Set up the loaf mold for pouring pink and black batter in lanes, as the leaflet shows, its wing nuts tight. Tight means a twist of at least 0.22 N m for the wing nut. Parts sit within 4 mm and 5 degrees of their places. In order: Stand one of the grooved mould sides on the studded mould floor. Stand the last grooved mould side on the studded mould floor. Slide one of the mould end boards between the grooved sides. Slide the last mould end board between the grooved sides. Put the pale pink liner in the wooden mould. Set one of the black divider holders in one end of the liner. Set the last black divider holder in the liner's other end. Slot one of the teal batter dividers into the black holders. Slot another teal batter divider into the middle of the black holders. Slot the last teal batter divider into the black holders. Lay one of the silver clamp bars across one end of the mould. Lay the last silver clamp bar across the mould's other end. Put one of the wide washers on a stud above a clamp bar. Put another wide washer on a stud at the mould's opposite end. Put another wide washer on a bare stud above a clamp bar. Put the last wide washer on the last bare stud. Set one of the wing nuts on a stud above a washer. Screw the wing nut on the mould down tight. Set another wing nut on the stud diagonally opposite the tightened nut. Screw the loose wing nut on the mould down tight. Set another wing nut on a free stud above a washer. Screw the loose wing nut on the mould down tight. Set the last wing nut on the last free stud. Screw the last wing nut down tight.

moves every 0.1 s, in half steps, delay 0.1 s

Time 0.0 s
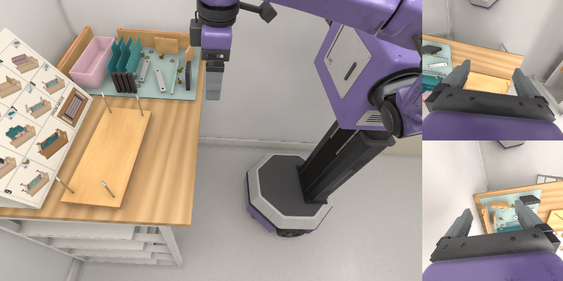C554 R511586478500600500500500400094e589524448 L507580350500600500500500400094e582531314

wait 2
Re498494498 Le500496498
R500502500e498488498 L500502500e498490496
Re496480496 Le498482494
Re494474496 Le496476492
Re492468494 Le496472490
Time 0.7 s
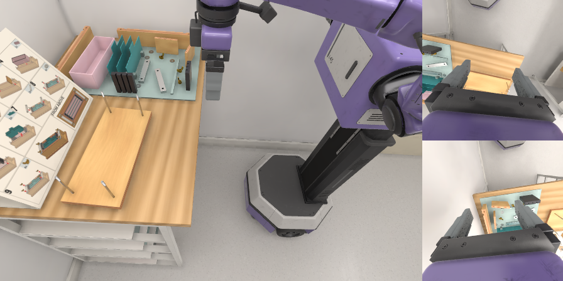C554 R511586478500600500500500400094e589521447 L507580350500600500500500400094e582529313

Re492464494 Le495466488
Re490460494 Le495464488
Re488458493 Le495460488
Re488456493 Le493460490
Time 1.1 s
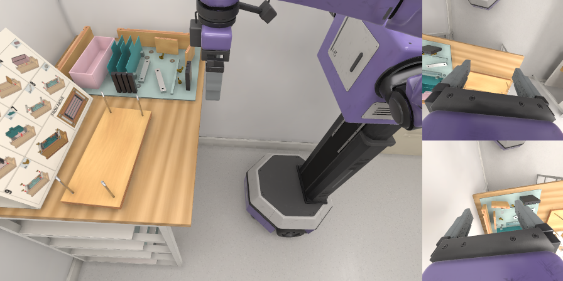C554 R511586478500600500500500400094e587516446 L507580350500600500500500400094e581524312

Re486456493 Le493460490
Re486456495 Le491460490
Re484456495 Le491460490
Re484458497 Le490460492
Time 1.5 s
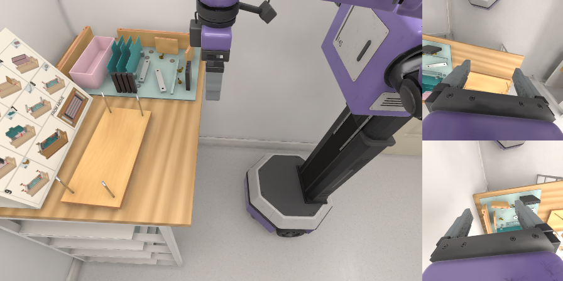C554 R511586478500600500500500400094e585509445 L507580350500600500500500400094e580518310

Re486462497 Le490464494
Re488466497 Le492468494
R500498500e490472498 L500498500e494474496
Re492478498 Le494480496
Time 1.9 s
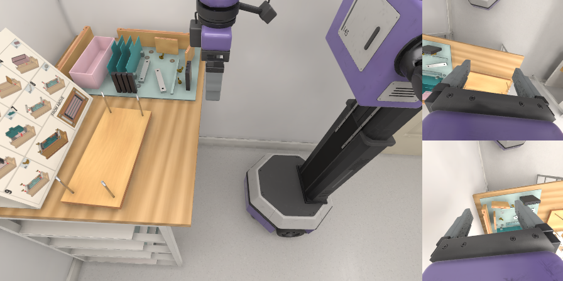C554 R511587478500600500500500400094e582501445 L507580350500600500500500400094e578510309

hold
L500498500
hold
hold
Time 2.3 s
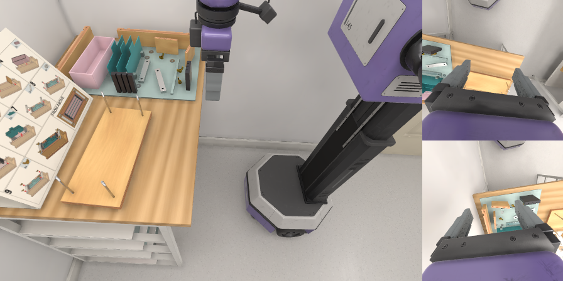C554 R511586478500600500500500400094e581500445 L507580350500600500500500400094e577509308

R513504487500500502460e516486499 L501498486500502500460
R528512469500500506460e532476500 L498498468500506500460
R547524444499500512461e558464501 L495498438500512500460
R562536425501500516500e576460506 L494498416500516500484
R572550413501500518500e579462514 L495500406500516500500
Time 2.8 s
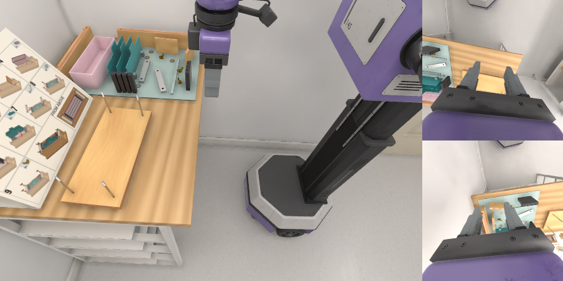C554 R516589472496600500500500400050e589495445 L506580344500600500496500400038e579510303

R574564414501500518500e569468521 L494500412500516500500
R570580423499500518500e543478528 L495500434500512500500
R561596435499500518500e513490521 L496500456
R550612452497500518500e475504515 L497500478498504500500
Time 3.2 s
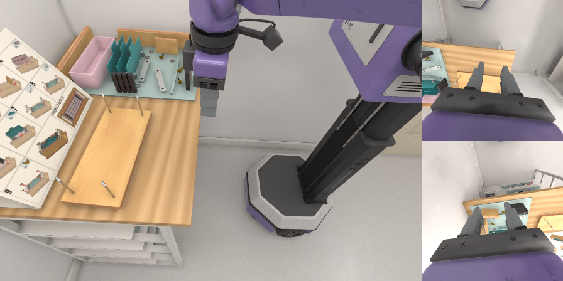C554 R527599459486599501500501400050e597491447 L505580331500600501488501401038e581513298

R542624466499500518500e441518515
R531630482499500516500e409534526
R524634491499500514500
R522636499499500512500
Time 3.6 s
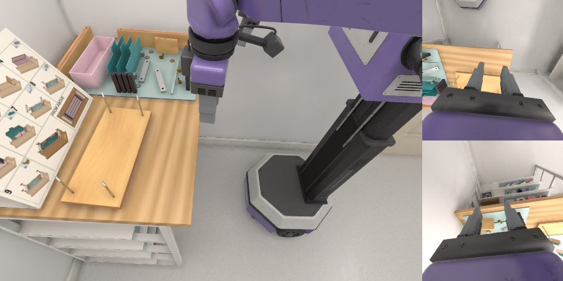C554 R535622452476597500500500400050e585495451 L505580328500600500486500401038e582514296

R524638503500500510500
R530638507
R534636508500500506500
R540634510
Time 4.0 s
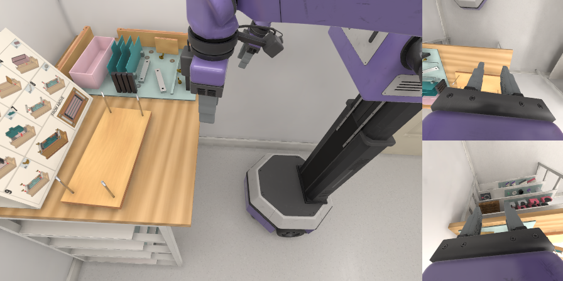C554 R539645452471596500500500400050e564512459 L505580328500600500486500401038e582514297

R546634510
R551634513500500498500
R557632513500500494500
R561630513500500492500
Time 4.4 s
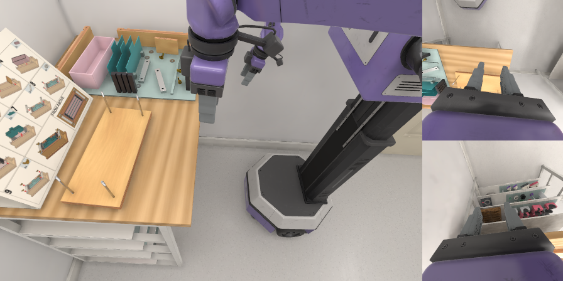C554 R545664453470595500500500400050e553529462 L505580328500600500486500401038e582514297

R565628513500500492500
R567626513500500492500
R569624513500500490500
R571622514500500490500
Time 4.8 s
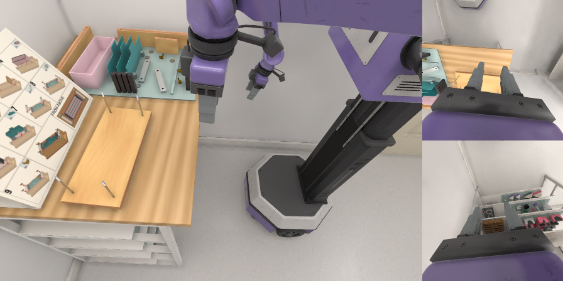C554 R557689455475597500500500400050e547559464 L505580328500600500486500401038e582514297

R571622516500500490500
R573620516500500490500
R575620516500500490500
R577618516501500488500
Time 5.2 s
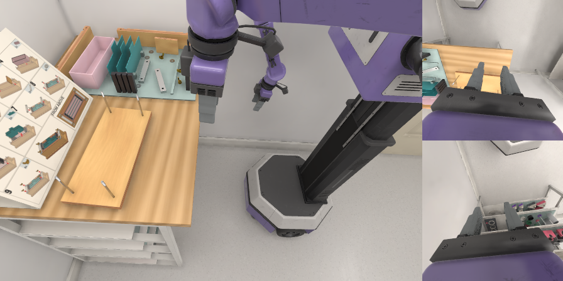C554 R567708458480598500500500400050e549575465 L505580328500600500486500401038e582514297

R579616516501500488500
R581614516501500488500
R585612516499500488500
R585612516499500488500
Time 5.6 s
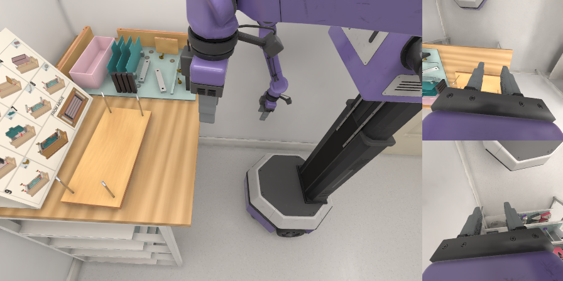C554 R582730461487599500500501400050e560600466 L505580328500600500486500401038e582514297

R587610518499500488500
R587610518501500488500
R587606518501500488500
R577596516500500490500
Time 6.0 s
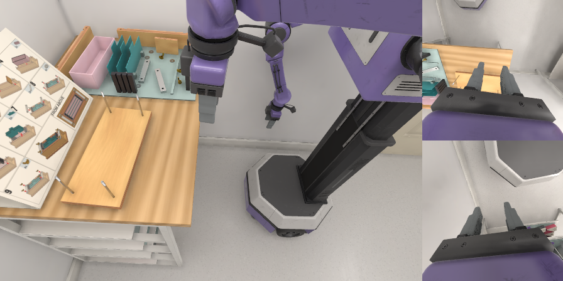C554 R595747463494600500500500400050e572613468 L505580328500600500486500401038e582514297

R565580515500500492500
R546556510500500494500
R528534507
R514516505
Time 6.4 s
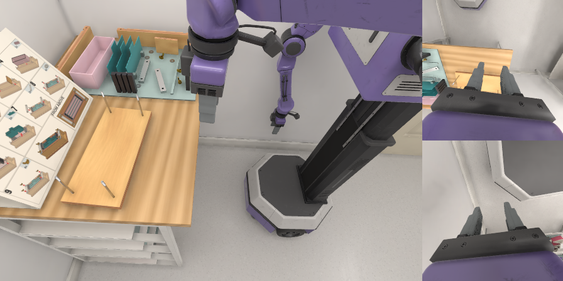C554 R607763466500600500500500400050e592626468 L505580328500600500486500401038e582514297

hold
hold
hold
B501500500
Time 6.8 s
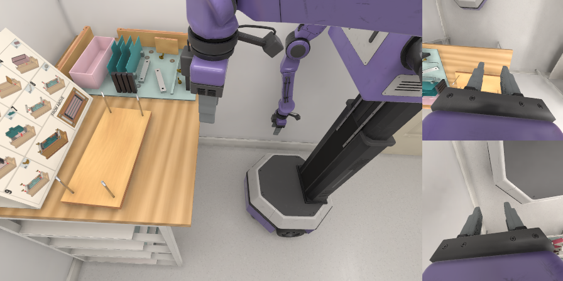C554 R608764466500600500500500400050e594626468 L505580328500600500486500401038e582514297

B507500500
B518500500
B532500500
R496502500 B544500500
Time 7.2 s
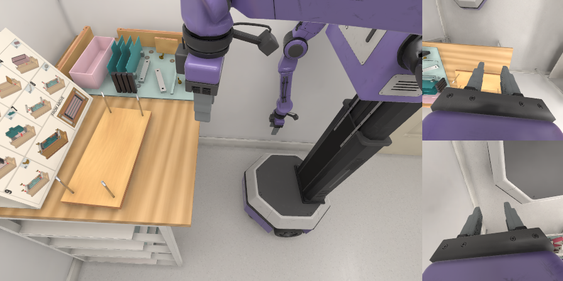C554 R604764466499600500500500400050e591626468 L501579328499600500486500401038e578514297

B553500500
B559500500
B562500500
B562500500
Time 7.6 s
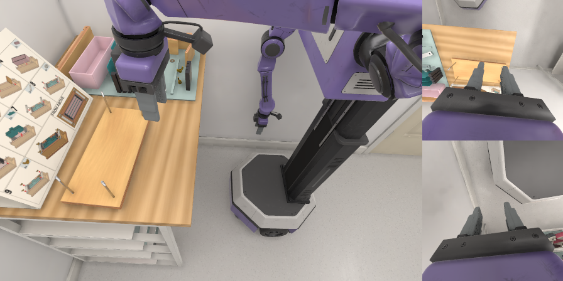C554 R579764466500600500500500400050e569626468 L476580328500600500486500401038e556514297

B558500500
B552500500
B544500500
L506496500 B533500501
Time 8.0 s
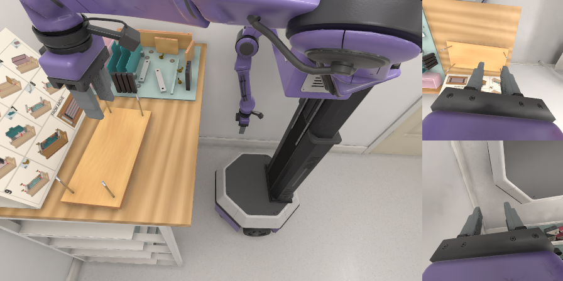C554 R555764466500600500500500400050e544626468 L451581328500600500486500401038e531514297

B520500501
B508500499
B501500493
B501500485
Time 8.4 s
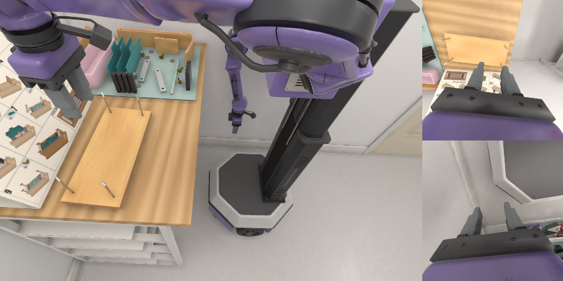C554 R548764466500600500500500400050e534626468 L444580329500600500485500401038e521514297

B503500475
L494502504 B504500465
B506500456
L498500504 B507500449
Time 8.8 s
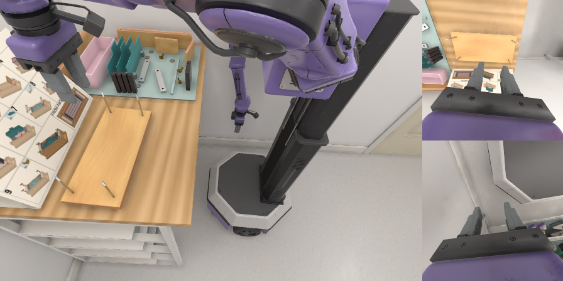C554 R553764469500600500490500401050e539626472 L435580342500600500476500403038e509514303

R502500500 B508500442
B508500435
B509499430
R500500500500502500500 B510499426
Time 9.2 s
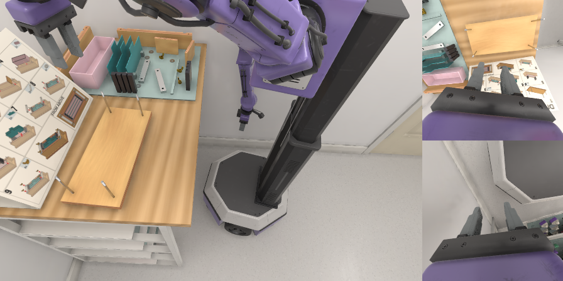C554 R563764472500600500471500404050e550626478 L423580371500600500458500409038e488514318

L500500504 B511499422
B511499420
B511499419
B511499419
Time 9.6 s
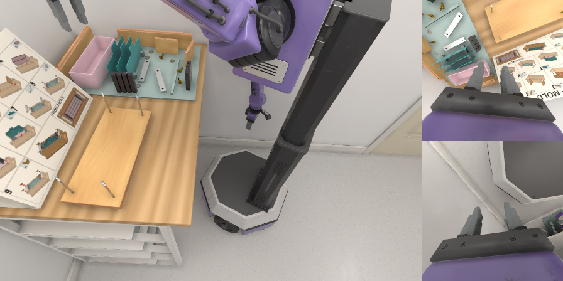C554 R575764474500600500448500414050e564626483 L415580409500600500437500422038e466514343

B511499420
B511499422
B510499425
B509499430
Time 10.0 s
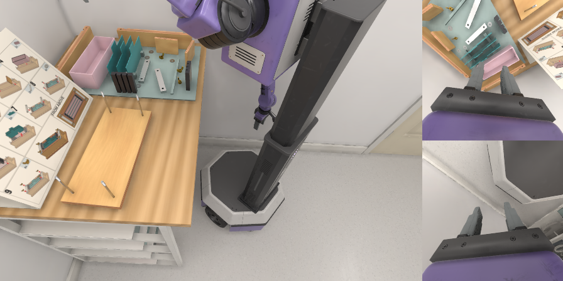C554 R586764474500600500432500427050e575626484 L416580443500600500423500437038e453514364

B509499436
B508500443
L500500498 B507500450
L498500496 B506500457
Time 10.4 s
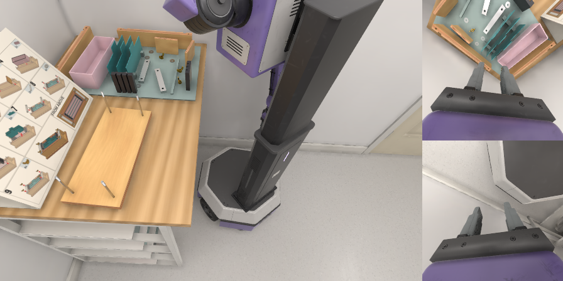C554 R596764471500600500419500441050e587626484 L423580473500600500412500452038e444514390

B505500465
B503500475
B502500484
R498500500500498500500 L498498496
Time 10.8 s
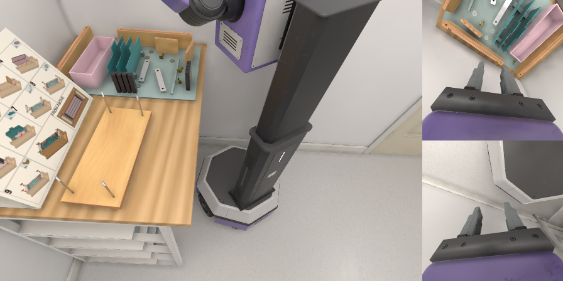C554 R601764469500600500414500449050e595626482 L429580488500600500408500461038e441514405

hold
hold
L500500498
hold
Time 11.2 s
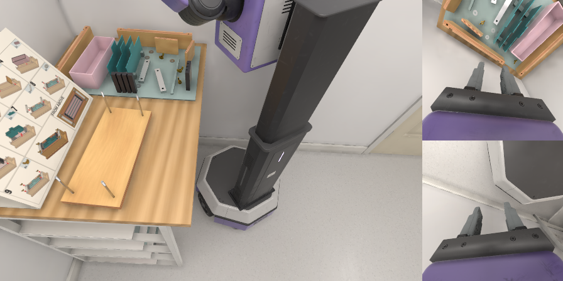C554 R600764469500600500414500449050e595626482 L429580488500600500408500462038e441514406

hold
hold
L498500498500496500500
L494502498500494500500
L494502498500492500500
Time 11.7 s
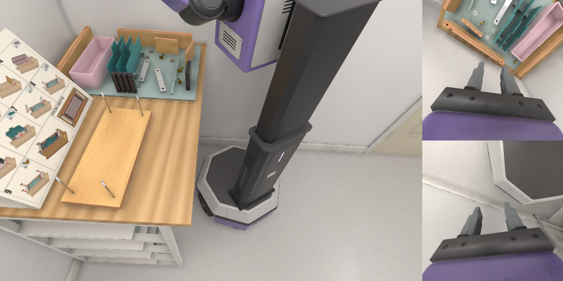C554 R600764469500600500414500449050e595626482 L429580487500600500408500461038e441514405

L492504498500490500500
L492504496500490500500
L492504496500490500500
L492504496500490500500
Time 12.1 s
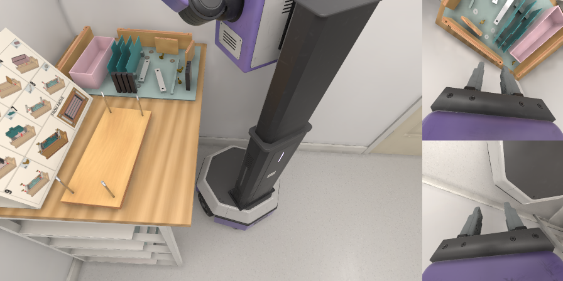C554 R600764469500600500414500449050e595626482 L428581487500600500410500456038e441514405

L490504496500486500500
L482508491500476500500
L473510487500464500500
L467514484500456500500
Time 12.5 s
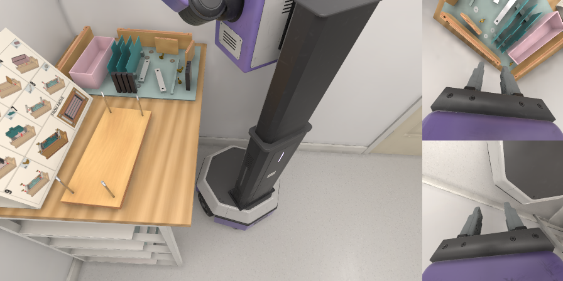C554 R600764469500600500414500449050e595626482 L426581486500600500414500449038e441514405

L465514482500454500500e498502494
L463516482500452500500e496502494
L463516482500452500500e496502494
L463516482500452500500e500500496
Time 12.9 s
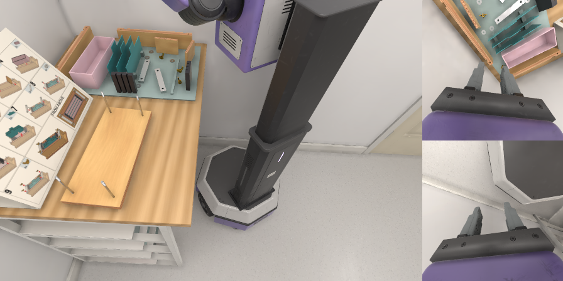C554 R600764469500600500414500449050e595626482 L419584483500600500433500426038e441514403

L463516482500452500500e500500498
L463516482500452502500
L463516484500452502500
L463516484500452500500
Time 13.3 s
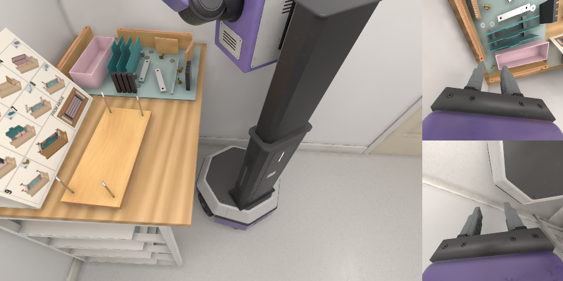C554 R600764469500600500414500449050e595626482 L414587480500600500453500412038e441514403

L463516482500452500500
L463516482500452500500e498502500
L463514482500452500500e498504502
L463516482500452500500e498504502
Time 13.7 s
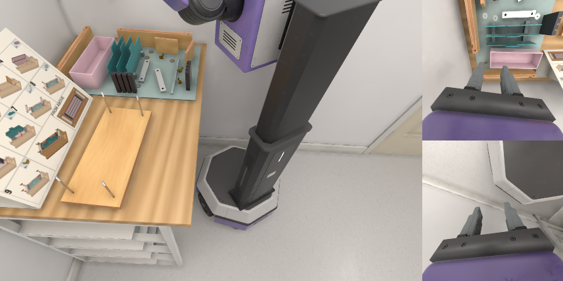C554 R600764469500600500414500449050e595626482 L408590477500600500480500402038e441513404

L465516482500452502500e500502504
L465516484500452502500
L465516482500452500500
L463516482500452500500
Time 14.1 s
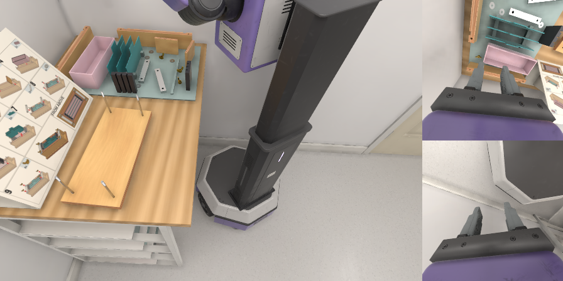C554 R600764469500600500414500449050e595626482 L401592474500600500508500400038e441514404

L461516482500452500500
L463516482500452500500
L463514484500452502500
L465516484500452502500e496508508
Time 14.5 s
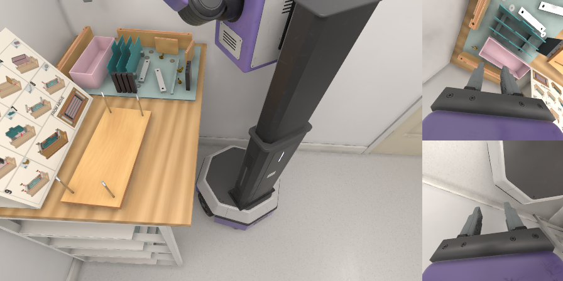C554 R600764469500600500414500449050e595626482 L394595471501600500539499408038e441515407

L463514484500452502500
L463516482500452500500
L463516482500452500500
L463516482500452500500
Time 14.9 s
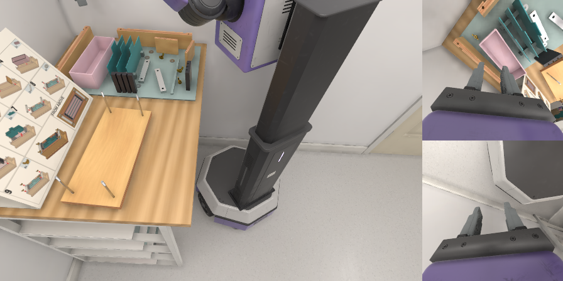C554 R600764469500600500414500449050e595626482 L389598469500600500561500421038e440516408

L465516482500452500500
L463514482500452500500
L463516484500452502500
L463516482500452502500e490518509
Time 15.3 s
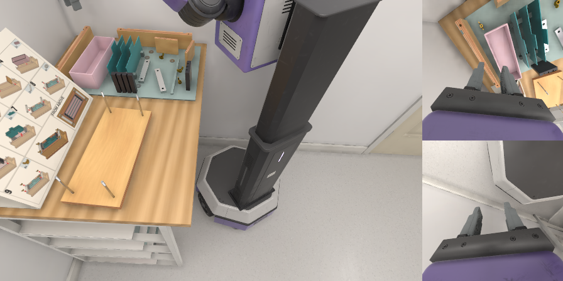C554 R600764469500600500414500449050e595626482 L382601465501600500583499444038e439519411

L463516484500452502500
L463516482500452500500
L465516482500454500500
L469512486502460500500
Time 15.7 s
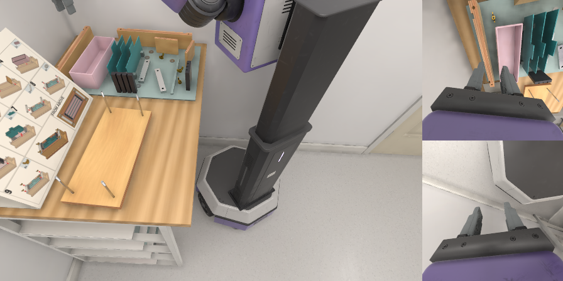C554 R600764469500600500414500449050e595626482 L376603463500600500594500466038e438521413

L477510489500468500500
L484506491500478502500
L490504494500486502500
L494502498500492502500
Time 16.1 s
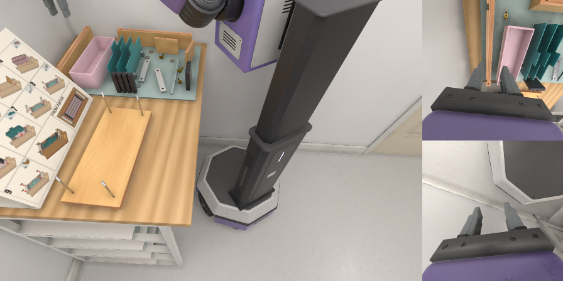C554 R600764469500600500414500449050e595626482 L372605461501600500599499486038e437524414

L496502498500494500500
L496502500500494500500
L494502498500494500500
L494502498500494500500
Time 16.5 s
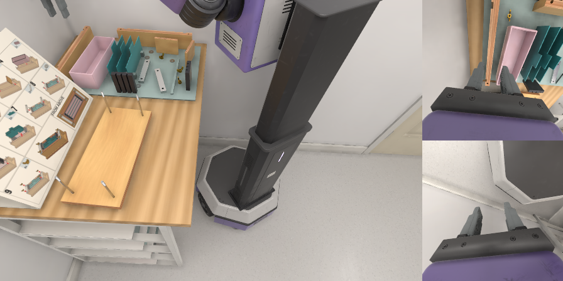C554 R600764469500600500414500449050e595626482 L371606460500600500600500491038e436525415

hold
L496502498500494500500
L496502498500494500500
L496502498500494500500
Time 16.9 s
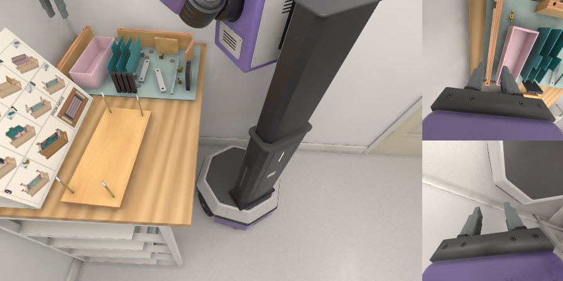C554 R600764469500600500414500449050e595626482 L370606460500600500600500494038e436526415

L496500498500496500500
L498500498500496500500
hold
hold
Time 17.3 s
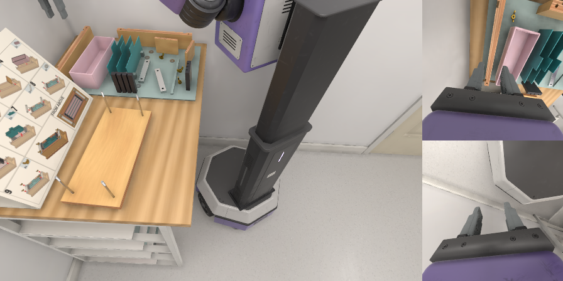C554 R600764469500600500414500449050e595626482 L369606459500600500600500497038e436526415

hold
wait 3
L500518500
L498540502
L498574502
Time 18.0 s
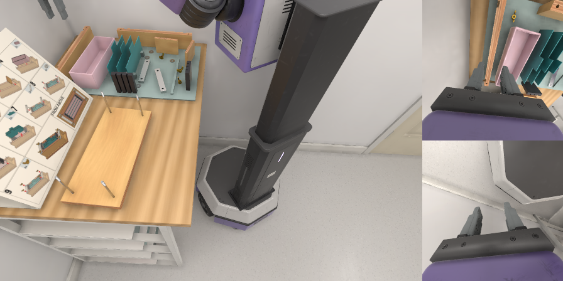C554 R600764469500600500414500449050e595626482 L369608459500600500600500497038e436526415

L498600502
L498618502
L498620502e483566515
L500604502
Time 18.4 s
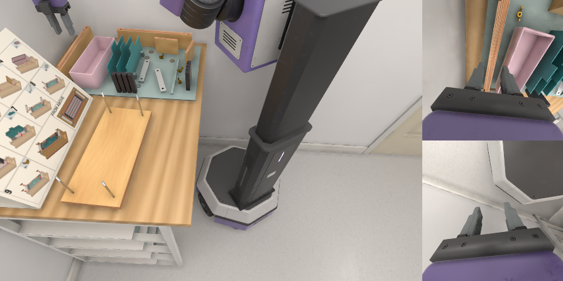C554 R600764469500600500414500449050e595626482 L369624460501600500600499497038e434533419

L500584500
L500564500
L500550500
L500532502
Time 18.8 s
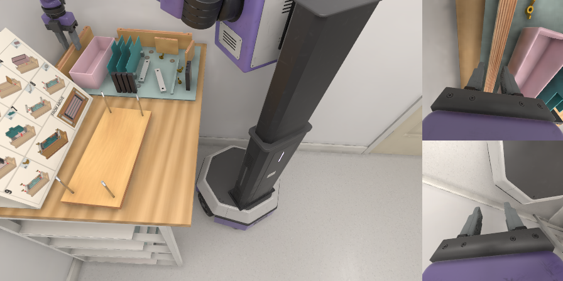C554 R600764469500600500414500449050e595626482 L369638460500600500600500497038e432543421

hold
L500504500
hold
hold
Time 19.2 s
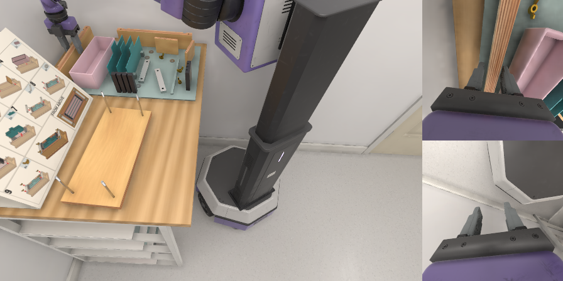C554 R600764469500600500414500449050e595626482 L369641460500600500600500497038e431546422

L500500500500500500462
L500500500
hold
hold
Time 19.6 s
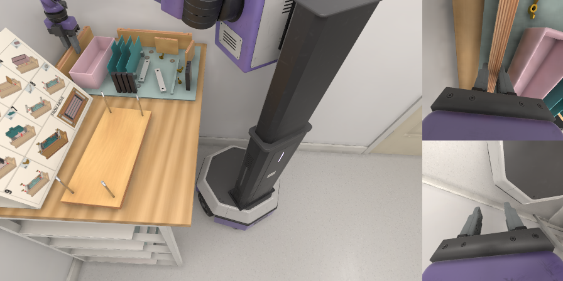C554 R600764469500600500414500449050e595626482 L369641460500600500600500497022e431546422

L500500500
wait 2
L500484500
L500466500
L500432500
L502404500
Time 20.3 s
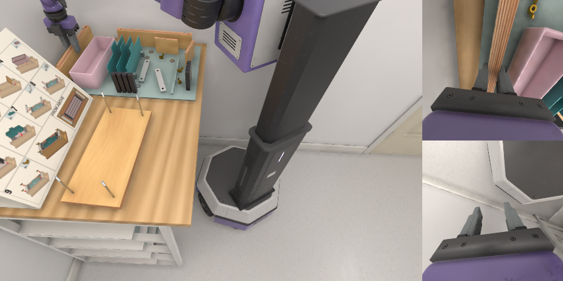C554 R600764469500600500414500449050e595626482 L369640460500600500600500497022e432544421

L502378500
L508368498
L534378494500498500500e526408461
L567396487500494500500
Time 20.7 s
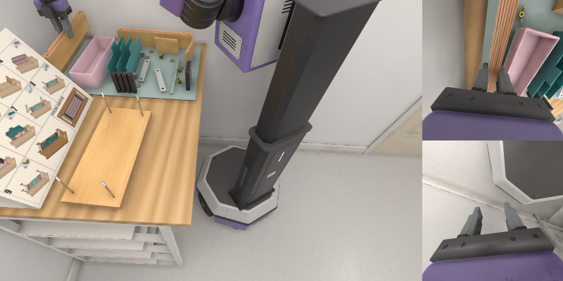C554 R600764469500600500414500449050e595626482 L369622460500600500600500497022e434533418

L594418471500492500500
L607434451500492500500
L604454427500494498500e569400443
L593470406e578410458
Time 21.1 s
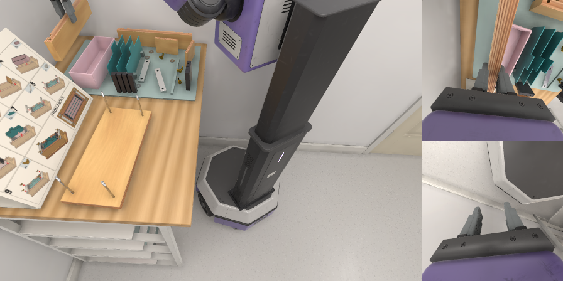C554 R600764469500600500414500449050e595626482 L384606455499600501600501502022e444510407

L580486390498498498500e579422472
L570496379e579432482
L564500375e575442490
L562500373498502500500e572452496
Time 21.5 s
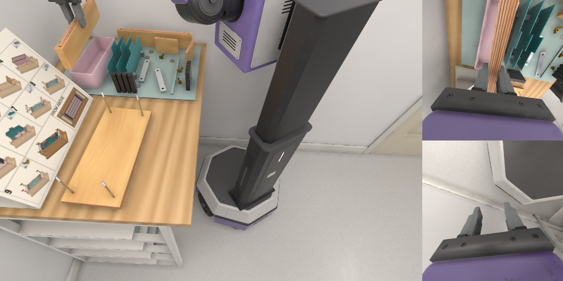C554 R600764469500600500414500449050e595626482 L396604440500600501600500503022e454501403

L562500373e568460499
L560502373498504500500e564468501
L560504375e558474505
L558504375498504498500e550480506
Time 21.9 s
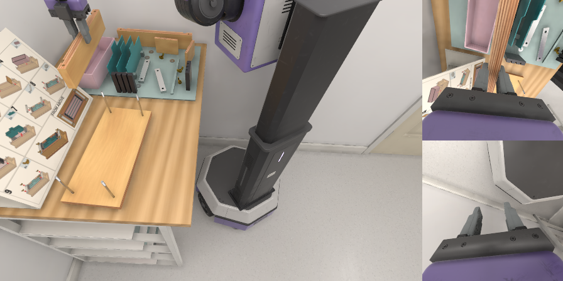C554 R600764469500600500414500449050e595626482 L407605416500600501600500501022e468492401

L558502375498504498500e544484508
L558502375498506500500e536488510
L558502375498506500500e527492511
L558502375498506500500e515496511
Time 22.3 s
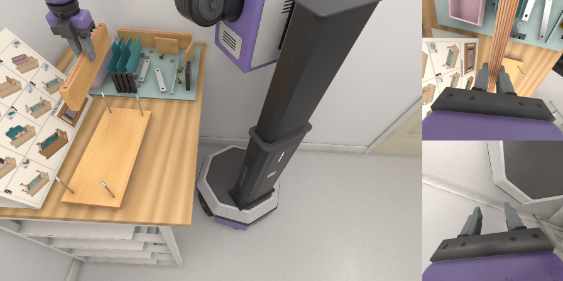C554 R600764469500600500414500449050e595626482 L417606395500600501600500498022e475490402

L558504373498506500500e505500510
L558504373e494504508
L556504375498504500500e482508505
L554504383498504500500e474510503
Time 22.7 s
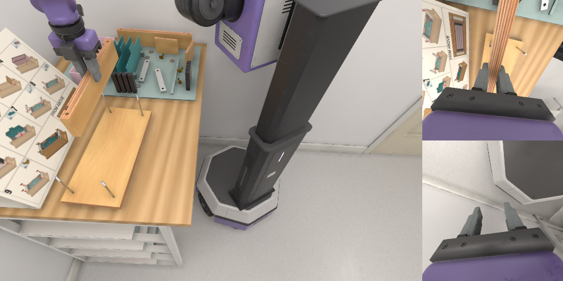C554 R600764469500600500414500449050e595626482 L425607377500600501600500495022e475489402

L545502402498506500500e470512501
L536502426e472512503
L522500455e478510507
L511500475e484508509
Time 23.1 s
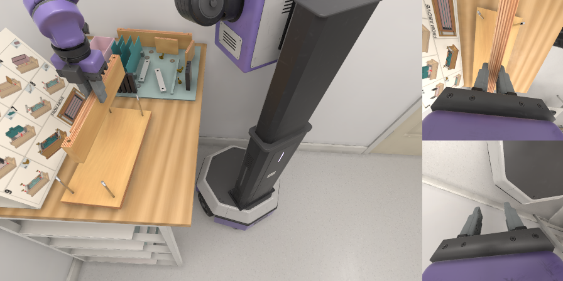C554 R600764469500600500414500449050e595626482 L434608359500600501600500492022e470491402

Le490506509
hold
hold
hold
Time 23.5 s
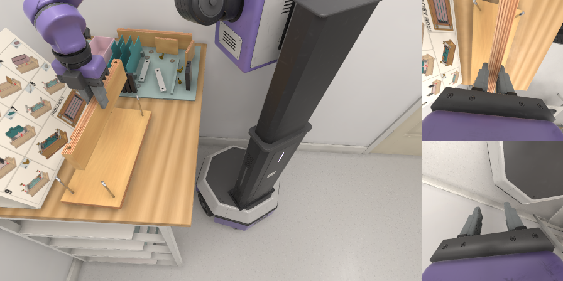C554 R600764469500600500414500449050e595626482 L434608357500600500600500492022e469492403

hold
L517500489e496502502
L533506478e490504502
L552510465e482508499
L560514457e476512497
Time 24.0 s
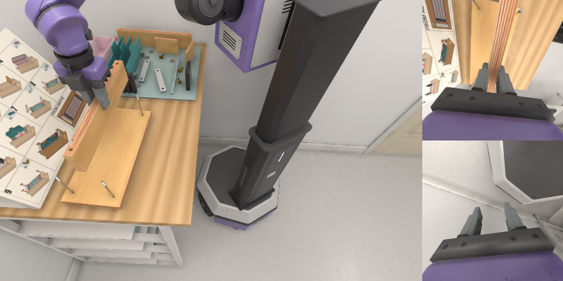C554 R600764469500600500414500449050e595626482 L436608355500600500600500492022e468492403

L554520463e468516494
L537528474e462520492
L521534487e458522492
L508538494e458524492
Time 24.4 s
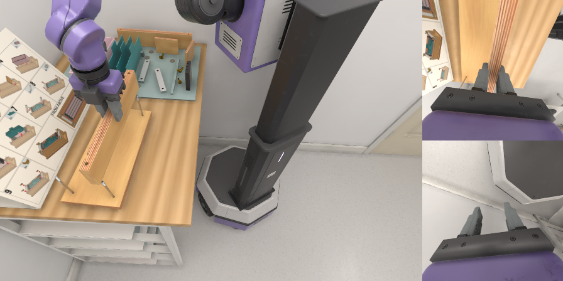C554 R600764469500600500414500449050e595626482 L445612349500600501600500492022e464494401

L502536498e464524492
L502532500e470520491
L502520500
hold
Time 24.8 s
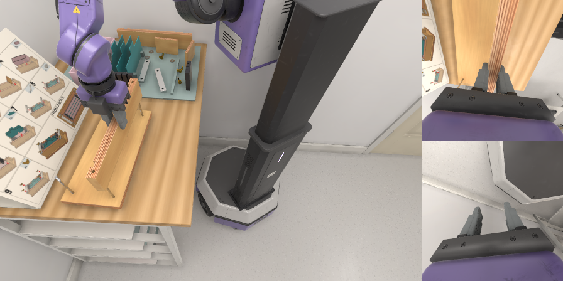C554 R600764469500600500414500449050e595626482 L446619348500600500600500492022e457498400

hold
hold
L500514500e486512497
L500532500e470524491
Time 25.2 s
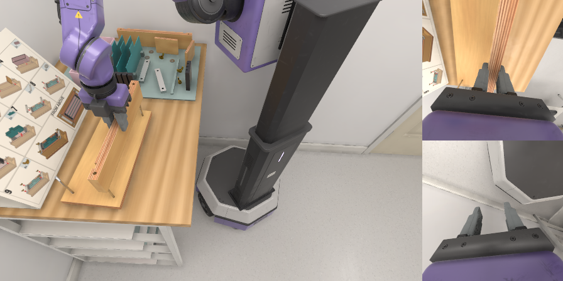C554 R600764469500600500414500449050e595626482 L446620348500600500600500492022e455499399

L500556500e453538482
L500568500e445546475
L502568500e447548473
L502560500e459540470
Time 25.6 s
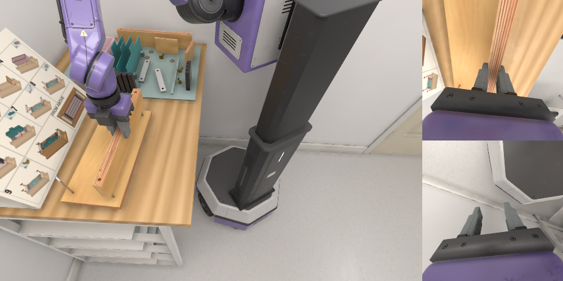C554 R600764469500600500414500449050e595626482 L446630348500600500600500492022e449504396

L502544500
L504532500
hold
L502506500
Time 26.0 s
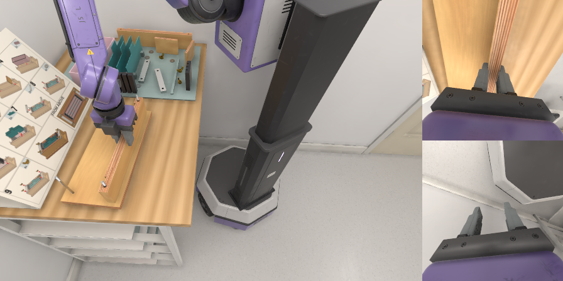C554 R600764469500600500414500449050e595626481 L446638348500600500600500492022e444510391

hold
hold
L500502500500500500510
hold
hold
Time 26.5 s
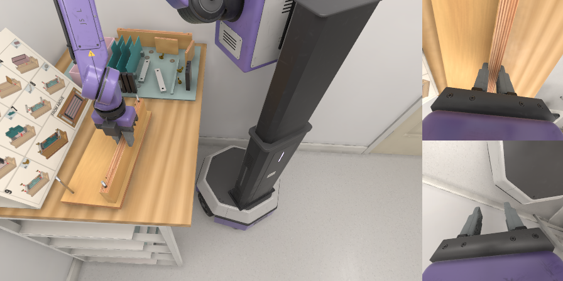C554 R600764469500600500414500449050e595626481 L446638348500600500600500492032e443510390

hold
L500496500
L500480500
L500458500
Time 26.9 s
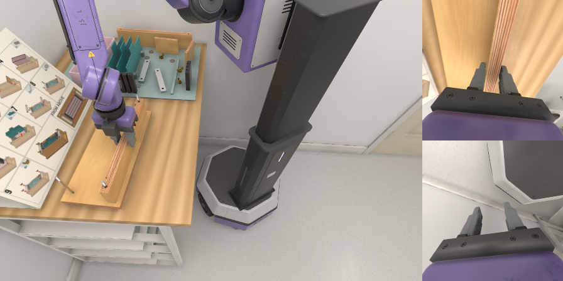C554 R600764469500600500414500449050e595626481 L446637348500600500600500492032e444510391

L500426502500502500500
L500400508500506500500
L495394526500520500500
L488402543500534498506e563468607
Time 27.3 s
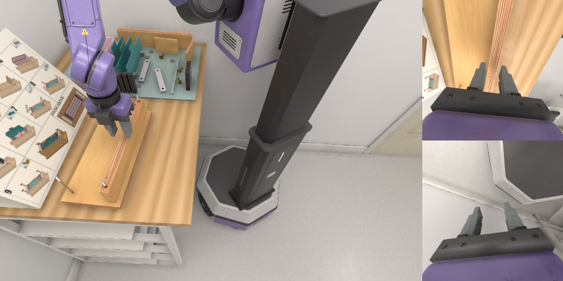C554 R600764469500600500414500449050e595626481 L446623349499600500599501488032e450504403

L483416555500544498500e567476601
L481426559500548498500e570482592
L479434561500548500500e572484580
L481438561502548500500e573486570
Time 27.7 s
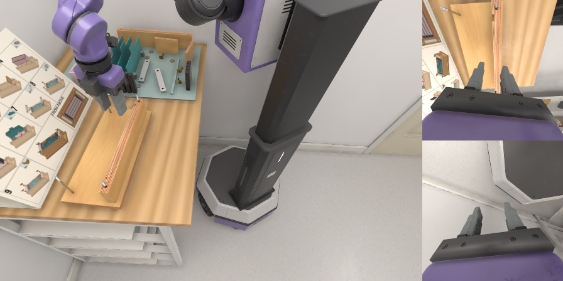C554 R600764469500600500414500449050e595626482 L443611357500600499594500466038e459501416

L481446561502548500500e571490558
L483454561502550498500
L481464563500550498500
L481470563500550500500
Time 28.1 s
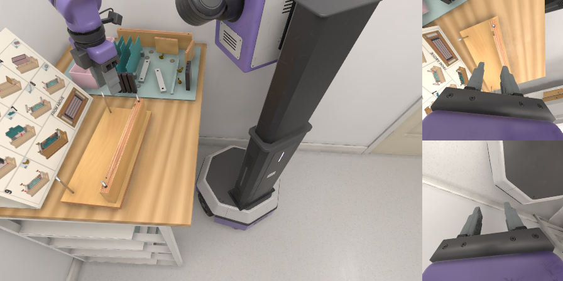C554 R600764469500600500414500449050e595626482 L439601369500600500579500438038e474499429

L483480565500548500500
L485488565502548500500
L485498565502548500500
L485504565502550500500e533502516
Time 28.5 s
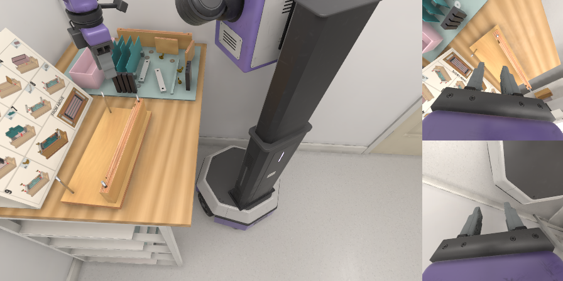C554 R600764469500600500414500449050e595626482 L437599379500600499561500421038e481498433

L485508565502550500500
L487512565500548500500
L491512566500548500500
L495510566500548500500
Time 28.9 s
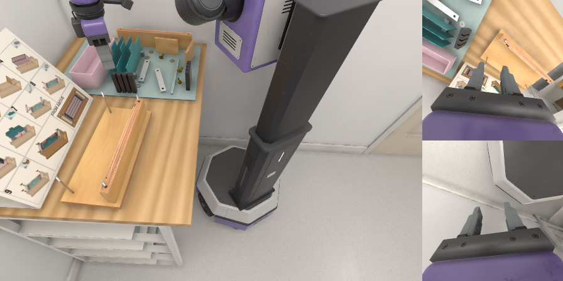C554 R600764469500600500414500449050e595626482 L434600390500600499536499407038e487499435

L499508566502548500500
L501508566502548500500e533488486
L505506566502548500500e533482476
L507504564502548500500e532476466
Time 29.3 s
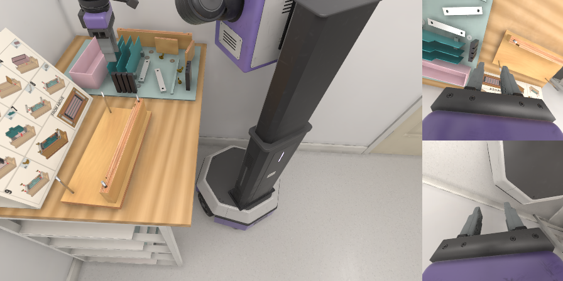C554 R600764469500600500414500449050e595626482 L434602401500600499508499400038e492498436

L509502565500550500500e530478465
L511502565500550500500e526478461
L513500565500548500500e526484469
L515498565502548500500e522484467
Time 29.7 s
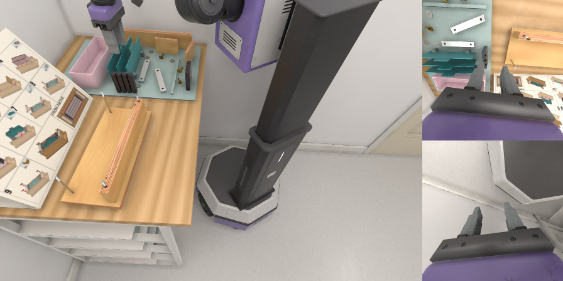C554 R600764469500600500414500449050e595626482 L436602413500600499476499403038e499494429

L515498565502548500500e518484467
L517498565502548500500
L519498565502548500500
L519498565500548500500
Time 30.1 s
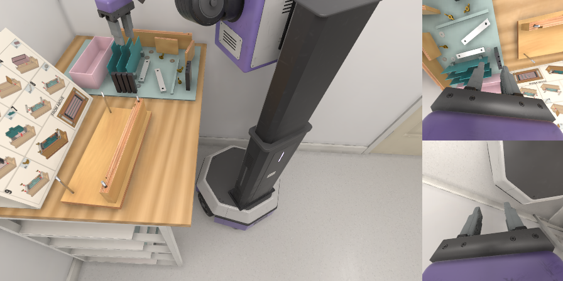C554 R600764469500600500414500449050e595626482 L439602424499600500450499414038e502492425

L519498563500548498500
L517500561500546498500
L514502551502540498500
L510502539502530500500
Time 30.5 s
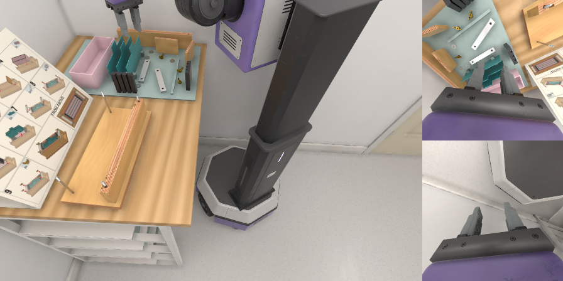C554 R600764469500600500414500449050e595626482 L442602435500600499428499430038e504492425

L507502524502518500500e495496490
L503500512
hold
hold
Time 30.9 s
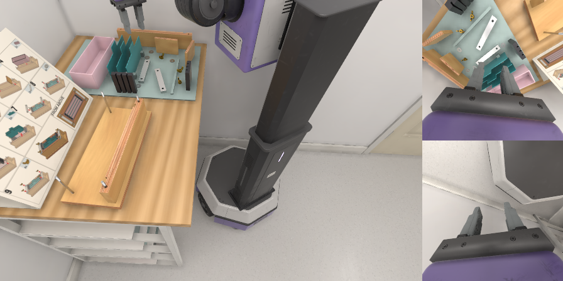C554 R600764469500600500414500449050e595626482 L442602438500600500423500436038e504492424

hold
Le494496494
Le485490481
Le479488471
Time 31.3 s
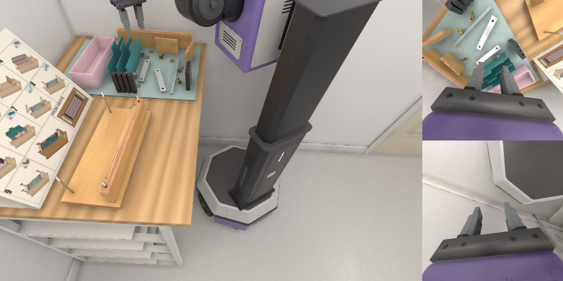C554 R600764469500600500414500449050e595626482 L442602438500600500423500436038e503491422

hold
hold
hold
hold
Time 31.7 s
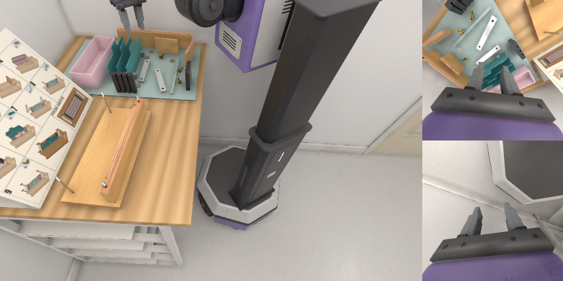C554 R600764469500600500414500449050e595626482 L442602438500600500423500436038e501490419

B498500500
B489500504
B474500511
B460499517
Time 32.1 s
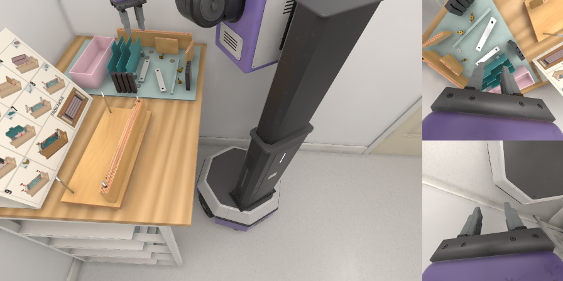C554 R601764467500600500415500448050e595626480 L443603435500600500424500436038e502490418

B453499520
B454499518
B463499514
B479500509
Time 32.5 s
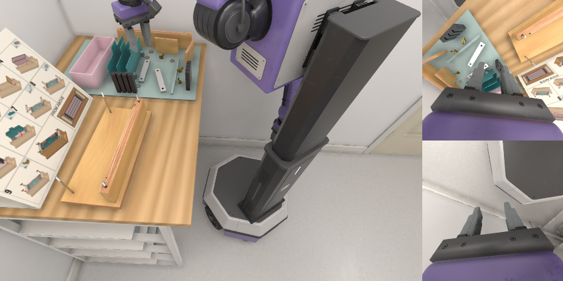C554 R610764451500600501418500443050e603626464 L455602408500600501428500431038e513490395

hold
hold
hold
hold
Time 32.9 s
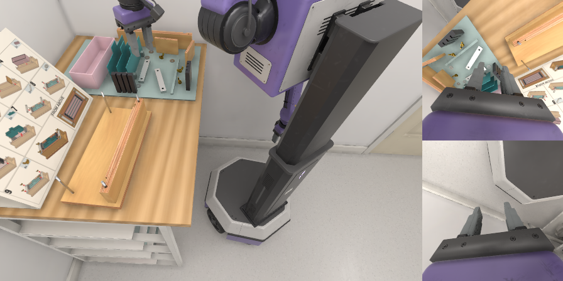C554 R610764450500600500418500443050e603626463 L454603408500600500428500431038e514490394

hold
hold
hold
hold
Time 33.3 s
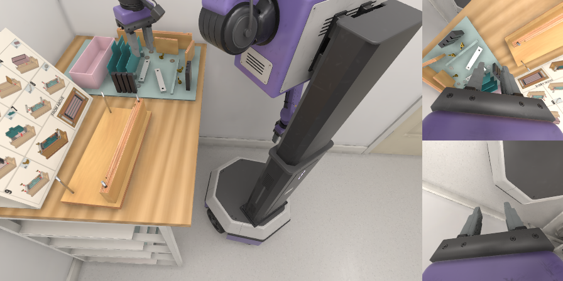C554 R610764450500600500418500443050e603626463 L455602407500600500428500431038e514490394

L500500510500498500500
L499500518500496500500
L499500530500492500500
L496502544500488500500
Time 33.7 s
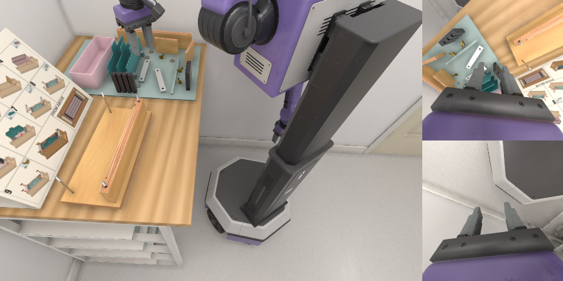C554 R610764450500600500418500443050e603626463 L454602410500600500429500429038e514490395

L492504572500482500500
L489506596500478500500e480516535
L488504616500472500500e466516532
L488504626500470500500e458518532
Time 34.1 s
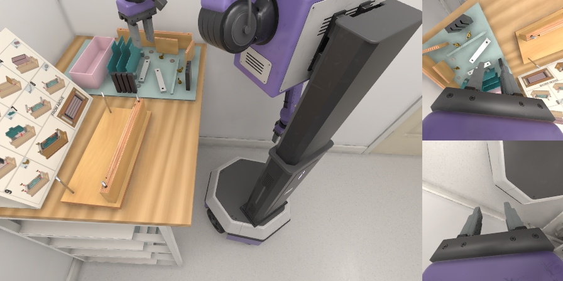C554 R610764450500600500418500443050e603626463 L453603424500600499438499421038e511493401

L488504632502466500500e456522538
L485506633502466500500e456528542
L487506636502466500500e454534544
L487506636502466500500e454538546
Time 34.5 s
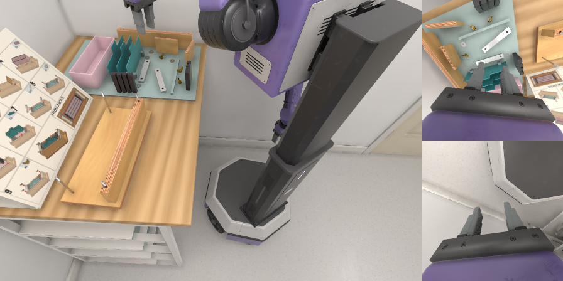C554 R610764450500600500418500443050e603626462 L451604443500600499453499412038e506496406

L487506636502466500500e452544548
L485506633502468500500e455550552
L485506633502468500500e453558552
L486504631502468500500e459568556
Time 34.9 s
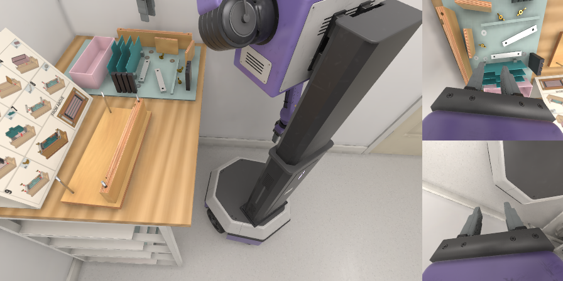C554 R610764450500600500418500443050e603626463 L448605466500600499470499404038e498503415

L486504627502468500500e465574556
L486504617502470502500
L489504592502476502500
L493502564502484502500
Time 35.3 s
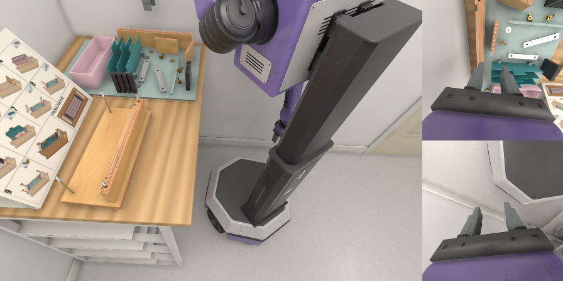C554 R610764450500600500418500443050e603626462 L446606489500600499490499401038e491518426

L494500540502490500500
L497500526502494500500
L497500518502496500500
L497502514502496500500
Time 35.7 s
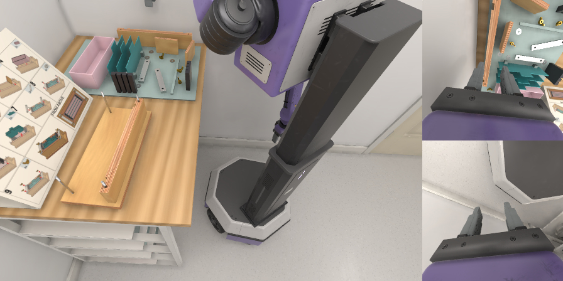C554 R610764450500600500418500443050e603626462 L445606494500600500495500400038e489523429

L500500510
L500500506500498500500
hold
hold
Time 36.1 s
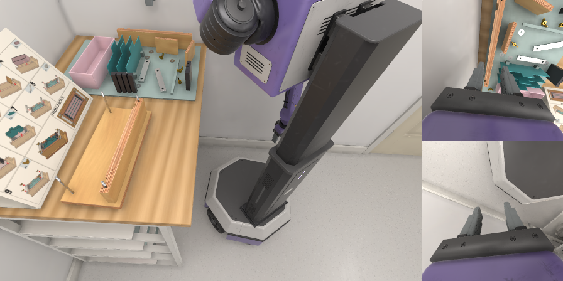C554 R610764450500600500418500443050e603626462 L445606496500600500496500400038e489524429

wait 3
L500518500
L498540500
L498574502
L496602504
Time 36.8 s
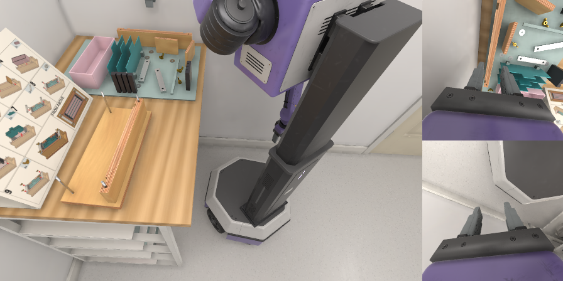C554 R610764450500600500418500443050e603626462 L445610496500600500496500400038e488527430

L498618504
L498620504
L498604500
L498584500
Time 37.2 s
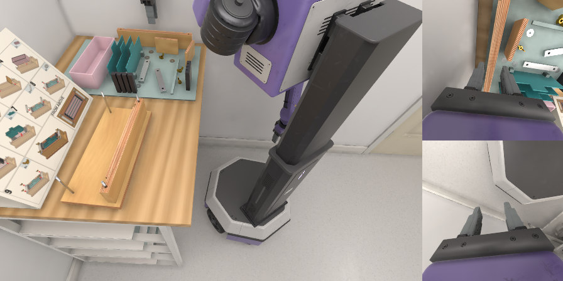C554 R610764450500600500418500443050e603626462 L445629497501600499496499400038e486539434

L500564500
L500550500
L500532500
hold
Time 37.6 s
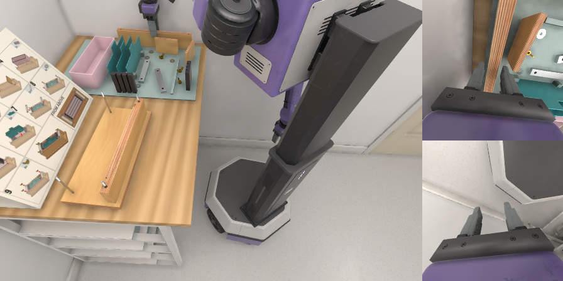C554 R610764450500600500418500443050e603626462 L445640496501600500496500400038e484545435

hold
hold
L500500500500500500462
L500500500
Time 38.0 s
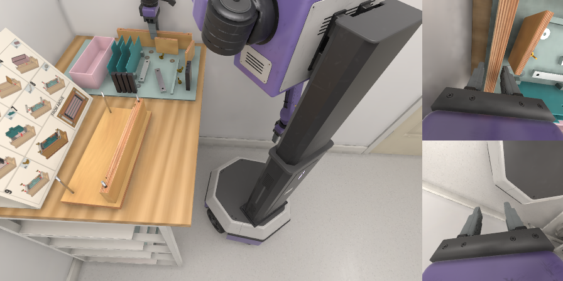C554 R610764450500600500418500443050e603626462 L445641496500600500496500400038e484545435

hold
hold
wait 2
L500484500
L500464500
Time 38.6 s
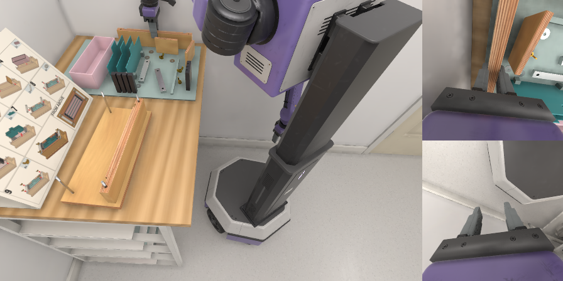C554 R610764450500600500418500443050e603626462 L445641496500600500496500400022e484545435

L500430500
L500402500
L502376498
L500368494500502502500
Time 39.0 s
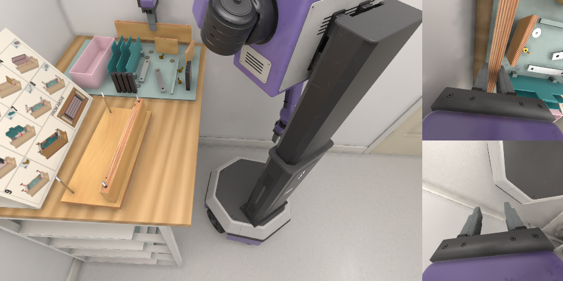C554 R610764450500600500418500443050e603626462 L444627497500600500496500400022e486536433

L498378466500510500500
L493400434500520500500
L491432397500530500500e521398445
L490458375498536500500
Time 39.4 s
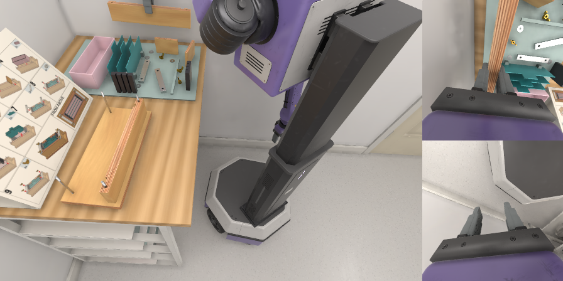C554 R610764450500600500418500443050e603626462 L444611490500600501489501401022e488524429

L489480363498540500500
L487490361498540500500
L487496359498542500500
L487498357498542498500
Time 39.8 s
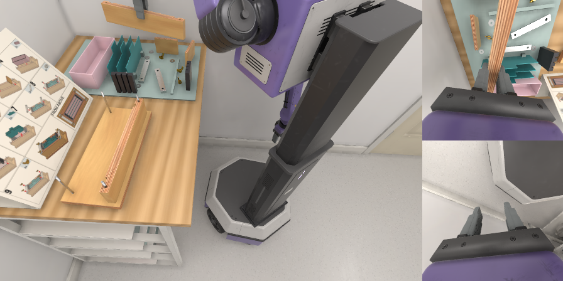C554 R610764450500600500418500443050e603626463 L441608465499600500464500407022e490506414

L489498357498542498500
L489498359498540498500
L489498359500540500500
L489498359500542500500
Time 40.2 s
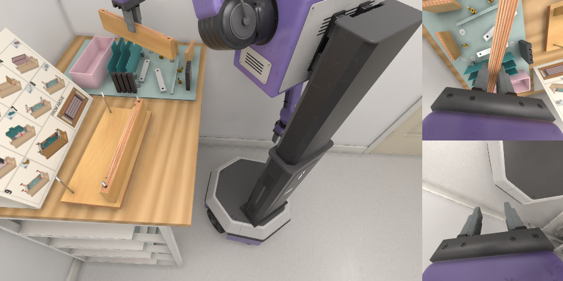C554 R610764450500600500418500443050e603626463 L439607445500600500445500417022e488499403

L489498359498542500500
L489498359498542500500
L489498359498540500500
L489498359498540500500
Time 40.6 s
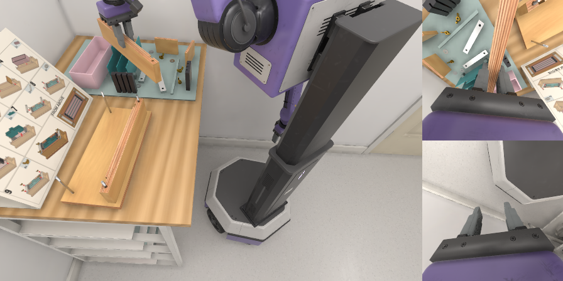C554 R610764450500600500418500443050e603626463 L437607418499600500424500435022e485493383

L489498359498540500500e508486426
L489500361498542500500e522486465
L489500361498542500500e528488495
L489498361498542500500e526492507
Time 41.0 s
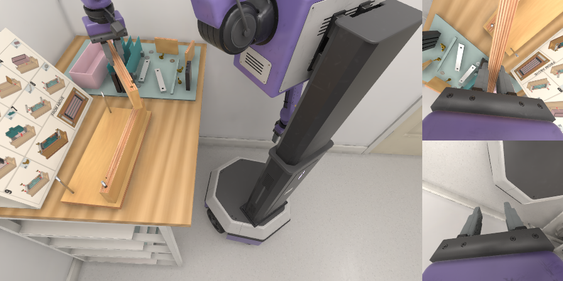C554 R610764450500600500418500443050e603626462 L435608395500600500411500455022e487490374

L487496361498540500500e516496503
L487496359498540500500e504498496
L487496357498540500500e495502490
L487498357498540500500e487504483
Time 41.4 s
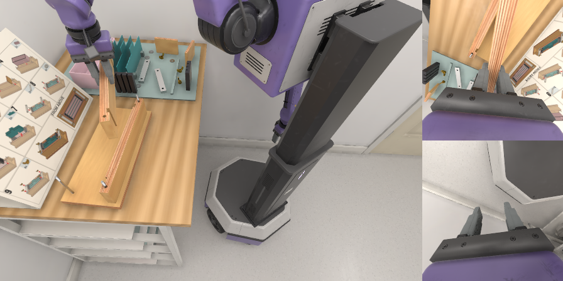C554 R610764450500600500418500443050e603626463 L433608372500600501402501478022e489490372

L487496363498540502500e481506479
L488496375498536502500e479508479
L493496404498528502500e483508483
L495496434498518500500e486508491
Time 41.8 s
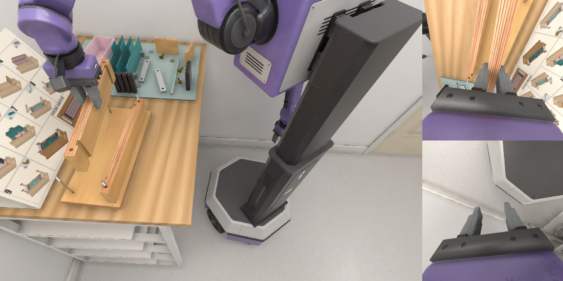C554 R610764450500600500418500443050e603626462 L431608353500600501400500498022e486490369

L498496460498512500500e490506498
L497496476e492504504
L497498482500506500500e492504506
L499498482500504500500e492504506
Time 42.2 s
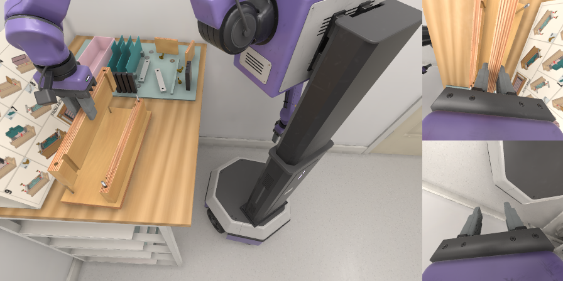C554 R610764450500600500418500443050e603626463 L430607346500600500400500505022e484491367

L499498482500504500500e494502506
L499496484500504502500e494502508
Le494502510
L500496494
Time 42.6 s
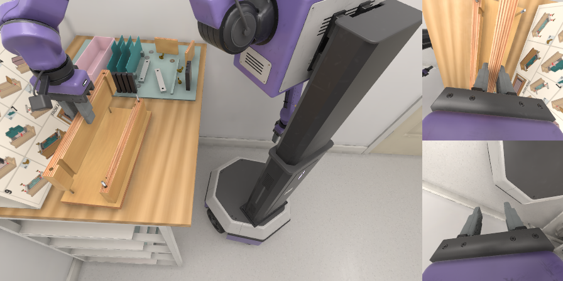C554 R610764450500600500418500443050e603626462 L430608343500600500400500508022e483492369

hold
hold
hold
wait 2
L485502511e485510519
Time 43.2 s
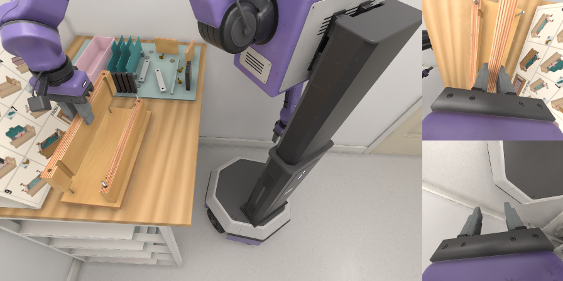C554 R610764450500600500418500443050e603626462 L430607342500600500400500508022e482492369

L469506522e470518537
L448512535e453528552
L440518543e450532548
L448524537e454532532
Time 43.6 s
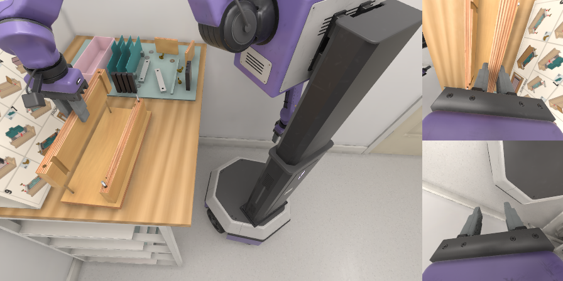C554 R610764450500600500418500443050e603626462 L423609347500600500400500508022e476496376

L465530524500500500500e463526514
L483534511e470522501
L494536504e474518493
L500536502
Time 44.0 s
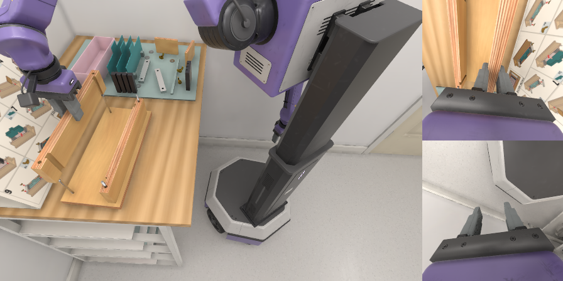C554 R610764450500600500418500443050e603626462 L418615350500600500400500508022e470500378

L500532502
L502520500
L502510500
hold
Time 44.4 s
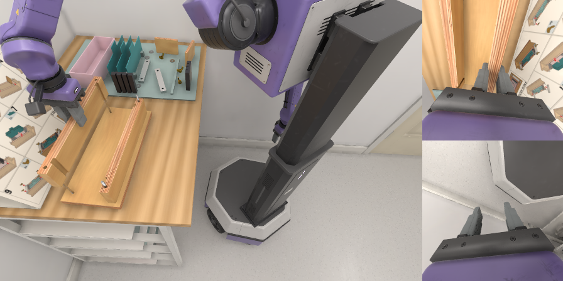C554 R610764450500600500418500443050e603626462 L418620350500600500400500508022e468502376

L502498500
hold
hold
L500514500
L500532500
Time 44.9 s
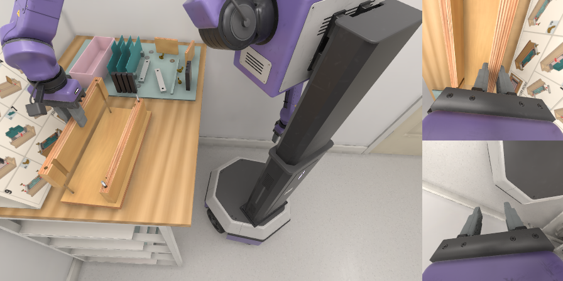C554 R610764450500600500418500443050e603626462 L418620350500600500400500508022e467502376

L502554500
L500566500
L502568500
L502560500
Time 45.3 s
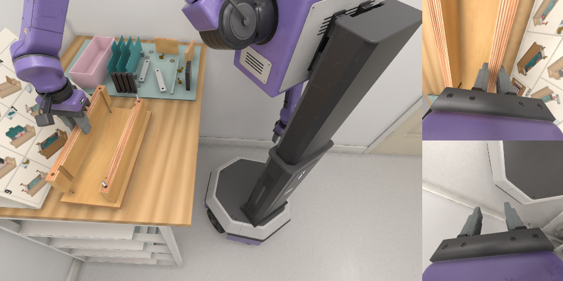C554 R610764450500600500418500443050e603626462 L418631350500600500400500508022e461508373

L500544500
L500530500
L500516500
hold
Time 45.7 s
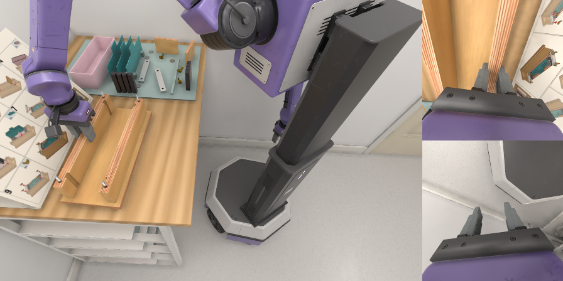C554 R610764450500600500418500443050e603626462 L418638350500600500400500508022e458511371

hold
hold
L502502502500500500510
hold
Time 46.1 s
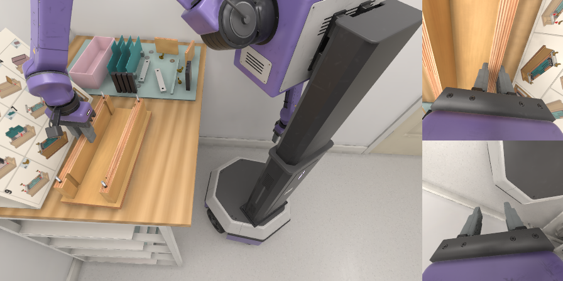C554 R610764450500600500418500443050e603626462 L418638350500600500400500508032e457512371

hold
hold
L500490500
L500472500
L500444500e531468522
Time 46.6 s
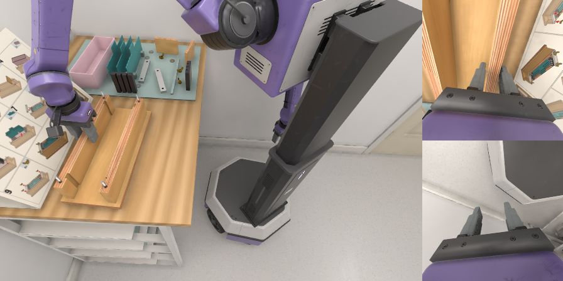C554 R610764450500600500418500443050e603626462 L418638350500600500400500508032e457511371

L502412502
L513402523
L531414556500502500500
L550442589500504498500
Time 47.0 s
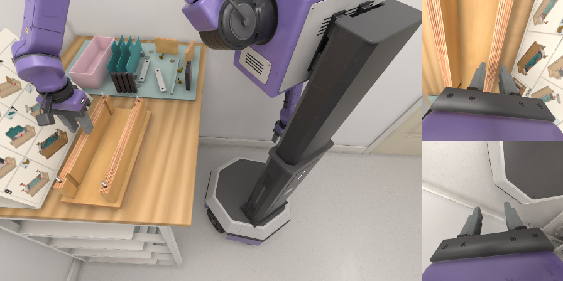C554 R610764450500600500418500443050e603626463 L419626351500600500400500508032e465504375

L561470609500504498500
L566490617500504498500e563476569
L568502622500504500500
L568506622500506500500
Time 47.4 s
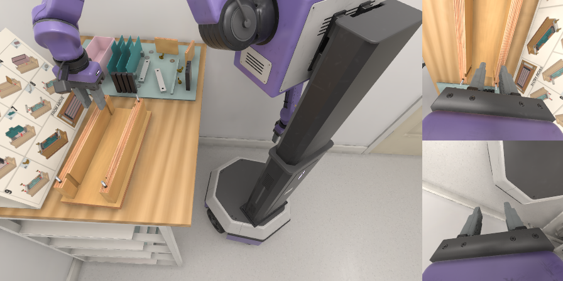C554 R610764450500600500418500443050e603626462 L429618370500600500401500510032e479497389

L570508622500506498500
L570508622
L570508622502504498500e563500555
L568508622502504500500
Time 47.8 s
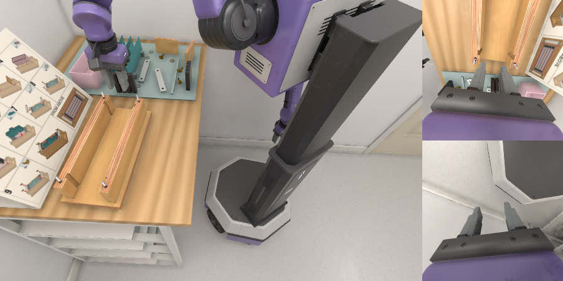C554 R610764450500600500418500443050e603626462 L439619388500600499401500513032e487496396

L570508622502506498500
L570508624
L570508624502506498500
L568508624e550510533
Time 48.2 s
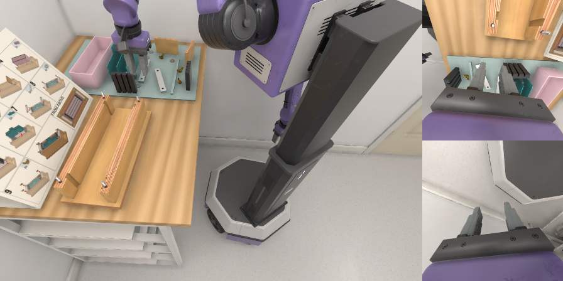C554 R610764450500600500418500443050e603626463 L450621408500600499401500515032e498497405

L570508624502506500500e535506520
L570508624e519506511
L570508624502504498500e509506510
L568506624502504498500e501510514
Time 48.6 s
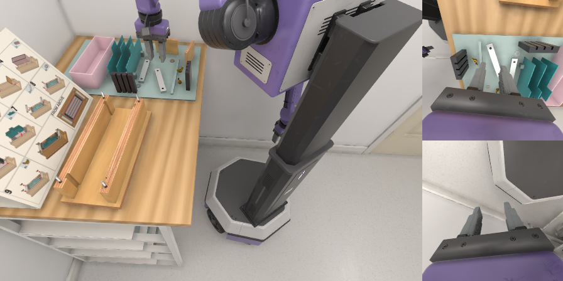C554 R610764450500600500418500443050e603626462 L463622431499600499402500518032e506499410

L568506625502506498500e497514520
L570506626e493518524
L570508624502506498500e489524527
L565506611e487524527
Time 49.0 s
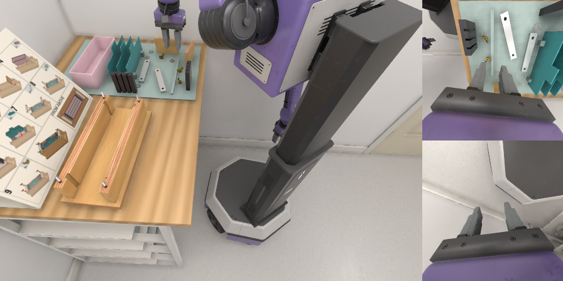C554 R610764450500600500418500443050e603626462 L472623449500600499402500521032e507500413

L551504593502504500500e487524525
L537502568e487518517
L524502543e487512511
L515502525e488508505
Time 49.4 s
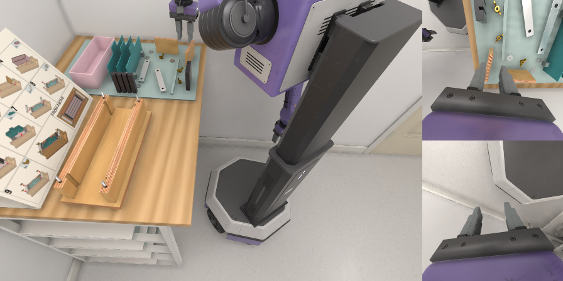C554 R610764450500600500418500443050e603626463 L482624467500600499403500523032e505505418

L509500516e490506504
L507500514e490504504
L507500514e490504504
L505500512e488504501
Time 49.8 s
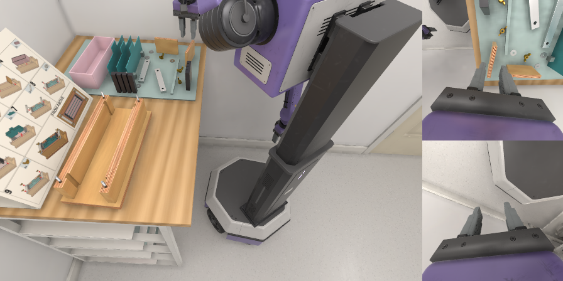C554 R610764450500600500418500443050e603626462 L484624470500600500403500523032e503506419

L504502508e488504499
L502500504e490502500
hold
hold
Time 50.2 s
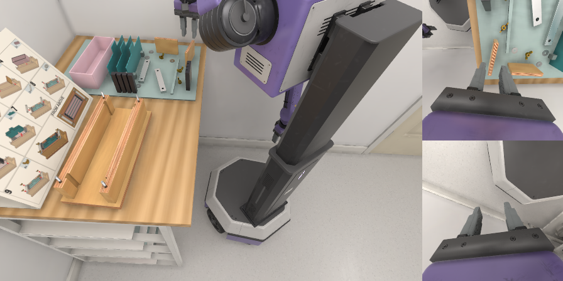C554 R610764450500600500418500443050e603626463 L485624471500600500403500523032e502506419

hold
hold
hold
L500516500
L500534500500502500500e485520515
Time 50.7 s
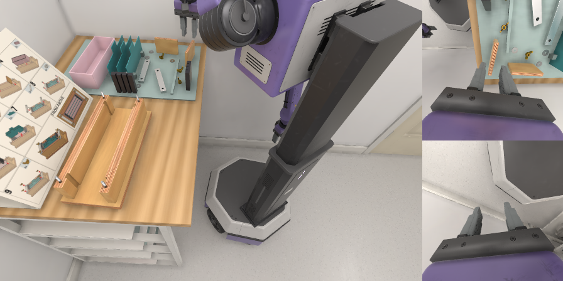C554 R610764450500600500418500443050e603626462 L485625471500600500403500523032e501506419

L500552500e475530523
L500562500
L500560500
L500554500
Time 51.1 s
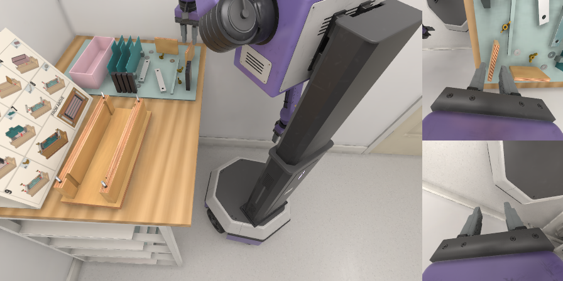C554 R610764450500600500418500443050e603626463 L485633471500600500403500524032e498510422

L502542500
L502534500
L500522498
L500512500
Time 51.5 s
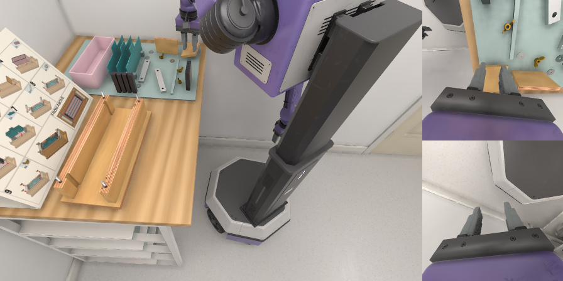C554 R610764450500600500418500443050e603626462 L485641471500600500403500524032e497516426

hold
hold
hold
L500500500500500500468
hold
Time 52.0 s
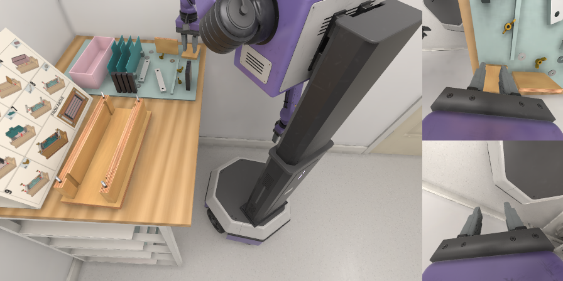C554 R610764450500600500418500443050e603626462 L485641471500600500403500524032e497516426

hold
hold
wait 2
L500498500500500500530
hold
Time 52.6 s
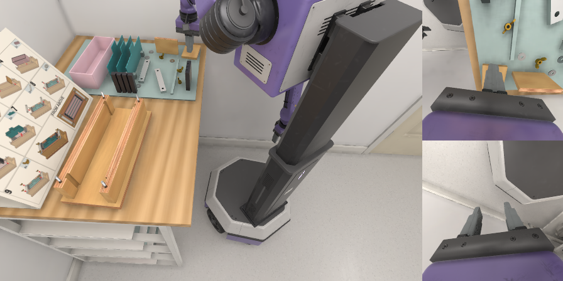C554 R610764450500600500418500443050e603626462 L485641471500600500403500524000e497516426

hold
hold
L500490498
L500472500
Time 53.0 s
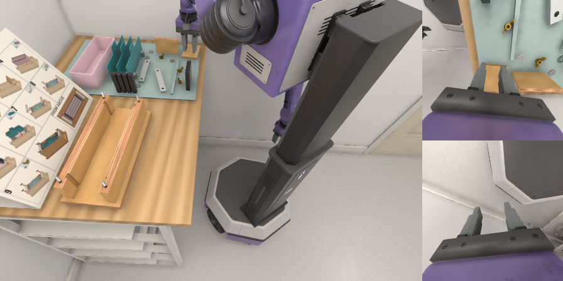C554 R610764450500600500418500443050e603626462 L485641471500600500403500524030e497516426

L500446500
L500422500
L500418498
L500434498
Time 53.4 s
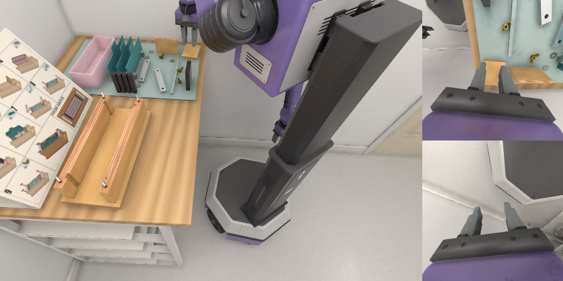C554 R610764450500600500418500443050e603626462 L485630471500600500403500524030e498509421

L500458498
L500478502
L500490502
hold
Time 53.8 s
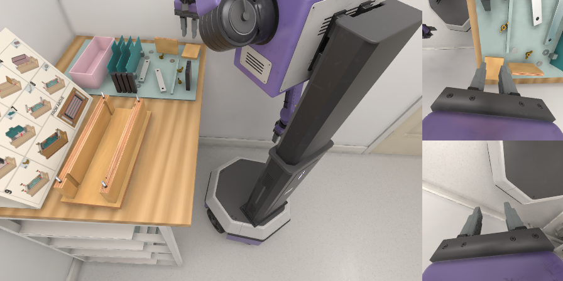C554 R610764450500600500418500443050e603626462 L485624471500600500403500524030e499506418

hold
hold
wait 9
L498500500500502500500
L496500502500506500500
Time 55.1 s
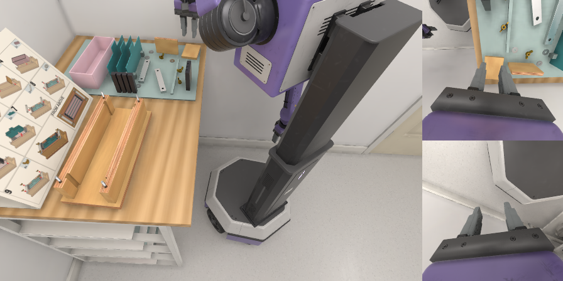C554 R610764450500600500418500443050e603626462 L485624471500600500403500524030e499506418

L494500502500508500500
L492500504500512500500
L488500505500520500500
L482500509500530500500
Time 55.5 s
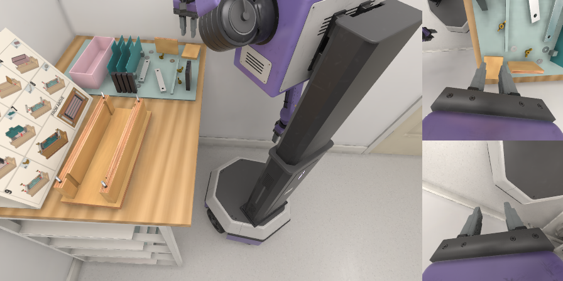C554 R610764450500600500418500443050e603626462 L484624472500600500404500529030e498506418

L475500511500538500500
L471500513500544500500
L469500513500548500500
L469500515500548500500
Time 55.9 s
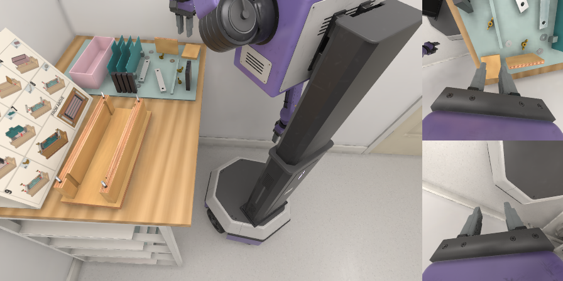C554 R610764450500600500418500443050e603626462 L479624474500600500415500553030e491508417

L469498515500548500500
L469500515500548500500
L469500515502548500500
L467500514502548500500
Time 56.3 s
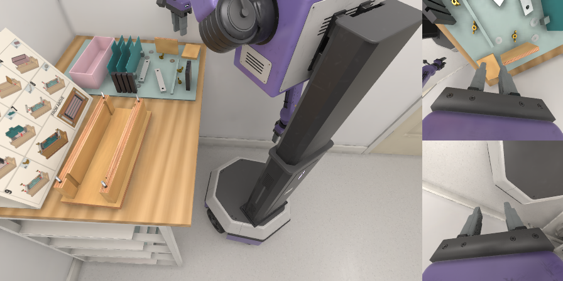C554 R610764450500600500418500443050e603626462 L474624476500600500434501575030e484511417

L467500514500548500500
L467500514500548500500
L469500515500548500500
L469500515500550500500
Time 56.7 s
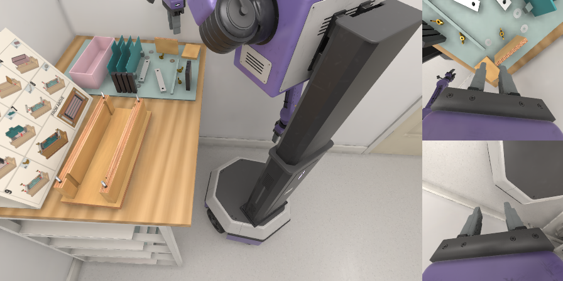C554 R610764450500600500418500443050e603626462 L468624479501600500457501590030e478515416

L469500515502550500500
L469500515502548500500
L469500515500548500500
L469500513500546502500
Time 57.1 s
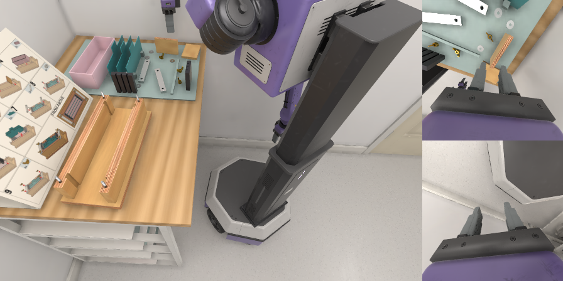C554 R610764450500600500418500443050e603626462 L463624481501600500485500599030e473519415

L475500513500540502500
L480500509500530500500
L488500505500520500500
L492500504502512500500
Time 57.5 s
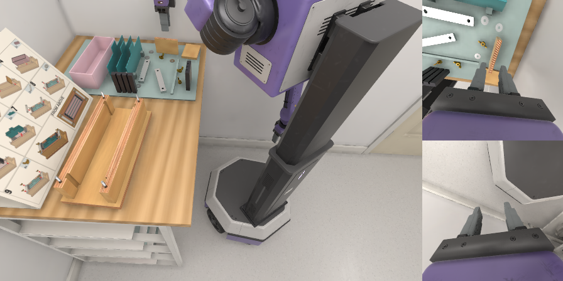C554 R610764450500600500418500443050e603626462 L459624483500600499505500600030e470522415

L496498502502508500500
L496498502500506500500
L498500502500506500500
L498500502
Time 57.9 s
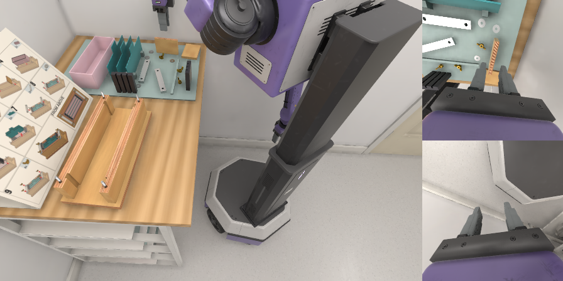C554 R610764450500600500418500443050e603626462 L459624483500600500509500600030e469522414

L498500502500504500500
hold
hold
hold
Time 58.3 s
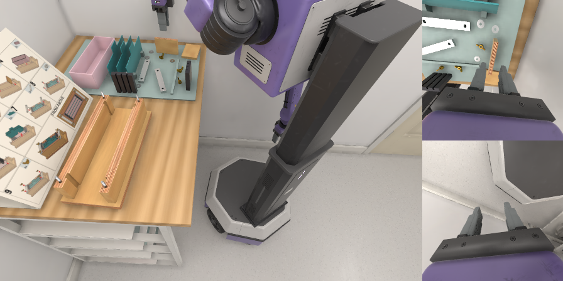C554 R610764450500600500418500443050e603626462 L458624484500600500511500599030e469522415

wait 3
L500516498
L500534498
L500554498
L500564500
L500562500
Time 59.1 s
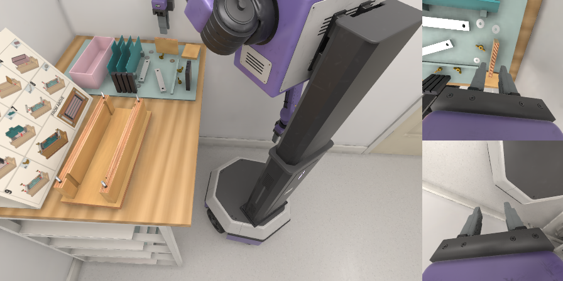C554 R610764450500600500418500443050e603626462 L458629483500600500511500599030e468525416

L500554500
L500544500
L500536500
hold
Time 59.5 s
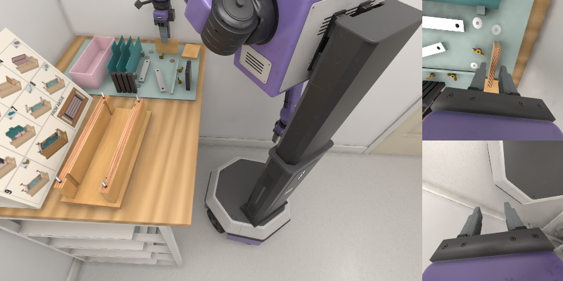C554 R610764450500600500418500443050e603626462 L458639484500600500511500599030e468531420

L502512498
hold
hold
hold
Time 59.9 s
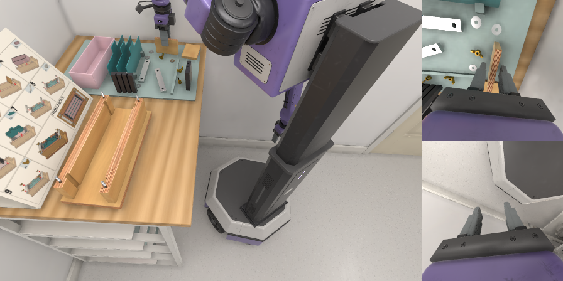C554 R610764450500600500418500443050e603626462 L459641483500600500511500599030e468532420

L498500500500500500470
hold
hold
L500500500
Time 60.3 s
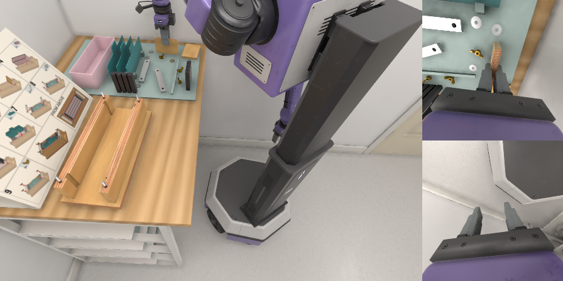C554 R610764450500600500418500443050e603626462 L458641483500600500511500599011e468532420

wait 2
L500482500
L500462500
L500426500
L502400500
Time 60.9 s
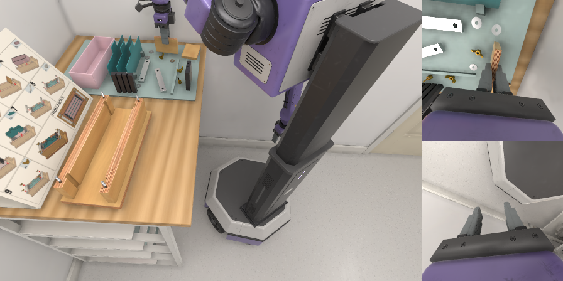C554 R610764450500600500418500443050e603626462 L458638483500600500511500599011e468529418

L500374500
L500368492
L490384459
L482412421
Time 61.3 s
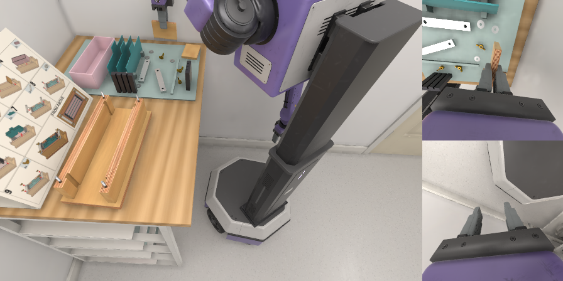C554 R610764450500600500418500443050e603626462 L458620483500600500511500599011e469520413

L472446386498498500500
L469472366
L467490358
L469500358
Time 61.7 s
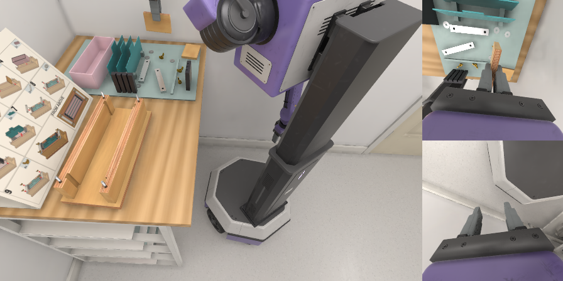C554 R610764450500600500418500443050e603626462 L454609468500600500510500599011e467509397

L469504358
L469506358
L469506356
L469506358
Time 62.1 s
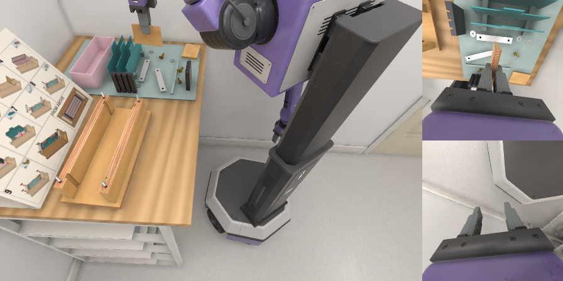C554 R610764450500600500418500443050e603626462 L448609441500600500510500599011e464504372

L474506369e527482409
L480508381498500498500e575444486
L478506387e610422551
L470502380498498502500e616426578
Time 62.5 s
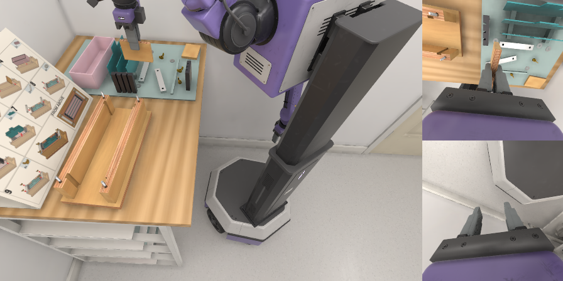C554 R610764450500600501418501443050e603626462 L444610419501600500511500599011e474497365

L464498374e595452563
L463498364500498504500e564472539
L464500368e535486520
L469502388e516494509
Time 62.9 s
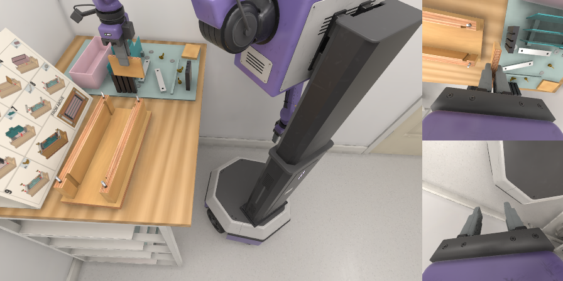C554 R610764450500600500418500443050e603626463 L440610401500600500509500600011e485491372

L480502417e504498502
L491502447498500500500
L495500470
L497502480e498502500
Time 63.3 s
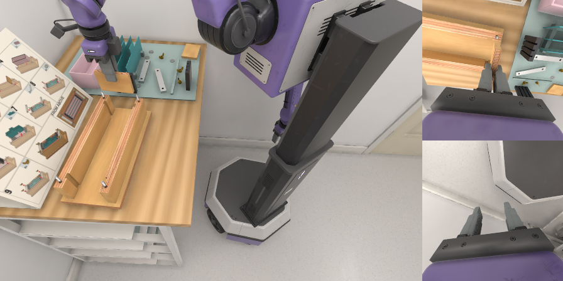C554 R610764450500600500418500443050e603626462 L435611385500600500509500600011e487490372

L497500484e500502502
L496500490e500502502
L498500496e500500502
hold
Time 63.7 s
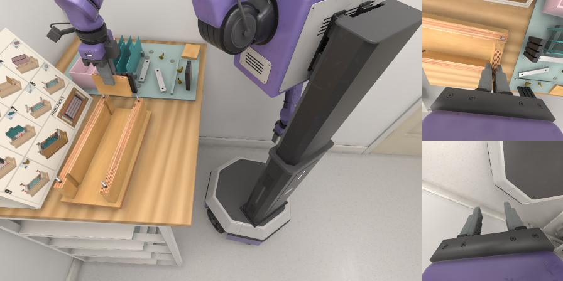C554 R610764450500600500418500443050e603626463 L435611382500600500509500600011e487491372

hold
hold
hold
hold
L502514500
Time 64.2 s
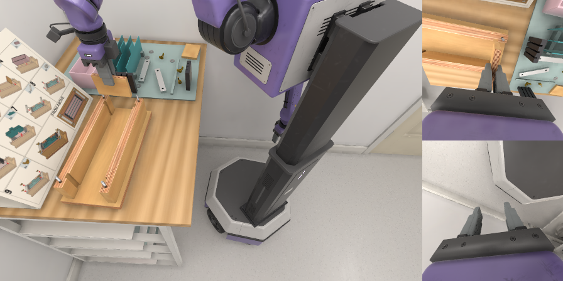C554 R610764450500600500418500443050e603626463 L435611382500600500509500600011e487491373

L502530498500498500500
L500542498
L498544498
L500538500
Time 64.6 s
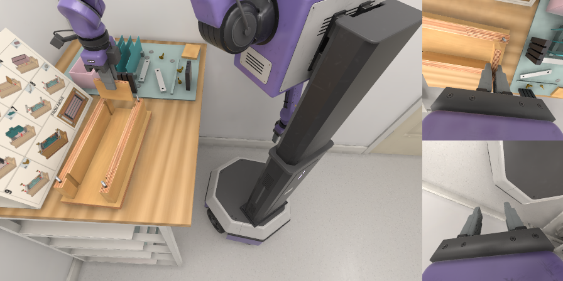C554 R610764450500600500418500443050e603626463 L435617382500600500508500600011e482493373

L500532500
L502528500
L500524500
L500516500
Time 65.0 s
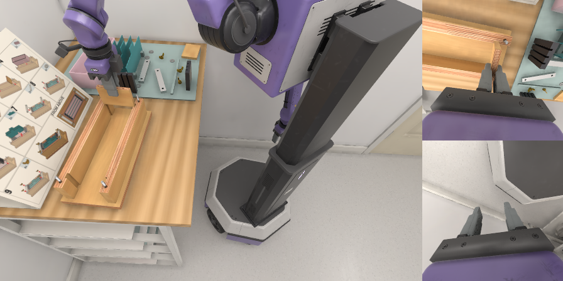C554 R610764450500600500418500443050e603626463 L435622382500600500508500600011e477495374

L500508500
hold
hold
hold
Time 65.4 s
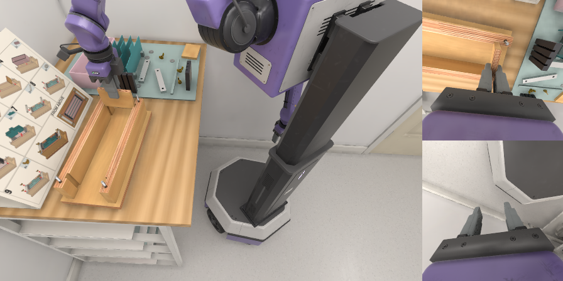C554 R610764450500600500418500443050e603626463 L435623382500600500508500600011e476496374

hold
hold
L500514500e487508489
L500528500e473516487
L500548500e457528488
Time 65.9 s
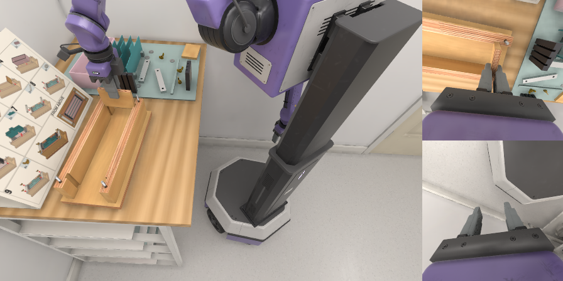C554 R610764450500600500418500443050e603626463 L435624382500600500508500600011e474497373

L500560500e448536491
L500558500e450536492
L500550500e460532492
L500536502
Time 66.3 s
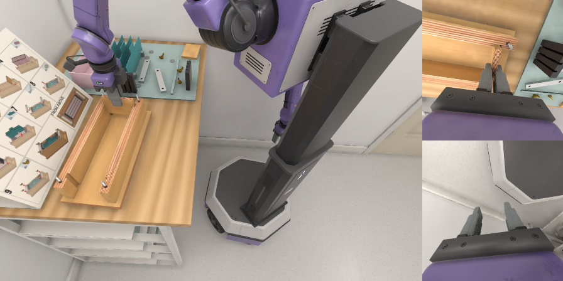C554 R610764450500600500418500443050e603626463 L435633382500600500508500600011e468501372

L502526502
L502514502
hold
L500502500
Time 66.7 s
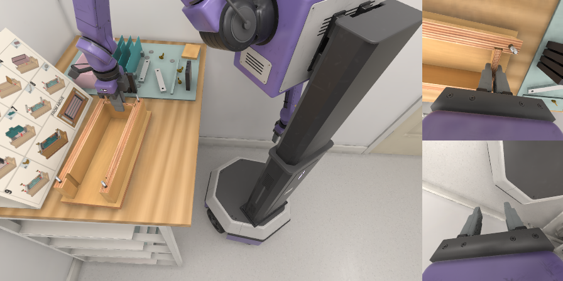C554 R610764450500600500418500443050e603626463 L435638382500600500508500600011e464505372

hold
hold
L500502500500500500511
hold
hold
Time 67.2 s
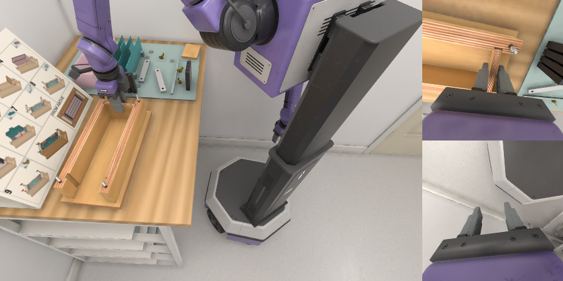C554 R610764450500600500418500443050e603626463 L435638382500600500508500600022e464505372

hold
L500488500
L500470500
L500442500
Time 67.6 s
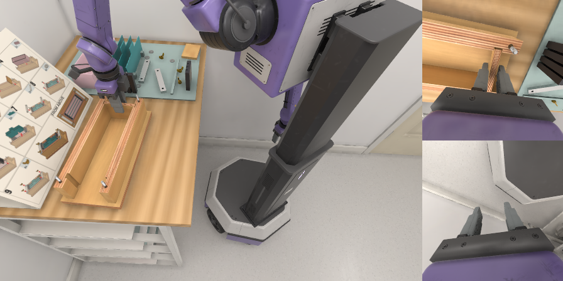C554 R610764450500600500418500443050e603626463 L435638382500600500508500600022e464505372

L502412502500498500500
L513402521500490500500
L527414553500476500500
L535442566500472500500
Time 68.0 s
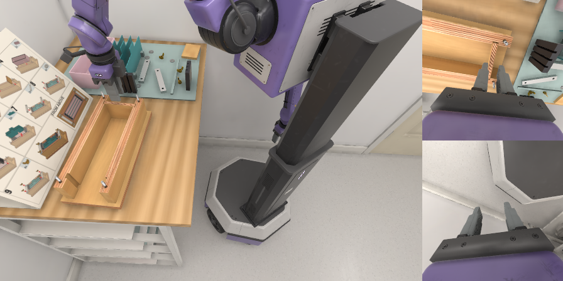C554 R610764450500600500418500443050e603626463 L436624384500600500505500600022e474497368

L524470551e531482518
L513488527500490498540e506496492
L513496531500486498540e504498504
L527498557502474498540e516496539
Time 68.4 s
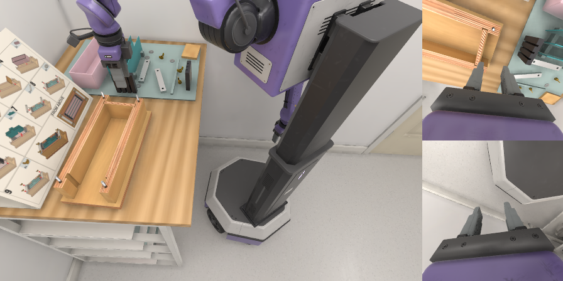C554 R610764450500600500418500443050e603626463 L440618392500600500493500600062e481493371

L546498590500462500526e529494571
L555498611500456500500e534496584
L558500617500452500500e538500586
L558502615502452500500e542504584
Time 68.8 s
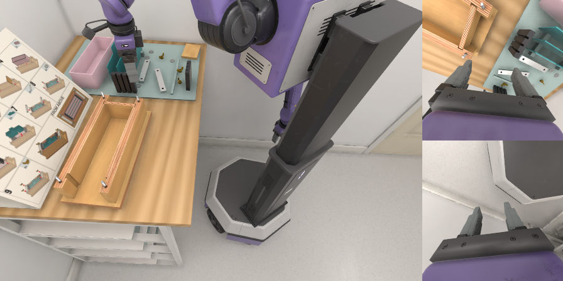C554 R610764450500600500418500443050e603626463 L446618406499600499473500596088e485492381

L557504613502452498500
L557504613502452498500
L556502615502452498500
L558502617502452500500
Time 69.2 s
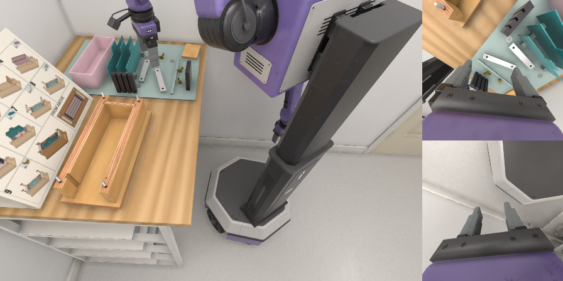C554 R610764450500600500418500443050e603626462 L457618427500600500444500583088e494494398

L556502617502452500500
L558504615502452498500
L556502615502452498500e533528552
L556502615502452498500e518526543
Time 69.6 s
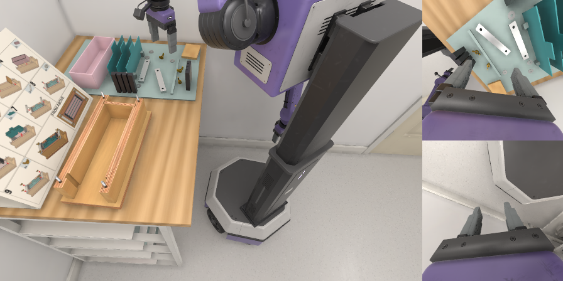C554 R610764450500600500418500443050e603626462 L466619447500600500423500564088e503498409

L556502617500452500500e504528538
L556502617500452500500e498530538
L556506615502452500500e494536542
L556512615502450500500e492542546
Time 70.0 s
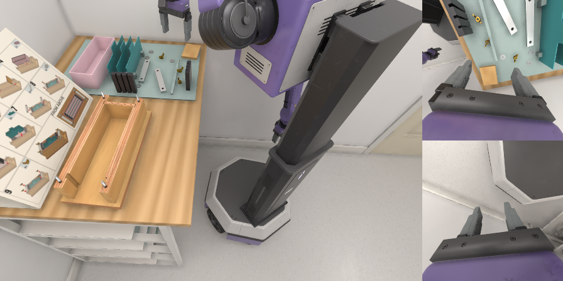C554 R610764450500600500418500443050e603626463 L476619467500600499408500540088e504503416

L551530605502454500500e484552549
L544552590502462500500e473562553
L529562564502474500500e466558544
L516560535e464546530
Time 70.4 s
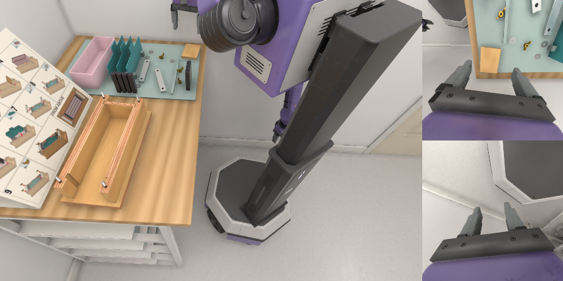C554 R610764450500600500418500443050e603626463 L483625481500600499402500519088e502510423

L505544514502494498500e469530515
L500526502e476518505
Le484508499
hold
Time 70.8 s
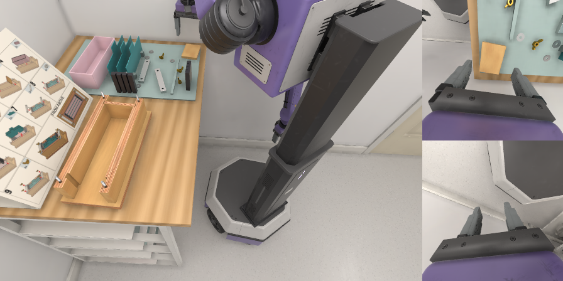C554 R610764450500600500418500443050e603626463 L484632484500600500401500515088e496517427

hold
hold
hold
L500504502506500500500
L502510504512500499500
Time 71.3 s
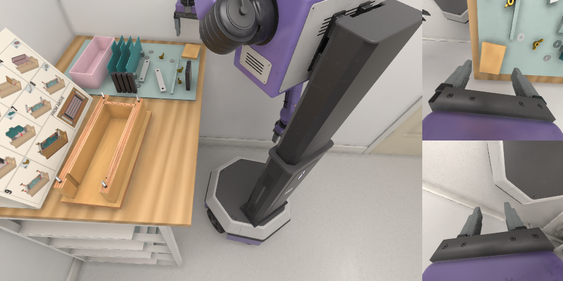C554 R610764450500600500418500443050e603626463 L484632484500600500401500515088e496517426

L502518510522500497500
L503524512530500495500
L503528516538500494500
L503530516542500494500
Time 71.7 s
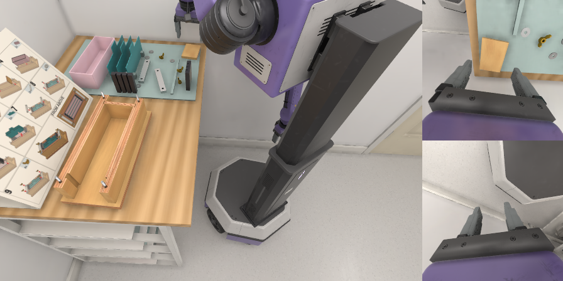C554 R610764450500600500418500443050e603626463 L485636486503599516401500515088e492517425

L503532518546500494500
L505532518546500492500
L505534518544500492500
L503534516540500494500
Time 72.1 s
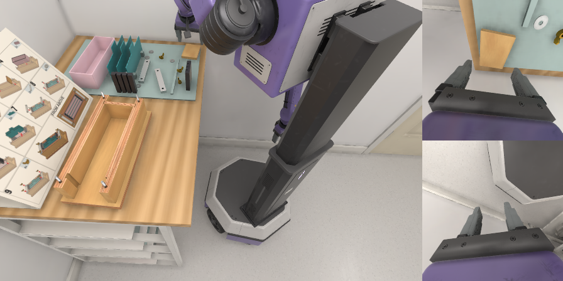C554 R610764450500600500418500443050e603626463 L485641489506592538401500515088e485519423

L502538510530500495500
L502540506520500497500
L502540502
L500536502
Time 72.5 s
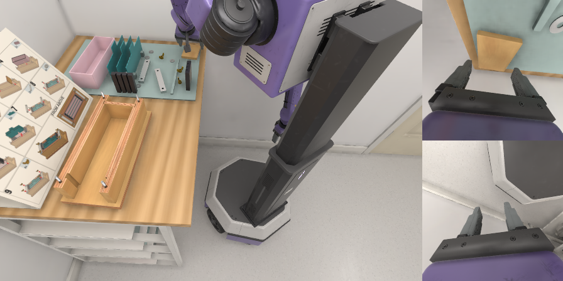C554 R610764450500600500418500443050e603626463 L486648491508584553401500515088e473528422

L500524500
hold
hold
hold
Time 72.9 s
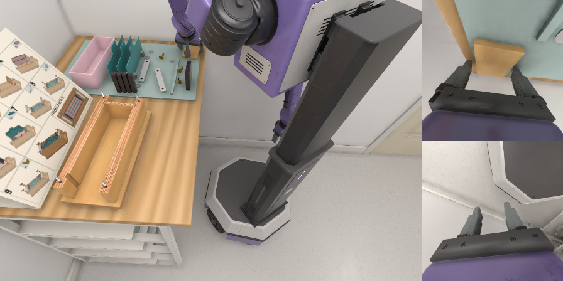C554 R610764450500600500418500443050e603626463 L486651491508584554401500515088e472531423

L500500500500500500460
L500500500500500500460
L500500500500500500460
L500500500500500500490
L500500500500500500490
L500500500500500500490
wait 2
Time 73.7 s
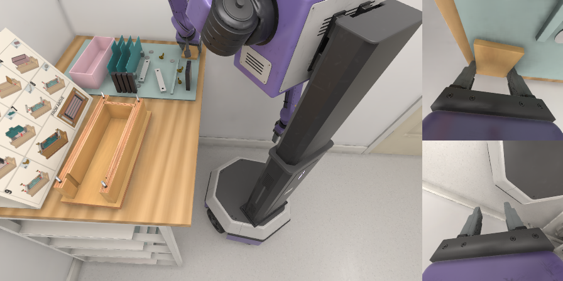C554 R610764450500600500418500443050e603626463 L486651491508584554401500515069e472531423

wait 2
L500480500
L500460498498500500500
L502448494488506503500
L505448484476512507500
L503456480465516510500
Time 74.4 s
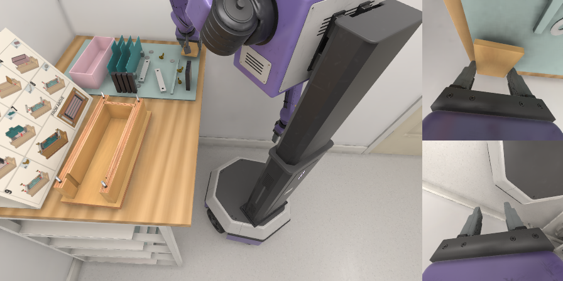C554 R610764450500600500418500443050e603626463 L486646491508585552401500516069e474526421

L503464476459518512500
L501470476457518512500
L501474474457518514500
L501476474457518514500
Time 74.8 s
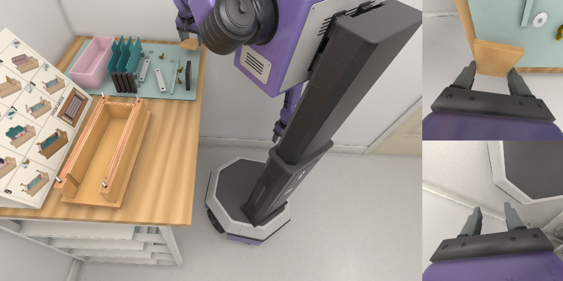C554 R610764450500600500418500443050e603626463 L486640487507594532403498526069e484518422

L501480470457520516500
L501482470457520516500
L502486468459520516500
L502492466459518518500e533512520
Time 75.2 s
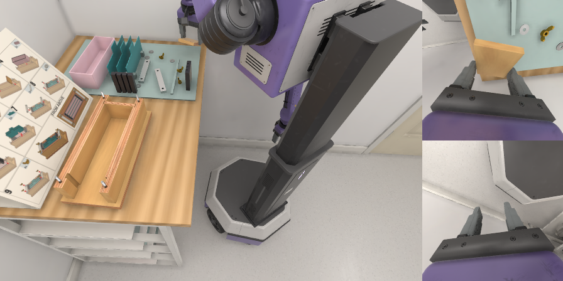C554 R610764450500600500418500443050e603626463 L486636481500600505408498538069e494517426

L500496464461518520500e517518519
L500500462461518520500e507522518
L498502462461520522500e501528520
L498504462461520522500e501532520
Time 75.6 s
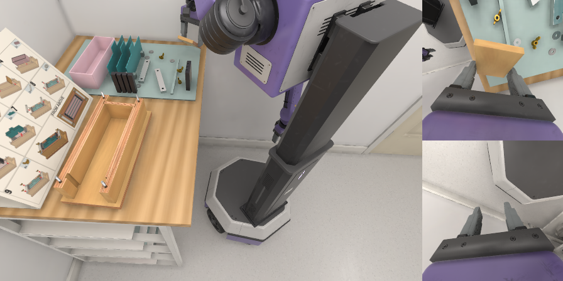C554 R610764450500600500418500443050e603626463 L487635476490598485412498547069e497519428

L500506462463520524500e499536522
L498508464463518524500e501540522
L498508466465518526500e501546524
L498510468465520526500e501550524
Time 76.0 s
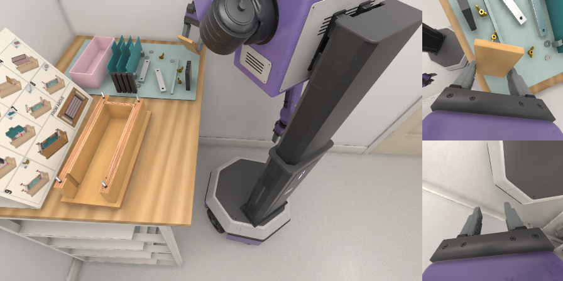C554 R610764450500600500418500443050e603626462 L486636469472589464419499559069e496526433

L498512468467520528500e503554524
L497514470467520528500e505558524
L495516470468518530500e507564524
L497518472468518530500e515564523
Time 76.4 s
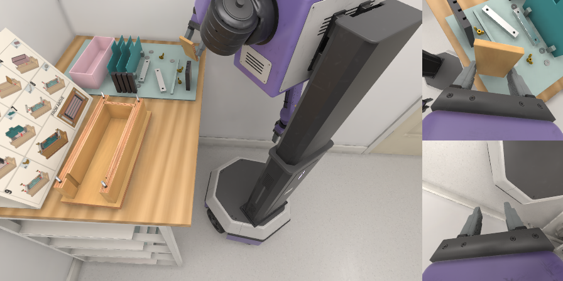C554 R610764450500600500418500443050e603626463 L486638464457577453425499567069e497533436

L497518474471518529500e517564521
L497520480475516523500e517558517
L499520486483512517500e511550513
L498524492490508509500e504542508
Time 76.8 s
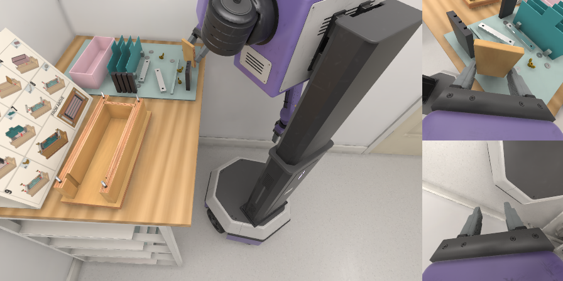C554 R610764450500600500418500443050e603626463 L485642460439558446433500575069e499546440

L500524496e496532504
L500516498e494524504
hold
hold
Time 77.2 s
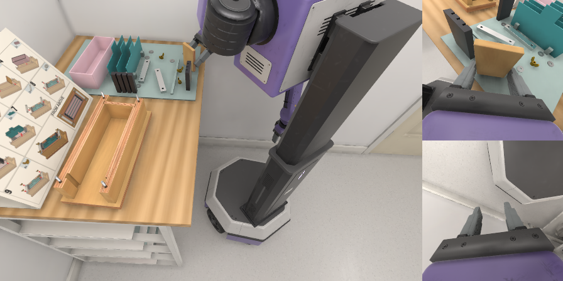C554 R610764450500600500418500443050e603626463 L485645459436554446435500576069e499550440

hold
L500502500
L500504500e492508500
Le492508500
hold
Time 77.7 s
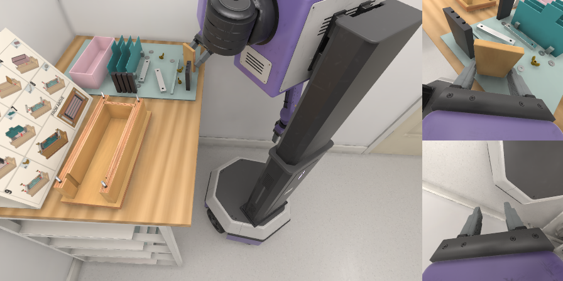C554 R610764450500600500418500443050e603626462 L485645459436554446435501576069e498551440

hold
hold
L498504500502500500521
hold
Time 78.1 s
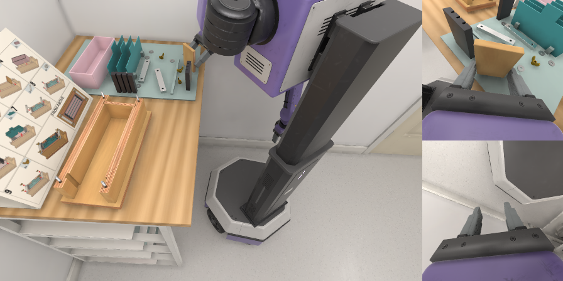C554 R610764450500600500418500443050e603626462 L485645459436554445435500576071e498551440

hold
hold
L502490498e492494498
L502474498e480488495
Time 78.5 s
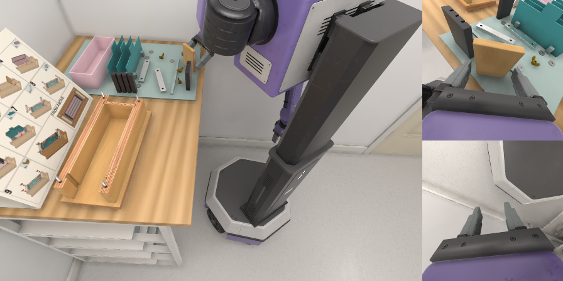C554 R610764450500600500418500443050e603626463 L485646459436555446435500576090e497551440

L500450500e469472488
L498426500e463458484
L500412500500498500500e471442481
L500406500502496500500e481432479
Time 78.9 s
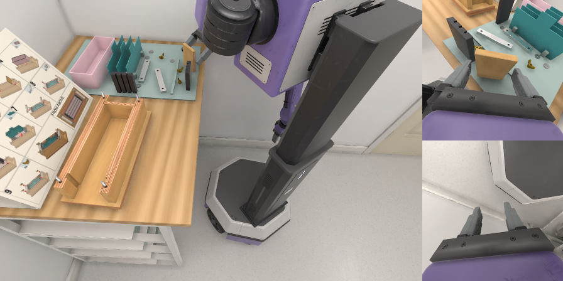C554 R610764450500600500418500443050e603626462 L485639459436555446435500576090e493547438

L500418498506488496500
L500440496512476493500
L500462496519466489500
L498478496523462489500
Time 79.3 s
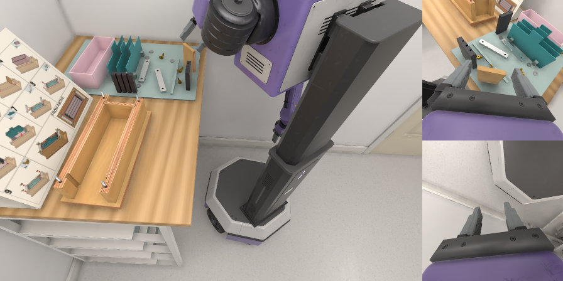C554 R610764450500600500418500443050e603626462 L485624458442559444429498571090e488534433

L498484498525462487500
L498488498525462487500
L500488498523460487500
L500490498523460487500
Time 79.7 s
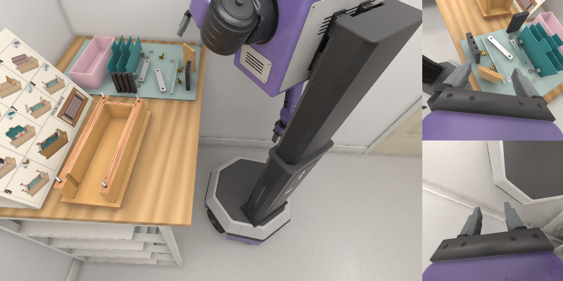C554 R610764450500600500418500443050e603626462 L485622458460571442415495553090e482530428

L500490500521458487500
L498492500519458489500
L498494500515456489460
L498496500510456491460
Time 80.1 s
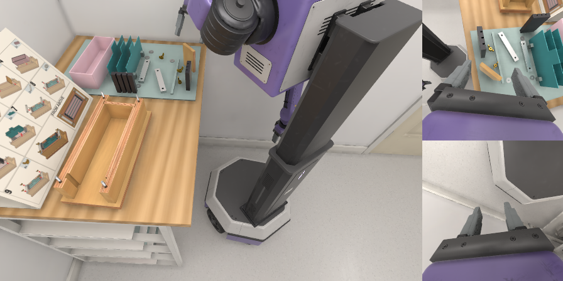C554 R610764450500600500418500443050e603626462 L485620458479580444405496530090e476527423

L498496502506454490460
L498496504502454492482
L496498504498454492500
L496500504496454494500e480516493
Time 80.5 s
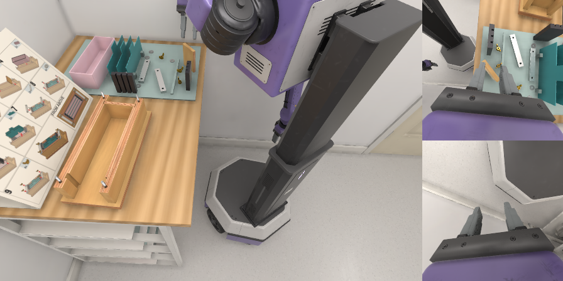C554 R610764450500600500418500443050e603626462 L485619458498583444400500504032e472527421

L496502504492454494500
L496502504490454496500
L496502504488454495500
L496502504486454495500
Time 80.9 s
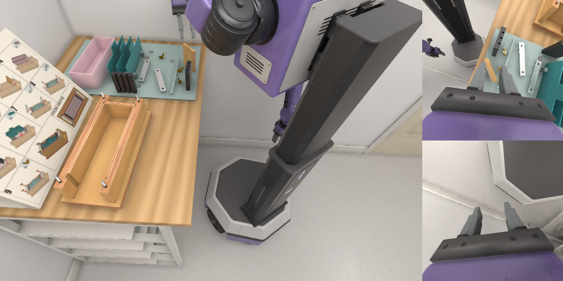C554 R610764450500600500418500443050e603626462 L484620459514581442402503480032e470529421

L498504506484454493500
L498506506482456493500
L498506506482458493500
L498506506482462495500
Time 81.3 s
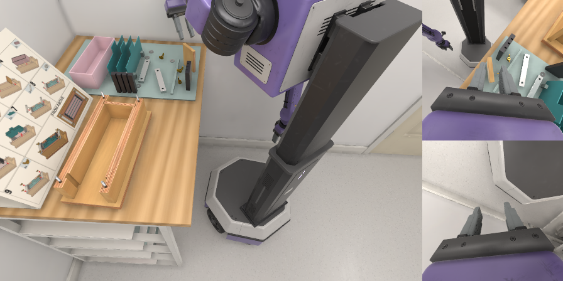C554 R610764450500600500418500443050e603626462 L484620460532575442411503454032e469533421

L498504506484468495500
L498502504488478495500
L498502502494486498500
hold
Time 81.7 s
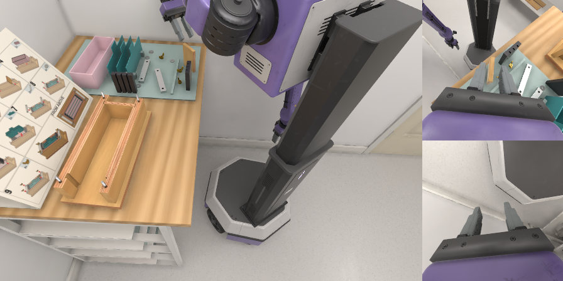C554 R610764450500600500418500443050e603626462 L483621461546568443422500438032e468538422

hold
hold
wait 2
L500500500498500500500
hold
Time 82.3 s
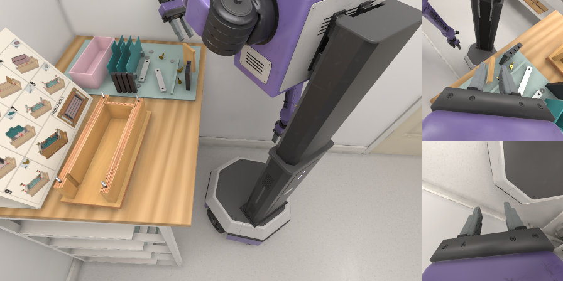C554 R610764450500600500418500443050e603626462 L483621461548567444424500435032e467538422

hold
hold
L500518500
L500538500502502500500
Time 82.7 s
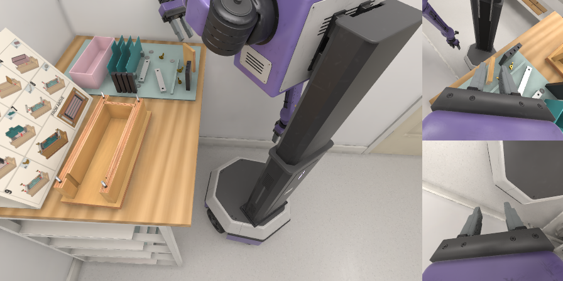C554 R610764450500600500418500443050e603626462 L483622461548567443424500435032e467539423

L500556500e494540506
L498562500e496546510
L500564500
L498562498500500500500
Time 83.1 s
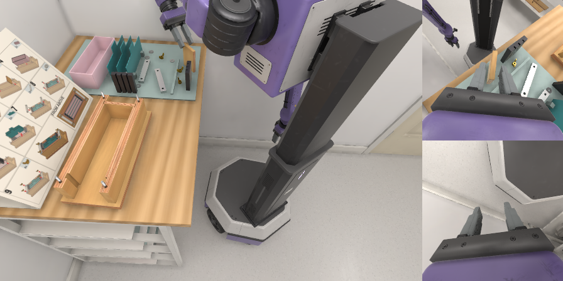C554 R610764450500600500418500443050e603626463 L483630461548567443423500436032e467544424

L500554498
L500542500
L500526500
hold
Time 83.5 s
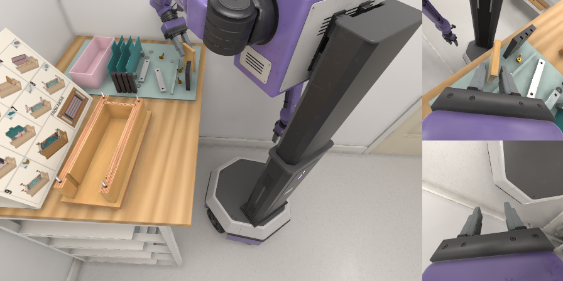C554 R610764450500600500418500443050e603626463 L483639461548567443423500436032e468551426

hold
hold
hold
L500500500500500500468
hold
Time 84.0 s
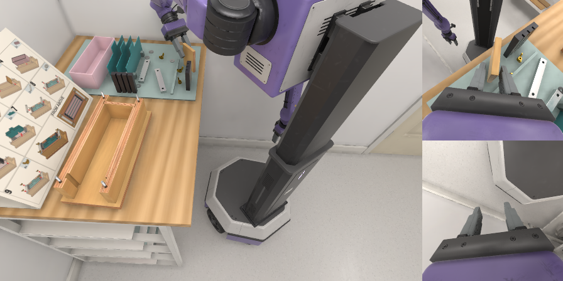C554 R610764450500600500418500443050e603626463 L483640461547567443423500436030e468552426

hold
hold
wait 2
Le494504496
Le483514487
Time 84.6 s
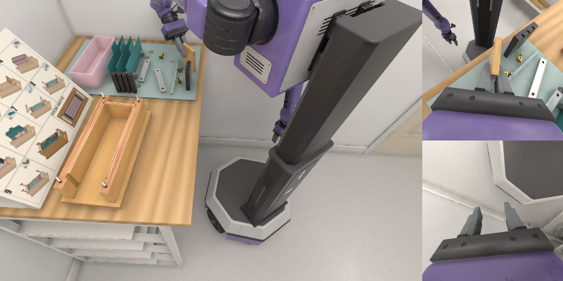C554 R610764450500600500418500443050e603626463 L483640461547567443423500436015e468552426

Le471526479
Le467532472
L500500500e469534474
L500494500e475532477
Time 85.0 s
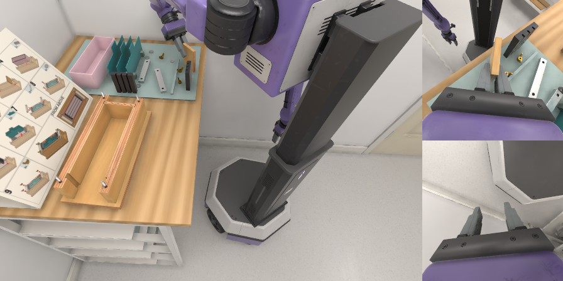C554 R610764450500600500418500443050e603626462 L483640461547567443423500436015e464556423

L500478500e477510477
L498460502502498502500
L498454506509494510500
L493456512519490519500
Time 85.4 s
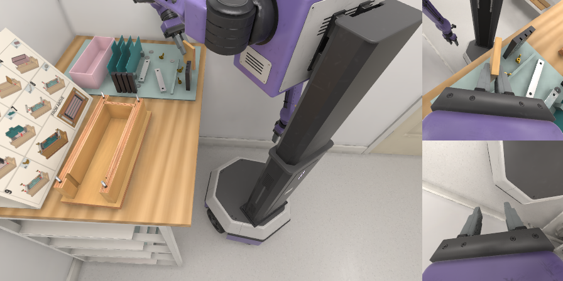C554 R610764450500600500418500443050e603626463 L483635461547569445424499435015e459556418

L491466516527486525500
L489476517529484527500
L487482519531484530500e476448455
L487484519531484530500e480452457
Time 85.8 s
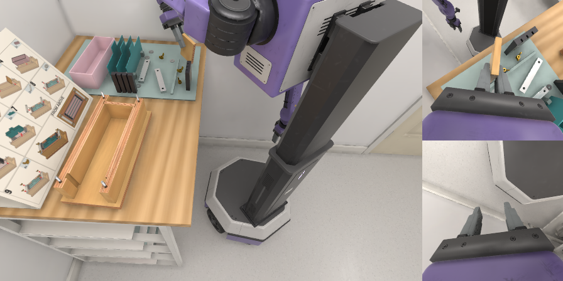C554 R610764450500600500418500443050e603626463 L481630464539583460430498429015e455546411

L487486521530484532500e484458461
L485488521528484533500
L485488523528484533500
L485490525528484533500
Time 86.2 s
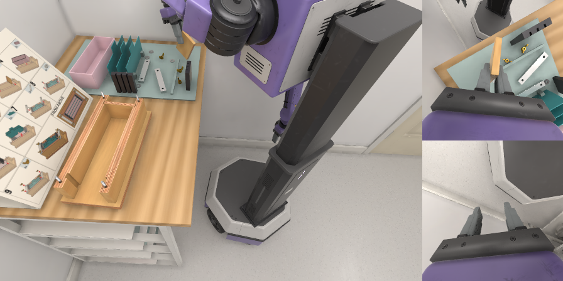C554 R610764450500600500418500443050e603626462 L479629467526594476436498423015e453540407

L485492525526484533500
L483494527526484535500
L483494527524484537500
L483496529524484537500e526460509
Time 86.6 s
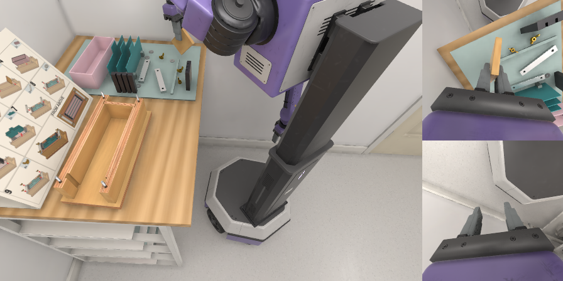C554 R610764450500600500418500443050e603626463 L475627472505600495445499416015e456530404

L483500529524484537500
L483504527522484537500
L485508527522484539500
L485512525520484539500
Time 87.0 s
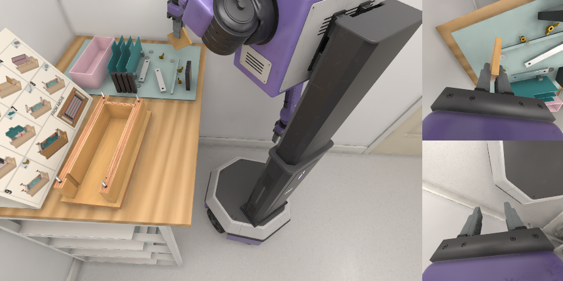C554 R610764450500600500418500443050e603626462 L473628476486599506453499412015e460526407

L487516523520484539500
L487520521518484539500e573484558
L487526521518484541500e579496564
L489532521516484541500e589508570
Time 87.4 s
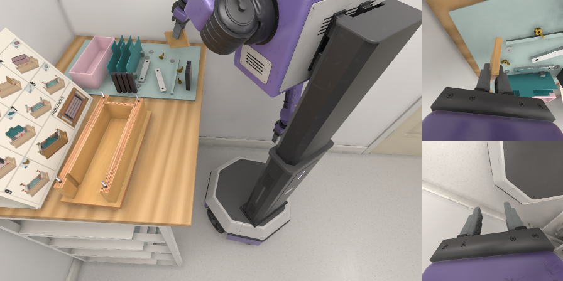C554 R610764450500600500418500443050e603626462 L470631480463592514462499408015e471520415

L491534520516486541500e599518573
L493534518514486539500e585530564
L495532514513488531500
L498530510509492522500
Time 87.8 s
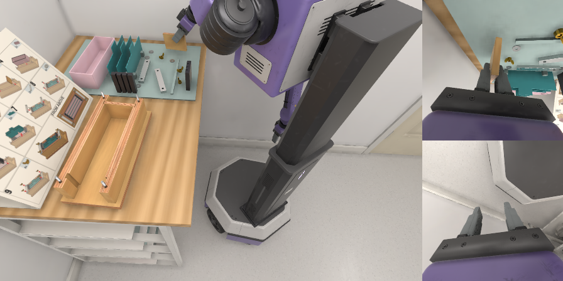C554 R610764450500600500418500443050e603626463 L469637484442580517470499404015e486523427

L498528506505496512500
L498524502
L500516500
hold
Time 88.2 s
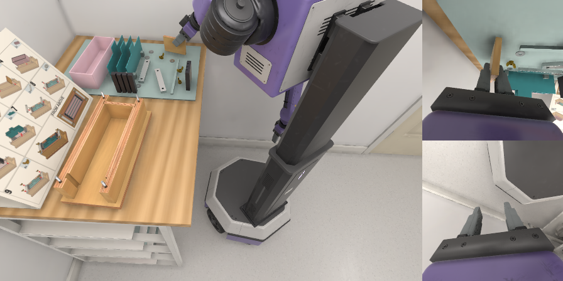C554 R610764450500600500418500443050e603626463 L468641485436574518473500404015e492528432

hold
hold
hold
L500502500500500500517
hold
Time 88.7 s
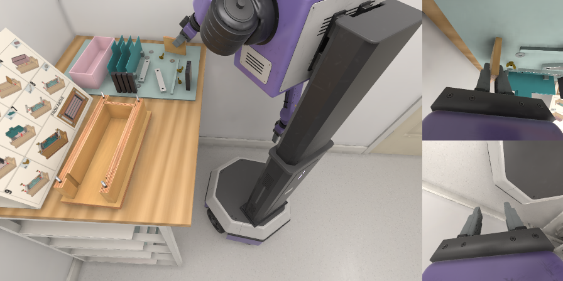C554 R610764450500600500418500443050e603626463 L468642485435574518473500404017e492529433

hold
L500500500
hold
L500498500498500496500
L500498500498500492500
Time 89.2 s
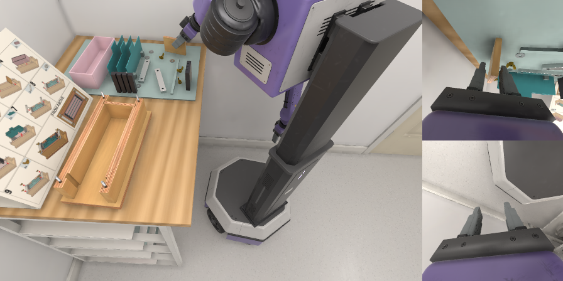C554 R610764450500600500418500443050e603626463 L468642485435574518473500404032e492529433

L498498500495500482500
L498498500493500474500
L496494500490500463500
L496494502488500457500e412502454
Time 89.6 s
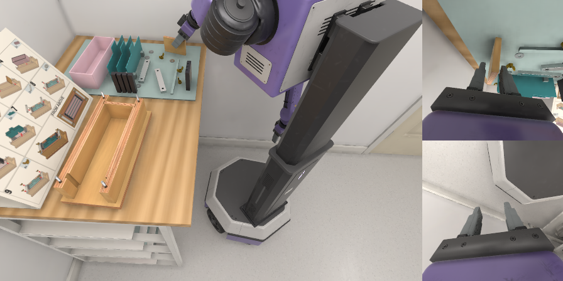C554 R610764450500600500418500443050e603626463 L468641485446583515473500404032e485528429

L496492502488500453500
L498492502486500453500
L498490500486500453500
L498490500486500453500
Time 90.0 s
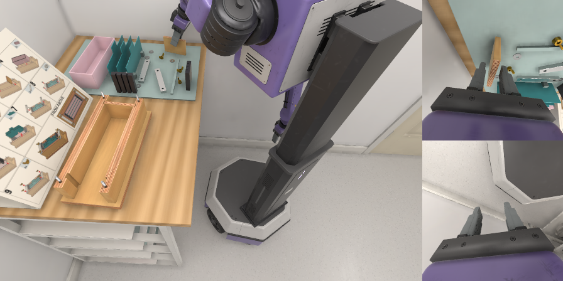C554 R610764450500600500418500443050e603626463 L468640485467594509473500404032e473529423

L498490500488500453500
L498490500490502459500e444544465
L500494500493502470500
L500496500495500480500
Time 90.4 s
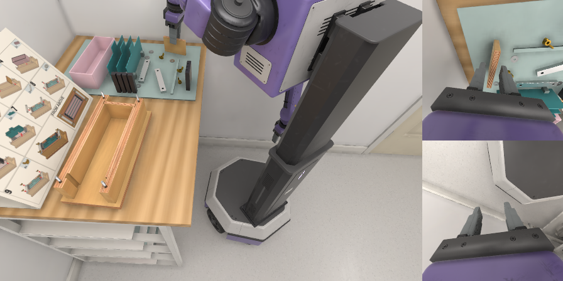C554 R610764450500600500418500443050e603626463 L468638485492600502473500404032e462535416

L500498500497500488500
L502496500496500492500
L500498500
hold
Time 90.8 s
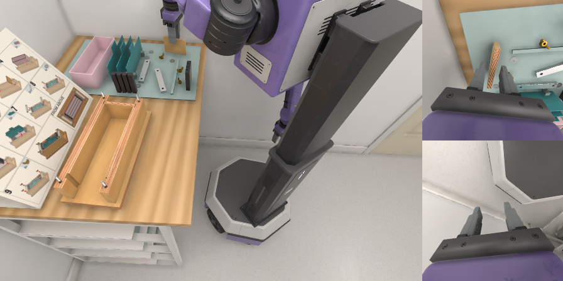C554 R610764450500600500418500443050e603626462 L468638485500600500473500404032e459539414

hold
hold
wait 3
L500512500
L498522500500498500500
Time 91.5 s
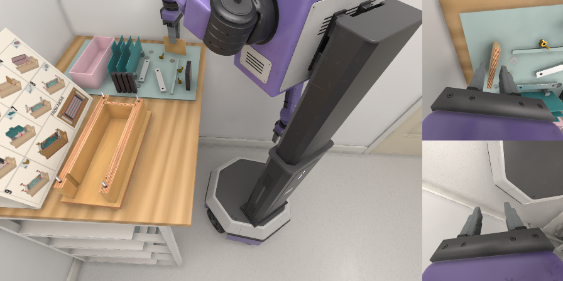C554 R610764450500600500418500443050e603626462 L468638485500600500473500404032e459539414

L498522500
hold
hold
hold
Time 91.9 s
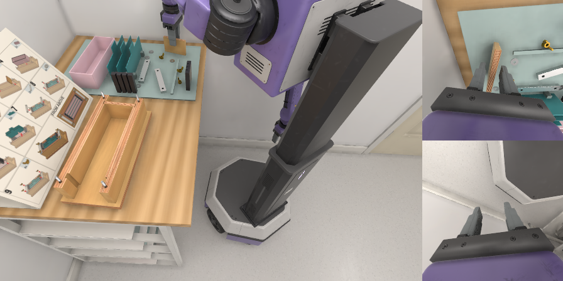C554 R610764450500600500418500443050e603626462 L467641485500600500474500404032e459541415

L500500500502500500468
hold
L500500500500500500500
hold
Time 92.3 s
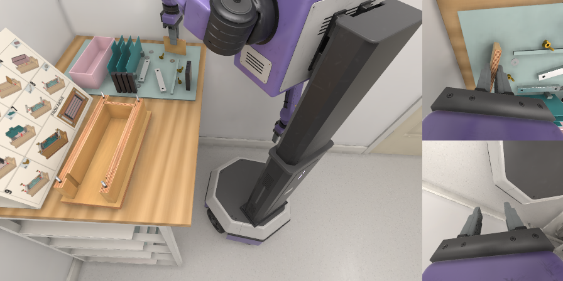C554 R610764450500600500418500443050e603626462 L467641485500600501473500404011e459541415

hold
hold
Le508492504
Le525472515
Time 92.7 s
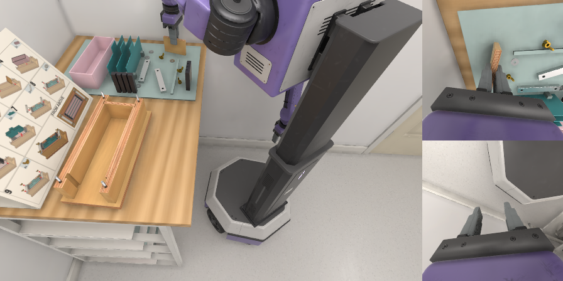C554 R610764450500600500418500443050e603626462 L467641485500600500474500404011e459540415

Le543458526
Le556450535
Le562452535
Le564460535
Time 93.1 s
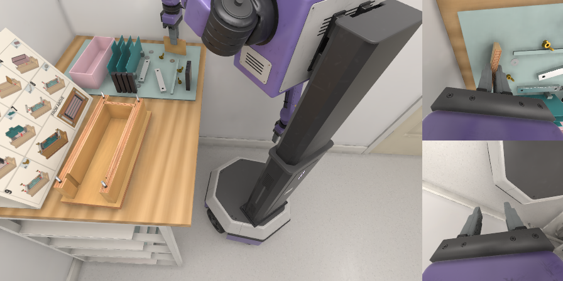C554 R610764450500600500418500443050e603626463 L468641485500600500473500404011e465535418

Le562468533
hold
Le527488513
hold
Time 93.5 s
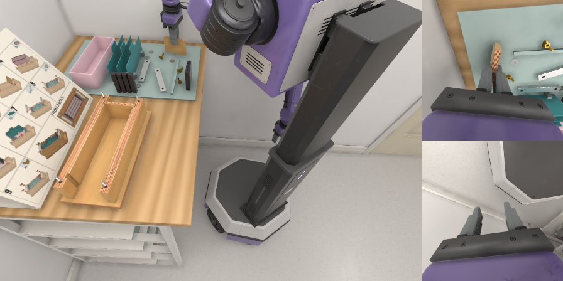C554 R610764450500600500418500443050e603626463 L468641485500600500473500404011e475529424

hold
hold
hold
L500484500
L500464500
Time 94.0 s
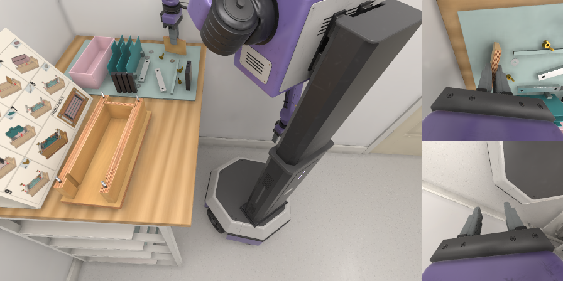C554 R610764450500600500418500443050e603626462 L467641485500600500473500404011e476528424

L500432500
L500404498
L500382500
L500372494
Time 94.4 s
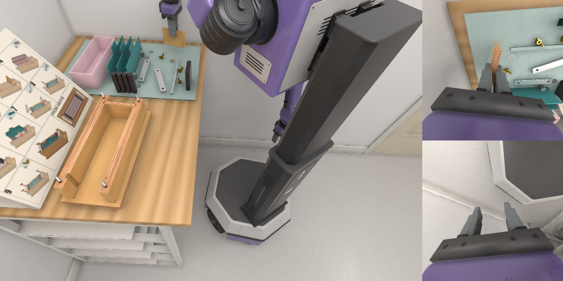C554 R610764450500600500418500443050e603626462 L467627485500600501474500404011e477520419

L494384468
L485404433500498500500e492430420
L477438399
L472464376498496498500
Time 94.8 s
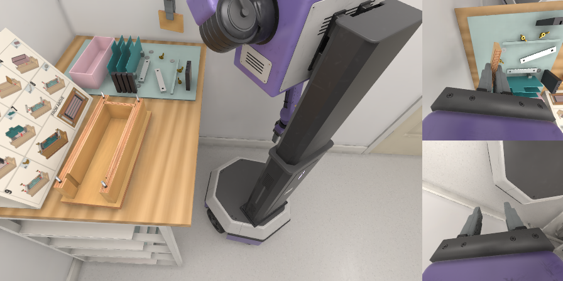C554 R610764450500600500418500443050e603626462 L466611479499600501474501403011e478510411

L471486366498496498500
L471498364498494500500
L471502364
L471504362498496500500e491474397
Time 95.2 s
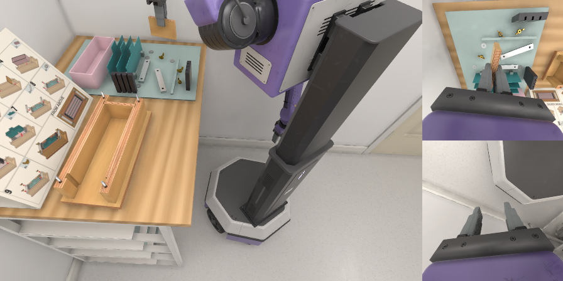C554 R610764450500600500418500443050e603626462 L461608457500600501477501403011e475501394

L471502362498496500500e491480393
L471504362498496500500
L472504374498496500500
L480506387498498498500e539474450
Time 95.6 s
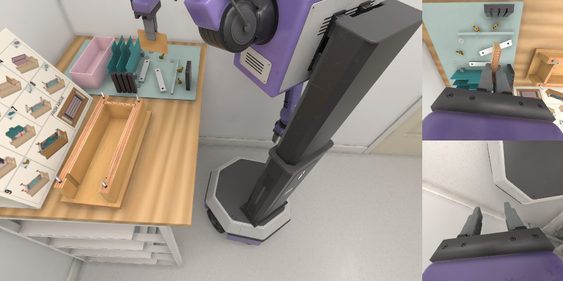C554 R610764450500600500418500443050e603626462 L456608434500600501479501402011e474497376

L483506393496498498500e597454523
L478504387498496500500e631448573
L470498378500494502500e622462578
L464496372500494504500e584480552
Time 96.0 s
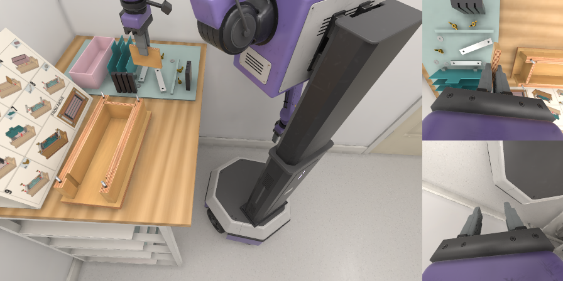C554 R610764450500600500418500443050e603626462 L452610413501600500481500402011e491489378

L463498366e547492526
L465502362500496502500e518498507
L467504362500496500500e500500500
L473504364498496500500e486504499
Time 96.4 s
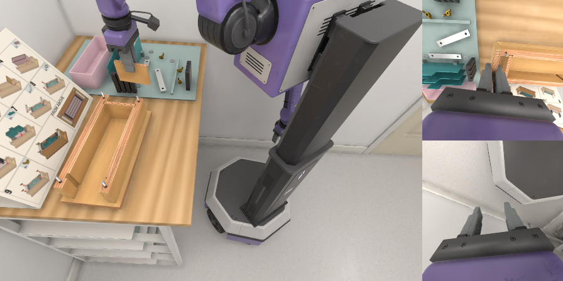C554 R610764450500600500418500443050e603626463 L446610393500600501483501401011e497488380

L473504364498496500500e476506503
L473504364496496500500e466510506
L471504362498496500500e456514506
L471504362498496500500e446518503
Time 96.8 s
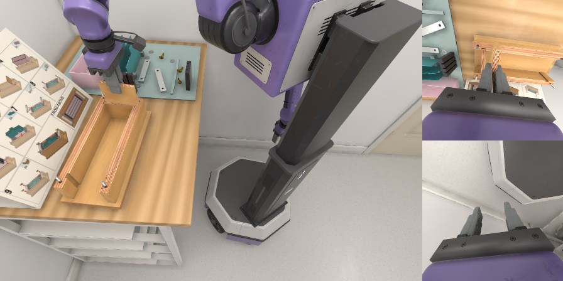C554 R610764450500600500418500443050e603626462 L441610367500600501486501401011e492489380

L471504362498496500500e438524499
L471504362e430530497
L471504362498496500500e424536492
L471504362e421540482
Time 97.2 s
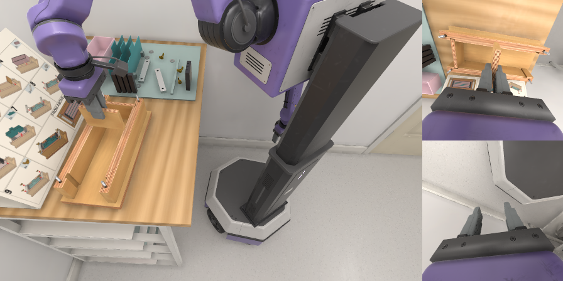C554 R610764450500600500418500443050e603626462 L436610347500600501488501401011e484492379

L472504368498496500500e427538468
L478504387e437538471
L482504413
L491502443498498498500
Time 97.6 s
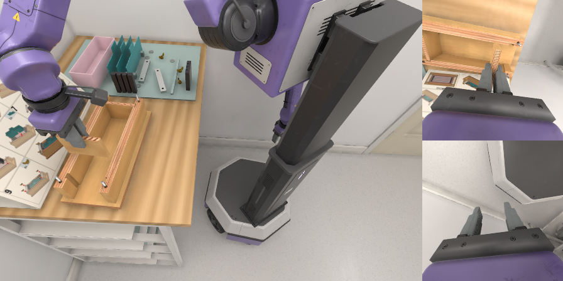C554 R610764450500600500418500443050e603626463 L431611325499600501490501400011e470500374

L494502466
L497500478
L497500482
L497500484
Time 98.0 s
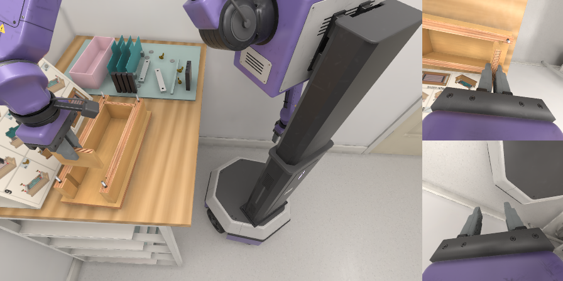C554 R610764450500600500418500443050e603626463 L430611320500600500491500400011e468501371

L497502484
L497502486
L499500488
L498498490
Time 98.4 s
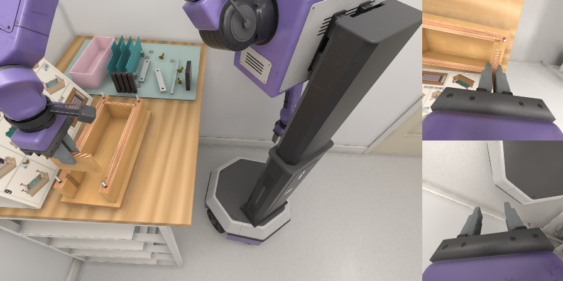C554 R610764450500600500418500443050e603626463 L430611317500600501491501400011e467502369

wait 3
L500500500
hold
hold
L500514500
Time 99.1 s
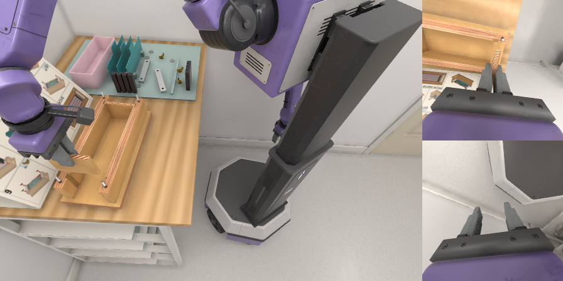C554 R610764450500600500418500443050e603626463 L430611316500600500491501400011e467502369

L500530500
L502542502
L500542502
L502538502
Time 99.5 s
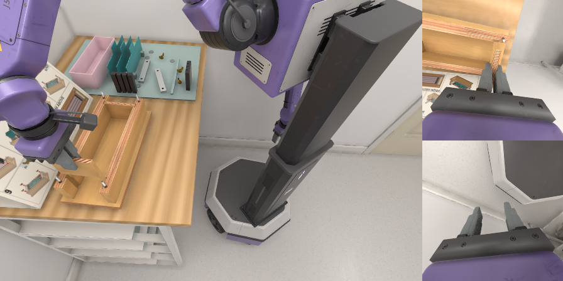C554 R610764450500600500418500443050e603626463 L430617316500600501491501400011e464504366

L500530500
L502526500
L500524500
hold
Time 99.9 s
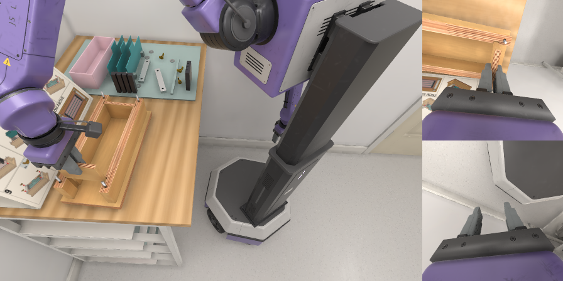C554 R610764450500600500418500443050e603626463 L430622316500600501491501400011e462506364

L500508500
hold
hold
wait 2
L500514500
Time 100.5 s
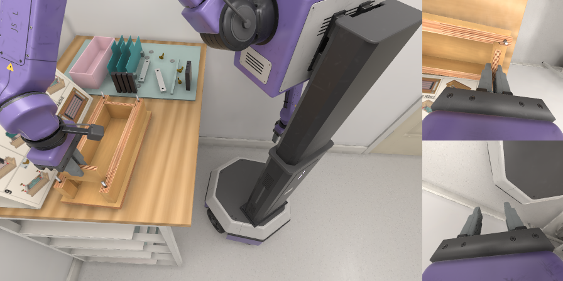C554 R610764450500600500418500443050e603626463 L430623316500600500491500400011e462507364

L500530500
L500550500e477526485
L500560500
L500558500
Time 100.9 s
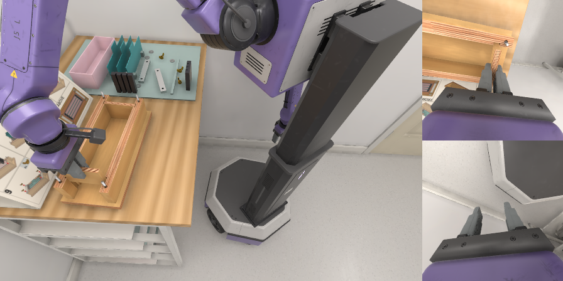C554 R610764450500600500418500443050e603626463 L430629316500600501491501400011e459511361

L500548500
L500536500498500502500
L502526500
L502516500
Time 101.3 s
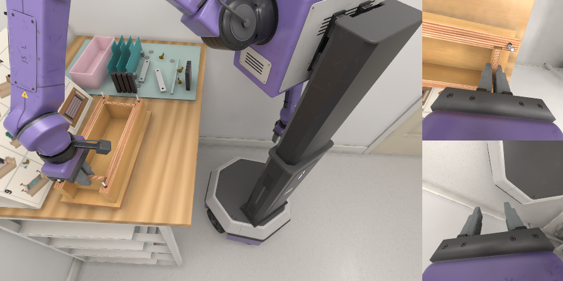C554 R610764450500600500418500443050e603626463 L429636316500600500491500400011e457514358

hold
hold
hold
L500504500502500500511
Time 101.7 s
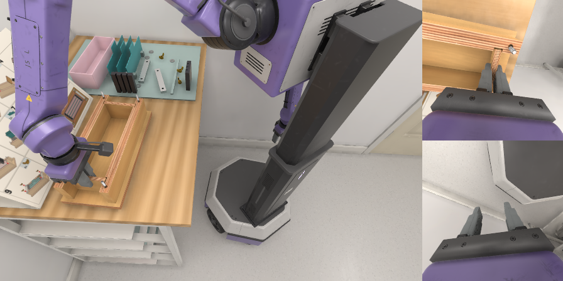C554 R610764450500600500418500443050e603626462 L430638316500600499491499400011e456515358

hold
hold
hold
L500488500
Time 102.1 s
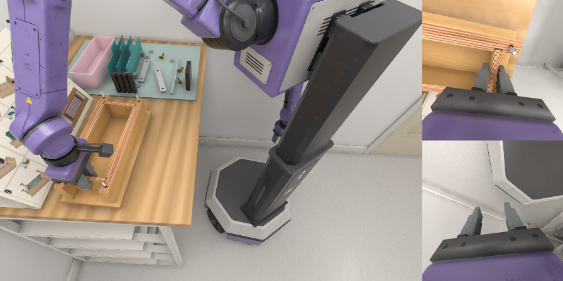C554 R610764450500600500418500443050e603626462 L430639316500600500491500400022e456515357

L500470500
L500440500
L500410502
L495400526500508500500
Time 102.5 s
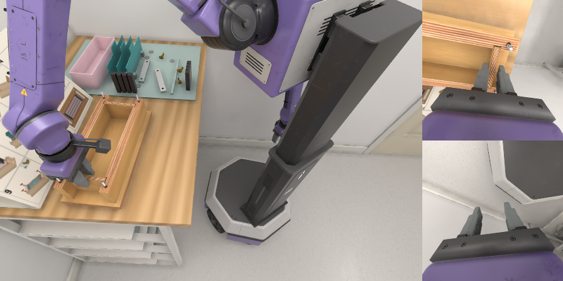C554 R610764450500600500418500443050e603626463 L430632316500600500491500400022e457513359

L485412563500520500500
L473440599500532500518e536464580
L466466622500540498500
L463486632500544498500
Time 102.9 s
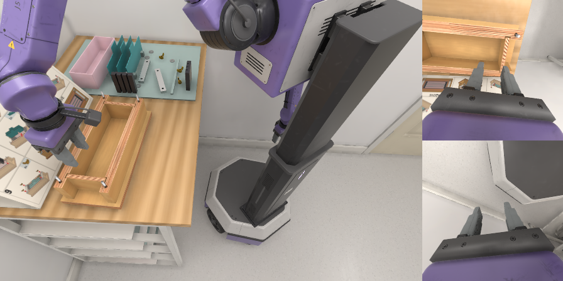C554 R610764450500600500418500443050e603626462 L427619327499600500480500402040e465504369

L463496634500546498500
L463500634500546500500
L463500634502546500500
L463502636502546500500e513506555
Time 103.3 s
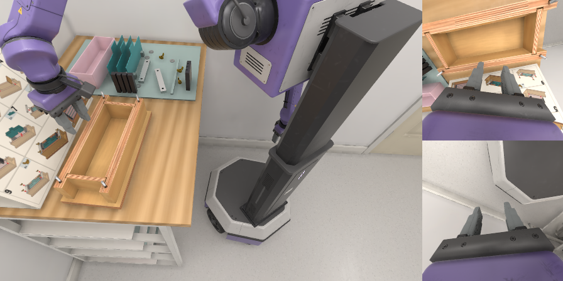C554 R610764450500600500418500443050e603626463 L420618349500600499454499411040e468502381

L461502636502544500500e509510555
L463502636500544500500e507514554
L461502636502544500500e506514548
L463502636502546500500
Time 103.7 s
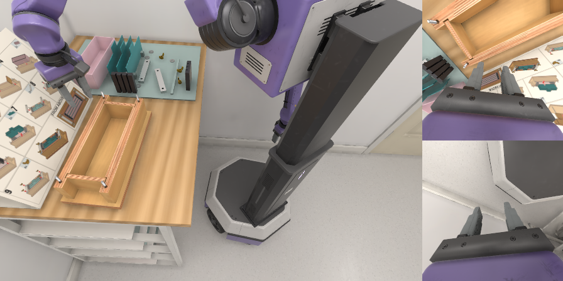C554 R610764450500600500418500443050e603626463 L413618375500600499431500428040e470504393

L463502636502546500500
L463502636502546500500
L461502636502546500500
L461502636500544502500e494536544
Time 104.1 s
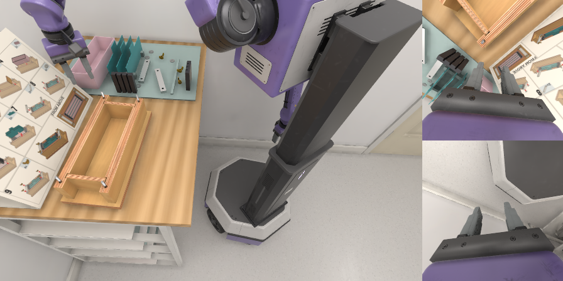C554 R610764450500600500418500443050e603626463 L407619398501600500414500449040e470509400

L461502636500544502500e492542546
L463502636502544500500e488546543
L463502636502546500500
L463502634502546500500
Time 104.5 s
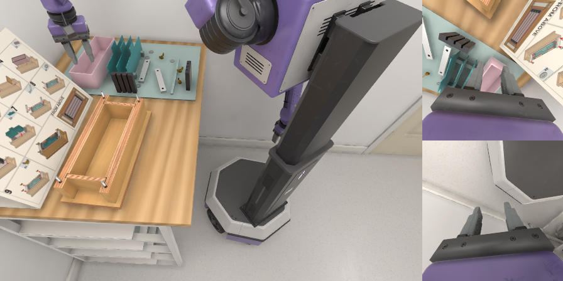C554 R610764450500600500418500443050e603626463 L401619418500600499405500470040e469514406

L461502632502544500500
L466500620502540500500
L471500601502534502500
L478500571502524502500
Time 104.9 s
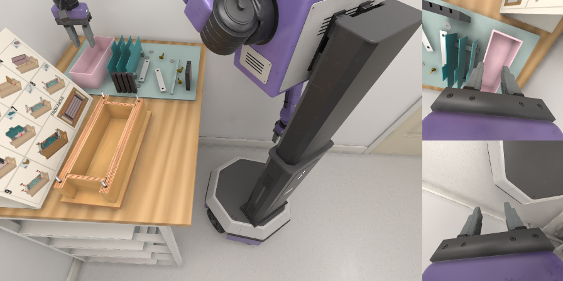C554 R610764450500600500418500443050e603626463 L394619442501600500400501498040e463527412

L486500543502516502500
L493500526
L495500518500506500500
L495500518500506500500
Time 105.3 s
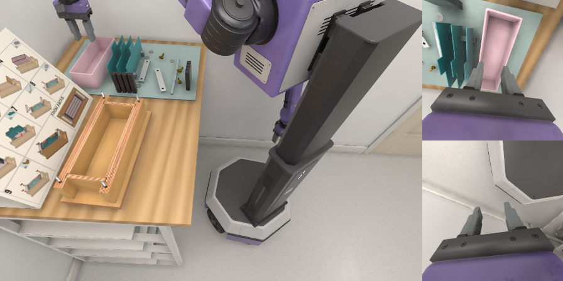C554 R610764450500600500418500443050e603626463 L393619448500600500400500505040e462531413

L495500516
L495500514500504500500
hold
L498500504
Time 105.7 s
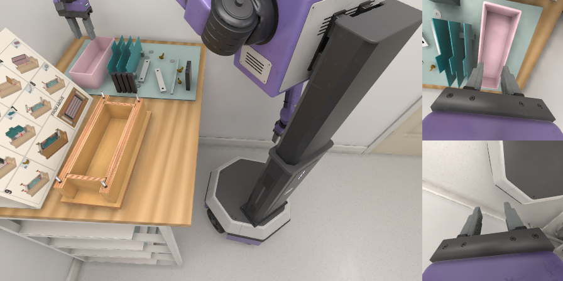C554 R610764450500600500418500443050e603626463 L392619450500600500400500507040e461534414

hold
hold
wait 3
L502518500
L502538500
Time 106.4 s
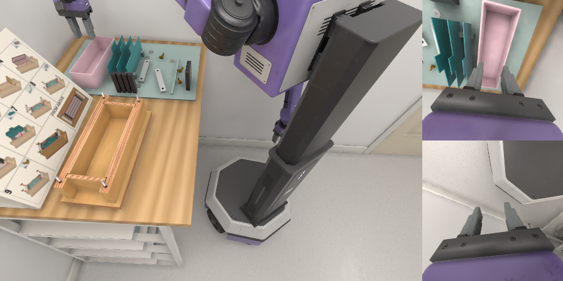C554 R610764450500600500418500443050e603626463 L392619451500600500400500508040e461534414

L502564500
L500580500
L500580500
L502570500e496544510
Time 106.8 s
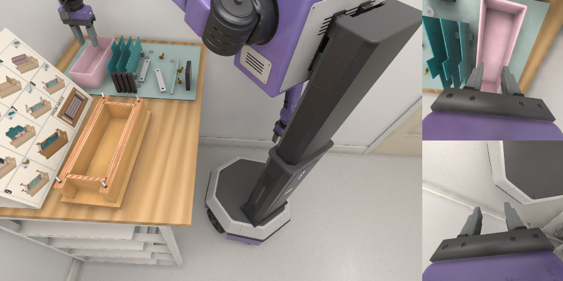C554 R610764450500600500418500443050e603626463 L392628451500600500400500508040e460539415

L502556500e500536508
L502544500
L500528500
L500514500502500500525
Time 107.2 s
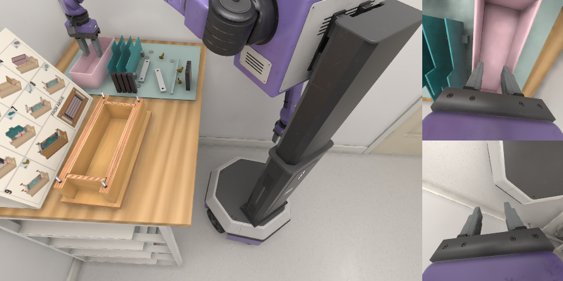C554 R610764450500600500418500443050e603626463 L392639451500600500400500508040e458547416

hold
L500502500
hold
hold
hold
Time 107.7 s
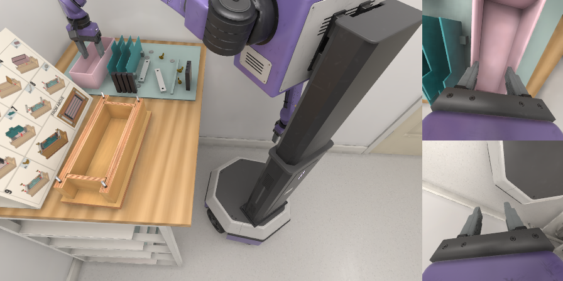C554 R610764450500600500418500443050e603626463 L392641451500600500400500508059e458548416

hold
hold
L500502500500500502500
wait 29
L500486500
L500468500
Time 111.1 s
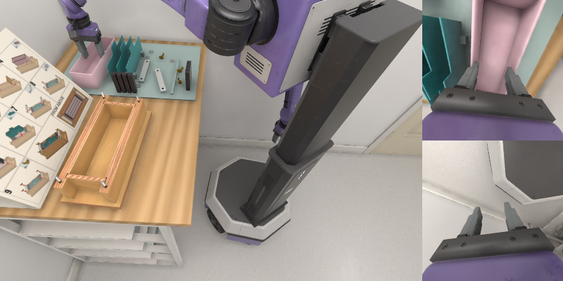C554 R610764450500600500418500443050e603626463 L392641451500600500400500508059e458548416

L500434500
L502406500
L502382500
L504372496
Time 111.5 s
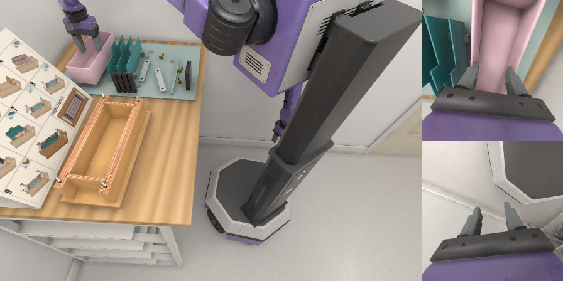C554 R610764450500600500418500443050e603626463 L392633451500600500400500508059e460541416

L519378477500496500500e535408486
L536392452500492500500
L550416422500490500500
L553436398500488500500
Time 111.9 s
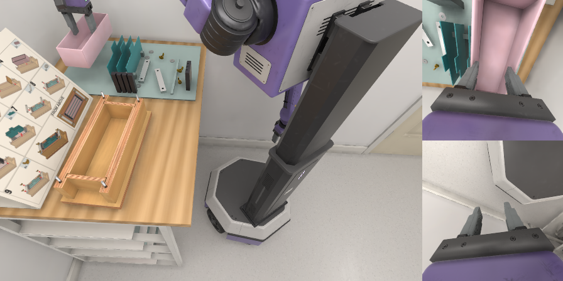C554 R610764450500600500418500443050e603626463 L394613448499600500400499506059e465526413

L548458380500490498500
L540476372500492498500e536426452
L535490368498494498500
L531498367498494500500
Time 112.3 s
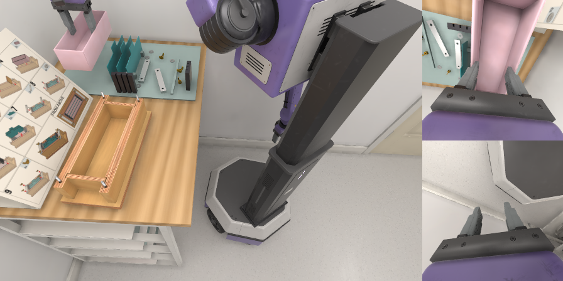C554 R610764450500600500418500443050e603626463 L403605427499600501400499500059e474508404

L531500365
L529502365
L529502365e509468442
L527502365e507472444
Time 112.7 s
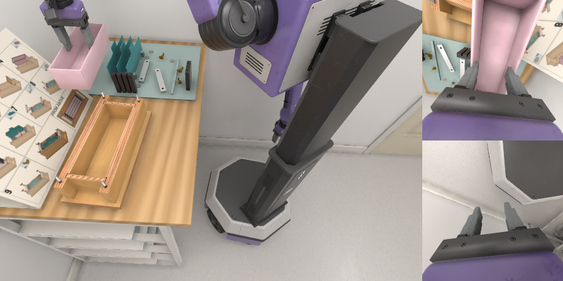C554 R610764450500600500418500443050e603626463 L408605405499600500400499498059e476501394

L527500367500502498500e507476442
L527500367500504498500
L527500367498506498500
L525500365498506500500e503486446
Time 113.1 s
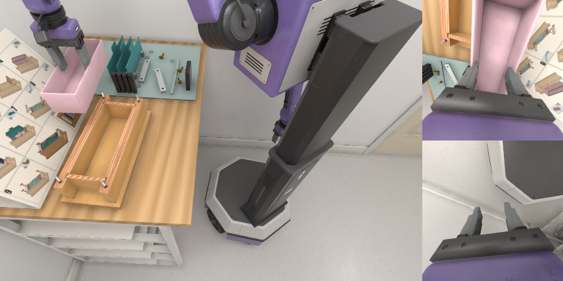C554 R610764450500600500418500443050e603626463 L412605382500600501400500499059e477497383

L525500365498508500500e500494468
L523500367500508500500e495500486
L522498369498508500500e486508499
L522498377498508500500e482510495
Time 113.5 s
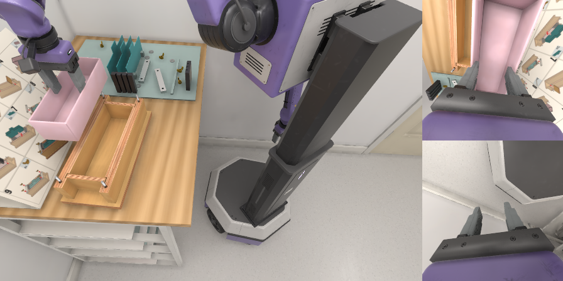C554 R610764450500600500418500443050e603626463 L415606362500600501400500503059e477496379

L517498399e482510495
L514500425498504500500e482510497
L508500452e488508501
L505498476e494506502
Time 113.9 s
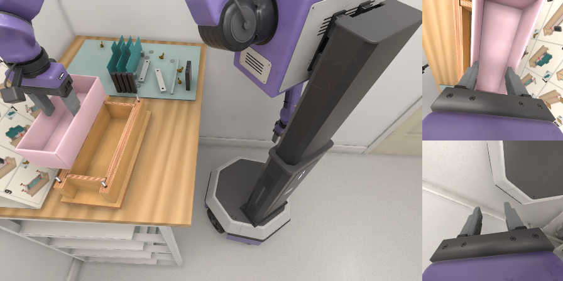C554 R610764450500600500418500443050e603626462 L419606343500600501400500508059e473498377

Le498502502
hold
hold
hold
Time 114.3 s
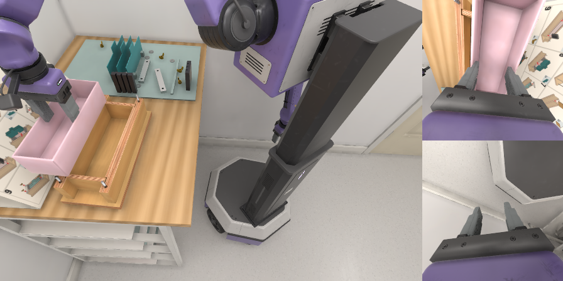C554 R610764450500600500418500443050e603626463 L419606341500600500400500508059e473498378

hold
hold
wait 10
L512506505
L523516513
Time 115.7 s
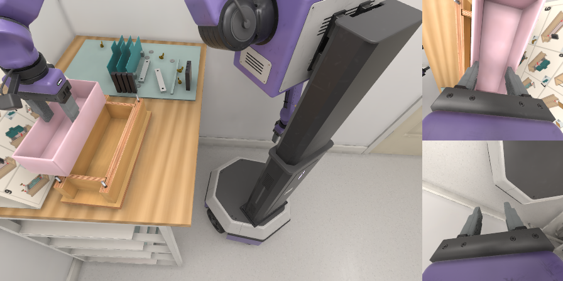C554 R610764450500600500418500443050e603626462 L419607341500600500400500508059e473498378

L539526522
L549534528
L555538531
L555540531e510496508
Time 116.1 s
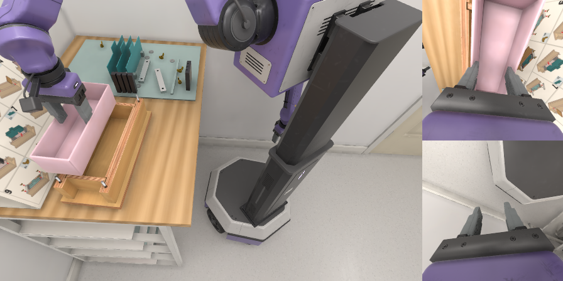C554 R610764450500600500418500443050e603626462 L426612346500600500400500508059e475497379

L543538526e504500506
L531534518e496504502
L517530511e488506495
L508528504e484508491
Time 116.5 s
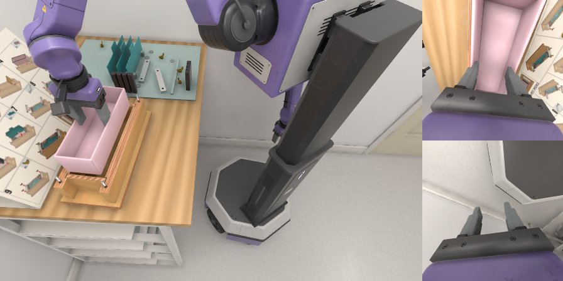C554 R610764450500600500418500443050e603626463 L432619349500600500400500508059e474498379

L504526500e483510489
L500522500e483510489
L502514500e488506493
Le494502498
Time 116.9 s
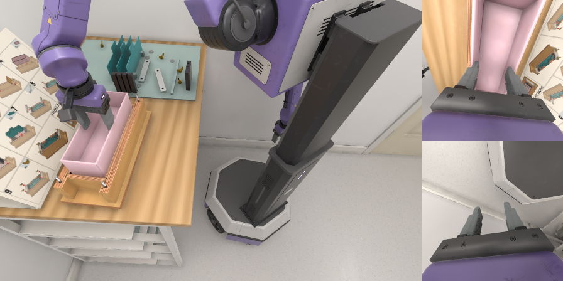C554 R610764450500600500418500443050e603626463 L432623349500600500400500508059e472499378

L502500500
hold
hold
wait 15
L502512500
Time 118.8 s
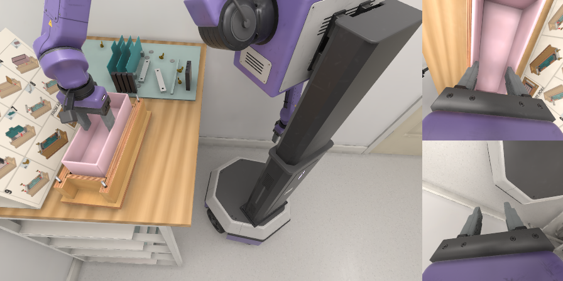C554 R610764450500600500418500443050e603626462 L432624349500600500400500508059e471499377

L500526500
L500544500
L500554500
L500552500
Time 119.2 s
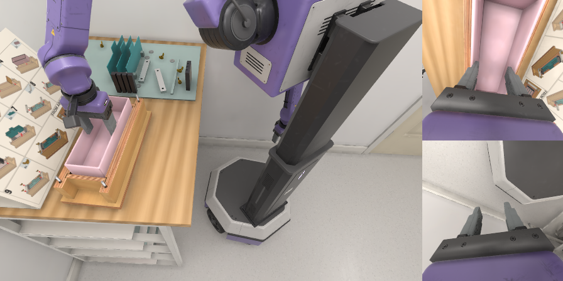C554 R610764450500600500418500443050e603626462 L432630349500600500400500508059e466502374

L502544500
L502532502
L502522502
L502512500
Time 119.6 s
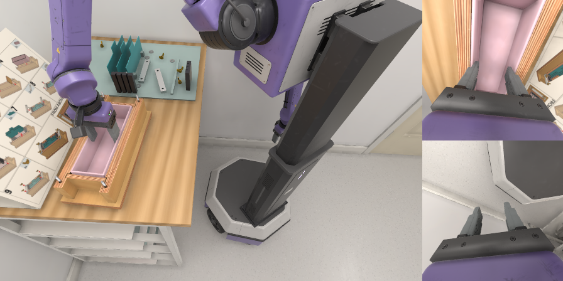C554 R610764450500600500418500443050e603626462 L432637349500600500400500508059e462506371

hold
hold
hold
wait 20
L500502500500500500490
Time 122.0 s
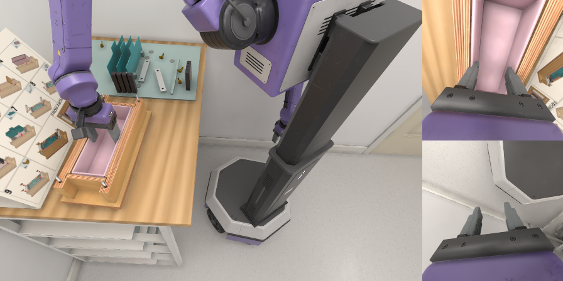C554 R610764450500600500418500443050e603626462 L432637349500600500400500508059e462507371

L500502500500500500490
L500502500500500502497
hold
L502490502
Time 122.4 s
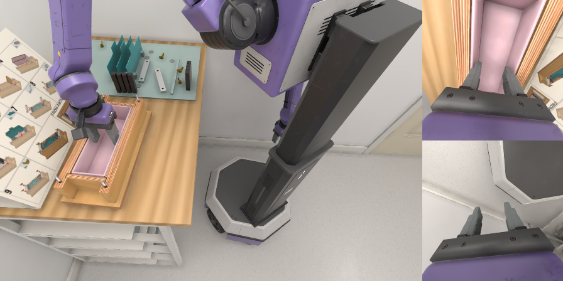C554 R610764450500600500418500443050e603626462 L432638349500600500400500508045e462507370

L502472500
L500446502e534470532
L500414504500498500500e556458549
L499404518500490500500
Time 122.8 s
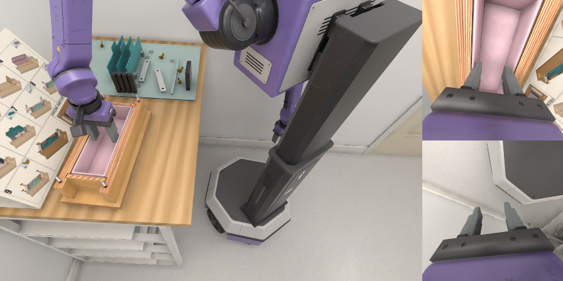C554 R610764450500600500418500443050e603626462 L432632349499600500400499508045e467502374

L500420538500474498500
L499448556500462498489
L497474566500454498500
L495488570502452500500
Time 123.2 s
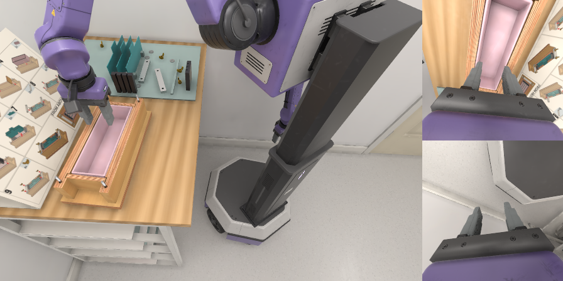C554 R610764450500600500418500443050e603626462 L432619356499600500400499493034e476498386

L497496570502452500500
L497498570502452500500e519512561
L499500570500452500500
L497504570500452500500
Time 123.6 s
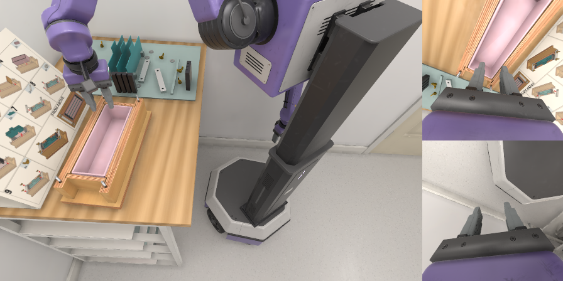C554 R610764450500600500418500443050e603626462 L431619367499600500406499465034e479500396

L496506572502452498500
L495506570502452500500
L497504570502452500500
L497504570500452500500
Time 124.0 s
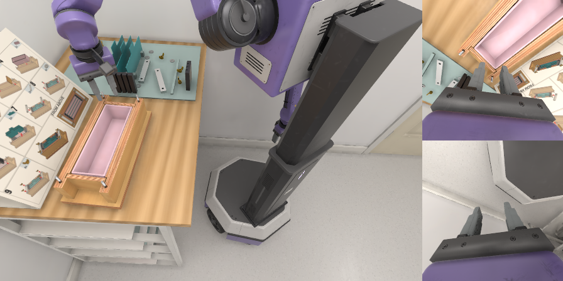C554 R610764450500600500418500443050e603626462 L431619378500600500418500443034e481502403

L497504570500452500500
L497506570500452500500e524524545
L497506570502452500500e524524543
L497506570502452500500
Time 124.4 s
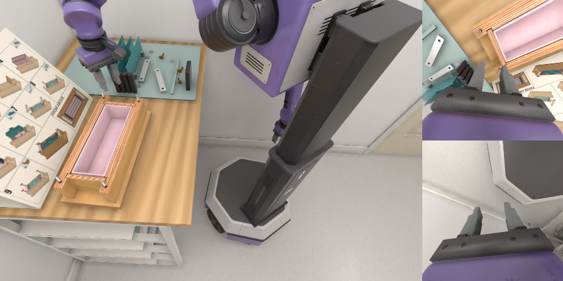C554 R610764450500600500418500443050e603626462 L430620390500600499437499422034e485505411

L497504570502452500500
L497504570502452500500
L497504570502452500500
L497506568500452500500e513514519
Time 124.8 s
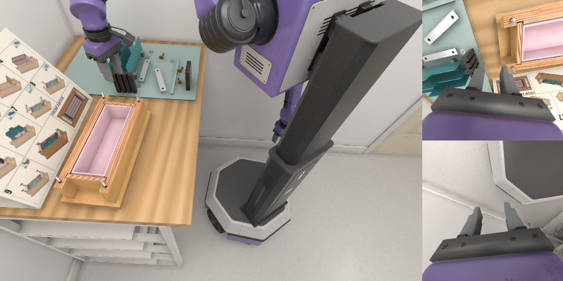C554 R610764450500600500418500443050e603626463 L429621403499600500465500406034e490510419

L497504566500454500500e507508510
L497504558500460500500e502502502
L498502544502470500500e498498498
L499502530502480500500e496498498
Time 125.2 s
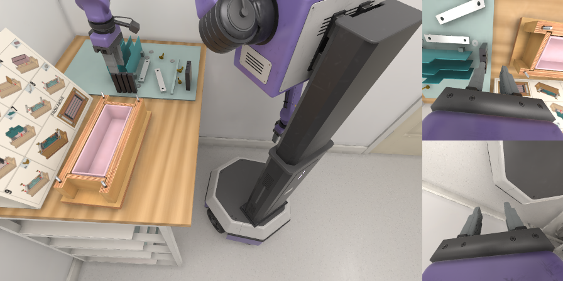C554 R610764450500600500418500443050e603626463 L429622414500600499490499401034e491511420

L499500518502488500500
L499500512500492500500
L500500508500494500500
L500500506500494500500
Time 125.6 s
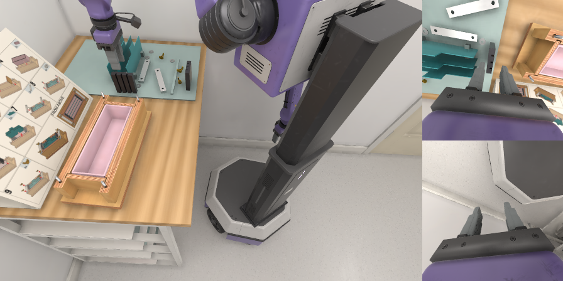C554 R610764450500600500418500443050e603626462 L429622417500600500498500400034e491511420

L500500504
hold
hold
hold
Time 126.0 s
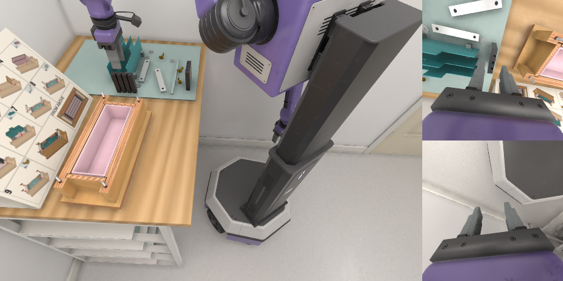C554 R610764450500600500418500443050e603626462 L429622418500600500500500400034e491511420

hold
hold
L500500500
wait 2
L498522500
L498542502
L496558502
L496562502
L498556502
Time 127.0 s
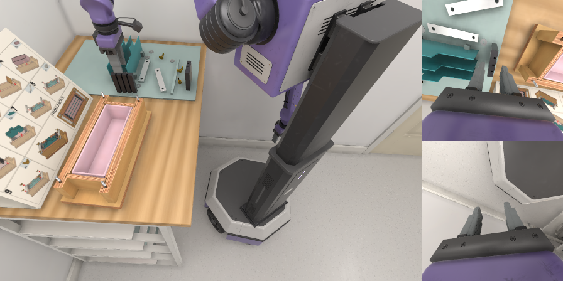C554 R610764450500600500418500443050e603626462 L428628418500600500500500400034e488514421

L500546500
L500528500
hold
hold
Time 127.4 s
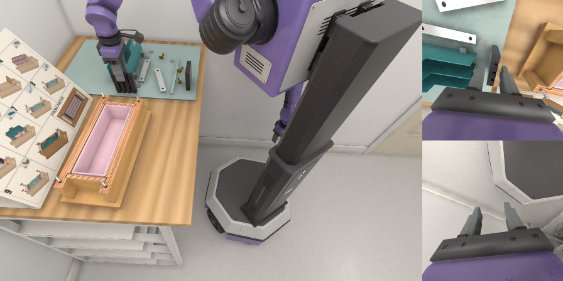C554 R610764450500600500418500443050e603626462 L428636418500600500500500400034e483518422

hold
L502500500500500500466
hold
hold
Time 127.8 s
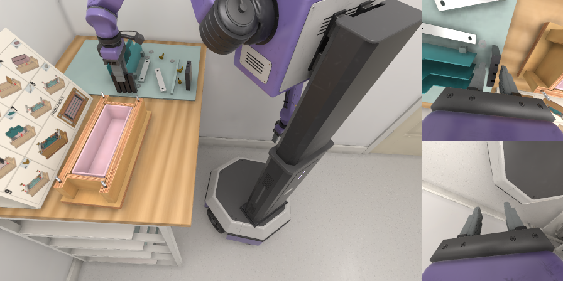C554 R610764450500600500418500443050e603626462 L428636418500600500500500400015e483518422

hold
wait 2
L500484500e510496502
L500466500e520486499
L500434500e534470494
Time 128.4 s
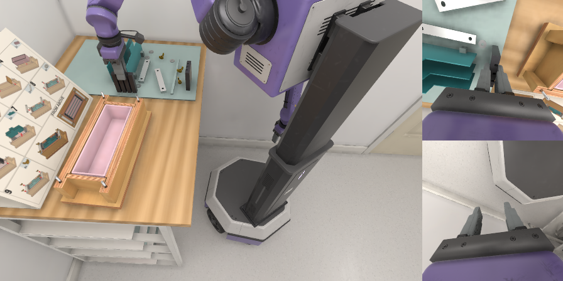C554 R610764450500600500418500443050e603626462 L428635418500600500500500400015e484518422

L500408500
L502384498e548438466
L500376492e554440465
L504386468e550446462
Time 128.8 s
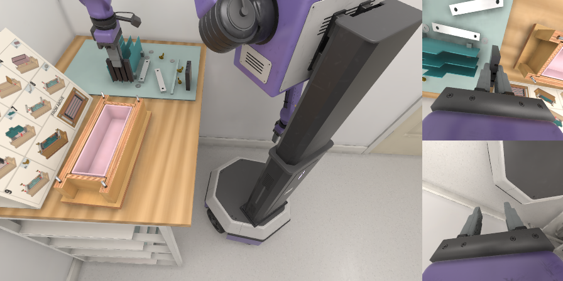C554 R610764450500600500418500443050e603626462 L428617418499600500500500400015e493508418

L509406436500502498500e542454462
L515440405500506498500e524460459
L518470381
L518492369498508500500
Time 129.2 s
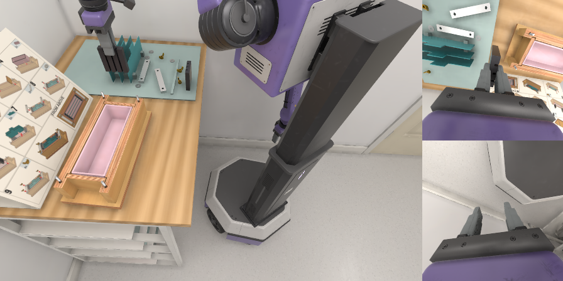C554 R610764450500600500418500443050e603626463 L430605405500600501498501400015e498501411

L519504367498506500500
L518508377498508500500
L517508393e476484461
L514506421e481490473
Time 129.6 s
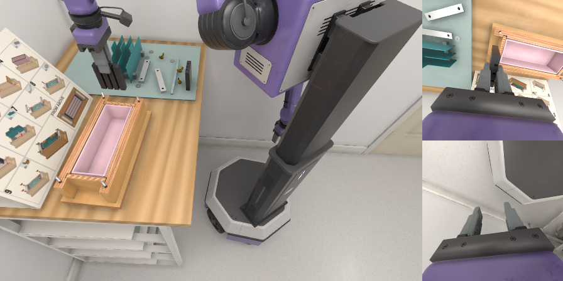C554 R610764450500600500418500443050e603626463 L433605384500600501494501400015e494496403

L511504448498502500500e487496485
L505502472e492498492
Le496500496
L500500494
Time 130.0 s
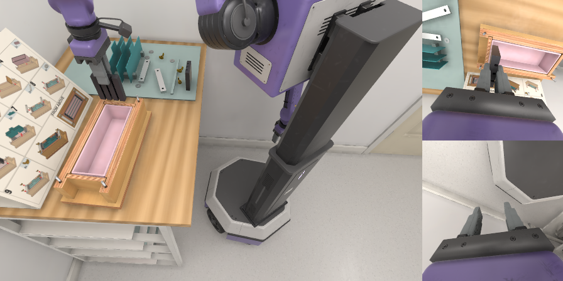C554 R610764450500600500418500443050e603626462 L434606377500600500493500400015e493496401

hold
hold
hold
hold
L500518496
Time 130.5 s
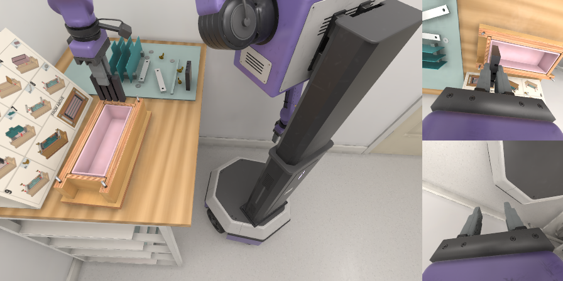C554 R610764450500600500418500443050e603626462 L434606377500600500493500400015e493496401

L500534494
L500546492
L500546492500502500500
L500540496
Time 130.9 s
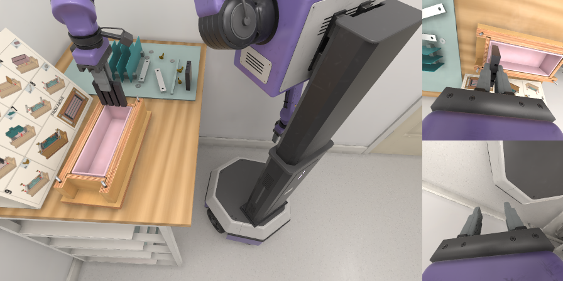C554 R610764450500600500418500443050e603626462 L434612376500600500493500400015e489497400

L502534498
L502528500e476512499
L502526500e480512501
L500518500
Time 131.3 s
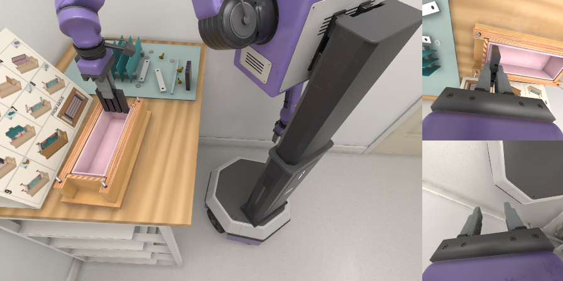C554 R610764450500600500418500443050e603626462 L434618375500600500492500400015e484498398

hold
hold
hold
L500512500
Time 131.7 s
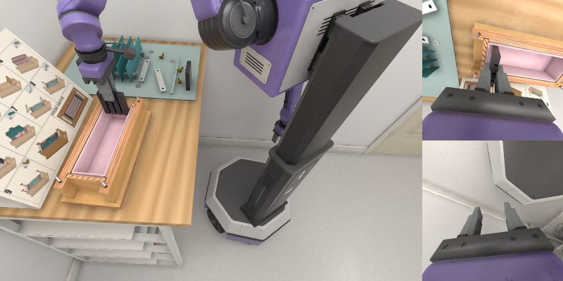C554 R610764450500600500418500443050e603626463 L434619375500600500492500400015e482499399

L500528500
L500546500
L500554500
L500550502
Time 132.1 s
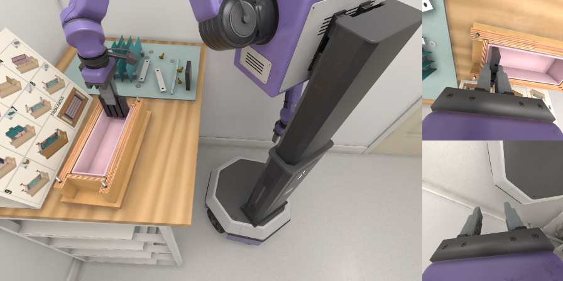C554 R610764450500600500418500443050e603626463 L434626375500600500492500400015e477502397

L502538504
L502526508
L502520508
L502512506
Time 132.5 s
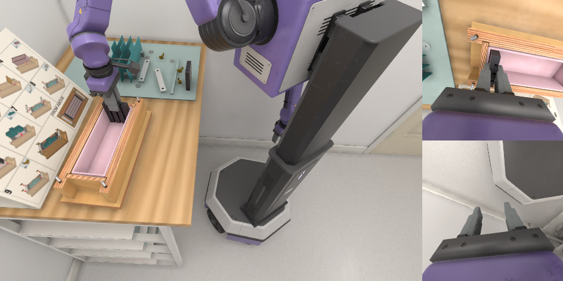C554 R610764450500600500418500443050e603626463 L434632376500600500492500400015e472504396

hold
hold
L500504502
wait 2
L500504502502500500512
hold
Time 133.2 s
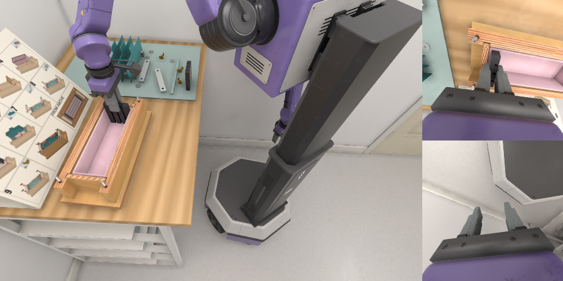C554 R610764450500600500418500443050e603626462 L434632377500600499492499400015e472505396

hold
hold
L502486500
L502466500
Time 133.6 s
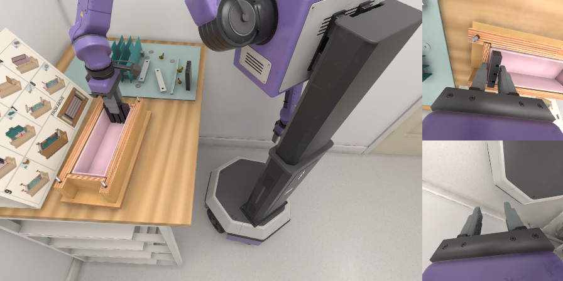C554 R610764450500600500418500443050e603626463 L434632377500600500492500400027e472504395

L504440504500494500500e553476527
L509414510500482500500
L519410523500470498500
L526426539500460498500
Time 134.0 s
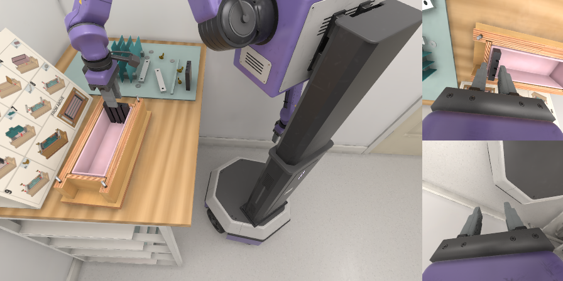C554 R610764450500600500418500443050e603626462 L435624377499600500495500400027e479501399

L526452539500462498500e569484523
L517478527e535478480
L507492510500488500500e505470440
Le488468417
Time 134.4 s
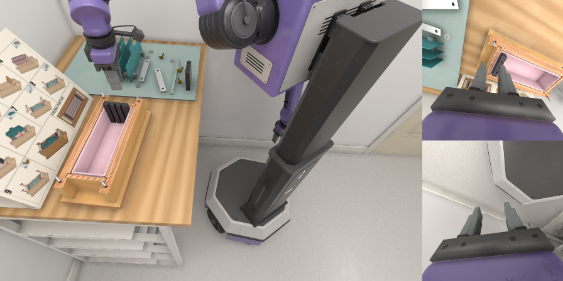C554 R610764450500600500418500443050e603626463 L439614384500600500516500401027e492496400

Le484472413
Le482478413
Le482484417
L500498504500500500507e484488419
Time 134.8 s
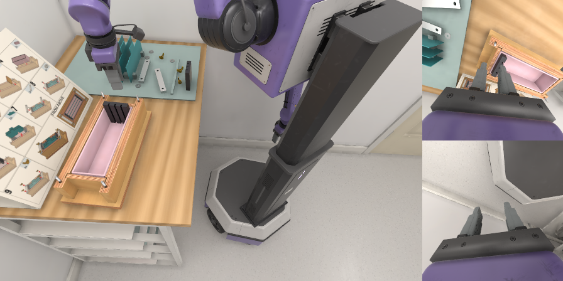C554 R610764450500600500418500443050e603626463 L439614383500600500517500402027e490492389

L507496514500490500500e498492456
L518494535500474500500
L533494552500462500500
L545496562500454500500
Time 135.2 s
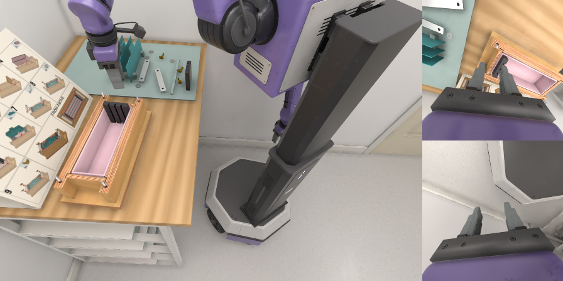C554 R610764450500600500418500443050e603626462 L440614385500600500523500403034e489490380

L553500563500452500500
L555504561500450500500
L557508559500450498500
L559510559502450498500
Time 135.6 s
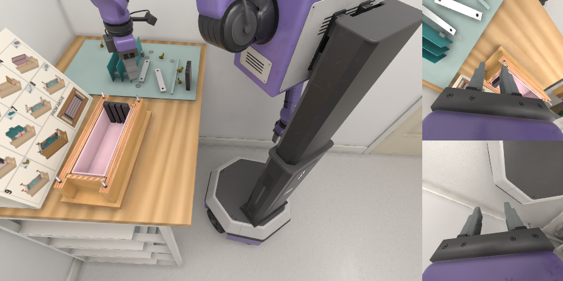C554 R610764450500600500418500443050e603626462 L449613397499600500551500414034e499490391

L563512559502450498500
L563512561502452500500
L565512559500452500500
L565514559500452500500
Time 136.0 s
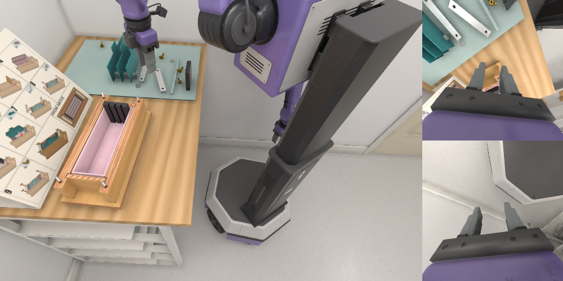C554 R610764450500600500418500443050e603626462 L458615406500600500571500430034e505491396

L565516559502450498500e541508520
L565516559502450498500e528504507
L565516559502450498500e520502501
L565516559502450500500e518502503
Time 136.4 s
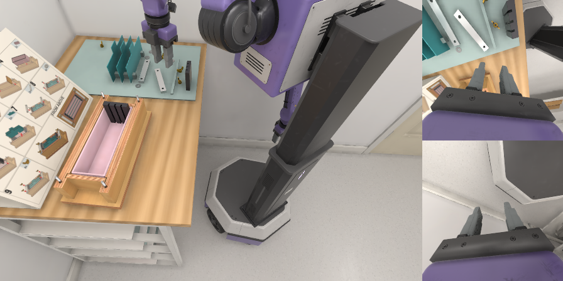C554 R610764450500600500418500443050e603626463 L469618416500600499588500453034e513493401

L565516559502450500500e516504507
L565516559502452500500e514504509
L557514553502458498500e508504508
L546512542502466498500e502504508
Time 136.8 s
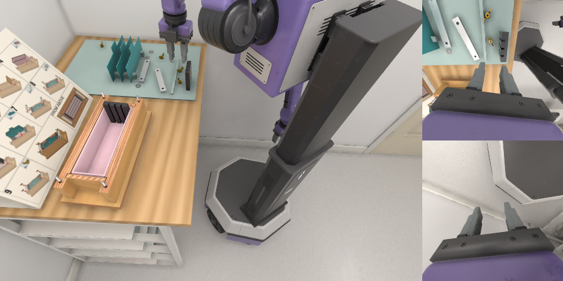C554 R610764450500600500418500443050e603626463 L480620426499600499598501480034e517494403

L529508527502478498500e494502504
L517506515e490500500
L508502508500494500500e490498498
L504500504500498500500e492498498
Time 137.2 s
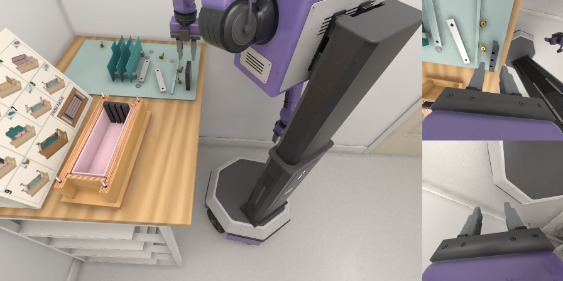C554 R610764450500600500418500443050e603626463 L486622431500600500600500496034e517494404

Le496498500
L500500500
hold
hold
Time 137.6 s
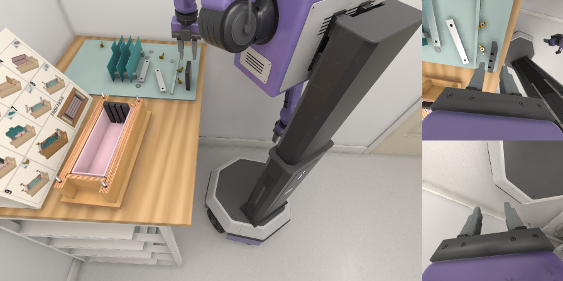C554 R610764450500600500418500443050e603626462 L486622432500600500600500497034e516494404

L498520502
L498540502e455516528
L498556504e442526539
L498560504
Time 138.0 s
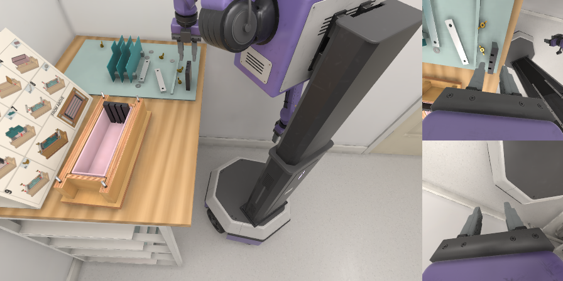C554 R610764450500600500418500443050e603626462 L486626432500600500600500497034e510496407

L500554502
L500544500
L502528498
hold
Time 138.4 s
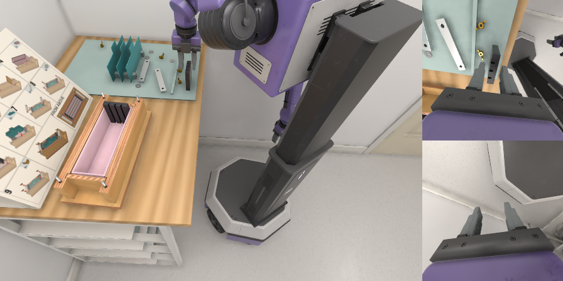C554 R610764450500600500418500443050e603626462 L486634432500600500600500497034e505500412

hold
hold
hold
L500500500500500500466
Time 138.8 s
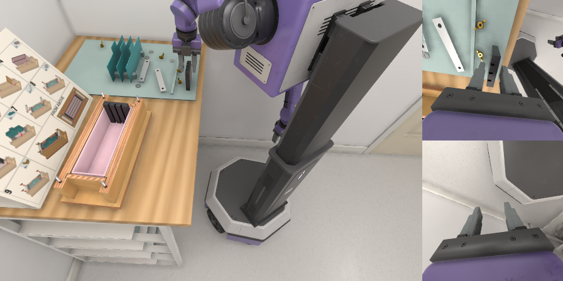C554 R610764450500600500418500443050e603626462 L486636432500600500600500497034e504501414

hold
hold
hold
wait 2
L500482500
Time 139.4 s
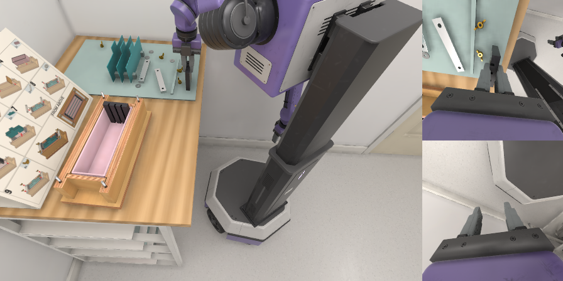C554 R610764450500600500418500443050e603626462 L486636432500600500600500497015e504501414

L500462500
L500428500
L502404498e556450423
L498408498500502500500e546456422
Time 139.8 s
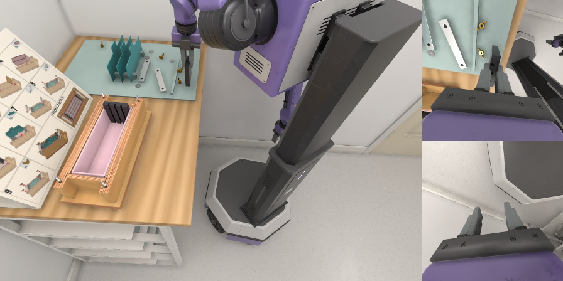C554 R610764450500600500418500443050e603626462 L486626433500600500600500497015e511495406

L494430498
L490450498498504498500
L490458502498504498500e488482453
L494458500498504498500e441478433
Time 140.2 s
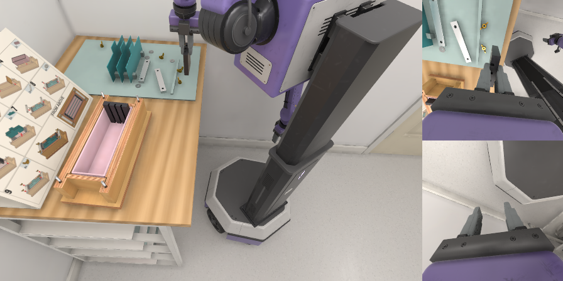C554 R610764450500600500418500443050e603626462 L485616432500600500600500495015e514491396

L490458498500506500500e384482406
L460460500502516502500e384492414
L424466500502530502500e415502444
L398474501500542502500e437510469
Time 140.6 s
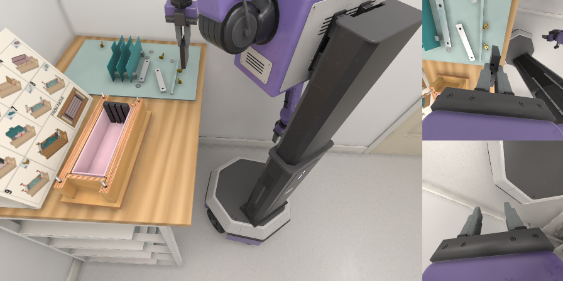C554 R610764450500600500418500443050e603626462 L481610432501600500599499489015e501488385

L390482501500548500500
L388486498500548500500
L388490490500548502500
L389492478500550502500
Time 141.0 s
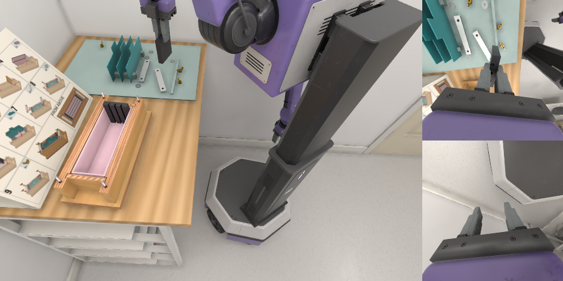C554 R610764450500600500418500443050e603626463 L461606432501600500592499460015e486491378

L392494467500550502500e434526455
L396494449500550502500e437528439
L401496431500550502500e447528429
L408496411500550500500e486508455
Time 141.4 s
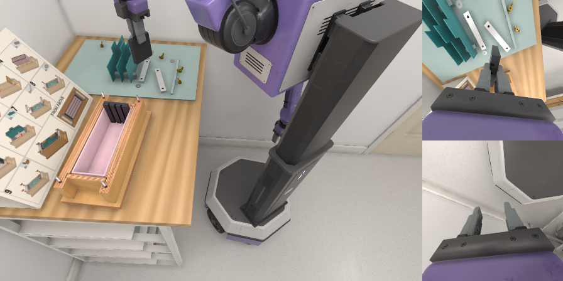C554 R610764450500600500418500443050e603626462 L443605424500600500577500436015e475496369

L415498396500548500500e522490493
L428496382500544500500e545476520
L438496375498540502500e545476528
L452496367498538502500e539480524
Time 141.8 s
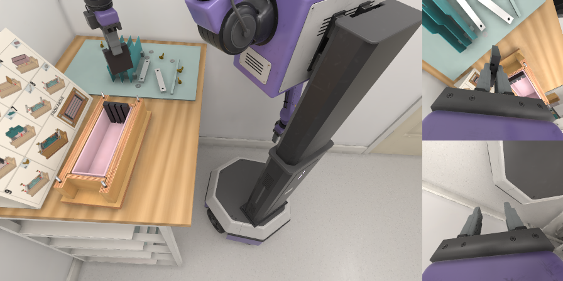C554 R610764450500600500418500443050e603626463 L430605406501600501557500418015e480494368

L463498362500536502500e531484520
L475500357500536502500e525488513
L483500357500534502500e518492507
L493500357498534502500e510496500
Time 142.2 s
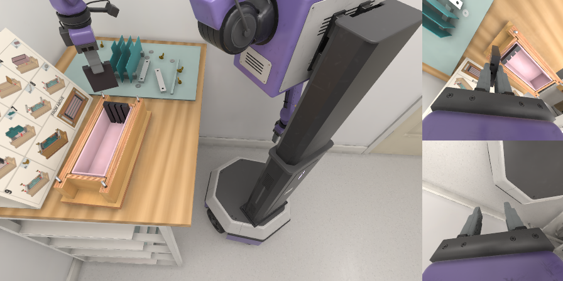C554 R610764450500600500418500443050e603626463 L425605385500600501541501409015e483492370

L499500358498534500500e504498496
L503500356498534500500e498500492
L507500356498532500500e495502488
L511500356498532502500e491504484
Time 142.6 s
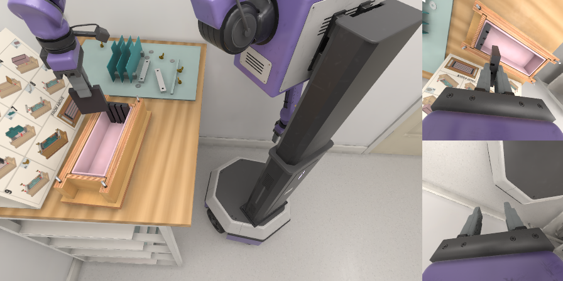C554 R610764450500600500418500443050e603626463 L425606361501600501522501402015e484492368

L515500357498532502500e487508479
L519500359498532500500e481510477
L521502363498530500500e477514475
L518502385498524500500e477514477
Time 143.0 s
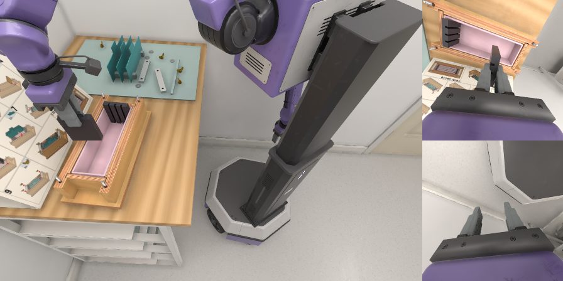C554 R610764450500600500418500443050e603626462 L427606337500600501503501400015e482493364

L512502413498518500500e481512481
L509500446498512500500e486508493
L505498470e488506501
Le492504506
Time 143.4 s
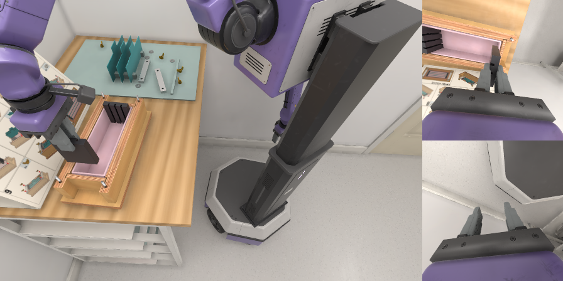C554 R610764450500600500418500443050e603626462 L430606323500600500493500400015e479494361

hold
hold
hold
hold
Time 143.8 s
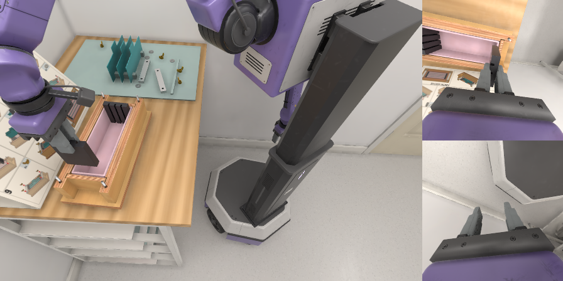C554 R610764450500600500418500443050e603626462 L430606322500600500492500400015e478495361

L502516502e486508505
L502532504e474516509
L502544504e463522512
L500544504e463522512
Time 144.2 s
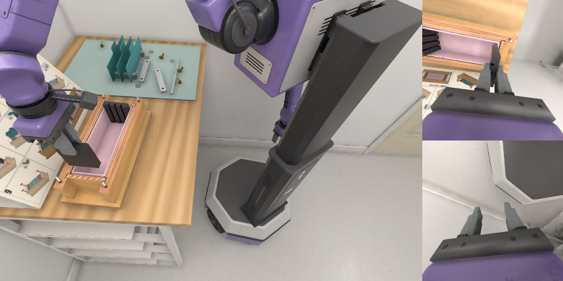C554 R610764450500600500418500443050e603626462 L430609322500600500492500400015e476496362

L502540502e467520510
L502534502e474518507
L502530502e478518503
L500524500e480516503
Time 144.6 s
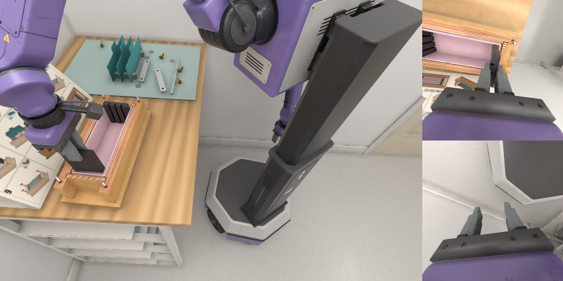C554 R610764450500600500418500443050e603626463 L430617323500600500492500400015e470500364

L500516500e486510501
L500508500e492506502
Le498502500
L502500500
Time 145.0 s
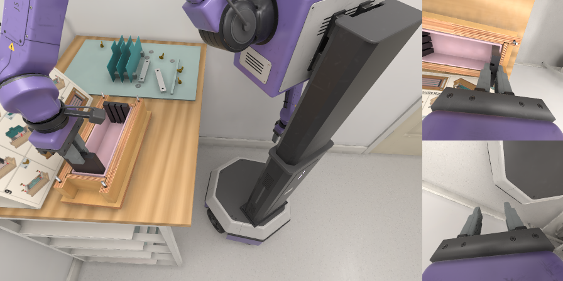C554 R610764450500600500418500443050e603626462 L430619323500600500492500400015e468501364

hold
hold
hold
L500512500e488510503
L500528500e476520507
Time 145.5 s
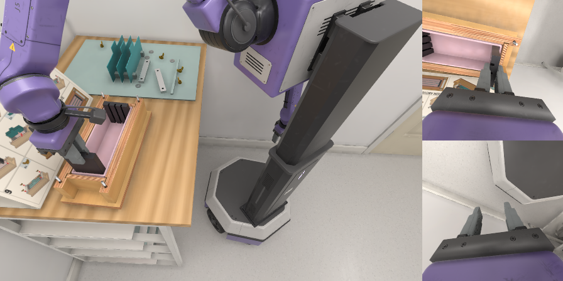C554 R610764450500600500418500443050e603626463 L430619323500600500492500400015e468502364

L500546500e464530504
L500554500e462536500
L500550498e468532494
L500538496e479524489
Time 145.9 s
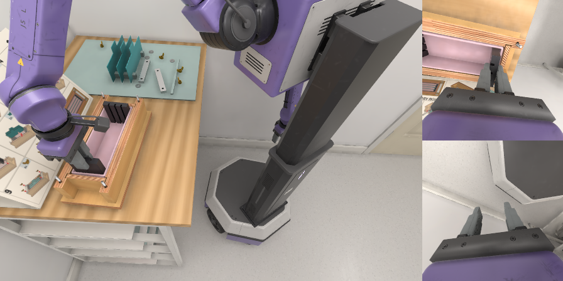C554 R610764450500600500418500443050e603626462 L430627323500600500492500400015e463506365

L500528494e485518487
L500520492e489514485
L500512494e493508490
Le496504494
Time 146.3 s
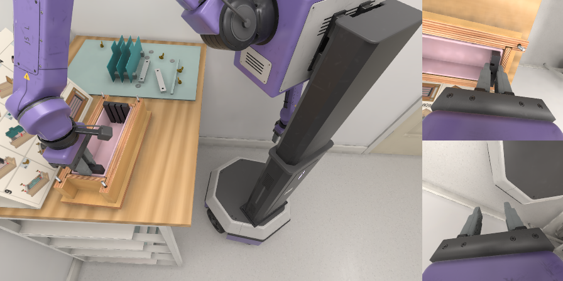C554 R610764450500600500418500443050e603626462 L430632322500600500492500400015e460509362

L500504498500500500500
hold
hold
L500504498500500500512
hold
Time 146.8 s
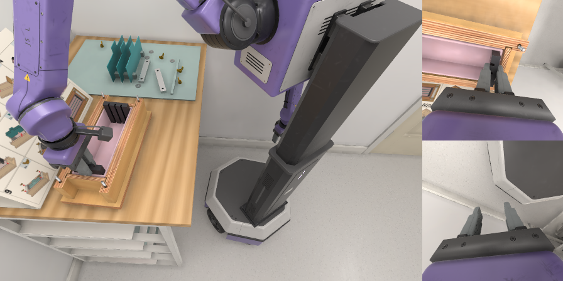C554 R610764450500600500418500443050e603626462 L430632322500600500492500400015e459509362

hold
hold
L502494500
L502478500
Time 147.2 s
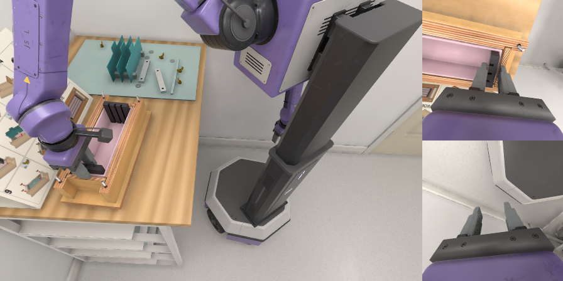C554 R610764450500600500418500443050e603626462 L430632321500600500492500400027e459510362

L500458504
L499436524500508500500
L500424550500516500500
L502436586500528500500e550458573
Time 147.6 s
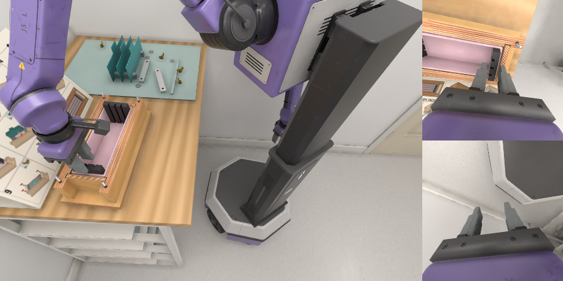C554 R610764450500600500418500443050e603626462 L430623325500600500489500401027e464504367

L502458614500536500491e548466576
L501480632500542500500e544476574
L499494638500544500500
L499502640500546498500
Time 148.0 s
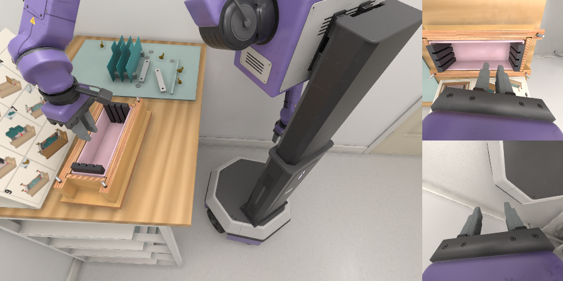C554 R610764450500600500418500443050e603626463 L430618345499600500467499406018e472499380

L501504640502546498500
L501504640502546500500
L501502642502546500500
L501502642502546500500e531502556
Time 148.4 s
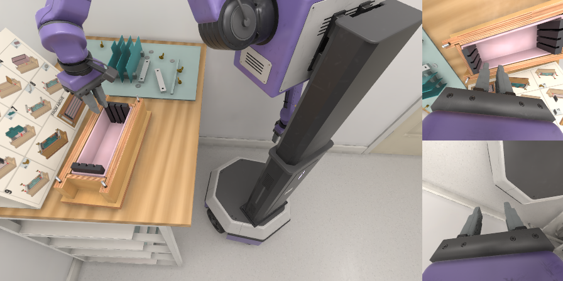C554 R610764450500600500418500443050e603626463 L430618365500600500446500416018e477498387

L499502642502546500500
L499504642502546500500
L499504642502546500500
L499504642502546500500
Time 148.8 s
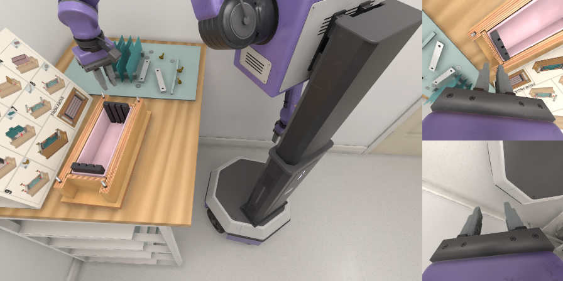C554 R610764450500600500418500443050e603626463 L429619392500600500423499436018e483499399

L501504642502546500500
L501502644502544500500e518522551
L501502644502546500500
L499502644502546500500
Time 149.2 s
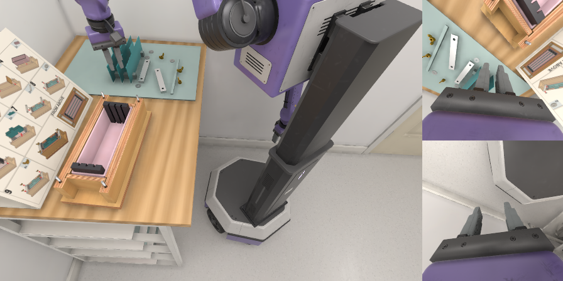C554 R610764450500600500418500443050e603626463 L430619413500600500411500455018e485501405

L499504644502546500500
L499504642502544500500
L499504638502544500500e500540544
L500502622502538500500
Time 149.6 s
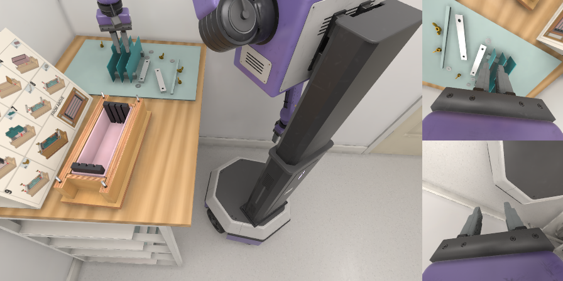C554 R610764450500600500418500443050e603626462 L429620437500600500402500480018e487507413

L501502600500532500500
L501500568500522500500
L500500542502514500500
L499500524502508500500
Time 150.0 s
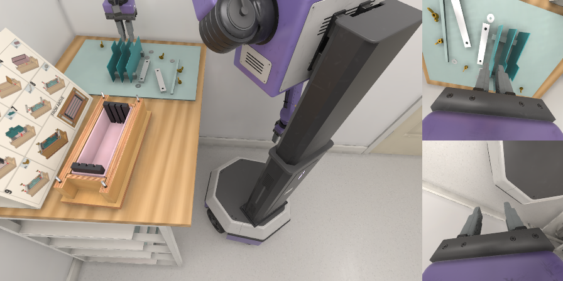C554 R610764450500600500418500443050e603626463 L429620453500600499400500498018e486513419

L499500518502506500500
L499500516500506500500
L499500516
L499500512
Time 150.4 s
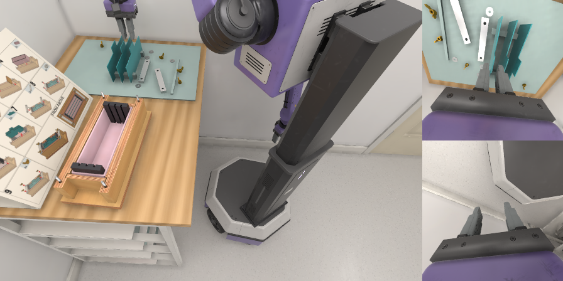C554 R610764450500600500418500443050e603626463 L429620456500600500400500502018e486514420

L502500506500502500500
hold
hold
hold
hold
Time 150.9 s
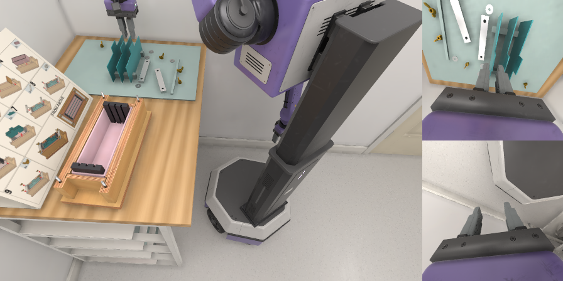C554 R610764450500600500418500443050e603626463 L429620457500600500400500503018e486515421

hold
L498516502
L496532502
L496548502
L498552502
L500548500
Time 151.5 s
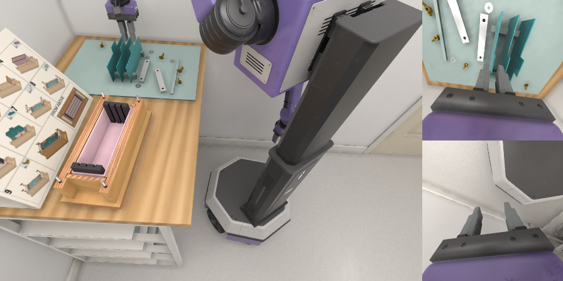C554 R610764450500600500418500443050e603626463 L429626457500600500400500503018e483518422

L500538500
L500524498
L500510500
hold
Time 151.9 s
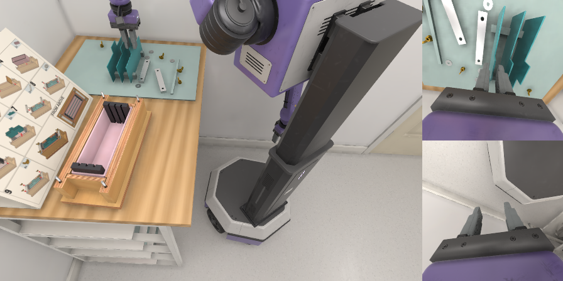C554 R610764450500600500418500443050e603626463 L429632457500600500400500503018e482521423

hold
L500500500500500500482
hold
hold
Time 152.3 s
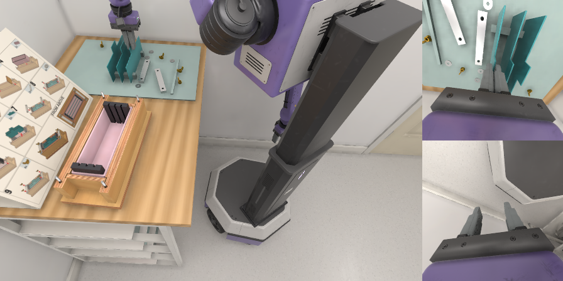C554 R610764450500600500418500443050e603626463 L429632457500600500400500503002e482521423

hold
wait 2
L498484500
L498464500e516480495
L498430500e527462487
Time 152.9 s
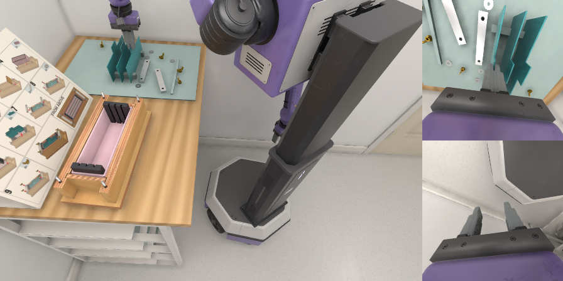C554 R610764450500600500418500443050e603626463 L429631457501600500400501502002e482520423

L500402500e535450480
L500378500e538442470
L502370492500500500500e538440464
L502382464
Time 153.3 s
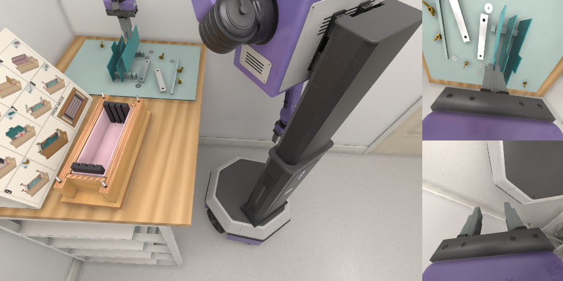C554 R610764450500600500418500443050e603626462 L429617457500600500400500503002e486513420

L501406430
L501438394
L502466372500502498500
L503486362
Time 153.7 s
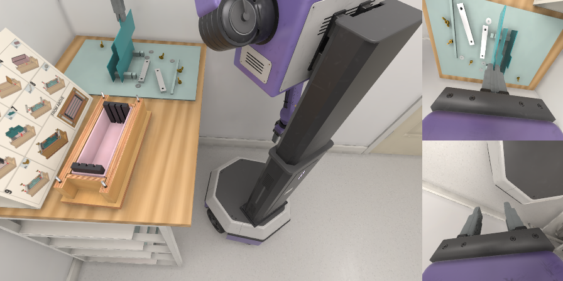C554 R610764450500600500418500443050e603626462 L429600448499600501400499503002e492503411

L503498358e511462440
L503502358498502500500
L503504358
L503504358498502500500
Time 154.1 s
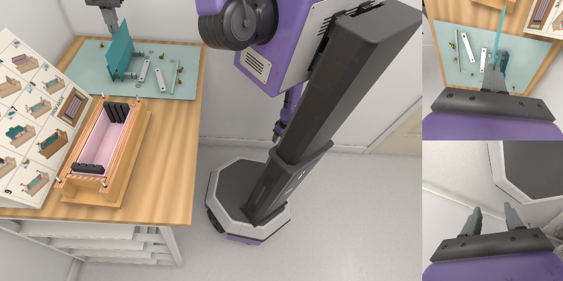C554 R610764450500600500418500443050e603626463 L429599422500600501400500504002e494494398

L503504356
L503506356500502500500e500482450
L503506358e503490474
L505504358498502500500e502498496
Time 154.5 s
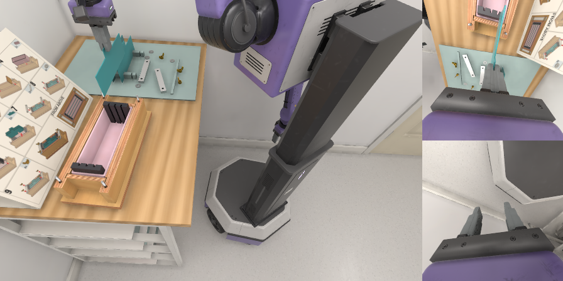C554 R610764450500600500418500443050e603626462 L429599398500600501400500505002e494491389

L505502360498502500500e496504510
L503502358498502500500e485510513
L503504358498502500500e473514515
L501504360e464514504
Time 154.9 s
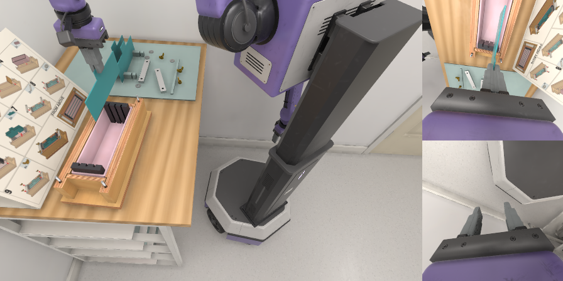C554 R610764450500600500418500443050e603626462 L430600378500600501400500506002e493491389

L503504368498502500500e456516500
L501502392e462512492
L502502420e471508487
L501500448e483504487
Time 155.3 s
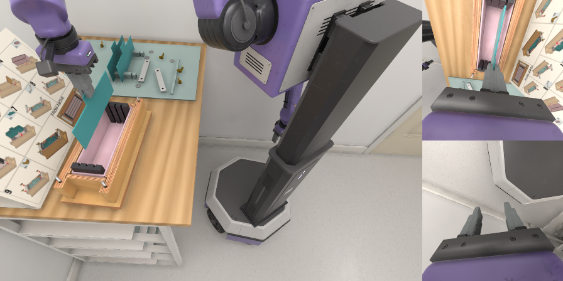C554 R610764450500600500418500443050e603626463 L430601356500600501400500507002e487493389

L502500468
L501500478
L501500484
L501498488
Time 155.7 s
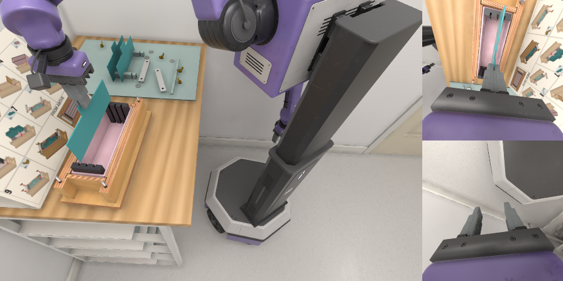C554 R610764450500600500418500443050e603626463 L430601348500600501400500507002e484494386

hold
hold
L500500500
hold
hold
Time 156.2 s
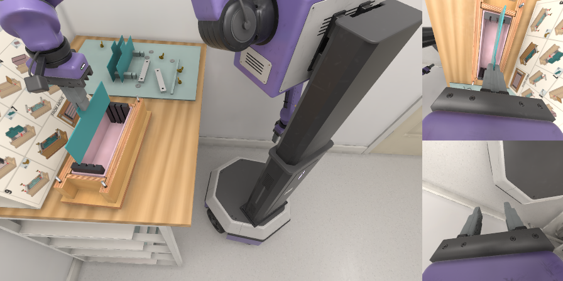C554 R610764450500600500418500443050e603626463 L430601347500600500400500507002e484494386

hold
L516504503e505500514
L532510508500502500500e509502526
L540518508e511502527
L534522508e505502516
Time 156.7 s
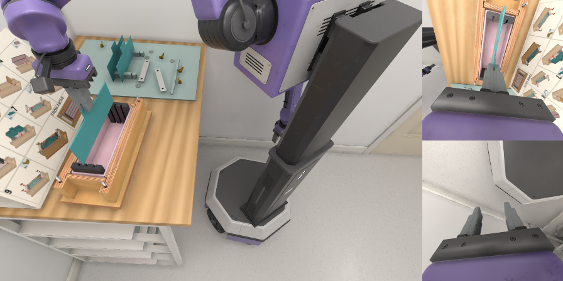C554 R610764450500600500418500443050e603626463 L433602348500600500400500508002e484494387

L522526505
L510528502
L504530500
L502526500
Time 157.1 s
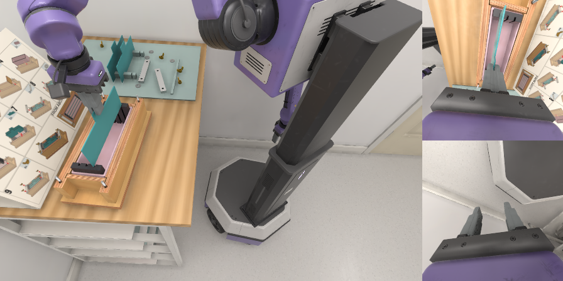C554 R610764450500600500418500443050e603626463 L437606349500600500400500508002e484494389

L500518500
L500508500
hold
hold
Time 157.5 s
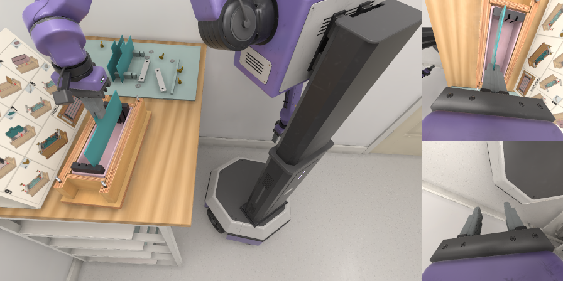C554 R610764450500600500418500443050e603626463 L437609349500600500400500508002e482495387

L500516500
L500534500
L500556500
L500568500
L500570500e451524474
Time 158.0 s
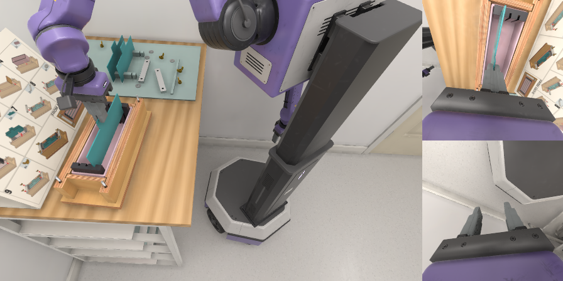C554 R610764450500600500418500443050e603626463 L437616349500600501400500508002e476497384

L500562500e455524476
L502546500e467518480
L502532500e477512483
L502518500e487508489
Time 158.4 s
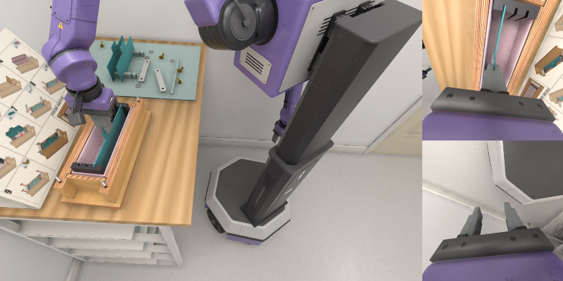C554 R610764450500600500418500443050e603626463 L437625349500600500400500508002e471500381

hold
hold
L500502500
hold
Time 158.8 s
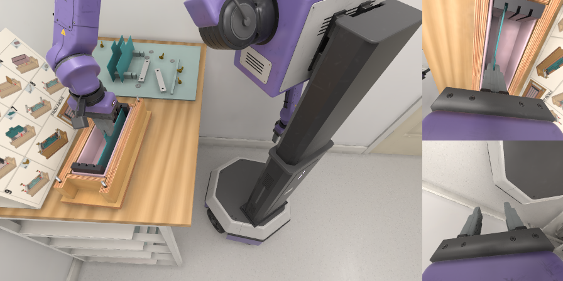C554 R610764450500600500418500443050e603626462 L437627349500600500400500508002e469501380

hold
L500502498500500500510
hold
hold
hold
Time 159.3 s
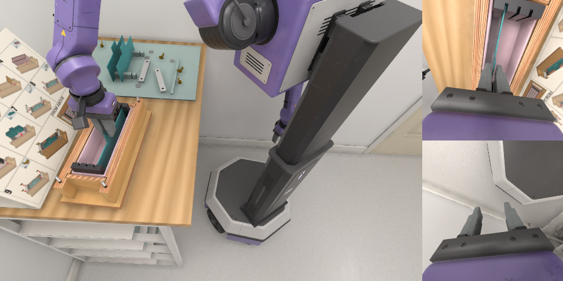C554 R610764450500600500418500443050e603626462 L437628349500600500400500508012e469501380

L500488502
L500468502
L497448520
L494438550
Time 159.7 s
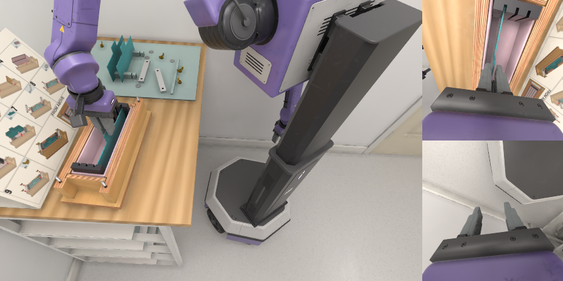C554 R610764450500600500418500443050e603626463 L437623349500600500400500508012e472500382

L490446586e560484575
L484464615500498500500e554496581
L482484631500498500506e544506580
L479498637e536514574
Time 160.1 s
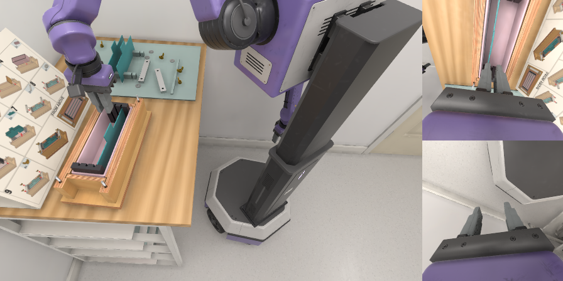C554 R610764450500600500418500443050e603626463 L435616363500600500400500508012e480498392

L479504639502498500500e531520568
L481506639e529522564
L481506639502498500500e525526559
L481508641e523528555
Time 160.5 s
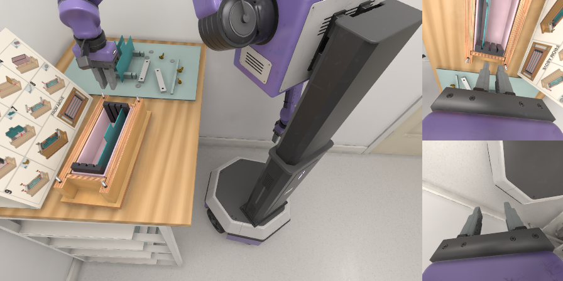C554 R610764450500600500418500443050e603626462 L431617389499600499400500506018e487502407

L481508641502498500500e519532553
L479508641e516534551
L479508641502498500500e512538549
L479508641e508540544
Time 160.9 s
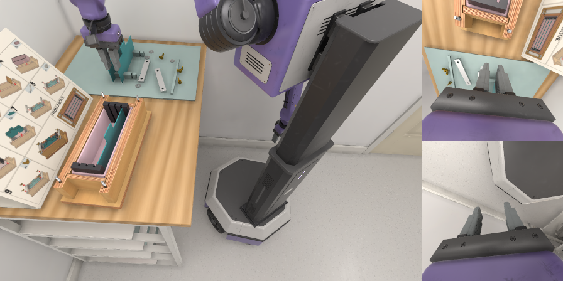C554 R610764450500600500418500443050e603626462 L428618409500600499400500506018e490506414

L481508641502498500500e498536534
L481506641502498500500e489534527
L479506639e485538527
L479506635502498500500e485546529
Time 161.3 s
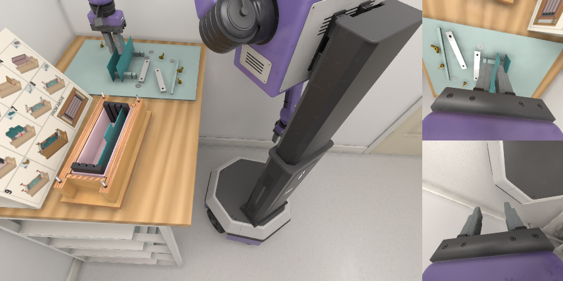C554 R610764450500600500418500443050e603626462 L424619436500600499400500504018e490514422

L482506617502498500500e485546527
L487504591e487538521
L491504562e489528515
L494502538
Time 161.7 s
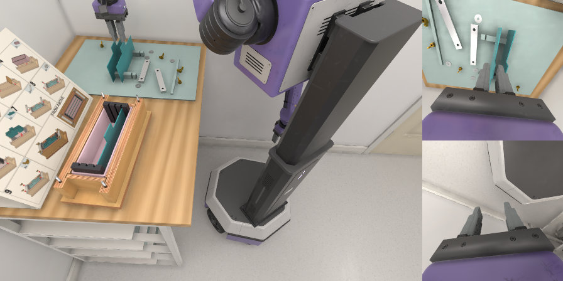C554 R610764450500600500418500443050e603626463 L422620453500600499400500504018e488521426

L495500524
L497500518
L497500514
hold
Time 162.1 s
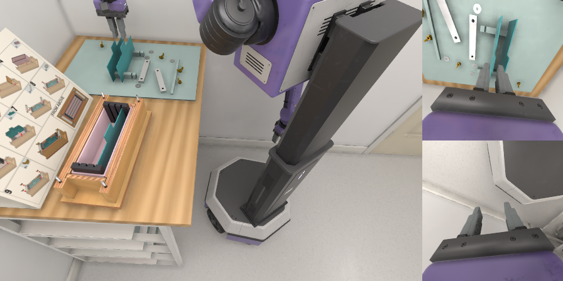C554 R610764450500600500418500443050e603626462 L421620456500600500400500503018e487522427

L498500504
hold
hold
L500500500
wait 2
L500516502500498500500
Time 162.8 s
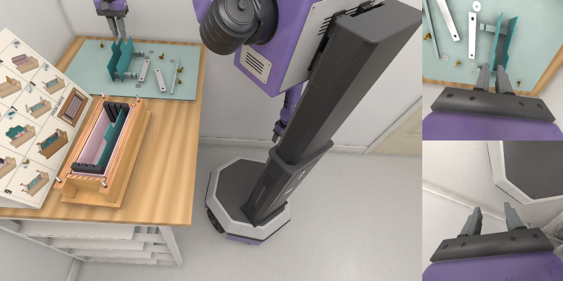C554 R610764450500600500418500443050e603626462 L421620457500600500400500503018e487523427

L498532502
L496548502
L496550502
L498546500
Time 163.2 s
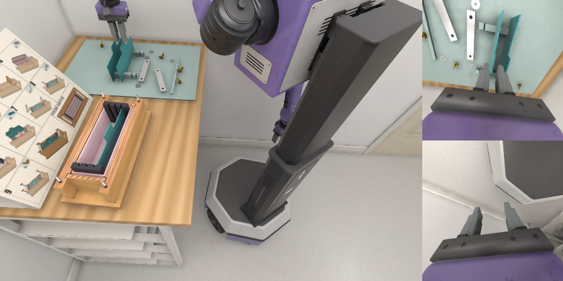C554 R610764450500600500418500443050e603626462 L420627457500600500400500503018e484526428

L500536500
L502524500
hold
hold
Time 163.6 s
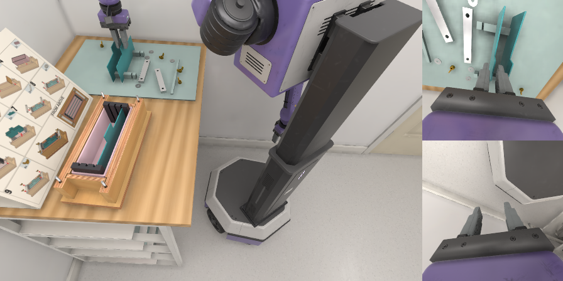C554 R610764450500600500418500443050e603626462 L420632457500600500400500503018e483529429

hold
L500500500500500500482
hold
hold
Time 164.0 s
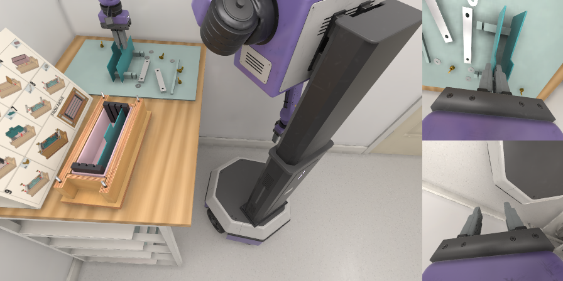C554 R610764450500600500418500443050e603626462 L420632457500600500400500503002e483529429

hold
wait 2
L498484500
L498466500
L498436500e520468493
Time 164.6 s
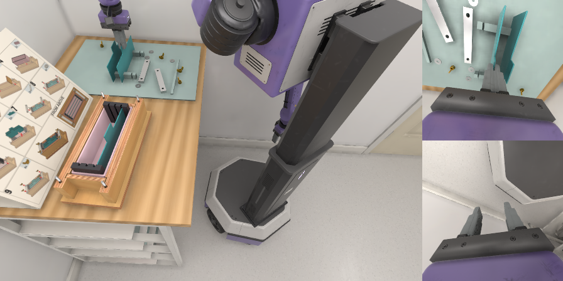C554 R610764450500600500418500443050e603626462 L420631458500600500400500502002e483529429

L498410498e527456487
L500386500e531446482
L502376494e531442476
L503380472e530440469
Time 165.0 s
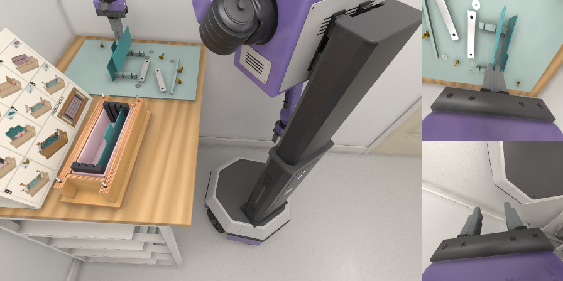C554 R610764450500600500418500443050e603626462 L420618458500600500400500503002e487522427

L503396442e522432455
L504426410e515428443
L506452386e513432441
L508474372500502498500e513444445
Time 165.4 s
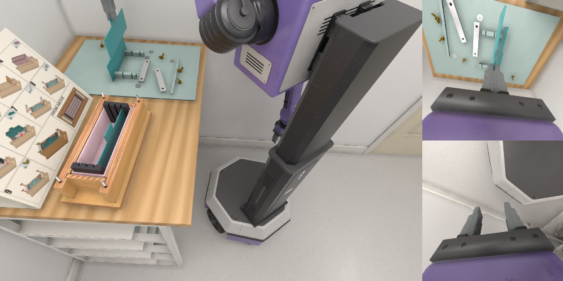C554 R610764450500600500418500443050e603626462 L421599448499600501400499503002e492508417

L509486366
L509492364
L509494364498502500500
L509494362e508472460
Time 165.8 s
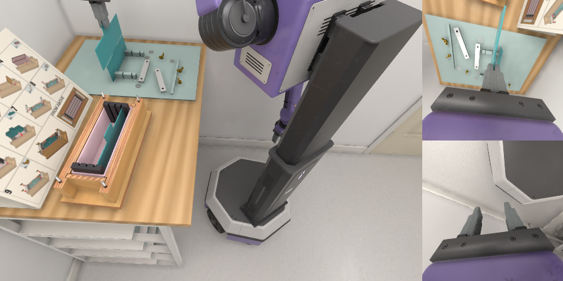C554 R610764450500600500418500443050e603626463 L422597428500600501400500503002e493502410

L509496362498502500500e506476464
L509494364e500478462
L509494364498502500500e494478456
L507494364e492478452
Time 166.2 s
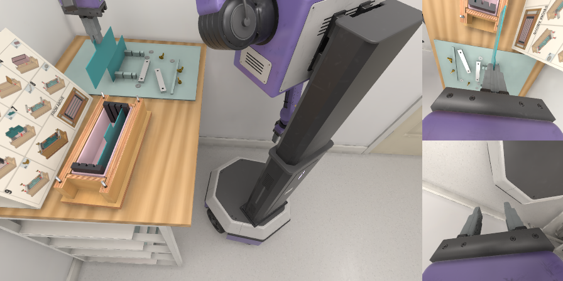C554 R610764450500600500418500443050e603626463 L423596405500600501400500504002e494496403

L509496364498504500500e489482447
L507494364e486484449
L509496364e484494469
L509496364e477500479
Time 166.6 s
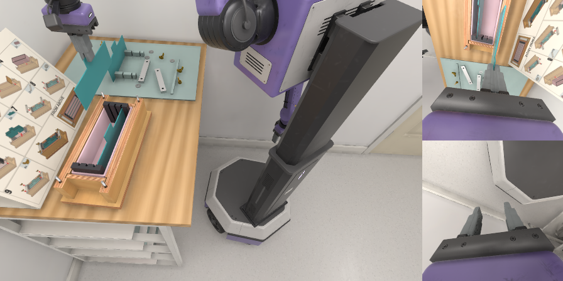C554 R610764450500600500418500443050e603626462 L424595383500600501400500506002e493493394

L509500366498502500500e469506486
L506508370e459510482
L506518378e453510470
L505528406e456510468
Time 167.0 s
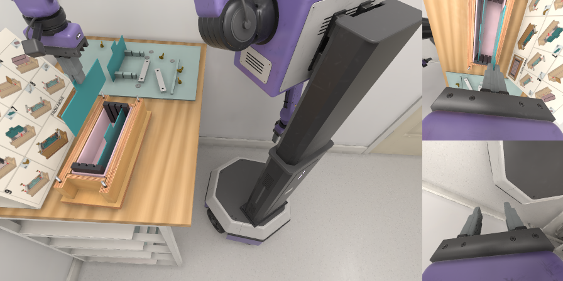C554 R610764450500600500418500443050e603626462 L425595358500600501400500507002e486493389

L503534438e463510472
L502528468e475508485
L503518488
hold
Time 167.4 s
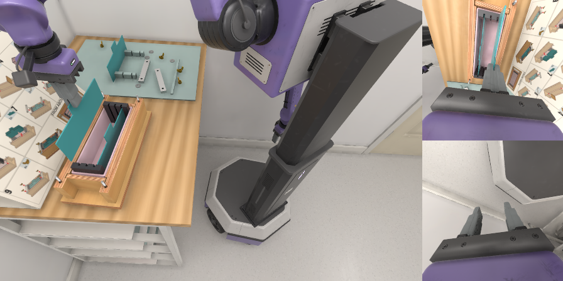C554 R610764450500600500418500443050e603626462 L426600348500600500400500507002e482495385

hold
hold
hold
hold
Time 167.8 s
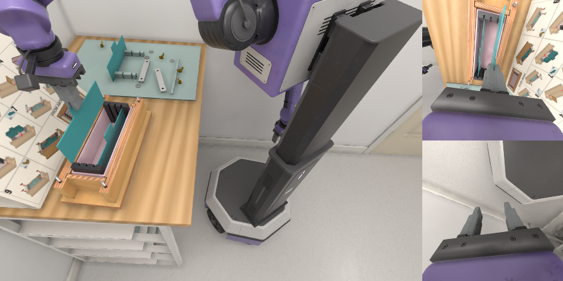C554 R610764450500600500418500443050e603626462 L426601347500600500400500507002e481495385

hold
L516504505500502500500
L530512507
L536518508
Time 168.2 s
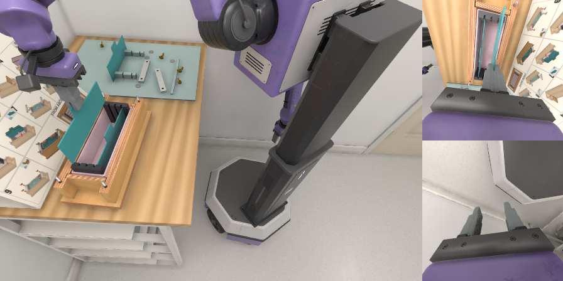C554 R610764450500600500418500443050e603626462 L427601348500600500400500508002e482494385

L532522508
L520526505
L510530502
L502530500
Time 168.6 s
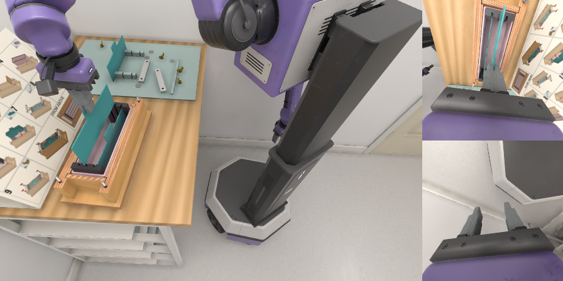C554 R610764450500600500418500443050e603626462 L432605349500600500400500508002e483494385

L500526500
L500518498
hold
L500502500500500500500
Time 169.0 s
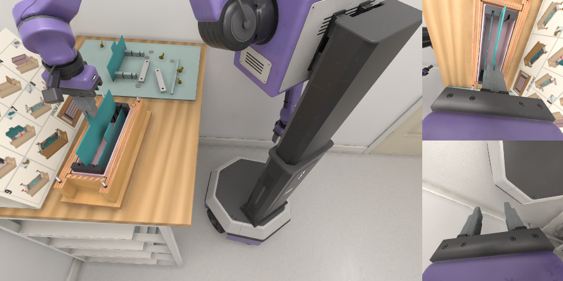C554 R610764450500600500418500443050e603626462 L432609349500600500400500508002e480495383

hold
L500500500
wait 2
L500516498
L500534500e476514495
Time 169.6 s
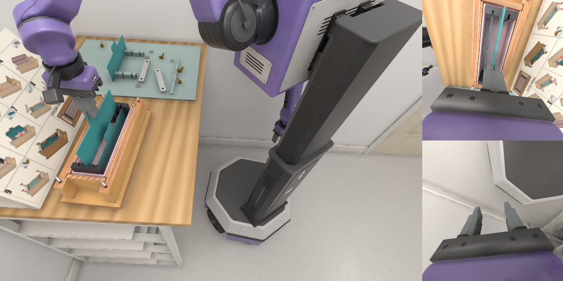C554 R610764450500600500418500443050e603626462 L432610349500600500400500508002e480495383

L500556500e461522486
L500568500e453526480
L500570498e451526474
L500562498e457524476
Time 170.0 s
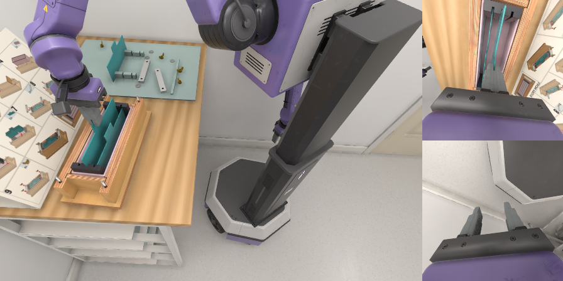C554 R610764450500600500418500443050e603626463 L432619349500600500400500508002e475498381

L502546498
L502532500
L502518500
hold
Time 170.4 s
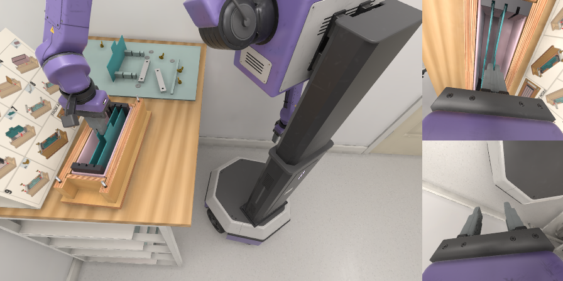C554 R610764450500600500418500443050e603626462 L432627349500600500400500508002e468502377

L500502500
hold
hold
L500502500500500500510
hold
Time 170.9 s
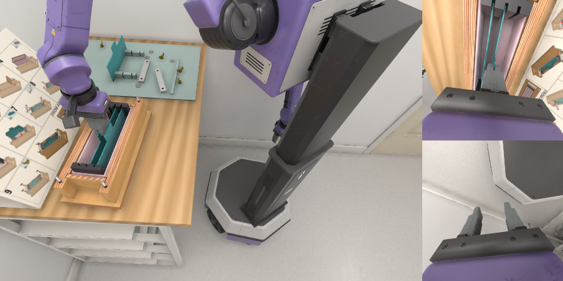C554 R610764450500600500418500443050e603626462 L432627349500600500400500508003e468502377

L500502500
hold
L500488500
L500468500
L497448518
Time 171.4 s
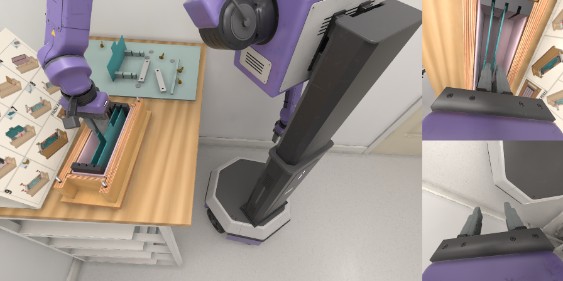C554 R610764450500600500418500443050e603626462 L432627349500600500400500508012e469501378

L492438550
L486444585e550484573
L480464613e542498580
L478484629500498498506e532508580
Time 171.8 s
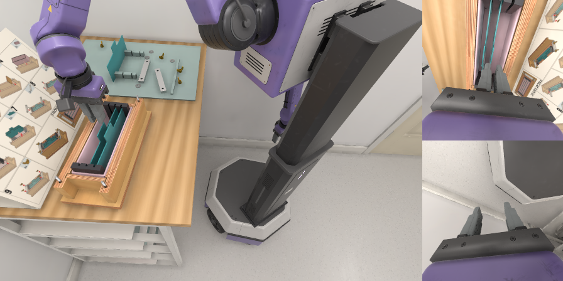C554 R610764450500600500418500443050e603626462 L431618356499600500400499508012e475498384

L475498637e524516573
L475506639e521520569
L475508639502498500500e517524565
L477508641e515526563
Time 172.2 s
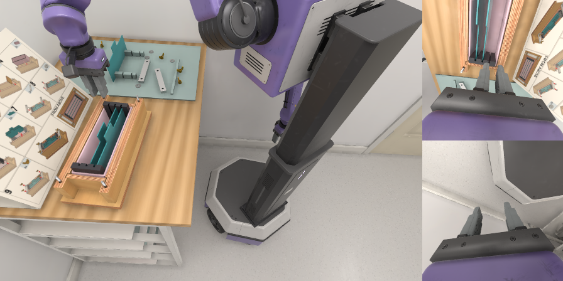C554 R610764450500600500418500443050e603626463 L426617380500600499400500507018e481501401

L477508641502496500500e515530559
L475508641e511534557
L475508641e509538555
L473506641502498500500e505540552
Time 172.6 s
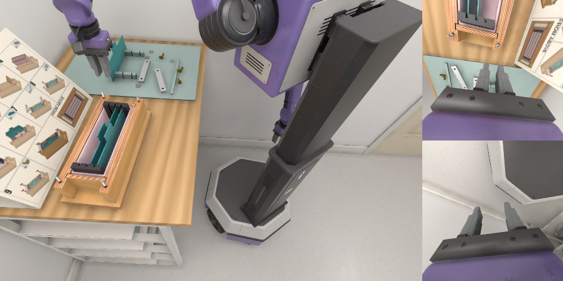C554 R610764450500600500418500443050e603626463 L423618401500600499400500505018e483505409

L475508641e504542548
L475508641502498500500e498546546
L475508641e496550542
L475506639502498500500e490554540
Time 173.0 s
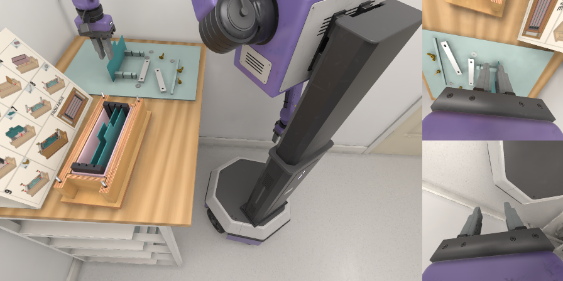C554 R610764450500600500418500443050e603626462 L418619427500600499400500504018e484514419

L475506635
L478506617502498500500
L483504591
L489502562
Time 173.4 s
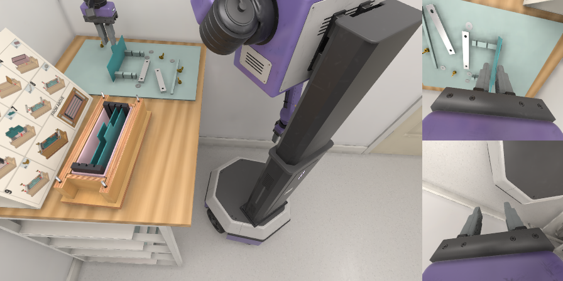C554 R610764450500600500418500443050e603626463 L414620449501600500400501504018e481523425

L492500538
L495500522
L495500518
L497502514
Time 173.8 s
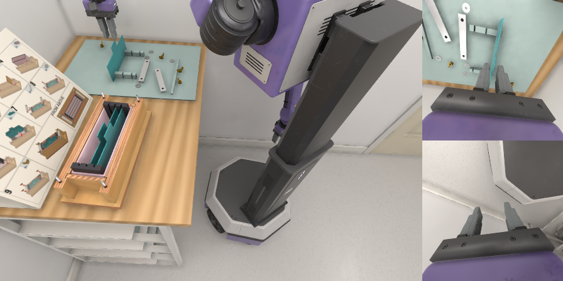C554 R610764450500600500418500443050e603626463 L413620455501600500400501503018e480526425

hold
hold
hold
L500498500
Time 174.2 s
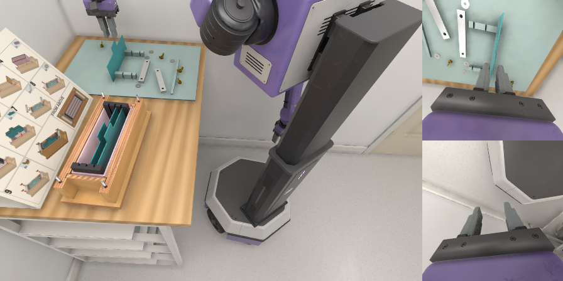C554 R610764450500600500418500443050e603626463 L412621457500600500400500503018e480527426

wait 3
L496516502500498502500
L494532502
L494548502
L496550502
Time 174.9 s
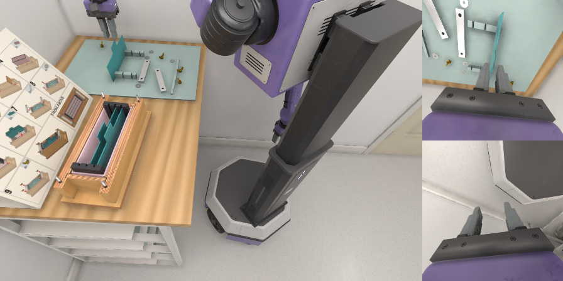C554 R610764450500600500418500443050e603626463 L412624457500600500400500502018e478529426

L498546502e492530510
L500538500e496526510
L500522500500500500500
L500512500
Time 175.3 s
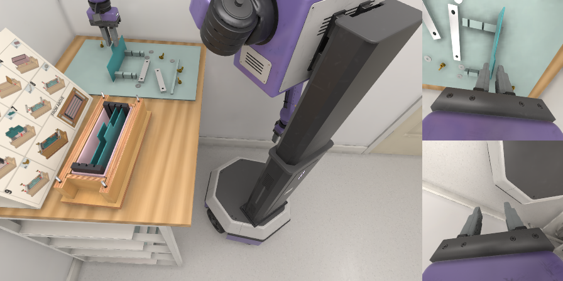C554 R610764450500600500418500443050e603626462 L411631458500600500400500502018e477534428

hold
hold
hold
L500500500500500500482
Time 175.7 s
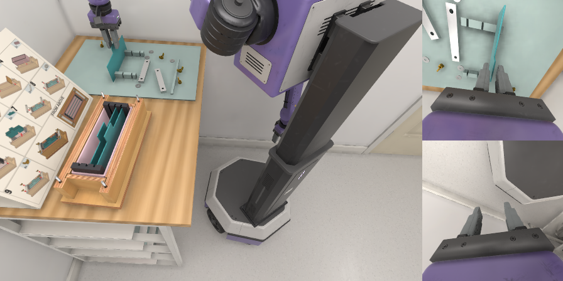C554 R610764450500600500418500443050e603626462 L411632458500600500400500502018e477534428

hold
hold
hold
hold
hold
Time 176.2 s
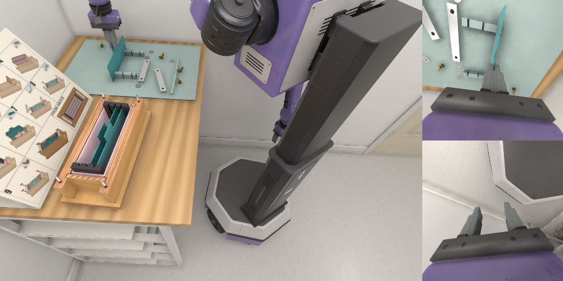C554 R610764450500600500418500443050e603626462 L411632458501600500400501502002e477534428

L498480500
L498458496
L501428480
L502412458
L504410428
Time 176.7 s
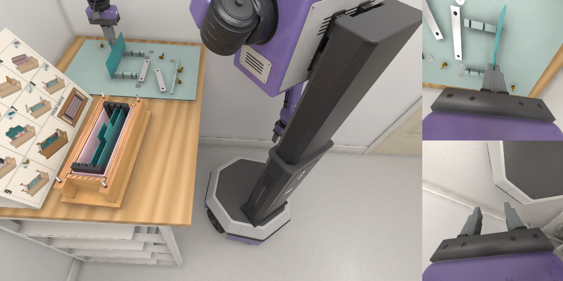C554 R610764450500600500418500443050e603626462 L411627457501600500400501502002e478530426

L507420402e530424465
L506434384498502500500e526428461
L504444374498504500500e520434457
L500452370498506498500e512440453
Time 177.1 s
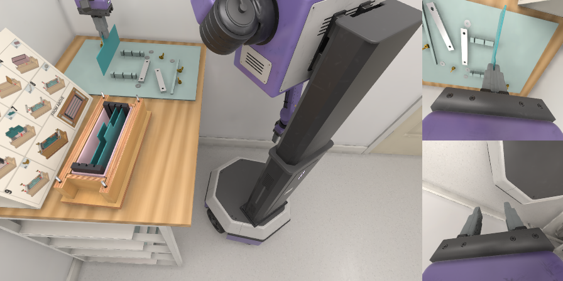C554 R610764450500600500418500443050e603626463 L412613443499600501400499503002e483517421

L501458368500506498500e506448450
L503464366500506498500e504452450
L505468364
L509472364498504500500
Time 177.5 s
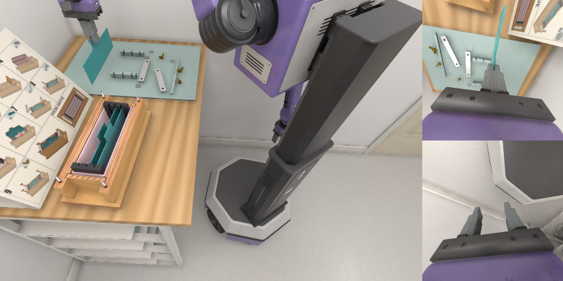C554 R610764450500600500418500443050e603626463 L412605418500600501400500506002e484506410

L511478364498504500500
L513484362e498468450
L515488363e494474450
L517492365e494476450
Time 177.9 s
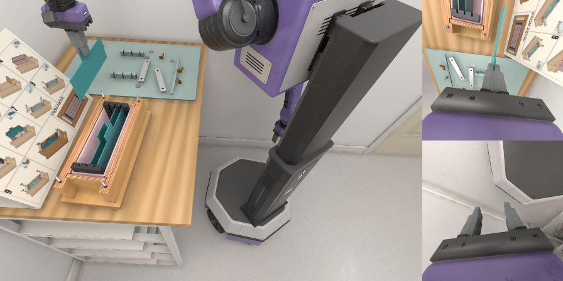C554 R610764450500600500418500443050e603626462 L414601398500600500400500508002e484501403

L521494365e491480445
L523498365e489482443
L523498363e487486443
L523500367e485488443
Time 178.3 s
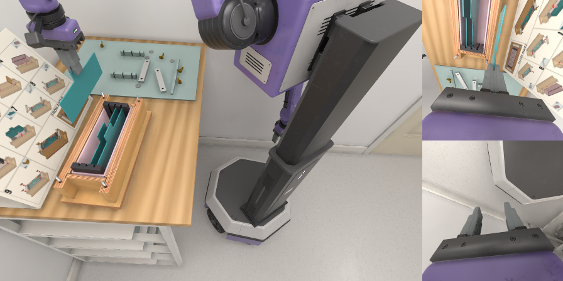C554 R610764450500600500418500443050e603626463 L417600373500600500400500508002e482496392

L520500373e483492443
L517502397e484496453
L514502423
L508502452
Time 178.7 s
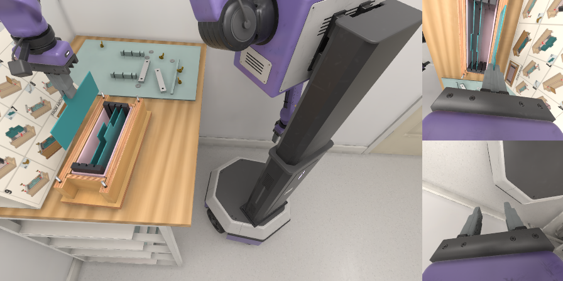C554 R610764450500600500418500443050e603626463 L420601353500600501400500508002e480495383

hold
L500500490
hold
hold
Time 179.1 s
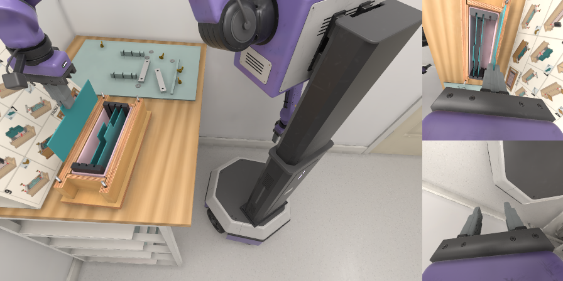C554 R610764450500600500418500443050e603626463 L421601348500600500400500508002e479495381

hold
hold
L516504505e503500514
L532512508e509502526
L538518508e509502526
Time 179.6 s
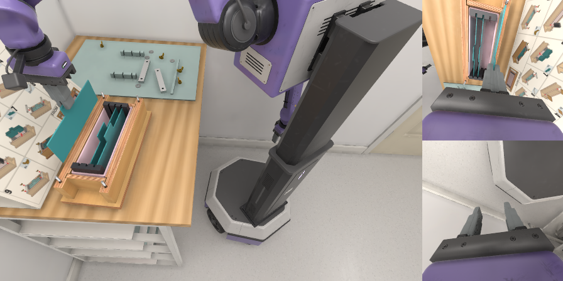C554 R610764450500600500418500443050e603626462 L422601348500600500400500508002e480495383

L534524508
L522526503
L512530501
L504528500
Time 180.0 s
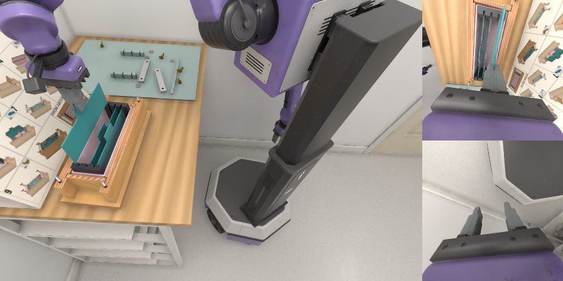C554 R610764450500600500418500443050e603626463 L427605349500600500400500508002e480495385

L500526500
L502520502
L500516500
hold
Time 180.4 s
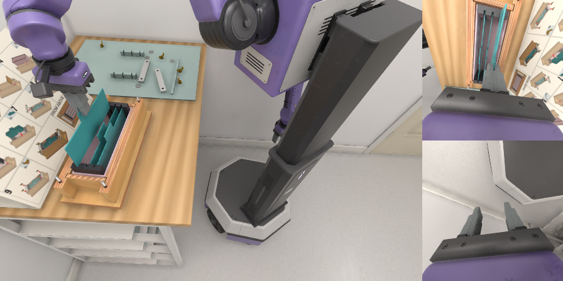C554 R610764450500600500418500443050e603626463 L428608350499600498400499509002e478496385

hold
hold
hold
L500494498
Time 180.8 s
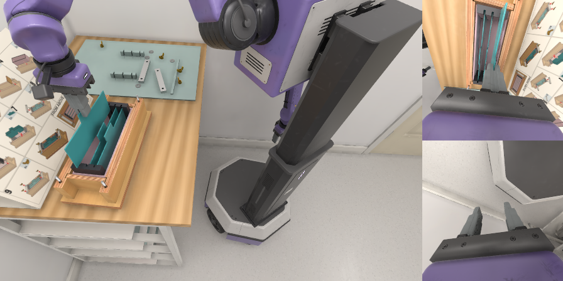C554 R610764450500600500418500443050e603626463 L427609349499600498400499508002e478497385

L500484496
L498482496
L496486500
hold
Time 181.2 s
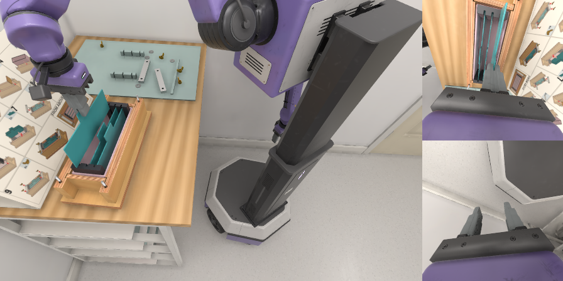C554 R610764450500600500418500443050e603626463 L427607349500600500400500508002e479496384

L500498506
L502500504
L504500502
hold
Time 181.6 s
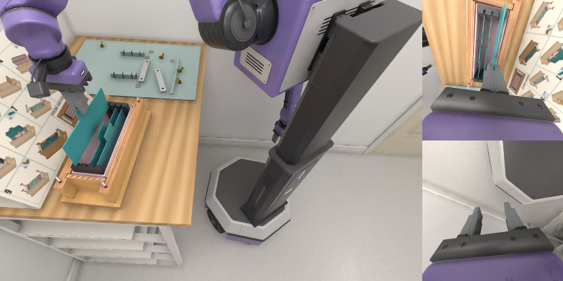C554 R610764450500600500418500443050e603626463 L427607350500600500400500508002e479496384

L504498500
L504498498
L502500496
L500500496
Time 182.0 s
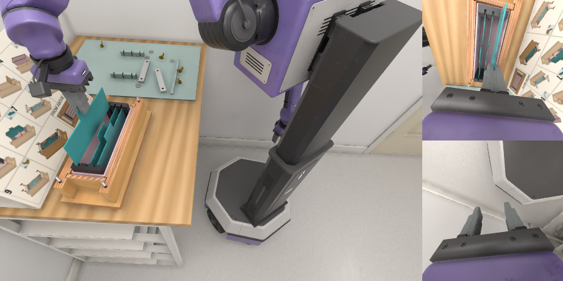C554 R610764450500600500418500443050e603626463 L428606350500600500400500508002e480495384

L498500496
L498506498
L498512500
L500516502
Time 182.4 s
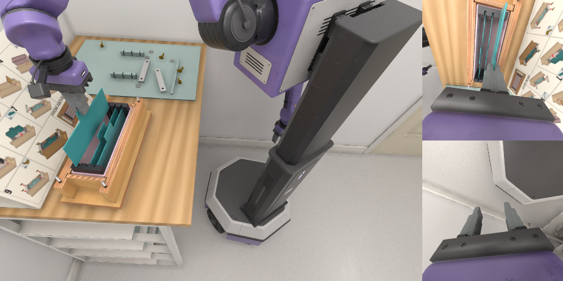C554 R610764450500600500418500443050e603626463 L428607349500600500400500508002e479495384

L500516502
hold
hold
L500506500
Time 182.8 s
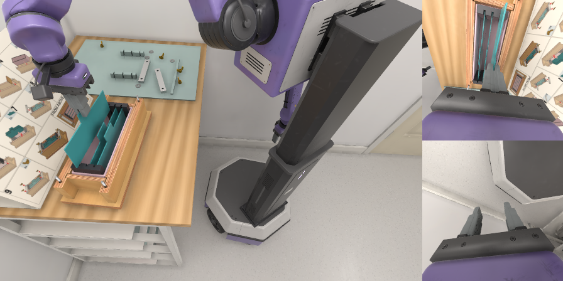C554 R610764450500600500418500443050e603626463 L427609349499600498400499508002e478496384

hold
hold
L500488500e506498500
L498470500e514492505
L488454495e518492505
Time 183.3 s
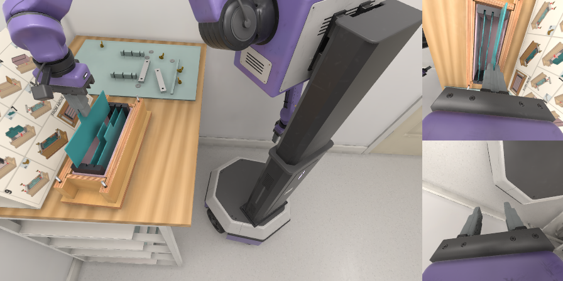C554 R610764450500600500418500443050e603626463 L427607349500600500400500508002e479496384

L480450493e512494505
L470464493
L466480490
L472494491
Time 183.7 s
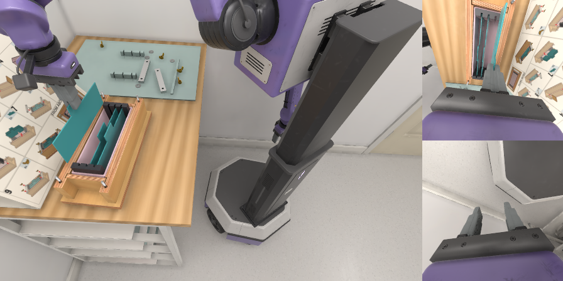C554 R610764450500600500418500443050e603626463 L424601348500600500400500508002e480495385

L482500493
hold
L498498500
hold
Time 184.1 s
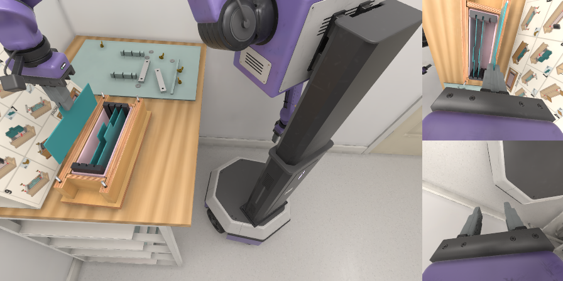C554 R610764450500600500418500443050e603626462 L421601347500600500400500508002e478496384

hold
hold
L516506505506500498500
L531512512512500499500e506494492
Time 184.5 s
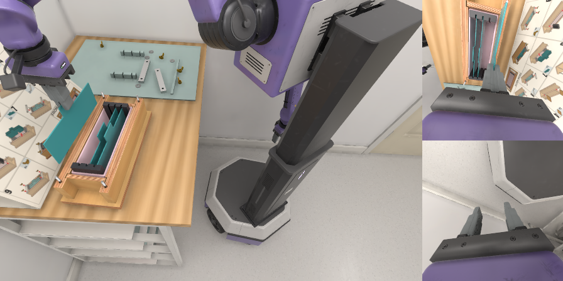C554 R610764450500600500418500443050e603626462 L421601347500600501400500508002e478496383

L539520514514500499500e504498498
L535524512512500499500e498502498
L522528507508500498500e492504494
L510530502e486506491
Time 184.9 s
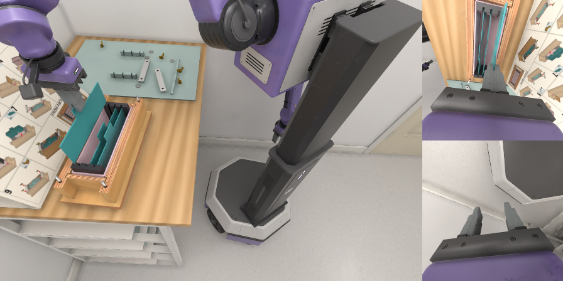C554 R610764450500600500418500443050e603626462 L427604349501600507400500508002e479495383

L502528500
L502526500
L502518500
hold
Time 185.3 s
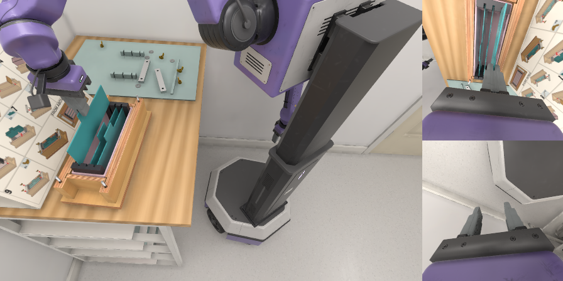C554 R610764450500600500418500443050e603626463 L427608349501599510400500508002e477496381

L500510502
hold
hold
hold
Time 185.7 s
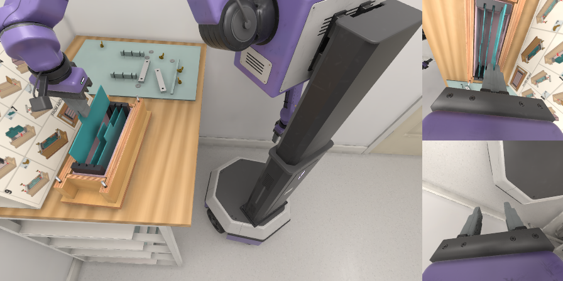C554 R610764450500600500418500443050e603626463 L427609349501599510400500508002e476497380

L500494498
L500484498
L498482498
L496486500
L498494502
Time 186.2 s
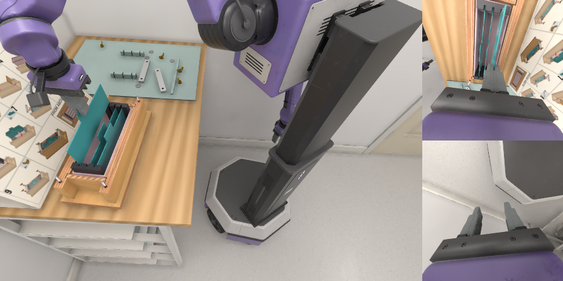C554 R610764450500600500418500443050e603626463 L427607349501600508400500508002e477496382

L498498504
L500500504
L502500504
L506500502
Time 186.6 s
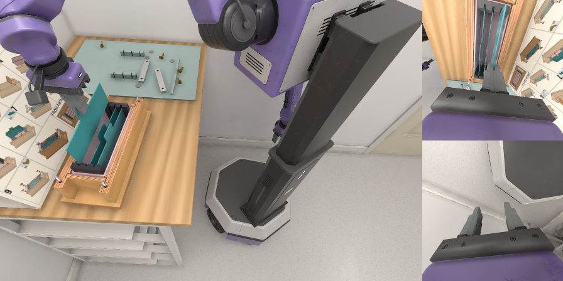C554 R610764450500600500418500443050e603626463 L427607350501600508400500508002e478496382

L506498500
L504498496
hold
L498500496
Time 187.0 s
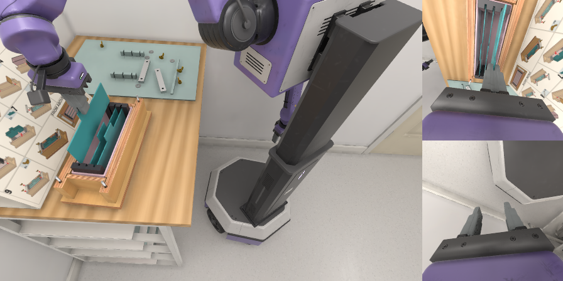C554 R610764450500600500418500443050e603626463 L428606350501600508400500508002e478496382

L498502496
L498506498
L500512500
L500516502
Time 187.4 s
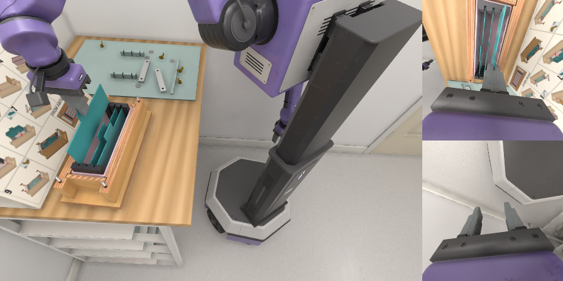C554 R610764450500600500418500443050e603626463 L427607349501600508400500508002e477496381

L500516502
L500510502
hold
hold
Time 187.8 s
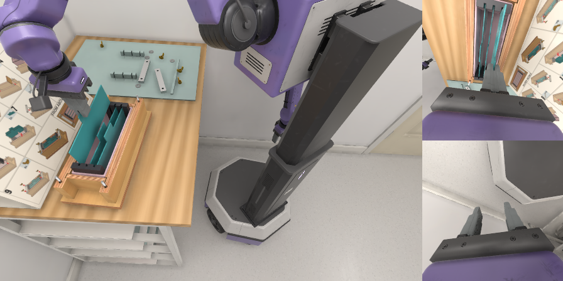C554 R610764450500600500418500443050e603626463 L428609349501599510400500508002e476496379

hold
L500488500
L498470500e517494523
L490454498e519492521
L480450495e513494511
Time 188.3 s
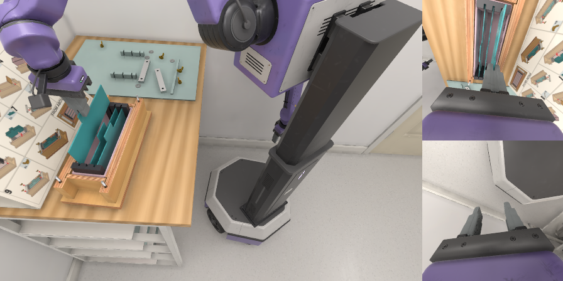C554 R610764450500600500418500443050e603626463 L427607349501600509400500508002e477496381

L470464493e498500500
L464482492e488506493
L470494493e484508493
hold
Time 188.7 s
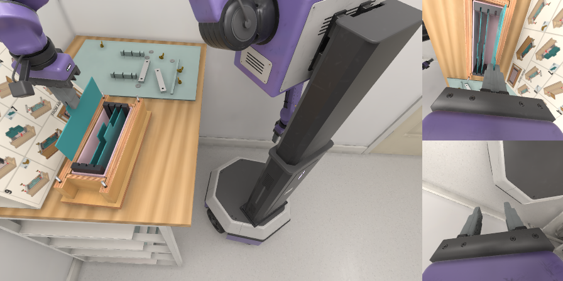C554 R610764450500600500418500443050e603626462 L423601349501600508400500508002e478496382

hold
L500498500
hold
hold
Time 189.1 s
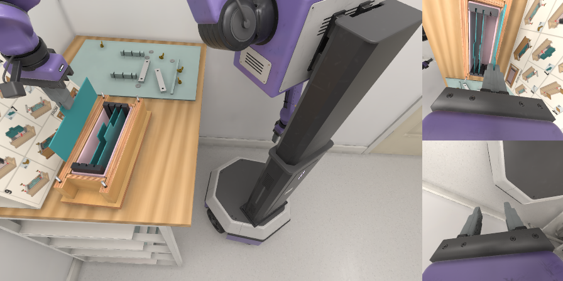C554 R610764450500600500418500443050e603626463 L421601348501600508400500508002e477497382

hold
L516506503
L532512506
L538518506498500502500
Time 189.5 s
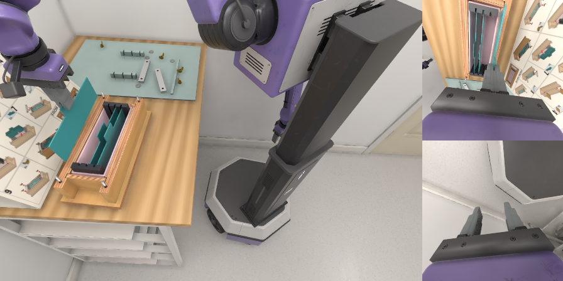C554 R610764450500600500418500443050e603626463 L421601348501600508400500508002e477496382

L534522506
L520526503
L510528502
L504530500
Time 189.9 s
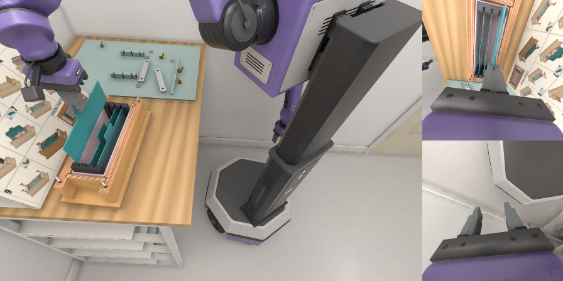C554 R610764450500600500418500443050e603626463 L427605349500600508400499508002e479496382

L502528500
L500518500
hold
hold
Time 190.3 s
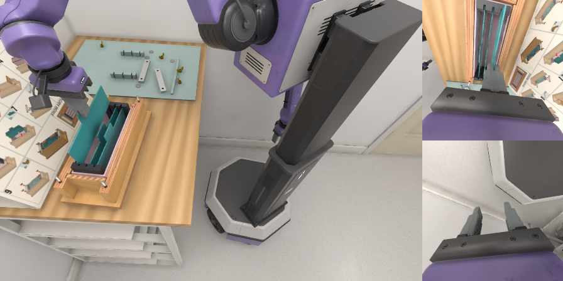C554 R610764450500600500418500443050e603626463 L427609349500600509400500508002e477496380

hold
L500494498
L500484496
L498482496
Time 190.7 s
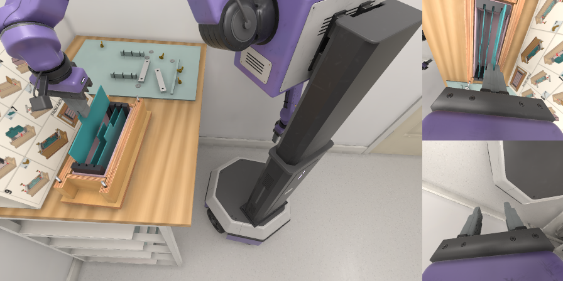C554 R610764450500600500418500443050e603626463 L427609349500600509400500508002e477496380

L498486500
L498494502
L498498504e498502510
L500500504e500502510
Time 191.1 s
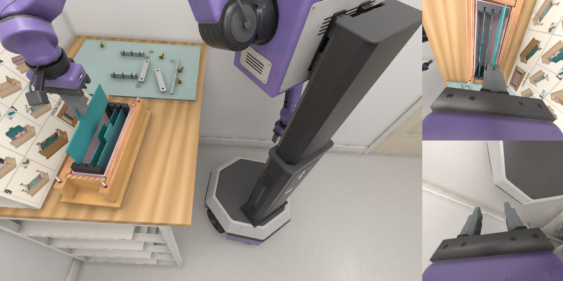C554 R610764450500600500418500443050e603626463 L427607349500600507400500508002e478496381

L502500504
L504500502
L506498500
L504498496
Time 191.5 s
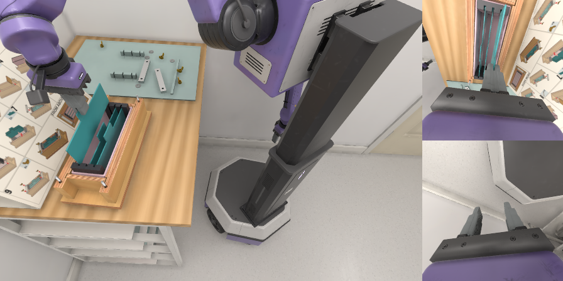C554 R610764450500600500418500443050e603626463 L427607349500600507400500508002e478496383

hold
L498500496
L496502496
L498506498
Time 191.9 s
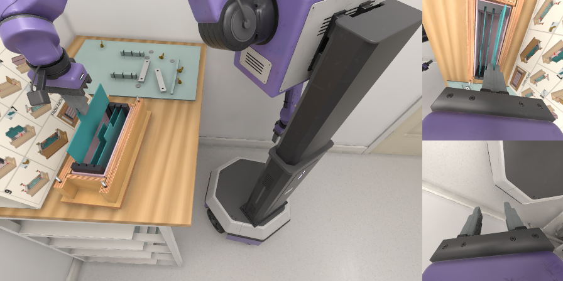C554 R610764450500600500418500443050e603626463 L428607349500600508400500508002e478496382

L500512500
L500514502
L500514502
L500510502
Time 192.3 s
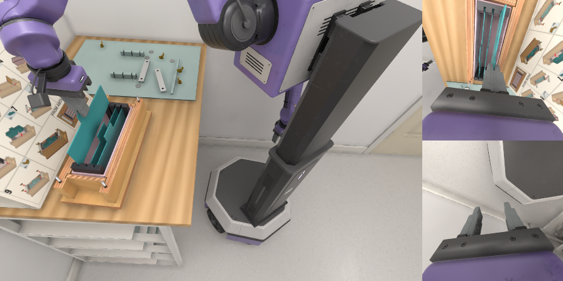C554 R610764450500600500418500443050e603626463 L427608349500600508400500508002e476497381

hold
hold
hold
L500488500
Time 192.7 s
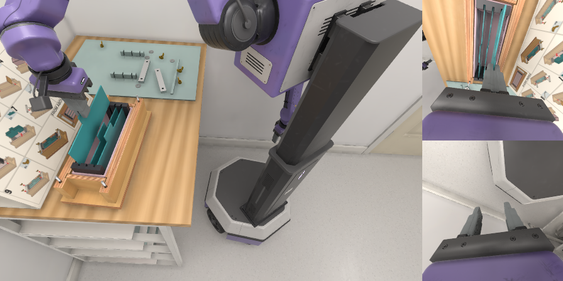C554 R610764450500600500418500443050e603626463 L427609349500600509400499508002e476497380

L498470500
L490454500
L480450497
L470464495500500500500
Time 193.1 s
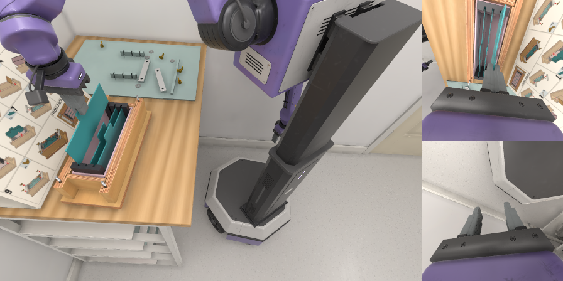C554 R610764450500600500418500443050e603626463 L427605349501600507400500508002e478496382

L464482492
L472496495
L482500497
hold
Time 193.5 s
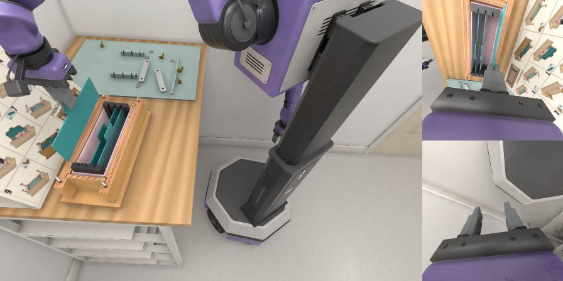C554 R610764450500600500418500443050e603626463 L421601348501600507400500508002e477496382

hold
hold
hold
hold
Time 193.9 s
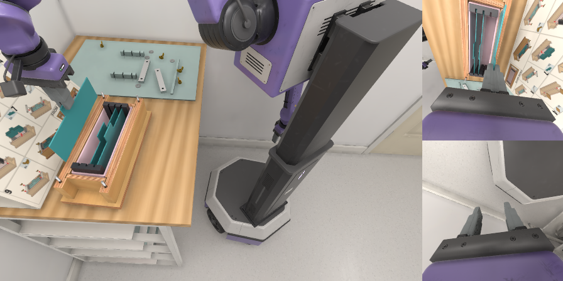C554 R610764450500600500418500443050e603626463 L421601348501600507400500508002e477496382

L516504503e505498510
L532510508
L540516508
L536520508498500500500
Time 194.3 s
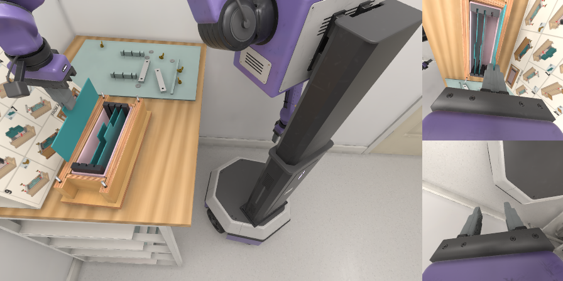C554 R610764450500600500418500443050e603626462 L423602348501600507400500508002e478496383

L522526505
L510528502
L502530500
L500526500
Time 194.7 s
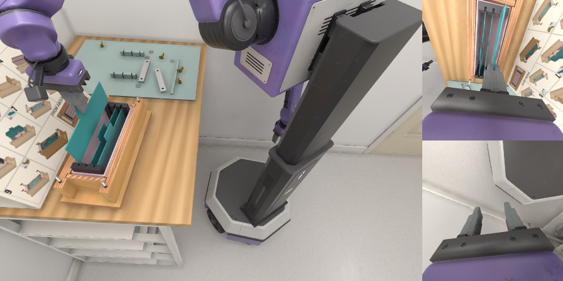C554 R610764450500600500418500443050e603626462 L427606349501600506400500508002e478496383

L500518500
hold
hold
hold
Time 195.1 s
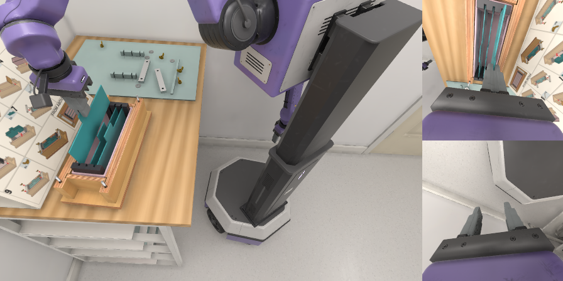C554 R610764450500600500418500443050e603626462 L428609349500600508400500508002e476496381

L500492498
L500482496
L498482498
hold
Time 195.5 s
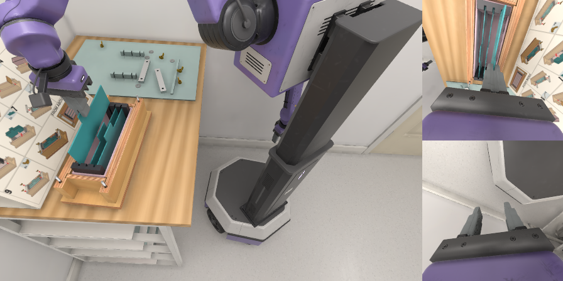C554 R610764450500600500418500443050e603626462 L427607349501600506400500508002e478496383

L498494502
L498498504
L500498504
L504500504
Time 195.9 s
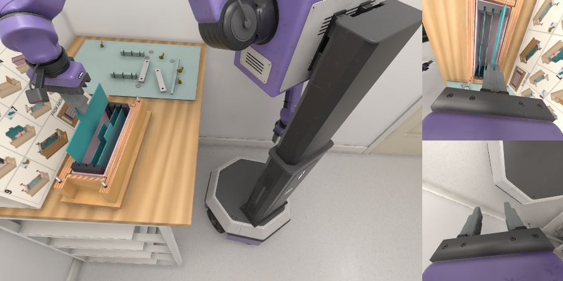C554 R610764450500600500418500443050e603626462 L427606349501600506400500508002e478496383

hold
L506500500
L504498496
L502500494
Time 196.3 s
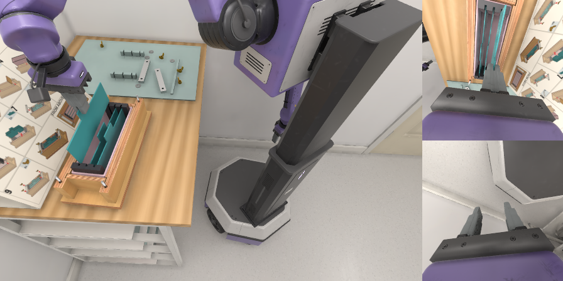C554 R610764450500600500418500443050e603626462 L428606350500600506400500508002e479496383

L498500494
hold
L498506500
L500510502e492506504
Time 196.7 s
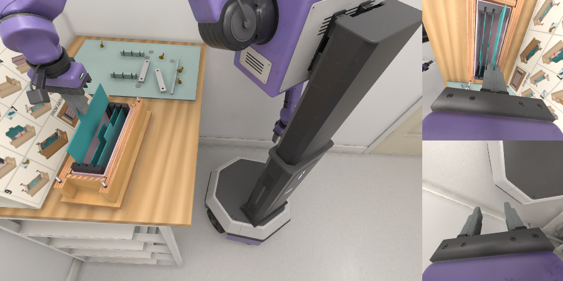C554 R610764450500600500418500443050e603626462 L428606349501600507400500508002e478496382

L500516502e490508502
L500516502e490506502
Le494504500
hold
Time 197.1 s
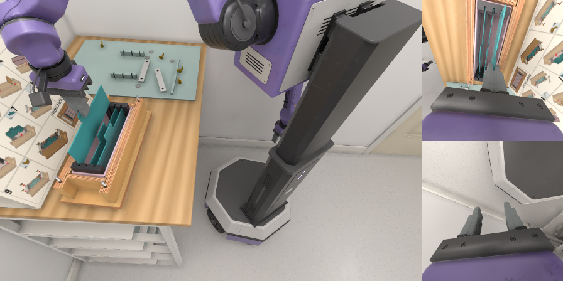C554 R610764450500600500418500443050e603626462 L428609349501600508400500508002e476497382

hold
hold
L500486500
L498470500
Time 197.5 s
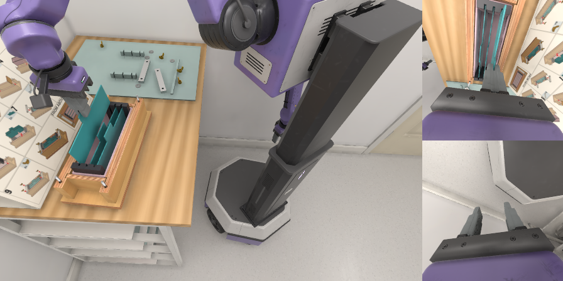C554 R610764450500600500418500443050e603626463 L428609349501600508400500508002e476497382

L490454498
L480452495
L470464491
L466482490
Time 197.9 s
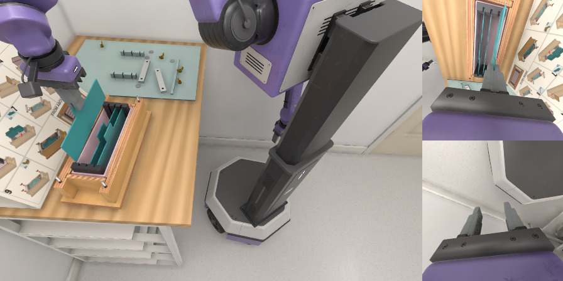C554 R610764450500600500418500443050e603626463 L425601349500600506400500508002e479495383

L472496493
L482500495
L492498498
hold
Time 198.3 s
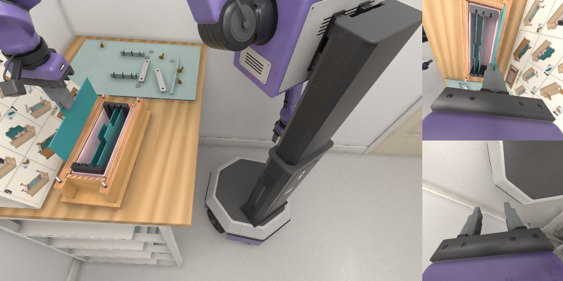C554 R610764450500600500418500443050e603626463 L421601348501600507400500508002e477496382

L500498500
hold
hold
L516506505e505498510
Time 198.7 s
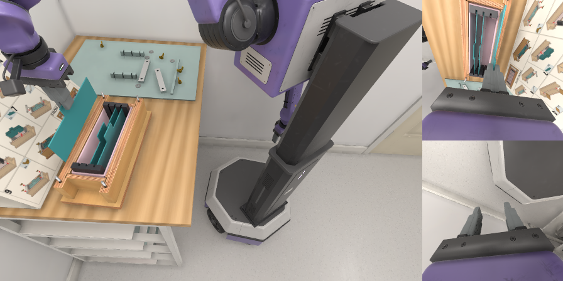C554 R610764450500600500418500443050e603626463 L421601348501600506400500508002e477496382

L532512508e513496515
L538518508
L532522508498502500500
L520526505
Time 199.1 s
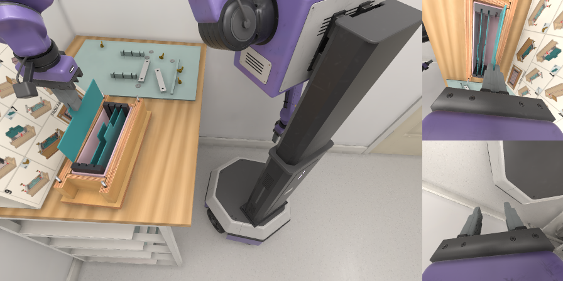C554 R610764450500600500418500443050e603626463 L425603349500600506400500508002e478496384

L510530502
L504530500500500500500
L502530502
hold
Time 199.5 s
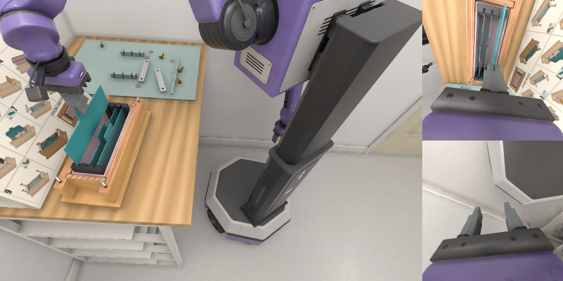C554 R610764450500600500418500443050e603626463 L427607350500600504400500509002e477497384

hold
L498510496
hold
hold
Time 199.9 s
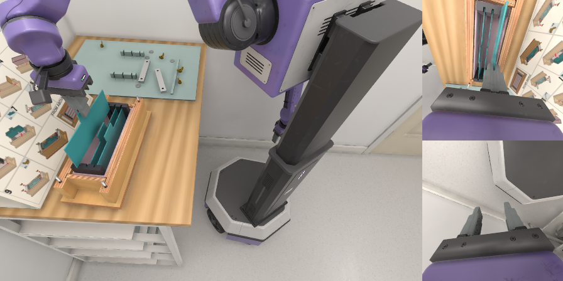C554 R610764450500600500418500443050e603626463 L427609349500600504400500509002e477497384

L500494498
L498484496
L496484496
L496488500
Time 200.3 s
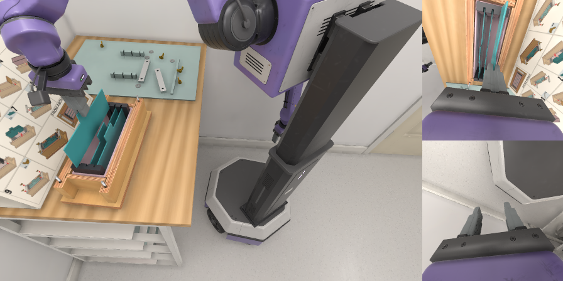C554 R610764450500600500418500443050e603626463 L427608349500600506400500508002e477497383

L498494504
L500496506
L502498504
L504500502
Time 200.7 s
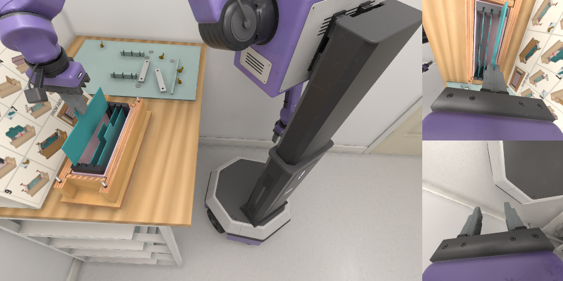C554 R610764450500600500418500443050e603626463 L427606349500600506400500508002e478496383

L506500500
hold
L504498498
L500500496
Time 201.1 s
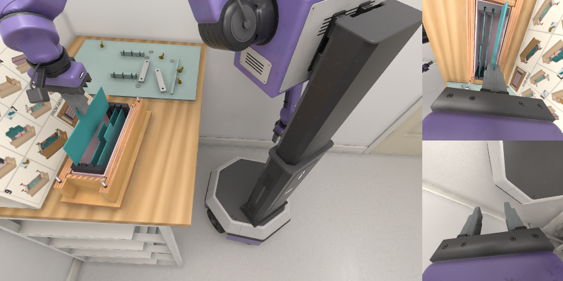C554 R610764450500600500418500443050e603626463 L428606349500600506400500508002e478496383

L498500496
hold
L498506498
L500512500
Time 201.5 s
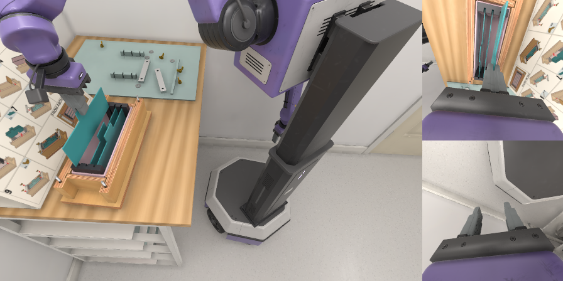C554 R610764450500600500418500443050e603626463 L427607349500600506400500509002e478496383

L500516502
L500516502
hold
hold
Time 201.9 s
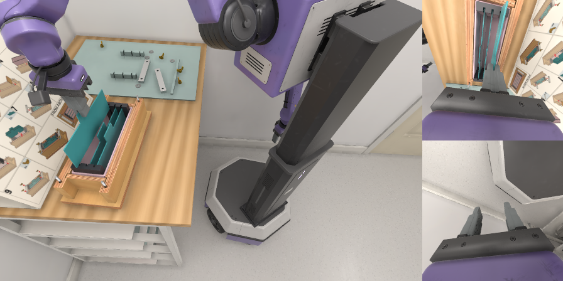C554 R610764450500600500418500443050e603626463 L427608349500600504400500509002e477497383

hold
L500506500
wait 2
L500488500e504496500
L498472500e514492503
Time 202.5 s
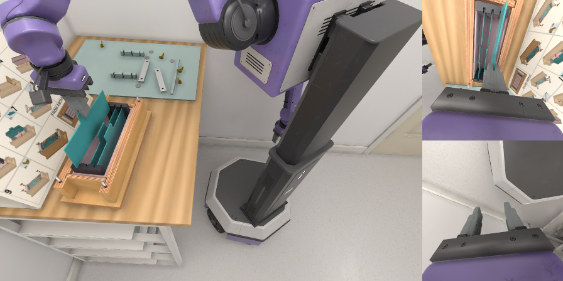C554 R610764450500600500418500443050e603626463 L427609349500600504400500509002e477497384

L488456497e518490505
L480450495e514494507
L472462495
L468480492
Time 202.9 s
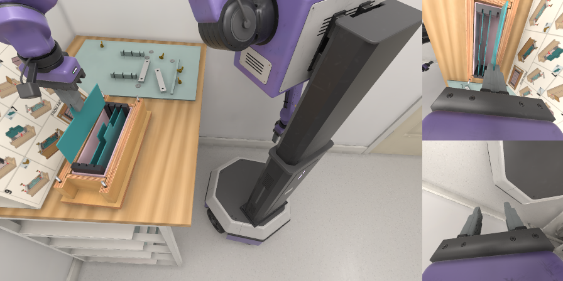C554 R610764450500600500418500443050e603626463 L425601349500600506400500509002e479496384

L474496493
L482500495
hold
hold
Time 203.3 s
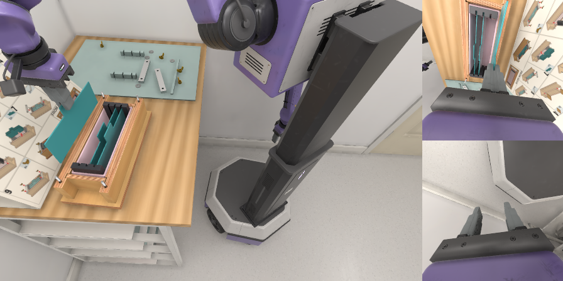C554 R610764450500600500418500443050e603626463 L421601348501600506400500509002e477497383

hold
L500500500
hold
hold
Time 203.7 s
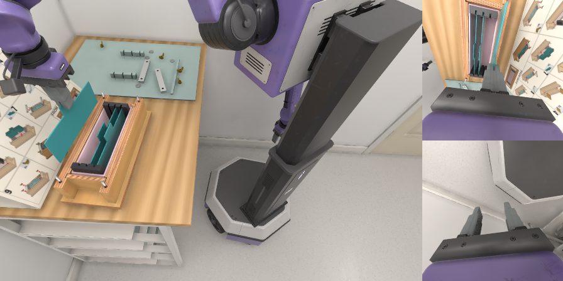C554 R610764450500600500418500443050e603626463 L421601348500600506400500509002e477497383

hold
hold
hold
L518504505506500500500
L534510508510500498500e508494496
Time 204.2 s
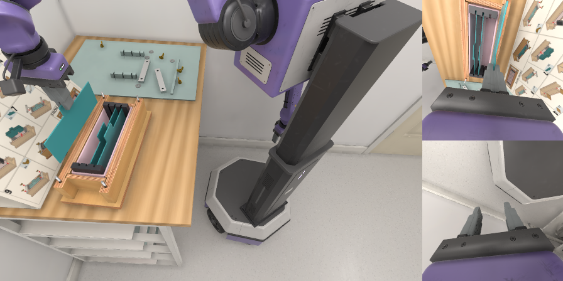C554 R610764450500600500418500443050e603626463 L421601348500600506400500509002e477496383

L540518510512500499500e504498502
L536522508510500498500e498502504
L524526507e492504498
L512530503e488506493
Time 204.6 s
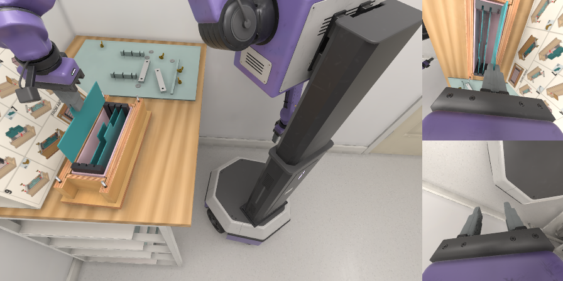C554 R610764450500600500418500443050e603626463 L427604349501599512400500509002e477496383

L504530500502500500500e484508491
L500528500
L500518500
hold
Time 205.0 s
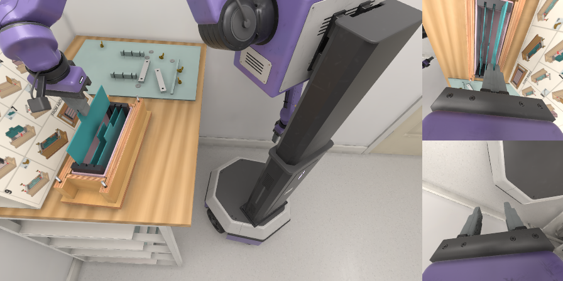C554 R610764450500600500418500443050e603626463 L428608349501599514400500509002e476497381

hold
hold
L500506502
hold
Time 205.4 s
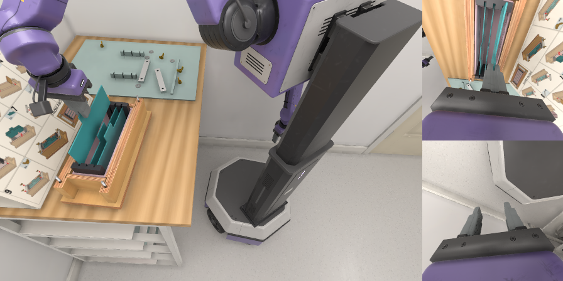C554 R610764450500600500418500443050e603626463 L428609349501599515400499509002e475497380

hold
L500494500
L500484498
L498482498
L498486500
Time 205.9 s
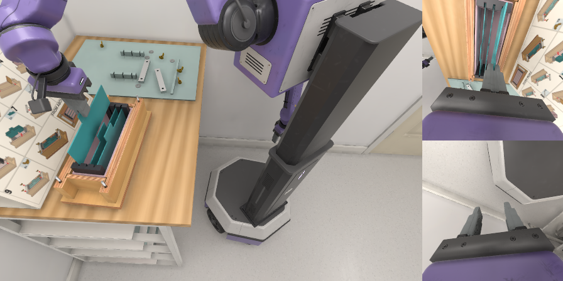C554 R610764450500600500418500443050e603626463 L428607349501599513400500509002e476497382

L498494502
L500498504
hold
L502498504
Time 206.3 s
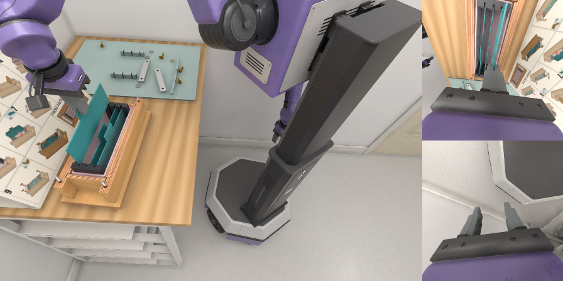C554 R610764450500600500418500443050e603626463 L427606349501599513400500509002e477497382

L504498502
L506498500
L504500496
hold
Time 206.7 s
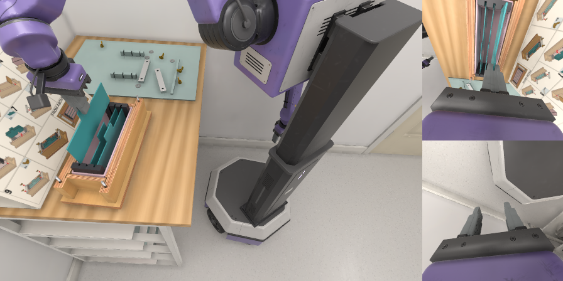C554 R610764450500600500418500443050e603626463 L428606350501599513400500509002e477496382

L500502496
L498502496
L498506498
L500510500
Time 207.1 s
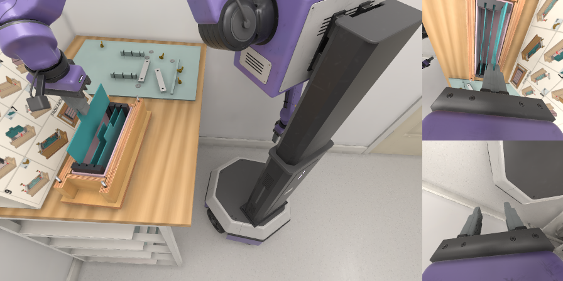C554 R610764450500600500418500443050e603626463 L428607349501599513400500509002e477497381

L500514502
L500516502
hold
hold
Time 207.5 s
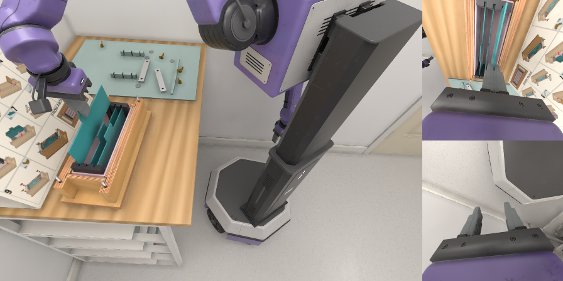C554 R610764450500600500418500443050e603626463 L428609349501599515400500509002e475497380

L500506500
hold
hold
L500488500
L498470500
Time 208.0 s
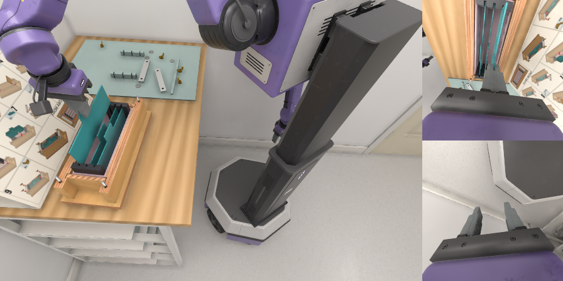C554 R610764450500600500418500443050e603626463 L428609349501599515400500509002e475497380

L490454500e519492523
L480450497
L470464495
L464482492
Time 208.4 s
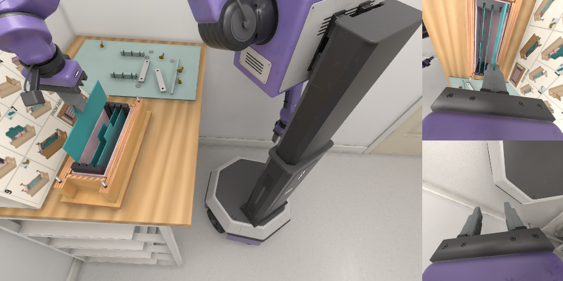C554 R610764450500600500418500443050e603626462 L426602349501599513400500509002e478496383

L470494495
L480498497
hold
L498498500
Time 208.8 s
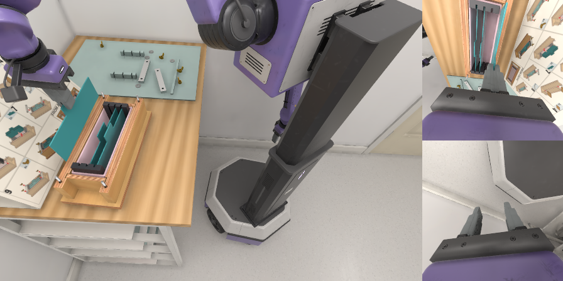C554 R610764450500600500418500443050e603626462 L421601348501599513400500509002e476497382

hold
hold
hold
L514504503494500500500
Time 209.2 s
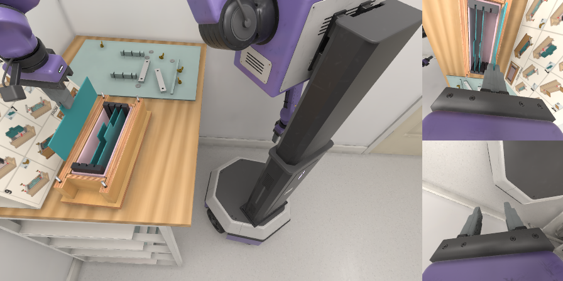C554 R610764450500600500418500443050e603626462 L421601348501599513400500509002e476497381

L528506505486498501500
L538510508482498501500
L536514510484500501500
L526520507488500499500
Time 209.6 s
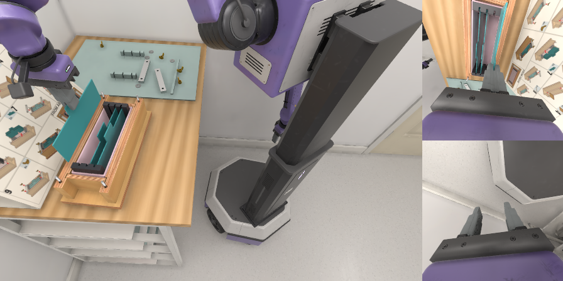C554 R610764450500600500418500443050e603626462 L425602349500600506400500508002e479497388

L512524503494500500500
L504522502
L500514504
L502508506e498504508
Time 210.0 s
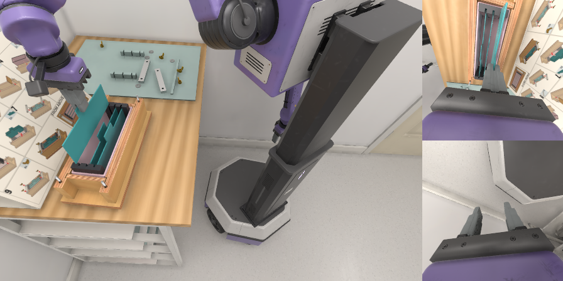C554 R610764450500600500418500443050e603626462 L428605350501600502400500508002e478497389

L502502506
hold
hold
hold
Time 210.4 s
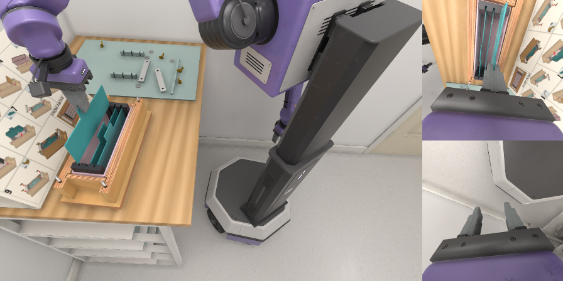C554 R610764450500600500418500443050e603626462 L428606351500600502400500508002e478498390

hold
hold
hold
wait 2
L500502500502500500500
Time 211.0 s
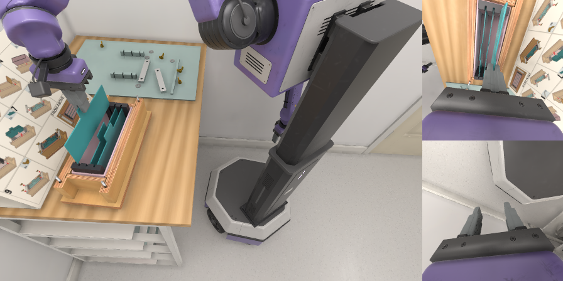C554 R610764450500600500418500443050e603626463 L428606351500600502400500508002e478498390

L500504500504500500500
hold
L500504498504500500500
L500504496504500500500
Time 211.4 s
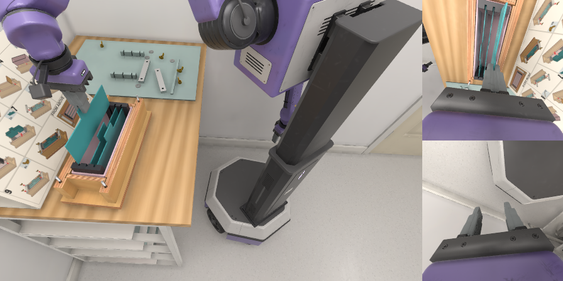C554 R610764450500600500418500443050e603626463 L428607351500600504400500508002e478498389

L500506496506500500500
L500506496506500500500
L500508496506500500500
L500510496
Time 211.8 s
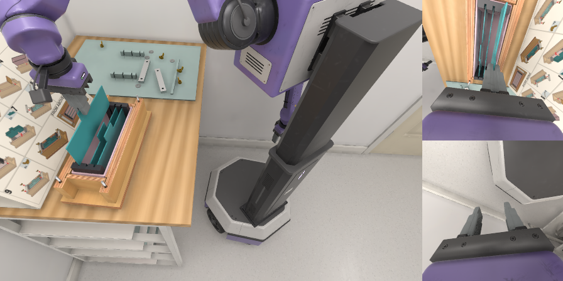C554 R610764450500600500418500443050e603626463 L428608350500600507400500508002e476498386

L500514498
hold
hold
hold
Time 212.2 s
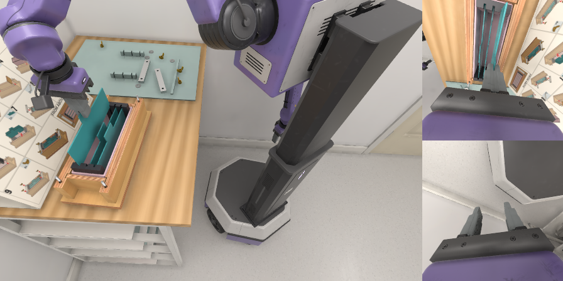C554 R610764450500600500418500443050e603626463 L428610350500600508400500508002e475498384

hold
L500516500
L500536500
L500556500
L500566498e459526480
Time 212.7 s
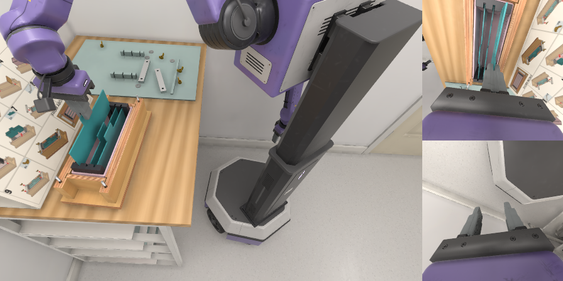C554 R610764450500600500418500443050e603626463 L428612350500600508400500508002e474499383

L500566498e457530480
L500562498500500500500e461528482
L502548500
L502536500
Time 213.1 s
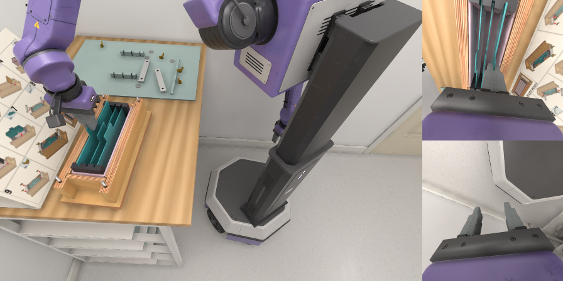C554 R610764450500600500418500443050e603626463 L427623350501600508400500508002e467503380

L502520500
hold
hold
L500502498
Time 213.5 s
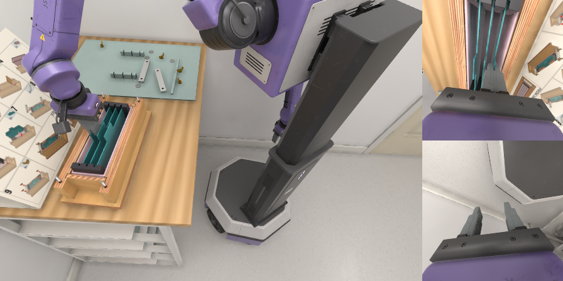C554 R610764450500600500418500443050e603626463 L428628350500600508400500508002e464505378

hold
hold
L500502498502500500510
hold
hold
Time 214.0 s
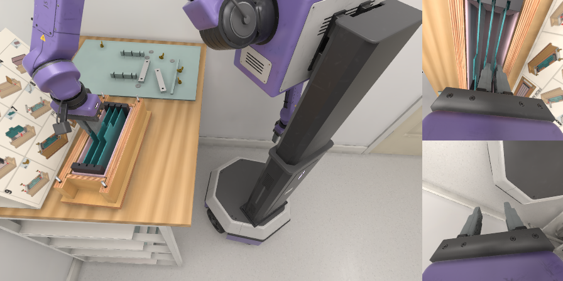C554 R610764450500600500418500443050e603626463 L428628349500600508400500508012e464505378

hold
L500488502
L500468502
L505450516500498500500
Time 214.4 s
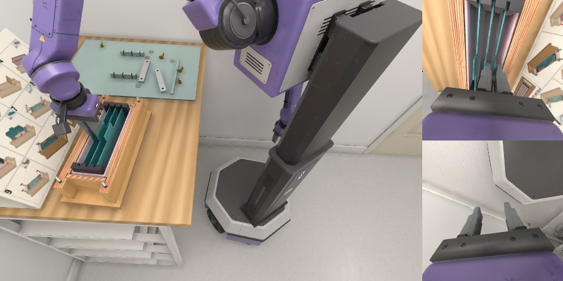C554 R610764450500600500418500443050e603626463 L427626349500600509400500508012e465504378

L516440545498494498500
L528448577498490498500e566470573
L539470606496486498500e568478583
L544496622496484500526e564488583
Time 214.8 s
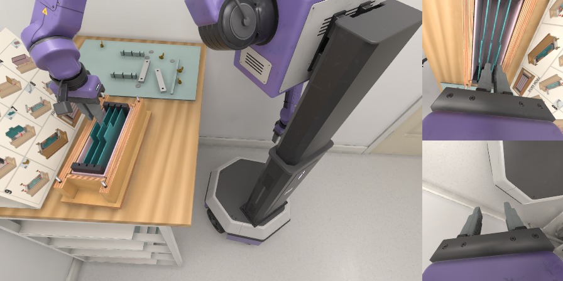C554 R610764450500600500418500443050e603626463 L431618360500600508400500503012e475499389

L546512628496484500500e560496579
L548520629498482500500e560504575
L548522629498482498500
L548524629498482498500
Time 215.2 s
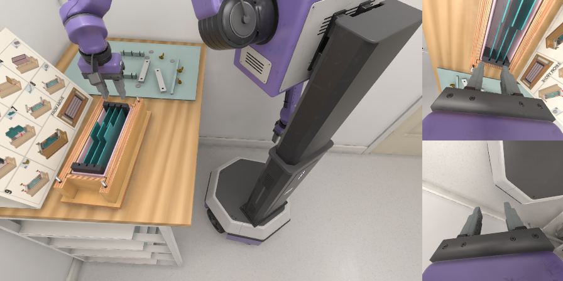C554 R610764450500600500418500443050e603626462 L438620382499600505400500493038e486499402

L548524631498482498500
L548522631498482500500
L548522631498482500500e558514545
L548524631498482498500e543510530
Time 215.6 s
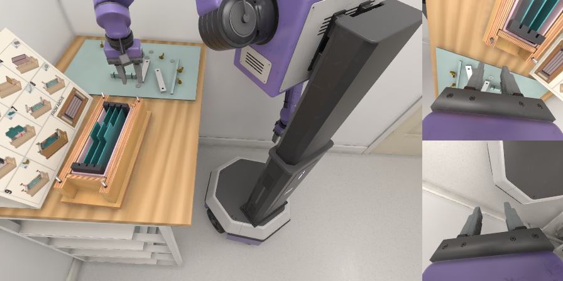C554 R610764450500600500418500443050e603626463 L445623401499600503401500484038e494501410

L546526630498484498500e527508519
L546532626498484498500e511512517
L542540622498484500500e499518520
L537546604500486500500e483522521
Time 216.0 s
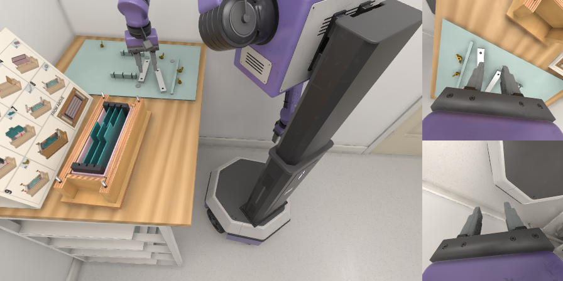C554 R610764450500600500418500443050e603626463 L454629424500600500404500473038e500505417

L524548573500490500500e469524516
L514540543e466518508
L505528520e470512501
Le480504497
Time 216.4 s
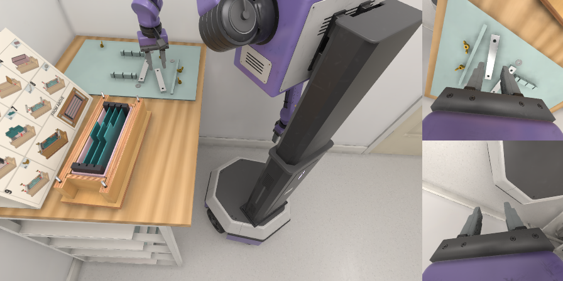C554 R610764450500600500418500443050e603626463 L457636434500600499405499469038e497508419

hold
L502500502
hold
hold
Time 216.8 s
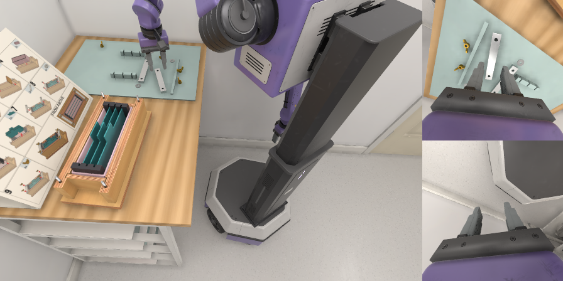C554 R610764450500600500418500443050e603626463 L457637434500600500405500469038e495508419

hold
L500524502
L500548502
L500566504
L500570502
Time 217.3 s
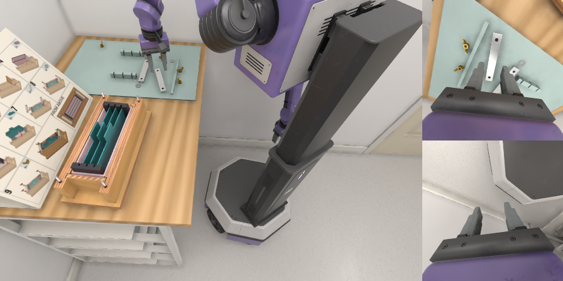C554 R610764450500600500418500443050e603626463 L457640434500600500405500469038e492510420

L500562502
L500550500
L500532500502498500500
hold
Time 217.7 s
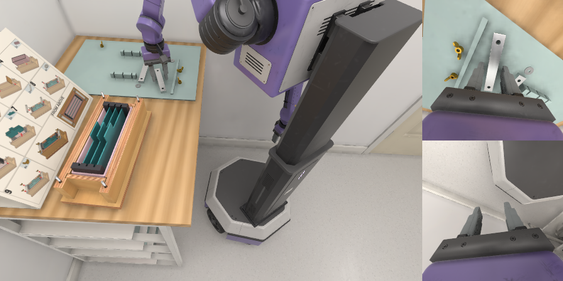C554 R610764450500600500418500443050e603626463 L457651435500600500405500469038e486518423

hold
hold
hold
L500500500500500500462
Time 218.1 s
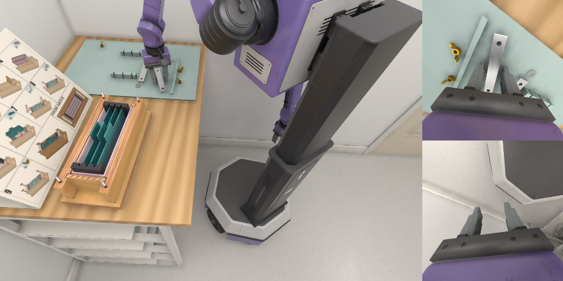C554 R610764450500600500418500443050e603626463 L457653435500600500405500468038e484519423

hold
L500500500
hold
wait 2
L500480500
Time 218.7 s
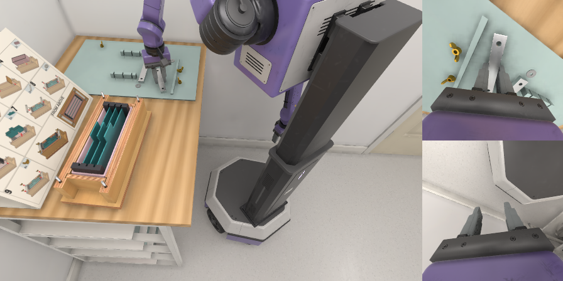C554 R610764450500600500418500443050e603626463 L457653435500600500405500468021e484519423

L500456498
L497426484500496500500
L496406466500492500500e552432463
L491400437500484500500
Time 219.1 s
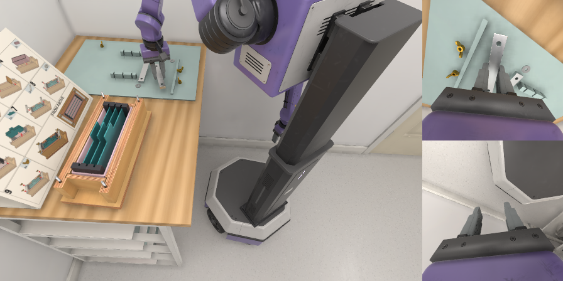C554 R610764450500600500418500443050e603626463 L457645434500600500406500467021e487514421

L486404415500478500500
L483416397498472498500
L480430387498468498500
L476444379498466498500
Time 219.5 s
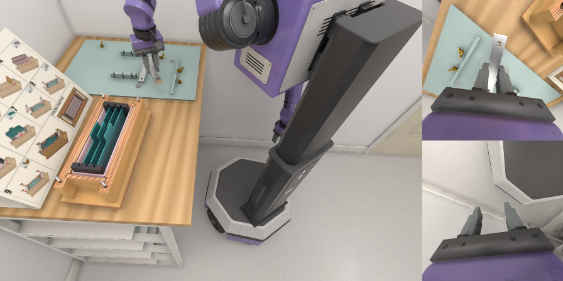C554 R610764450500600500418500443050e603626463 L454629420500600501411500455021e494502411

L474454373498466500500
L472466368498464500500e490474449
L471474366498464500500e482482453
L471482366498464500500e472488455
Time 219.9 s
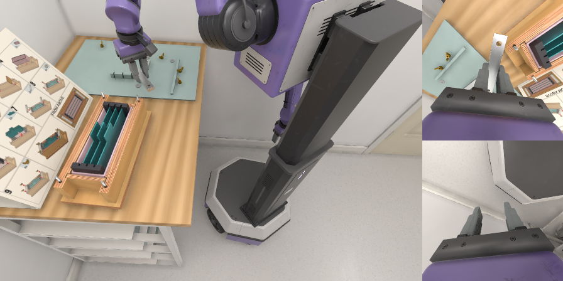C554 R610764450500600500418500443050e603626463 L449621396500600501423501436021e493494398

L469488366498464500500e464494454
L467492364498464500500e456500454
L467494364498462500500e452504454
L467496362498462500500e448508453
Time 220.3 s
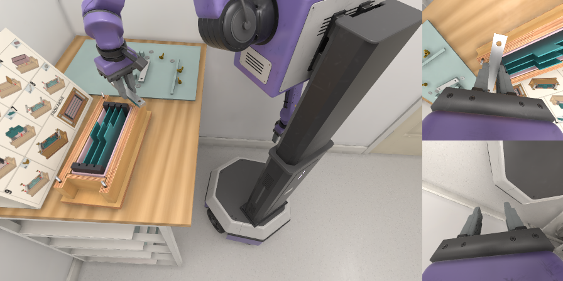C554 R610764450500600500418500443050e603626463 L444619374500600501438501422021e486494389

L467498362498462500500e446512451
L465500362498460502500
L465500362498460502500
L465502362496458500500
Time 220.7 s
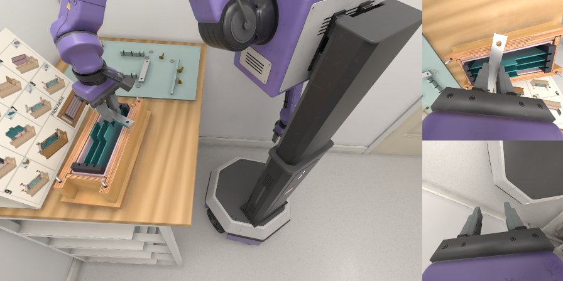C554 R610764450500600500418500443050e603626462 L438619351500600502457501410021e477496379

L465502364496458500500
L465504366496458500500
L464504372498460500500
L471506394498466500500e456536456
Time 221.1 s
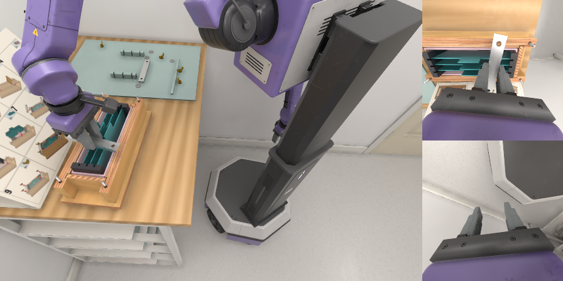C554 R610764450500600500418500443050e603626462 L433620332500600501477501403021e471499372

L480506421498476500500e463532476
L488504451498486502500e472524495
L493500476498492502500e482516505
L496498490
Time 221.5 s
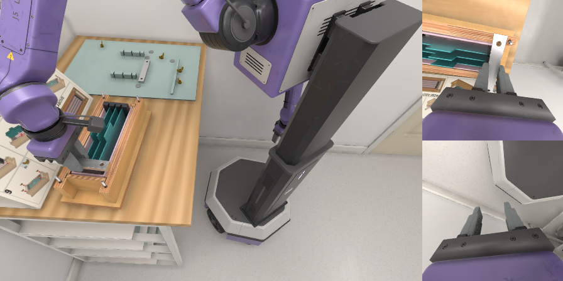C554 R610764450500600500418500443050e603626462 L430621319500600500491500400021e463505367

hold
hold
hold
hold
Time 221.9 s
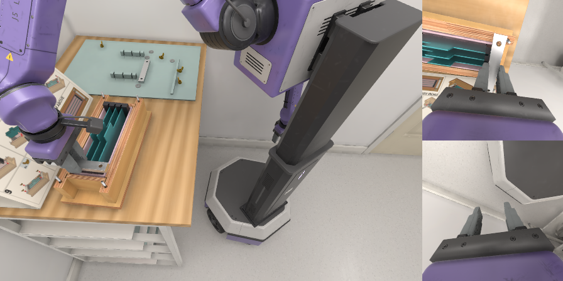C554 R610764450500600500418500443050e603626463 L429621318500600500492500400021e463506367

hold
L501506482
L502512466500498500500
L500520460
L500526468
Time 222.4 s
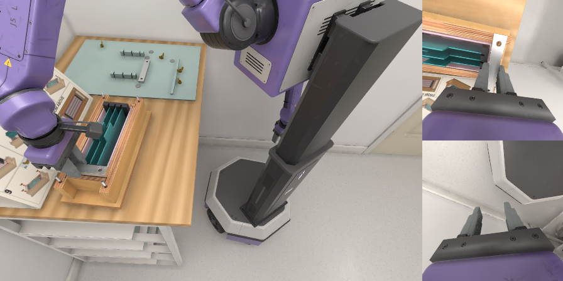C554 R610764450500600500418500443050e603626463 L430622315500600500492500400021e462507365

L499528482
L500526494
L502518500
hold
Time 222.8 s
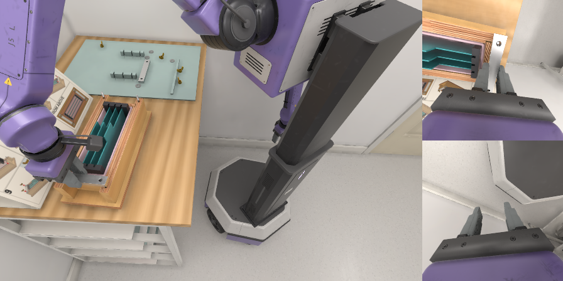C554 R610764450500600500418500443050e603626463 L429627312500600500493500400021e459510360

hold
L500500500
hold
hold
L500506500
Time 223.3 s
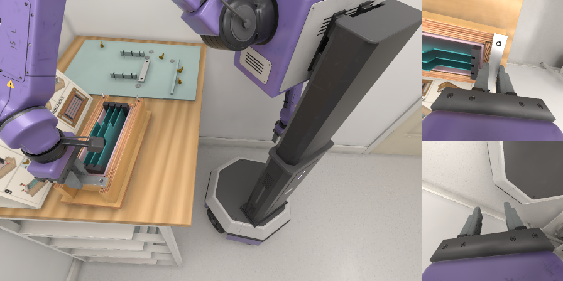C554 R610764450500600500418500443050e603626463 L429627312500600500493500400021e459510360

L500514500
L500518500
L500520500
L500518500
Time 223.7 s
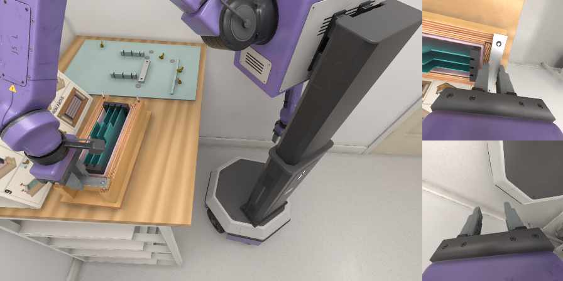C554 R610764450500600500418500443050e603626463 L429630312500600500493500400021e458512359

L502518500
hold
hold
hold
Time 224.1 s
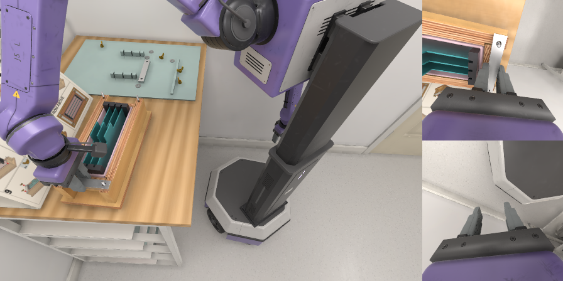C554 R610764450500600500418500443050e603626463 L429632312500600500493500400021e458513358

L500504500500500500510
L500504500500500500508
hold
hold
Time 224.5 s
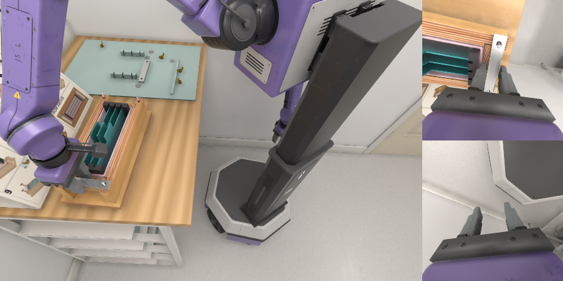C554 R610764450500600500418500443050e603626462 L429633312500600500493500400029e457513358

L500496500
L500478500
L500454502
L501422514500504500500
L502402532500510500500e541450562
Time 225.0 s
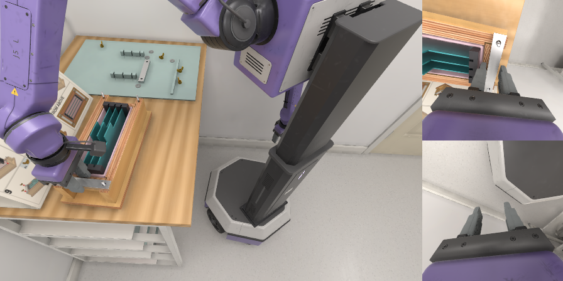C554 R610764450500600500418500443050e603626463 L429628312500600500493500400029e460509361

L507412568500522500500
L509436603500532500509
L510470629500540498500
L511494639500544498500
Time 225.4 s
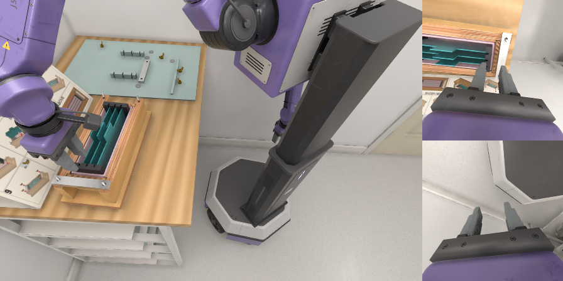C554 R610764450500600500418500443050e603626463 L430615321499600500483500402038e466503370

L511510643502546498500
L511518643502546498500e537486560
L513520645502546500500e535490560
L513520645500548500500
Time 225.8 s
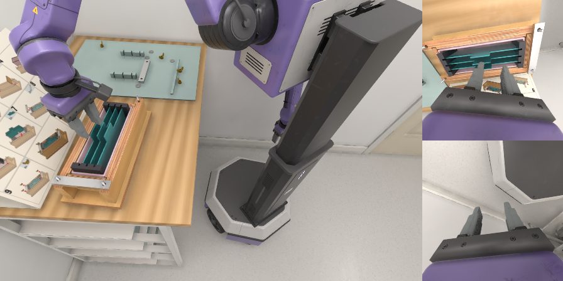C554 R610764450500600500418500443050e603626463 L431615345500600500458500409038e474498382

L513520645502546500500
L513518645502546500500
L511518645502546500500
L511520645502546500500
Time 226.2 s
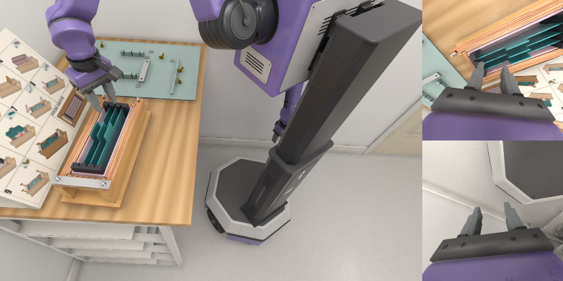C554 R610764450500600500418500443050e603626462 L433619372500600499433499426038e481497394

L513520645502546498500e525514553
L513520645502546498500
L513520645502546500500
L511520647502546500500
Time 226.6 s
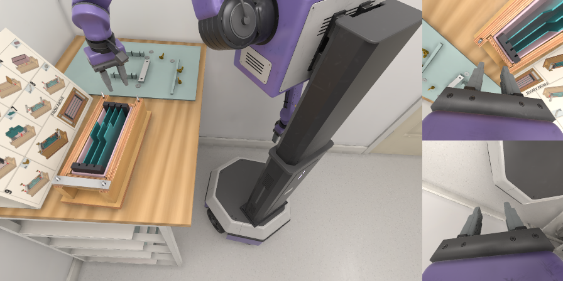C554 R610764450500600500418500443050e603626463 L435622395500600499416500446038e485500403

L511518647502546500500
L511518647502548500500
L513520645502546500500e515534555
L513524645502546500500e511540557
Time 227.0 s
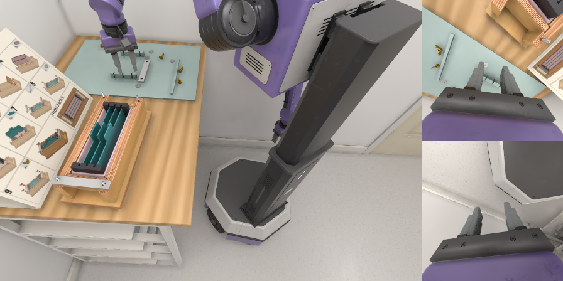C554 R610764450500600500418500443050e603626463 L436625416500600499405500467038e488503410

L511532641502544500500e505548556
L512542631502542498500e497554552
L509548599502530498500e490552542
L507548562502520500500
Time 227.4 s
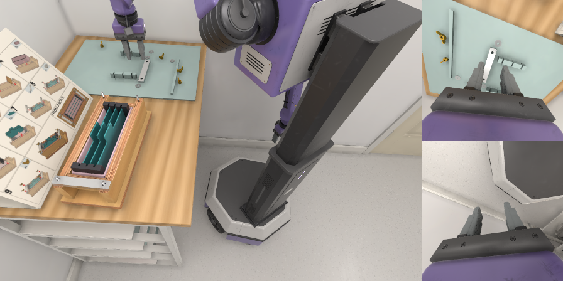C554 R610764450500600500418500443050e603626462 L439631442500600499400500495038e489514421

L502536532
L501520514
L500508506502502500500
hold
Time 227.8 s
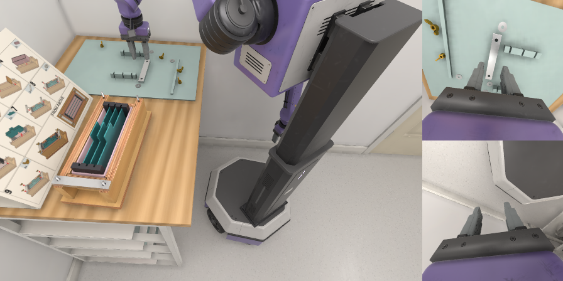C554 R610764450500600500418500443050e603626463 L439636448500600500400500501038e488517424

hold
hold
hold
L502516500
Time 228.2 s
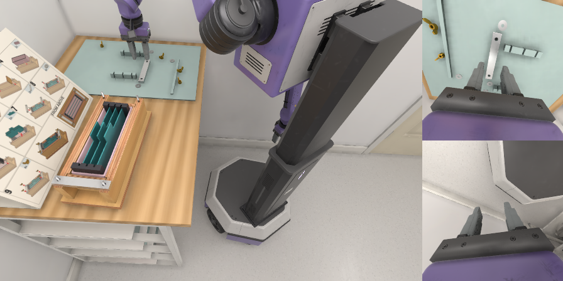C554 R610764450500600500418500443050e603626463 L439637448500600500400500502038e487517424

L502532502
L502552502
L500560504
L498558502
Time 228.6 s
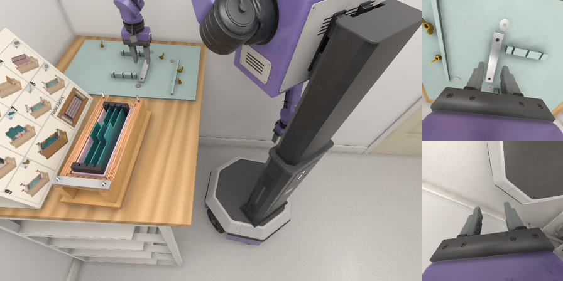C554 R610764450500600500418500443050e603626463 L439644448500600500400500502038e484522425

L500552500
L500542500
L502534500
L500522500
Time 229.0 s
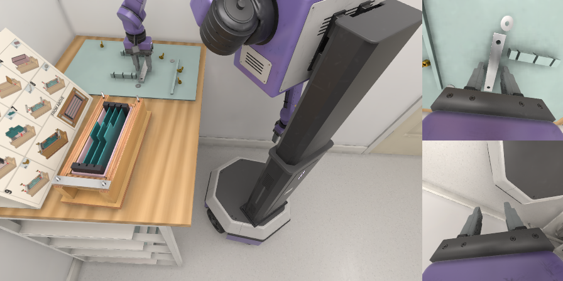C554 R610764450500600500418500443050e603626463 L439651448500600500400500502038e482526427

hold
hold
hold
L500498500500500500462
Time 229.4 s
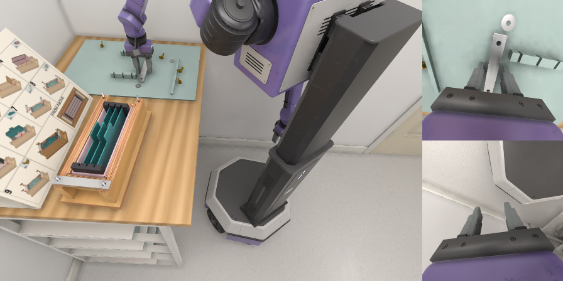C554 R610764450500600500418500443050e603626463 L439653448500600500400500502038e481528427

hold
hold
L500500500
hold
hold
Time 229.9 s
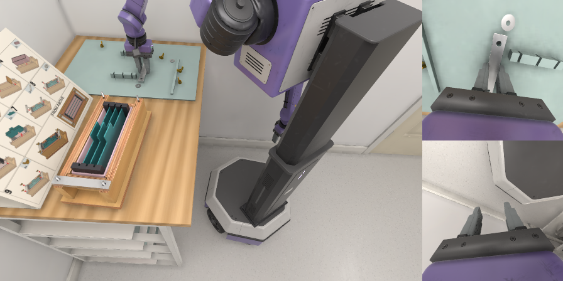C554 R610764450500600500418500443050e603626463 L439653448500600500400500502021e481528427

L500478500
L500456498
L499432486500488500500e527450485
L500422468500476500500e531442480
L498430452500464500500e527446477
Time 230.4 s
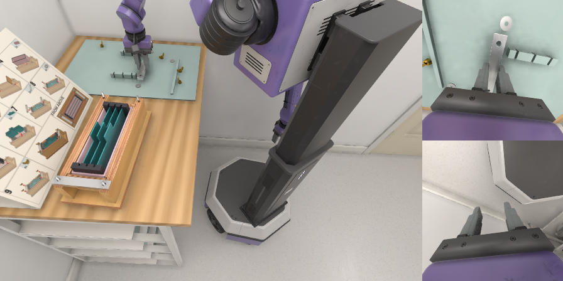C554 R610764450500600500418500443050e603626462 L439646447500600500400500499021e484521425

L497444442500456500500
L497460438500452498500
L495468438500452498500
L495472438498452498500
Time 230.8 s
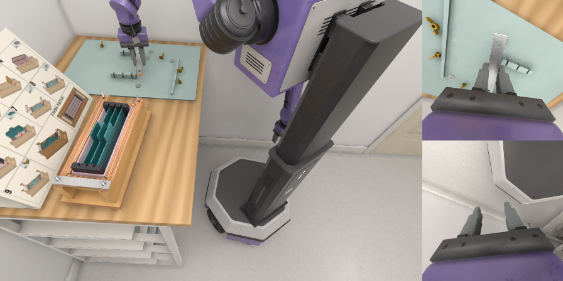C554 R610764450500600500418500443050e603626462 L438636438500600501404500474021e487514420

L495474438498452500500
L497476438498452500500
L497478438500452500500
L497480438500450500500e507482484
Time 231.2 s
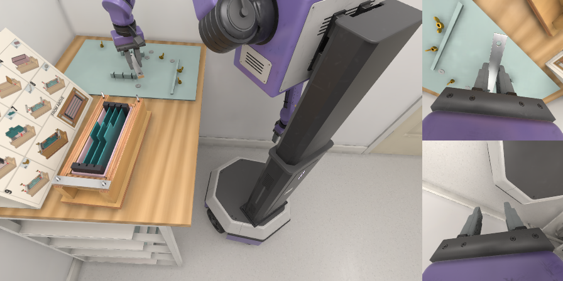C554 R610764450500600500418500443050e603626462 L438632429500600500413500451021e487511418

L495480436500450500500e507484486
L495478438500452500500
L497478438500452500500
L497480438500452500500
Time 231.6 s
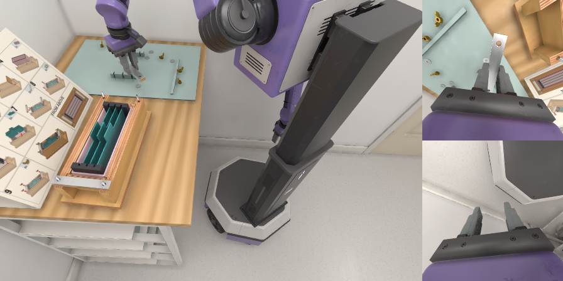C554 R610764450500600500418500443050e603626463 L437629418500600501431500428021e488507415

L495480438498452500500
L495480438498452500500
L495478438500452500500
L497478438500452500500e502490490
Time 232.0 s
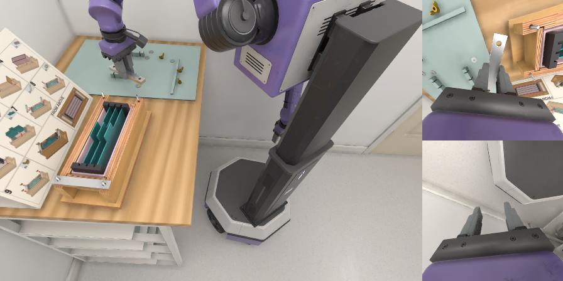C554 R610764450500600500418500443050e603626462 L436626408500600500454500411021e488505412

L497480438500452500500e500494492
L499482446500458500500
L498486458500466500500
L499490472500478500500
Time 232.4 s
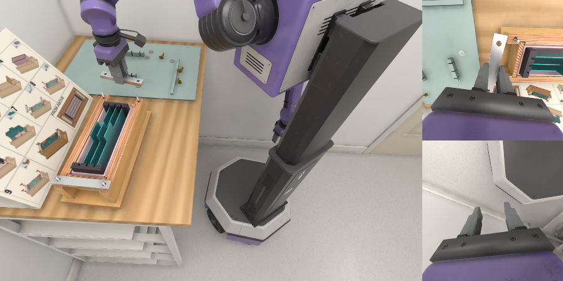C554 R610764450500600500418500443050e603626462 L436622396500600501482501402021e489503410

L499494482498486500500
L498496490
L498498494498494500500
L500498496
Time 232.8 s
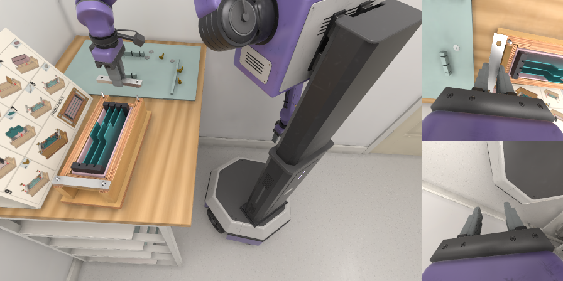C554 R610764450500600500418500443050e603626462 L435621393500600500491500400021e489503410

hold
hold
hold
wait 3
L499504480
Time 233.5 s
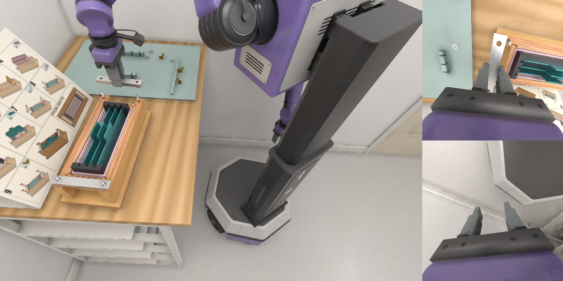C554 R610764450500600500418500443050e603626462 L436621393500600500492500400021e489503410

L498510464
L496520458
L496526466
L499528480500500500500
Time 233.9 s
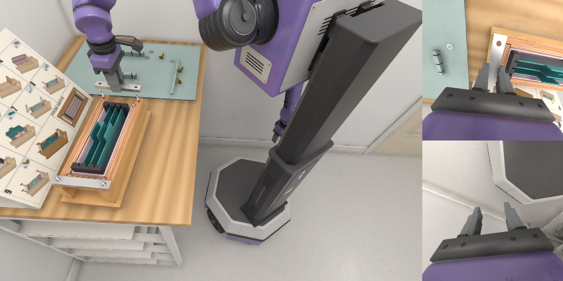C554 R610764450500600500418500443050e603626462 L435623388500600500492500400021e485503407

L500526492
L502518498
hold
L500502500
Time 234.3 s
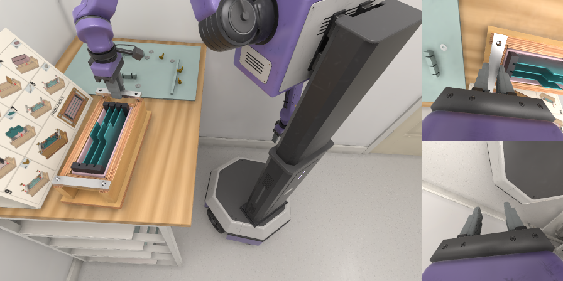C554 R610764450500600500418500443050e603626462 L435627386500600500492500400021e481504405

hold
hold
L500506500
L500514500
L500520500
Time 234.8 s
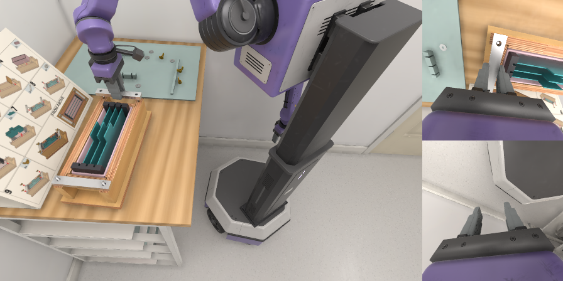C554 R610764450500600500418500443050e603626462 L435628386500600500492500400021e480504405

L500520500
L500518500e486512501
L502516500e486512501
L502512500e490508502
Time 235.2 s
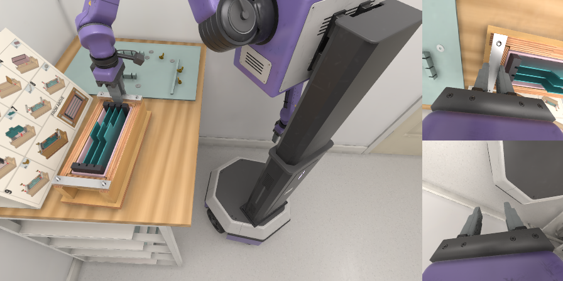C554 R610764450500600500418500443050e603626462 L435632386500600500492500400021e477506405

Le494504500
hold
hold
L500502500500500500510
L500502500500500500508
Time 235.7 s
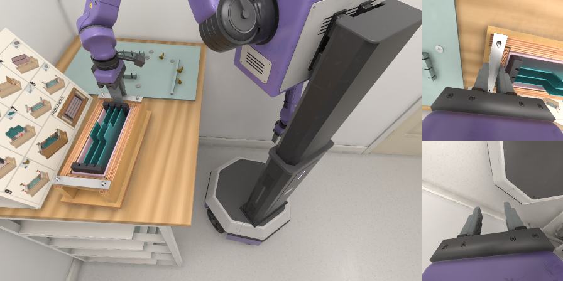C554 R610764450500600500418500443050e603626462 L435632386500600500492500400021e476507405

hold
hold
L500488500
L500470500
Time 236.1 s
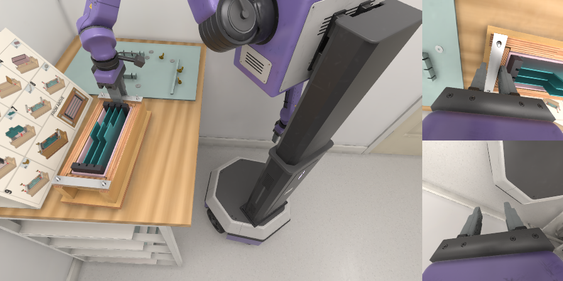C554 R610764450500600500418500443050e603626462 L435633386500600500492500400029e476507405

L500444506
L501418518
L502426546500498500500
L504466578500496500500e558502541
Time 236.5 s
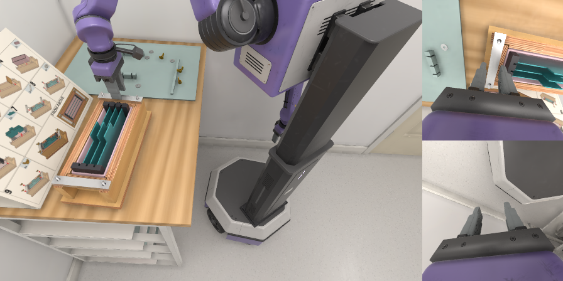C554 R610764450500600500418500443050e603626462 L435623388500600500492500400029e486502407

L505516604500496498505e529528552
L504554614500496498500
L502572616
L504580612502496500500
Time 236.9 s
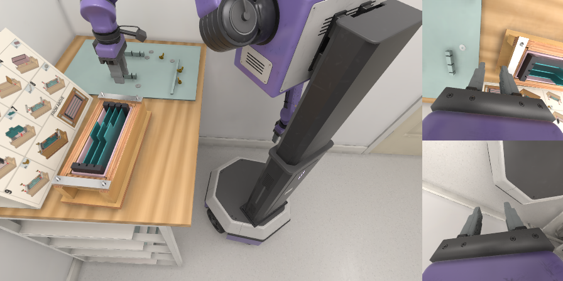C554 R610764450500600500418500443050e603626463 L435625404500600500495500400034e489508416

L507576604
L506568590502496500500
L505552570
L502536548
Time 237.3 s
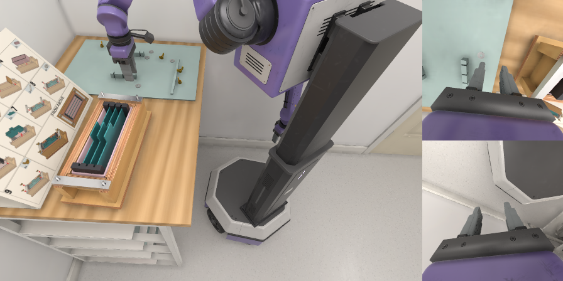C554 R610764450500600500418500443050e603626463 L436636420500600500496500400034e488515422

L501520526
L501508512
hold
L500500502
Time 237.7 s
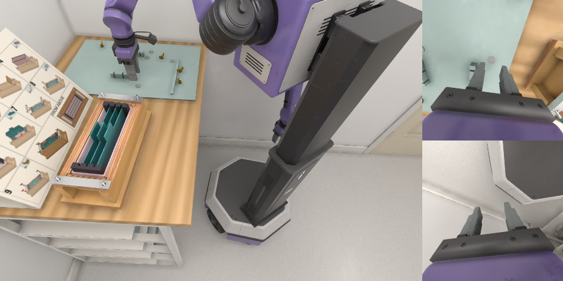C554 R610764450500600500418500443050e603626463 L436641426501600500497500400034e487519425

hold
hold
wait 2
L500518500e496516510
L500538502
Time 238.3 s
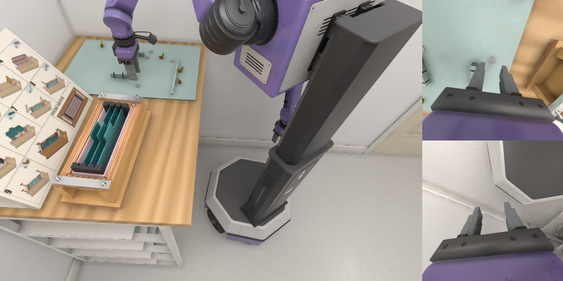C554 R610764450500600500418500443050e603626463 L436641426500600500497500400034e487519425

L500554504
L498556504
L498550502
L500542500
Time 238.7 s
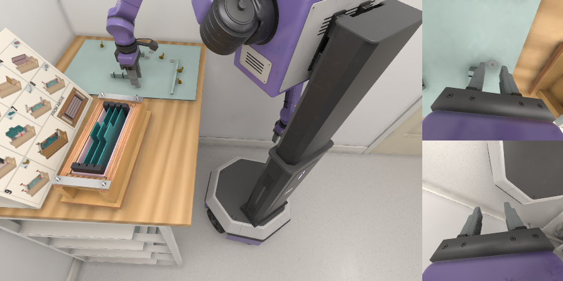C554 R610764450500600500418500443050e603626462 L436649427501600500497500400034e483525427

L502526500
hold
hold
hold
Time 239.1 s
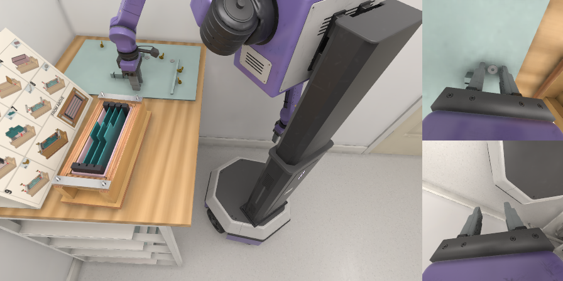C554 R610764450500600500418500443050e603626462 L436653427500600500497500400034e481527427

hold
L500502500500500500466
hold
L500500500500500500503
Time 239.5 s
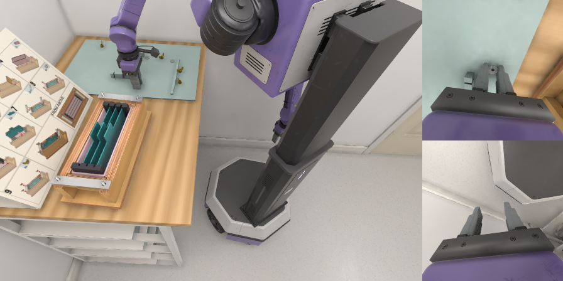C554 R610764450500600500418500443050e603626462 L436653427500600500497500400020e481527427

hold
hold
hold
hold
L500500500500500500477
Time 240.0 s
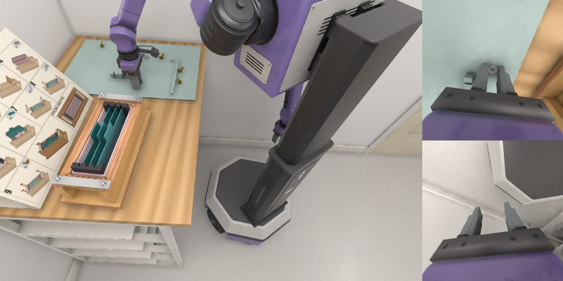C554 R610764450500600500418500443050e603626462 L436653427500600500497500400023e481527427

hold
hold
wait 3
L500480500
L500460498
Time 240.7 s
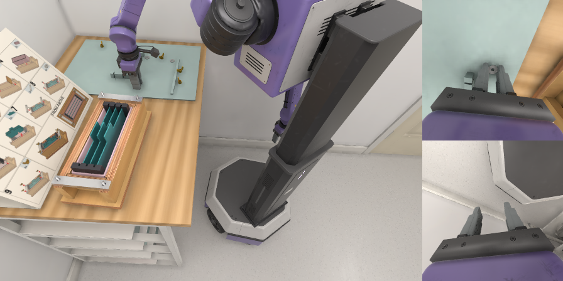C554 R610764450500600500418500443050e603626462 L436653427500600500497500400021e481527427

L501430484
L502412466
L503404440e534428466
L504406418e530430459
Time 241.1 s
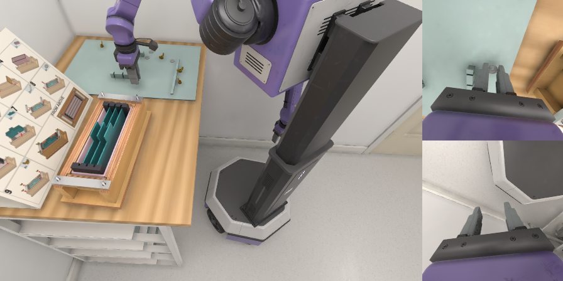C554 R610764450500600500418500443050e603626462 L436644425500600500497500400021e485520424

L505416400e524434453
L505424390e519440449
L508436384e511448448
L508444378e505454448
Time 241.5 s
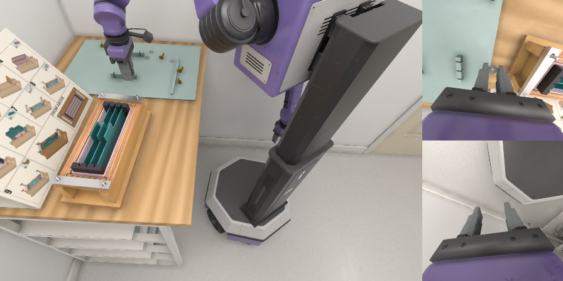C554 R610764450500600500418500443050e603626463 L437627407500600501497501400021e490506414

L508456374e493462448
L510468370e483468445
L511480366498502500500e475474443
L511488366498504500500e467480438
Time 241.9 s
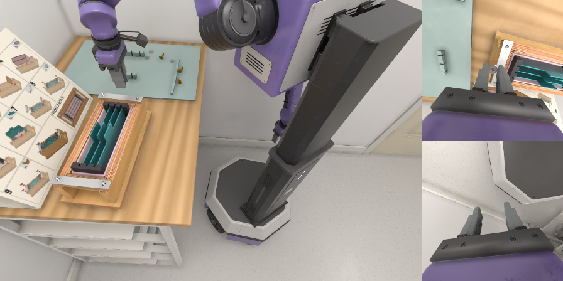C554 R610764450500600500418500443050e603626462 L438620389500600501497501400021e489501407

L509492364498506500500e461486436
L509494364
L509496364498504500500
L511498362
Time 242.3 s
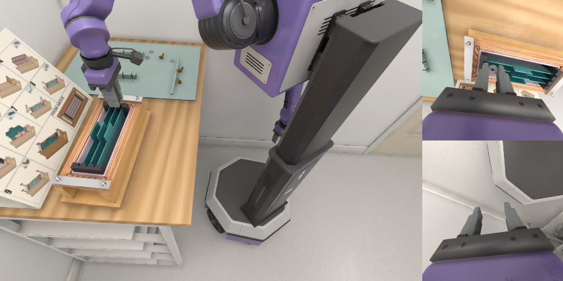C554 R610764450500600500418500443050e603626462 L440618364500600501494501400021e481497392

L509498362498504500500
L509496362e460506428
L507496362
L507496364e459518436
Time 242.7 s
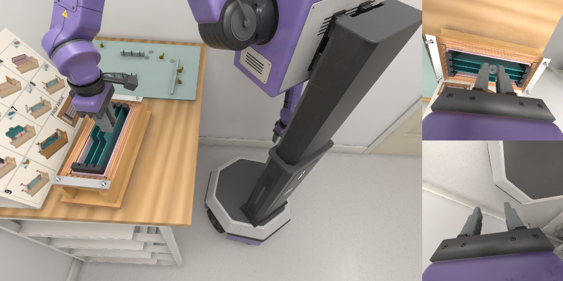C554 R610764450500600500418500443050e603626462 L441618344500600501493501400021e476497382

L507498366496502500500e457524442
L506498372e454530450
L505498394e460532462
L504500420e469526472
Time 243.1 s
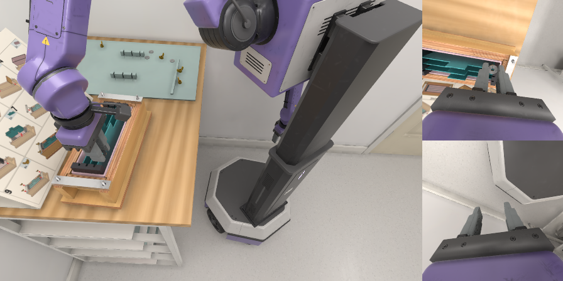C554 R610764450500600500418500443050e603626462 L442617322500600501492501400021e469500371

L502500452e481518481
L501500474e491508490
Le496504494
hold
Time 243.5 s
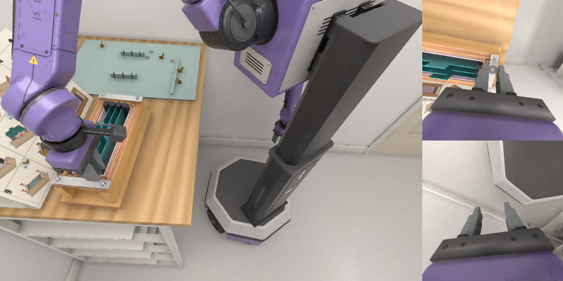C554 R610764450500600500418500443050e603626462 L443617312500600500491500400021e465503367

hold
hold
hold
L500514500
L502530498
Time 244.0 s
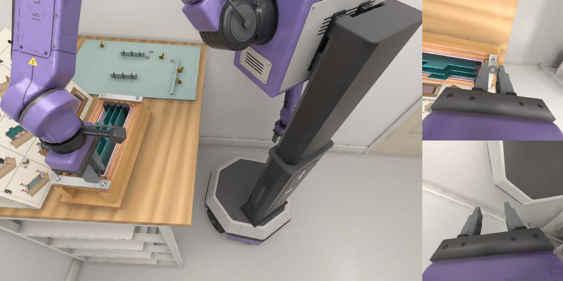C554 R610764450500600500418500443050e603626463 L443618311500600500492500400021e465504367

L502540498
L500540498
L500534500e483518485
L500528500e482518493
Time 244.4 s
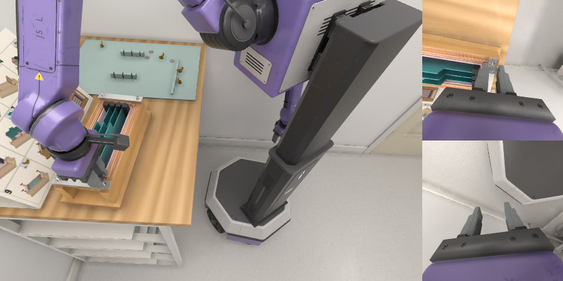C554 R610764450500600500418500443050e603626463 L443624311500600500492500400021e463506364

L502518500e486514497
Le494508498
hold
L500500500
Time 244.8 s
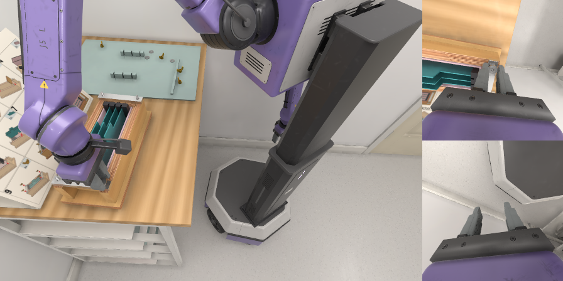C554 R610764450500600500418500443050e603626462 L443627311500600500492500400020e461508363

hold
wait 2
L500506500
L500512500
L500516500
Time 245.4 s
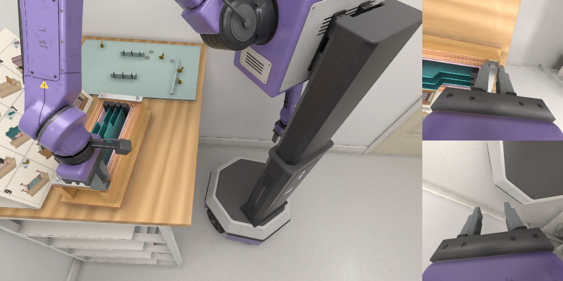C554 R610764450500600500418500443050e603626463 L443627311500600500492500400020e461508363

L500516500
L500512500
hold
hold
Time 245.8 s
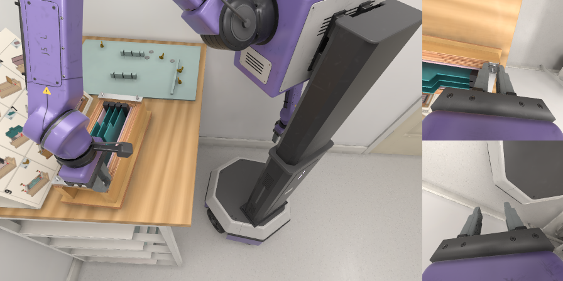C554 R610764450500600500418500443050e603626463 L443630311500600500492500400021e460509361

hold
L500502500502500500510
hold
hold
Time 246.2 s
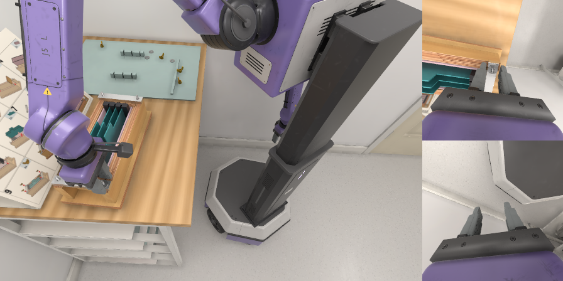C554 R610764450500600500418500443050e603626463 L443630311500600500492500400030e460509361

hold
L500488500
L500466500
L491448516
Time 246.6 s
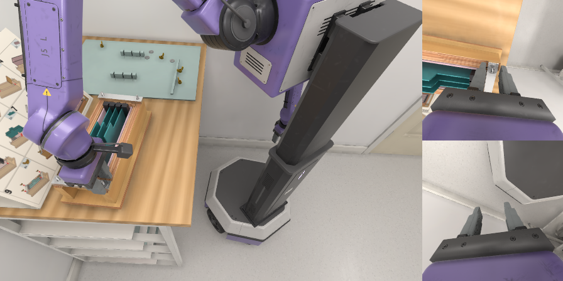C554 R610764450500600500418500443050e603626463 L443628311500600500492500400030e461509361

L476436545500502500500
L456442578500504500500e524476585
L441458601500506500500e519486593
L434478617500506500503
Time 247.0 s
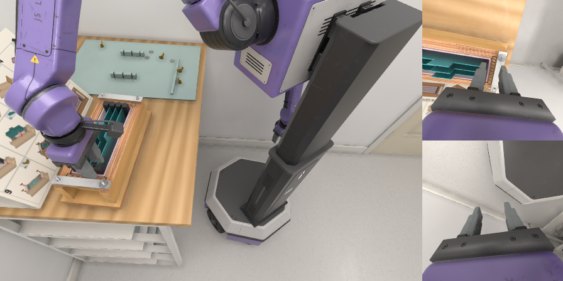C554 R610764450500600500418500443050e603626463 L437618321499600500490500401030e465504374

L434490623500506498500
L438496625
L444498627502506500500
L453500634e523506571
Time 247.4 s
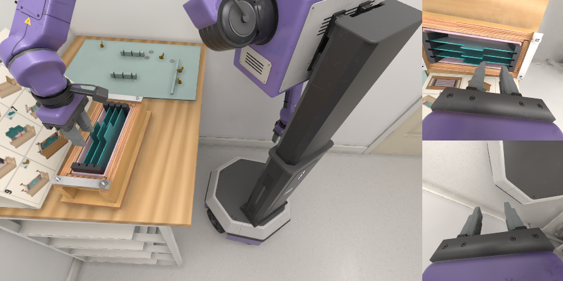C554 R610764450500600500418500443050e603626463 L426617342500600499487500401033e467505387

L461500636502506500500e526508573
L473500639e532508574
L481500641502506500500e539508568
L491500642
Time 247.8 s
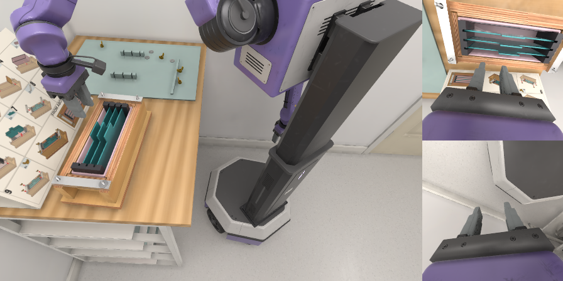C554 R610764450500600500418500443050e603626462 L420617365500600500484500401033e472506400

L497500642502504500500
L505500642502504500500
L511502641502506500500
L521504639e555512557
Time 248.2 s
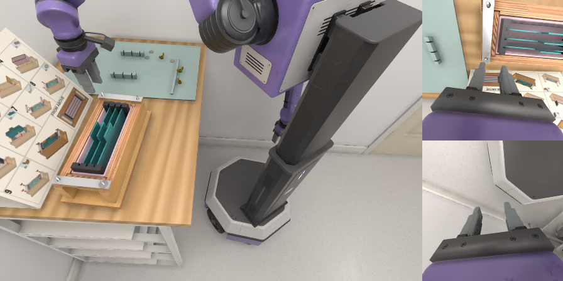C554 R610764450500600500418500443050e603626463 L421617389500600500481500402033e481508410

L529508638500504500500
L539514634500504500500
L548522631500506500500e545504528
L556526627e532494510
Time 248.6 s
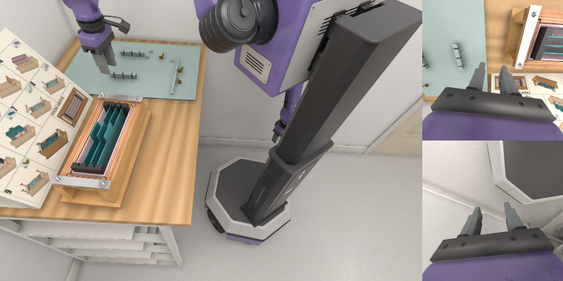C554 R610764450500600500418500443050e603626462 L425619409500600499479499402033e488510417

L560528625502504500500e520488497
L564532621502504500500e512492497
L568534618502506500500e506496498
L572536616e506504506
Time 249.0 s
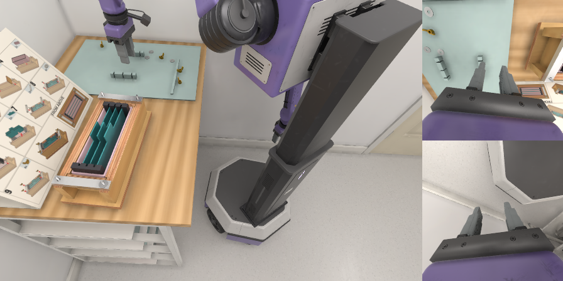C554 R610764450500600500418500443050e603626462 L437625432500600499476499403033e493509419

L577538612502504500500e507512514
L579542610502504500500e505518518
L581544606502504500500e503524522
L583546604502506500500e499528524
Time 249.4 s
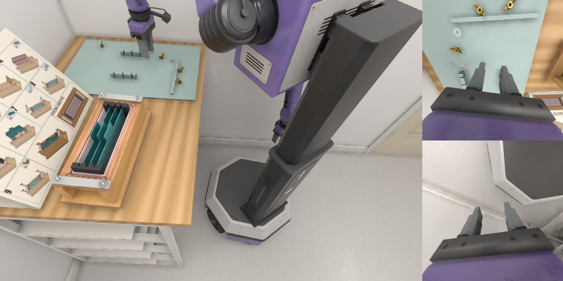C554 R610764450500600500418500443050e603626462 L448631449500600499474499403033e494511421

L585546600e499532526
L576540588502504498500e497532524
L561532567e495526518
L540520544502502500500e495518512
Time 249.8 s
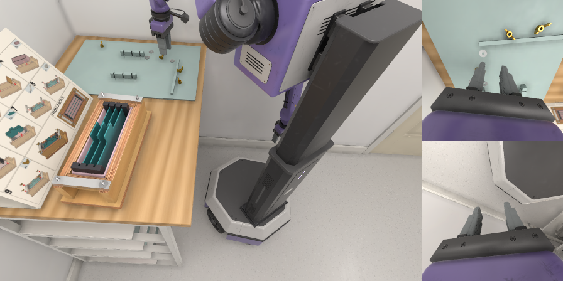C554 R610764450500600500418500443050e603626462 L463639466500600500471500404033e494517426

L521512523
L509504510
hold
hold
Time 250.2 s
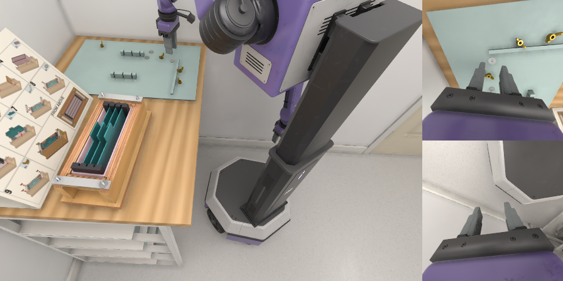C554 R610764450500600500418500443050e603626462 L466640469500600500471500404033e494518427

L500500500
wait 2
L498518500
L496538500
L496554500
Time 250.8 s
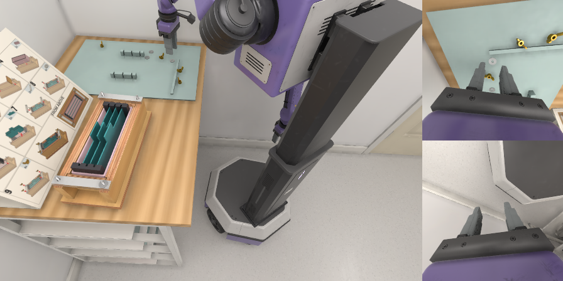C554 R610764450500600500418500443050e603626462 L466643469500600500471500404033e493520428

L496558502
L498552502
L498542500500500500500
L500526500
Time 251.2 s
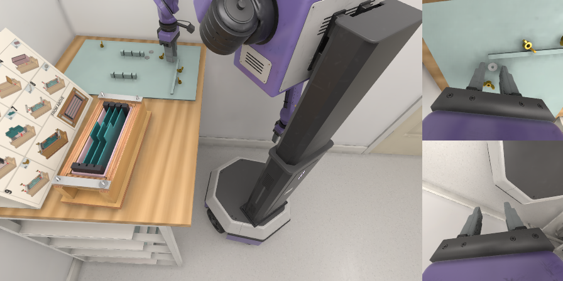C554 R610764450500600500418500443050e603626462 L465652470500600500471500404033e491527431

hold
hold
L500502500
L500502500500500500467
hold
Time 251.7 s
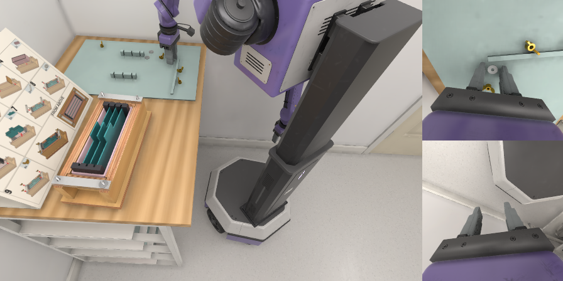C554 R610764450500600500418500443050e603626462 L465653470500600500471500404033e491528432

L500500500
L500504500500500500522
hold
hold
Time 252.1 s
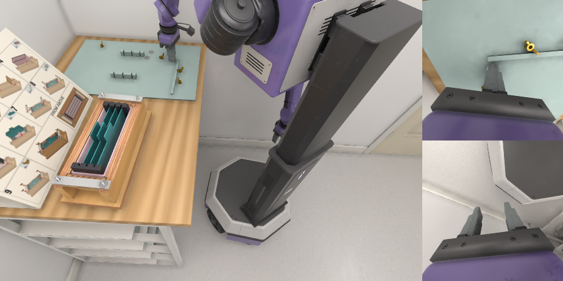C554 R610764450500600500418500443050e603626462 L465653470500600500471500404012e491528432

hold
L498502500500500500478
hold
hold
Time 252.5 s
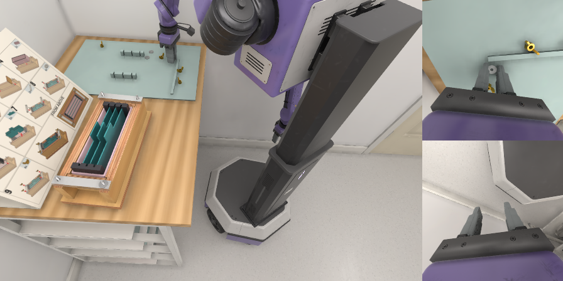C554 R610764450500600500418500443050e603626462 L465653469500600500471500404000e491528431

hold
hold
hold
L500504502500500500534
hold
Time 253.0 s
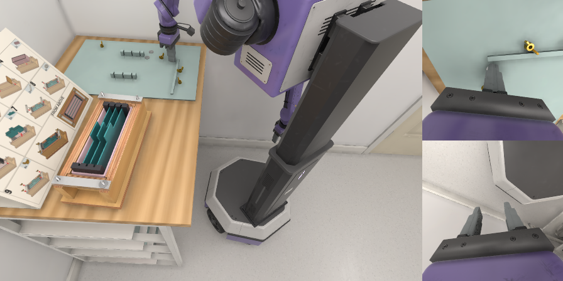C554 R610764450500600500418500443050e603626462 L465653469500600500471500404000e491528431

hold
hold
L498496500
L498484500
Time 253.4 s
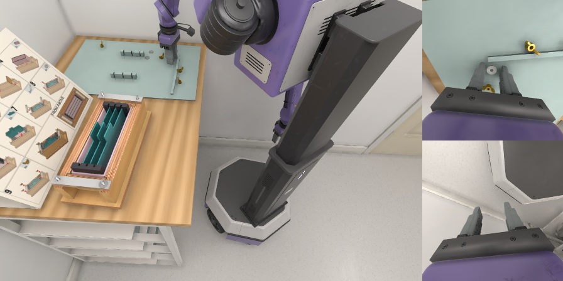C554 R610764450500600500418500443050e603626462 L465653470500600500471500404034e491528432

L500468500
L500448500
L500438500
L500446500
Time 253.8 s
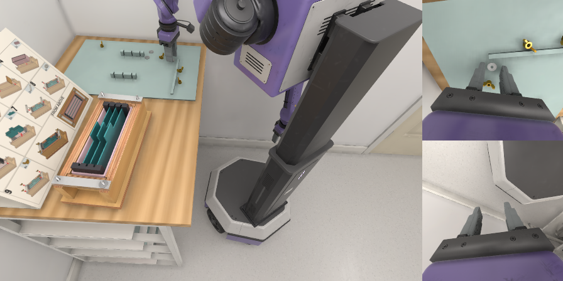C554 R610764450500600500418500443050e603626462 L465649470500600500471500404034e492525430

L500462500
L500478500
L500488500
hold
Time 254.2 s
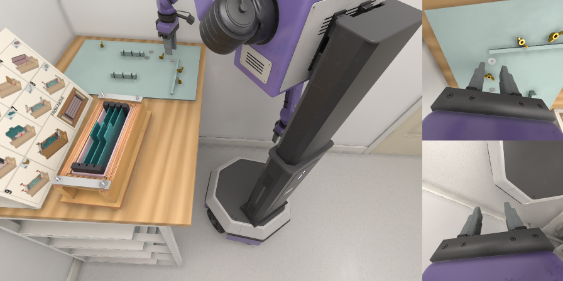C554 R610764450500600500418500443050e603626462 L465641470500600500471500404034e493519427

hold
hold
L500502500
L500504500500498500500
hold
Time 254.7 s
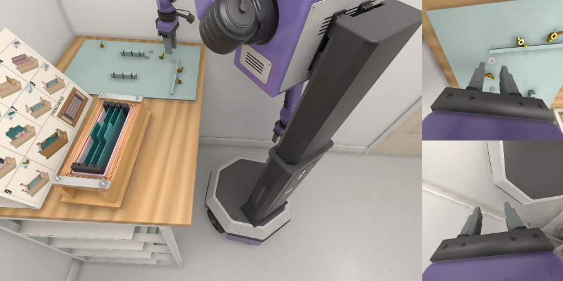C554 R610764450500600500418500443050e603626462 L465641470500600500471500404034e493519428

L500504500
hold
hold
hold
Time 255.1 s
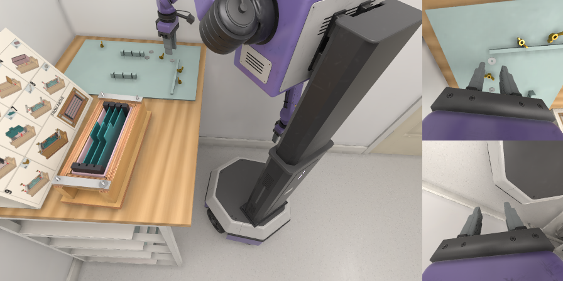C554 R610764450500600500418500443050e603626462 L465642470500600500472500404034e493519428

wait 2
L498516502
L498534502
L498548502
L500554502
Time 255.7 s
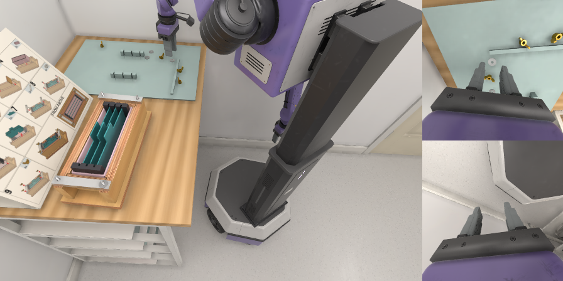C554 R610764450500600500418500443050e603626462 L465645470500600500472500404034e493521429

L500548502
L500540500
L500524500500500500500
hold
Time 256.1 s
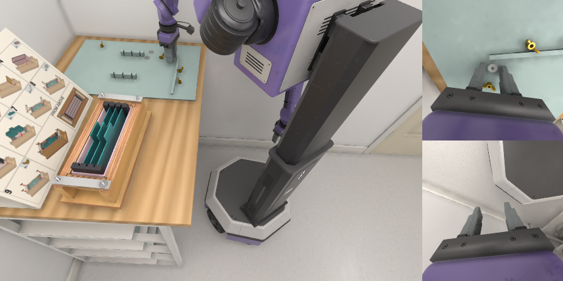C554 R610764450500600500418500443050e603626462 L465653470500600500472500404034e491528432

hold
hold
L500500498500500500466
hold
hold
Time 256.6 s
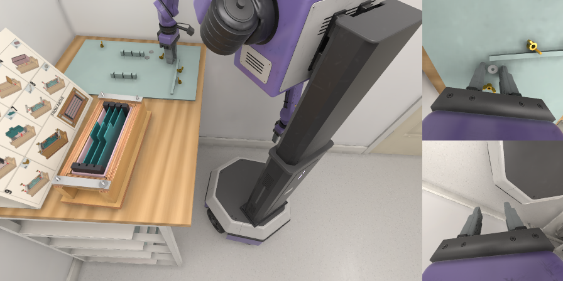C554 R610764450500600500418500443050e603626462 L465653470500600500472500404021e490528432

hold
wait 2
L500480500
L500458498
L495430480
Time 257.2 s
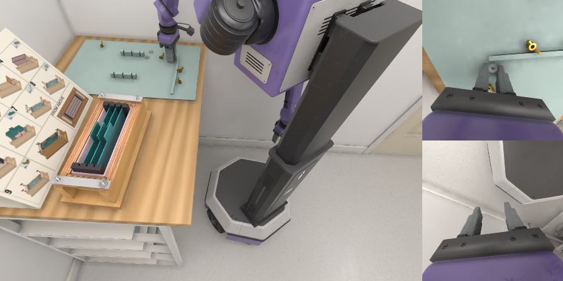C554 R610764450500600500418500443050e603626462 L465652470500600500472500404019e491526431

L490414455
L484416421
L479430395498502500500
L476446377
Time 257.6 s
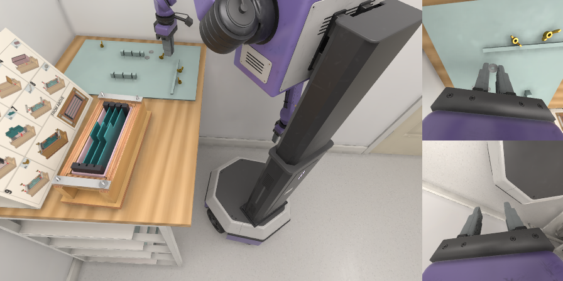C554 R610764450500600500418500443050e603626462 L463639462500600501472500404019e491513422

L474458369498504500500
L475462365
L475464363
L475464363498504498500
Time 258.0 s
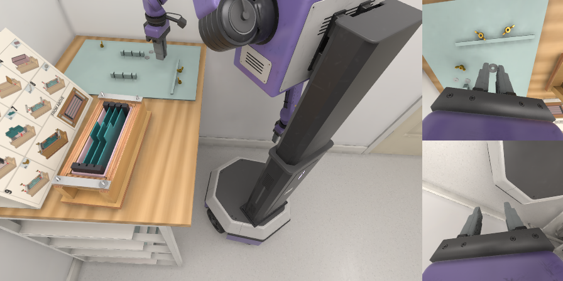C554 R610764450500600500418500443050e603626462 L458631440500600500470500405019e488502408

L475466365
L475466365
L475466365498502500500
L475466363
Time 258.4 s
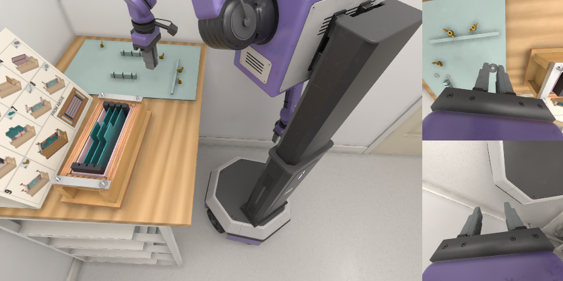C554 R610764450500600500418500443050e603626462 L454625417500600501468501405019e485495392

L475466365498504500500
L478470375
L481474393
L486482421
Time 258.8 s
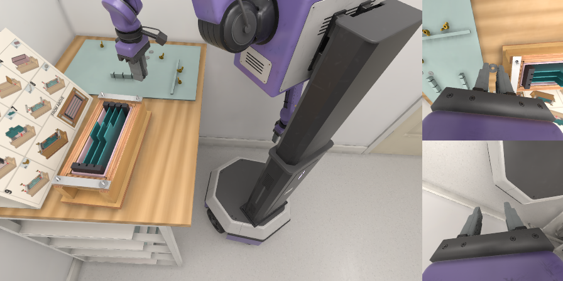C554 R610764450500600500418500443050e603626462 L450619396500600501467501406019e487491377

L490488449e515492483
L493492470e512496501
L495494480e510496508
L497496488
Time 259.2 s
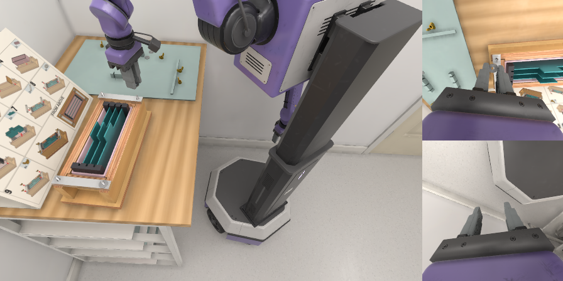C554 R610764450500600500418500443050e603626462 L448617387500600500467500406019e489490375

hold
hold
hold
hold
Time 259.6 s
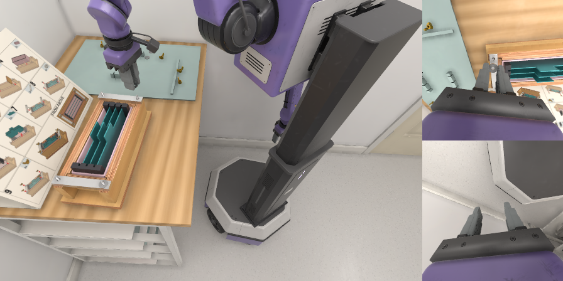C554 R610764450500600500418500443050e603626462 L448617386501600500467500406019e489490375

hold
hold
L500516498
L500532496500502502500
L500542496
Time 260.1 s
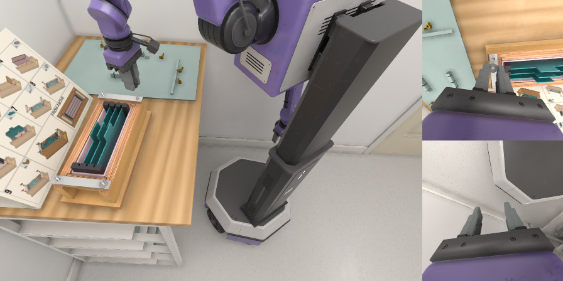C554 R610764450500600500418500443050e603626462 L448619386500600500466500406019e487490376

L500544498
L500538498
L502530498
L502518498
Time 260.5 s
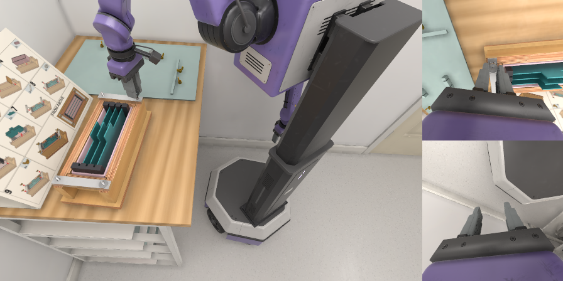C554 R610764450500600500418500443050e603626462 L448625385500600499466499406019e482493377

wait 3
L502504500
L504502500
L502502498
hold
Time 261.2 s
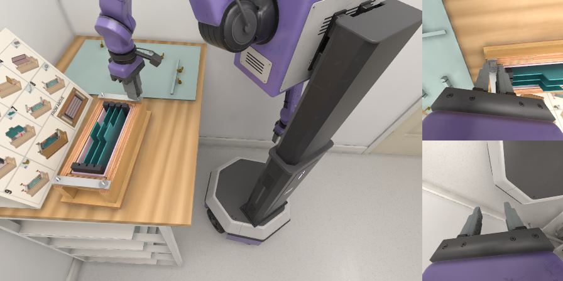C554 R610764450500600500418500443050e603626462 L448626385499600500466499406019e480494377

L498502498
L496502498
L496502500
L496502502
L498502504
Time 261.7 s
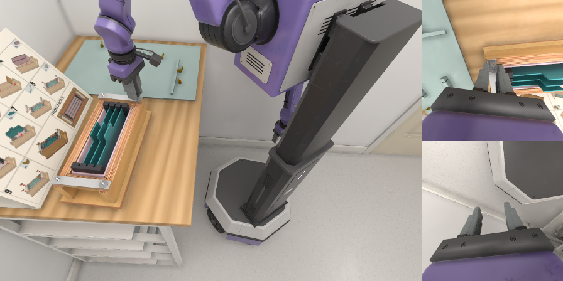C554 R610764450500600500418500443050e603626462 L448626385500600500466500406019e480494377

L500502504
L502502504
L504502502
L504502500
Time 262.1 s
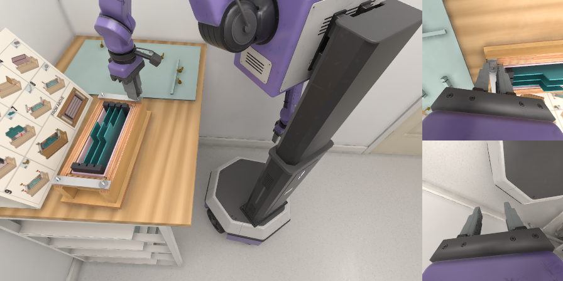C554 R610764450500600500418500443050e603626462 L448626385500600500466499406019e480494378

L502500496
hold
L500502498
L498502498
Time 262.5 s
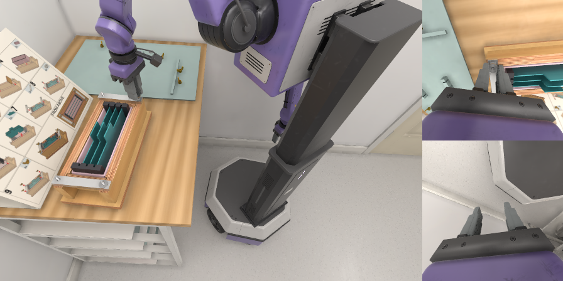C554 R610764450500600500418500443050e603626462 L448627385499600500466500406019e480494377

hold
hold
hold
L500506500
L500512500
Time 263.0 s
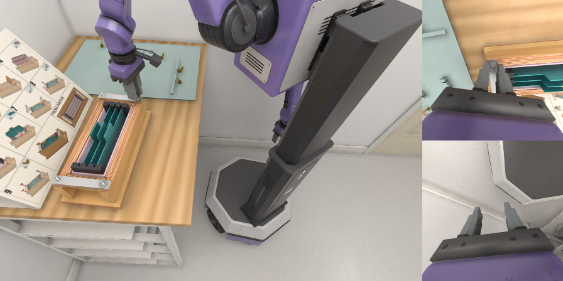C554 R610764450500600500418500443050e603626462 L448627385500600500466500406019e479494378

L500516500
L500516500
L500512500
hold
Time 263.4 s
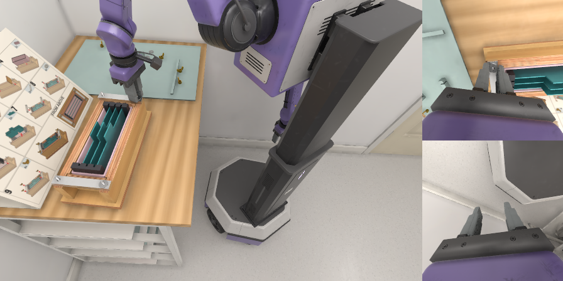C554 R610764450500600500418500443050e603626462 L448630385500600499466499406019e477496379

hold
hold
L502502498500500500511
hold
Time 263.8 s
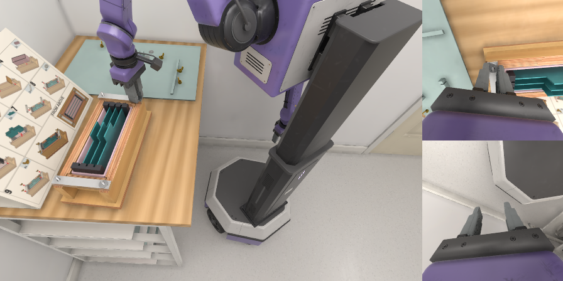C554 R610764450500600500418500443050e603626462 L448630385500600500466500406028e477496378

hold
L500502500
L500490500
L500470500
L499452520500494500500
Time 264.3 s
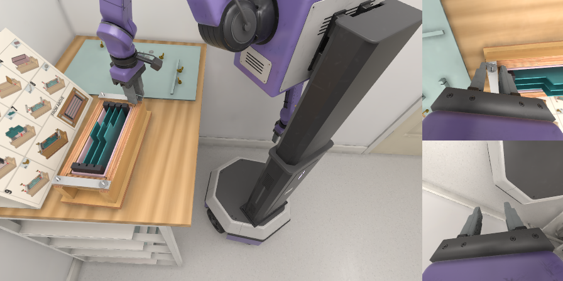C554 R610764450500600500418500443050e603626462 L448629385500600500466500406030e477496378

L495448554500482500500
L494462590500472500500
L490486618500464500500
L489510632500458498504
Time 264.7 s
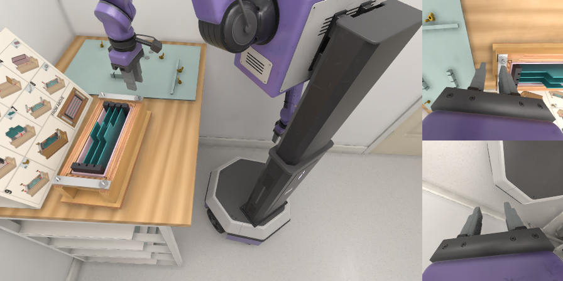C554 R610764450500600500418500443050e603626462 L447621397499600499479499402030e486493385

L489524638502456498500
L491532638502456500500
L491534638502456500500
L493534638502456500500
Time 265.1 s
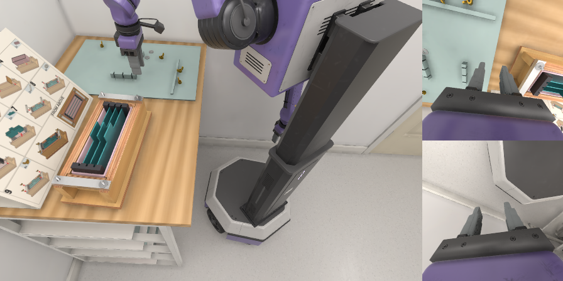C554 R610764450500600500418500443050e603626462 L445625417500600499501499400034e486497398

L491534640502456500500
L491534640502456500500
L489534640502456500500
L491534638502456500500
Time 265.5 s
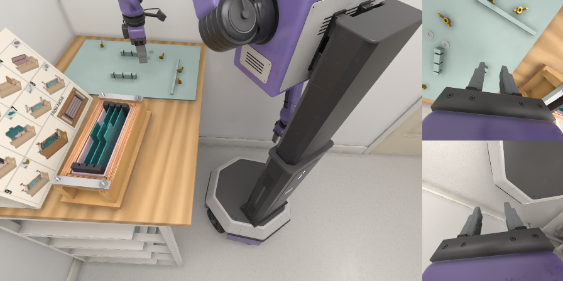C554 R610764450500600500418500443050e603626462 L443631443500600499530499405034e488510418

L491534638502456500500
L491534638502458500500
L491534636502458502500e492584550
L490530624502462502500e488582539
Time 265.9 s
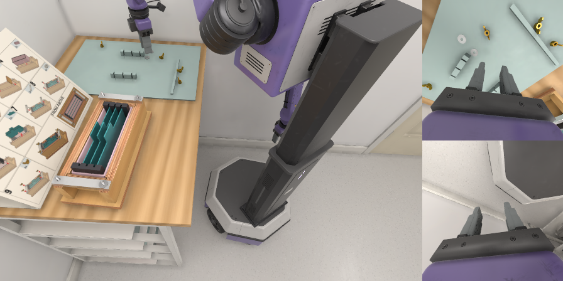C554 R610764450500600500418500443050e603626462 L442637466501600499552499415034e489524429

L491526602502466502500
L492518574502476502500
L494512548502484502500
L495506528502490500500e486522503
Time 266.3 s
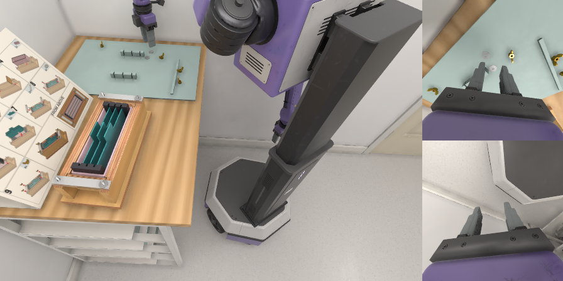C554 R610764450500600500418500443050e603626463 L441640481500600499565499424034e488535433

L497504518502494500500e484510497
L497502514502496500500
hold
hold
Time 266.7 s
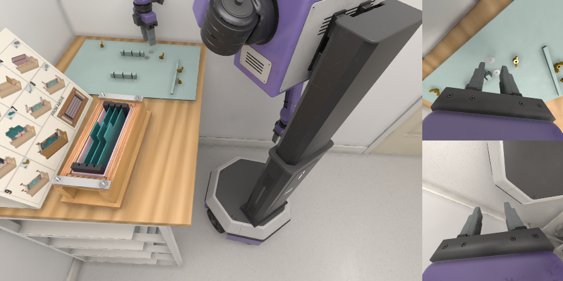C554 R610764450500600500418500443050e603626462 L441641483500600500568499426034e486536433

hold
hold
hold
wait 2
L498518502
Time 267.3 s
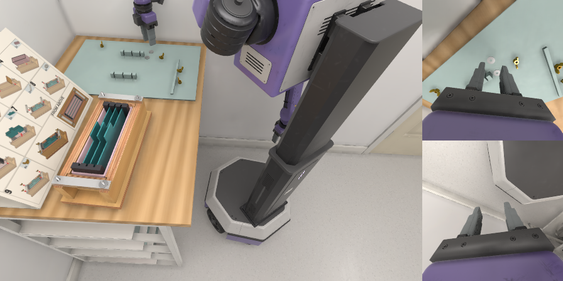C554 R610764450500600500418500443050e603626462 L441641483500600500568500426034e486536433

L496536504
L494552504
L494556504
L496550502
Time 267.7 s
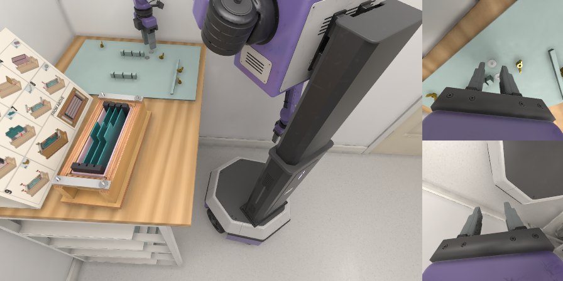C554 R610764450500600500418500443050e603626462 L440647484500600499568499426034e484540434

L498540500
L500524500
hold
L500504500
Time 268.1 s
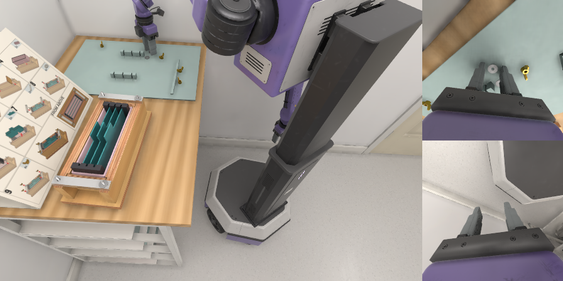C554 R610764450500600500418500443050e603626462 L440653484500600500568500426034e483546434

hold
L500502500500500500466
hold
hold
hold
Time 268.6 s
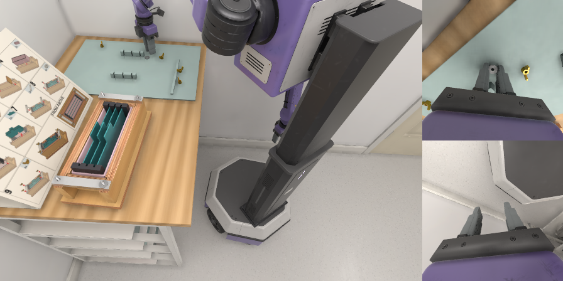C554 R610764450500600500418500443050e603626462 L440653484500600500568500426019e483546434

hold
hold
L500480500
L500456498
L499420488
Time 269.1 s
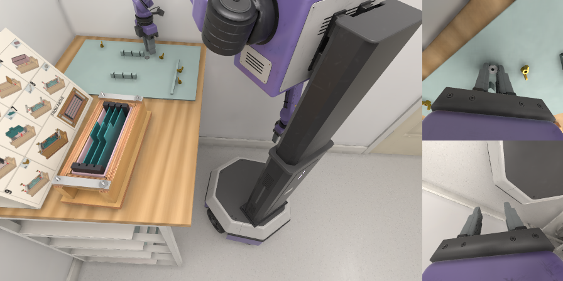C554 R610764450500600500418500443050e603626462 L439651484500600500568500426019e483544434

L498398468
L491398435500500500500
L487412405
L482438379
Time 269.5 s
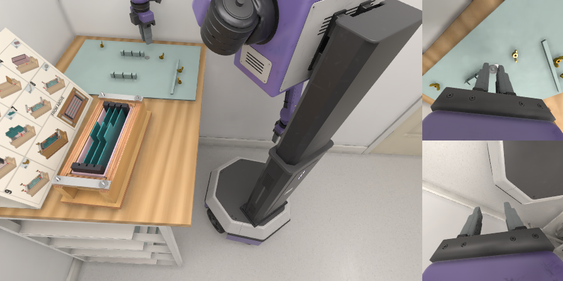C554 R610764450500600500418500443050e603626462 L438635476499600501568501426019e485528429

L481458365
L481472359
L481478357498502500500
L481480357
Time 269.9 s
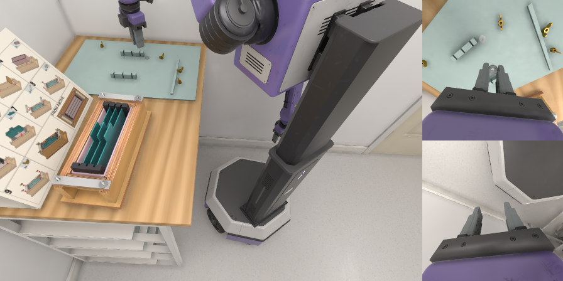C554 R610764450500600500418500443050e603626462 L435629456500600501568501426019e485517422

L479480357
L479480357
L479482355498502498500
L481482355
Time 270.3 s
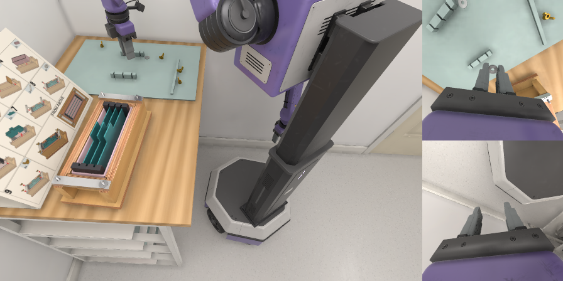C554 R610764450500600500418500443050e603626462 L432626432499600500567501426019e481507410

L481482357
L481482357500502500500
L481482357
L481482357
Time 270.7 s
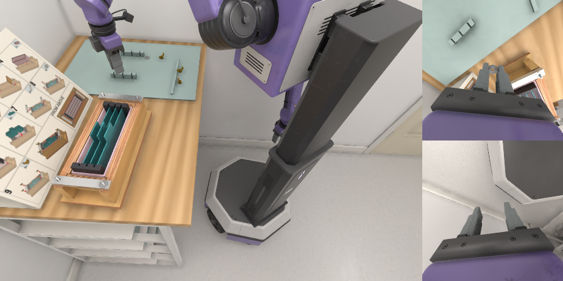C554 R610764450500600500418500443050e603626462 L429623408500600501566501425019e478501397

L479480357
L479480357498502500500
L479482357
L479482357e495494442
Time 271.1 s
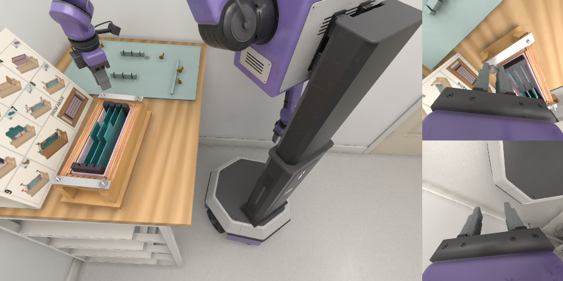C554 R610764450500600500418500443050e603626462 L425619384500600501565501424019e476497383

L479482357e494500462
L479480357e489504477
L479480357e483510487
L479480357498502500500e474516491
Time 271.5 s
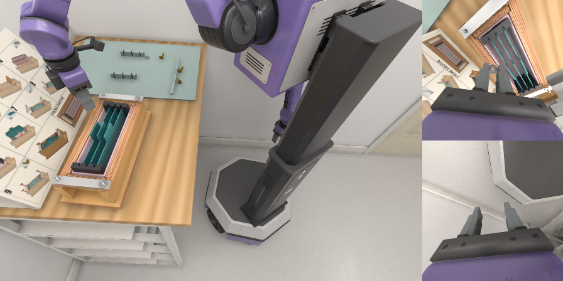C554 R610764450500600500418500443050e603626462 L422616361500600501565501424019e475497374

L479482357e466522492
L479482357e460528490
L479484357e457532478
L479492361498502502500e454538466
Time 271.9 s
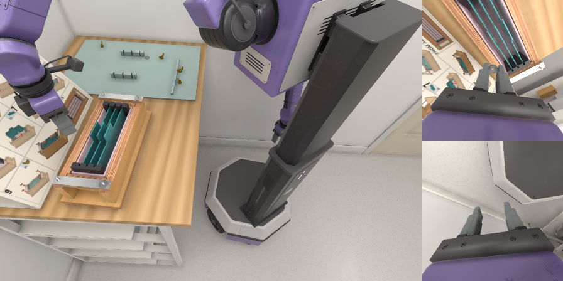C554 R610764450500600500418500443050e603626462 L418613334500600501564500424019e468501370

L480502369e454542456
L487520399
L491530433
L496528466
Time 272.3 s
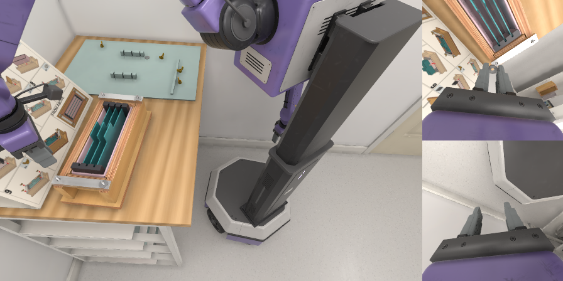C554 R610764450500600500418500443050e603626462 L415615315500600501564501423019e461508363

L497516486
L500506496
hold
hold
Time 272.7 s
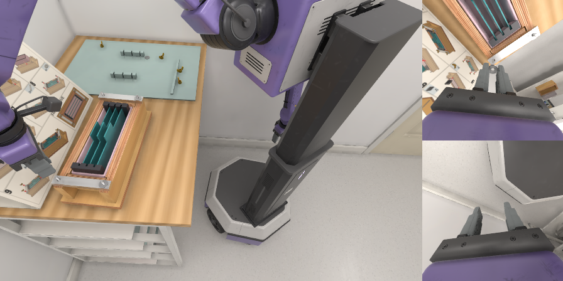C554 R610764450500600500418500443050e603626462 L415617313500600500564500423019e460509361

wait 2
L500516498
L500532498
L500542496
L500544496500502498500
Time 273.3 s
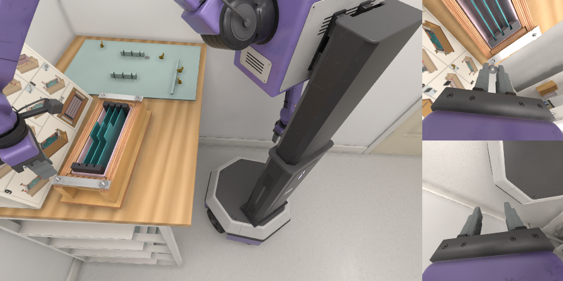C554 R610764450500600500418500443050e603626462 L415619313500600500564500423019e459510360

L500538498
L500530500
L500518500
hold
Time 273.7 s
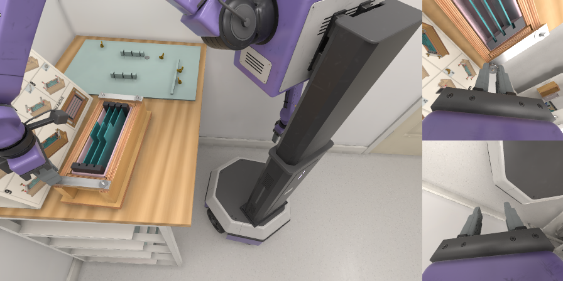C554 R610764450500600500418500443050e603626462 L415626313501600500563500422019e456514358

hold
hold
L500500500
hold
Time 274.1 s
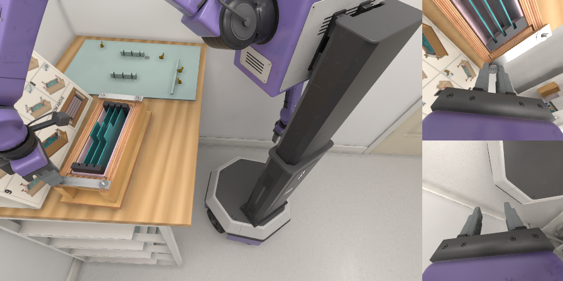C554 R610764450500600500418500443050e603626462 L415627313501600500563500422019e456515358

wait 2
L500506500
L500512500
L500516500
L500516500
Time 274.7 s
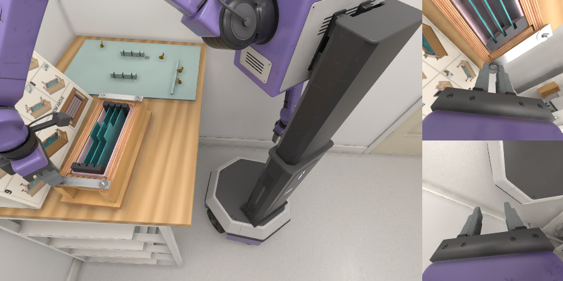C554 R610764450500600500418500443050e603626462 L415628313501600500563500422019e455515357

hold
hold
hold
hold
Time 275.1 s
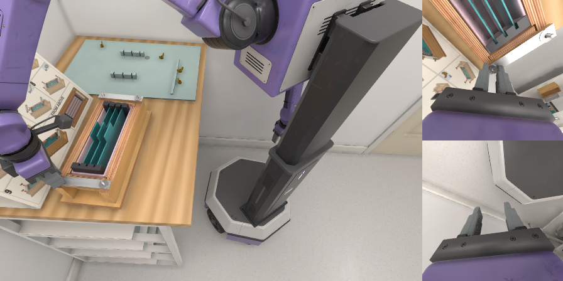C554 R610764450500600500418500443050e603626462 L415630313500600500563500423019e455516357

L500502500500500500511
hold
hold
hold
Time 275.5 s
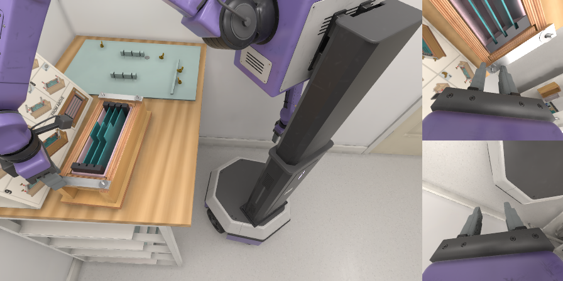C554 R610764450500600500418500443050e603626462 L415630313500600500563500423030e455516357

L500490500
L500470500
L501442512500502500500
L506416532500506500500
L511416565500514500500
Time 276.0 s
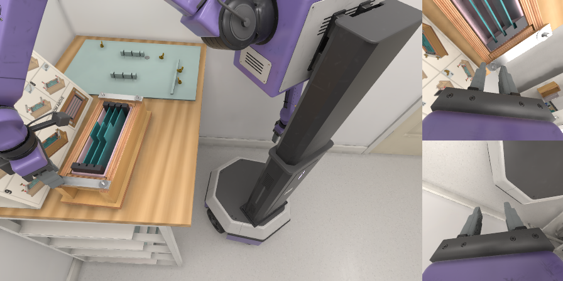C554 R610764450500600500418500443050e603626462 L415624314500600500563500422030e458511360

L515438599500522500500
L518470625500528500504
L519494637500530500500
L521510639500532498500e534478574
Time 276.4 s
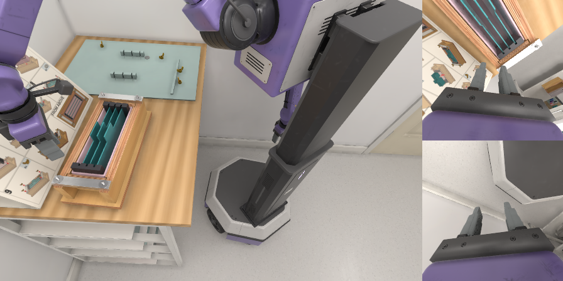C554 R610764450500600500418500443050e603626462 L417614327500600500554500416035e464504369

L523516639500532498500e531484570
L523520639502532498500e529490565
L521520641502532500500e529492560
L521520641502532500500
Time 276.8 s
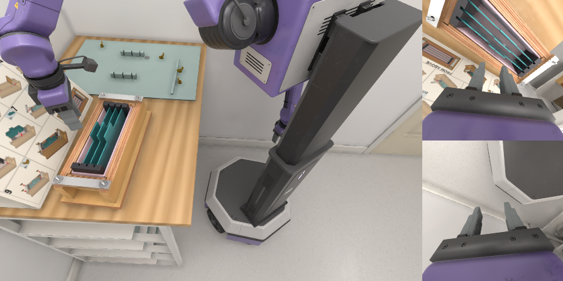C554 R610764450500600500418500443050e603626462 L421617354500600500536500407034e471500384

L521520641500532500500
L521518639500532500500
L523520639502530500500
L523518639502530500500
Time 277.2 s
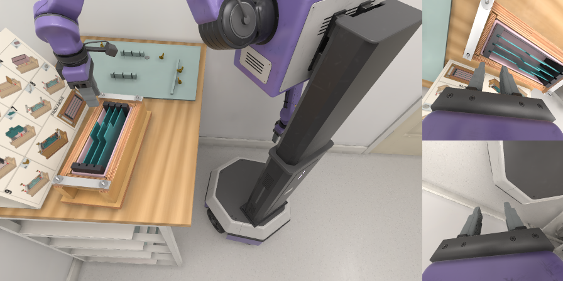C554 R610764450500600500418500443050e603626462 L424620374500600499520499402034e475500392

L521520639502532498500
L519518641502532500500
L521520641502532500500
L521520641502532500500
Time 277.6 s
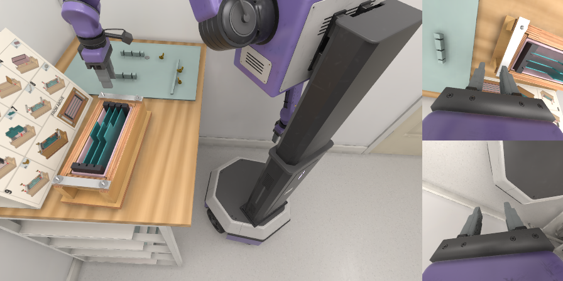C554 R610764450500600500418500443050e603626462 L427623398500600499502499400034e479502401

L521520641502530500500
L519518641502532500500e523534561
L519518641502532500500
L521518641502532498500
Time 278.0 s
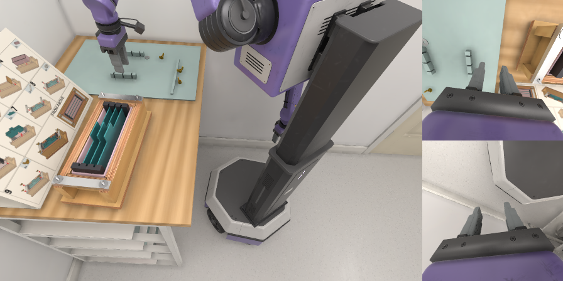C554 R610764450500600500418500443050e603626462 L431626421500600499484499401034e483507411

L521520641502530500500
L521520641500530500500
L521522639500530500500
L519528637502530500500
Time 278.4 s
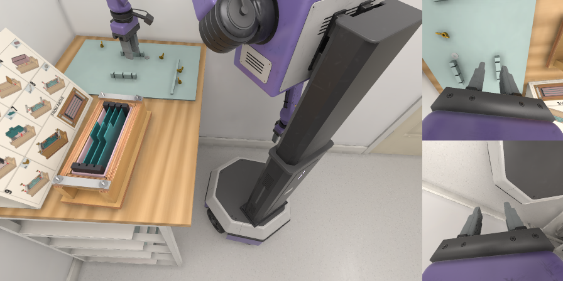C554 R610764450500600500418500443050e603626462 L434630448500600499464499407034e487516423

L520536631502530500500
L515544609502526500500
L510546577502518500500
L506540542
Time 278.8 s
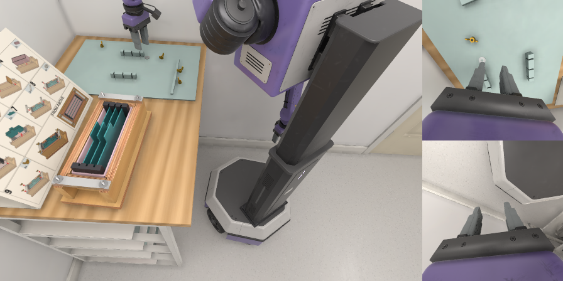C554 R610764450500600500418500443050e603626462 L438636469500600499449499414034e487528430

L501526520
L500514506
hold
hold
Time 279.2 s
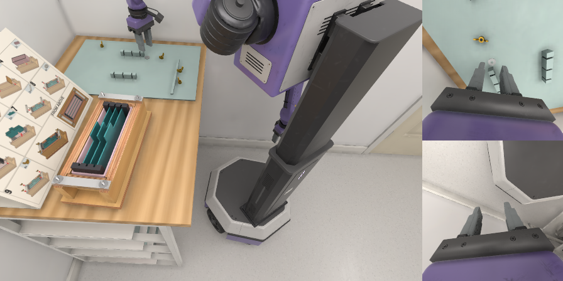C554 R610764450500600500418500443050e603626462 L438641472500600500447500415034e486531431

hold
hold
hold
L496516502
L494534504
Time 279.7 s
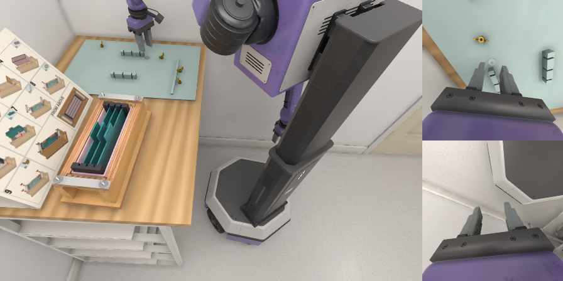C554 R610764450500600500418500443050e603626462 L438641472500600500447500415034e486531431

L494552504
L496556504
L498550502
L500540502
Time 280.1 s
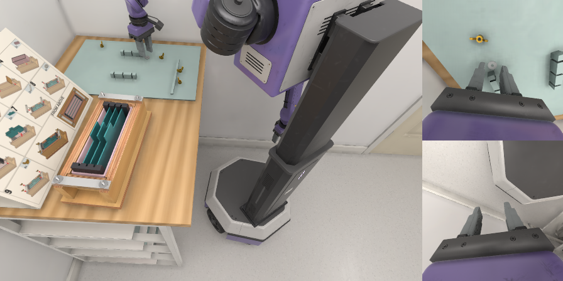C554 R610764450500600500418500443050e603626462 L437650473500600500447500415034e483538432

L500524500
L500512500
hold
hold
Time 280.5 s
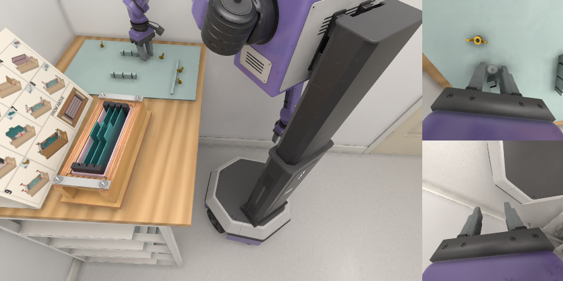C554 R610764450500600500418500443050e603626462 L437653473500600500447500415034e482540433

hold
L500500500500502500466
hold
hold
hold
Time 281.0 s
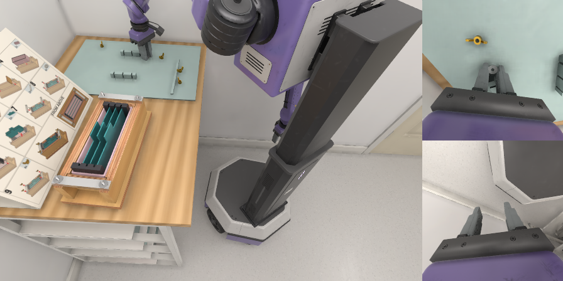C554 R610764450500600500418500443050e603626462 L437653473500600500447500415021e482540433

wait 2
L500480500e512488503
L500456496e516468497
L495428478
L490412453
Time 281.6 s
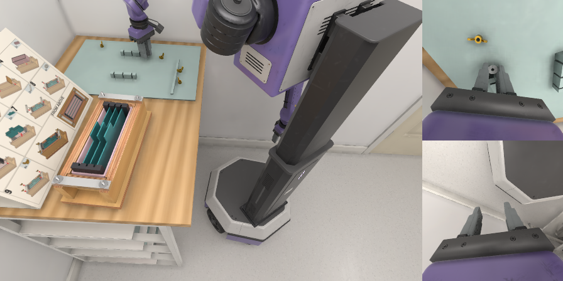C554 R610764450500600500418500443050e603626462 L437648472500600500447500415021e484536432

L484416419
L479430391498502500500
L476448373
L475458367
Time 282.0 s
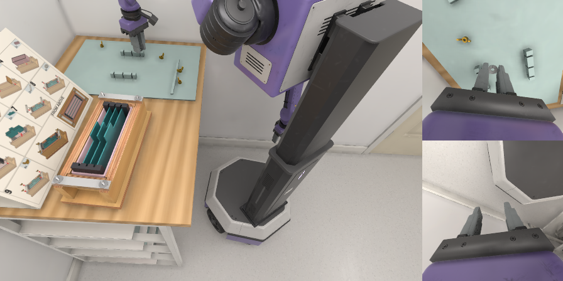C554 R610764450500600500418500443050e603626462 L434635457499600501446500416021e484521425

L475462365498502498500
L477464363498504498500
L475466361e481448435
L475466361500504500500
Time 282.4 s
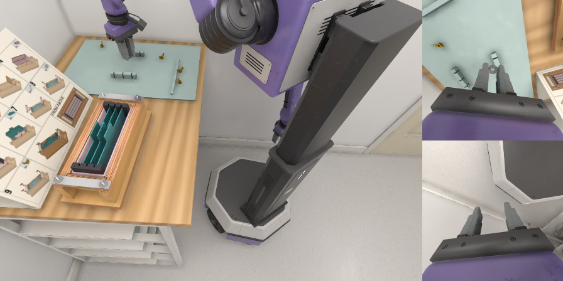C554 R610764450500600500418500443050e603626462 L430629437500600500445500417021e481512416

L475466363
L475466363
L475466363498502500500
L475468365
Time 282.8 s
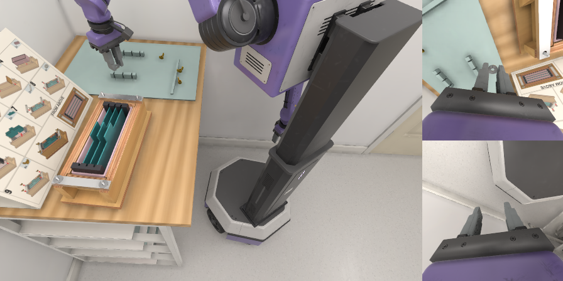C554 R610764450500600500418500443050e603626462 L425623411500600501443501418021e478503400

L478470375498502500500
L481474391498502500500
L486480421
L490488449498502500500
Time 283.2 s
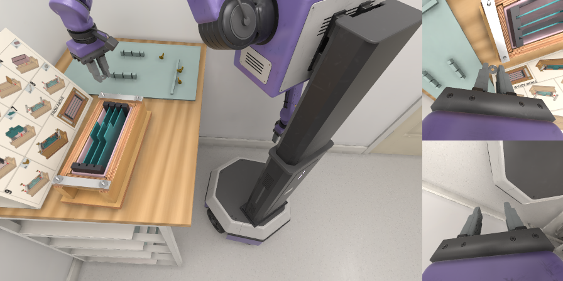C554 R610764450500600500418500443050e603626462 L422619394500600501443500418021e476500391

L493492470
L495494482
L497496488
hold
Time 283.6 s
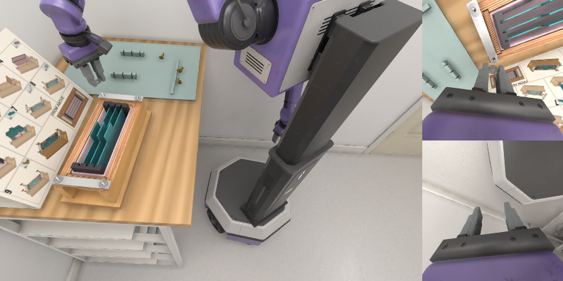C554 R610764450500600500418500443050e603626462 L421617388500600500442500419021e476498387

hold
hold
hold
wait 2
L502516498
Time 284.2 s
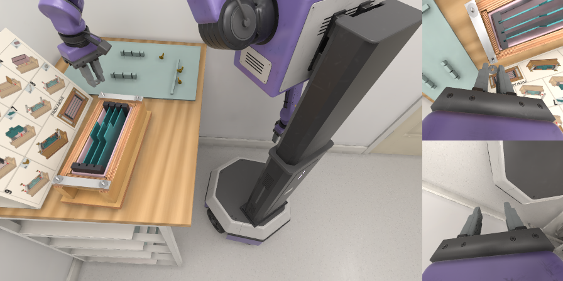C554 R610764450500600500418500443050e603626462 L421617388500600500442500419021e476498387

L502532498
L504544498
L502544500
L502538498
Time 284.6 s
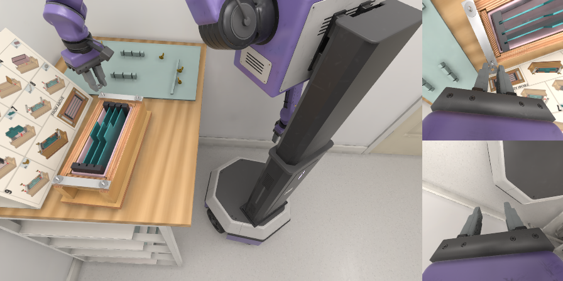C554 R610764450500600500418500443050e603626462 L421623387500600500442500419021e472501388

L500530498
hold
L500508500
L502504500
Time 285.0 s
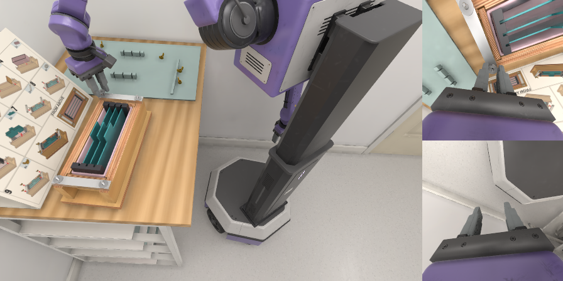C554 R610764450500600500418500443050e603626462 L421627387499600500442500419021e469503387

hold
hold
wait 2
L500504500
L500510500
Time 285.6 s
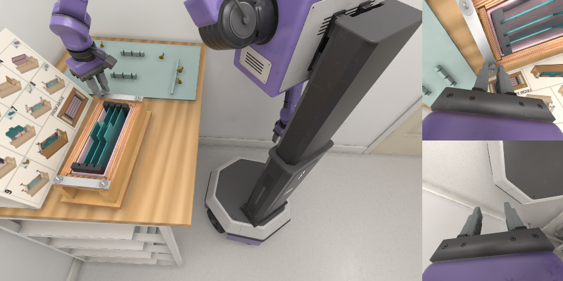C554 R610764450500600500418500443050e603626462 L421627387500600500442500419021e469503387

L500514500
L500516500
hold
hold
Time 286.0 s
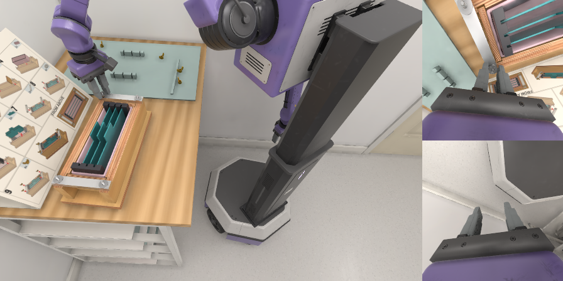C554 R610764450500600500418500443050e603626462 L421629387500600500442500419021e468504388

hold
L500500500500500500510
hold
hold
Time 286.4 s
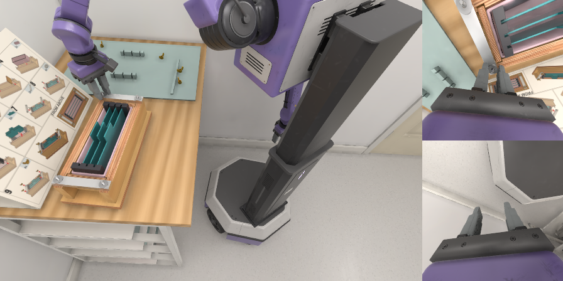C554 R610764450500600500418500443050e603626462 L421630387500600500442500419031e467505388

hold
L500498500e502500508
L500480500
L502460504500502500500
L511448527500514500500
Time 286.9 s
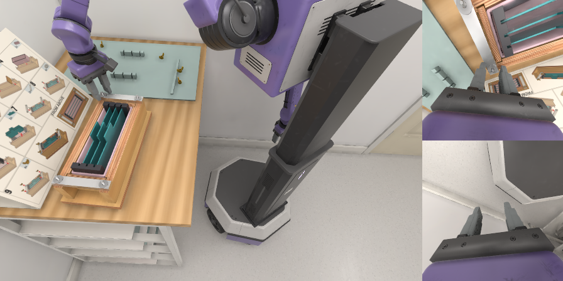C554 R610764450500600500418500443050e603626462 L421629387500600500442500419031e468504388

L521452553500526500500
L532470578500538500500
L536492592500544500500
L537510598500548498500
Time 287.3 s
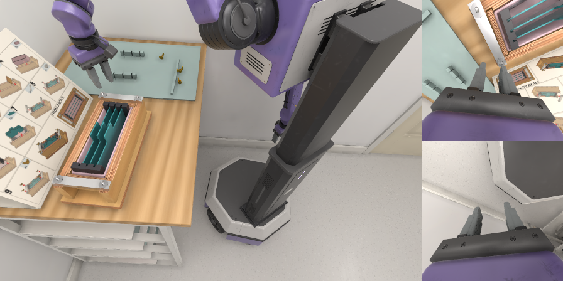C554 R610764450500600500418500443050e603626462 L424621394500600500433500426031e475500390

L537520598500548498500
L537524598500548498500
L537524598500548500500
L539526600502548500500
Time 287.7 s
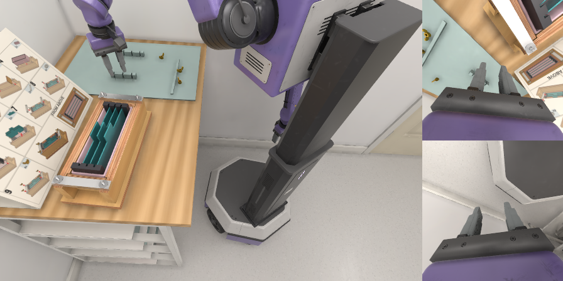C554 R610764450500600500418500443050e603626462 L430624411500600499415500448031e477501397

L539526600502548500500
L539526600502548500500
L537526598500548500500
L537526600500548500500e512530551
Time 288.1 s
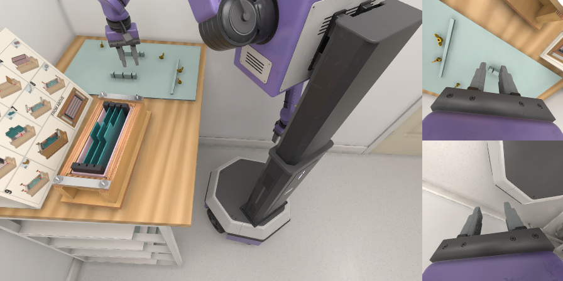C554 R610764450500600500418500443050e603626462 L436628428500600500404500474031e478504404

L539526600502548500500e512532551
L539526600502548500500
L539526598502548500500
L537526598502548500500
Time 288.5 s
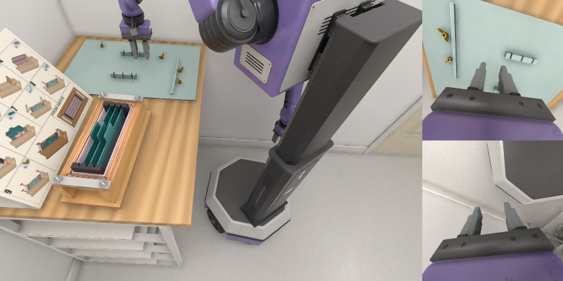C554 R610764450500600500418500443050e603626462 L443633445500600499400500502031e480510412

L537526598502548500500
L535524594500546500500
L534522588500542500500
L527518569500532500500
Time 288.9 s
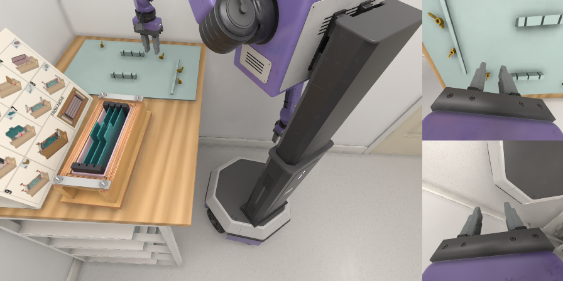C554 R610764450500600500418500443050e603626462 L449637461500600500404500530031e481516420

L520512549502522500500
L511508531502514500500
L507504518502510500500
L505504512
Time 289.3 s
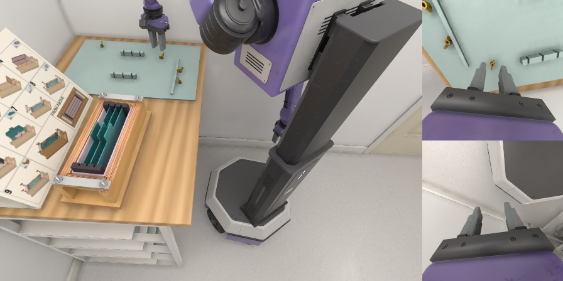C554 R610764450500600500418500443050e603626462 L453640471500600500410500544031e482521424

L504502510500506500500
L504502508
hold
hold
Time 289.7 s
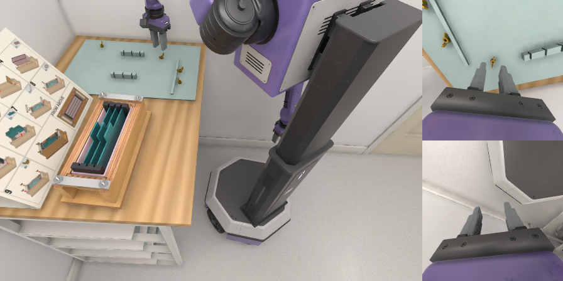C554 R610764450500600500418500443050e603626462 L453640473500600500412500548031e482523425

hold
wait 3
L498518500
L498536502
L498552500
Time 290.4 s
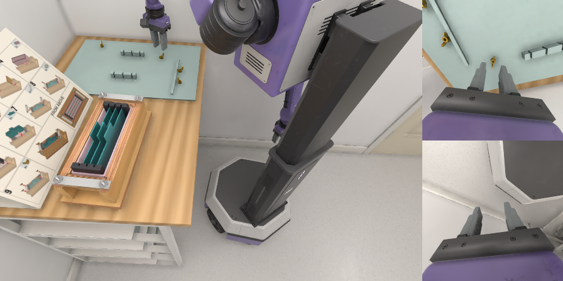C554 R610764450500600500418500443050e603626462 L453641473500600500412500548031e482525426

L498552500
L500548500
L500540500
L500526500
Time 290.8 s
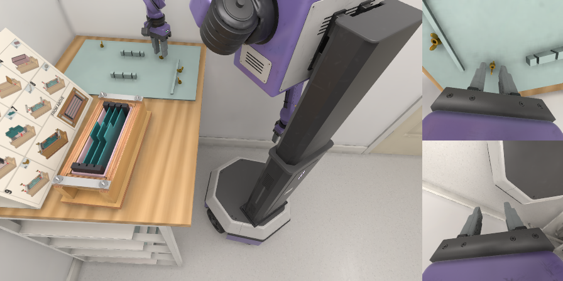C554 R610764450500600500418500443050e603626462 L453649474500600500412500548031e480529428

hold
hold
hold
L502500498500500500469
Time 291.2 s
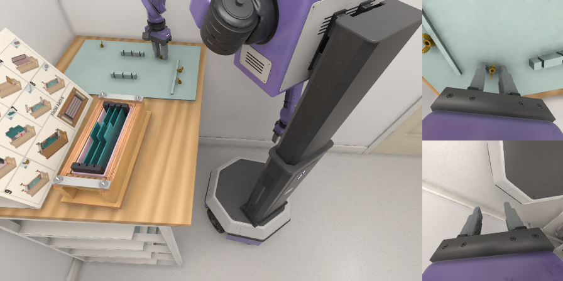C554 R610764450500600500418500443050e603626462 L453653474500600500412500548031e480532429

hold
L500500500
hold
hold
hold
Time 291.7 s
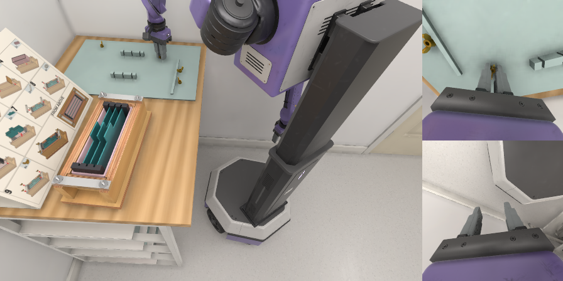C554 R610764450500600500418500443050e603626462 L453653474500600500412500548013e480532429

L500480500
L500456498
L499424488500496500500
L493404472500490500500
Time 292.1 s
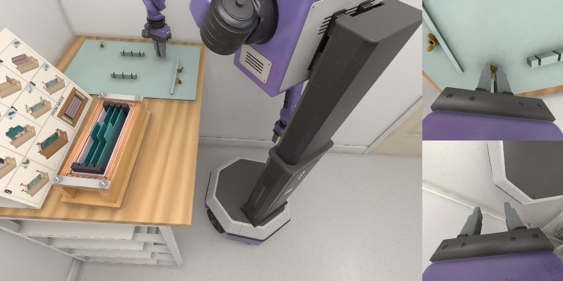C554 R610764450500600500418500443050e603626462 L453648473500600500412500548013e480530428

L487402441500480500500
L478416413500470500500e513414441
L473438389500462498500e507424438
L470458374500456498500e501436438
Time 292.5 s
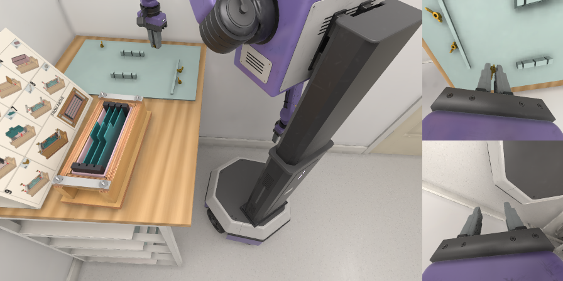C554 R610764450500600500418500443050e603626462 L451633463499600501407499537013e482516420

L470470368498452498500e495446438
L469478366498452500500e493454438
L469482364498452500500e493460438
L469482364498452500500
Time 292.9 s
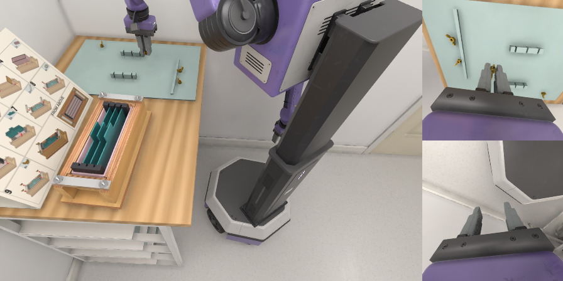C554 R610764450500600500418500443050e603626462 L445627439500600501400500507013e482504406

L471482364498452498500
L471482364498452498500
L469482364500452500500
L469482364500452500500
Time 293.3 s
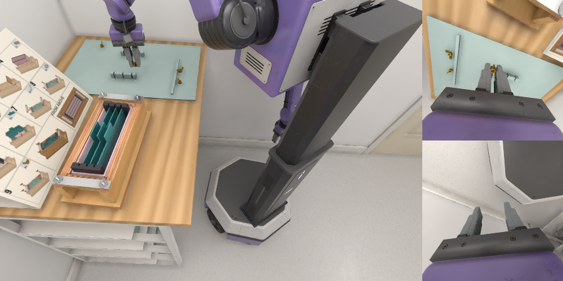C554 R610764450500600500418500443050e603626462 L440624416500600501402500480013e480499395

L469482366498452500500
L469484364498452500500
L469484364498450500500
L469482364498450500500
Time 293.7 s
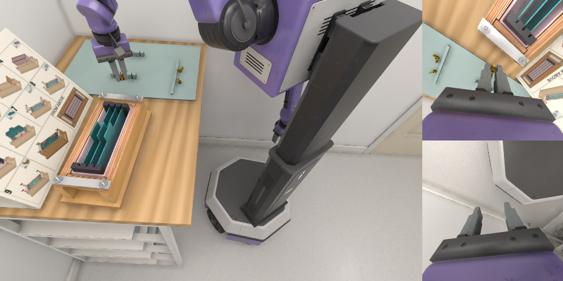C554 R610764450500600500418500443050e603626462 L435622397500600501410501457013e479496387

L469482364498452500500
L467482364498452500500
L469482364498452500500e487502471
L467482364498452500500e482508493
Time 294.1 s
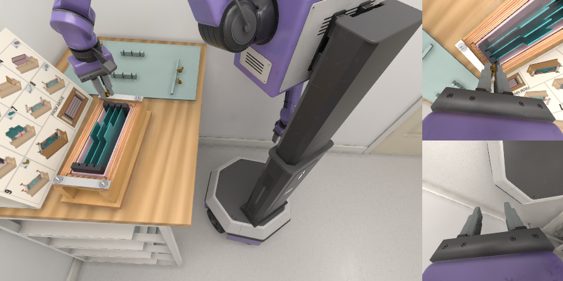C554 R610764450500600500418500443050e603626462 L429618371500600501428501430013e478495375

L469482364498452500500e476514503
L467482364498452500500e470520503
L467482364498452500500e465522488
L467482364498452500500e459526484
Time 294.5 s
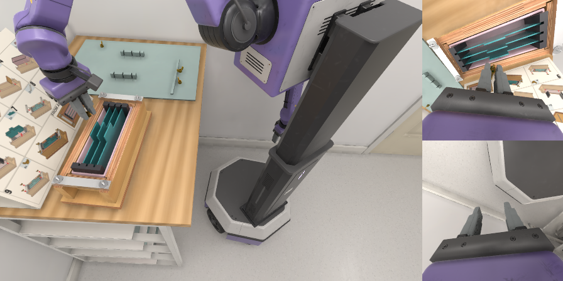C554 R610764450500600500418500443050e603626462 L424615349501600501450501413013e473498374

L467482364498452500500e455530478
L469486366498454502500e456534468
L468494370498454502500
L472506378498458500500
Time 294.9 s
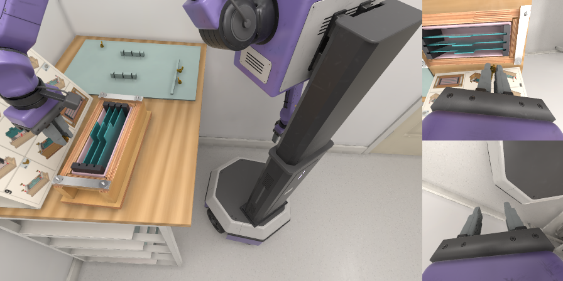C554 R610764450500600500418500443050e603626462 L419613329500600501473501404013e467502371

L479520407498468500500
L487530439498478500500
L493528470
hold
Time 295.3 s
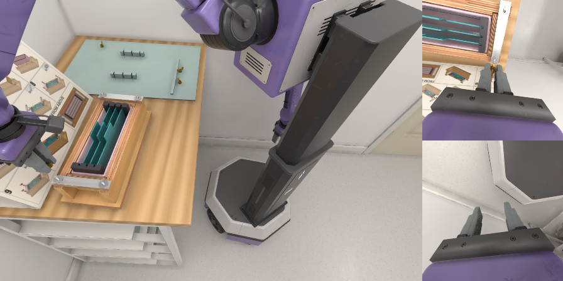C554 R610764450500600500418500443050e603626462 L415617313501600500491500400013e460509362

L500506498500498502500
L500502500
hold
hold
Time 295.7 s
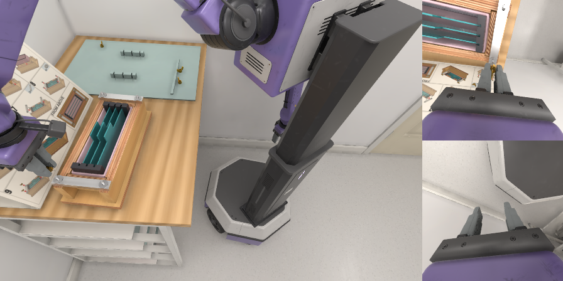C554 R610764450500600500418500443050e603626462 L415618313500600500492500400013e459510361

hold
hold
L500514500
L500528500
L500536500
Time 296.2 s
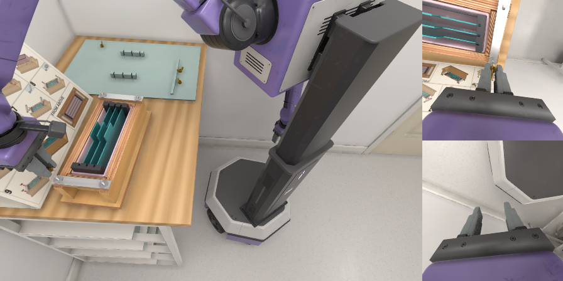C554 R610764450500600500418500443050e603626462 L415618313500600500492500400013e459510361

L500534500
L500530500
L502526502
hold
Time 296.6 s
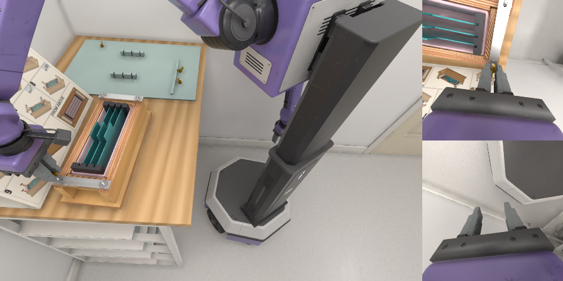C554 R610764450500600500418500443050e603626462 L415625313500600500492500400013e457513358

L500508500
L500504500
hold
hold
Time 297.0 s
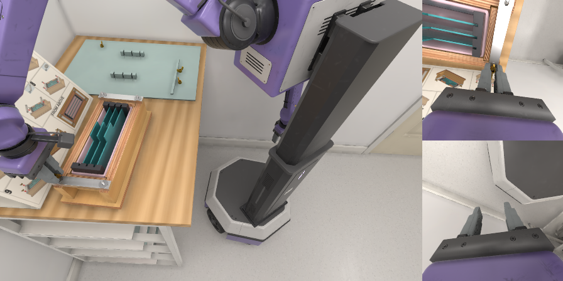C554 R610764450500600500418500443050e603626462 L415627313500600500492500400013e457514358

L500504500
L500508500500504500500
L500510500500524500500
L500506500500550500500e500500492
L498504500500586500500e500502498
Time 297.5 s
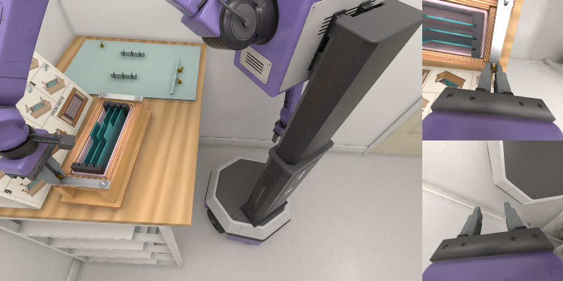C554 R610764450500600500418500443050e603626462 L415627313500600500488500401013e456514358

L498504500500616500500e498502502
L498504500500634500500e498502502
L498504500500642500500e498502500
L498504500500644500500e500500498
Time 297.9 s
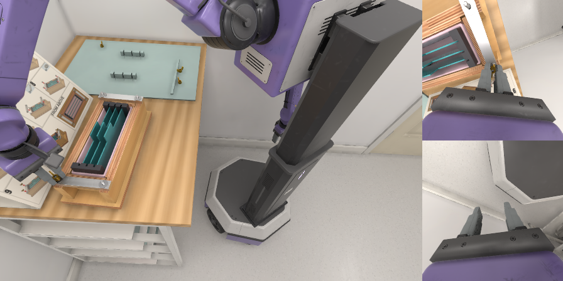C554 R610764450500600500418500443050e603626462 L415627313500600500428500430013e456514357

L498504500500644500500e500502500
L500504500500644500500e500500500
L500504500500644500500
L500504500500644500500
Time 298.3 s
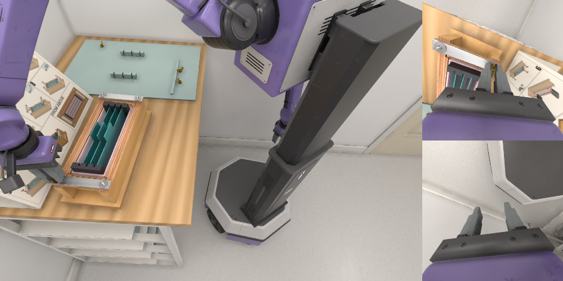C554 R610764450500600500418500443050e603626462 L415627313500600500400500496013e456514357

L500504500500636500500e518490465
L500504500502598500500
L500504500502554500500
hold
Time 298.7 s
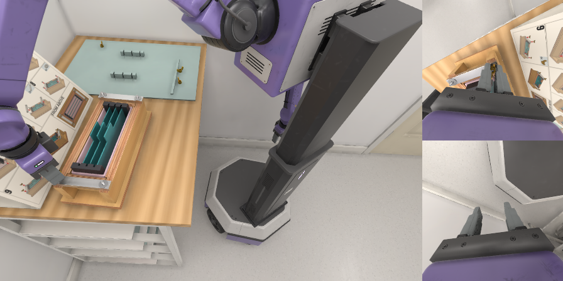C554 R610764450500600500418500443050e603626462 L415627313500600500427500569013e459513352

hold
L500504500500502500500
hold
L500504500500492500527
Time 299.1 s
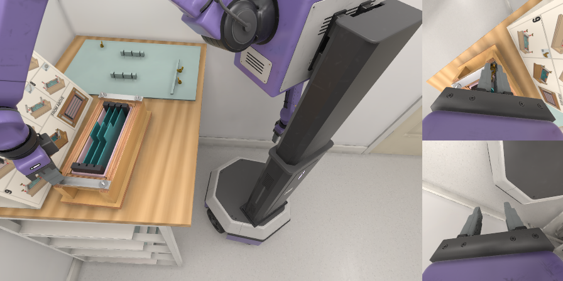C554 R610764450500600500418500443050e603626462 L415627313500600500431500573013e459512352

L500504500500476500500
L500504500500446500500
L502502500500408500500
L502500500500380500500e480514539
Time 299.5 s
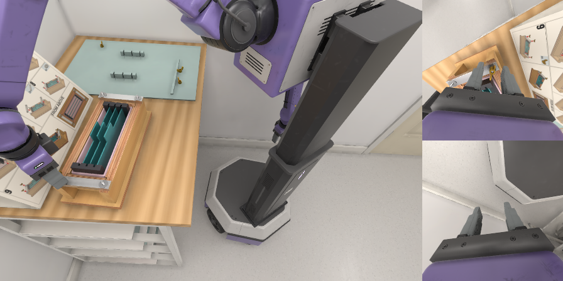C554 R610764450500600500418500443050e603626462 L415628313500600500419500558040e459513353

L502500500500364500500
L500500500500360500500
L498500502500358500500
L498500500500358500500e480520539
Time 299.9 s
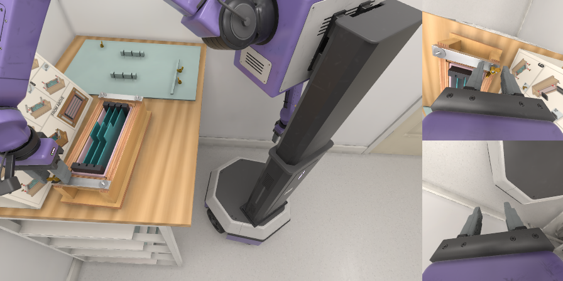C554 R610764450500600500418500443050e603626463 L415628313500600500403500474040e455516360

L500500500500356500500
L500500500500356500500
L500500500500358500500
L500500500500358500500e487520529
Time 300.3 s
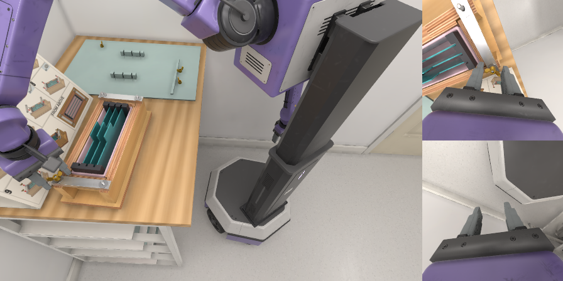C554 R610764450500600500418500443050e603626462 L415628313500600500455500411040e452519366

L500498500500358500500
L500498500500360500500
L500500500500362500500e489518523
L502500500500396500460
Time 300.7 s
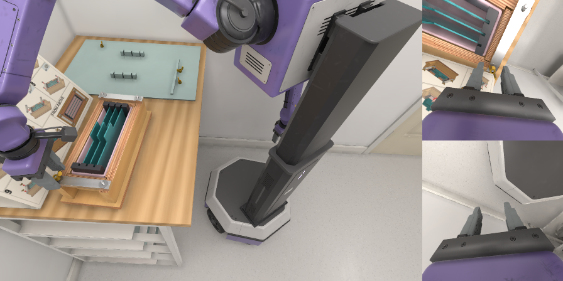C554 R610764450500600500418500443050e603626462 L415628313500600500535500406040e450522371

L500500500500450500500
L500500500502518500500
L500500500502578500500
L500500500500616500500e507488484
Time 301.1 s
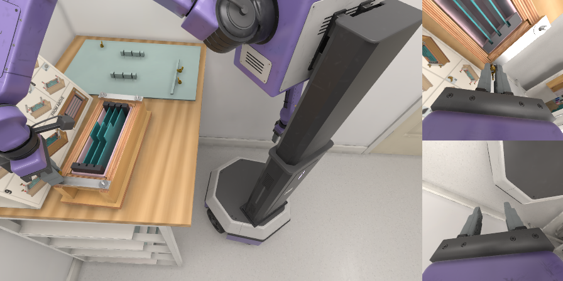C554 R610764450500600500418500443050e604626462 L415628313500600500547500412013e449523371

L500500500500634500500
L500500500500640500500
L500500500500642500500
L500500500500644500500e513482475
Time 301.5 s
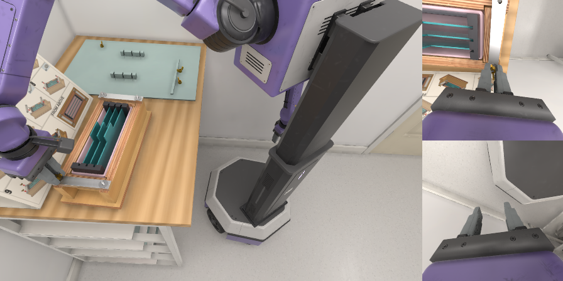C554 R610764450500600500418500443050e603626462 L415628313500600500463500407013e451519367

L500500500500644500500
L500500500500644500500
L500500500500644500500e516482467
L500500500500642500500
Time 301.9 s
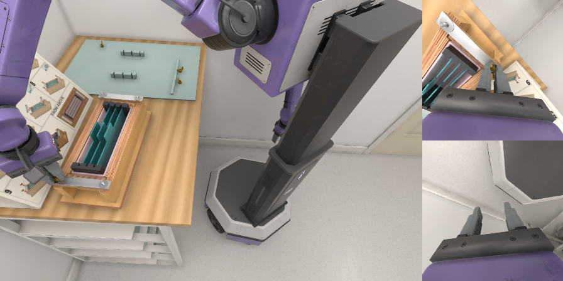C554 R610764450500600500418500443050e603626462 L415628313500600500406500466013e454516362

L500500500500642500500
L500500500502642500500e520484461
L500500500502644500500
L500500500502594500500
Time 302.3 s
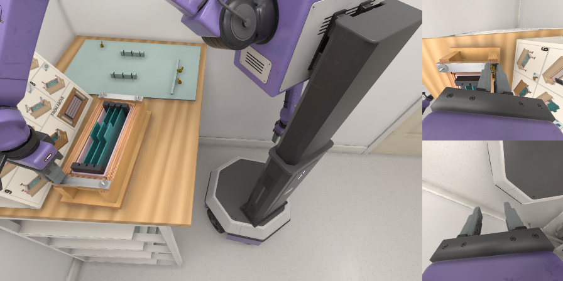C554 R610764450500600500418500443050e603626462 L415628313500600500412501547013e457514355

L500500500500504500500
L500500500500422500527
L500500500500378500500e480514539
L500500500500362500500
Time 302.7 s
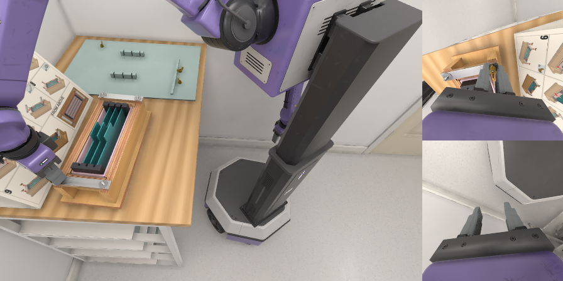C554 R610764450500600500418500443050e603626462 L415628313500600500404500529040e456514357

L500500500500358500500
L500500500500358500500
L500500500500358500500e482520537
L500500500500356500500
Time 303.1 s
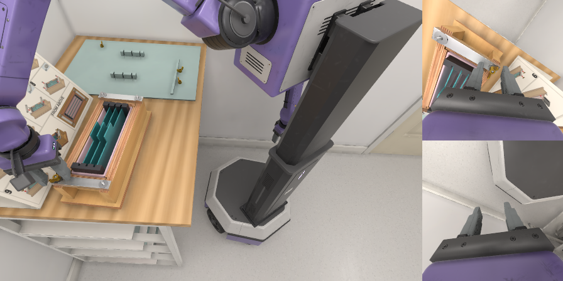C554 R610764450500600500418500443050e603626462 L415628313500600500414500449040e453517363

L500500500500356500500
L500500500500356500500
L502500500500358500500e487520529
L502500500500358500500
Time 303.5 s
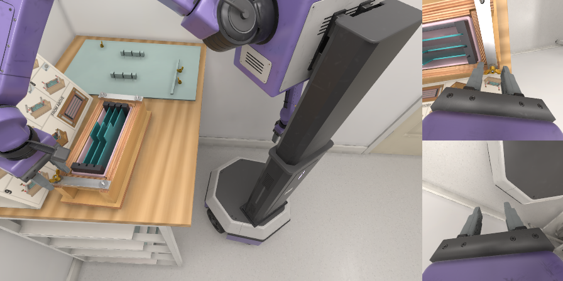C554 R610764450500600500418500443050e603626462 L415628313500600500480500402040e451520368

L500500500500358500500
L500500500500376500500
L500498500500408500500
L500498500500450500460
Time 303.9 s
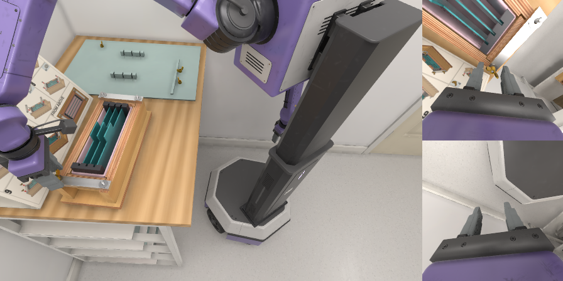C554 R610764450500600500418500443050e604626462 L415628313500600500551500414040e449523371

L500500500500492500500e498506506
L500500500500538500500e500500498
L500500500500584500500
L500500500500618500500
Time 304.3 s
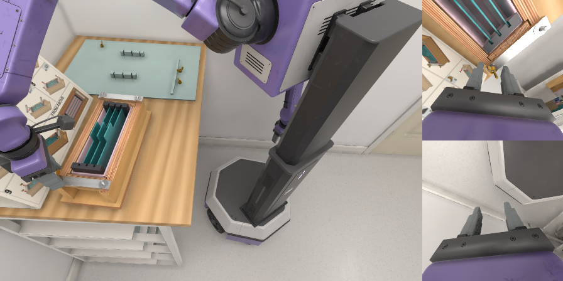C554 R610764450500600500418500443050e603626462 L415628313500600500547500412039e449523372

L500500500500634500500e509484480
L500500500500640500500
L500500500500642500500
L500500500500644500500e513482475
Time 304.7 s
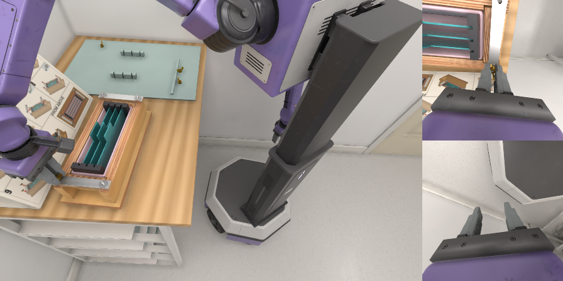C554 R610764450500600500418500443050e603626462 L415628313500600500463500407013e451520367

L500500500500644500500
L500500500500644500500
L500500500500642500500e516482467
L500500500500642500500
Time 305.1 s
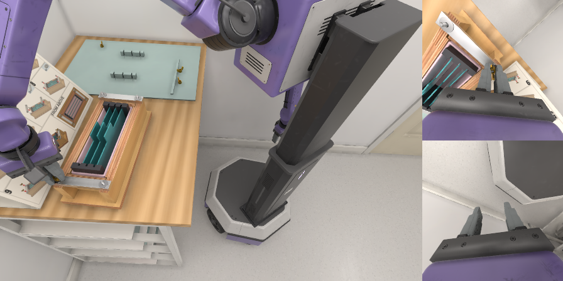C554 R610764450500600500418500443050e603626462 L415628313500600500406500466013e454517362

L500500500500644500500
L500498500500644500500e520484461
L500498500500644500500
L500498500500618500500
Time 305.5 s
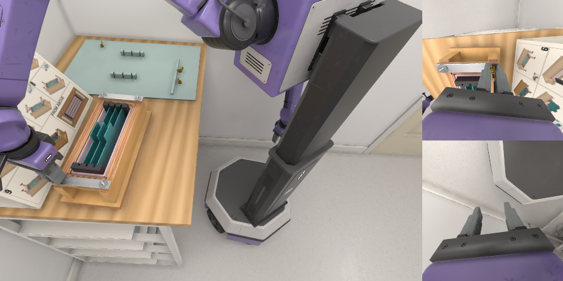C554 R610764450500600500418500443050e603626462 L415628313500600500407500538013e456514357

L500498500500574500500
hold
hold
hold
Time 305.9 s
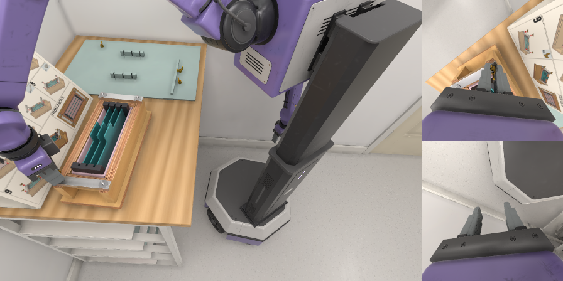C554 R610764450500600500418500443050e603626462 L415628313500600500431500573013e459513353

hold
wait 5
L500496500500484500527
L500496500500462500500
L502498500500424500500e485508529
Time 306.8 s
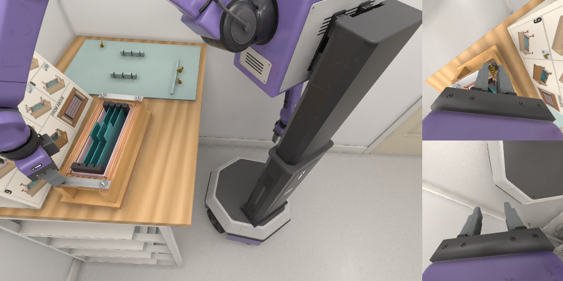C554 R610764450500600500418500443050e603626462 L415628313500600500428500569036e459513353

L502500502500392500500
L500500500500370500500
L500500500500362500500
L500500500500358500500e480520539
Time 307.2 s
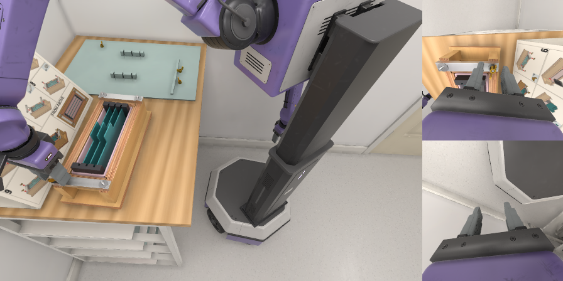C554 R610764450500600500418500443050e603626462 L415628313500600500401500515040e456514358

L500500500500358500500
L500500500500358500500
L500500500500358500500e484520533
L500500500500356500500
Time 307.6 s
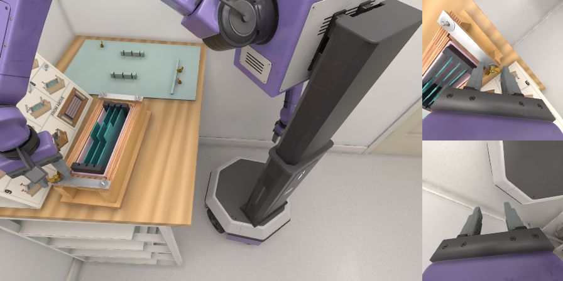C554 R610764450500600500418500443050e603626462 L415628313500600500429500429040e452518365

L500500500500356500500
L500500500500356500500e487520527
L500498500500358500500
L500498500500362500500
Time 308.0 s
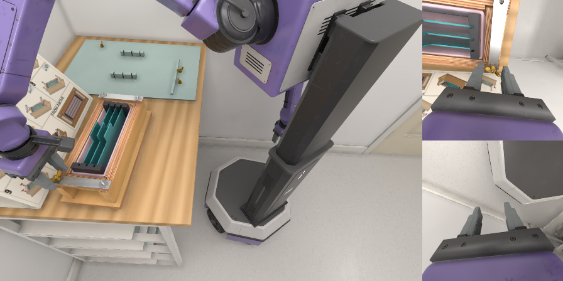C554 R610764450500600500418500443050e603626462 L415628313500600500506500400040e450522370

L500500500500374500460e493516518
L502500500500422500500
L502500500500482500500
L502500500500550500500
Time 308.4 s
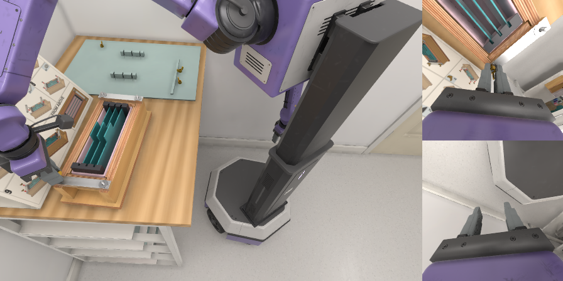C554 R610764450500600500418500443050e603626462 L415628313500600500555500416012e449523372

L502500500500600500500e505490488
L502500500500628500500
L502500500500640500500
L502500500500642500500e511482477
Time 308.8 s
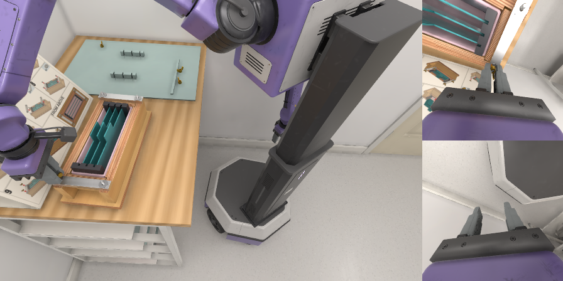C554 R610764450500600500418500443050e603626462 L415628313500600500503500400012e450522370

L502500500500644500500
L502500500500642500500
L502500500502642500500e513482471
L502500500502642500500
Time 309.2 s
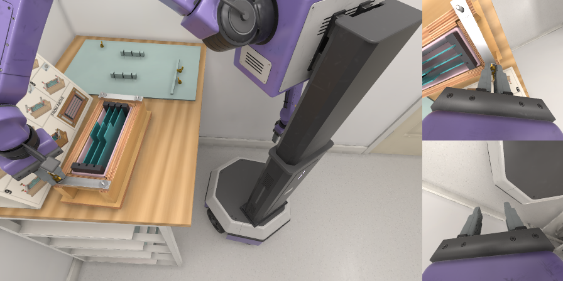C554 R610764450500600500418500443050e603626462 L415628313500600500428500431012e452519366

L500500500500644500500
L500500500500644500500
L500500500500644500500e518482463
L500500500500644500500
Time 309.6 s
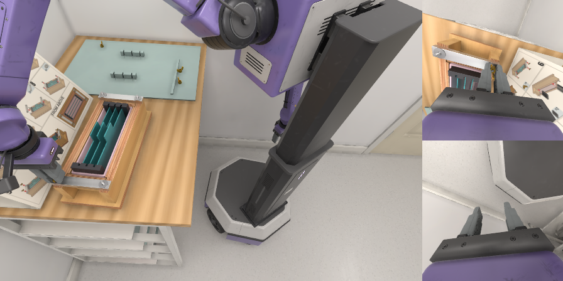C554 R610764450500600500418500443050e603626462 L415628313500600500400500507012e455516360

L500500500500628500500
L500500500500550500500
L500500500502460500528e493506514
L500500500500394500500
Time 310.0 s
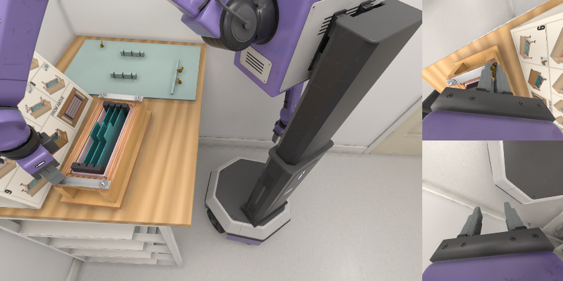C554 R610764450500600500418500443050e603626462 L415628313500600500419500559015e458513355

L500500500500368500500
L500498502500360500500
L500498500500358500500
L500500500500356500500e482520537
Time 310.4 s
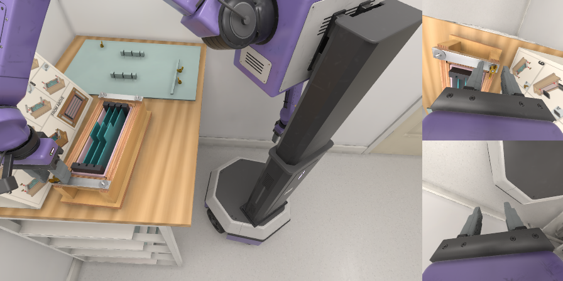C554 R610764450500600500418500443050e603626462 L415628313500600500402500478040e454516362

L500500500500356500500
L500500500500358500500
L500500500500358500500e484522531
L500500500500358500500
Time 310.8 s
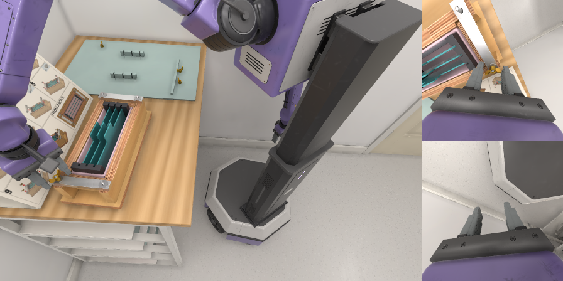C554 R610764450500600500418500443050e603626462 L415628313500600500442500418040e452519366

L500500500500358500500
L500500500500356500500
L500500500500362500500e491518522
L500500500500390500500
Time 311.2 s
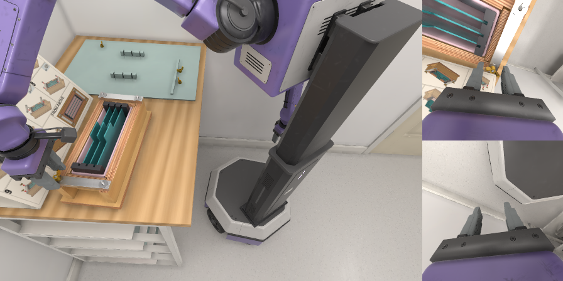C554 R610764450500600500418500443050e603626462 L415628313500600500522500402040e450522370

L500500500500428500460
L500500500500474500500
L500498500500514500500
L500498500500562500500
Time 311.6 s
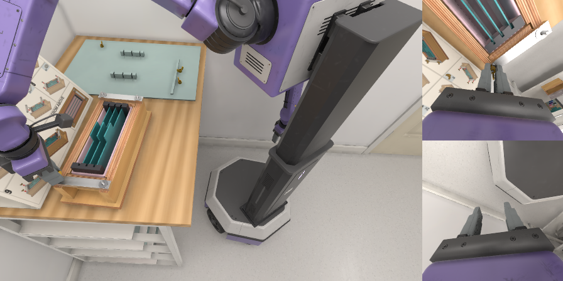C554 R610764450500600500418500443050e603626462 L415628313501600500555500417012e449524372

L500498500500602500500e507488488
L500498500500628500500
L500498500502640500500e509484480
L500498500502642500500
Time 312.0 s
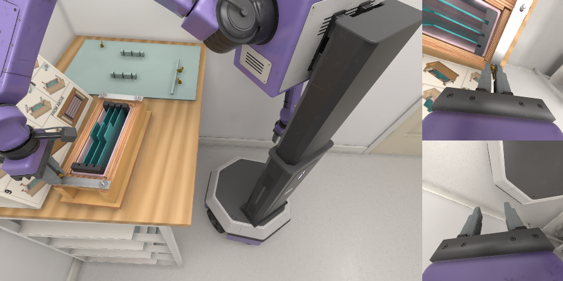C554 R610764450500600500418500443050e603626462 L415628313500600500493500400012e450522370

L500498500502644500500
L500498500500644500500e513480473
L500498500500644500500
L500498500502642500500e513482471
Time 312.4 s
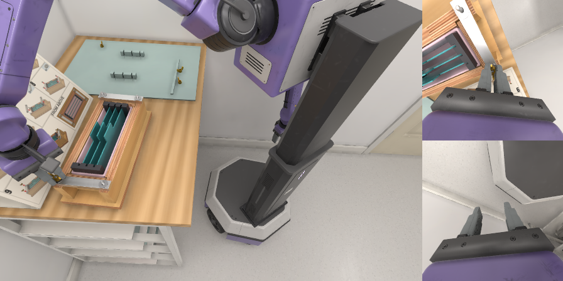C554 R610764450500600500418500443050e603626462 L415628313500600500428500431012e452519366

L500498500502642500500
L500498500502642500500
L500498500502644500500
L502498500502644500500e520482461
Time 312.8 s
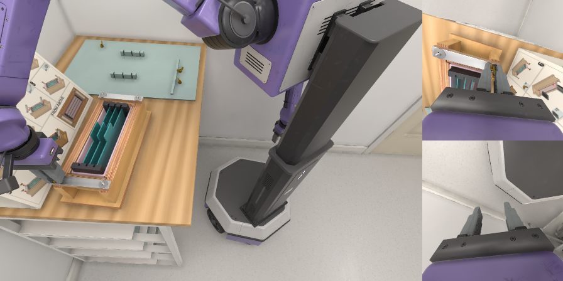C554 R610764450500600500418500443050e603626462 L415628313500600500402500517012e455515359

L502498500502636500500
L502498500500596500500
L502498500500552500500
hold
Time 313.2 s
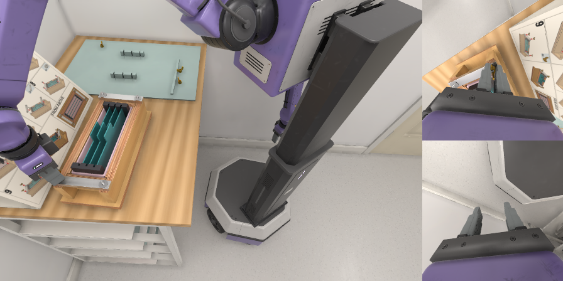C554 R610764450500600500418500443050e604626462 L415628313500600500428500570012e457513355

hold
hold
hold
L502498500500484500528
L502498500500462500500
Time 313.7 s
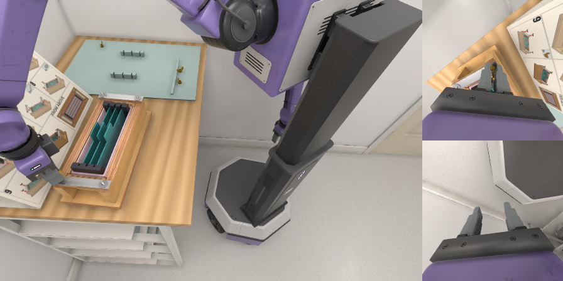C554 R610764450500600500418500443050e604626462 L415628313500600500431500572012e458513354

L500498500500424500500
L500498502500392500500e482514535
L498500502500370500500
L500500502500362500500
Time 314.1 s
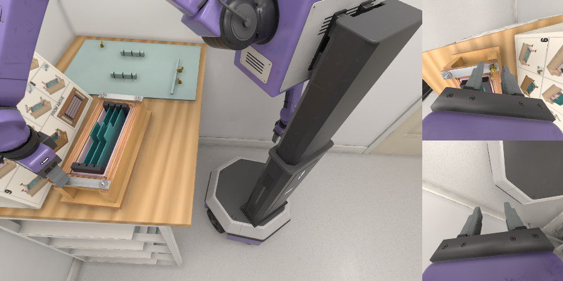C554 R610764450500600500418500443050e603626462 L415628313500600500403500525040e455515359

L500500500500358500500
L500500500500358500500e482522537
L500500500500356500500
L500500500500358500500
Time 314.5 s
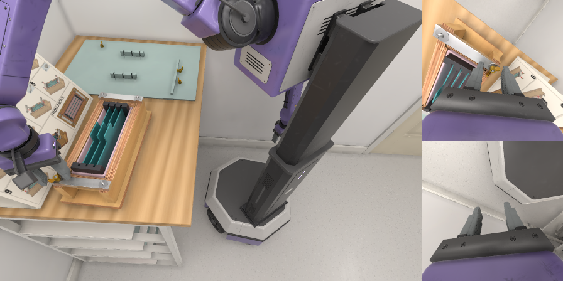C554 R610764450500600500418500443050e603626462 L415628313500600500416500445040e453518365

L500500500500358500500
L500500500500358500500e487520527
L500500500500356500500
L500498500500358500500
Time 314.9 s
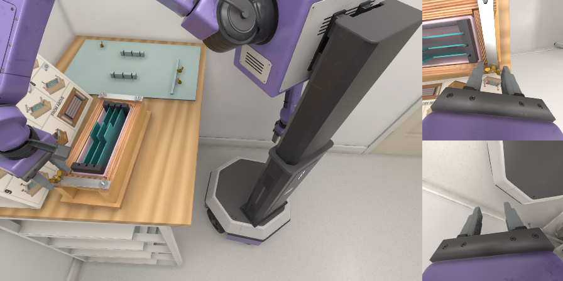C554 R610764450500600500418500443050e603626462 L415628313500600500474500403040e451520368

L500500500500362500500e491518522
L500500500500374500460
L502500500500422500500
L500500500500482500500
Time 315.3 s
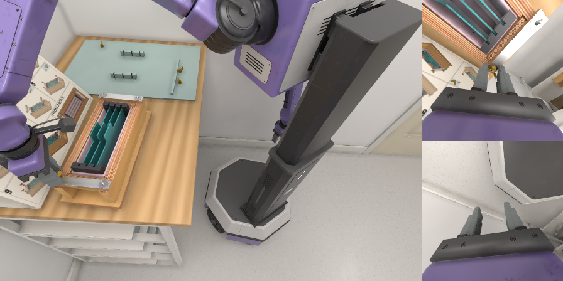C554 R610764450500600500418500443050e603626462 L415628313500600500553500415012e449524373

L500498500500550500500
L500498500500598500500e505490488
L500498500500628500500
L500498500502640500500
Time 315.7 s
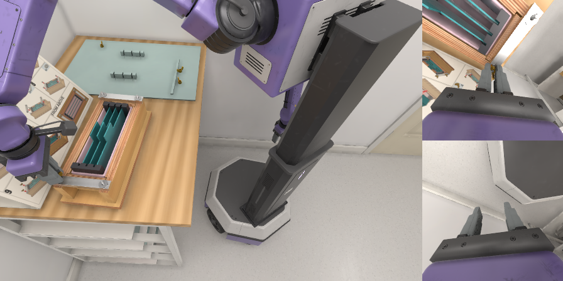C554 R610764450500600500418500443050e603626462 L415628313500600500523500403012e449523372

L500498500502642500500e509484476
L500498500502642500500
L500498500500644500500
L500498500500644500500
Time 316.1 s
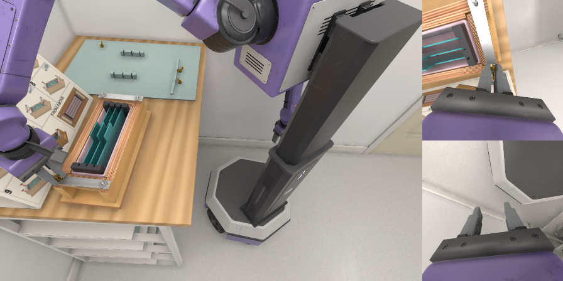C554 R610764450500600500418500443050e603626462 L415628313500600500444500417012e451520368

L500498500500644500500e513482471
L500498502502642500500
L500498502502642500500
L500498502502644500500
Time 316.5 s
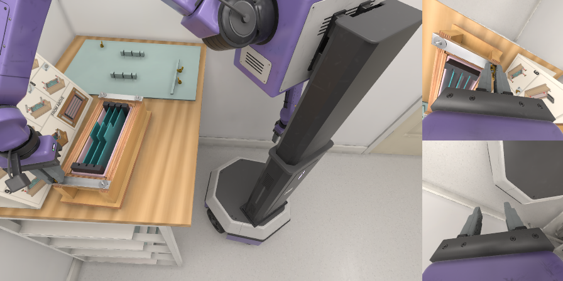C554 R610764450500600500418500443050e603626462 L415628313500600499401500486012e453517363

L500498502502644500500e518484463
L502498502502628500500
L502498502500550500500
L502498502500462500528
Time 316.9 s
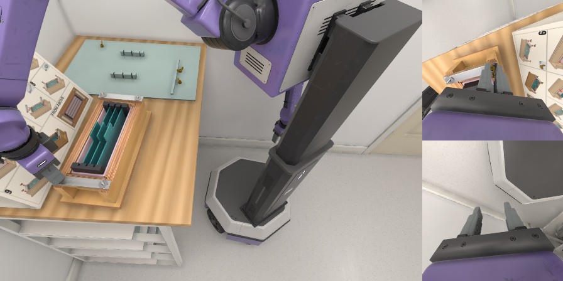C554 R610764450500600500418500443050e603626462 L415628313500600500420500560012e456514357

L502498502500394500500
L500498500500366500500
L500500500500358500500e480520539
L498500500500358500500
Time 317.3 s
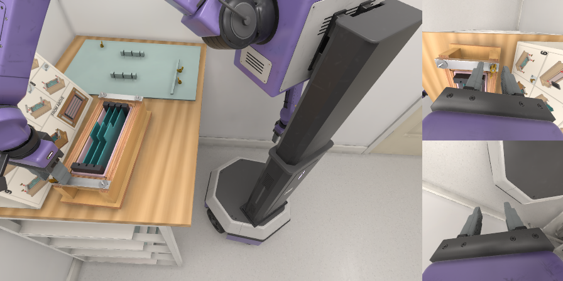C554 R610764450500600500418500443050e603626462 L415628313500600499400500509040e455515360

L500500500502358500500
L500500500502358500500e482522533
L502500500500358500500
L500500500500358500500
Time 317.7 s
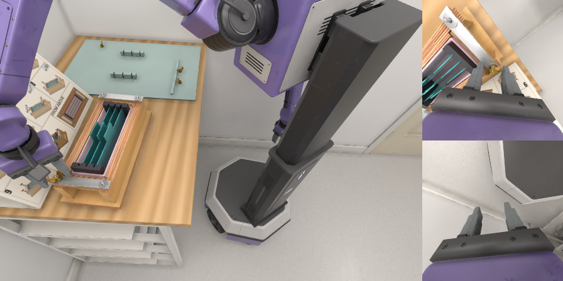C554 R610764450500600500418500443050e603626462 L415628313500600500434500425040e451519367

L500500500500356500500
L500500500500356500500e489520523
L500500500500356500500
L500500500500364500500
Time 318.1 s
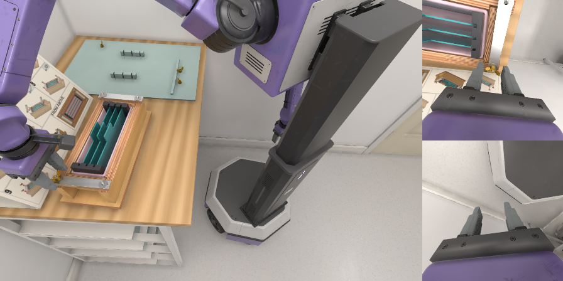C554 R610764450500600500418500443050e604626462 L415628313500600500501500400040e450522370

L500500500500392500500
L500500500500428500460
L500500500500472500500e498506506
L500500500500512500500
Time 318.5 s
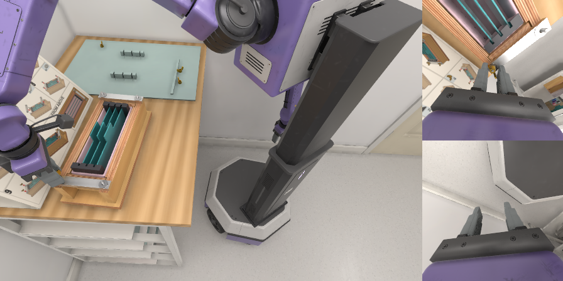C554 R610764450500600500418500443050e603626462 L415628313500600500558500418012e449524373

L500498500500562500500
L500498500500604500500e505490488
L500498500502630500500
L500498500500640500500
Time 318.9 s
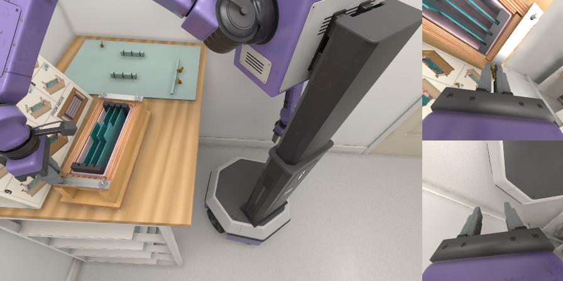C554 R610764450500600500418500443050e603626462 L415628313500600500513500401012e450523371

L500498500502642500500e509484478
L500498500502642500500
L500498500500642500500
L500498500500642500500
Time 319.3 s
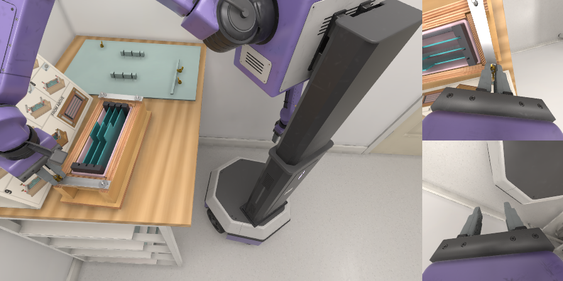C554 R610764450500600500418500443050e603626462 L415628313500600500444500417012e451521369

L500498500500644500500e516480469
L500498500502644500500
L500498500502644500500
L500498500502642500500e518482465
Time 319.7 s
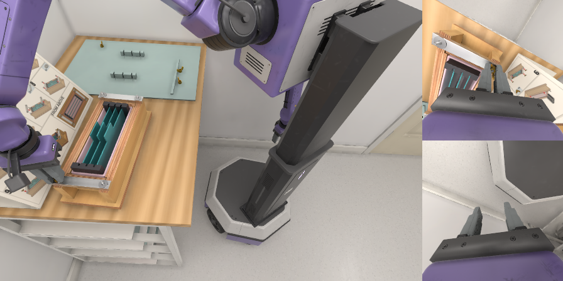C554 R610764450500600500418500443050e603626462 L415628313500600500400500497012e454516362

L502498500502642500500
L502498500500636500500
L502498502500598500500
hold
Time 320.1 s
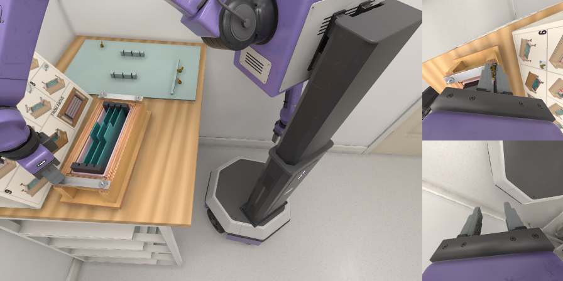C554 R610764450500600500418500443050e603626462 L415628313500600500422500562012e456514357

hold
hold
L502498500
hold
L502498500500492500528
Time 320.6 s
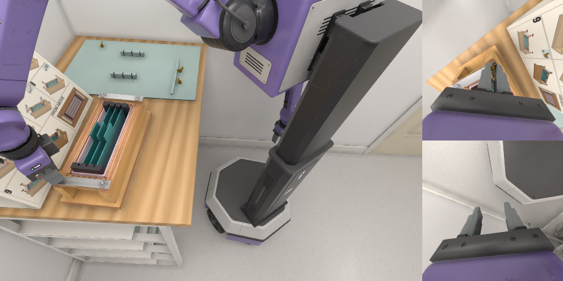C554 R610764450500600500418500443050e603626462 L415628313500600500431500572012e458513355

L502498500500476500500
L500498500500446500500
L498500500500408500500e482512531
L498500502500380500500
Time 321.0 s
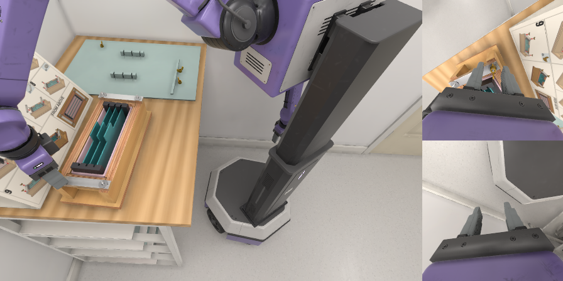C554 R610764450500600500418500443050e603626462 L415628313500600500419500558040e456514357

L500500502500364500500
L500500502500360500500e482520537
L502500500500358500500
L500500500500356500500
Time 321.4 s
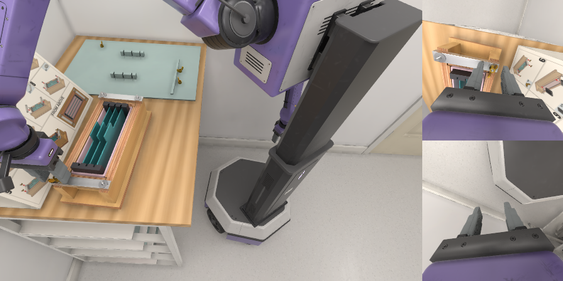C554 R610764450500600500418500443050e603626462 L415628313500600500400500495040e454516362

L500500500500356500500e484522531
L500500500500358500500
L500500498500358500500
L500498500500358500500e489520525
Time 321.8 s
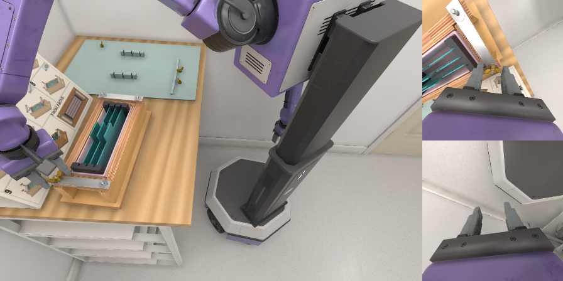C554 R610764450500600500418500443050e603626462 L415628313500600500437500422040e451520368

L500498500500356500500
L500500500500358500500
L500500500500362500500e491518520
L500500500500396500460
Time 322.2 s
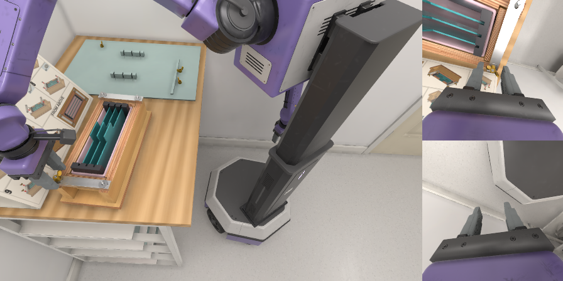C554 R610764450500600500418500443050e603626462 L415628313500600500516500401040e450523372

L500500500500452500500
L500500500500518500500
L500500500500578500500
L500500500500616500500e507486484
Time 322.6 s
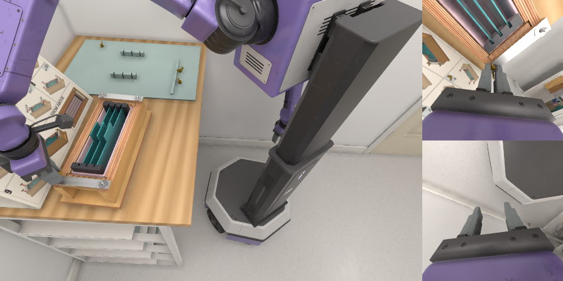C554 R610764450500600500418500443050e603626462 L415628313501600500547500412012e449524373

L500500500502636500500
L500500500502640500500e509484480
L500500500502642500500
L500500500500642500500
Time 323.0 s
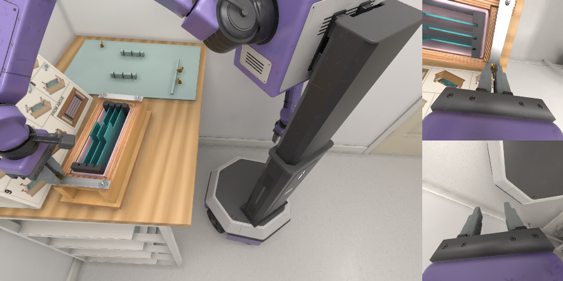C554 R610764450500600500418500443050e603626462 L415628313500600500472500404012e450521369

L500500500500644500500e511482475
L500500500500644500500
L500500500500644500500
L500500500502644500500e516482469
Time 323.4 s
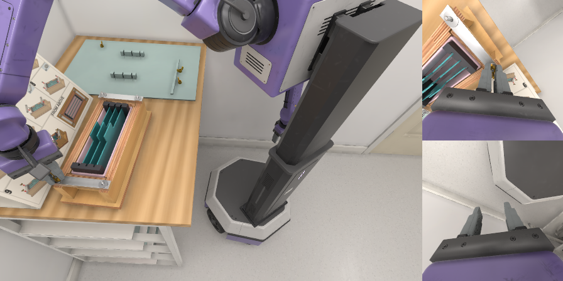C554 R610764450500600500418500443050e603626462 L415628313500600500410500456012e453518364

L500500500502642500500
L500500500502642500500
L500500500502642500500
hold
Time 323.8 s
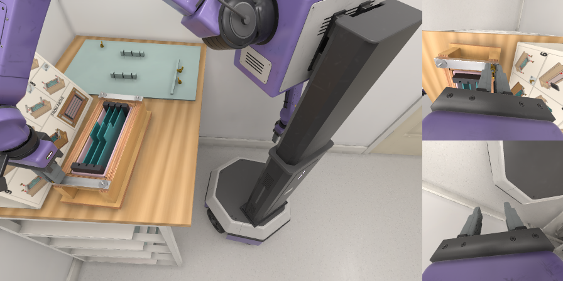C554 R610764450500600500418500443050e603626462 L415628313500600500404500527012e455516360

L500500500500506500500
L500500500500424500528
L500500500500376500500e482514537
L500500500500360500500
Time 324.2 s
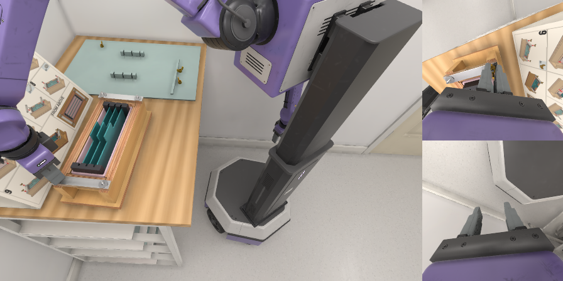C554 R610764450500600500418500443050e603626462 L415628313500600500412500547017e456515358

L500498500500358500500
L500500500500358500500e482520537
L500500500500358500500
L500500500500358500500
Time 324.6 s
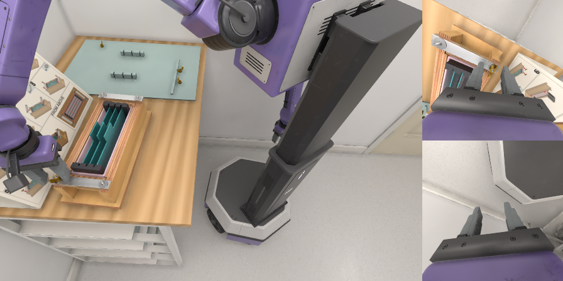C554 R610764450500600500418500443050e603626462 L415628313500600500409500458040e452519366

L500500500500358500500
L500500500500356500500e489520527
L502500500500356500500
L500498500500356500500
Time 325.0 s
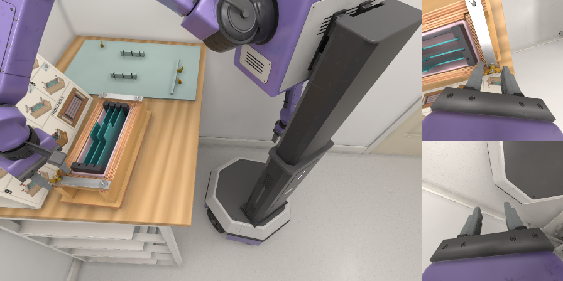C554 R610764450500600500418500443050e603626462 L415628313500600500460500408040e451521369

L500498500500358500500e491518522
L500500500500376500500
L500500500500408500500
L500500500500458500460
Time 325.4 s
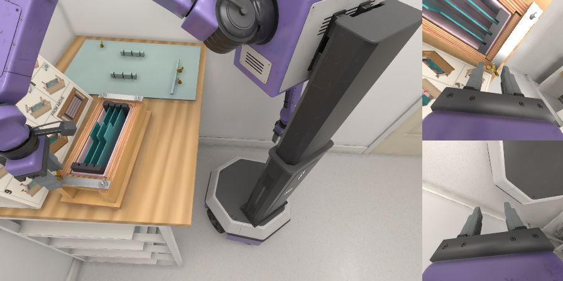C554 R610764450500600500418500443050e603626462 L415628313500600500539500408040e449524373

L500500500500508500500
L502500500500558500500e502496494
L502500500500600500500
L502500500500626500500
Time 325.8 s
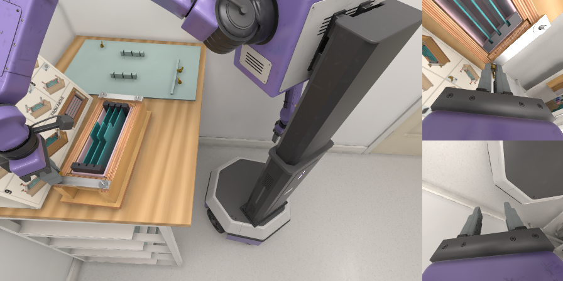C554 R610764450500600500418500443050e603626462 L415628313500600500546500411012e449524373

L502500500500638500500e507484482
L502500500500642500500
L502500500500644500500
L502500500500644500500e511482477
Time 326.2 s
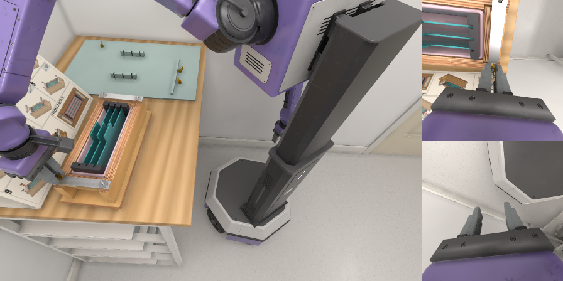C554 R610764450500600500418500443050e603626462 L415628313500600500463500407012e451521369

L502500500500644500500
L502500498500620500500
L502500498500576500500
hold
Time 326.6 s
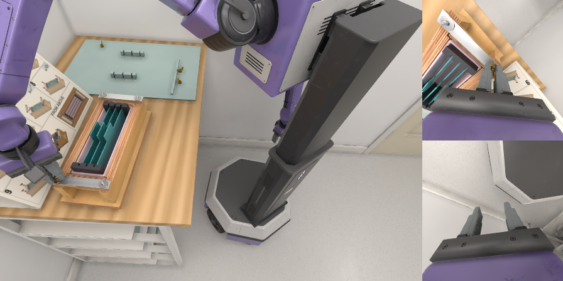C554 R610764450500600500418500443050e603626462 L415628313500600500412500452012e452518365

hold
hold
hold
L502500498500502500528
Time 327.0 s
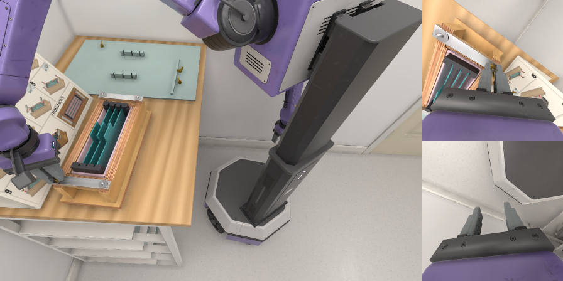C554 R610764450500600500418500443050e603626462 L415628313500600500406500466012e453518364

hold
hold
hold
L498496502
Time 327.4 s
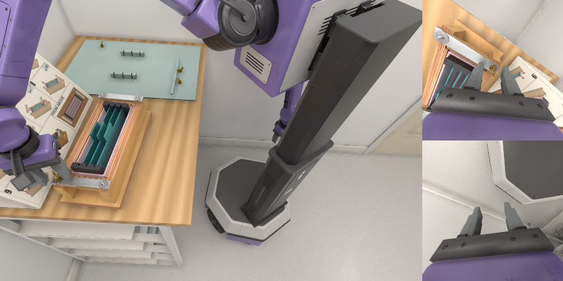C554 R610764450500600500418500443050e603626462 L415628313500600500406501466040e453518364

L498478502
L502456504
L513434525500504500500
L524424551500508500500e543446560
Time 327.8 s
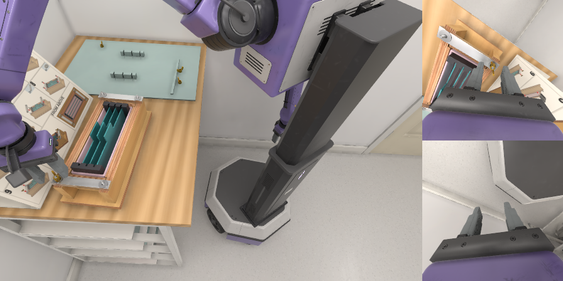C554 R610764450500600500418500443050e603626462 L415624314500600500406500467040e454516365

L538432584500514500500e554442579
L549450607500518500490e562446587
L556472621500522500500e568450587
L558488625500524500500e570458582
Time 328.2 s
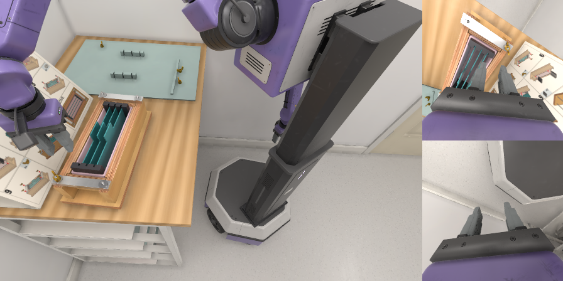C554 R610764450500600500418500443050e603626462 L423613330500600500403499476030e465505380

L560500629500526498500e570466576
L560506629500528498500e571472570
L560510629502528498500e571476564
L560514629502530498500e573482560
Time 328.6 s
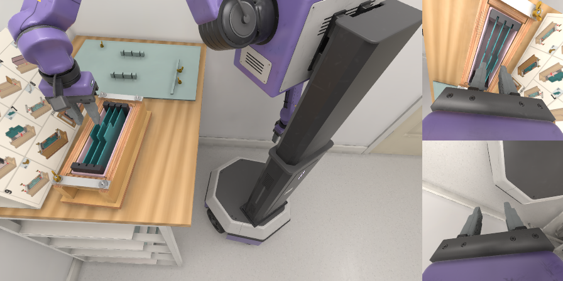C554 R610764450500600500418500443050e603626462 L432613352500600499400500491030e477499393

L560518629502530498500e573486554
L560520627500530498500e574490550
L558520627500530500500e572492546
L558522627502530500500e570496542
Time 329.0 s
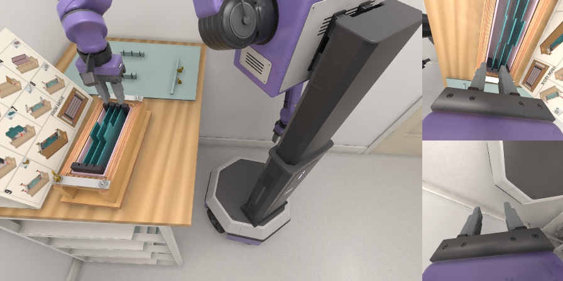C554 R610764450500600500418500443050e603626463 L441615370500600499400500506030e486498400

L558524629502532500500
L560526629502532498500
L558526627502532498500
L558528627502532498500e539500512
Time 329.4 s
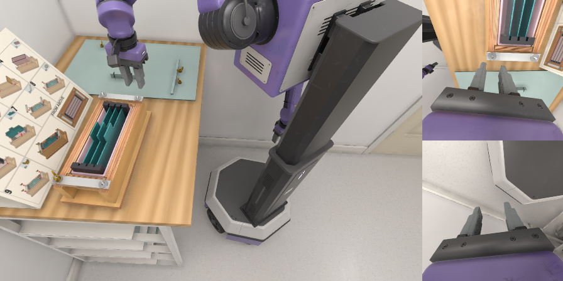C554 R610764450500600500418500443050e603626462 L450619392500600499403500524030e498498407

L556530627502532498500e520496503
L556532629502534500500e506498500
L554534629502534500500e498504506
L556536629502534500500e489512513
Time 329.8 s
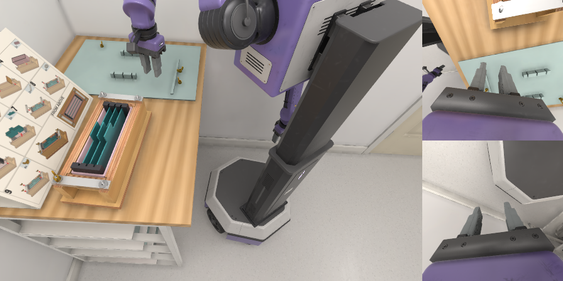C554 R610764450500600500418500443050e603626462 L459625413500600499409500542030e504498410

L556538631502534498500e485520521
L556540631504534498500e481526529
L554540629504534498500e486532537
L550538621504532498500e488536539
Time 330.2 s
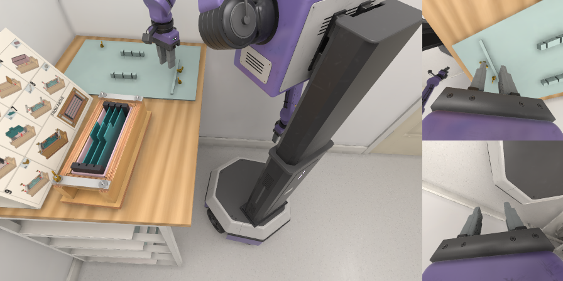C554 R610764450500600500418500443050e603626462 L468631434500600499419501559030e503501414

L543532600502526500500e488534533
L532526576502520500500e487526523
L522516547502512500500
L511508527
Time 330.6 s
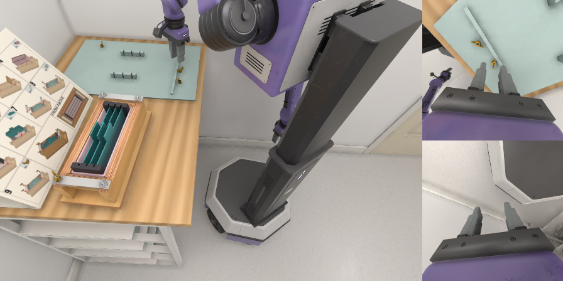C554 R610764450500600500418500443050e603626462 L475637450500600499429500571030e501508420

hold
hold
hold
hold
hold
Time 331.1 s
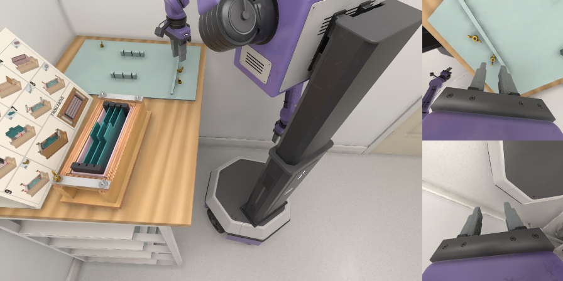C554 R610764450500600500418500443050e603626462 L476637452500600500430500572030e501508421

hold
L500502500500502500500
hold
L500502500
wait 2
L500520500
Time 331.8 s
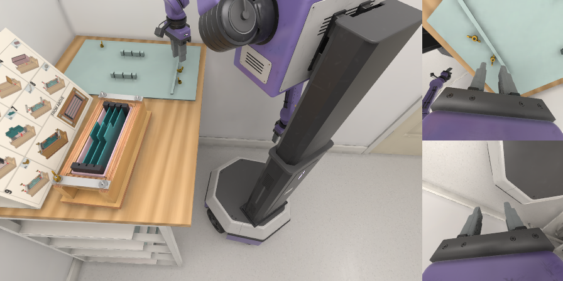C554 R610764450500600500418500443050e603626462 L476637452500600500431500572030e501508421

L500540500500502500500
L498554500
L498556500
L498550500
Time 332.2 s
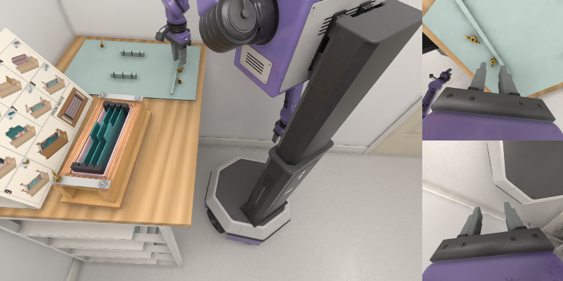C554 R610764450500600500418500443050e603626462 L476644452500600500431500573030e497514425

L500542500
L500528500
hold
hold
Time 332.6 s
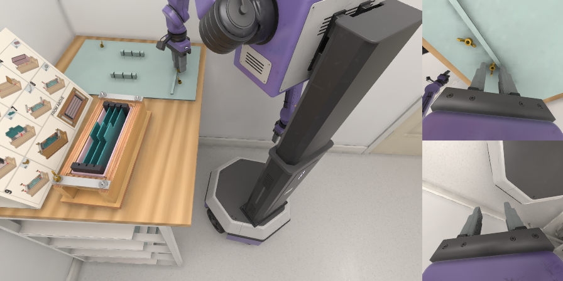C554 R610764450500600500418500443050e603626462 L475650452500600500431500573030e495518427

L500500500
hold
L500500500500500500470
hold
L500500500
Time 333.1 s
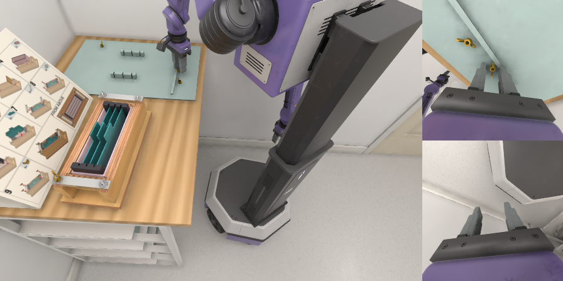C554 R610764450500600500418500443050e603626462 L476651452500600500431500573009e495518427

hold
hold
hold
L500480500
L500458498
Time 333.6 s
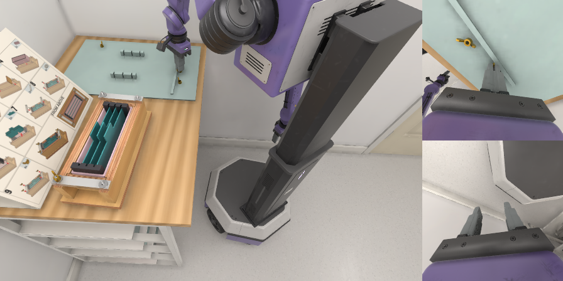C554 R610764450500600500418500443050e603626462 L476651452500600500431500573002e495518427

L496426490500496500500
L491406476500490500500
L480402451500478498500e525424435
L472412425500468498500e518430429
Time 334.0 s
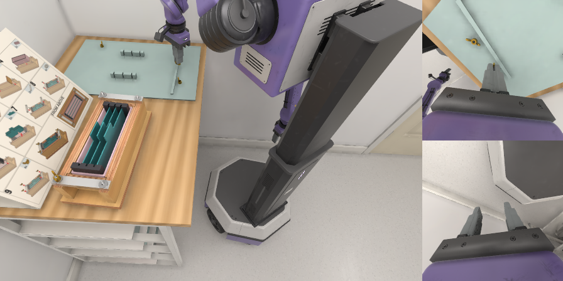C554 R610764450500600500418500443050e603626462 L475638450499600500429499570002e498510422

L463432406500460498500
L459450396498456500500
L459466392498454500500
L459474392498454500500
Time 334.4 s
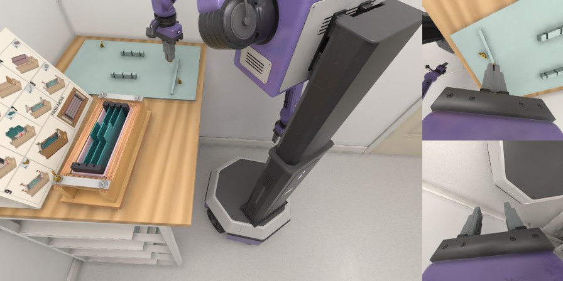C554 R610764450500600500418500443050e603626462 L468627434500600501415500553002e500499410

L457476392498452500500
L457476392498452500500
L457478390498452500500
L457478390498454500500e494484458
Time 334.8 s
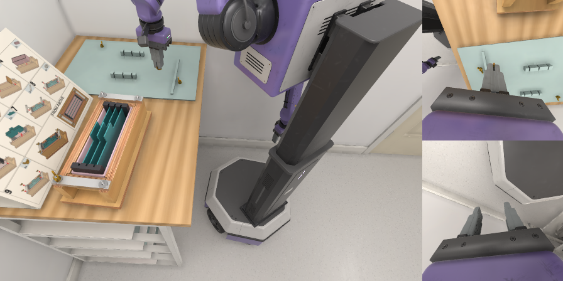C554 R610764450500600500418500443050e603626462 L461623416500600500404500528002e497494400

L457478390500454500500e494486460
L457478392500454500500
L461480398498456500500
L464482408498460500500
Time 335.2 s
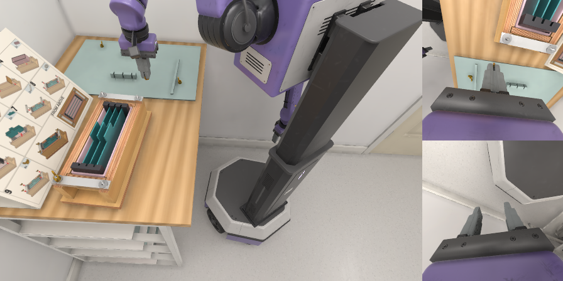C554 R610764450500600500418500443050e603626462 L454619398501600501400500502002e496491392

L473486431498470500500
L482490453498480500500
L487494471498488502500
L493496482498492502500
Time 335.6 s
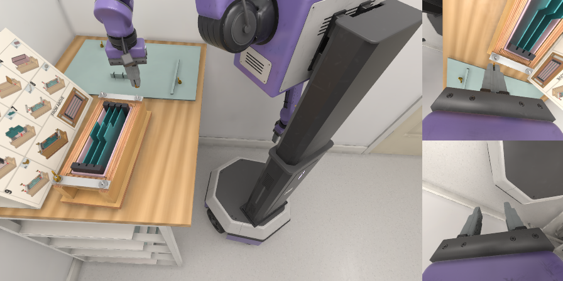C554 R610764450500600500418500443050e603626462 L450616387501600501401501484002e494490387

L495498490
hold
hold
hold
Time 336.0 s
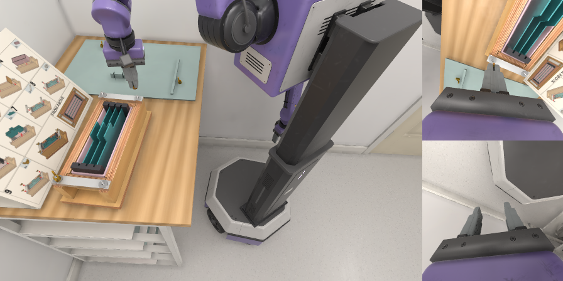C554 R610764450500600500418500443050e603626462 L449616385500600500402500482002e494490388

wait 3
L500514498
L500528496
L500536496
L500534498
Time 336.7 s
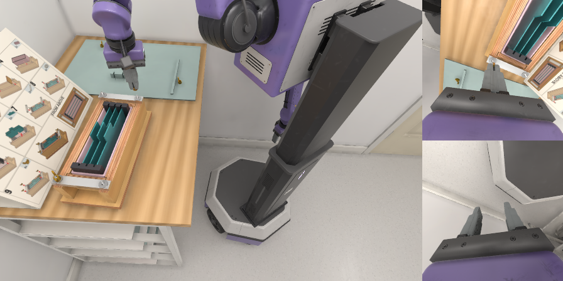C554 R610764450500600500418500443050e603626462 L449619385500600500402500482002e490491387

L500530498
L500524500500498500500
L502516500
hold
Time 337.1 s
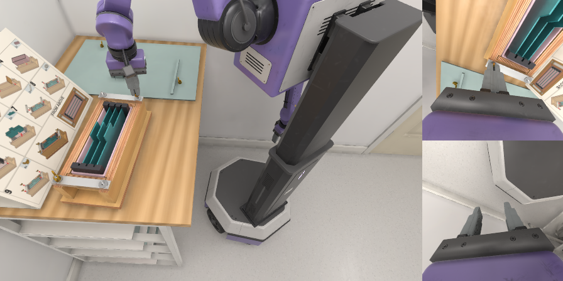C554 R610764450500600500418500443050e603626462 L449624385500600500402500482002e486493387

hold
hold
hold
hold
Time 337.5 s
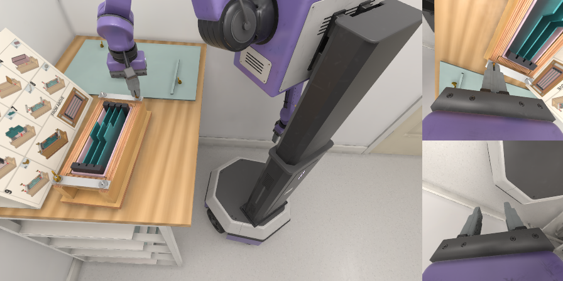C554 R610764450500600500418500443050e603626462 L449625385500600500402500482002e485493387

L500506498
L500510498500502500500
L500510498500514500500
L500506498498530500500
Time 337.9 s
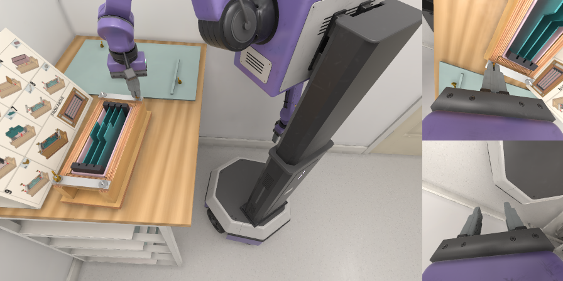C554 R610764450500600500418500443050e603626462 L449626385500600500401500484002e483494386

L500502496500568500500
L500502496500602500500
L500502496500628500500e488498461
L500502496500640500500
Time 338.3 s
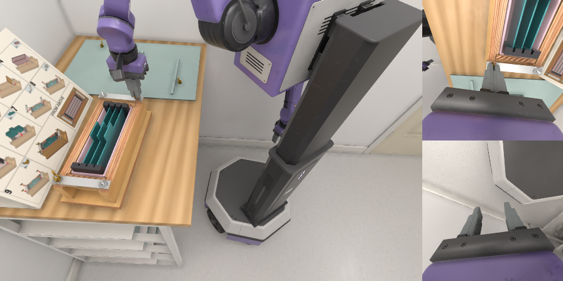C554 R610764450500600500418500443050e603626462 L449626385500600500405500532002e482493381

L500502496500644500500
L500502496500644500500
L500502496500644500500
L500502496500644500500
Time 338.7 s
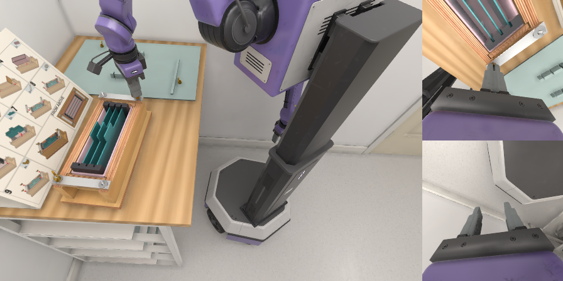C554 R610764450500600500418500443050e603626462 L449626385500600500451500587002e480493375

L500502496500646500500e488506449
L500502496500638500500e492506464
L500502496500598500500
L500502496500554500500
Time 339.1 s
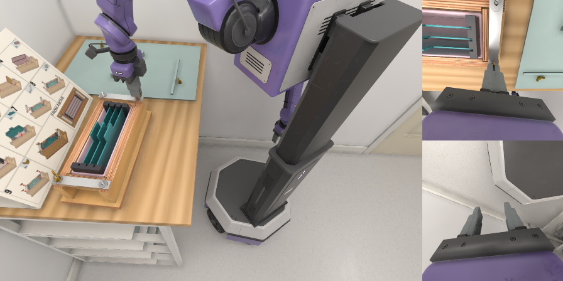C554 R610764450500600500418500443050e603626462 L449626385500600500535500594002e478494366

hold
hold
hold
hold
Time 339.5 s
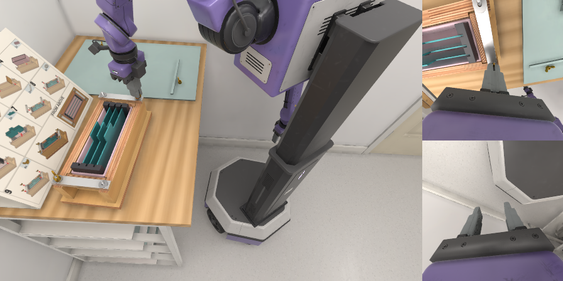C554 R610764450500600500418500443050e603626462 L449626385500600500543500590002e478494366

L500502496500500500538
hold
hold
hold
L502504502500492500500
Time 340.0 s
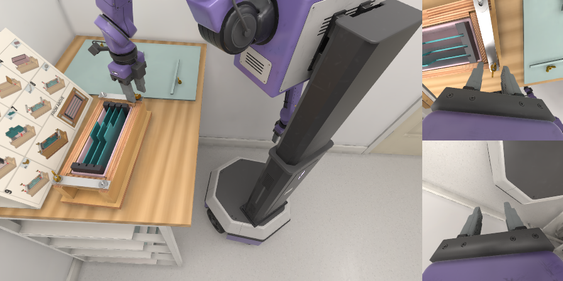C554 R610764450500600500418500443050e603626462 L449626385500600500543500590040e478495365

L502512502500476500500
L500516500500444500500
L500512500500408500500
L500506500498380500500
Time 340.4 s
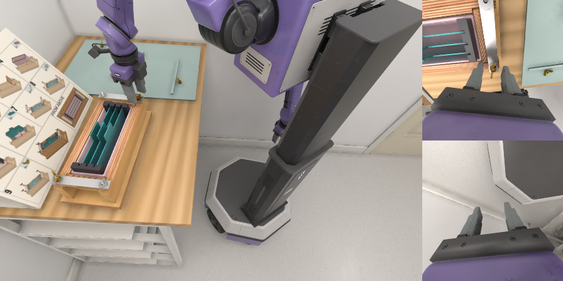C554 R610764450500600500418500443050e603626462 L449627385500600500531500595040e477495368

L500500502498364500500e509496555
L500500500500360500500
L500500500500358500500
L500500500500358500500e514502549
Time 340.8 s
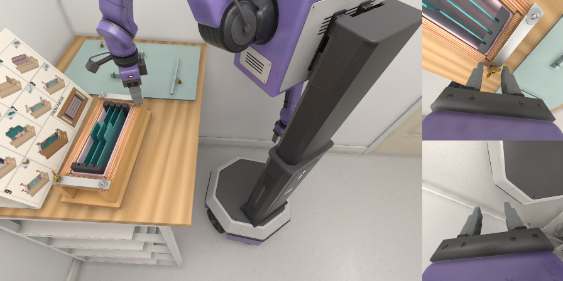C554 R610764450500600500418500443050e603626462 L449628385500600500449500586040e478495378

L500500500500358500500
L500500500500358500500
L500500500500358500500
L500500500500358500500
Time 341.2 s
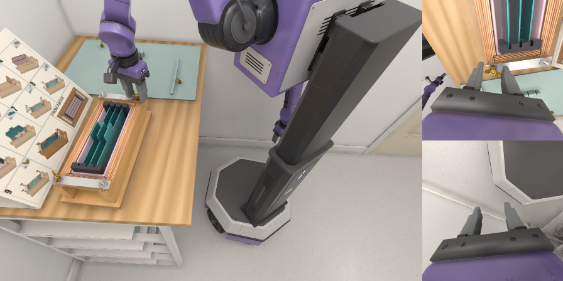C554 R610764450500600500418500443050e603626462 L449628385500600500405500530040e480495384

L498500500500358500500e515510555
L500500500500360500500
L500500500500364500500
L500498502500398500460
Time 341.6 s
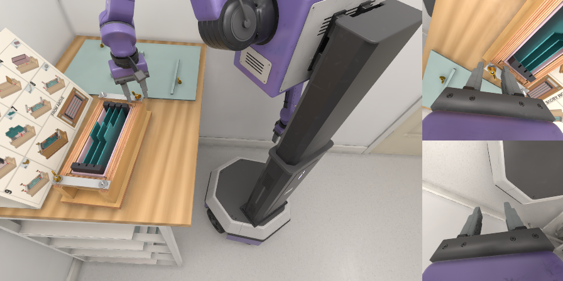C554 R610764450500600500418500443050e603626462 L449628385500600500414500450040e482496393

L500500500500452500500
L500500500500518500500
L500500498500578498500
L500500498500616498500e486490459
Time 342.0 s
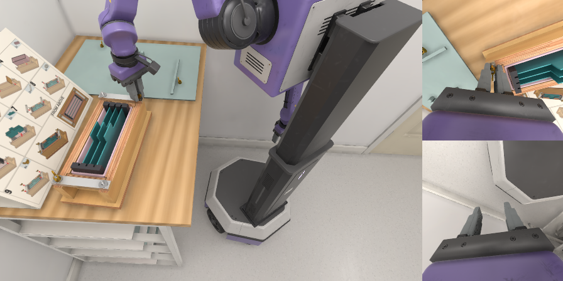C554 R610764450500600500418500443050e603626462 L449628385500600500439500421013e484497397

L500500500500636500500
L500500500502642500500
L500500500502642500500
L500500500502642500500e486494453
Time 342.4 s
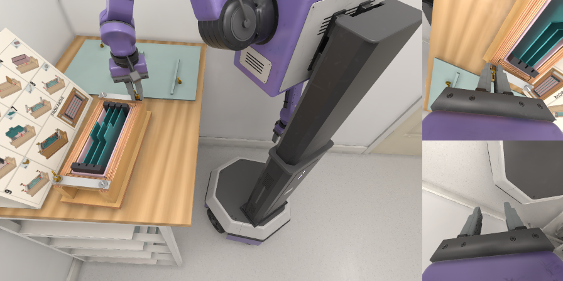C554 R610764450500600500418500443050e603626462 L449628385500600500400500492013e481495387

L502500500502642500500
L502500500500642500500
L502500500500644498500
L502500500500644498500
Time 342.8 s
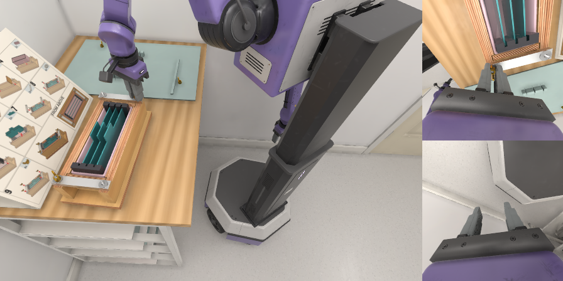C554 R610764450500600500418500443050e603626462 L449628385500600500420500560013e479495382

L502500498500642498500
L502500498500642498500
L504500498500642498500e488504449
L504500498500592498500
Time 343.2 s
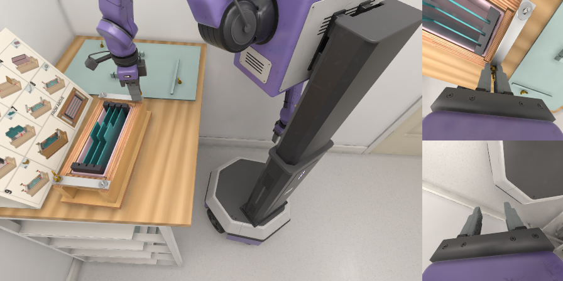C554 R610764450500600500418500443050e603626462 L449628385500600500491500600013e477495373

L504500498500504498500
L504500498500424498527
L504500498500376500500
L502498498500360500500e512496551
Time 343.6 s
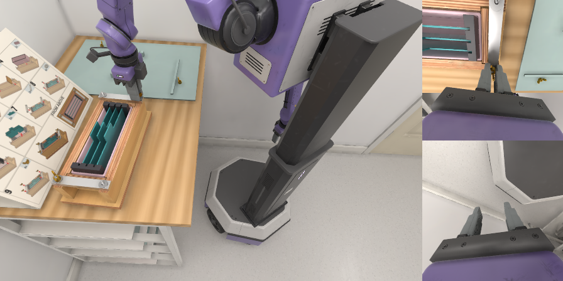C554 R610764450500600500418500443050e603626462 L449628385500600500504500600038e477495373

L500498500500356500500
L498500500500356500500
L498500500500356500500
L498500500500358500500
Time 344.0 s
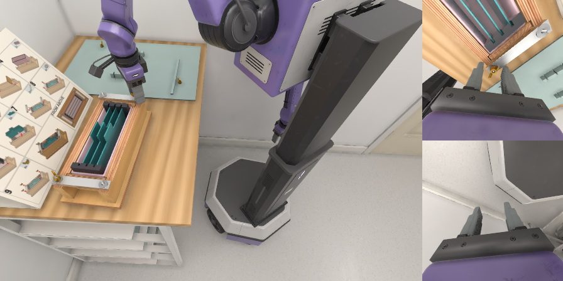C554 R610764450500600500418500443050e603626462 L449628385500600500428500569040e479495381

L500500500500358498500
L500500500500358498500e515508553
L500500500500358500500
L500500500500358500500
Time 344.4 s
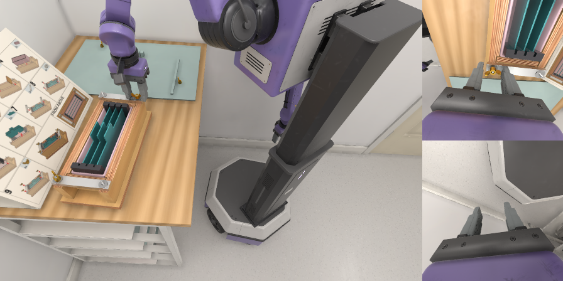C554 R610764450500600500418500443050e603626462 L449628385500600500400500503040e480495386

L500500500500358500500
L500500500500378500500
L500500500500410500500
L500500500500452500460
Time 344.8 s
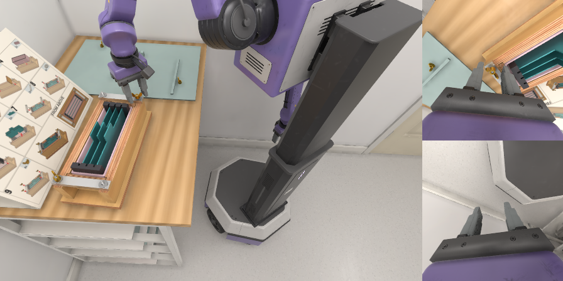C554 R610764450500600500418500443050e603626462 L449628385500600500429500430040e483497395

L500500500500492500500
L500500500500538500500
L498500500500584498500e491492474
L498498500500618498500
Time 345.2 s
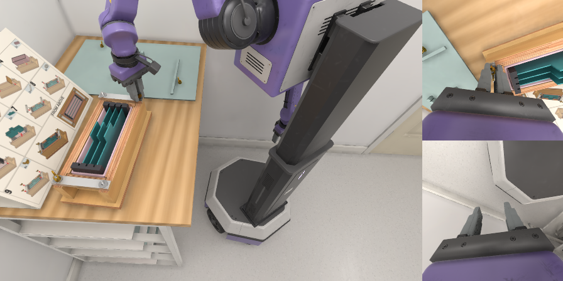C554 R610764450500600500418500443050e603626462 L449628385500600500439500421013e484498396

L500498500500636500500
L500498500502642500500e484490449
L500498500502644500500
L500498500502644500500
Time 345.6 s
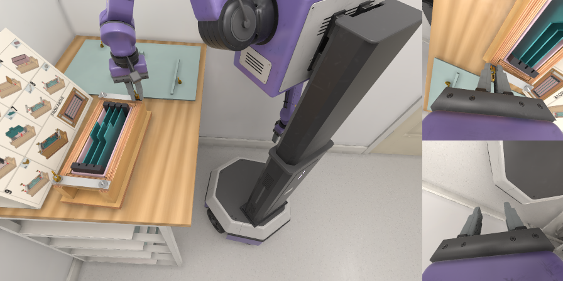C554 R610764450500600500418500443050e603626462 L449628385500600499402500481013e482496389

L502498500502642498500
L502498500502642498500
L502498500502642498500
L504498500500642498500
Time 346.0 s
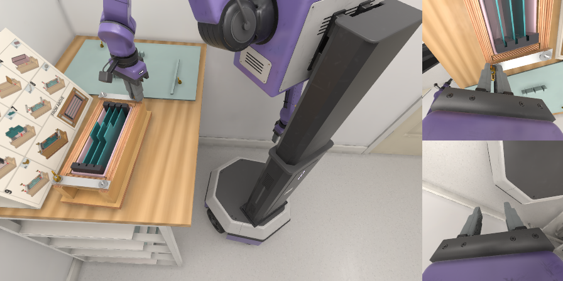C554 R610764450500600500418500443050e603626462 L449628385500600500420500560013e479495381

L504498500500642500500e490500457
L504498500500642500500
L504498498500644498500
L504498498500618498500
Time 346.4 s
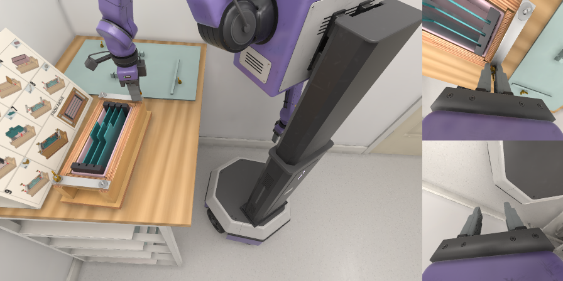C554 R610764450500600500418500443050e603626462 L449628385500600500491500600013e477495374

L504498498500574498500
hold
hold
hold
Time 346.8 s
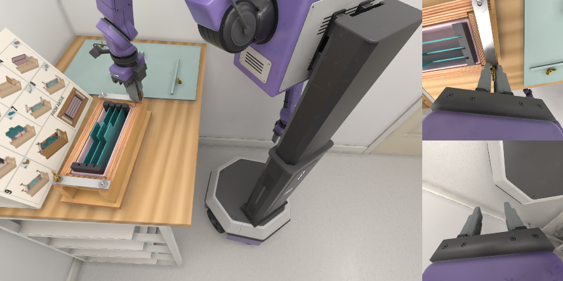C554 R610764450500600500418500443050e603626462 L449628385500600500543500590013e476496368

L504498496
L504498496500496500527
L504498496500482500500e505498512
L502498498500462500500
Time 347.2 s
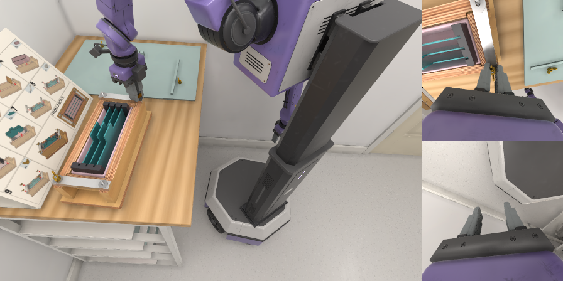C554 R610764450500600500418500443050e603626462 L449628385500600500542500591040e476495368

L500500500498424498500
L500500502498392498500
L500500500500368498500
L500500500500360500500
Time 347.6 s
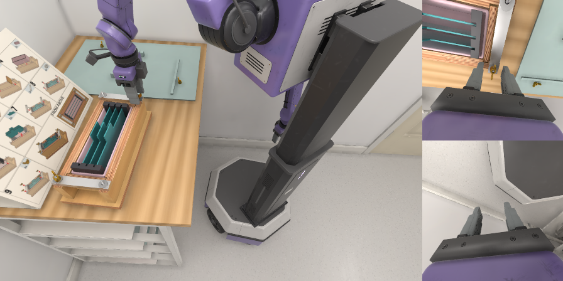C554 R610764450500600500418500443050e603626462 L449628385501600500489500599040e477495373

L500500498500358500500e514500551
L500500500498358500500
L500500500498358500500
L500500502500358500500
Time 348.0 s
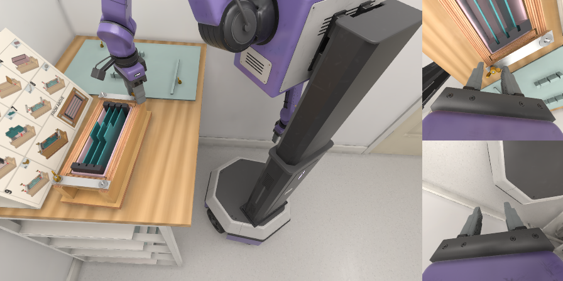C554 R610764450500600500418500443050e603626462 L449628385501600500419501558040e479495382

L500500500500358500500
L500500498500358500500
L500498500500358500500
L500498500500360500500e515510555
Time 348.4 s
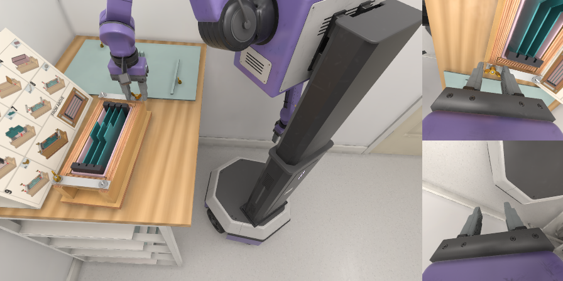C554 R610764450500600500418500443050e603626462 L449628385500600500402500479040e481496389

L500500502500362500500
L500500500500376500460
L498500500500424500500
L498500500500482500500
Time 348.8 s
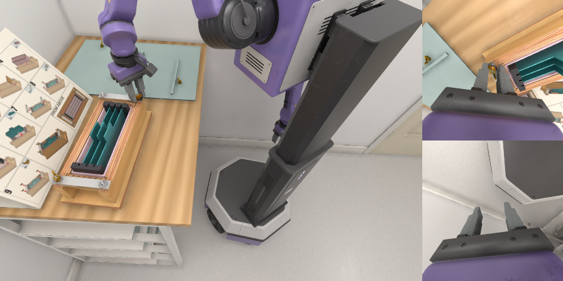C554 R610764450500600500418500443050e603626462 L449628385500600500440500420013e484498397

L500500500500550500500
L500500498500600500500
L500500498500630500500
L500500500500640498500e486490451
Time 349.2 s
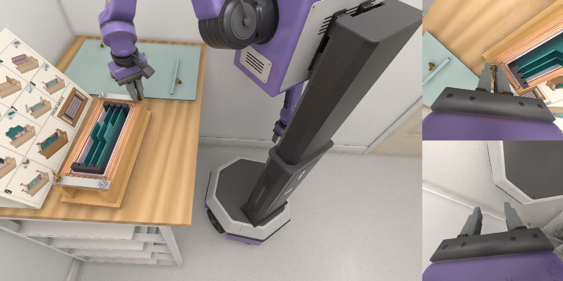C554 R610764450500600500418500443050e603626462 L449628385500600500417500444013e483497395

L500500500500642498500
L500500500500642500500
L500500500502642500500e486494453
L500500500502642500500
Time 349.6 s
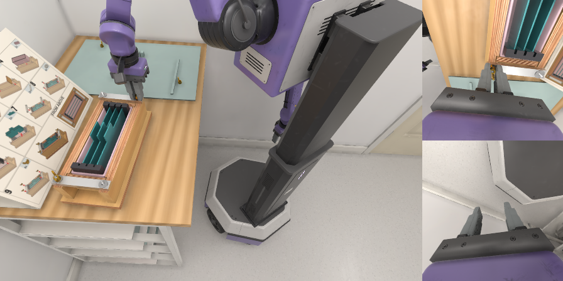C554 R610764450500600500418500443050e603626462 L449628385500600499403500523013e481495386

L500500500502642498500
L500500500500642498500
L500500500500642498500
L500500498502642500500
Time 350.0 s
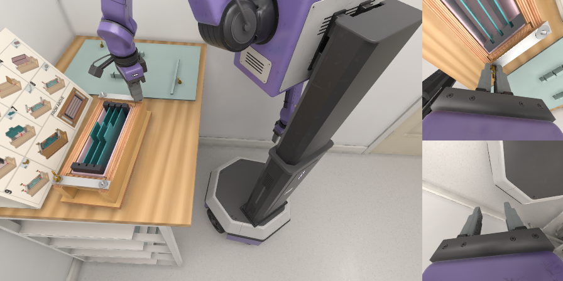C554 R610764450500600500418500443050e603626462 L449628385500600500461500592013e478495377

L500500498502642500500e490502451
L500498498502628500500
L500498498500550500500
L500498498500462500527
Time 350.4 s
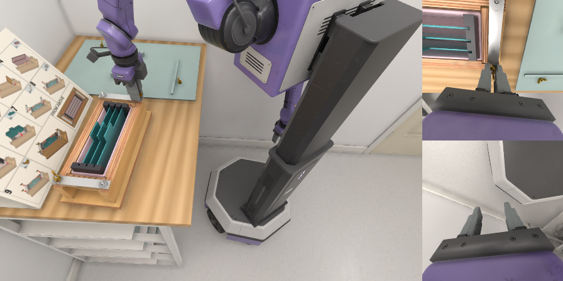C554 R610764450500600500418500443050e603626462 L449628385500600500527500596013e477495371

L500498498500394500500
L502500500500366500500
L502500502500358500500
L500500502500356500500
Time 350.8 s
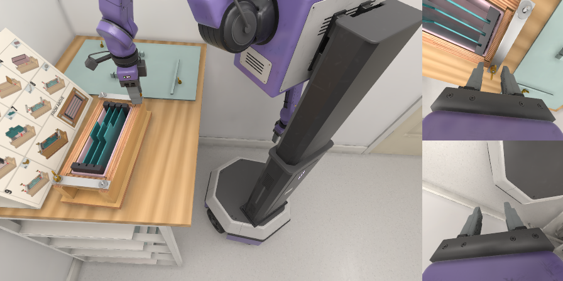C554 R610764450500600500418500443050e603626462 L449628385500600500463500593040e478495376

L498500500500356500500
L500500500500358498500e512504551
L500500498500358498500
L500500500500358500500
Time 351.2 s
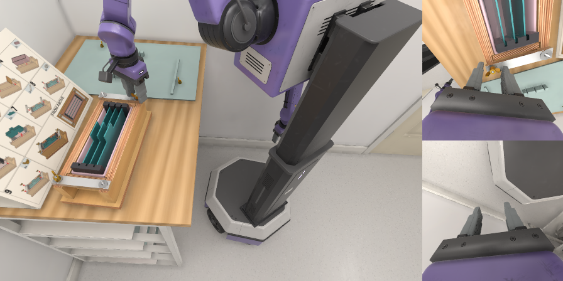C554 R610764450500600500418500443050e603626462 L449628385500600500410500544040e479495382

L500500500500358500500
L500500500500358500500
L500500500500358500500e515512555
L500500500500364500500
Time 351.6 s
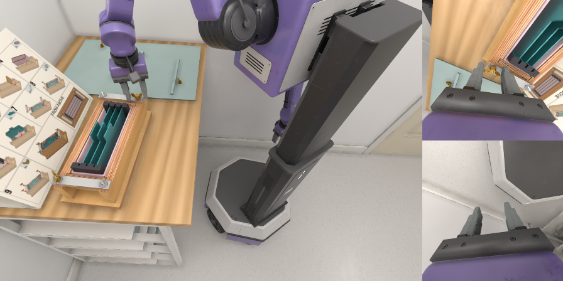C554 R610764450500600500418500443050e603626462 L449628385500600500407500463040e482496390

L500500502500392500500
L500500502500430500460
L500500500500474500500
L500500498500514500500
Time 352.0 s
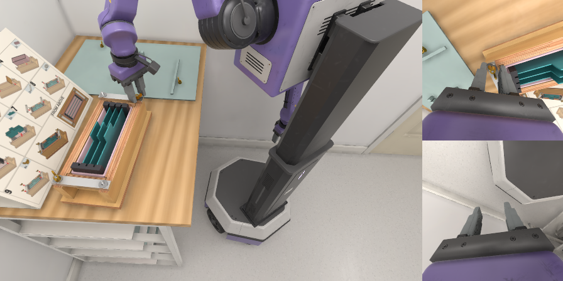C554 R610764450500600500418500443050e603626462 L449628385500600500444500417013e484498398

L500500498500562500500
L500500498500602500500e488490463
L500500498500628500500
L500498498500640498500
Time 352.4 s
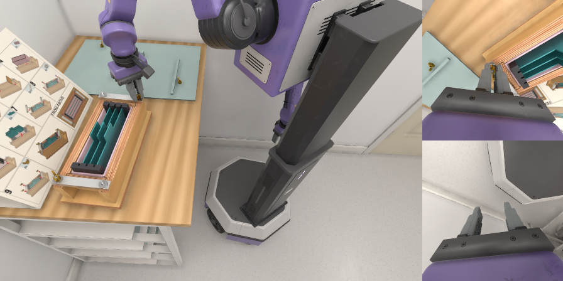C554 R610764450500600500418500443050e603626462 L449628385500600500412500452013e482497393

L500498498500642498500
L500498500500642500500
L500498500502642500500e486494453
L500498500502642500500
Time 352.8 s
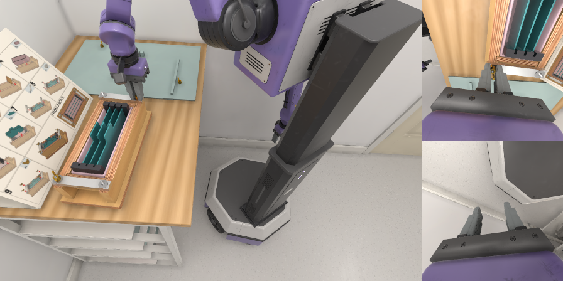C554 R610764450500600500418500443050e603626462 L449628385500600499403500523013e481495387

L500498498502644500500
L500498498502644498500
L500498498502642498500
L500498498500642500500
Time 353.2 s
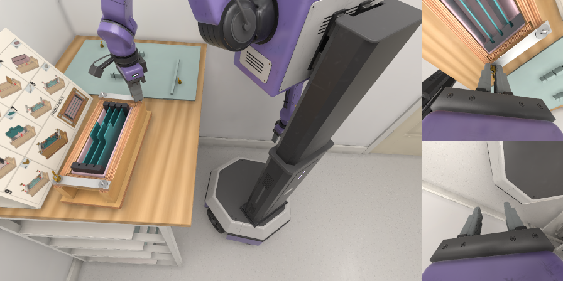C554 R610764450500600500418500443050e604626462 L449628385500600500452500588013e478495379

L500498498500642500500e492502456
L500498498500634500500
L500498498500596500500
hold
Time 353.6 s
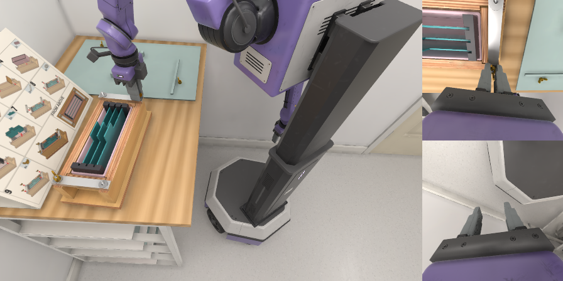C554 R610764450500600500418500443050e603626462 L449628385500600500536500593013e476495370

L500498498500518500500
hold
hold
hold
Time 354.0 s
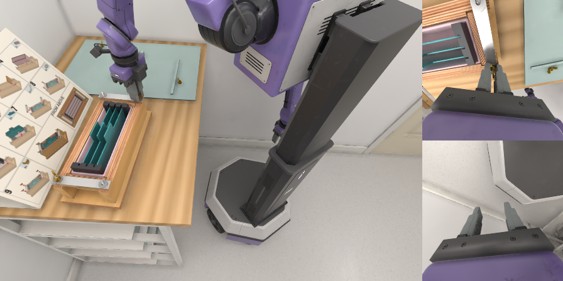C554 R610764450500600500418500443050e603626462 L449628385500600500544500590013e476495369

L500498498500482500527
L500498498500460500500
L500500500500424500500
L502500502500392500500
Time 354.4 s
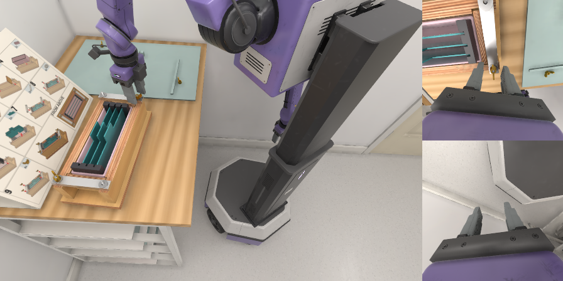C554 R610764450500600500418500443050e603626462 L449628385500600500525500597040e476495370

L500500502500370500500
L500500500500360500500
L500500500500358500500
L500500500500358500500
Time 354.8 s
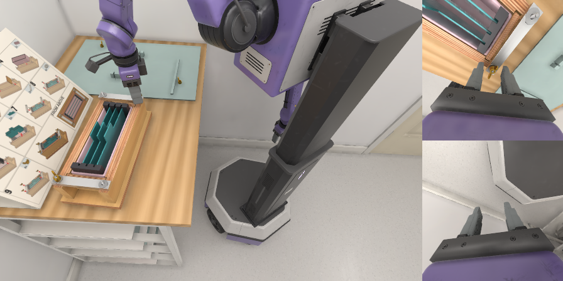C554 R610764450500600500418500443050e603626462 L449628385500600500450500586040e478495377

L500500500500358500500e514502551
L500500500500358500500
L500500500500358500500
L500498500500358500500
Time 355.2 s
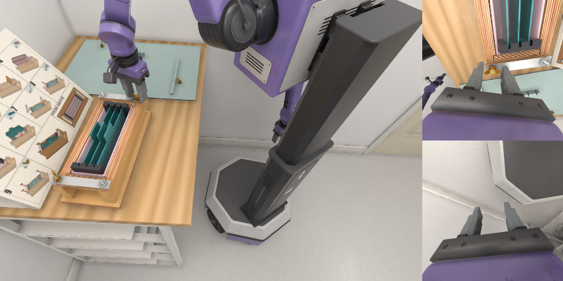C554 R610764450500600500418500443050e603626462 L449628385500600500405500531040e480495383

L500498500500358500500
L500500500500358500500
L500500500500362500500e515514555
L500500500500374500460
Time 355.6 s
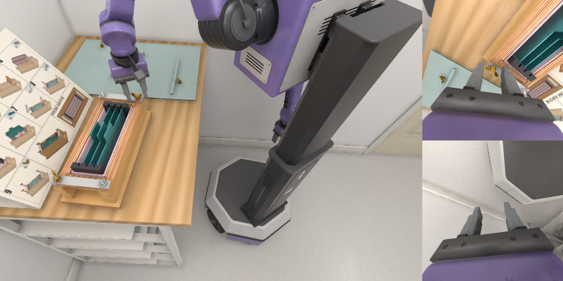C554 R610764450500600500418500443050e603626462 L449628385500600500413500450040e482496391

L500500500500424500500
L500500500500482500500
L498500500502550498500
L498500500502600498500
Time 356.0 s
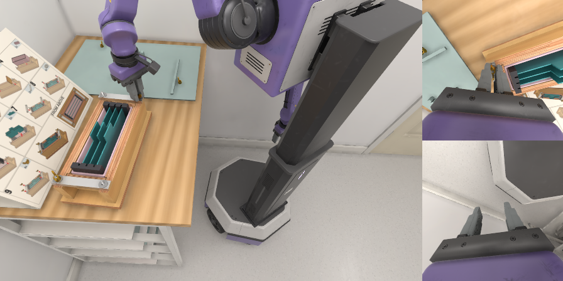C554 R610764450500600500418500443050e603626462 L449628385500600500435500424012e484497397

L498500500502630500500e486488453
L498500500502640500500
L500500500502642500500
L500500502502642500500
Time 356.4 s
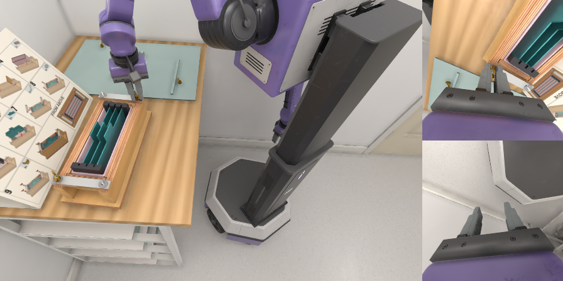C554 R610764450500600500418500443050e603626462 L449628385500600500400500492012e481496389

L500500502502644500500
L500500502502644500500
L502500500502642500500
L502500500502642498500
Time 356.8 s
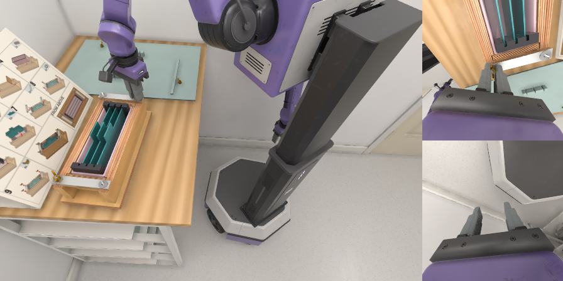C554 R610764450500600500418500443050e603626462 L449628385500600500421500561012e479495383

L502500500500642498500e488500455
L502500500500642498500
L502500500500642498500
L502500500500628498500
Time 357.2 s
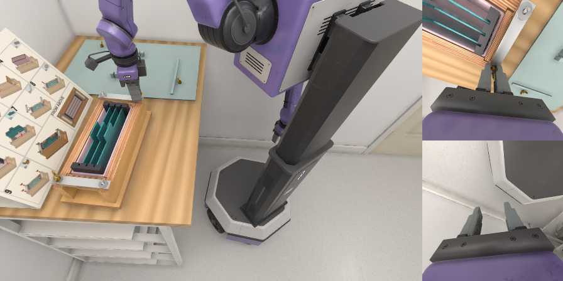C554 R610764450500600500418500443050e603626462 L449628385500600500491500600012e477495375

L502498498500550498500e497500484
L502498498500460500528
L502498498500394500500
L502500500498366500500
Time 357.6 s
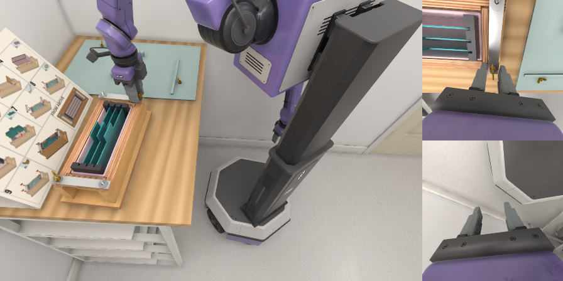C554 R610764450500600500418500443050e603626462 L449628385500600500503500600040e477495372

L502500500500358500500
L500500500500356500500
L498500500500358500500e512502549
L500500500500358500500
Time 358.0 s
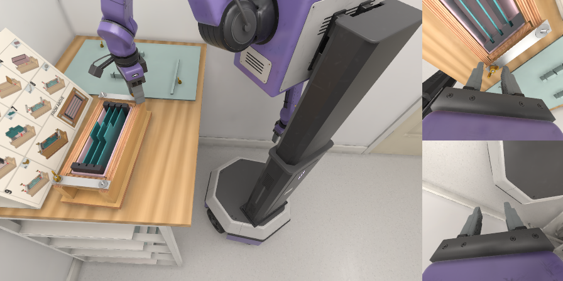C554 R610764450500600500418500443050e603626462 L449628385500600500428500569040e479495380

L500500500500358500500
L500500500500358500500
L500500500500358498500
L500500500500358500500e515510555
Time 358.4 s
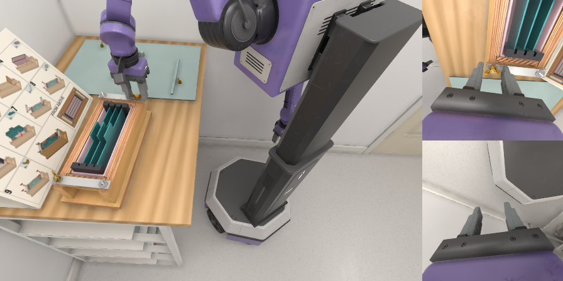C554 R610764450500600500418500443050e603626462 L449628385500600500400500493040e481496388

L500500500500358500500
L500500500500364500500
L500498500500392500500
L498498500500428500460
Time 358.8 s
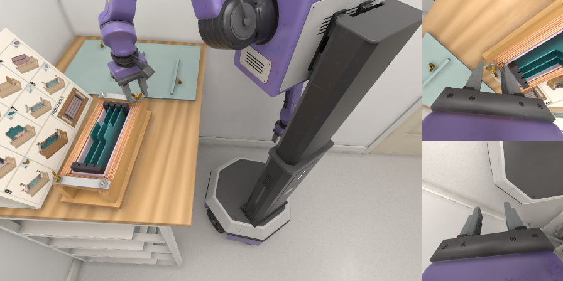C554 R610764450500600500418500443050e603626462 L449628385500600500429500430040e483497395

L500500500500474500500
L500500500500514500500
L498500500500564500500e493494480
L500500500502602500500
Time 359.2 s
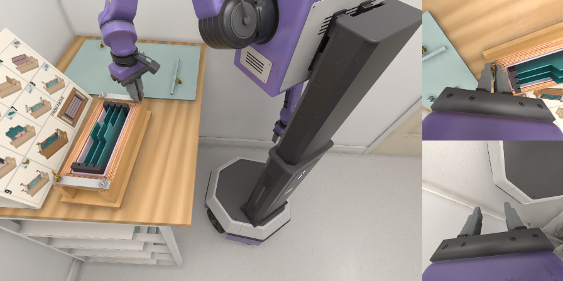C554 R610764450500600500418500443050e603626462 L449628385500600499435500424012e484497397

L500500500502628500500
L500500500502640500500e484490449
L500500500502642498500
L500500500500642498500
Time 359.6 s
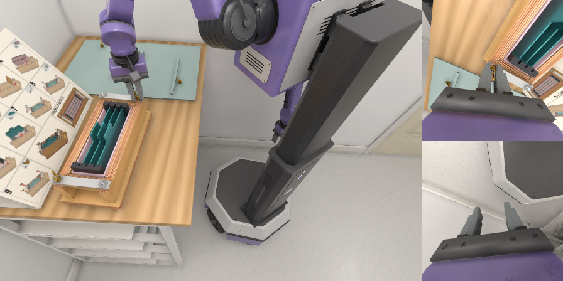C554 R610764450500600500418500443050e603626462 L449628385500600500400500492012e481496389

L500500500500642500500
L500500500502644500500
L500500500502644500500
L500500500502642498500
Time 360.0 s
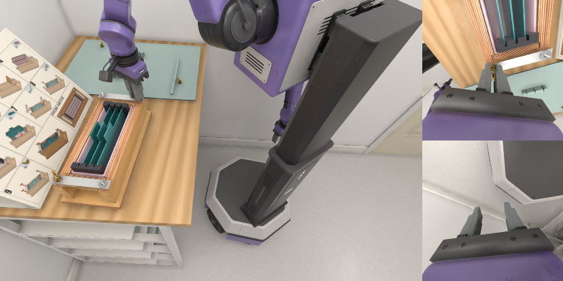C554 R610764450500600500418500443050e603626462 L449628385500600500427500569012e479495381

L502500500500642498500
L502500500500642498500e490502455
L502500500500642500500
L502500500500634498500
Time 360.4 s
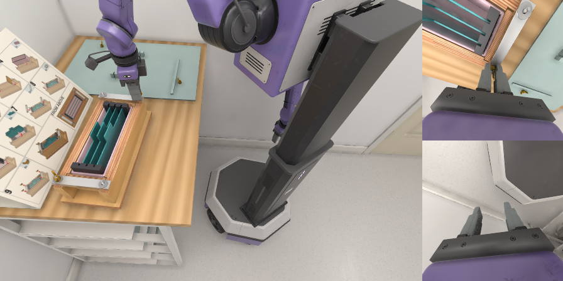C554 R610764450500600500418500443050e603626462 L449628385500600500502500600012e477495373

L502500498500596498500
L502500498500552498500
hold
hold
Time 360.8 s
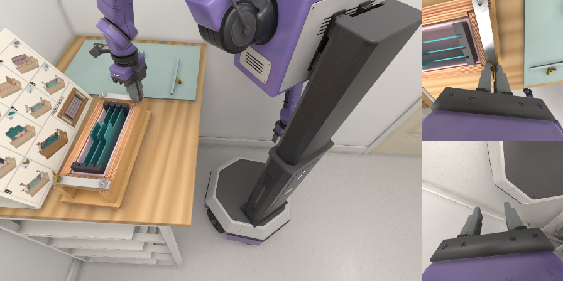C554 R610764450500600500418500443050e603626462 L449628385500600500543500590012e476495368

hold
L502500498500482500528
L502500498500462500500
L500500500500424500500e506496532
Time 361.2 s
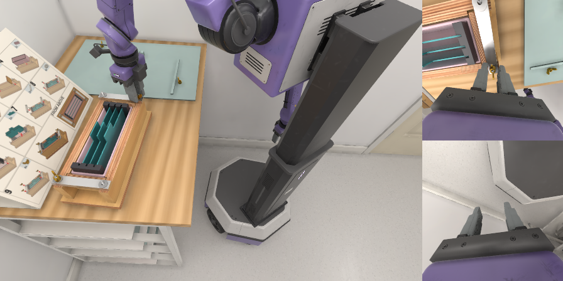C554 R610764450500600500418500443050e603626462 L449628385500600500539500592038e476495368

L500500502500392500500
L498500502500368500500
L500500500500360500500
L500500500500358500500
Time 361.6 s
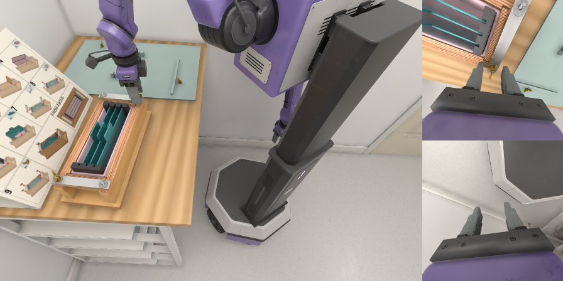C554 R610764450500600500418500443050e603626462 L449628385500600500468500595040e478495376

L500500498500358500500e512500549
L500500500500358500500
L500498500500358500500
L500498502500358500500
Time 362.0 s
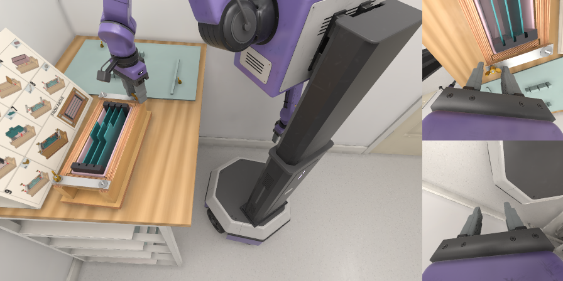C554 R610764450500600500418500443050e603626462 L449628385500600500413500549040e479495382

L500500500500358500500
L500500500500358500500e513510555
L500500500500360500500
L500500500500362500500
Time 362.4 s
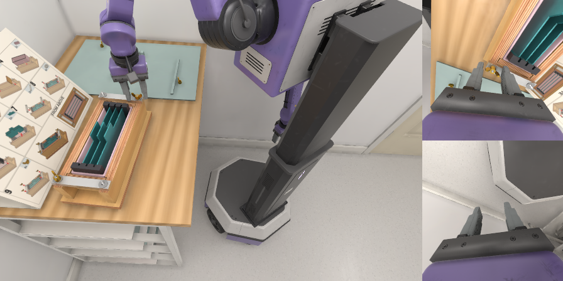C554 R610764450500600500418500443050e603626462 L449628385500600500409500459040e482496393

L500500500500374500460
L498500500500424500500
L500500500502484500500e504504508
L500500500502550500500
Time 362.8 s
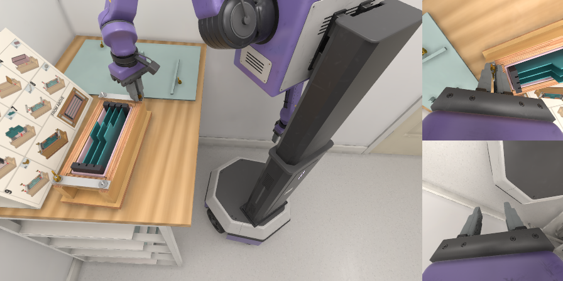C554 R610764450500600500418500443050e603626462 L449628385500600499441500419012e484498398

L500500500500600500500
L500500500500628500500
L500500500500640500500
L500500500500642498500
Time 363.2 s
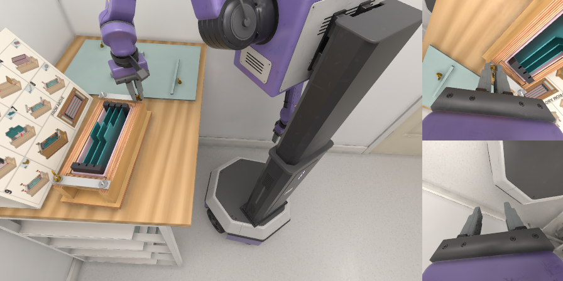C554 R610764450500600500418500443050e603626462 L449628385500600500404500471012e482496392

L500500500502642498500
L500500500502642498500
L500500500502642500500e486496453
L500500500502644500500
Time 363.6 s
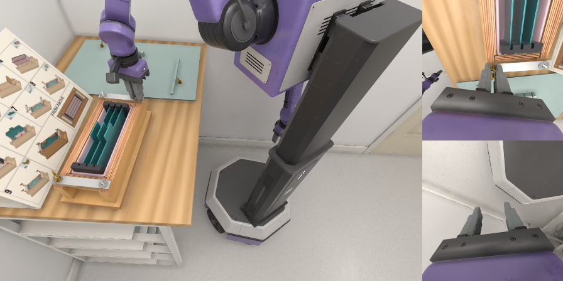C554 R610764450500600500418500443050e603626462 L449628385500600499409500543012e480495385

L500500500502644500500
L500500500502642500500
L500500500502642498500
L500498500500642498500
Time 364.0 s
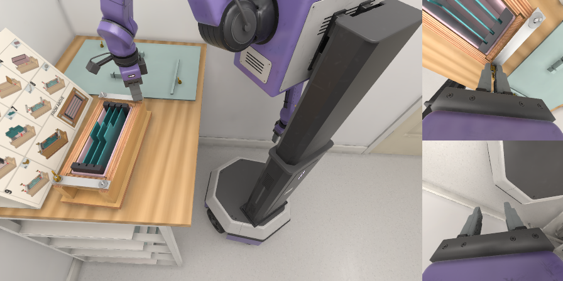C554 R610764450500600500418500443050e603626462 L449628385500600500481500598012e477495375

L500498500500626500500
L500498500500550500500
L500498498500460500528
L500498498500394500500
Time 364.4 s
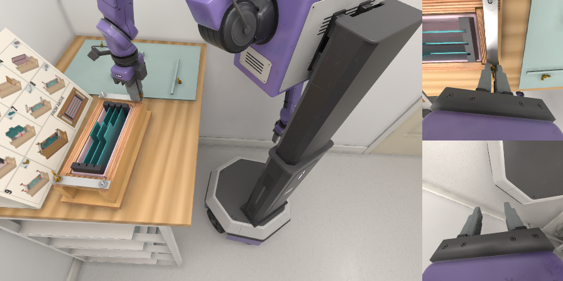C554 R610764450500600500418500443050e603626462 L449628385500600500527500596013e476495370

L500500500500366500500
L500500502500358500500
L500500500500358500500
L500500500500358500500
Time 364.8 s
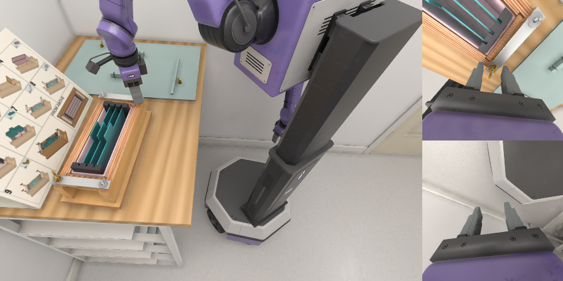C554 R610764450500600500418500443050e603626462 L449628385500600500444500583040e478495378

L500500500500358500500
L500500500500358500500e514504549
L500500500500358500500
L500500500500358500500
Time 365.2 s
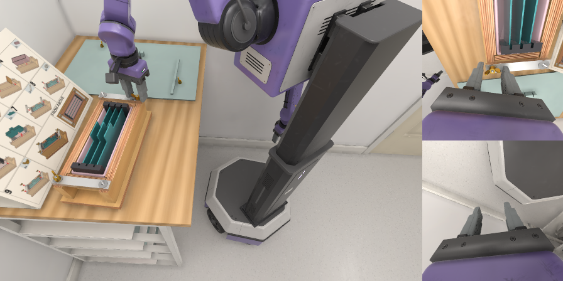C554 R610764450500600500418500443050e603626462 L449628385500600500403500524040e480495383

L500500500500358500500
L500500500500358500500
L500500500500364500500e515512555
L500500500500392500500
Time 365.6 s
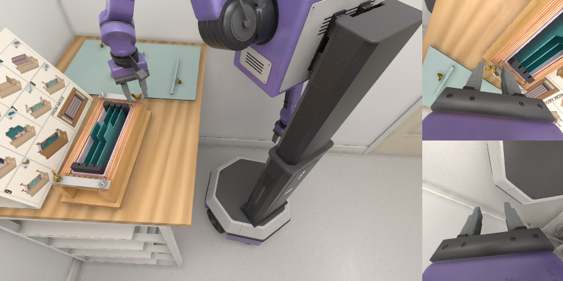C554 R610764450500600500418500443050e603626462 L449628385500600500417500445040e482496391

L500500500500432500460
L500500500500496500500
L500500500500554500500
L500500500502602498500
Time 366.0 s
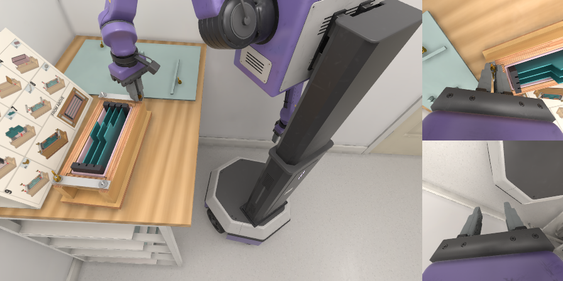C554 R610764450500600500418500443050e603626462 L449628385500600500434500425012e483497396

L500500500502626498500
L500500500502638500500e486490451
L500500500500642500500
L500500500502642500500
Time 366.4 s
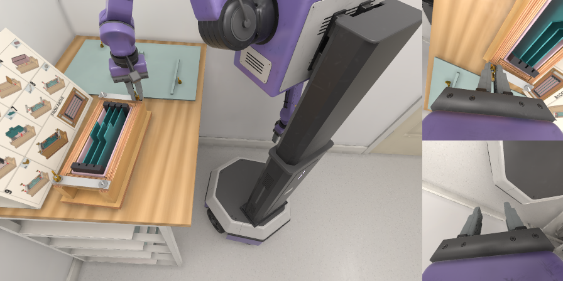C554 R610764450500600500418500443050e603626462 L449628385500600500400500491012e481496388

L500500500502644500500
L500500500502644500500
L500500500502636500500
L500500500502598500500
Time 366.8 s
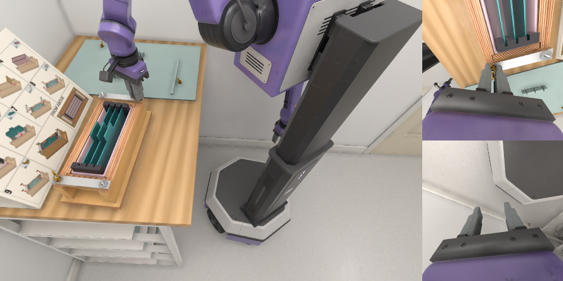C554 R610764450500600500418500443050e603626462 L449628385500600500426500567012e479495380

hold
hold
hold
hold
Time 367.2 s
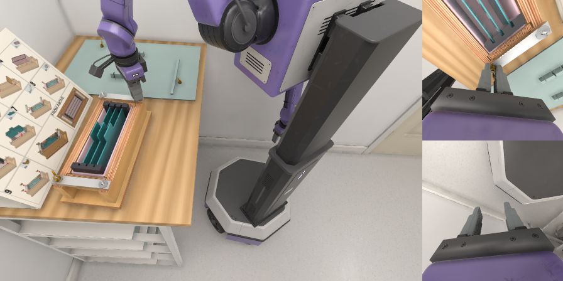C554 R610764450500600500418500443050e603626462 L449628385500600500442500582012e478495378

L500500500500504500528
hold
hold
hold
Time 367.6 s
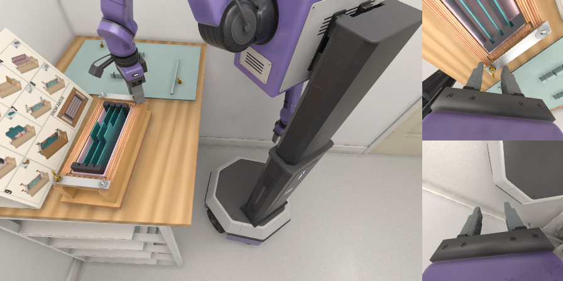C554 R610764450500600500418500443050e603626462 L449628385500600500443500582040e478495378

L500496500
L500478498
L498456502500498500500
L491436518500488500500e562472503
L480428539500476500500e565476519
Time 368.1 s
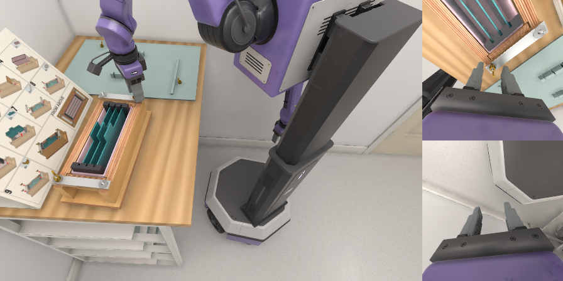C554 R610764450500600500418500443050e603626462 L449625385500600500443500582040e481493377

L469442561500464500500e544488538
L462464574500456498490e520502551
L462484578500452498500e499512560
L464496578500452498500e495518564
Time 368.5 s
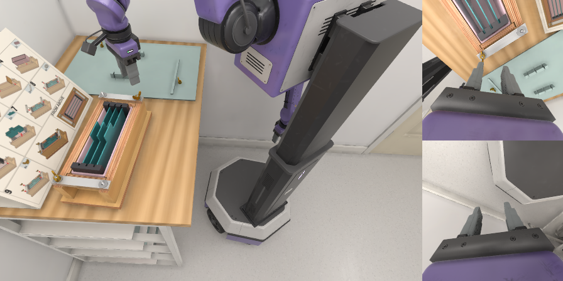C554 R610764450500600500418500443050e603626462 L444615395500600500427500568040e490491385

L474500577502452500500e499518564
L486500575502452500500e505518560
L500498574502450500500e515516557
L510500573500450500500e523514553
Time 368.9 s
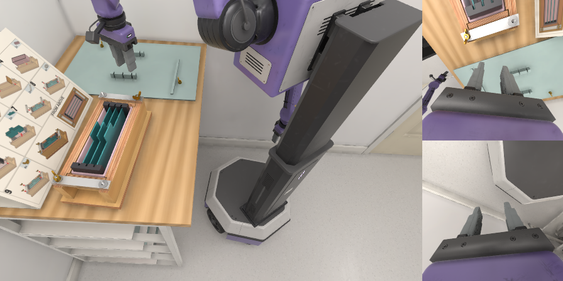C554 R610764450500600500418500443050e603626462 L440615408501600500411501545030e490494395

L523500571500450500500e533514552
L533502570500452500500
L545506562500452500500
L553512557500452500500
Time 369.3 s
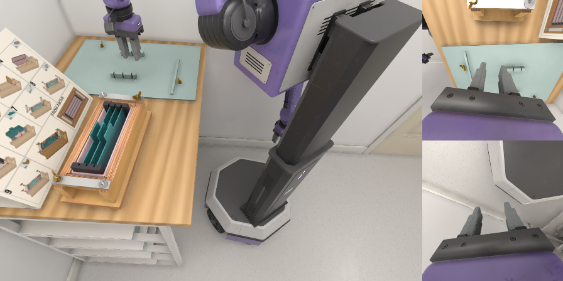C554 R610764450500600500418500443050e603626462 L443615419500600500402500521030e495496402

L560522547502450500500
L562532539502450500500
L565542531500450500500e517510519
L569548525500452500500e505508514
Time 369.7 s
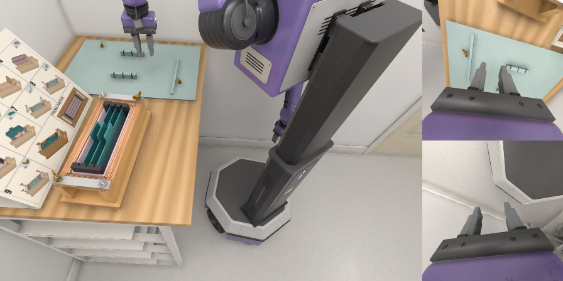C554 R610764450500600500418500443050e603626462 L453619428500600500401500488030e503499410

L571554522500452500500e497508514
L573556518502452500500e495512518
L576562512502452498500e493518522
L574562510502452498500e489520521
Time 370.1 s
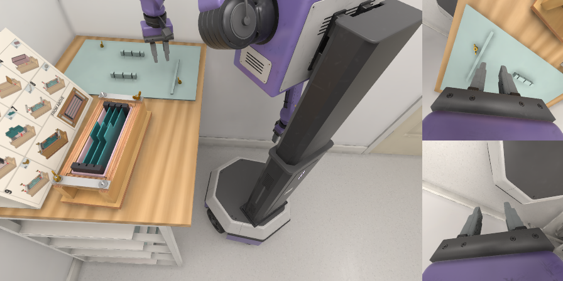C554 R610764450500600500418500443050e603626462 L464627432500600499407500464030e503500412

L562552505500462498500e489520521
L546538504500472500500e491516518
L528524503500482500500e495510512
L516514501e498506506
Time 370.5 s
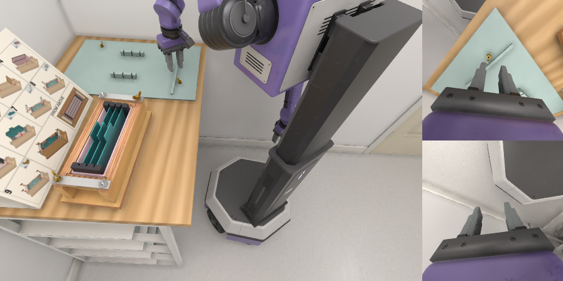C554 R610764450500600500418500443050e603626462 L475636433500600500419500442030e502504416

hold
hold
hold
hold
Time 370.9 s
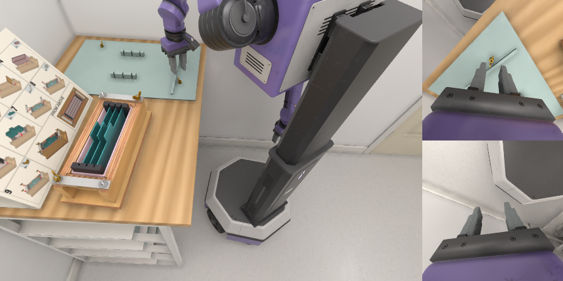C554 R610764450500600500418500443050e603626462 L477638433500600500420500439030e501504417

hold
L500506502500506500500
L500516504500512500500
L502528506500518500500
L502538506500520500500
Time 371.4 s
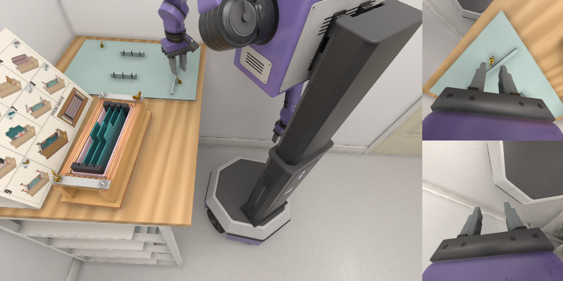C554 R610764450500600500418500443050e603626462 L477639433500600500418500443030e500505417

L500544504
L500546502
L500542500
L500536500
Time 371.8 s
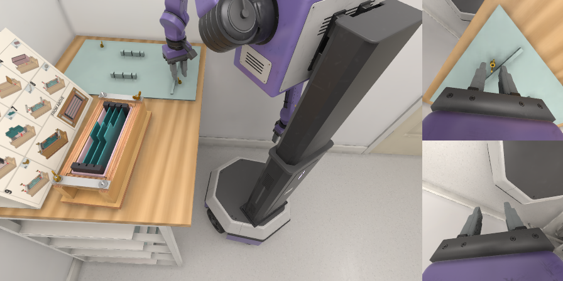C554 R610764450500600500418500443050e603626462 L477647434500600500414500449030e494511421

hold
L500512500
hold
hold
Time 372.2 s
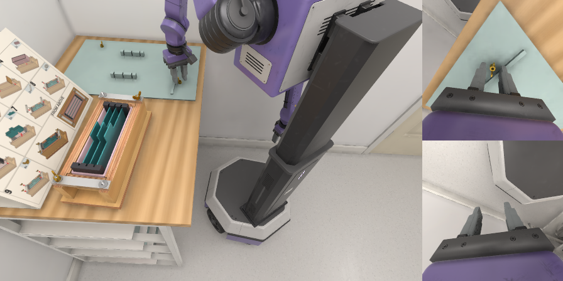C554 R610764450500600500418500443050e603626462 L477650434500600500414500449030e491513422

hold
L500498500500500500470
hold
hold
hold
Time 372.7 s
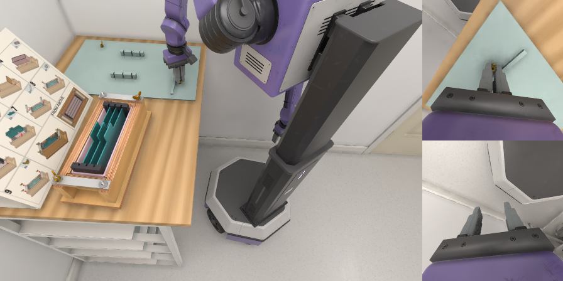C554 R610764450500600500418500443050e603626462 L477650434500600500414500449002e491513422

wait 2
L500480500
L498458498
L484428491500494500500
L465410480500488500500
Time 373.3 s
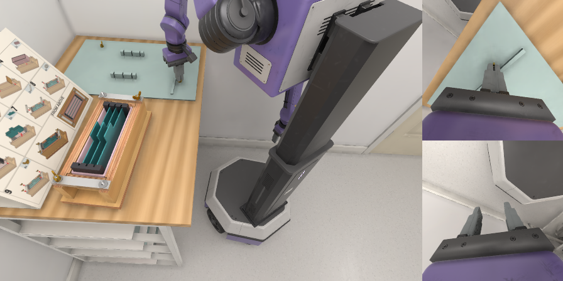C554 R610764450500600500418500443050e603626462 L477648434500600500414500449002e493511421

L438408467500478500500
L416416456500470500500
L400426447500464500500e504468460
L395434441498462500500
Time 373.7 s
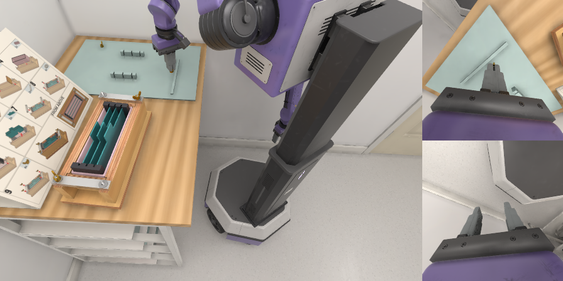C554 R610764450500600500418500443050e603626462 L468633430500600501420500440002e498501412

L395442433498460500500
L398448425498458500500
L404454411500458500500
L413462400500458500500
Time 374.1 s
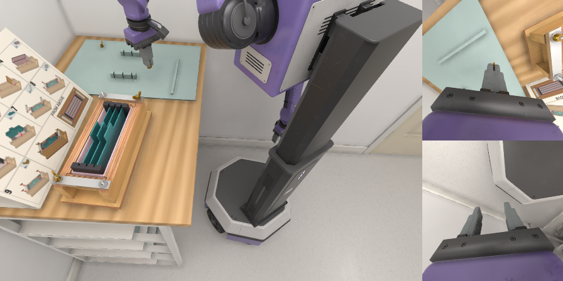C554 R610764450500600500418500443050e603626462 L449621417501600500438501422002e494497405

L426470386498458502500
L436478379498458502500e468496468
L448484371498460502500e464498466
L458492368498462500500e460500462
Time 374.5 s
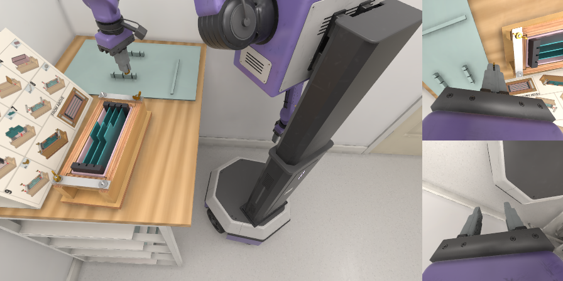C554 R610764450500600500418500443050e603626462 L436616399500600501459501409002e488496398

L471496362498462500500e460500456
L479500361498462500500
L489500359498462500500
L499502360498462500500
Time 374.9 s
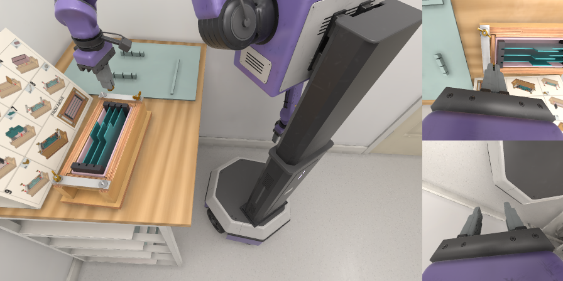C554 R610764450500600500418500443050e603626462 L431615376500600501480501402002e482496389

L507500360498462500500
L515502359498462500500
L521500359498462500500e472506451
L525502361496460500500e468514464
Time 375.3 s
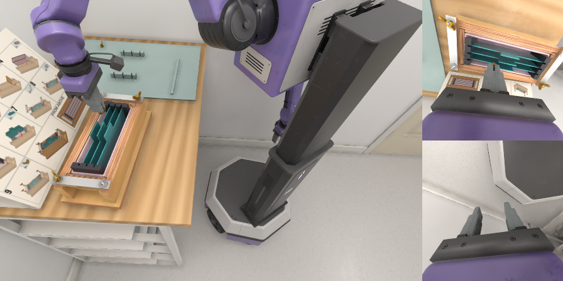C554 R610764450500600500418500443050e603626462 L432615353500600502502502400002e477496379

L531500361496460500500e466518468
L535500364496460500500e461524472
L539500366498462500500e460524464
L538500372498462500500e458530468
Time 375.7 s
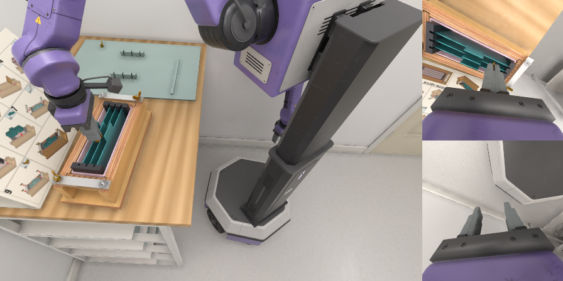C554 R610764450500600500418500443050e603626462 L437615330500600501525501403002e471499373

L533500394498470500500e464526468
L526500421498478500500e475520475
L516498455498486500500
L509498476
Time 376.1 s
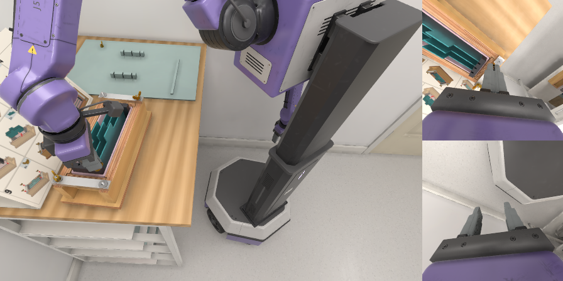C554 R610764450500600500418500443050e603626462 L443616313500600501541501409002e466502368

hold
hold
hold
hold
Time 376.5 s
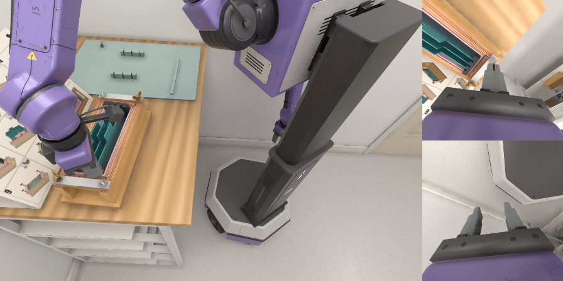C554 R610764450500600500418500443050e603626462 L443615311500600500543500410002e466503368

hold
L498516500
L496530498
L496538498
L498538498
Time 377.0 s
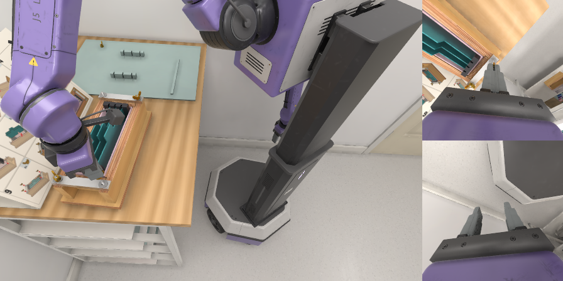C554 R610764450500600500418500443050e603626462 L443618311500600500543500410002e465504366

L500532500
L500528500e484516493
Le486512499
hold
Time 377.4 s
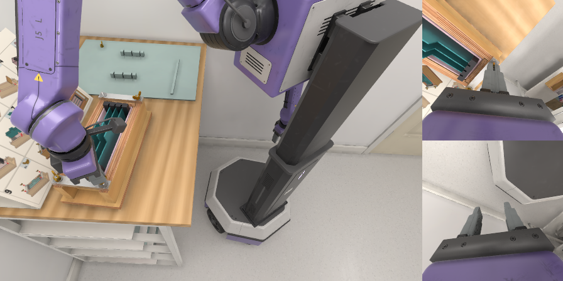C554 R610764450500600500418500443050e603626462 L443624311500600500543500410002e463506363

hold
hold
hold
L500506500
L500510500498504502500
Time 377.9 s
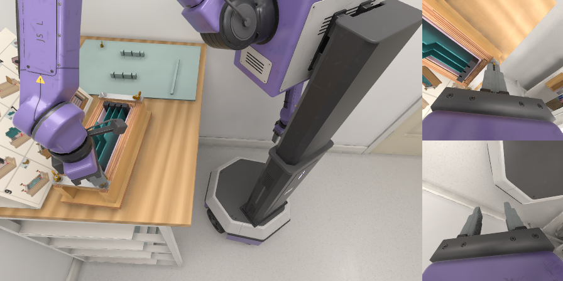C554 R610764450500600500418500443050e603626462 L443624311500600500543500410002e462507364

L500510500500524500500
L498506498500550500500e496504500
L498506498500586500500e498504498
L498506498500616500500e498504500
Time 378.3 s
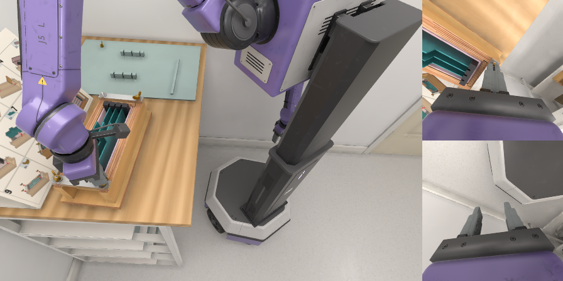C554 R610764450500600500418500443050e603626462 L443625311500600500520500402002e461507363

L498506498500634500500e498504500
L498506498500642500500e500500498
L498506498500644500500e498500498
L498506498500644500500e498502500
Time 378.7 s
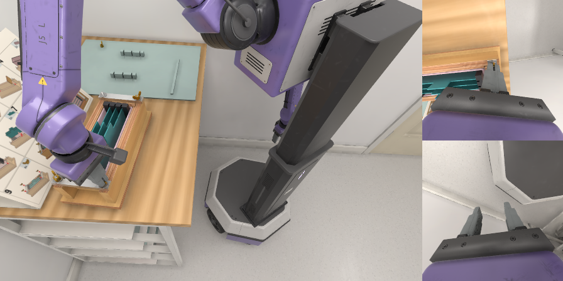C554 R610764450500600500418500443050e603626462 L443625311500600500444500417002e462507363

L498506498500644500500
L498506498500644500500e513490481
L498506498500644500500
L498506498500636500500
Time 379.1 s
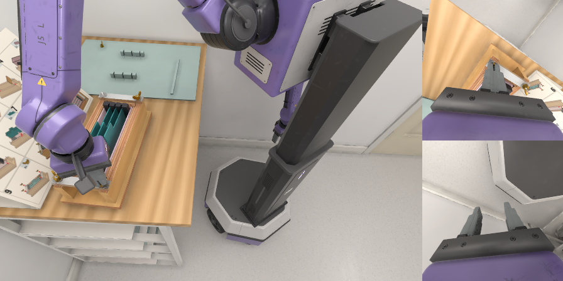C554 R610764450500600500418500443050e603626462 L443625311500600500401500486002e463506360

L498506498500598500500
L498506498500554502500
hold
hold
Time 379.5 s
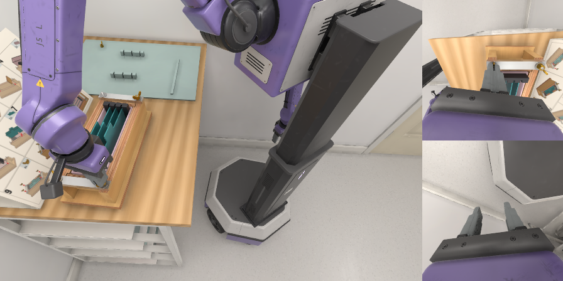C554 R610764450500600500418500443050e603626462 L443625311500600500404500527002e466504357

hold
hold
L498506498500500500538
hold
hold
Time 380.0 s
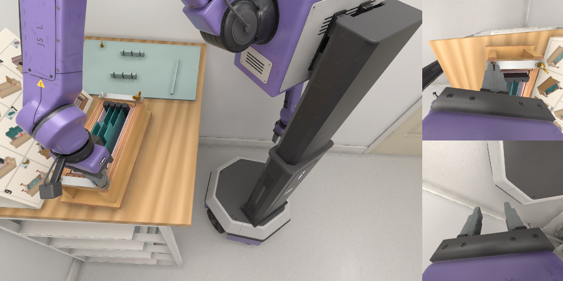C554 R610764450500600500418500443050e603626462 L443625311500600500404500529020e466504356

hold
L502504502500492500500
L504512502500476500500
L502518502500446500500e477518513
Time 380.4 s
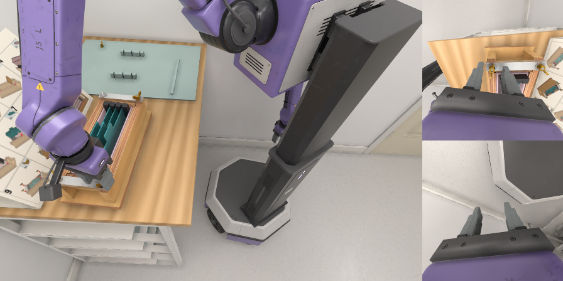C554 R610764450500600500418500443050e603626463 L443626311500600500404500528040e466504356

L500514500500408500500e471520527
L500506500500380500500
L500502500500364500500
L502500502500360500500
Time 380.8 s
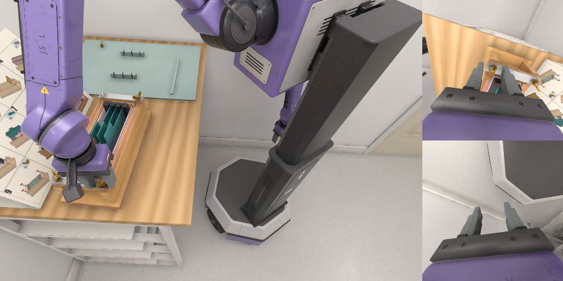C554 R610764450500600500418500443050e603626462 L443628311500600500401500483040e462507359

L502500500500358500500e474524535
L500500500500358500500
L498500500500356500500
L498500500502356500500
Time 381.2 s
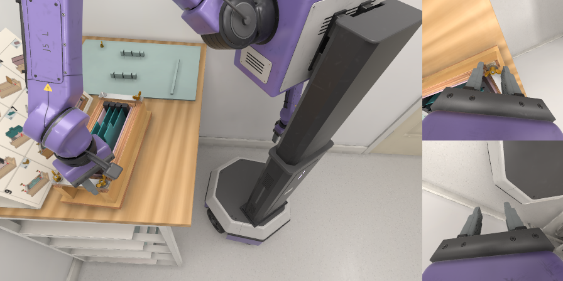C554 R610764450500600500418500443050e603626462 L443629311500600500454499411040e457512366

L500500500502356500500e483522525
L502500500500358500500
L502500500500358500500
L500500500500360500500
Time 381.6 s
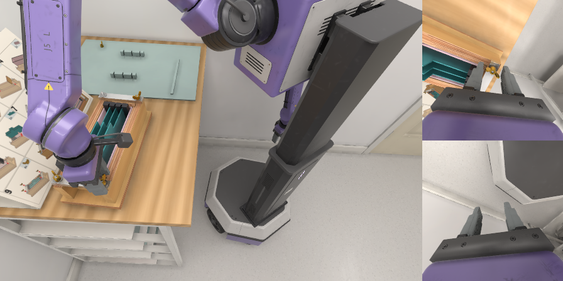C554 R610764450500600500418500443050e603626462 L443629311500600500526500403040e455514369

L500500500500364500500e489516515
L500500500500396500460
L500500500500450500500
L500500500500516500500
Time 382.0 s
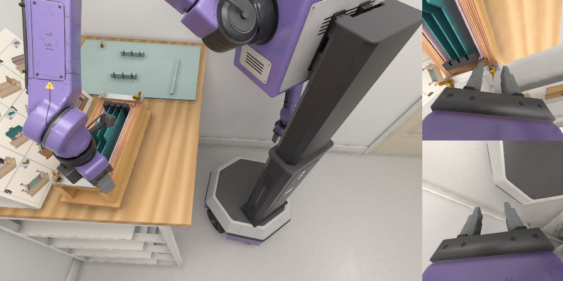C554 R610764450500600500418500443050e603626462 L443629311500600500586500449025e453517372

L500500500500576500500e504492492
L500500500500616500500
L500500500500636500500e509486484
L500498500502642500500
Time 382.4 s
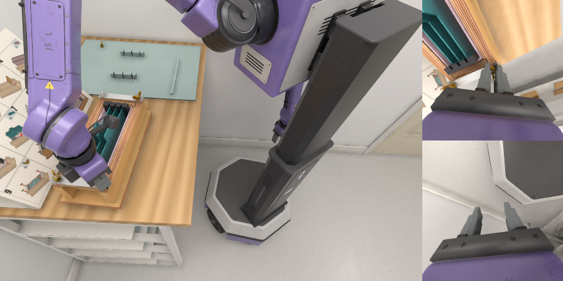C554 R610764450500600500418500443050e603626462 L443629311500600500561499421013e454515370

L500498500502644500500
L500498500500644500500e513484479
L500498500500642500500
L500498500500642500500
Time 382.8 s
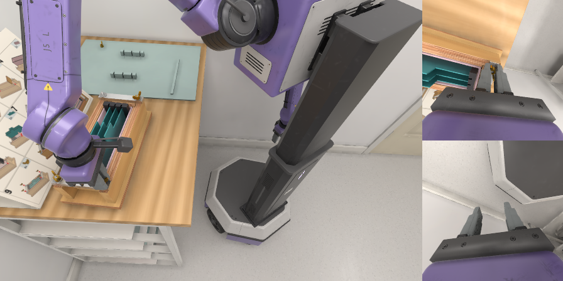C554 R610764450500600500418500443050e603626462 L443629311500600500482500402013e457512367

L500498500500642500500
L500498500500644500500e521480471
L500498500500644500500
L500498500500644500500
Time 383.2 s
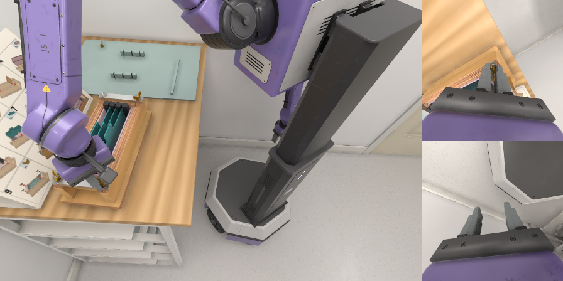C554 R610764450500600500418500443050e603626462 L443629311500600500415500447013e460509362

L500498500500642500500e526480465
hold
L500498500500504500500
L500498500500424500527
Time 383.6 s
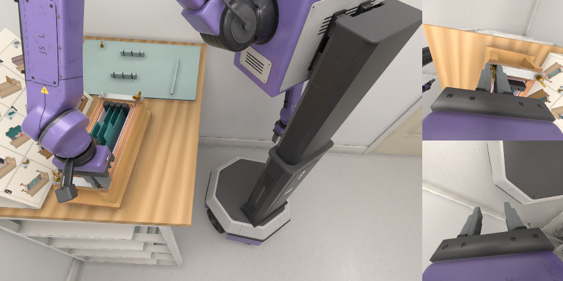C554 R610764450500600500418500443050e603626462 L443629311500600500401500512013e463507357

L500498500500378500500e476518535
L500500500500362500500
L500500500500356500500
L500500500500356500500e476522533
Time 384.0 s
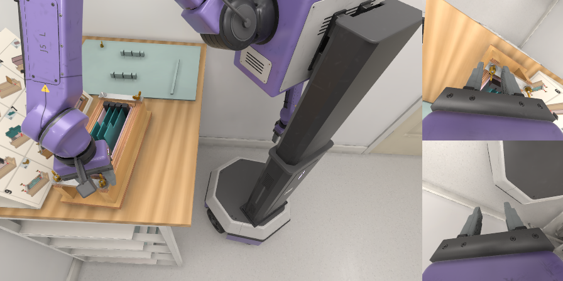C554 R610764450500600500418500443050e603626462 L443628311500600500414500449040e459510363

L500500500500356500500
L500500500500358502500
L500500500500358502500e483522525
L502500500500358500500
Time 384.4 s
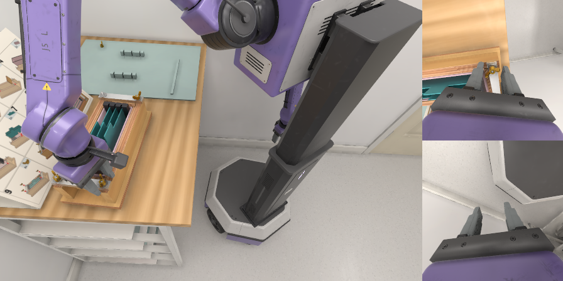C554 R610764450500600500418500443050e604626462 L443628311500600500480500402040e456513368

L500500500500356500500
L500500500500356500500
L500500500502358500500e489516517
L500500500502376502500
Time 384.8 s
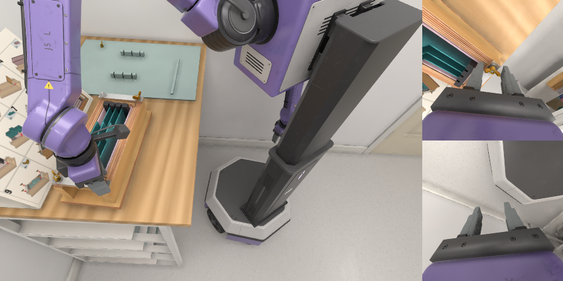C554 R610764450500600500418500443050e603626462 L443629311500600500560499420040e454516371

L500500500500408500500
L500500500500450500460
L500500500500492500500
L500500500500538500500
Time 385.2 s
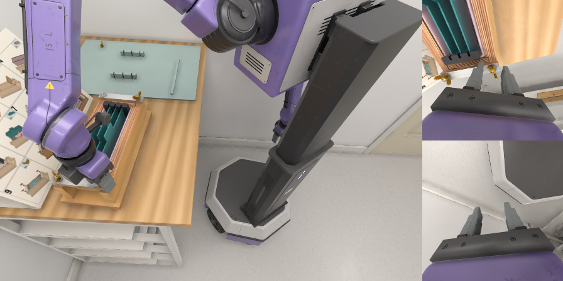C554 R610764450500600500418500443050e603626462 L443629311500600500590500457028e453517372

L500500500500584500500e504492492
L500500500500618500500
L500500500500636500500
L500500500500642500500e511484485
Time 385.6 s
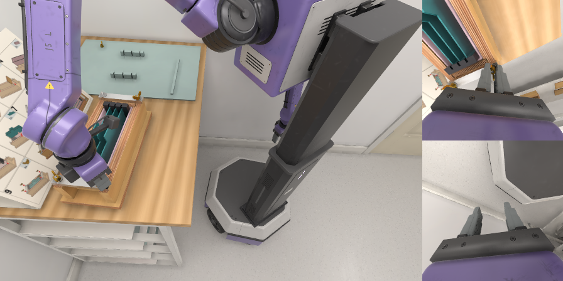C554 R610764450500600500418500443050e603626462 L443629311500600500568500427013e454516371

L500500500500642500500
L500500500500642500500
L500500500500642500500e515482479
L500500500500644500500
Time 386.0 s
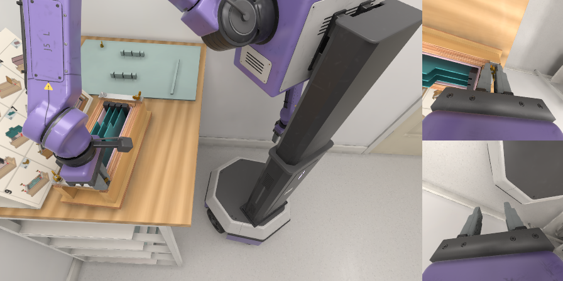C554 R610764450500600500418500443050e603626462 L443629311500600500482500402013e457512367

L500500500500644500500
L500500500500644500500e519480471
L500498500500644500500
L500498500500642500500
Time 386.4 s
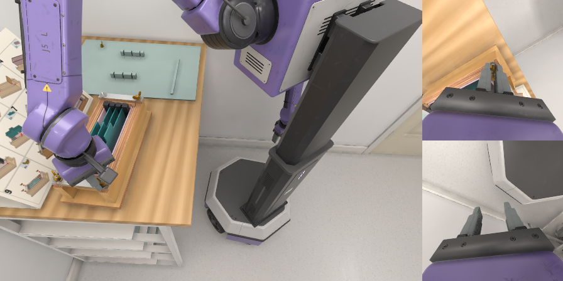C554 R610764450500600500418500443050e603626462 L443629311500600500415500447013e460509362

L500498500500642500500e526480465
L500498500500618500500
L500498500500574500500
hold
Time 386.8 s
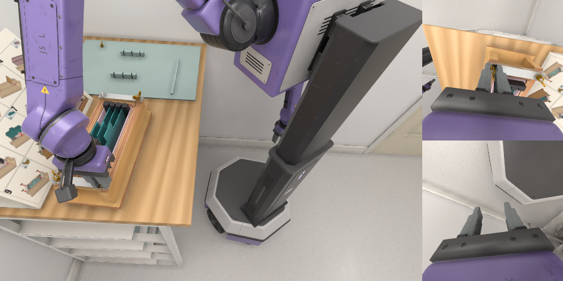C554 R610764450500600500418500443050e603626462 L443629311500600500402500521013e464506357

L500498500500510500500
hold
hold
L500498500500484500527
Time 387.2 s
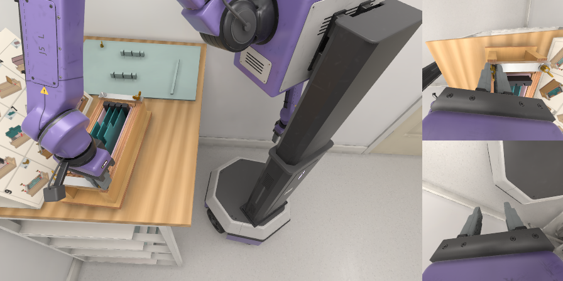C554 R610764450500600500418500443050e603626462 L443629311500600500404500529013e464506357

L500498500500462500500
L500500500500426500500e483512523
L500500500500392500500
L500500500500370500500
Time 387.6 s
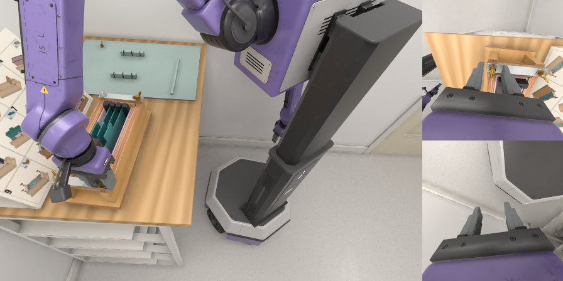C554 R610764450500600500418500443050e603626462 L443628311500600500400500510040e463507358

L500500500500360500500e474522537
L502500500500358500500
L502500500500358500500
L500500500500358500500e481522529
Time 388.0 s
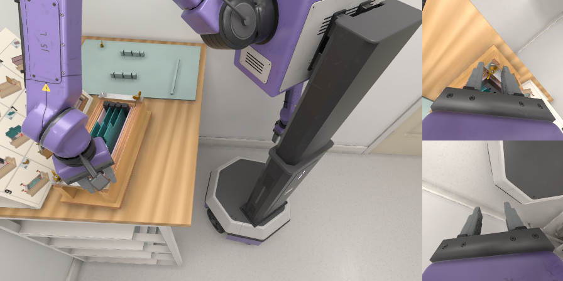C554 R610764450500600500418500443050e603626462 L443628311500600500422500437040e459510364

L500500500500358500500
L500500500500358500500
L500500500500356500500e485518521
L500500500500356502500
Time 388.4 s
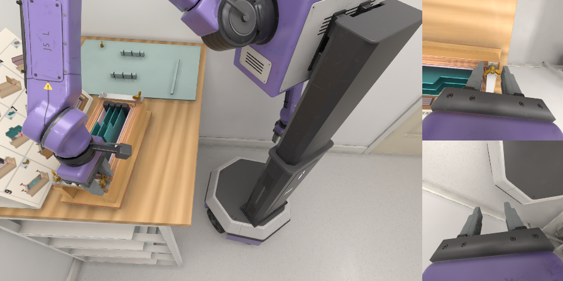C554 R610764450500600500418500443050e603626462 L443628311500600500505500400040e455514369

L500500500500358502500
L500500500500362502500e489518515
L500500500502374500460
L500500502502422500500
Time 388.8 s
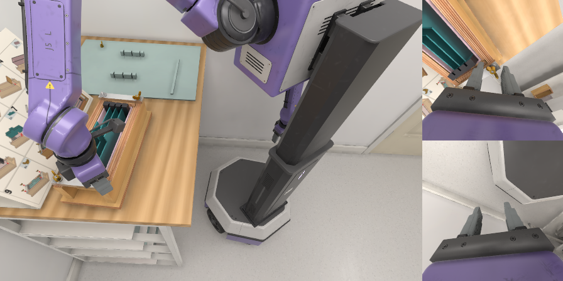C554 R610764450500600500418500443050e603626462 L443628311500600499570500428040e454516372

L500500500500482500500
L500500500500550500500
L500500500500600500500e506492492
L500500500500628500500
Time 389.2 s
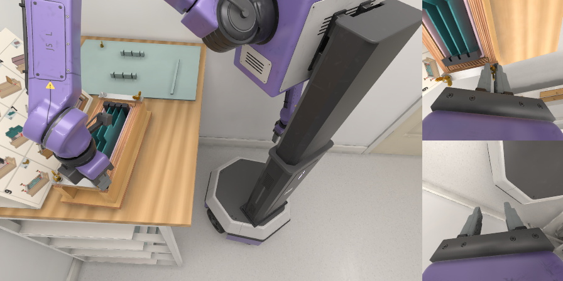C554 R610764450500600500418500443050e603626462 L443629311500600500580500441013e453516372

L500500500500640500500
L500500500500642500500e511484485
L500500500500642500500
L500500500500642500500
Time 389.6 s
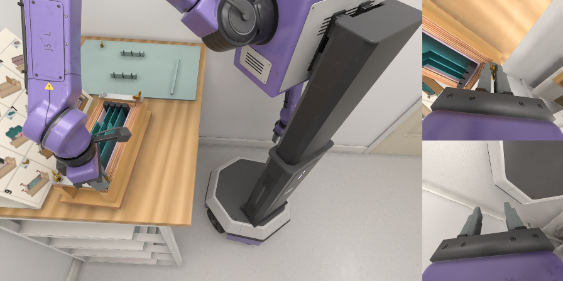C554 R610764450500600500418500443050e603626462 L443629311500600500513500401013e455514369

L500500500500642500500e515482479
L500500500500644500500
L500500500500644500500
L500500500500644500500e519478471
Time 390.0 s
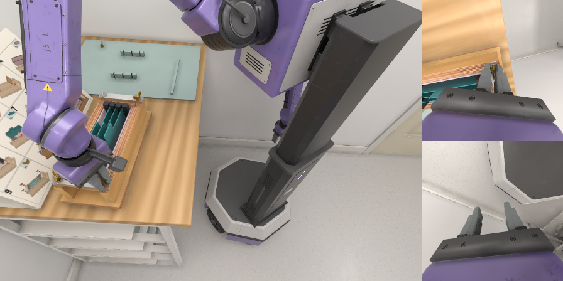C554 R610764450500600500418500443050e603626463 L443629311500600500435500424013e458511365

L500500500500642500500
L500500500500642500500e522480469
L500500500500628500500
L500500500500550500500
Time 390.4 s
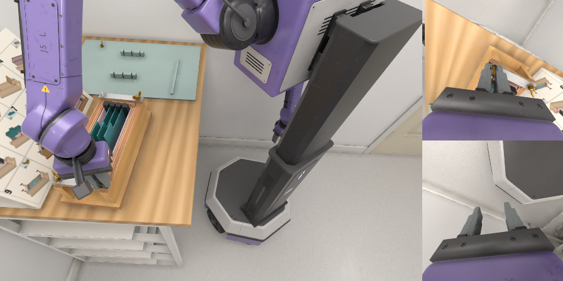C554 R610764450500600500418500443050e603626462 L443629311500600500400500496013e462508359

L500498500500462502527e493506512
L500498500500396502500
L500500500500368500500
L500500500500358500500
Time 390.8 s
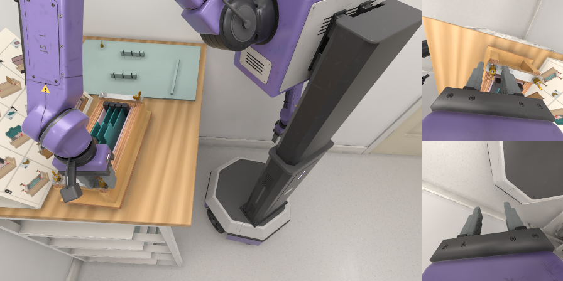C554 R610764450500600500418500443050e603626462 L443628311500600500402500478040e460509362

L500500500500356500500e476524531
L500500500500356500500
L500500500502358500500
L500500500500358502500e483522525
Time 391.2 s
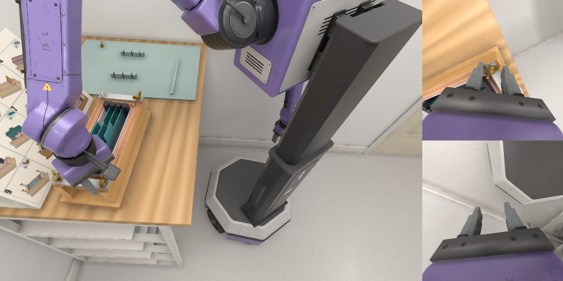C554 R610764450500600500418500443050e603626462 L443628311500600500451500413040e456512367

L500500500500358502500
L500500500500358500500
L500500500500356500500
L500500500502356500500e487518517
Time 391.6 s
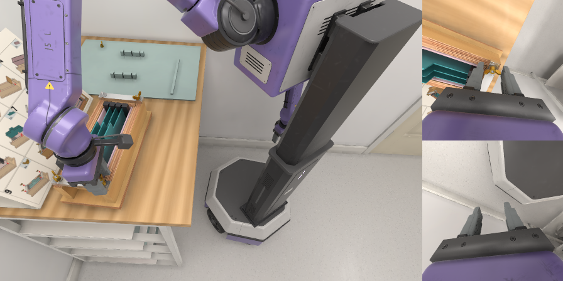C554 R610764450500600500418500443050e603626462 L443628311500600500531500405040e454515371

L500500500500362500500
L500500500500392500500
L500500500500428500460
L500500500500474500500
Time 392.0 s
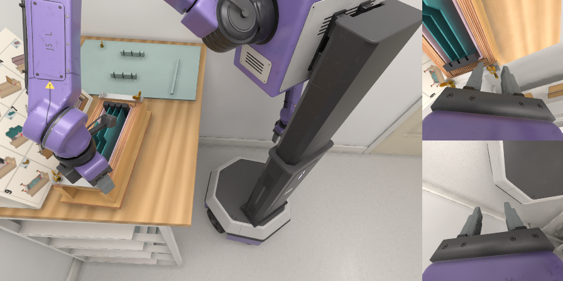C554 R610764450500600500418500443050e603626462 L443629311500600500587500451039e453518373

L500498500500512500500
L500498500500562500500
L500498500500602500500e506490490
L500498500500630500500
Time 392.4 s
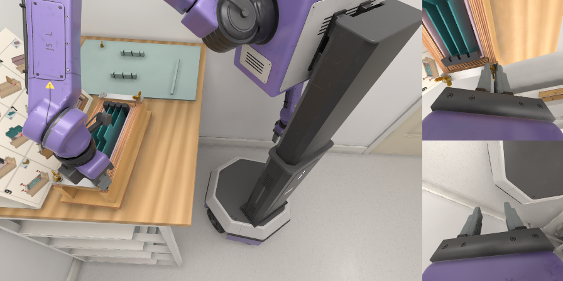C554 R610764450500600500418500443050e603626462 L443629311500600500585499447013e453517373

L500498500500640500500e509488486
L500498500500642500500
L500498500500642500500
L500498500500642500500e513484481
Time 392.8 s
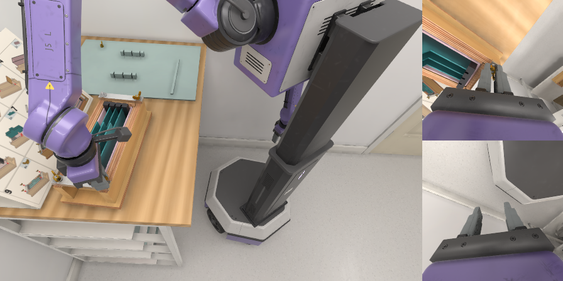C554 R610764450500600500418500443050e603626462 L443629311500600500524500403013e454515370

L500498500500644500500
L500498500500644500500
L500498500500644500500e517480475
L500498500500644500500
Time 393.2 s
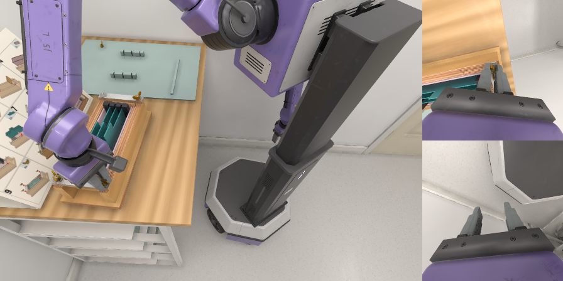C554 R610764450500600500418500443050e603626462 L443629311500600500444500417013e457512366

L500498500500644500500
L500498500500642500500
L500498500500634500500e524482469
L500498500500596500500
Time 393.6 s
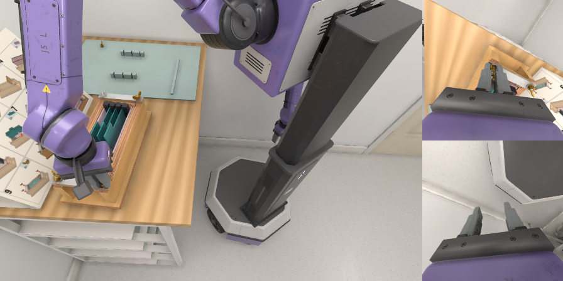C554 R610764450500600500418500443050e603626462 L443629311500600500400500497013e462508359

L500498500500552500500
hold
hold
hold
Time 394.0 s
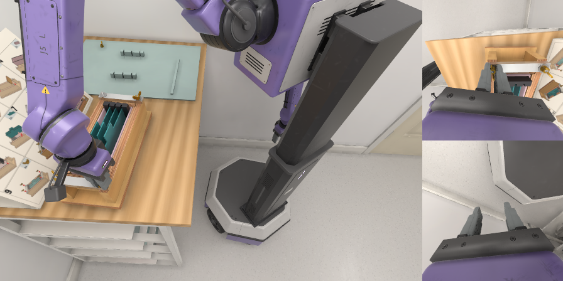C554 R610764450500600500418500443050e603626462 L443629311500600500404500528013e463507358

hold
hold
L500498500500484500527
L500498500500464500500
L502498500500426500500
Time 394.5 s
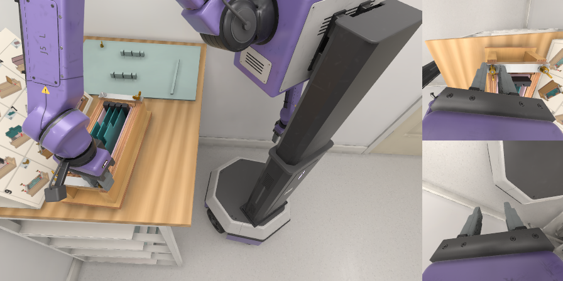C554 R610764450500600500418500443050e603626462 L443628311500600500402500521040e462507359

L502500502502392500500
L500500502502370500500e474522535
L500500502502360500500
L500500500500358500500
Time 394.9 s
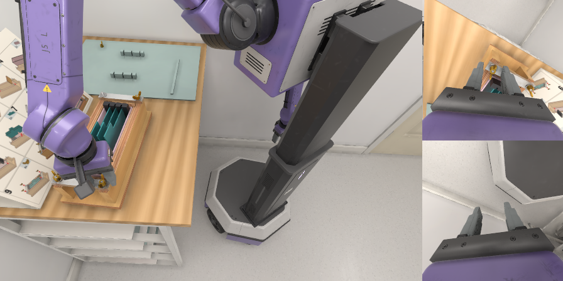C554 R610764450500600500418500443050e603626462 L443628311500600500411500455040e459510364

L500500500500358500500
L500500500500358500500e481522527
L500500500500356500500
L500500500500356500500
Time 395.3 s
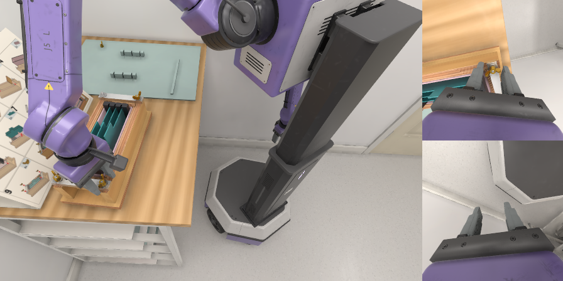C554 R610764450500600500418500443050e603626462 L443628311500600500464500407040e457512367

L500500500502356500500e487520519
L500500500502358500500
L500500500502358500500
L500500500500362500500
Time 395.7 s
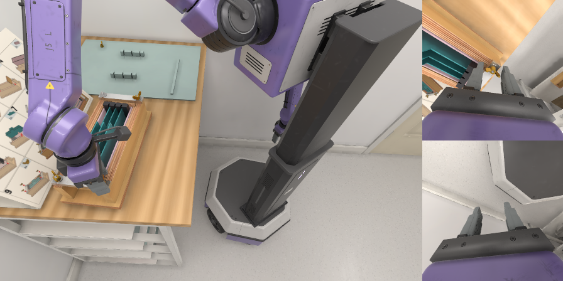C554 R610764450500600500418500443050e603626462 L443629311500600500545500411040e454516371

L500500500500374500460e491514514
L500500500500422500500
L500500500500482500500
L500498500500550500500
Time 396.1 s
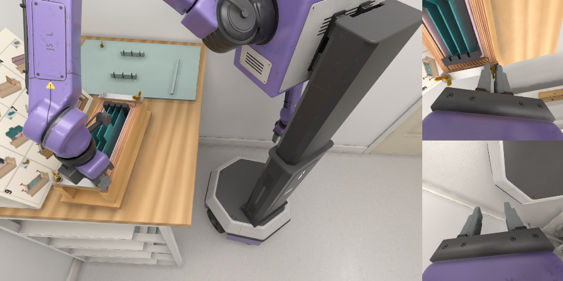C554 R610764450500600500418500443050e603626463 L443629311500600500589500454013e453518373

L500498500500600500500e504490490
L500498500500628500500
L500498500500638500500
L500498500500642500500e511486485
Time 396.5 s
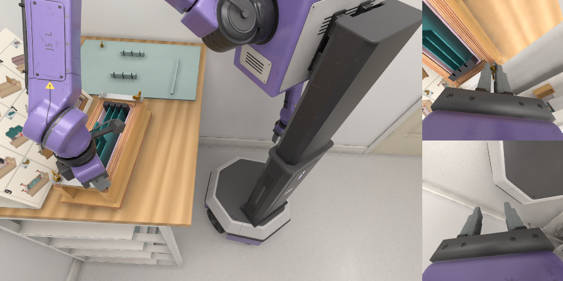C554 R610764450500600500418500443050e603626462 L443629311500600500543500410013e454516371

L500498500500644500500
L500498500500644500500
L500498500500644500500e513482481
L500498500500642500500
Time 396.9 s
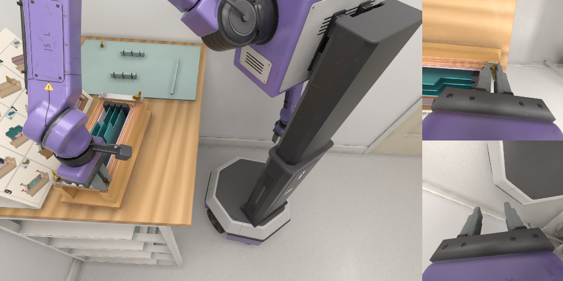C554 R610764450500600500418500443050e603626462 L443629311500600500472500404013e456514369

L500498500500642500500
L500498500500642500500e519480473
L500498500500644500500
L500498500500644500500
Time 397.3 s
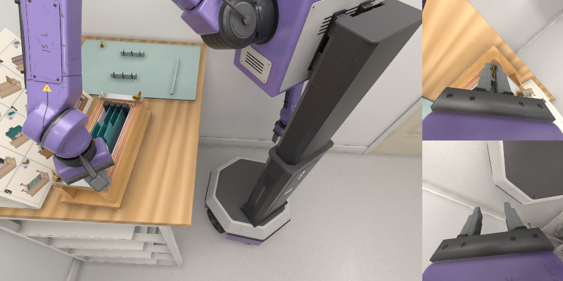C554 R610764450500600500418500443050e603626462 L443629311500600500410500456013e458511364

L500498500500628500500e521482471
L500498500500550500500
L500498500500462500527
L500498500500396500500e481516527
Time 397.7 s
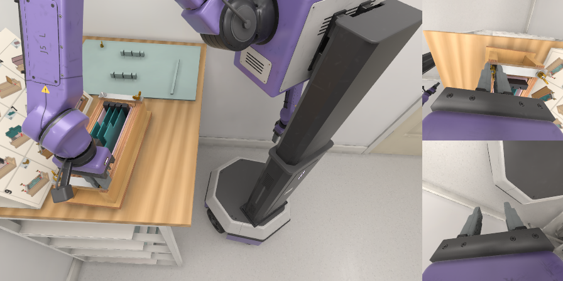C554 R610764450500600500418500443050e603626462 L443629311500600500400500505025e461508361

L500498502500368500500
L500500502500358500500
L500500500500356500500e481522529
L500500500500356502500
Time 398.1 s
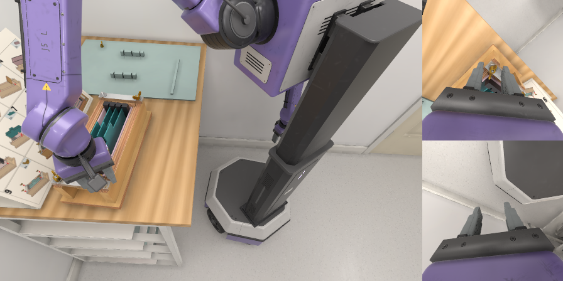C554 R610764450500600500418500443050e603626462 L443628311500600500426500432040e457511366

L500500500500358502500e483522527
L502500500502358500500
L502500500502358500500
L500500500500356500500e487518519
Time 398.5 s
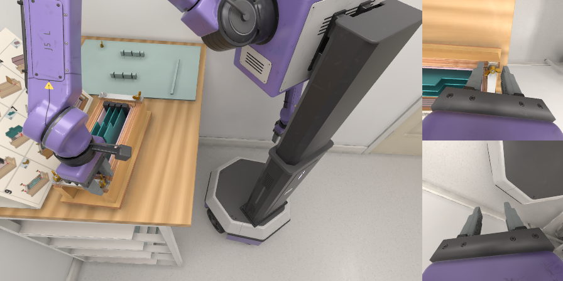C554 R610764450500600500418500443050e603626462 L443628311500600500501500400040e455515370

L500500500500356500500
L500500500500356500500
L500500500500364500500e491514514
L500500500500392500500
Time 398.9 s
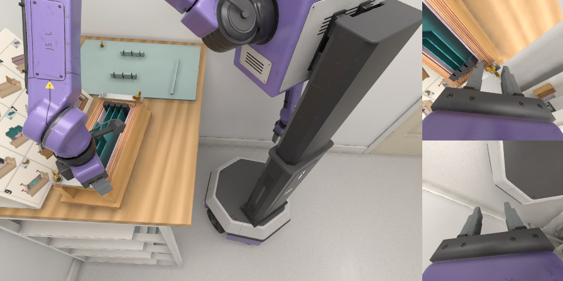C554 R610764450500600500418500443050e603626462 L443628311500600500574500433040e453517372

L500500500500428500460
L500500500500472500500
L500500500500512500500
L500500500500562500500e502496496
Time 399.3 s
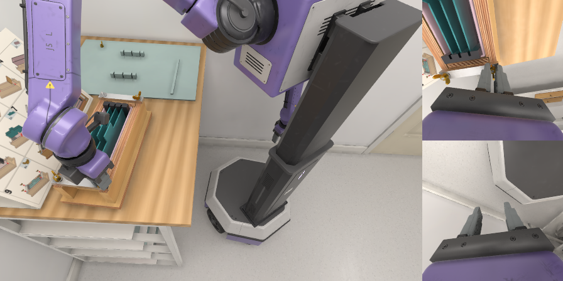C554 R610764450500600500418500443050e603626462 L443629311500600500590500457013e453518373

L500500500500604500500
L500500500500630500500e506490490
L500500500500640500500
L500500500500642500500
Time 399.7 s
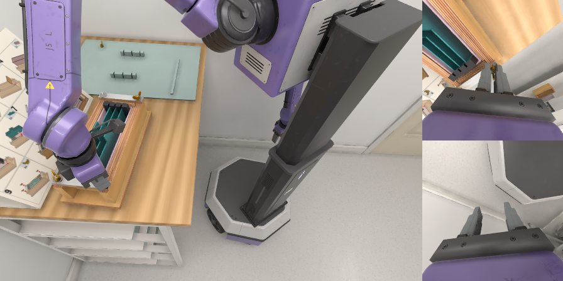C554 R610764450500600500418500443050e603626462 L443629311500600500543500410013e454516372

L500500500500642500500e511484483
L500500500500642500500
L500498500500642500500e511484483
L500498500500644500500
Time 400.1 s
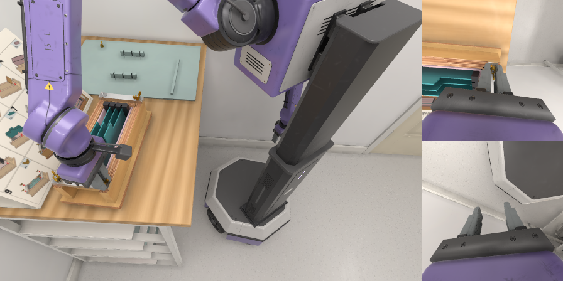C554 R610764450500600500418500443050e603626462 L443629311500600500462500407013e456513368

L500498500500644500500
L500498500500644500500e517482473
L500498500500644500500
L500498500500644500500
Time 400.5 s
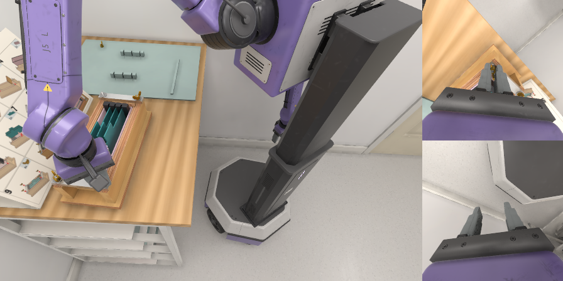C554 R610764450500600500418500443050e604626462 L443629311500600500410500457013e458511365

L500498500500636500500
L500498500500596500500e517488479
L500498500500552500500
hold
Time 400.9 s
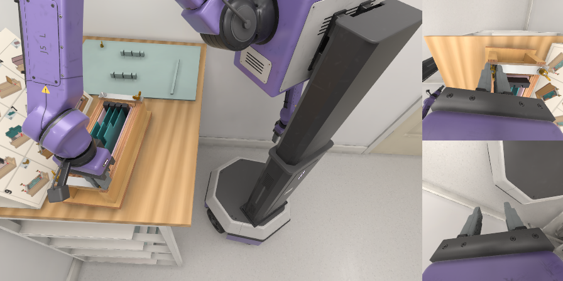C554 R610764450500600500418500443050e603626462 L443629311500600500404500527013e462508360

hold
hold
hold
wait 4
L502496500500484500527
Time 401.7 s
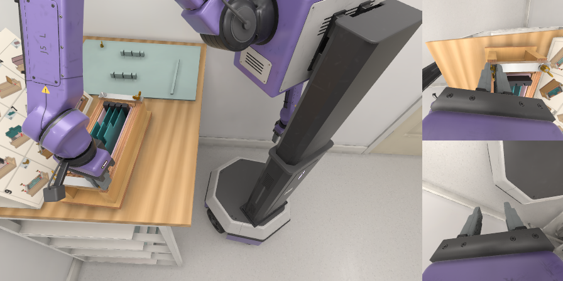C554 R610764450500600500418500443050e603626462 L443629311500600500404500529013e462508359

L502496500500462500500
L502498502500424500500
L500500502500392500500e479518529
L500500502500370500500
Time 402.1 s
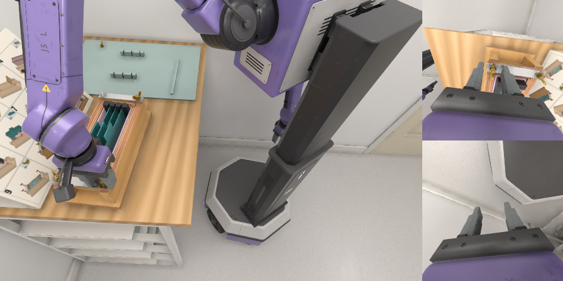C554 R610764450500600500418500443050e603626462 L443628311500600500400500502040e461508361

L500500500500360500500
L500500500500358500500e479522529
L500500500502358500500
L500500500500358500500
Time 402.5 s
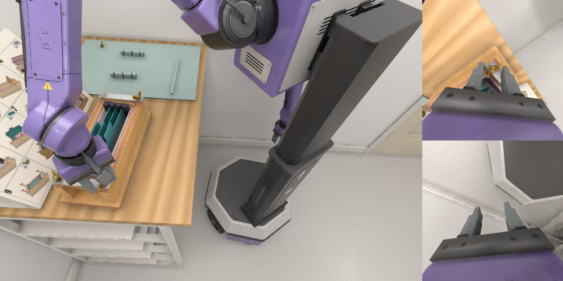C554 R610764450500600500418500443050e603626462 L443628311500600500437500422040e457512367

L500500500500356500500e485520523
L500500500500356500500
L500500500500358500500
L500500500500358502500e489518517
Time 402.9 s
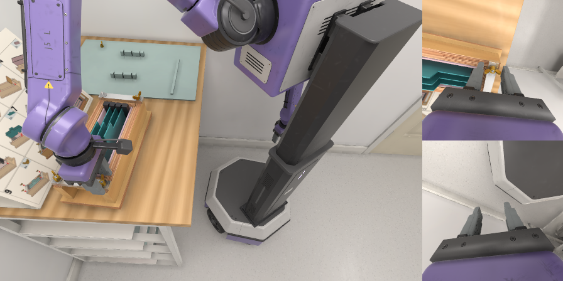C554 R610764450500600500418500443050e603626462 L443628311500600500515500401040e454515371

L500500500500358502500
L500500500500360500500
L500500500500374500460
L500500500502422500500
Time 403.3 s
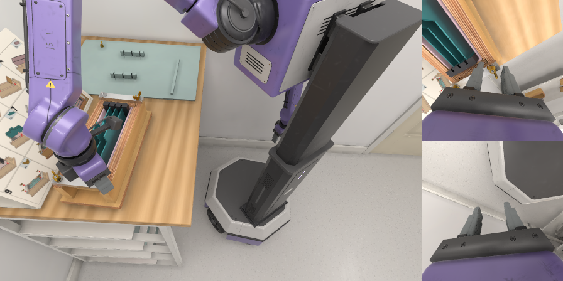C554 R610764450500600500418500443050e603626462 L443628311500600499577500436037e453517373

L500500500502482500500e498504502
L500498500500550500500
L500498500500600500500
L500498500500628500500e507488488
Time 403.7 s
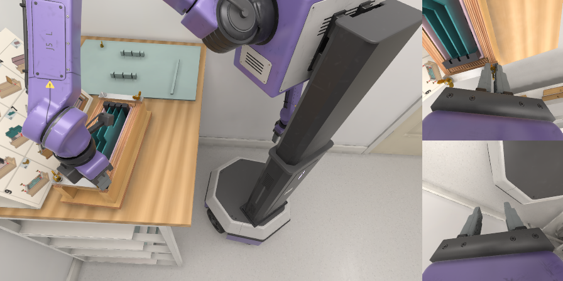C554 R610764450500600500418500443050e603626463 L443628311500600500575499434012e453517373

L500498500500640500500
L500498500500642500500e509486486
L500498500500642500500
L500498500500642500500e511486483
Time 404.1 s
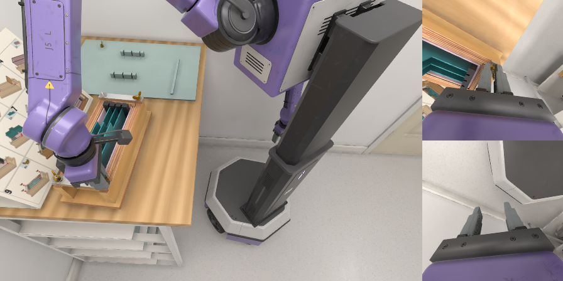C554 R610764450500600500418500443050e603626462 L443628311500600500503500400012e455515370

L500498500500644500500
L500498500500644500500
L500498500500644500500e515482477
L500498502500642500500
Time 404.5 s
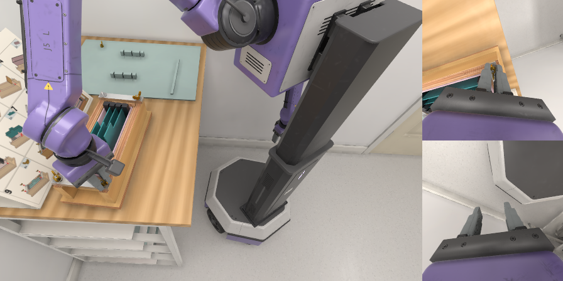C554 R610764450500600500418500443050e603626462 L443628311500600500428500431012e457512367

L500498502500642500500
L500498502500644500500e521480471
L500498502500628500500
L500498502502552500500
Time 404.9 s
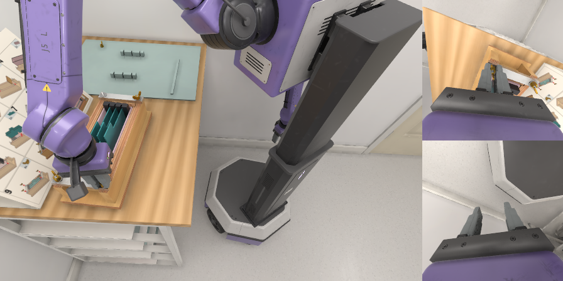C554 R610764450500600500418500443050e603626462 L443628311500600499400500505012e460509362

L502498502502462500528
L502498502502396500500e483516525
L500498500500366500500
L500500500500358500500
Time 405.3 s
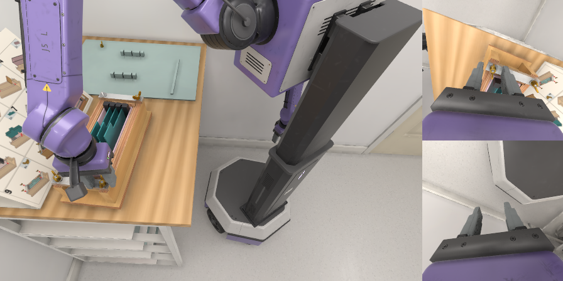C554 R610764450500600500418500443050e603626462 L443628311500600500405500468040e459510365

L500500500500358500500
L500500500500358500500e481522527
L500500500500358500500
L500500500500356500500
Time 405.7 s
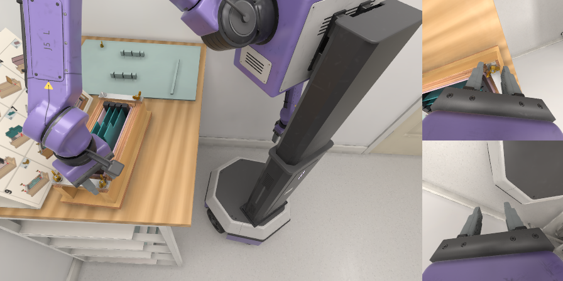C554 R610764450500600500418500443050e603626462 L443628311500600499460500408040e456514369

L500500500502356500500e487520519
L500500500502356500500
L500500500500358500500
L500500500500358500500
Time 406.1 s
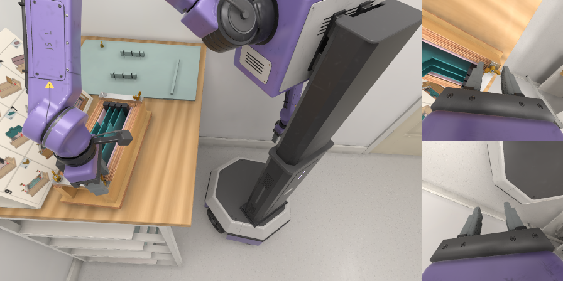C554 R610764450500600500418500443050e603626463 L443628311500600500541500409040e454517372

L500500500500364500500e491512514
L500500500500390500500
L500500500500430500460
L500500500500484500500
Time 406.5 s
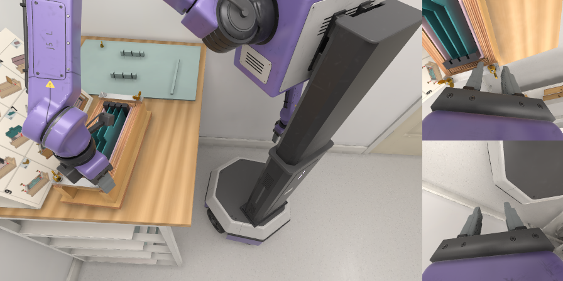C554 R610764450500600500418500443050e603626462 L443628311500600500587500451040e453518374

L500500500500532500500
L502500500500580500500e504494494
L502498500500614500500
L502498500500634500500e506490490
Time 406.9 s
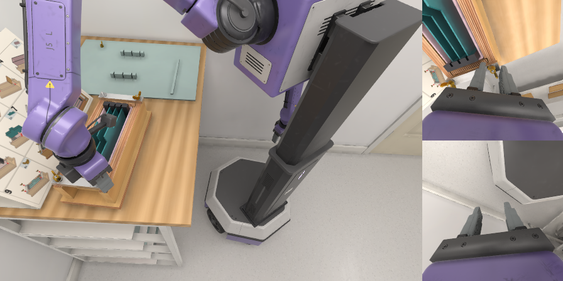C554 R610764450500600500418500443050e603626462 L443628311500600500568500427012e453517373

L500498500500640500500
L500498500500642500500
L500498500500644500500e511484483
L500498500500644500500
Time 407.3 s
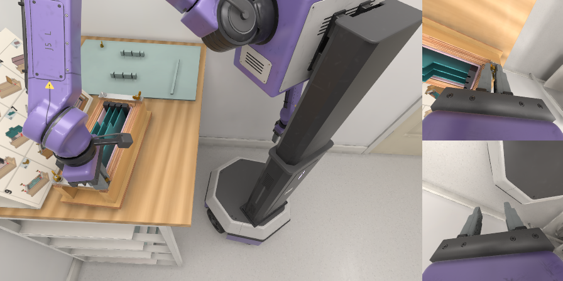C554 R610764450500600500418500443050e603626462 L443628311500600500504500400012e454516371

L500498500500636500500e511486485
L500498500500598500500
L500498500500554500500
hold
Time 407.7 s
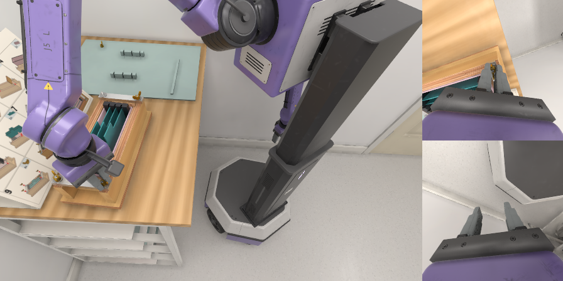C554 R610764450500600500418500443050e603626462 L443628311500600500438500422012e456513368

hold
hold
hold
L500498500500504500528
hold
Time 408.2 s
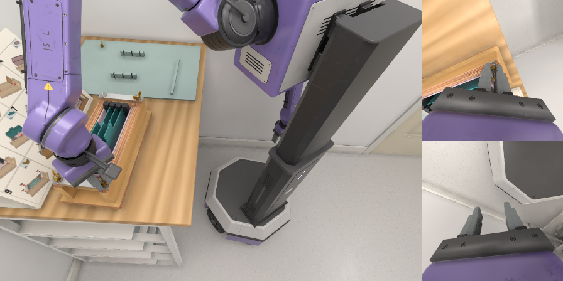C554 R610764450500600500418500443050e603626462 L443628311500600500436500423015e456513368

hold
hold
L500490500
L500470500
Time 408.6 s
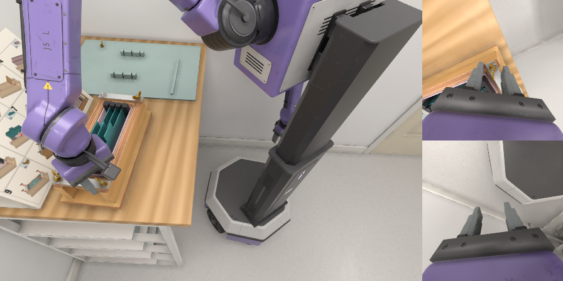C554 R610764450500600500418500443050e603626462 L443628311500600500435500424040e456513368

L495448516500502500500
L486430541500506500500
L472434573500510500500
L459450600500514500500e540478590
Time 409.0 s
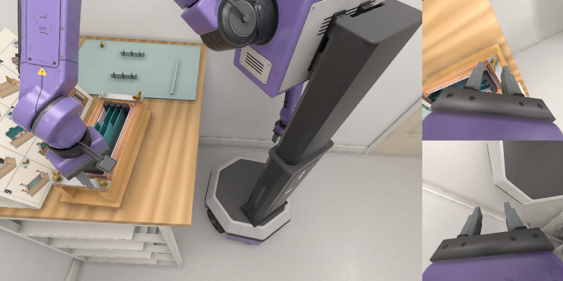C554 R610764450500600500418500443050e603626462 L442621313500600500434500425040e459509373

L452474618500516500490e536488592
L448488626500516500500e534496588
L446496629502516498500e534500578
L446500629502518500500e533504570
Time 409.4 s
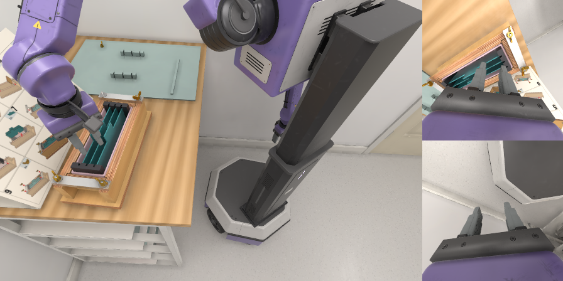C554 R610764450500600500418500443050e603626462 L435615331500600499428499431030e466506388

L448500630502518500500e533506566
L445500631502518500500e531508562
L448500630502518500500e527512555
L448500626502518500500
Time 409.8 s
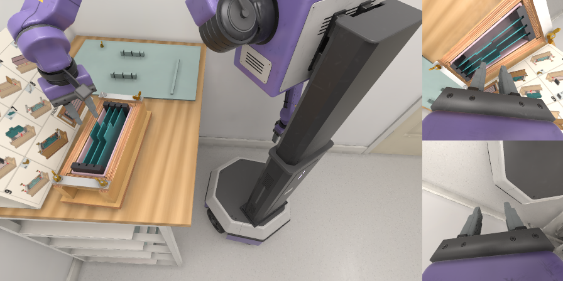C554 R610764450500600500418500443050e603626462 L424614356500600499420500440030e473508403

L457500608500514500500
L466500584500510500500
L475500557502508500500
L484500537502506500500
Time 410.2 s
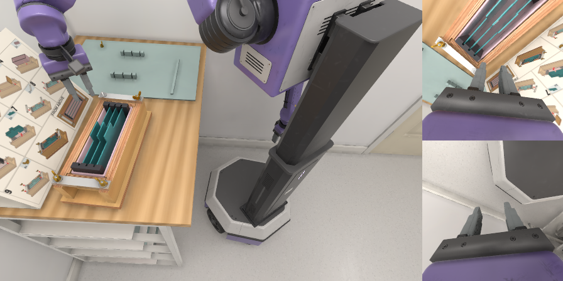C554 R610764450500600500418500443050e603626462 L418614372500600499416500446030e475510408

L491500522
hold
hold
hold
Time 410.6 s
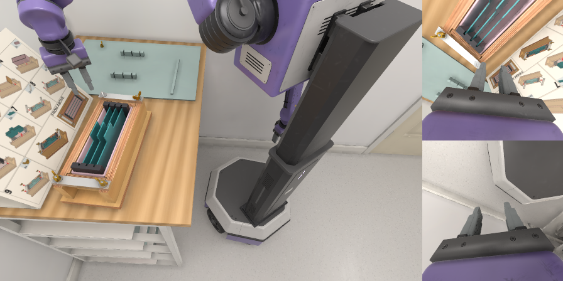C554 R610764450500600500418500443050e603626462 L416614377500600500415500448030e475510409

hold
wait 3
L500502500
hold
hold
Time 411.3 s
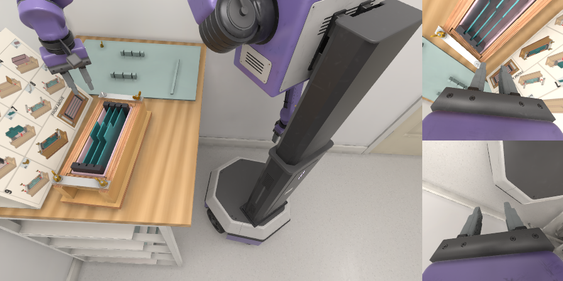C554 R610764450500600500418500443050e603626462 L416615377500600500415500448030e475510409

hold
B501500499
B510500493
B525500481
B539499470
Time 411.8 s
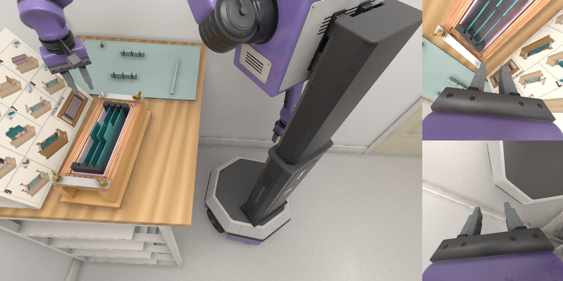C554 R609764452500600501417500444050e602626465 L414614380500600500414500449030e473510415

B547498463
L495502512 B548498463
B540499471
B525499482
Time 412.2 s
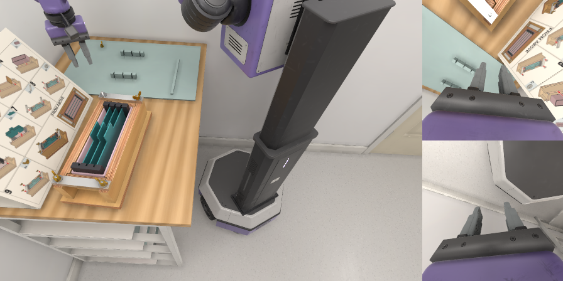C554 R605764463500600500412500452050e600626476 L404615412500600500410500457030e467510437

hold
L505496486
hold
hold
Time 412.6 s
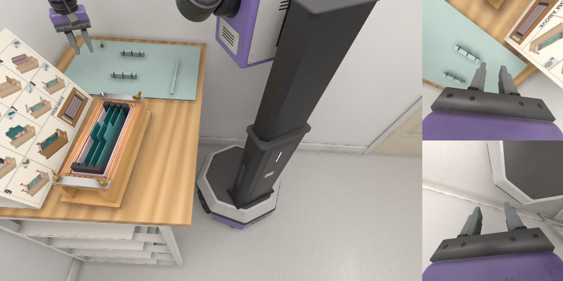C554 R604764467500600500411500455050e600626480 L402615422500600500408500460030e465510445

hold
hold
hold
hold
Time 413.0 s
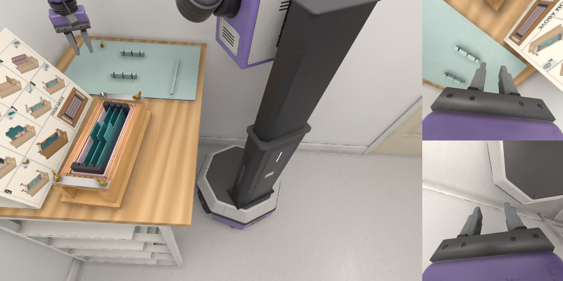C554 R604764467500600500411500455050e600626480 L402615422500600500408500460030e465510445

L498502506
L495508520500502500500
L490514540500506500500
L487520555500508500500
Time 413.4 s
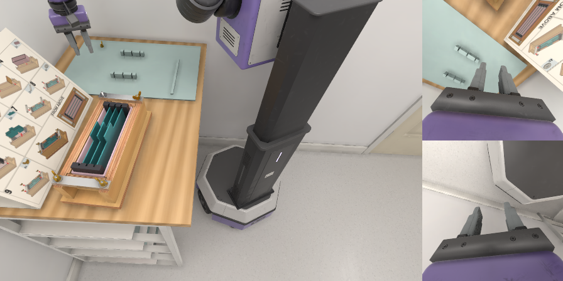C554 R604764467500600500411500455050e600626480 L401615423500600500408500461030e465511446

L480528579500510500500
L475538601500512500500e492542534
L470544617500516500500e490552538
L468546625500516500500e488558537
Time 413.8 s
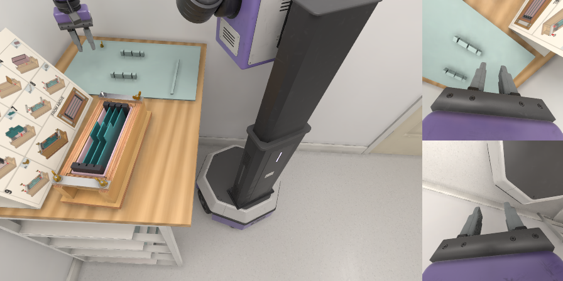C554 R604764467500600500411500455050e600626480 L398619434500600500406500465030e464515449

L468546629502516500500e484560533
L468546627502516500500e483564529
L468548627502516502500e479570527
L468548627502518502500e477574523
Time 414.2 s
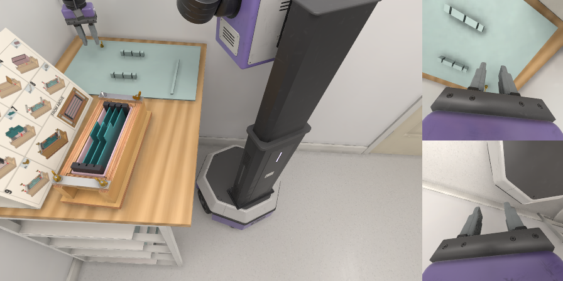C554 R604764467500600500411500455050e600626480 L392628458501600499403501476030e461528456

L468548629502518502500e473578517
L468546625502516500500e469586511
L473540609502514500500
L476530585502510502500
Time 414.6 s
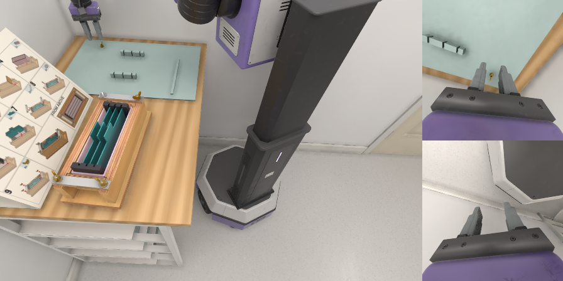C554 R604764467500600500411500455050e600626480 L387636479501600499401500485030e456542458

L483520557502508502500
L490512536
L493506522
L495504516
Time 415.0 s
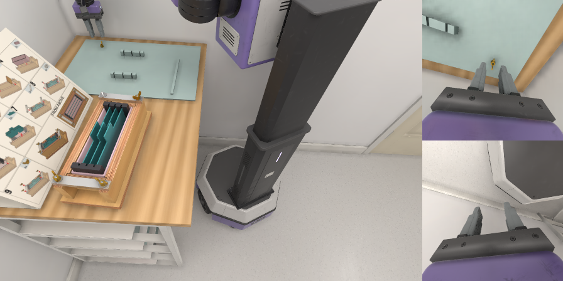C554 R604764467500600500411500455050e600626480 L384640489500600500401500490030e453548458

hold
L498502506500502500500
hold
hold
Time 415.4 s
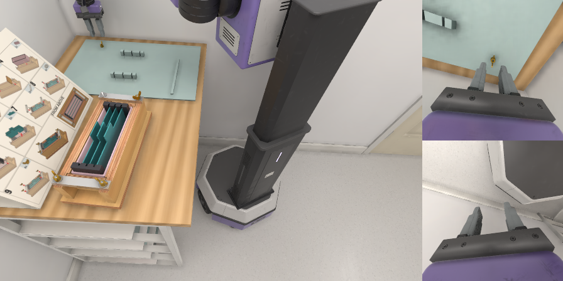C554 R604764467500600500411500455050e600626480 L384640491500600500400500490030e452551457

L500500500
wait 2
L500518498
L500538496500498500500
L500552496
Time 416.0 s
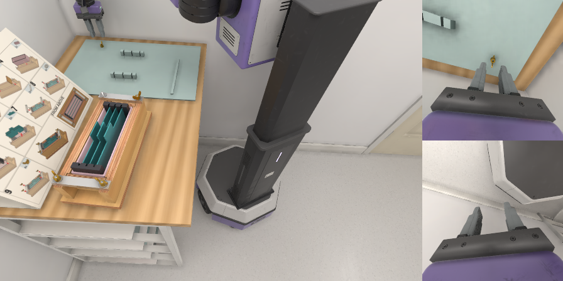C554 R604764467500600500411500455050e600626480 L384643491500600500400500491030e452552457

L498554496
L498548498
L500540500
L502526500
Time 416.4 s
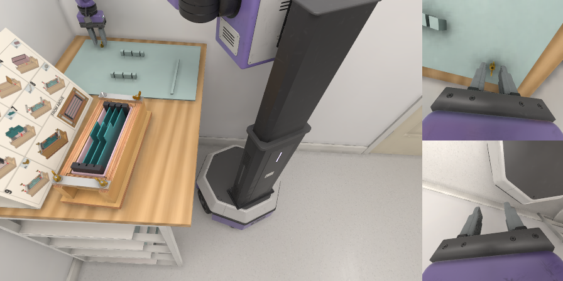C554 R604764467500600500411500455050e600626480 L383651490500600500401500490030e450557456

hold
L500504500
hold
L500500500502500500470
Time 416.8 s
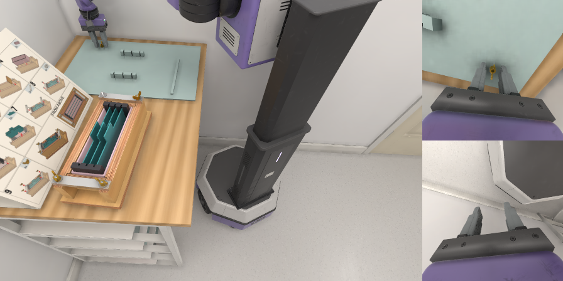C554 R604764467500600500411500455050e600626480 L383653490500600500401500490030e450560456

hold
hold
hold
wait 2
L500478500
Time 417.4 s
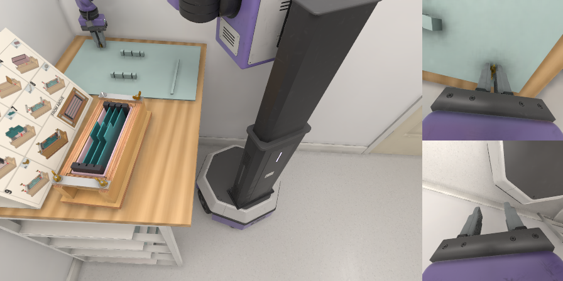C554 R604764467500600500411500455050e600626480 L383653490500600501401500490013e450559456

L500454496
L509428474500492500500e525428517
L521416445498484500500
L534424414498472500500
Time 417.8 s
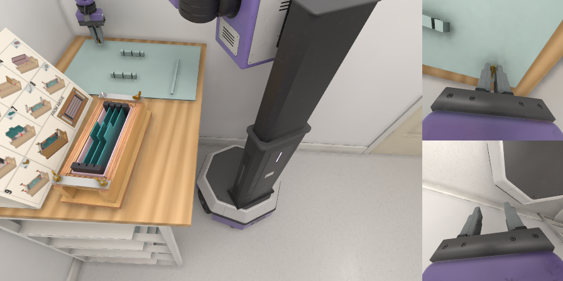C554 R604764467500600500411500455050e600626480 L384646488500600501401500488013e451554457

L541438390498466500500
L546456372498460498500e542406496
L549466366498458498500e536420492
L551472364498458498500e531430485
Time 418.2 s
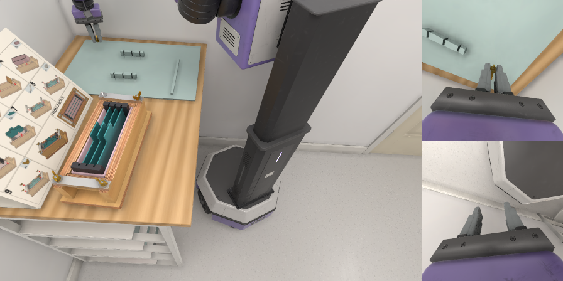C554 R604764467500600500411500455050e600626480 L391635470499600501405500468013e459535458

L551472364498458498500e525436481
L551474364500458498500e519442477
L551474364500458500500
L551474364498456500500
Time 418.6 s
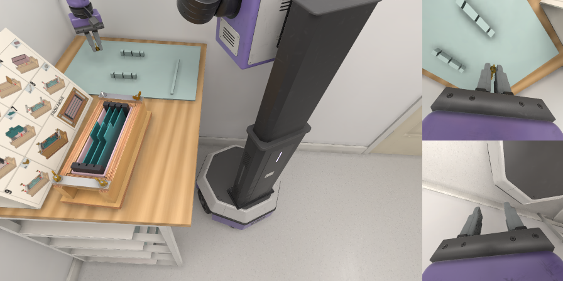C554 R604764467500600500411500455050e600626480 L399630448500600501415500447013e464524455

L551474364498456498500e504454468
L551474364498458498500e500460466
L551474364500458498500e494464464
L551474366500458500500e492466462
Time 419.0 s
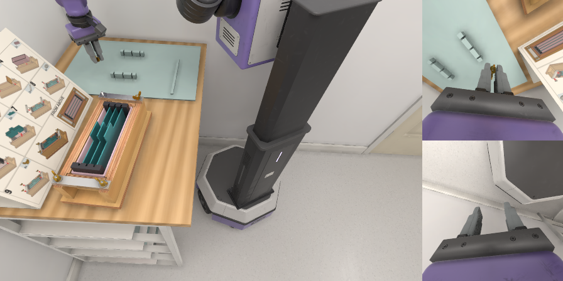C554 R604764467500600500411500455050e600626480 L408625422500600501433500426013e465514448

L549474366498456500500e488470461
L549474368498458498500e484474459
L546476374498460498500e480480461
L539480396498468498500e480486467
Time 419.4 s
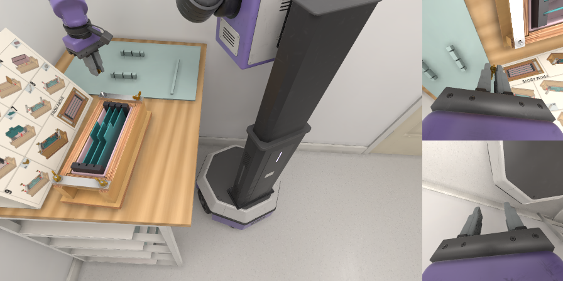C554 R604764467500600500411500455050e600626480 L416621400500600501453501412013e462509441

L530486421498476500500e483492475
L519492449498484500500e489496485
L512494469500490500500
L507496480500494500500
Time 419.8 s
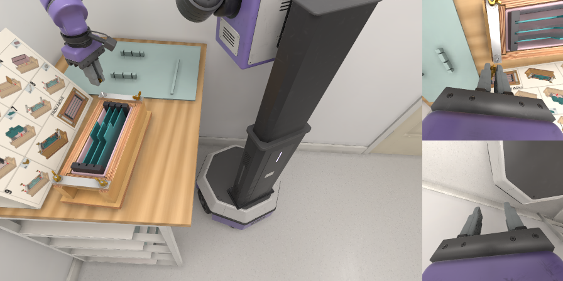C554 R604764467500600500411500455050e600626480 L420619390500600500463500407013e460507438

L507496484500494500500
L505498488
hold
hold
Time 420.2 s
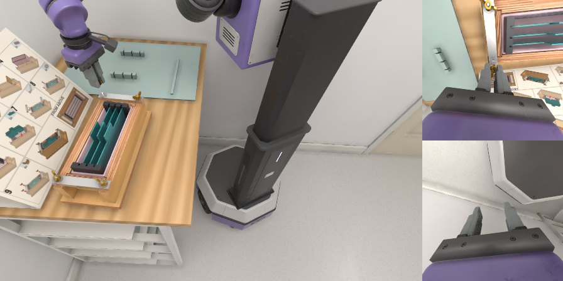C554 R604764467500600500411500455050e600626480 L421619388500600501466500406013e460507437

hold
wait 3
L500514500500502500500
L500528500
L500534500
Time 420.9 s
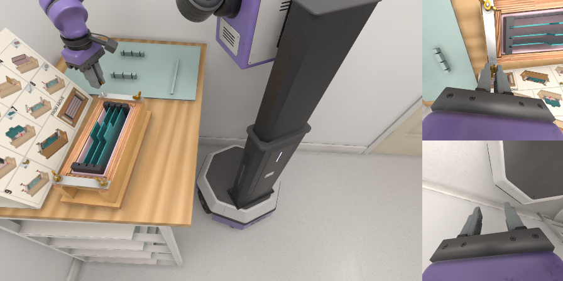C554 R604764467500600500411500455050e600626480 L421620388500600500466500406013e459507436

L500534500
L500528500
L500524500
L500516500
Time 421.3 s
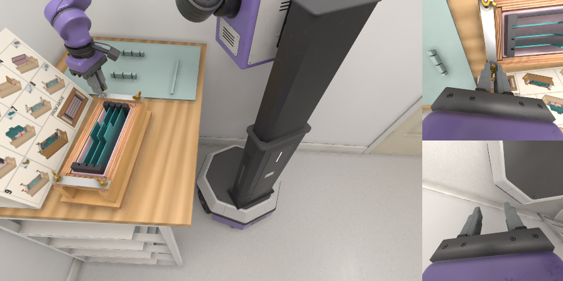C554 R604764467500600500411500455050e600626480 L421626388500600500465500406013e455509434

Le496508506
hold
hold
hold
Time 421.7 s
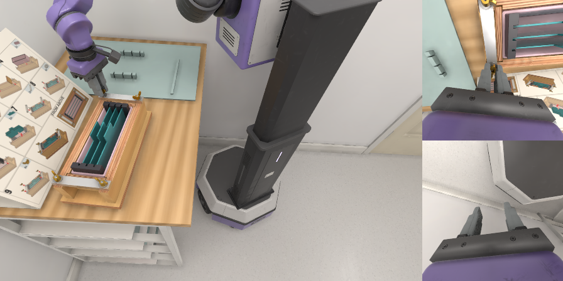C554 R604764467500600500411500455050e600626480 L421627388500600500465500406013e454510434

hold
L500506500
L500510500
L500510500500502500500
L500504500498510500500
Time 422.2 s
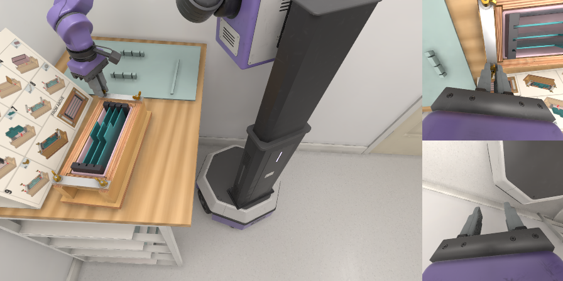C554 R604764467500600500411500455050e600626480 L421628388500600501465500406013e453511434

L500502500500548500500
L500504500500592500500
L500504500500624500500e499486480
L500502500500638500500
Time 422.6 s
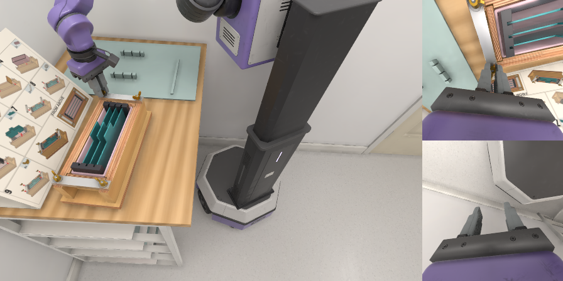C554 R604764467500600500411500455050e600626480 L421628388500600500445500416013e453510433

L500502500500642500500
L500502500500644500500e500482468
L500502500500644500500
L500502500500638500500
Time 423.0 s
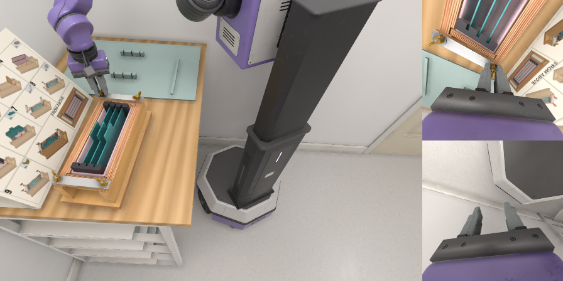C554 R604764467500600500411500455050e600626480 L421628388500600500402500482013e453507428

L498502500500598500500e501488472
L498502500500554500500
hold
hold
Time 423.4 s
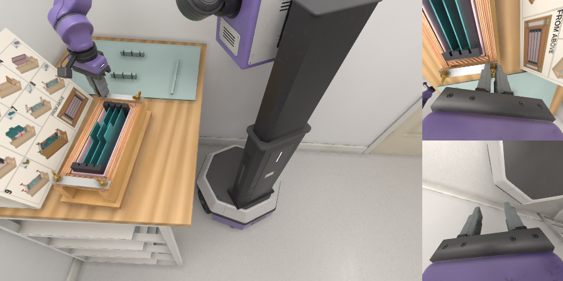C554 R604764467500600500411500455050e600626480 L421628388500600500410500543013e454504423

hold
hold
L500502498500482500527
L500502498500460500500
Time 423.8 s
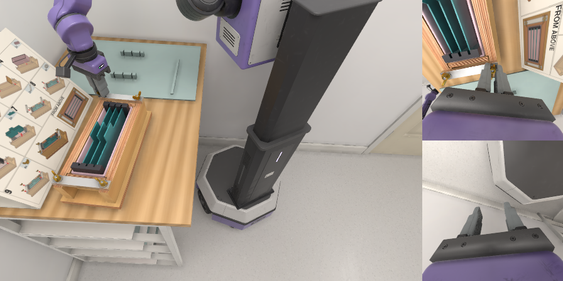C554 R604764467500600500411500455050e600626480 L421628388500600500411500545014e454504423

L500502498500424500500e497512522
L500500500500392500500
L502500500500370500500e498520538
L500500500500360500500
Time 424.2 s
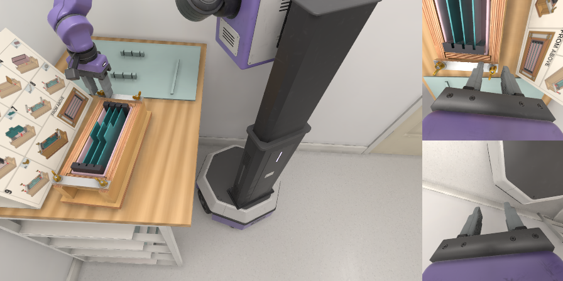C554 R604764467500600500411500455050e600626480 L421628387500600500401500510040e453506426

L500500500500358500500e498520534
L498500500500358500500
L500500500500358500500e499518528
L500500500500356500500
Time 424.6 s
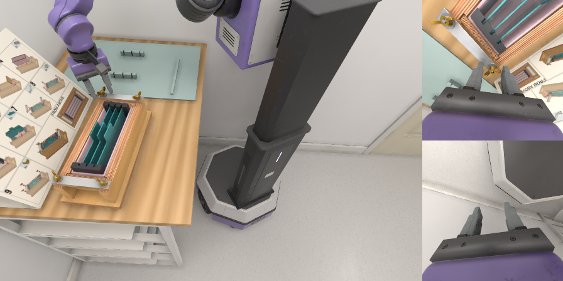C554 R604764467500600500411500455050e600626480 L421628387500600500432500427040e453510433

L500500500500356500500e499516522
L500500500500358500500
L500500500500358500500e501514518
L500500500500358500500
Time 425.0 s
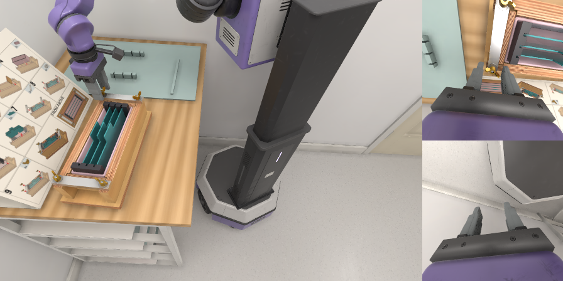C554 R604764467500600500411500455050e600626480 L421628387500600500498500400040e453512435

L500500500500360500500e499512514
L500498500500374500460
hold
L500500500500482500500
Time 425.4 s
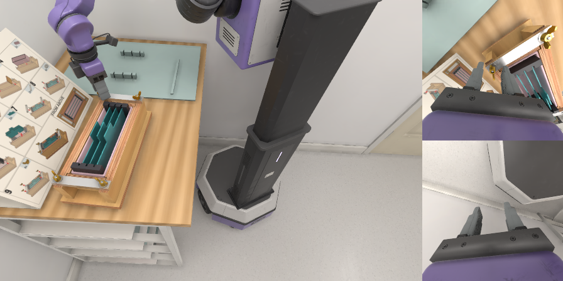C554 R604764467500600500411500455050e600626480 L421628387500600500571500430040e453514438

L500500500500550500500e500498498
L500500500500600500500
L500500500500628500500e500492492
L502500500500638500500
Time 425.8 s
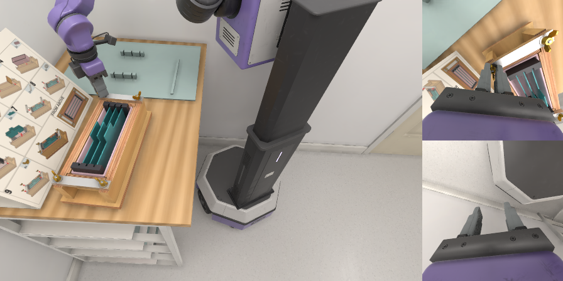C554 R604764467500600500411500455050e600626480 L421628387500600500555500416013e453513437

L502500500500642500500e501490488
L502500500500642500500
L502500500500644500500e501488484
L502500500500644500500
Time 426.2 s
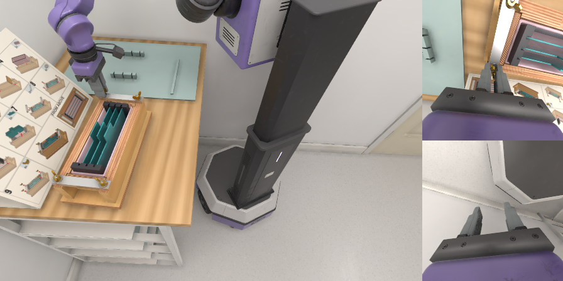C554 R604764467500600500411500455050e600626480 L421628388500600500486500401013e453511435

L502500500500644500500e501486480
L502500500500644500500
L502500498500642500500e499484474
L502500498500642500500
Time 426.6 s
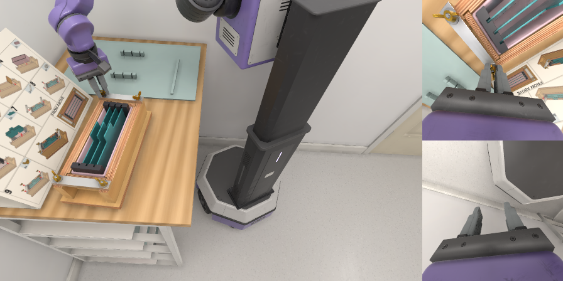C554 R604764467500600500411500455050e600626480 L421628388500600500412500453013e453508430

L502500498500642500500
L500500498500628500500e502482468
L500500498500552500500
L500500498500462500527
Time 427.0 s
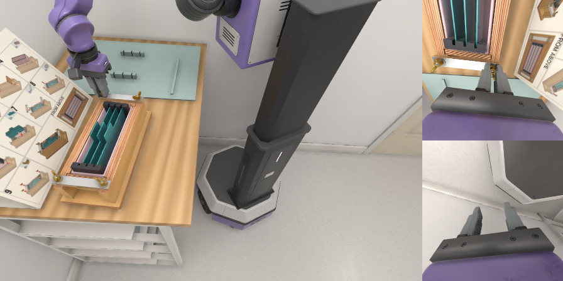C554 R604764467500600500411500455050e600626480 L421628388500600500404500528013e453505425

L500500498500396500500e498518532
L500500500500366500500
L500498500500358500500
L500498502500356500500e498520532
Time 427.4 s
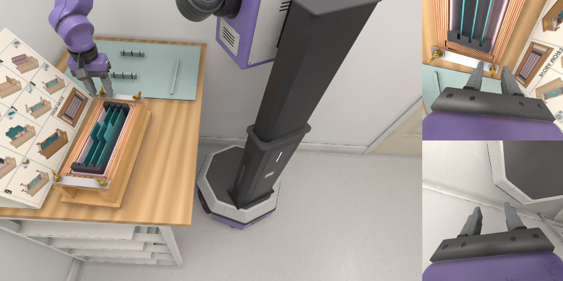C554 R604764467500600500411500455050e600626480 L421628387500600500403500475040e453508430

L500500500500356500500
L500500500500356500500e499520526
L500500500502358500500
L500500500502358500500e499516520
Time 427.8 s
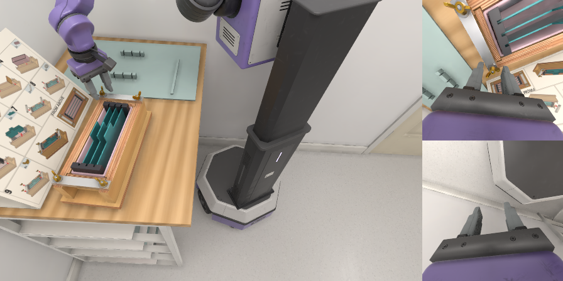C554 R604764467500600500411500455050e600626480 L421628388500600499454499411040e453511434

L500500500502358500500
L500500500500356500500
L500500500500356500500e499512514
L500500500500362500500
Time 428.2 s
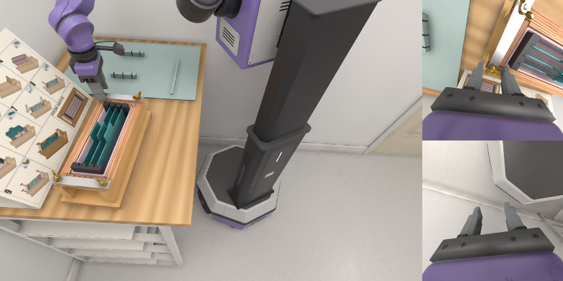C554 R604764467500600500411500455050e600626480 L421628388500600500525500403040e453513436

L500500500500392500500
L500500500500428500460
L500500500500474500500e500504504
L500500500500512500500
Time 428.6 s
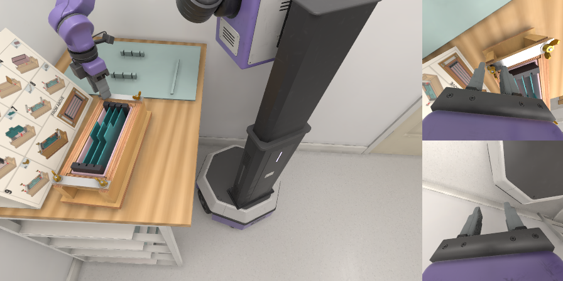C554 R604764467500600500411500455050e600626480 L421628388500600500582500442013e453514438

L500500500500562500500e500500498
L500500500500602500500
L500500500500630500500e500492490
L500498500500640500500
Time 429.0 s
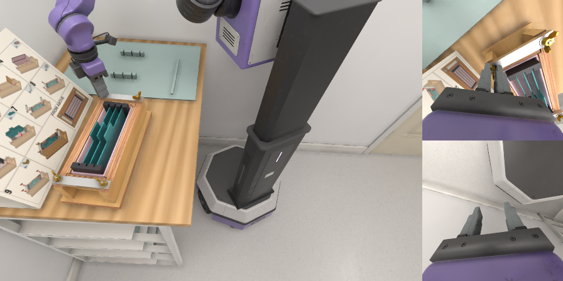C554 R604764467500600500411500455050e600626480 L421628388500600500555500416013e453513437

L500498500500642500500e501490488
L500498500500642500500
L500498500500642500500e499488484
L500498500500644500500
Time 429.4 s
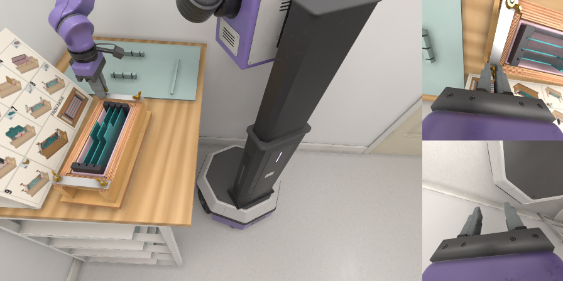C554 R604764467500600500411500455050e600626480 L421628388500600500476500403013e453511434

L500498500500644500500e501486480
L500498500500644500500
L500498500500644500500e503486476
L500498500500644500500
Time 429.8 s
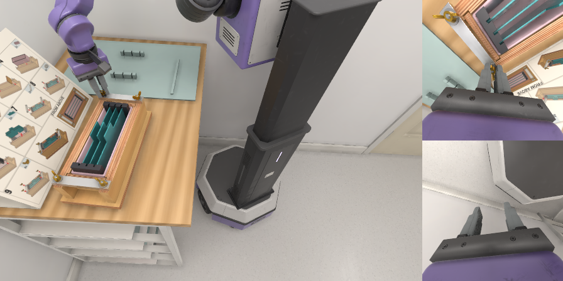C554 R604764467500600500411500455050e600626480 L421628388500600500412500453013e453508430

L500498500500642500500e501482470
L500498500500634500500
L500498500500596500500
L500498500500552500500
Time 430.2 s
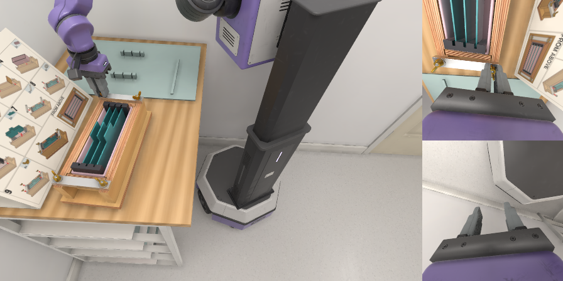C554 R604764467500600500411500455050e600626480 L421628388500600500403500523013e453506426

L500498500500520500500
hold
hold
hold
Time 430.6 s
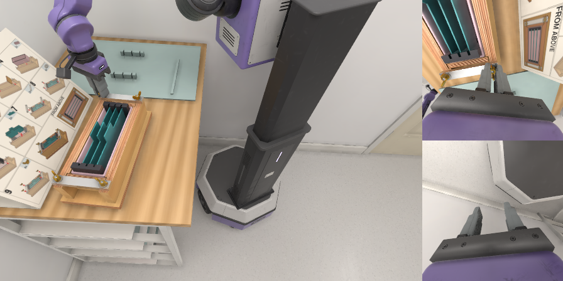C554 R604764467500600500411500455050e600626480 L421628388500600500411500545013e453505424

L500498500500484500527
L500498500500462500500e501508518
L502498500500424500500
L502500500500392500500
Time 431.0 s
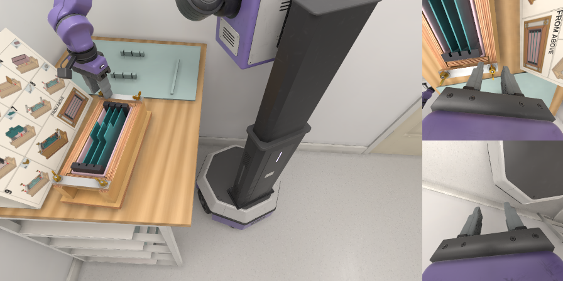C554 R604764467500600500411500455050e600626480 L421628387500600500407500537040e453505425

L500500500500370500500e498520534
L500500500500362500500
L500500500500358500500e498522532
L500500500500358500500
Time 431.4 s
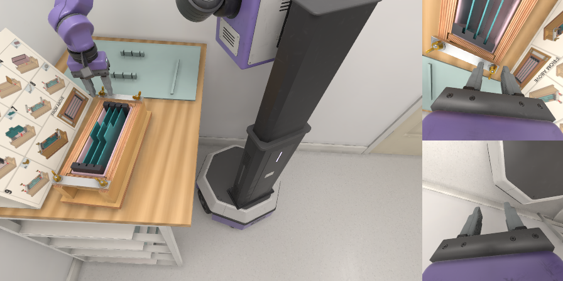C554 R604764467500600500411500455050e600626480 L421628387500600500404500470040e453508430

L500500500500356500500e497518524
L500500500500356500500
L500500500502356500500e499516520
L500500500502358500500
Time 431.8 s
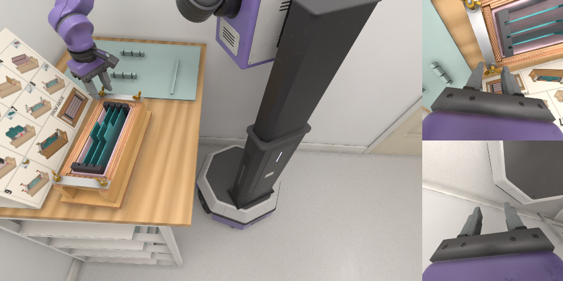C554 R604764467500600500411500455050e600626480 L421628388500600500468500405040e453512435

L500500500500358500500
L500500500500358500500e499510514
L500500500500360500500
L500500500500374500460e499510512
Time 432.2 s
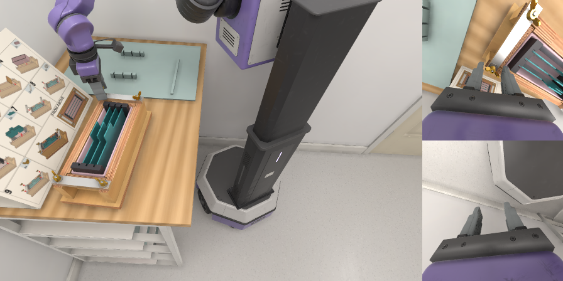C554 R604764467500600500411500455050e600626480 L421628387500600500548500412040e453514438

L500500500500422500500
L500500500500482500500
L500500500500550500500
L500500500500600500500e500494494
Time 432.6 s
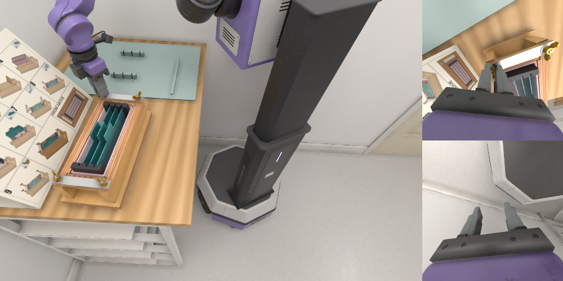C554 R604764467500600500411500455050e600626480 L421628388500600500580500439013e453514438

L500500500500628500500
L500500500500640500500e500492490
L500500500500642500500
L500500500500642500500e501490488
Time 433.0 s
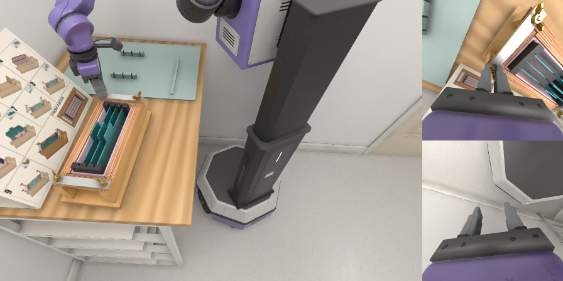C554 R604764467500600500411500455050e600626480 L421628388500600500517500401013e453513436

L500500500500642500500
L500500500500644500500e499488484
L500498500500644500500
L500498500500644500500e501486480
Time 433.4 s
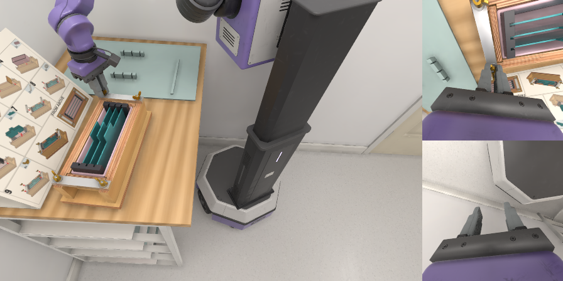C554 R604764467500600500411500455050e600626480 L421628388500600500438500421013e453510433

L500498500500644500500
L500498500500642500500e501484474
L500498500500642500500
L500498498500628500500e501484472
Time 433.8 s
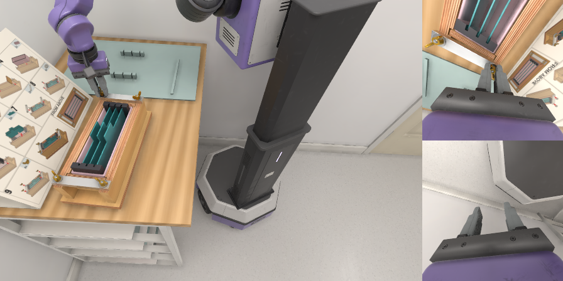C554 R604764467500600500411500455050e600626480 L421628388500600500402500483013e453508430

L500498498500552500500
L500498500500462500527
L500498500500394500500e499516528
L500498500500366500500
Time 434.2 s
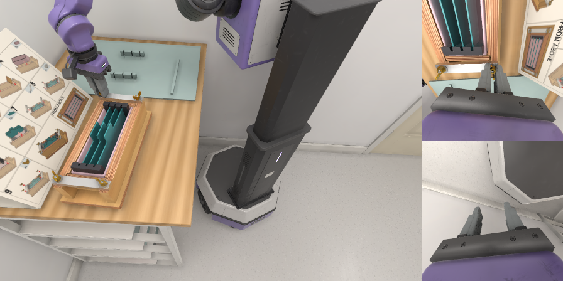C554 R604764467500600500411500455050e600626480 L421628388500600500403500522015e453507427

L500500500500358500500e498522532
L500500500500358500500
L500500500500358500500e499520526
L500500500500358500500
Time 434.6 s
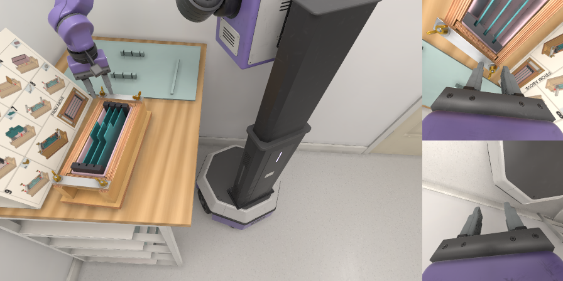C554 R604764467500600500411500455050e600626480 L421628388500600500416500446040e453510432

L502500500500356500500e499516520
L502500500500356500500
L500500500500356500500e499514514
L500500500502356500500
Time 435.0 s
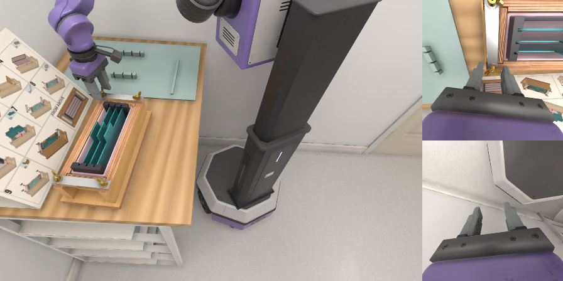C554 R604764467500600500411500455050e600626480 L421628388500600499484500401040e453512436

L500500500500358500500e497512512
L500500500500364500500
L500500500500392500500e499510512
L500500500500428500460
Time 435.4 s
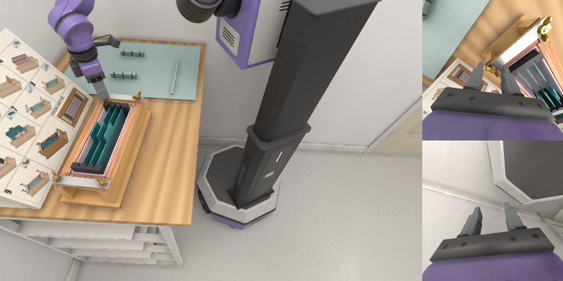C554 R604764467500600500411500455050e600626480 L421628388500600500568500427040e453514438

L500500500500472500500
L500500500500512500500
L500500500500562502500e500496496
L500500500500602502500
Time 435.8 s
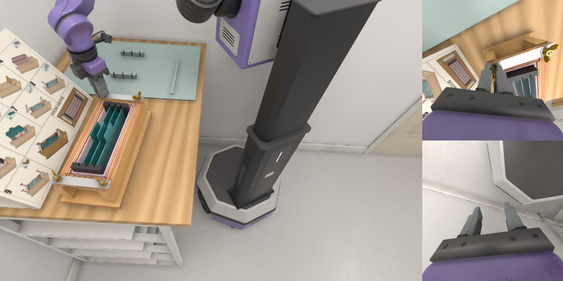C554 R604764467500600500411500455050e600626480 L421628388501600500578499438013e453514439

L500500500500628500500e500492490
L500500500500640500500e501490488
L500500500500642500500
L500498500500644500500e501490486
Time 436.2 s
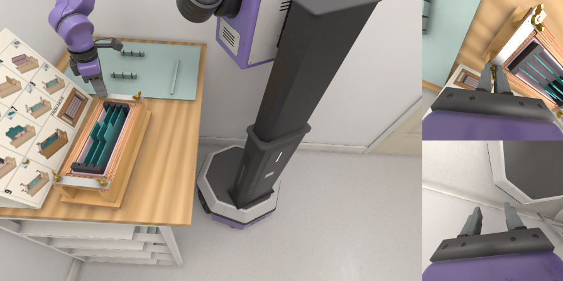C554 R604764467500600500411500455050e600626480 L421628388500600500517500401013e453513437

L500498500500644500500
L500498500500644500500e501488484
L500498500500642500500
L500498500500642500500e501486480
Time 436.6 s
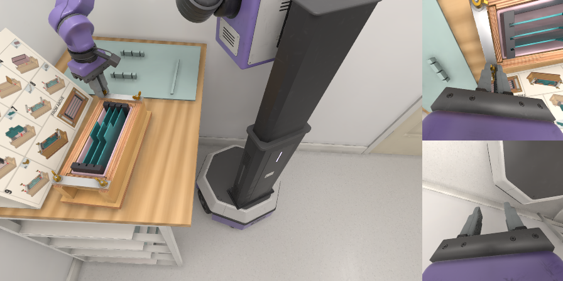C554 R604764467500600500411500455050e600626480 L421628388500600500447500415013e453511434

L500498500500644500500
L500498500500644500500e501484476
L500498500500644500500
L500498500500636500500e501484472
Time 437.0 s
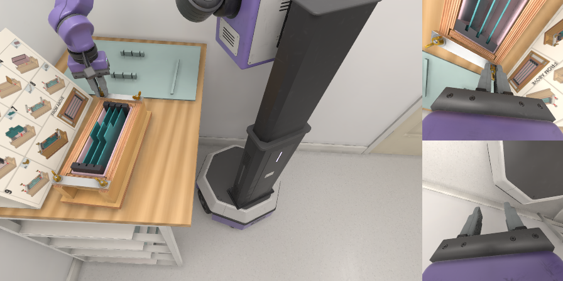C554 R604764467500600500411500455050e600626480 L421628387500600500400500493013e453508429

L500498500500596500500
L500498500500552500500
hold
hold
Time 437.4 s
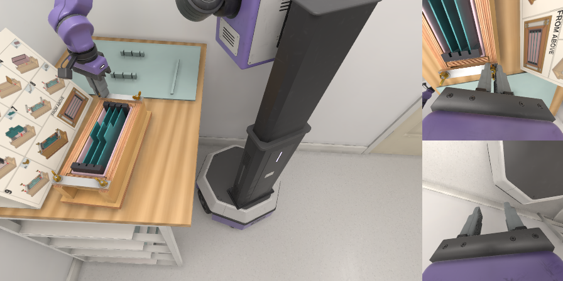C554 R604764467500600500411500455050e600626480 L421628387500600500410500543013e453506427

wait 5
L500496500
hold
hold
L500496500500484500527
L500496500500462500500
L502498500500426500500e501512522
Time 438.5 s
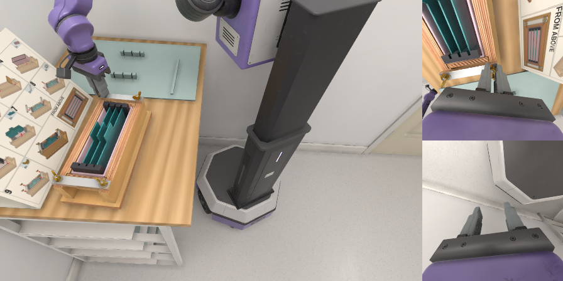C554 R604764467500600500411500455050e600626480 L421628387500600500409500540038e453506427

L502500500500392500500
L500500502500370500500
L500500500500360500500e499520530
L500500500502358500500
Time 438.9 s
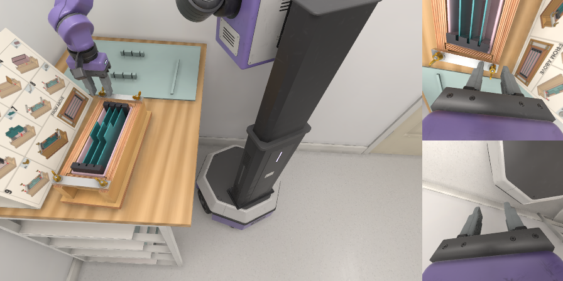C554 R604764467500600500411500455050e600626480 L421628388500600500402500480040e454509432

L502500500500358500500e497520526
L500500500500358500500
L500500500500358498500e499518522
L500500500502356500500
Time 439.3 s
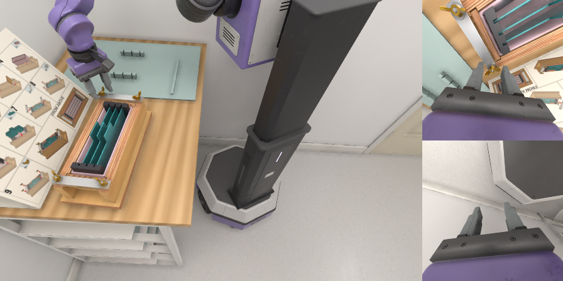C554 R604764467500600500411500455050e600626480 L421628388500600499448499414040e453512435

L500500500502356500500e499514516
L500500500500356500500
L500500500500358500500e499512514
L500500500500362500500
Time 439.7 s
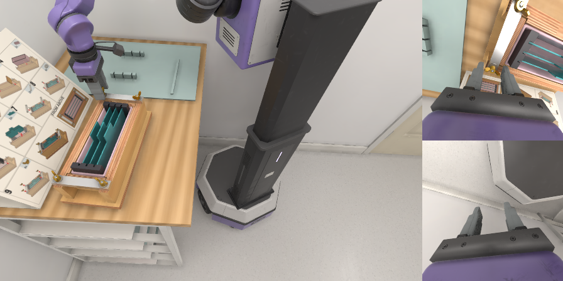C554 R604764467500600500411500455050e600626480 L421628387500600500529500404040e453514438

L500500500500374500460e500508510
L500500500500422500500
L500500500500482500500
L500500500500550500500
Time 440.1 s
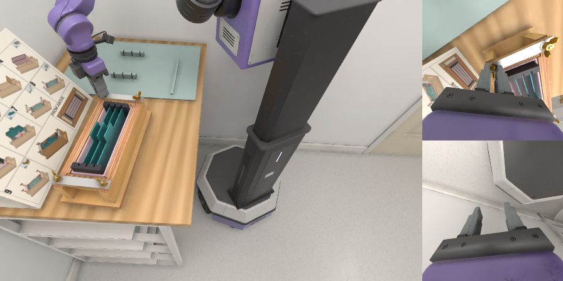C554 R604764467500600500411500455050e600626480 L421628387500600500580500440012e453515439

L500500500500598500500e500494494
L500500500500628500500
L500500500500640500500e500494492
L500500500500642500500
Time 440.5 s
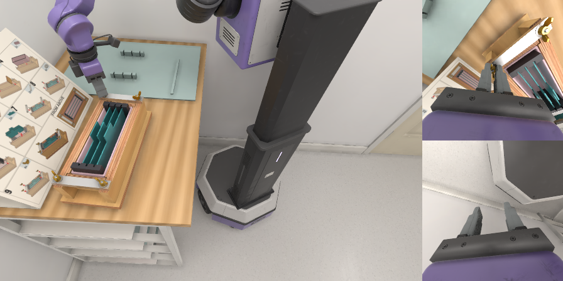C554 R604764467500600500411500455050e600626480 L421628388500600500546500411012e453514438

L500500500500642500500e500492490
L500500500500642500500
L500498500500644500500e501488486
L500498500500644500500
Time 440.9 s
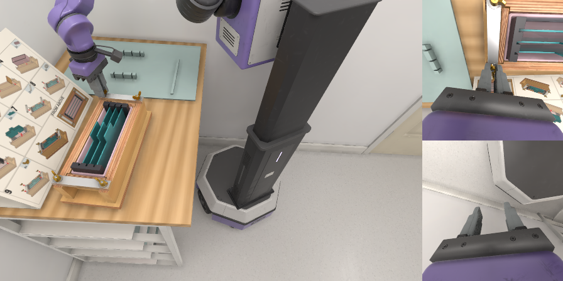C554 R604764467500600500411500455050e600626480 L421628388500600500466500406012e453512436

L500498500500644500500e501486482
L500498500500644500500
L500498500500644500500e503484478
L500498498500642500500
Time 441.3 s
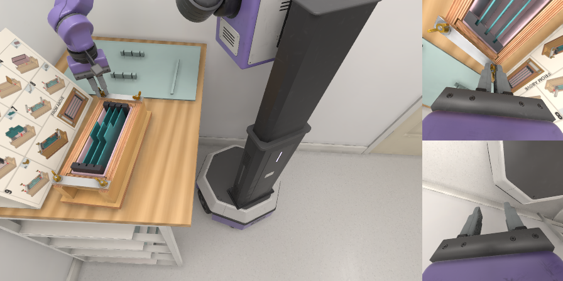C554 R604764467500600500411500455050e600626480 L421628388500600500407500463012e453510432

L500498498500628500500e503484476
L500498498500550500500
L500498500500462500528e499506512
L500498500500394500500
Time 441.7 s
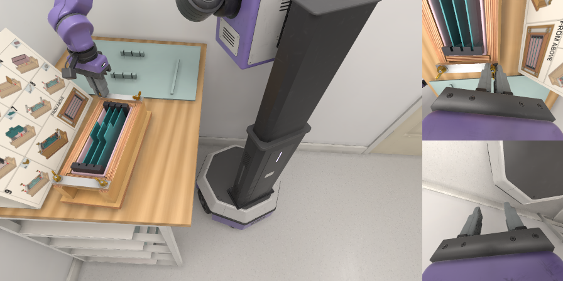C554 R604764467500600500411500455050e600626480 L421628388500600500404500528015e453507429

L500500500500366500500e499518528
L500500500500358500500
L500500500500358500500e499520526
L500500500500358500500
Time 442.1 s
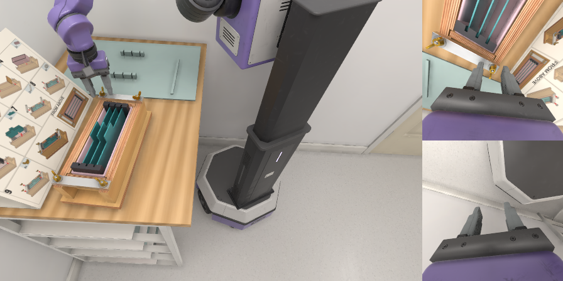C554 R604764467500600500411500455050e600626480 L421628387500600500407500464040e453510432

L500500500500358500500e499516522
L500500500500356500500
L500500500500356500500e499514516
L500500500500356500500
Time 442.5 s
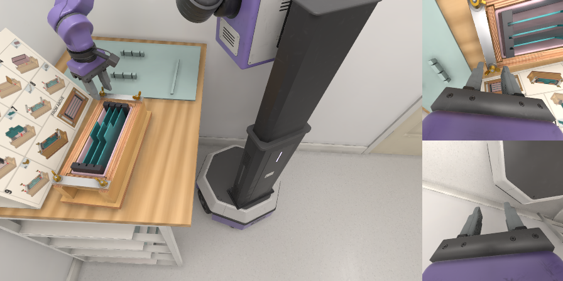C554 R604764467500600500411500455050e600626480 L421628387500600500463500407040e453512436

L500500500500358500500e499512514
L500500500500358500500
L500500500500362500500e500510510
L500500500500390500500
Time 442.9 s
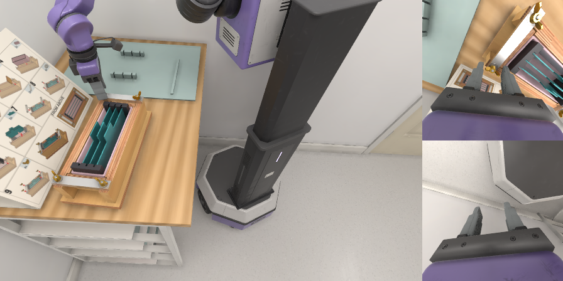C554 R604764467500600500411500455050e600626480 L421628388500600500545500411040e453514438

L500500500500428500460
L500498500500474502500
L500500500500512502500
L500498500500562500500e500498498
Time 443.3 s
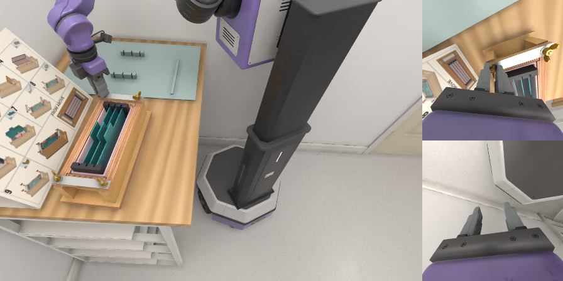C554 R604764467500600500411500455050e600626480 L421628388500600500582500442012e453515439

L500498500500602500500
L500498500500630500500e500494494
L500498500500640500500
L500498500500642500500e500492490
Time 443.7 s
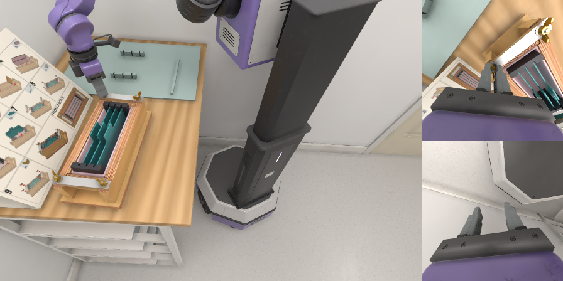C554 R604764467500600500411500455050e600626480 L421628388500600500546500411012e453514438

L500498500500642500500
L500498500500644500500e501490488
L500498500500644500500
L500498500500644500500e501490486
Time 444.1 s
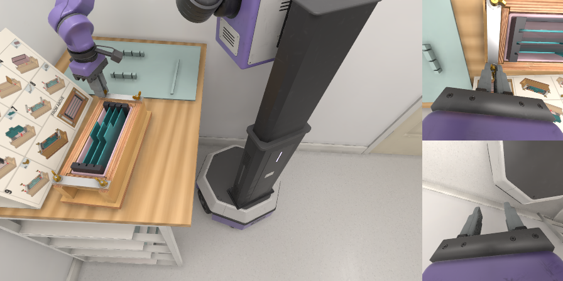C554 R604764467500600500411500455050e600626480 L421628388500600500456500410012e453512435

L500498500500642500500
L500498500500642500500e501486482
L500498500500644500500
L500498500500644500500e503482476
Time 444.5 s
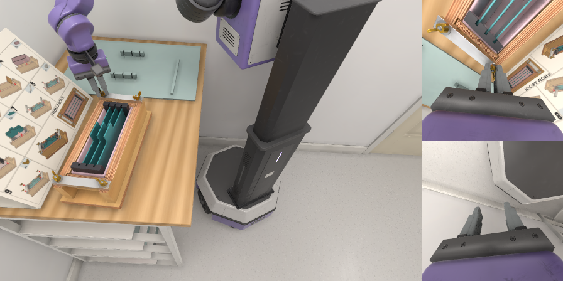C554 R604764467500600500411500455050e600626480 L421628388500600500404500472012e453509432

L500498500500636500500
L500498500500596500500
L500498500500552500500
hold
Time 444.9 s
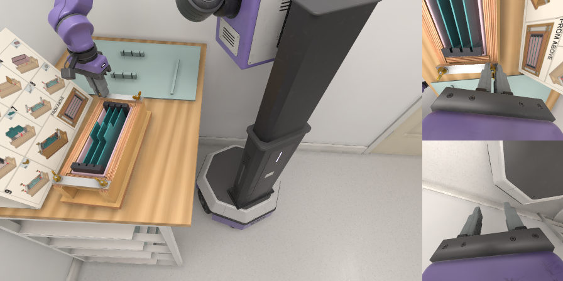C554 R604764467500600500411500455050e600626480 L421628388500600500407500537012e453507428

hold
hold
hold
L500498500500484500528
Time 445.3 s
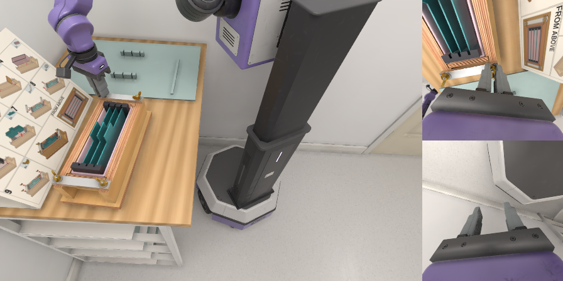C554 R604764467500600500411500455050e600626480 L421628388500600500410500545012e453507428

L500498500500462500500e499508514
L500498500500426500500
L500500500500392500500e499518528
L500500500500370500500
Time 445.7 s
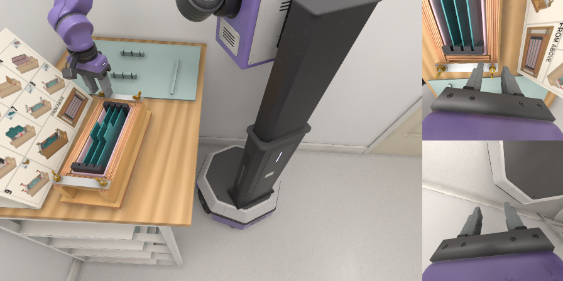C554 R604764467500600500411500455050e600626480 L421628388500600500401500510040e453508430

L500500500500360500500e499520528
L500500500500358500500
L502500500500358500500e499516522
L502500500500358500500
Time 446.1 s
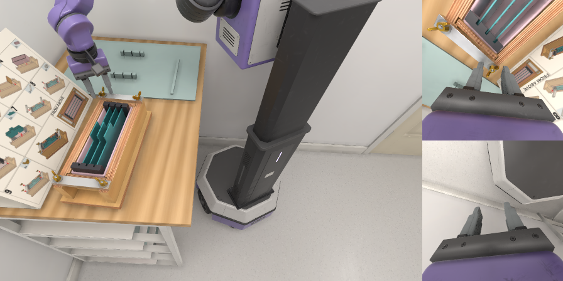C554 R604764467500600500411500455050e600626480 L421628388500600500418500442040e453511434

L500500500500356500500e499514518
L500500500500356500500
L500500500502356500500e499514514
L500500500502358500500
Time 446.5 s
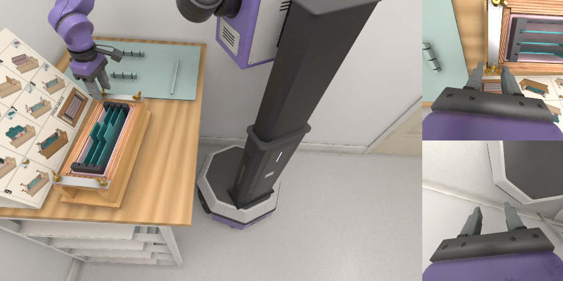C554 R604764467500600500411500455050e600626480 L421628388500600500488500401040e453513437

L500500500500358500500
L500500500500362500500e500508510
L500500500500374500460
L500500500500422500500
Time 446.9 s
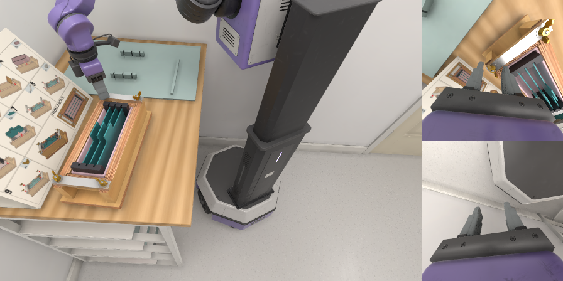C554 R604764467500600500411500455050e600626480 L421628388500600500571500430035e453515439

L500500500500482500500
L500500500500550500500e500500500
L500500500500598500500
L500500500500628500500e500494494
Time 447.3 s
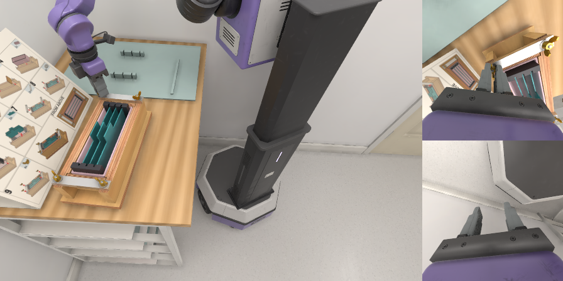C554 R604764467500600500411500455050e600626480 L421628388500600500569500428012e453515439

L500498500500640500500
L500498500500642500500e500492490
L500498500500642500500
L500498500500644500500e500492490
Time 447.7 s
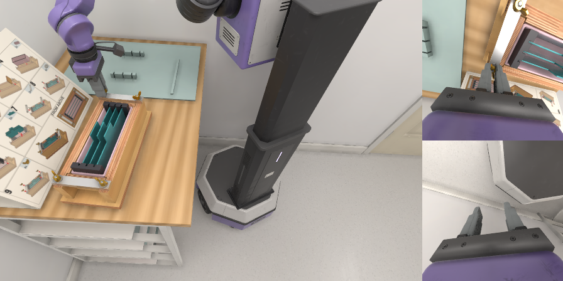C554 R604764467500600500411500455050e600626480 L421628388500600500496500400012e453513437

L500498500500644500500
L500498500500644500500e501490486
L500498500500642500500
L500498500500642500500e501486482
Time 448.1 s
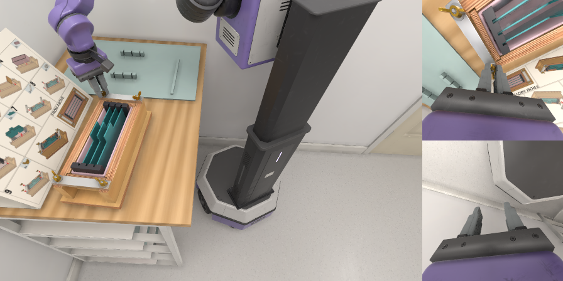C554 R604764467500600500411500455050e600626480 L421628388500600500417500444012e453511434

L500498500500644500500
L500498500500644500500e501484476
L500498500500628500500
L500498500500550500500
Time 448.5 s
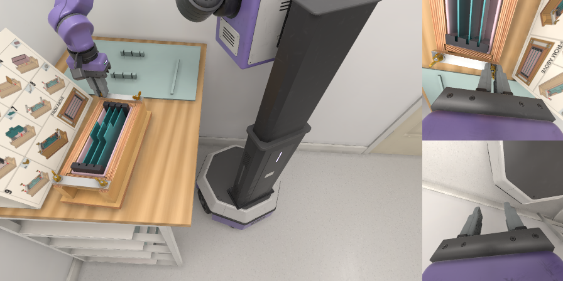C554 R604764467500600500411500455050e600626480 L421628388500600500401500513012e453509431

L500498500500462500528e502506510
L500498500500396500500
L500500500500368500500e499520528
L500500500500358500500
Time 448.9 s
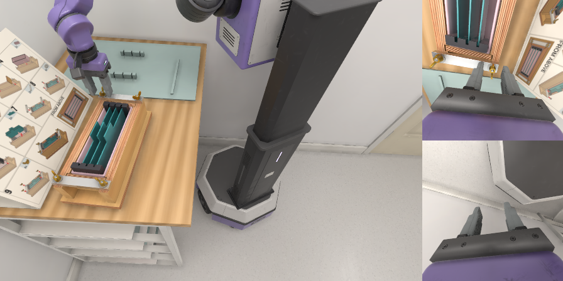C554 R604764467500600500411500455050e600626480 L421628387500600500400500495040e453509431

L500500500500358500500e499518524
L500500500500356500500
L502500500500356500500e499516518
L502500500502356500500
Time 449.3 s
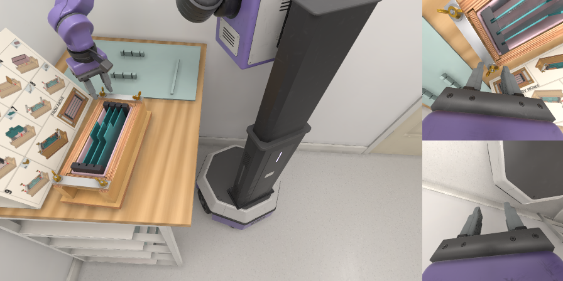C554 R604764467500600500411500455050e600626480 L421628387500600499437500423040e453512435

L500500500502358500500e499512514
L500500500500358500500
L500500500500358500500e499512514
L500500500500356500500
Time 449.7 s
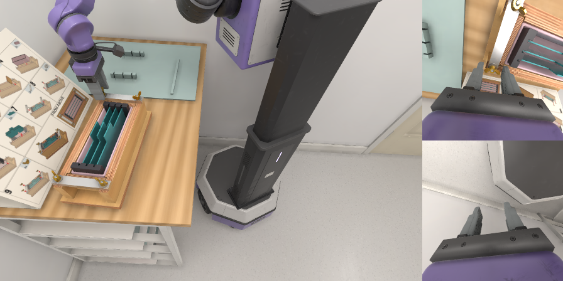C554 R604764467500600500411500455050e600626480 L421628387500600500515500401040e453514438

L500500500500362500500e500508510
L500500500500390500500
L500498500500426500460
L500498500500462500500
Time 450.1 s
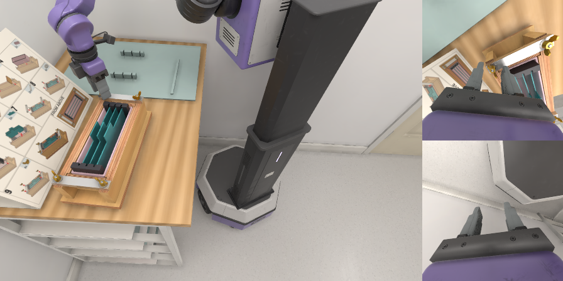C554 R604764467500600500411500455050e600626480 L421628388500600500578500437040e453515439

L500500500500492500500
L502500502502542500500e498500498
L502500502502590500500
L502500502500624500500e500496494
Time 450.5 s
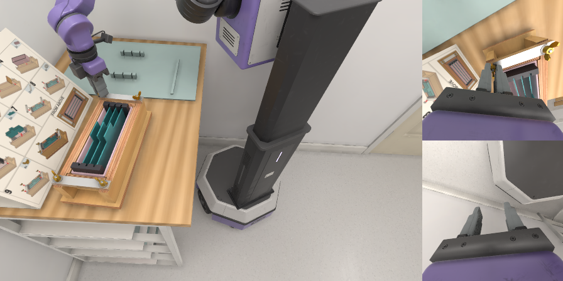C554 R604764467500600500411500455050e600626480 L421628387500600500576500435012e453515439

L502500500500640500500
L502500500500644500500e500494492
L502500500500644500500
L502500500498644500500
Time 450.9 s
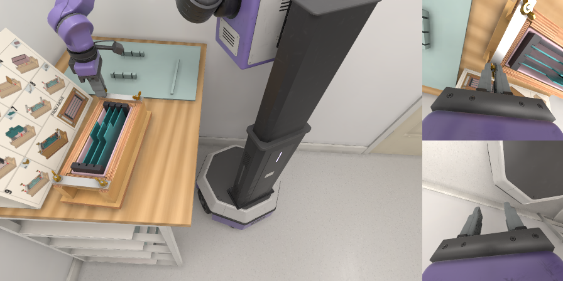C554 R604764467500600500411500455050e600626480 L421628388500600500508500400012e453514438

L502500500498644500500e500490490
L502500500500644500500
L502500500500644500500e501490488
L502500498500644500500
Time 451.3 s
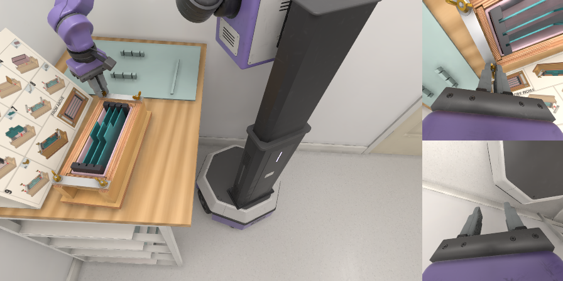C554 R604764467500600500411500455050e600626480 L421628388500600500431500428012e453512435

L502500498500638500500e503488486
L500500498500598500500
L500500498498554502500
L500500498498522502500
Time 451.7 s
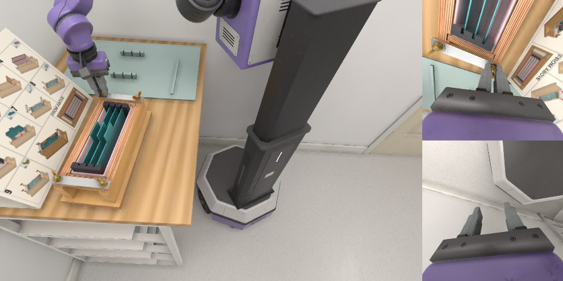C554 R604764467500600500411500455050e599626480 L421628388501600500401501490012e453510433

hold
hold
hold
L500500498500502500528
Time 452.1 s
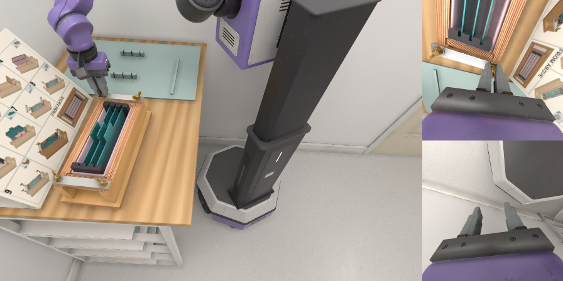C554 R604764467500600500411500455050e599626480 L421628388500600500400500493012e453510433

hold
hold
hold
Le500494494
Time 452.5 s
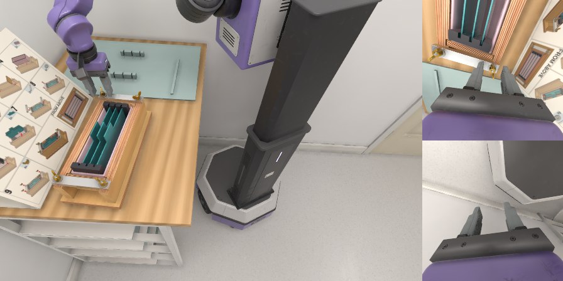C554 R604764467500600500411500455050e599626480 L421628387501600500400501493040e453510432

Le501484480
Le502478468
L500490500
L500472498
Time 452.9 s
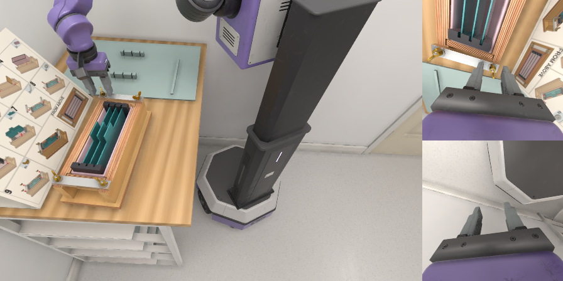C554 R604764467500600500411500455050e600626480 L421628388500600500400500494040e453507429

L504444506
L511418517
L522402533
L536396548
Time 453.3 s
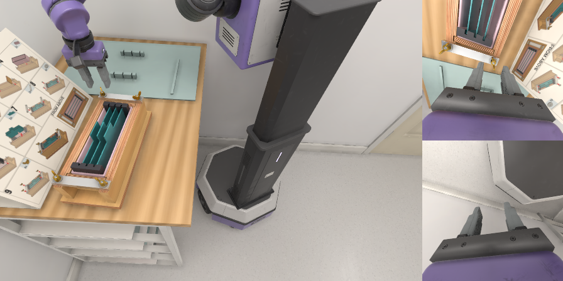C554 R604764467500600500411500455050e600626480 L422616390500600500400500494040e464502433

L543400560500500500500e633476555
L547408564e638486551
L543424560e620496540
L534444548
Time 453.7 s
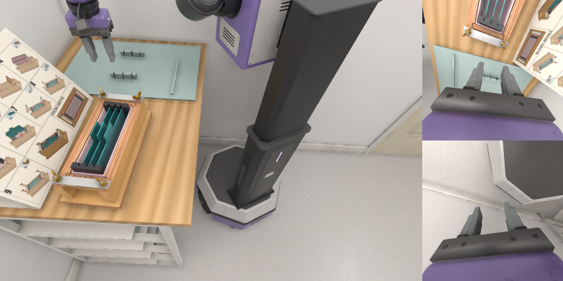C554 R604764467500600500411500455050e600626480 L429602399499600500400499494040e481499440

L520466531
L509482516e530494495
Le515492489
L502498502
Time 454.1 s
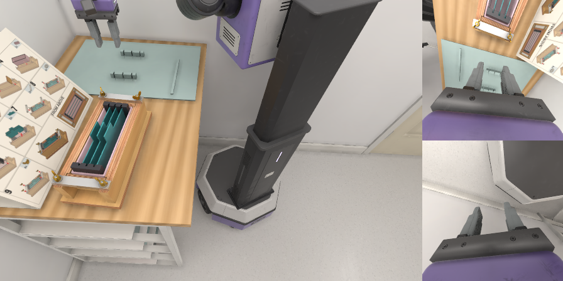C554 R604764467500600500411500455050e600626480 L432596404500600500400500494040e494499443

hold
hold
hold
hold
hold
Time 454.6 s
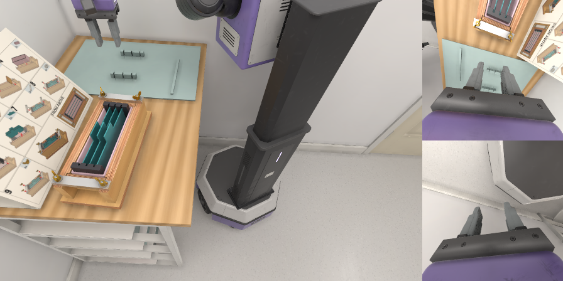C554 R604764467500600500411500455050e599626480 L432595404500600500400500494040e494498441

hold
hold
hold
L500502500
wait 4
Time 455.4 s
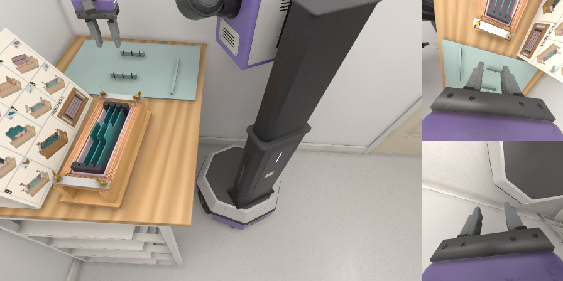C554 R604764467500600500411500455050e599626480 L432596404500600500400500494040e494498441

hold
hold
hold
hold
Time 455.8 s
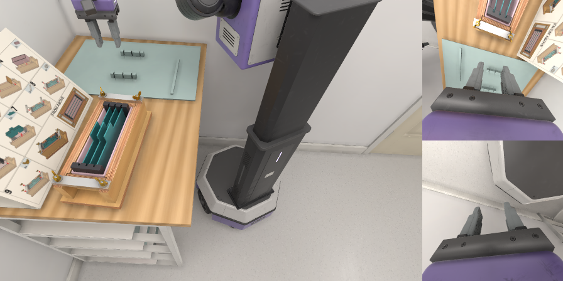C554 R604764467500600500411500455050e599626480 L432596404500600500400500494040e494498441

hold
hold
hold
hold
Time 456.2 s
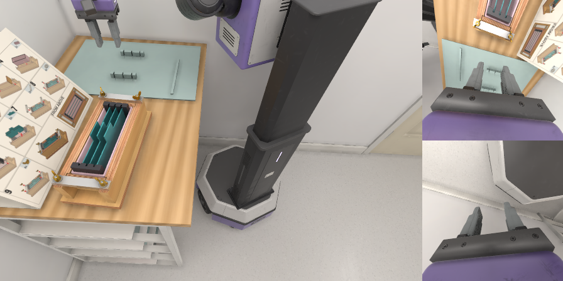C554 R604764467500600500411500455050e599626480 L432596404500600500400500494040e494498441

done
